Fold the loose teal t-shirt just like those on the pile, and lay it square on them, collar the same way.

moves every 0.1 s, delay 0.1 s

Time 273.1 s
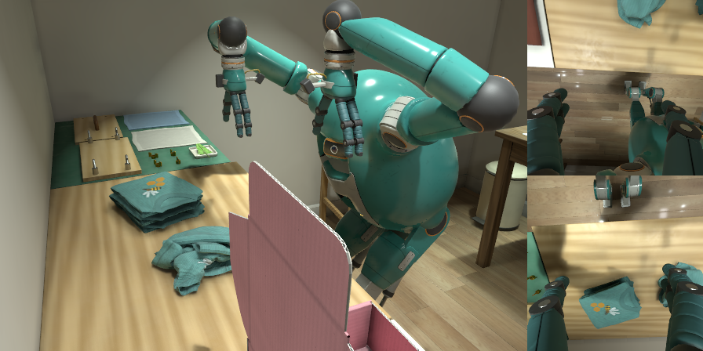C523 R481582531499600499539500408126t500425646i512574647m488574647e470536604 L537571468500600500462500592126t500575645i512426647m488426647e594544430

hold
B500502500
B500506500
B500512500
B500518500
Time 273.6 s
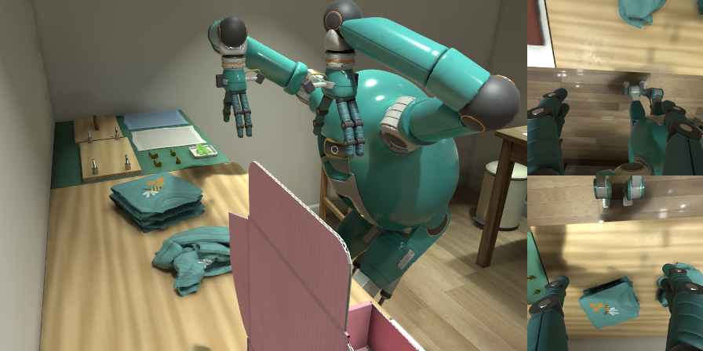C523 R482582530499600499539499408126t500425646i512574647m488574647e470536603 L538571467500600500462500592126t500575645i512426647m488426647e595544429

B500524500
B500528500
B500531500
B500533501
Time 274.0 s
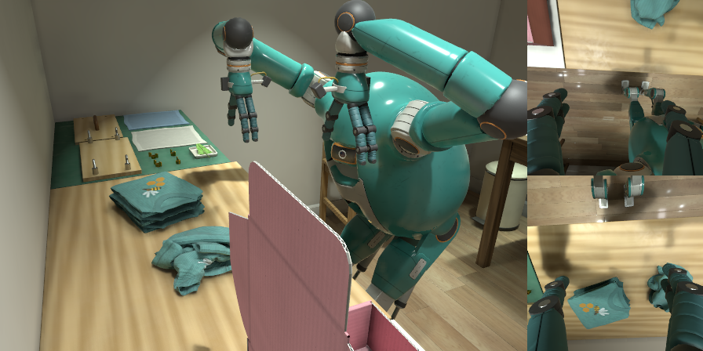C523 R486582519499600499539499408126t500425646i512574647m488574647e474536594 L542571456500600500462500592126t500575645i512426647m488426647e598544420

B500534501
B500534500
B500533500
B500531500
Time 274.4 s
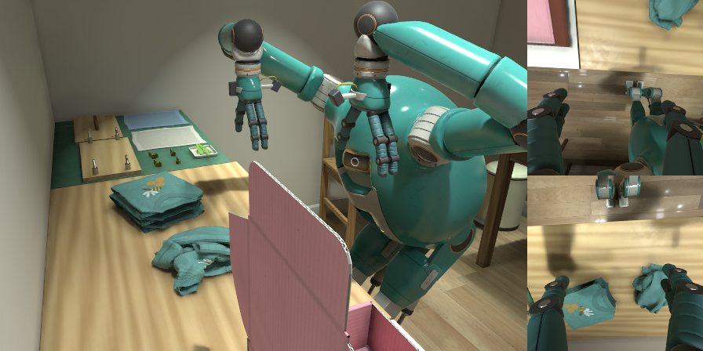C523 R491582507499600499540500408126t500425646i512574647m488574647e480536580 L548571444500600500462500592126t500575645i512426647m488426647e605544406

B500528500
B500524500
B500519500
B500514500
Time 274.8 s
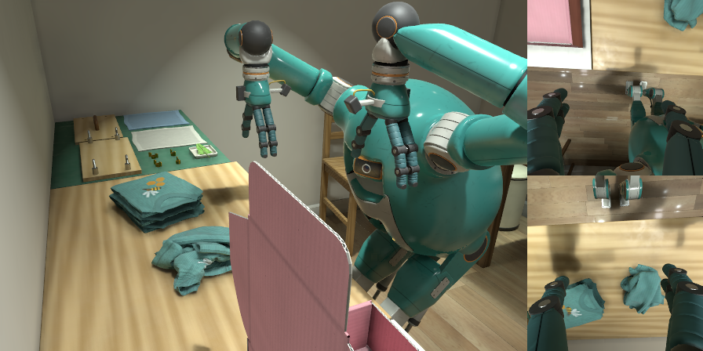C523 R496582495499600499540500408126t500425646i512574647m488574647e485536569 L553571432500600500461500592126t500575645i512426647m488426647e610544395

B500508500
hold
hold
R496502500500497500500 L492502501500493500500
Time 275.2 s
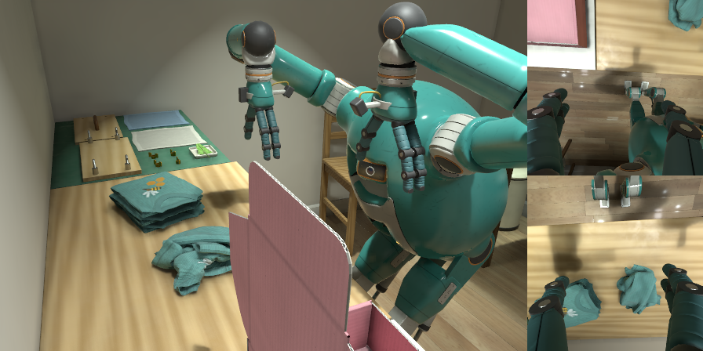C523 R498582492499600499540500408126t500425646i512574647m488574647e487536565 L554571429500600500461500592126t500575645i512426647m488426647e611544391

R494503498500494500500 L484506499500485500500
R493504497500492500500 L481508498500482500500e484499500
R492504498500492500500 L481507499500482500500e483501499
R492503498500492500500 L481506500500483500500
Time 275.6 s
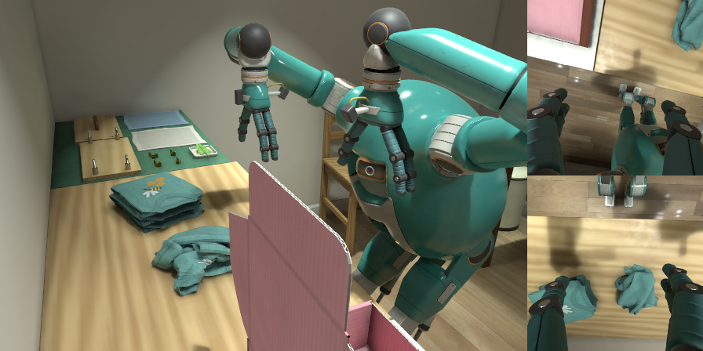C523 R495583491499600499548500412126t500425646i512574647m488574647e486538565 L547574429500600500443500582126t500575645i512426647m488426647e607543391

R493503498500493500500 L482506500500483500500
R493504498500493500500 L482507500500483500500
R493503498500492500500 L482507500500483500500
R493503498500492500500 L482507499499483500500
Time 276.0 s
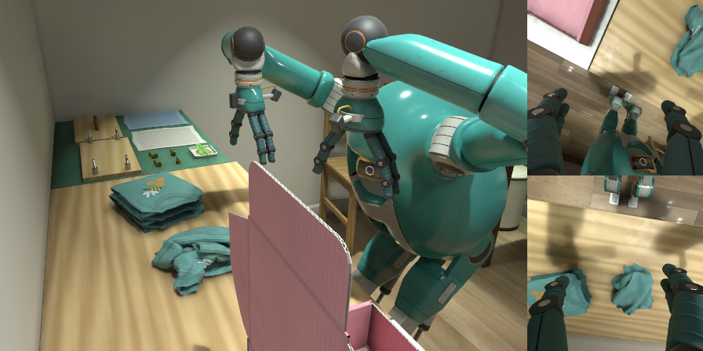C523 R492585490499600499556500417126t500425646i512574647m488574647e485540564 L540576429500600501425500567126t500575645i512426647m488426647e600543391

R492503498500493500500 L482506499499483501500
R492503498500493500500 L481506500500482501500
R493504498500493500500 L481507500500482500500
R493504498500493500500 L481507499500483500500
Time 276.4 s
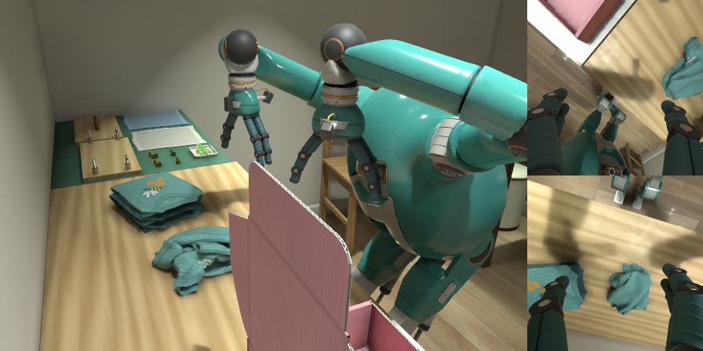C523 R489586489500600500566500425126t500425646i512574647m488574647e484542563 L532579428500600500410500544126t500575645i512426647m488426647e594542392

R493503498500492500500 L482506499500483500500
R493503497500492500500 L482506500500483501500e488495505
R493504497500493500500 L482507500500483501500
R492504498500493500500 L482506499500483500500
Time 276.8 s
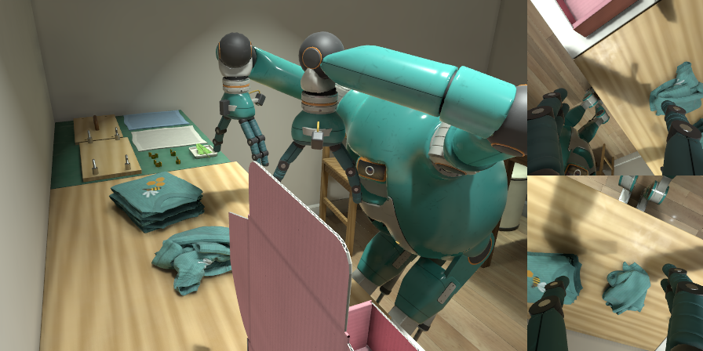C523 R486588488500600500574500433126t500425646i512574647m488574647e483544562 L524582428500600500402500519126t500575645i512426647m488426647e588541393

R492503498500492500500 L481507499500482500500
R493503498500492500500 L481507500500482500500
R493503498500493500500 L482507500500483500500
R493504498500493500500e500501500 L482506499500483501500
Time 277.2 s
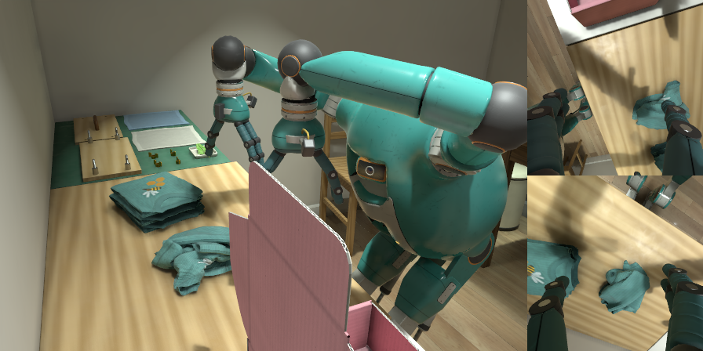C523 R482589487500600500581500442126t500425646i512574647m488574647e483546561 L515585428501600500400501492126t500575645i512426647m488426647e582540395

R492504498500492500500 L482506499499483501500
R492503498500492500500 L481507500499483500500
R493503498500493500500 L481507500500483500500
R493503498500493500500 L481506499500483500500e487498507
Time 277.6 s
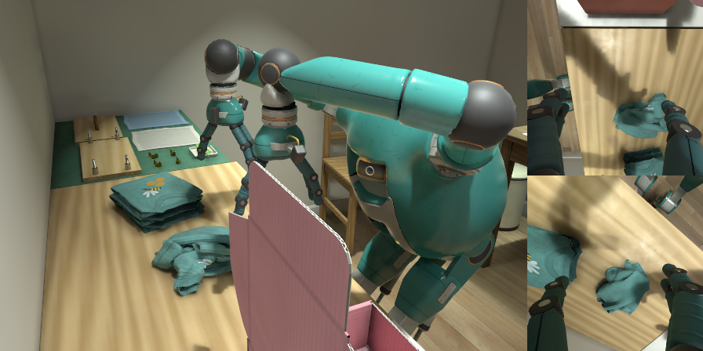C523 R479591486500600500588500453126t500425646i512574647m488574647e482547560 L506588428500600500407500463126t500575645i512426647m488426647e575540398

R493503497500492500500 L482506499500482500500e487497508
R493504498500493500500 L482506500500483501500
R493504498500493500500 L482507500500483501500
R492503498500492500500 L481507499500483500500
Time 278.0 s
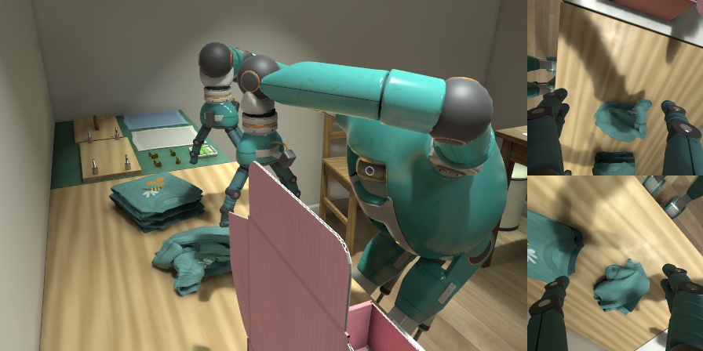C523 R476592485500600500592500462126t500425646i512574647m488574647e482548558 L499591427500600500418500442126t500575645i512426647m488426647e569540401

R493503498500493500500 L482506499500484500500
R496502499500496500500 L490504500500490500500
hold
hold
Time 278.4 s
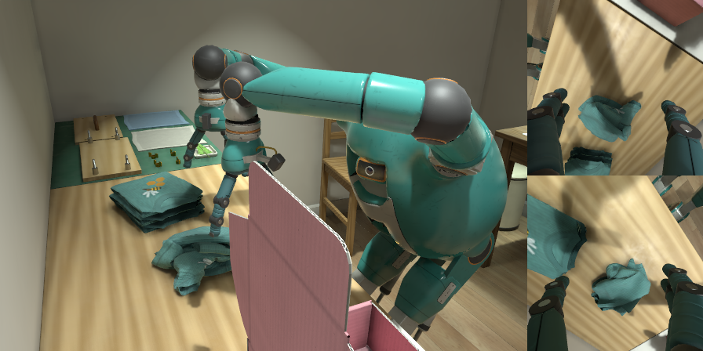C523 R473593485500600500596500471126t500425646i512574647m488574647e482550557 L492593427501600500433501426126t500575645i512426647m488426647e563540404

hold
hold
hold
L499503501500495500500t500492500i500509500m500509500
L498507502500491500500t500488500i500512500m500512500
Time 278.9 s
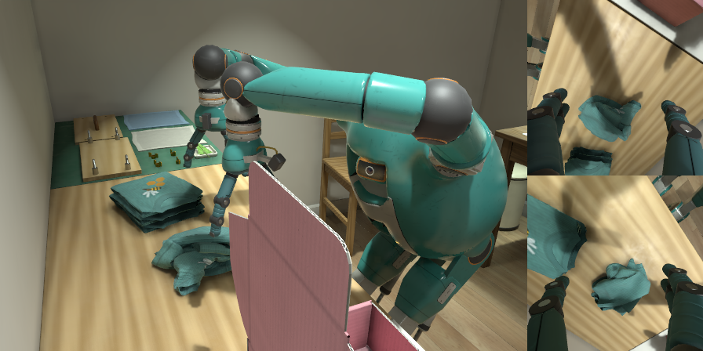C523 R473593485500600500596500471126t500425646i512574647m488574647e482550557 L492593427500600500434501425126t500575645i512426647m488426647e564540404

L498509502500490500500t500489500i500511500m500511500
L498508502500490500500t500491499i500511499m500511499
L498508502500490500500t500493500i500511500m500511500
L498508502500489500500t500494500i500511500m500511500
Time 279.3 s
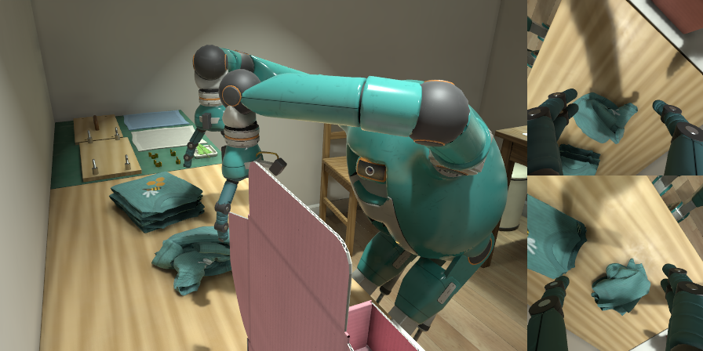C523 R473593485500600500596500471126t500425646i512574647m488574647e482550557 L491596428500600501445501417106t500562646i512439647m488439647e563541404

L498508502500489500500t500494500i500512500m500512500
L498508503500490500500t500493500i500512500m500512500
L498508503500490500500t500493500i500512500m500512500
L498508502500489500500t500492500i500512500m500512500e499498502
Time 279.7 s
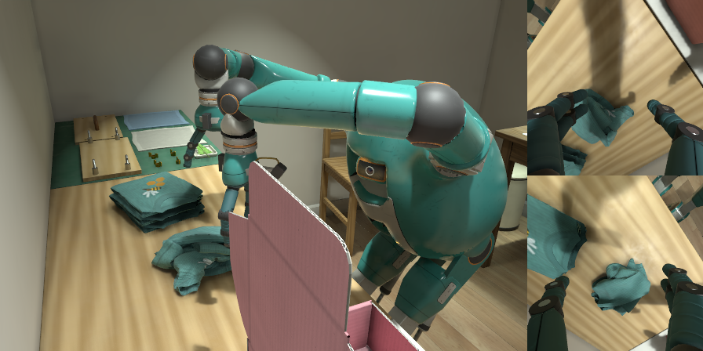C523 R473593485500600500596500471126t500425646i512574647m488574647e482550557 L490600429500600500459501409084t500555646i512454647m488454647e561542404

L498508502500489500500t500491500i500511500m500511500
L498508502500490500500t500491500i500505500m500505500
L498509502500490500500t500491500i500505500m500505500
L498508502500490500500t500491500
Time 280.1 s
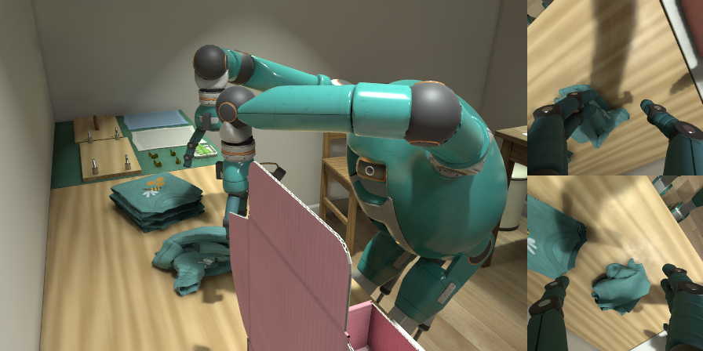C523 R473593485500600500596500471126t500425646i512574647m488574647e482550557 L489604430500600501476501403061t500544646i512466647m488466647e560542405

L498508502500489500500t500498500
L498508502500489501500t500491498i500509498m500509498
L498508502500490501500t500495500i500501500m500501500
L498508502500490500500t500492499i500505499m500505499
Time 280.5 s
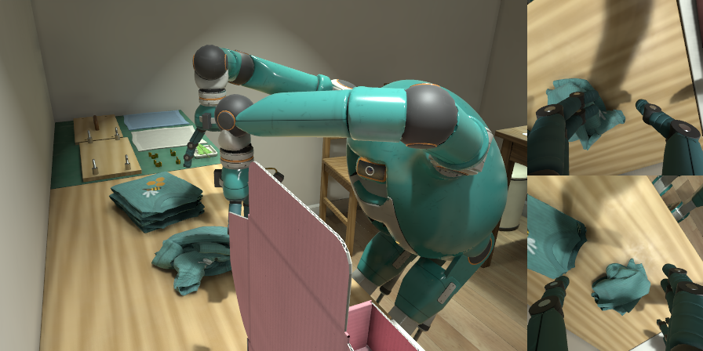C523 R473593485500600500596500471126t500425646i512574647m488574647e482550557 L489608431500600500492500400047t500536645i512471646m488471646e559543405

L498508503500490500500t500499501i500496501m500496501
L498508503500489500500
L498508502500489500500
L498508502500490500500
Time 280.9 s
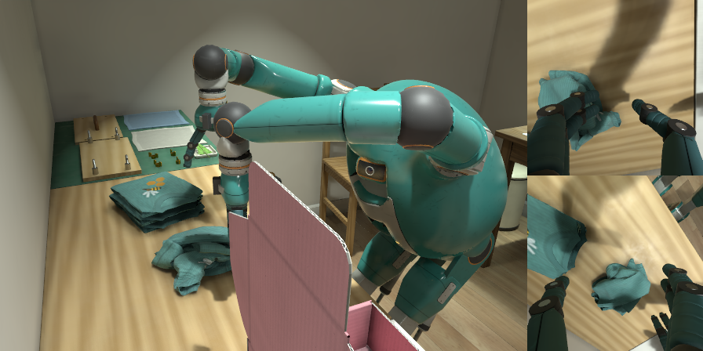C523 R473593485500600500596500471126t500425646i512574647m488574647e482550557 L488611432500600500509500400046t500533646i512469647m488469647e558543406

L498508502500490500500
L498508502500489500500
L498508502500489500500
L498508502500490500500
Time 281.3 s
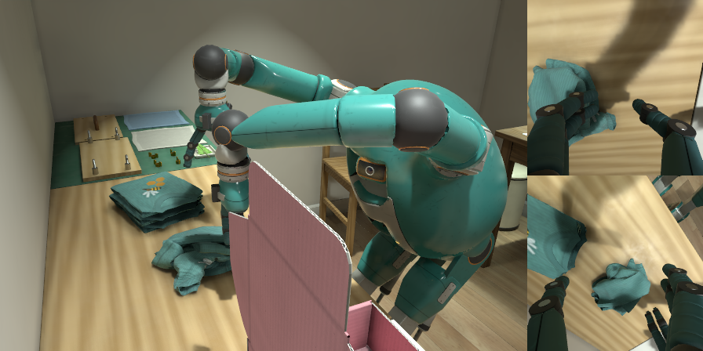C523 R473593485500600500596500471126t500425646i512574647m488574647e482550557 L487615433500600500525500403048t500533646i512468647m488468647e557544407

L498508502500490500500
L499507502500490500500
L499504502
hold
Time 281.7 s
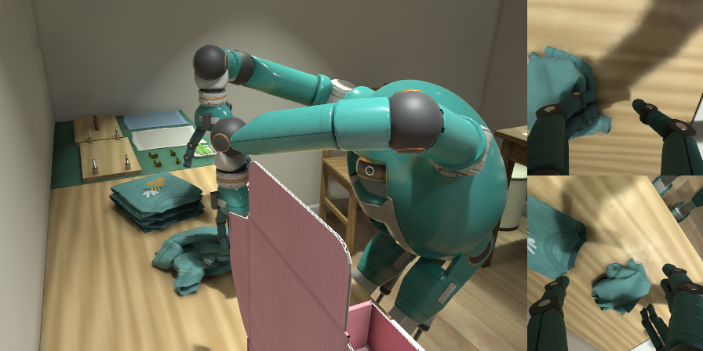C523 R473593485500600500596500471126t500425646i512574647m488574647e482550557 L486618434500600500539500408048t500533646i512468647m488468647e555545407

hold
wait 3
L500500499
hold
hold
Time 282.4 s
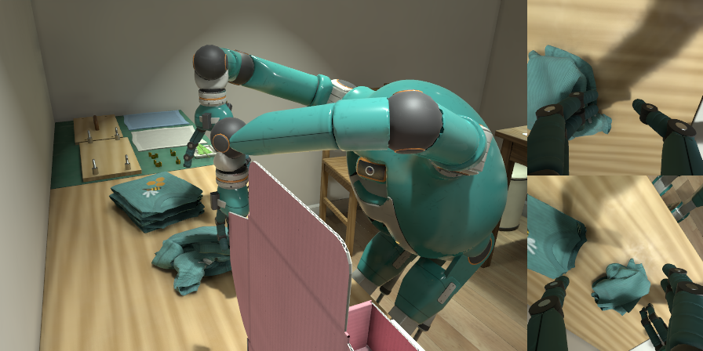C523 R473593485500600500596500471126t500425646i512574647m488574647e482550557 L486618434500600500539500408048t500533646i512468647m488468647e555545407

hold
L500506501t500494500i500505500m500505500
L500511501
L499514501t500494500i500505500m500505500e498502501
L499514502t500498500i500501500m500501500
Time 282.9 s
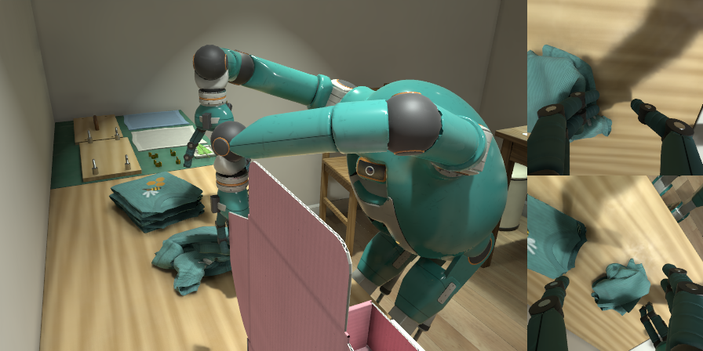C523 R473593485500600500596500471126t500425646i512574647m488574647e482550557 L486621434500600500539500408041t500529646i512471647m488471647e554546407

L499513502t500494498i500504499m500504499
L499514502t500498500i500503500m500503500
L499513502t500496499i500503499m500503499
L499513502t500493498i500506499m500506499
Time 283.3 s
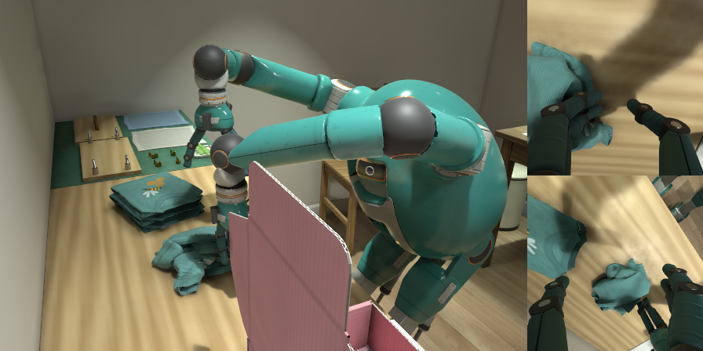C523 R473593485500600500596500471126t500425646i512574647m488574647e482550557 L485627435500600500539500408032t500524645i512475646m488475646e553548408

L498509505t500501500i500501500m500501500
L496504508
L496502510i500498501m500498501
L496503510t500502501
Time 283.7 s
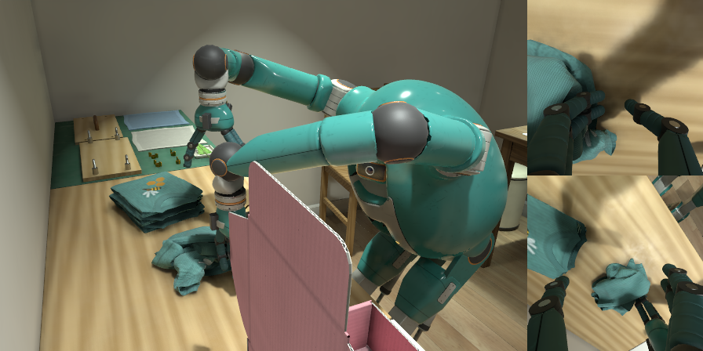C523 R473593484500600500596500471126t500425646i512574647m488574647e482550557 L485631437500600500539500408026t500522644i512478646m488478646e551550409

L496503510
L495502510
L495502510
L496503509
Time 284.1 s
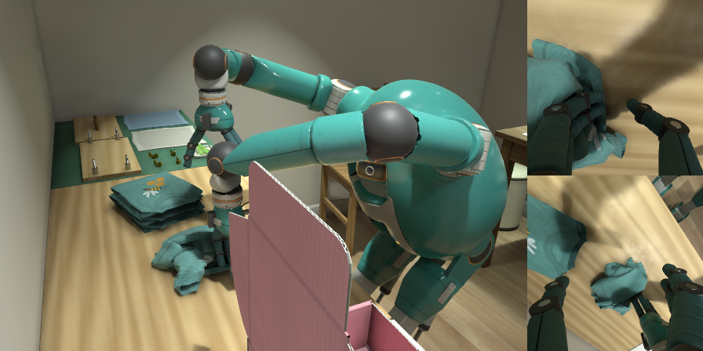C523 R473593485500600500596500471126t500425646i512574647m488574647e482550557 L483632442500600500539500408031t500525646i512477647m488477647e548550411

L498503506
L499503503
L499504501m500499500
L499504501
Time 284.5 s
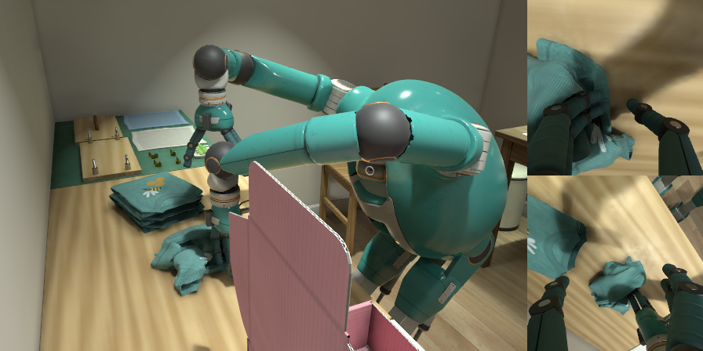C523 R473593485500600500596500471126t500425646i512574647m488574647e482550557 L481633444500600500539500408031t500525646i512477647m488477647e546551413

L500504501
L500504501
Li500499500
Lm500497501
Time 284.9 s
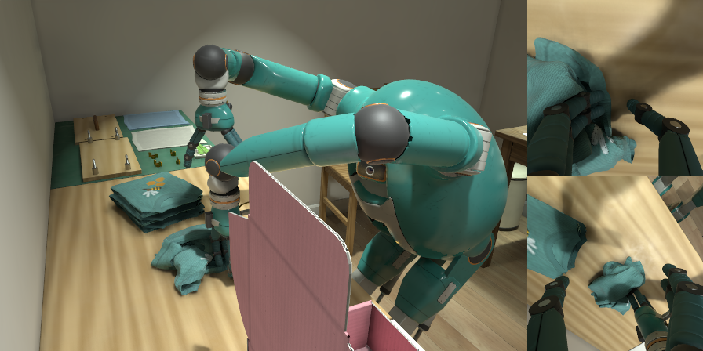C523 R473593485500600500596500471126t500425646i512574647m488574647e482550557 L481634445500600501539501408031t500525646i512477646m488478646e545552413

L500503500
Li500498501
Lt500495500i500503501m500501501
Li500504501m500503501
Lt500495500i500504500m500503501
Lt500495500i500505500m500504501
Lt500495500i500505500m500504500
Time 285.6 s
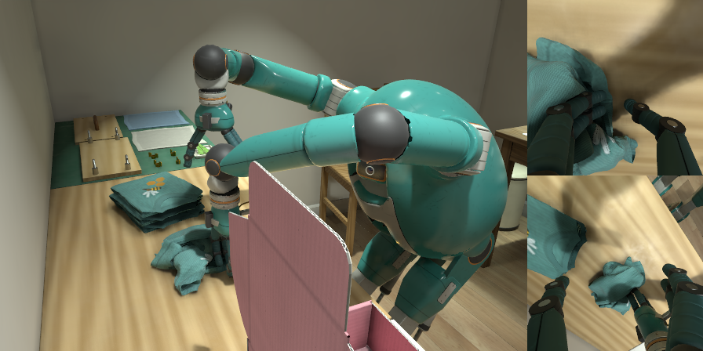C523 R473593485500600500596500471126t500425646i512574647m488574647e482550557 L481634445500600501539501408023t500521646i512480647m488480646e545552413

Lt500495500i500505500m500505500
Lt500495500i500505500m500505500
Lt500495500i500505500
Lt500495500i500505500m500504500
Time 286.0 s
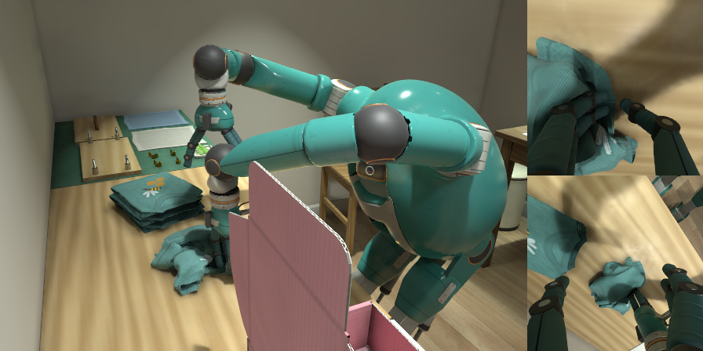C523 R473593485500600500596500471126t500425646i512574647m488574647e482550557 L481634445499600501539501408014t500516646i512484647m488484646e545552413

Lt500495500i500505500m500504500
Lt500495500i500505500m500504501
Lt500495500i500505500m500504501
Lt500495500i500505500m500504501
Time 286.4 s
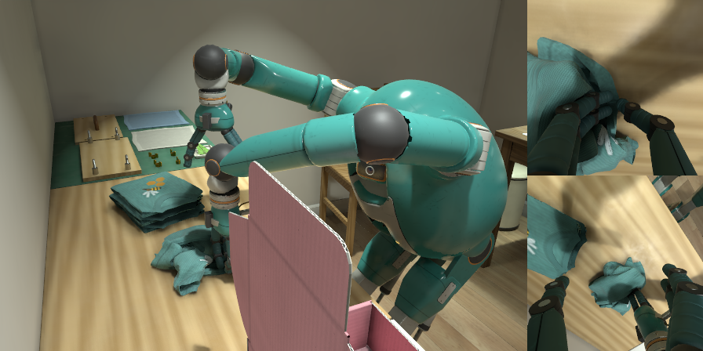C523 R473593485500600500596500471126t500425646i512574647m488574647e482550557 L481634445499600501539501408003t500509646i512490647m488489646e545552413

Lt500495500i500505500m500505500
Lt500495500i500505500m500505500
Li500505500m500505500
Li500506499m500505500
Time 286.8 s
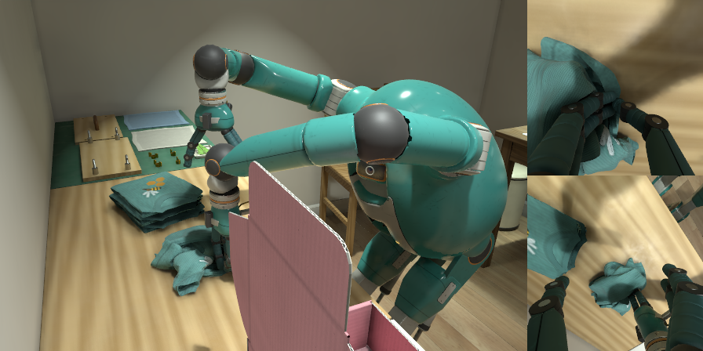C523 R473593485500600500596500471126t500425646i512574647m488574647e482550557 L481634445499600501539501408000t500504646i512494647m488494647e545552413

Lm500505500
Lt500493497i500505498m500504498
Lt500484492i500511495m500510495
Lt500477486i500517491m500516491
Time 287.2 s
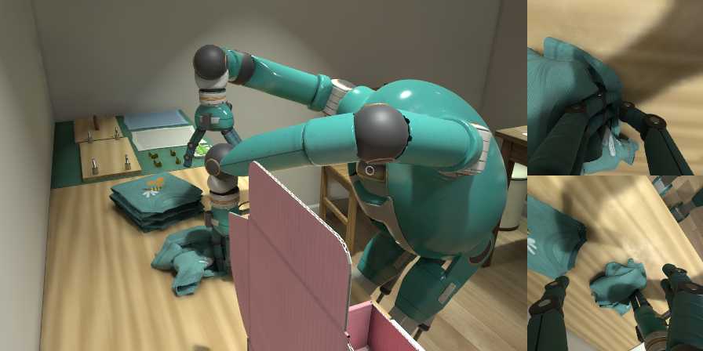C523 R473593485500600500596500471126t500425646i512574647m488574647e482550557 L481634445500600501539501408000t500503646i512497647m488497646e545552413

Lt500477485i500518490m500516491
hold
hold
L500503500
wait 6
L500502501
hold
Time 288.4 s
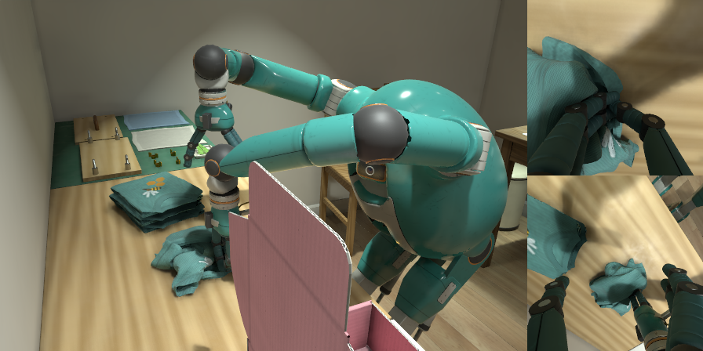C523 R473593485500600500596500471126t500425646i512574647m488574647e482550557 L481634445500600500539500408000t500499644i512498646m488499645e545552413

hold
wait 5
L501498498
L502494496
L502490495
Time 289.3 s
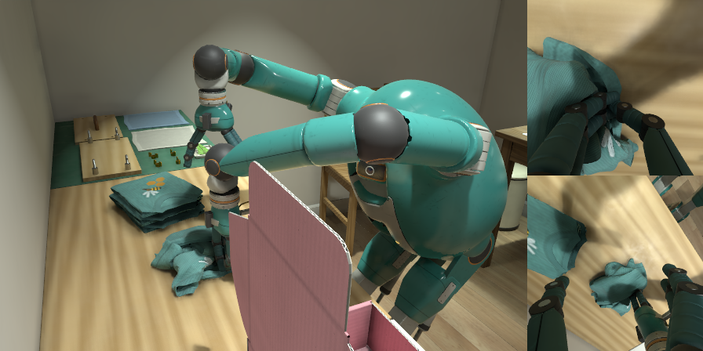C523 R473593485500600500596500471126t500425646i512574647m488574647e482550557 L481634445500600500539500408000t500499644i512498646m488499645e545552413

L502489495
L503489494t500480487
L503490494
L502490495
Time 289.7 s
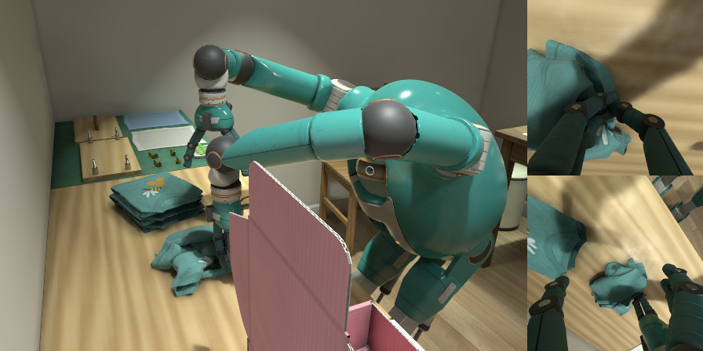C523 R473593485500600500596500471126t500425646i512574647m488574647e482550557 L482629442500600500539500408000t500499644i512498646m488499645e548550412

L502490496t500506501i500498500m500497501
L501494497
hold
Lt500498498i500502499m500501500
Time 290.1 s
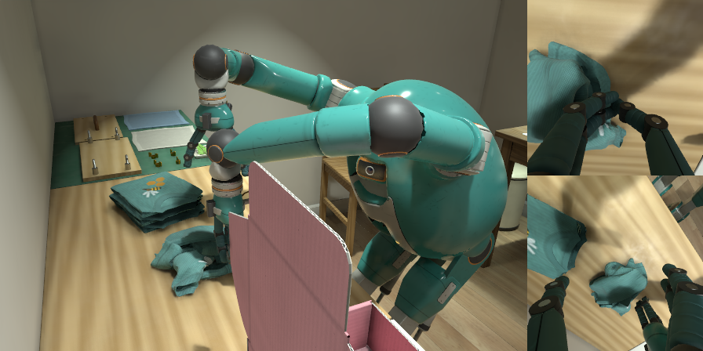C523 R473593485500600500596500471126t500425646i512574647m488574647e482550557 L483626441500600500539500408000t500503645i512497646m488498645e549548411

L500500500
Lt500501500i500501500m500499501
Lt500501500i500499500
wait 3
Lm500498500
hold
Lt500501499
Lm500498501
Lt500509501i500492501m500491502
L500501501501499501500t500521502i500484501m500482502
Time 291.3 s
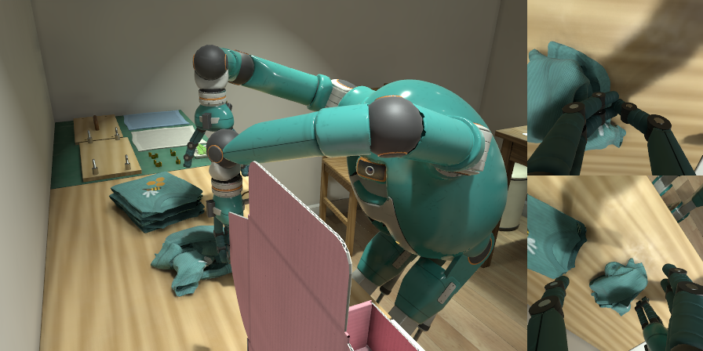C523 R473593485500600500596500471126t500425646i512574647m488574647e482550557 L483626441500600500539500408000t500504643i512497646m488498645e549548411

L500501501502499501500t500528502i500472502m500470502
L500501500502500501500t500524500i500476500m500475500
L499501500502500501500t500514500
L499500500502500501500m500493499
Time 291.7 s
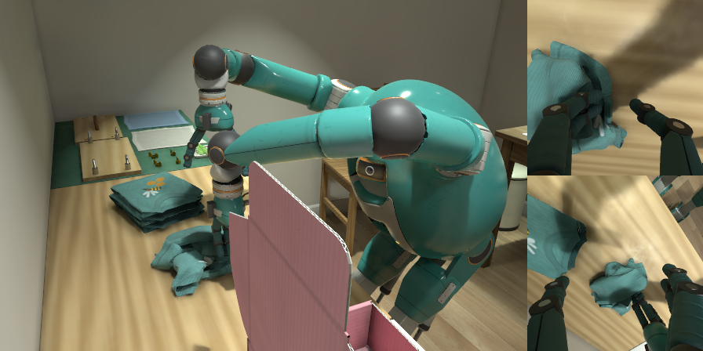C523 R473593485500600500596500471126t500425646i512574647m488574647e482550557 L483626441499600503539503408043t500532645i512472647m488471647e550549410

L500500501502500501500t500501500m500498500
L500501501502500501500i500499500
Lt500499500m500501500
L500500501502500500500i500501500
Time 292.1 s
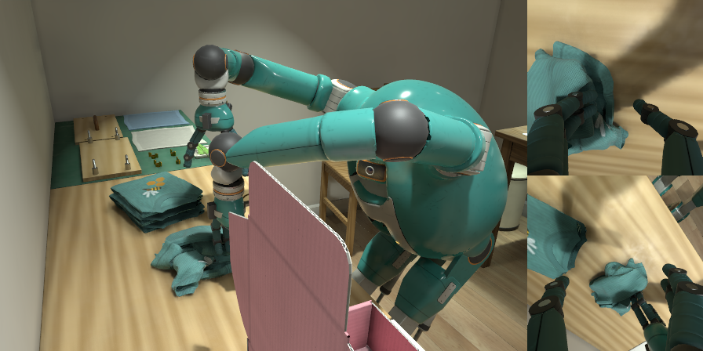C523 R473593485500600500596500471126t500425646i512574647m488574647e482550557 L483626441497600506539506408050t500534645i512467646m488467647e551549409

L500500501502500501500
L500501500502500501500t500499500m500501500
L500501500
L499501501502500500500
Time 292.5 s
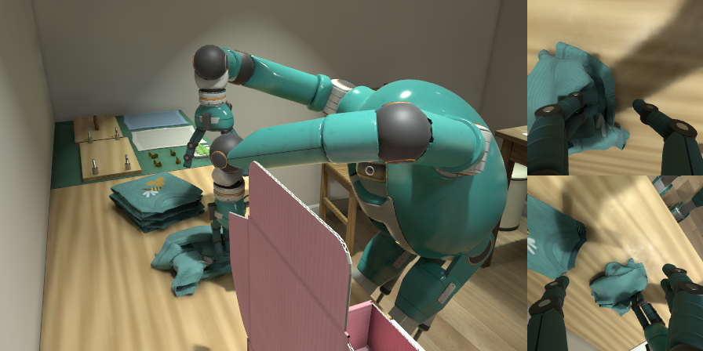C523 R473593485500600500596500471126t500425646i512574647m488574647e482550557 L483626442496600508539509408048t500533645i512468646m488468647e552550408

L498502504
L498503505
L497503507
L497503507
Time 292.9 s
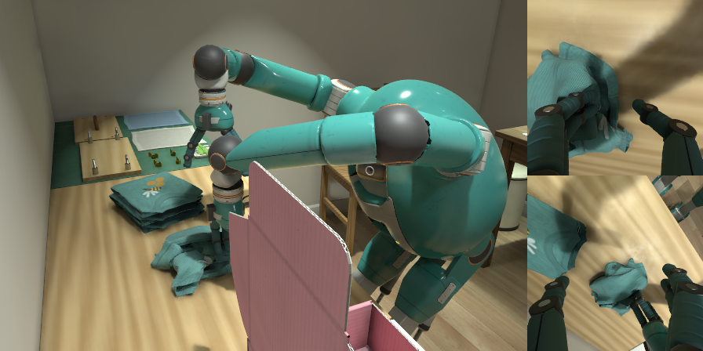C523 R473593485500600500596500471126t500425646i512574647m488574647e482550557 L482627443496599510539511409048t500533645i512468646m488468647e551551408

L497503507
L497503507
L498504504
L499506501
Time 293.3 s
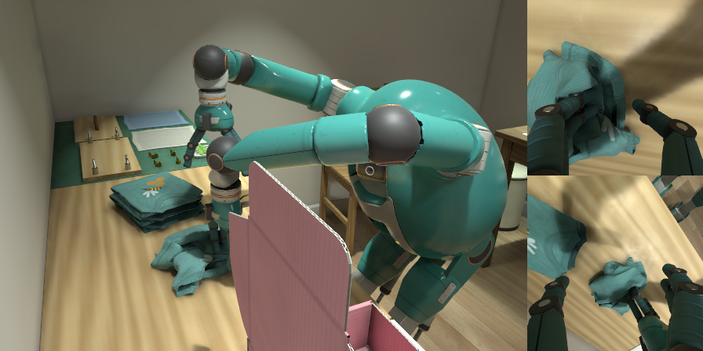C523 R473593485500600500596500471126t500425646i512574647m488574647e482550557 L480629446496599510539511409048t500533645i512468646m488468647e549551410

L500507500
L500507501e500499501
L500508501
L500507500
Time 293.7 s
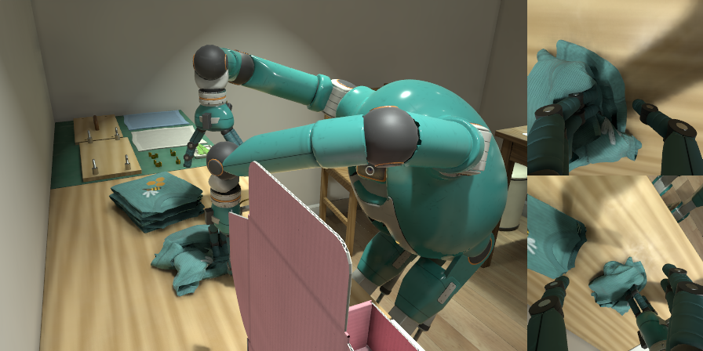C523 R473593484500600500596500471126t500425646i512574647m488574647e482550557 L480631446496599510539511409048t500533645i512468646m488468647e548552410

L500507500
L500507500
hold
hold
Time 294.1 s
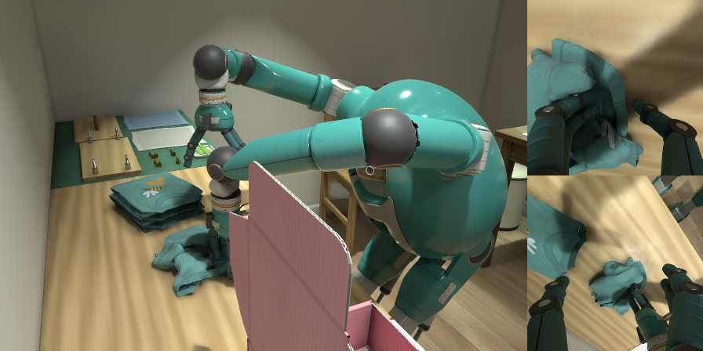C523 R473593485500600500596500471126t500425646i512574647m488574647e482550557 L480634447496599510539511409047t500533645i512468646m488469646e548553410

Li500500501
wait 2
L500501499
L500499498
L499497498m500499500
L499495498499500500500
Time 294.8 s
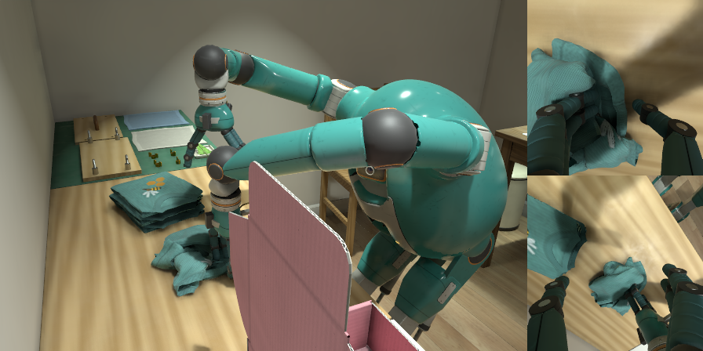C523 R473593485500600500596500471126t500425646i512574647m488574647e482550557 L480633446496599510539511409047t500533645i512468647m488468647e548553410

L501496496498500500500m500499500
L503499493497500499500
L504501491497500499500i500500499
L503502491497500499500
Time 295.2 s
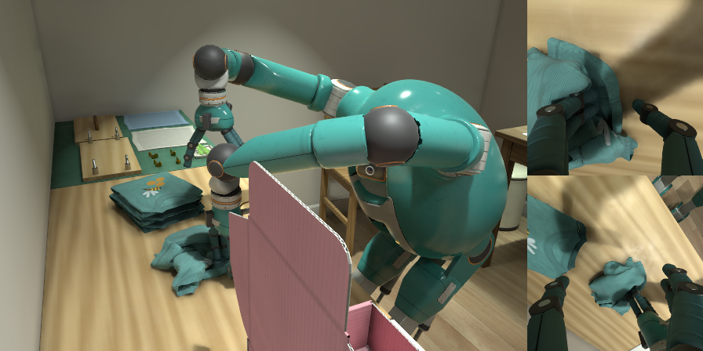C523 R473593485500600500596500471126t500425646i512574647m488574647e482550557 L481632444497600507539508408048t500533645i512468647m488468646e548552410

L502503495498500499500m500501500
L500505500
L500507501
L500506500
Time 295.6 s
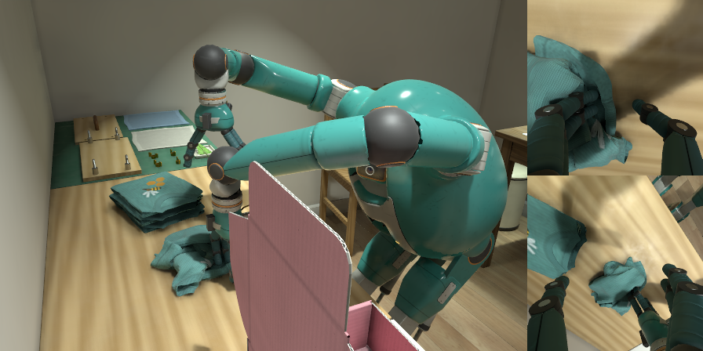C523 R473593485500600500596500471126t500425646i512574647m488574647e482550557 L482634442498600505539506408047t500533645i512469646m488468646e548552410

L500504500
hold
Lm500499501
hold
Lt500496500i500504500m500503501
L500504500t500495500m500504500
Li500504500m500504500
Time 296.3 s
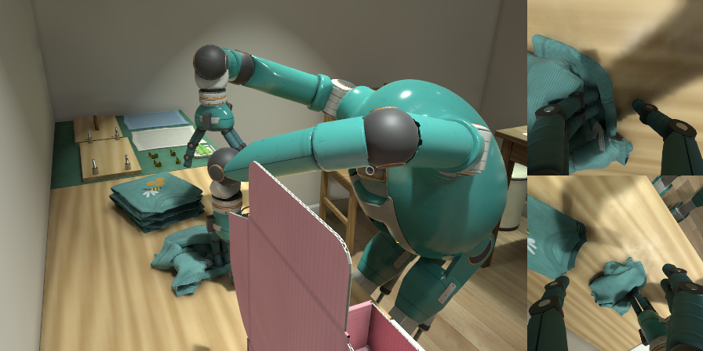C523 R473593485500600500596500471126t500425646i512574647m488574647e482550557 L482634442497600505539506408046t500533645i512469646m488469646e548552410

Lt500495500i500504500m500505500
Lt500495500i500504500
Lt500495500i500504500
Lt500495500i500504500m500504500
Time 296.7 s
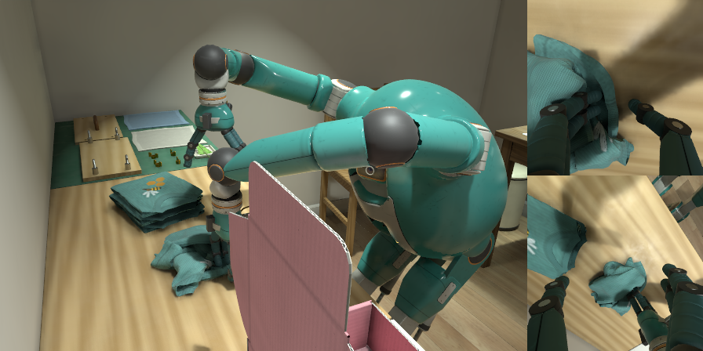C523 R473593485500600500596500471126t500425646i512574647m488574647e482550557 L481634443497600505539506408037t500527645i512474646m488472646e548552410

Lt500495500i500504500m500504500
Lt500495500i500504500
Lt500495500i500504500m500504500
Lt500495500i500504500
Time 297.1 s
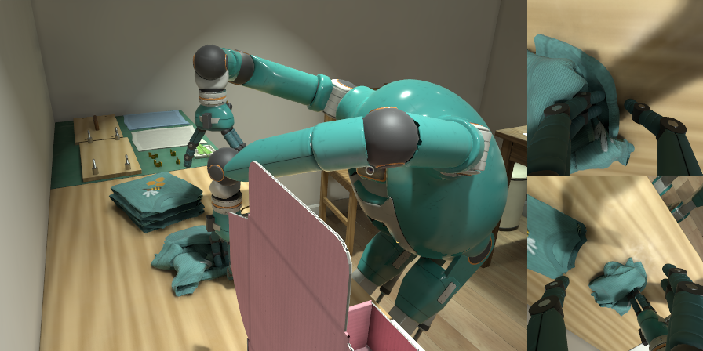C523 R473593485500600500596500471126t500425646i512574647m488574647e482550557 L481634443497600505539506408028t500521645i512479646m488474646e548552410

Lt500495500i500504500
Lt500495500i500504500m500499500
Lt500495500i500504500
Lt500495500i500504500
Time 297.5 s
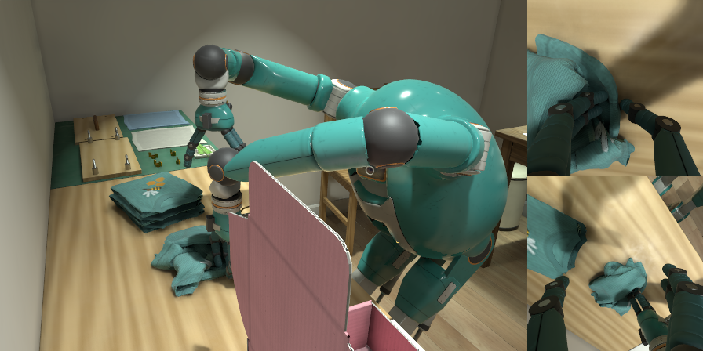C523 R473593485500600500596500471126t500425646i512574647m488574647e482550557 L481634443497600506539506408020t500515645i512483646m488474646e548552410

Lt500495500i500504500m500499501
Lt500495500i500504500m500499501
Lt500495500i500505500
Lt500495500i500505500
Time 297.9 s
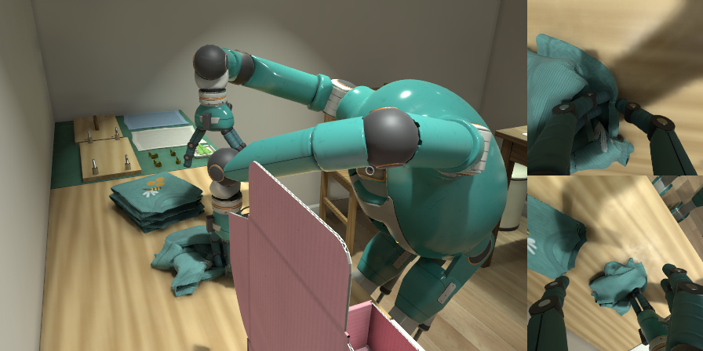C523 R473593485500600500596500471126t500425646i512574647m488574647e482550557 L481634443497600506539506408013t500509645i512486647m488473646e548552410

Lt500495500i500505500
Lt500495500i500506500
Lt500495500i500506500
Lt500499500i500502499
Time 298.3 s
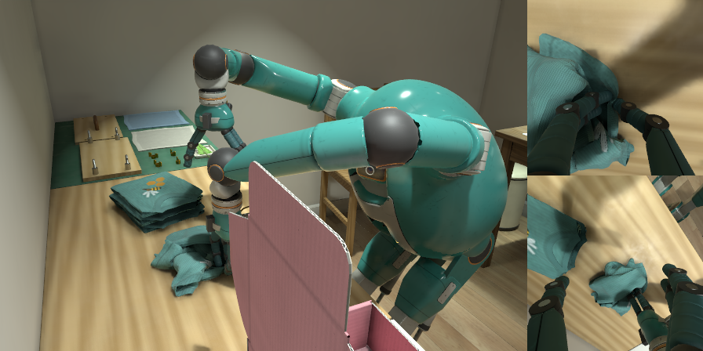C523 R473593485500600500596500471126t500425646i512574647m488574647e482550557 L481634443497600506539506408006t500504646i512488648m488473646e548552410

Lt500491495i500510496m500507499
Lt500483490i500517493m500514497
Lt500478486i500521490m500519495
hold
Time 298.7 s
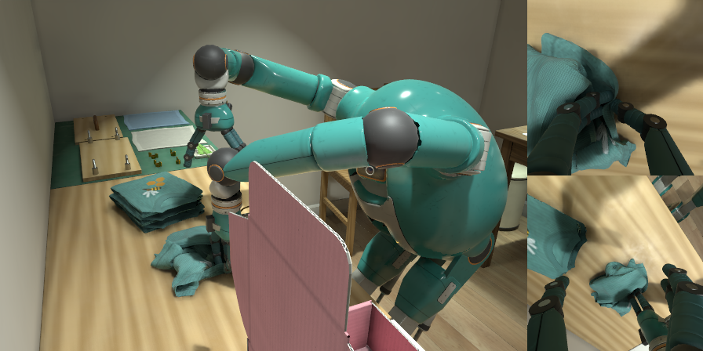C523 R473593485500600500596500471126t500425646i512574647m488574647e482550557 L481634443497600506539506408000t500500644i512489647m488480645e548552410

hold
L501503500
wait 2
L501503500
hold
L500503501
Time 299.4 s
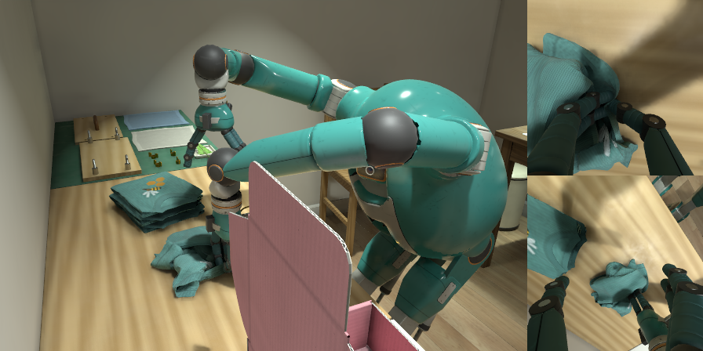C523 R473593485500600500596500471126t500425646i512574647m488574647e482550557 L481634443497600505539506408000t500498643i512490647m488484644e548552410

hold
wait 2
L500502501
hold
L500502502
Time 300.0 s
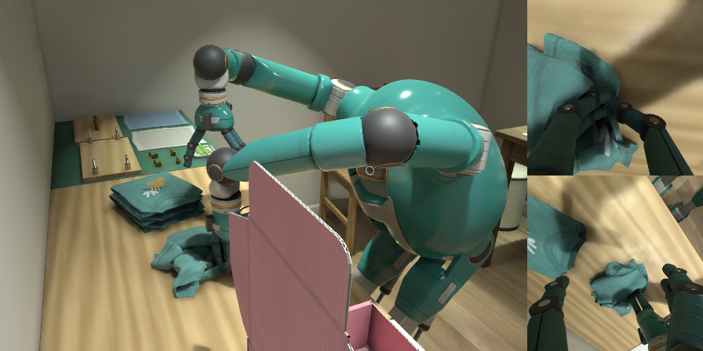C523 R473593485500600500596500471126t500425646i512574647m488574647e482550557 L481634443498600505539506408000t500498643i512490647m488484644e548552410

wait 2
L500502501
hold
L500502501
L500502501
hold
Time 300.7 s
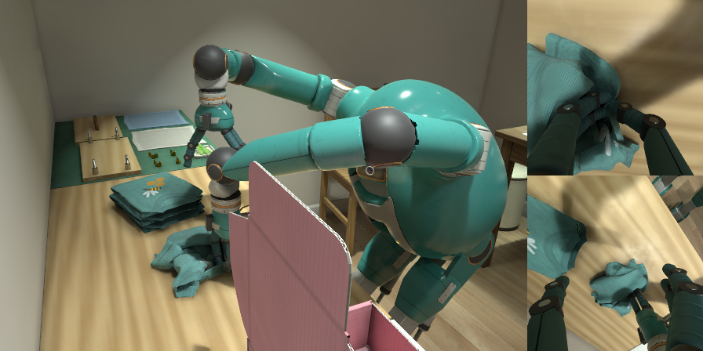C523 R473593485500600500596500471126t500425646i512574647m488574647e482550557 L481634444498600505539506408000t500499643i512490647m488484644e547552411

hold
R500499504 L502495497
R499498507 L503488494
R499497509 L503484493
R500497509 L503484493
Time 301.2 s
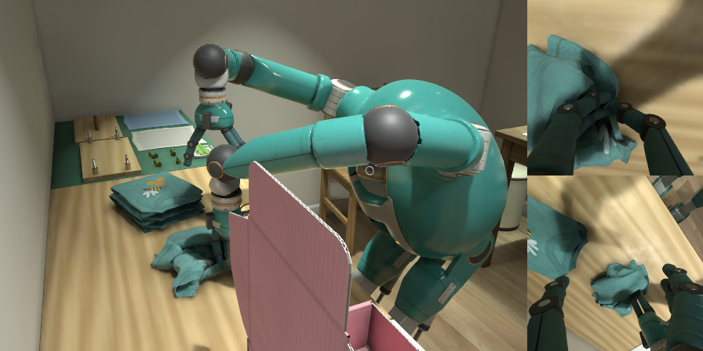C523 R473593486500600500596500471126t500425646i512574647m488574647e481550559 L481633443498600505539505408000t500498643i512490647m488484644e549551410

R500497509 L503484492
R499498509 L503484492
R499498509 L504484492
R500497509499500500500 L503483493
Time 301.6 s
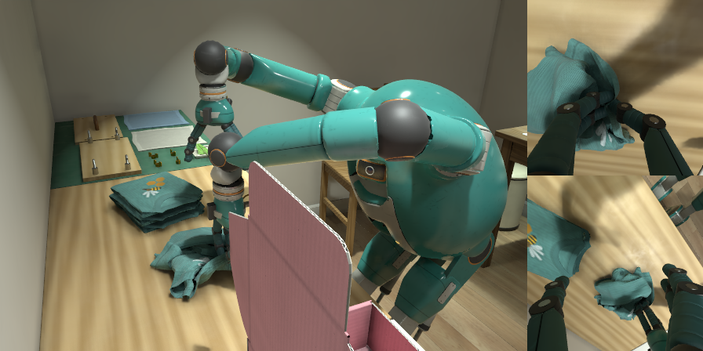C523 R473592490500600500596500471126t500425646i512574647m488574647e481549563 L483625439498600505539506408000t500498643i512490647m488484644e552548408

R501497511497500501500 L503478494500503502500
R502498513495500502500 L503474495500505505500
R503499514494500502500e500499526 L504472495500506506500
R503499514494500501500e501499526 L504471496501506506500
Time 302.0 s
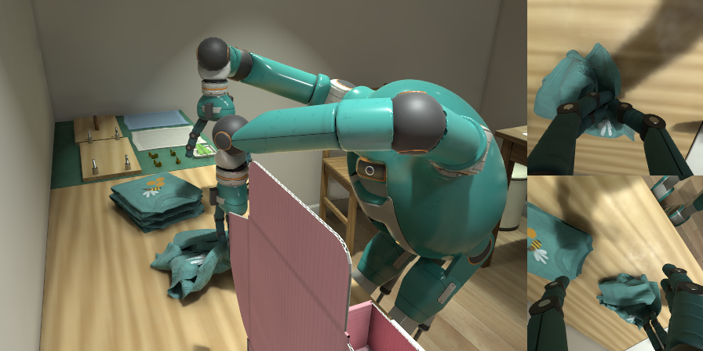C523 R473591494499600497596500471126t500425646i512574647m488574647e480549570 L484617436495600505536507407000t500498643i512490647m488484644e557545406

R503498514494500501500e502499526 L503471496501506506500
R503498514494500502500e502502526 L503472496500506506500t500482489
R504498514494500502500e503502526 L503471496500507506500
R504499515494500502500 L503471496501507506500i500521491
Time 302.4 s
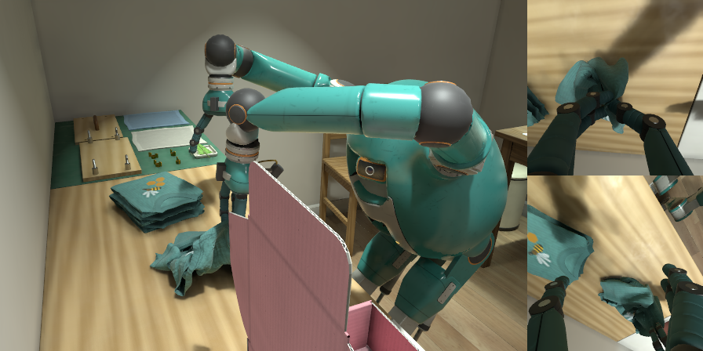C523 R474590501496599486596500471126t500425646i512574647m488574647e481549582 L486602434485599507525510404000t500498643i512490647m488485644e564541403

R503499514494500502500 L503472496501506506500e515491497
R503499514494500502500 L503471496500506506500
R503499514494500501500 L503471496500506506500
R503498514494500501500 L503472496501506506500
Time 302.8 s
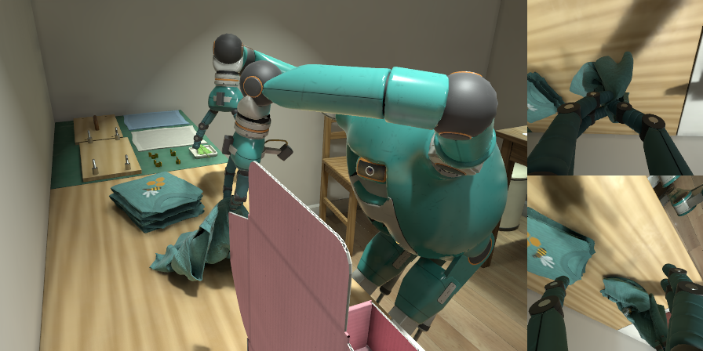C523 R476589507493597477596500471126t500425646i512574647m488574647e483550593 L487589433477597509514513402000t500498643i512490647m488485644e571537401

R503499514494500502500 L503472495501506506500
R503499513494500502500 L503471496500507506500
R503499511494500501500 L501471500497509507500
R504500507495500501500 L498471505495512508500
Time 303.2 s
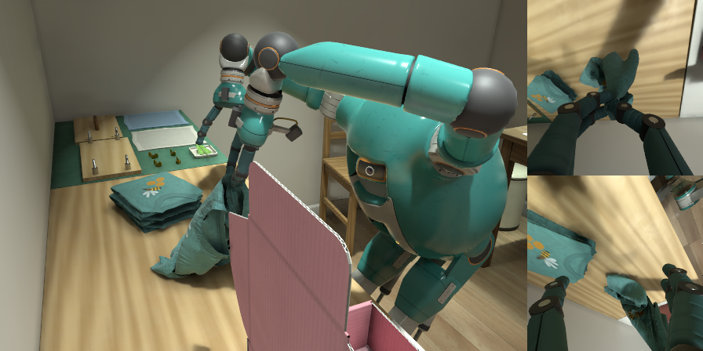C523 R477588512490595469596500471126t500425646i512574647m488574647e487552604 L488578431470594512505515401000t500498643i512490647m488485644e577536400

R503500505495500502500 L498471506494513508500
R503501505495500502500 L498471506494513509500e501498500
R503501506495500502500 L498471506493513509500
R503500505494500501500 L498472506493513509500
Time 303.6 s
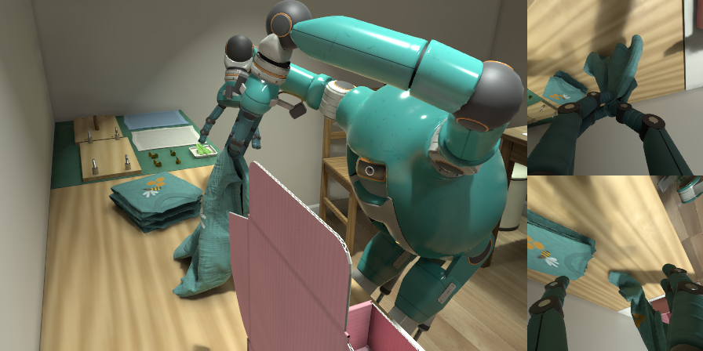C523 R478588516488591460596500471126t500425646i512574647m488574647e490553611 L487563433459590512483505402000t500498643i512490647m488485644e578534400

R503500505494500501500 L498472507494513509500t500482489
R503500506495500502500 L498471506494513509500m500509497e498500501
R503501506495500502500 L498471506494513509500e497501501
R503501505495500501500 L497472506494513509500i500521490
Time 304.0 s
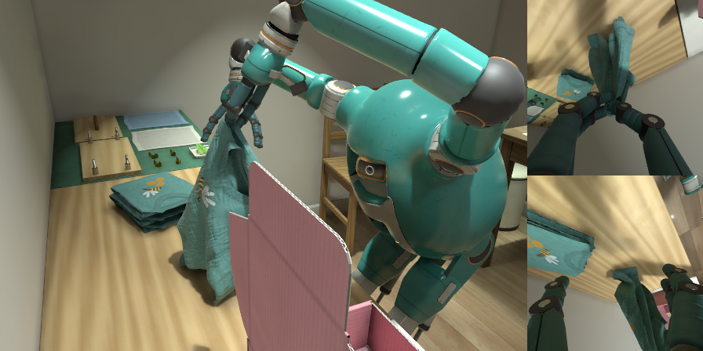C523 R480588518485587453596500471126t500425646i512574647m488574647e494554618 L486551436449585512464492407000t500497643i512490647m488484644e578533401

R503500505494500501500 L498471506494513509500
R503500505494500502500 L498471506494513509500
R503500505495500502500 L498471506494513509500
R503500505495500502500 L498471506493513509500
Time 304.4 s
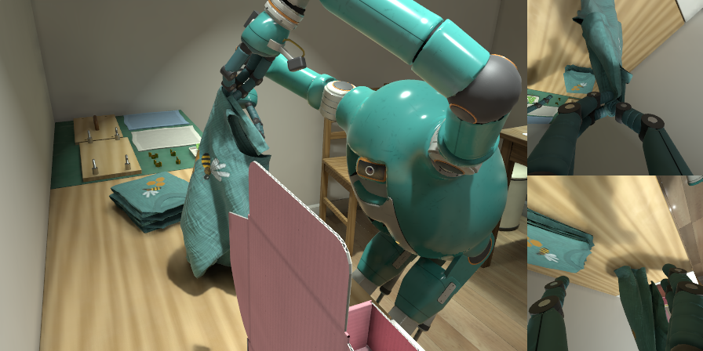C523 R481588520483582446596500471126t500425646i512574647m488574647e500554625 L485538439441579516448478417000t500497643i512490647m488484644e577531402

R503500506494500501500 L498471505493513509500e494499504
R503500506494500501500 L498471506494513509500
R503501505495500502500 L497472506494513509500
R502501505495500502500 L497471506494513509500
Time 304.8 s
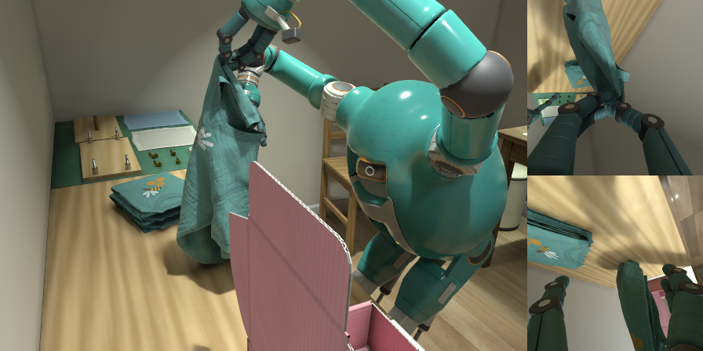C523 R482588522482578440596500471126t500425646i512574647m488574647e506555631 L484526441435573520438464430000t500497643i512490647m488484644e575530404

R503501505494500501500 L498471506494513509500
R503500505495500501500 L498473505494512509500
R502500503497500501500 L499483503496508506500
R500500501 Li500522490
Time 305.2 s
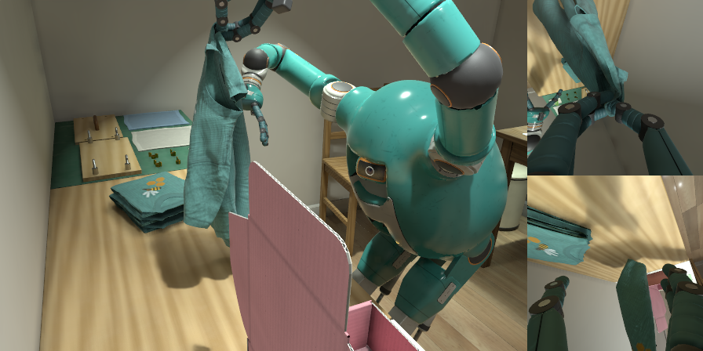C523 R483589524480572434596500471126t500425646i512574647m488574647e513554636 L483514444430566527432449447000t500497643i512490647m488484644e572528407

hold
L499501500
hold
hold
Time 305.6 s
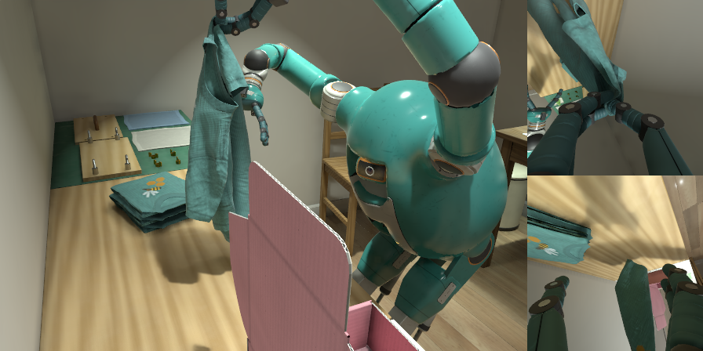C523 R484588524479571432596500471126t500425646i512574647m488574647e513554636 L483511444429564529431446452000t500497643i512490648m488484644e572527408

hold
hold
hold
hold
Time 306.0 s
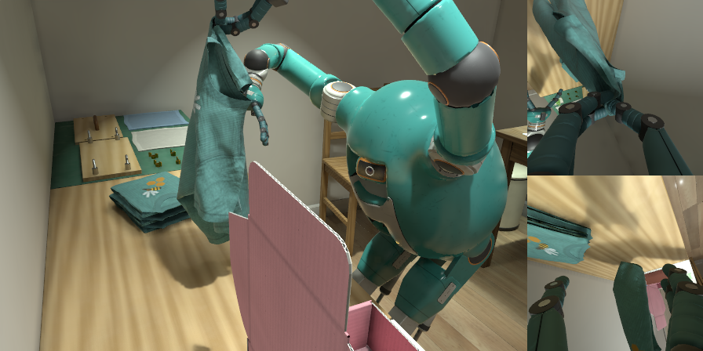C523 R484588524479571432596500471126t500425646i512574647m488574647e513554636 L482511444429564529431446452000t500497643i512490648m488484644e572527408

hold
hold
hold
hold
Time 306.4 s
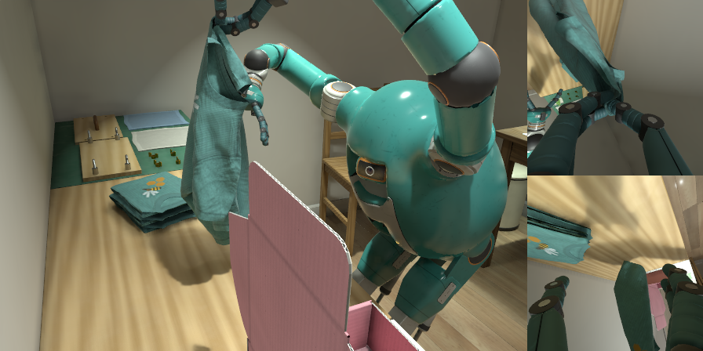C523 R484588524479571432596500471126t500425646i512574647m488574647e513554636 L482511444429564529431446452000t500497643i512490648m488484644e572527408

hold
hold
hold
hold
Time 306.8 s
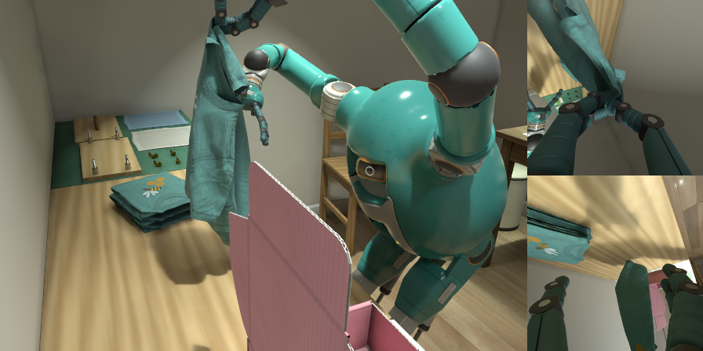C523 R484588524479571432596500471126t500425646i512574647m488574647e513554636 L482511444429564529431446452000t500497643i512490648m488484644e572527408

hold
hold
hold
hold
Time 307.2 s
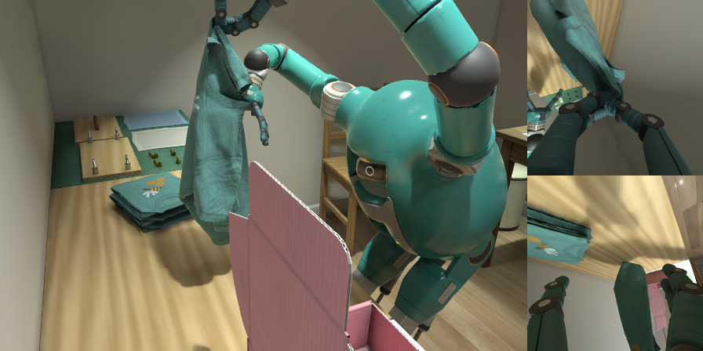C523 R484588524479571432596500471126t500425646i512574647m488574647e513554636 L482511444429564529431446452000t500497643i512490648m488484644e572527408

hold
hold
hold
hold
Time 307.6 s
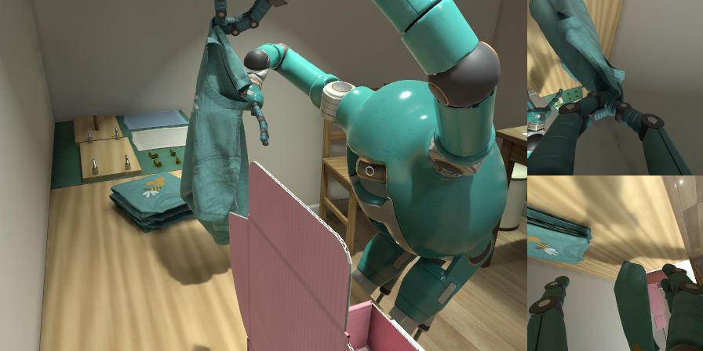C523 R484588524479571432596500471126t500425646i512574647m488574647e513554636 L482511444429564529431446452000t500497643i512490648m488484644e572527408

hold
hold
hold
hold
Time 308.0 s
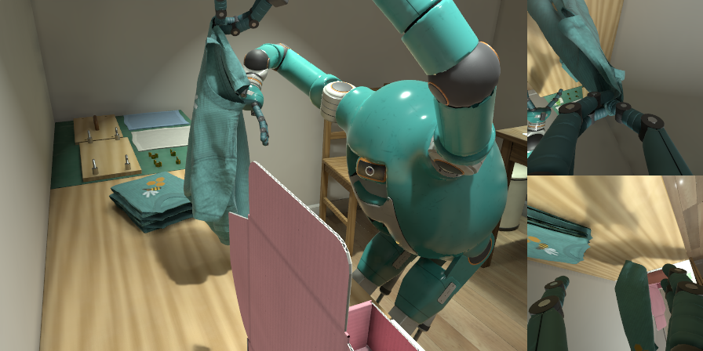C523 R484588524479571432596500471126t500425646i512574647m488574647e513554636 L482511444429564529431446452000t500497643i512490648m488484644e572527408

hold
hold
hold
hold
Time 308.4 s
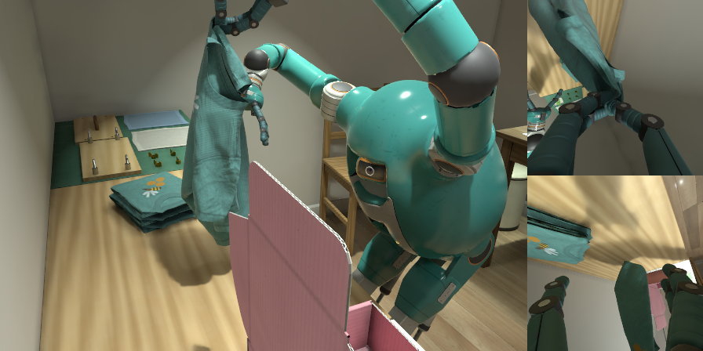C523 R484588524479571432596500471126t500425646i512574647m488574647e513554636 L482511444429564529431446452000t500497643i512490648m488484644e572527408

hold
hold
hold
hold
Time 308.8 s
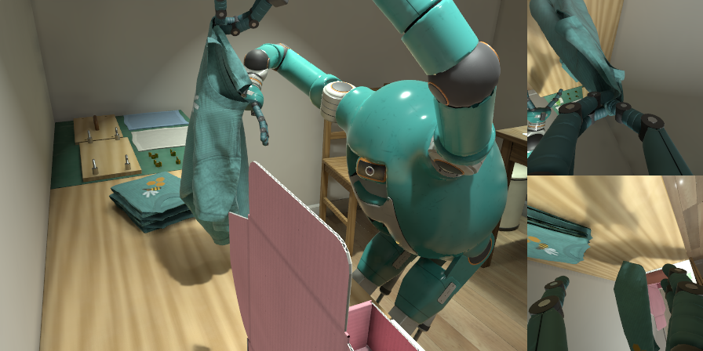C523 R484588524479571432596500471126t500425646i512574647m488574647e513554636 L482511444429564529431446452000t500497643i512490648m488484644e572527408

hold
hold
hold
hold
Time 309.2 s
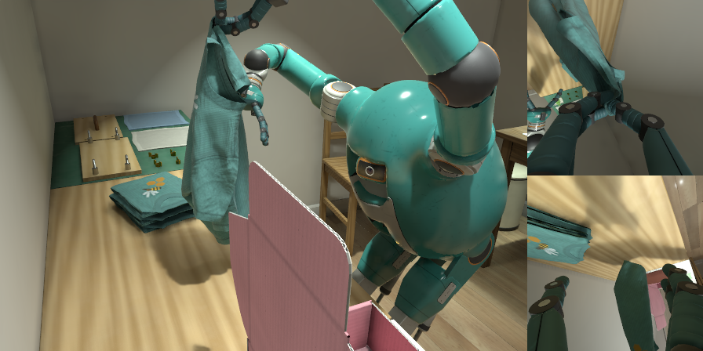C523 R484588524479571432596500471126t500425646i512574647m488574647e513554636 L482511444429564529431446452000t500497643i512490648m488484644e572527408

hold
hold
hold
hold
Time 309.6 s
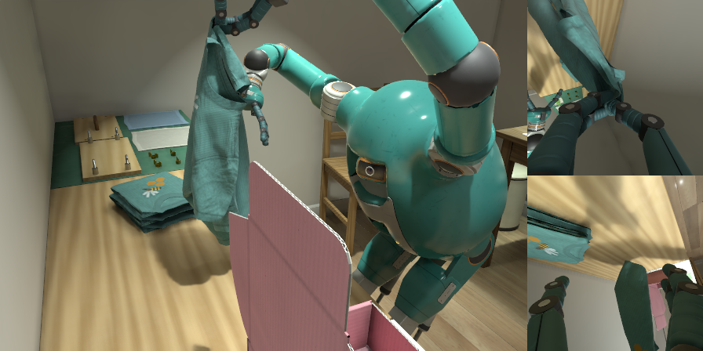C523 R484588524479571432596500471126t500425646i512574647m488574647e513554636 L482511444429564529431446452000t500497643i512490648m488484644e572527408

hold
hold
hold
hold
hold
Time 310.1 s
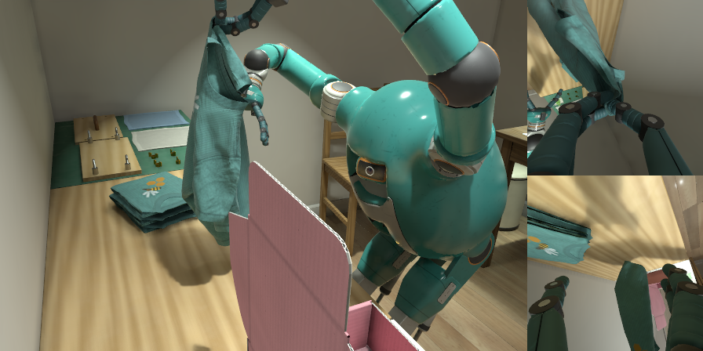C523 R484588524479571432596500471126t500425646i512574647m488574647e513554636 L482511444429564529431446452000t500497643i512490648m488484644e572527408

hold
hold
hold
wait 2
R501497495498499501500 L498500501500495500500
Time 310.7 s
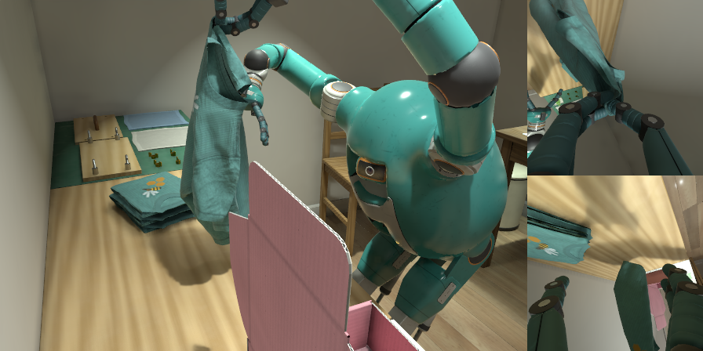C523 R484588524479571432596500471126t500425646i512574647m488574647e513554636 L482511444429564529431446452000t500497643i512490648m488484644e572527408

R502494489495498501500 L497500501500490500500
R502494487495498501500 L496500501500489500500
R502494487495499501500 L496500500500489500500e496499503
R502493487494499502500 L496500500500489500500e495500503
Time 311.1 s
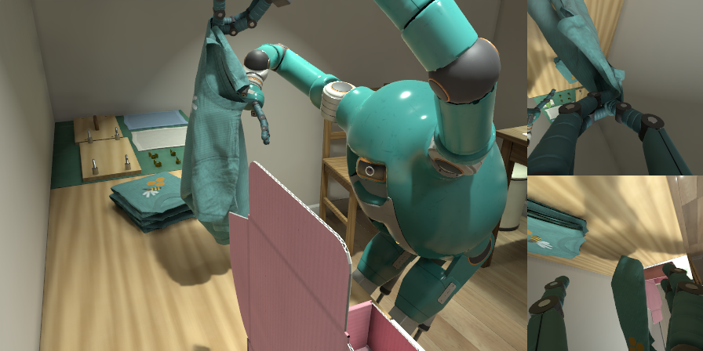C523 R484587521480567429596499473126t500425646i512574647m488574647e512554635 L482511444427565522436446445000t500497643i512490648m488484644e572526409

R502493486494498502500 L496500500500488500500e494499504
R503493487494498501500 L496499500500488501500e491498506
R502494487495499501500 L496500500500489500500
R502494487495499501500 L496500500500489500500
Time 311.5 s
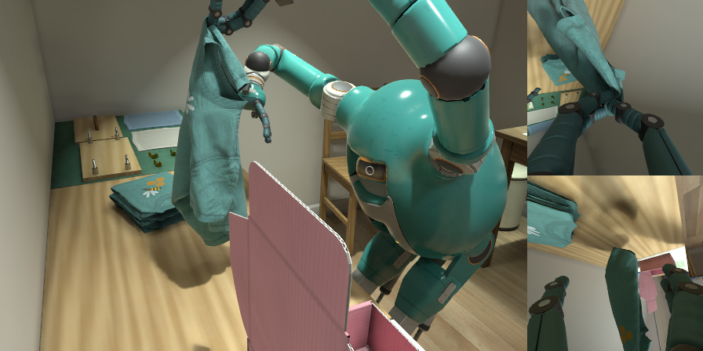C523 R485583515481561423597499475126t500425646i512574647m488574647e509554634 L480511444424564509447446435000t500497643i512490648m488484644e569526410

R502493487494498502500 L496499501499488500500
R502493487494498502500 L496499501499488500500
R502493487494498501500 L496500500500489500500
R502493487494499501500 L496500500500489500500e492497509
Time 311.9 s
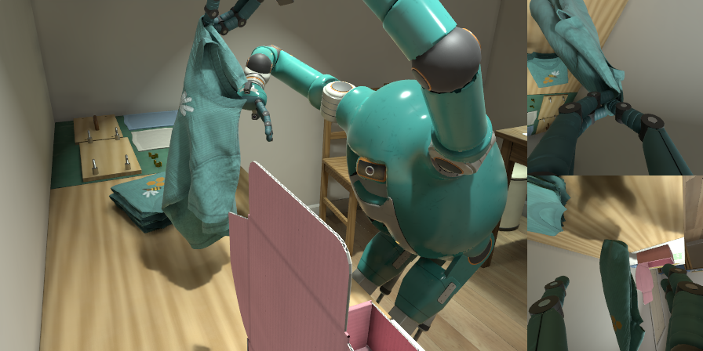C523 R486581509481554418597499477126t500425646i512574647m488574647e506555631 L478511444424564495459446427000t500497643i512490648m488484644e567523414

R502494487495499501500 L496500500500488501500e489499510
R502494487495498501500 L496500501500488500500e490498511
R501493487494498502500 L496500500500489500500
R502493487494499502500 L496499500500489500500
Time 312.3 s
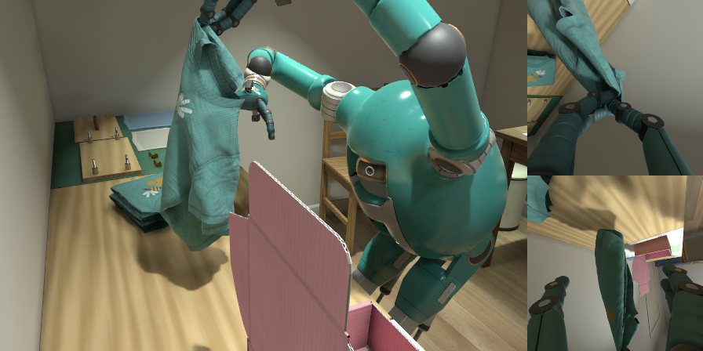C523 R487578503483547413598499480126t500425646i512574647m488574647e502556628 L476511443426564482473446421000t500497643i512490648m488484644e563522419

R503494487495499501500 L495500500500489500500
R502494487495498501500 L495499501500489500500
R501493487494498501500 L495500501500488500500
R502493487494499501500 L496500501500488500500
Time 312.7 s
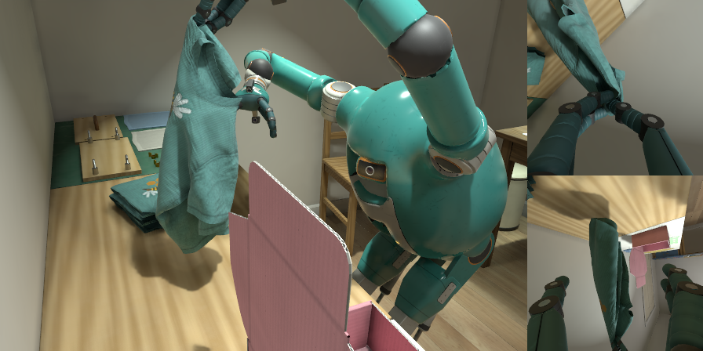C523 R489574497484538409599500483126t500425646i512574647m488574647e498557625 L474511443431565468488446417000t500497643i512490648m488484644e560520424

R502494488495499502500 L496500500500490501500
R502497492497499501500 L498500499500494500500
hold
hold
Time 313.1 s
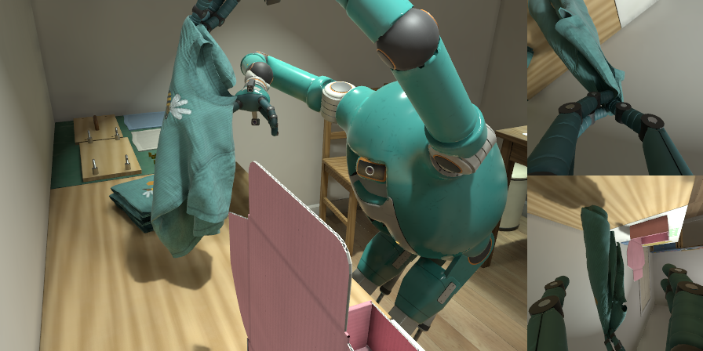C523 R489571492485531406599500485126t500425646i512574647m488574647e495559621 L472511443435564459500446416000t500497643i512490648m488484644e557518430

hold
hold
hold
hold
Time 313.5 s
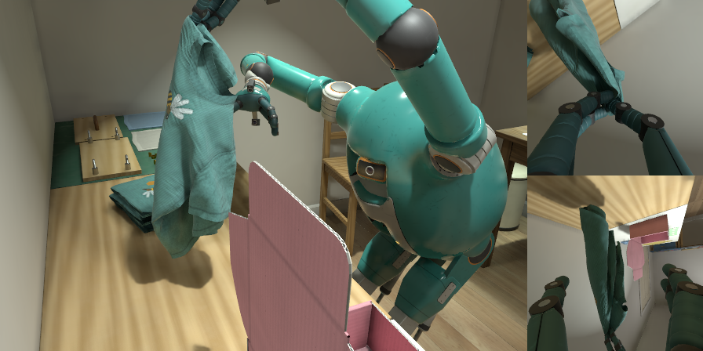C523 R489571492485531406599500485126t500425646i512574647m488574647e495559621 L472511443436565458500446416000t500497643i512490648m488484644e557518430

hold
hold
hold
hold
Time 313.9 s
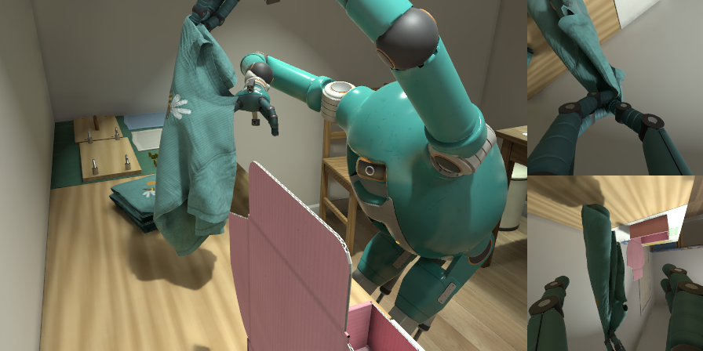C523 R489571492485531406599500485126t500425646i512574647m488574647e495559621 L472511443436565458500446416000t500497643i512490648m488484644e557518430

hold
hold
hold
hold
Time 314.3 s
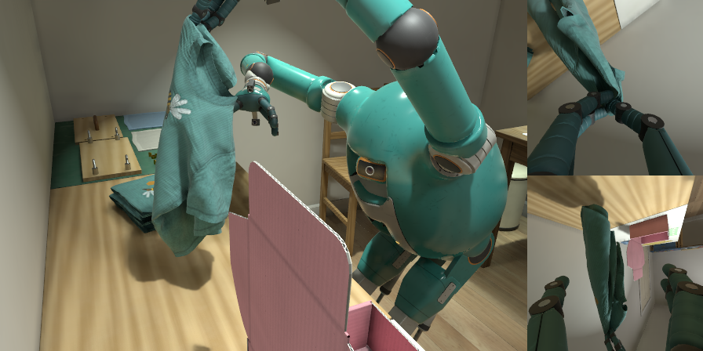C523 R489571492485531406599500485126t500425646i512574647m488574647e495559621 L472511443436565458500446416000t500497643i512490648m488484644e557518430

hold
hold
hold
hold
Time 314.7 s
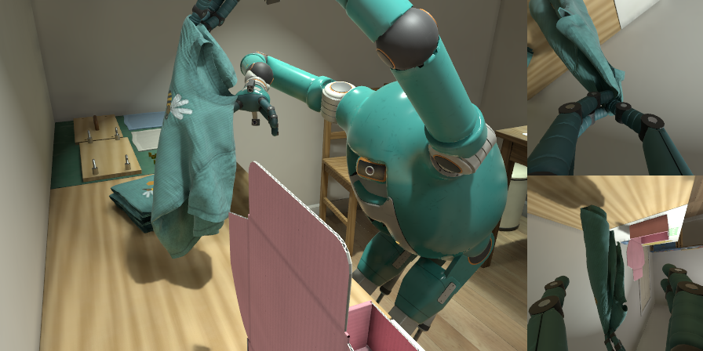C523 R489571492485531406599500485126t500425646i512574647m488574647e495559621 L472511443436565458500446416000t500497643i512490648m488484644e557518430

hold
hold
hold
hold
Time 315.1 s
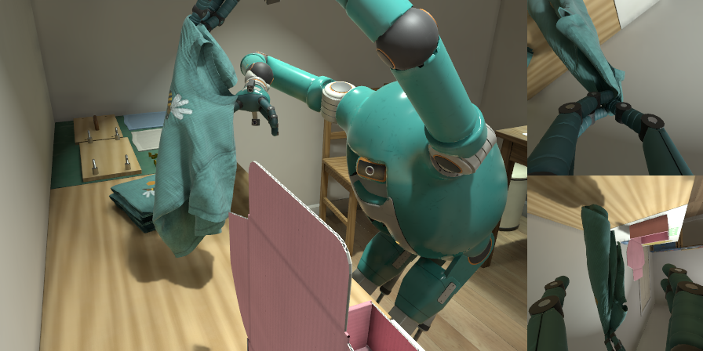C523 R489571492485531406599500485126t500425646i512574647m488574647e495559621 L472511443436565458500446416000t500497643i512490648m488484644e557518430

hold
hold
hold
hold
hold
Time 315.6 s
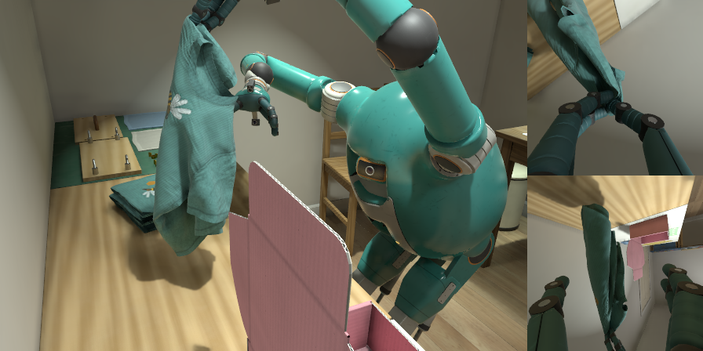C523 R489571492485531406599500485126t500425646i512574647m488574647e495559621 L472511443436565458500446416000t500497643i512490648m488484644e557518430

hold
hold
hold
hold
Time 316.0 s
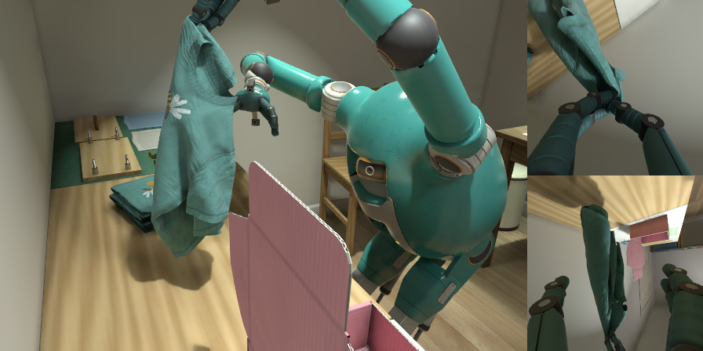C523 R489571492485531406599500485126t500425646i512574647m488574647e495559621 L472511443436565458500446416000t500497643i512490648m488484644e557518430

hold
hold
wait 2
R499499497500501500500t500504500i500496500m500496500e498498497 L498500501500498500500
R498498493500503500500t500512500i500488500m500488500e494498492 L496500502500497500500
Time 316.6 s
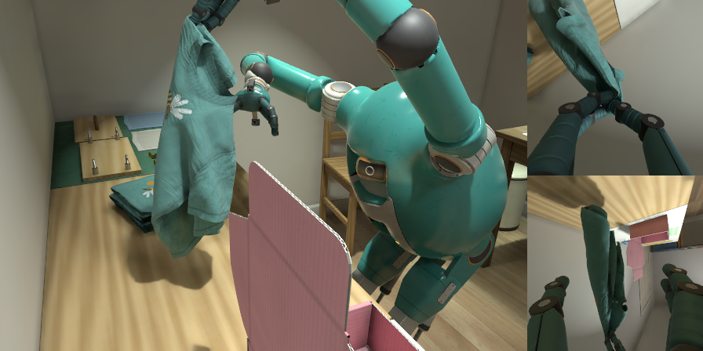C523 R489571492485531406599500484126t500425646i512574647m488574647e495559621 L472511443436565458500446416000t500497643i512490648m488484644e557518430

R498497492500504501500 L495500502500496500500
R499497492499504501500t500510499i500489499m500489499 L495499502500496500500
R499497492499503500500t500507499i500490499m500490499 L495499502500496501500
R499497492499503500500t500506500i500489500m500489500 L495500502500496501500
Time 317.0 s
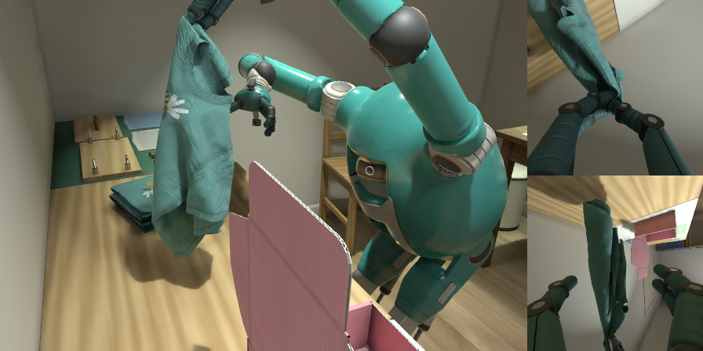C523 R489570488480530407598500479104t500438646i512560647m488560647e492559617 L470511444439565455505446416000t500497643i512490648m488484644e555517434

R498497492499504500500t500506500i500488500m500488500 L495500502500496500500
R498498492500504500500t500506500i500487500m500487500 L495500502500496500500
R499497492500503500500t500507500i500488500m500488500 L495500502500496500500
R499497492499503500500t500508500i500488500m500488500 L495500502500497500500
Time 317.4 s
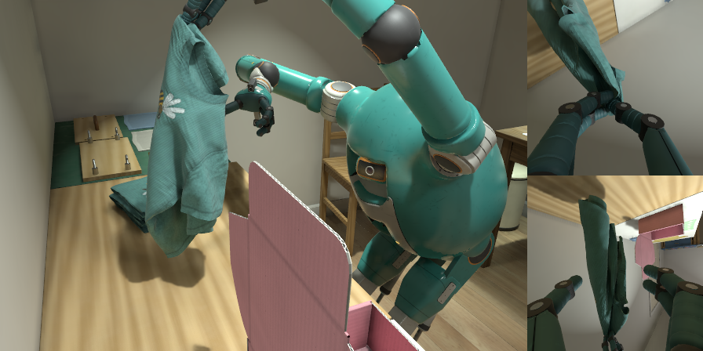C523 R488569485475530408597500474083t500445645i512546646m488546646e488560612 L468511445441564451511446416000t500497643i512490648m488484644e553517438

R499497493499504500500t500509500i500488500m500488500 L495499502500497500500
R498497492499504501500t500509500i500490500m500490500 L495500502500496500500
R498497492499503501500t500509500i500495500m500495500 L495500502500496500500
R499497492500503500500t500509500i500496500m500496500 L495500502500496500500
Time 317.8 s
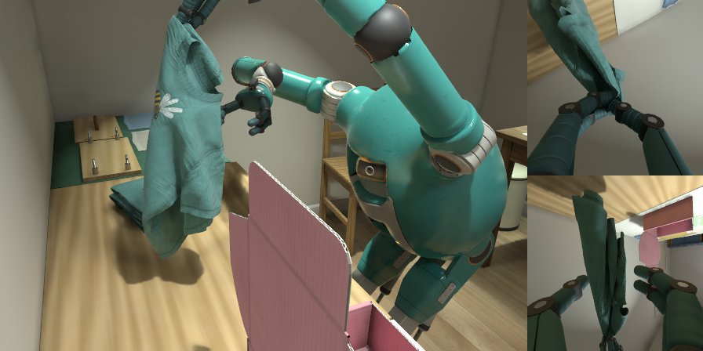C523 R487568482471528409595500469063t500454646i512534647m488534647e485561607 L466511445444565448514446417000t500497643i512490648m488484644e551517443

R499497492500504500500t500512500i500498500m500498500 L496499502500496501500
R499497492500504500500t500503500i500496500m500496500 L496499501500496501500
R499498492499503500500t500509498i500491498m500491498 L495500501500496500500
R498498493499503501500t500502500i500499500m500499500 L495500502500496500500
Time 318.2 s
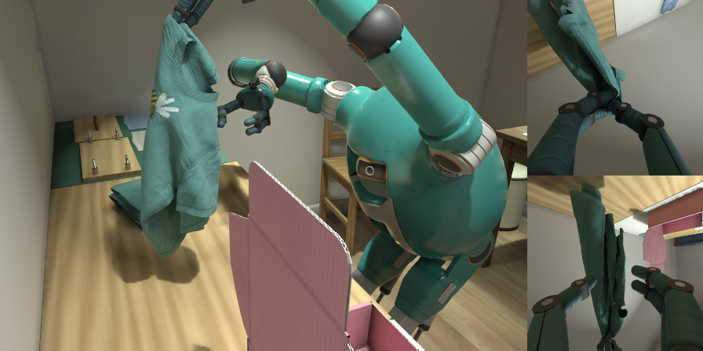C523 R487566478466528410594500465048t500465646i512531647m488531647e483561601 L464511446447564445520446418000t500497643i512490648m488484644e549517449

R498497493500503501500t500509499i500496499m500496499 L495499503499497500500
R499497492500503500500t500500501i500505501m500505501 L495499502499497500500
R499498492499504500500 L495500502500496500500
R499498492499504500500i500504501m500504501 L494500502500496500500
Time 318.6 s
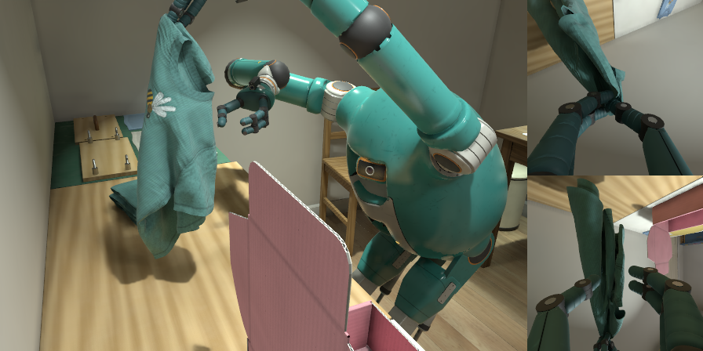C523 R486565474461527412592500460040t500470645i512528646m488528646e481561595 L462511447451564442524446420000t500497643i512490648m488484644e546518456

R498497492500503500500t500499500 L494499502500496500500
R499497493500503500500 L496500502500496501500
R500498495
hold
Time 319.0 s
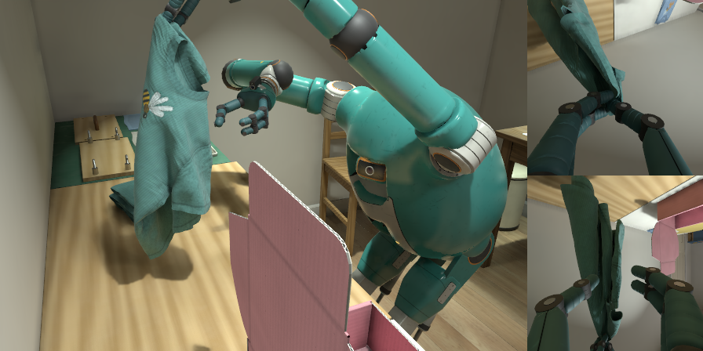C523 R485564471457526414589500455045t500469645i512530647m488530647e479561589 L460511448454564439529446421000t500497643i512490648m488484644e544520467

hold
Lm500510496
hold
hold
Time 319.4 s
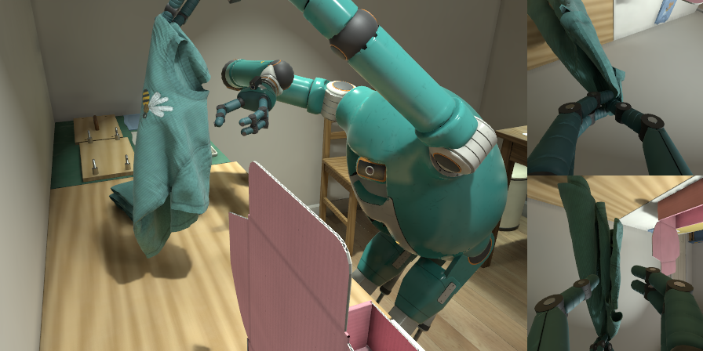C523 R485564471457526414589500455045t500469645i512530647m488530647e479560588 L460511447454564439529446421000t500497643i512490648m488484644e543520467

hold
hold
hold
hold
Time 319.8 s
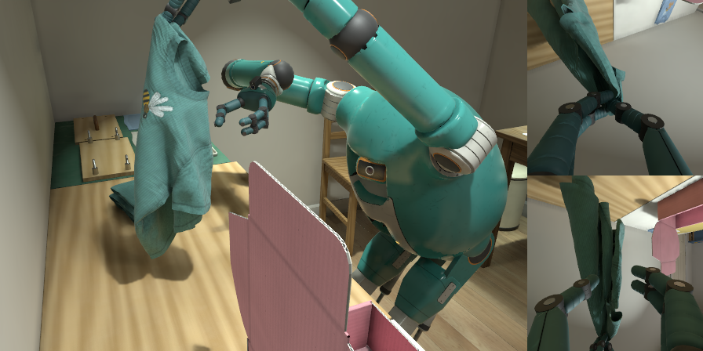C523 R485564471457526414589500455045t500469645i512530647m488530647e479560588 L460511447454564439529446421000t500497643i512490648m488484644e543520467

hold
hold
hold
hold
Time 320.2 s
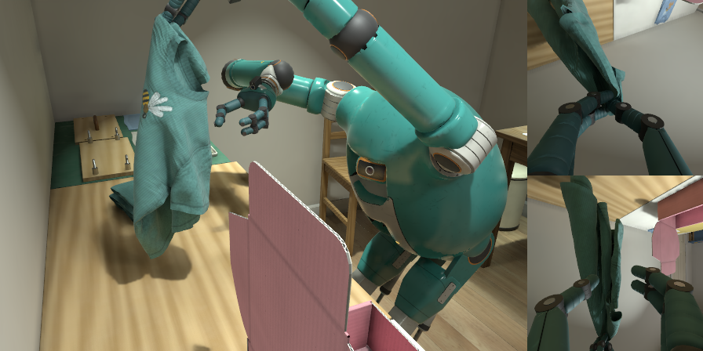C523 R485564471457526414589500455045t500469645i512530647m488530647e479560588 L460511447454564439529446421000t500497643i512490648m488484644e543520467

hold
hold
hold
hold
hold
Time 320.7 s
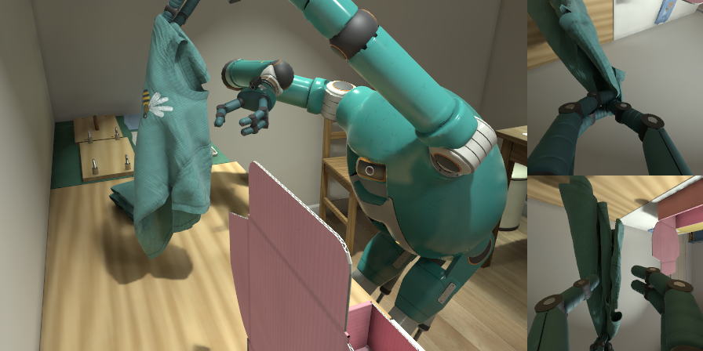C523 R485564471457526414589500455045t500469645i512530647m488530647e479560588 L460511447454564439529446421000t500497643i512490648m488484644e543520467

hold
hold
hold
R497501495t500502500i500498500m500498500
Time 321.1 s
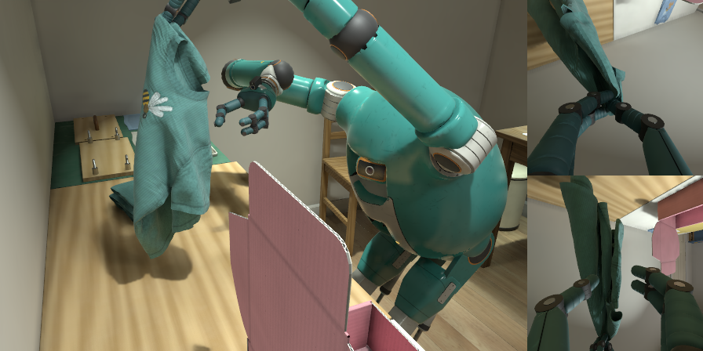C523 R485564471457526414589500455045t500469645i512530647m488530647e479560588 L460511447454564439529446421000t500497643i512490648m488484644e543520467

R494502489t500505500i500495500m500495500
R493502486i500495500m500495500
R493502486t500505500i500495500m500495500
R493502487i500498499m500498499
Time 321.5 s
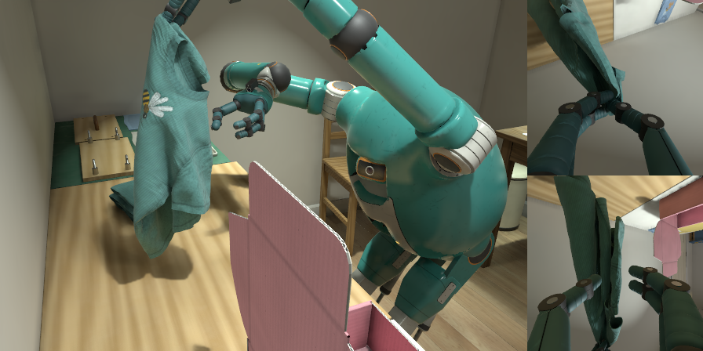C523 R483564466457526414589500455036t500473645i512526647m488526647e478561585 L460511447454564439529446421000t500497643i512490648m488484644e543520467

R493502487t500508498i500494498m500494498
R493502487t500502500i500498500m500498500
R494502486t500505498i500495499m500495499
R494502487t500498501i500501501m500501501
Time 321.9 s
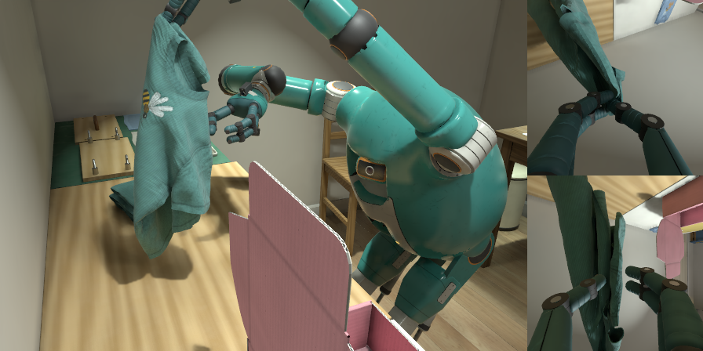C523 R480565460457526414589500455027t500478645i512522646m488522646e477563579 L460511447454564439529446421000t500497643i512490648m488484644e543520467

R494501489t500498501
R494501489e500499492
R495502489
R495502489
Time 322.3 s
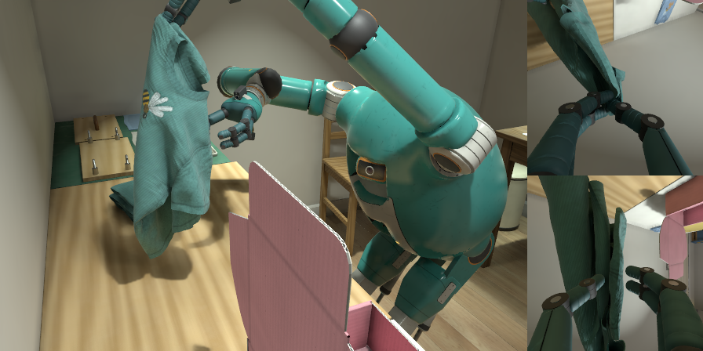C523 R477566455457526414589500455029t500476645i512523646m488523646e477563575 L460511447454564439529446421000t500497643i512490648m488484644e543520467

R494502489
R495502489
R495501490
R497500494
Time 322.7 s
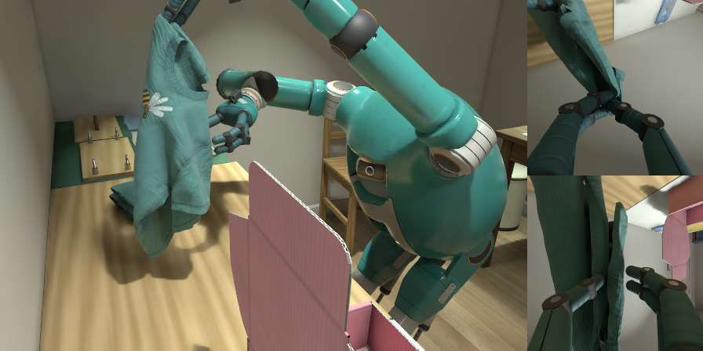C523 R475567450457526414589500455029t500476646i512523646m488523646e477564571 L460511447454564439529446421000t500497643i512490648m488484644e543520467

R499500498
hold
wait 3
R499500498
R499500496
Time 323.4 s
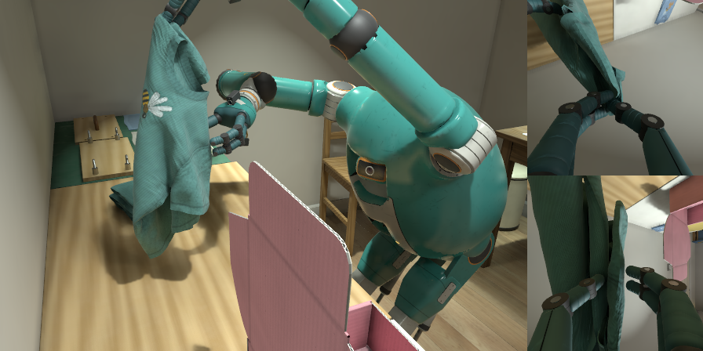C523 R474567449457526414589500455029t500476646i512523646m488523646e477565569 L460511447454564439529446421000t500497643i512490648m488484644e543520467

R499500495
R499500496
R499500497
hold
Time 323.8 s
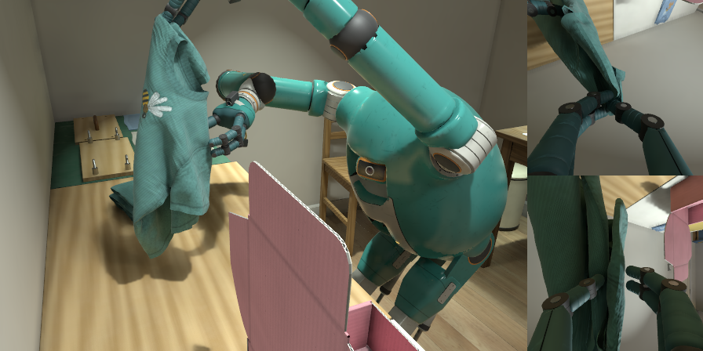C523 R474567447457526414589500455029t500476646i512523646m488523646e477565568 L460511447454564439529446421000t500497643i512490648m488484644e543520467

hold
hold
hold
hold
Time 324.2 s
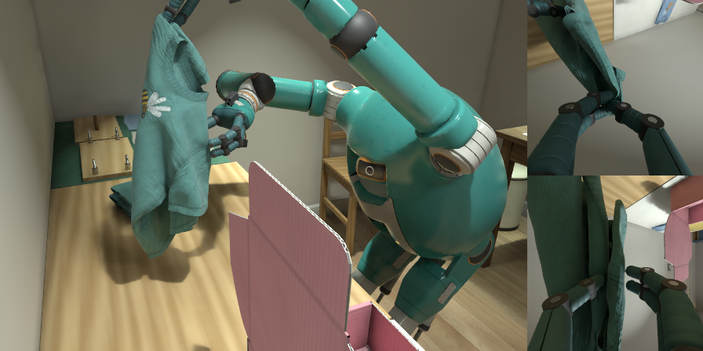C523 R473567447457526414589500455029t500476646i512523646m488523646e477565567 L460511447454564439529446421000t500497643i512490648m488484644e543520467

Rt500502500i500499500m500499500
Rt500505500i500495500m500495500
hold
Rt500505500i500495500m500495500
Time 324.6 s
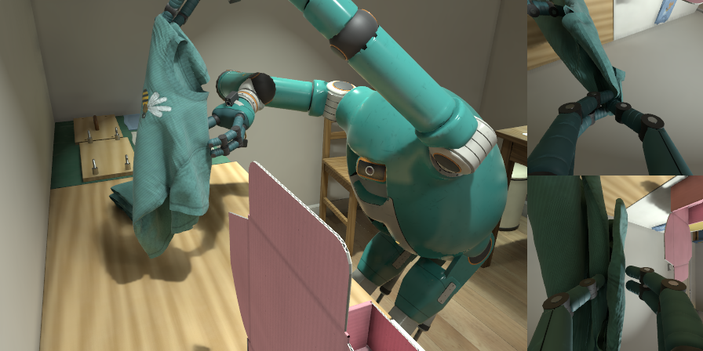C523 R473567447457526414589500455027t500478646i512522647m488522646e477565567 L460511447454564439529446421000t500497643i512490648m488484644e543520467

Rt500505500i500495500m500495500
Rt500505500i500495500m500495500
Rt500505500i500495500m500495500
Rt500505500i500495500m500495500
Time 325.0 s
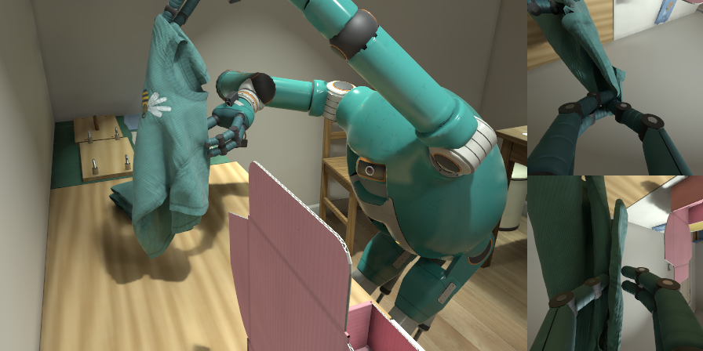C523 R473567447457526414589500455016t500483646i512517647m488517647e477565567 L460511447454564439529446421000t500497643i512490648m488484644e543520467

Rt500505500i500495500m500495500
Rt500505500i500495500m500495500
Rt500505500i500495500m500495500
Rt500505500i500495500m500495500
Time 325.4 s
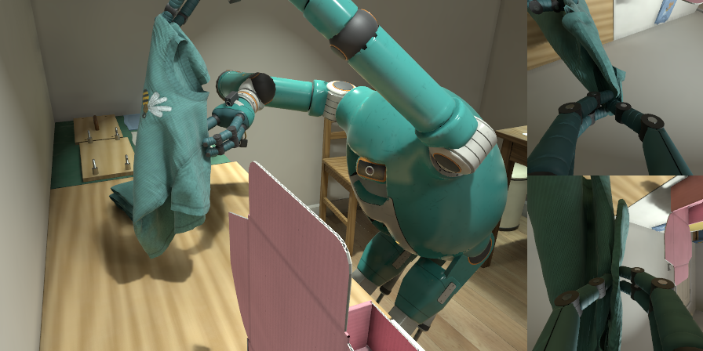C523 R473567447457526414589500455003t500490646i512510647m488510647e477565567 L460511447454564439529446421000t500497643i512490648m488484644e543520467

Rt500505500i500495500m500495500
Rt500506500i500494500m500494500
Rt500502499i500493499m500493499
Rt500505498i500496498m500496498
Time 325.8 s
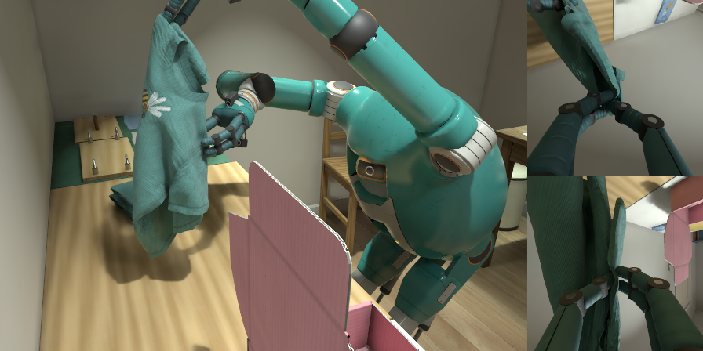C523 R473567447457526414589500455000t500492647i512508648m488508648e477565567 L460511447454564439529446421000t500497643i512490648m488484644e543520467

Rt500515493i500488495m500488495
Rt500524487i500483491m500483491
Rt500528484i500479489m500479489
hold
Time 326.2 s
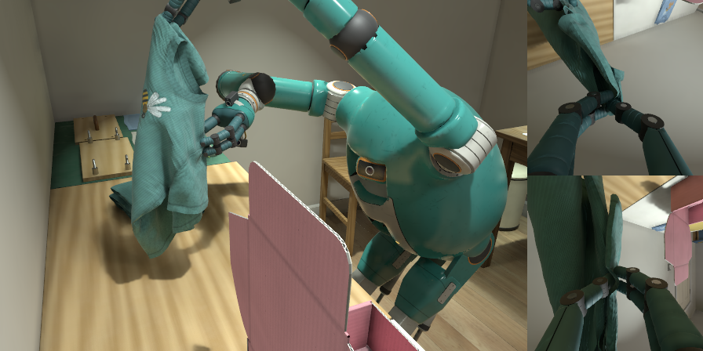C523 R473567447457526414589500455000t500493647i512505647m488506648e477565567 L460511447454564439529446421000t500497643i512490648m488484644e543520467

hold
hold
hold
hold
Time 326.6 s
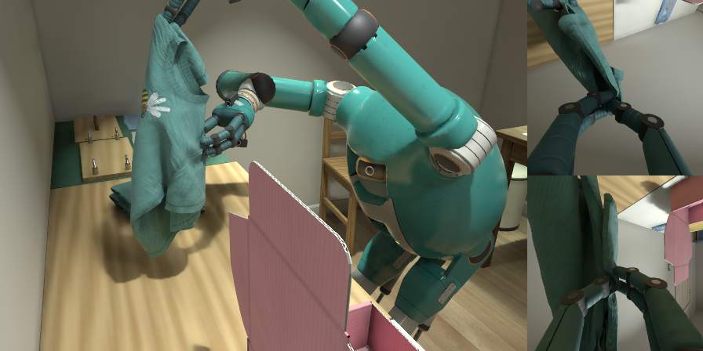C523 R473567447457526414589500455000t500494646i512505647m488506647e477565567 L460511447454564439529446421000t500497643i512490648m488484644e543520467

hold
hold
hold
hold
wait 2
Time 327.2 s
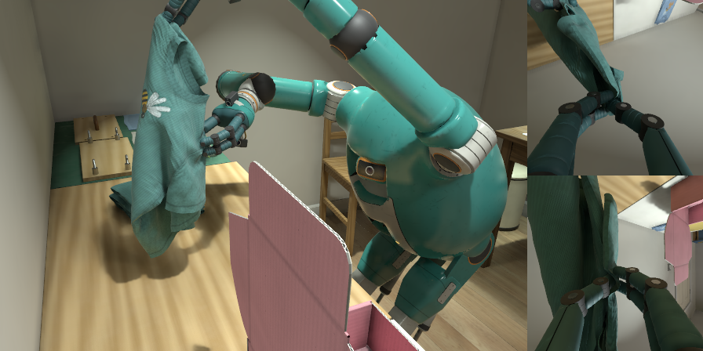C523 R473567447457526414589500455000t500494646i512505647m488506647e477565567 L460511447454564439529446421000t500497643i512490648m488484644e543520467

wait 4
R498497504503500502500 L502501495498504498500
R497494507507499504500 L505502490497507497500
R496493508509499505500 L508504486496509496500
R496493509509499505500 L509504486495511496500
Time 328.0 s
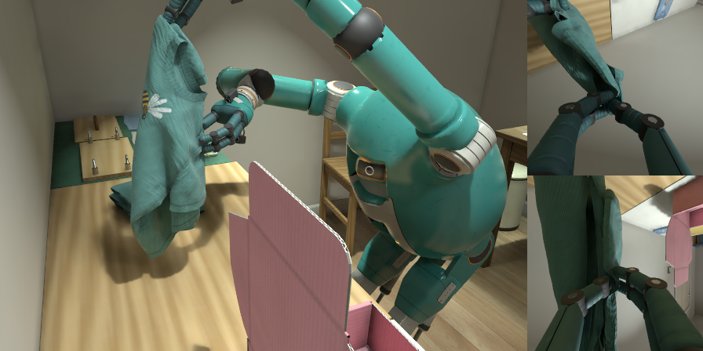C523 R473566448456528415589503455000t500494646i512505647m488506647e477562569 L460511446452564439525444421000t500497643i512490648m488484644e545519459

R495493510510499505500 L509504486495511496500
R495493510511498505500 L510505486495511495500
R495493510510498506500 L510505485495511495500
R495492510510499506500 L509504485495511496500
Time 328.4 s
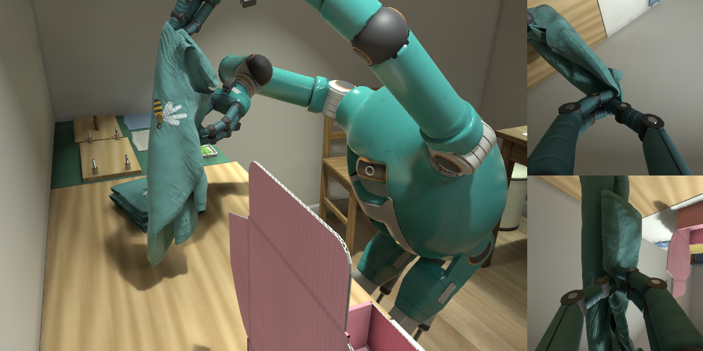C523 R471563452455537418589517458000t500494646i512505647m488506647e479554571 L464513440447562442510437423000t500497643i512490648m488484644e550518441

R495492510511499505500e506482503 L509504485495512495500
R495493510511499505500e506483503 L509504485495512495500
R495493510510499506500e505487502 L509504485495511496500
R496493509510498506500e505488501 L509505486495511496500
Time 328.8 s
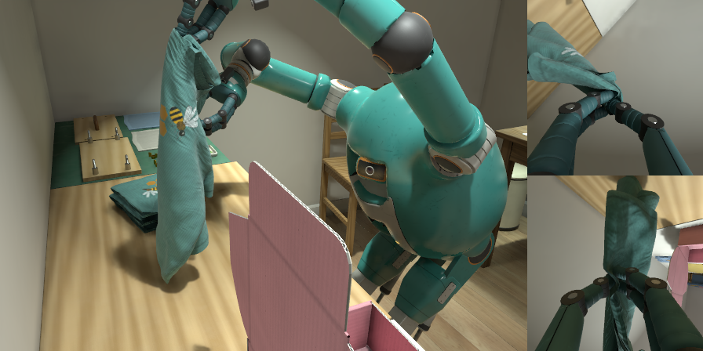C523 R468560457453546425588533465000t500494646i512505647m488506647e481547573 L468515433441561448489430429000t500497643i512490648m488484644e556520429

R495492509510499505500 L509504485495511495500
R495492510511499505500 L510504484494511495500
R496491509511499506500 L508504487495510496500
R496488505511499506500 L506505490496508497500
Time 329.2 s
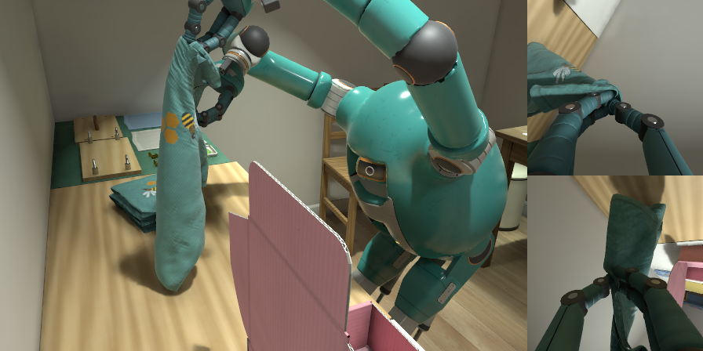C523 R466557461450553432585545473000t500494646i512504647m488506647e483542573 L473517426436561453473426439000t500497643i512490648m488484644e562522419

R495486503511499506500 L505506491497507497500
R495485503511498506500 L504506492497507497500
R495484503511498506500 L504506492497507497500
R495484503511499506500 L504506492497506498500
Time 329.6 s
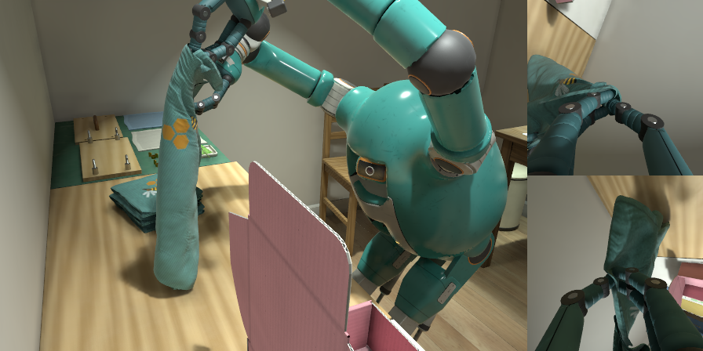C523 R464551463446559440581557483000t500494646i512504647m488506647e486537570 L475520422434562458463424446000t500497643i512490648m488484644e566525413

R496484502511499506500 L504506492496506498500
R495484502511499506500 L504506492496507497500
R495484503511499506500 L505506492497507497500
R495484503511499506500 L504507492497506498500
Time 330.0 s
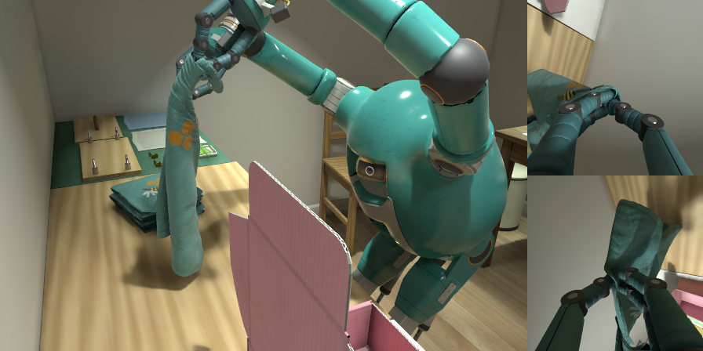C523 R461544465441563449575566495000t500494646i512504647m488506647e489532565 L476522419432562461455423455000t500497643i512490648m488484644e570527409

R495484503511498506500 L504506491497506498500
R496485503511498506500e511487490 L504506492497507497500
R495484503511499506500 L505506492497507497500
R495483502510499507500 L505506492497507497500
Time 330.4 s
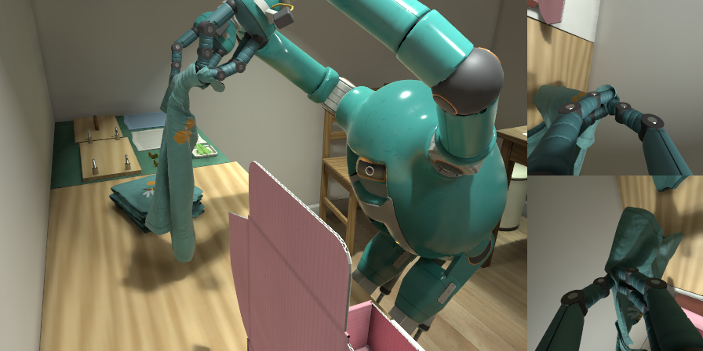C523 R459537466437565458569572509000t500494646i512504647m488506647e494527560 L478525415431563465448423463000t500497643i512490648m488484644e573530405

R495484503510499507500e506496487 L504506491496506497500
R495485503511499506500e505498485 L504507492496506498500
R496488503509499505500 L503506494497505498500
L502503496499503499500
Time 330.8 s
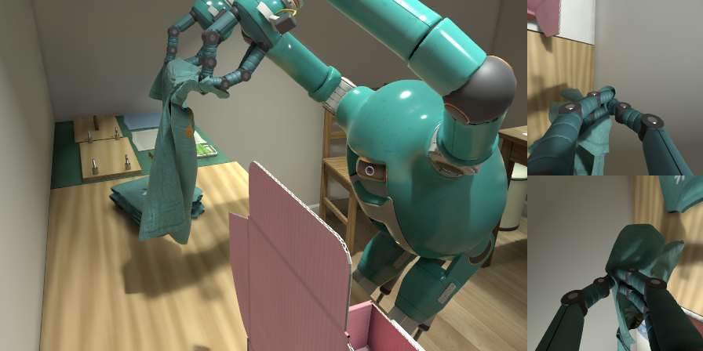C523 R457530467431565468561576522000t500494646i512504647m488506647e497524554 L480528412430564469442423472000t500497643i512490648m488484644e577532402

R499499501501500501500
hold
hold
hold
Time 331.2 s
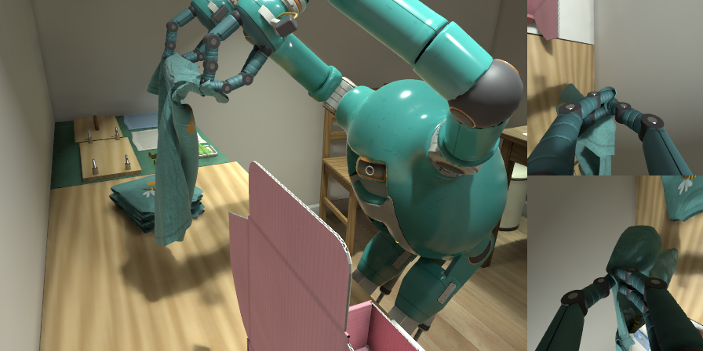C523 R456529468430564470559577526000t500494646i512504647m488506647e498523553 L480529411429564470441423475000t500497643i512490648m488484644e578533401

hold
hold
hold
hold
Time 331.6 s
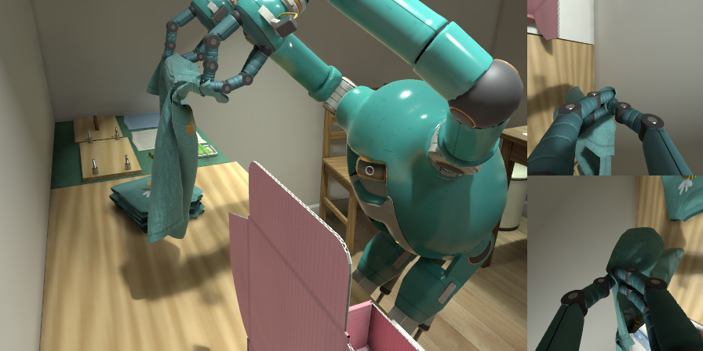C523 R456529468430564470559577526000t500494646i512504647m488506647e498523553 L480529411429564470441423475000t500497643i512490648m488484644e578533401

hold
hold
hold
hold
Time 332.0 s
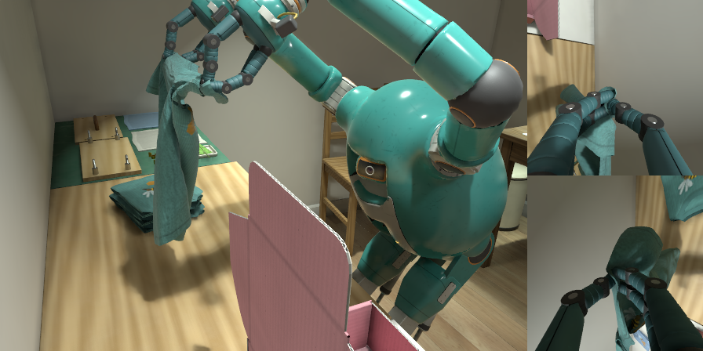C523 R456529468430564470559577526000t500494646i512504647m488506647e498523553 L480529411429564471441424475000t500497643i512490648m488484644e578533401

hold
hold
hold
hold
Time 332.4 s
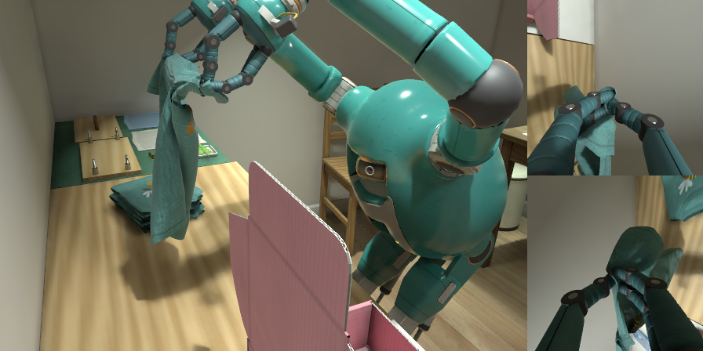C523 R456529468430564470559577526000t500494646i512504647m488506647e498523553 L480529411429564471441424475000t500497643i512490648m488484644e578533401

hold
hold
hold
hold
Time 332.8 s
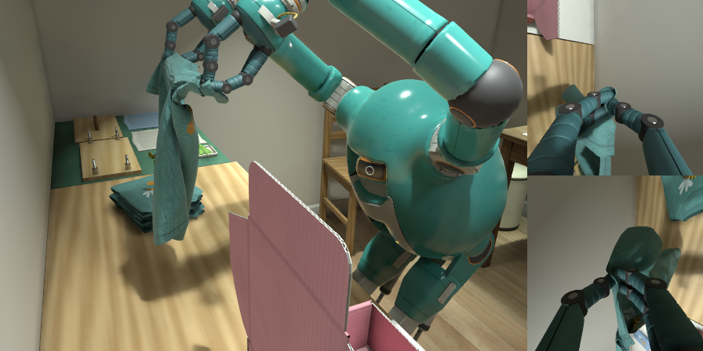C523 R456529468430564470559577526000t500494646i512504647m488506647e498523553 L480529411429564471441424475000t500497643i512490648m488484644e578533401

hold
hold
hold
L501498501501504506500
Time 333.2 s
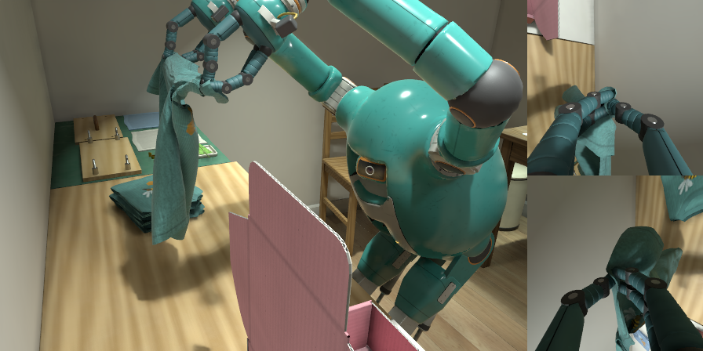C523 R456529468430564470559577526000t500494646i512504647m488506647e498523553 L480529411429564471441424475000t500497643i512490648m488484644e578533401

L502497503501508512500
L503497503502509515500
L502497504502509516500
L502497504502510516500
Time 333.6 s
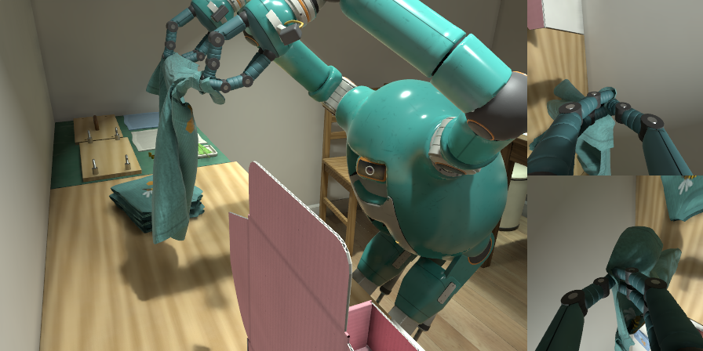C523 R456528468430564470559577525000t500494646i512504647m488506647e498523553 L481527413418554479450416478000t500497643i512490648m488484644e584537396

L502497504502510515500
L502497504503510515500
L501497505503510515500
L501499503503509514500
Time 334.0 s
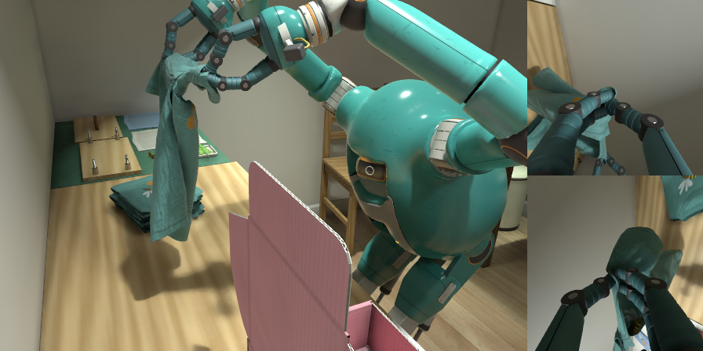C523 R456529468430564470559577525000t500494646i512504647m488506647e498523553 L481526414407537491466408481000t500497643i512489648m488484644e594544391

L501501501504508513500
L501501500505508513500
L500501500505508513500
L500501499504508512500
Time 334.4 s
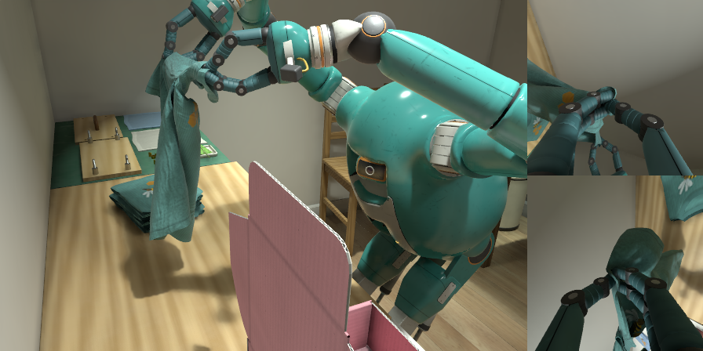C523 R456529468430564470559577525000t500494646i512504647m488506647e498523553 L481525416401514506485403479000t500496643i512489648m488484644e603550388

L500501499504508512500
L500501499505507512500
L500502500505507512500
L500501500507506510500
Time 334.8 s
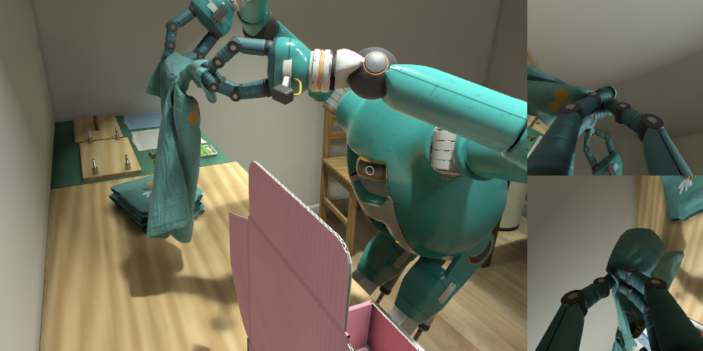C523 R456529468430564470559577525000t500494646i512504647m488506647e498523553 L481525415401497516499403474000t500496643i512489649m488484644e608553388

L500501500509505507500
L499500501509505505500
L499501502509504504500
L499501501509504504500
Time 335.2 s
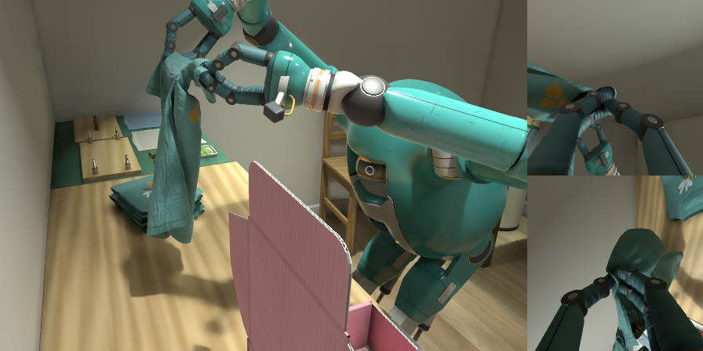C523 R456529468430564470559577525000t500494646i512504647m488506647e498523553 L481525416405481524509408461000t500496643i512489649m488484644e608556387

L499501500510504505500
L500499500512504504500
L500500499516503501500e489524497
L500499500518502498500
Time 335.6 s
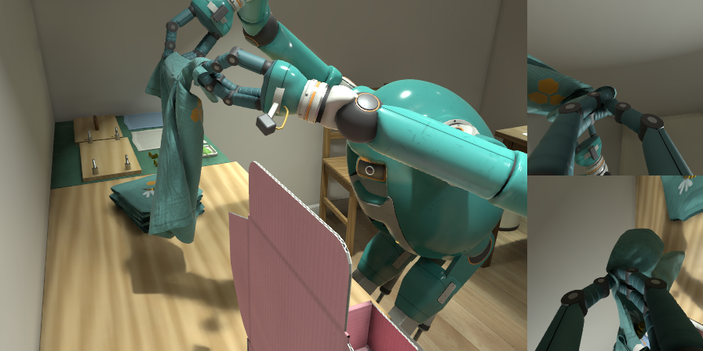C523 R456529468430564470559577525000t500494646i512504647m488506647e498523553 L481526416407472526511415449000t500496643i512489649m488484644e604568384

L500499501518502497500
L500499501518502497500
R500500500 L500501500518502497500
L500500500518502497500
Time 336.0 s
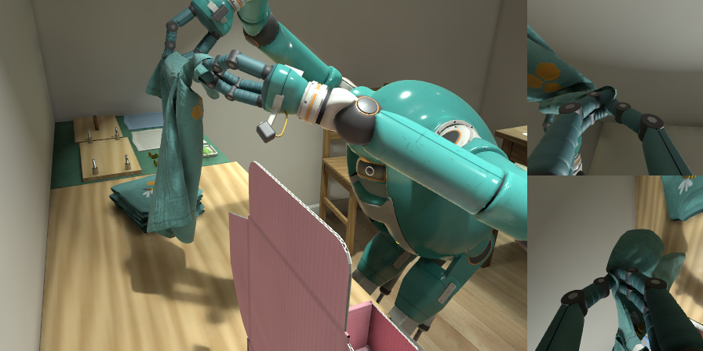C523 R456528468430564470559577525000t500494646i512504647m488506647e498523553 L481525415407469521507431428000t500496643i512489649m488484644e600576383

L500500501517502497500
L500500501517502497500
L500500501518502497500
L500499501518501497500
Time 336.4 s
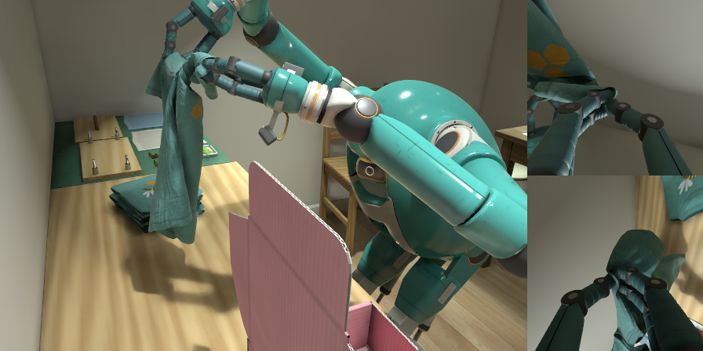C523 R456528468430564470559577525000t500494646i512504647m488506647e498523553 L481525415406468515502452412000t500496643i512489649m488484644e594585384

L500499500516501497500e489511503
L500499500516502497500
L501499500516502496500
L500500501516502496500
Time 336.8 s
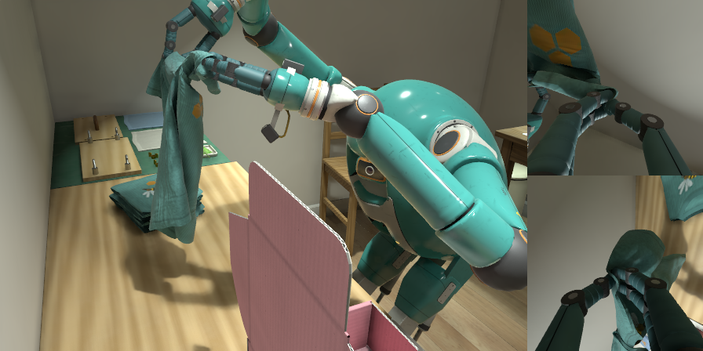C523 R456528468430564470559577525000t500494646i512504647m488506647e498523553 L481525415405469509498477403000t500496643i512489649m488484644e589591385

L500499501516502497500
L500500501516502496500
L500500500516501496500
L500499500516501497500
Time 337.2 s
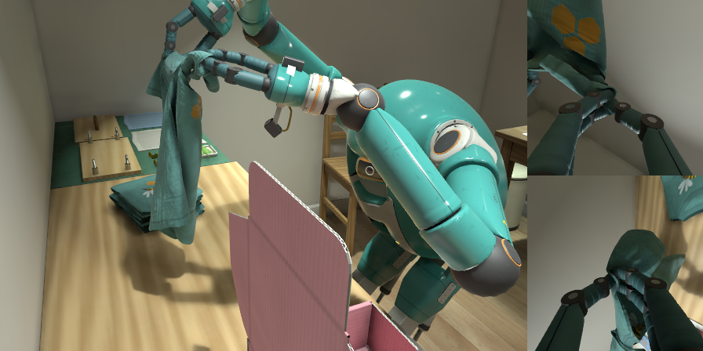C523 R456529468430564470559577525000t500494646i512504647m488506647e498523553 L481525416404474505494505400000t500496643i512489649m488484644e583595387

L500499500516502497500e491502503
L500500500515502496500
L500499500515501496500
L500499500516501497500
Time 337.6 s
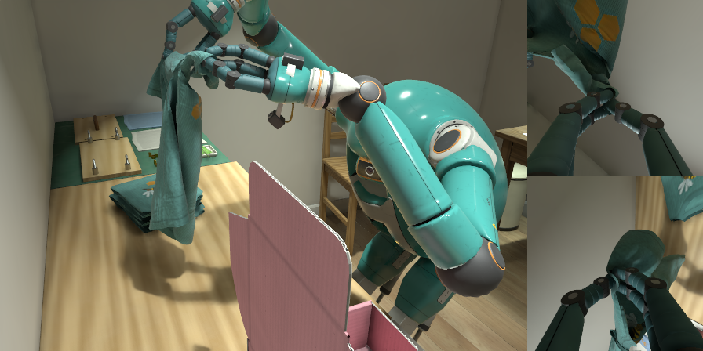C523 R456529468430564470559577525000t500494646i512504647m488506647e498523553 L481525416402478502492529405000t500496643i512489649m488484644e578596389

L500500500517500497500
L501499500517499496500
L501499500516499496500
L500499500516499497500e480503511
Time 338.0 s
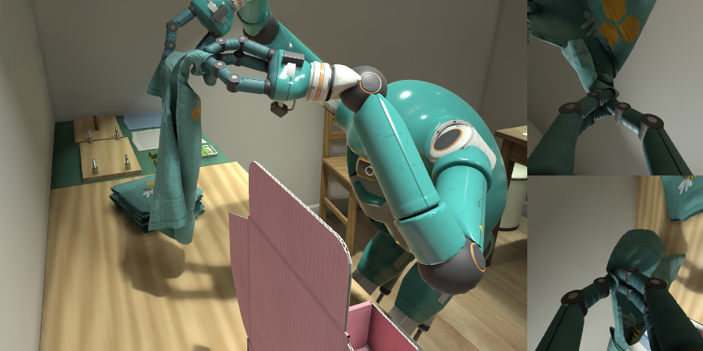C523 R456528468430564470559577525000t500494646i512504647m488506647e498523553 L481525416401484497494552415000t500496643i512489649m488484644e572597391

L500499500517498497500e474506515
L500499500517498497500e472505518
L500499500516499497500e472504519
L500499500516499496500e473502519
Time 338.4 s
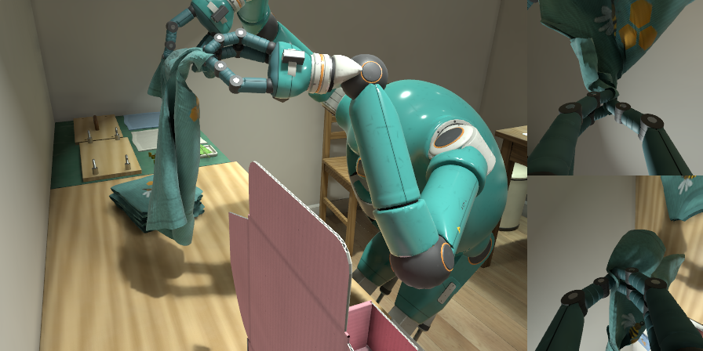C523 R456529468430564470559577525000t500494646i512504647m488506647e498523553 L481525416401489492498570429000t500496643i512489649m488484644e562598397

L500499500517498496500e473499520
L500498500516498496500e474496521
L500499500515497495500e478492518
L500499500515495494500e480487516
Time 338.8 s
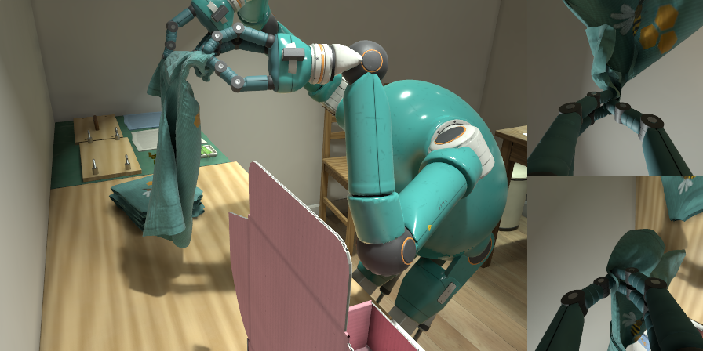C523 R456528468430564470559577525000t500494646i512504647m488506647e498523553 L481525416401499489504587451000t500496643i512489649m488484644e550598406

L500499500515495493500e477486521
L500498500515495493500e473486528
L500498500515495494500e472484533
L500500500513496495500e479487527
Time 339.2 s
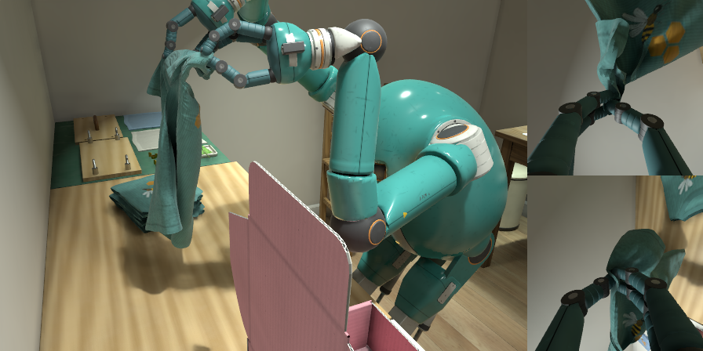C523 R456528468430564470559577525000t500494646i512504647m488506647e498523553 L481525416402512483516595473000t500496643i512489649m488484644e540592416

L500500500507498497500
hold
hold
hold
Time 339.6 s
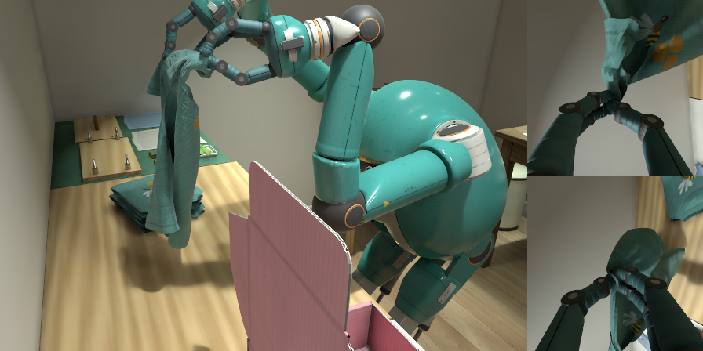C523 R456528468430564470559577525000t500494646i512504647m488506647e498523553 L481525416403519482522596485000t500496643i512489649m488484644e534589423

hold
L501499499506498497500e492492513
L501499498511498495500
L500499499508499496500
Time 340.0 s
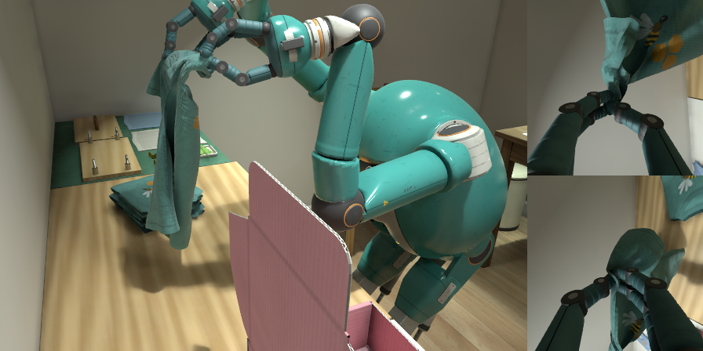C523 R456528468430564470559577525000t500494646i512504647m488506647e498523553 L482525415404521482523597488000t500496643i512489649m488484644e533587425

hold
hold
hold
hold
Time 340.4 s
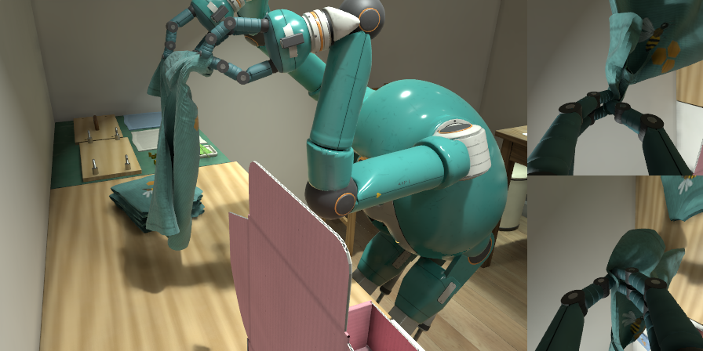C523 R456529468430564470559577525000t500494646i512504647m488506647e498523553 L481525415405526482527596495000t500496643i512489649m488484644e531584427

hold
hold
hold
hold
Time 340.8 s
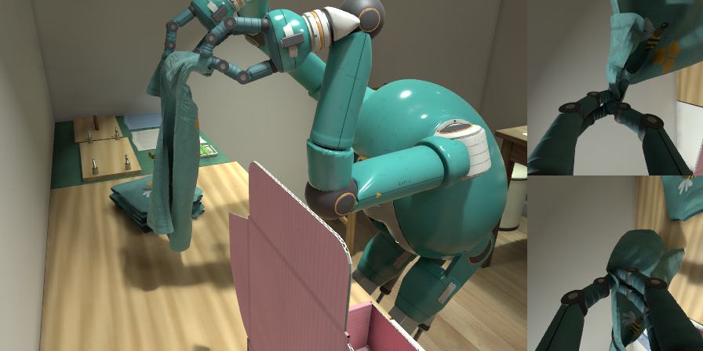C523 R456529468430564470559577525000t500494646i512504647m488506647e498523553 L481525415405526482527596495000t500496643i512489649m488484644e531584427

hold
hold
hold
hold
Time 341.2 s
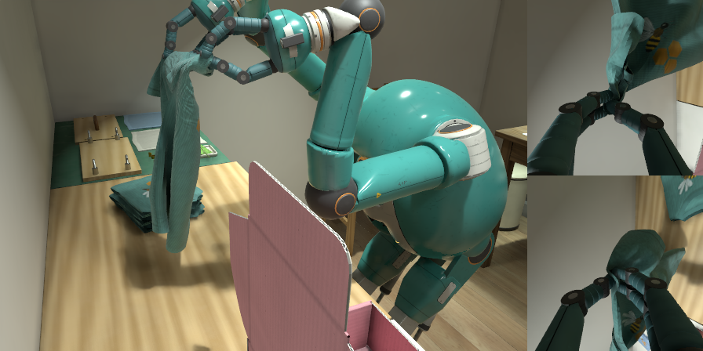C523 R456528468430564470559577525000t500494646i512504647m488506647e498523553 L481525415405526482527596495000t500496643i512489649m488484644e531584427

hold
hold
hold
hold
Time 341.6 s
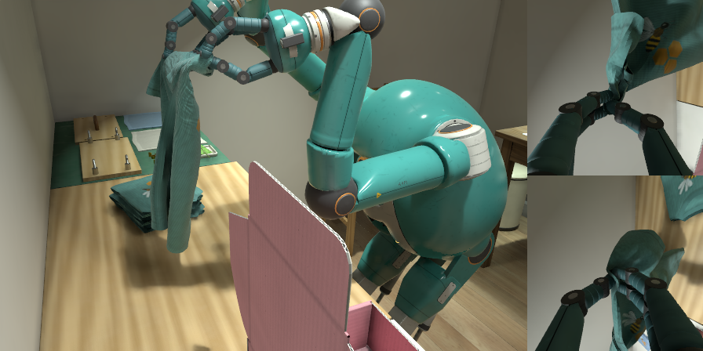C523 R456528468430564470559577525000t500494646i512504647m488506647e498523553 L481525415405526482527596495000t500496643i512489649m488484644e531584427

hold
hold
hold
hold
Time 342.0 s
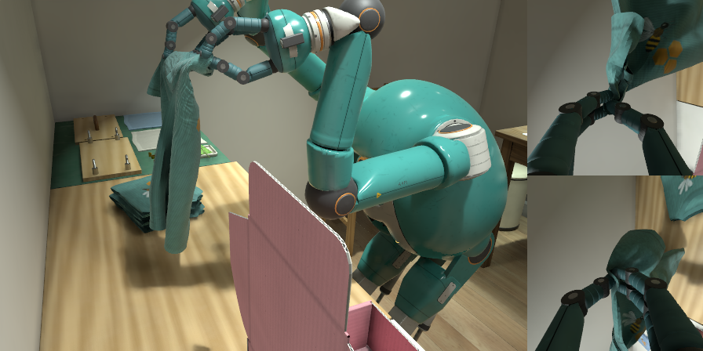C523 R456529468430564470559577525000t500494646i512504647m488506647e498523553 L481525415405526482527596495000t500496643i512489649m488484644e531584427

hold
hold
hold
hold
hold
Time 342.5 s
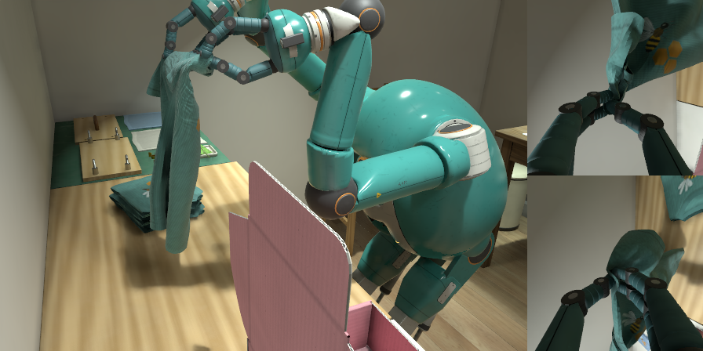C523 R456529468430564470559577525000t500494646i512504647m488506647e498523553 L481525415405526482527596495000t500496643i512489649m488484644e531584427

hold
hold
L500500500493502498500
L500500500486504496500
R499499501 L500501499484505496500e511499480
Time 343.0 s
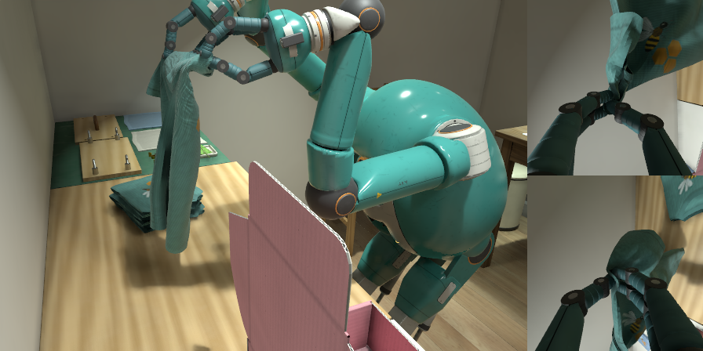C523 R456529468430564470559577525000t500494646i512504647m488506647e498523553 L481525415405526482527596494000t500496643i512489649m488484644e532584426

L500501499484505496500e515499475
R500499501 L500500499484505496500e516497475
L500500500484505496500e516495477
R500500502 L499501500484505495500e516495479
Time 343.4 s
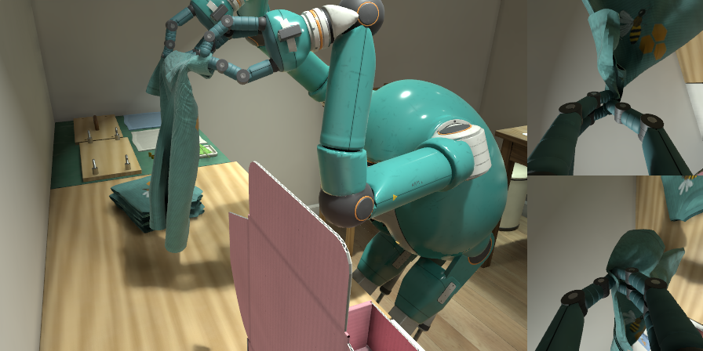C523 R456528468430564470559577525000t500494646i512504647m488506647e498523553 L481525415405528483532588466000t500496643i512489649m488484644e537583417

L499500500484505496500e518493478
R499500501 L500500499484505496500e518492480
L500501499484505496500
R499499501 L500500500484505496500e514493486
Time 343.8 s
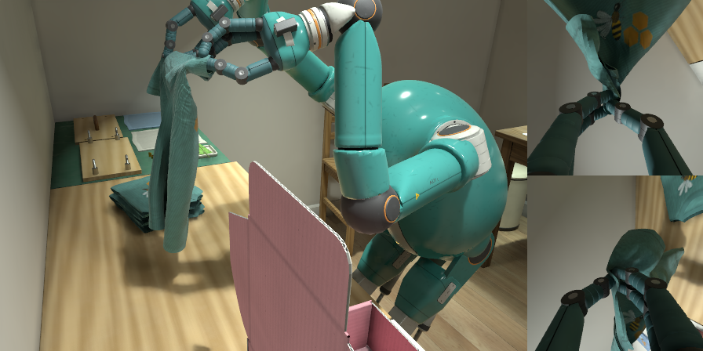C523 R456528469430564470559577525000t500494646i512504647m488506647e498523554 L481526415406530482534577446000t500496643i512490648m488484644e545580408

R499500502 L500501500484505495500e517490484
L501500499484505495500
R500499501 L500499499484505496500
L499501499484505496500
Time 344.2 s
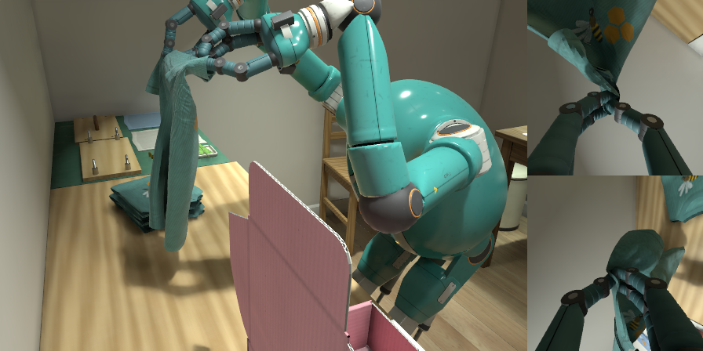C523 R456528469430564470559577525000t500494646i512504647m488506647e498523554 L481526414407532482534556424000t500496643i512490648m488484644e551577402

R499499501 L500500499484505496500e513492490
R500499502 L501500499484505496500e517487488
L501500499484505496500
R499499501 L500500499484505496500
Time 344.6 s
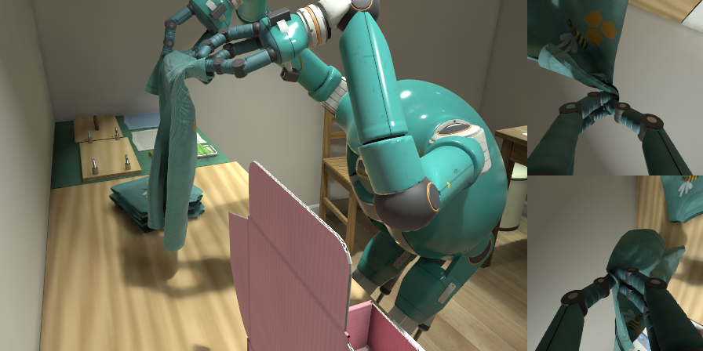C523 R456528469430564470559577525000t500494646i512504647m488506647e498523554 L481526414408533481530533411000t500496643i512490648m488484644e556573398

R498500501 L499501499484505495500
R499500501 L500501499484504495500
R500499502 L500500499484505496500
R500499503 L500499499484506495500
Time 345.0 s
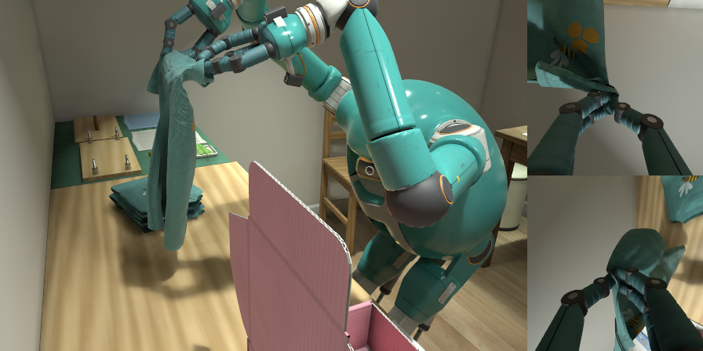C523 R455528470430564470559577525000t500494646i512504647m488506647e498523555 L481526414408535479525508404000t500496642i512490649m488484644e559570397

R499499503500500501500 L500499499485507495500
R498499502500499501500 L500500499485508494500
R499500502 L500500498485508494500
R499500502500499501500 L501499499485508494500
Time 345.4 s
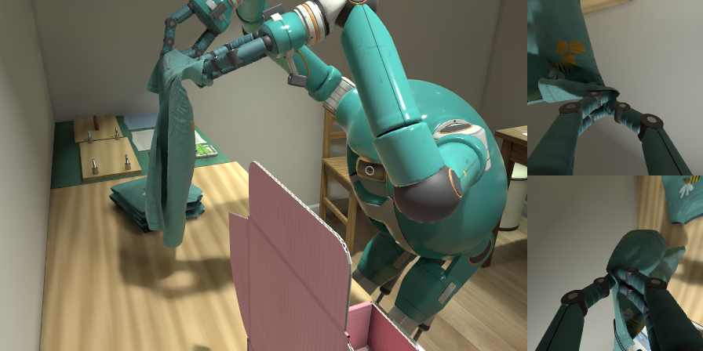C523 R455527470429564469558577526000t500494646i512504647m488506647e497523556 L481526414409537481514484402000t500496642i512490649m488484644e561568396

R499499503 L501499499485509494500
R499499503499499501500 L500500498485508494500
L500500498485508494500
R499500502500499501500 L500499499485508494500
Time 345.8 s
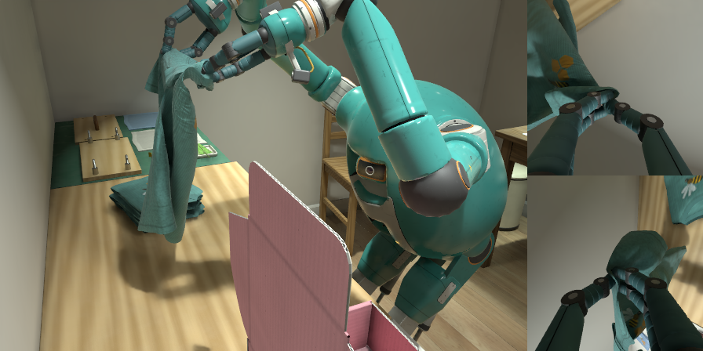C523 R455527471429563468557578526000t500494646i512504647m488506647e497523557 L481526413410541484499461408000t500496642i512490649m488483644e563565395

R499499503500499501500 L500499499485508494500
R499499503499499501500 L500500498484508495500
R499500502 L500500498484509495500
R499500502500499501500 L500499499485508494500
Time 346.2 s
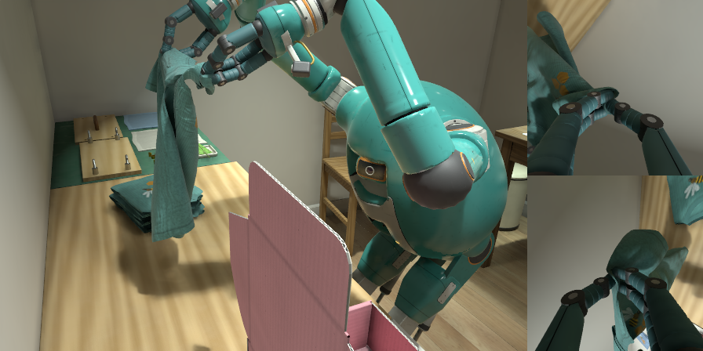C523 R455527472429562466556579526000t500494646i512504647m488506647e496524559 L481526413412545485486444418000t500495642i512490649m488483644e564562395

R499499503500499501500 L500499499485508494500
L500499499485508494500
R499500502500499501500 L500500498485508494500
R499500502 L500500498484508494500
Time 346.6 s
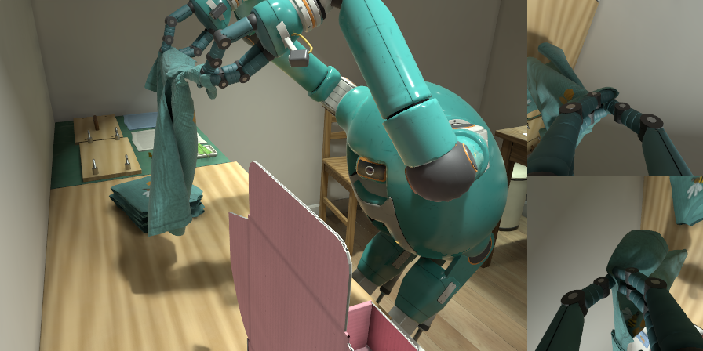C523 R454526473428560465554580526000t500494646i512504647m488506647e495524560 L480526413414549486469428438000t500495642i512490649m488483644e565559396

R499499503499499501500 L500500499484508494500
R499499503499499501500 L500499499485508494500
R498500503 L500500498485508494500
R498500502500499501500 L500500498485508494500
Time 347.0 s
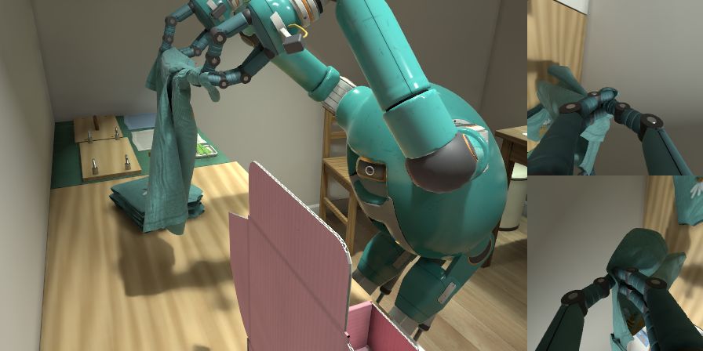C523 R454526473428559463553581527000t500494646i512504647m488506647e495524562 L480526413416553485457420458000t500495642i512490649m488483644e565556396

R499499502 L500500498484508494500
R499499503499499501500 L500499499484508494500
L501499499486507495500
R499500502 L501500500491504497500
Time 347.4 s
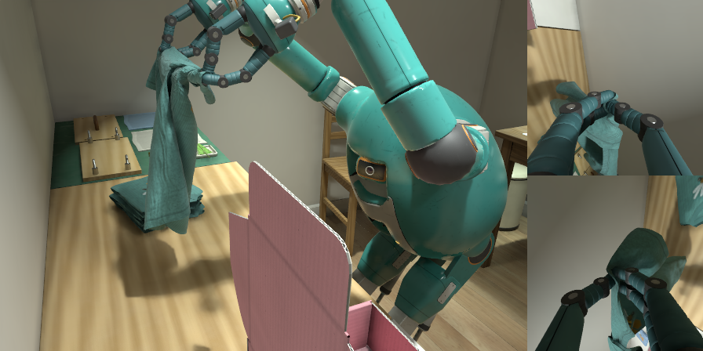C523 R454526474428558462551581527000t500494646i512504647m488506647e494525564 L480526412419556483446417484000t500495642i512490648m488484644e564553397

hold
hold
L500500499500500500500
hold
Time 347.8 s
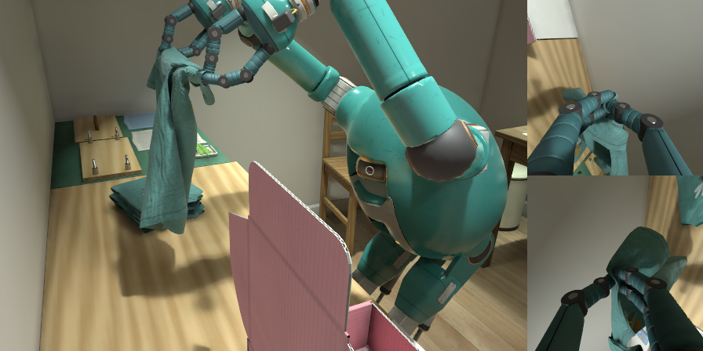C523 R454526474428558461551582527000t500494646i512504647m488506647e494525564 L480526412420557481442418496000t500495642i512490648m488484644e564552398

hold
hold
hold
hold
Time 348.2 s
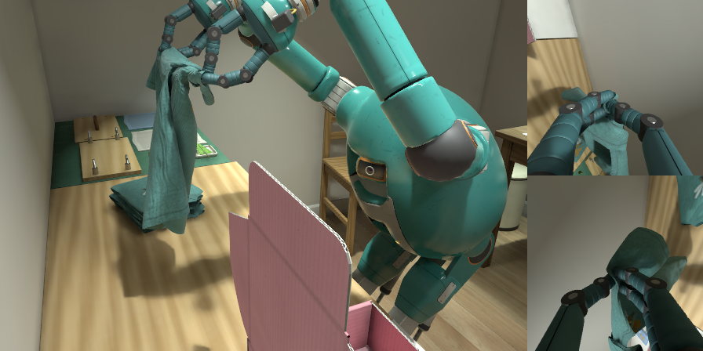C523 R454526474428558461551582527000t500494646i512504647m488506647e494525564 L480526412420557481442418496000t500495642i512490648m488484644e564552398

hold
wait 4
R502497498503497504500 L501508501506496502500
R504494495505495508500 L501516503513493505500
R505492493506494509500 L501519504516492506500
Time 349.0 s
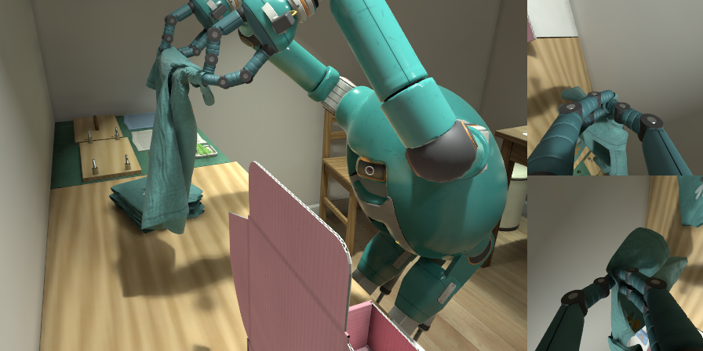C523 R454526474427557461549582529000t500494646i512504647m488506647e494525564 L480527413420557482443418492000t500495642i512490648m488484644e565553397

R505492493506494509500e499502494 L500519504516491506500
R506493493506494509500e499503494 L500520505516491506500
R505494493506494509500 L500520506515492506500
R506492493506494510500 L500519505515492506500
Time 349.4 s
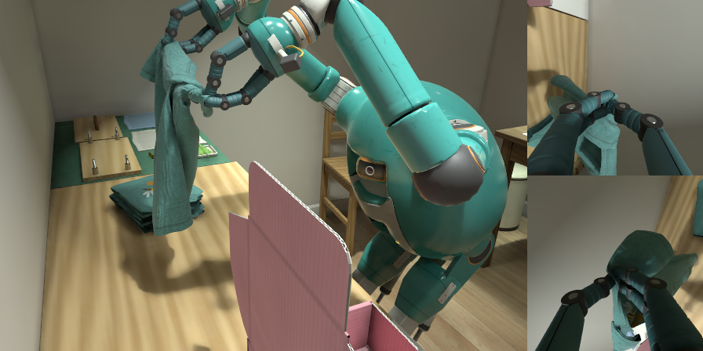C523 R456523471424551460536585539000t500495646i512504647m488506647e494525562 L480535414417554484452418469000t500496642i512490649m488483644e567562394

R506492493506494510500 L500519505515492507500
R505493493505494509500 L500519505515492506500
R505493493505494508500 L500519505515492506500
R505493493506495509500 L500519506515493506500
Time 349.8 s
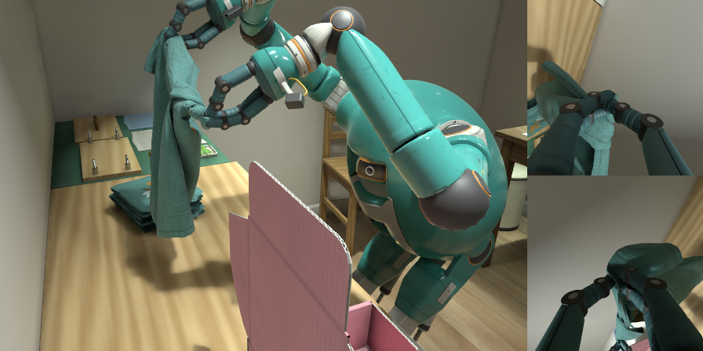C523 R458519468421543457520585549000t500495646i512504647m488506647e495524562 L480543417414549485466424445000t500495642i512490649m488483644e569570391

R505493493506495509500 L500519507516493506500
R504493493506494509500 L498515512516492506500
R503494494506494509500 L496511517515492506500
R503495495506494509500 L495510521515492505500
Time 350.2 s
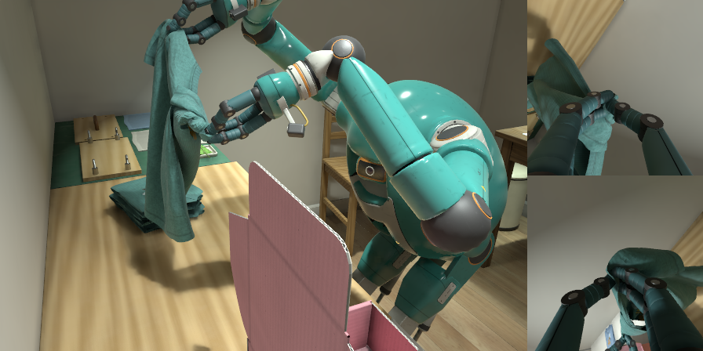C523 R460516465419536454504582557000t500495646i512504647m488506647e496523561 L480551419411544486480437425000t500495642i512490648m488483644e570578390

R503495494505494509500 L496510521515492506500
R503495493505494509500 L496509521515492506500
R503495493506494509500 L495510521515492506500
R503495493506494509500 L495510521515492506500
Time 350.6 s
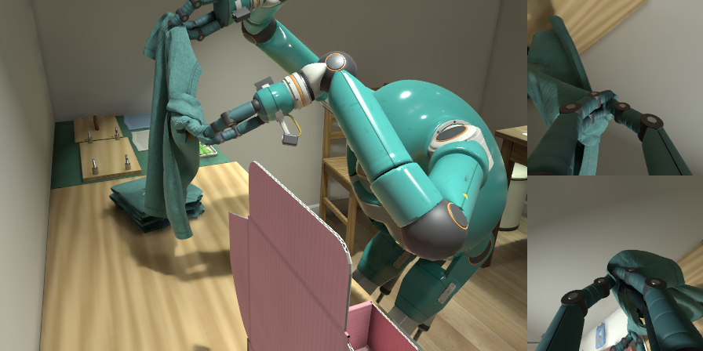C523 R462513462419528449485575564000t500495646i512504647m488506647e497523561 L478556429409539484497457410000t500496642i512489649m488483644e564583394

R502495494506494509500 L496510521516492506500
R503494494506494509500 L496509521516492506500
R503494493505494508500 L495510521515492506500
R503495493505494508500 L495510521515492506500e486508512
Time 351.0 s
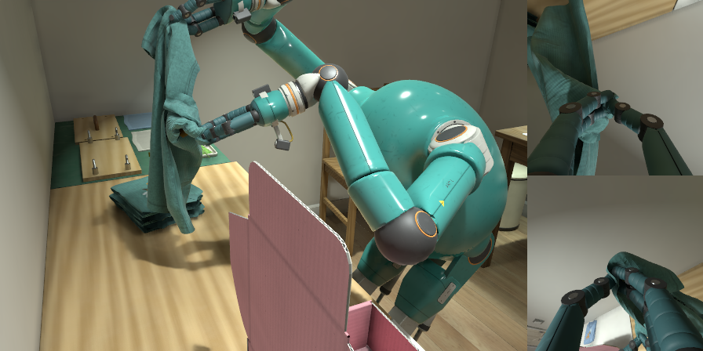C523 R463511459420522444469565569000t500495646i512504647m488506647e497522561 L476560439408535482512480403000t500496642i512489649m488483644e556589399

R502495494506495508500 L496509519514493506500e490502509
R501497497504497506500 L498505512509496504500e494500506
R501499499
hold
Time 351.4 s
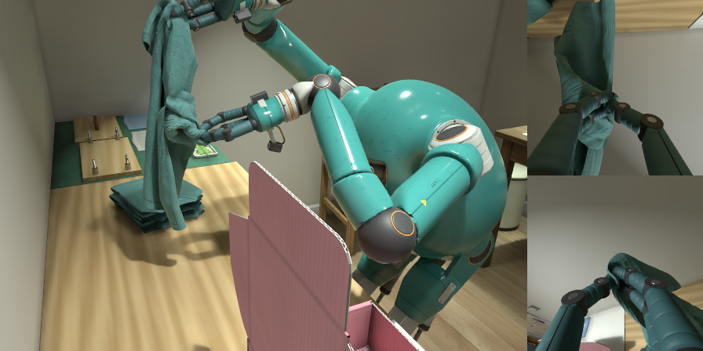C523 R464509456422518440458557571000t500495646i512504647m488506647e497522562 L474564446407531479522499402000t500496642i512489649m488483644e551591404

hold
hold
hold
L500500499
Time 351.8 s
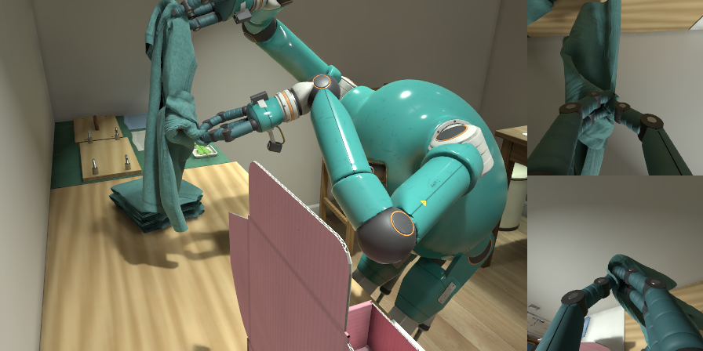C523 R464509456422517440457556571000t500495646i512504647m488506647e497522562 L474564446407531479522500402000t500496642i512489649m488483644e551592404

L500500498
hold
L500500500
hold
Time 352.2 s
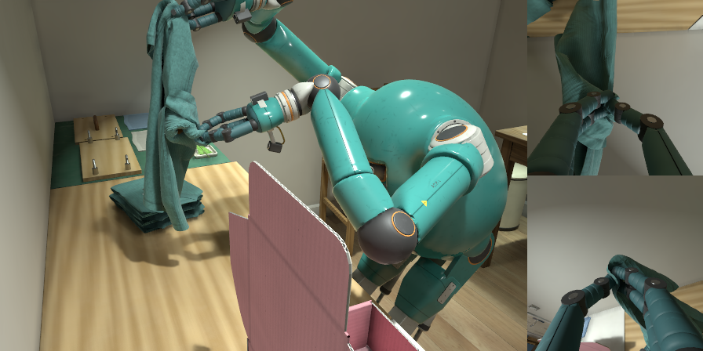C523 R464509456422517440458556571000t500495646i512504647m488506647e497522562 L474564446407531479522500402000t500496642i512489649m488483644e551592404

hold
hold
hold
Lt500487491i500520490m500509497
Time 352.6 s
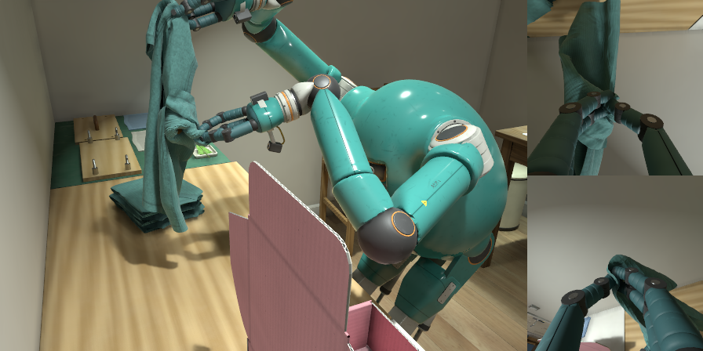C523 R464509456422517440458556571000t500495646i512504647m488506647e497522562 L474564446407531479522500402000t500496642i512489649m488483644e551592404

Lt500505499i500506495m500501500
Lt500522503i500487498m500490502
Lt500534503i500483498m500485502
Lt500535504i500478499m500484502
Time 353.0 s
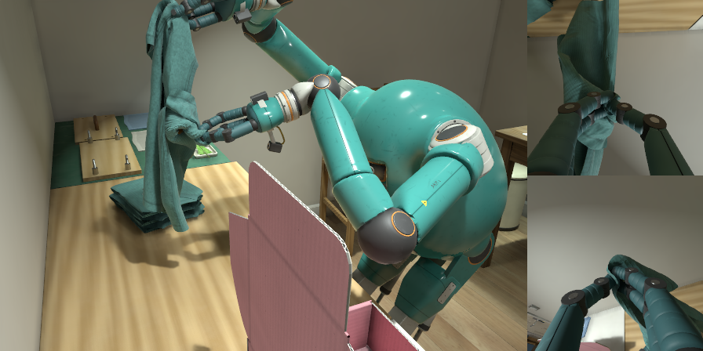C523 R464509456422517440458556571000t500495646i512504647m488506647e497522562 L474564446407531479522500402000t500500642i512488647m488483645e551592404

Lt500521501i500486500m500491501
Lt500508500i500493500m500497500
hold
hold
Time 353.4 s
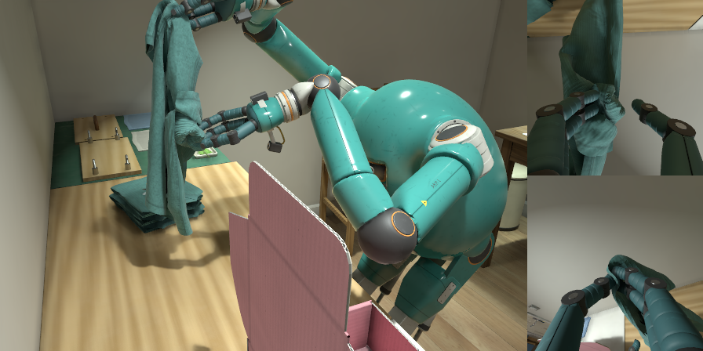C523 R464509456422517440458556571000t500495646i512504647m488506647e497522562 L474564446407531479522500402047t500533646i512469646m488469647e551592404

hold
hold
hold
hold
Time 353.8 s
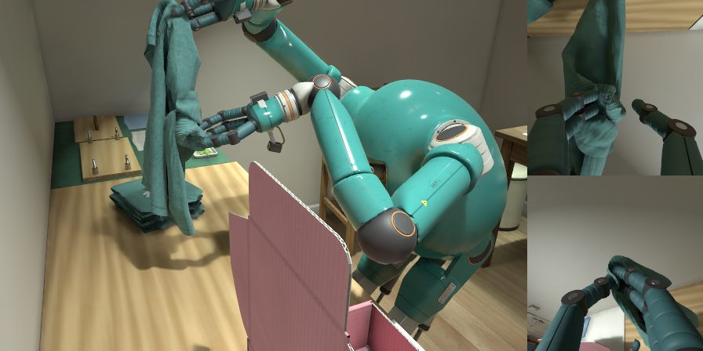C523 R464509456422517440458556571000t500495646i512504647m488506647e497522562 L474564446407531479522500402046t500532645i512469646m488469646e551592404

hold
hold
hold
hold
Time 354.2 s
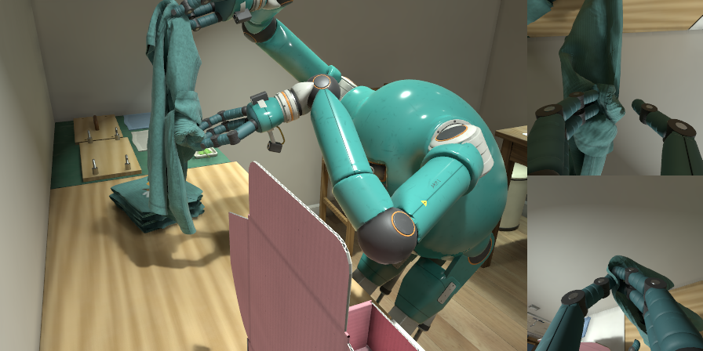C523 R464509456422517440458556571000t500495646i512504647m488506647e497522562 L474564446407531479522500402046t500532645i512469646m488469646e551592404

hold
L503500501
L511499502
L517498503
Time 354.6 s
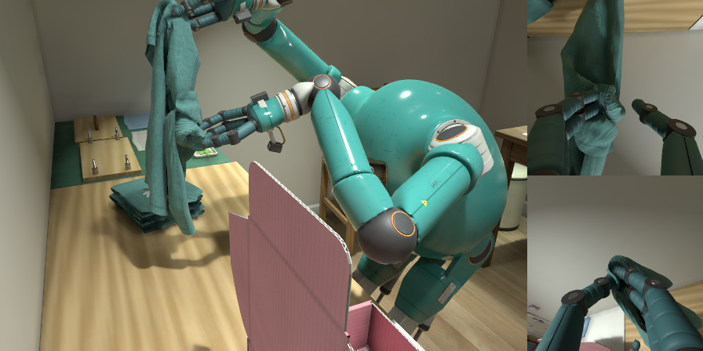C523 R464509456422517440458556571000t500495646i512504647m488506647e497522562 L474564446407531479522500402046t500532645i512469646m488469646e551592404

L519498504
L519498504
L519498504e502492498
L518498504e506485493
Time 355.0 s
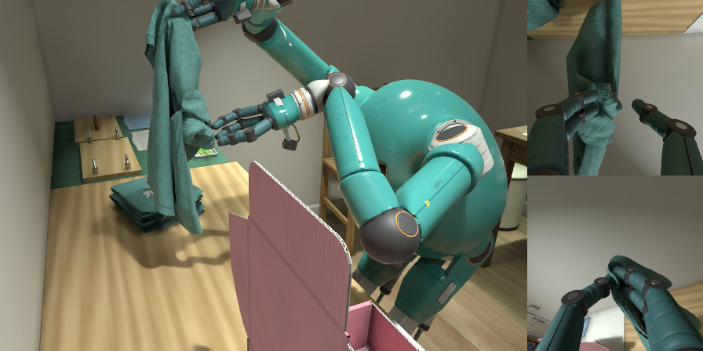C523 R464509456422517440458556571000t500495646i512504647m488506647e497522562 L481563447407531479522500402046t500532645i512469646m488469646e552591403

L518498504e507484492
L519498504
L519499504e502491499
L518498504e505486495
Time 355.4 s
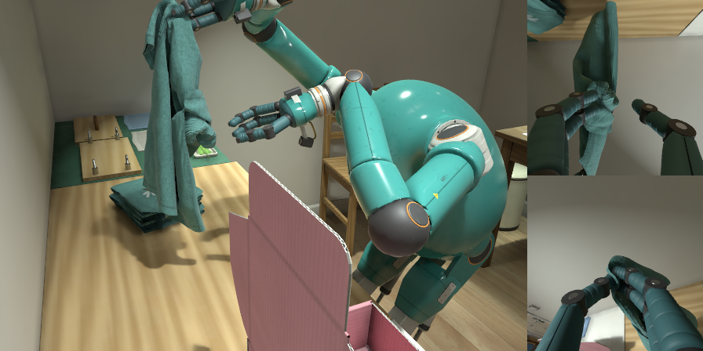C523 R464509456422517440458556571000t500495646i512504647m488506647e497522562 L491562449407531479522500402046t500532645i512469646m488469646e554586400

L517497503e500492500
L512498502e492504508
L505500501e492508508
hold
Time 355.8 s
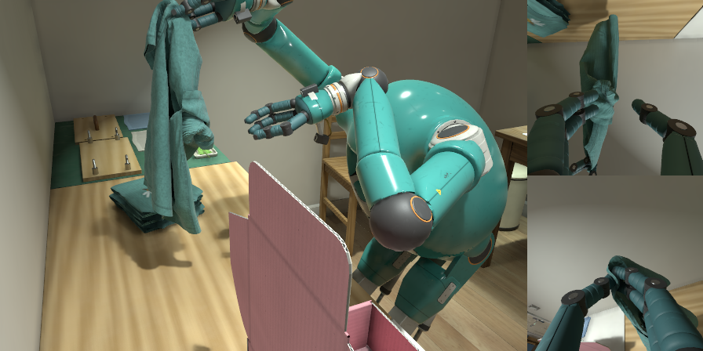C523 R464509456422517440458556571000t500495646i512504647m488506647e497522562 L498561451407531479522500402046t500532645i512469646m488469646e554584400

L500500500
hold
hold
hold
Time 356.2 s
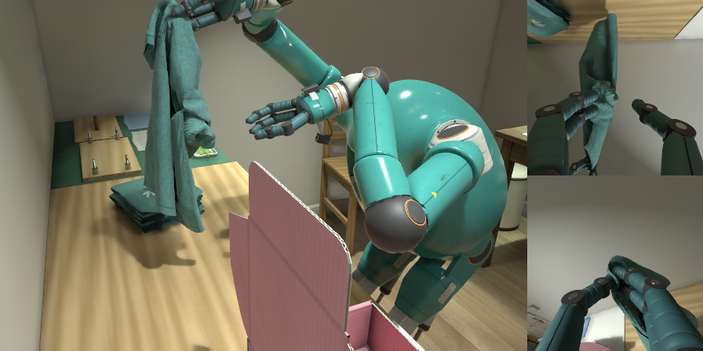C523 R464509456422517440458556571000t500495646i512504647m488506647e497522562 L498561451407531479522500402046t500532645i512469646m488469646e553585401

hold
hold
hold
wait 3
R500485500
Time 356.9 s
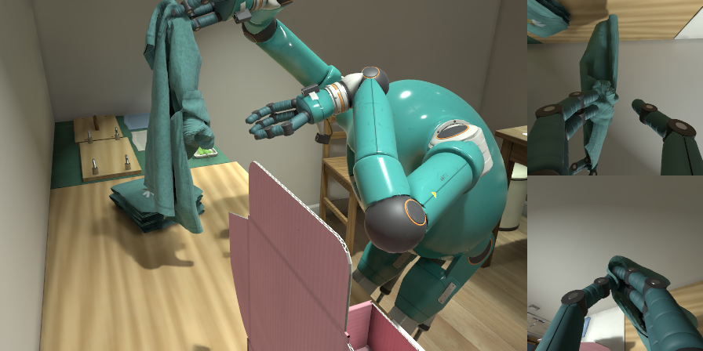C523 R464509456422517440458556571000t500495646i512504647m488506647e497522562 L498561451407531479522500402046t500532645i512469646m488469646e553585401

R500481500
R501527500
R499581500e478525512
R497583500e479526509
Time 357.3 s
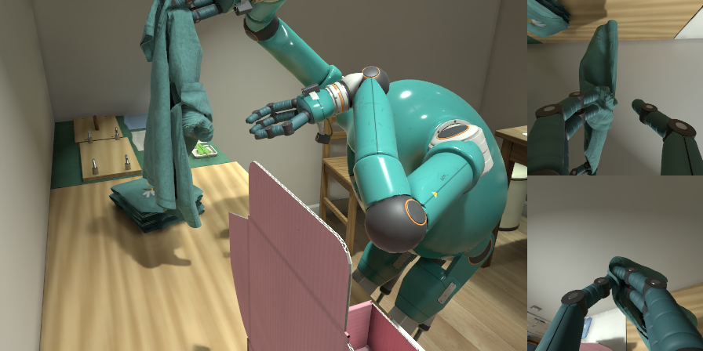C523 R465509456422517440457556571000t500495646i512504647m488506647e497522562 L499561451407531479522500402046t500532645i512469646m488469646e553585401

R500539500e491512503
R502484500
R501433500
R501405500
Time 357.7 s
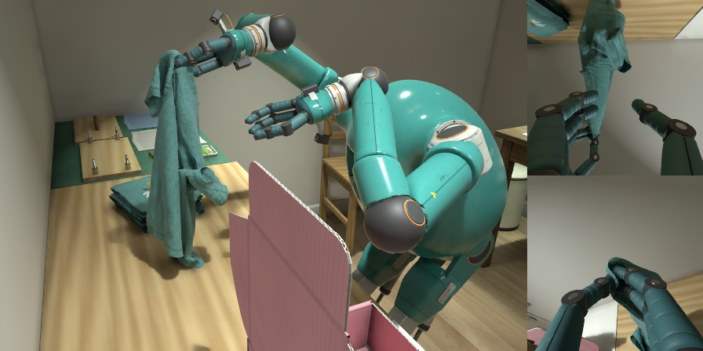C523 R464527456422517440457556571000t500495646i512504647m488506647e492528564 L498561451407531479522500402046t500532645i512469646m488469646e553585401

R501458500
R501544500
R497588500e477527512
R498526501
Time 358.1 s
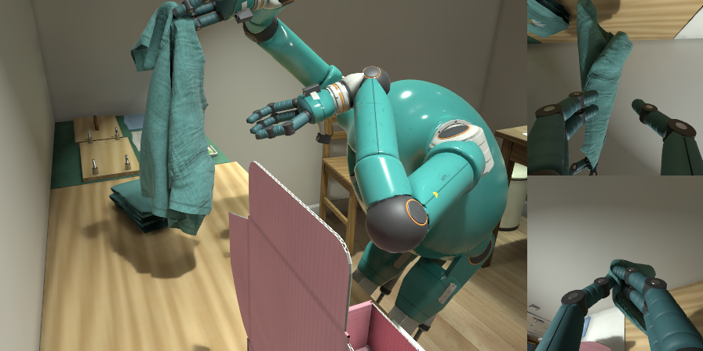C523 R465509456422518440458556571000t500495646i512504647m488506647e495524562 L499561451407531479522500402046t500532645i512469646m488469646e553585401

R501442500
R504418500
R502493500
R498572500e480522510
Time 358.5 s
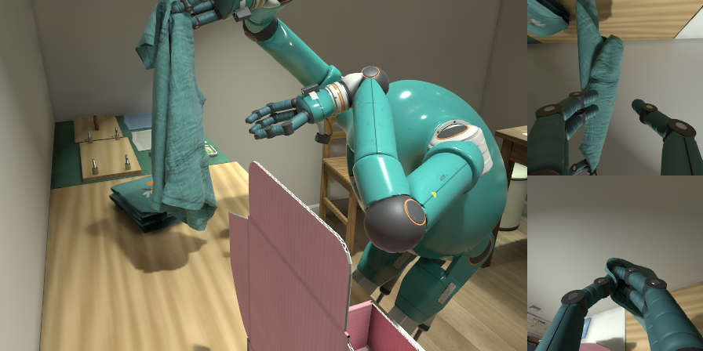C523 R464504456422517440458556571000t500495646i512504647m488506647e499520561 L499561451407531479522500402046t500532645i512469646m488469646e553585401

R496572500e481522509
R499490500e503496500
R502420500e523474491
R505440500
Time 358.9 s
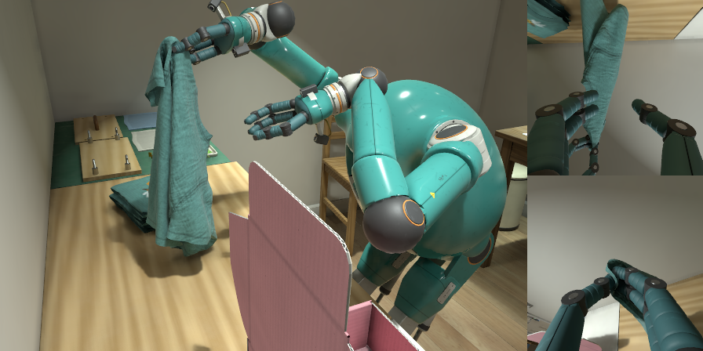C523 R463520456422517440458556571000t500495646i512504647m488506647e494525563 L498561451407532479522500402046t500532645i512469646m488469646e553585401

R502499500
R497520500
hold
R501501500
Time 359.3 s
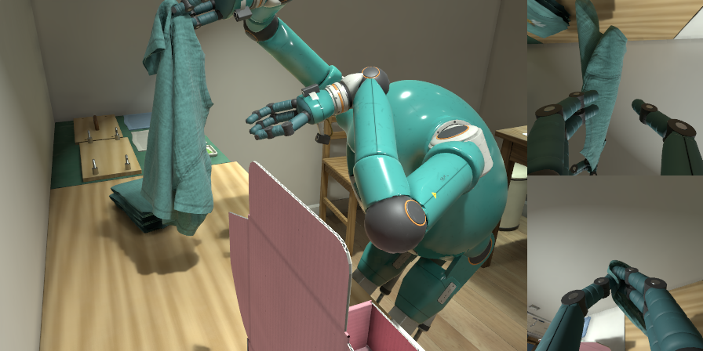C523 R464508456422518440458556571000t500495646i512504647m488506647e498521562 L498561451407531479522500402046t500532645i512469646m488469646e553585401

hold
hold
hold
hold
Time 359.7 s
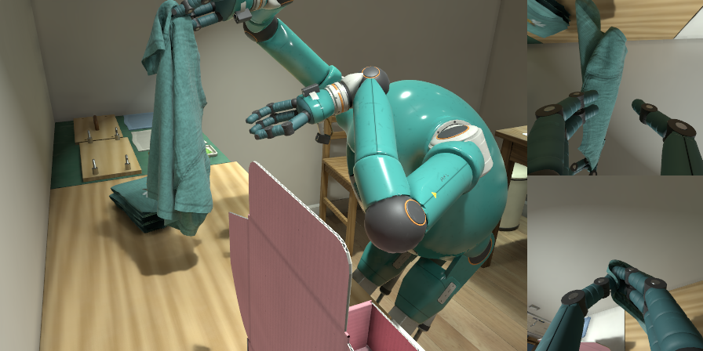C523 R464509456422517440457556571000t500495646i512504647m488506647e498521562 L498561451407531479522500402046t500532645i512469646m488469646e553585401

R500500499
hold
hold
hold
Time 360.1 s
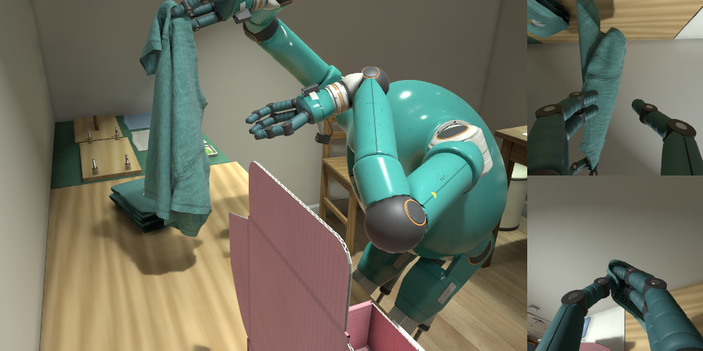C523 R464509456422517440458556571000t500495646i512504647m488506647e498521562 L498561451407531479522500402046t500532645i512469646m488469646e553585401

R500500500
hold
hold
hold
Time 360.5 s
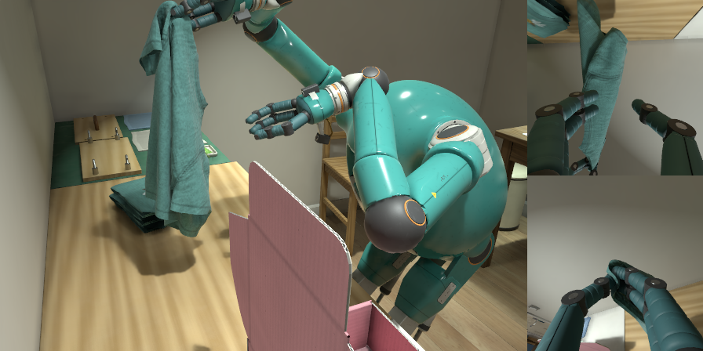C523 R464509456422517440458556571000t500495646i512504647m488506647e497521562 L498561451407531479522500402046t500532645i512469646m488469646e553585401

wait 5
R497500500499503500500 L495501502499499498500
R494500500498507500500 L490502504498498497500e494490505
R493500499498508500500 L488502506498498497500e494488504
R493500499498508500500 L489502505499498497500e494489505
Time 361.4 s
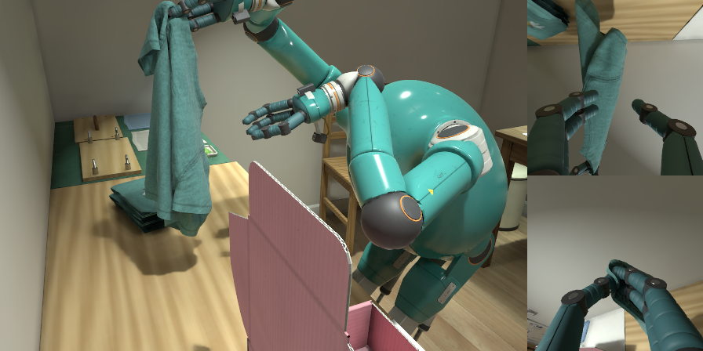C523 R463509456419517443461557572000t500495646i512504647m488506647e498521560 L496562452408533477523498403046t500532645i512469646m488469646e551583402

R493500499499508500500 L489502505499498497500e493491506
R493499500499508500500 L488502505498499497500e494492505
R493500500498509500500 L488502506498499497500e493493506
R493500499498509500500 L489502506498498497500e492492507
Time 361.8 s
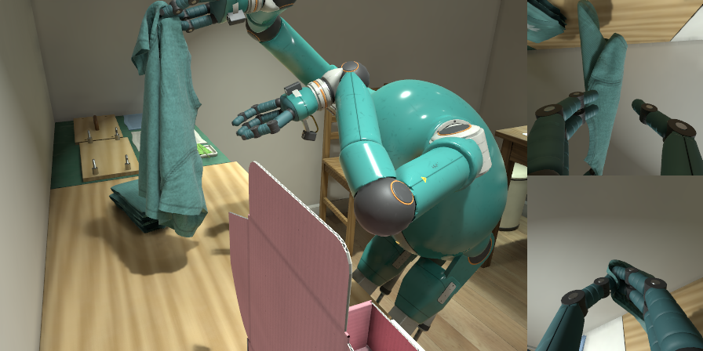C523 R459509456413516453470559575000t500495646i512504647m488506647e500520555 L491563454411537474526495404046t500532645i512469646m488469646e548579404

R493500499498508500500 L489502505499498497500e493492507
R493500499498508500500 L489502505499499497500e494494506
R493499499498508501500 L489502506498499497500e493493508
R493500499498508501500 L489502505498498497500
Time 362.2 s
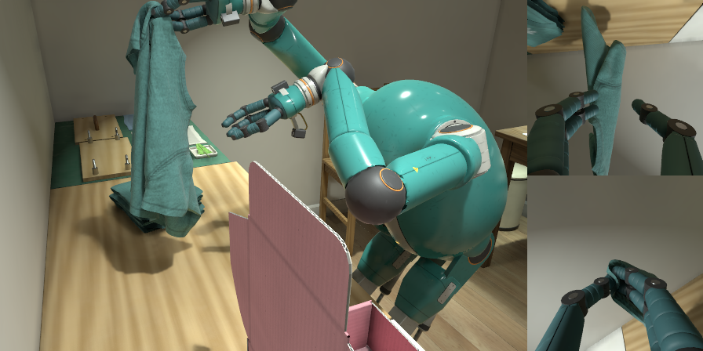C523 R456509456408515464481562576000t500495646i512504647m488506647e502520548 L486563456413540471528491404046t500532645i512469646m488469646e545575408

R493500500499509500500 L488501505499498497500
R493500499499509500500 L488502506499499497500
R493500499498508500500 L489502505498499497500e495491507
R493500499498508500500 L489502505498499498500e496489507
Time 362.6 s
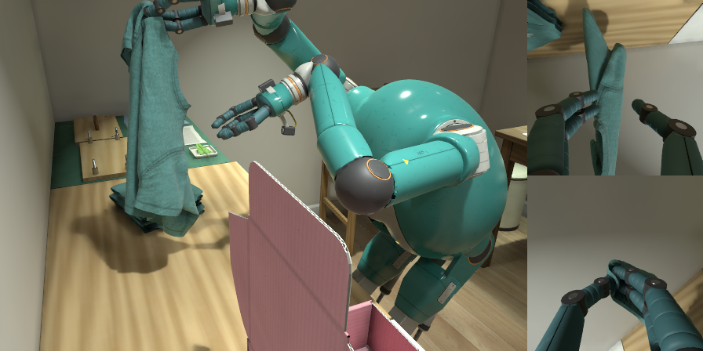C523 R452509456404514476490563577000t500495646i512504647m488506647e505521542 L481565459416544468530487405046t500532645i512469646m488469646e541573412

R493500499498508500500 L489502505499498498500e496490506
R493500499498508500500 L489502506499498497500e495489508
R493500499498508500500 L488502505498499497500e496488508
R493500499498508500500 L488502505498499497500e496489508
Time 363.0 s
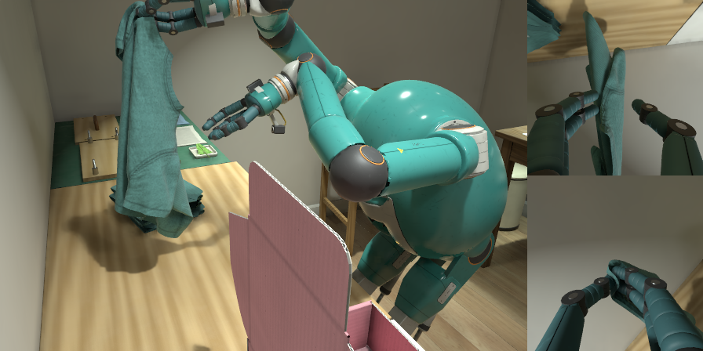C523 R449509455402514488500566575000t500495646i512504647m488506647e508522534 L476565461419546464532484407046t500532645i512469646m488469646e539568415

R492501499499508500500 L489502505499499497500e495490510
R493499499499508500500 L489501506499499497500e495489510
R493500498498508500500 L489502506498498497500e495489509
R494499499498508501500 L490502505498498497500e495492508
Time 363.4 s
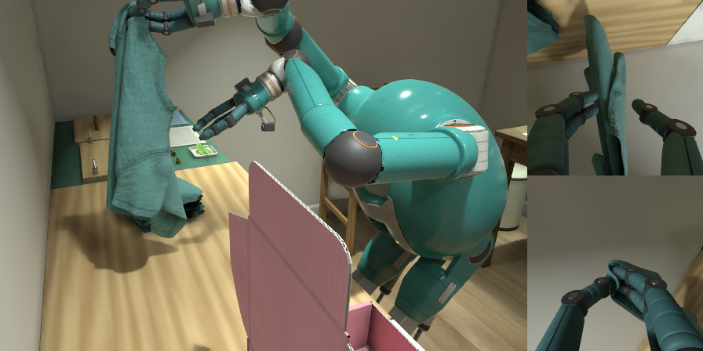C523 R446509455401514498508567574000t500495646i512504647m488506647e513525526 L471566463422549462533480408046t500532645i512469646m488469646e537564419

R496500500499505501500 L493501503e497496504
R499500500 Le501498500
L500500500
hold
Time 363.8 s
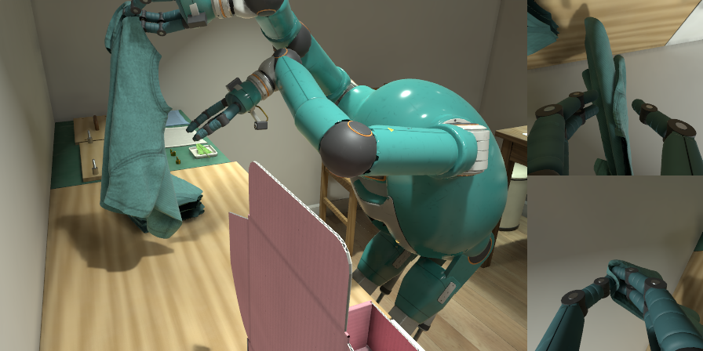C523 R444509455401514507515569571000t500495646i512504647m488506647e517528519 L468567465424551459534477409046t500532645i512469646m488469646e536561421

hold
hold
hold
R501499500
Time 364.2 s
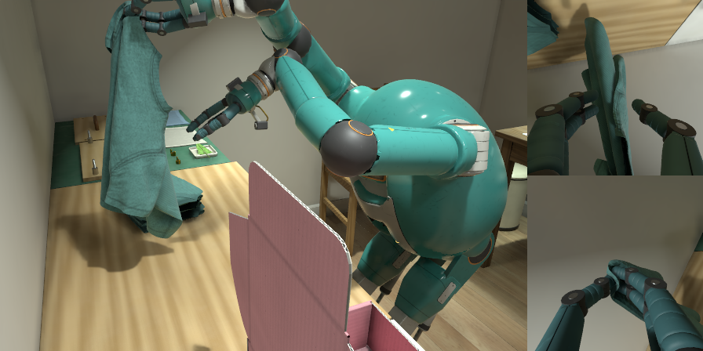C523 R444509455401514507514569571000t500495646i512504647m488506647e517528519 L468567465424551459534477409046t500532645i512469646m488469646e536561421

hold
hold
hold
hold
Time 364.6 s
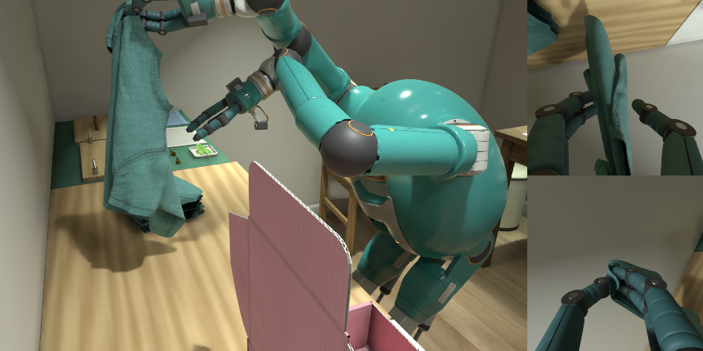C523 R444509455401514507514569571000t500495646i512504647m488506647e517528519 L468567465424551459534477409046t500532645i512469646m488469646e536561421

hold
hold
hold
hold
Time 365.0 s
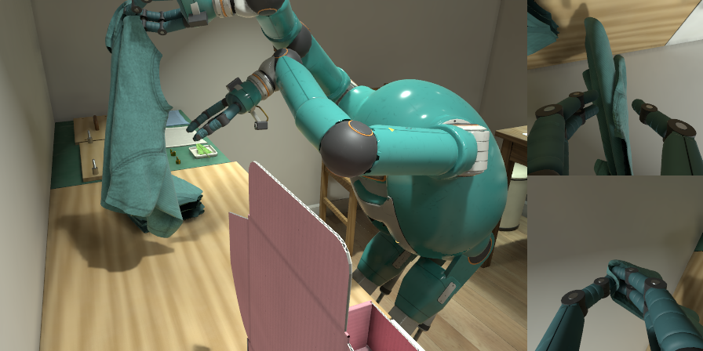C523 R444509455401514507514569571000t500495646i512504647m488506647e517528519 L468567464424551459534477409046t500532645i512469646m488469646e536561421

hold
hold
hold
hold
hold
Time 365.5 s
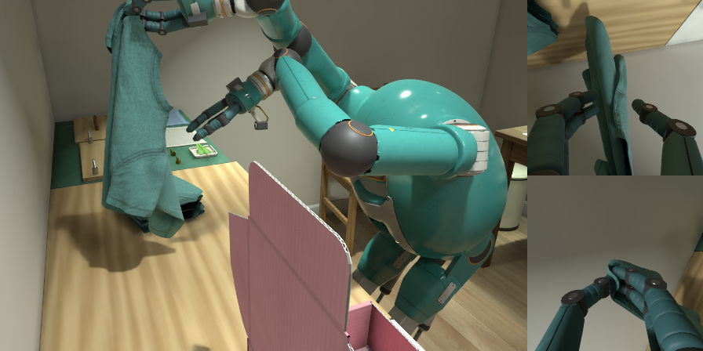C523 R444509455401514507514569571000t500495646i512504647m488506647e517528519 L468567464424551459534477409046t500532645i512469646m488469646e536561421

hold
hold
L496502497501499500500t500495500i500505500m500504500
L492504495501498501500
L490504494501497501500t500495500m500504500
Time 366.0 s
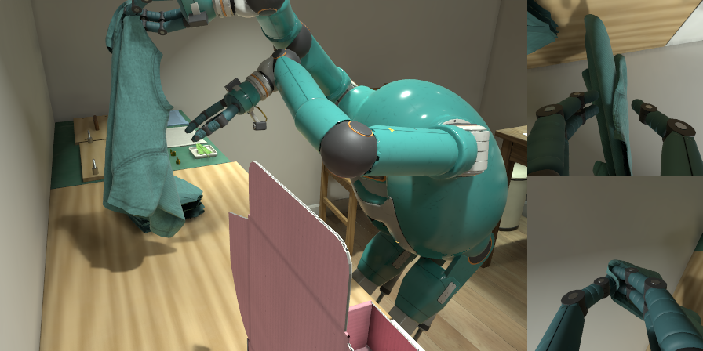C523 R444509455401514507514569571000t500495646i512504647m488506647e517528519 L467567464424551459535478409045t500532645i512469646m488469646e536561421

L490503494501497501500t500495500i500504500m500504500
L490504494501497500500t500496500i500504500m500504500
L491504495501497500500t500499500i500501500m500501500
L490504495501497501500t500495499i500503500m500503500
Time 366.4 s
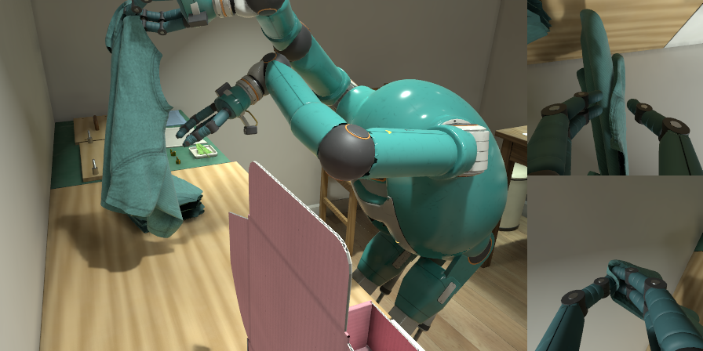C523 R444509455401514507514569571000t500495646i512504647m488506647e517528519 L463569461426551456539479410033t500525645i512475646m488474646e536563422

L490504494501497501500t500499500i500502500
L491504494501497501500t500496499
L491504494501497501500t500501500
L490504494
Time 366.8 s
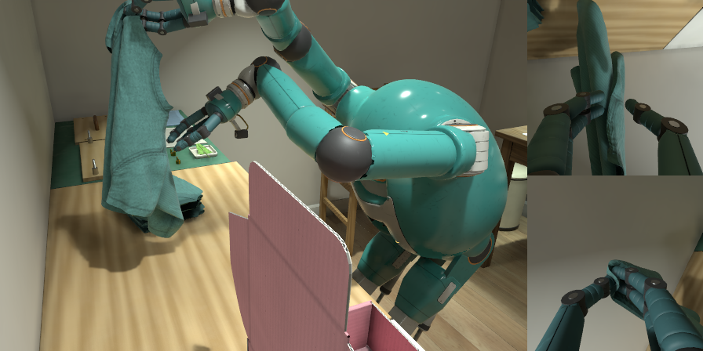C523 R444509455401514507514569571000t500495646i512504647m488506647e517528519 L458571458427551453544482412028t500522645i512478646m488477646e535564423

L490503494500499500500
L490502494500499500500
L490501494500499500500
L491502494500499500500
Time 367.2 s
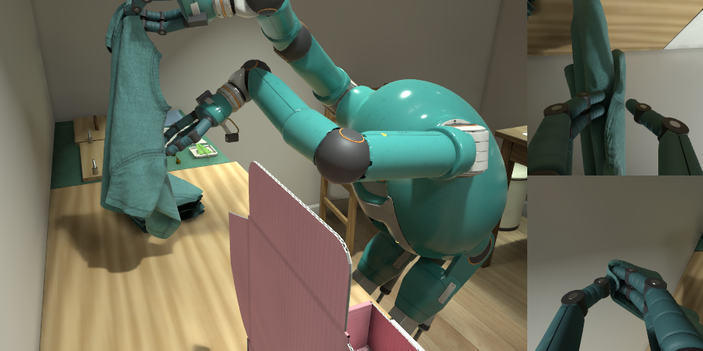C523 R444509455401514507514569571000t500495646i512504647m488506647e517528519 L453572456428551452546482413029t500523645i512478646m488477646e534565423

L491502494
L490502494500499500500
L491502494
L495501497
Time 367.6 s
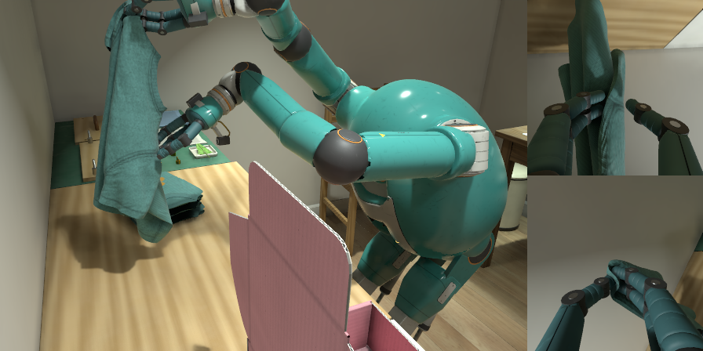C523 R444509455401514507514569571000t500495646i512504647m488506647e517528519 L449573453429551451547482414029t500524645i512478646m488477646e534566424

L498501499
hold
hold
hold
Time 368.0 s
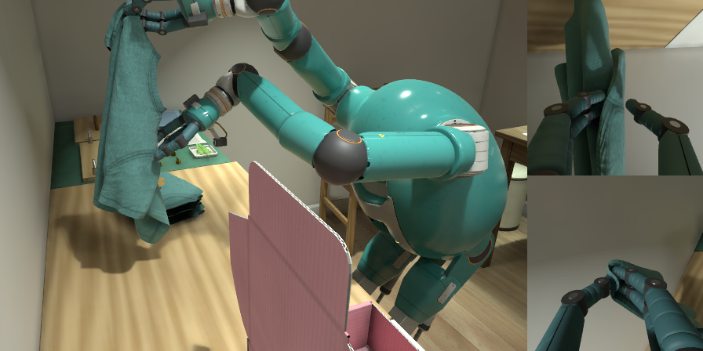C523 R444509455401514507514569571000t500495646i512504647m488506647e517528519 L448574452429551451547482414029t500524645i512478646m488477646e534566424

hold
L501499500
hold
L500499501
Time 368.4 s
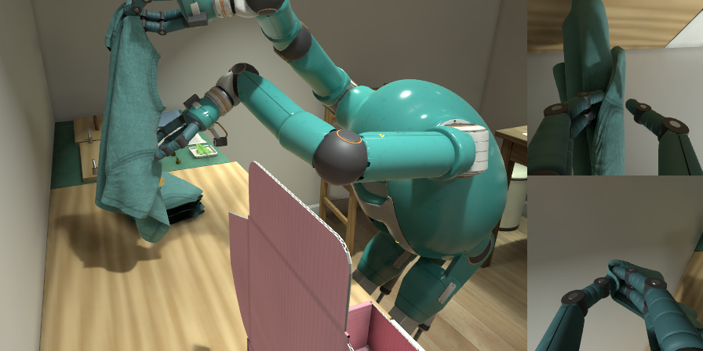C523 R444509455401514507514569571000t500495646i512504647m488506647e517528519 L449573452429551451547482414029t500524645i512478646m488477646e534566424

hold
hold
hold
hold
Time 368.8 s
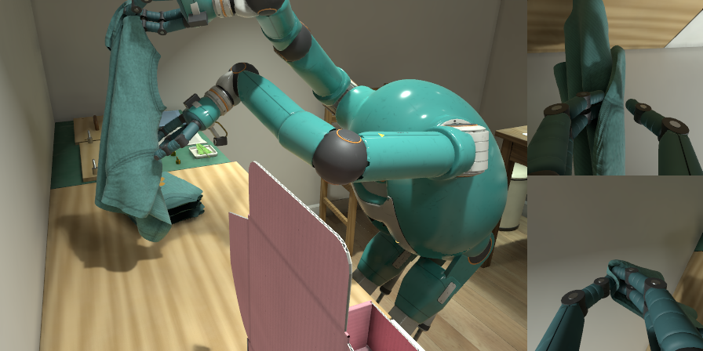C523 R444509455401514507514569571000t500495646i512504647m488506647e517528519 L448573452429551451547482414029t500524645i512478646m488477646e533566424

hold
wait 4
L498500497
L496500495
L496500494
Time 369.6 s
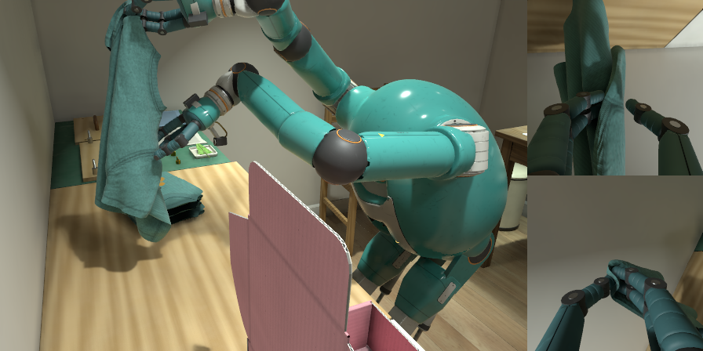C523 R444509455401514507514569571000t500495646i512504647m488506647e517528519 L448573452429551451547482414029t500524645i512478646m488477646e534566424

L496500495
L496500495
L496500496
L497500497
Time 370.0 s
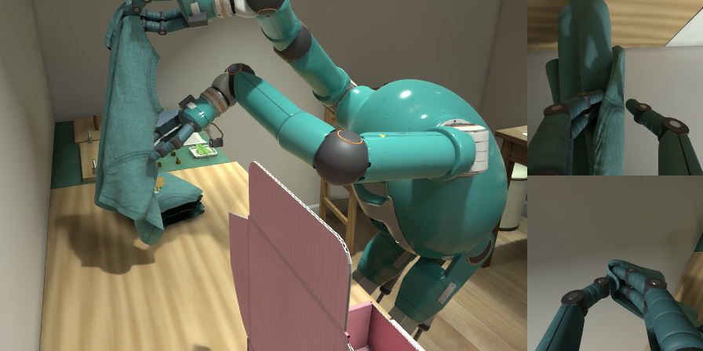C523 R444509455401514507514569571000t500495646i512504647m488506647e517528519 L446573450429551451547482414029t500524645i512478646m488477646e534566423

hold
hold
hold
hold
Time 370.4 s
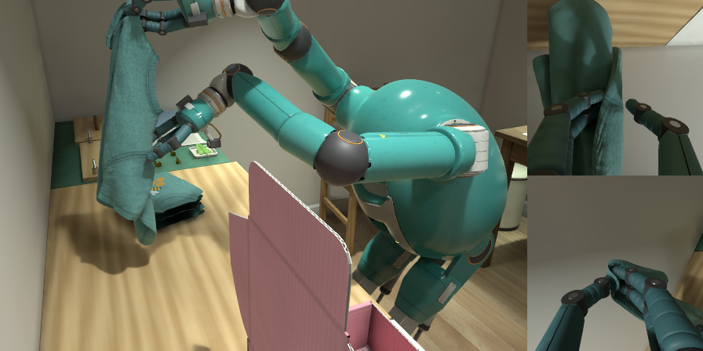C523 R444509455401514507514569571000t500495646i512504647m488506647e517528519 L445573449429551451547482414029t500524645i512478646m488477646e534566423

hold
hold
hold
hold
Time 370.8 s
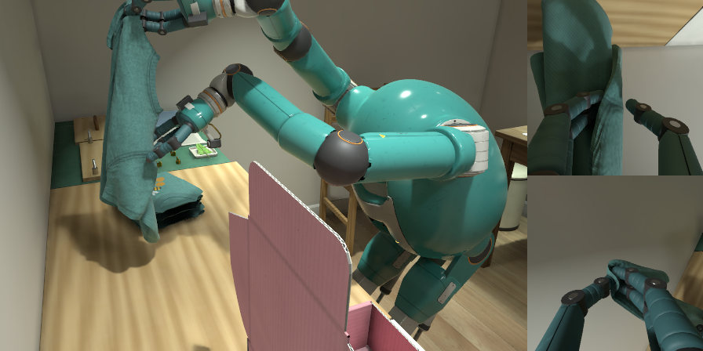C523 R444509455401514507514569571000t500495646i512504647m488506647e517528519 L445573449429551451547482414029t500524645i512478646m488477646e534566423

hold
hold
hold
hold
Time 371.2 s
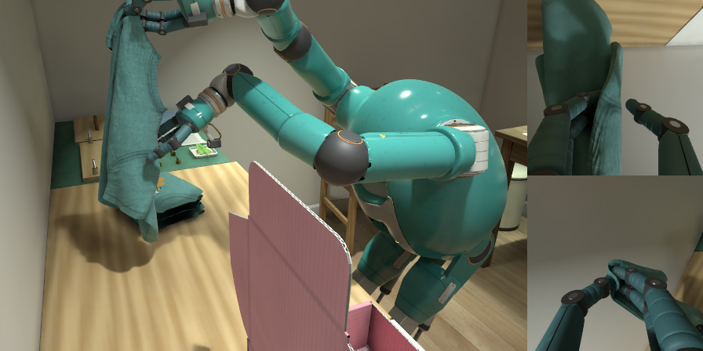C523 R444509455401514507514569571000t500495646i512504647m488506647e517528519 L445573449429551451547482414029t500524645i512478646m488477646e534566423

hold
hold
hold
hold
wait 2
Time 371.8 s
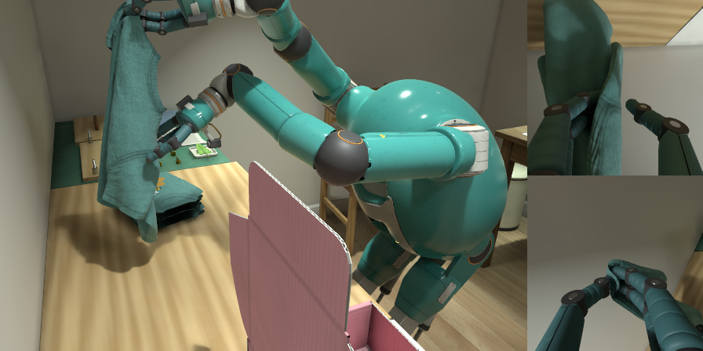C523 R444509455401514507514569571000t500495646i512504647m488506647e517528519 L445573449429551451547482414029t500524645i512478646m488477646e534566423

hold
hold
hold
hold
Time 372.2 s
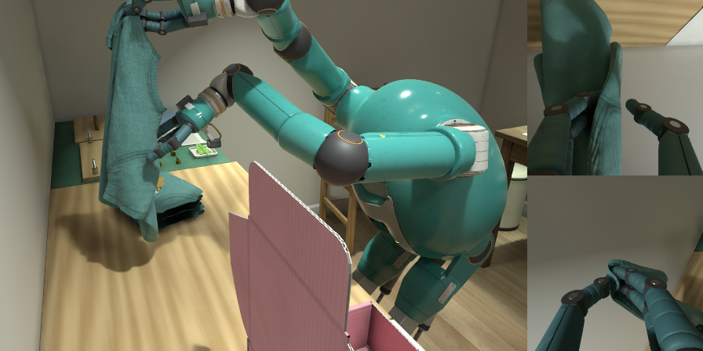C523 R444509455401514507514569571000t500495646i512504647m488506647e517528519 L445573449429551451547482414029t500524645i512478646m488477646e534566423

hold
Lt500496500i500504500m500504500
hold
Li500504500m500504500
Lt500496500i500504500m500504500
Lt500496500i500504500m500504500
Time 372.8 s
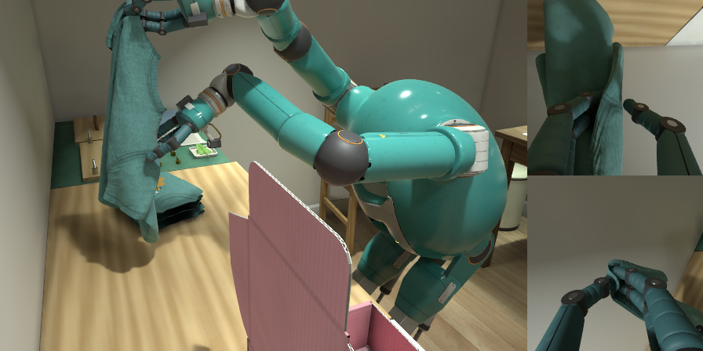C523 R444509455401514507514569571000t500495646i512504647m488506647e517528519 L445573449429551451547482414021t500520645i512482646m488481646e534566423

Li500504500m500504500
Lt500496500i500504500m500504500
Lt500496500i500504500m500504500
Li500504500m500504500
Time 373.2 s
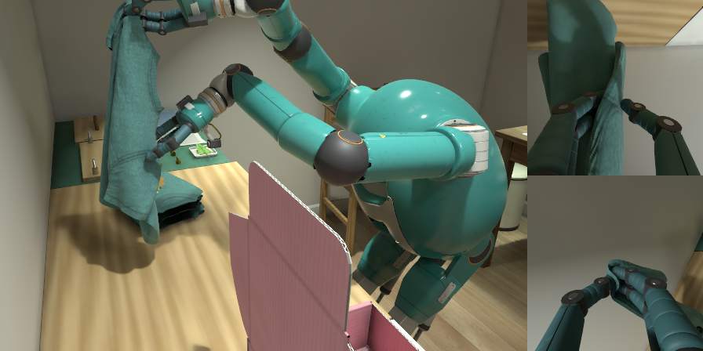C523 R444509455401514507514569571000t500495646i512504647m488506647e517528519 L445573449429551451547482414012t500515645i512486646m488486646e534566423

Lt500496500i500504500m500504500
Lt500496500i500504500m500504500
Li500504500m500504500
Lt500496500i500504500m500504500
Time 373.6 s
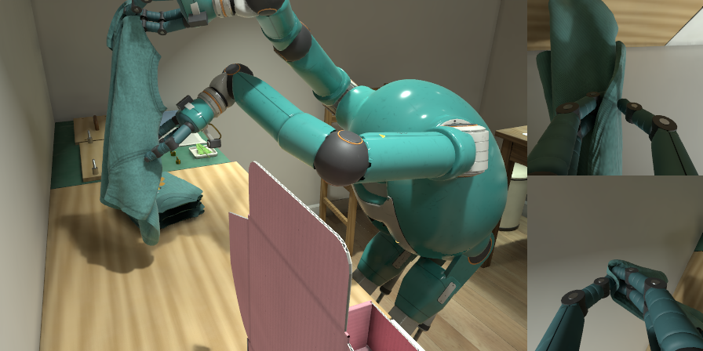C523 R444509455401514507514569571000t500495646i512504647m488506647e517528519 L445573449429551451547482414003t500511645i512490646m488490646e534566423

Lt500496500i500504500m500504500
Li500505500m500505500
Lt500495500i500505500m500505500
Lt500494500i500506500m500506500
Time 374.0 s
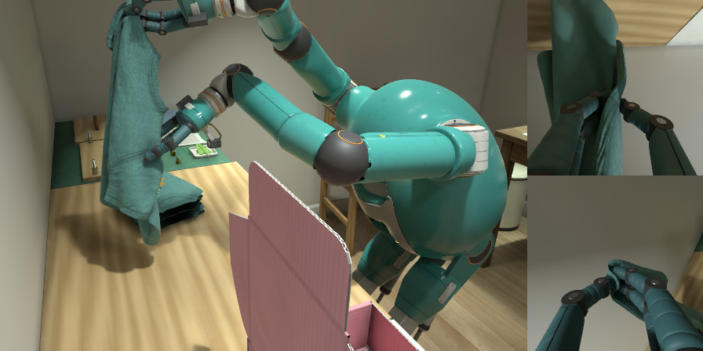C523 R444509455401514507514569571000t500495646i512504647m488506647e517528519 L445573449429551451547482414000t500509646i512493647m488493647e534566423

Lt500499499i500507499m500507499
Lt500491496i500508497m500508497
L500500501t500482491i500515493m500515493
Lt500473485i500520489m500520489
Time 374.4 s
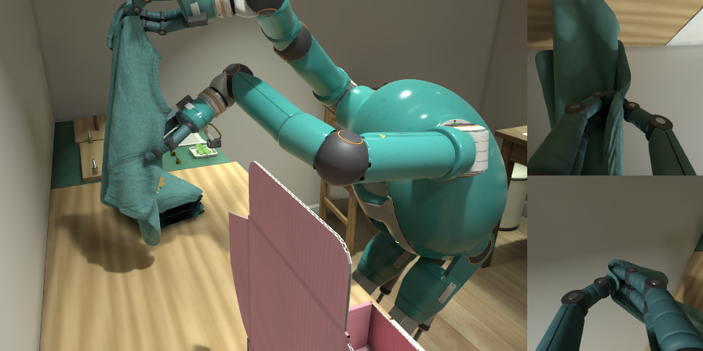C523 R444509455401514507514569571000t500495646i512504647m488506647e517528519 L445573449429551451547482414000t500510647i512495648m488495648e534566423

Lt500473485i500521489m500520489
hold
Li500520489
L500499500
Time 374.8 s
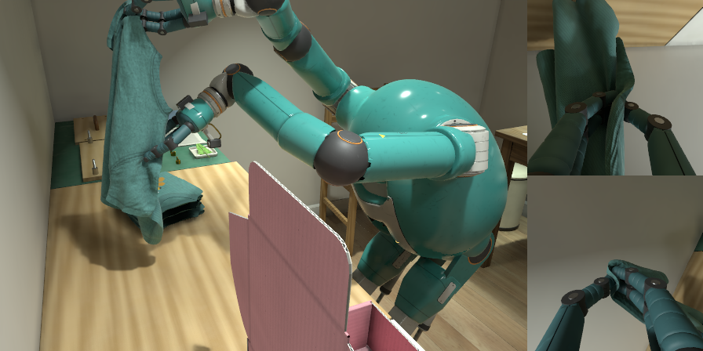C523 R444509455401514507514569571000t500495646i512504647m488506647e517528519 L445573449429551451547482414000t500508646i512496647m488496648e534566424

hold
hold
L500500501
hold
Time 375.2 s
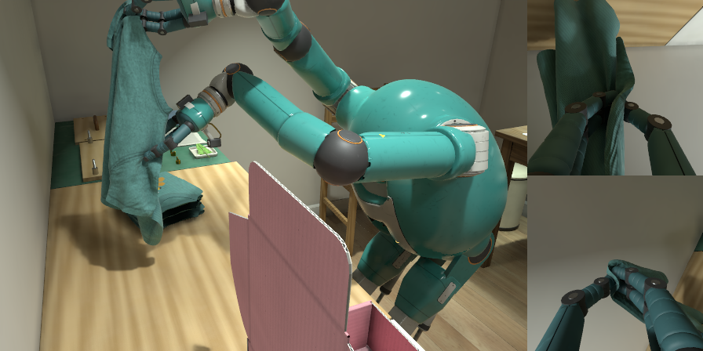C523 R444509455401514507514569571000t500495646i512504647m488506647e517528519 L445573449429551451547482414000t500508646i512496647m488496648e534566424

hold
L499499500
L499499501
hold
hold
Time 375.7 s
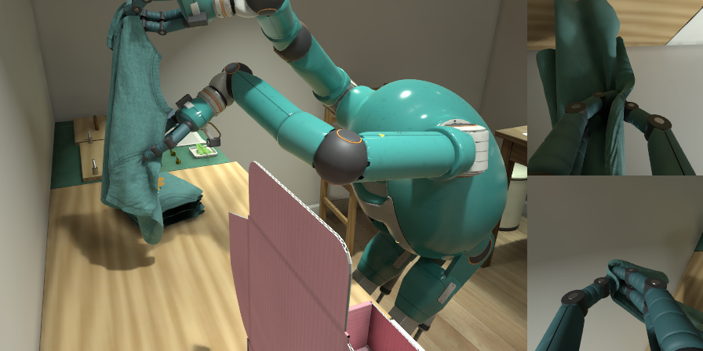C523 R444509455401514507514569571000t500495646i512504647m488506647e517528519 L445573450429551451547482414000t500508646i512496647m488496648e533566424

hold
hold
hold
hold
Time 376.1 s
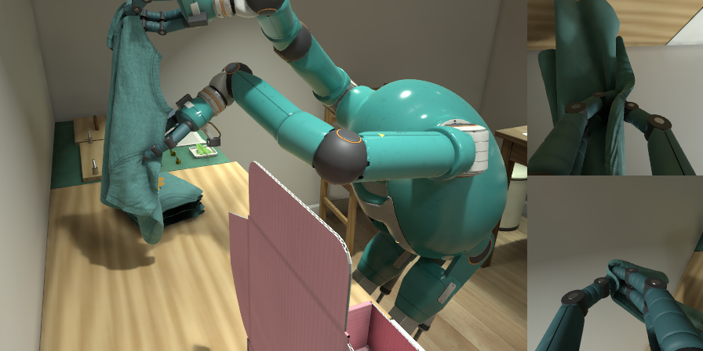C523 R444509455401514507514569571000t500495646i512504647m488506647e517528519 L445573450429551451547482414000t500508646i512496647m488496648e533566424

hold
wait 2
R500502502497499498500 L504497493496503498500
R499504504494498495500 L507494486492506496500
R498505505492498494500 L509493484491508496500
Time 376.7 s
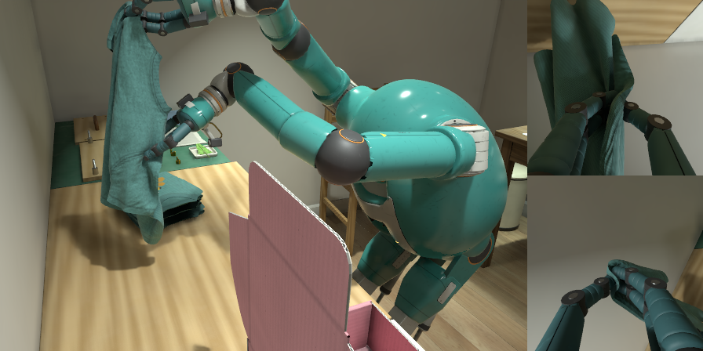C523 R444509456401516505515571569000t500495646i512504647m488506647e516528520 L446572448429550451544477413000t500508646i512496647m488496648e534565423

R499506505492498495500 L508494484491508496500
R499506505493498495500 L508494483491508495500
R499505505493498495500 L508493484491508495500e515490484
R499505504493498495500 L508493484491508495500
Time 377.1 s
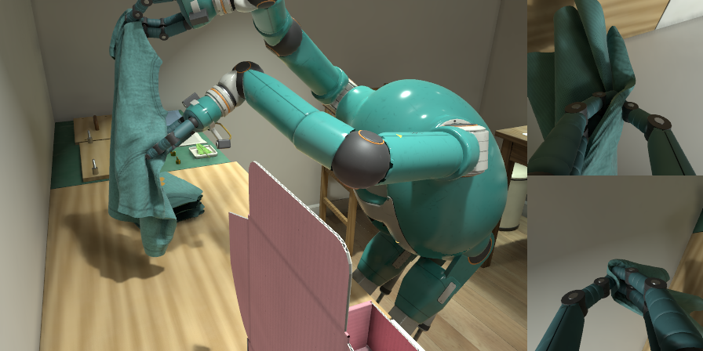C523 R443512458403524500519577561000t500495646i512504647m488506647e512526526 L450569440426549453531463413000t500508646i512497647m488495648e540563415

R499505504493497495500 L508493484491508495500
R499505505493497495500 L508493484491508496500
R498506505492498494500 L508493484492508496500
R499505505492498494500 L508494483491508495500
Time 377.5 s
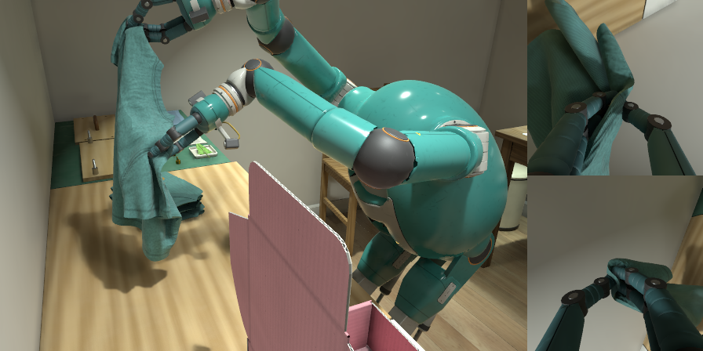C523 R443515460405531493523581554000t500495646i512504647m488505647e508525532 L453566433424547456517449416000t500508646i512497647m488495648e547560408

R499504504493497495500 L508494484491508495500
R499505505493497495500 L508493484491508495500
R499506505493498495500 L508493484491508495500
R498506505493498495500 L508493483491508496500
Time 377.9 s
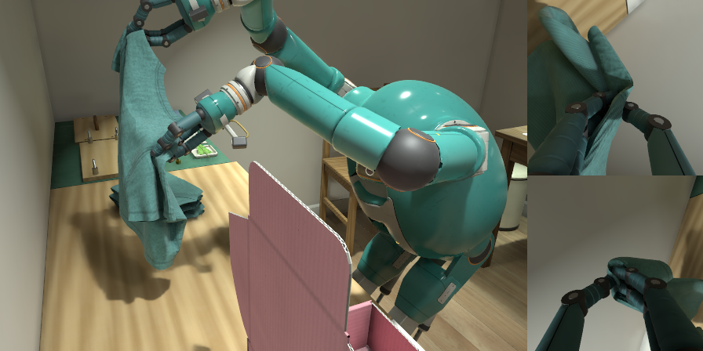C523 R443517462409538485528585545000t500495646i512504647m488505647e503526537 L457563426422547459503437422000t500508646i512497647m488495648e554558402

R498505504493498495500 L508493484492508496500
R499506504493498495500e492500514 L507488486492508496500
R500508504493498495500 L506483489491507496500
R500508505493497495500 L506480491491507496500
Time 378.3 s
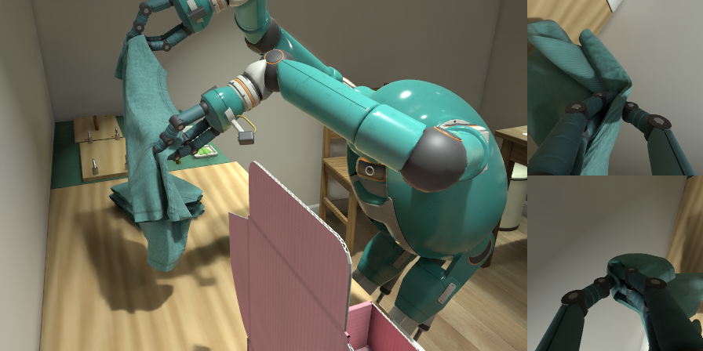C523 R442519463412542479532587538000t500495646i512504647m488505647e499526543 L460559420420547462491429430000t500508646i512497647m488495648e562556398

R500509504493497495500 L506481491492507495500
R500508504493498495500 L506480491492507495500
R500507504494498495500 L506480491492508496500
R500507504494498495500 L505481491492508496500
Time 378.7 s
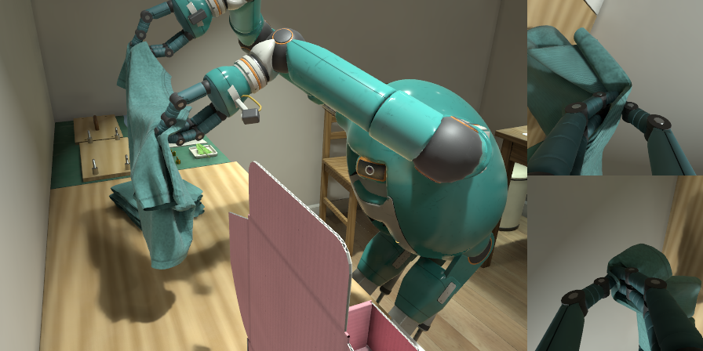C523 R442523465417546470538588529000t500495646i512504647m488505647e495529549 L463550416419548465477421444000t500508646i512497647m488495648e566552397

R500508504493498495500 L505481490492507496500
R499508504493498495500 L505481491491507496500
R499508505493498495500 L506481491491508496500
R500508504493497495500 L506480491492508496500
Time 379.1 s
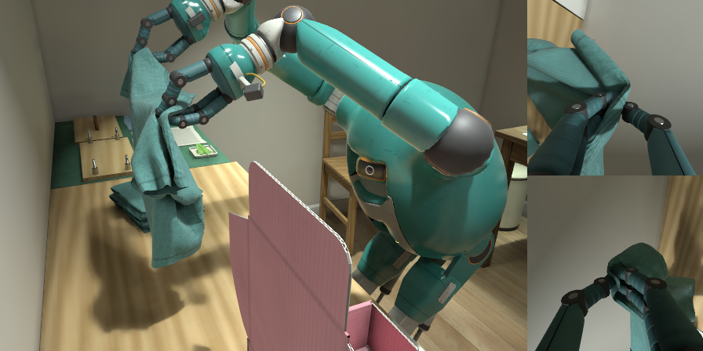C523 R442527466421549462544587521000t500495646i512504647m488505647e491531554 L465541412418548469466416458000t500507646i512497647m488495648e569549396

R500508504493497495500 L506480491492507496500
R500508505493498496500 L506481491491507496500
R500507504494498496500 L505482491492507496500e505491502
R500505502497499497500 L503489494e504492502
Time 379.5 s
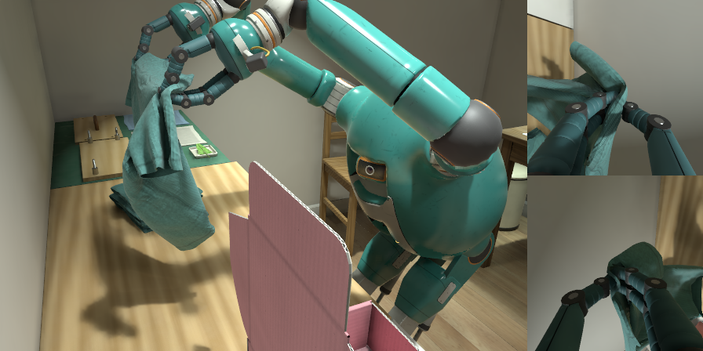C523 R443530468426550454549586514000t500495646i512504647m488505647e488535561 L468533408418550472457414473000t500507646i512497647m488495648e571546396

L501496498498501499500e502497501
hold
L500501500500500500500
hold
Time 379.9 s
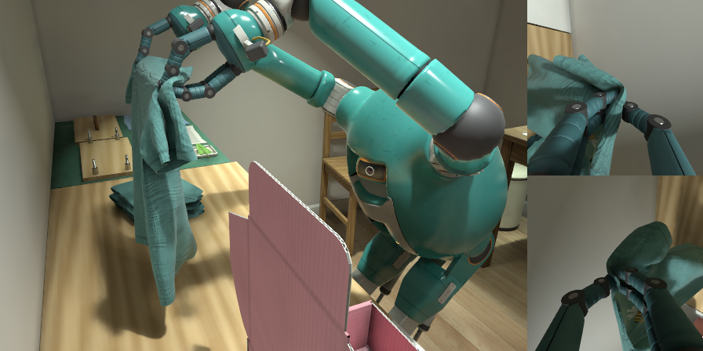C523 R443531468428550453551585513000t500495646i512504647m488505647e487537562 L468531407418550472455414477000t500507646i512497647m488495648e572544397

hold
hold
hold
hold
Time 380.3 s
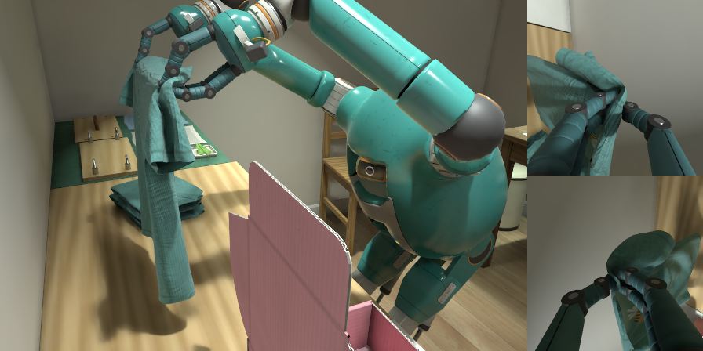C523 R443531468427550453551585513000t500495646i512504647m488505647e487537562 L468531407418550472455414477000t500507646i512497647m488495648e572544397

hold
hold
hold
hold
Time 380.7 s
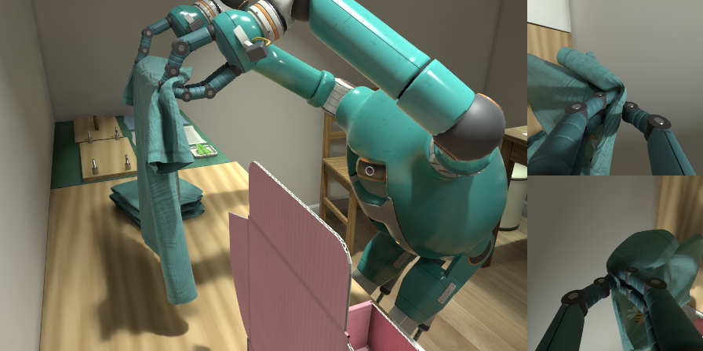C523 R443531468427550453551585513000t500495646i512504647m488505647e487537562 L468531407418550472455414476000t500507646i512497647m488495648e572544397

hold
hold
hold
hold
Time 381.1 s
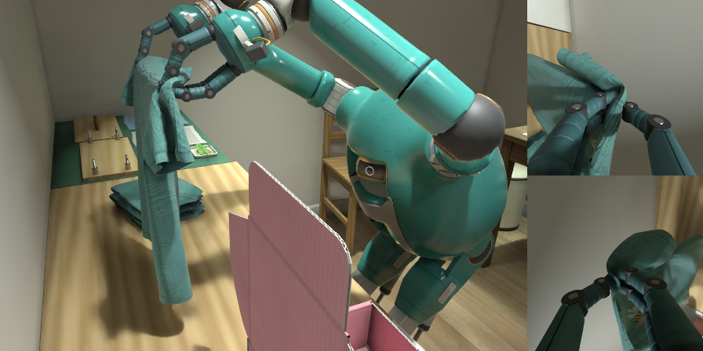C523 R443531468427550453551585513000t500495646i512504647m488505647e487537562 L468531407418550472455414476000t500507646i512497647m488495648e572544397

hold
hold
hold
hold
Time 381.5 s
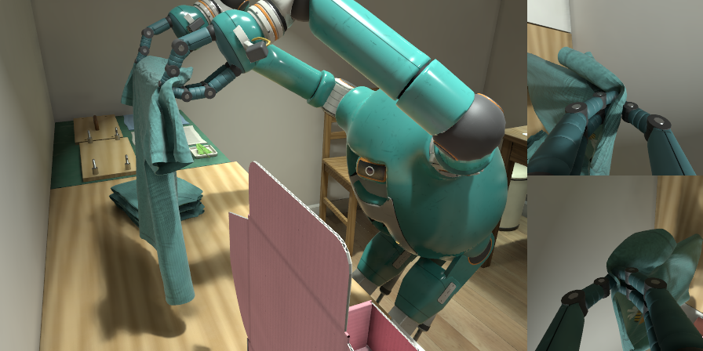C523 R443531468427550453551585513000t500495646i512504647m488505647e487537562 L468531407418550472455414476000t500507646i512497647m488495648e572544397

hold
hold
hold
hold
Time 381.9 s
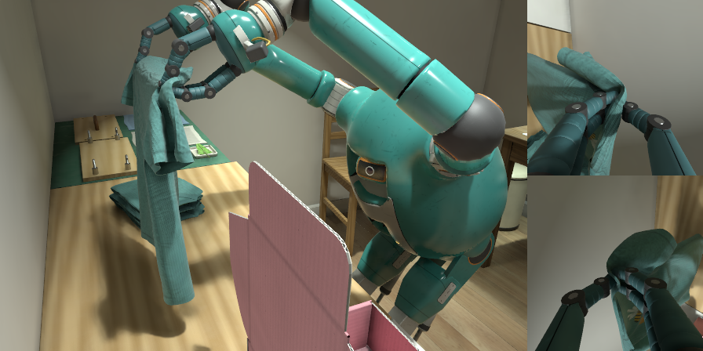C523 R443531468427550453551585513000t500495646i512504647m488505647e487537562 L468531407418550472455414476000t500507646i512497647m488495648e572544397

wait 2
R490501495499500501500 L491501494499500501500
R480502490499500503500 L481502489498500503500
R476504488499501504500 L476503487498499503500
R477503488498501504500 L476502487498499503500
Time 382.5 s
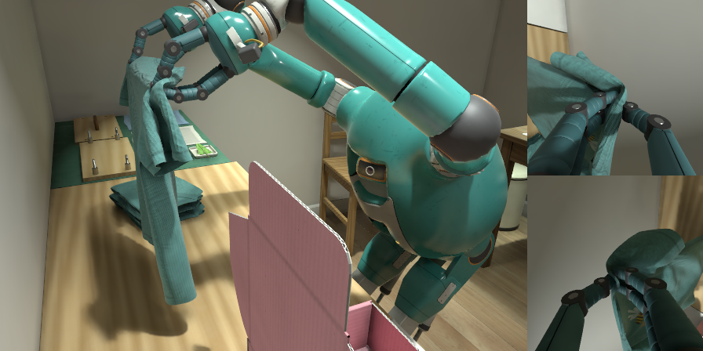C523 R438531466427549453549586512000t500495646i512504647m488505647e486538560 L464531405417548472457413478000t500507646i512497647m488495648e570545398

R477502489498500504500e500503490 L478502487498500504500
R477502488499500504500 L478503487498500504500
R478502488499501504500 L478502487498499504500
R477503488499501504500 L478502487498499503500
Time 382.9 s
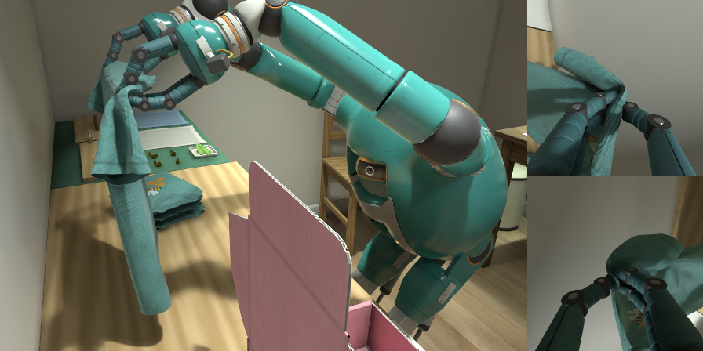C523 R428532461424543452544589510000t500495646i512504647m488505647e487540555 L454532399415543470461410480000t500507646i512497647m488495648e565547400

R477503489498500504500 L478503487498500503500
R480503490498500503500 L480503489498500503500
R491508495499501502500 L491507494
R503511501 L503512501
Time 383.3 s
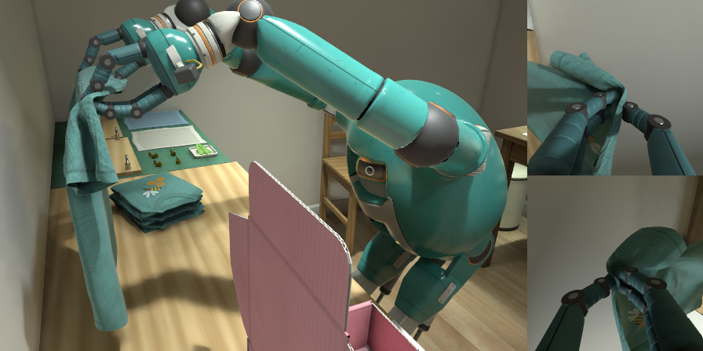C523 R418534455421539452540591508000t500495646i512504647m488505647e487542548 L444534393414539468465408482000t500507646i512497647m488495648e559549403

R508513504 L510513503500500501500
R509513505 L510513504
R509515504 L509514504
R509514504 L509514503
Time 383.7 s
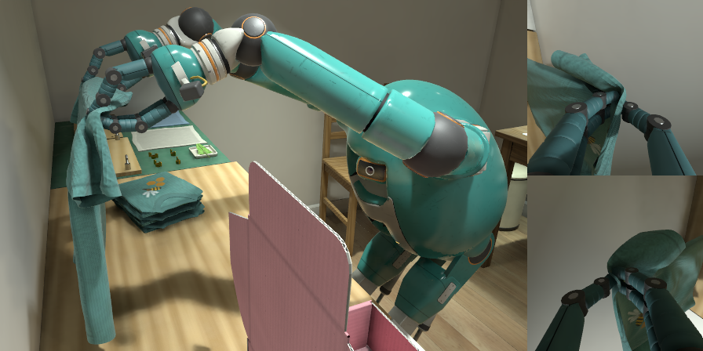C523 R421539456420537452539592507000t500495646i512504647m488505647e485545552 L447539394413538468467407482000t500507646i512497647m488495648e562552399

R511514505501500499500 L512513504500500499500
R514513507502500497500 L515513506501500498500
R516512507 L515513507501500497500
R516512507501500497500 L516513506501500496500e513499494
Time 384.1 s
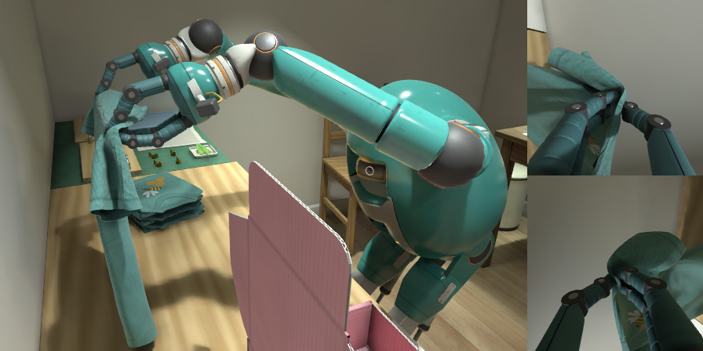C523 R425545458421539453540591508000t500495646i512504647m488505647e483547556 L451544396413538468466408482000t500507646i512497647m488495648e567554395

R515513507502500497500 L515513506501500497500e512497495
R515514506502500497500 L516513507501500497500e511500495
R516517507502500496500 L517516507502500496500
R517518507502500496500e499500509 L517519507502500496500
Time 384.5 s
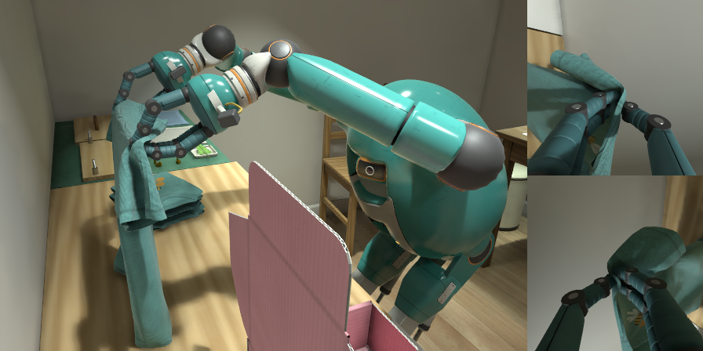C523 R433551462423543454544589510000t500495646i512504647m488505647e482548560 L459551400416543468461410481000t500507646i512497647m488495648e573554393

R518518507502500496500 L518519507502500496500
R518519508503500496500 L518520507502500495500
R518520508503500496500 L518519507502500495500
R517520508502500496500 L518519508501500495500
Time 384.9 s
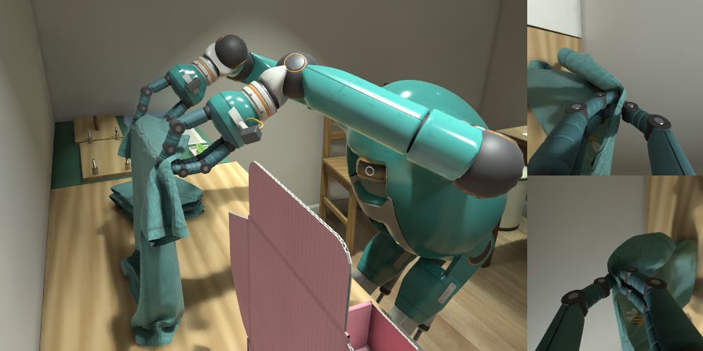C523 R441560465426549455549586514000t500495646i512504647m488505647e481549564 L467560403419549469456413478000t500507646i512497647m488495648e578556390

R518520507502500496500 L518520508501500496500
R518520507503500495500 L518520507502500496500
R518520507503500495500 L517520507502501495500
R517519508503500496500 L517520507502501495500
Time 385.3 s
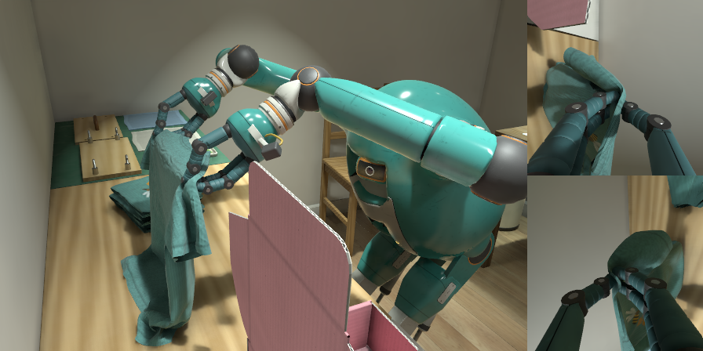C523 R449569468429555457554582517000t500495646i512504647m488505647e480551566 L475569406422555470450417476000t500507646i512497647m488495648e584557389

R518520508502500496500 L518520508502500495500
R517518507502501496500 L517518507501500496500e511499498
R510511504 L510512504501500497500e507498499
R503504501501500499500 L503503501
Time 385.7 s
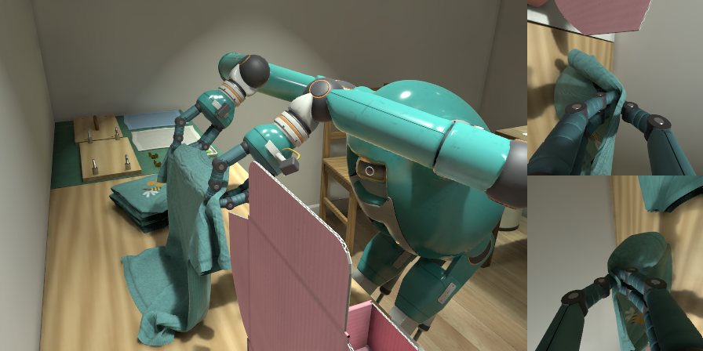C523 R456577471432560458558579519000t500495646i512504647m488505647e479553568 L481576409425560472445420475000t500507646i512497647m488495648e588558387

hold
hold
hold
hold
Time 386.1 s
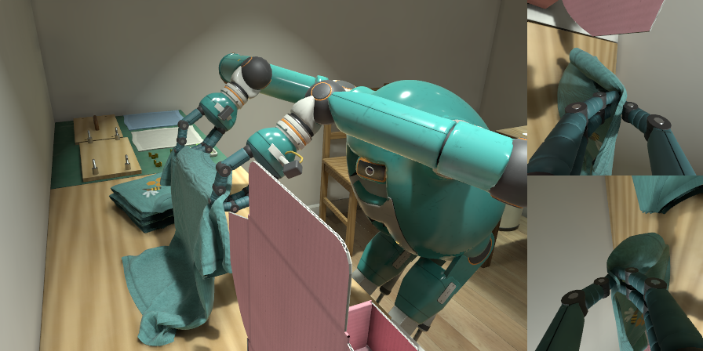C523 R457579472433562459560578520000t500495646i512504647m488505647e479553568 L483578410427562472444422474000t500507646i512497647m488495648e589557387

hold
hold
hold
hold
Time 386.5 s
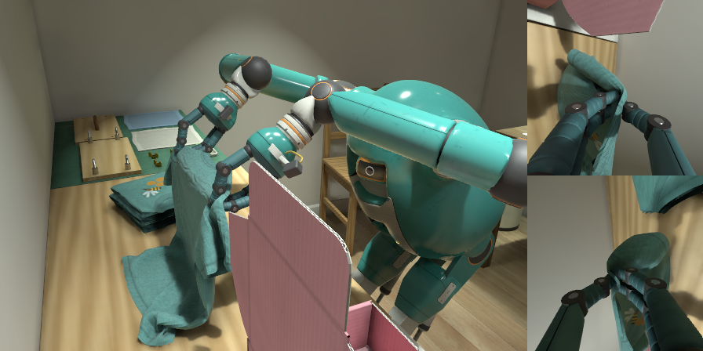C523 R457578472433562459560578520000t500495646i512504647m488505647e479553568 L483578410427562472444422474000t500507646i512497647m488495648e589557387

hold
hold
hold
hold
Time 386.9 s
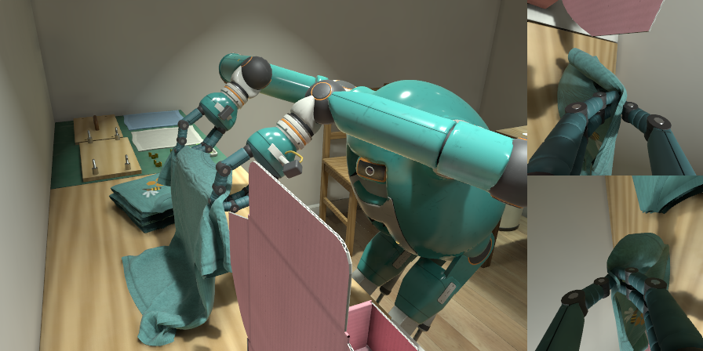C523 R457578472433562459560578520000t500495646i512504647m488505647e479553568 L483578410426562472444422474000t500507646i512497647m488495648e589557387

hold
hold
hold
hold
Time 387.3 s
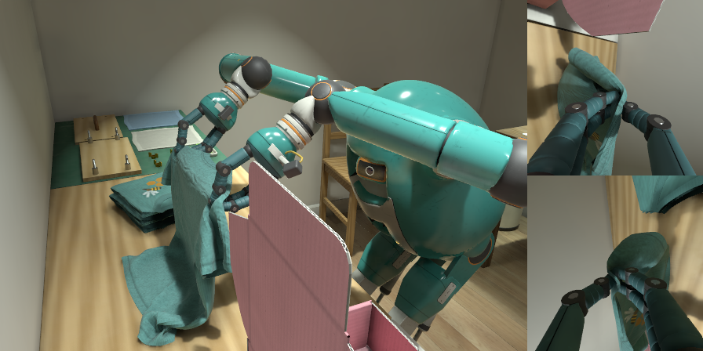C523 R457578472433562459560578520000t500495646i512504647m488505647e479553568 L483578410426562472444422474000t500507646i512497647m488495648e589557387

hold
hold
hold
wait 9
R507508504501500498500 L508508503501500498500
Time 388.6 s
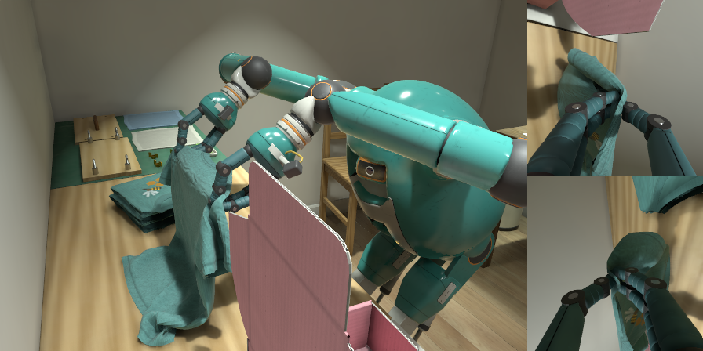C523 R457578472433562459560578520000t500495646i512504647m488505647e479553568 L483578410426562472444422474000t500507646i512497647m488495648e589557387

R515516507503500496500 L516516506502500496500
R518518508503500495500 L519519508502500494500
R518518507503500495500 L518518507502500494500
R518518507503500494500 L517518507502500494500
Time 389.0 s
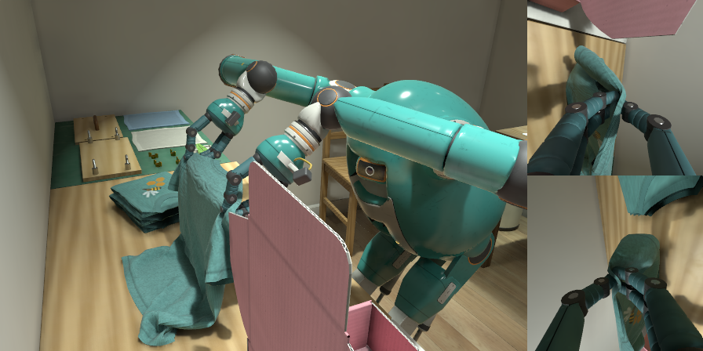C523 R462583474435565461562575522000t500495646i512504647m488505647e479554568 L487583412429565473441424473000t500507646i512497647m488495648e591558387

R518519508504500494500 L518519508502500494500
R518519508504500495500 L518518508502500494500
R518518507503500495500 L518518507502500494500
R518518507503501494500e499503499 L518518507503500494500
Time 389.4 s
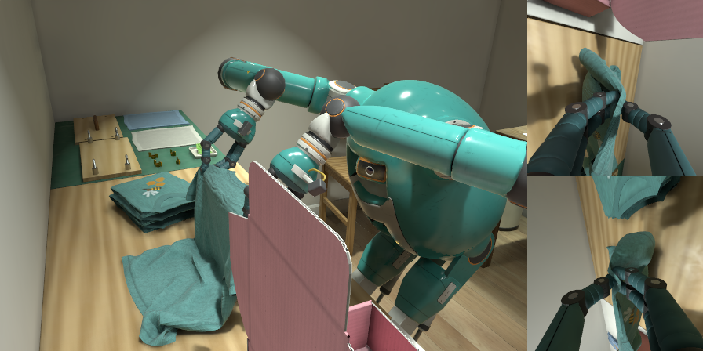C523 R471592478441573465569568526000t500495646i512504647m488505647e478556568 L496592416436573476433431470000t500507646i512497647m488495648e595558386

R518518508503500494500e500500500 L518519507503500494500
R518518508503500495500e499504499 L518519507502500494500
R517518507503500495500e499506497 L517518507502500494500
R516518506504500494500 L516517507502500494500
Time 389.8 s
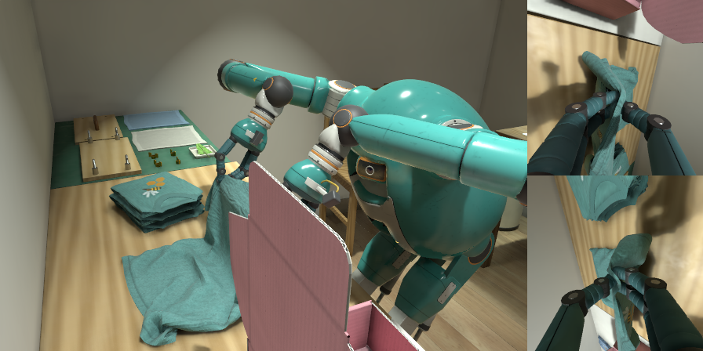C523 R479600481447579468574561528000t500495646i512504647m488505647e478558568 L504600419442579478428438468000t500507646i512497647m488495648e598559386

R514515506504500494500 L515515506502500494500
R514514506503500494500 L514515506502500494500
R514515506503500495500 L514515506503500494500
R514515506504500495500 L514515506503500493500
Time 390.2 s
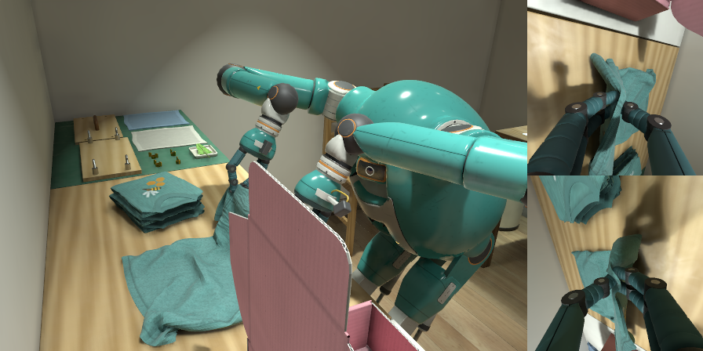C523 R485607484454584472578554531000t500495646i512504647m488505647e478560567 L511607422449584480423445467000t500507646i512497647m488495648e599560386

R514515506504500494500 L514515506502500493500
R514515506503500494500 L514515506502500494500
R514515506503500494500 L514515506502500494500
R514515506504500494500 L514515506502500494500
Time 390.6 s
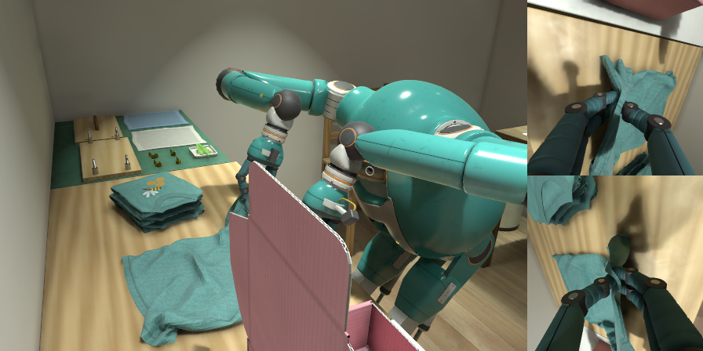C523 R492615487462589477583544534000t500495646i512504647m488505647e477563565 L518615425458589484418455464000t500507646i512497647m488495648e600560385

R514515506504500495500 L514514506502500494500e501498500
R513514505503500495500 L513513505502500495500
R512512505502500495500 L511512505502500495500
R511512505502500496500 L511513505502500495500
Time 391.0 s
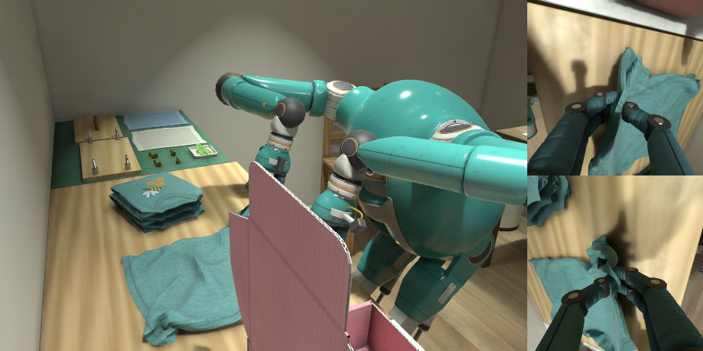C523 R498621489469593481586536536000t500495646i512504647m488505647e477567564 L524621427466593486415463463000t500507646i512498647m488495648e600560385

R511512505502500497500 L511512504502500496500
R511512505503500496500 L512512504502500496500
R511512505503500496500 L512512505502500495500
R511512505502500496500 L511512505501500495500
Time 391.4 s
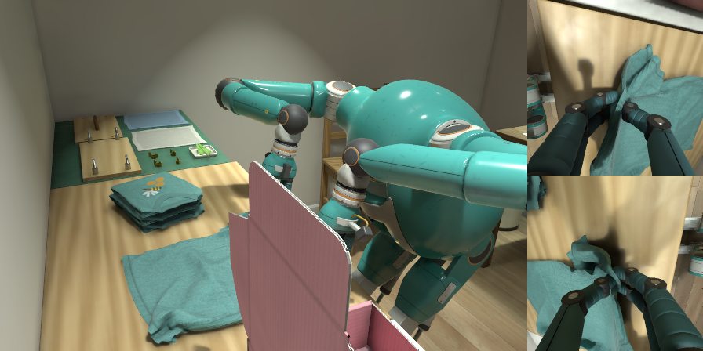C523 R503627492475595485588529537000t500495646i512504647m488505647e476570563 L529626430472595489412470462000t500507646i512498647m488495648e600562385

R511512504502500496500 L510511504501500496500
R507508503 L507507503
hold
hold
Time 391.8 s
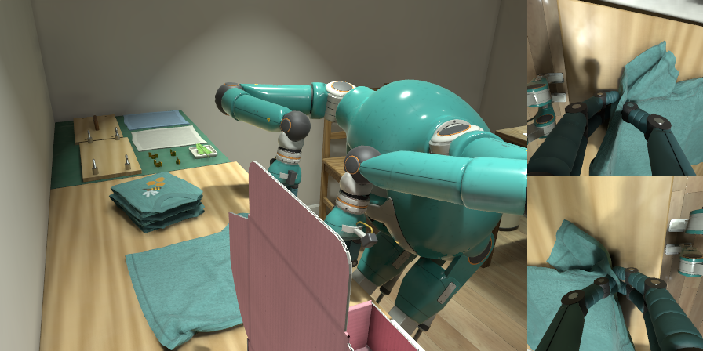C523 R508631493479597487589524538000t500495646i512504647m488505647e476573562 L533631431477597491411476462000t500507646i512498647m488495648e600563385

hold
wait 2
R500500500501500499500t500524486i500483491m500481490 L500500499501500499500t500476486i500517490m500519489
Rt500509493i500496496m500494495 Lt500490493i500504496m500506495
R500500500501500499500t500484499i500518500m500517500 L500500500500500498500t500514499i500483500m500484499
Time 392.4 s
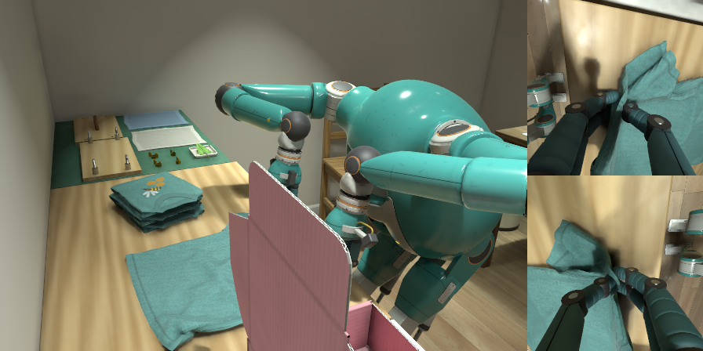C523 R508631493480597488589523538000t500495646i512504647m488505647e476573562 L533631431478597491411476462000t500507646i512498647m488495648e600563385

R500500500501500499500t500468500i500533501m500529500 L500500500500500498500t500530499i500468500m500469499
R500500500501500499500t500467501i500533501m500529501 Lt500532500i500469501m500467500
R501499500501500499500m500523500 L500500500501500499500t500523500i500477500
R501499500501500499500t500491499i500510499m500511499 L500500500501500498500t500509500i500488500m500490500
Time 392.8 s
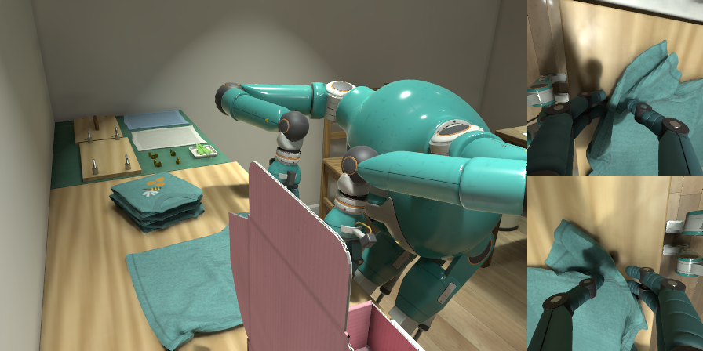C523 R508631494481598489590521538040t500470646i512529647m488527647e476573562 L533631431480598492410478462040t500530645i512474647m488472647e599563385

R500500500501500499500i500503500 Li500495500
R499500500501500499500m500501500 L500500500500500499500
R500500500501501498500 L500499500500500498500
hold
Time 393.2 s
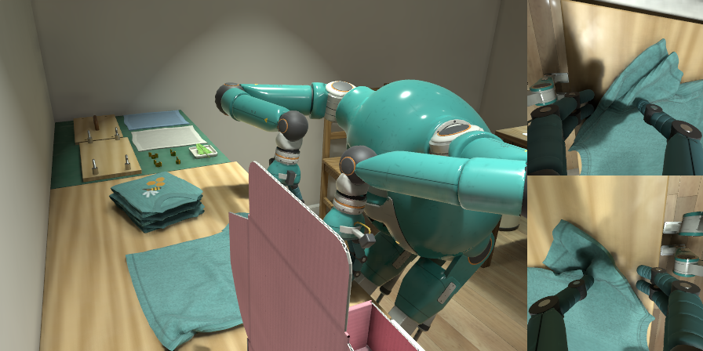C523 R508631494483598491590519539059t500461645i512538647m488538646e476573561 L534631431482598492410481461060t500539645i512463647m488462647e598563385

R500500500501500499500 L500500500501500499500
R500500500501500499500 L500500500501500498500
R501499500501500499500 L500500500
R501500500501500499500 L499500500500500499500
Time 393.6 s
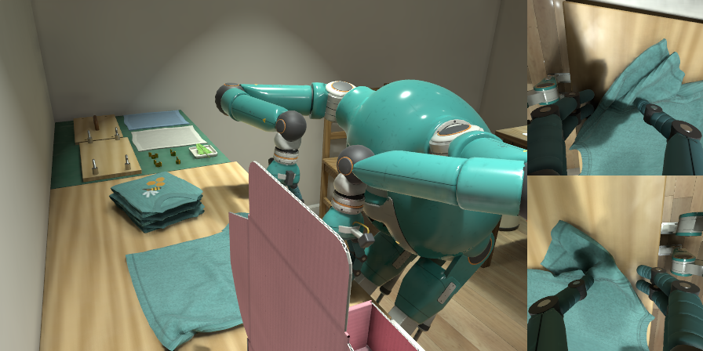C523 R508631494485599492591517538060t500461645i512538647m488538647e476573561 L534631431485599493409484461060t500539645i512463647m488462647e598563385

R500500500501500499500 L500500500500500499500
R500500500501500499500 L500500500500500498500
R500499500501500498500 L500499500501500498500
R500494500502500497500 L500495500501500497500
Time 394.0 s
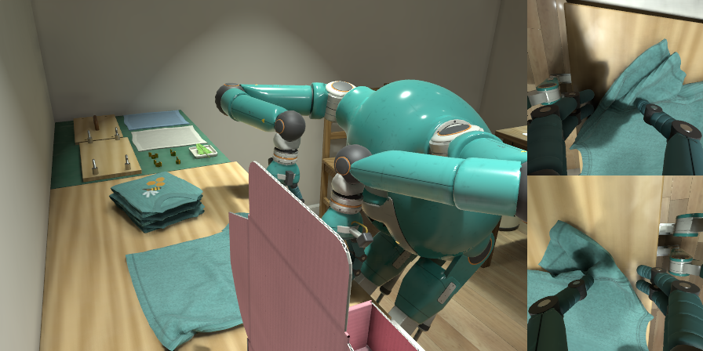C523 R508631494486599494591515539060t500461645i512538647m488538647e476573561 L534631431486599493409485461060t500539645i512463647m488462647e596564385

R500489500502500496500 L500489500501500497500
R501487500501500496500 L500487501502500496500
R501487500501500496500 L501487501502500496500
R501487500502500496500 L501487500502500496500
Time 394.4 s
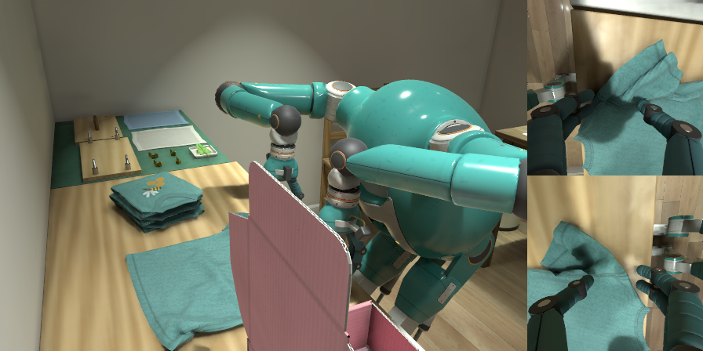C523 R509627494492600496592509539060t500461645i512538647m488538647e477571561 L534627432492600496408491461060t500539645i512463647m488462647e595563385

R501487500502500496500 L501487500502500496500
R501487500502500496500 L501488500502500495500
R499485500502501496500 L498486500501499496500
R493479496501505497500e502486499 L489479498501494498500
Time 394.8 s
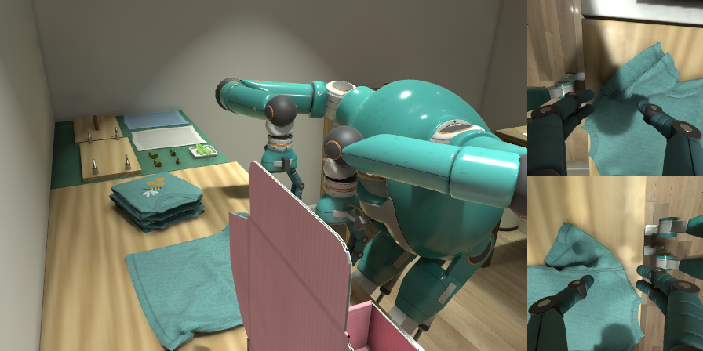C523 R509621494498600499592502539060t500461645i512538647m488538647e477569561 L534621432498600499408498461060t500539645i512463647m488462647e594561386

R486473491500511499500 L481473497500489499500
R483470488500513500500 L477470496500487500500e481490506
R482469488500513500500 L476469495500487500500
R483469489500513500500 L476468495500487500500
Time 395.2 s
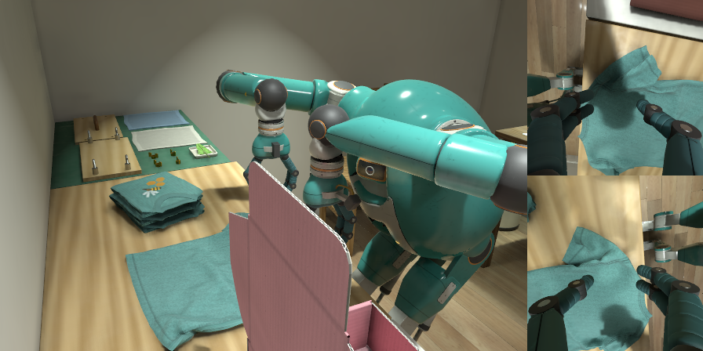C523 R505612491500600500596500529060t500461645i512538647m488538647e478563560 L529612431500600499413500451060t500539645i512463647m488462647e588559387

R483470489500513501500 L477470496500487500500
R483469488500513501500 L476470496499487500500
R483469489500513500500e508476494 L476469496499486500500
R483469489500513500500e511470494 L476469496500486501500
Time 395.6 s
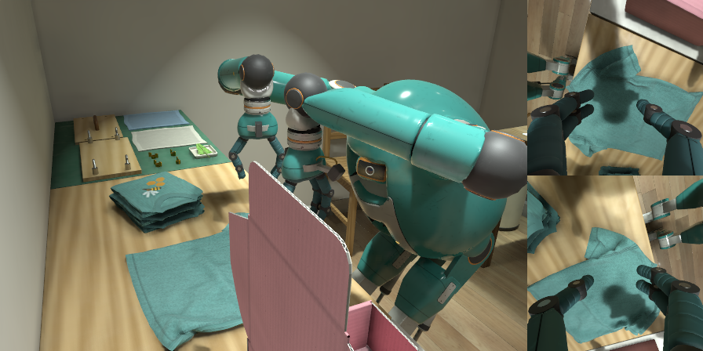C523 R496597486500600500600500507060t500461645i512538647m488538647e480556556 L517596429501600500426500433060t500539645i512463647m488462647e579555390

R483469489500514501500e511474491 L477470496500487501500e482484513
R483469489500514501500e513475490 L476469495500487500500e483476516
R484472490500512500500e513477490 L478471496500488500500e486475517
R491483494500507500500 L487483498500493501500e493485510
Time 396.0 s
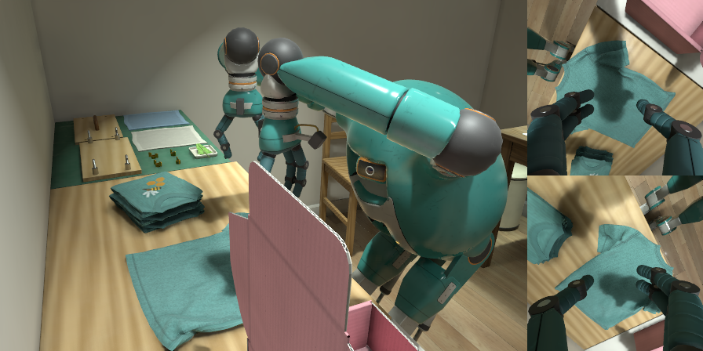C523 R489583481500600500599500486060t500461645i512538647m488538647e485544553 L506582427501600500442501419060t500539645i512463647m488462647e570548396

R497494498
hold
L500501500499500500500
hold
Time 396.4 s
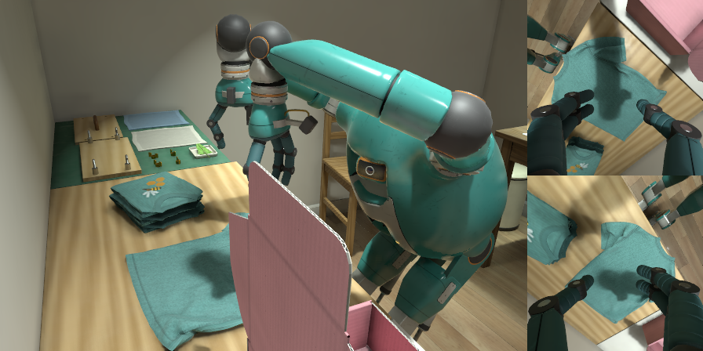C523 R486578479500600500598500479060t500461645i512538647m488538647e487540551 L503578426500600500447500415060t500539645i512463647m488462647e569544399

R500501500499501500500t500504500i500496500m500496500 L500500501500501500500t500496500i500504500m500504500
R497503501500504500500t500505500i500495500m500495500 L501503505500508500500t500495500i500505500m500505500
R493505504500508500500i500495500m500495500 L501506511500515500500t500495500i500505500m500505500
R491506505500509500500t500505500i500495500m500495500 L501507513500518500500t500495500i500505500m500505500
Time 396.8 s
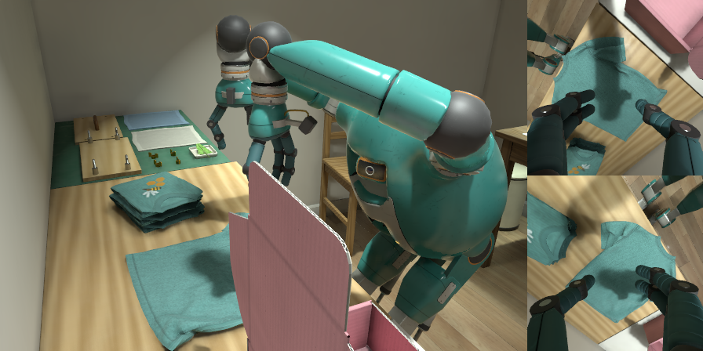C523 R486579479500600500597500477055t500464645i512536647m488535647e487541551 L503579427500600500443500418055t500537645i512465647m488464647e568544399

R491506505500510500500t500503500i500498500m500498500 L501507514500519500500t500498500i500502500m500502500
R492505504500510500500t500509499i500493499m500493499 L501507514500519500500t500491499i500507499m500507499
R492505504500509500500t500502500i500497500m500498500 L502507513500518499500t500498499i500502499m500502499
R492506504500509500500t500507499i500493499m500493499 L502507513500518499500t500493499i500506499m500506499
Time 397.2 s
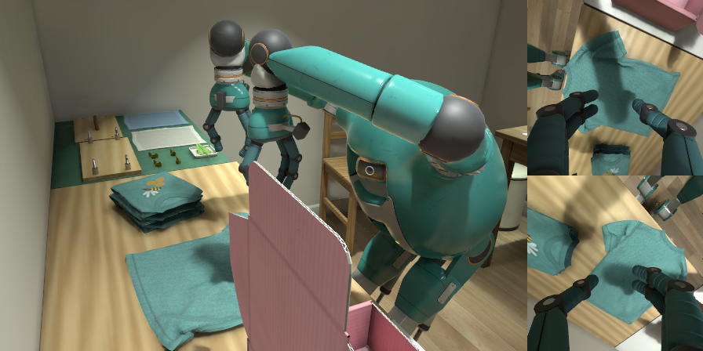C523 R482581481500600500593500463045t500469645i512531647m488531647e486542554 L504582433500600499422500437046t500532645i512469647m488469647e567546399

R492506504500510500500t500498500i500501500m500501500 L501506514501518500500t500502500i500499500m500499500
R492506504500510500500 L501507514501519500500t500502501
R492506504500509501500 L502507513500519500500
R491506505500509501500 L502507513500518500500
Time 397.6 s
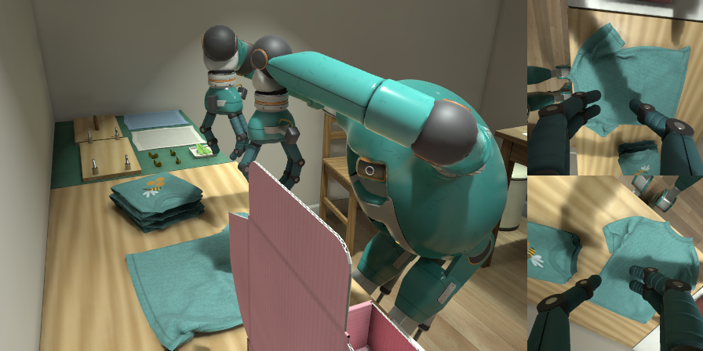C523 R479583483501600500587499451038t500472645i512528646m488527646e485543556 L504584438500600500409500458039t500528645i512473646m488472646e564547400

R492505505500510500500 L501507513500518500500
R492505504500510500500 L501507514500518500500
R492506504500509500500e500499503 L501506513500518500500e496500502
R492506504500509500500 L501507513500518500500
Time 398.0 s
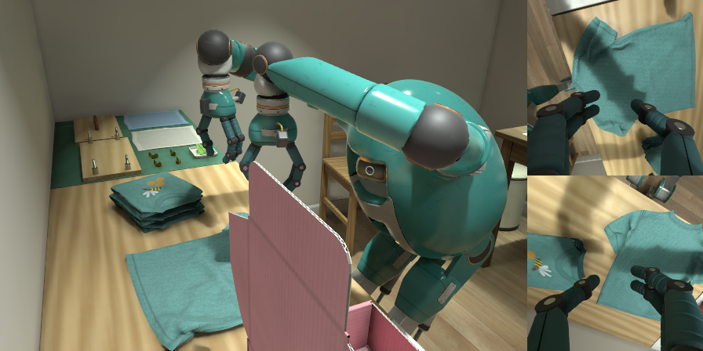C523 R475586485500600500578500437042t500470645i512530646m488529646e484544558 L505588445500600499401500489043t500531646i512471646m488470646e562549400

R492505505500510500500 L502507514500518500500
R491506505500510500500 L502507514500518500500
R491506504500509500500 L501507513500518500500
R492505504500509500500 L501507513500518500500
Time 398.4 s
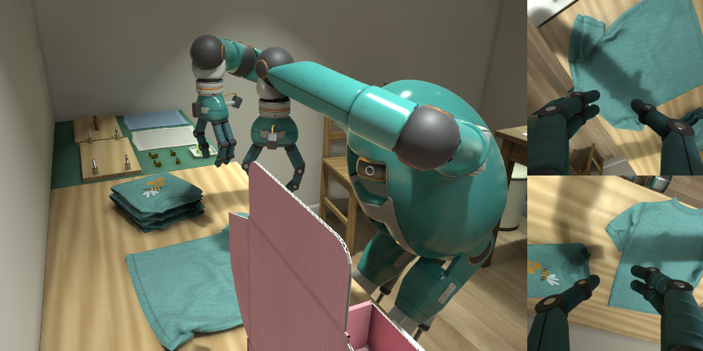C523 R471589487500600500568500427043t500470645i512530646m488529646e483545560 L506591451500600499401500517043t500531646i512471646m488470646e559550402

R492505504500510500500 L501506513500519500500
R492506504500510500500 L502506513500519500500
R492506505500510500500 L502507514500518499500
R492506505501509500500 L501507514500518499500
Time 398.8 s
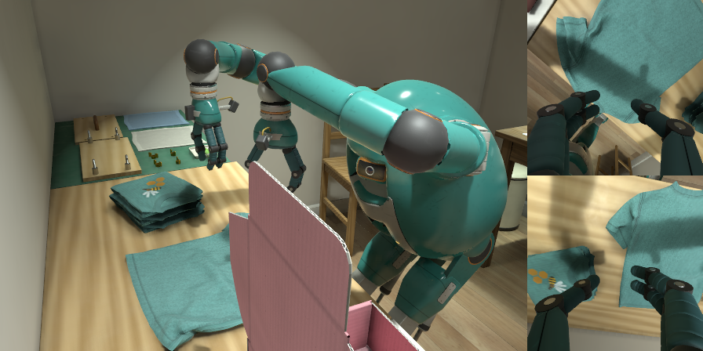C523 R467591489500600500556500417043t500470645i512530646m488529646e482546561 L506594457499600499410500544043t500531646i512471646m488470646e556552403

R491506505501509500500 L501507513500518500500
R492505504500510500500 L502507513501518500500
R492505504500510500500 L502507513501518500500e494503504
R492506504500509500500 L501507514500519500500e493500506
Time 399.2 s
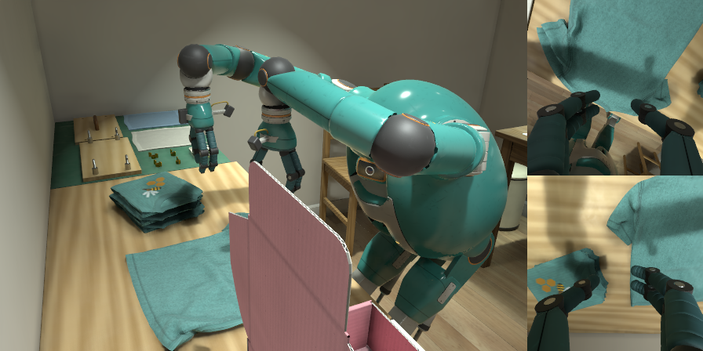C523 R464594491500600500545500411043t500470645i512530646m488529646e482547562 L507596462500600499423500564043t500531646i512471646m488470646e553554405

R492506504500509500500 L501507514500519500500e492503506
R492506504500510501500 L501507513500518500500
R492506504500510501500 L501507513500518500500
R492505505500509500500 L502506513500518500500
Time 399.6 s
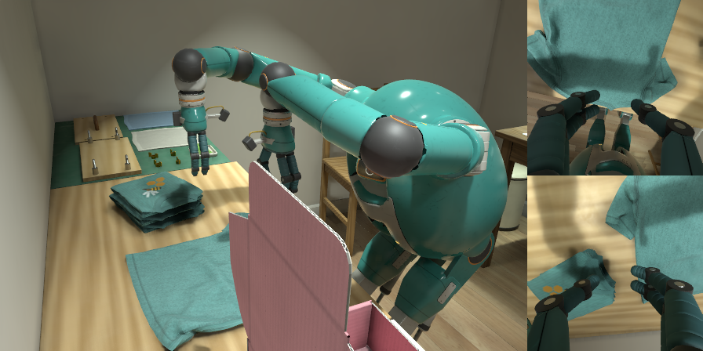C523 R461596492500600500532500405043t500470645i512530646m488529646e481548563 L507600468500600500445500584043t500531646i512471646m488470646e549555408

R491505505500509500500e500499502 L502507513500518500500
R491505504500510500500 L501507513500518500500
R492505504500510500500 L501507513500518500500
R492506504500509500500 L502507513500518500500
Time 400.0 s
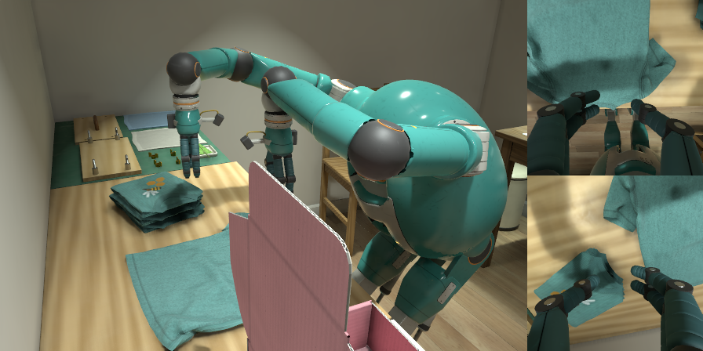C523 R457598494500600500517500402043t500470645i512530646m488529646e481549564 L508603474499600499470500596043t500531646i512471646m488470646e545558411

R493505504500508500500 L501506513500517500500
R496503503500505500500 L501503508500510500500
hold
hold
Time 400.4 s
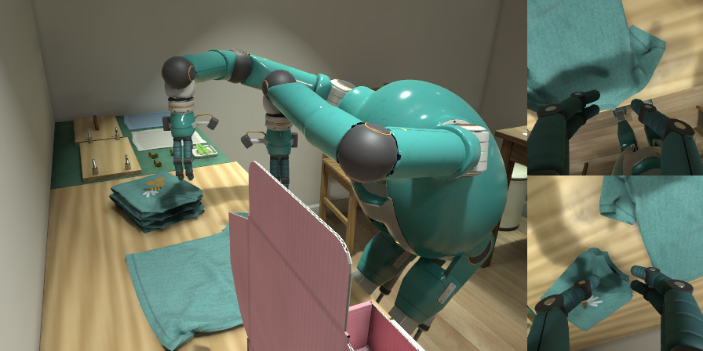C523 R453601496500600500504500400043t500470645i512530646m488529646e480550565 L509605480499600499496500600043t500531646i512471646m488470646e542560414

R500500499 L500500499500500500500
hold
B500501501
B504503508
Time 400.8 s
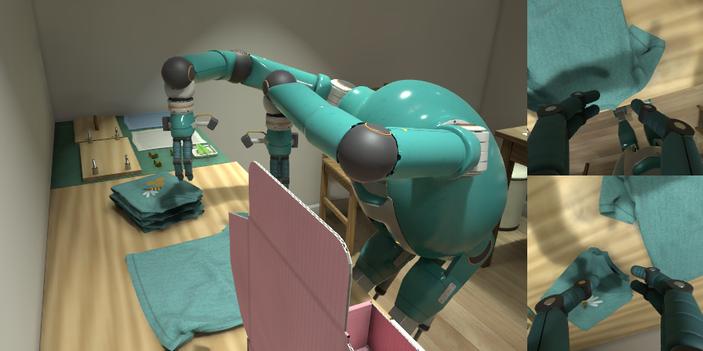C523 R453601496500600500504500400043t500470645i512530646m488529646e481550565 L509605480499600499497500600043t500531646i512471646m488470646e542560414

L500500500 B512505522
B520509538
B526512552
B530515561
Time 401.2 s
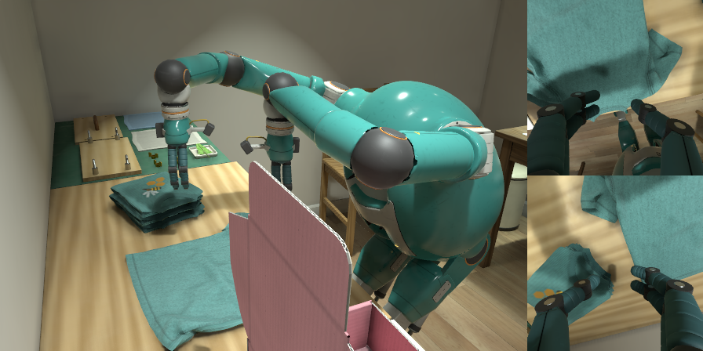C523 R452601479500600500512500401043t500470645i512530646m488529646e475550554 L509605467499600499488501599043t500531646i512471646m488470646e546560406

B533517567
B534517569
B533516568
B530514561
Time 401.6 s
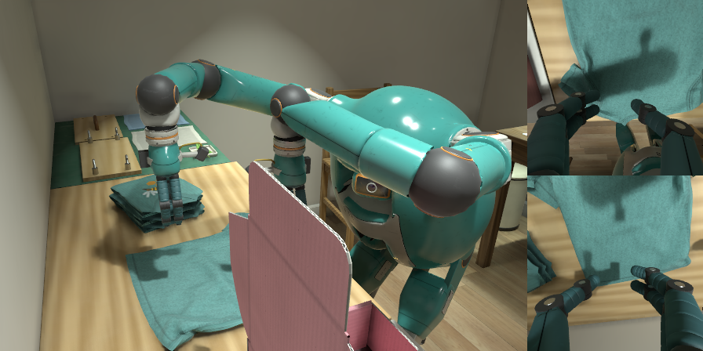C523 R455601441500600500530500405043t500470645i512530646m488529646e463550515 L512605440499600499471501596043t500531646i512471646m488470646e562560385

B526512551
B519509537
B511506523
hold
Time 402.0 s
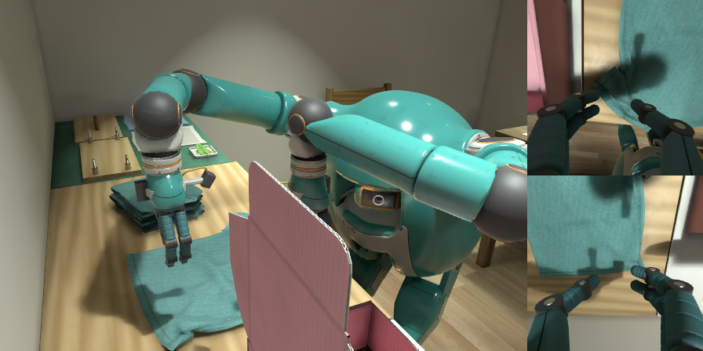C523 R462601407500600501545500411043t500470645i512530646m488529646e458550483 L519606415499600500455500589043t500531646i512471646m488470646e577560371

hold
hold
hold
hold
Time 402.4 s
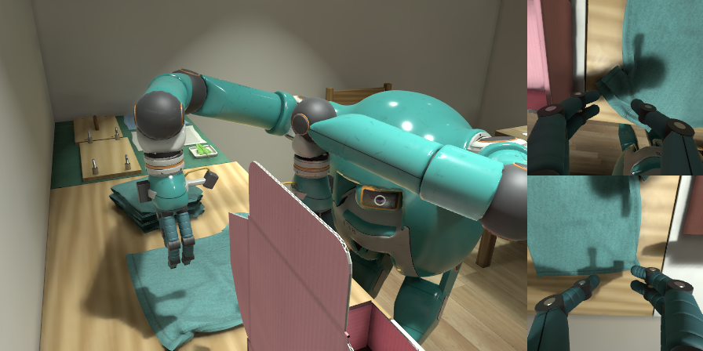C523 R463601407500600500546500411043t500470645i512530646m488529646e458550481 L520605416499600499455501589043t500531646i512471646m488470646e578560370

hold
hold
R502510495t500501500i500499500m500499500 L503508498t500498500i500501501m500501501
R504520490501500501500t500504500i500495500m500496500 L505516495501500500500t500497499i500501500m500501500
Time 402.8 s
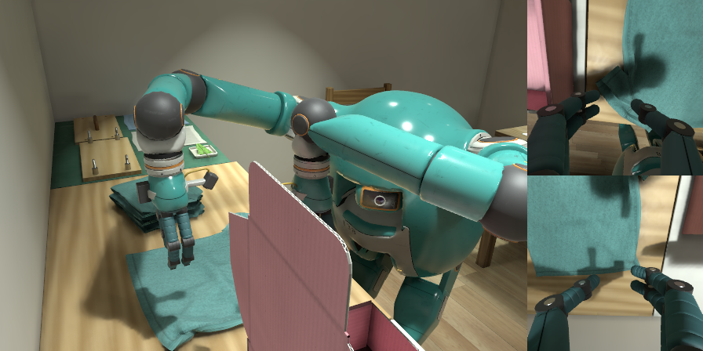C523 R463601406500600500546500411043t500470645i512530646m488529646e458550481 L520606415499600499455501589043t500531646i512471646m488470646e578560370

R505524488 L506519494502500501500t500491498i500506499m500506499
R505522488501500501500i500495500m500496500 L506518494502500501500t500498500i500502500m500502500
R505522489501500501500i500498500m500498500 L506518495t500494499i500505499m500506499
R505522488501500500500t500507499i500495499m500494499 L506519495501500500500t500502501i500500501m500500501
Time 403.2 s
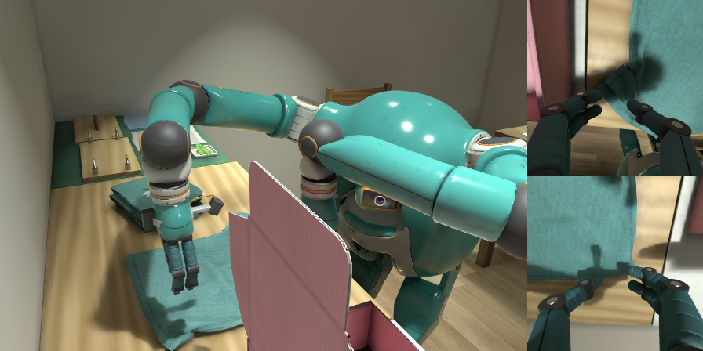C523 R465611401499600502546502411034t500474645i512525646m488525646e460555475 L523614413499600502454498589034t500525645i512474646m488474646e582565367

R505523488501500500500t500501500i500499500m500499500 L506519494502500500500
R504523489501500501500t500505499i500495499m500496499 L506518494502500501500
R504522489501500501500t500498501i500501501m500501501e509507486 L506518495i500499500
R505521489501500501500e509507486 L506517495501500500500
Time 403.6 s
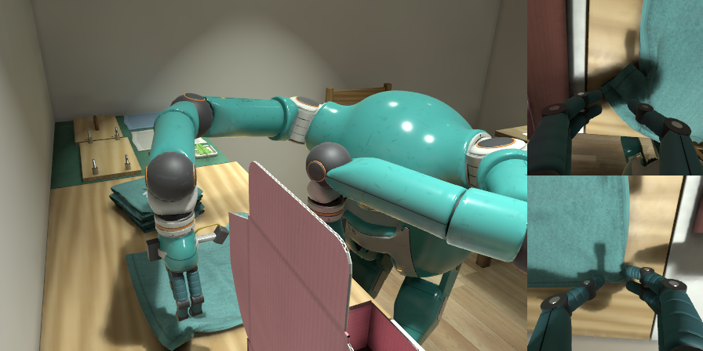C523 R467621396498600504546504411028t500477644i512522646m488522646e463560469 L525622410498600504455496589035t500527645i512474647m488474647e587570365

R503516493 L503514496501500500500
R501512498 L501510499
R500508500i500501500 L500508501
R500507501 L500508501
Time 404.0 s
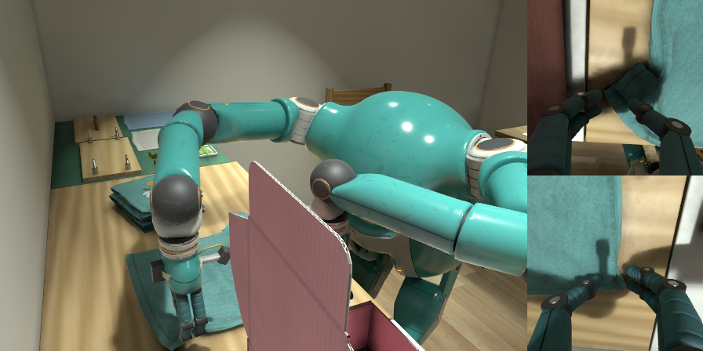C523 R469628394497600505546505411031t500475645i512523647m488524647e465563465 L526628409498600505455495589036t500527645i512474647m488474647e589574364

R500508500 L500508500
R499508500 L500508499
R500508500 L500508500
R500508500 L500508500
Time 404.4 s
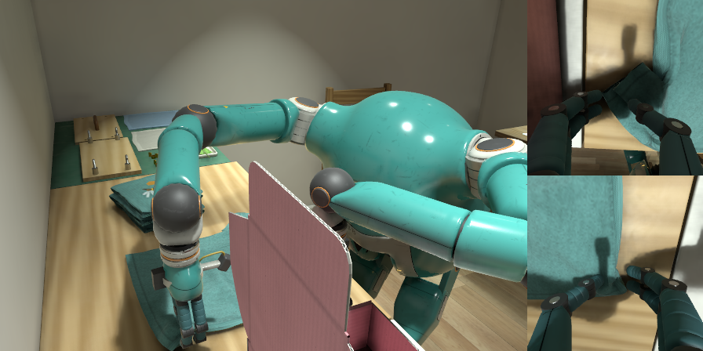C523 R468631394498600504546505411031t500475645i512524647m488524647e465565465 L527631409498600505455495589036t500527645i512474647m488474647e589576363

R500508500 L500508500
R500508500 L500508500
R500505500 L500505500
hold
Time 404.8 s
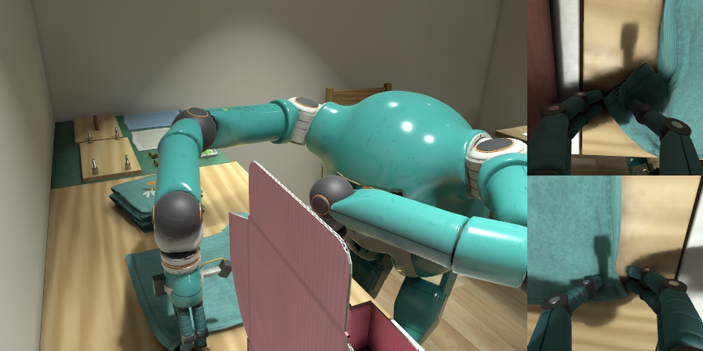C523 R469634394497600504546505411031t500475645i512523647m488523647e465567465 L527634409498600504455495589036t500527645i512474647m488474647e589577363

Rm500501500
Lt500501500
hold
R499499502m500502500
R498495503i500502500
R498496504i500501500m500501500
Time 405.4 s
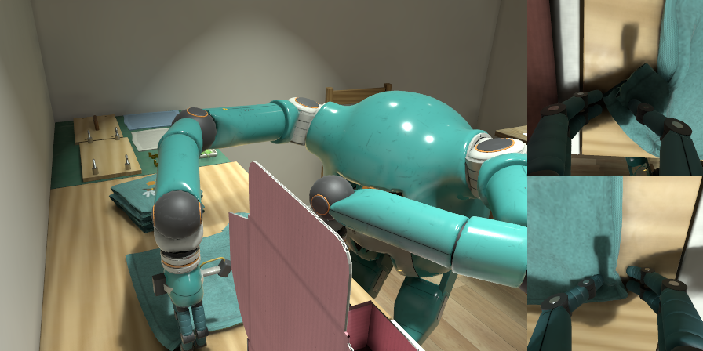C523 R468634394497600504546505411031t500475645i512524647m488524646e464567466 L527634409498600504455495589036t500527645i512474646m488474646e589577363

R499499505
R499504503m500499500
R499507501i500499500
hold
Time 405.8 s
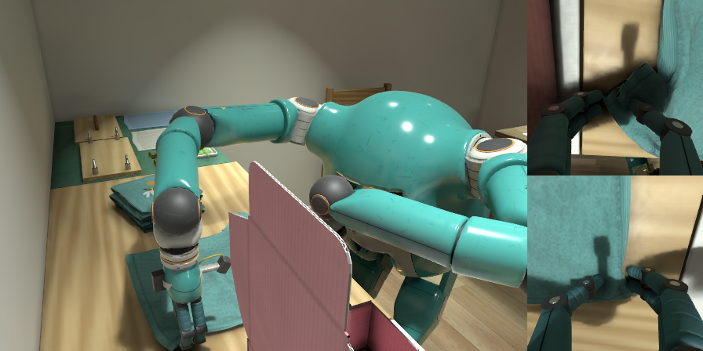C523 R468634396497600504546505411032t500475645i512524647m488524646e463567467 L527634409498600504455495589036t500527645i512474646m488474646e589577363

hold
R499503501t500504500i500497500m500497500 L499502501t500496500i500503500m500504500
Rt500505500i500496500m500496500 Lt500495500i500504500m500505500
R498503502 L499502502i500505500
Rt500505500i500496500m500496500 L499502502t500495500i500505500m500505500
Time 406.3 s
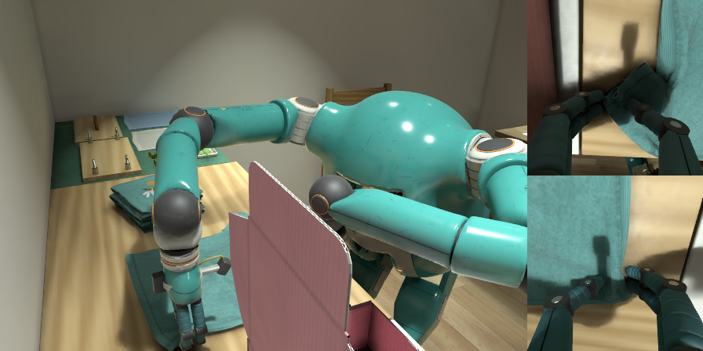C523 R468634395498600504546504411026t500479645i512522646m488521646e463567467 L526634409498600504455495589030t500524645i512476646m488476646e589578364

R498502503t500505500i500496500m500496500 L499502502t500495500i500504500m500505500
Rt500505500 L499502502i500504500
R499502502t500505500i500496500m500496500 L499502502t500495500i500504500m500504500
Rt500505500i500496500 L499502501t500496500i500504500m500504500
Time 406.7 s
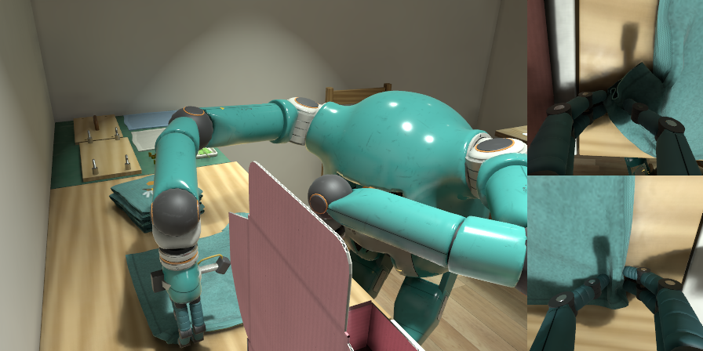C523 R467634396498600504546505411017t500484645i512518646m488518646e462567468 L526634410498600504455495589021t500519645i512481646m488481646e588578364

R499502501t500505500m500496500 L499502501t500496500i500504500m500504500
R499502501t500505500i500496500 Lt500496500i500504500m500504500
R499502501t500505500i500496500m500496500 L500502501t500496500i500504500m500504500
R499502501t500505500m500496500 L500502501t500496500i500504500m500504500
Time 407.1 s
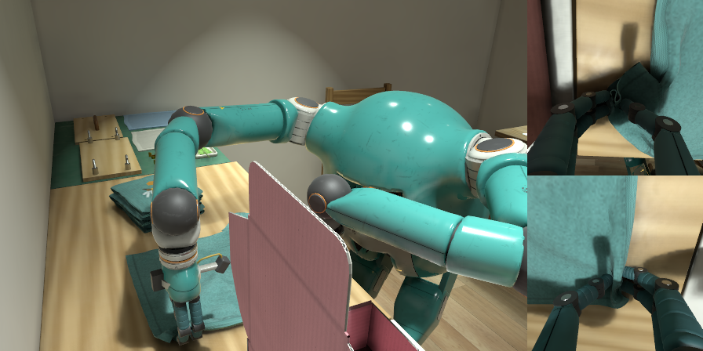C523 R467634397497600504546505411009t500488645i512514646m488514646e462567468 L526634411498600505455495589014t500516645i512485646m488484646e588578364

Rt500505500i500496500 L499502501t500496500i500504500m500504500
R500503501t500505500i500496500m500496500 Lt500496500i500504500m500504500
Rt500501500i500496500m500496500 L500502500t500496500i500505500m500504500
R500503500t500499500i500496500m500495500 Lt500496500i500505500m500504500
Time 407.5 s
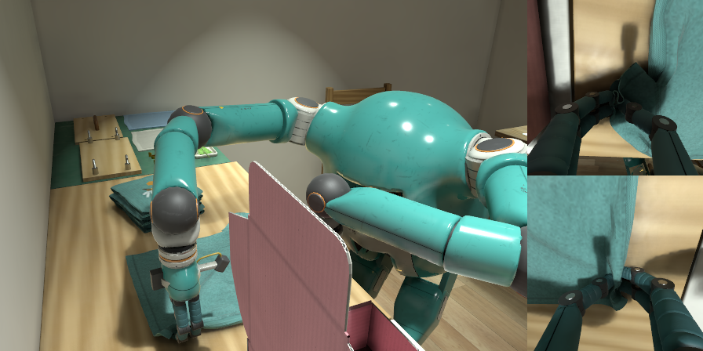C523 R467634398497600504546505411001t500493646i512510647m488512647e462567469 L525634412497600505455495589004t500511645i512489646m488489646e587578364

Ri500495500m500494500 Lt500496500i500505500m500505500
Ri500495500m500494500 Lt500501500i500505500m500505500
Ri500494500m500493500 Lt500501500i500506500m500505500
Ri500493499m500493499 Li500507499m500506500
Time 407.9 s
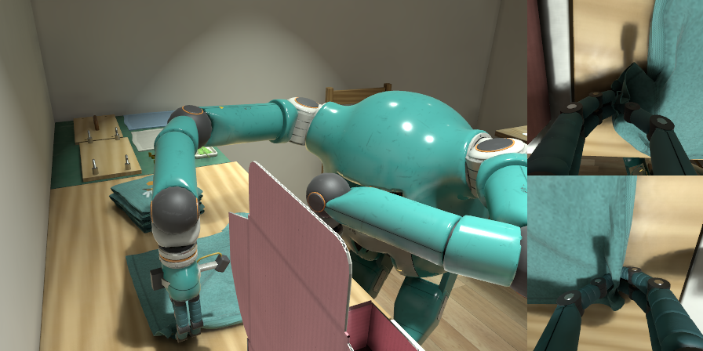C523 R467634397497600504546505411001t500490646i512508647m488509648e462567469 L525634412497600505455495589000t500510645i512493647m488493647e587578364

Ri500493499m500492499 Li500507499m500506500
Rt500507497i500494497m500494497 Lt500494498i500505497m500504498
Rt500516493i500488494m500487494 Lt500485493i500512494m500511494
Rt500525487i500482490m500481490 Lt500476488i500518490m500516490
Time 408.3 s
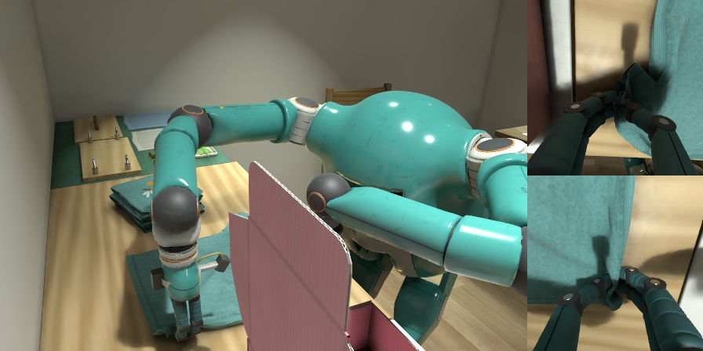C523 R467634397497600504546505411000t500489647i512505648m488506648e462567469 L525634411497600505454495589000t500512646i512495648m488496648e587578364

R499502501t500526486i500480489m500479489 L500498500t500476487i500520489m500518490
R499499501500500499500 L500491501e500491500
R499496501499500499500 L499485502500499500500
R499493502498500499500 L498482505499499500500i500519490
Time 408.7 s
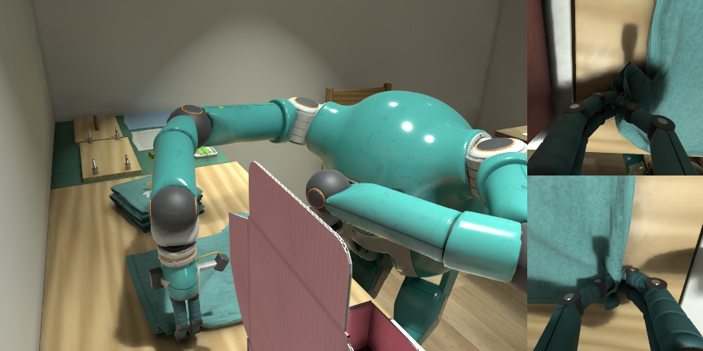C523 R466634398498600504546504411000t500491646i512505647m488506647e461566469 L525632412498600505454495589000t500510645i512496647m488497646e587576364

R499492503498500499500 L497482507
R498492503498500499500 L496483508500499500500
R498494503498500499500 L495484510500498499500
R498494503498501499500 L494484512
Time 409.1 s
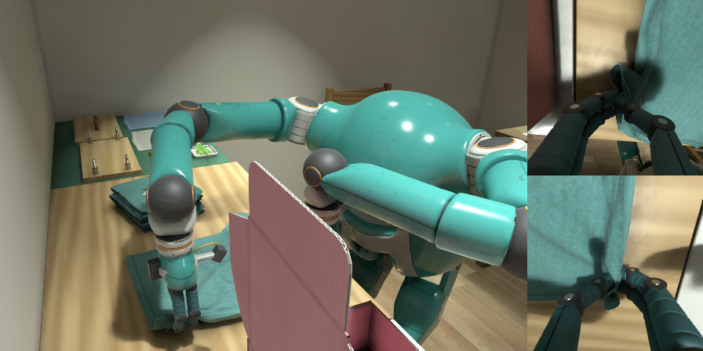C523 R466630399499600501546501411000t500491646i512505647m488506647e460565472 L524624415498600504453495588000t500510645i512496647m488497646e584572365

R498494505498500499500 L494485514
R498494505498500499500 L493487515499499500500
R498495505498500499500 L493488516
R497496506498500499500 L492489517
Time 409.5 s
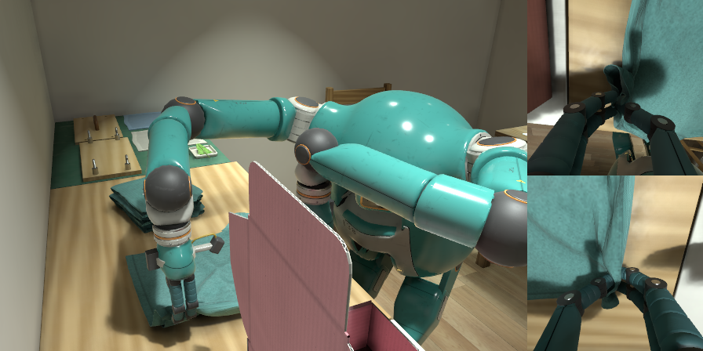C523 R465628400501600498546498411000t500491646i512505647m488506647e457564476 L521618420498600503452497587000t500510645i512496647m488497646e578568368

R497496506498500498500 L492491519500499500500
R497497506e495496509 L492492520
R497497506498500499500e496496510 L491494520500499500500
R496497506e495498512 L491495520
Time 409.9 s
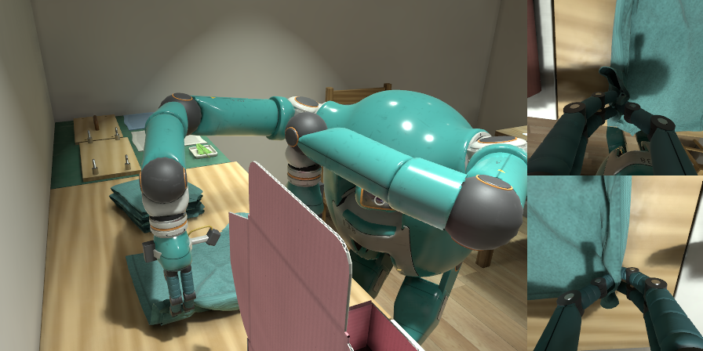C523 R464626403503600495546494411000t500491646i512505647m488506647e455563480 L517613430499600503451497587000t500510645i512496647m488497646e570565373

R496499507498500499500e495499510 L491497520500499500500
R497499507498500499500 L491498520
R497500507498500499500 L491501520
R497501506498500499500 L491502520499499500500
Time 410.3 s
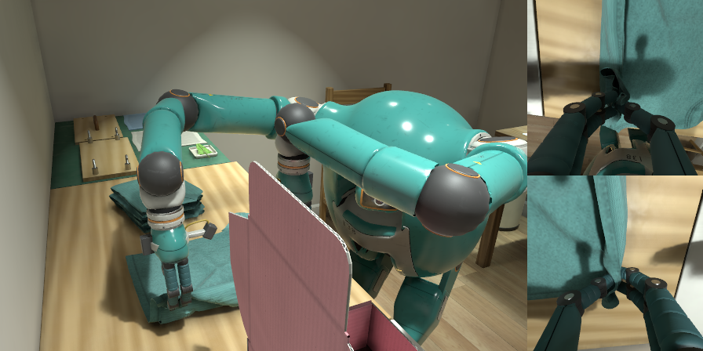C523 R462625406504600492545491411000t500491646i512505647m488506647e453562485 L513612439499600502449497586000t500510645i512496647m488497646e562563379

R497502506498500499500 L491504520
R497502506498500499500 L492505519500499500500
R497502506 L492507517
R497503506499500499500 L493509516e488500513
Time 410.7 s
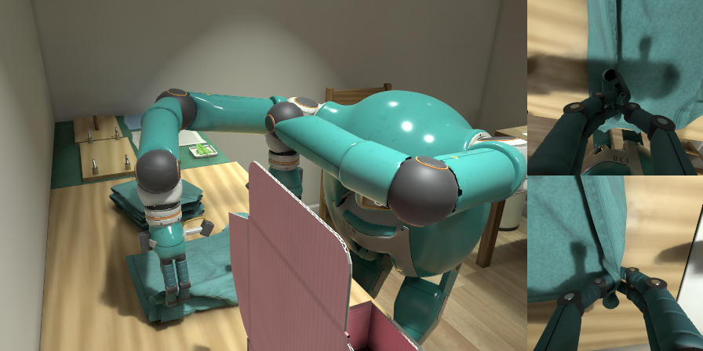C523 R461626408505599489545488412000t500491646i512505647m488506647e451562489 L510614446499600501448498586000t500510645i512496647m488497646e555563385

R497504505498500499500 L493510515500499500500
R498505505498500499500 L494511514
R498505504498500499500 L495513513499499500500
R498505503498500499500 L495514511
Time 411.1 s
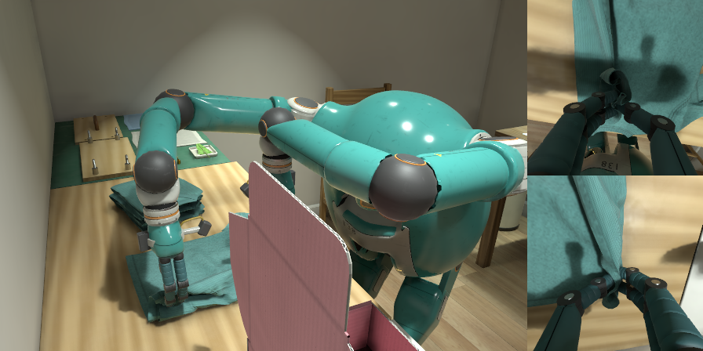C523 R460628411507599486545485412000t500491646i512505647m488506647e449563493 L507619454499600501447499585000t500510645i512496647m488497646e550564390

R499506503498500499500 L496515509500499500500
R499507503498500499500 L497516507
R499507502498500499500 L498516505500499500500
R499506501498500499500 L498517503
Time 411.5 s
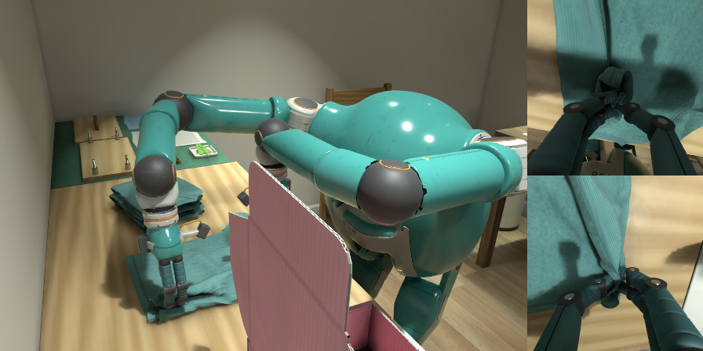C523 R459630412508598483545482413000t500491646i512505647m488506647e448565496 L505625457500600501446499584000t500510645i512496647m488497646e547568394

R500505500 L499513502
R500503500 L500506501500500500500
hold
hold
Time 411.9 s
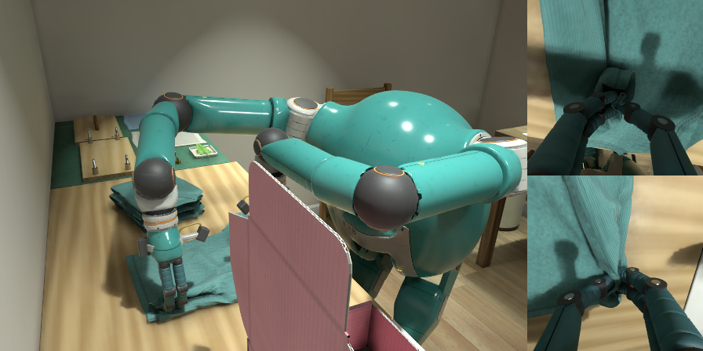C523 R459632412509598482545480413000t500491646i512505647m488506647e447566497 L505630458500600500445500584000t500510645i512496647m488497646e546571395

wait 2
R499500501501500500500t500521488i500483491m500484491 L499500501t500480489i500516491m500514492
R499500502503500501500t500506495i500498496m500498496 L499500502t500495496i500501497m500499497
R499500503504500502500t500489499i500514499m500514499 L499500503t500512500i500484500m500483500
R499500502504500502500t500483500i500517499m500518500 L499500503t500518501i500479500m500482500
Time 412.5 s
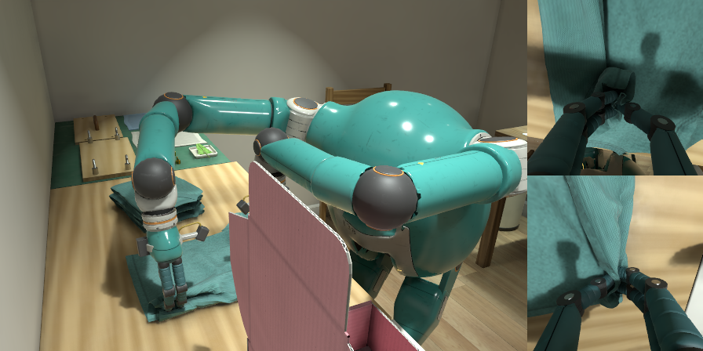C523 R459632413509598484545482412000t500491645i512506647m488506647e447566496 L505630459500600500445500584000t500509645i512495647m488496646e545571395

R499500502504500502500t500480501i500521500m500521501 L499500503t500521501i500477500m500477501
R499499502504500502500t500489501i500512501m500512501 L499500503t500511501i500487500m500487501
R499499502505500503500m500505500 L498500503i500495500
R499499502504500503500i500501500 L498500503t500499500
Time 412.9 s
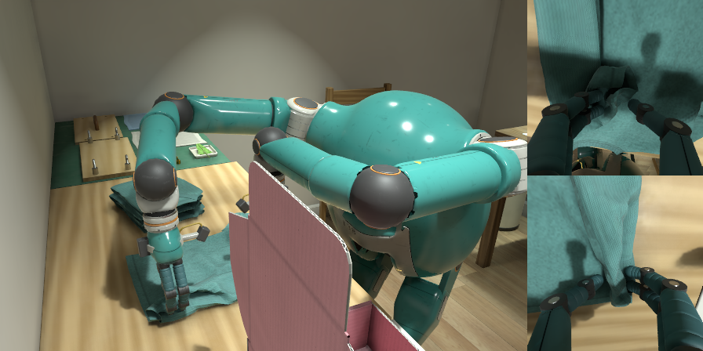C523 R458632414505599490545488412034t500473645i512525646m488525647e448565494 L504630460500600500446500584037t500528645i512474646m488475646e545571396

R499499502504500502500t500501500 L499500502t500499500
R499499502504500502500 L499500502
R499500502504500502500 L499500503
R498500503504500502500 L499500503
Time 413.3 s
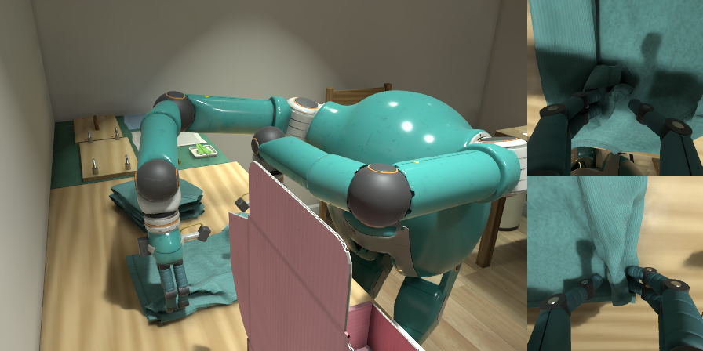C523 R458632415502600496545496411035t500473645i512525646m488526647e449564491 L503630461500600500446500584037t500528645i512473647m488474647e544571397

R498500505 L498499505
R497500507e499496505 L497499507
R496500508 L496500508
R496499507 L496500508
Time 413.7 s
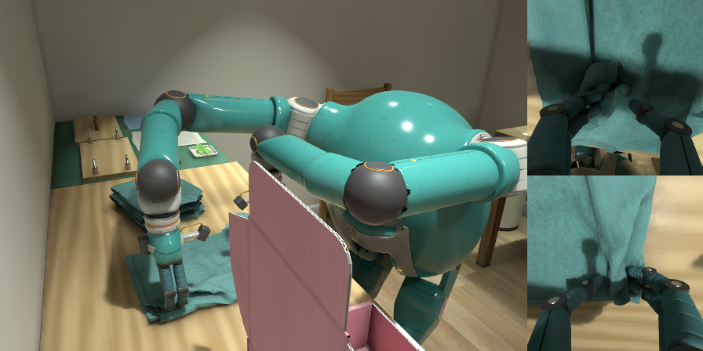C523 R457632417500600500545500411035t500474645i512525646m488526647e450563491 L503630463500600500446500584037t500528645i512473647m488473647e543570399

R496500508 L496500508
R497498508 L496498508
R498488509 L498488505500501500500
R499477510 L500478503500502500500
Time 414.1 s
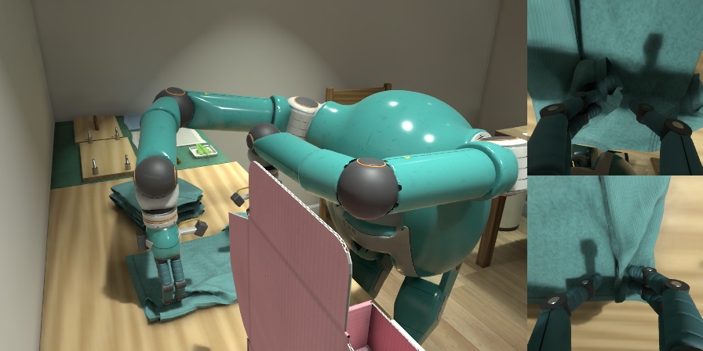C523 R455631421500600500546500411035t500474645i512525646m488526647e449562495 L501630467500600500445500584037t500528645i512473647m488473647e541570403

R500472510 L500474503500503500500
R500472511 L501474503500503500500
R500473511e501486510 L500473503500503500500
R500473510e502485510 L500473502
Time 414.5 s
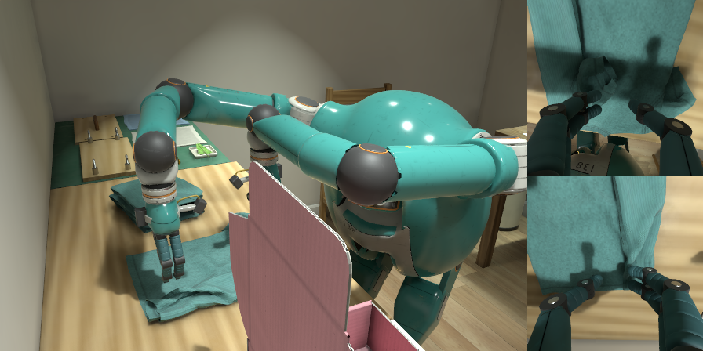C523 R455620425500600499545500411035t500474645i512525646m488526647e448558500 L501619468500600500449500586037t500528645i512473647m488473647e541564404

R500472510 L501474503500502500500
R500472510 L500474502500503500500
R500472510 L500473502500503500500
R500475510 L500475503500503500500
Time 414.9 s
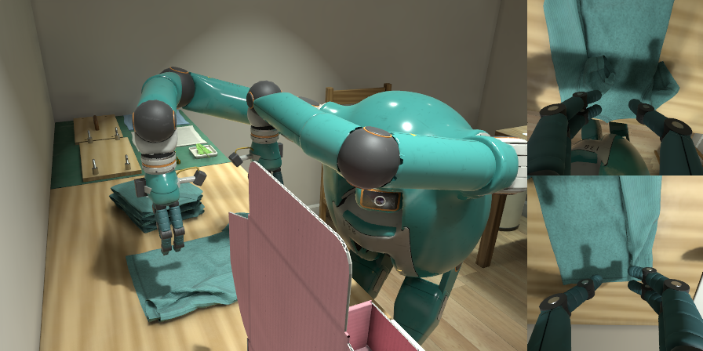C523 R455608430500600499545500411035t500474645i512525646m488526647e449552505 L501608469500600500452500588037t500528645i512473647m488473647e541558406

R500484506 L500486502
hold
L500500499
hold
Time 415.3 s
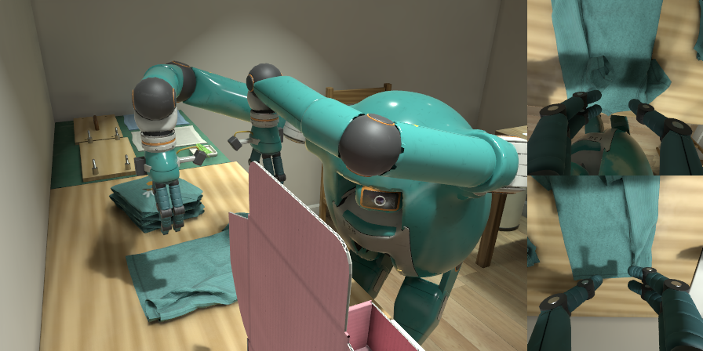C523 R455601433500600500545500411035t500474645i512525646m488526647e449550507 L501601470500600500455500589037t500528645i512473647m488473647e541555407

hold
hold
L500501501
R499501501 L499501501
hold
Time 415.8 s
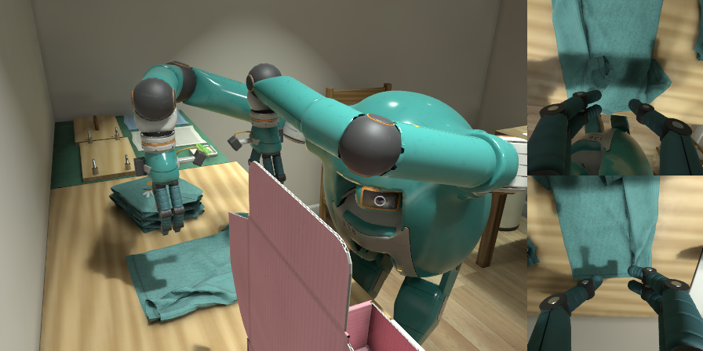C523 R455601432500600500545500411035t500474645i512525646m488526647e449550507 L501601470500600500454500589037t500528645i512473647m488473647e541555407

hold
hold
B499498500
B497493500
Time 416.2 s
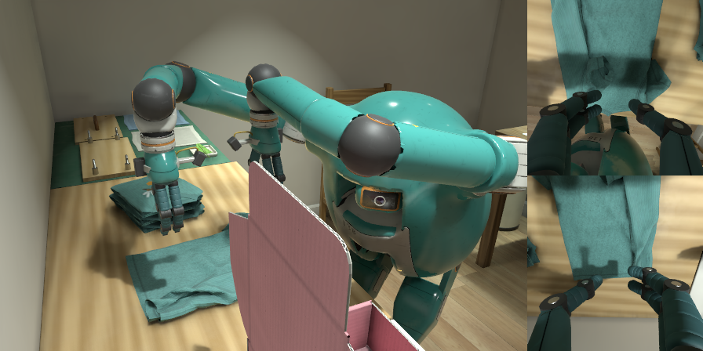C523 R454601433500600500545500411035t500474645i512525646m488526647e449550507 L501601470500600500454500589037t500528645i512473647m488473647e541555408

B494486500
B490480500
B488474500
B486470500
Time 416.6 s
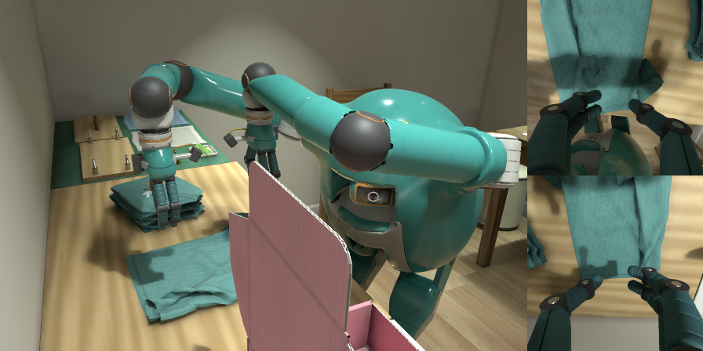C523 R452601438500600500545500411035t500474645i512525646m488526647e447550513 L499601475500600501454499589037t500528645i512473647m488473647e539555413

B485468501
B485468501
B485468500
B487471500
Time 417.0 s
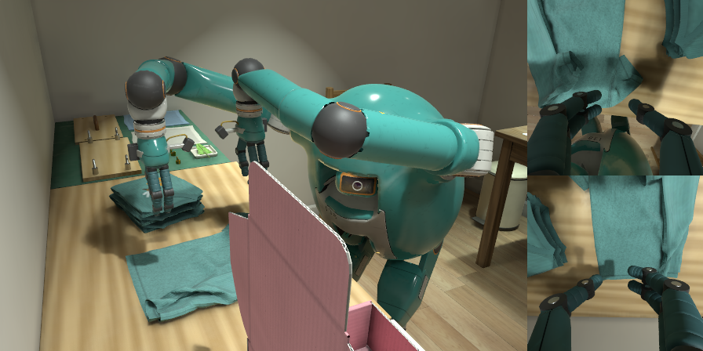C523 R445601454500600500546500411035t500474645i512525646m488526647e440550526 L492601491500600500454500589037t500528645i512473647m488473647e533555427

B489476500
B491482500
B494488500
hold
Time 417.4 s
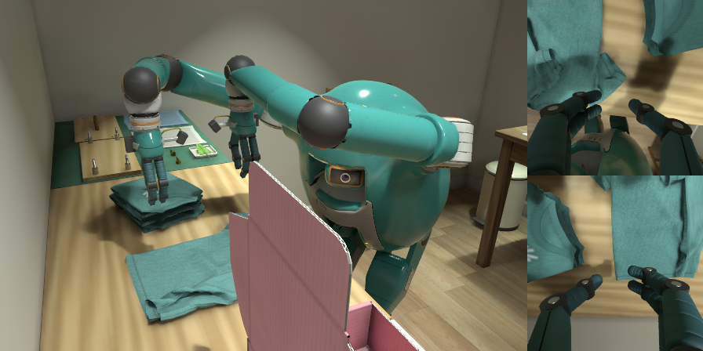C523 R441601464500600500546500411035t500474645i512525646m488526647e436550538 L487601502500600500454500589037t500528645i512473647m488473647e528555438

hold
R501500498 L500500498500500500500
hold
hold
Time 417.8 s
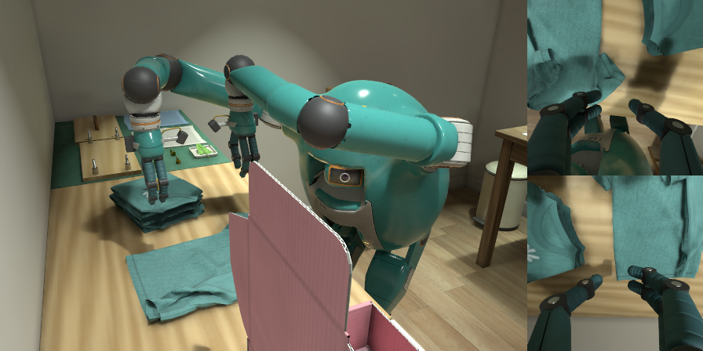C523 R441601464500600500546500411035t500474645i512525646m488526647e435550539 L487601501500600500454500589037t500528645i512473647m488473647e528555439

hold
hold
hold
R496512497 L500512501499500500500
R491524494499500499500 L500524502
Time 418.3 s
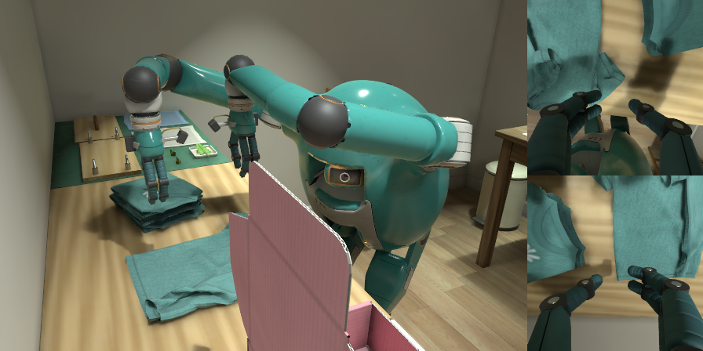C523 R441601464500600500546500411035t500474645i512525646m488526647e435550539 L487601502500600500454500589037t500528645i512473647m488473647e528555440

R489530492498500499500 L500529502499500499500
R489529492498500499500 L500528502498500499500
R489528492498500499500 L500528503498500499500
R490528492 L500528503
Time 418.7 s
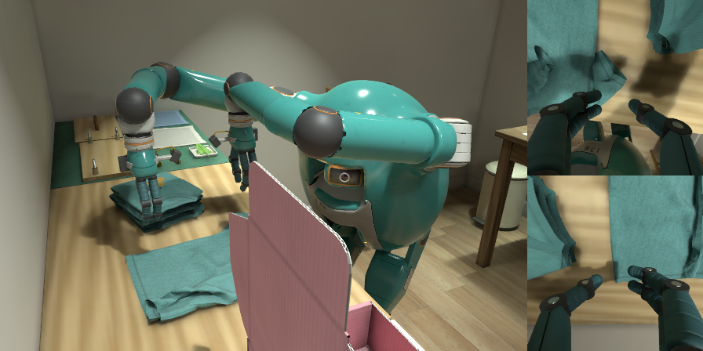C523 R437612461501600498546498411035t500474645i512525646m488526647e434555537 L487612503501600498454502589037t500528645i512473647m488473647e526560440

R490528492499500500500e499509496 L500528502499500500500
R490527493498500499500 L500526502498500500500
R494519496 L500520502
R498512499 L500512501
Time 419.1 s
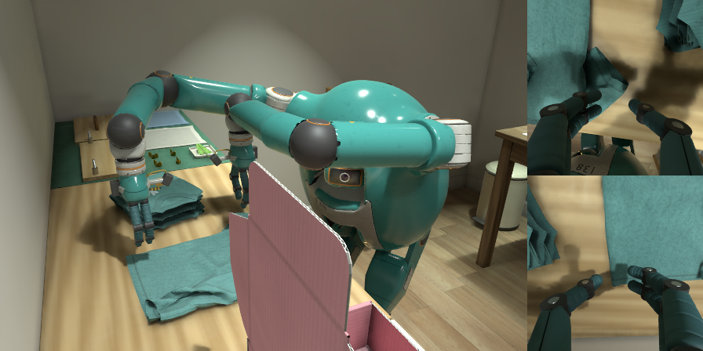C523 R432625457503600496546495411035t500474645i512525646m488526647e433561535 L487625504502600495454505589037t500528645i512473647m488473647e524566442

R500508500 L500508499
R501508500 L501508499
R500508500 L501508500
R500508500 L500508500
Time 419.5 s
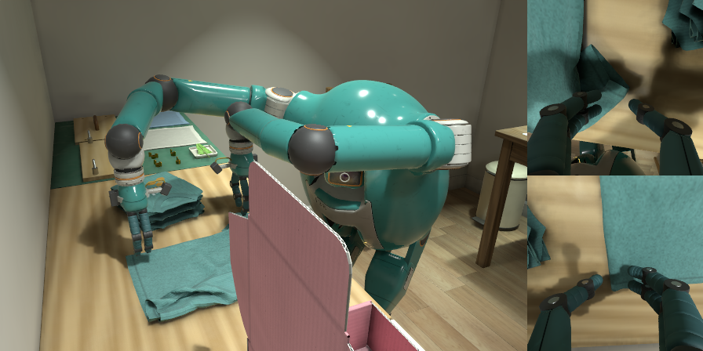C523 R432629457503600495545494411035t500474645i512525646m488526647e433563534 L487629504502600495454505589037t500528645i512473647m488473647e524569442

R500508500 L499508500
R500508500 L500508500
R500508500 L500508500
R500508500 L500508500
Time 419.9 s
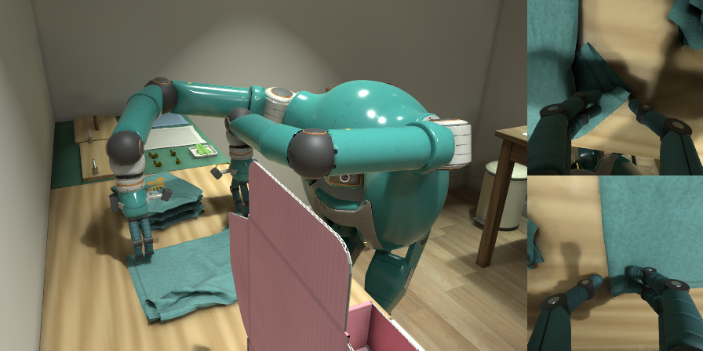C523 R432632457503600495546494411035t500474645i512525646m488526647e432564534 L487632504502600495454505589037t500528645i512473647m488473647e524571441

R500505500 L500505500
hold
L500503500500500499500
R500503500500500500500m500499500
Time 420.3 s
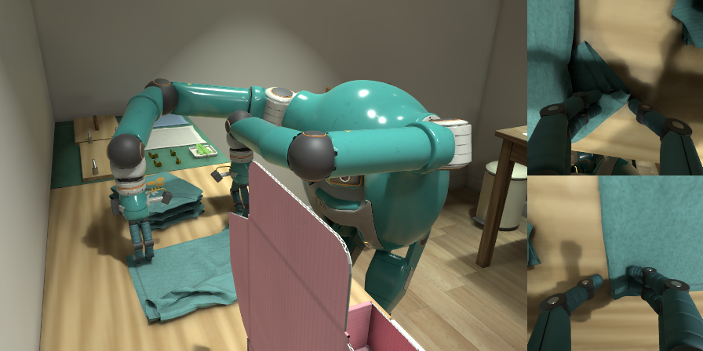C523 R432634457502600495545495411034t500474645i512525646m488526647e432565534 L487634504502600495454505589037t500527645i512473647m488473647e524572441

Li500501500
Lt500501501
hold
Rt500499501 Lt500502501
Rt500503500i500497500m500496500 Lt500497501i500504500m500505500
Rt500504500i500496500m500495500 L501503499t500496500i500505500
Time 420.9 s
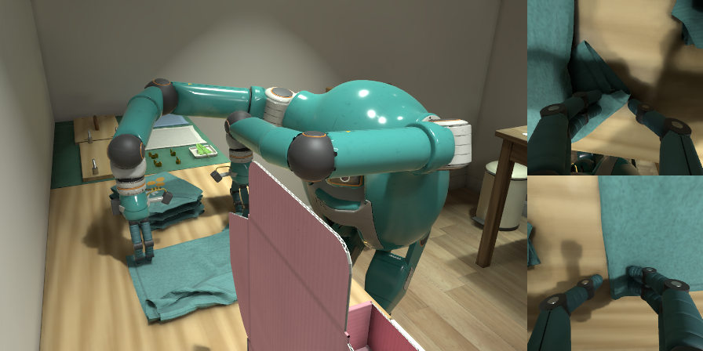C523 R432634457502600495545495411034t500474645i512525646m488525647e432565534 L487634504502600496454505589036t500527645i512474647m488473647e524572441

R501504499m500495500 L501503498t500495500i500505500m500505500
Rt500505500i500496500m500495500 L502503497t500495500i500505500m500505500
R501503498499500499500i500496500m500495500 Lt500495500i500505500m500505500
R501504498t500504500i500496500m500495500 L501503497t500495500i500505500m500505500
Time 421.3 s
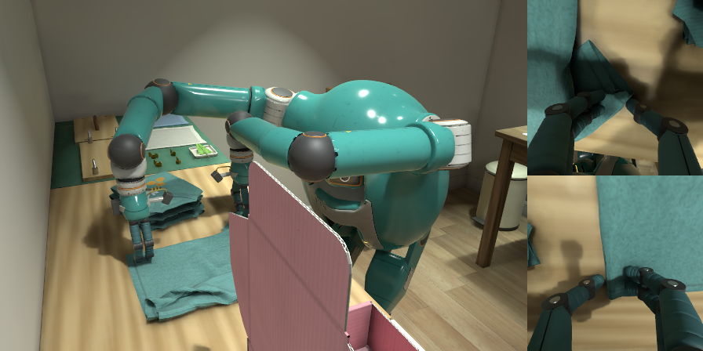C523 R432634457502600495545495411027t500476645i512521646m488520647e432565534 L487634504502600496454505589027t500523646i512479646m488479647e524572441

R501504498499500499500t500504500i500496500m500495500 L501503497t500495500i500505500m500505500
Rt500505500i500496500m500495500 L501503497t500495500i500505500m500505500
R501504498i500496500m500495500 L501503497t500495500i500505500m500505500
R501504498499500499500t500505500i500496500m500495500 L501503497t500495500i500505500m500506500
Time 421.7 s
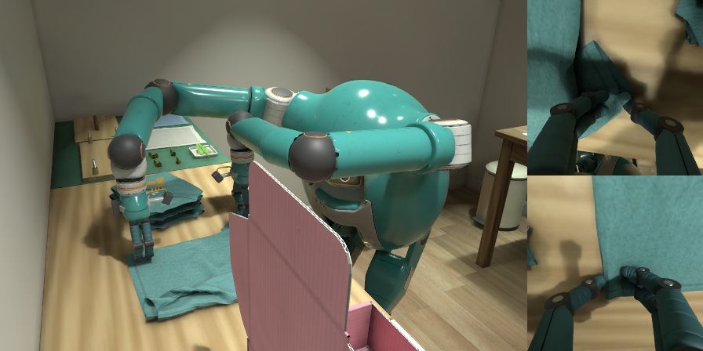C523 R432634456503600495545494411019t500480645i512516646m488515647e432565534 L488634503502600496454505589017t500519646i512484646m488484647e524572440

Rt500505500i500496500m500495500 Lt500495500i500505500m500506500
R500504499i500496500m500495500 L500503497t500495500i500505500m500506500
R501504498499500499500t500504500i500496500m500494500 Lt500495500i500505500m500506500
R501504498t500504500i500496500m500494500 L501503498t500495500i500504500m500505500
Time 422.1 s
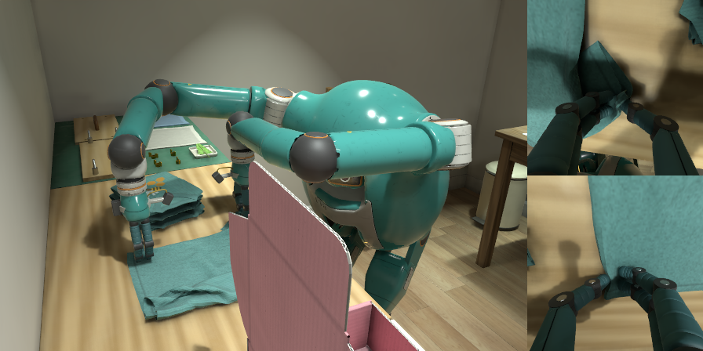C523 R433634456503600494545493411011t500484645i512513646m488511647e432565533 L488634503502600495454505589007t500514646i512489646m488490647e524572440

R500504499t500504500i500496500m500495500 L501503498t500495500i500504500m500505500
R500504499t500504500i500496500m500494499 Lt500495500i500504500m500505500
R500504499499500499500t500504500i500496500 L500503498t500494500i500504501m500505500
Rt500505500i500496500m500495500 Lt500494499i500505500m500501499
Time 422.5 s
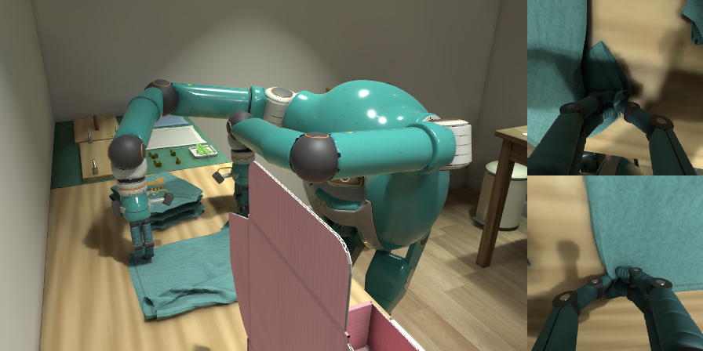C523 R433634455504600492545492411002t500488645i512508646m488505647e432566533 L488634502502600495454505589000t500510646i512493647m488494647e525572439

Ri500495500 L500504499t500498499i500506500
Rt500505500i500495500 Lt500493497i500505498m500506498
Rt500501499i500494499m500499499 Lt500484492i500511495m500513495
Rt500507497i500495497m500494497 Lt500476487i500516491m500519491
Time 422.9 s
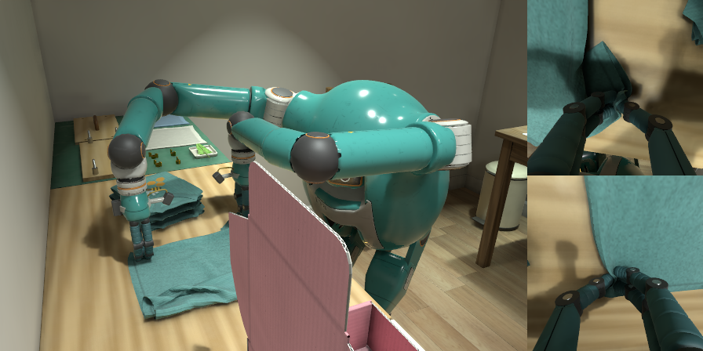C523 R433634455504600492545491411000t500488647i512506648m488504648e432566534 L489634502502600495454505589000t500509647i512495647m488494647e525572439

Rt500516493i500488494m500487494 Lt500474485i500519490m500520490
Rt500524488i500483491m500481491
Rt500525486i500482490m500480489
Rt500524487i500483491
hold
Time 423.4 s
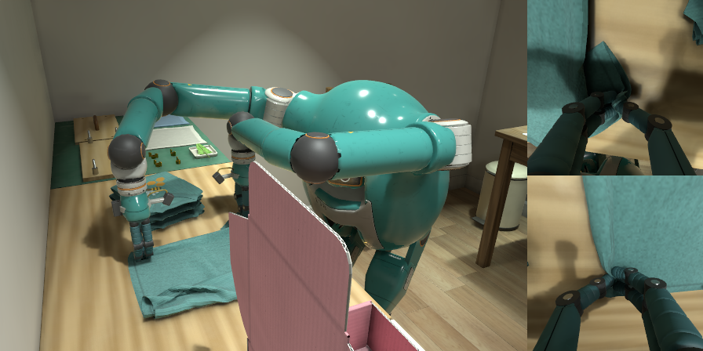C523 R433634455504600491545491411000t500490645i512503646m488503647e432566534 L489634501502600495454505589000t500508646i512495647m488496646e525572439

R499502501501500500500m500480490 L500499499501501500500
R500499500502500501500 L500491499
R500495499502500501500 L501485497501500501500
R501492498502500501500 L502482495501500501500
R502491497 L503482493502501500500
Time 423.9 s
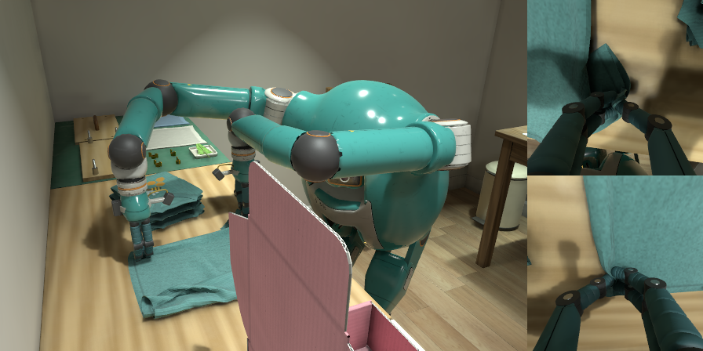C523 R433633455503600493545493411000t500490645i512502646m488503647e432565533 L489631501501600496455504589000t500508646i512495647m488497646e525570438

R502492497502500500500 L504483492502501500500
R501493496502500501500 L505484490
R502493495502500501500 L505484488501501501500
R503493494502500501500 L506485487
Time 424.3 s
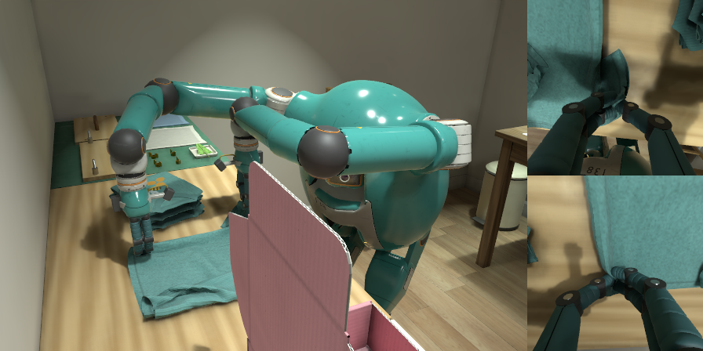C523 R434630453502600496545496411000t500490645i512502646m488503647e433564530 L490623497501600498455502590000t500508646i512495647m488497646e528566433

R503494494e504493491 L507487485501500500500
R503495494501500501500e504493490 L507488484502500500500
R503494493502500501500e504497490 L508488483502501501500
R504495492 L508490482
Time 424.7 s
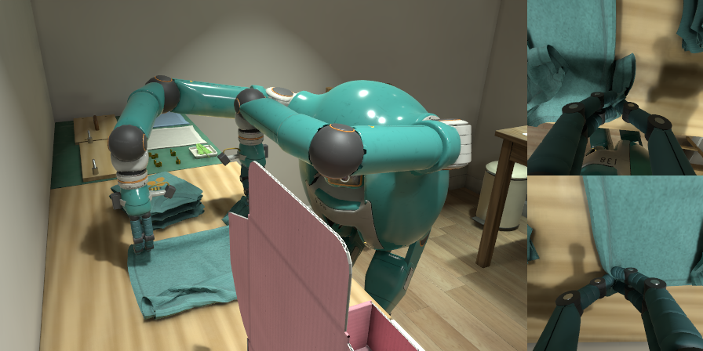C523 R435627451501600498545498411000t500490645i512502646m488503647e435561526 L493617491500600501456499590000t500508646i512495647m488497646e533564427

R504497492502500501500 L508492481501500500500
R504497492 L509493480501501500500
R504497492501500501500 L509494480501501500500
R504498492502500501500 L509496481502500501500
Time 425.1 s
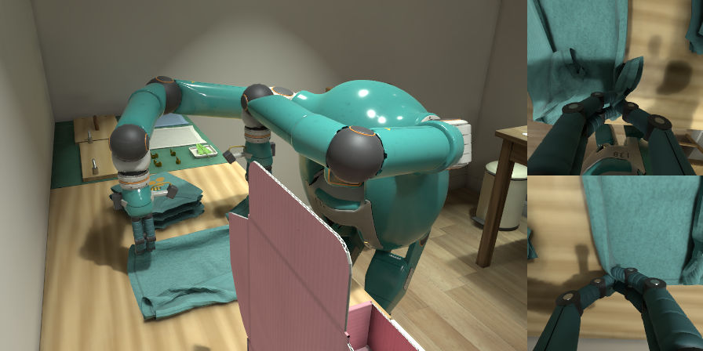C523 R437625447499600501545501411000t500490645i512502646m488503647e437561521 L497613483498600503457497590000t500508646i512495647m488497646e540563419

R503500493502500501500 L509498481
R504501492502500501500 L509500480501501500500
R504501492 L509501480501501500500
R504501492501500501500 L508503481501501501500
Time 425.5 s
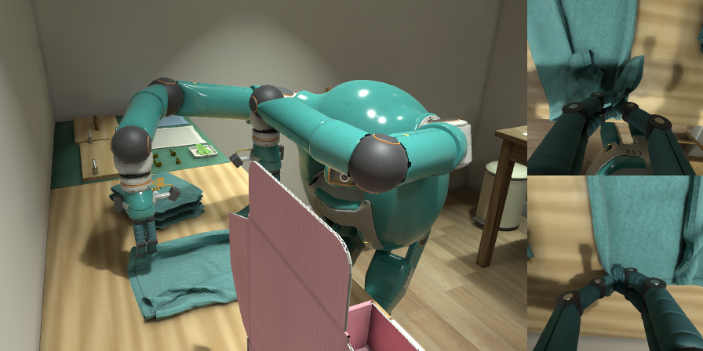C523 R439624444498600504545504411000t500490645i512502646m488503647e439561516 L501612474497600505458494591000t500508646i512495647m488497646e547564411

R503502493502500501500 L508505482501501501500
R503503494 L508506483502500500500
R503504494501500501500 L507508484502500500500
R503505494502500501500 L506509485501501501500
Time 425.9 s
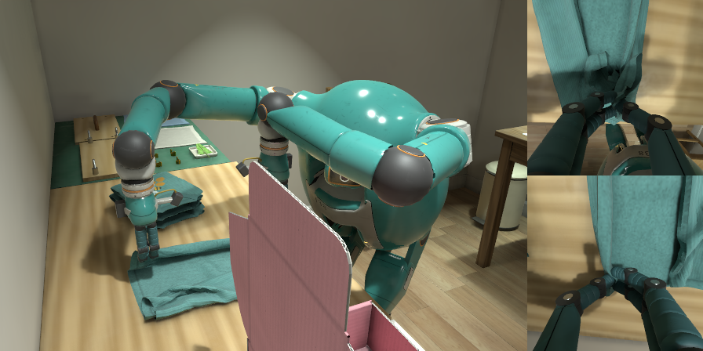C523 R440625441497600506545507411000t500490645i512502646m488503647e441562512 L505614466496600507459492591000t500508646i512495647m488497646e555567405

R503505494 L506510487501501501500
R503505495502500501500 L506512488
R502506496 L505513489501500500500
R502507496501500501500 L504514491502501501500
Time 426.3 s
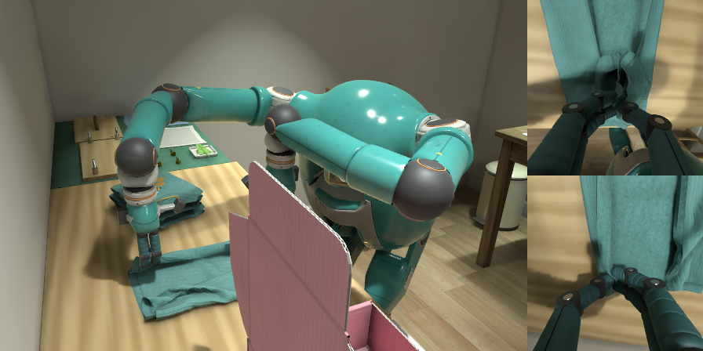C523 R441627439496600508545509411000t500490645i512502646m488503647e443563508 L507617460495599509460490591000t500508646i512495647m488497646e562571401

R501507497502500501500 L503515494
R501507498 L502516495501500501500
R500508499501500501500 L502516497501500500500
R500506500501500501500 L501512498501501500500
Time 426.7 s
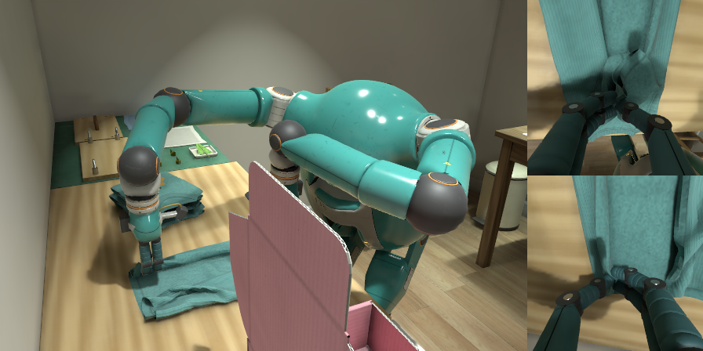C523 R442630437494599511545513412000t500490645i512502646m488503647e445565505 L509625457494599511461487591000t500508646i512495647m488497646e567576399

hold
L500501500
R500500500
hold
R500500499 L501499499e502496499
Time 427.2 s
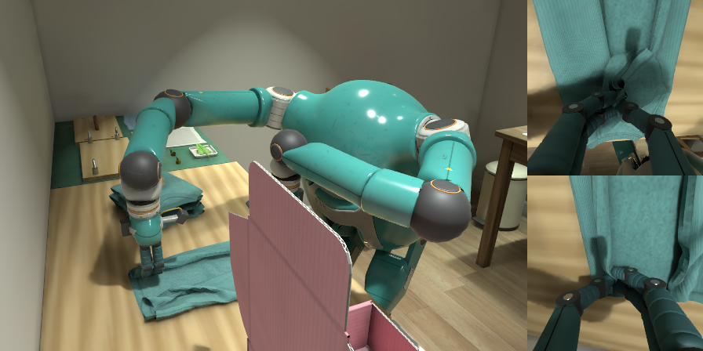C523 R442632437493599512545514412000t500490645i512502646m488503647e445566504 L509628456494599512461486591000t500508646i512495647m488497646e568578398

R501499498 L502498496
R502498497 L502498495
R502498497 L503498495
R502499497 L503498494
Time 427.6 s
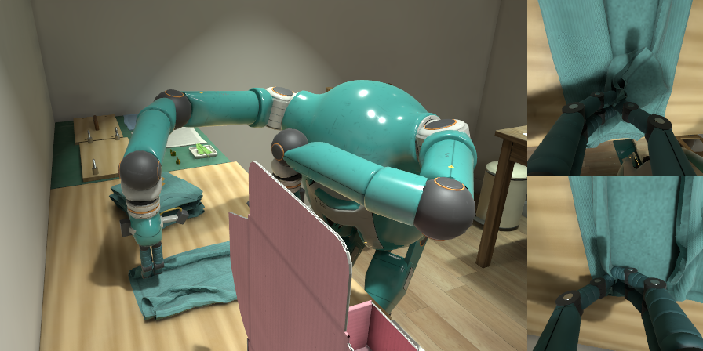C523 R443632436494599512545514412000t500490645i512502646m488503647e446566504 L510627455494599512461486591000t500508646i512495647m488497646e569577398

R501499497 L503498494
R501499497 L502499495
R501500497 L502501495
R501501498 L503503494
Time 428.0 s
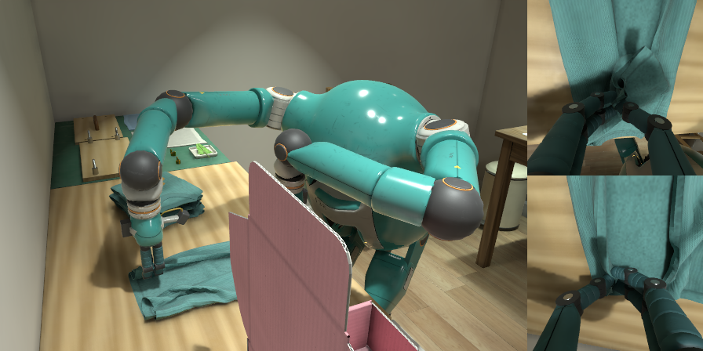C523 R443631435494599512545514412000t500490645i512502646m488503647e447566502 L511627453494599512461486591000t500508646i512495647m488497646e571576397

R501502498 L503503494
R501502497e503499495 L503503495
R501502497e503498497 L503503495
R501501498 L502502496
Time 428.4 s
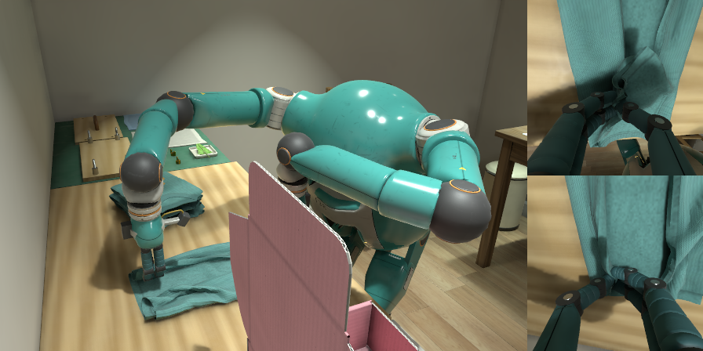C523 R444632434494599512545514412000t500490645i512502646m488503647e448566501 L512628450494599512461486591000t500508646i512495647m488497646e574577396

hold
hold
L500500500
hold
hold
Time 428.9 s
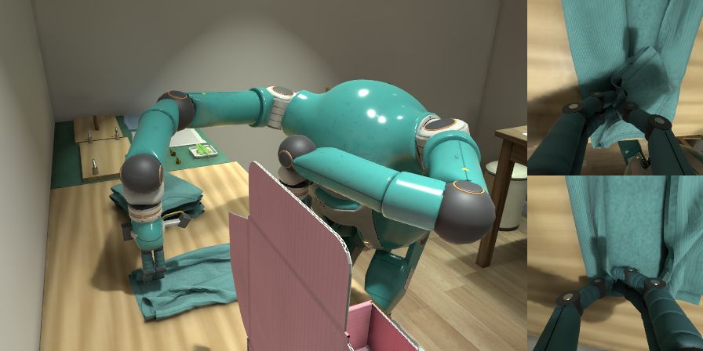C523 R444632433494599512545514412000t500490645i512502646m488503647e448566501 L513628449494599512461486591000t500508646i512495647m488497646e575577396

R500500499t500520489i500488493m500484491 L500500499t500480488i500514492m500514492
R501500498498500499500t500506496i500502498m500499497 L500500498498500499500t500496495i500499497m500498497
R501500498497500498500t500491499i500516500m500515499 L501500498497500499500t500514499i500484500m500483500
R500499498497500498500t500486500i500519501m500517500 L501500498497500499500t500519500i500481500m500482500
R501499498t500483501i500520501m500520500 L501500497497500499500t500521501i500479501m500477501
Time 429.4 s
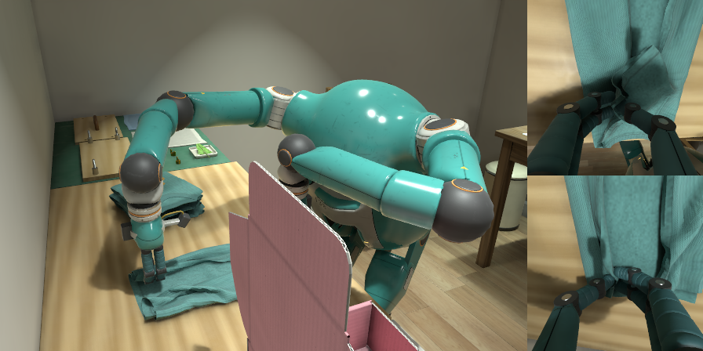C523 R444632433495599509545510411004t500488644i512510645m488509646e447566502 L513628448495599509461489592006t500512644i512489645m488490645e574576396

R501500498498500499500t500491501i500510501m500511501 L501500497497500498500t500511501i500489501m500487501
R501500497497500499500m500505500 L501500498m500494501
R501500498497500498500 L501499498498500499500
R501499498497500498500t500501500i500499500 L501499497497500499500t500499500
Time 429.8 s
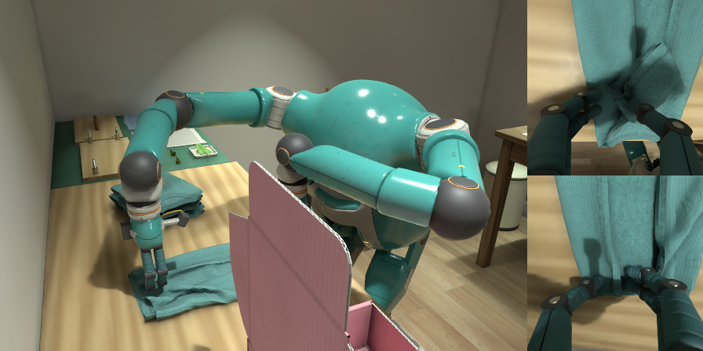C523 R445632432497600506545507411030t500476645i512523646m488523647e447566503 L513628447497600506461493592037t500528645i512474647m488474647e573576396

R501499498497500499500 L501500498497500499500i500501500
R501500498497500499500 L501500498497500498500
R501500498497500499500 L501500497497500498500
R501500497498500499500 L501500496
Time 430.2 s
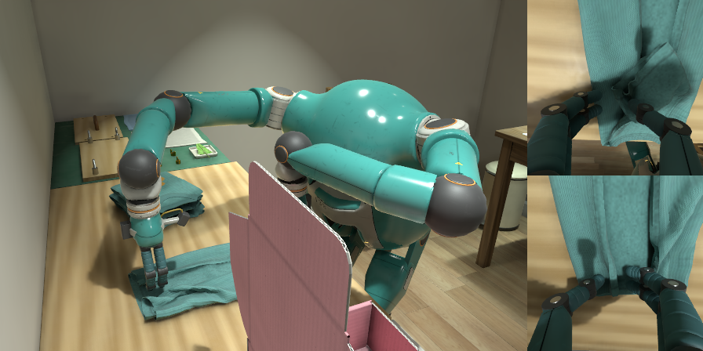C523 R445632431499600501545501411029t500476645i512523646m488523646e445566504 L514628446500600501461499592036t500527645i512474647m488474647e572575397

R501500496 L502500495
R502499495 L503500494
R503499495 L503499494
R502499495 L503499495
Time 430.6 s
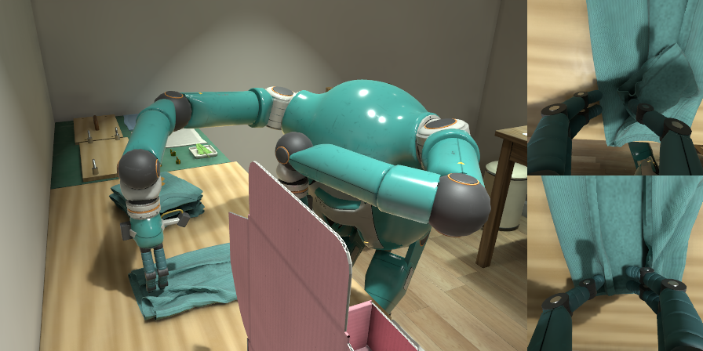C523 R446631429500600500545500411029t500476645i512523646m488523646e446567504 L515628444500600500461500592036t500527645i512474647m488474647e573574396

R502499495 L502500495
R502492499 L498492496500499500500
R502480505 L492478498
R502471510 L489470500499498500500
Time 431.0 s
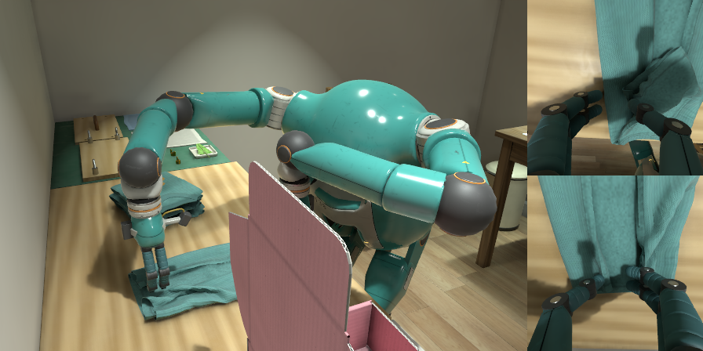C523 R447629428500600500545500411029t500476645i512523646m488523646e447566502 L515625442500600501460499592036t500527645i512474647m488474647e575573396

R503469511 L488469501
R503471510e498482510 L488468500500498500500
R503470510e499481509 L488469500e490481508
R503470510e499484509 L488469500500498500500
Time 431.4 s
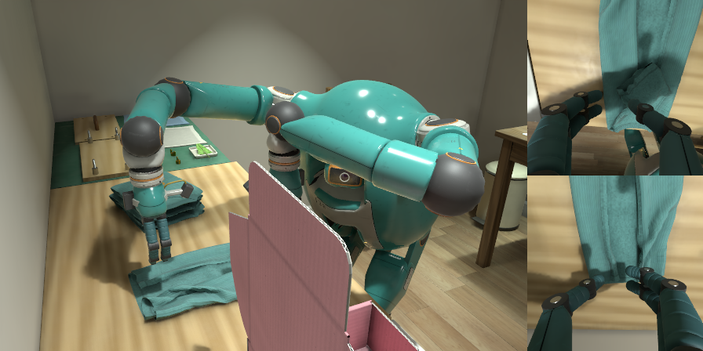C523 R448617432500600500545500411029t500476645i512523646m488523646e445559507 L510613442500600500458500591036t500527645i512474647m488474647e570567398

R503470510e499486509 L487469501500498500500
R502471510e500485509 L487469501500498500500e492474510
R502471510e501485508 L488469500500498500500e494473510
R502478508 L492476500e494483508
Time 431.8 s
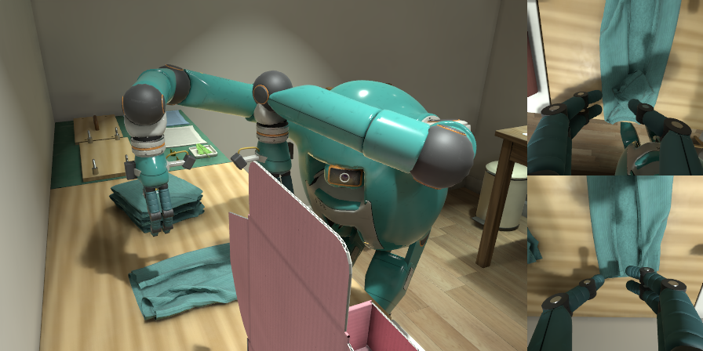C523 R449604436500600500545500411029t500476645i512523646m488523646e445552511 L505599442500600500455500590036t500527645i512474647m488474647e566557402

R501491503 L497491500e497495503
Le499499501
hold
hold
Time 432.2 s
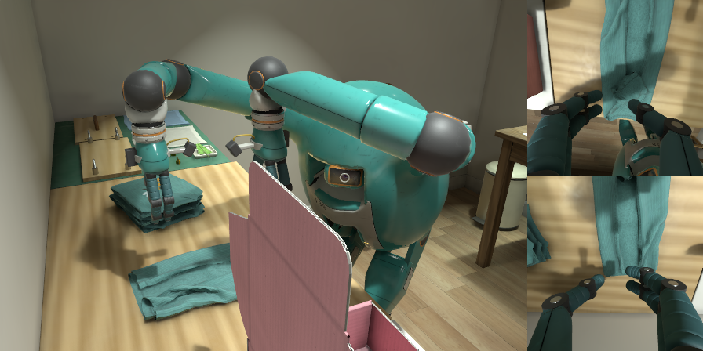C523 R449598438500600500545500411029t500476645i512523646m488523646e445549512 L502593442500600500455500589036t500527645i512474647m488474647e565553404

hold
L507509507t500495500i500505500m500506500
L514518514t500488500i500512500m500513500
L517521516t500488500i500512500m500513500
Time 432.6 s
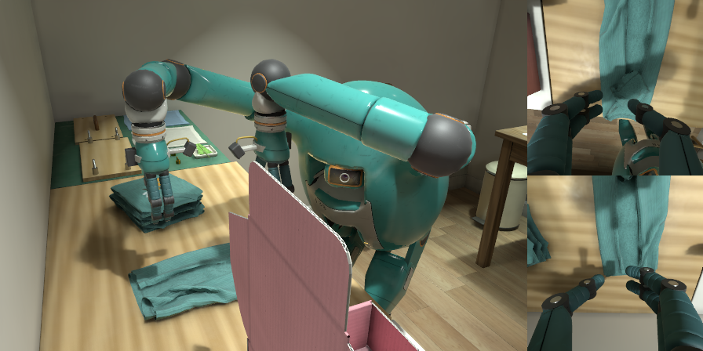C523 R449598438500600500545500411029t500476645i512523646m488523646e445549512 L504595443500600500455500589034t500526645i512475647m488475647e565553403

L516521516m500508500
L516521516t500494498i500506498m500506498
L517521516t500497500i500504500m500503500
L517520516t500496498i500504498m500505498
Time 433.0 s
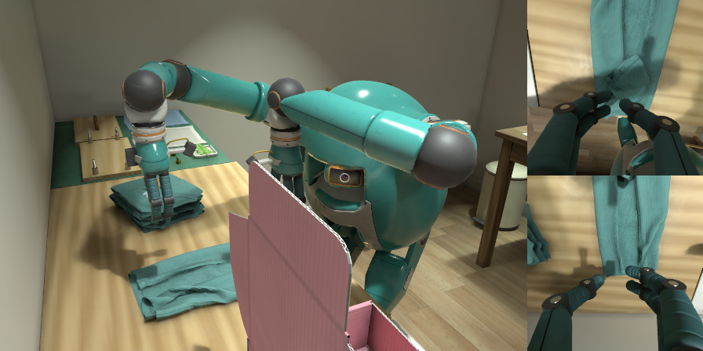C523 R449598438500600500545500411029t500476645i512523646m488523646e445550512 L512605451500600500455500589009t500514645i512487646m488488646e567557401

L517520516t500490496i500508497m500509497
L517521516t500499500i500501500m500501500
L516521517t500496499i500503499m500503499e498506499
L516520516t500504502i500497501m500498501e497505500
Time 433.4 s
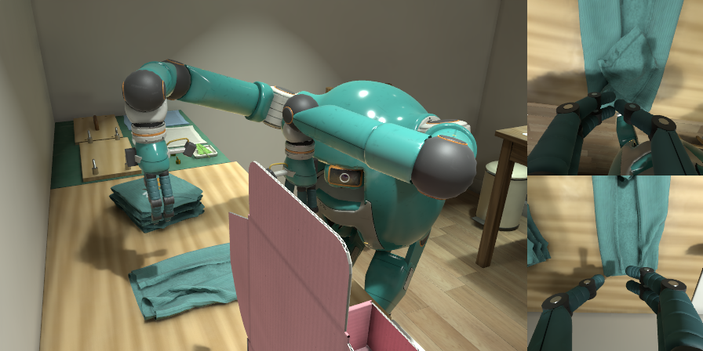C523 R449598438500600500545500411029t500476645i512523646m488523646e445550512 L518613457500600500455500589000t500507642i512493644m488493645e567561400

L516519515t500498500i500502500m500502500
L510516510t500504502i500497502m500497502
L503513504
L500511501
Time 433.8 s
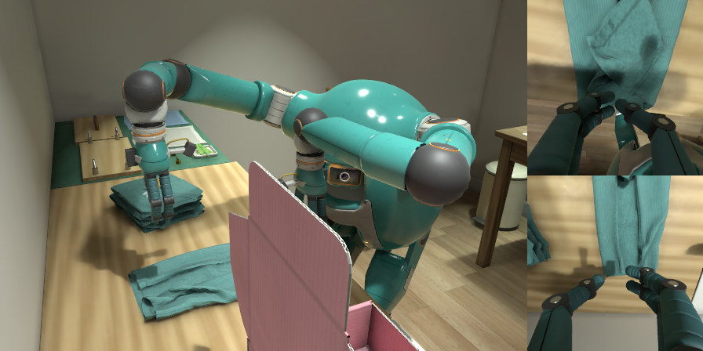C523 R449598438500600500545500411029t500476645i512523646m488523646e445549512 L525622464500600500454500589001t500509644i512491646m488492646e566563400

L501510500m500498500
L501510500
L501510501
L500510501
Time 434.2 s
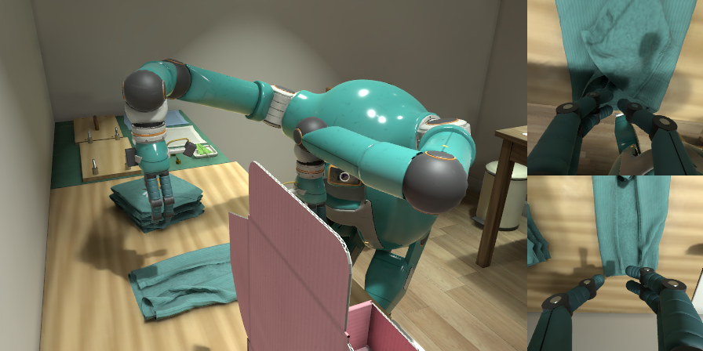C523 R449598438500600500545500411029t500476645i512523646m488523646e445549512 L525626464500600500454500589005t500512645i512489647m488490647e565567400

L501510500
L501510500
L501510501
L500511501
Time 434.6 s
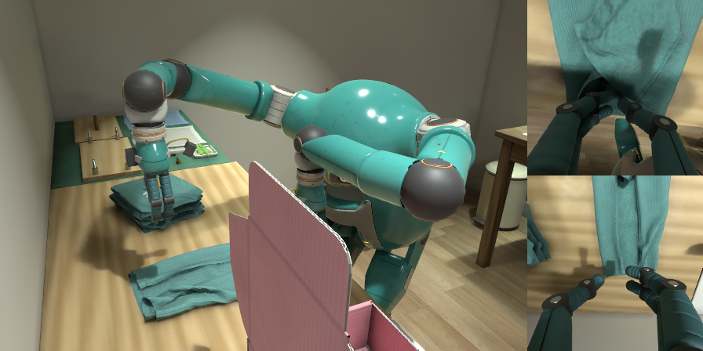C523 R449598438500600500545500411029t500476645i512523646m488523646e445549512 L525631464500600500454500589005t500512645i512489647m488489646e565570400

L500510501
hold
L501502500
hold
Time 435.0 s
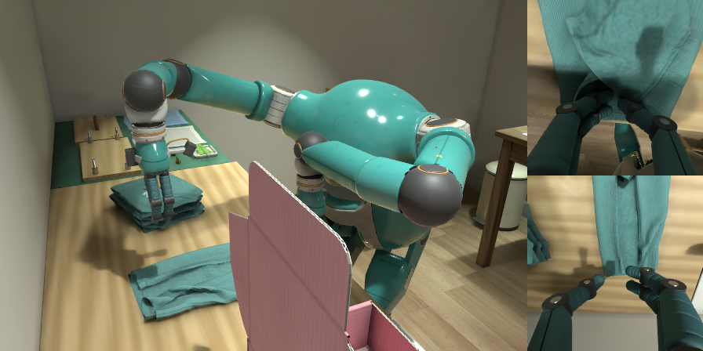C523 R449598438500600500545500411029t500476645i512523646m488523646e445549512 L525634464500600500454500589005t500512645i512490646m488489646e564572400

hold
L502502501t500500501
L504502502
L506502503i500499501
L506502503
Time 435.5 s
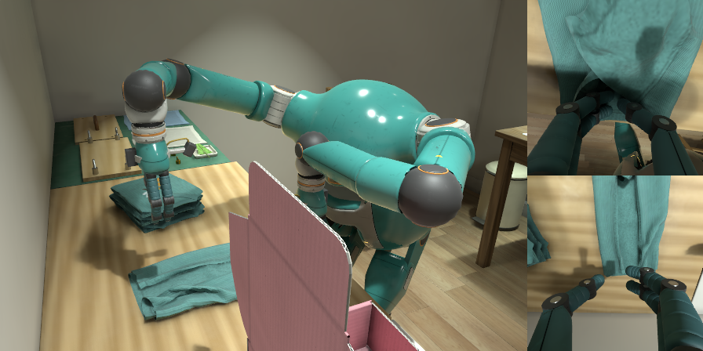C523 R449598438500600500545500411029t500476645i512523646m488523646e445549512 L526634465499600500454500589004t500511645i512490646m488489646e564572400

L506502502i500498501
L506502502
L506502502m500500501
L505502502t500502501
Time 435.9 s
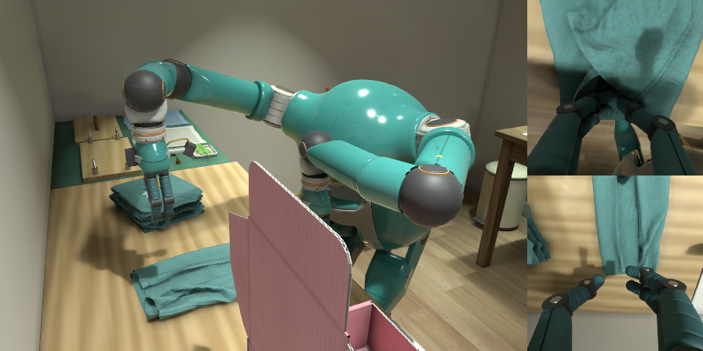C523 R449598438500600500545500411029t500476645i512523646m488523646e445549512 L528634466499600500454500589004t500511645i512490646m488489646e564572400

L503502502i500497502
L502502501t500502500
Lm500499500
Lt500502500
hold
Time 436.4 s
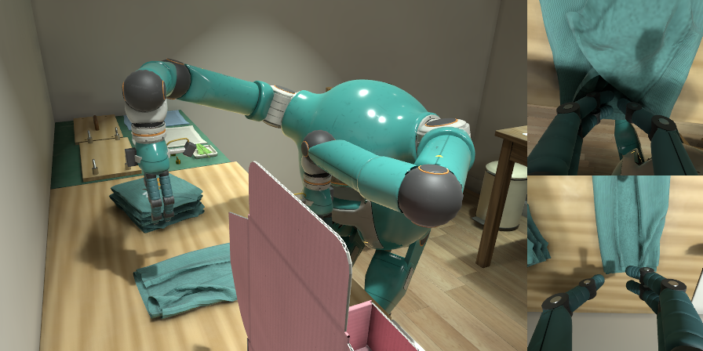C523 R449598438500600500545500411029t500476645i512523646m488523646e445549512 L529634466499600500454500589004t500512646i512490647m488490647e564572400

hold
Li500496501m500499500
L502502501
L505502502e501498499
L506502503i500496502e500497500
L507502503t500500501
L507502503
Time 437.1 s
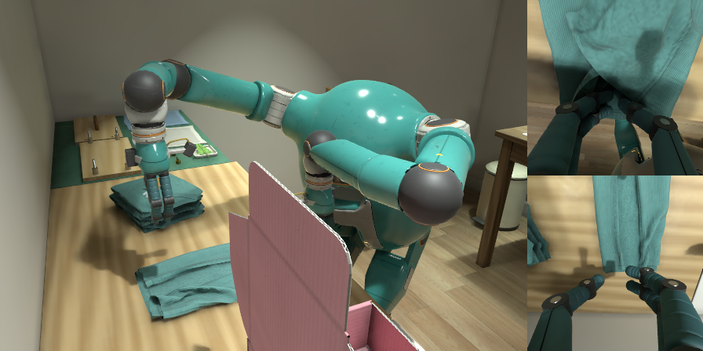C523 R449598438500600500545500411029t500476645i512523646m488523646e445549512 L530634467499600500454500589006t500512645i512489646m488489646e564571400

L507502502
L507503502
L507503503
L507503503t500501500
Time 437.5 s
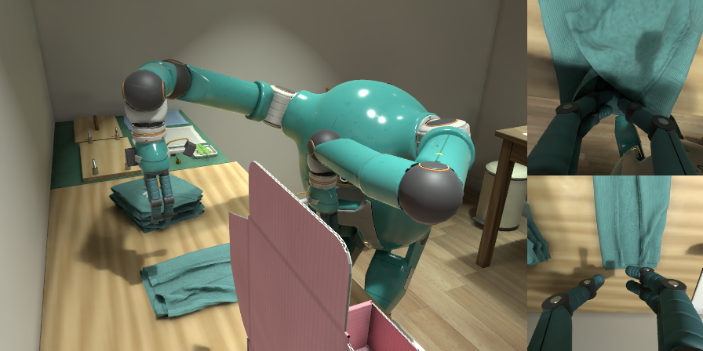C523 R449598438500600500545500411029t500476645i512523646m488523646e445549512 L532634468499600500455500589005t500512646i512489647m488489647e564571400

L507503503
L506500502
L504494501
L502489500
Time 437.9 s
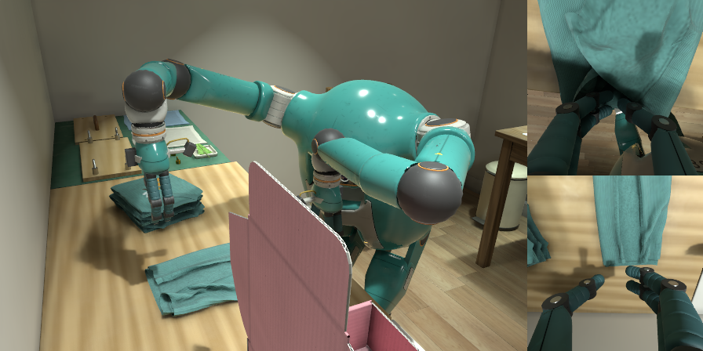C523 R449598438500600500545500411029t500476645i512523646m488523646e445549512 L535634469499600500455500589006t500512646i512489647m488489647e564571400

L500487500t500499500i500501500
L499486500i500502499
L499486500i500503499
L495484499i500502499
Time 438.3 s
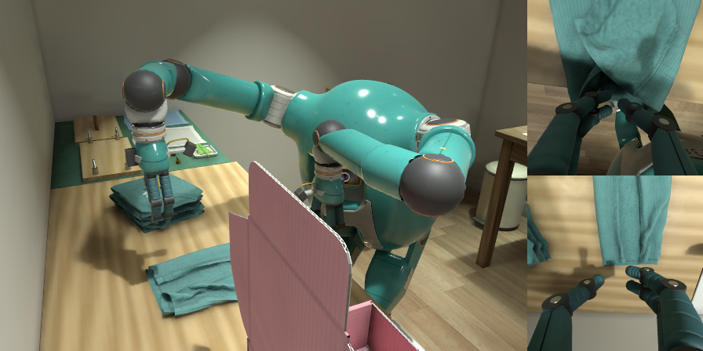C523 R449598438500600500545500411029t500476645i512523646m488523646e445549512 L535629469500600500455500589006t500512646i512487648m488489647e565567400

L488480496
L482477494
L479476494
L479475494
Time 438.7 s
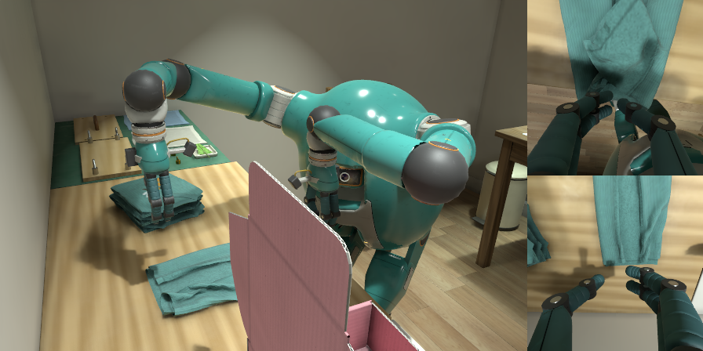C523 R449598438500600500545500411029t500476645i512523646m488523646e445549512 L531620468500600500454500589005t500511646i512489647m488489647e565562401

L480475494e497486505
L480475494e497484506
L479475494
L479476494
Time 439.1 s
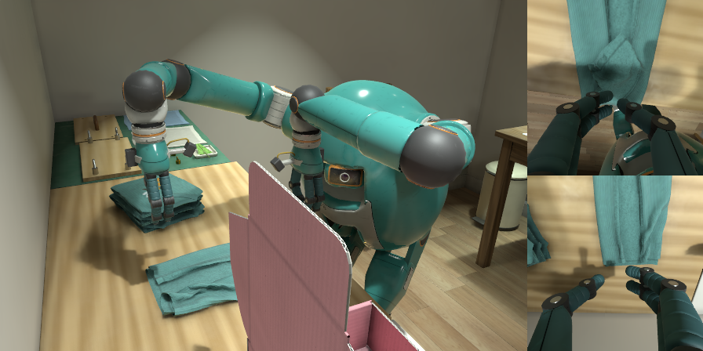C523 R449598438500600500545500411029t500476645i512523646m488523646e445549512 L523610466500600500455500589005t500511646i512489647m488489647e564556403

L480476493
L484480495
L492490498
hold
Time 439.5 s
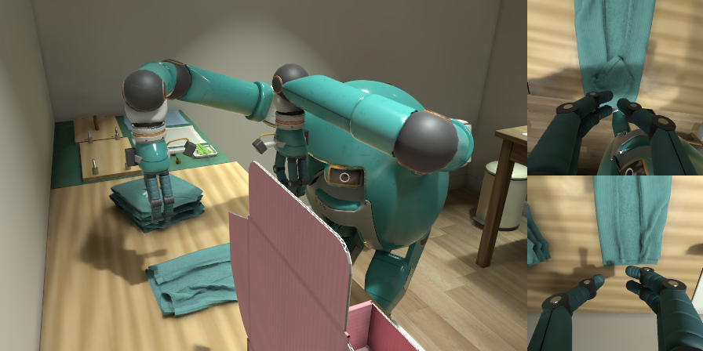C523 R449598438500600500545500411029t500476645i512523646m488523646e445549512 L513599463500600500455500589005t500511646i512489647m488489647e561552406

hold
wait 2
B500502498
B500506489
B501513477
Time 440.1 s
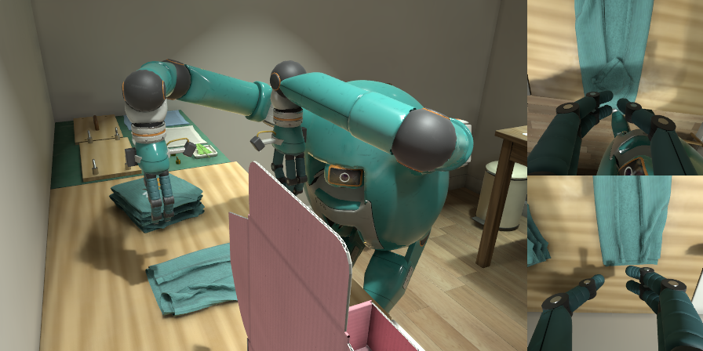C523 R449598438500600500545500411029t500476645i512523646m488523646e445549512 L512598463500600500455500589005t500511646i512489647m488489647e561552406

B501521465
B501526456
B502530450
B502532446
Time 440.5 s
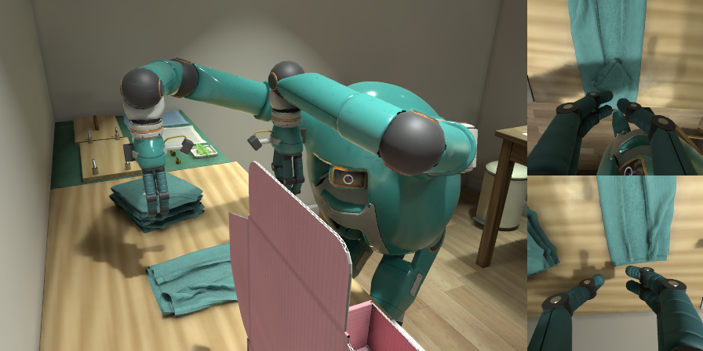C523 R447598444500600500538500407029t500476645i512523646m488523646e450549519 L512598463500600500462500593005t500511646i512489647m488489647e554552402

B502532445
B502530448
B502526455
B501521463
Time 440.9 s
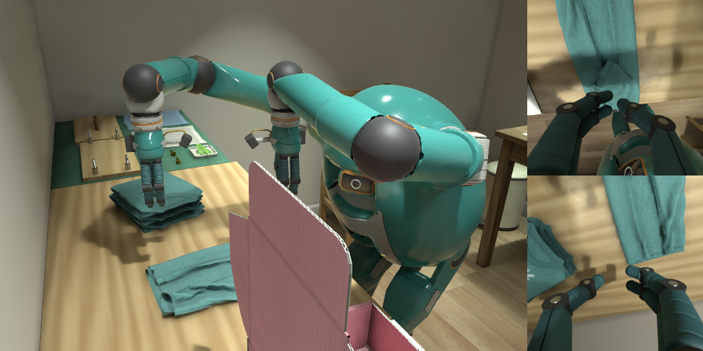C523 R444598456500600500520500402029t500476645i512523646m488523646e459549529 L511598463500600500480500598005t500511646i512489647m488489647e543552396

B500515473
R500500501 B500508486
hold
hold
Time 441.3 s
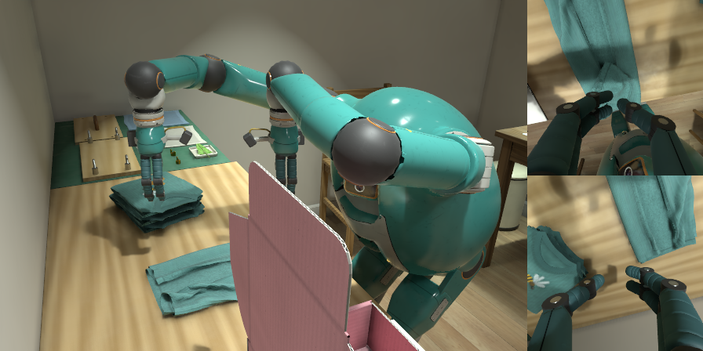C523 R443598462500600500512500401029t500476645i512523646m488523646e464549533 L511598463500600500488500599005t500511646i512489647m488489647e536552393

hold
hold
hold
R501502498500493500500t500497500i500503500m500503500 L494501491500492500500t500508500i500492500m500492500
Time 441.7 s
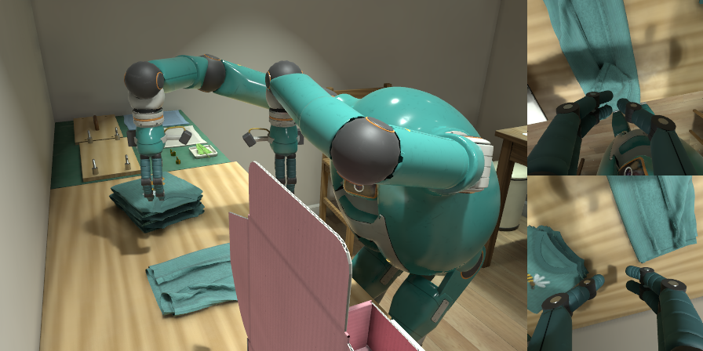C523 R443598462500600500512500401029t500476645i512523646m488523646e464549533 L511598463500600500488500599005t500511646i512489647m488489647e537552394

R501503496500486500500 L488502483500484500500t500517500i500484500m500484500
R501504495500483500500 L486503479500481500500t500518500i500482500m500482500
R501504495500483500500 L486502479500480500500
R501504496500483500500 L486502480500480500500
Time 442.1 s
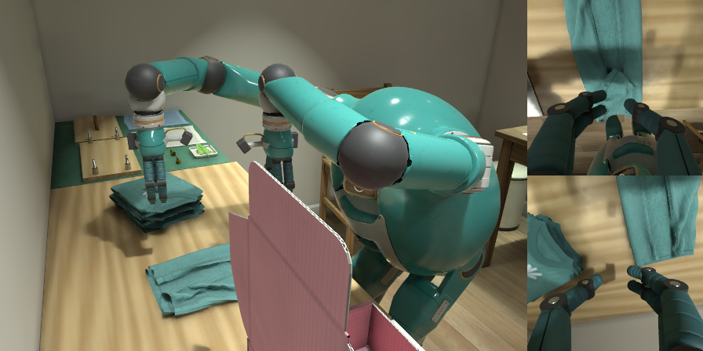C523 R444599461500600500529500404034t500474645i512525647m488525646e464551532 L507599457500600500469500595030t500524646i512477647m488477647e539553390

R502504496500483500500 L486503480500481500500
R502504496500484500500 L486503480500481500500
R502504495500484500500 L487502480500481500500
R501503495500483499500e501501495 L487502479499481501500
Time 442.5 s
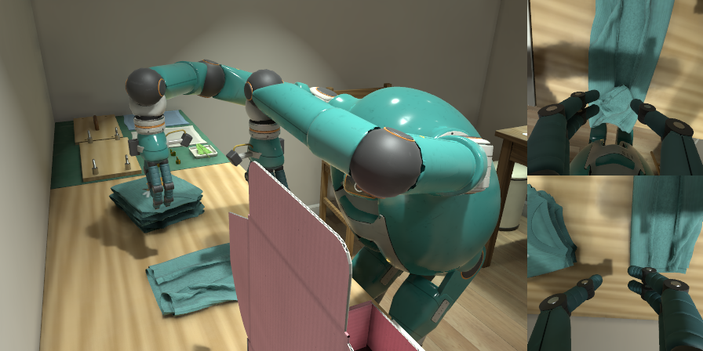C523 R444601459499600500552500415035t500473645i512525647m488526647e464553530 L501600448500600501442500582043t500530646i512470647m488470647e542554387

R501504495500483499500e501501495 L486503479499481501500
R501504495500483500500e501501497 L486503480500481500500
R501504496500484500500 L486502480500481500500
R502503496500484500500 L486502480500481500500
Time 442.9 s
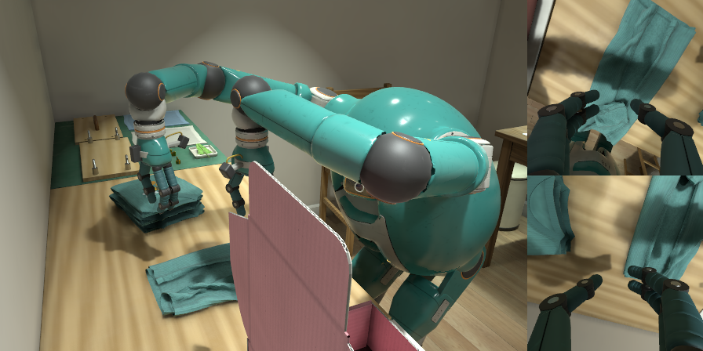C523 R445603457500600500572500431035t500473645i512525647m488526647e464553528 L495601439500600500421500561043t500530646i512470647m488470647e545554384

R502504496500483500500 L487503480500481500500
R501504495499483500500 L487503480500481500500
R501504495499484500500 L486503480499481500500e501498500
R501503495500484500500 L486502480499481501500e502496500
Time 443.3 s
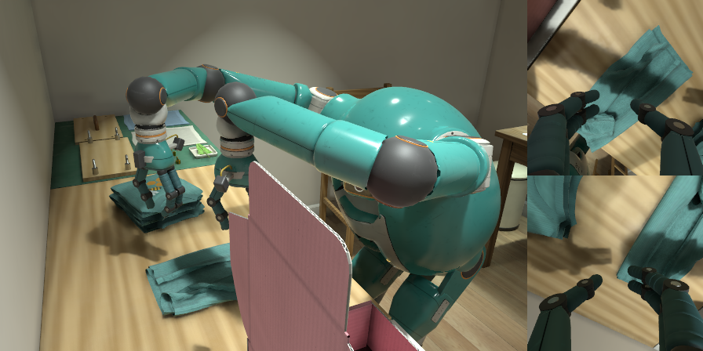C523 R445604455500600500586500449035t500473645i512525647m488526647e464555527 L489602431500600500408500539043t500530646i512470647m488470647e546555383

R501504495500483500500 L486502481500481501500
R501507494499483499500 L485506485501484500500
R499509492497484499500 L483511490502486500500
R498510491497484499500 L482513493503487500500
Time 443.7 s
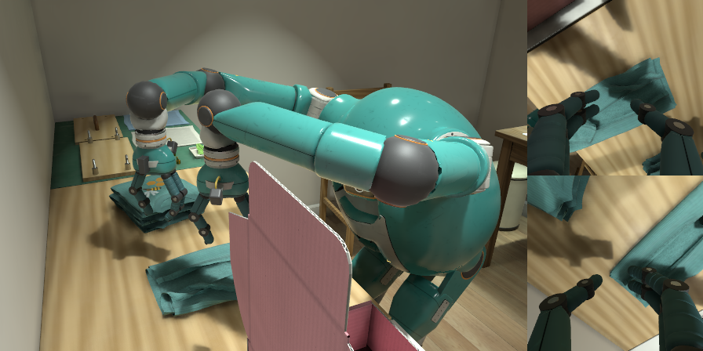C523 R446607452501600499597499476035t500473645i512525647m488526647e464557525 L482604422500600501400500509043t500530646i512470647m488470647e546555383

R498510491497483499500e500506495 L483513493503488499500
R499511491497483498500e500506494 L483512492503488500500
R499511492497484498500e500507495 L483512492503488500500
R499511491497484499500 L483513492503487500500
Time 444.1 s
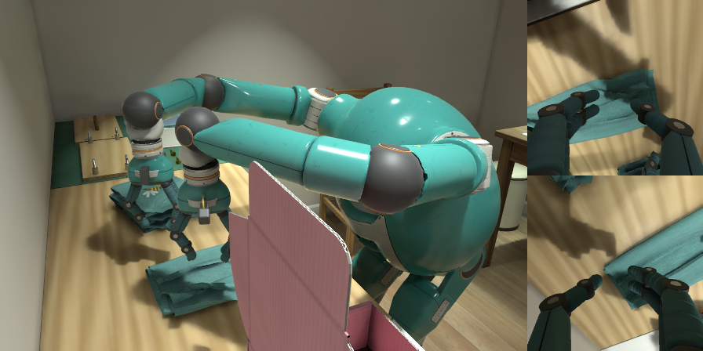C523 R445611448503600495600497501035t500473645i512525647m488526647e464560523 L474610419501600506401501489043t500530646i512470647m488470647e542559385

R498511491497484499500 L483512493503487500500
R498509491496483498500 L483511493503487500500
R498510491496483498500 L483512493503487500500
R499511491497483499500 L482512492503488500500
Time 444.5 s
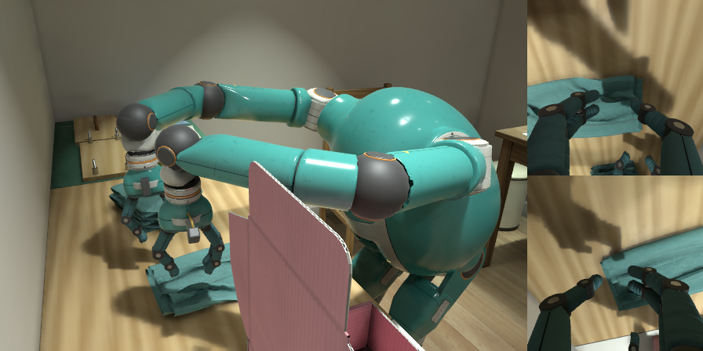C523 R445616444507599492596495526035t500473645i512525647m488526647e464564520 L467615416500599511405503470043t500530646i512470647m488470647e539563387

R499510492497485499500 L484511492503489500500
R499505494498491499500 L491507496502493500500
L497503499
hold
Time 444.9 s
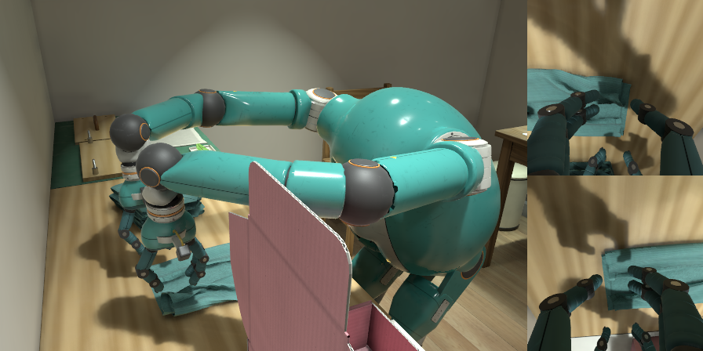C523 R444619441511599490589495545035t500473645i512525647m488526647e465568516 L461619413499599515410505456043t500530646i512470647m488470647e535566390

hold
R499504499 L499503501498500499500
R499508498 L497507502496500498500
R499511498 L496509503495500497500
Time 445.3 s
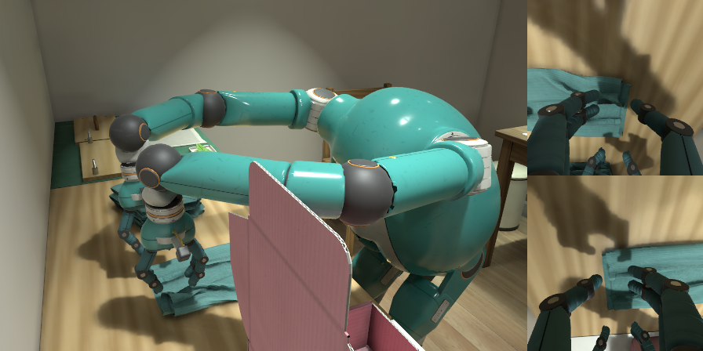C523 R444620440511599490589495546035t500473645i512525647m488526647e465568516 L460620413499599514411505455043t500530646i512470647m488470647e535566391

R498510498 L497510503495500497500
R498509498 L497509503495500498500
R499509498 L497509502495500498500
R499511499 L498511501
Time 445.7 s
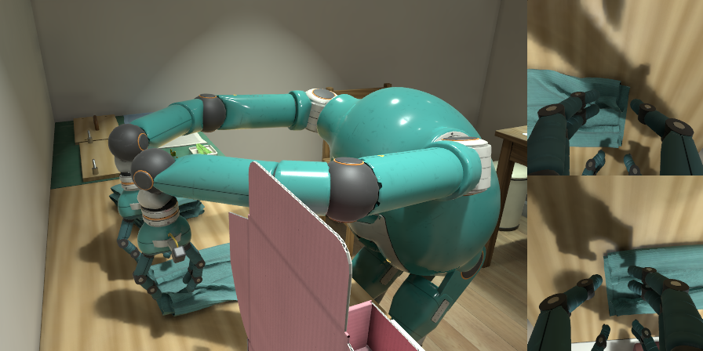C523 R444624440511599490589495546035t500473645i512525647m488526647e465571515 L459624414503600506411505455043t500530646i512470647m488470647e531567395

R499514499 L499514500
R500514499e500504500 L500515500
R500513499e500503500 L500514500
R500510500 L499510500
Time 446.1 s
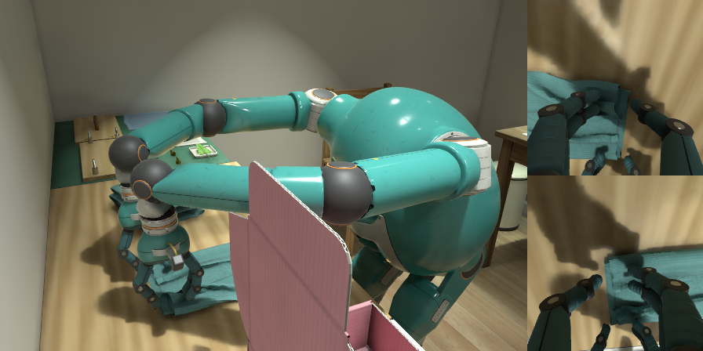C523 R443630439511599490589494546035t500473645i512525647m488526647e465573514 L458630414504600504411505455043t500530646i512470647m488470647e529570396

R500508500 L500508500
R500506500 L500506500
R500506500 L500506500
R500505500 L500504500
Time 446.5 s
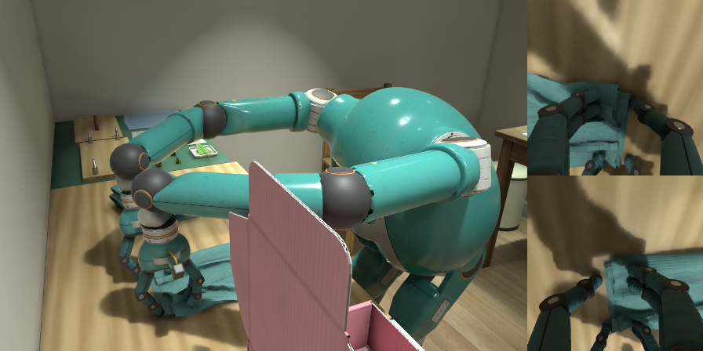C523 R443633439511599490589495546035t500473645i512526647m488526647e465575514 L458634414504600504411505455043t500530646i512470647m488470647e529572396

Ri500501501
hold
Li500499500
Rt500504500i500497501m500496500 Lt500495500i500504500m500503501
Ri500496501m500495500 L500503500t500494500i500505500m500504501
R500504500t500505500
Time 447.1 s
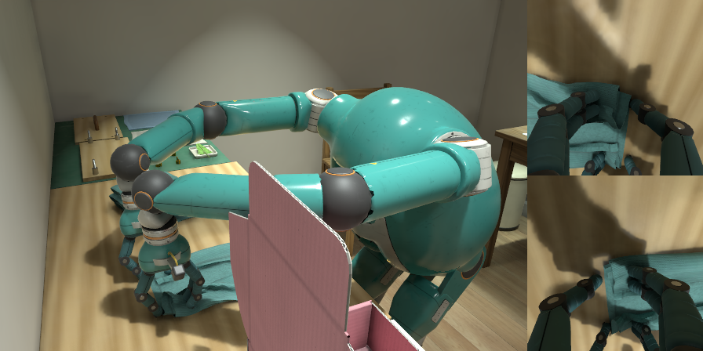C523 R443634439511599490589495546034t500474645i512525646m488525646e465575514 L458634414504600504411506455042t500530646i512471647m488471646e529572396

R500504500t500505500i500496500m500495500 L500503500t500494500i500505500m500505500
R500505500t500505500i500496500m500495500 L500503500t500494500i500505500m500505500
R500504500t500505500i500496500m500495500 L500503500t500494500i500505500m500505500
Rt500504500i500501501m500495500 L500503499t500494500i500505500m500505500
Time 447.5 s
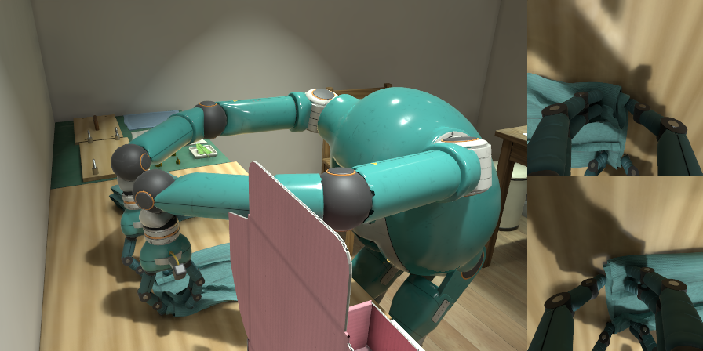C523 R444634439512599490589494546024t500480645i512522646m488519647e465575514 L459634415504600504411506455030t500522646i512475647m488474647e529572396

R499504500t500504500m500495500 L501503499t500494500i500505500m500505500
R500504500t500504500m500495500 Lt500494500i500505500m500505500
Rt500504500m500495500 L500503500t500494500i500506500m500505500
R500504501t500504500m500495500 L500503500t500494500i500506500
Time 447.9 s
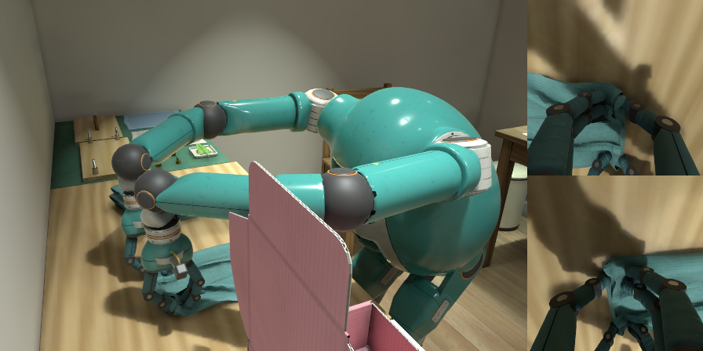C523 R444634439511599490589494546016t500485645i512521646m488514647e465575514 L459634415504600504411506455019t500515646i512480647m488479646e530572396

Rt500505500m500495500 L501503499t500494499m500505500
R500504500t500505500m500494500 L501503499t500494499i500506499
Rt500505500m500493499 Lt500494499i500506499m500505500
R501504501t500506500m500493499 L501504499t500495500i500506500m500505500
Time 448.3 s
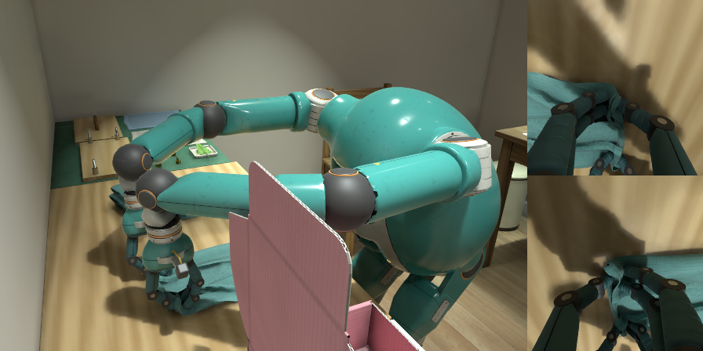C523 R444634439511599490589494546010t500489646i512521646m488511648e465575515 L460634415504600504411506455009t500509646i512484647m488482646e530572395

Rt500506499m500497499 Lt500495500i500505500
Rt500507499 L500503499t500495500i500506500m500505500
R500504500t500507499 L500504499t500495499i500507499m500505500
Rt500506497i500498500m500493498 L500504499t500498499i500507499m500506500
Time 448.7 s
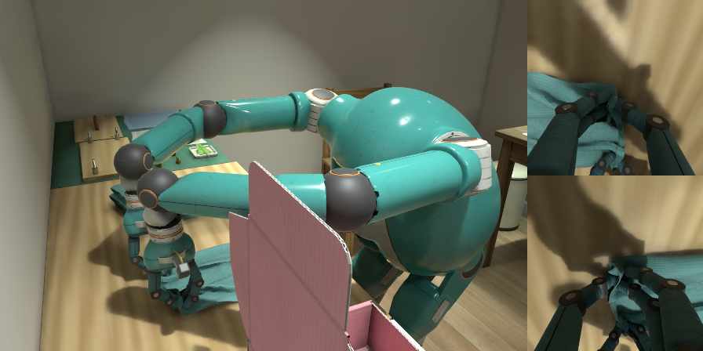C523 R445634440511599490589495546005t500492646i512520646m488508648e465575515 L460634415504600504411506455003t500506646i512487647m488484647e530572395

Rt500514492i500491498m500486494 Lt500493497i500506498m500504499
Rt500521486i500484495m500479490 Lt500484492i500512495m500511496
Rt500522486i500484495m500478490 Lt500476486i500518491m500517492
Lt500475485i500521490m500518492
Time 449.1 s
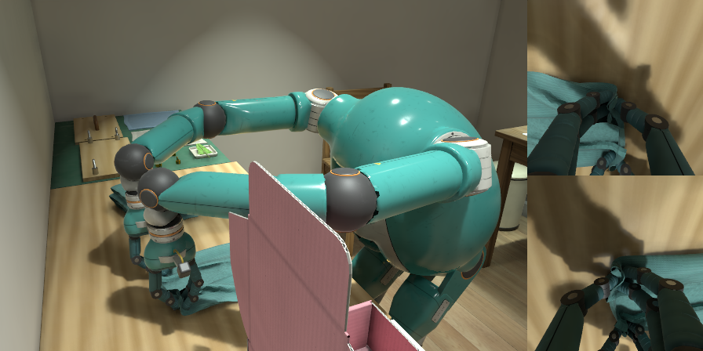C523 R445634440511599490589494546000t500496645i512516645m488508647e465575515 L460634415504600504411506455000t500505646i512489648m488486647e531572395

hold
hold
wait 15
R499498501 L500499499
R500493501 L500493499
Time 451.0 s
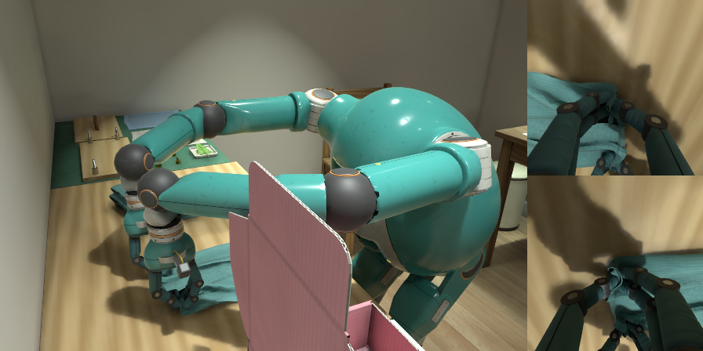C523 R445634440511599490589494546000t500496645i512513644m488509647e464575516 L460634415504600504411505455000t500504646i512489647m488487646e531572395

R501490501 L500489499
R502488501 L501488500
R503486502 L502487501
R503485502m500478489 L503485502
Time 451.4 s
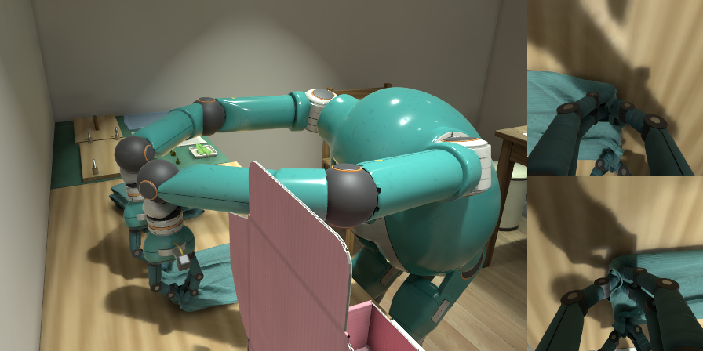C523 R446629440511599490589495546000t500496645i512512644m488509648e464573516 L461629415504600504411505455000t500503645i512489647m488488646e531570394

R504485502 L504484502
R505485502 L504485502
R504485502 L503486501
R505486502e500490503 L504485502
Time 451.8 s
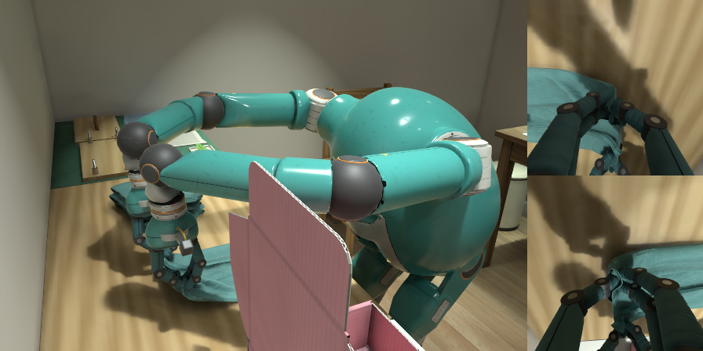C523 R448622441511599490589495546000t500496645i512512644m488509648e464570518 L462623416504600504411505455000t500503645i512489647m488488646e532566394

R507485503e500488505 L507484503
R509484505 L509484504
R511484506 L510485505
R511484505 L510484505
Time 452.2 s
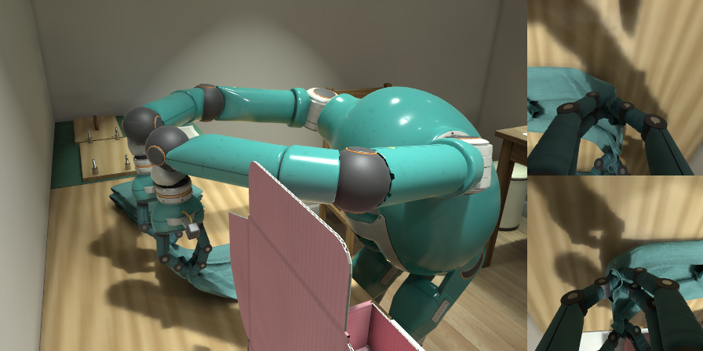C523 R451616443511599490589495546000t500496645i512512644m488509648e464565520 L465616418504600504411505455000t500503645i512489647m488488646e534562392

R510484505 L510484504
R509485505 L510485504
R506491503 L506491503
hold
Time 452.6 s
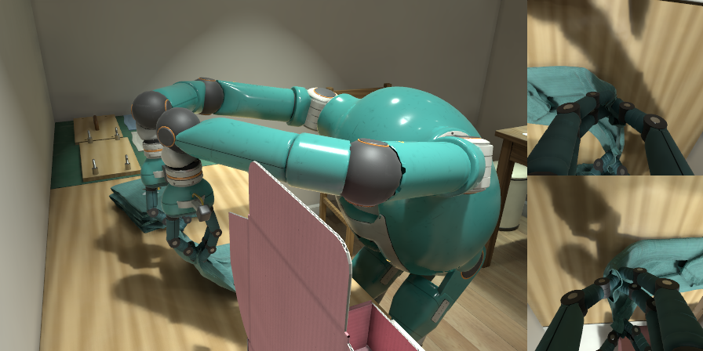C523 R455609445511599490589495546000t500496645i512512644m488509648e463562523 L470609419504600504411505455000t500503645i512489647m488488646e537558390

hold
hold
hold
hold
B494500500
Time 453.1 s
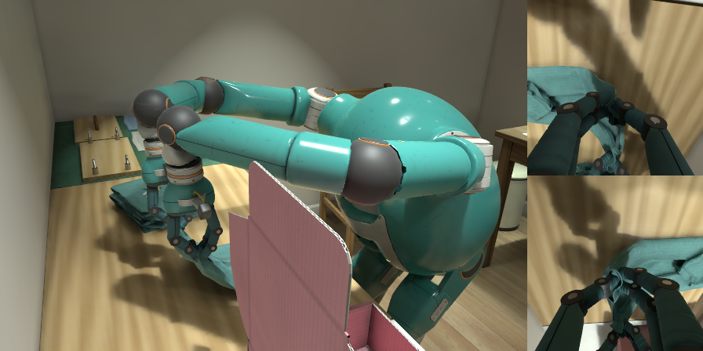C523 R455609445511599490589495546000t500496645i512512644m488509648e463562524 L470609420504600504411505455000t500503645i512489647m488488646e537558390

B482500500
B469500500
B458500500
B450500499
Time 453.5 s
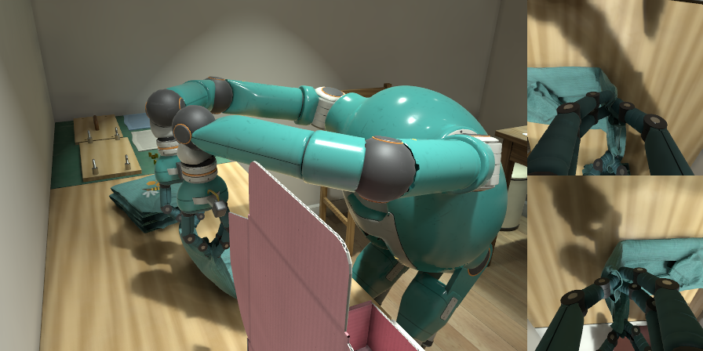C523 R463609449512599490589494546000t500496645i512512644m488509648e469562527 L478609424504600504411506455000t500503645i512489647m488488646e543558394

B443500499
B439500499
B437500499
B438500499
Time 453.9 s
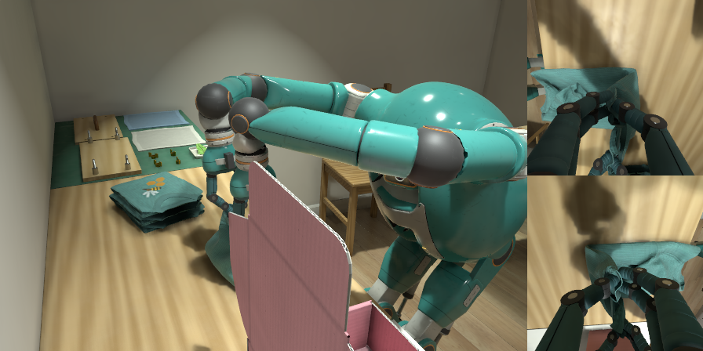C523 R486609462511599490589495546000t500496645i512512644m488509648e491562539 L500609437504600504411505455000t500503645i512489647m488488646e564558405

B442500500
B449500500
B457500500
B467500499
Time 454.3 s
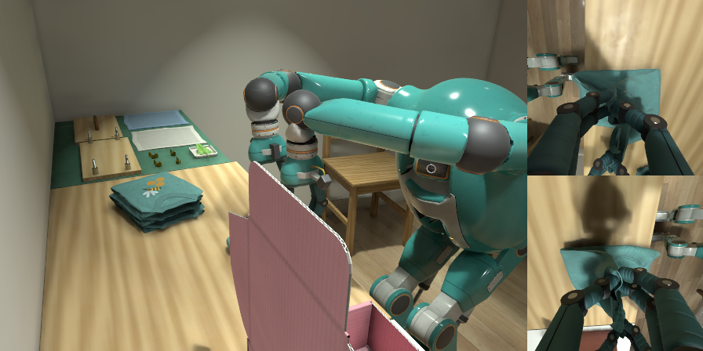C523 R508608474511599490589495546000t500496645i512512644m488509648e514562551 L522609448504600504411505455000t500503645i512489647m488488646e587558418

B479500499
B492500500
hold
hold
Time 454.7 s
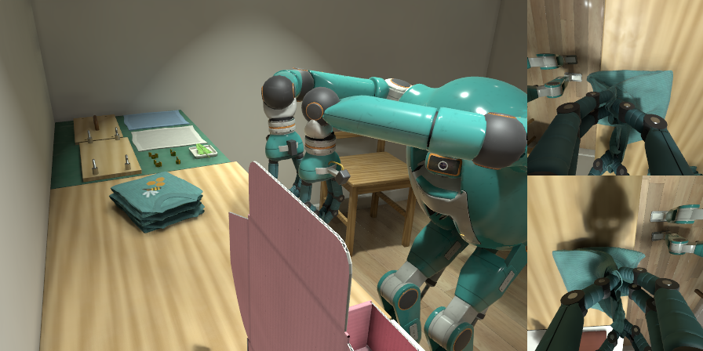C523 R515608478511599490589495545000t500496645i512512644m488509648e523562556 L529608452504600504411505455000t500503645i512489647m488488646e596558422

L500500500
hold
hold
hold
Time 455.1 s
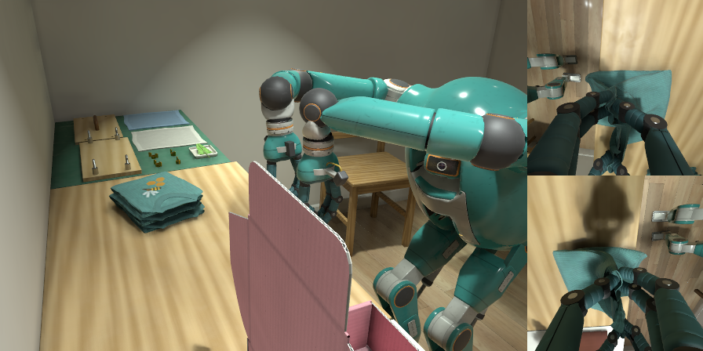C523 R514609477511599490589495545000t500496645i512512644m488509648e522562556 L528609452504600504411505455000t500503645i512489647m488488646e596558422

hold
hold
hold
R507501502499501503500 L505501501500501503500
R513502504499502505500 L510502503499502505500
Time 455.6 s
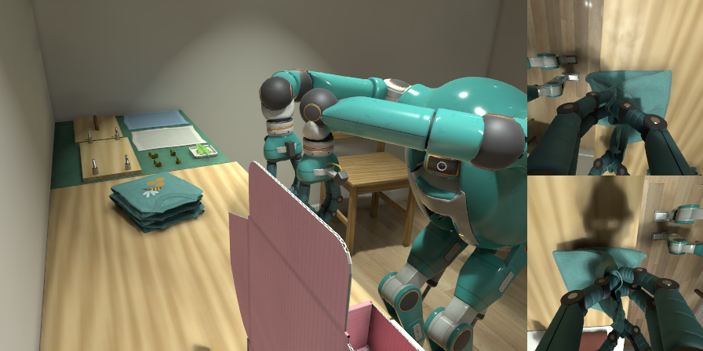C523 R515609477511599490589495545000t500496645i512512644m488509648e522562556 L529609452503600504411505455000t500503645i512489647m488488646e596558422

R516501505499502506500 L513501504499502506500
R516501505499502506500 L513501504499502507500
R515502505498502506500 L513502503499502507500
R515502505498503506500 L513502504499502506500
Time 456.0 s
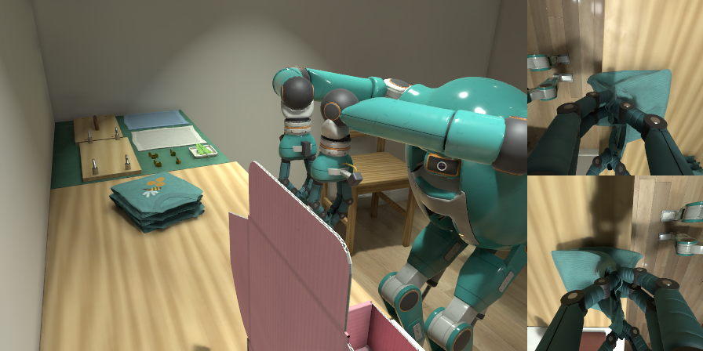C523 R521610479501599487590504542000t500496645i512512644m488509648e521560561 L534610454493600502409495458000t500503645i512489647m488488646e602558416

R515501505499503506500 L512502504499502506500
R514502505499502506500 L512503503499502506500
R511507504498501506500 L510506503499501506500
R508511503498500506500 L508510503499501505500
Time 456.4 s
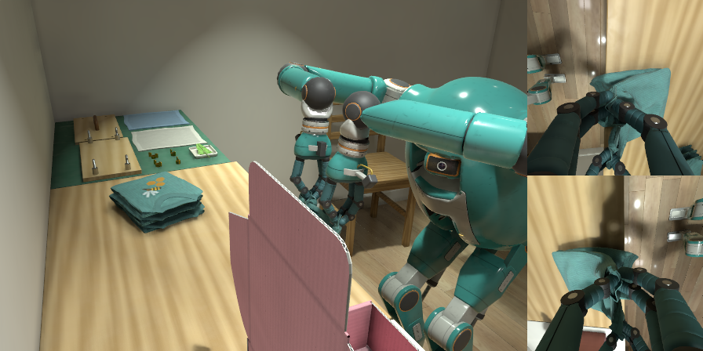C523 R527611482491598484591514539000t500496645i512512644m488509648e521559564 L539611455484599500409485461000t500503645i512489647m488488646e609557411

R506513503498500505500e500499502 L507513503498500505500
R506513503498500505500 L506514503498500505500
R507512503498500505500 L506513502498500505500
R507513503498500506500 L506512502498500506500
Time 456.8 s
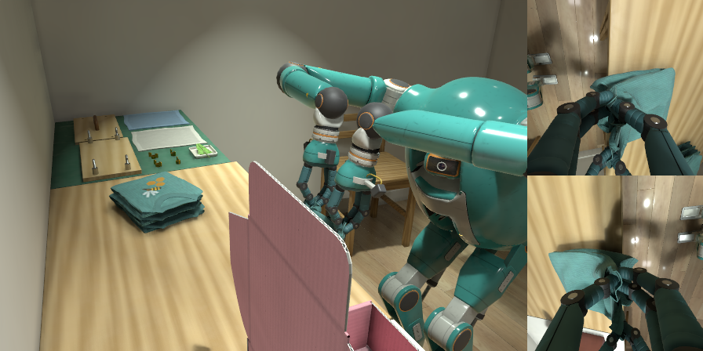C523 R530615483484597481590522538000t500496644i512512644m488509648e521559566 L541616456477597498410478462000t500503645i512489647m488488646e612559408

R505513502498500506500 L505512502498500506500
R504512501498500505500 L505512502497500505500
R503512501498500505500 L504511502497500505500
R503512502498500506500 L504511502498500506500e503503498
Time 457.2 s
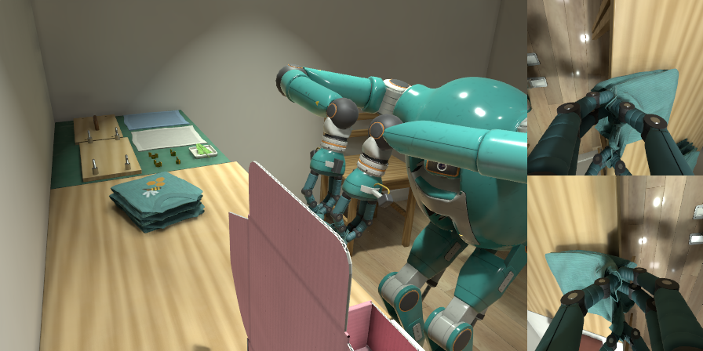C523 R532621483476595478587531537000t500496644i512512644m488509648e520561566 L544621457469595494413469463000t500503645i512489647m488488646e614561407

R504511502498500506500 L504512501498500506500e504503497
R504511502498500505500 L503511501498500505500e502504498
R502507501498500503500 L502507501499500503500e501503499
R500502500
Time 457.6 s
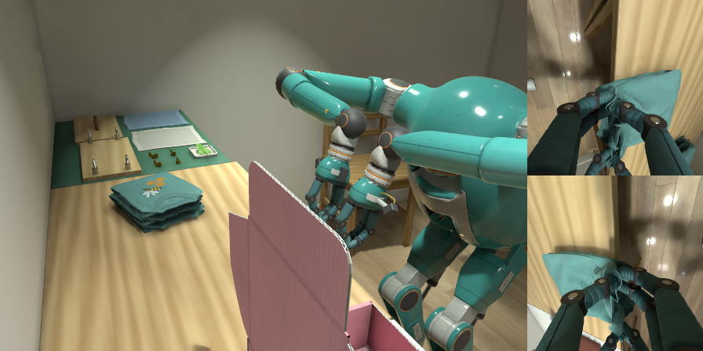C523 R534626484468591475585540536000t500496644i512512644m488509648e520562565 L545626458461592491416460464000t500503645i512489647m488488646e616563406

hold
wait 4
L500500499
hold
hold
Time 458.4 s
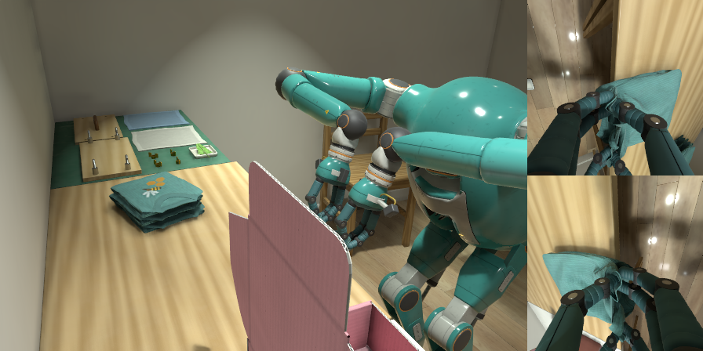C523 R534626484467591474584541536000t500496644i512512644m488509648e520563566 L545626458460591491416460464000t500503645i512489647m488488646e616563405

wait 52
R501503501500500502500 L500503500499500502500
R502507501499500504500 L500506500498500504500
R503508501498500504500 L500508500498500504500
R503508501498500504500 L500508500498500504500
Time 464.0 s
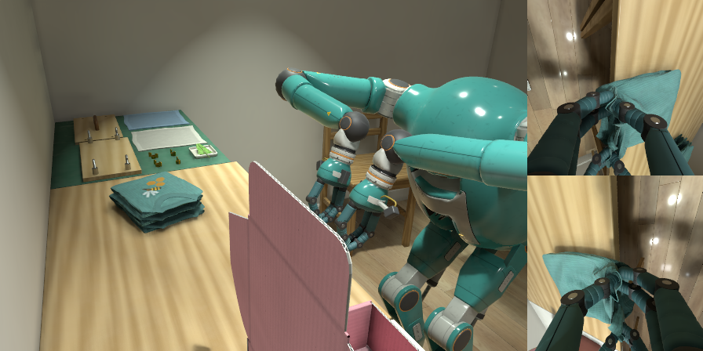C523 R534627484465590474583542535000t500496644i512512644m488508648e520564565 L545627458458590490417457465000t500503645i512489647m488488646e616564405

R502508502499500504500 L500508500498500504500
R502508502499500504500 L500508500499500504500
L500504500499500503500
R501502500
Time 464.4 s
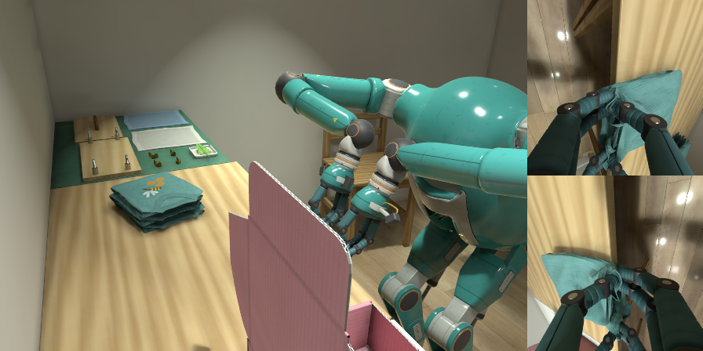C523 R535631485459587471580549534000t500496644i512512644m488508648e520566564 L545631457452587487420451466000t500503645i512489647m488488646e616567405

L500500500500500500500
R500500500
hold
hold
hold
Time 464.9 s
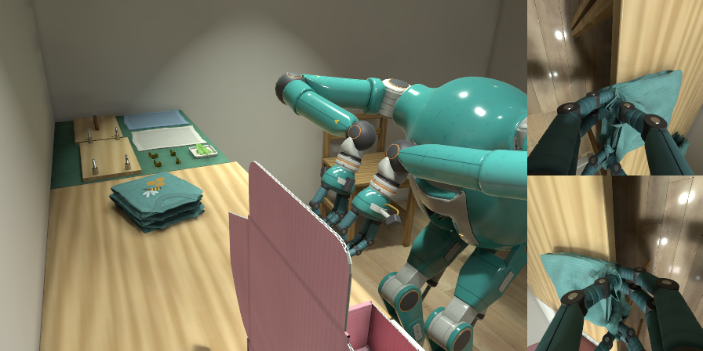C523 R535631485459586471580550534000t500496644i512512644m488508648e520566563 L545631457451586487420450466000t500503645i512489647m488488646e616567405

R499499500
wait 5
Rt500519489i500493497m500480490 Lt500479487i500518491m500514494
Rt500505495i500500499m500493495 Lt500494494i500507495m500504497
Rt500485500i500511502m500510498 Lt500515499i500491499m500491500
Rt500479501i500515503m500518499 Lt500521500i500483500m500484501
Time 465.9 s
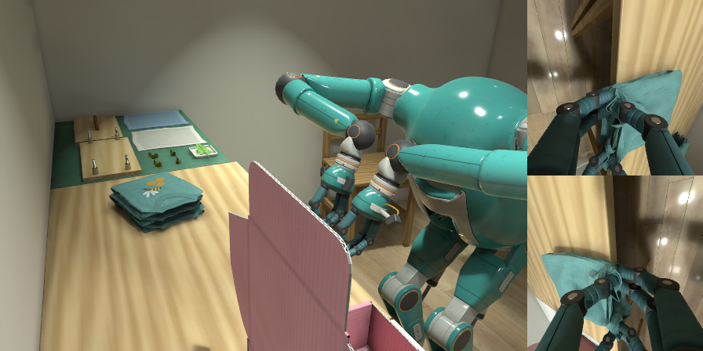C523 R535631485459586471580550534000t500496644i512512644m488509647e520566564 L545631457451586487420450466000t500503645i512489647m488488645e616567405

Rt500473502i500515503m500521500 Lt500525501i500481501m500483502
Rt500483502i500509502m500514501 Lt500519501i500487501m500489501
Rt500492500 Lt500509500i500495500m500496500
Rt500499500i500501500m500501500 Lt500502500
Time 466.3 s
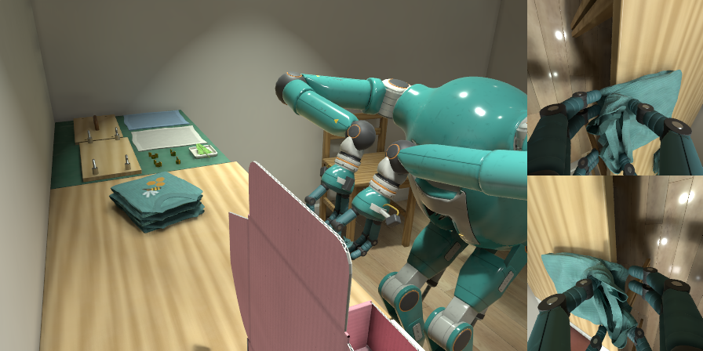C523 R535631485459586471580550534039t500471646i512527647m488527646e520566564 L545631457451586487420450466039t500529645i512472647m488472647e616567405

L501500500
R501500500
hold
L500500501
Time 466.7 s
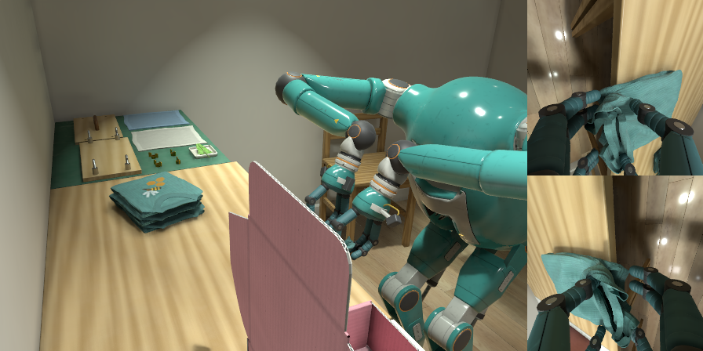C523 R535631485459586471580550534040t500471645i512528647m488528646e520566564 L545631457451586487420450466040t500529645i512472647m488472646e616567405

hold
R501500500 L501500500
R502500501 L502500500
R504500502 L504499501
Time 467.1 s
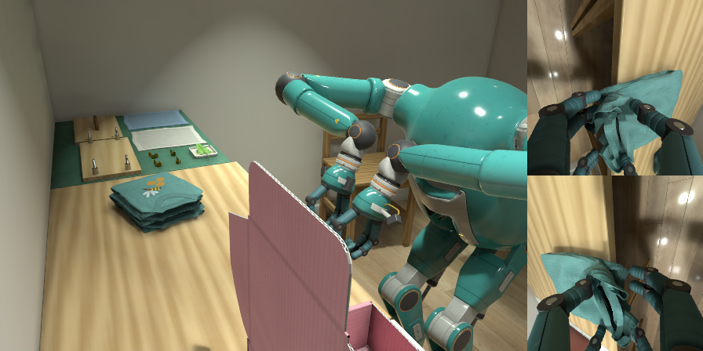C523 R535631485459586471580550534040t500471645i512528647m488528646e520566563 L545631458451586487420450466040t500529645i512472647m488472646e616567405

R505499503 L506499503
R506499503 L507499503
R506499503 L507499503
R506499502 L507499503
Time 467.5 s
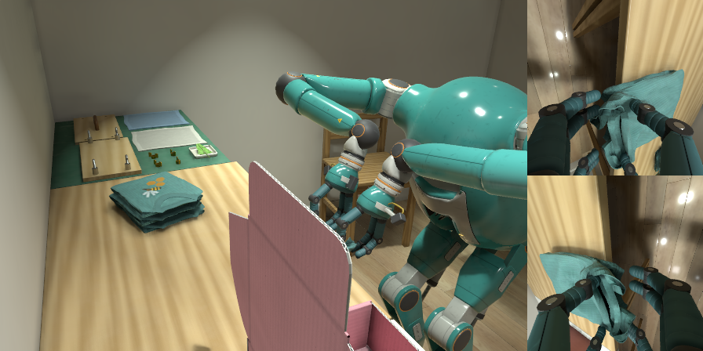C523 R537631486459586471580550534040t500471645i512528647m488528646e520566563 L548631459451586487420450466040t500529645i512472647m488472646e617567404

R506499502 L507499503
R506499503 L506499502
R507497504499499502500 L507498502500500501500
R508495505498499504500 L510495503499500504500e505496497
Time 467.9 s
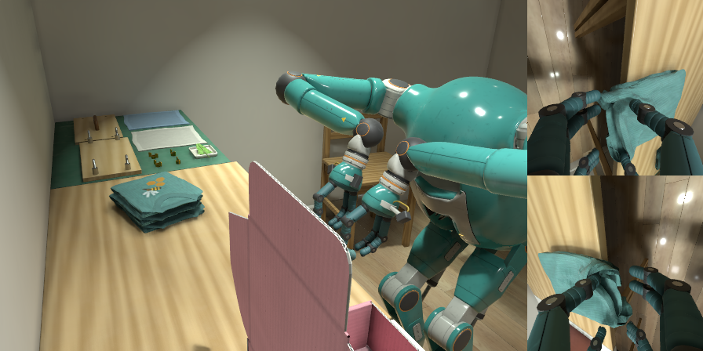C523 R540630487458586471580550534040t500471645i512528647m488528646e520565563 L551630460451586487421450466040t500529645i512472647m488472646e618567404

R508493506497499506500 L512492503498501506500e506495498
R508492506496500506500 L512491503498501507500e507496497
R509491506496499507500 L510493503499501507500e506504496
R508492506496499507500e500498496 L506496502499501504500e504514496
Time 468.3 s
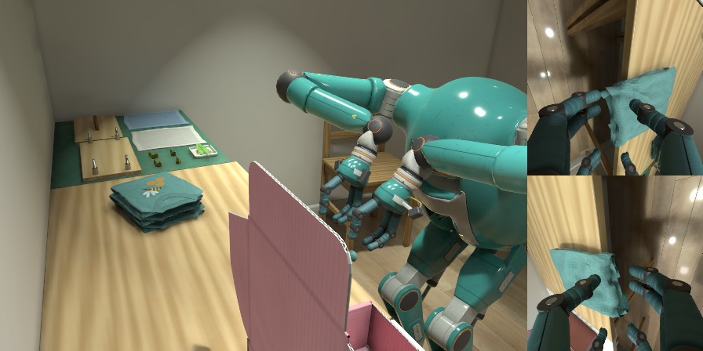C523 R544627490452581466575558532040t500471645i512528647m488528646e520564562 L556627461443581485425442468040t500529645i512472647m488472646e620565403

R507493505496500505500e502495495
R503496503498500503500
L500500500
hold
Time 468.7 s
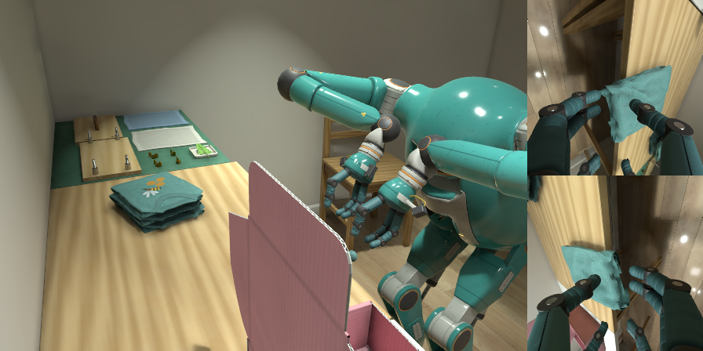C523 R546624491447576462570565530040t500471645i512528647m488528646e521562560 L557626461441579485427440469040t500529645i512472647m488472646e621568402

hold
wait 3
B494503498
B483508495
L502499500500500501500 B470514492
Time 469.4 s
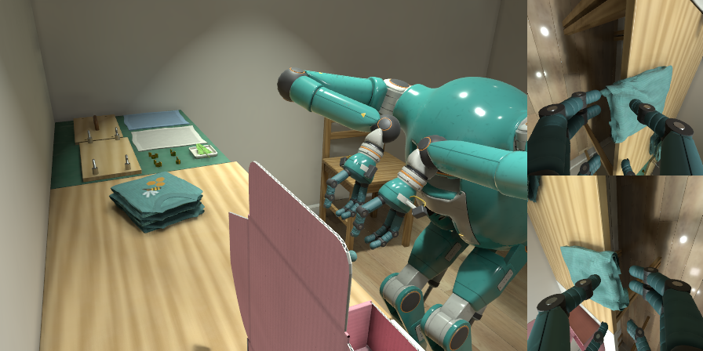C523 R546625492447576462570564530040t500471645i512528647m488528646e522562560 L557626461441580485426440469040t500529645i512472647m488472646e622568402

B459520490
L503499500 B451524488
B447526486
B447526485
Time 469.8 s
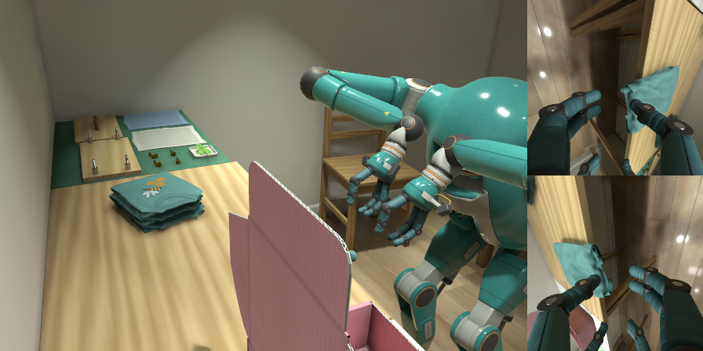C523 R564625495446576464571564528040t500471645i512528647m488528646e541562565 L573626465440579487426440471040t500529645i512472647m488472646e636568403

B450525486
B456521488
B466516491
R498501500 B477511494
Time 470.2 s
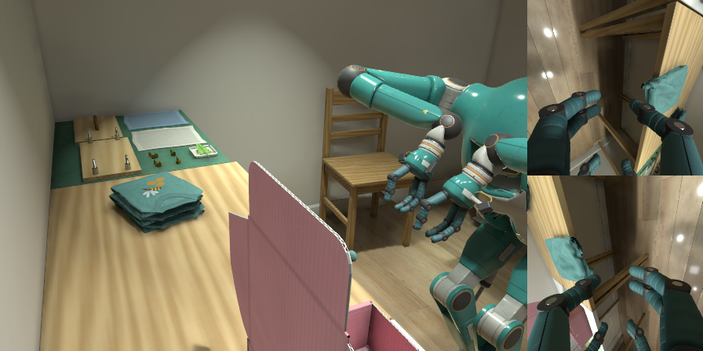C523 R587624500444576466572565525040t500471645i512528647m488528646e567562570 L596626469440579490425439475040t500529645i512472647m488472646e656569405

B490505497
hold
hold
hold
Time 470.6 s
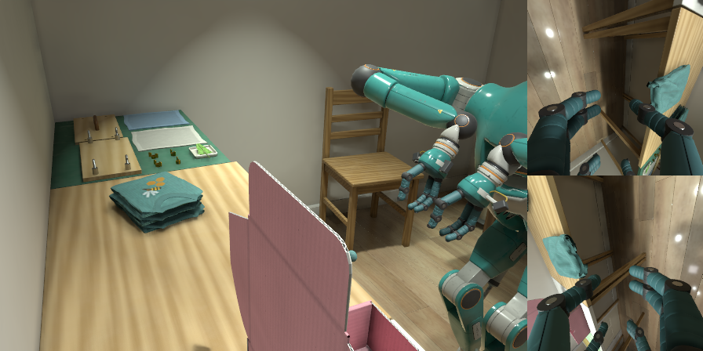C523 R594624501444576467573565524040t500471645i512528647m488528646e575562571 L602626470439579490424439476040t500529645i512472647m488472646e661569405

hold
hold
hold
hold
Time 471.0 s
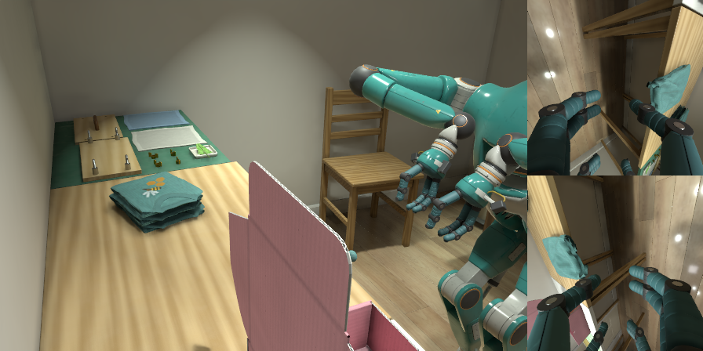C523 R593624501444576467573564524040t500471645i512528647m488528646e574562571 L601626470440579490424439476040t500529645i512472647m488472646e660569405

R495500504494505499500t500493500i500507500m500507500
R489501508488511498500t500485500i500515500m500515500
R487501510486513498500t500480500i500520500m500520500
R487501509486513498500m500516500
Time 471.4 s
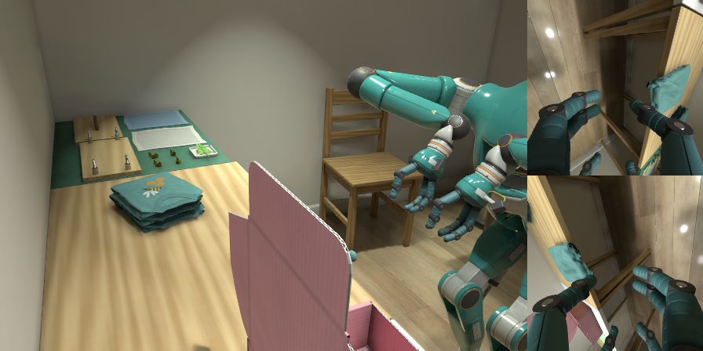C523 R590625503442573464576565509057t500462646i512536647m488536647e573564575 L601626470440579490424439476040t500529645i512472647m488472646e661569405

R488501509487512497500
R488501509487512498500
R491501507490509499500
R494501504493506499500
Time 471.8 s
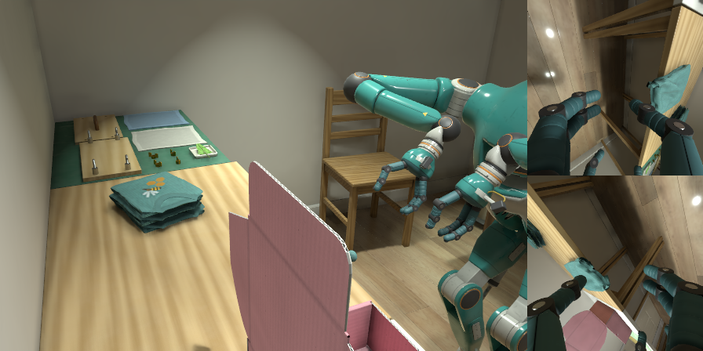C523 R585625507438568461577561482080t500451645i512548647m488548647e572569583 L601626470440579490424439476040t500529645i512472647m488472646e661569405

R495501503495505499500
R497501501495504499500e499519507
R497501501495503499500e501549512
R496501503495504499500e506577515
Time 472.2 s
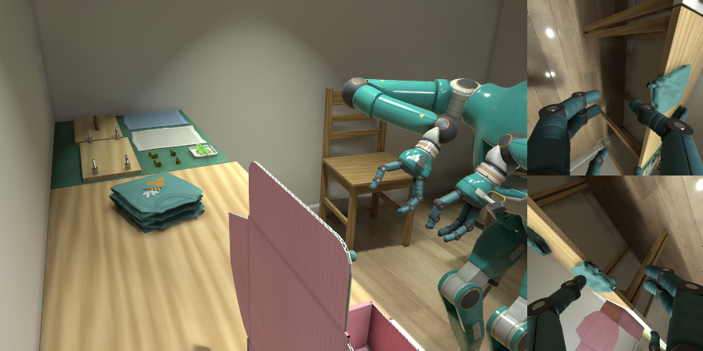C523 R583625507436566460577557472081t500450645i512548647m488548646e572574587 L601626470440579490424439476040t500529645i512472647m488472646e661569405

R494501505494506499500e514583512
R493501506493507499500e519571509
R493501506493507499500e521557506
R492501506491508499500e524552505
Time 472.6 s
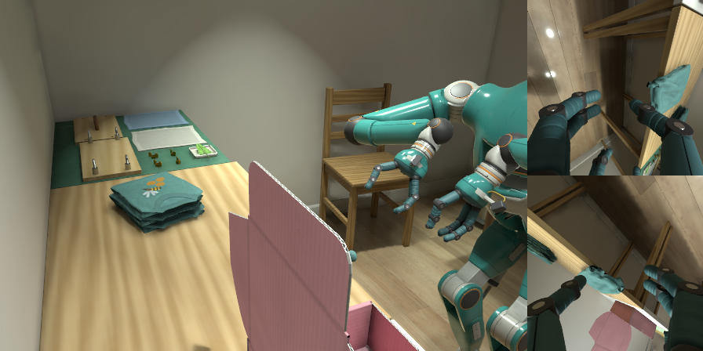C523 R580625509435564460576553461081t500450645i512548647m488548646e577606592 L601626470440579490424439476040t500529645i512472647m488472646e661569405

R489502507488511499500e526547506
R488502509487513498500e521533508
R488501509486513498500e515520510
R488501508486513498500
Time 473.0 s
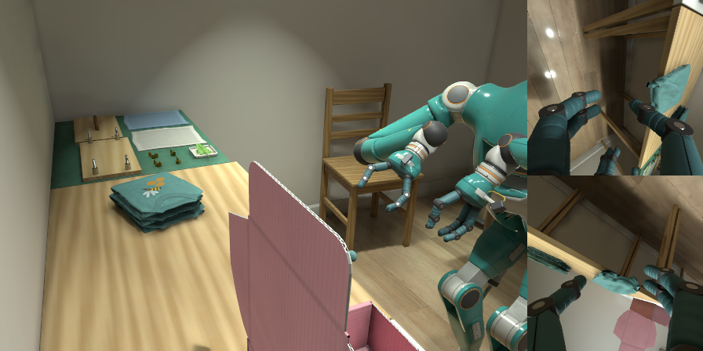C523 R575626513430560460569542442081t500450645i512548647m488548646e587625595 L601626470440579490424439476040t500529645i512472647m488472646e661569405

R488501508486513498500
R488501508486513498500
R488501508487512498500
R487501508487512498500
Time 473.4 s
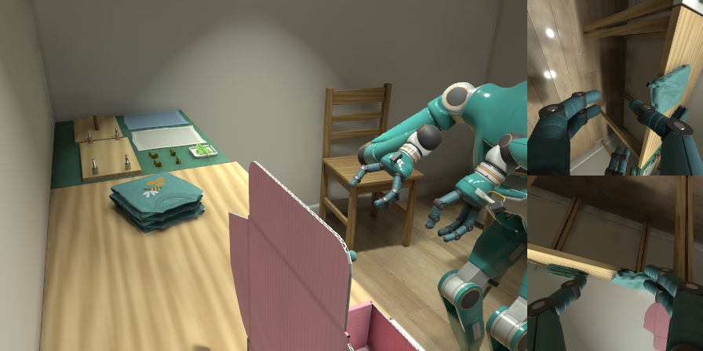C523 R570626517425554463557525422081t500450645i512548647m488548646e592631600 L601626470440579490424439476040t500529645i512472647m488472646e661569405

R487502509486513498500
R490502507485511497500
R492502505484507497500
R492503504483506497500
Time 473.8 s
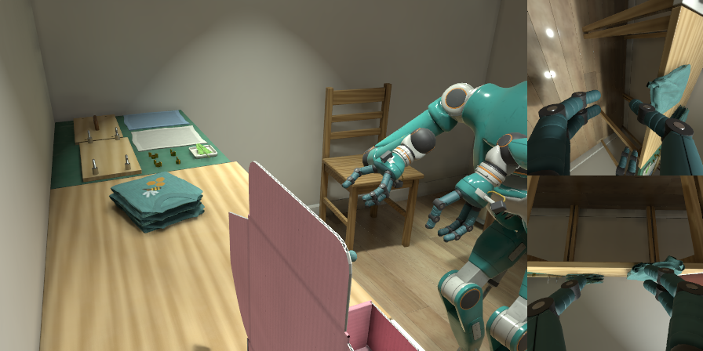C523 R564626520420549465541502409081t500450645i512548647m488548646e597636603 L601626470440579490424439476040t500529645i512472647m488472646e661569405

R492503504483506497500
R492503504483505497500
R493503504482505497500
R493503504482505497500
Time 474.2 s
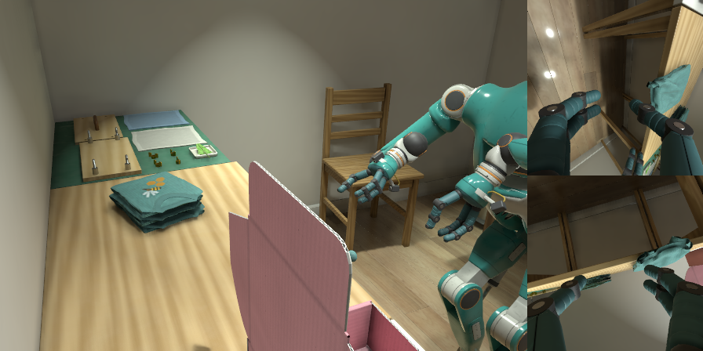C523 R560628522420543459533475409081t500450645i512548647m488548646e605641609 L601626470440579490424439476040t500529645i512472647m488472646e661569405

R493503504483506497500
R493502504483506497500
R492503504483505497500
R492503504483505497500
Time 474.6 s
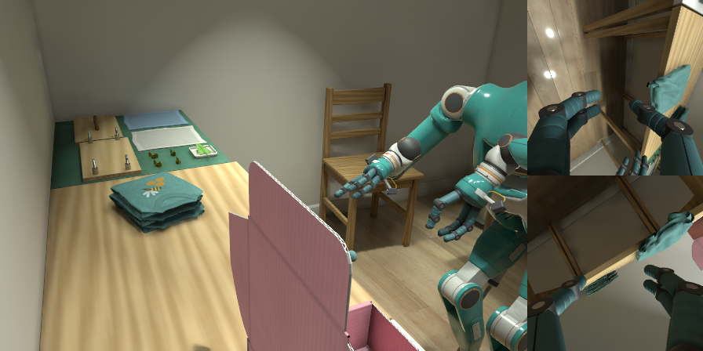C523 R557628524418536455524450417081t500450645i512548647m488548646e614647612 L601626470440579490424439476040t500529645i512472647m488472646e661569405

R493503504483506497500
R493503504483506497500
R493503504483506497500
R492503504483506497500
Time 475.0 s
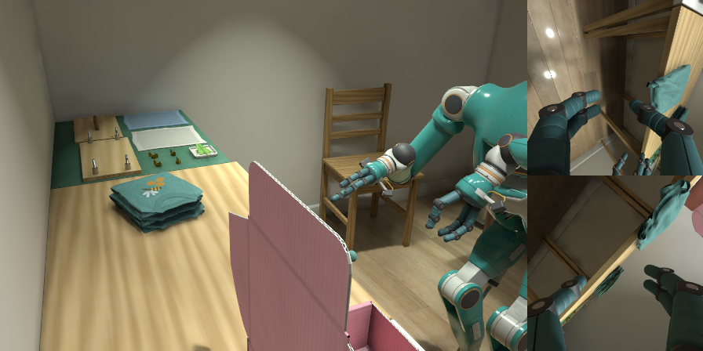C523 R553630526416529454514429431081t500450645i512548647m488548646e624652613 L601626470440579490424439476040t500529645i512472647m488472646e661569405

R492503503483505497500
R493503503483505497500
R493503504483506497500
R493503504482506497500
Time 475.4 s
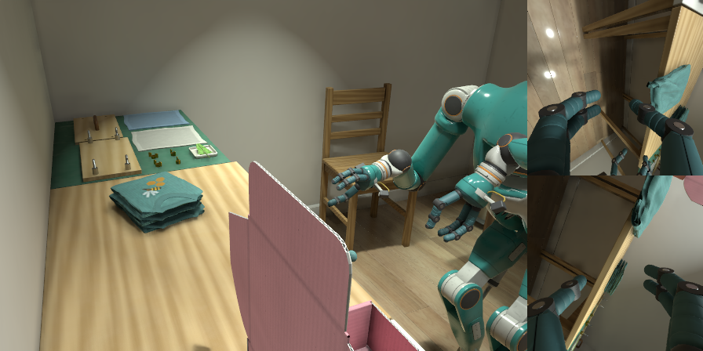C523 R550631527413521454505413451081t500450645i512548647m488548646e633656610 L601626470440579490424439476040t500529645i512472647m488472646e661569405

R493503503483505497500
R492502503483505497500
R492502503483506497500
R493503503483506496500
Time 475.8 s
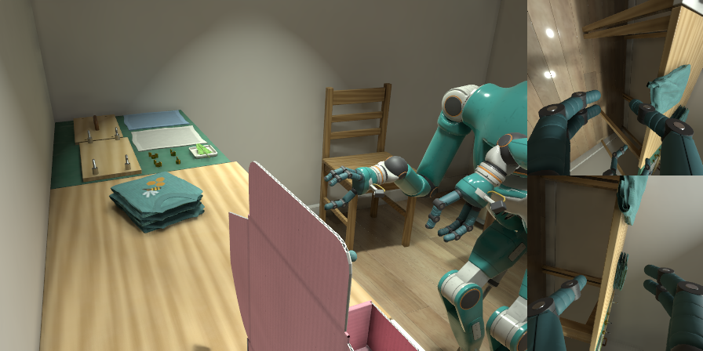C523 R546632529411513457497403476081t500450645i512548647m488548646e642660603 L601626470440579490424439476040t500529645i512472647m488472646e661569405

R493503503483506497500
R495502503488504498500
hold
R500500500499500500500
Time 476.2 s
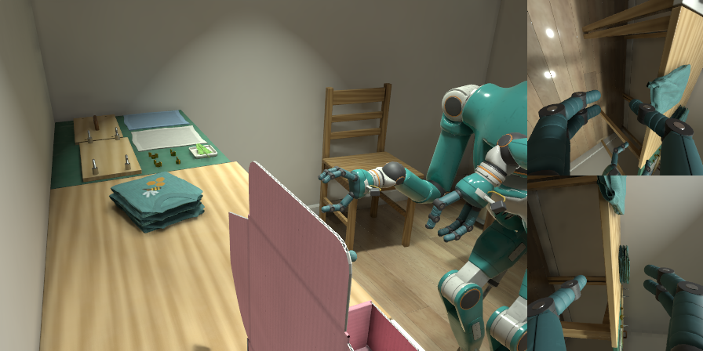C523 R544633530408509461492400496081t500450645i512548647m488548646e649663595 L601626470440579490424439476040t500529645i512472647m488472646e661569405

hold
hold
L500501500
L501503503500502498500
L503507506501505496500
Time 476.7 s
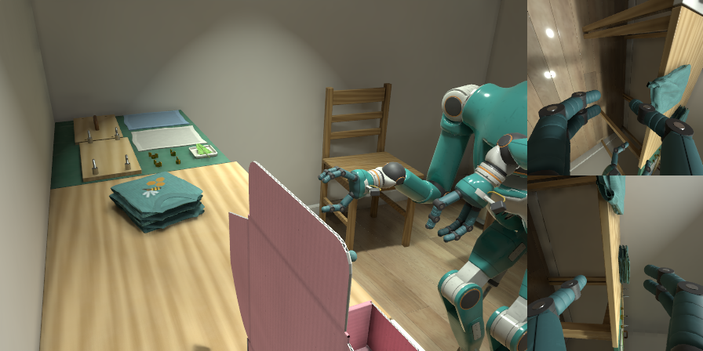C523 R544633530408508461492400497081t500450645i512548647m488548646e649663595 L601627470440579491424440476040t500529645i512472647m488472646e661569405

L505510510502508495500
L507514514503511493500
L509516518505514491500
L512517522506517491500e503503497
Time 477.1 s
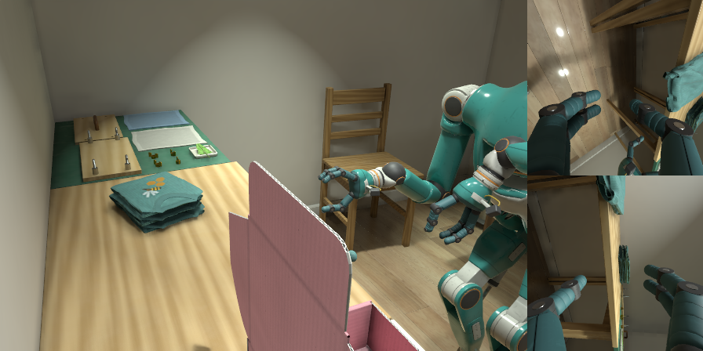C523 R544633530408508461492400497081t500450645i512548647m488548646e649663595 L604632475447585502416448485040t500529645i512472647m488472646e660570405

L514517525508519491500e502503499
R500500500 L514515528511520492500e503507499
L514513531514521493500e504507497
L514509533516522496500e503509499
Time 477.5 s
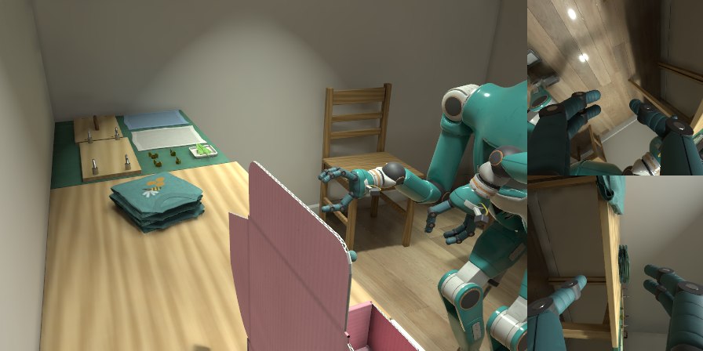C523 R544632530408508461492400497081t500450645i512548647m488548646e649662595 L609638486460589523409459502040t500529645i512472647m488472646e661572404

L511503533518521499500e503509499
L507497533520518502500e504509497
L502492531522515505500e504509497
L496487526523512509500e506510496
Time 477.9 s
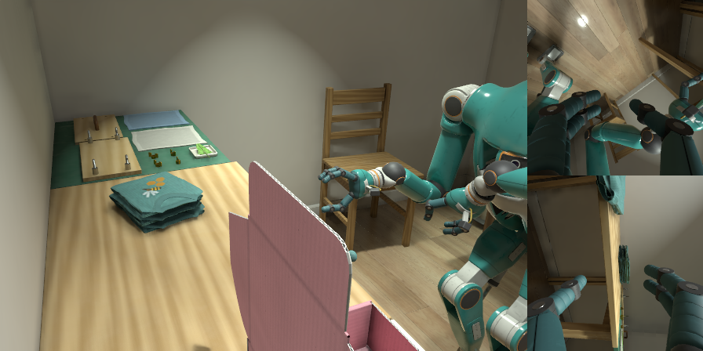C523 R544632530408508461492400497081t500450645i512548647m488548646e649662595 L615639503475576560412456520040t500529645i512472647m488472646e663576403

L488484520523507514500e506510497
L480482512522501517500e506511498
L473482504519496519500e506511497
L467483494516491521500e505510497
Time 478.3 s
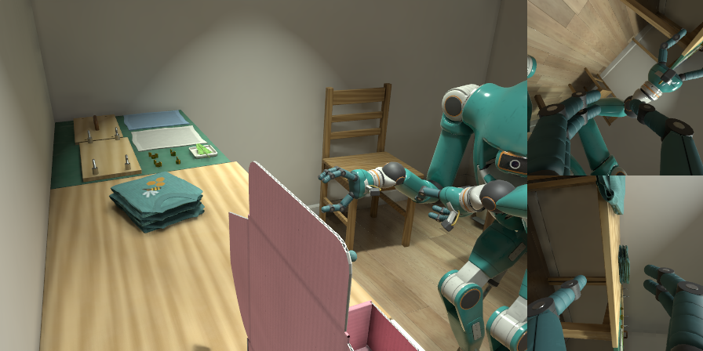C523 R544632530408508461492400497081t500450645i512548647m488548646e649662595 L609632511469550581424436510040t500529645i512472647m488472646e665580402

L463486485512487522500e505510498
L461490475508483521500e506511498
L461496466503479520500e505508498
L464500459498477518500e506508498
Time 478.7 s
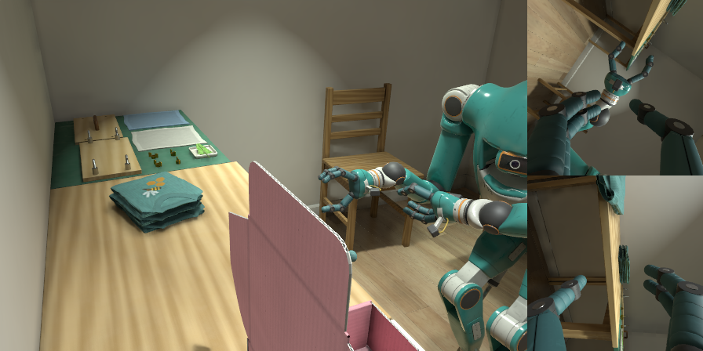C523 R544633530408508461492400497081t500450645i512548647m488548646e649662595 L591625503439518577452414482040t500529645i512472647m488472646e667585401

L468504455495476516500e506508498
L473508453493477513500e504507499
L478511452490477510500e504506499
L484513454489478508500
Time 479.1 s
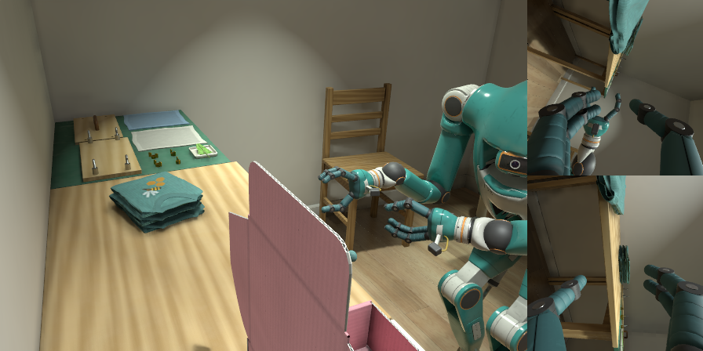C523 R544633530408509461492400497081t500450645i512548647m488548646e649662595 L577627482414508550479405478040t500529645i512472647m488472646e669588401

L489512458489481506500
L493512463490483503500
L495510468491486502500
L498508476492489501500
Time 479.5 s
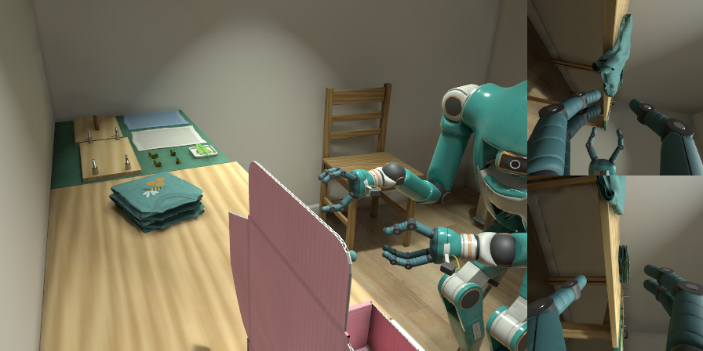C523 R544633530408508461492400497081t500450645i512548647m488548646e649662595 L572632465403507525490401489040t500529645i512472647m488472646e671591400

L499506482494492500500
L500503490497496500500
L500501497
L500500500500499500500
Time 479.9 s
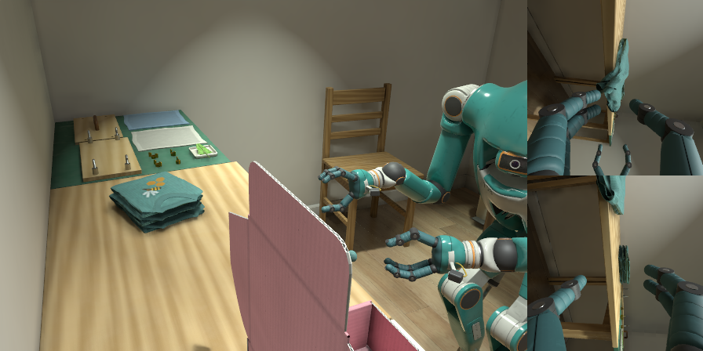C523 R544633530408508461492400497081t500450645i512548647m488548646e649662595 L572635456401508513492400497040t500529645i512472647m488472646e672591400

hold
hold
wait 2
R503501490 L498501500t500509500i500491500m500491500
R506502480 L496502501t500517500i500483500m500483500
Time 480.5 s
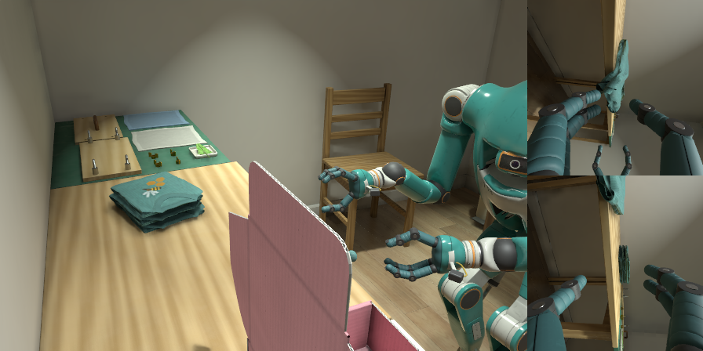C523 R544633530408508461492400497081t500450645i512548647m488548646e649662595 L572635456401508512492400497040t500529645i512472647m488472646e671591400

R508503475 L496502501t500520500i500480500m500480500
R507503476 L496502501
R507503476e505500480 L496502500m500492500
R507503476 L496502500
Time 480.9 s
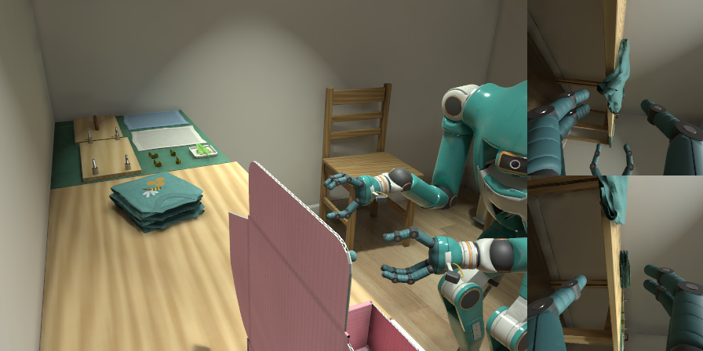C523 R547634522408508461492400497081t500450645i512548647m488548646e653663585 L570636456401508512492400497072t500545645i512456647m488456647e670592401

R508503476 L496502500i500499500
R508503477 L496502501
R507503477 L497502501
R507503476 L497502501
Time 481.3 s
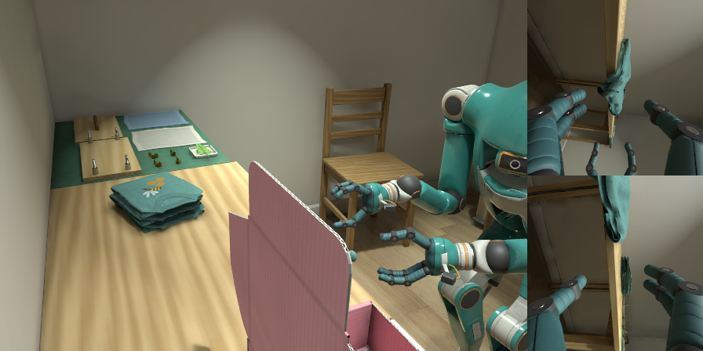C523 R550635510408509461492400497081t500450645i512548647m488548646e656662576 L568637457401508512492400497081t500550645i512451647m488451647e669593402

R508503476 L496502501
R508502477 L496502501
R507503477e502497487 L496502500
R507503478e496498493 L496502500
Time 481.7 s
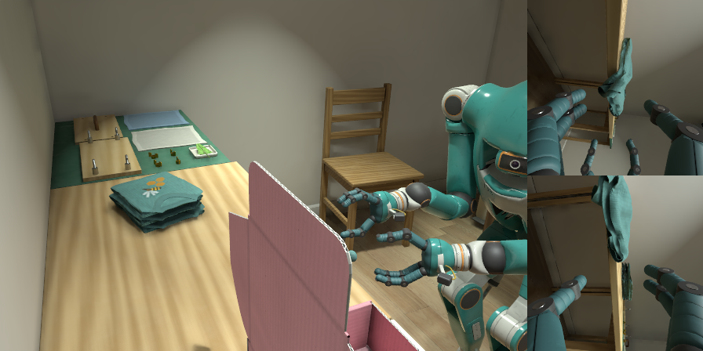C523 R553636501408509461492400497081t500450645i512548647m488548646e660661567 L567638457401508512492400497081t500550645i512451647m488451647e668594402

R504502487e497499496
Re499500499
hold
hold
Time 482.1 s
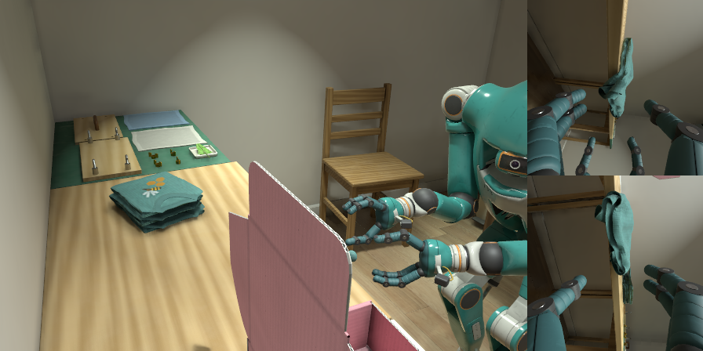C523 R556637494408509461492400497081t500450645i512548647m488548646e659660565 L565638457401508512492400497081t500550645i512451647m488451647e667594403

hold
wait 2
R499501501
hold
hold
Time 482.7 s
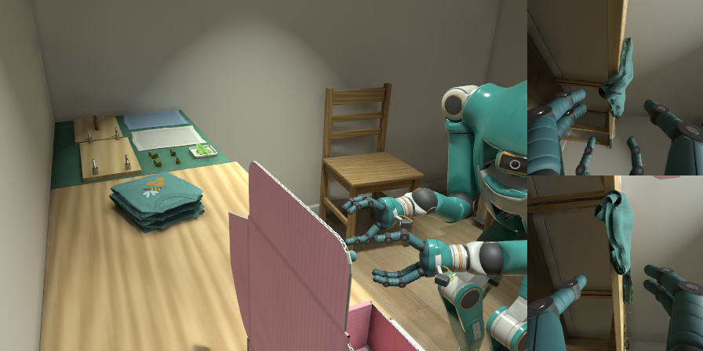C523 R555638494408509461492400497081t500450645i512548647m488548646e659660565 L565638457401508512492400497081t500550645i512451647m488451647e667594403

hold
Re492502507
Re477505519
R500500500e464505527
Re458501529
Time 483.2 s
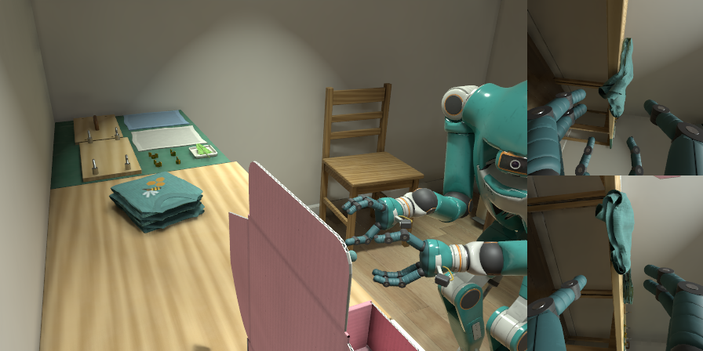C523 R555638494408509461492400497081t500450645i512548647m488548646e655661569 L565638457401508512492400497081t500550645i512451647m488451647e667594403

Re456497528
Re454493526
R500501501e453489524
Re454485520
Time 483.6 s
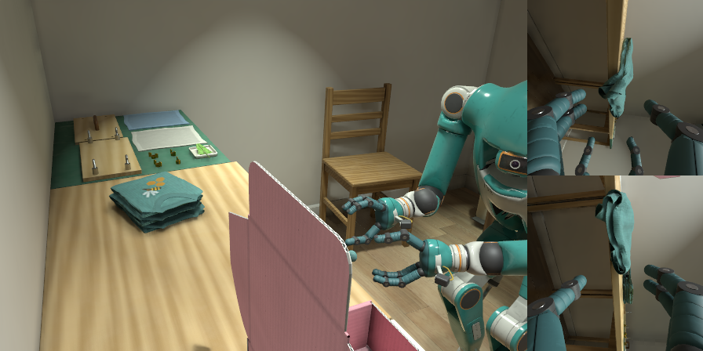C523 R555637494408508461492400497081t500450645i512548647m488548646e636660581 L565638457401508512492400497081t500550645i512451647m488451647e667594403

R499500501501500500500e454481517
Re454477513
Re455474510
Re458472506
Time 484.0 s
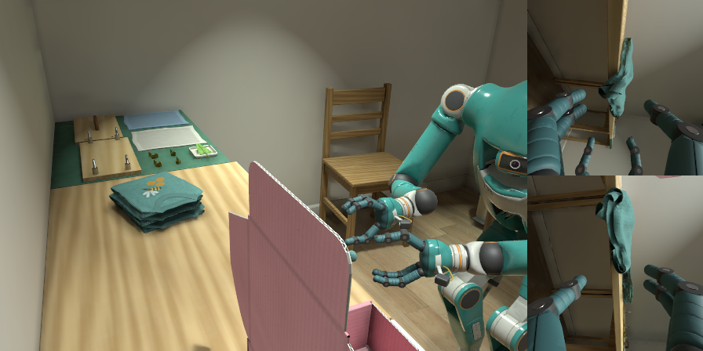C523 R555637494409508460492400497081t500450645i512548647m488548646e615652589 L565638457401508512492400497081t500550645i512451647m488451647e667594403

Re460469503
R499500500500501500500e462467500 L500500500
R499500501e465466496
Re468464494
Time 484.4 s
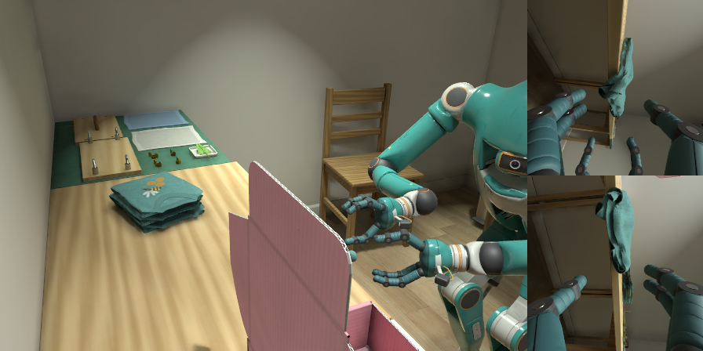C523 R555638494408508461493400497081t500450645i512548647m488548646e598639591 L565638457401508512492400497081t500550645i512451647m488451647e667594403

Re471463492
R500499500e474463489
Re477463487
R499499500e479463485
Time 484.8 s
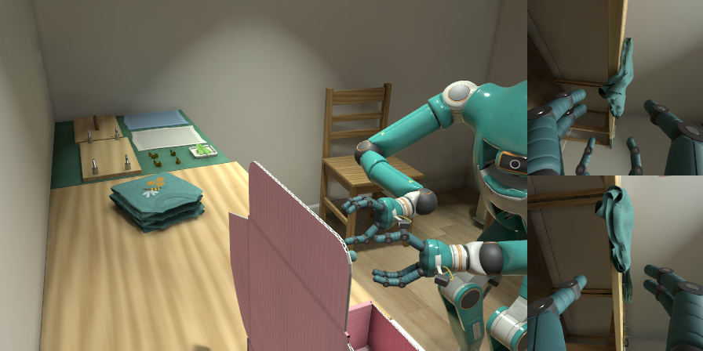C523 R556638494408508461493400497081t500450645i512548647m488548646e585623587 L565638457401508512492400497081t500550645i512451647m488451647e667594403

Re482463482
R499500500e487468483
Re494481490
R500500500
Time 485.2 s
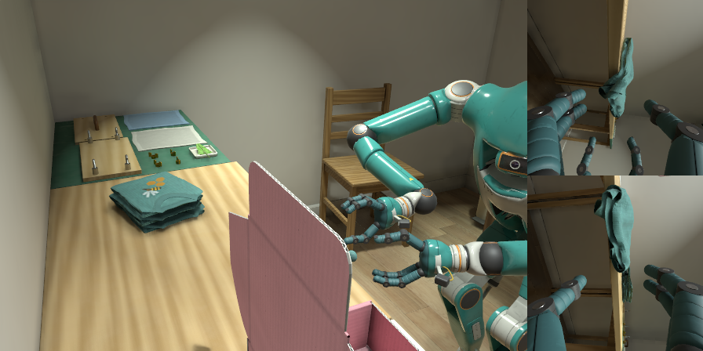C523 R555637494409508460492400497081t500450645i512548647m488548646e577608580 L565638457401508512492400497081t500550645i512451647m488451647e667595403

hold
hold
hold
R492501496 L494500502
R485501492 L488501505
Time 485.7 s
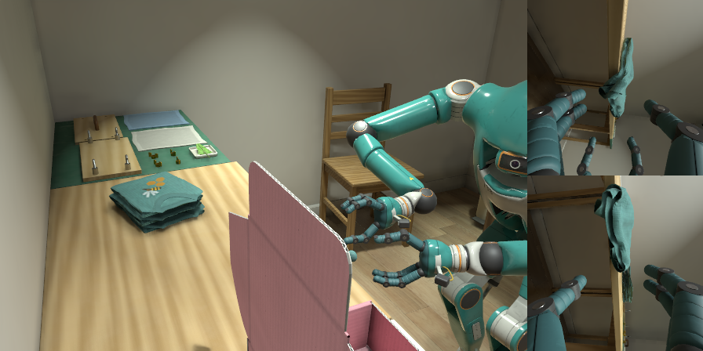C523 R555637494409509461492400497081t500450645i512548647m488548646e577606579 L565638457401508512492400497081t500550645i512451647m488451647e667594403

R482501490e499496494 L485502506
R481501490e498494494 L485502505
R481501490500500500500 L486501504
R483500490 L486500504
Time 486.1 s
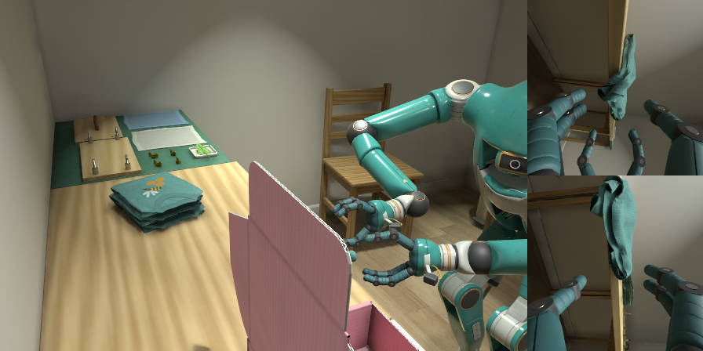C523 R548638490408509461492400497081t500450645i512548647m488548646e576605578 L560639459401508512492400497081t500550645i512451647m488451647e662596405

R486500492 L487500502
R488501494 L488500500
R490500496 L489500498
R490500496 L490500497
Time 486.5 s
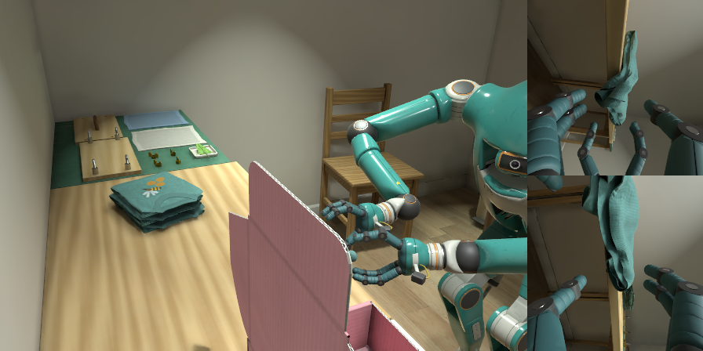C523 R541638486408509461492400497081t500450645i512548647m488548646e576605576 L554639460401508512492400497081t500550645i512451647m488451647e659597408

R490500496 L490501498
R490500495e499496495 L489500498
R490500495 L489500498e493498504
R490500496 L490500498
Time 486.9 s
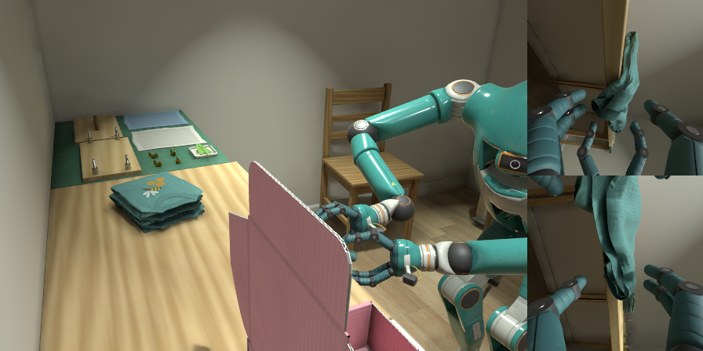C523 R537638484408509461492400497081t500450645i512548647m488548646e576604575 L549639459401508512492400497081t500550645i512451647m488451647e657598409

R494500498 L494500499
hold
hold
hold
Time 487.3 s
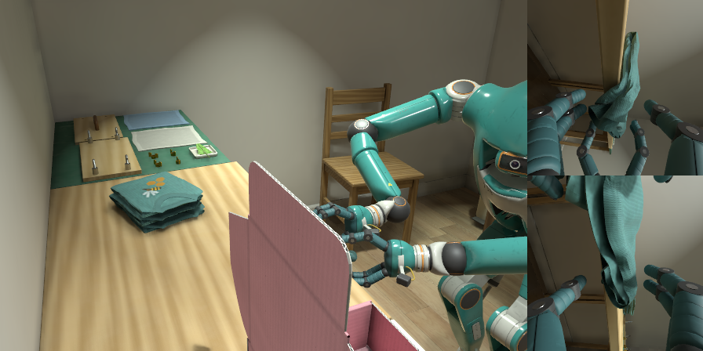C523 R534638483408509461492400497081t500450645i512548647m488548646e576603574 L546639459401508512492400497081t500550645i512451647m488451647e655597410

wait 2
R498499499 L498500498
R496499498 L495499497
R495499498 L494499496
R495499498 L494499496
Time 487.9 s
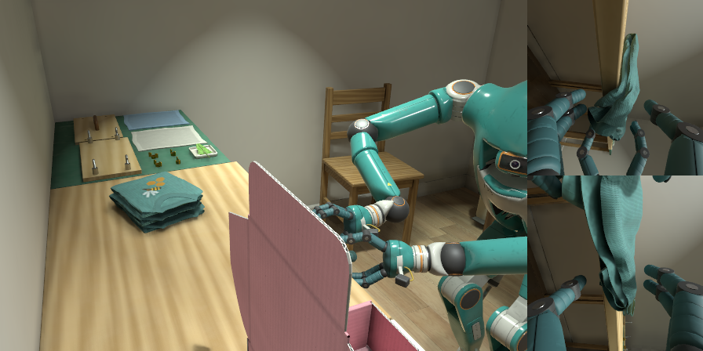C523 R533638483408509461492400497081t500450645i512548647m488548646e576603574 L545639458401508512492400497081t500550645i512451647m488451647e655597410

R495499498 L494499496
R496499498 L495499497
R498498499 L497498499
R500497500 L499496500
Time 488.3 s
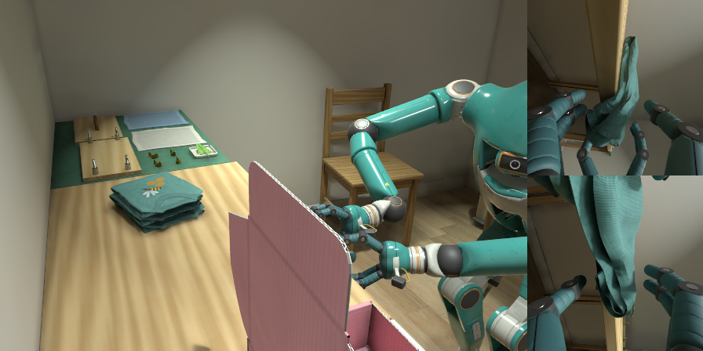C523 R531637482408509461492400497081t500450645i512548647m488548646e576603573 L543639456401508512492400497081t500550645i512451647m488451647e654597411

R501497501 L501495500
R501497501 L502495500
R501497500 L502496501
R501497500 L502497501
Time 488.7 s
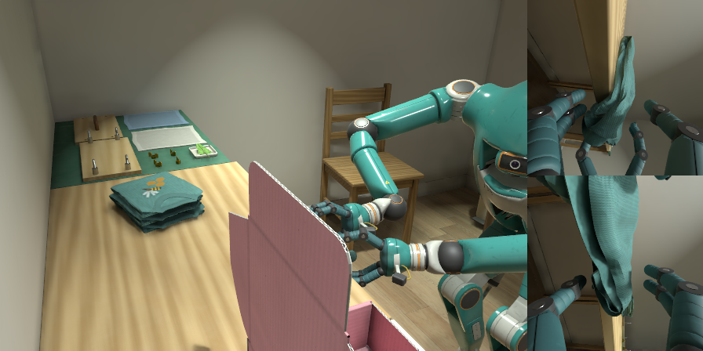C523 R532636482408509461492400497081t500450645i512548647m488548646e576602573 L543637456401508512492400497081t500550645i512451647m488451647e654596410

R501497500 L503497501
R500497501 L503496501
R501497501 L503497502
R501497500 L502497502
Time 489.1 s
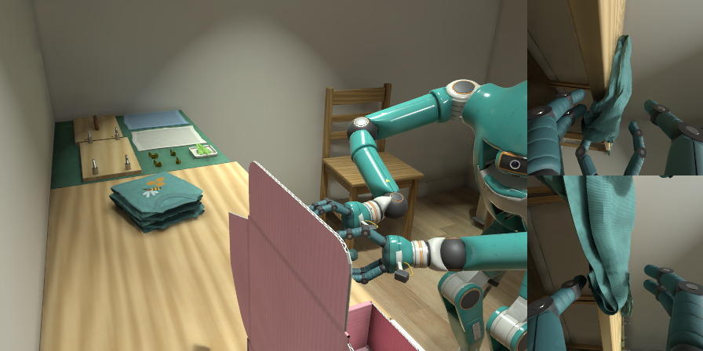C523 R532635482408509461492400497081t500450645i512548647m488548646e576602574 L544635457401508512492400497081t500550645i512451647m488451647e655595409

R501496500 L502496501
R501494500 L502495500
R501494500 L502494500
R501495500e499494499 L501494500
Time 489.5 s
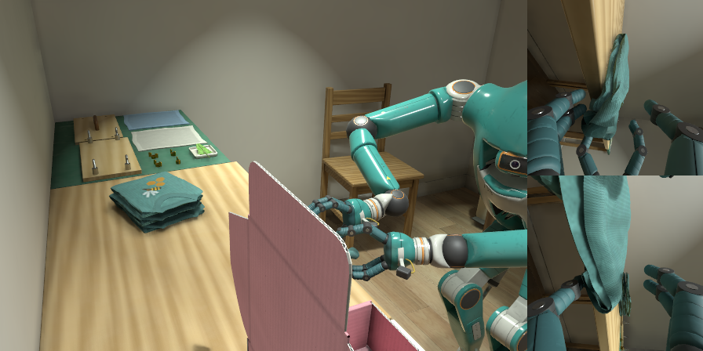C523 R532633482408509461492400497081t500450645i512548647m488548646e575601574 L545633457401508512492400497081t500550645i512451647m488451647e655594409

R501497501
hold
hold
hold
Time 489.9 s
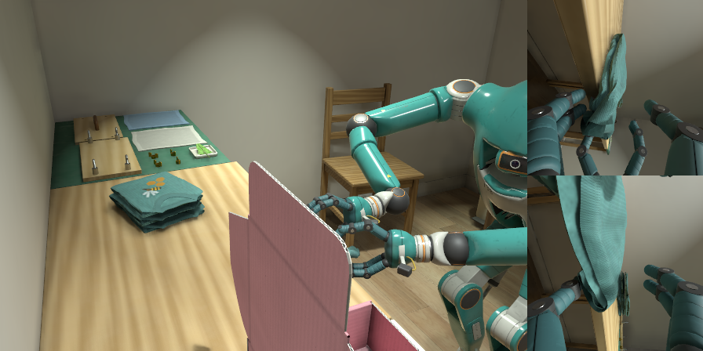C523 R533632483408509461492400497081t500450645i512548647m488548646e575599574 L545632457401508512492400497081t500550645i512451647m488451647e656593409

hold
L503501501
L506502502
L507503502
L506505502
L503508501
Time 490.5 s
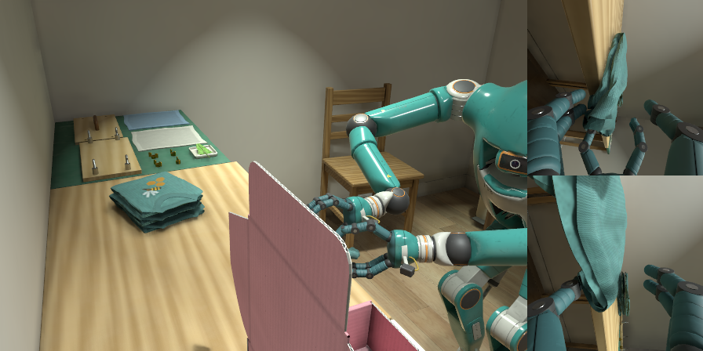C523 R533632483408509461492400497081t500450645i512548647m488548646e575599574 L547633458401508512492400497081t500550645i512451647m488451647e656593408

L501511500
L499513499e497506503
L499513499
L499513499
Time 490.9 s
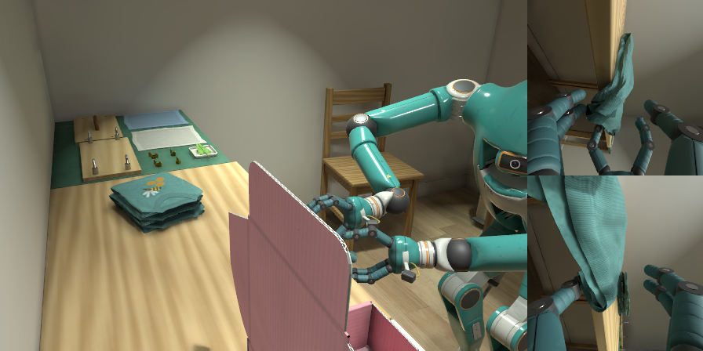C523 R533632483408509461492400497081t500450645i512548647m488548646e575599574 L548637458401508512492400497081t500550645i512451647m488451647e656596409

L499512498
hold
L499502500
hold
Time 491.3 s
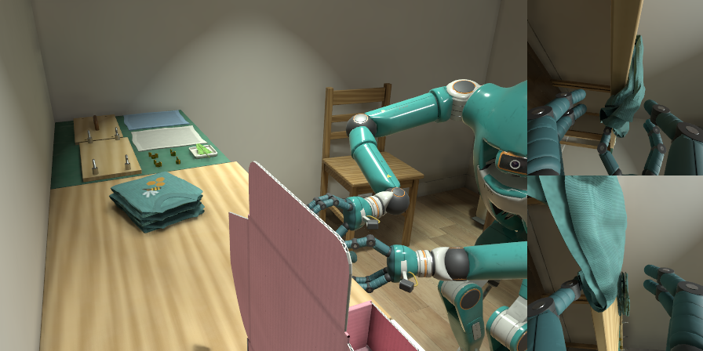C523 R533632483408509461492400497081t500450645i512548647m488548646e575599574 L548642457401508512492400497081t500550645i512451647m488451647e656599410

L500500500
hold
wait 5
L498499498
L495497497
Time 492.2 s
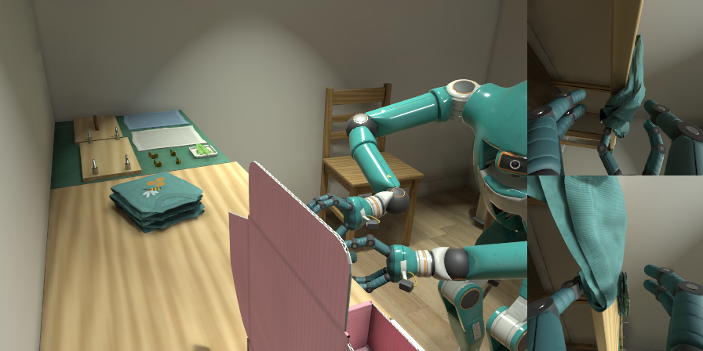C523 R533632483408509461492400497081t500450645i512548647m488548646e575599574 L548642458401508512492400497081t500550645i512451647m488451647e656599410

L493496497
L494497497
L494497497
L493498497
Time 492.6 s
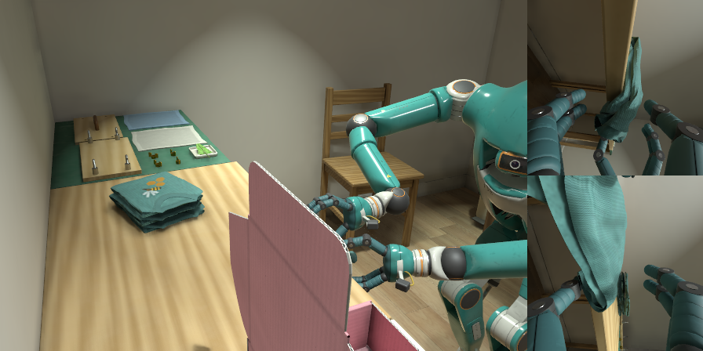C523 R533632483408509461492400497081t500450645i512548647m488548646e575599574 L545641456401508512492400497081t500550645i512451647m488451647e655598410

L493498498
L494498497
L496497498
L499496500
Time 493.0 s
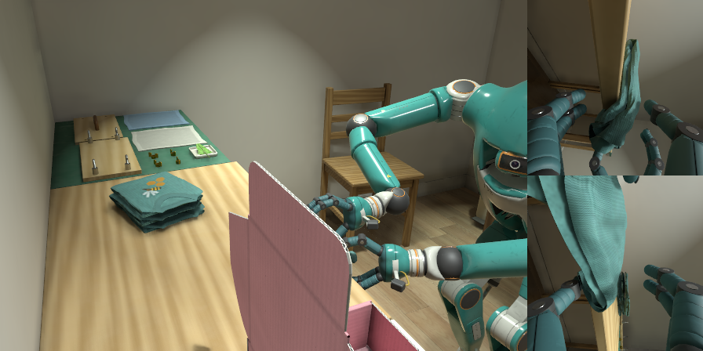C523 R533632483408509461492400497081t500450645i512548647m488548646e575599574 L542639455401508512492400497081t500550645i512451647m488451647e654598411

L501494501
L501494501
L502495501
L504496501
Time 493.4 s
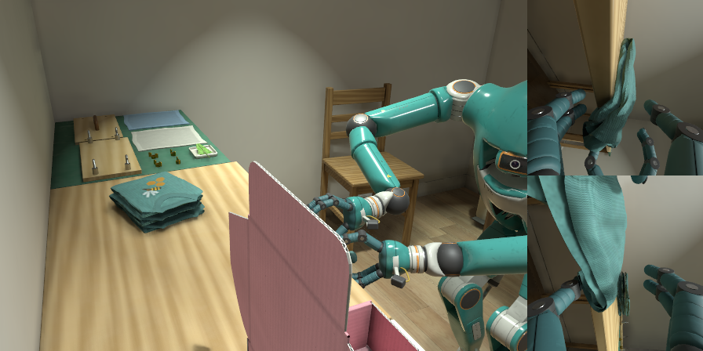C523 R533632483408509461492400497081t500450645i512548647m488548646e575599574 L542637455401508512492400497081t500550645i512451647m488451647e654596410

L505497501
L504497502
L504497502
L504497502
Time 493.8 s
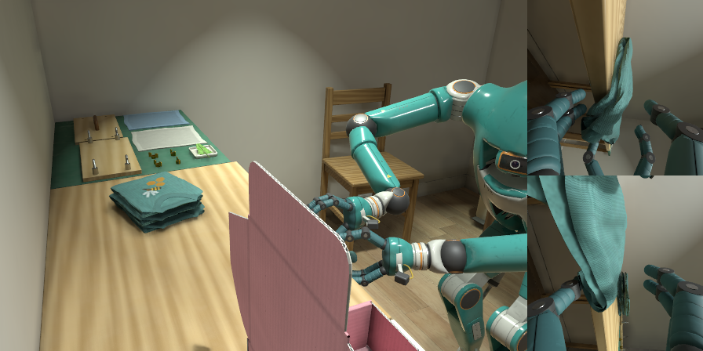C523 R533632483408509461492400497081t500450645i512548647m488548646e575599574 L544636456401508512492400497081t500550645i512451647m488451647e655595409

L504497502
L504497501
L503496501
L501495501
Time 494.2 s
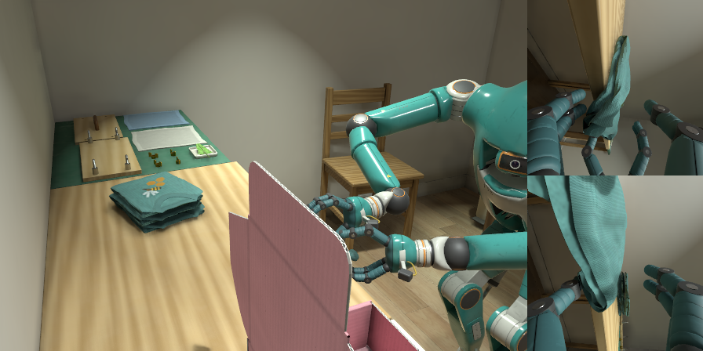C523 R533632483408509461492400497081t500450645i512548647m488548646e575599574 L546634456401508512492400497081t500550645i512451647m488451647e656594409

L500494500
L500495500
L500497500
hold
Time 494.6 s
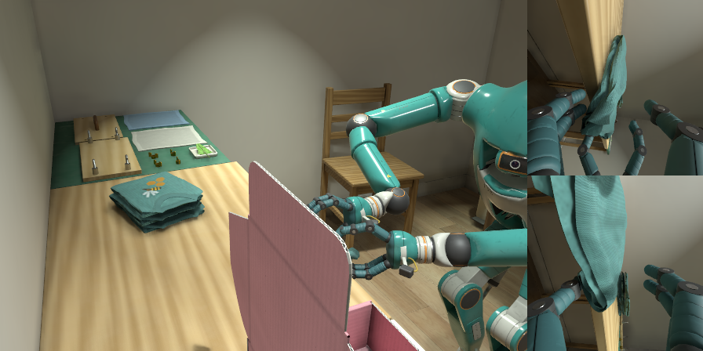C523 R533632483408509461492400497081t500450645i512548647m488548646e575599574 L546632457401508512492400497081t500550645i512451647m488451647e656593408

hold
Rt500506500i500496500m500496500 Lt500495500i500504500m500504500
R500501500i500495500m500495500 Li500505500m500505500
Rm500495500 L501501500t500495500m500505500
R500502500i500495500m500495500 Li500505500m500505500
Ri500495500m500495500 L500502500t500498500i500505500m500505500
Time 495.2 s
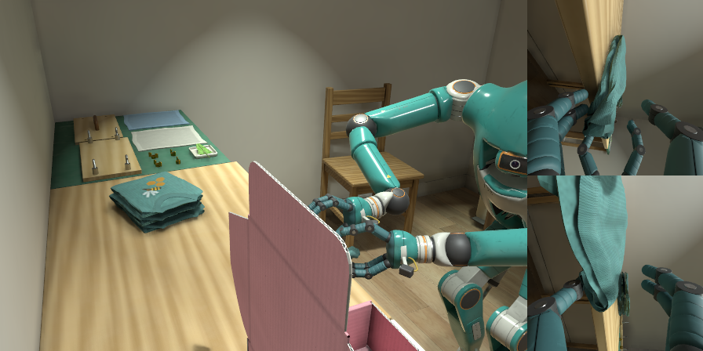C523 R533632483408509461492400497072t500456645i512545647m488545646e575600574 L546632457401508512492400497073t500546645i512455647m488455647e657593408

R501501500t500504500i500495500m500495500 Li500505500m500505500
R501501500t500505500i500495500m500495500 L500501501t500495500i500505500m500505500
Ri500495500m500495500 L500501501i500505500m500505500e498498501
R500501500t500505500i500495500m500495500 Lt500495500i500505500m500505500e498498501
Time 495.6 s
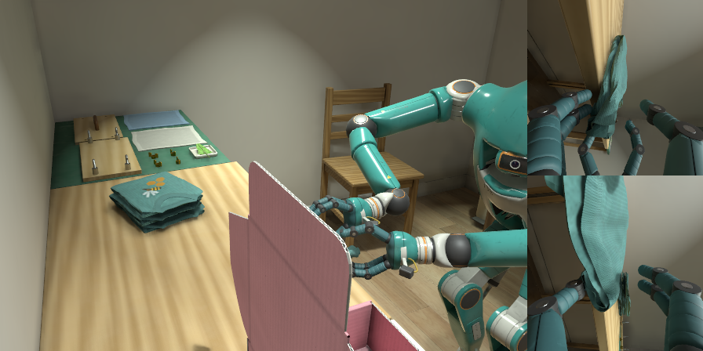C523 R533633483408509461492400497064t500459645i512539647m488539646e575600574 L546633457401508512492400497066t500543645i512460647m488460647e656593408

R500502500t500505500i500495500m500495500 L500501500t500495500i500505500m500505500
Rt500505500i500495500m500495500 Lt500495500i500505500m500505500
R501501500t500505500i500495500m500495500 L500501500t500495500i500505500m500505500
Rt500505500i500495500m500495500 L500501500t500495500i500505500m500505500
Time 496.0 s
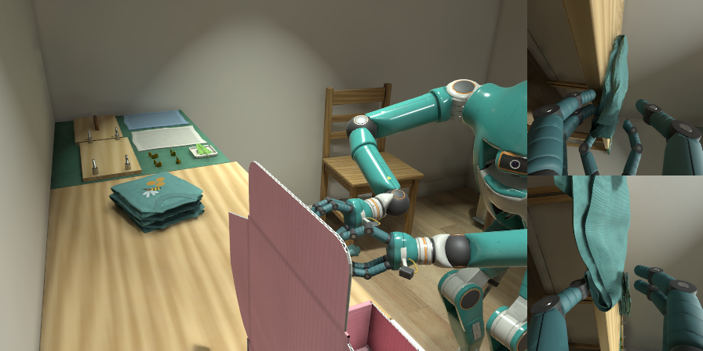C523 R533633483408509461492400497053t500464645i512534647m488534647e575600574 L546633457401508512492400497054t500537645i512466647m488465647e656593408

R500501500t500505500i500495500m500495500 Lt500495500i500505500m500505500
R500501500t500505500i500495500m500495500 L500501500t500495500i500505500m500505500
R500501500t500505500i500495500m500495500 Lt500495500i500505500m500505500
R500501501t500505500i500494500m500495500 L500501501t500495500i500505500m500505500
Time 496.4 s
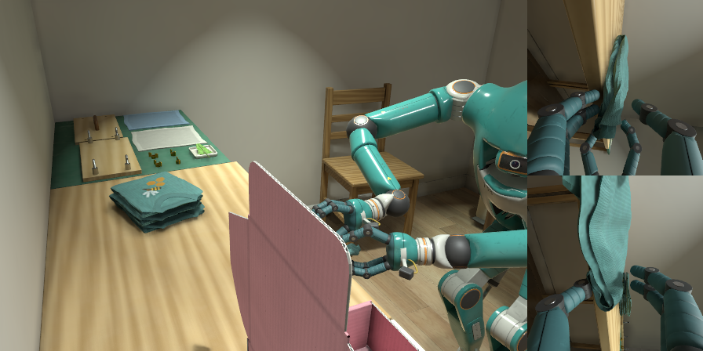C523 R533634483408509461492400497042t500470646i512528647m488528647e575601574 L546634457401508512492400497043t500531645i512471647m488471647e656593408

R501501501t500505500i500495500m500495500 L500501501t500495500i500505500m500505500
R501501500t500505500i500495500m500495500 L500502500t500495500i500505500m500505500
R500501500t500505500i500494500m500495500 Lt500495500i500505500m500505500
R500501500t500505500i500495500m500495500 L501501500t500495500i500505500m500505500
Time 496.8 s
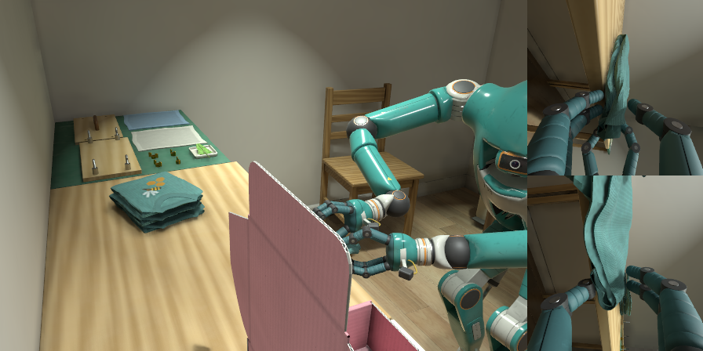C523 R533634483408509461492400497030t500476645i512523647m488523647e576601574 L546634457401508512492400497032t500526645i512477647m488476647e656594409

R500501500t500505500i500494500m500495500 L501501500t500495500i500505500m500505500
R500501500t500505500i500494500m500495500 Lt500495500i500505500m500505500
R500501500t500505500i500494500m500495500 L500501500t500496500i500505500m500505500
R501502500t500505500i500494500m500495500 L500502500t500496500i500505500m500505500
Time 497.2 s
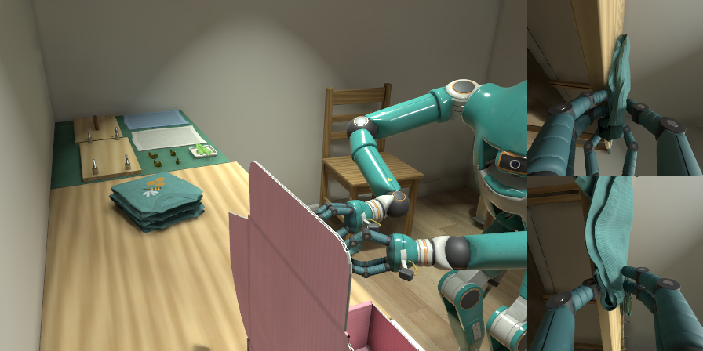C523 R533634483408509461492400497020t500481645i512517647m488518647e576601574 L547634457401508512492400497022t500520645i512482647m488481647e656594408

Rt500505500i500494500m500495500 Lt500495500i500506500m500505500
Rt500505500i500494500m500495500 L500501500i500506500m500506500
R500501500t500505500i500494500m500495500 Lt500495500i500506500m500506500
Rt500505500i500494500m500495500 L500501500t500495500i500506500m500506500
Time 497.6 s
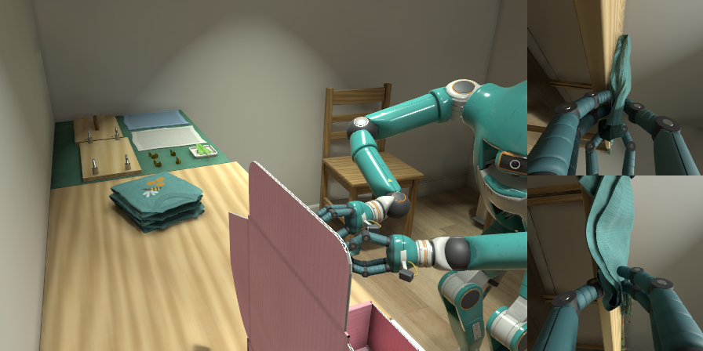C523 R534635483408509461492400497007t500487646i512510647m488512647e576602574 L547635457401508512492400497010t500515645i512488647m488487647e656594409

R500502501t500506500i500493499m500494500 L500501500t500495500i500507500m500506500
Rt500507499i500492498m500493499 L500501500t500494499i500507499m500507499
Rt500502499i500492498m500492499 L500501500t500498499i500508499m500508499
R501501500i500495498m500491498 Li500508498m500509498
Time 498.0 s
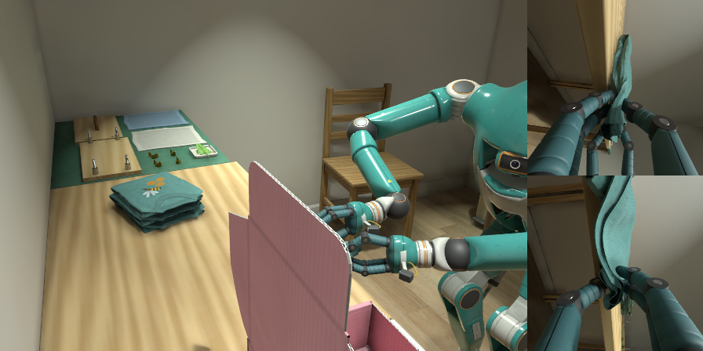C523 R534636483408509461492400497003t500489647i512508649m488510648e576602574 L547635457401508512492400497005t500514647i512492648m488490648e656595409

Rt500509496i500492496m500493497 Lt500496498i500506498m500506498
Rt500519492i500486493m500488494 Lt500486495i500510495m500509495
Rt500527486i500479489m500482490 Lt500477490i500516491m500515492
Rt500528485i500478488m500479489 Lt500472485i500521488m500520489
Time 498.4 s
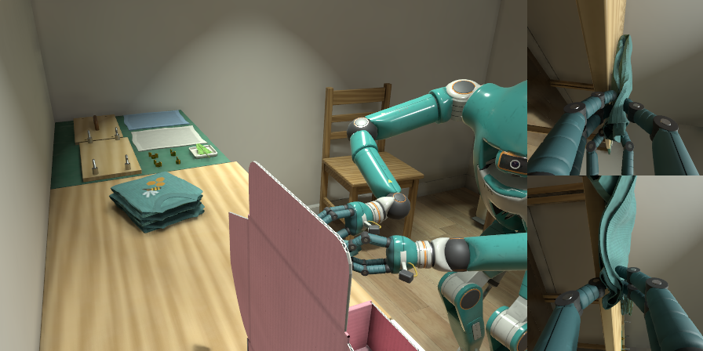C523 R534636483408509461492400497002t500488647i512507648m488508648e576602574 L547636457401508512492400497004t500515647i512494648m488494648e656595409

hold
Lt500474486
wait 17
R499497500501500498500 L500497500501500499500
R499493500501500497500 L500493500502500497500
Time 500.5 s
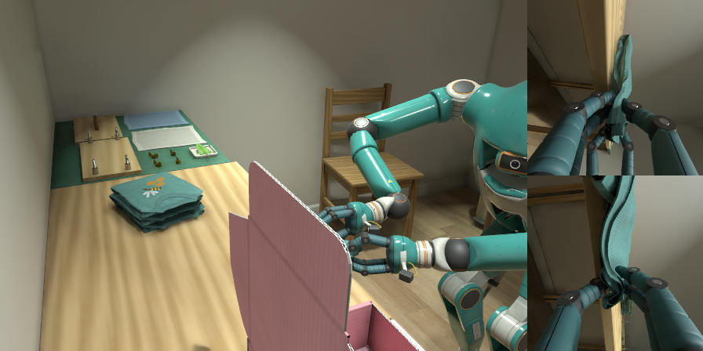C523 R534636483408509461492400497001t500489647i512507648m488508648e576602574 L547636457401508512492400497002t500513646i512494648m488494647e656595409

R500491499501500497500 L499490500501500497500
R500490499501500497500 L499491500501501497500
R499490500502500496500e497488501 L499491499502500496500
R498490500502500496500e497487501 L499491499502500496500
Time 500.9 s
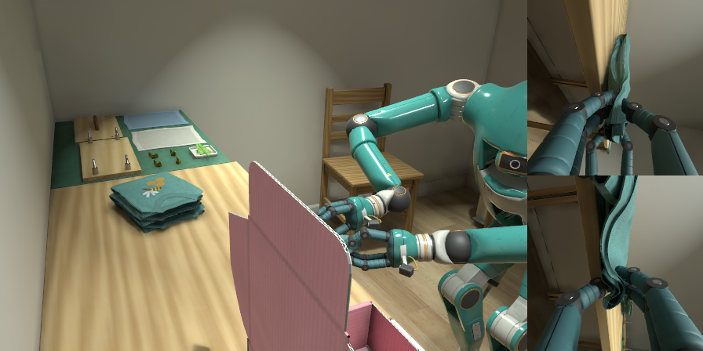C523 R534633483409514461487401495001t500489647i512507648m488508648e575599575 L546632457402512513488401495002t500513646i512494648m488494647e656591408

R497487499502500494500e497486500 L497487499502500494500
R496485498503500492500e496483501 L496484498503500492500
R495482498504500491500e496480501 L495482498504500491500
R495482498504500491500e497480501 L495482498504500491500
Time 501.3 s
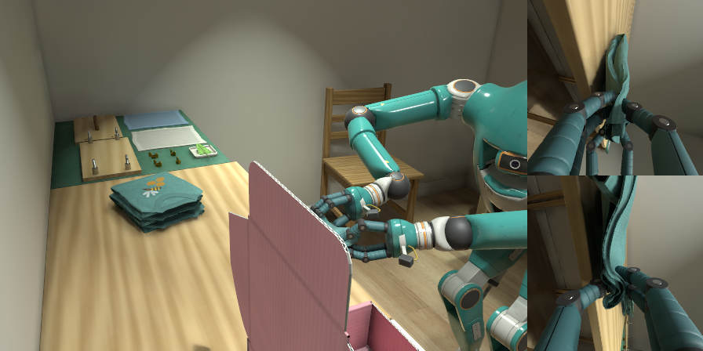C523 R533628483410521462480402492001t500489647i512507648m488508648e573593576 L545628457403518513480402491001t500513646i512494648m488494647e656582407

R495481498503500491500 L495481498503500491500
R495482498504500491500 L495482497503500491500
R495483498504500491500 L495483498504500491500
R496484498503500491500 L495483498504500491500
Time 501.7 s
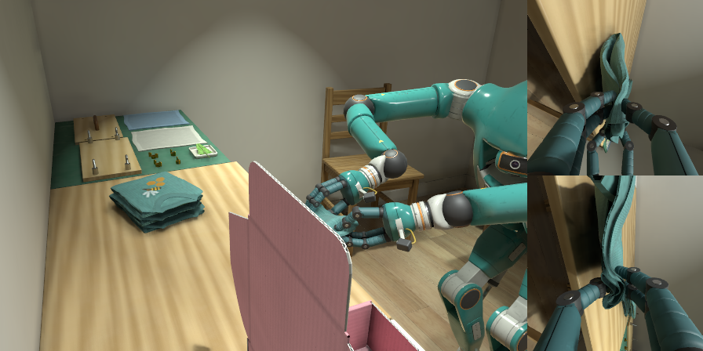C523 R531621482414536463467407486001t500489647i512507648m488507648e572584576 L543620456406531515467407486001t500512646i512494648m488494647e655569408

R497490499502500494500 L497489498
hold
L500501499500499499500
hold
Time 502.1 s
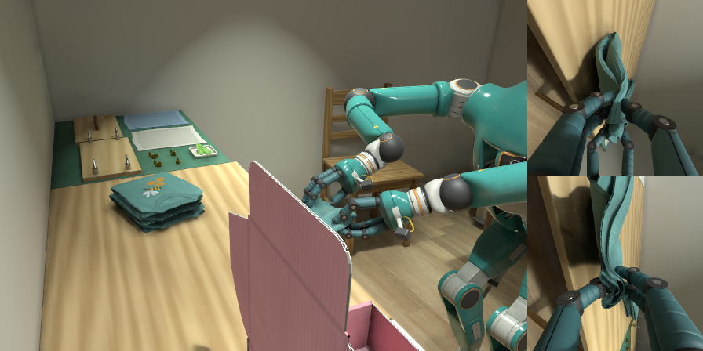C523 R529615481418546465458411482001t500489647i512507648m488507648e572580576 L542615455409539516458411482001t500512646i512494648m488494647e654561410

L500499501500500500500
R500500500
L500500500
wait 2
R501500499
hold
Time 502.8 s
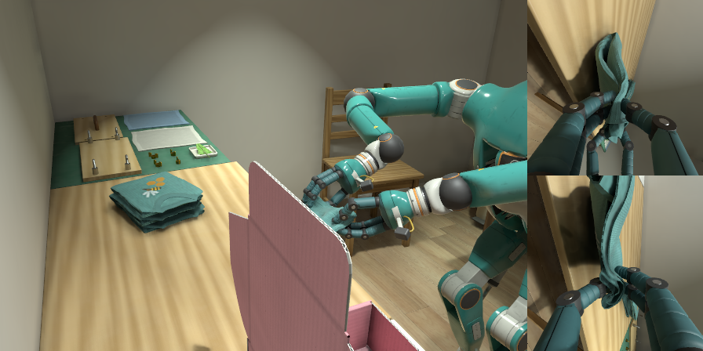C523 R529615481418546465458411482001t500489647i512507648m488507648e572580576 L542615455409539516458411482001t500512646i512494648m488494647e654560411

R500499500
hold
hold
hold
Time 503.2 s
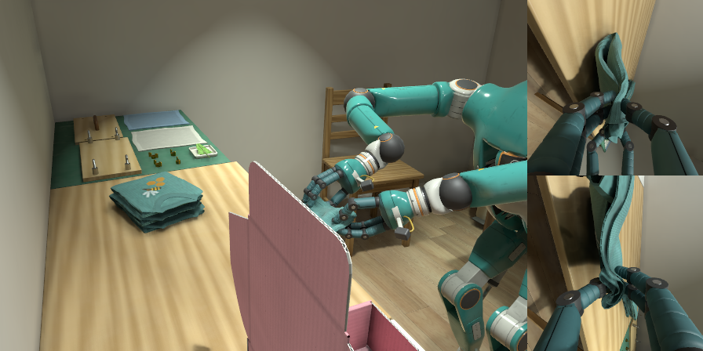C523 R529615481418546465458411482001t500489647i512507648m488507648e572580576 L542615455409539516458411482001t500512646i512494648m488494647e654561411

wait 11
R498494499501500498500 L498494499501500497500
R496487498502500495500 L496487498502500495500
R495484498502500494500e501482496 L495484498503500494500
R496485498503500493500e501483496 L495485498503500493500
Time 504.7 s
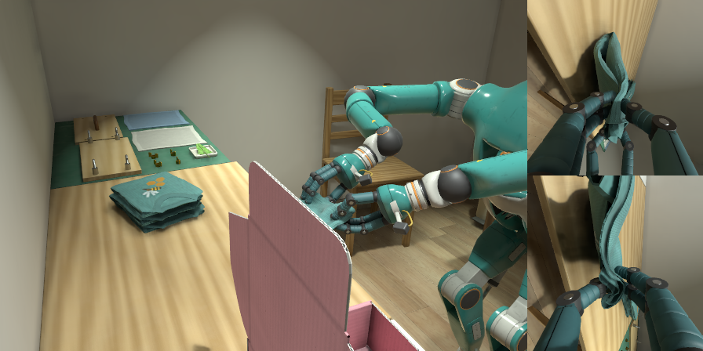C523 R528612480421550466454413480001t500489647i512507648m488507648e572578575 L541611455411543517454413480001t500512646i512494648m488494647e653556412

R495484498503500493500 L495484498503500493500
R495485498503500493500 L496486498503500493500
R495484498502500494500 L495484498502500494500
R496485498502500494500 L495485498502500494500
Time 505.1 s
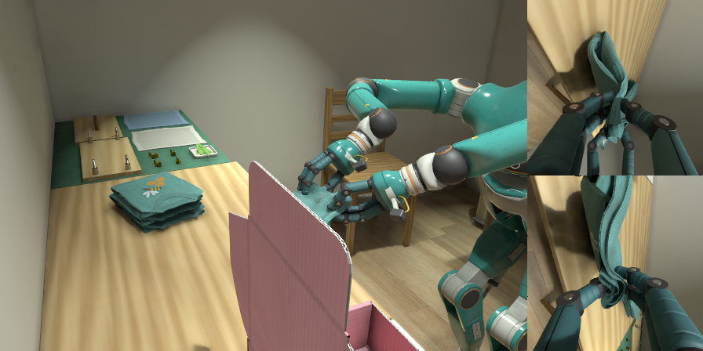C523 R526605480426559468445419477001t500489647i512507648m488507647e573572573 L539605454416551519446419477001t500512646i512493648m488494647e652542420

R496485498503500494500 L495485498503500494500
R496485497503500494500 L495484498503500494500e493473533
R498487499502500494500 L497485499502500494500e497482522
R499487500502500495500 L500488500501499494500e500490511
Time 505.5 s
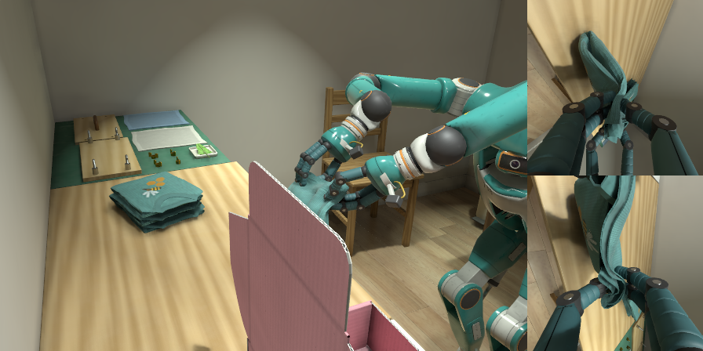C523 R524599479432567471438426474001t500489647i512507648m488507647e574567570 L537598453421557522439425474001t500512646i512493648m488494647e649529433

R500487500502500496500 L501489500502499495500e502494506
R501486500502500495500 L501486500503499495500e502494506
R501484501502500494500 L500484500502500494500e502494506
R501482501502500494500i500478489 L500482501502500494500e501494506
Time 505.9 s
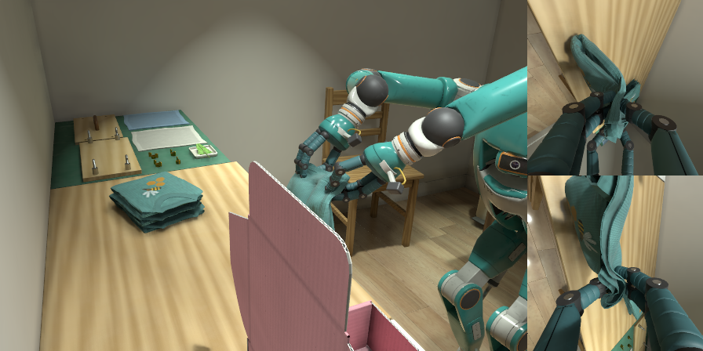C523 R525593479437573473433432471001t500489647i512507648m488507647e575564568 L537592453426563523433431471001t500512645i512493648m488494647e649525437

R501483502503500494500 L501483501503500494500e500495506
R501482501503500494500m500480490 L501482501503500494500e500496504
R501483500502500494500 L500482501503500494500e499499502
R501483501502500495500 L500483501502500495500e499500501
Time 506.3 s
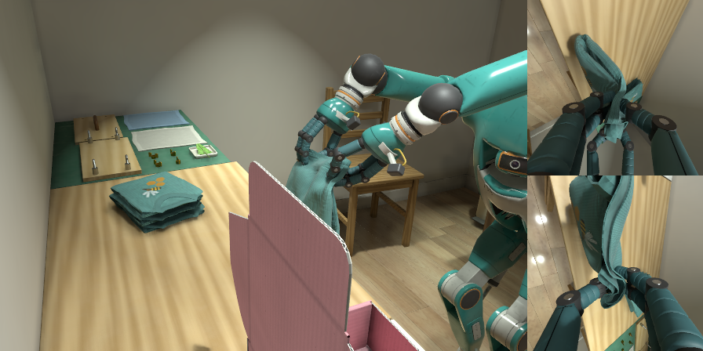C523 R525587480443579476428438469001t500489647i512507648m488507647e576559564 L537585453431568525428438469001t500512645i512493648m488494647e649523439

R502485502502500496500 L502486502502500496500
R502484502501500497500 L502484503502500497500e501499499
R502484502501500497500 L502484502501500497500e501501497
R502483502501500497500 L502484501501500496500e500502497
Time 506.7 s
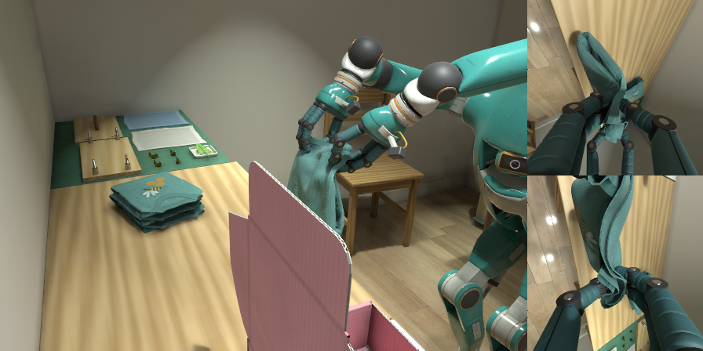C523 R526579480449583478423445467001t500489647i512507648m488507647e578554561 L538577455436572528424444467001t500511645i512493648m488494647e650523439

R502485502502501497500 L501485502501500497500e499502498
R502484502502500497500 L501484502502500497500e499502499
R502486502501500497500 L502485501502500497500e499502499
R501491501 L501490501e499501499
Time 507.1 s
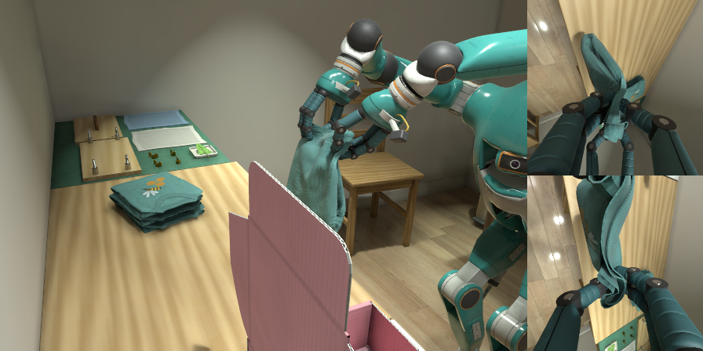C523 R527573481453586480421449466001t500489647i512507648m488507647e581550557 L539571455439574529421449466001t500511645i512493648m488494647e649524438

Le500501500
L500501500
hold
hold
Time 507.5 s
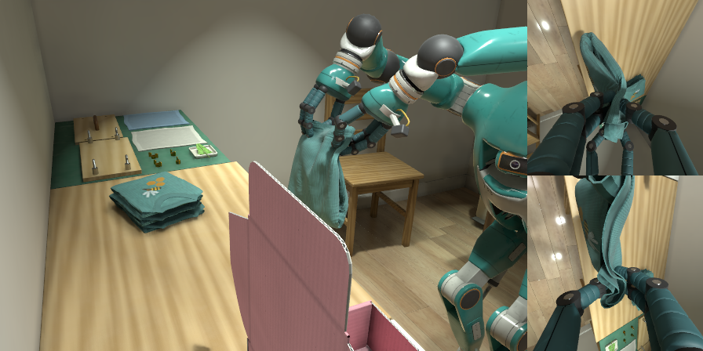C523 R527571481454586480420450466001t500489647i512507648m488507647e582549556 L539569456440575529420450466001t500511645i512493648m488494647e649524438

hold
hold
hold
hold
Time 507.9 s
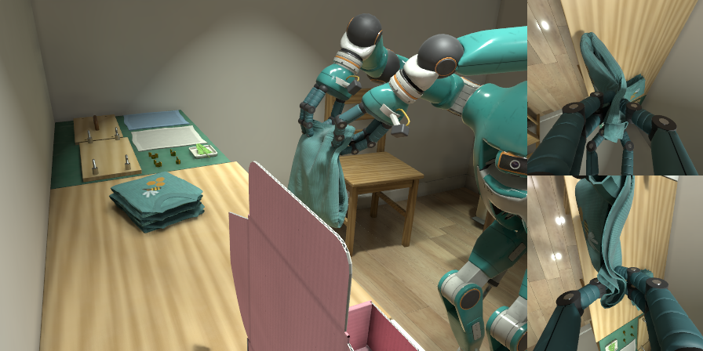C523 R527571481454586480420450466001t500489647i512507648m488507647e582549556 L539569456440575529421450466001t500511645i512493648m488494647e649524438

hold
hold
hold
hold
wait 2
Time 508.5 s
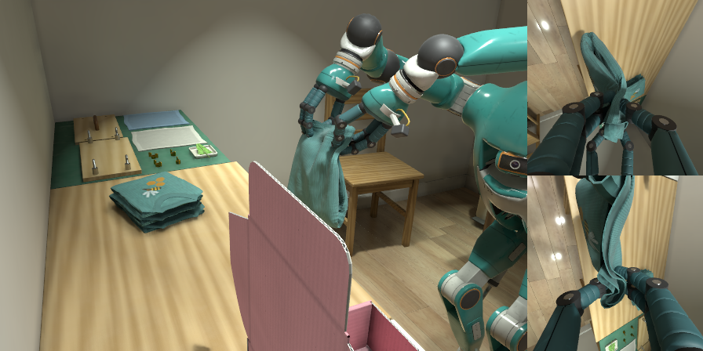C523 R527571481454586480420450466001t500489647i512507648m488507647e582549556 L539569456440575529421450466001t500511645i512493648m488494647e649524438

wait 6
B502498501
B504496502
R499500501 B507493504
B510489506
B513486508
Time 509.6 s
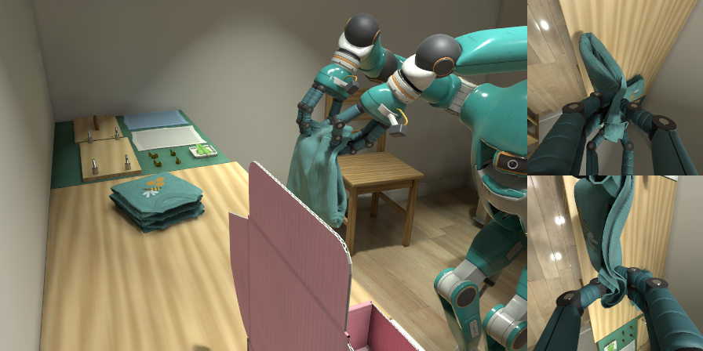C523 R526571481454586480421450466001t500489647i512507648m488507647e579549557 L538569455440574529421450466001t500511645i512493648m488494647e648524439

B516484509
B519481511
B522478513
B524476514
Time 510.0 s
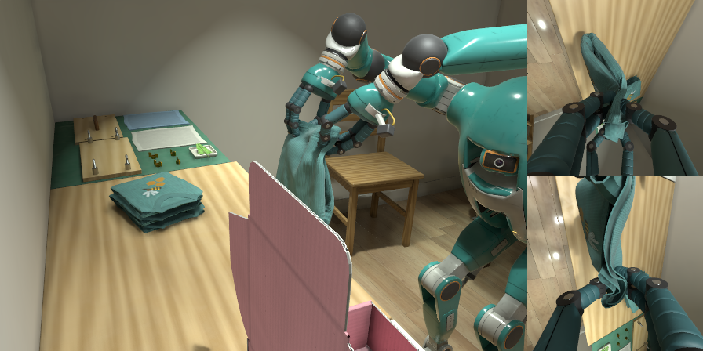C523 R518570480454586479422450464001t500489647i512507648m488507647e570549557 L531569455439574527422450463001t500511645i512493648m488494647e641524441

B526474515
B528471517
B530469518
B532467519
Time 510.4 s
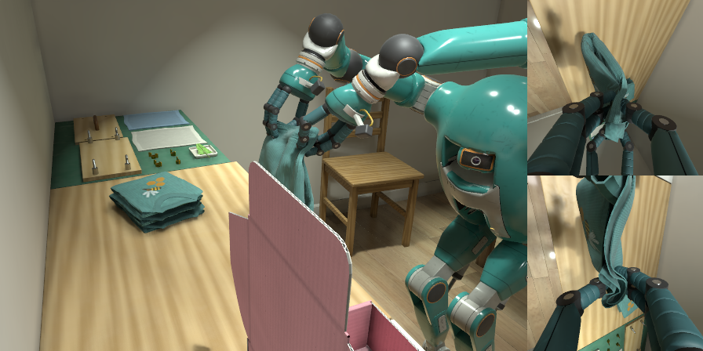C523 R506570478455586477423450460001t500489647i512507648m488507647e554549557 L520569453438574524424450460001t500511645i512493648m488494647e631524445

B534466519
B535465520
B536464521
B537463522
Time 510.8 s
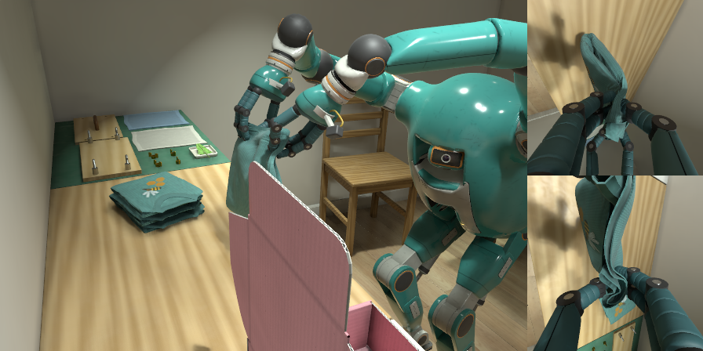C523 R490570474457586474426450455001t500489647i512507648m488507647e534549556 L506569450437575521426450455001t500511645i512493648m488494647e617524449

B538463522
B538462522
B538462522
B537462522
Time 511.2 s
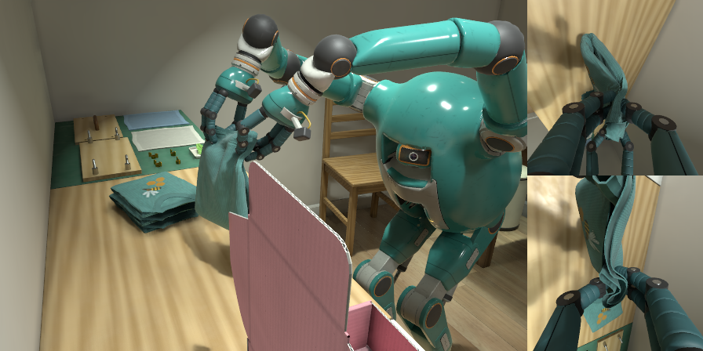C523 R473571469459586471429450450001t500489647i512507648m488507647e511549553 L490569446435575516429450450001t500511645i512493648m488494647e602524452

B537463521
B537463521
B536465521
B534466520
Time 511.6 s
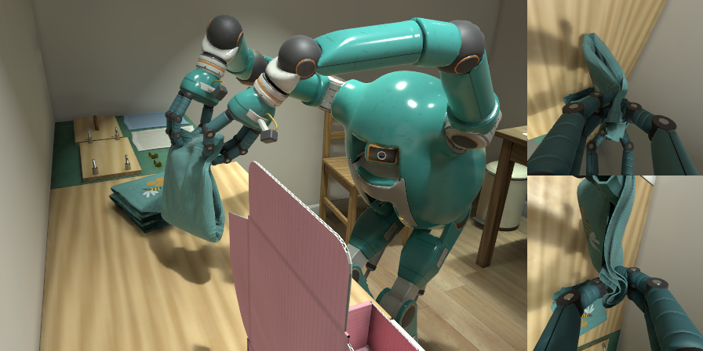C523 R456570463461586468433450446000t500489647i512507648m488507647e488549549 L475569441434575512433450446001t500511645i512493648m488494647e586524454

B532467519
B531468518
B529471517
B527473516
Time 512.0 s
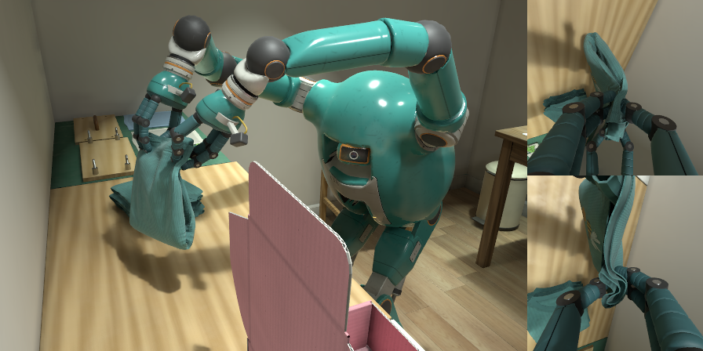C523 R444570456463586466436450442000t500489647i512507648m488507647e469549544 L464569436434575509436450442001t500511645i512493648m488494647e572524455

B525475515
B522477513
B520479511
B517482510
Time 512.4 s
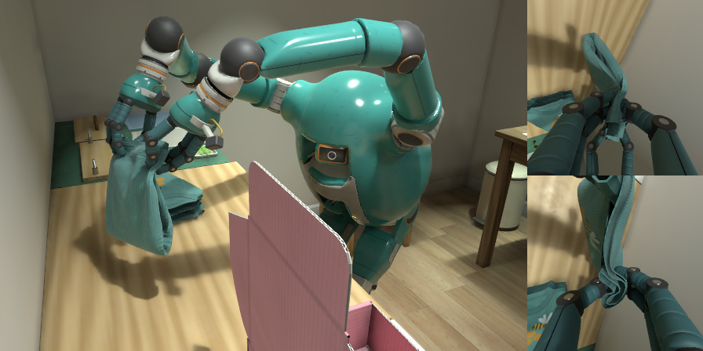C523 R431571450465586464439450439000t500489647i512507648m488507647e454549540 L452569430434575505439450439000t500511645i512493648m488494647e561524455

B515486509
B512489507
B508491505
B505494503
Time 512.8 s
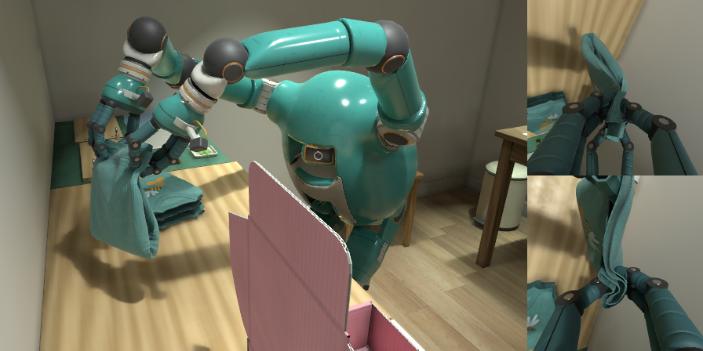C523 R425571446466586464440450437000t500489647i512507648m488507647e445549537 L446569427433575503441450437000t500511645i512493648m488494647e554524455

hold
hold
hold
hold
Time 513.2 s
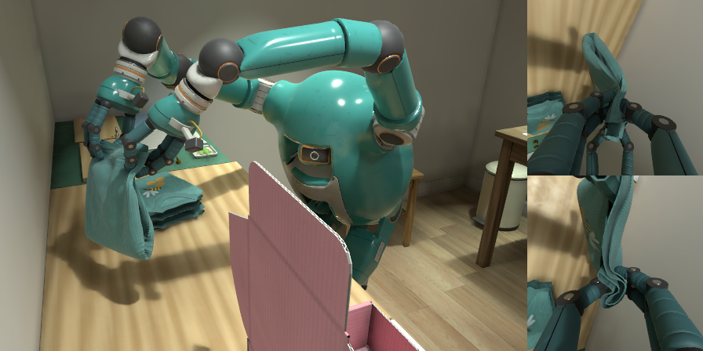C523 R423571446466586463441450437000t500489647i512507648m488507647e443549536 L445569427434575503441450437000t500511645i512493648m488494647e553524455

hold
hold
hold
hold
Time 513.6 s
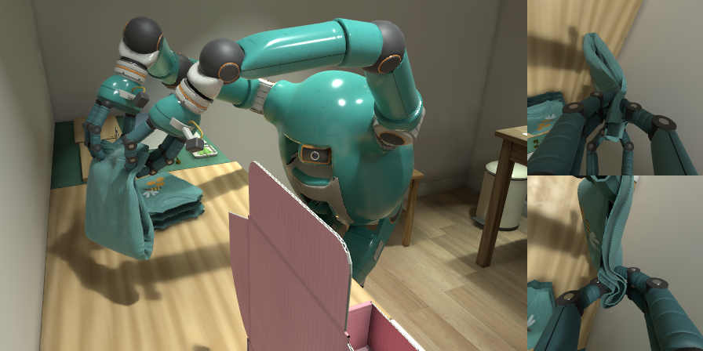C523 R424571446466586463441450437000t500489647i512507648m488507647e444549536 L445569427433575503441450437000t500511645i512493648m488494647e553524455

hold
hold
R501498508502497499500 L503499511502496499500
R503496516503493497500 L506498521503493497500e509487507
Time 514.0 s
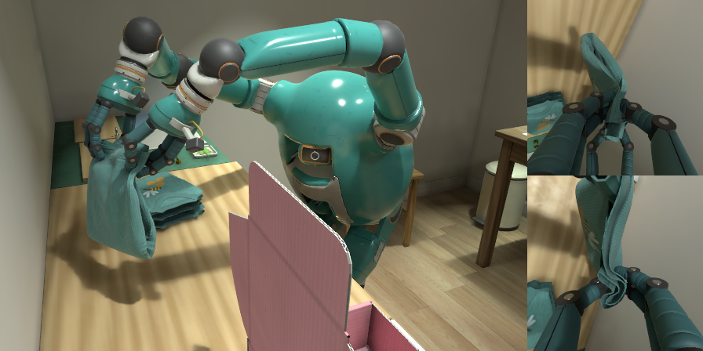C523 R424571446466586463441450437000t500489647i512507648m488507647e443549536 L445569427433575503441450437000t500511645i512493648m488494647e553524455

R503495520504492497500 L507497526503492497500e510487507
R502496520504492497500 L507498525504492497500e509487509
R503497519504491496500 L508498524504492496500e507488509
R503496519504491496500 L508498525504492496500e507491507
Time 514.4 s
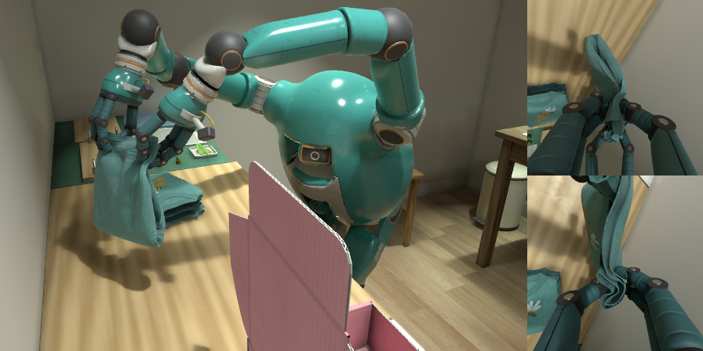C523 R425569452472589465446455429000t500489647i512507648m488507647e439548542 L448569435436577500446455429000t500511645i512493648m488494647e557518459

R502496518505492497500 L506498525505492497500e507496502
R501497517505492498500 L505497524505492497500e506499498
R501497517504492498500 L505497523504492498500e505499498
R500498517504492497500 L504498524504492498500e504499499
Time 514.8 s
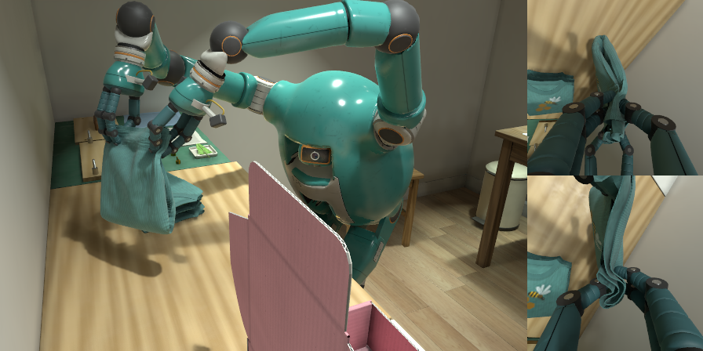C523 R426567462481593468455463419000t500490646i512507648m488507647e435548547 L451567447441580497454463419000t500510645i512493648m488494647e560516460

R500498517505492497500 L504498525505492498500e502499500
R500498516505492498500 L504498524505492497500t500477488e501499501
R500498516505492498500 L503498523505492498500e499499502
R499498516505492498500 L502498523505492498500e498499502
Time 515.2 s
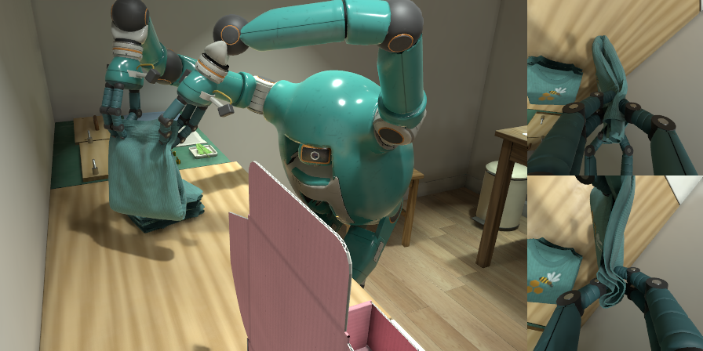C523 R426567469488595472464470412000t500490646i512506648m488506647e433548550 L453567458444583495463470412000t500510645i512493648m488494647e561515460

R499498515505492498500e498495508 L502499524505492498500e497499503
R499499515505492498500e498492510 L501499524505492498500e496499504
R499498516505492498500e499491510 L501499524505492499500e496499504
R499498515505492499500e499491510 L501498523505492499500e496499504
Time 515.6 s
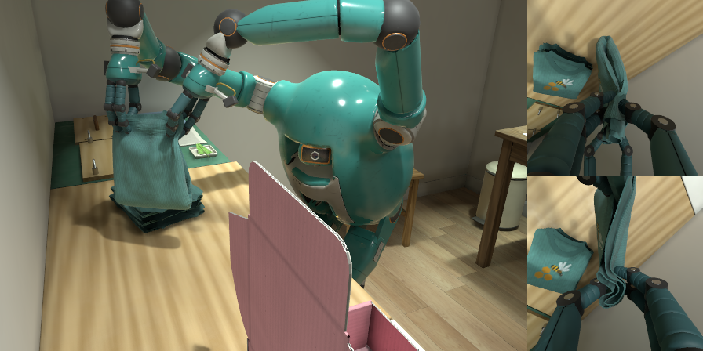C523 R426566475493597478473477407000t500490646i512506648m488506647e432546554 L454566467446584495473477407000t500510645i512493648m488494647e560514462

R497498515505493499500e500491509 L500498522505493499500e494500504
R497499514505492499500e501491508 L499499522504493499500e492501503
R497499514505492499500e501491508 L498500523504493499500e491502503
R497499514505492499500e501491508 L498499523504494500500e491501503
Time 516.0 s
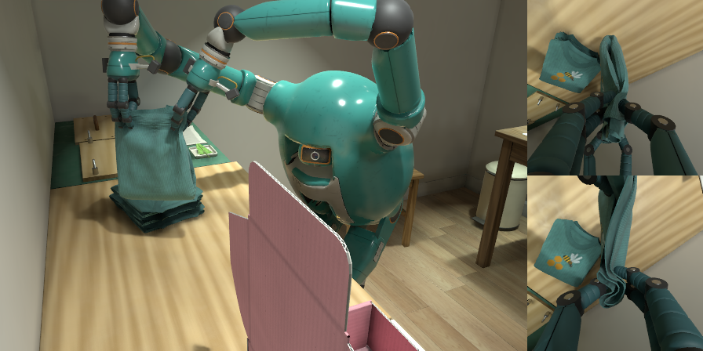C523 R425566483498599485486485402000t500490646i512506648m488506647e432542558 L454566478449586494485485402000t500510645i512493648m488494647e557514463

R497499514505492499500e501491507 L498499522504494500500e491502503
R497499514505492500500e502492507 L498499522504493499500e489503504
R496500513505492500500e501495505 L497500522505493499500e488504504
R496500513505492500500 L495500521504493501500e488504504
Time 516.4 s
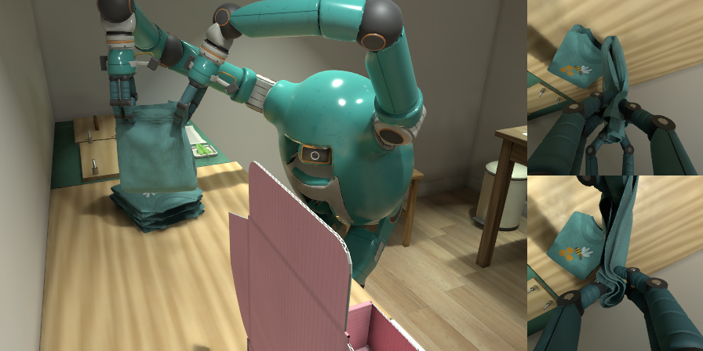C523 R424565488500600492496492400000t500490646i512506648m488506647e432538561 L453565487449586495493490401000t500510645i512493648m488494647e553515465

R495499513505492500500 L494500521504493501500e488504504
R495500513505492500500e501494505 L494500522504494500500e486505504
R495500513505492501500e502493506 L495499521504494500500e487505505
R496500511504493501500e502495505 L496500520504494501500e488505505
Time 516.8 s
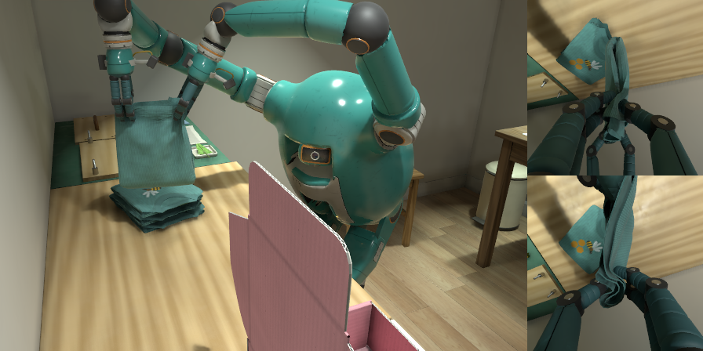C523 R422565494500600499509499400000t500490646i512506648m488506647e433536563 L451565497450586495504496400000t500510645i512493648m488494647e547517467

R498500507503496500500e501497502 L497500512503496501500e492504503
hold
hold
hold
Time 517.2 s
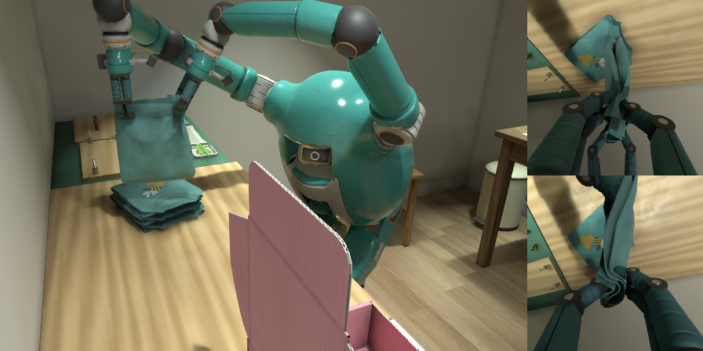C523 R420565499499600504517504402000t500490646i512506648m488506647e433535564 L449565504450586495511501401000t500510645i512493648m488494647e544518468

hold
hold
hold
hold
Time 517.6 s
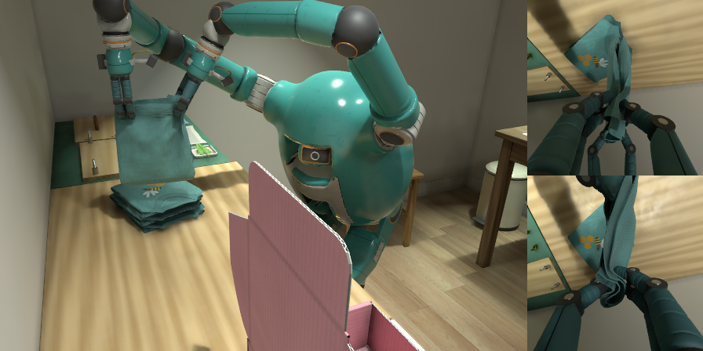C523 R421565499499600504517505402000t500490646i512506648m488506647e433535564 L449565504450586495511501401000t500510645i512493648m488494647e544518468

hold
hold
hold
hold
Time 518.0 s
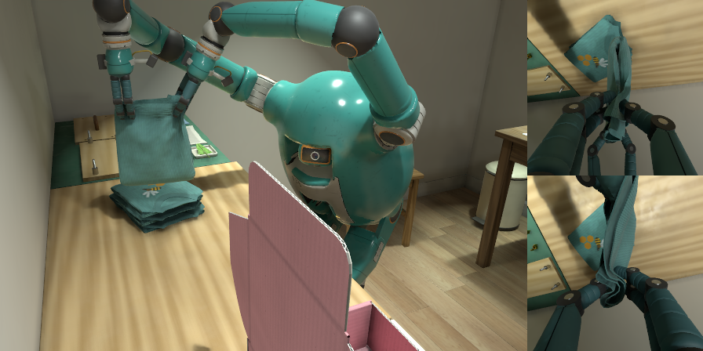C523 R421565499499600504517505402000t500490646i512506648m488506647e433535564 L449565504450586495511501401000t500510645i512493648m488494647e544518468

hold
hold
hold
hold
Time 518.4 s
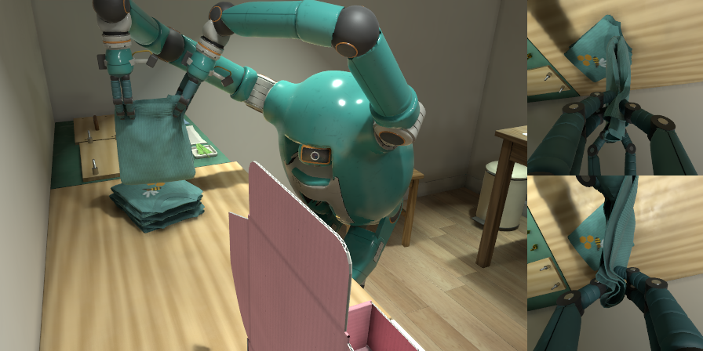C523 R421565499499600504517505402000t500490646i512506648m488506647e433535564 L449565503450586495511501401000t500510645i512493648m488494647e544518468

hold
hold
hold
hold
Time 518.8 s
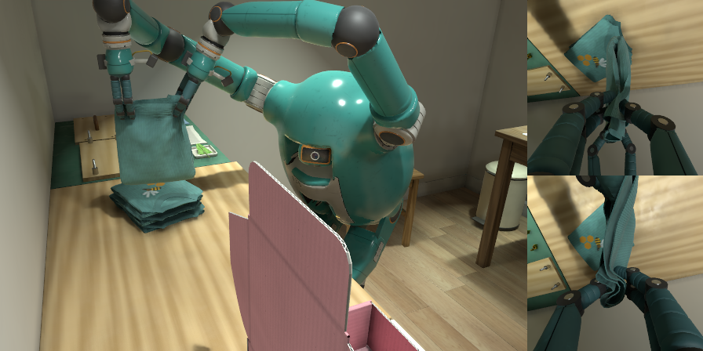C523 R421565499499600504517505402000t500490646i512506648m488506647e433535564 L449565503450586495511501401000t500510645i512493648m488494647e544518468

R497500505502496501500 L497501509502497500500e493503503
R494501510504493501500 L493501517503494501500e486506506
R493501512505492501500e500497505 L491501521503493501500e483508508
R493501512505492501500e502494506 L491501521504493501500e484508508
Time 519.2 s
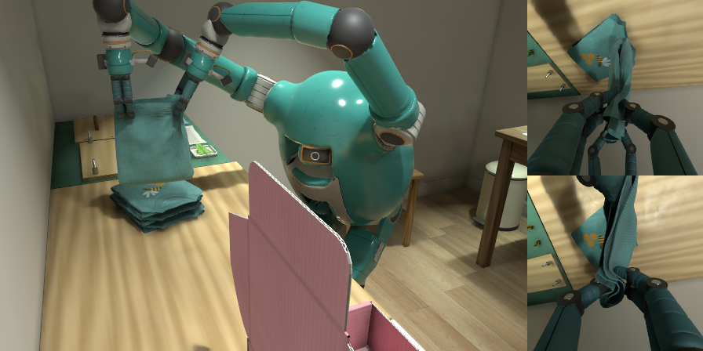C523 R420565500498600507521507402000t500490646i512506648m488506647e433535565 L449565506450586496514503401000t500510645i512493648m488494647e541520469

R494500512505492501500e501495506 L492501520504493502500e484508508
R494501512505492501500e500498505 L492501520504493502500e484508509
R493501512505492502500e500498505 L490501520504494502500
R492502511504492502500e500497506 L488501519504494502500
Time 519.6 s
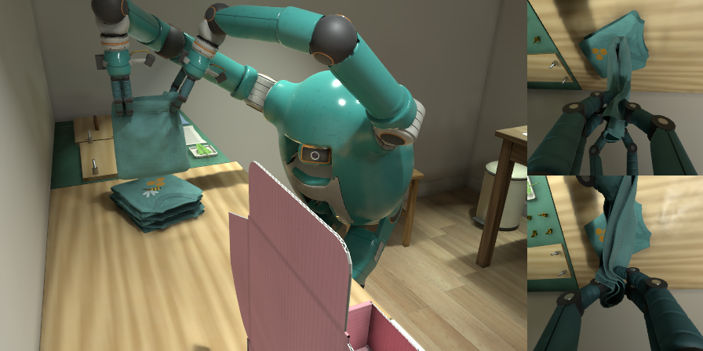C523 R416566506495599514534515407000t500490646i512506648m488506647e433533567 L444566516448585495526510404000t500510645i512493648m488494647e533523473

R492501511504492502500e501496506 L488501519504493502500
R492501511504492502500e501496506 L489501519504493502500
R493502511505492502500e500498506 L489501519504493503500
R493501511505492502500e500498506 L488501519504493503500
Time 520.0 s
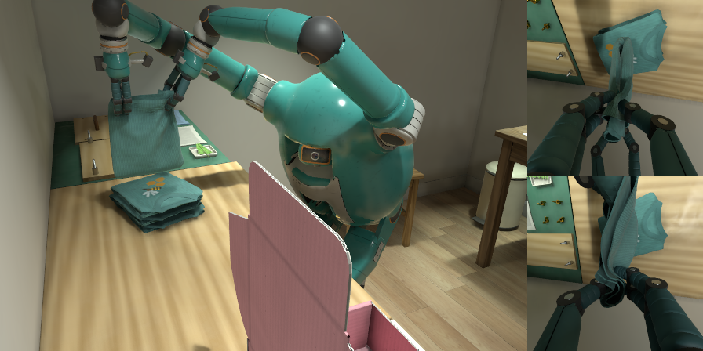C523 R413566511490598519543521412000t500490646i512506648m488506647e433532570 L440567524447585495534515407000t500510645i512493648m488494647e528524480

R491502511504492503500e499498507 L487502518503494502500
R490502510504492503500 L486502518503494503500e487506518
R490502510504492503500 L485502518503493503500e489505519
R490503510504492503500 L485503518503493503500e496494529
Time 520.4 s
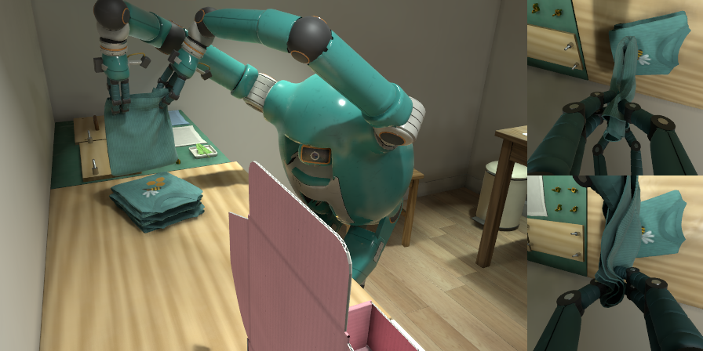C523 R409567516483595525553530421000t500490646i512506648m488506647e433531573 L433567533444583493543522413000t500510645i512494648m488494647e524525489

R490502511504492503500 L485502517503494503500e505483539
R492502511504493503500 L485500516503494503500e502490535
R495501506502496502500 L490498509e498499519
L497500502501499500500
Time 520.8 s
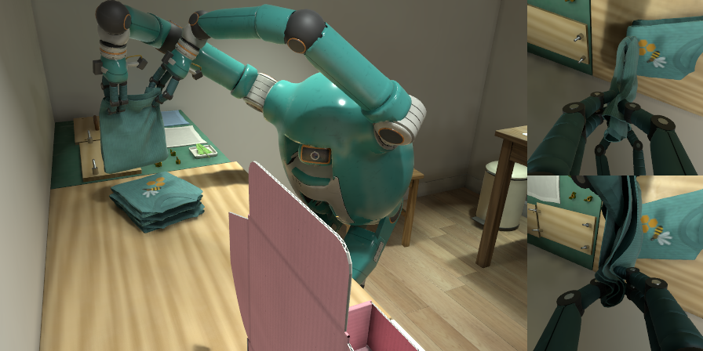C523 R405568520476593528560536429000t500490646i512506648m488506647e432531576 L427568539442581491550527418000t500510645i512494648m488494647e523521503

hold
hold
hold
hold
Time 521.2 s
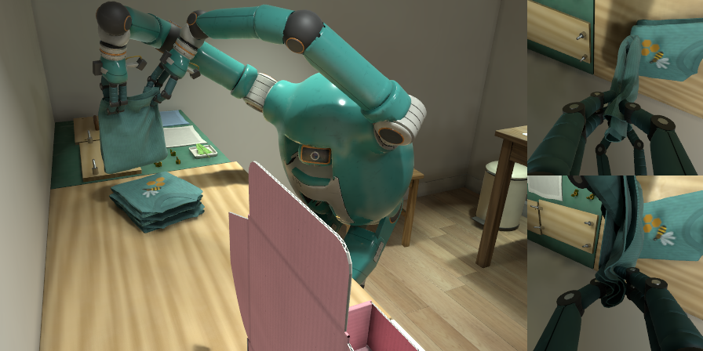C523 R404568521475593528561538430000t500490646i512506648m488506647e432532576 L426568541442581491551529419000t500510645i512494648m488494647e522522504

R500500500
R500500501
hold
hold
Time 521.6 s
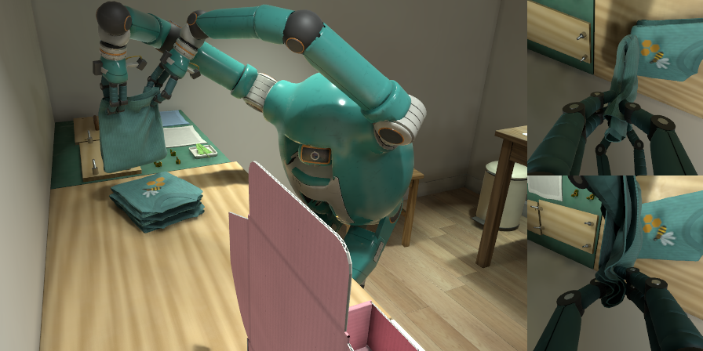C523 R404568521475593528561538430000t500490646i512506648m488506647e432532577 L426568541442581491551529419000t500510645i512494648m488494647e522522504

hold
hold
hold
hold
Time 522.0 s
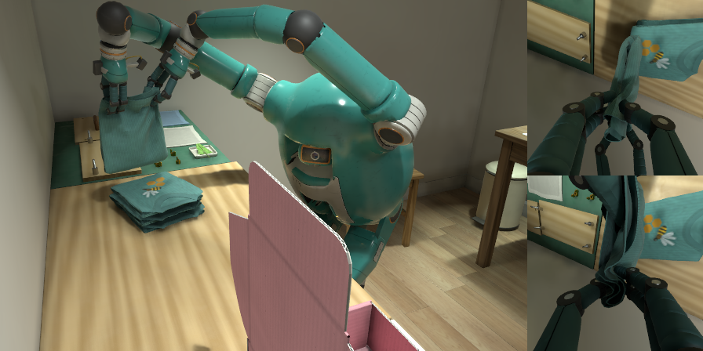C523 R404568521475593528561538430000t500490646i512506648m488506647e432532577 L426568541442581491551529419000t500510645i512494648m488494647e522522504

hold
hold
hold
hold
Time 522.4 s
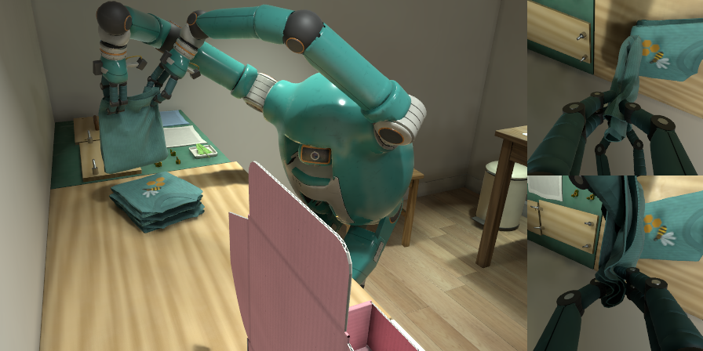C523 R404568521475593528561538430000t500490646i512506648m488506647e432532577 L426568541442581491551529419000t500510645i512494648m488494647e522522504

hold
hold
hold
hold
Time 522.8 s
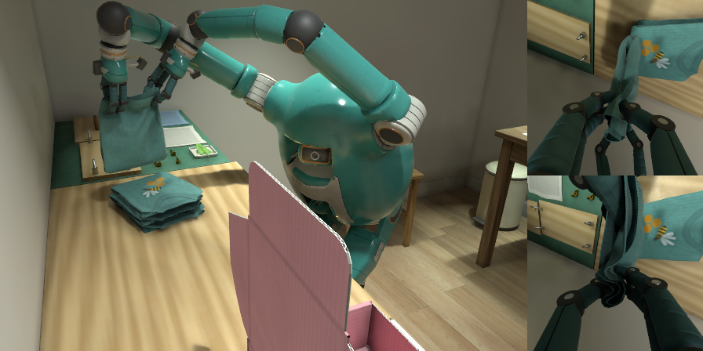C523 R404568521475593528561538430000t500490646i512506648m488506647e432532577 L426568541442581491551529419000t500510645i512494648m488494647e522522504

hold
hold
hold
hold
R501505499501499500500
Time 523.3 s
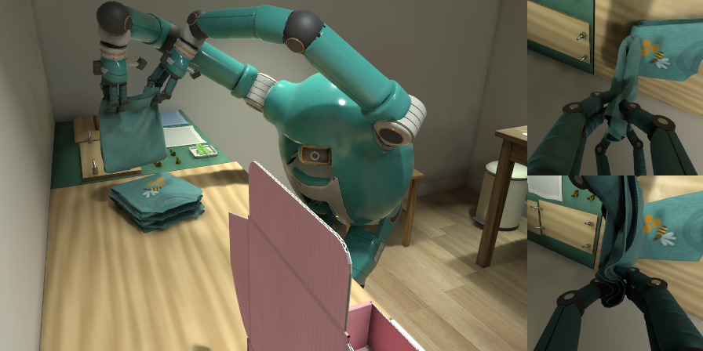C523 R404568521475593528561538430000t500490646i512506648m488506647e432532577 L426568541442581491551529419000t500510645i512494648m488494647e522522504

R501510499
R501508499
hold
hold
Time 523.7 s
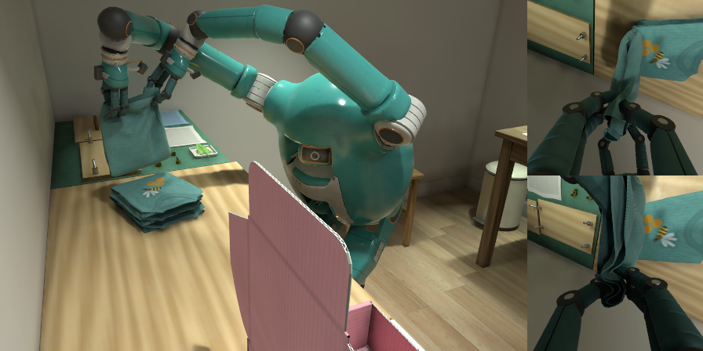C523 R404571521475592529562538431000t500490646i512506647m488506647e431533577 L426568541442581491551529419000t500510645i512494648m488494647e522522504

hold
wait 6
R500501500500500501500 L500503500499502500500
R500503500501500501500 L501506500497504500500e498503494
R500504500 L501507499496505500500e498505491
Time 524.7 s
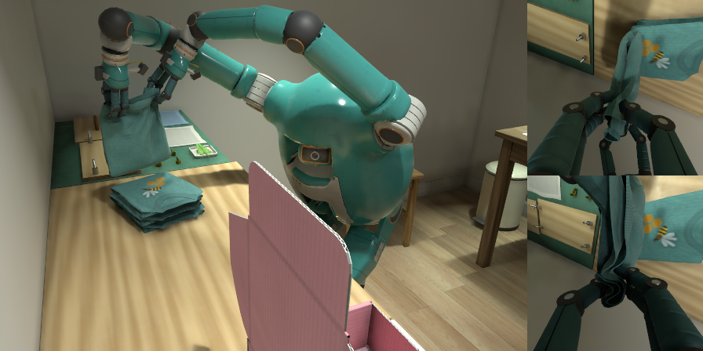C523 R404571521474592528562538431000t500490646i512506647m488506647e431533577 L426569541441581492550528418000t500510645i512494648m488494647e522522504

R500504499 L501506499497505501500e498504491
R500504499500501501500 L501506499497505501500e498504492
R501504499 L501506500497506500500e498504492
R501504499501500501500 L501507500496506500500e497505493
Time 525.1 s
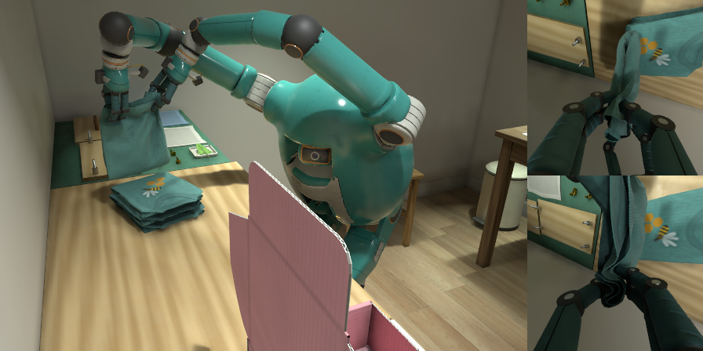C523 R404573521474592529561540431000t500490646i512506647m488506647e431533576 L426572541440580492544524413000t500510645i512494648m488494647e521524500

R500503499 L501507499496505500500e497505493
R500504499 L501507499497505500500e497506493
R500504500 L501506499497505500500e497506493
L501503500
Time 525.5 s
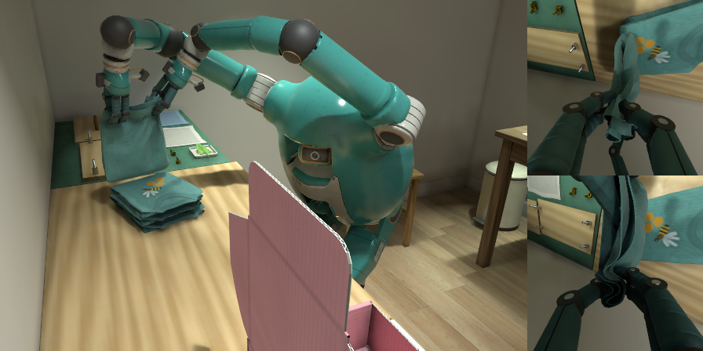C523 R404575520473591530560541432000t500490646i512506647m488506647e431533576 L426575540440579493535519408000t500510645i512494648m488494647e520526497

hold
hold
hold
hold
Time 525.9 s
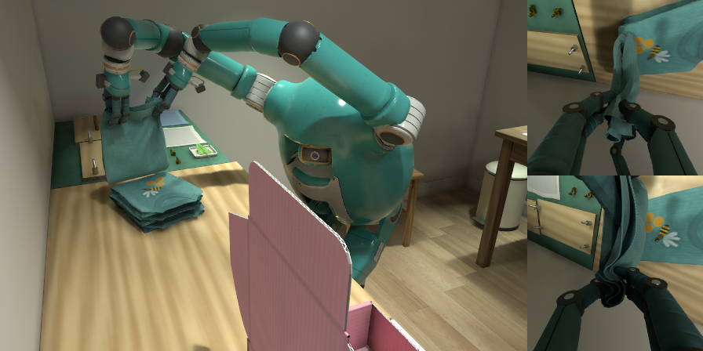C523 R404575521473591530560541431000t500490646i512506647m488506647e430534576 L427575540439579493534518408000t500510645i512494648m488494647e520527496

hold
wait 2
R501503500501500501500 L499503501500501500500
R501506500 L497507503499502501500e495508497
R500508499501500501500 L497508503499502501500e493510497
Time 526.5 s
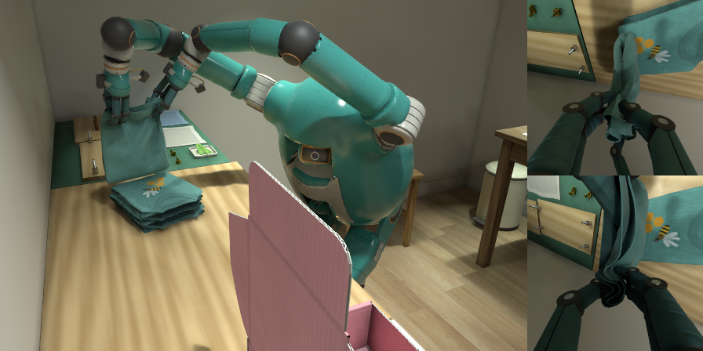C523 R404576521472591531560541432000t500490646i512506647m488506647e430534576 L426576541439579493533518407000t500510645i512494648m488494647e520527496

R500507499501500501500 L497507503500502501500e495509496
R503506497502500501500 L500506499500502501500e498507491
R505504495503500502500 L504505496500503502500e501505485
R506504493503500503500 L506504494500503503500e502504482
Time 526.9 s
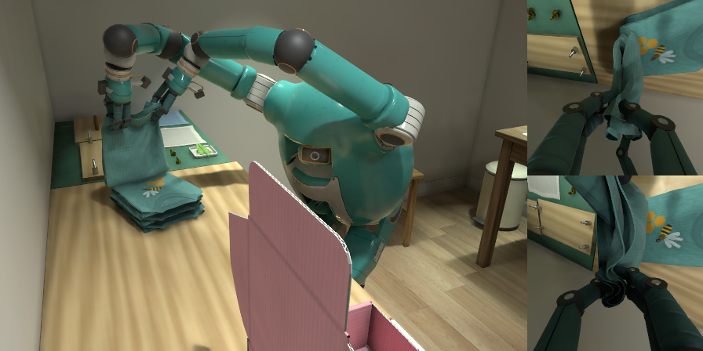C523 R405579520471590532560544432000t500490646i512506647m488506647e430535575 L425579541438578495530517406000t500510645i512493648m488494647e517531494

R506504493503500503500 L506504493501503502500e503505481
R506504493503500502500 L506505494501503502500e502506483
R506505493503500502500 L506505494500503502500e502508482
R506505492503500503500 L506506493501503502500e499516479
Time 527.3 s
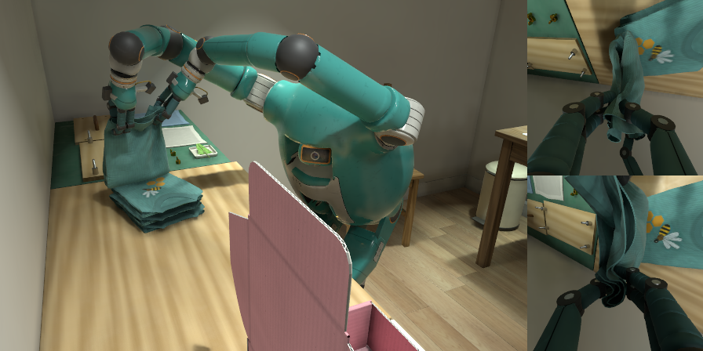C523 R407581517467587537558549435000t500490646i512506647m488506647e431535570 L428581539435576498525519405000t500510645i512493648m488494647e518533486

R507506492503500503500 L507506492501502503500e498524474
R508506491503500503500e506498487 L508507491501502503500e496530474
R508506491503500503500e508495486 L508506492501502503500e497531476
R508506491504500503500e508496485 L507506491501502503500e501527480
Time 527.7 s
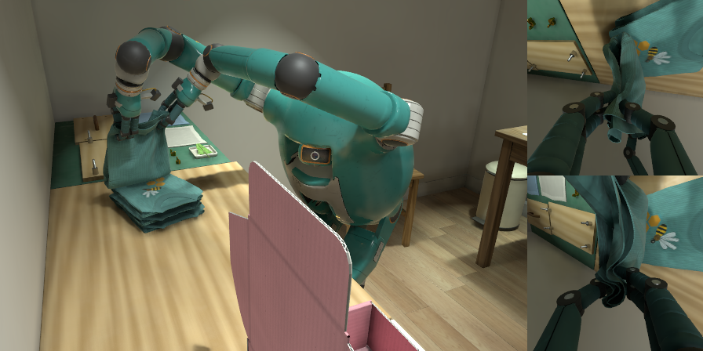C523 R410583514464584540555554437000t500490646i512506647m488506647e433534565 L431583536432573502520521404000t500510645i512493648m488494647e518543475

R508506491504500503500e508497485 L507506491502502503500e504522482
R507506492503500503500e507499486 L508507492502501503500e502526482
R506506493503500503500 L507506492503500503500e500532484
R506506493503500503500 L506506493504500503500e501531485
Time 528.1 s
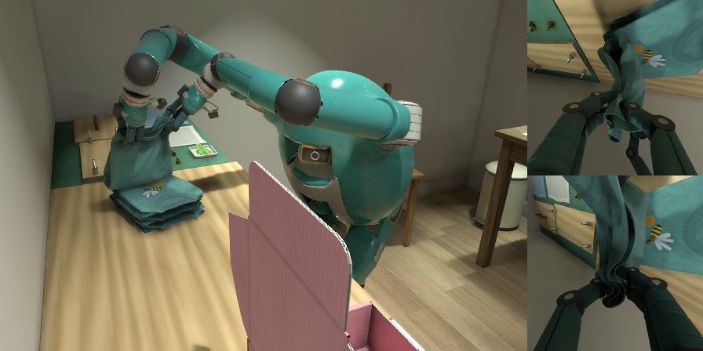C523 R413586510460580545553560440000t500490646i512506647m488506647e437533558 L434586532429570505517524405000t500510645i512493648m488494647e518554467

R507506492503500503500e508500486 L507506492503500503500e503528486
R507506492504500503500e511497485 L507507492503500503500e504527487
R506504493503500502500e510497487 L506505493503500503500e505523489
R503503496502500501500 L504504496502500502500e503513494
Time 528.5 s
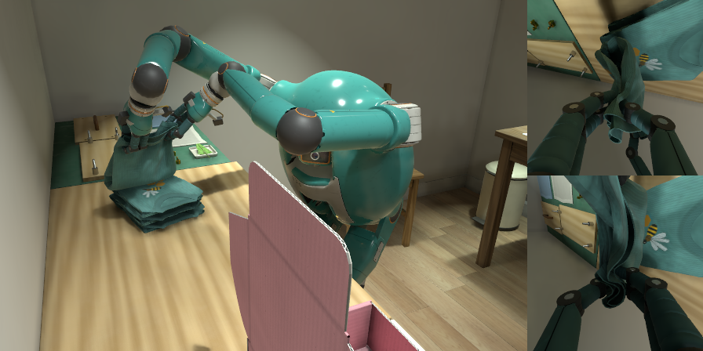C523 R417588507456575549550566443000t500490646i512505647m488506647e440533552 L437588528425566509516531406000t500509645i512493648m488494647e519567461

R501501499 L501501499e501505498
hold
hold
hold
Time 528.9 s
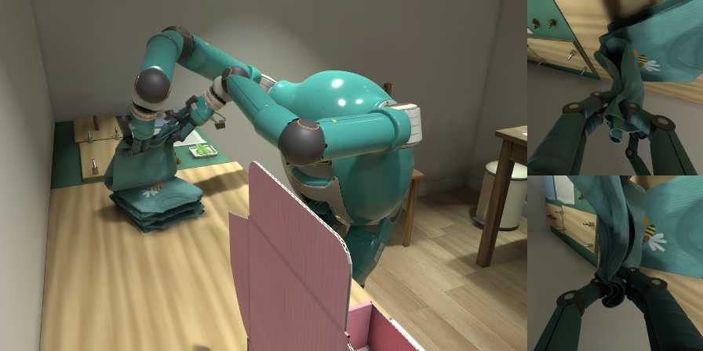C523 R417589506455574550549567444000t500490646i512505647m488506647e442533550 L438589527424564510515532407000t500509645i512493648m488494647e520571459

hold
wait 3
R502502497501500501500 L503502497501500500500
R505505495 L506505494502499501500e504514494
R506506493501500501500 L507506492502499501500e504520494
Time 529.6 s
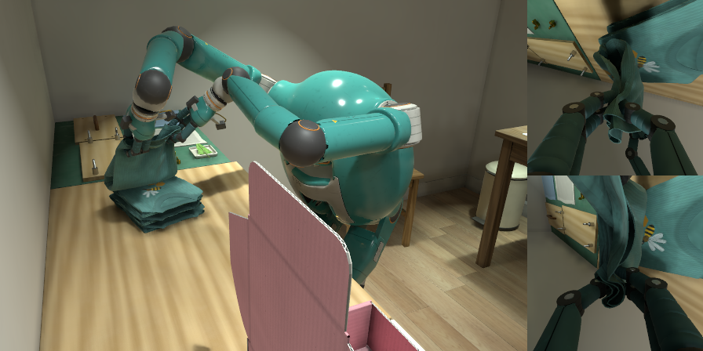C523 R418590505455573551548568445000t500490646i512505647m488506647e442533549 L439590526424564510515533407000t500509645i512493648m488494647e521571458

R506506493501500501500 L506506493502499501500e504518495
R505506494501500501500 L506506493502499501500e506516493
R505506494501500501500 L506505494503499501500e506516494
R506506494501500501500 L506506493e506515494
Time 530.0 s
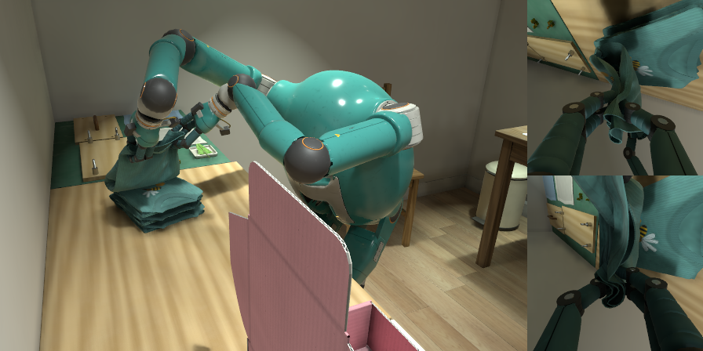C523 R420592503454572552548569446000t500490646i512505647m488506647e444535546 L441592524423563511516536408000t500509645i512493648m488494647e523579456

R506507493501500501500 L506508493502499501500e507514493
R506508493501500501500 L506508493e508514493
R506507493501500501500 L506507493502500501500e508513494
R506507494501499501500 L507508493e509512493
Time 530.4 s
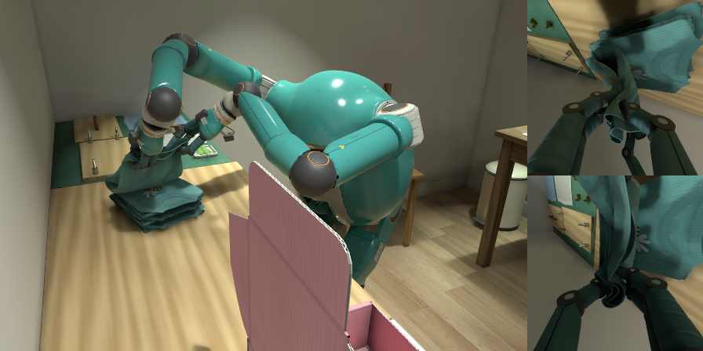C523 R423595499453571553546571447000t500490646i512505647m488506647e445537542 L444595520422561512517540410000t500509645i512493648m488494647e526586453

R506508494502500501500e509502490 L507509493502500501500e509513494
R505508494501500501500e511500489 L506507494e508515496
R505509494e509501491 L506509493501499500500e507517498
R505509494500500501500 L506509494501499500500e507517498
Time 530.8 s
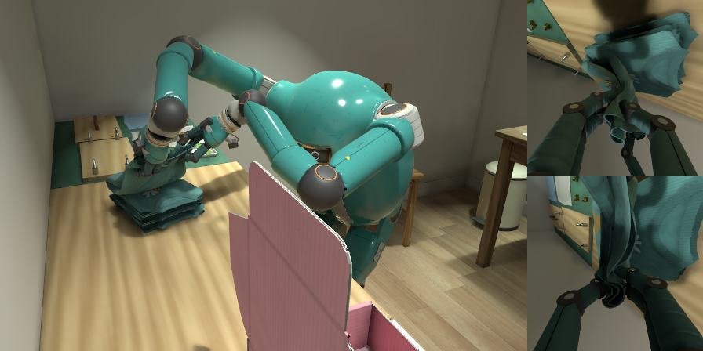C523 R426599497452569554546572448000t500490646i512505647m488506647e449538537 L447599517421560514516542411000t500509645i512493648m488494647e530592450

R505508494501500501500 L505509494e508518498
R505509494 L505509494501500501500e508518499
R505509495 L506509494502499501500e509518499
R504509495 L505509494e508518500
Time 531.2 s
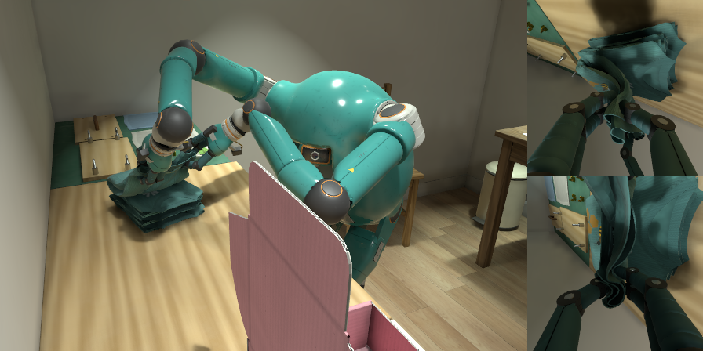C523 R428603494451568555545573449000t500490646i512505647m488506647e451540534 L450603515420559514517544412000t500509645i512493648m488494647e533600450

R504509495500500501500 L504509495501500500500e507517501
R504509496501500501500 L504509496501500500500e508517501
R503508496 L505508495501499500500e508517502
R503509496 L505508495501499500500e508517502
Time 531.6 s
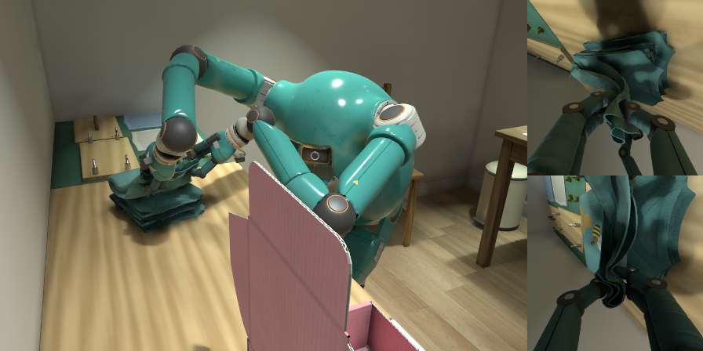C523 R430607492451567555544574449000t500490646i512505647m488506647e453543531 L452607512420558514517545412000t500509645i512493648m488494647e536607450

R504509496 L504509496501500500500e508516502
R503504497501500501500 L502505498501500501500
R501501499
R500501500500500500500 L500500500
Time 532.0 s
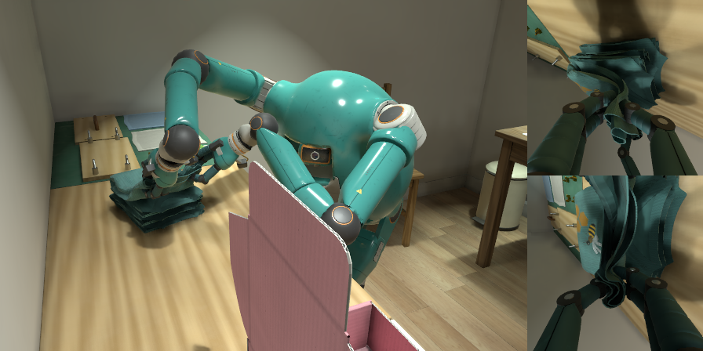C523 R431610491450566556544575450000t500490646i512505647m488506647e454546528 L453610511420558515517547413000t500509645i512493648m488494647e540614451

R499500501
hold
hold
hold
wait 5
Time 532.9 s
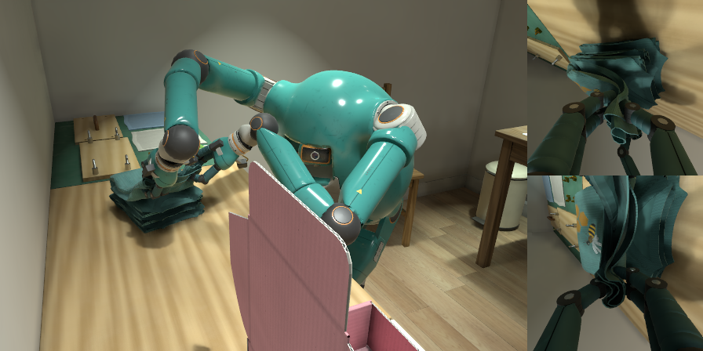C523 R431610491450567556544575450000t500490646i512505647m488506647e454546529 L453610511420558515517547413000t500509645i512493648m488494647e540614451

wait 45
R501503498 L502503499e503506501
R503506497501500501500 L503505497500501500500e505512503
R503507497 L503506497500501501500e507514504
R502506497501500501500 L503507497e507513503
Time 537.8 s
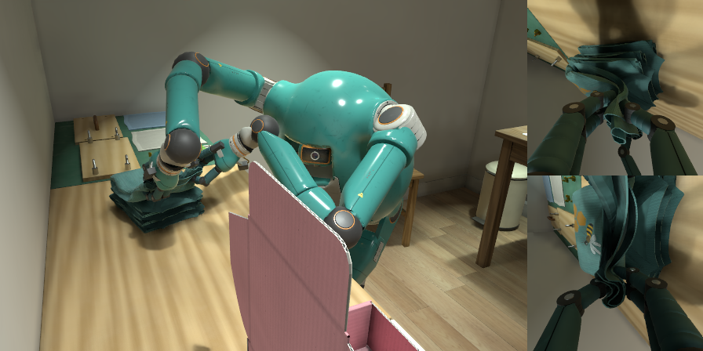C523 R432611490450566556543575450000t500490646i512505647m488506647e455547528 L454611510420557515517547413000t500509645i512493648m488494647e541616451

R502505497 L502506497500501501500e508510501
R503506497501499501500 L503506497
R503506497 L503506497500500501500
R503507497501500500500 L503506498500500501500
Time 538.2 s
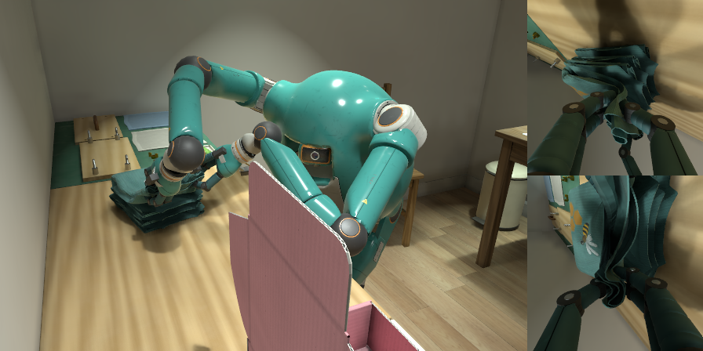C523 R433614489449564557543576452000t500490646i512505647m488506647e456549526 L455614509419556516515547413000t500509645i512493648m488494647e544621452

L502504498
hold
hold
hold
hold
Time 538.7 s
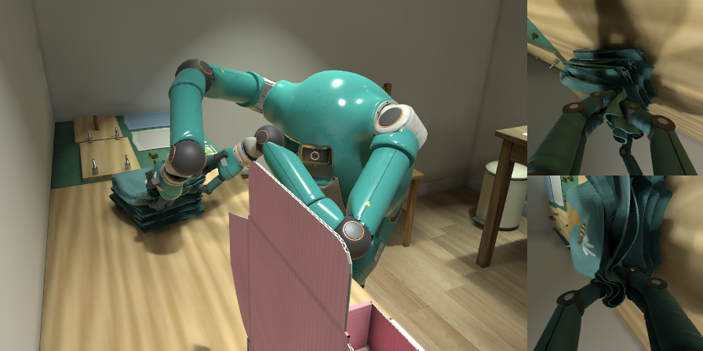C523 R433615488449564557543577452000t500490646i512505647m488506647e457551524 L455615508418556516515547413000t500509645i512493648m488494647e546622452

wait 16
Le501489492
Le501477484
L500500500500501500500e502470481
Le502469482
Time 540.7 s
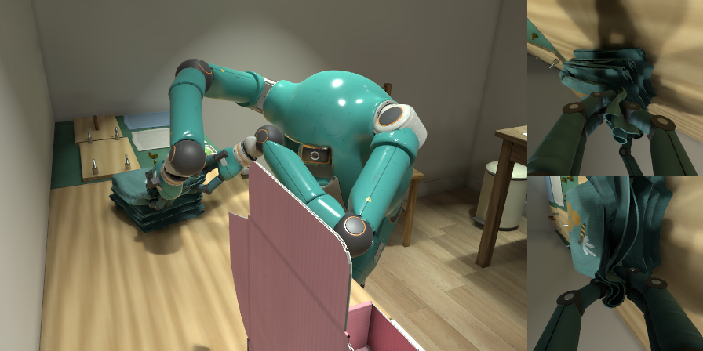C523 R433615488449564557543577452000t500490646i512505647m488506647e457551524 L455615508418556516515547413000t500509645i512493648m488494647e546617448

L500500500e501477488
Le500490495
hold
hold
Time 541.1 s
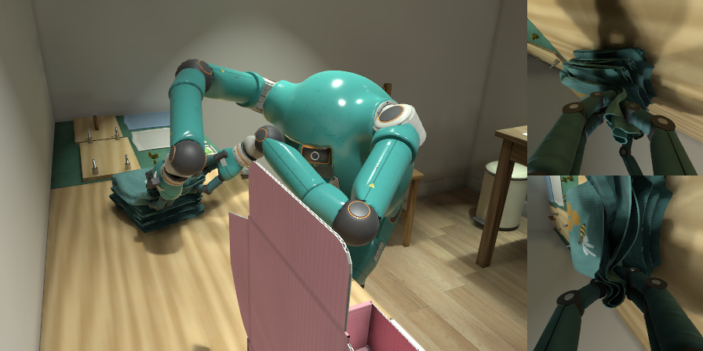C523 R433615488449564557543577452000t500490646i512505647m488506647e457551524 L455615508419556516514547413000t500509645i512493648m488494647e547608443

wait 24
Rt500522487i500483491m500485492 Lt500482490i500518490m500516491
Rt500507494i500498496m500500497 Lt500496496i500503495m500501496
Rt500489499i500515499m500516500 Lt500513500i500486498m500485499
Rt500482499i500521499m500519500 Lt500519501i500483499m500482500
Rt500480501i500522501m500522501 Lt500520502i500479500m500479501
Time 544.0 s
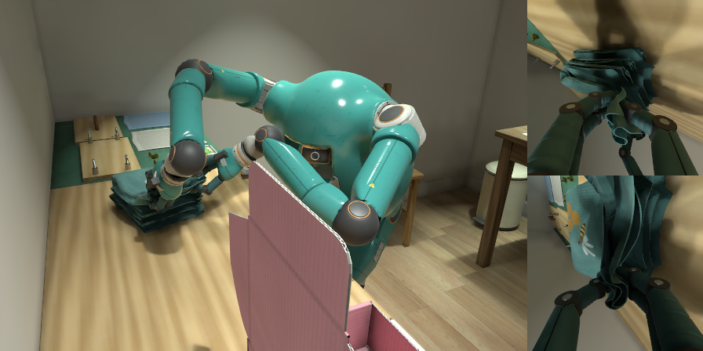C523 R433615488449564557543577452002t500489645i512508646m488509646e457551524 L455615508419556516514547413003t500511644i512491646m488491646e547608443

Rt500488500i500513500m500513500 Lt500512501i500487500m500487500
Rt500496500i500505500m500505500 Lt500504500i500494500m500494500
Li500499500m500499500
Ri500502501 Lt500499500
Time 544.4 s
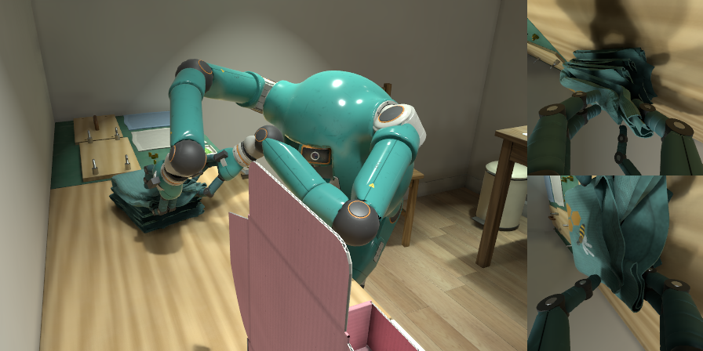C523 R433615488449564557543577452039t500471645i512526646m488527646e457551524 L455615508419556517514547413039t500529645i512472646m488472647e547608443

Ri500503501 Lt500499500
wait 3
R502500497 L504499498499501500500
R505499494 L507498496497501501500e506504499
R507498493i500503500 L508497495497502501500e507507500
R506497493i500502500 L508497495497502501500e507506499
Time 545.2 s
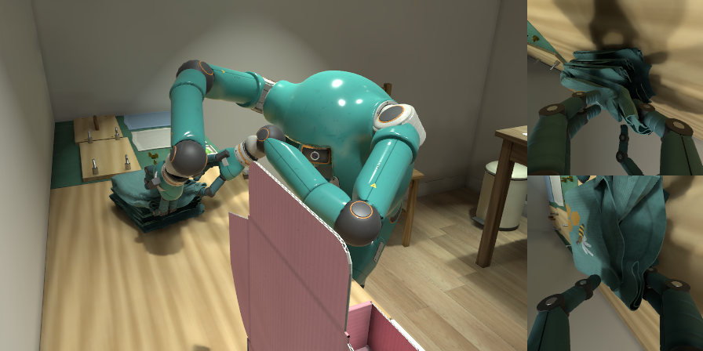C523 R434615487449564557543577452039t500471645i512527647m488527646e458551523 L457615507418556516513545412039t500529645i512472646m488472647e548609443

R506498493i500499500 L509498495497502500500e507505498
R506498493 L509497496497502500500e507505499
R506497493 L508497496497502501500e507505499
R506497493 L508497495497502501500e507505499
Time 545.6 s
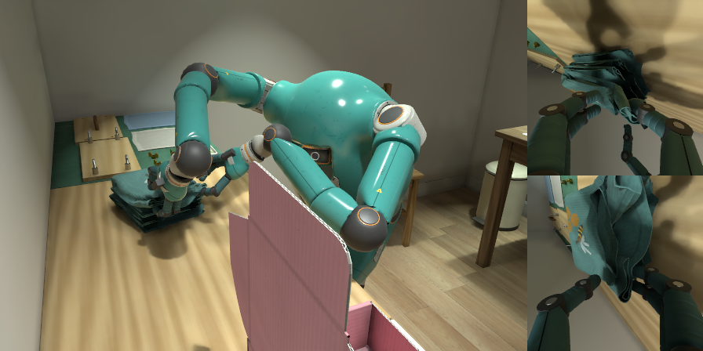C523 R437614484449564557543577452040t500471645i512529647m488527646e461553521 L460614505419556516510542410039t500529645i512472646m488472647e551611442

R506498494 L508498495497502500500e507505499
R506498494 L507498496497502500500e507504499
L505499498e504503500
R501500499 Le501502500
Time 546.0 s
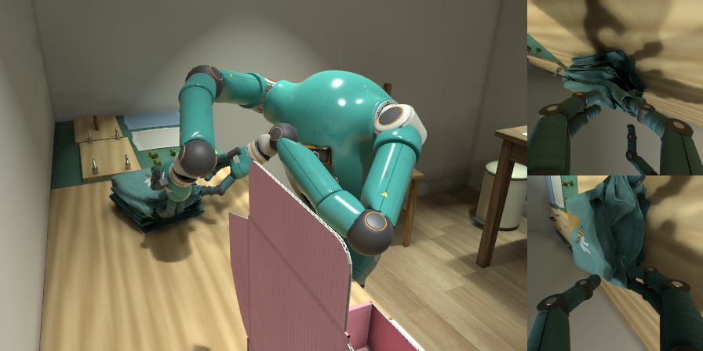C523 R439613482449564557543577452039t500471645i512527647m488527646e464554519 L464612503419556516507538408039t500529645i512472646m488472647e554613442

hold
hold
hold
hold
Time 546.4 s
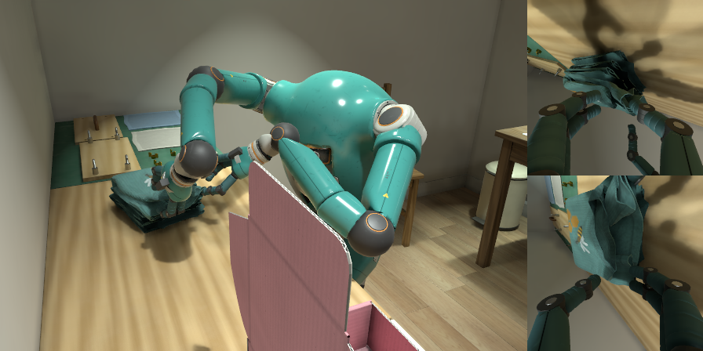C523 R440613481449564557543577452039t500471645i512527647m488527646e464554519 L465612503419556516507537407039t500529645i512472646m488472647e555614442

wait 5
R502499498 L503499499499501501500
R503498496 L507498498497502501500
R504497495 L509498497497502501500
R504497495 L508497498497502500500
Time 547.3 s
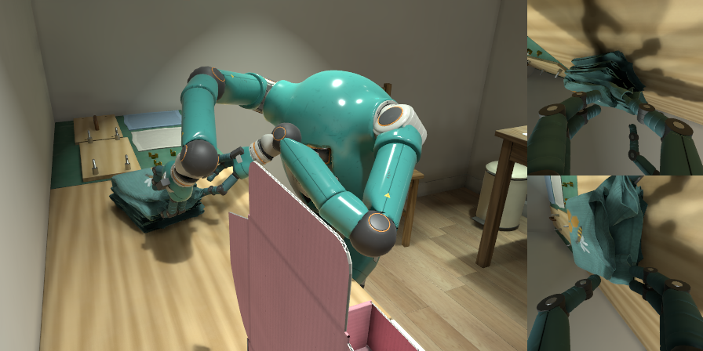C523 R441612480449564557543577452039t500471645i512527647m488527646e465554518 L466612503418556516505535406039t500529645i512472646m488472647e556613441

R504497495 L507498498497502500500
R504497496 L507497498496503500500
R502493497498500498500 L507494498493504499500
R501489499495500496500 L505489497490505498500
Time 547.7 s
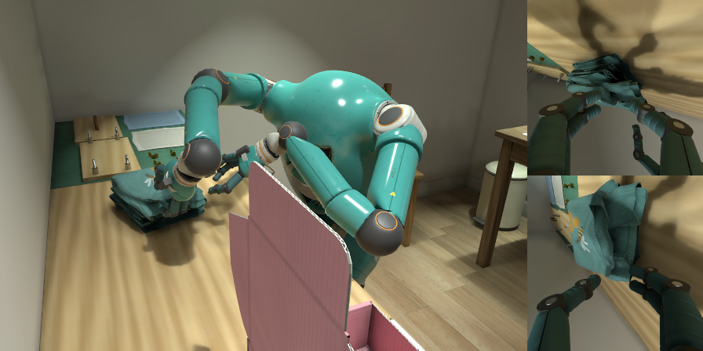C523 R442611478449564557543577452039t500471645i512527647m488527646e468556517 L469611502419556516502530405039t500529645i512472646m488472647e559611439

R500488500494500496500 L504488498489505497500
R500488499495500496500 L504489498489505497500e492473494
R501488499495500495500 L504489498488506497500
R501487499494500495500 L504488497488506496500
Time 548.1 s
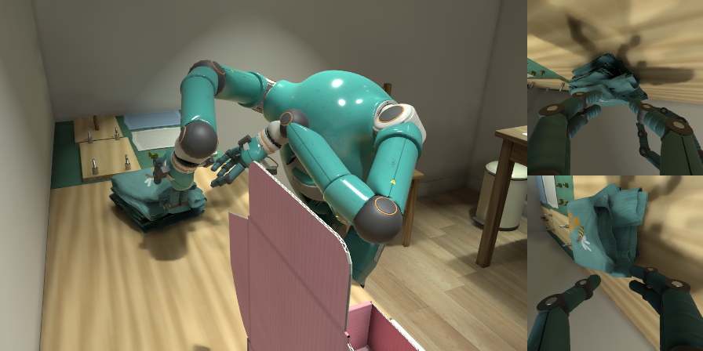C523 R443606477453571552547570447039t500471645i512527647m488527646e465550520 L472606501422561513495514401039t500529645i512472646m488472647e556601436

R500487500494500495500 L504488498489506496500
R500489500495500495500e495487508 L504490498489505497500
R501493500 L502494498493503498500
hold
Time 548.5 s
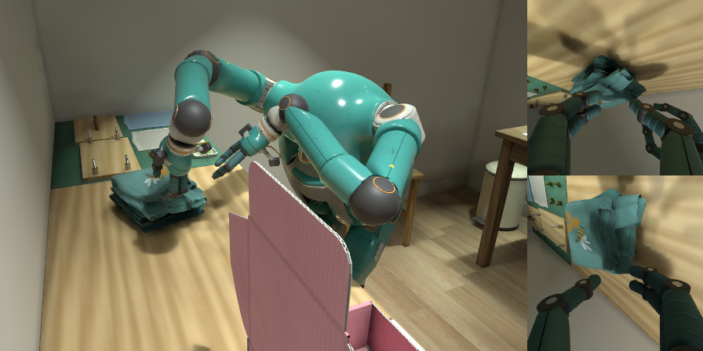C523 R443601477458578546552563442039t500471645i512527647m488527646e462545524 L473602500426567509487499401039t500529645i512472646m488472647e553591435

hold
L500500500
R499499500499500500500t500496500i500505500m500505500 L501499500499500500500t500505500i500495500m500495500
R500495500497500498500t500487500i500513500m500513500 L502495500495502499500t500513500i500487500m500487500
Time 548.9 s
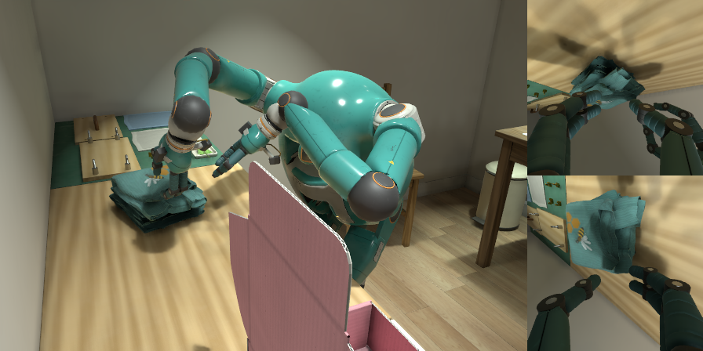C523 R443600477459579546553561441039t500471645i512527647m488527646e462544524 L474601499427568508485495401039t500529645i512472646m488472647e552590435

R500490501495500496500t500479500i500521500m500521500 L504491498491505497500t500520500i500480500m500480500
R499488512494500495500t500475500i500526500m500526500 L506491493492505494500t500516500i500484500m500484500
R499488525492500495500t500475500i500528500m500524500 L508493487495504492500
R499489531491500495500t500479500i500522499m500522500 L508494485497504491500
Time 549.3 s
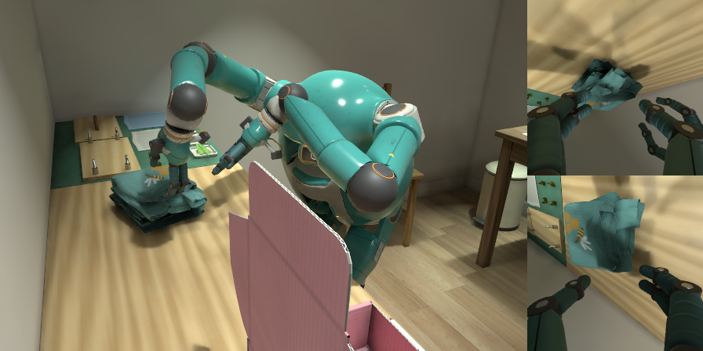C523 R443597478462583541555556438068t500457646i512542647m488542647e457539529 L475598498430571505480487403067t500543646i512459647m488459647e552584435

R500488531491500495500i500513499 L508493485497504491500
R499488530492499495500e479481543 L509493485496505490500
R499489530492499495500 L509494485496505490500
R500489530492500495500t500499500 L509494485497504491500
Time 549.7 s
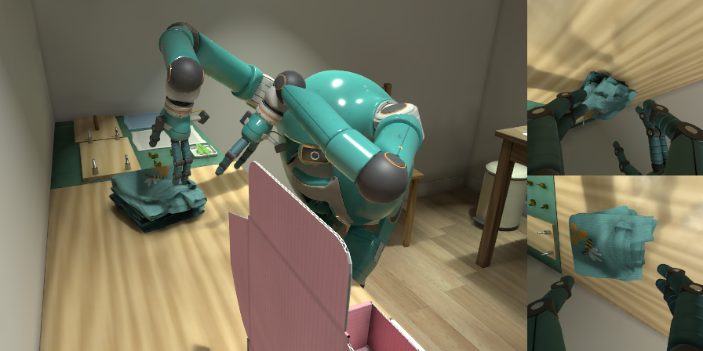C523 R443592492469591528560541431118t500432646i512567647m488567647e446530549 L480595491442581505471485406078t500548645i512453646m488453647e555579433

R499489529492500495500 L508494486497503491500
R499489530492499495500 L509494486496504490500
R499489531491499495500e481505546 L509494485496504490500
R499489530492500495500e481512544 L509494485496504491500
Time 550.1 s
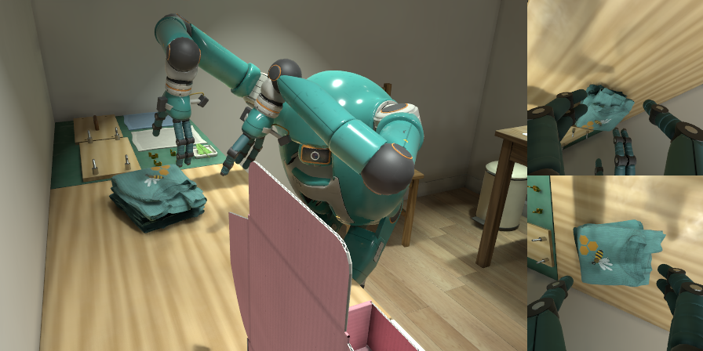C523 R443587505476596515563527427119t500431646i512567647m488568647e437526568 L484593485454589504463485408078t500549645i512453646m488453647e557574433

R498490530492500495500e483516543 L508494485496504491500e505483500
R499489530492500495500e487514544 L508494485497504490500e508477500
R499489530492499495500e491514543 L509493486497504490500e508476501
R499489530492499495500e493517542 L509494486496504491500e507478502
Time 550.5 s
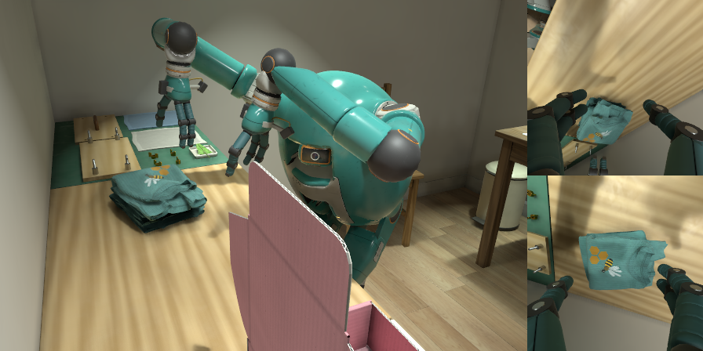C523 R442582518483598502565513425119t500431646i512567647m488568647e430532588 L488590478468595502455486412078t500549645i512453646m488453647e559567433

R499490528492500495500 L508495486496504491500e506480502
R500494517 L505496491e502489502
R500498505 L502499497e500497501
R500500499 Le501499500
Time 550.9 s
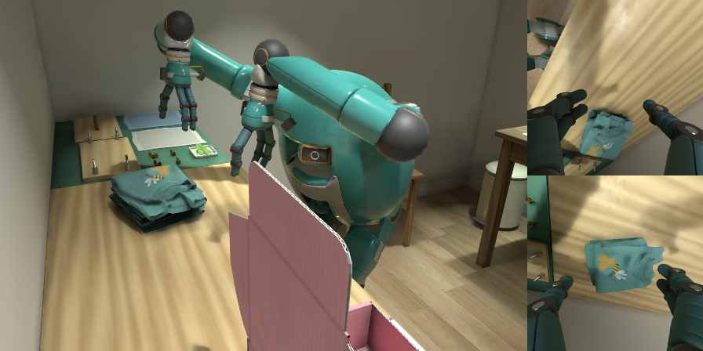C523 R442578529489599491566501425119t500431646i512567647m488568647e428538604 L492588473479598499448488415078t500549645i512453646m488453647e561559433

L500500500500500500500
hold
hold
hold
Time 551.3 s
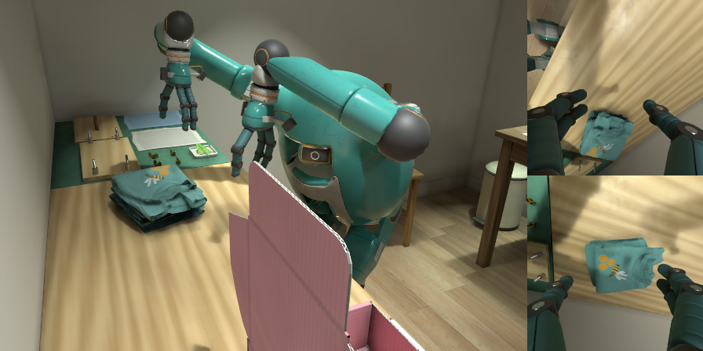C523 R442578529489599491566501425119t500431646i512567647m488568647e428538604 L492588473479598499448488415078t500549645i512453646m488453647e562559433

R497505501500500499500t500509500i500492500m500492500
R494509502500500498500t500513500i500488500m500489500
R493510502i500488500m500489500
R493510501500500498500t500507500i500488500m500489500
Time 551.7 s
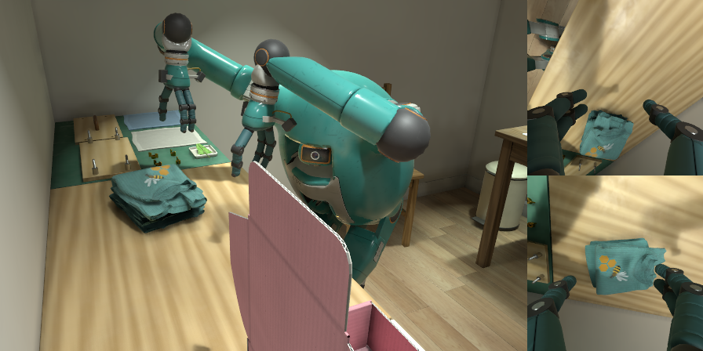C523 R441580529490599492566500425106t500438646i512561647m488561647e428539605 L492588473479598499448488415078t500549645i512453646m488453647e562559434

R494511501501501498500t500504500i500488500m500489500
R494511501t500504500i500488500m500489500
R494510502500500499500t500505500i500488500m500489500
R493510502500500498500t500507500i500488500m500489500
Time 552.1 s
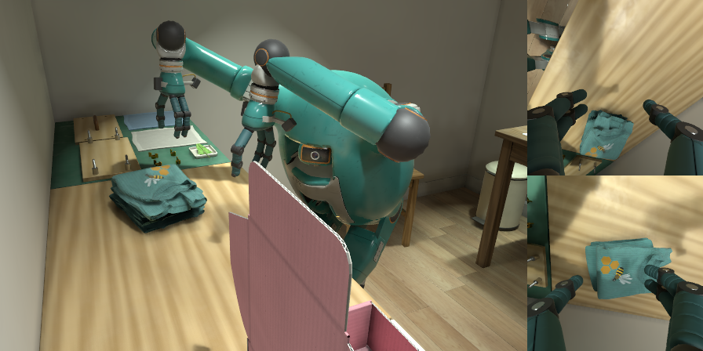C523 R438585530492599493565499424085t500446646i512547647m488549647e427541606 L492588473479598499448488415078t500549645i512453646m488453647e562559434

R493510502500501498500t500509500i500488500m500489500
R493510501500501498500t500509500i500488500m500488500
R494510501t500509500i500495500m500489500
R494510501501500498500t500509500i500495500m500495500
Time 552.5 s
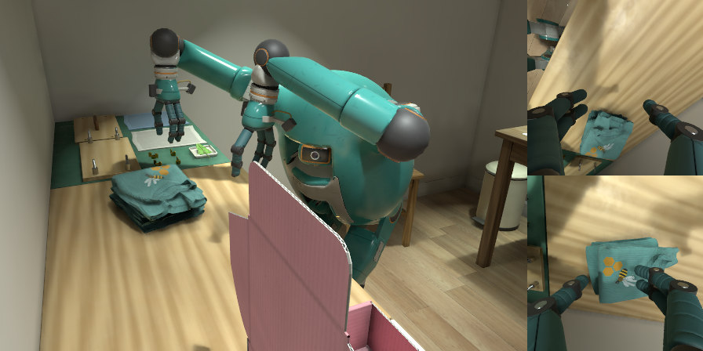C523 R435589531495600493565498424066t500453646i512535647m488538647e426543608 L492588473479598499448488415078t500549645i512453646m488453647e562559434

R493510502501501498500t500511500i500497500m500495500
R493511502i500499500m500499500
R494511502500500499500t500506499i500494499m500493499
R494510501500500498500i500499500m500499500
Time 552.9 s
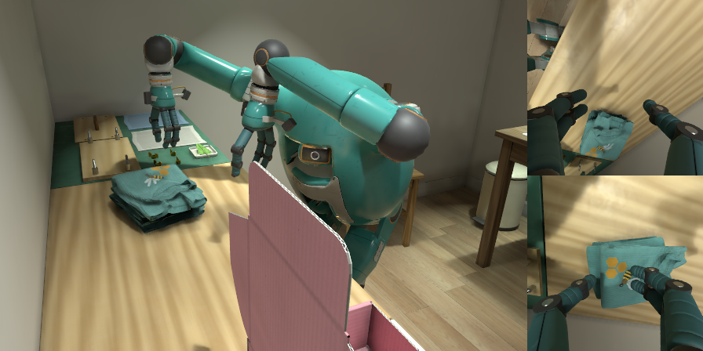C523 R433593531497600494564497423048t500465646i512529647m488530647e426545609 L492588473479598499448488415078t500549645i512453646m488453647e562559434

R493510501500501498500t500506499i500496499m500495499
R493510501t500511497i500493498m500493498
R494510501501501498500t500502500i500501500m500501500
R494510502
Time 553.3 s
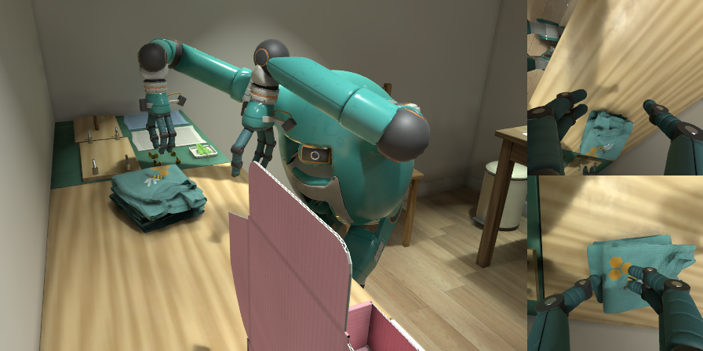C523 R429599532500600494563495423035t500473645i512525646m488524646e425547610 L492588473479598499448488415078t500549645i512453646m488453647e562559434

R493510502500500499500
R493511502500500498500
R493511501
R494509501500501499500
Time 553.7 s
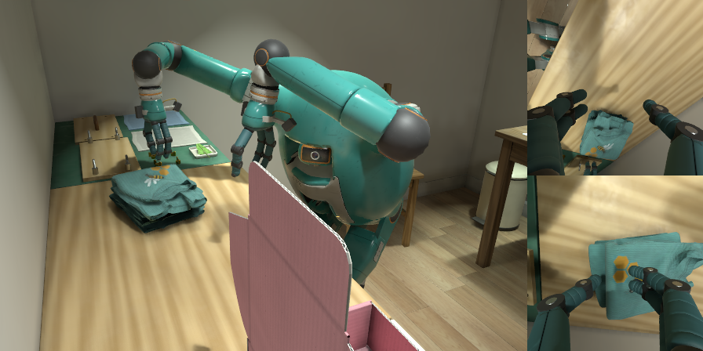C523 R427603532502600495563494422038t500472645i512527646m488527647e425549610 L492588473479598499448488415078t500549645i512453646m488453647e562559434

R496505501
hold
R500500500
hold
R501501500
R501505500
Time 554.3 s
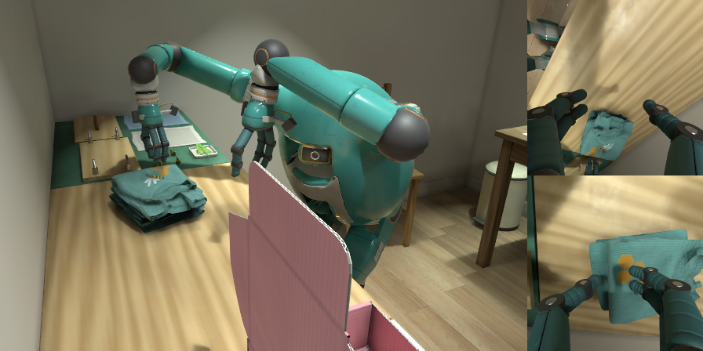C523 R425606533504600495562493422038t500472645i512527646m488527647e425550611 L492588473479598499448488415078t500549645i512453646m488453647e562559434

R500509500
R500511500
R500512500
R500511500
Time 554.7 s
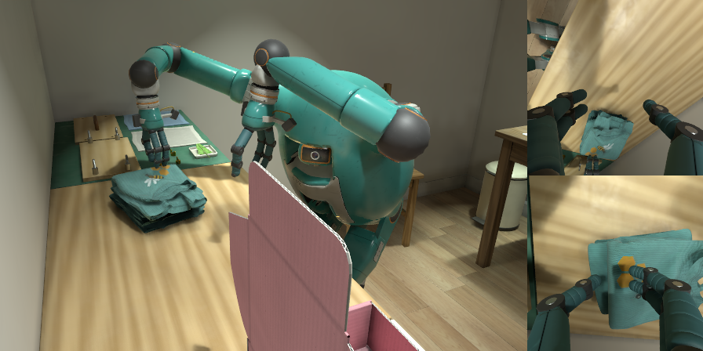C523 R425609533504600495562494422038t500472645i512527646m488527647e424551611 L492588473479598499448488415078t500549645i512453646m488453647e562559434

R500511500
R500509500
R500507500
R500506500
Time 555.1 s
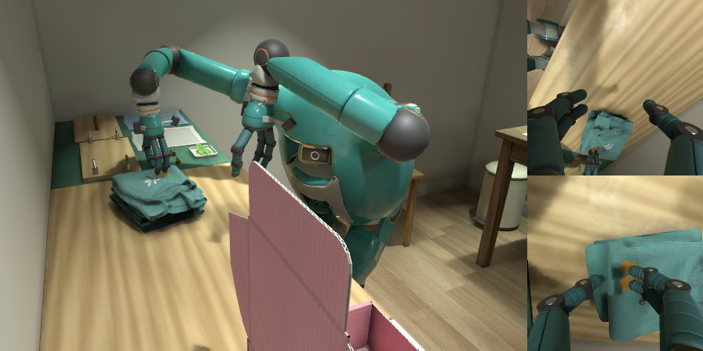C523 R425614533504600495562493422038t500472645i512527646m488527647e424552611 L492588473479598499448488415078t500549645i512453646m488453647e562559434

R500506500e501497499
R500506500m500501500
R500506500
R500507501
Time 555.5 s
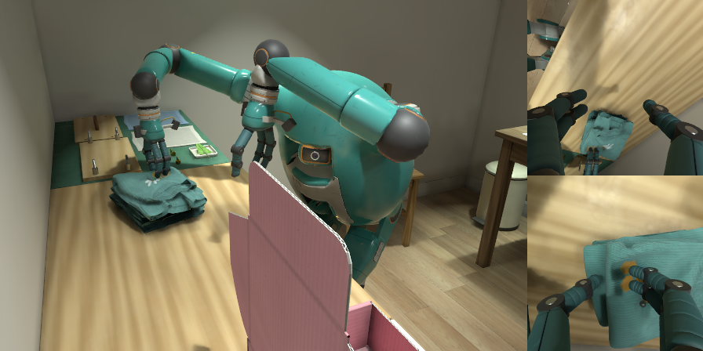C523 R425616533504600495562493422038t500472645i512527646m488527646e424551610 L492588473479598499448488415078t500549645i512453646m488453647e562559433

R499507501
R499506500m500502501
Ri500501501
Ri500502501
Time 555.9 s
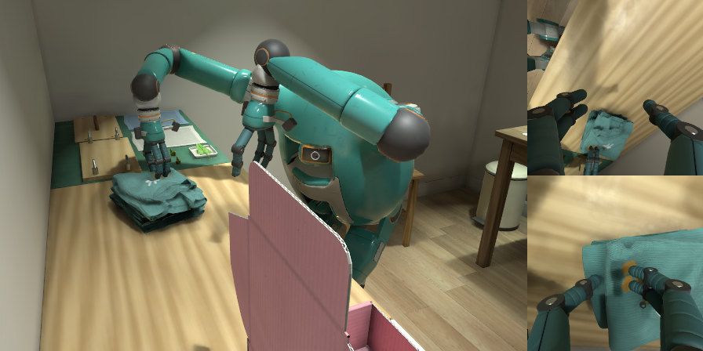C523 R425617533504600494562493422038t500472645i512527646m488527645e424552611 L492588473479598499448488415078t500549645i512453646m488453647e562559434

R500505501502500500500m500503502
hold
hold
hold
Ri500503501m500504503
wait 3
R500503500t500504500i500495500m500496501
R501500499m500495500
R502501498i500495500m500495500
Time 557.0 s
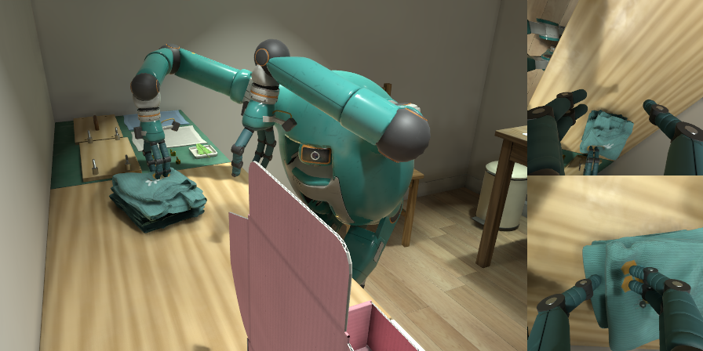C523 R425617533504600494562493422037t500472645i512527647m488526647e424552611 L492588473479598499448488415078t500549645i512453646m488453647e562559433

R501502498t500504501i500495500m500495500
R501502498t500504500i500495500m500495500
R502502499t500504500i500495500m500495500
R502502499t500505500i500495500
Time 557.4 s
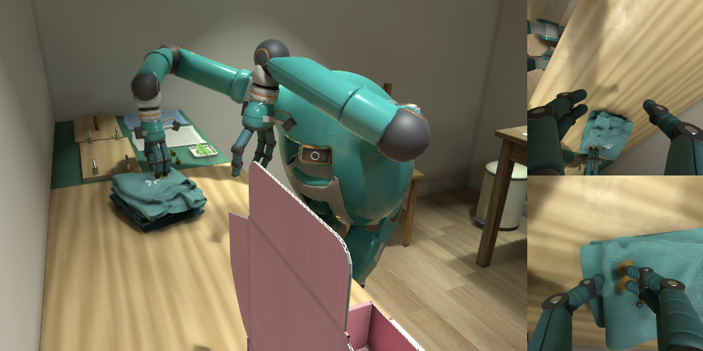C523 R426616532504600495562493422028t500476645i512522647m488522646e424551609 L492588473479598499448488415078t500549645i512453646m488453647e562559434

R501502498t500505500i500495500m500496500
R501502498t500505500i500495500m500496500
R502502498t500505500i500495500m500496501
R502502498t500505500i500494500
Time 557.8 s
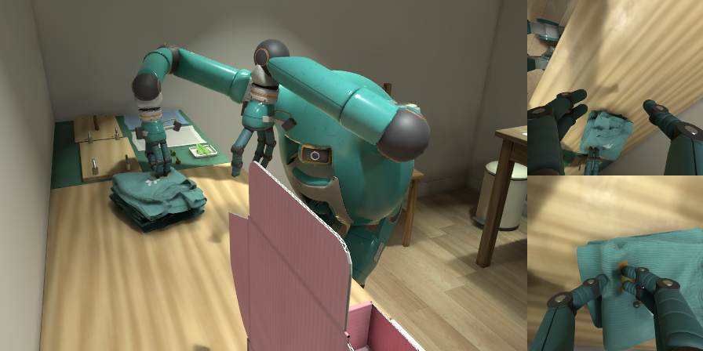C523 R427616531504600495562493422017t500482645i512516647m488517646e424551608 L492588473479598499448488415078t500549645i512453646m488453647e562559433

R502502499t500505500i500494500m500496501
R502502499t500506500i500494500m500496501
R502502498t500506499i500494499m500495500
Rt500507499i500493499m500495500
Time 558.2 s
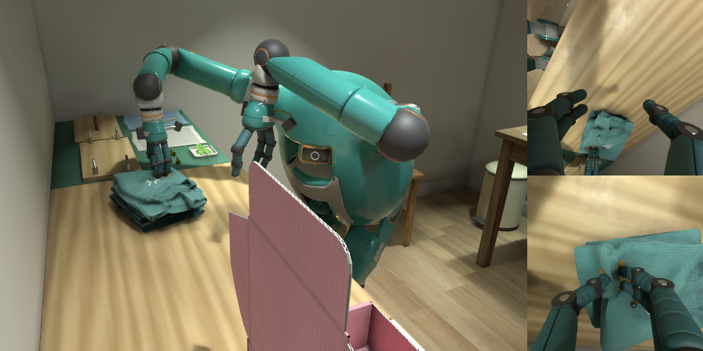C523 R427616530504600495562494422010t500485646i512511647m488513647e423551608 L492588473479598499448488415078t500549645i512453646m488453647e562559434

Rt500502499i500493499m500495500
Rt500502499m500495500
Ri500493499m500499500
Rt500504498i500497498m500498499
Rt500513495i500491496m500492497
Rt500522490i500485492m500486494
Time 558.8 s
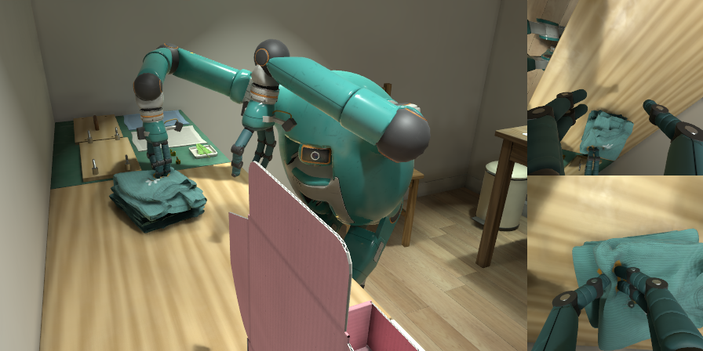C523 R428616530504600495562494422004t500487646i512507647m488508646e423551607 L492588473479598499448488415078t500549645i512453646m488453647e562559434

Rt500526486i500480490m500481491
hold
hold
Rm500483492
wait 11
R500499500
R500497500
R499496500
R499494500
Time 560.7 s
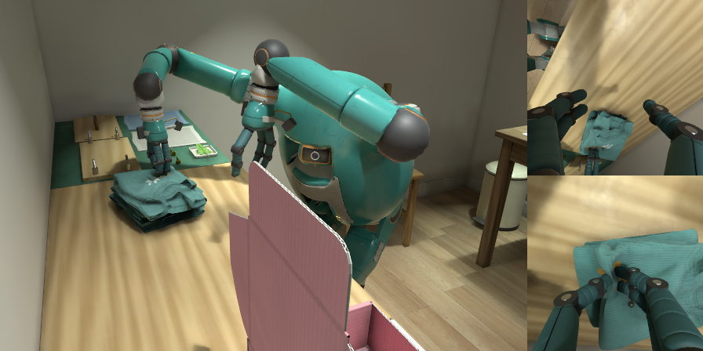C523 R428616530504600495562494422002t500488646i512506647m488508646e423551607 L492588473479598499448488415078t500549645i512453646m488453647e562559433

R500494500
R500494501
R499496502500499500500t500524487
R497498503500498500500
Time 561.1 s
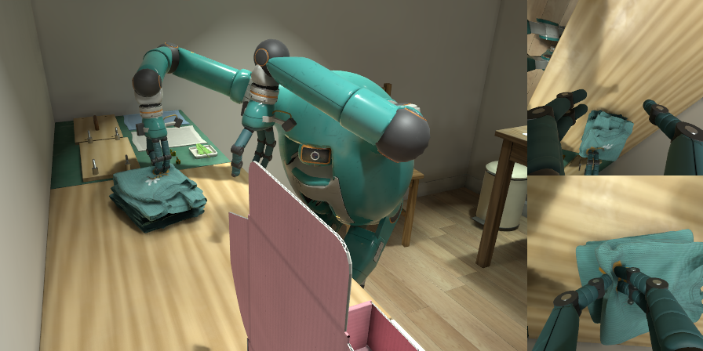C523 R428613530504600495562494422002t500488646i512506647m488508646e424550607 L492588473479598499448488415078t500549645i512453646m488453647e562559434

R497500504500498500500
R497500505500498500500
R497500505500498500500
R497500504500497500500
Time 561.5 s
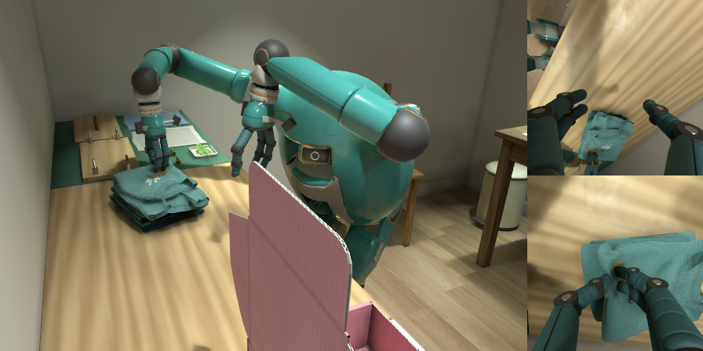C523 R427613531504600495564494423002t500488646i512506647m488508646e424551609 L492588473479598499448488415078t500549645i512453646m488453647e562559434

R497499504
R497499504500498500500
R497500504500498500500
R497500504500498500500
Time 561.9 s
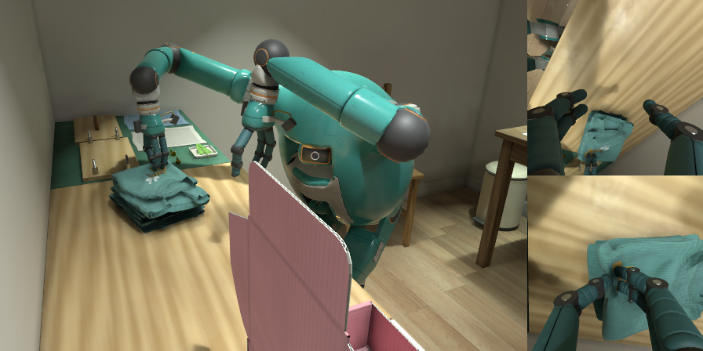C523 R425612533504600495567494426002t500488646i512506647m488508646e424551611 L492588473479598499448488415078t500549645i512453646m488453647e562559434

hold
hold
hold
hold
hold
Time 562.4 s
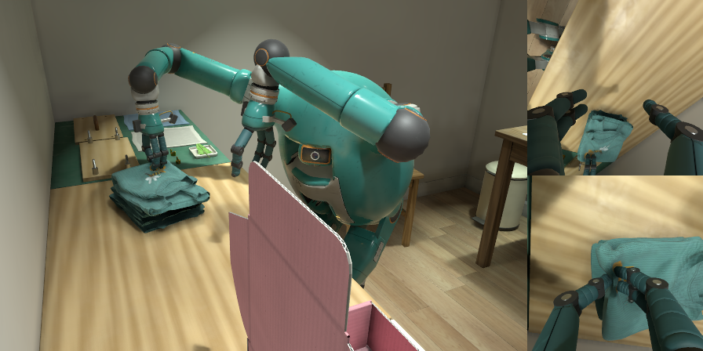C523 R424612534504600495568493427002t500488646i512506647m488508646e425551612 L492588473479598499448488415078t500549645i512453646m488453647e562559434

R499500501
R498501502500501500500
R497501502500502500500
R497502502500503500500
R498503502
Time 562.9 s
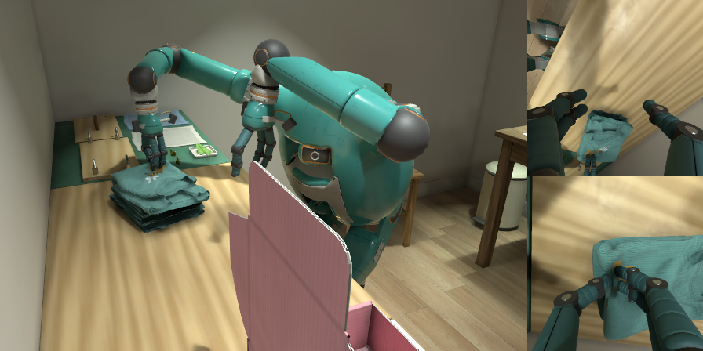C523 R423613535504600495567493426002t500488646i512506647m488508646e425552612 L492588473479598499448488415078t500549645i512453646m488453647e562559434

R500505501
R500506500
R500505500
R500503500
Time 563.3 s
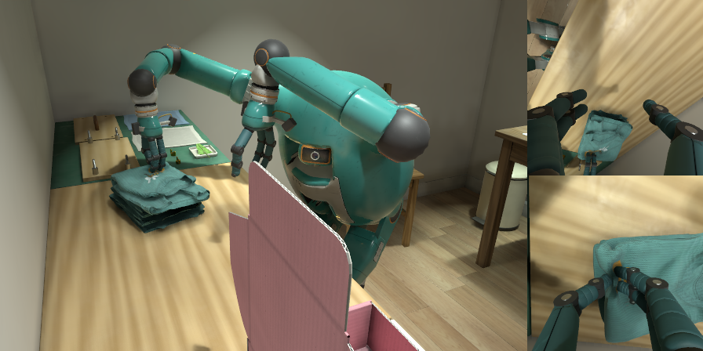C523 R423615535504600495566493425002t500488646i512506647m488508646e425552613 L492588473479598499448488415078t500549645i512453646m488453647e562559433

hold
hold
R499500501i500482490
R499500502t500514492i500491494m500492495
R498500502t500496498i500509499m500509500
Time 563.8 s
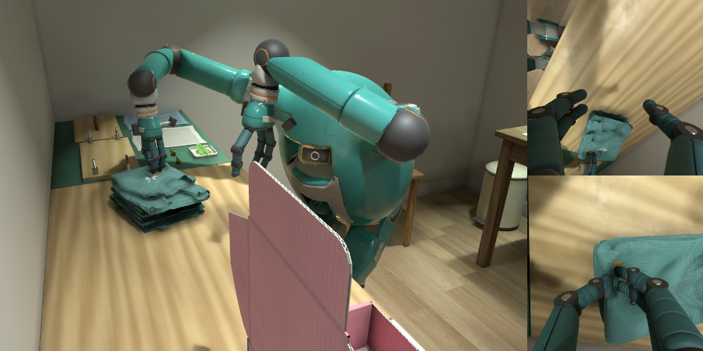C523 R423615535504600495566493425002t500488646i512506647m488508646e425552613 L492588473479598499448488415078t500549645i512453646m488453647e562559433

R498501502t500483500i500518500m500520501
R498500502t500480501i500521500m500522501
R498500502t500483501i500519500m500520500
R498500502t500493500i500510500m500515499
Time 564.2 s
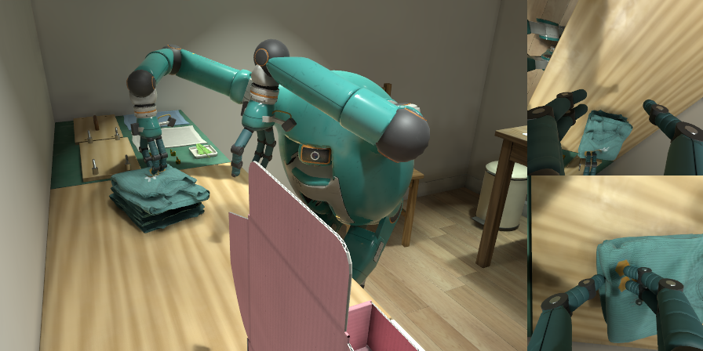C523 R422615536504600495566493425034t500473645i512523646m488525647e425553614 L492588473479598499448488415078t500549645i512453646m488453647e562559433

R499500502t500499500
R499500502m500503500
R498500502m500496501
R498500502m500494501
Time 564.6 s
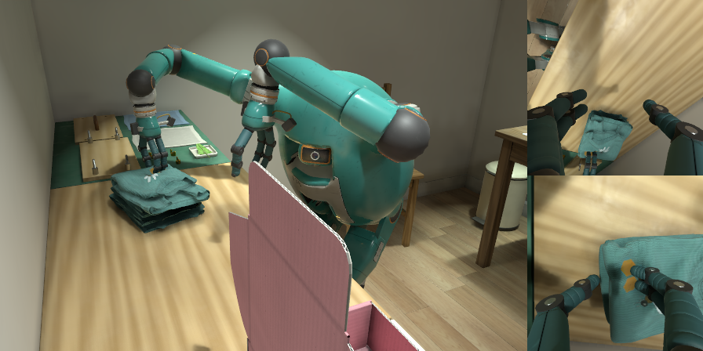C523 R421615537504600495566493425045t500470645i512529646m488535646e425553615 L492588473479598499448488415078t500549645i512453646m488453647e562559433

R498500502
R498500502
R498500502m500498500
Rm500498500
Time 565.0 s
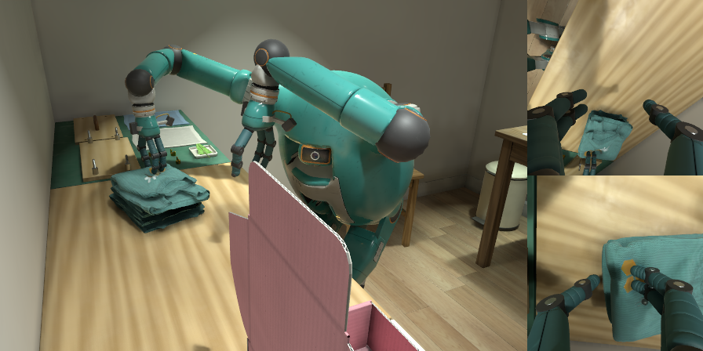C523 R421615538504600495566493425043t500470645i512529646m488530647e425553615 L492588473479598499448488415078t500549645i512453646m488453647e562559434

hold
Rm500498500
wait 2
R500499500
R500496500
R499493501
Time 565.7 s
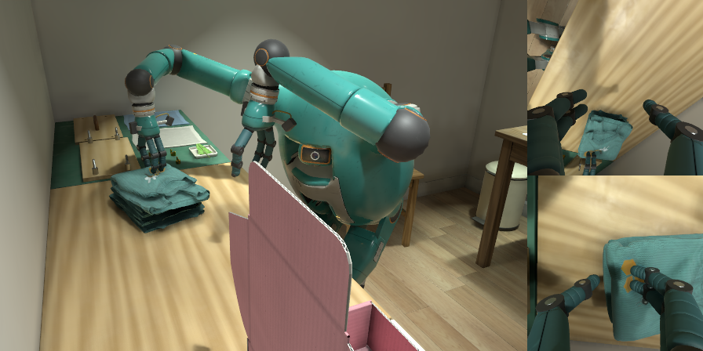C523 R420615538504600495566493425042t500470645i512529646m488528647e425553616 L492588473479598499448488415078t500549645i512453646m488453647e562559433

R499492501m500501500
R499492501
R499492501
R500491501
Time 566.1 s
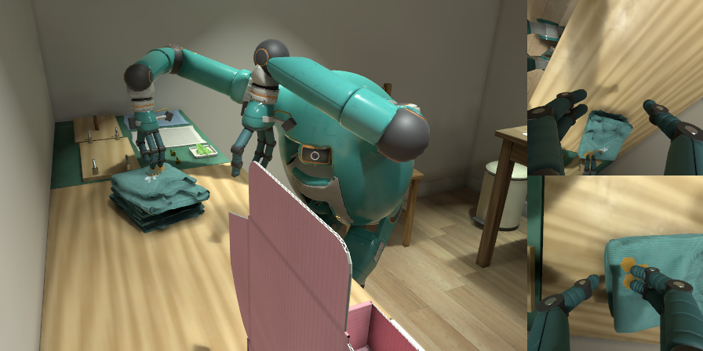C523 R420611539504600495566493425042t500470645i512529646m488529647e426553616 L492588473479598499448488415078t500549645i512453646m488453647e562559433

R501487501
R501482501
R502480501
R502482500
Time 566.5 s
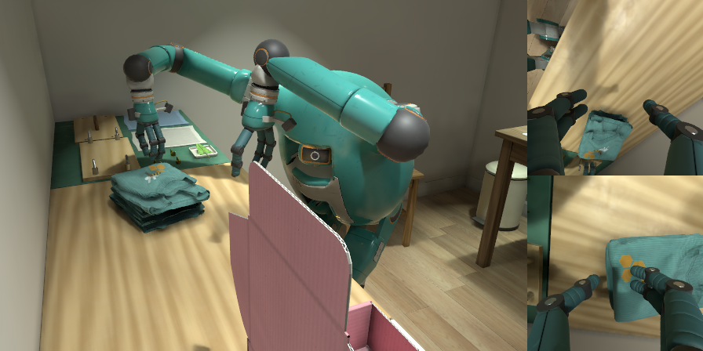C523 R420605539504600495566493425042t500470645i512529646m488529647e426552616 L492588473479598499448488415078t500549645i512453646m488453647e562559433

R501489500
hold
hold
hold
R505496498500500501500t500491500i500508500m500509500
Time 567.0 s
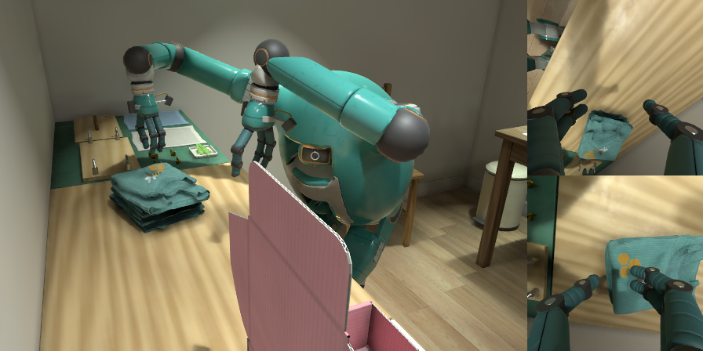C523 R421601539504600495566494425042t500470645i512529646m488529647e426551616 L492588473479598499448488415078t500549645i512453646m488453647e562559433

R509491496500500502500t500483500i500517500m500517500e501494497
R511488494499500502500t500476500i500524500m500524500e502492497
R511488494499500502500t500476500i500526500m500527500
R511489495500500502500t500477500i500525500m500524500
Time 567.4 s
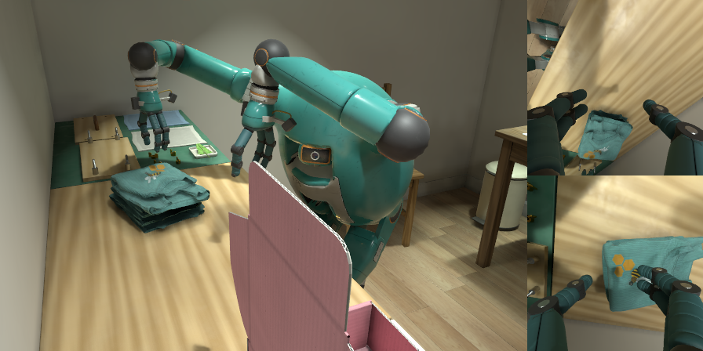C523 R424597538502600494566494425070t500455646i512543647m488543647e427549615 L492588473479598499448488415078t500549645i512453646m488453647e562559434

R511489495500500502500
R511489495499500502500t500491499m500508499
R511489495499500502500t500496499
R511489495500500502500t500498500
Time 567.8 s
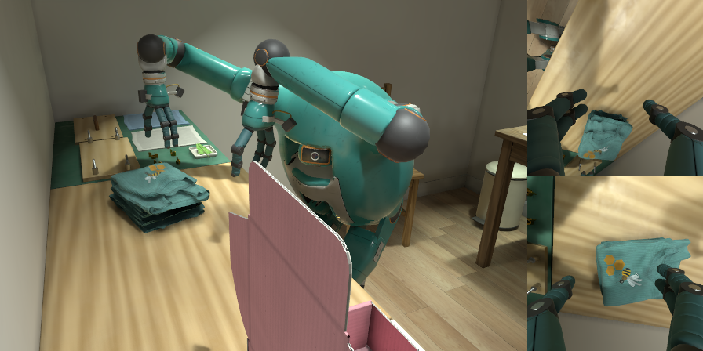C523 R429592536499600494566496425116t500433646i512567647m488566647e427547613 L492588473479598499448488415078t500549645i512453646m488453647e561559434

R510489494500500502500t500499500
R510489494499500502500
R511488495499500502500
R511489495500500502500
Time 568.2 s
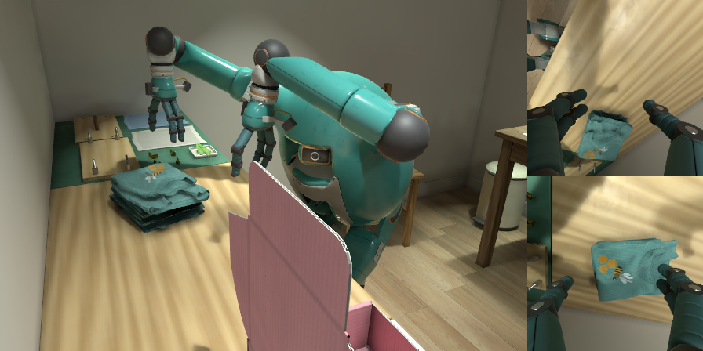C523 R433587533495600493566498425119t500431645i512568647m488567647e427544610 L492588473479598499448488415078t500549645i512453646m488453647e561559434

R511489495500500502500
R511489495499500502500
R511489495499500503500
R511489495
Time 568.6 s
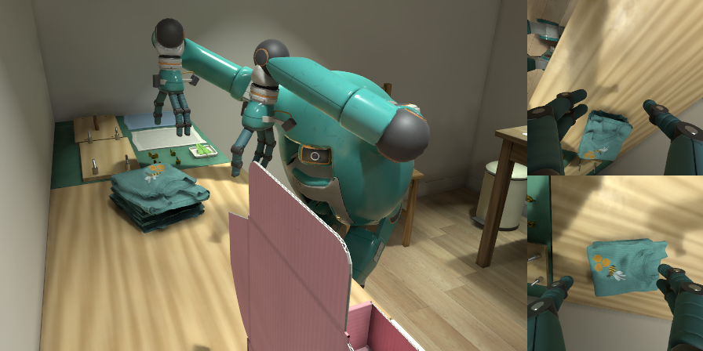C523 R438582531492599492566499425119t500432645i512568647m488567647e427541607 L492588473479598499448488415078t500549645i512453646m488453647e561559434

R510489494500500502500
R506493496
hold
hold
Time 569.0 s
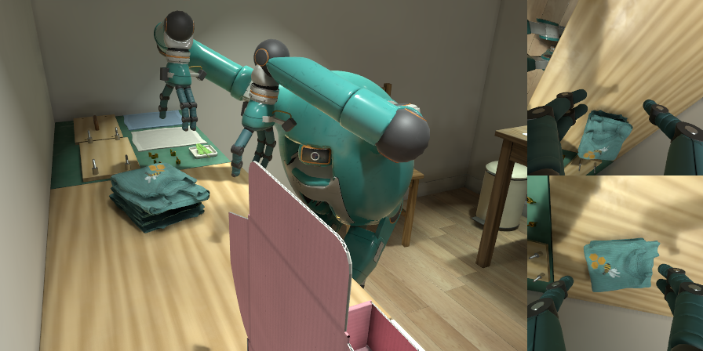C523 R442578529489599491566501425119t500432645i512568647m488567647e428539604 L492588473479598499448488415078t500549645i512453646m488453647e561559434

hold
hold
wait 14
R500504497t500509500i500492500m500491500
R499508493501500500500t500513500i500489500m500488500
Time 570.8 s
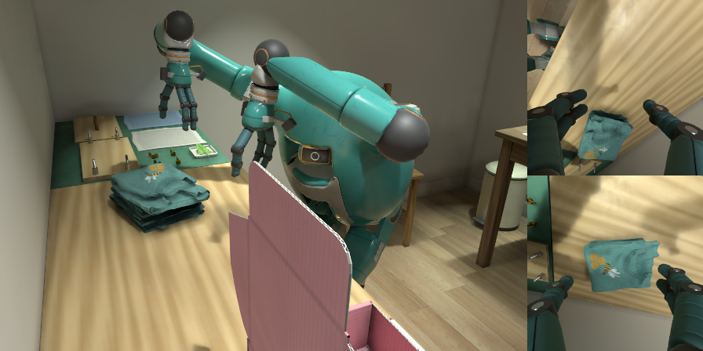C523 R442578529489599492566501425119t500432645i512568647m488567647e428539604 L492588473479598499448488415078t500549645i512453646m488453647e562559433

R499509491502500500500i500489500m500488500
R500508491502500500500t500507500i500490500m500488500
R500508491502500500500t500504500i500489500m500488500
R500508491502500500500t500504500i500489500m500488500
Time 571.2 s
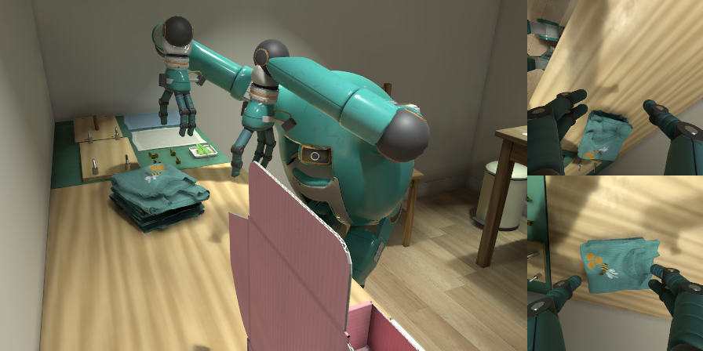C523 R442582526489599494566503425094t500444646i512556647m488554647e427538599 L492588473479598499448488415078t500549645i512453646m488453647e562559433

R500509491502500500500t500505500i500489500m500488500
R499509491t500507500i500489500m500488500e500498490
R499508491502500500500t500509500i500489500m500488500e501496489
R500508491502500500500t500509500i500488500m500488500
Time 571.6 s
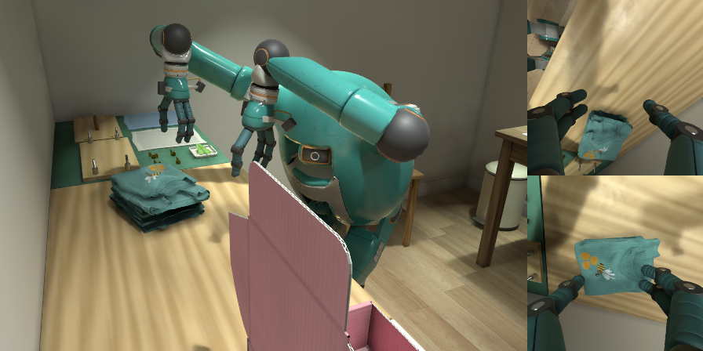C523 R442585522489599497566505425078t500448646i512544647m488542647e427538595 L492588473479598499448488415078t500549645i512453646m488453647e562559434

R500508491502500500500t500509500i500488500m500494500
R500509492t500509500i500494500m500495500
R500509492502500500500t500512500i500494500m500496500
R499508491t500512500
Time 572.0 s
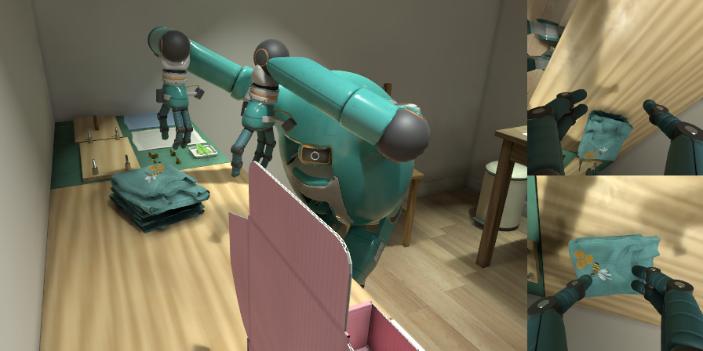C523 R442589518489599500566507425053t500460646i512530647m488530647e427538589 L492588473479598499448488415078t500549645i512453646m488453647e562559434

R499508491502501500500t500502499i500495499m500497499
R500508491t500509498i500491498m500491498
R500508491502500500500t500503500i500498500m500499500
R500509491t500509499i500495499m500496500
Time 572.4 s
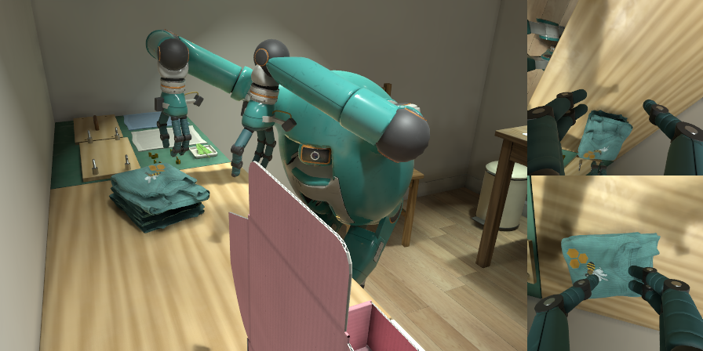C523 R442593514489599503565509425041t500468645i512526647m488526646e427538584 L492588473479598499448488415078t500549645i512453646m488453647e562559434

R500509491502500500500t500500501i500504501m500504501
R499508491502500500500
R499508491502500500500
R500508491i500502500
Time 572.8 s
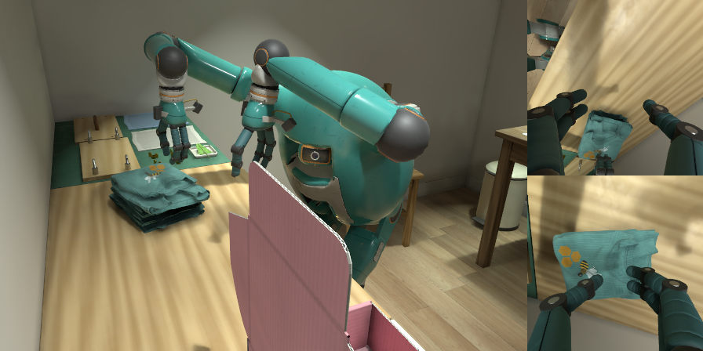C523 R442597510489599506566512425034t500474645i512524647m488525646e427539578 L492588473479598499448488415078t500549645i512453646m488453647e562559434

R500509492502500500500
R499509492
R500508491502500500500
R500508491
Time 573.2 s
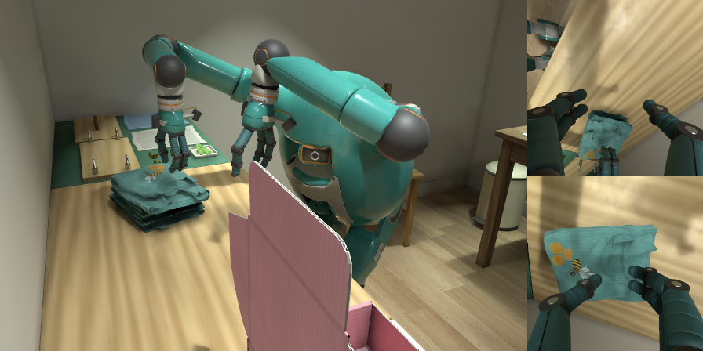C523 R441600507490599509565514426036t500473646i512526647m488526646e427541573 L492588473479598499448488415078t500549645i512453646m488453647e562559434

R500508491502500500500
R499508492
R500505495501500501500
hold
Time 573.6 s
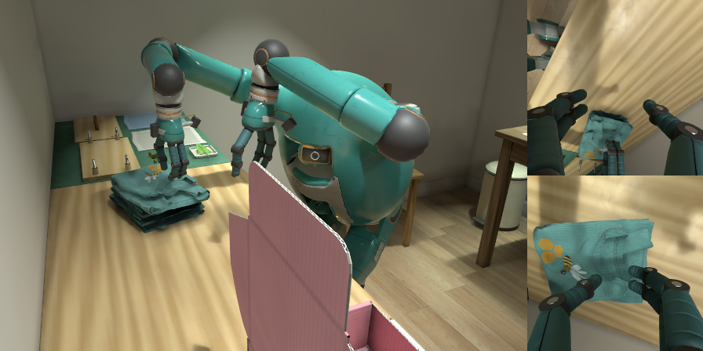C523 R441604502490599512565516426037t500473646i512526647m488526646e428542568 L492588473479598499448488415078t500549645i512453646m488453647e562559434

R500500500500500500500
hold
hold
R500504500499500499500e500499502
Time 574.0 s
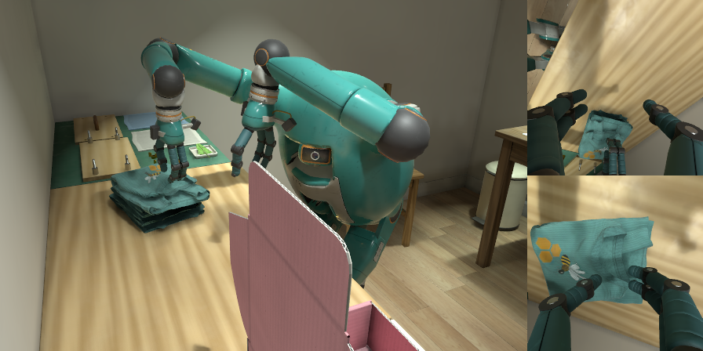C523 R441605502489599512565516426037t500473646i512526647m488526646e428543567 L492588473479598499448488415078t500549645i512453646m488453647e562559434

R500509500
R499511500498500499500
R499512500498500498500
R499511500498500498500
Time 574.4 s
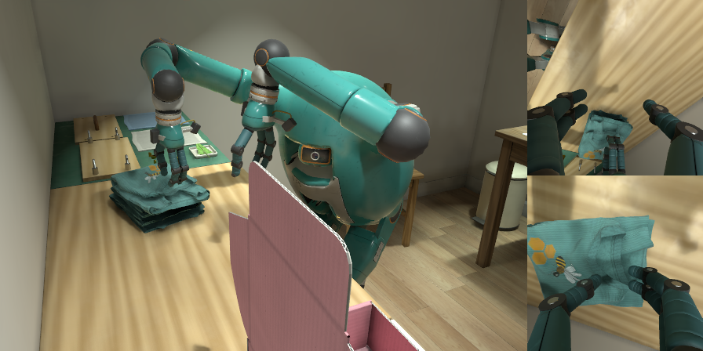C523 R441607502490599511565515426037t500473646i512526647m488526646e427543568 L492588473479598499448488415078t500549645i512453646m488453647e562559434

R500511500
R500509500499500499500
R500508500
R500507500
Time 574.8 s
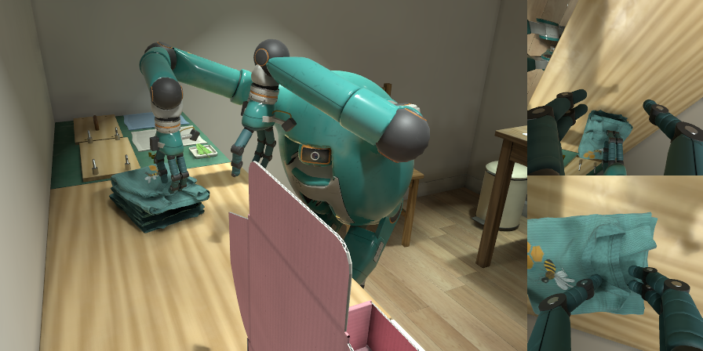C523 R441612502492599509566511426037t500473646i512526647m488526646e426546569 L492588473479598499448488415078t500549645i512453646m488453647e562559434

R500508500
R500508500
R500507500
R500504500
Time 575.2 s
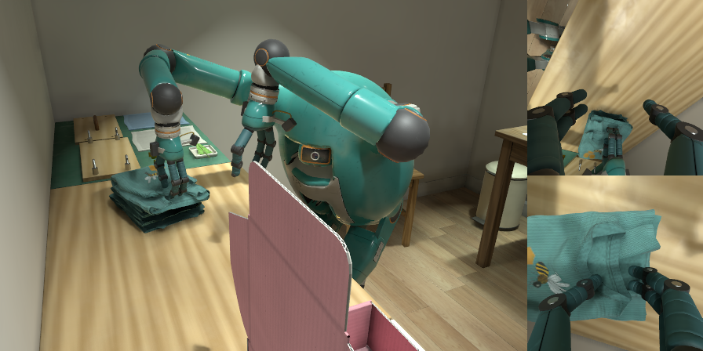C523 R441616502493599508566511425037t500473646i512526647m488526646e425547569 L492588473479598499448488415078t500549645i512453646m488453647e562559433

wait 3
Rt500501500i500499500m500499500
Rt500505500i500495500m500495500
R499500501
Rt500505500i500495500
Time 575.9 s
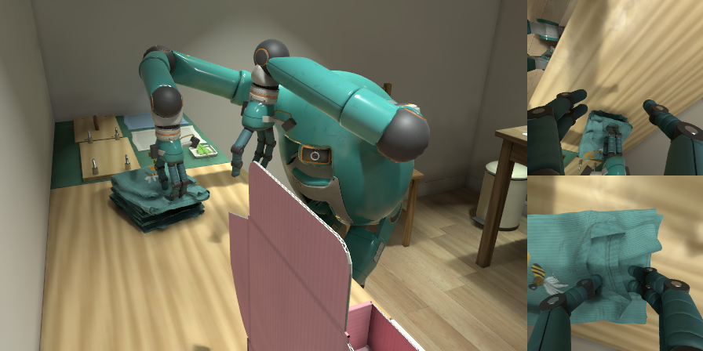C523 R441617502493599508566511425036t500473646i512526647m488526646e425548568 L492588473479598499448488415078t500549645i512453646m488453647e562559434

R498501502t500505500i500495500m500495500
R498501502t500505500i500495500
R498500502t500505500i500495500m500495500
R498500502t500505500i500495500m500495500
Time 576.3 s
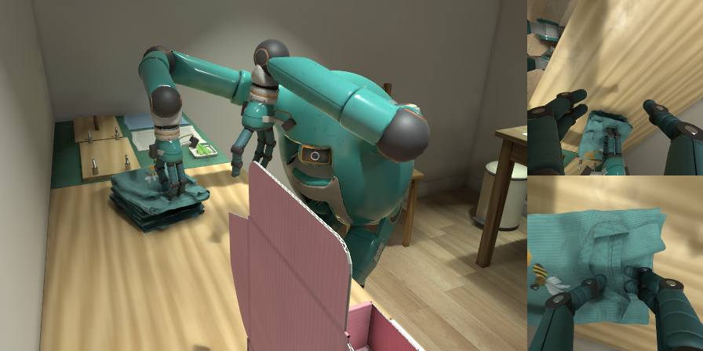C523 R440617503493599508566511425022t500480646i512519647m488520646e425548569 L492588473479598499448488415078t500549645i512453646m488453647e562559434

R498500502t500505500i500495500m500495500
R499500502t500505500i500495500m500495500
R499500502t500505500i500495500m500495500
R498500502t500505500i500495500m500495500
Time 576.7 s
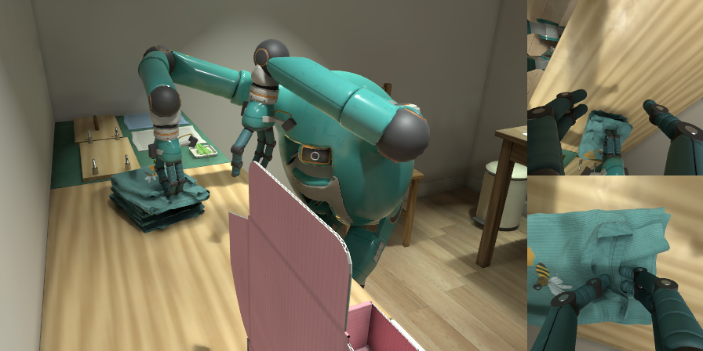C523 R440617503493599508566511425011t500486646i512514647m488514647e425548570 L492588473479598499448488415078t500549645i512453646m488453647e562559434

R498500502t500505500i500495500m500495500
R498500502t500505500i500495500m500495500
R498501502t500505500i500495500m500495500
Rt500505500i500495500m500495500
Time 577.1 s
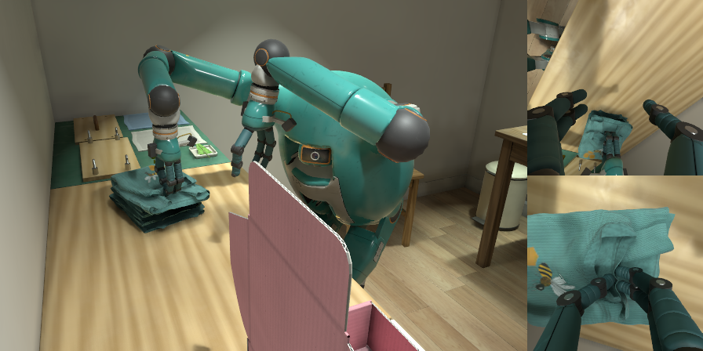C523 R439617504493599508566511425001t500491646i512509647m488510647e424548571 L492588473479598499448488415078t500549645i512453646m488453647e562559434

R500500500t500505500i500494500m500495500
R500499500t500505499i500493499m500494499
Rt500503499i500496499m500495499
Rt500512494i500490495m500491496
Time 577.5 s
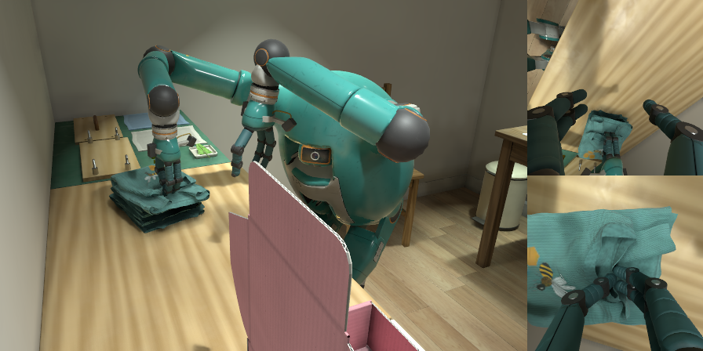C523 R438617505493599508566511425000t500494647i512506648m488507648e424548572 L492588473479598499448488415078t500549645i512453646m488453647e562559433

Rt500521489i500484492m500484492
Rt500527484i500479489m500479489
hold
Rt500524485i500481490m500481490
Rm500488493
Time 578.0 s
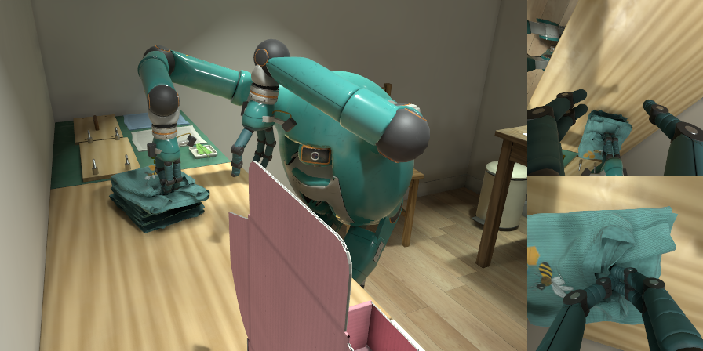C523 R438617505493599508566511425000t500498645i512503647m488503646e424548572 L492588473479598499448488415078t500549645i512453646m488453647e562559434

Rt500518488
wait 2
R501497500e502495500
R501494499
R501492498
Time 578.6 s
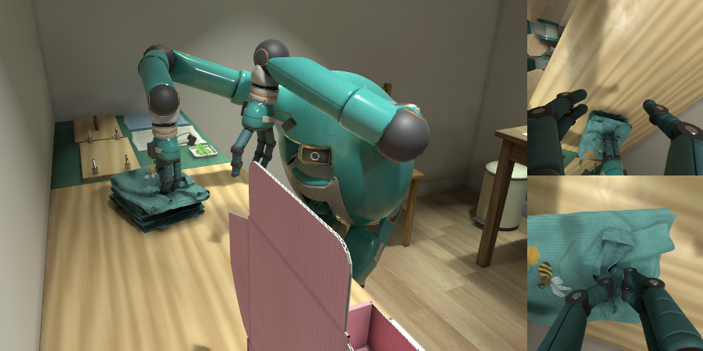C523 R439616504493599508566511425000t500502643i512502647m488497643e425547572 L492588473479598499448488415078t500549645i512453646m488453647e562559434

R501491498
R501491499
R502492499
R502492498
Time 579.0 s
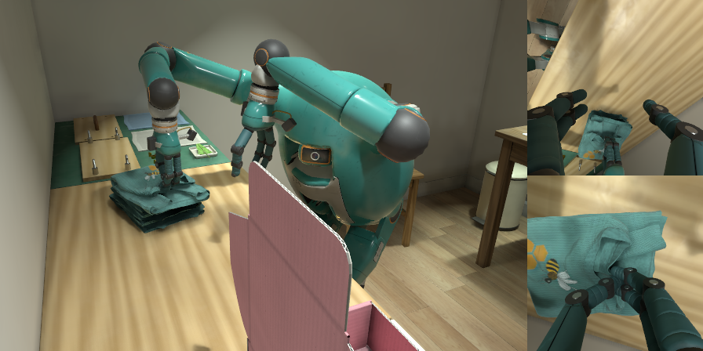C523 R439613504493599508566511426000t500502643i512502647m488497643e425546571 L492588473479598499448488415078t500549645i512453646m488453647e562559434

R501492498
R501494499
hold
hold
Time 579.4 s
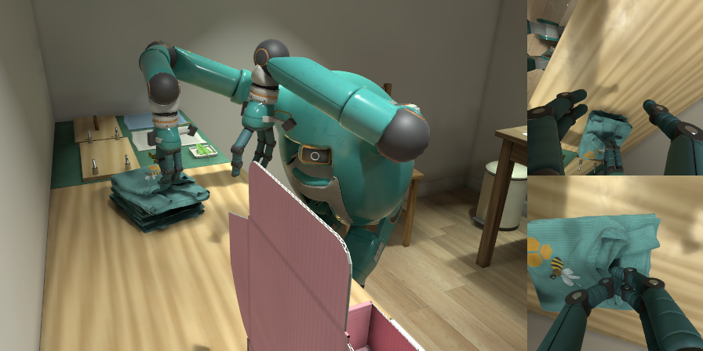C523 R440610503493599508566511425000t500502643i512502647m488497643e426545571 L492588473479598499448488415078t500549645i512453646m488453647e562559434

hold
hold
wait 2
R501500498501500501500
R503500497502500502500
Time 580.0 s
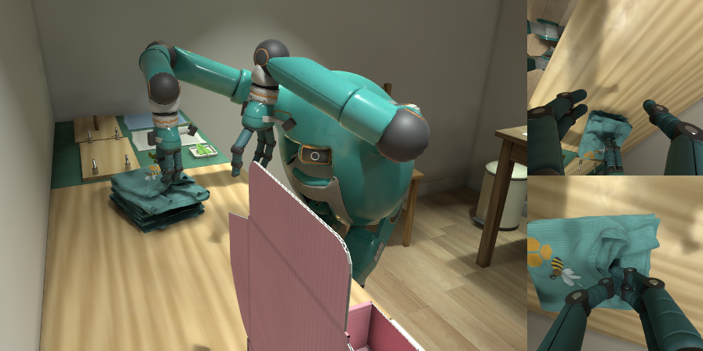C523 R440609503493599508566511425000t500502643i512502647m488497643e426545571 L492588473479598499448488415078t500549645i512453646m488453647e562559434

R504500496503500503500
R504501496503500503500
R503501496502500502500
R503500496502500502500
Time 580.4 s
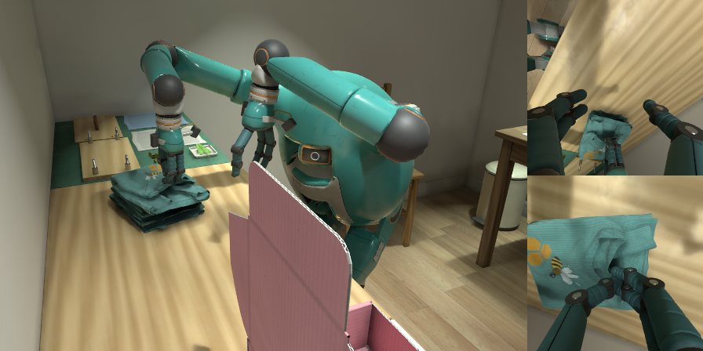C523 R441610502489599512565516426000t500502643i512502647m488497643e427544566 L492588473479598499448488415078t500549645i512453646m488453647e562559434

R504500496503500502500
R504500496503500503500
R504501496503500503500
R504501496503500502500
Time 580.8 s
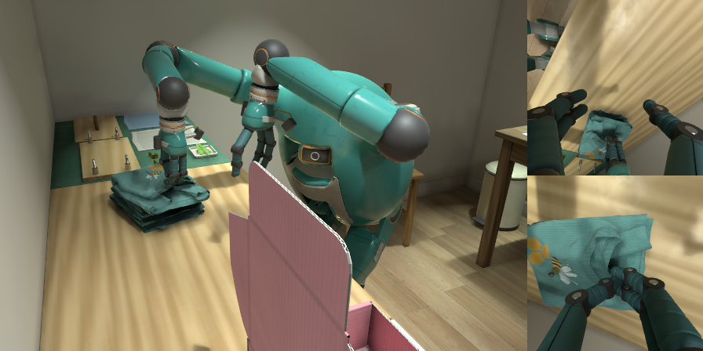C523 R443610500486598516565521427000t500502643i512502647m488497643e429544562 L492588473479598499448488415078t500549645i512453646m488453647e561559434

R503501496503500502500
R503500496502500502500
R504500496502500502500
R504500496503500503500
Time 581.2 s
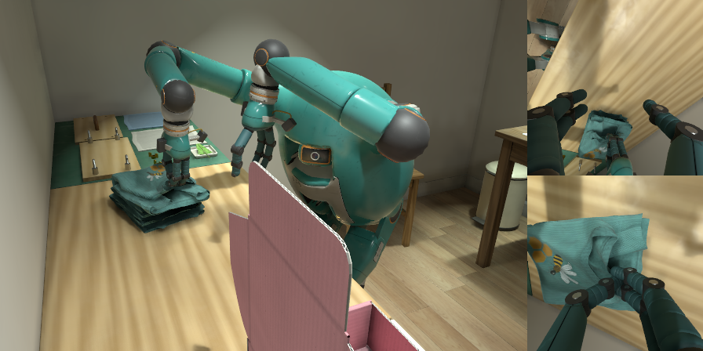C523 R444610499482596520564526428000t500502643i512502647m488497643e431544557 L492588473479598499448488415078t500549645i512453646m488453647e561559434

R504501496503500503500
R504501496502500502500e507496490
R503500496502500502500
R504500496502500502500
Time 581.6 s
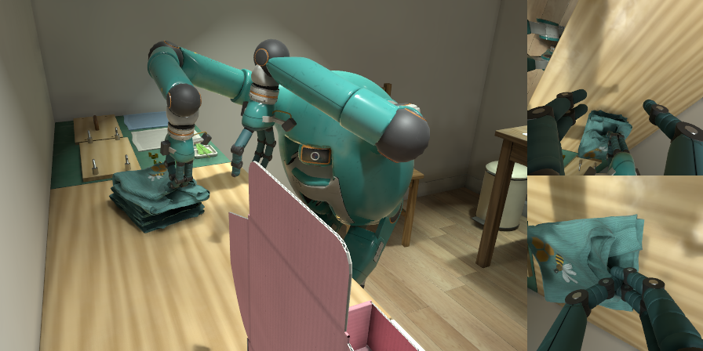C523 R446610497479595524563532429000t500502643i512502647m488497643e434543553 L492588473479598499448488415078t500549645i512453646m488453647e562559434

R502501498502500501500
R501500500
hold
hold
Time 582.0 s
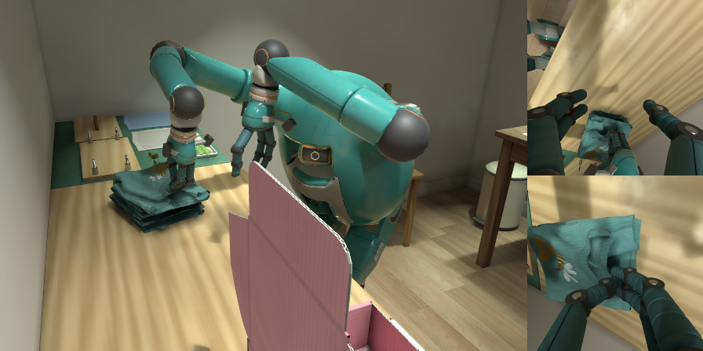C523 R447610496477594526562535430000t500502643i512502647m488497643e436543550 L492588473479598499448488415078t500549645i512453646m488453647e562559433

hold
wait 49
R501500498501500502500
R503501496503500503500
R504501496504500503500
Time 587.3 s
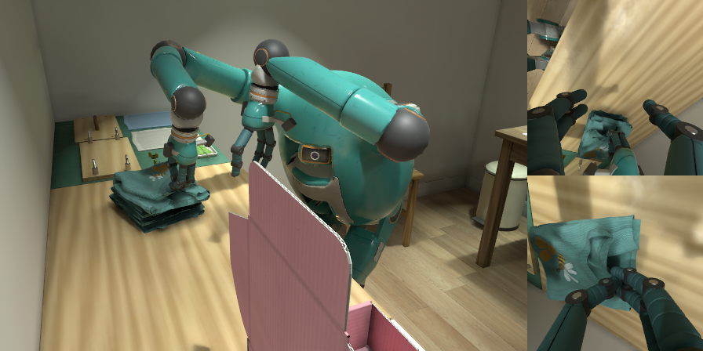C523 R447610496475593527561537430000t500502643i512502647m488497643e436542550 L492588473479598499448488415078t500549645i512453646m488453647e562559434

R503501496504500503500
R503501496503500503500
R503501496503500503500
R504501496503500503500
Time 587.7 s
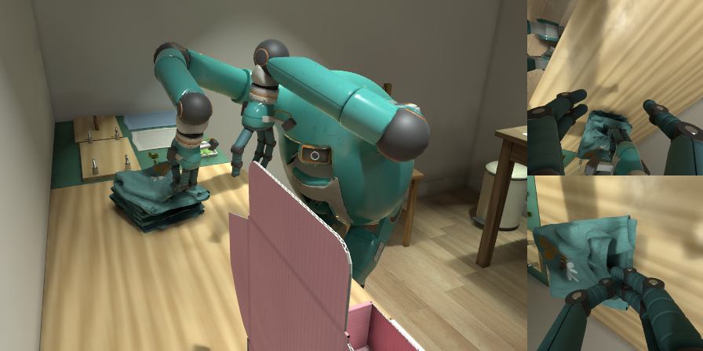C523 R448611494471590532559543432000t500502643i512502647m488497643e439543544 L492588473479598499448488415078t500549645i512453646m488453647e562559434

R504501496503500503500
R504501496504499503500
R503501496503500503500
R502503497502500502500
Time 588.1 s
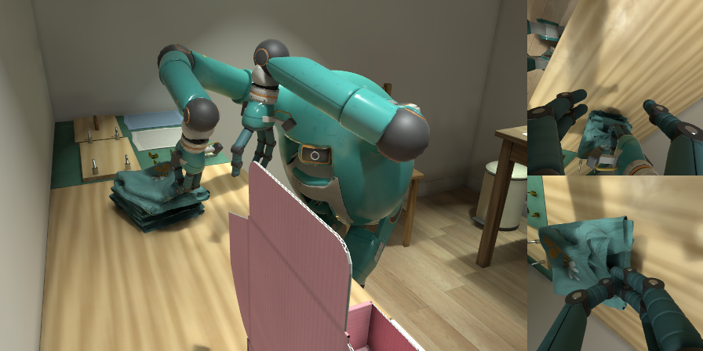C523 R450611492467587537558549435000t500502643i512502647m488497643e443544540 L492588473479598499448488415078t500549645i512453646m488453647e562559434

R501504498
R501504498
R502504498
R502504499
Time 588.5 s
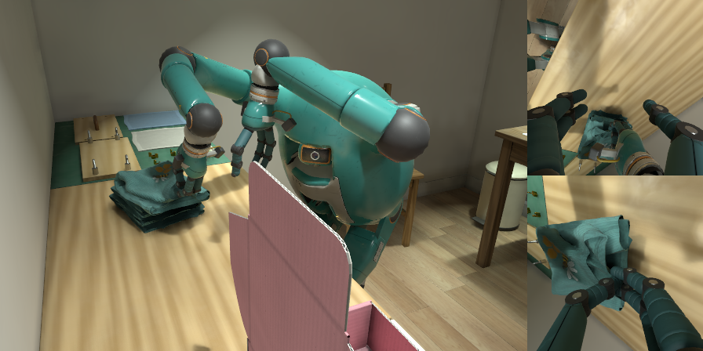C523 R451613491466586538557551435000t500502643i512502647m488497643e444545537 L492588473479598499448488415078t500549645i512453646m488453647e562559434

R501504499
R501503499
hold
hold
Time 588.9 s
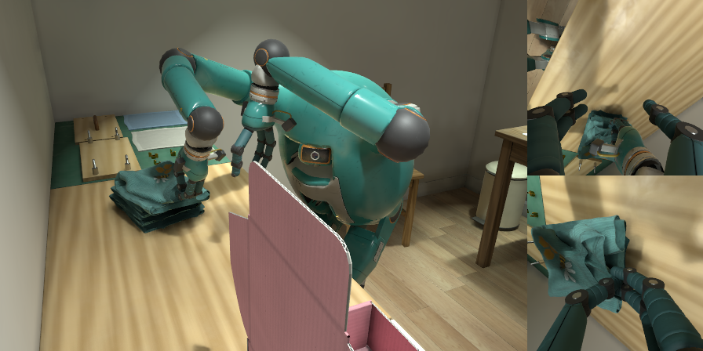C523 R451614491466586538557551435000t500502643i512502647m488497643e445546537 L492588473479598499448488415078t500549645i512453646m488453647e562559434

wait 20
Rt500516489i500483490m500490494
Rt500505495i500493494m500500498
R500499499t500486501i500511499m500517502
Rt500477503i500521501m500524504
Rt500475504i500522501m500521504
Rt500476505i500520501
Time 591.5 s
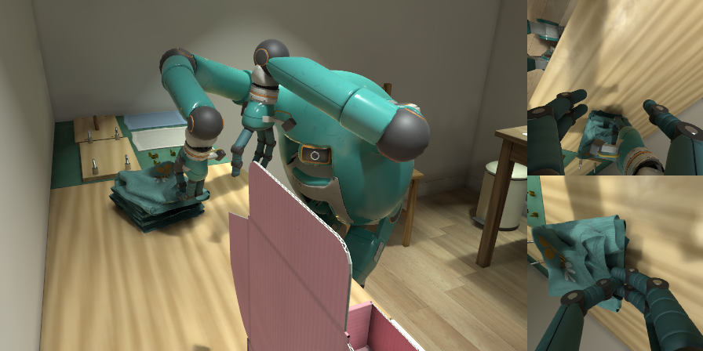C523 R451614491466586538557551435000t500499640i512507645m488500641e445546536 L492588473479598499448488415078t500549645i512453646m488453647e562559434

Rt500487501i500509500m500512501
Rt500494500i500503500
Rt500498500
hold
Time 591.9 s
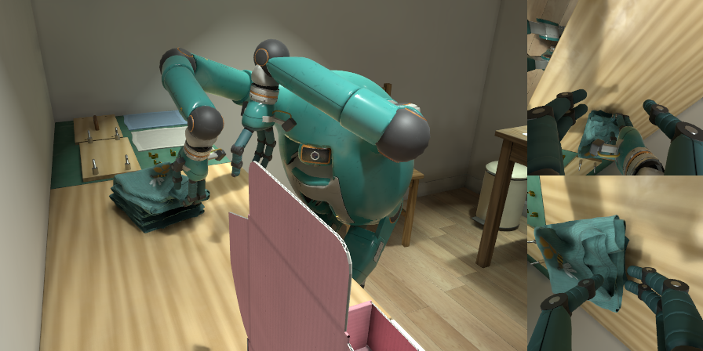C523 R451614491466586538557551435032t500475645i512525646m488522646e445546536 L492588473479598499448488415078t500549645i512453646m488453647e562559434

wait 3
R501500500
hold
R501499499
hold
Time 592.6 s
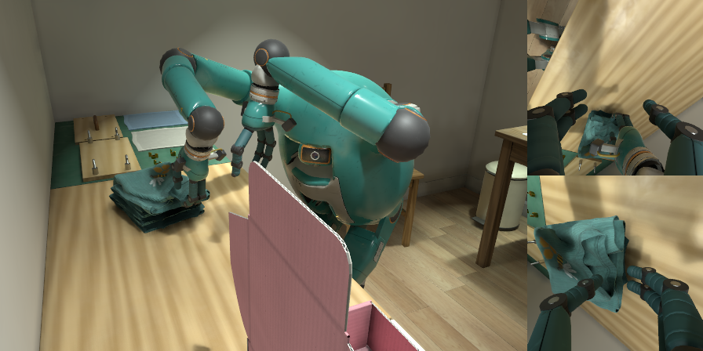C523 R451614491466586538557551435033t500474645i512525646m488524646e445546536 L492588473479598499448488415078t500549645i512453646m488453647e562559434

hold
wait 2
R501497498t500494500i500505500m500506500
R503493497t500486500i500514500m500514500
R503492497t500478500i500522500m500522500
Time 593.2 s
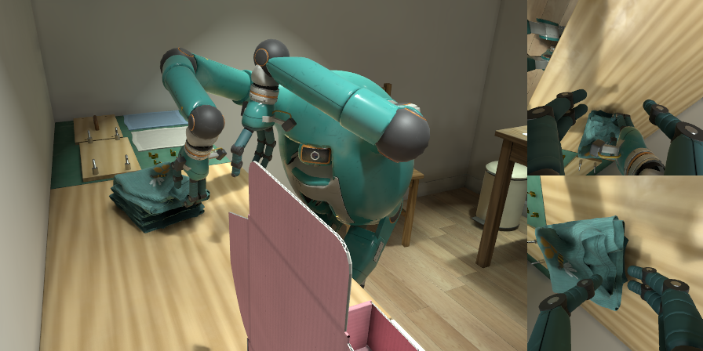C523 R452613490466586538557551435038t500472645i512527646m488527646e445546536 L492588473479598499448488415078t500549645i512453646m488453647e562559434

R503492497t500474500i500526500m500526500
R503493496t500474500i500528500m500526500e506493499
R503493496t500480500m500524500e508491498
R503493497t500487500i500515499e508490499
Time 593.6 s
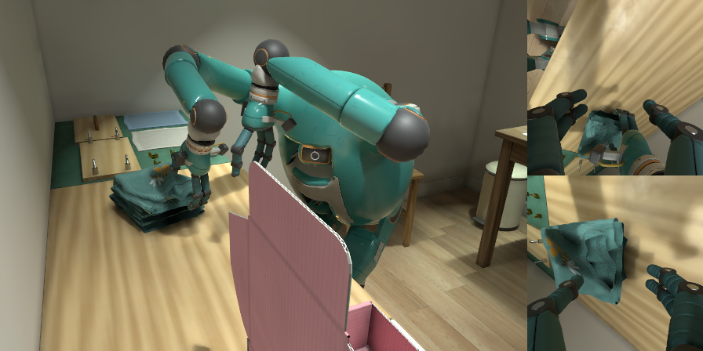C523 R453609489466586538557551435096t500443646i512556647m488555647e447544535 L492588473479598499448488415078t500549645i512453646m488453647e562559434

R502492498499500499500t500491500e505490502
R500490503497500497500t500494500e497490509
R497487508495500495500i500502500
R496486510494500495500t500499500
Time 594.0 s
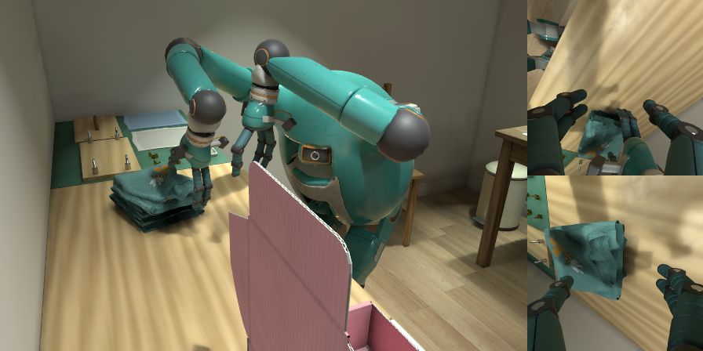C523 R454606488468588536558548434118t500432646i512566646m488567647e449539537 L492588473479598499448488415078t500549645i512453646m488453647e562559434

R496485510494500495500t500501500
R496485510493500494500
R496486510494500494500
R496486510494500494500
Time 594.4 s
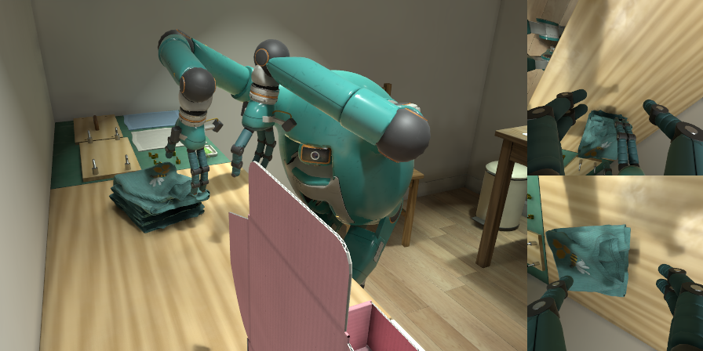C523 R452599493476594526562535430119t500431646i512568646m488567647e442535547 L492588473479598499448488415078t500549645i512453646m488453647e562559433

R496486511494500495500
R495487515494500496500
R495489520495500498500
R494490521495500499500
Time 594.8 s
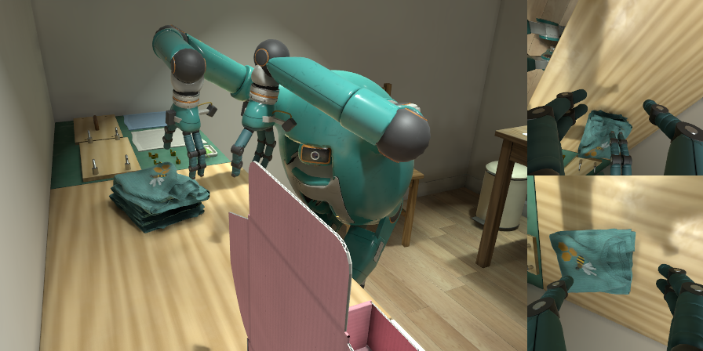C523 R450593499483597517564524427119t500431646i512568646m488567647e437533558 L492588473479598499448488415078t500549645i512453646m488453647e562559433

R494489521495500499500
R494489522495500498500
R494490522495500498500
R494490522495500499500
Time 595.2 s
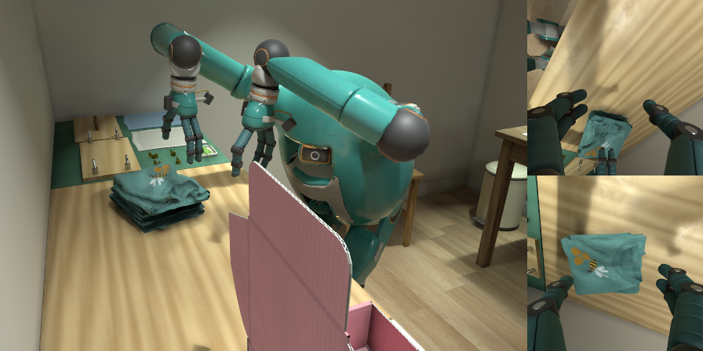C523 R448589507484598510565518426119t500431646i512568646m488567647e432533572 L492588473479598499448488415078t500549645i512453646m488453647e562559433

R495490522495500499500
R495489522495500498500
R494489522495499498500
R494490522495499499500
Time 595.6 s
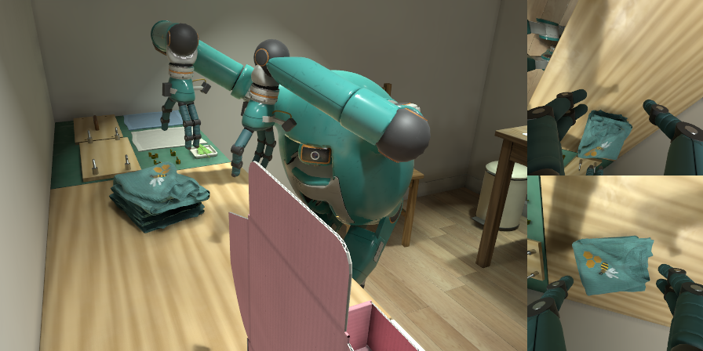C523 R445584518487599500565509425119t500431646i512568646m488567647e429534586 L492588473479598499448488415078t500549645i512453646m488453647e562559433

R494490521495500499500
R494490521495500499500
R495490520496500499500
R497494513498500499500
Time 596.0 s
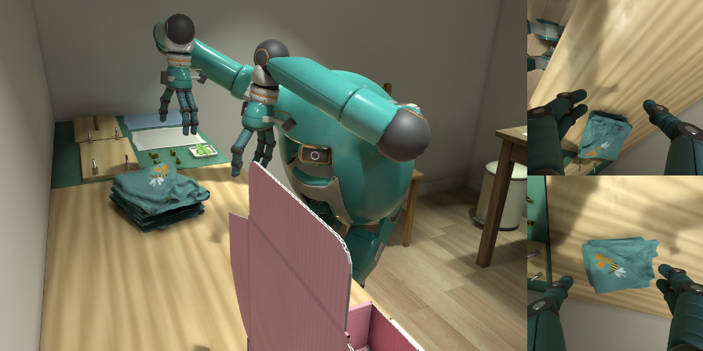C523 R443580526488599493566503425119t500431646i512568646m488567647e428537600 L492588473479598499448488415078t500549645i512453646m488453647e562559433

hold
hold
R500500499500500500500
Rt500504500i500495500m500497500
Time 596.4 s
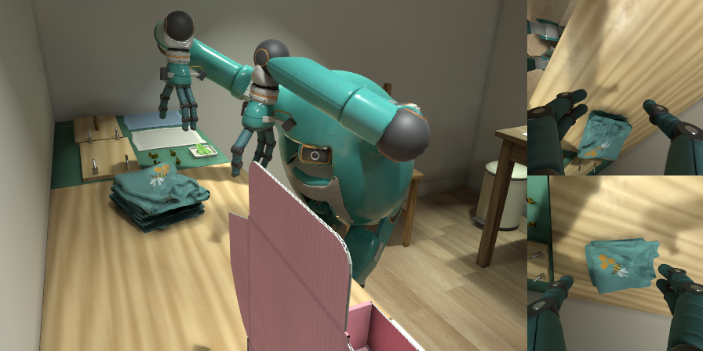C523 R442578529489599491566501425119t500431646i512568646m488567647e428538604 L492588473479598499448488415078t500549645i512453646m488453647e562559433

R497504500500500499500t500512500i500487500m500489500
R493508500
R491509500500500499500t500509499i500488500m500489499
R492509500501499499500t500505499i500488500m500489499
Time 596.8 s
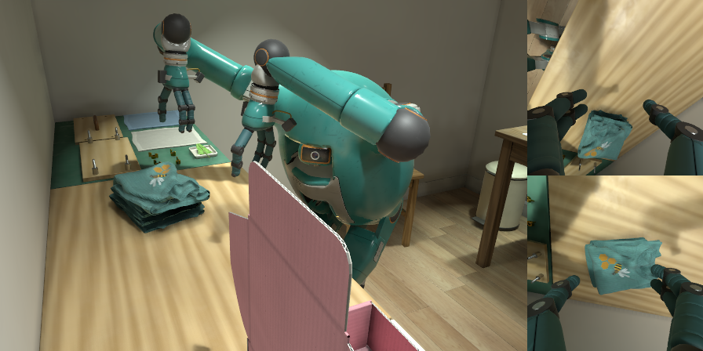C523 R440580529490599491566500425098t500442646i512556646m488558647e428539605 L492588473479598499448488415078t500549645i512453646m488453647e562559434

R492509500501499498500t500504500i500488500m500489500
R492508500t500505500i500488500m500487500
R492509501500500499500t500507500i500488500m500487500
R492509500500500499500t500509500i500488500m500488500
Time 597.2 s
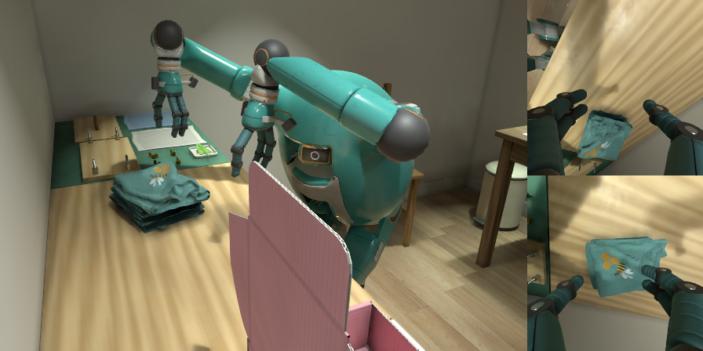C523 R437584529492599492567499426082t500446646i512544646m488546647e427541606 L492588473479598499448488415078t500549645i512453646m488453647e562559433

R492508500500500499500t500509500i500488500m500488500
R492509500500500498500t500509500i500494500m500489500
R492509500t500509500i500495500m500495500
R492509500501499499500t500511500i500496500m500496500
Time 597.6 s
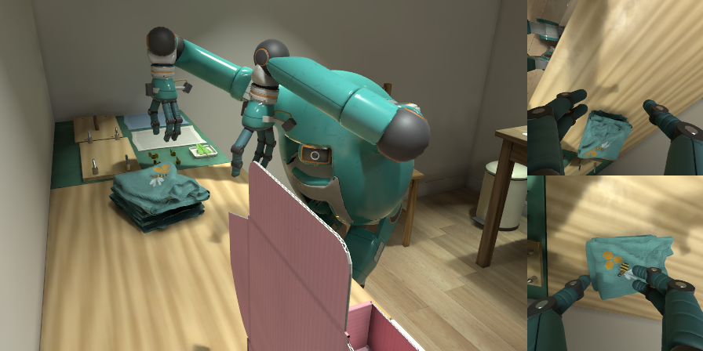C523 R434588529494600492567498426058t500457646i512532647m488532647e426543607 L492588473479598499448488415078t500549645i512453646m488453647e562559433

R492509500501499499500t500512500m500498500
R492509500500500499500t500505499i500495499m500494499
R492509501500500498500t500502500i500499500m500499500
R492508501t500504500i500497500m500498500
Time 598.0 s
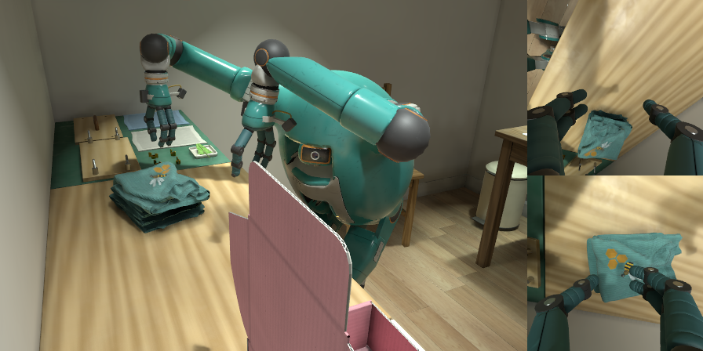C523 R430592529496600493567497426042t500469645i512528646m488528646e426545607 L492588473479598499448488415078t500549645i512453646m488453647e562559434

R493508500500500499500t500511498i500493499m500494499
R493509500500499499500t500501500i500499500m500499500
R492509500501499499500t500499500i500503500m500502500
R491509500501500499500m500504501
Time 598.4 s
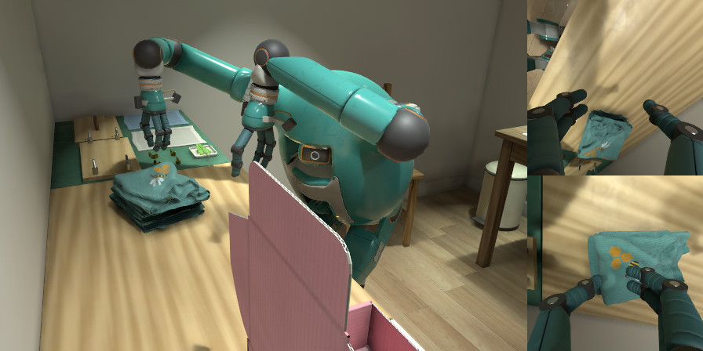C523 R426596529499600493568496427033t500474645i512524646m488524646e425546608 L492588473479598499448488415078t500549645i512453646m488453647e562559434

R492509500500500498500
R492509500
R492509500500500499500
R492509500501500499500
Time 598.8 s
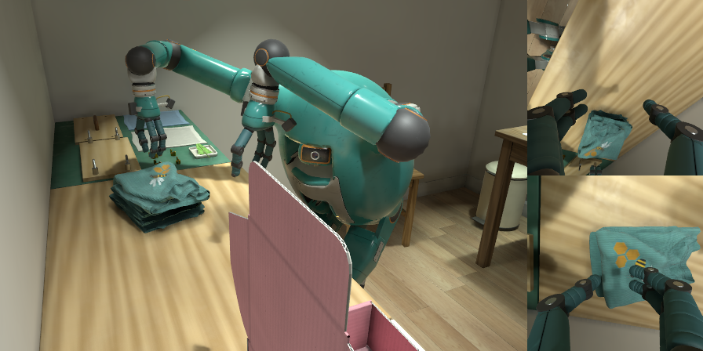C523 R423600529501600494568495427039t500471645i512528646m488527647e425548607 L492588473479598499448488415078t500549645i512453646m488453647e562559433

R492508500501499499500
R492509500500499499500
R493509500500500498500
R493508501
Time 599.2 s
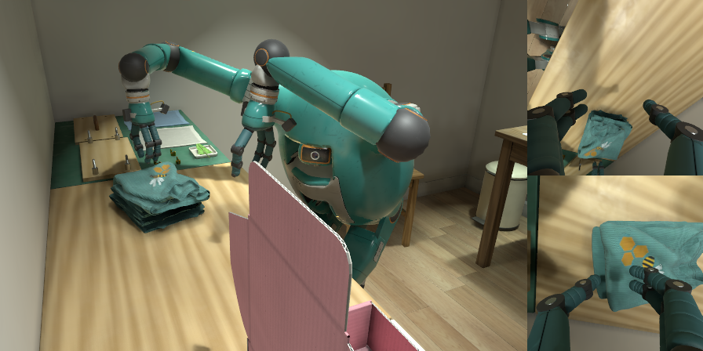C523 R419604529503600495569494427039t500471645i512528646m488527647e424549607 L492588473479598499448488415078t500549645i512453646m488453647e562559434

R495505500
hold
hold
hold
R501504500
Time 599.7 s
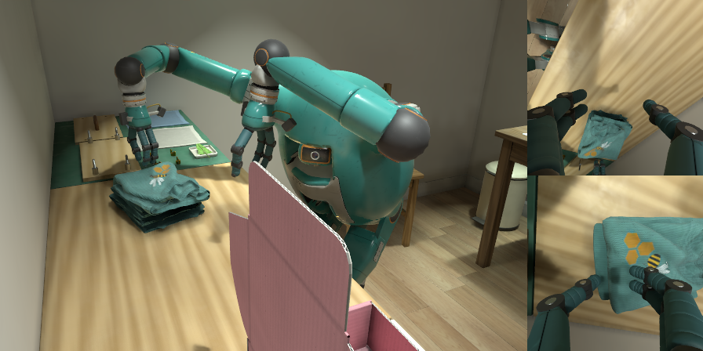C523 R417606529504600495568494427039t500471645i512528646m488527647e424550607 L492588473479598499448488415078t500549645i512453646m488453647e562559433

R501509500
R500512500
R499512500
R500511501e501498500
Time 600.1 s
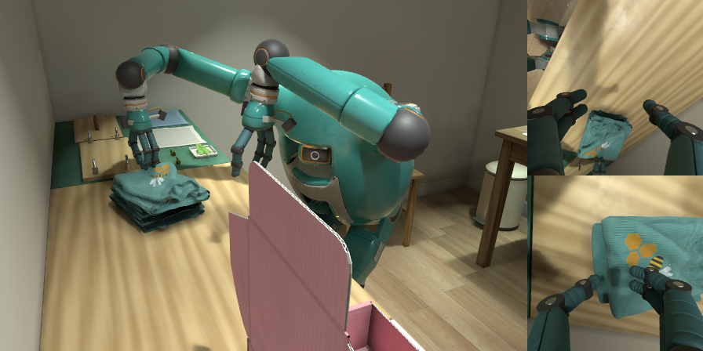C523 R418609529504600495568494427039t500471645i512528646m488527647e423551607 L492588473479598499448488415078t500549645i512453646m488453647e562559433

R500511500e501498501
R500508500e499503500
R500507500e499503500
R500506500
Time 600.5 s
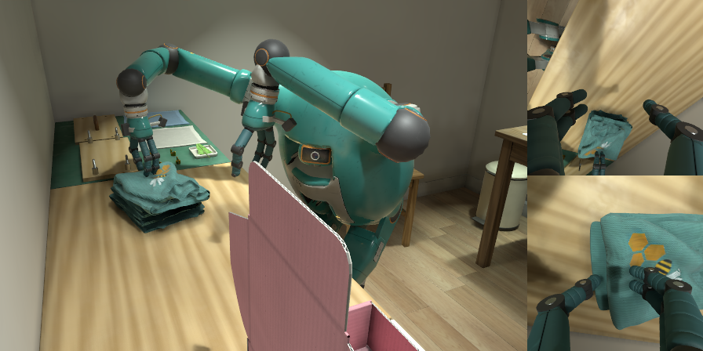C523 R418614529504600495568494427039t500471645i512528646m488527647e423551607 L492588473479598499448488415078t500549645i512453646m488453647e562559434

R500506500
R500506500
R500506500
R500504500i500500501
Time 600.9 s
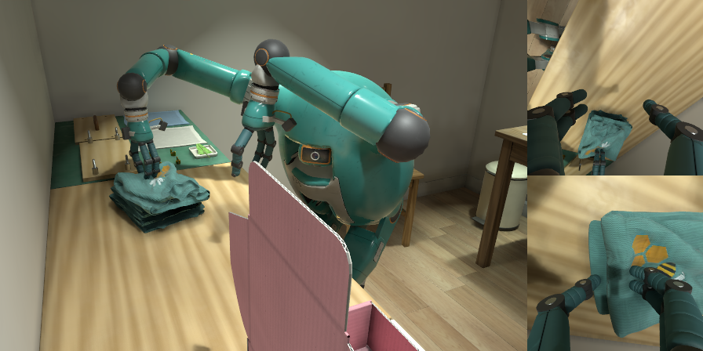C523 R418616529504600495568494427039t500471645i512528646m488528647e423552606 L492588473479598499448488415078t500549645i512453646m488453647e562559434

hold
hold
R500502500t500504500i500495500m500495500
R501501499
R501501498t500504500i500495500m500495500
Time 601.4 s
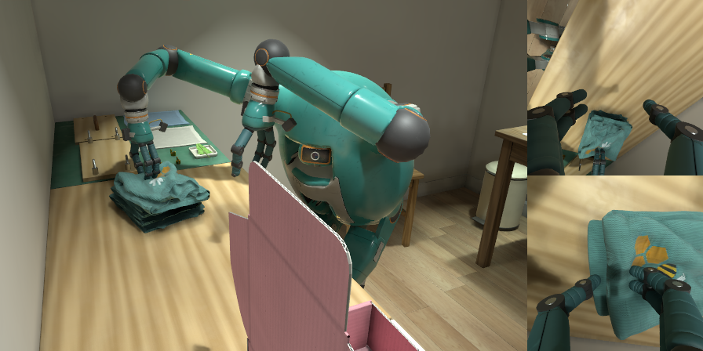C523 R418617529504600495568493427038t500472645i512527647m488527647e423552607 L492588473479598499448488415078t500549645i512453646m488453647e562559434

R501502498t500504500i500495500m500495500
R501502498t500504500i500495500m500495500
R502501498t500504500i500495500m500495500
Rt500504500i500495500m500495500
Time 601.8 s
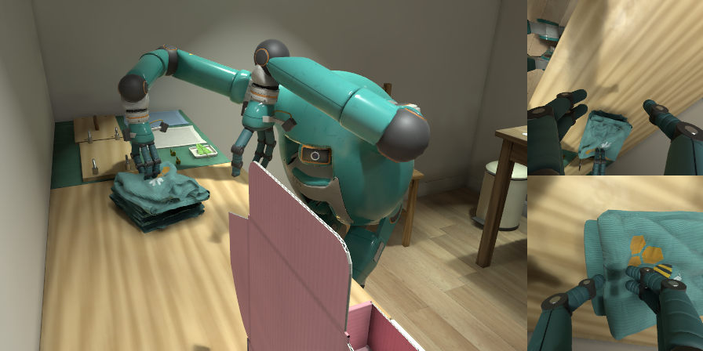C523 R419617528504600495569493428028t500477645i512522646m488521646e423552606 L492588473479598499448488415078t500549645i512453646m488453647e562559433

R501502499t500504500i500495500m500495500
R501502498t500504500i500495500m500495500
R501501498t500504500i500495500m500495500
R501501498t500504500i500495500m500495500
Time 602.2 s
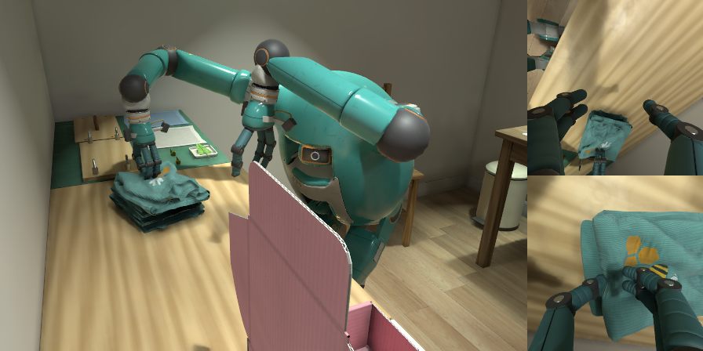C523 R420617527504600495569493428018t500481645i512517646m488517646e423552605 L492588473479598499448488415078t500549645i512453646m488453647e562559434

R502502498t500504500i500495500m500495500
R502502498t500504500i500495500m500495500
R501502498t500505500i500495500m500495500
Rt500505500i500495500m500495500
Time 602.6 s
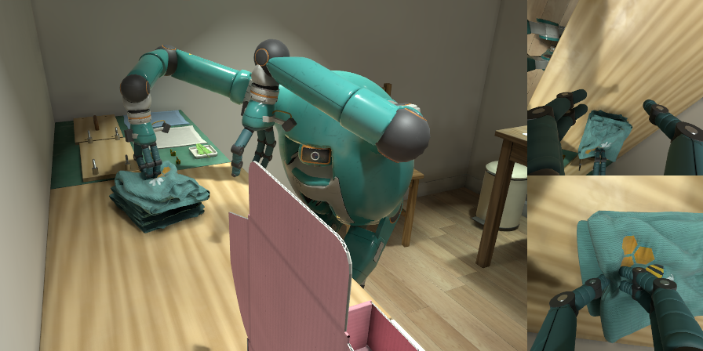C523 R420616526504600495569493427011t500484645i512513646m488512647e422552604 L492588473479598499448488415078t500549645i512453646m488453647e562559434

Rt500505500i500495500m500495500
Ri500495500m500494500
Rt500501499i500494499m500494499
R499502500i500493499m500495499
Rt500508497i500495498m500494498
R499502501t500518493i500489495m500488495
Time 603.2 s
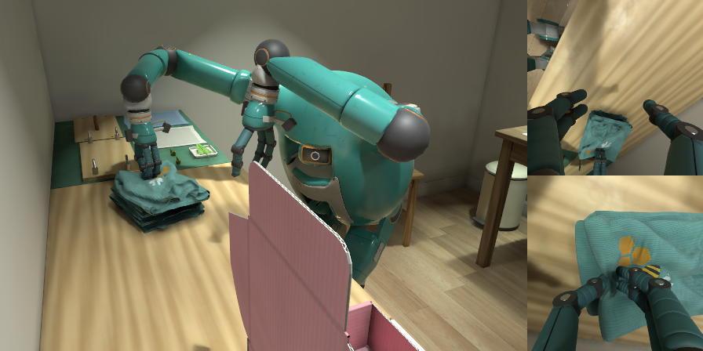C523 R421616526504600495569493428006t500485647i512508647m488508648e422552603 L492588473479598499448488415078t500549645i512453646m488453647e562559433

Rt500526488i500483491m500482491 L499500500
Rt500525487i500482491m500481490
Rt500524487i500482491
R499501501m500481490
R499498501
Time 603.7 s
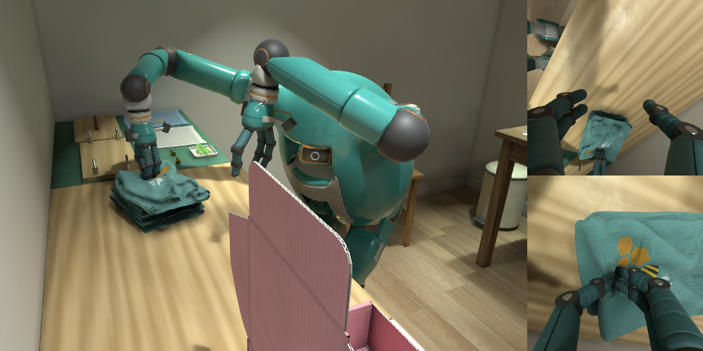C523 R421616526504600495569493428000t500489646i512507647m488507647e422552603 L492588473479598499448488415078t500549645i512453646m488453647e561559434

R499496501
R499494501
R500493500
R500492500
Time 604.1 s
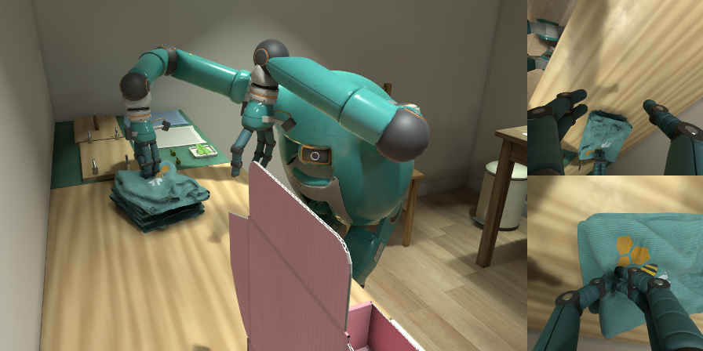C523 R420615526504600495568493427000t500490646i512507646m488507647e423551604 L492588473479598499448488415078t500549645i512453646m488453647e561559434

R500492500
R500493500
R499494501
R497497503
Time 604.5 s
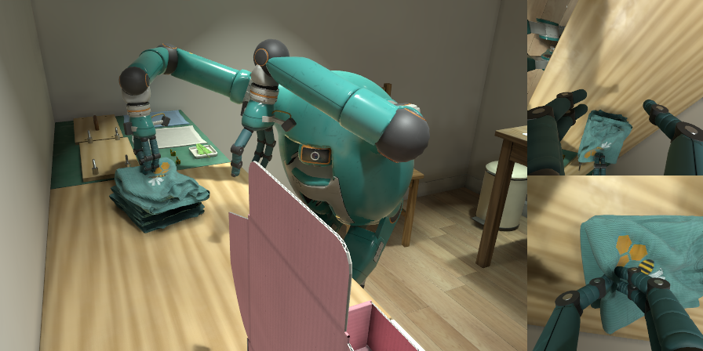C523 R421611526504600495568493427000t500490645i512507646m488507647e423551604 L492588473479598499448488415078t500549645i512453646m488453647e561559434

R496499504500501500500
R496500504500502500500
R497500504
R496500504500502500500
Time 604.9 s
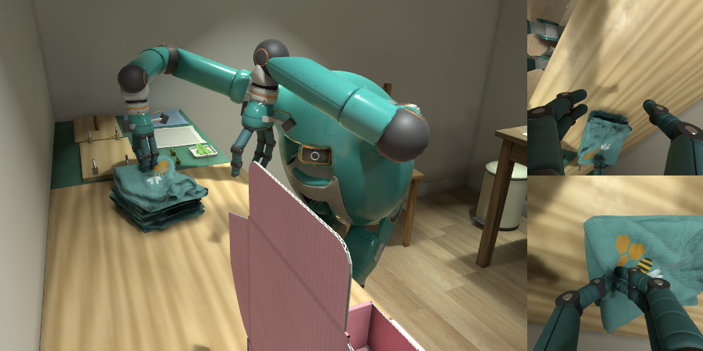C523 R419610528504600495567493426000t500490645i512507646m488507647e423551605 L492588473479598499448488415078t500549645i512453646m488453647e561559434

R497500504
hold
hold
hold
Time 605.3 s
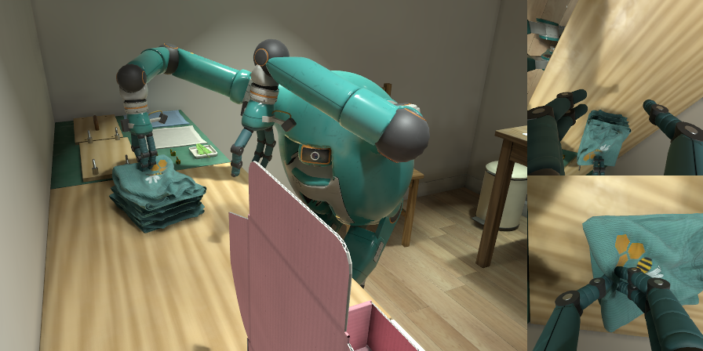C523 R418610529504600495566493425000t500490645i512507646m488507647e423551607 L492588473479598499448488415078t500549645i512453646m488453647e561559434

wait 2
R499503500
R499505500
R500506500
R500506500
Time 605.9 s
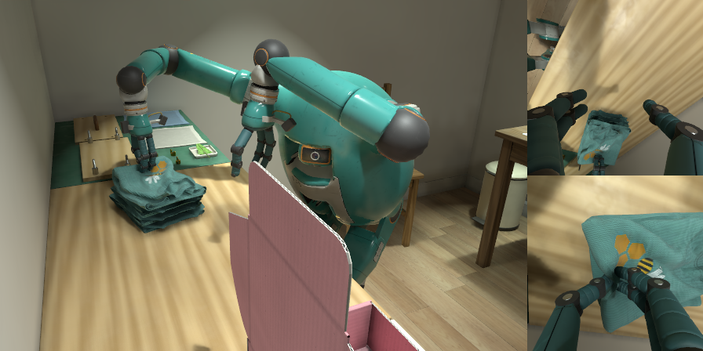C523 R418612529504600495566493425000t500490645i512507646m488507647e423551606 L492588473479598499448488415078t500549645i512453646m488453647e561559434

R500506500
R500506500
R501506500
R501506500
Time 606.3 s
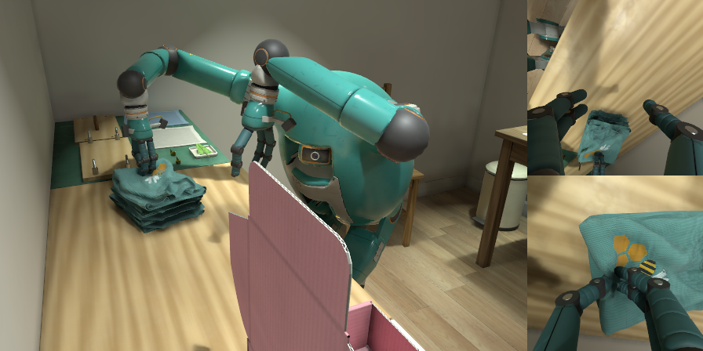C523 R418614529504600495566493425000t500490645i512507646m488507647e423552606 L492588473479598499448488415078t500549645i512453646m488453647e561559434

hold
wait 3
R499501501t500520489i500486493m500485492
R498501502t500504496i500501498m500500497
R497501503t500486499i500518500m500517499
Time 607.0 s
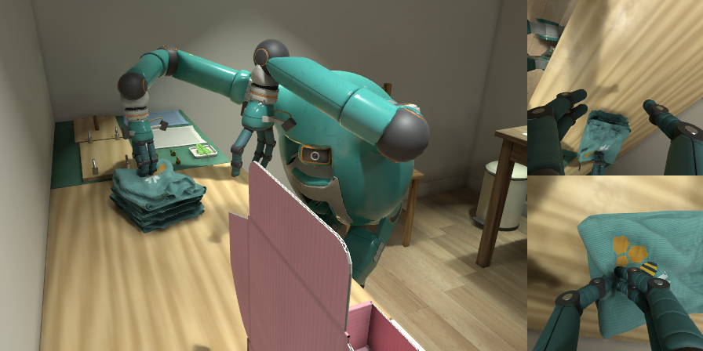C523 R418616529504600495566493425000t500490645i512507646m488507647e423552606 L492588473479598499448488415078t500549645i512453646m488453647e561559434

Rt500479500i500523500m500522500
R498500502t500477501i500524501m500524501
R498500503t500487501i500519500m500518500
R498500503t500496500i500514499m500512499
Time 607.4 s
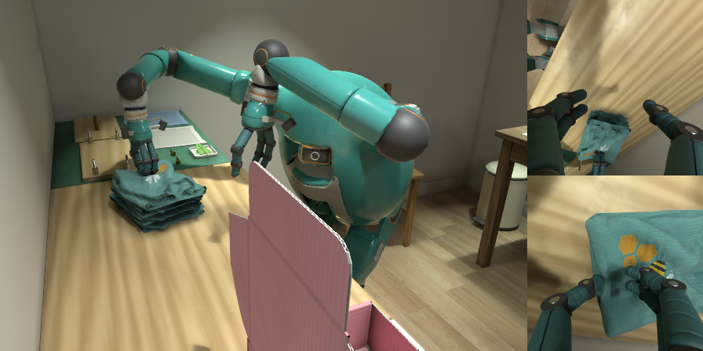C523 R417616530504600495566493425029t500476645i512522646m488522646e423553607 L492588473479598499448488415078t500549645i512453646m488453647e561559434

R498500502i500506499
R498500502t500501500i500500501m500504500e501497500
R498500502i500495501m500500501
R498500502i500494501m500496501
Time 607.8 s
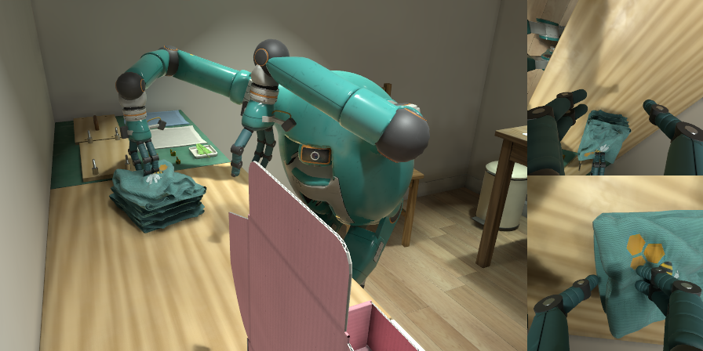C523 R416616531504600495566493425051t500468645i512537646m488536646e423552608 L492588473479598499448488415078t500549645i512453646m488453647e561559434

R498501502m500494501
R498500502
R498500502i500498500m500497500
Ri500498500
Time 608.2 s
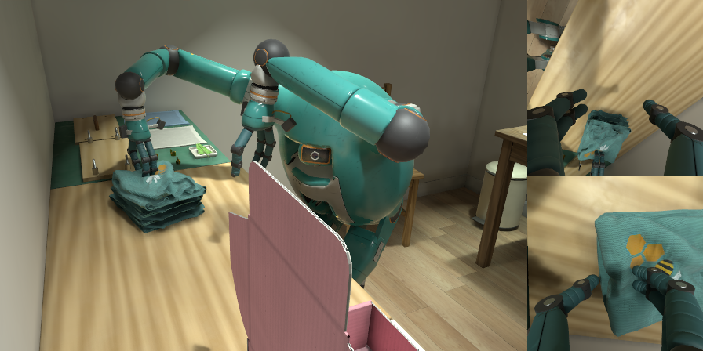C523 R415616532504600495566493425046t500468645i512532647m488532647e423552609 L492588473479598499448488415078t500549645i512453646m488453647e561559434

hold
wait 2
R499497501t500496500i500503500m500504500
R499494501t500487500i500514500m500512500
R500493501t500479500i500524499m500520500
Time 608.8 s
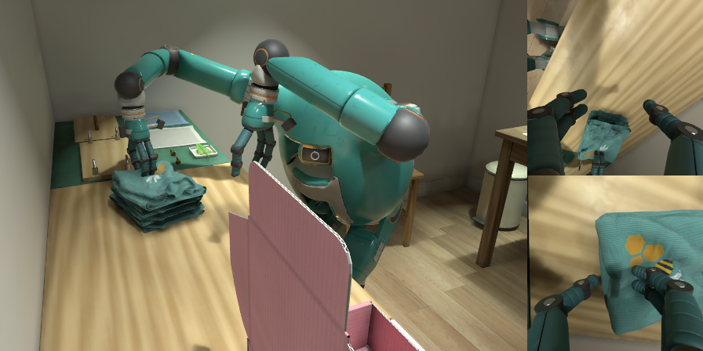C523 R415615533504600495566493425046t500468645i512531647m488531647e424552609 L492588473479598499448488415078t500549645i512453646m488453647e561559434

R500493500t500475500i500527500m500526500
R499492500t500475500i500522500m500527500
R499492500t500484500i500517499m500518499
R499493501t500490500i500510499m500510499
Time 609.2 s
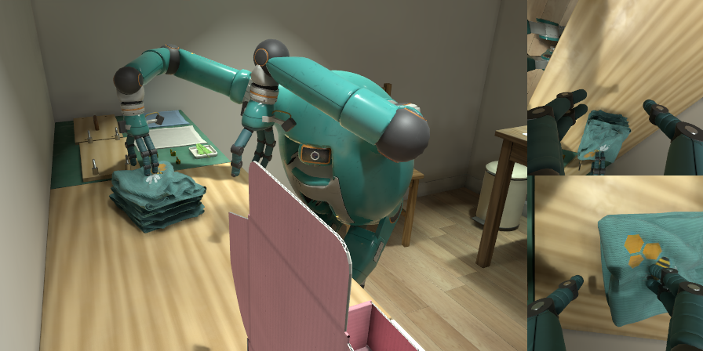C523 R414612533504600495566493425098t500442646i512558647m488557647e424552610 L492588473479598499448488415078t500549645i512453646m488453647e561559434

R500493501t500494500
R502488501i500502500
R503483502
R504480502t500501499
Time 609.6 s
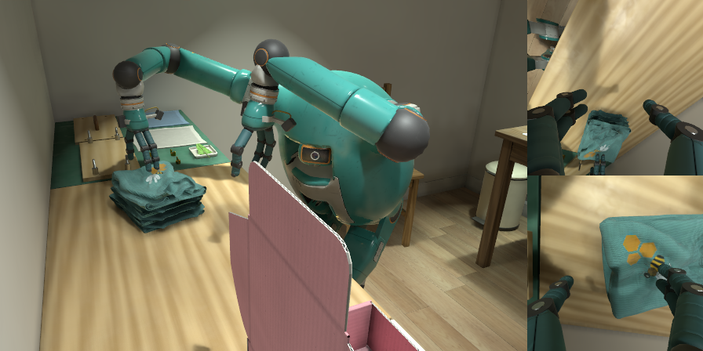C523 R415608533504600495566493425119t500431646i512567646m488567647e424551610 L492588473479598499448488415078t500549645i512453646m488453647e561559434

R505480502t500501500
R509483500
R513486498500500502500
R515488497500500503500
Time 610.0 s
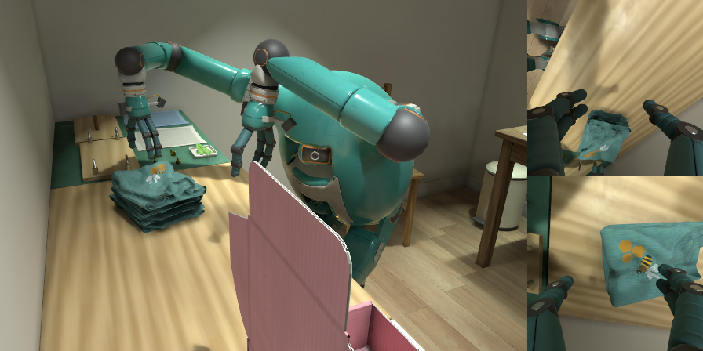C523 R417600534504600494566493425119t500431646i512568646m488567647e425549611 L492588473479598499448488415078t500549645i512453646m488453647e561559434

R515488497499500502500
R514487497499500502500
R514488497500500502500e502492496
R515488497500500502500e503491497
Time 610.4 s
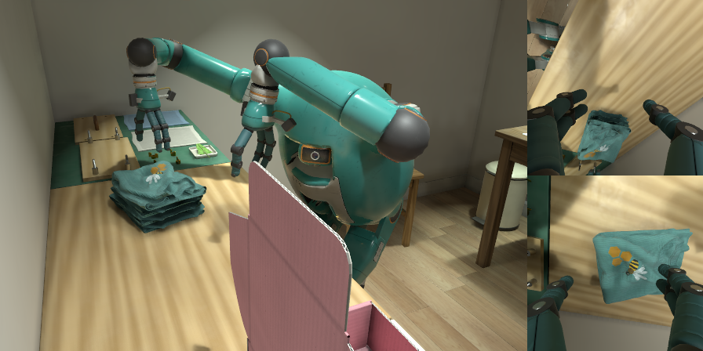C523 R424594533500600494566495425119t500431646i512568646m488567647e426548610 L492588473479598499448488415078t500549645i512453646m488453647e561559434

R515487497499500503500
R515487497
R515487497500500502500
R514488497500500502500
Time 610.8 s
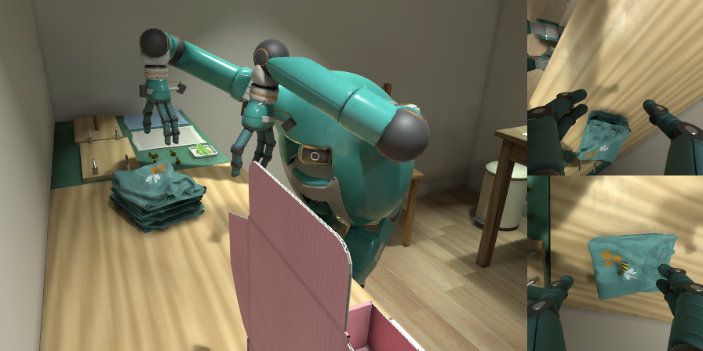C523 R429589532496600493566497425119t500431646i512568646m488567647e427544609 L492588473479598499448488415078t500549645i512453646m488453647e561559434

R515488497499500502500
R515488497499500503500
R514487497
R514487497500500502500
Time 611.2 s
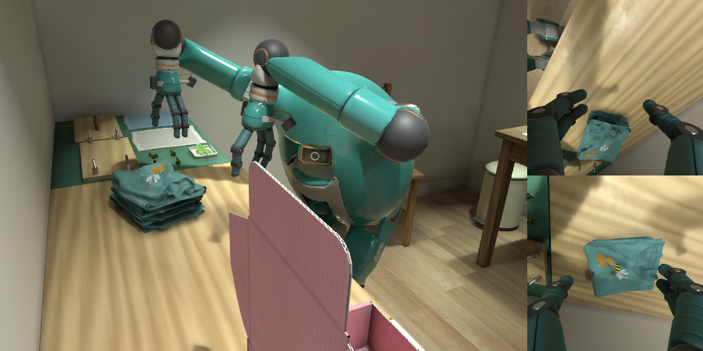C523 R437583530492599492566499425119t500431646i512568646m488567647e427541607 L492588473479598499448488415078t500549645i512453646m488453647e561559434

R514488497500500502500
R509493498
hold
R500500500500500500500
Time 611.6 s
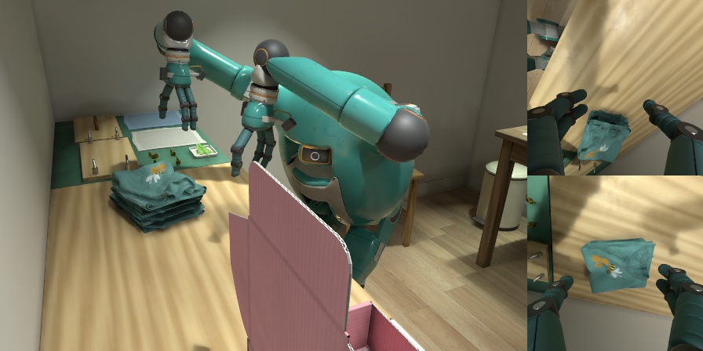C523 R442578529489599491566501425119t500431646i512568646m488567647e428539604 L492588473479598499448488415078t500549645i512453646m488453647e561559434

hold
hold
hold
hold
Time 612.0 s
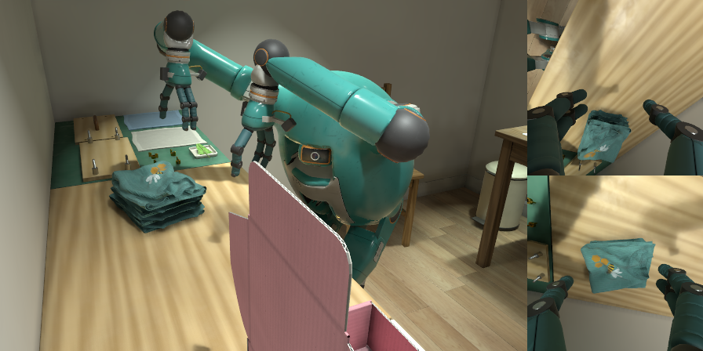C523 R442578529489599491566501425119t500431646i512568646m488567647e428538604 L492588473479598499448488415078t500549645i512453646m488453647e561559434

hold
hold
hold
hold
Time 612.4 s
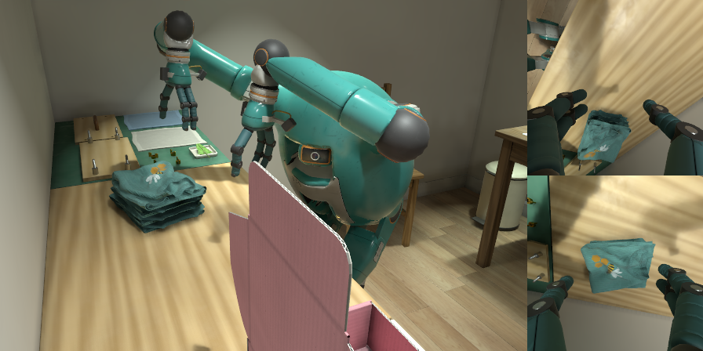C523 R442578529489599491566501425119t500431646i512568646m488567647e428538604 L492588473479598499448488415078t500549645i512453646m488453647e561559434

done
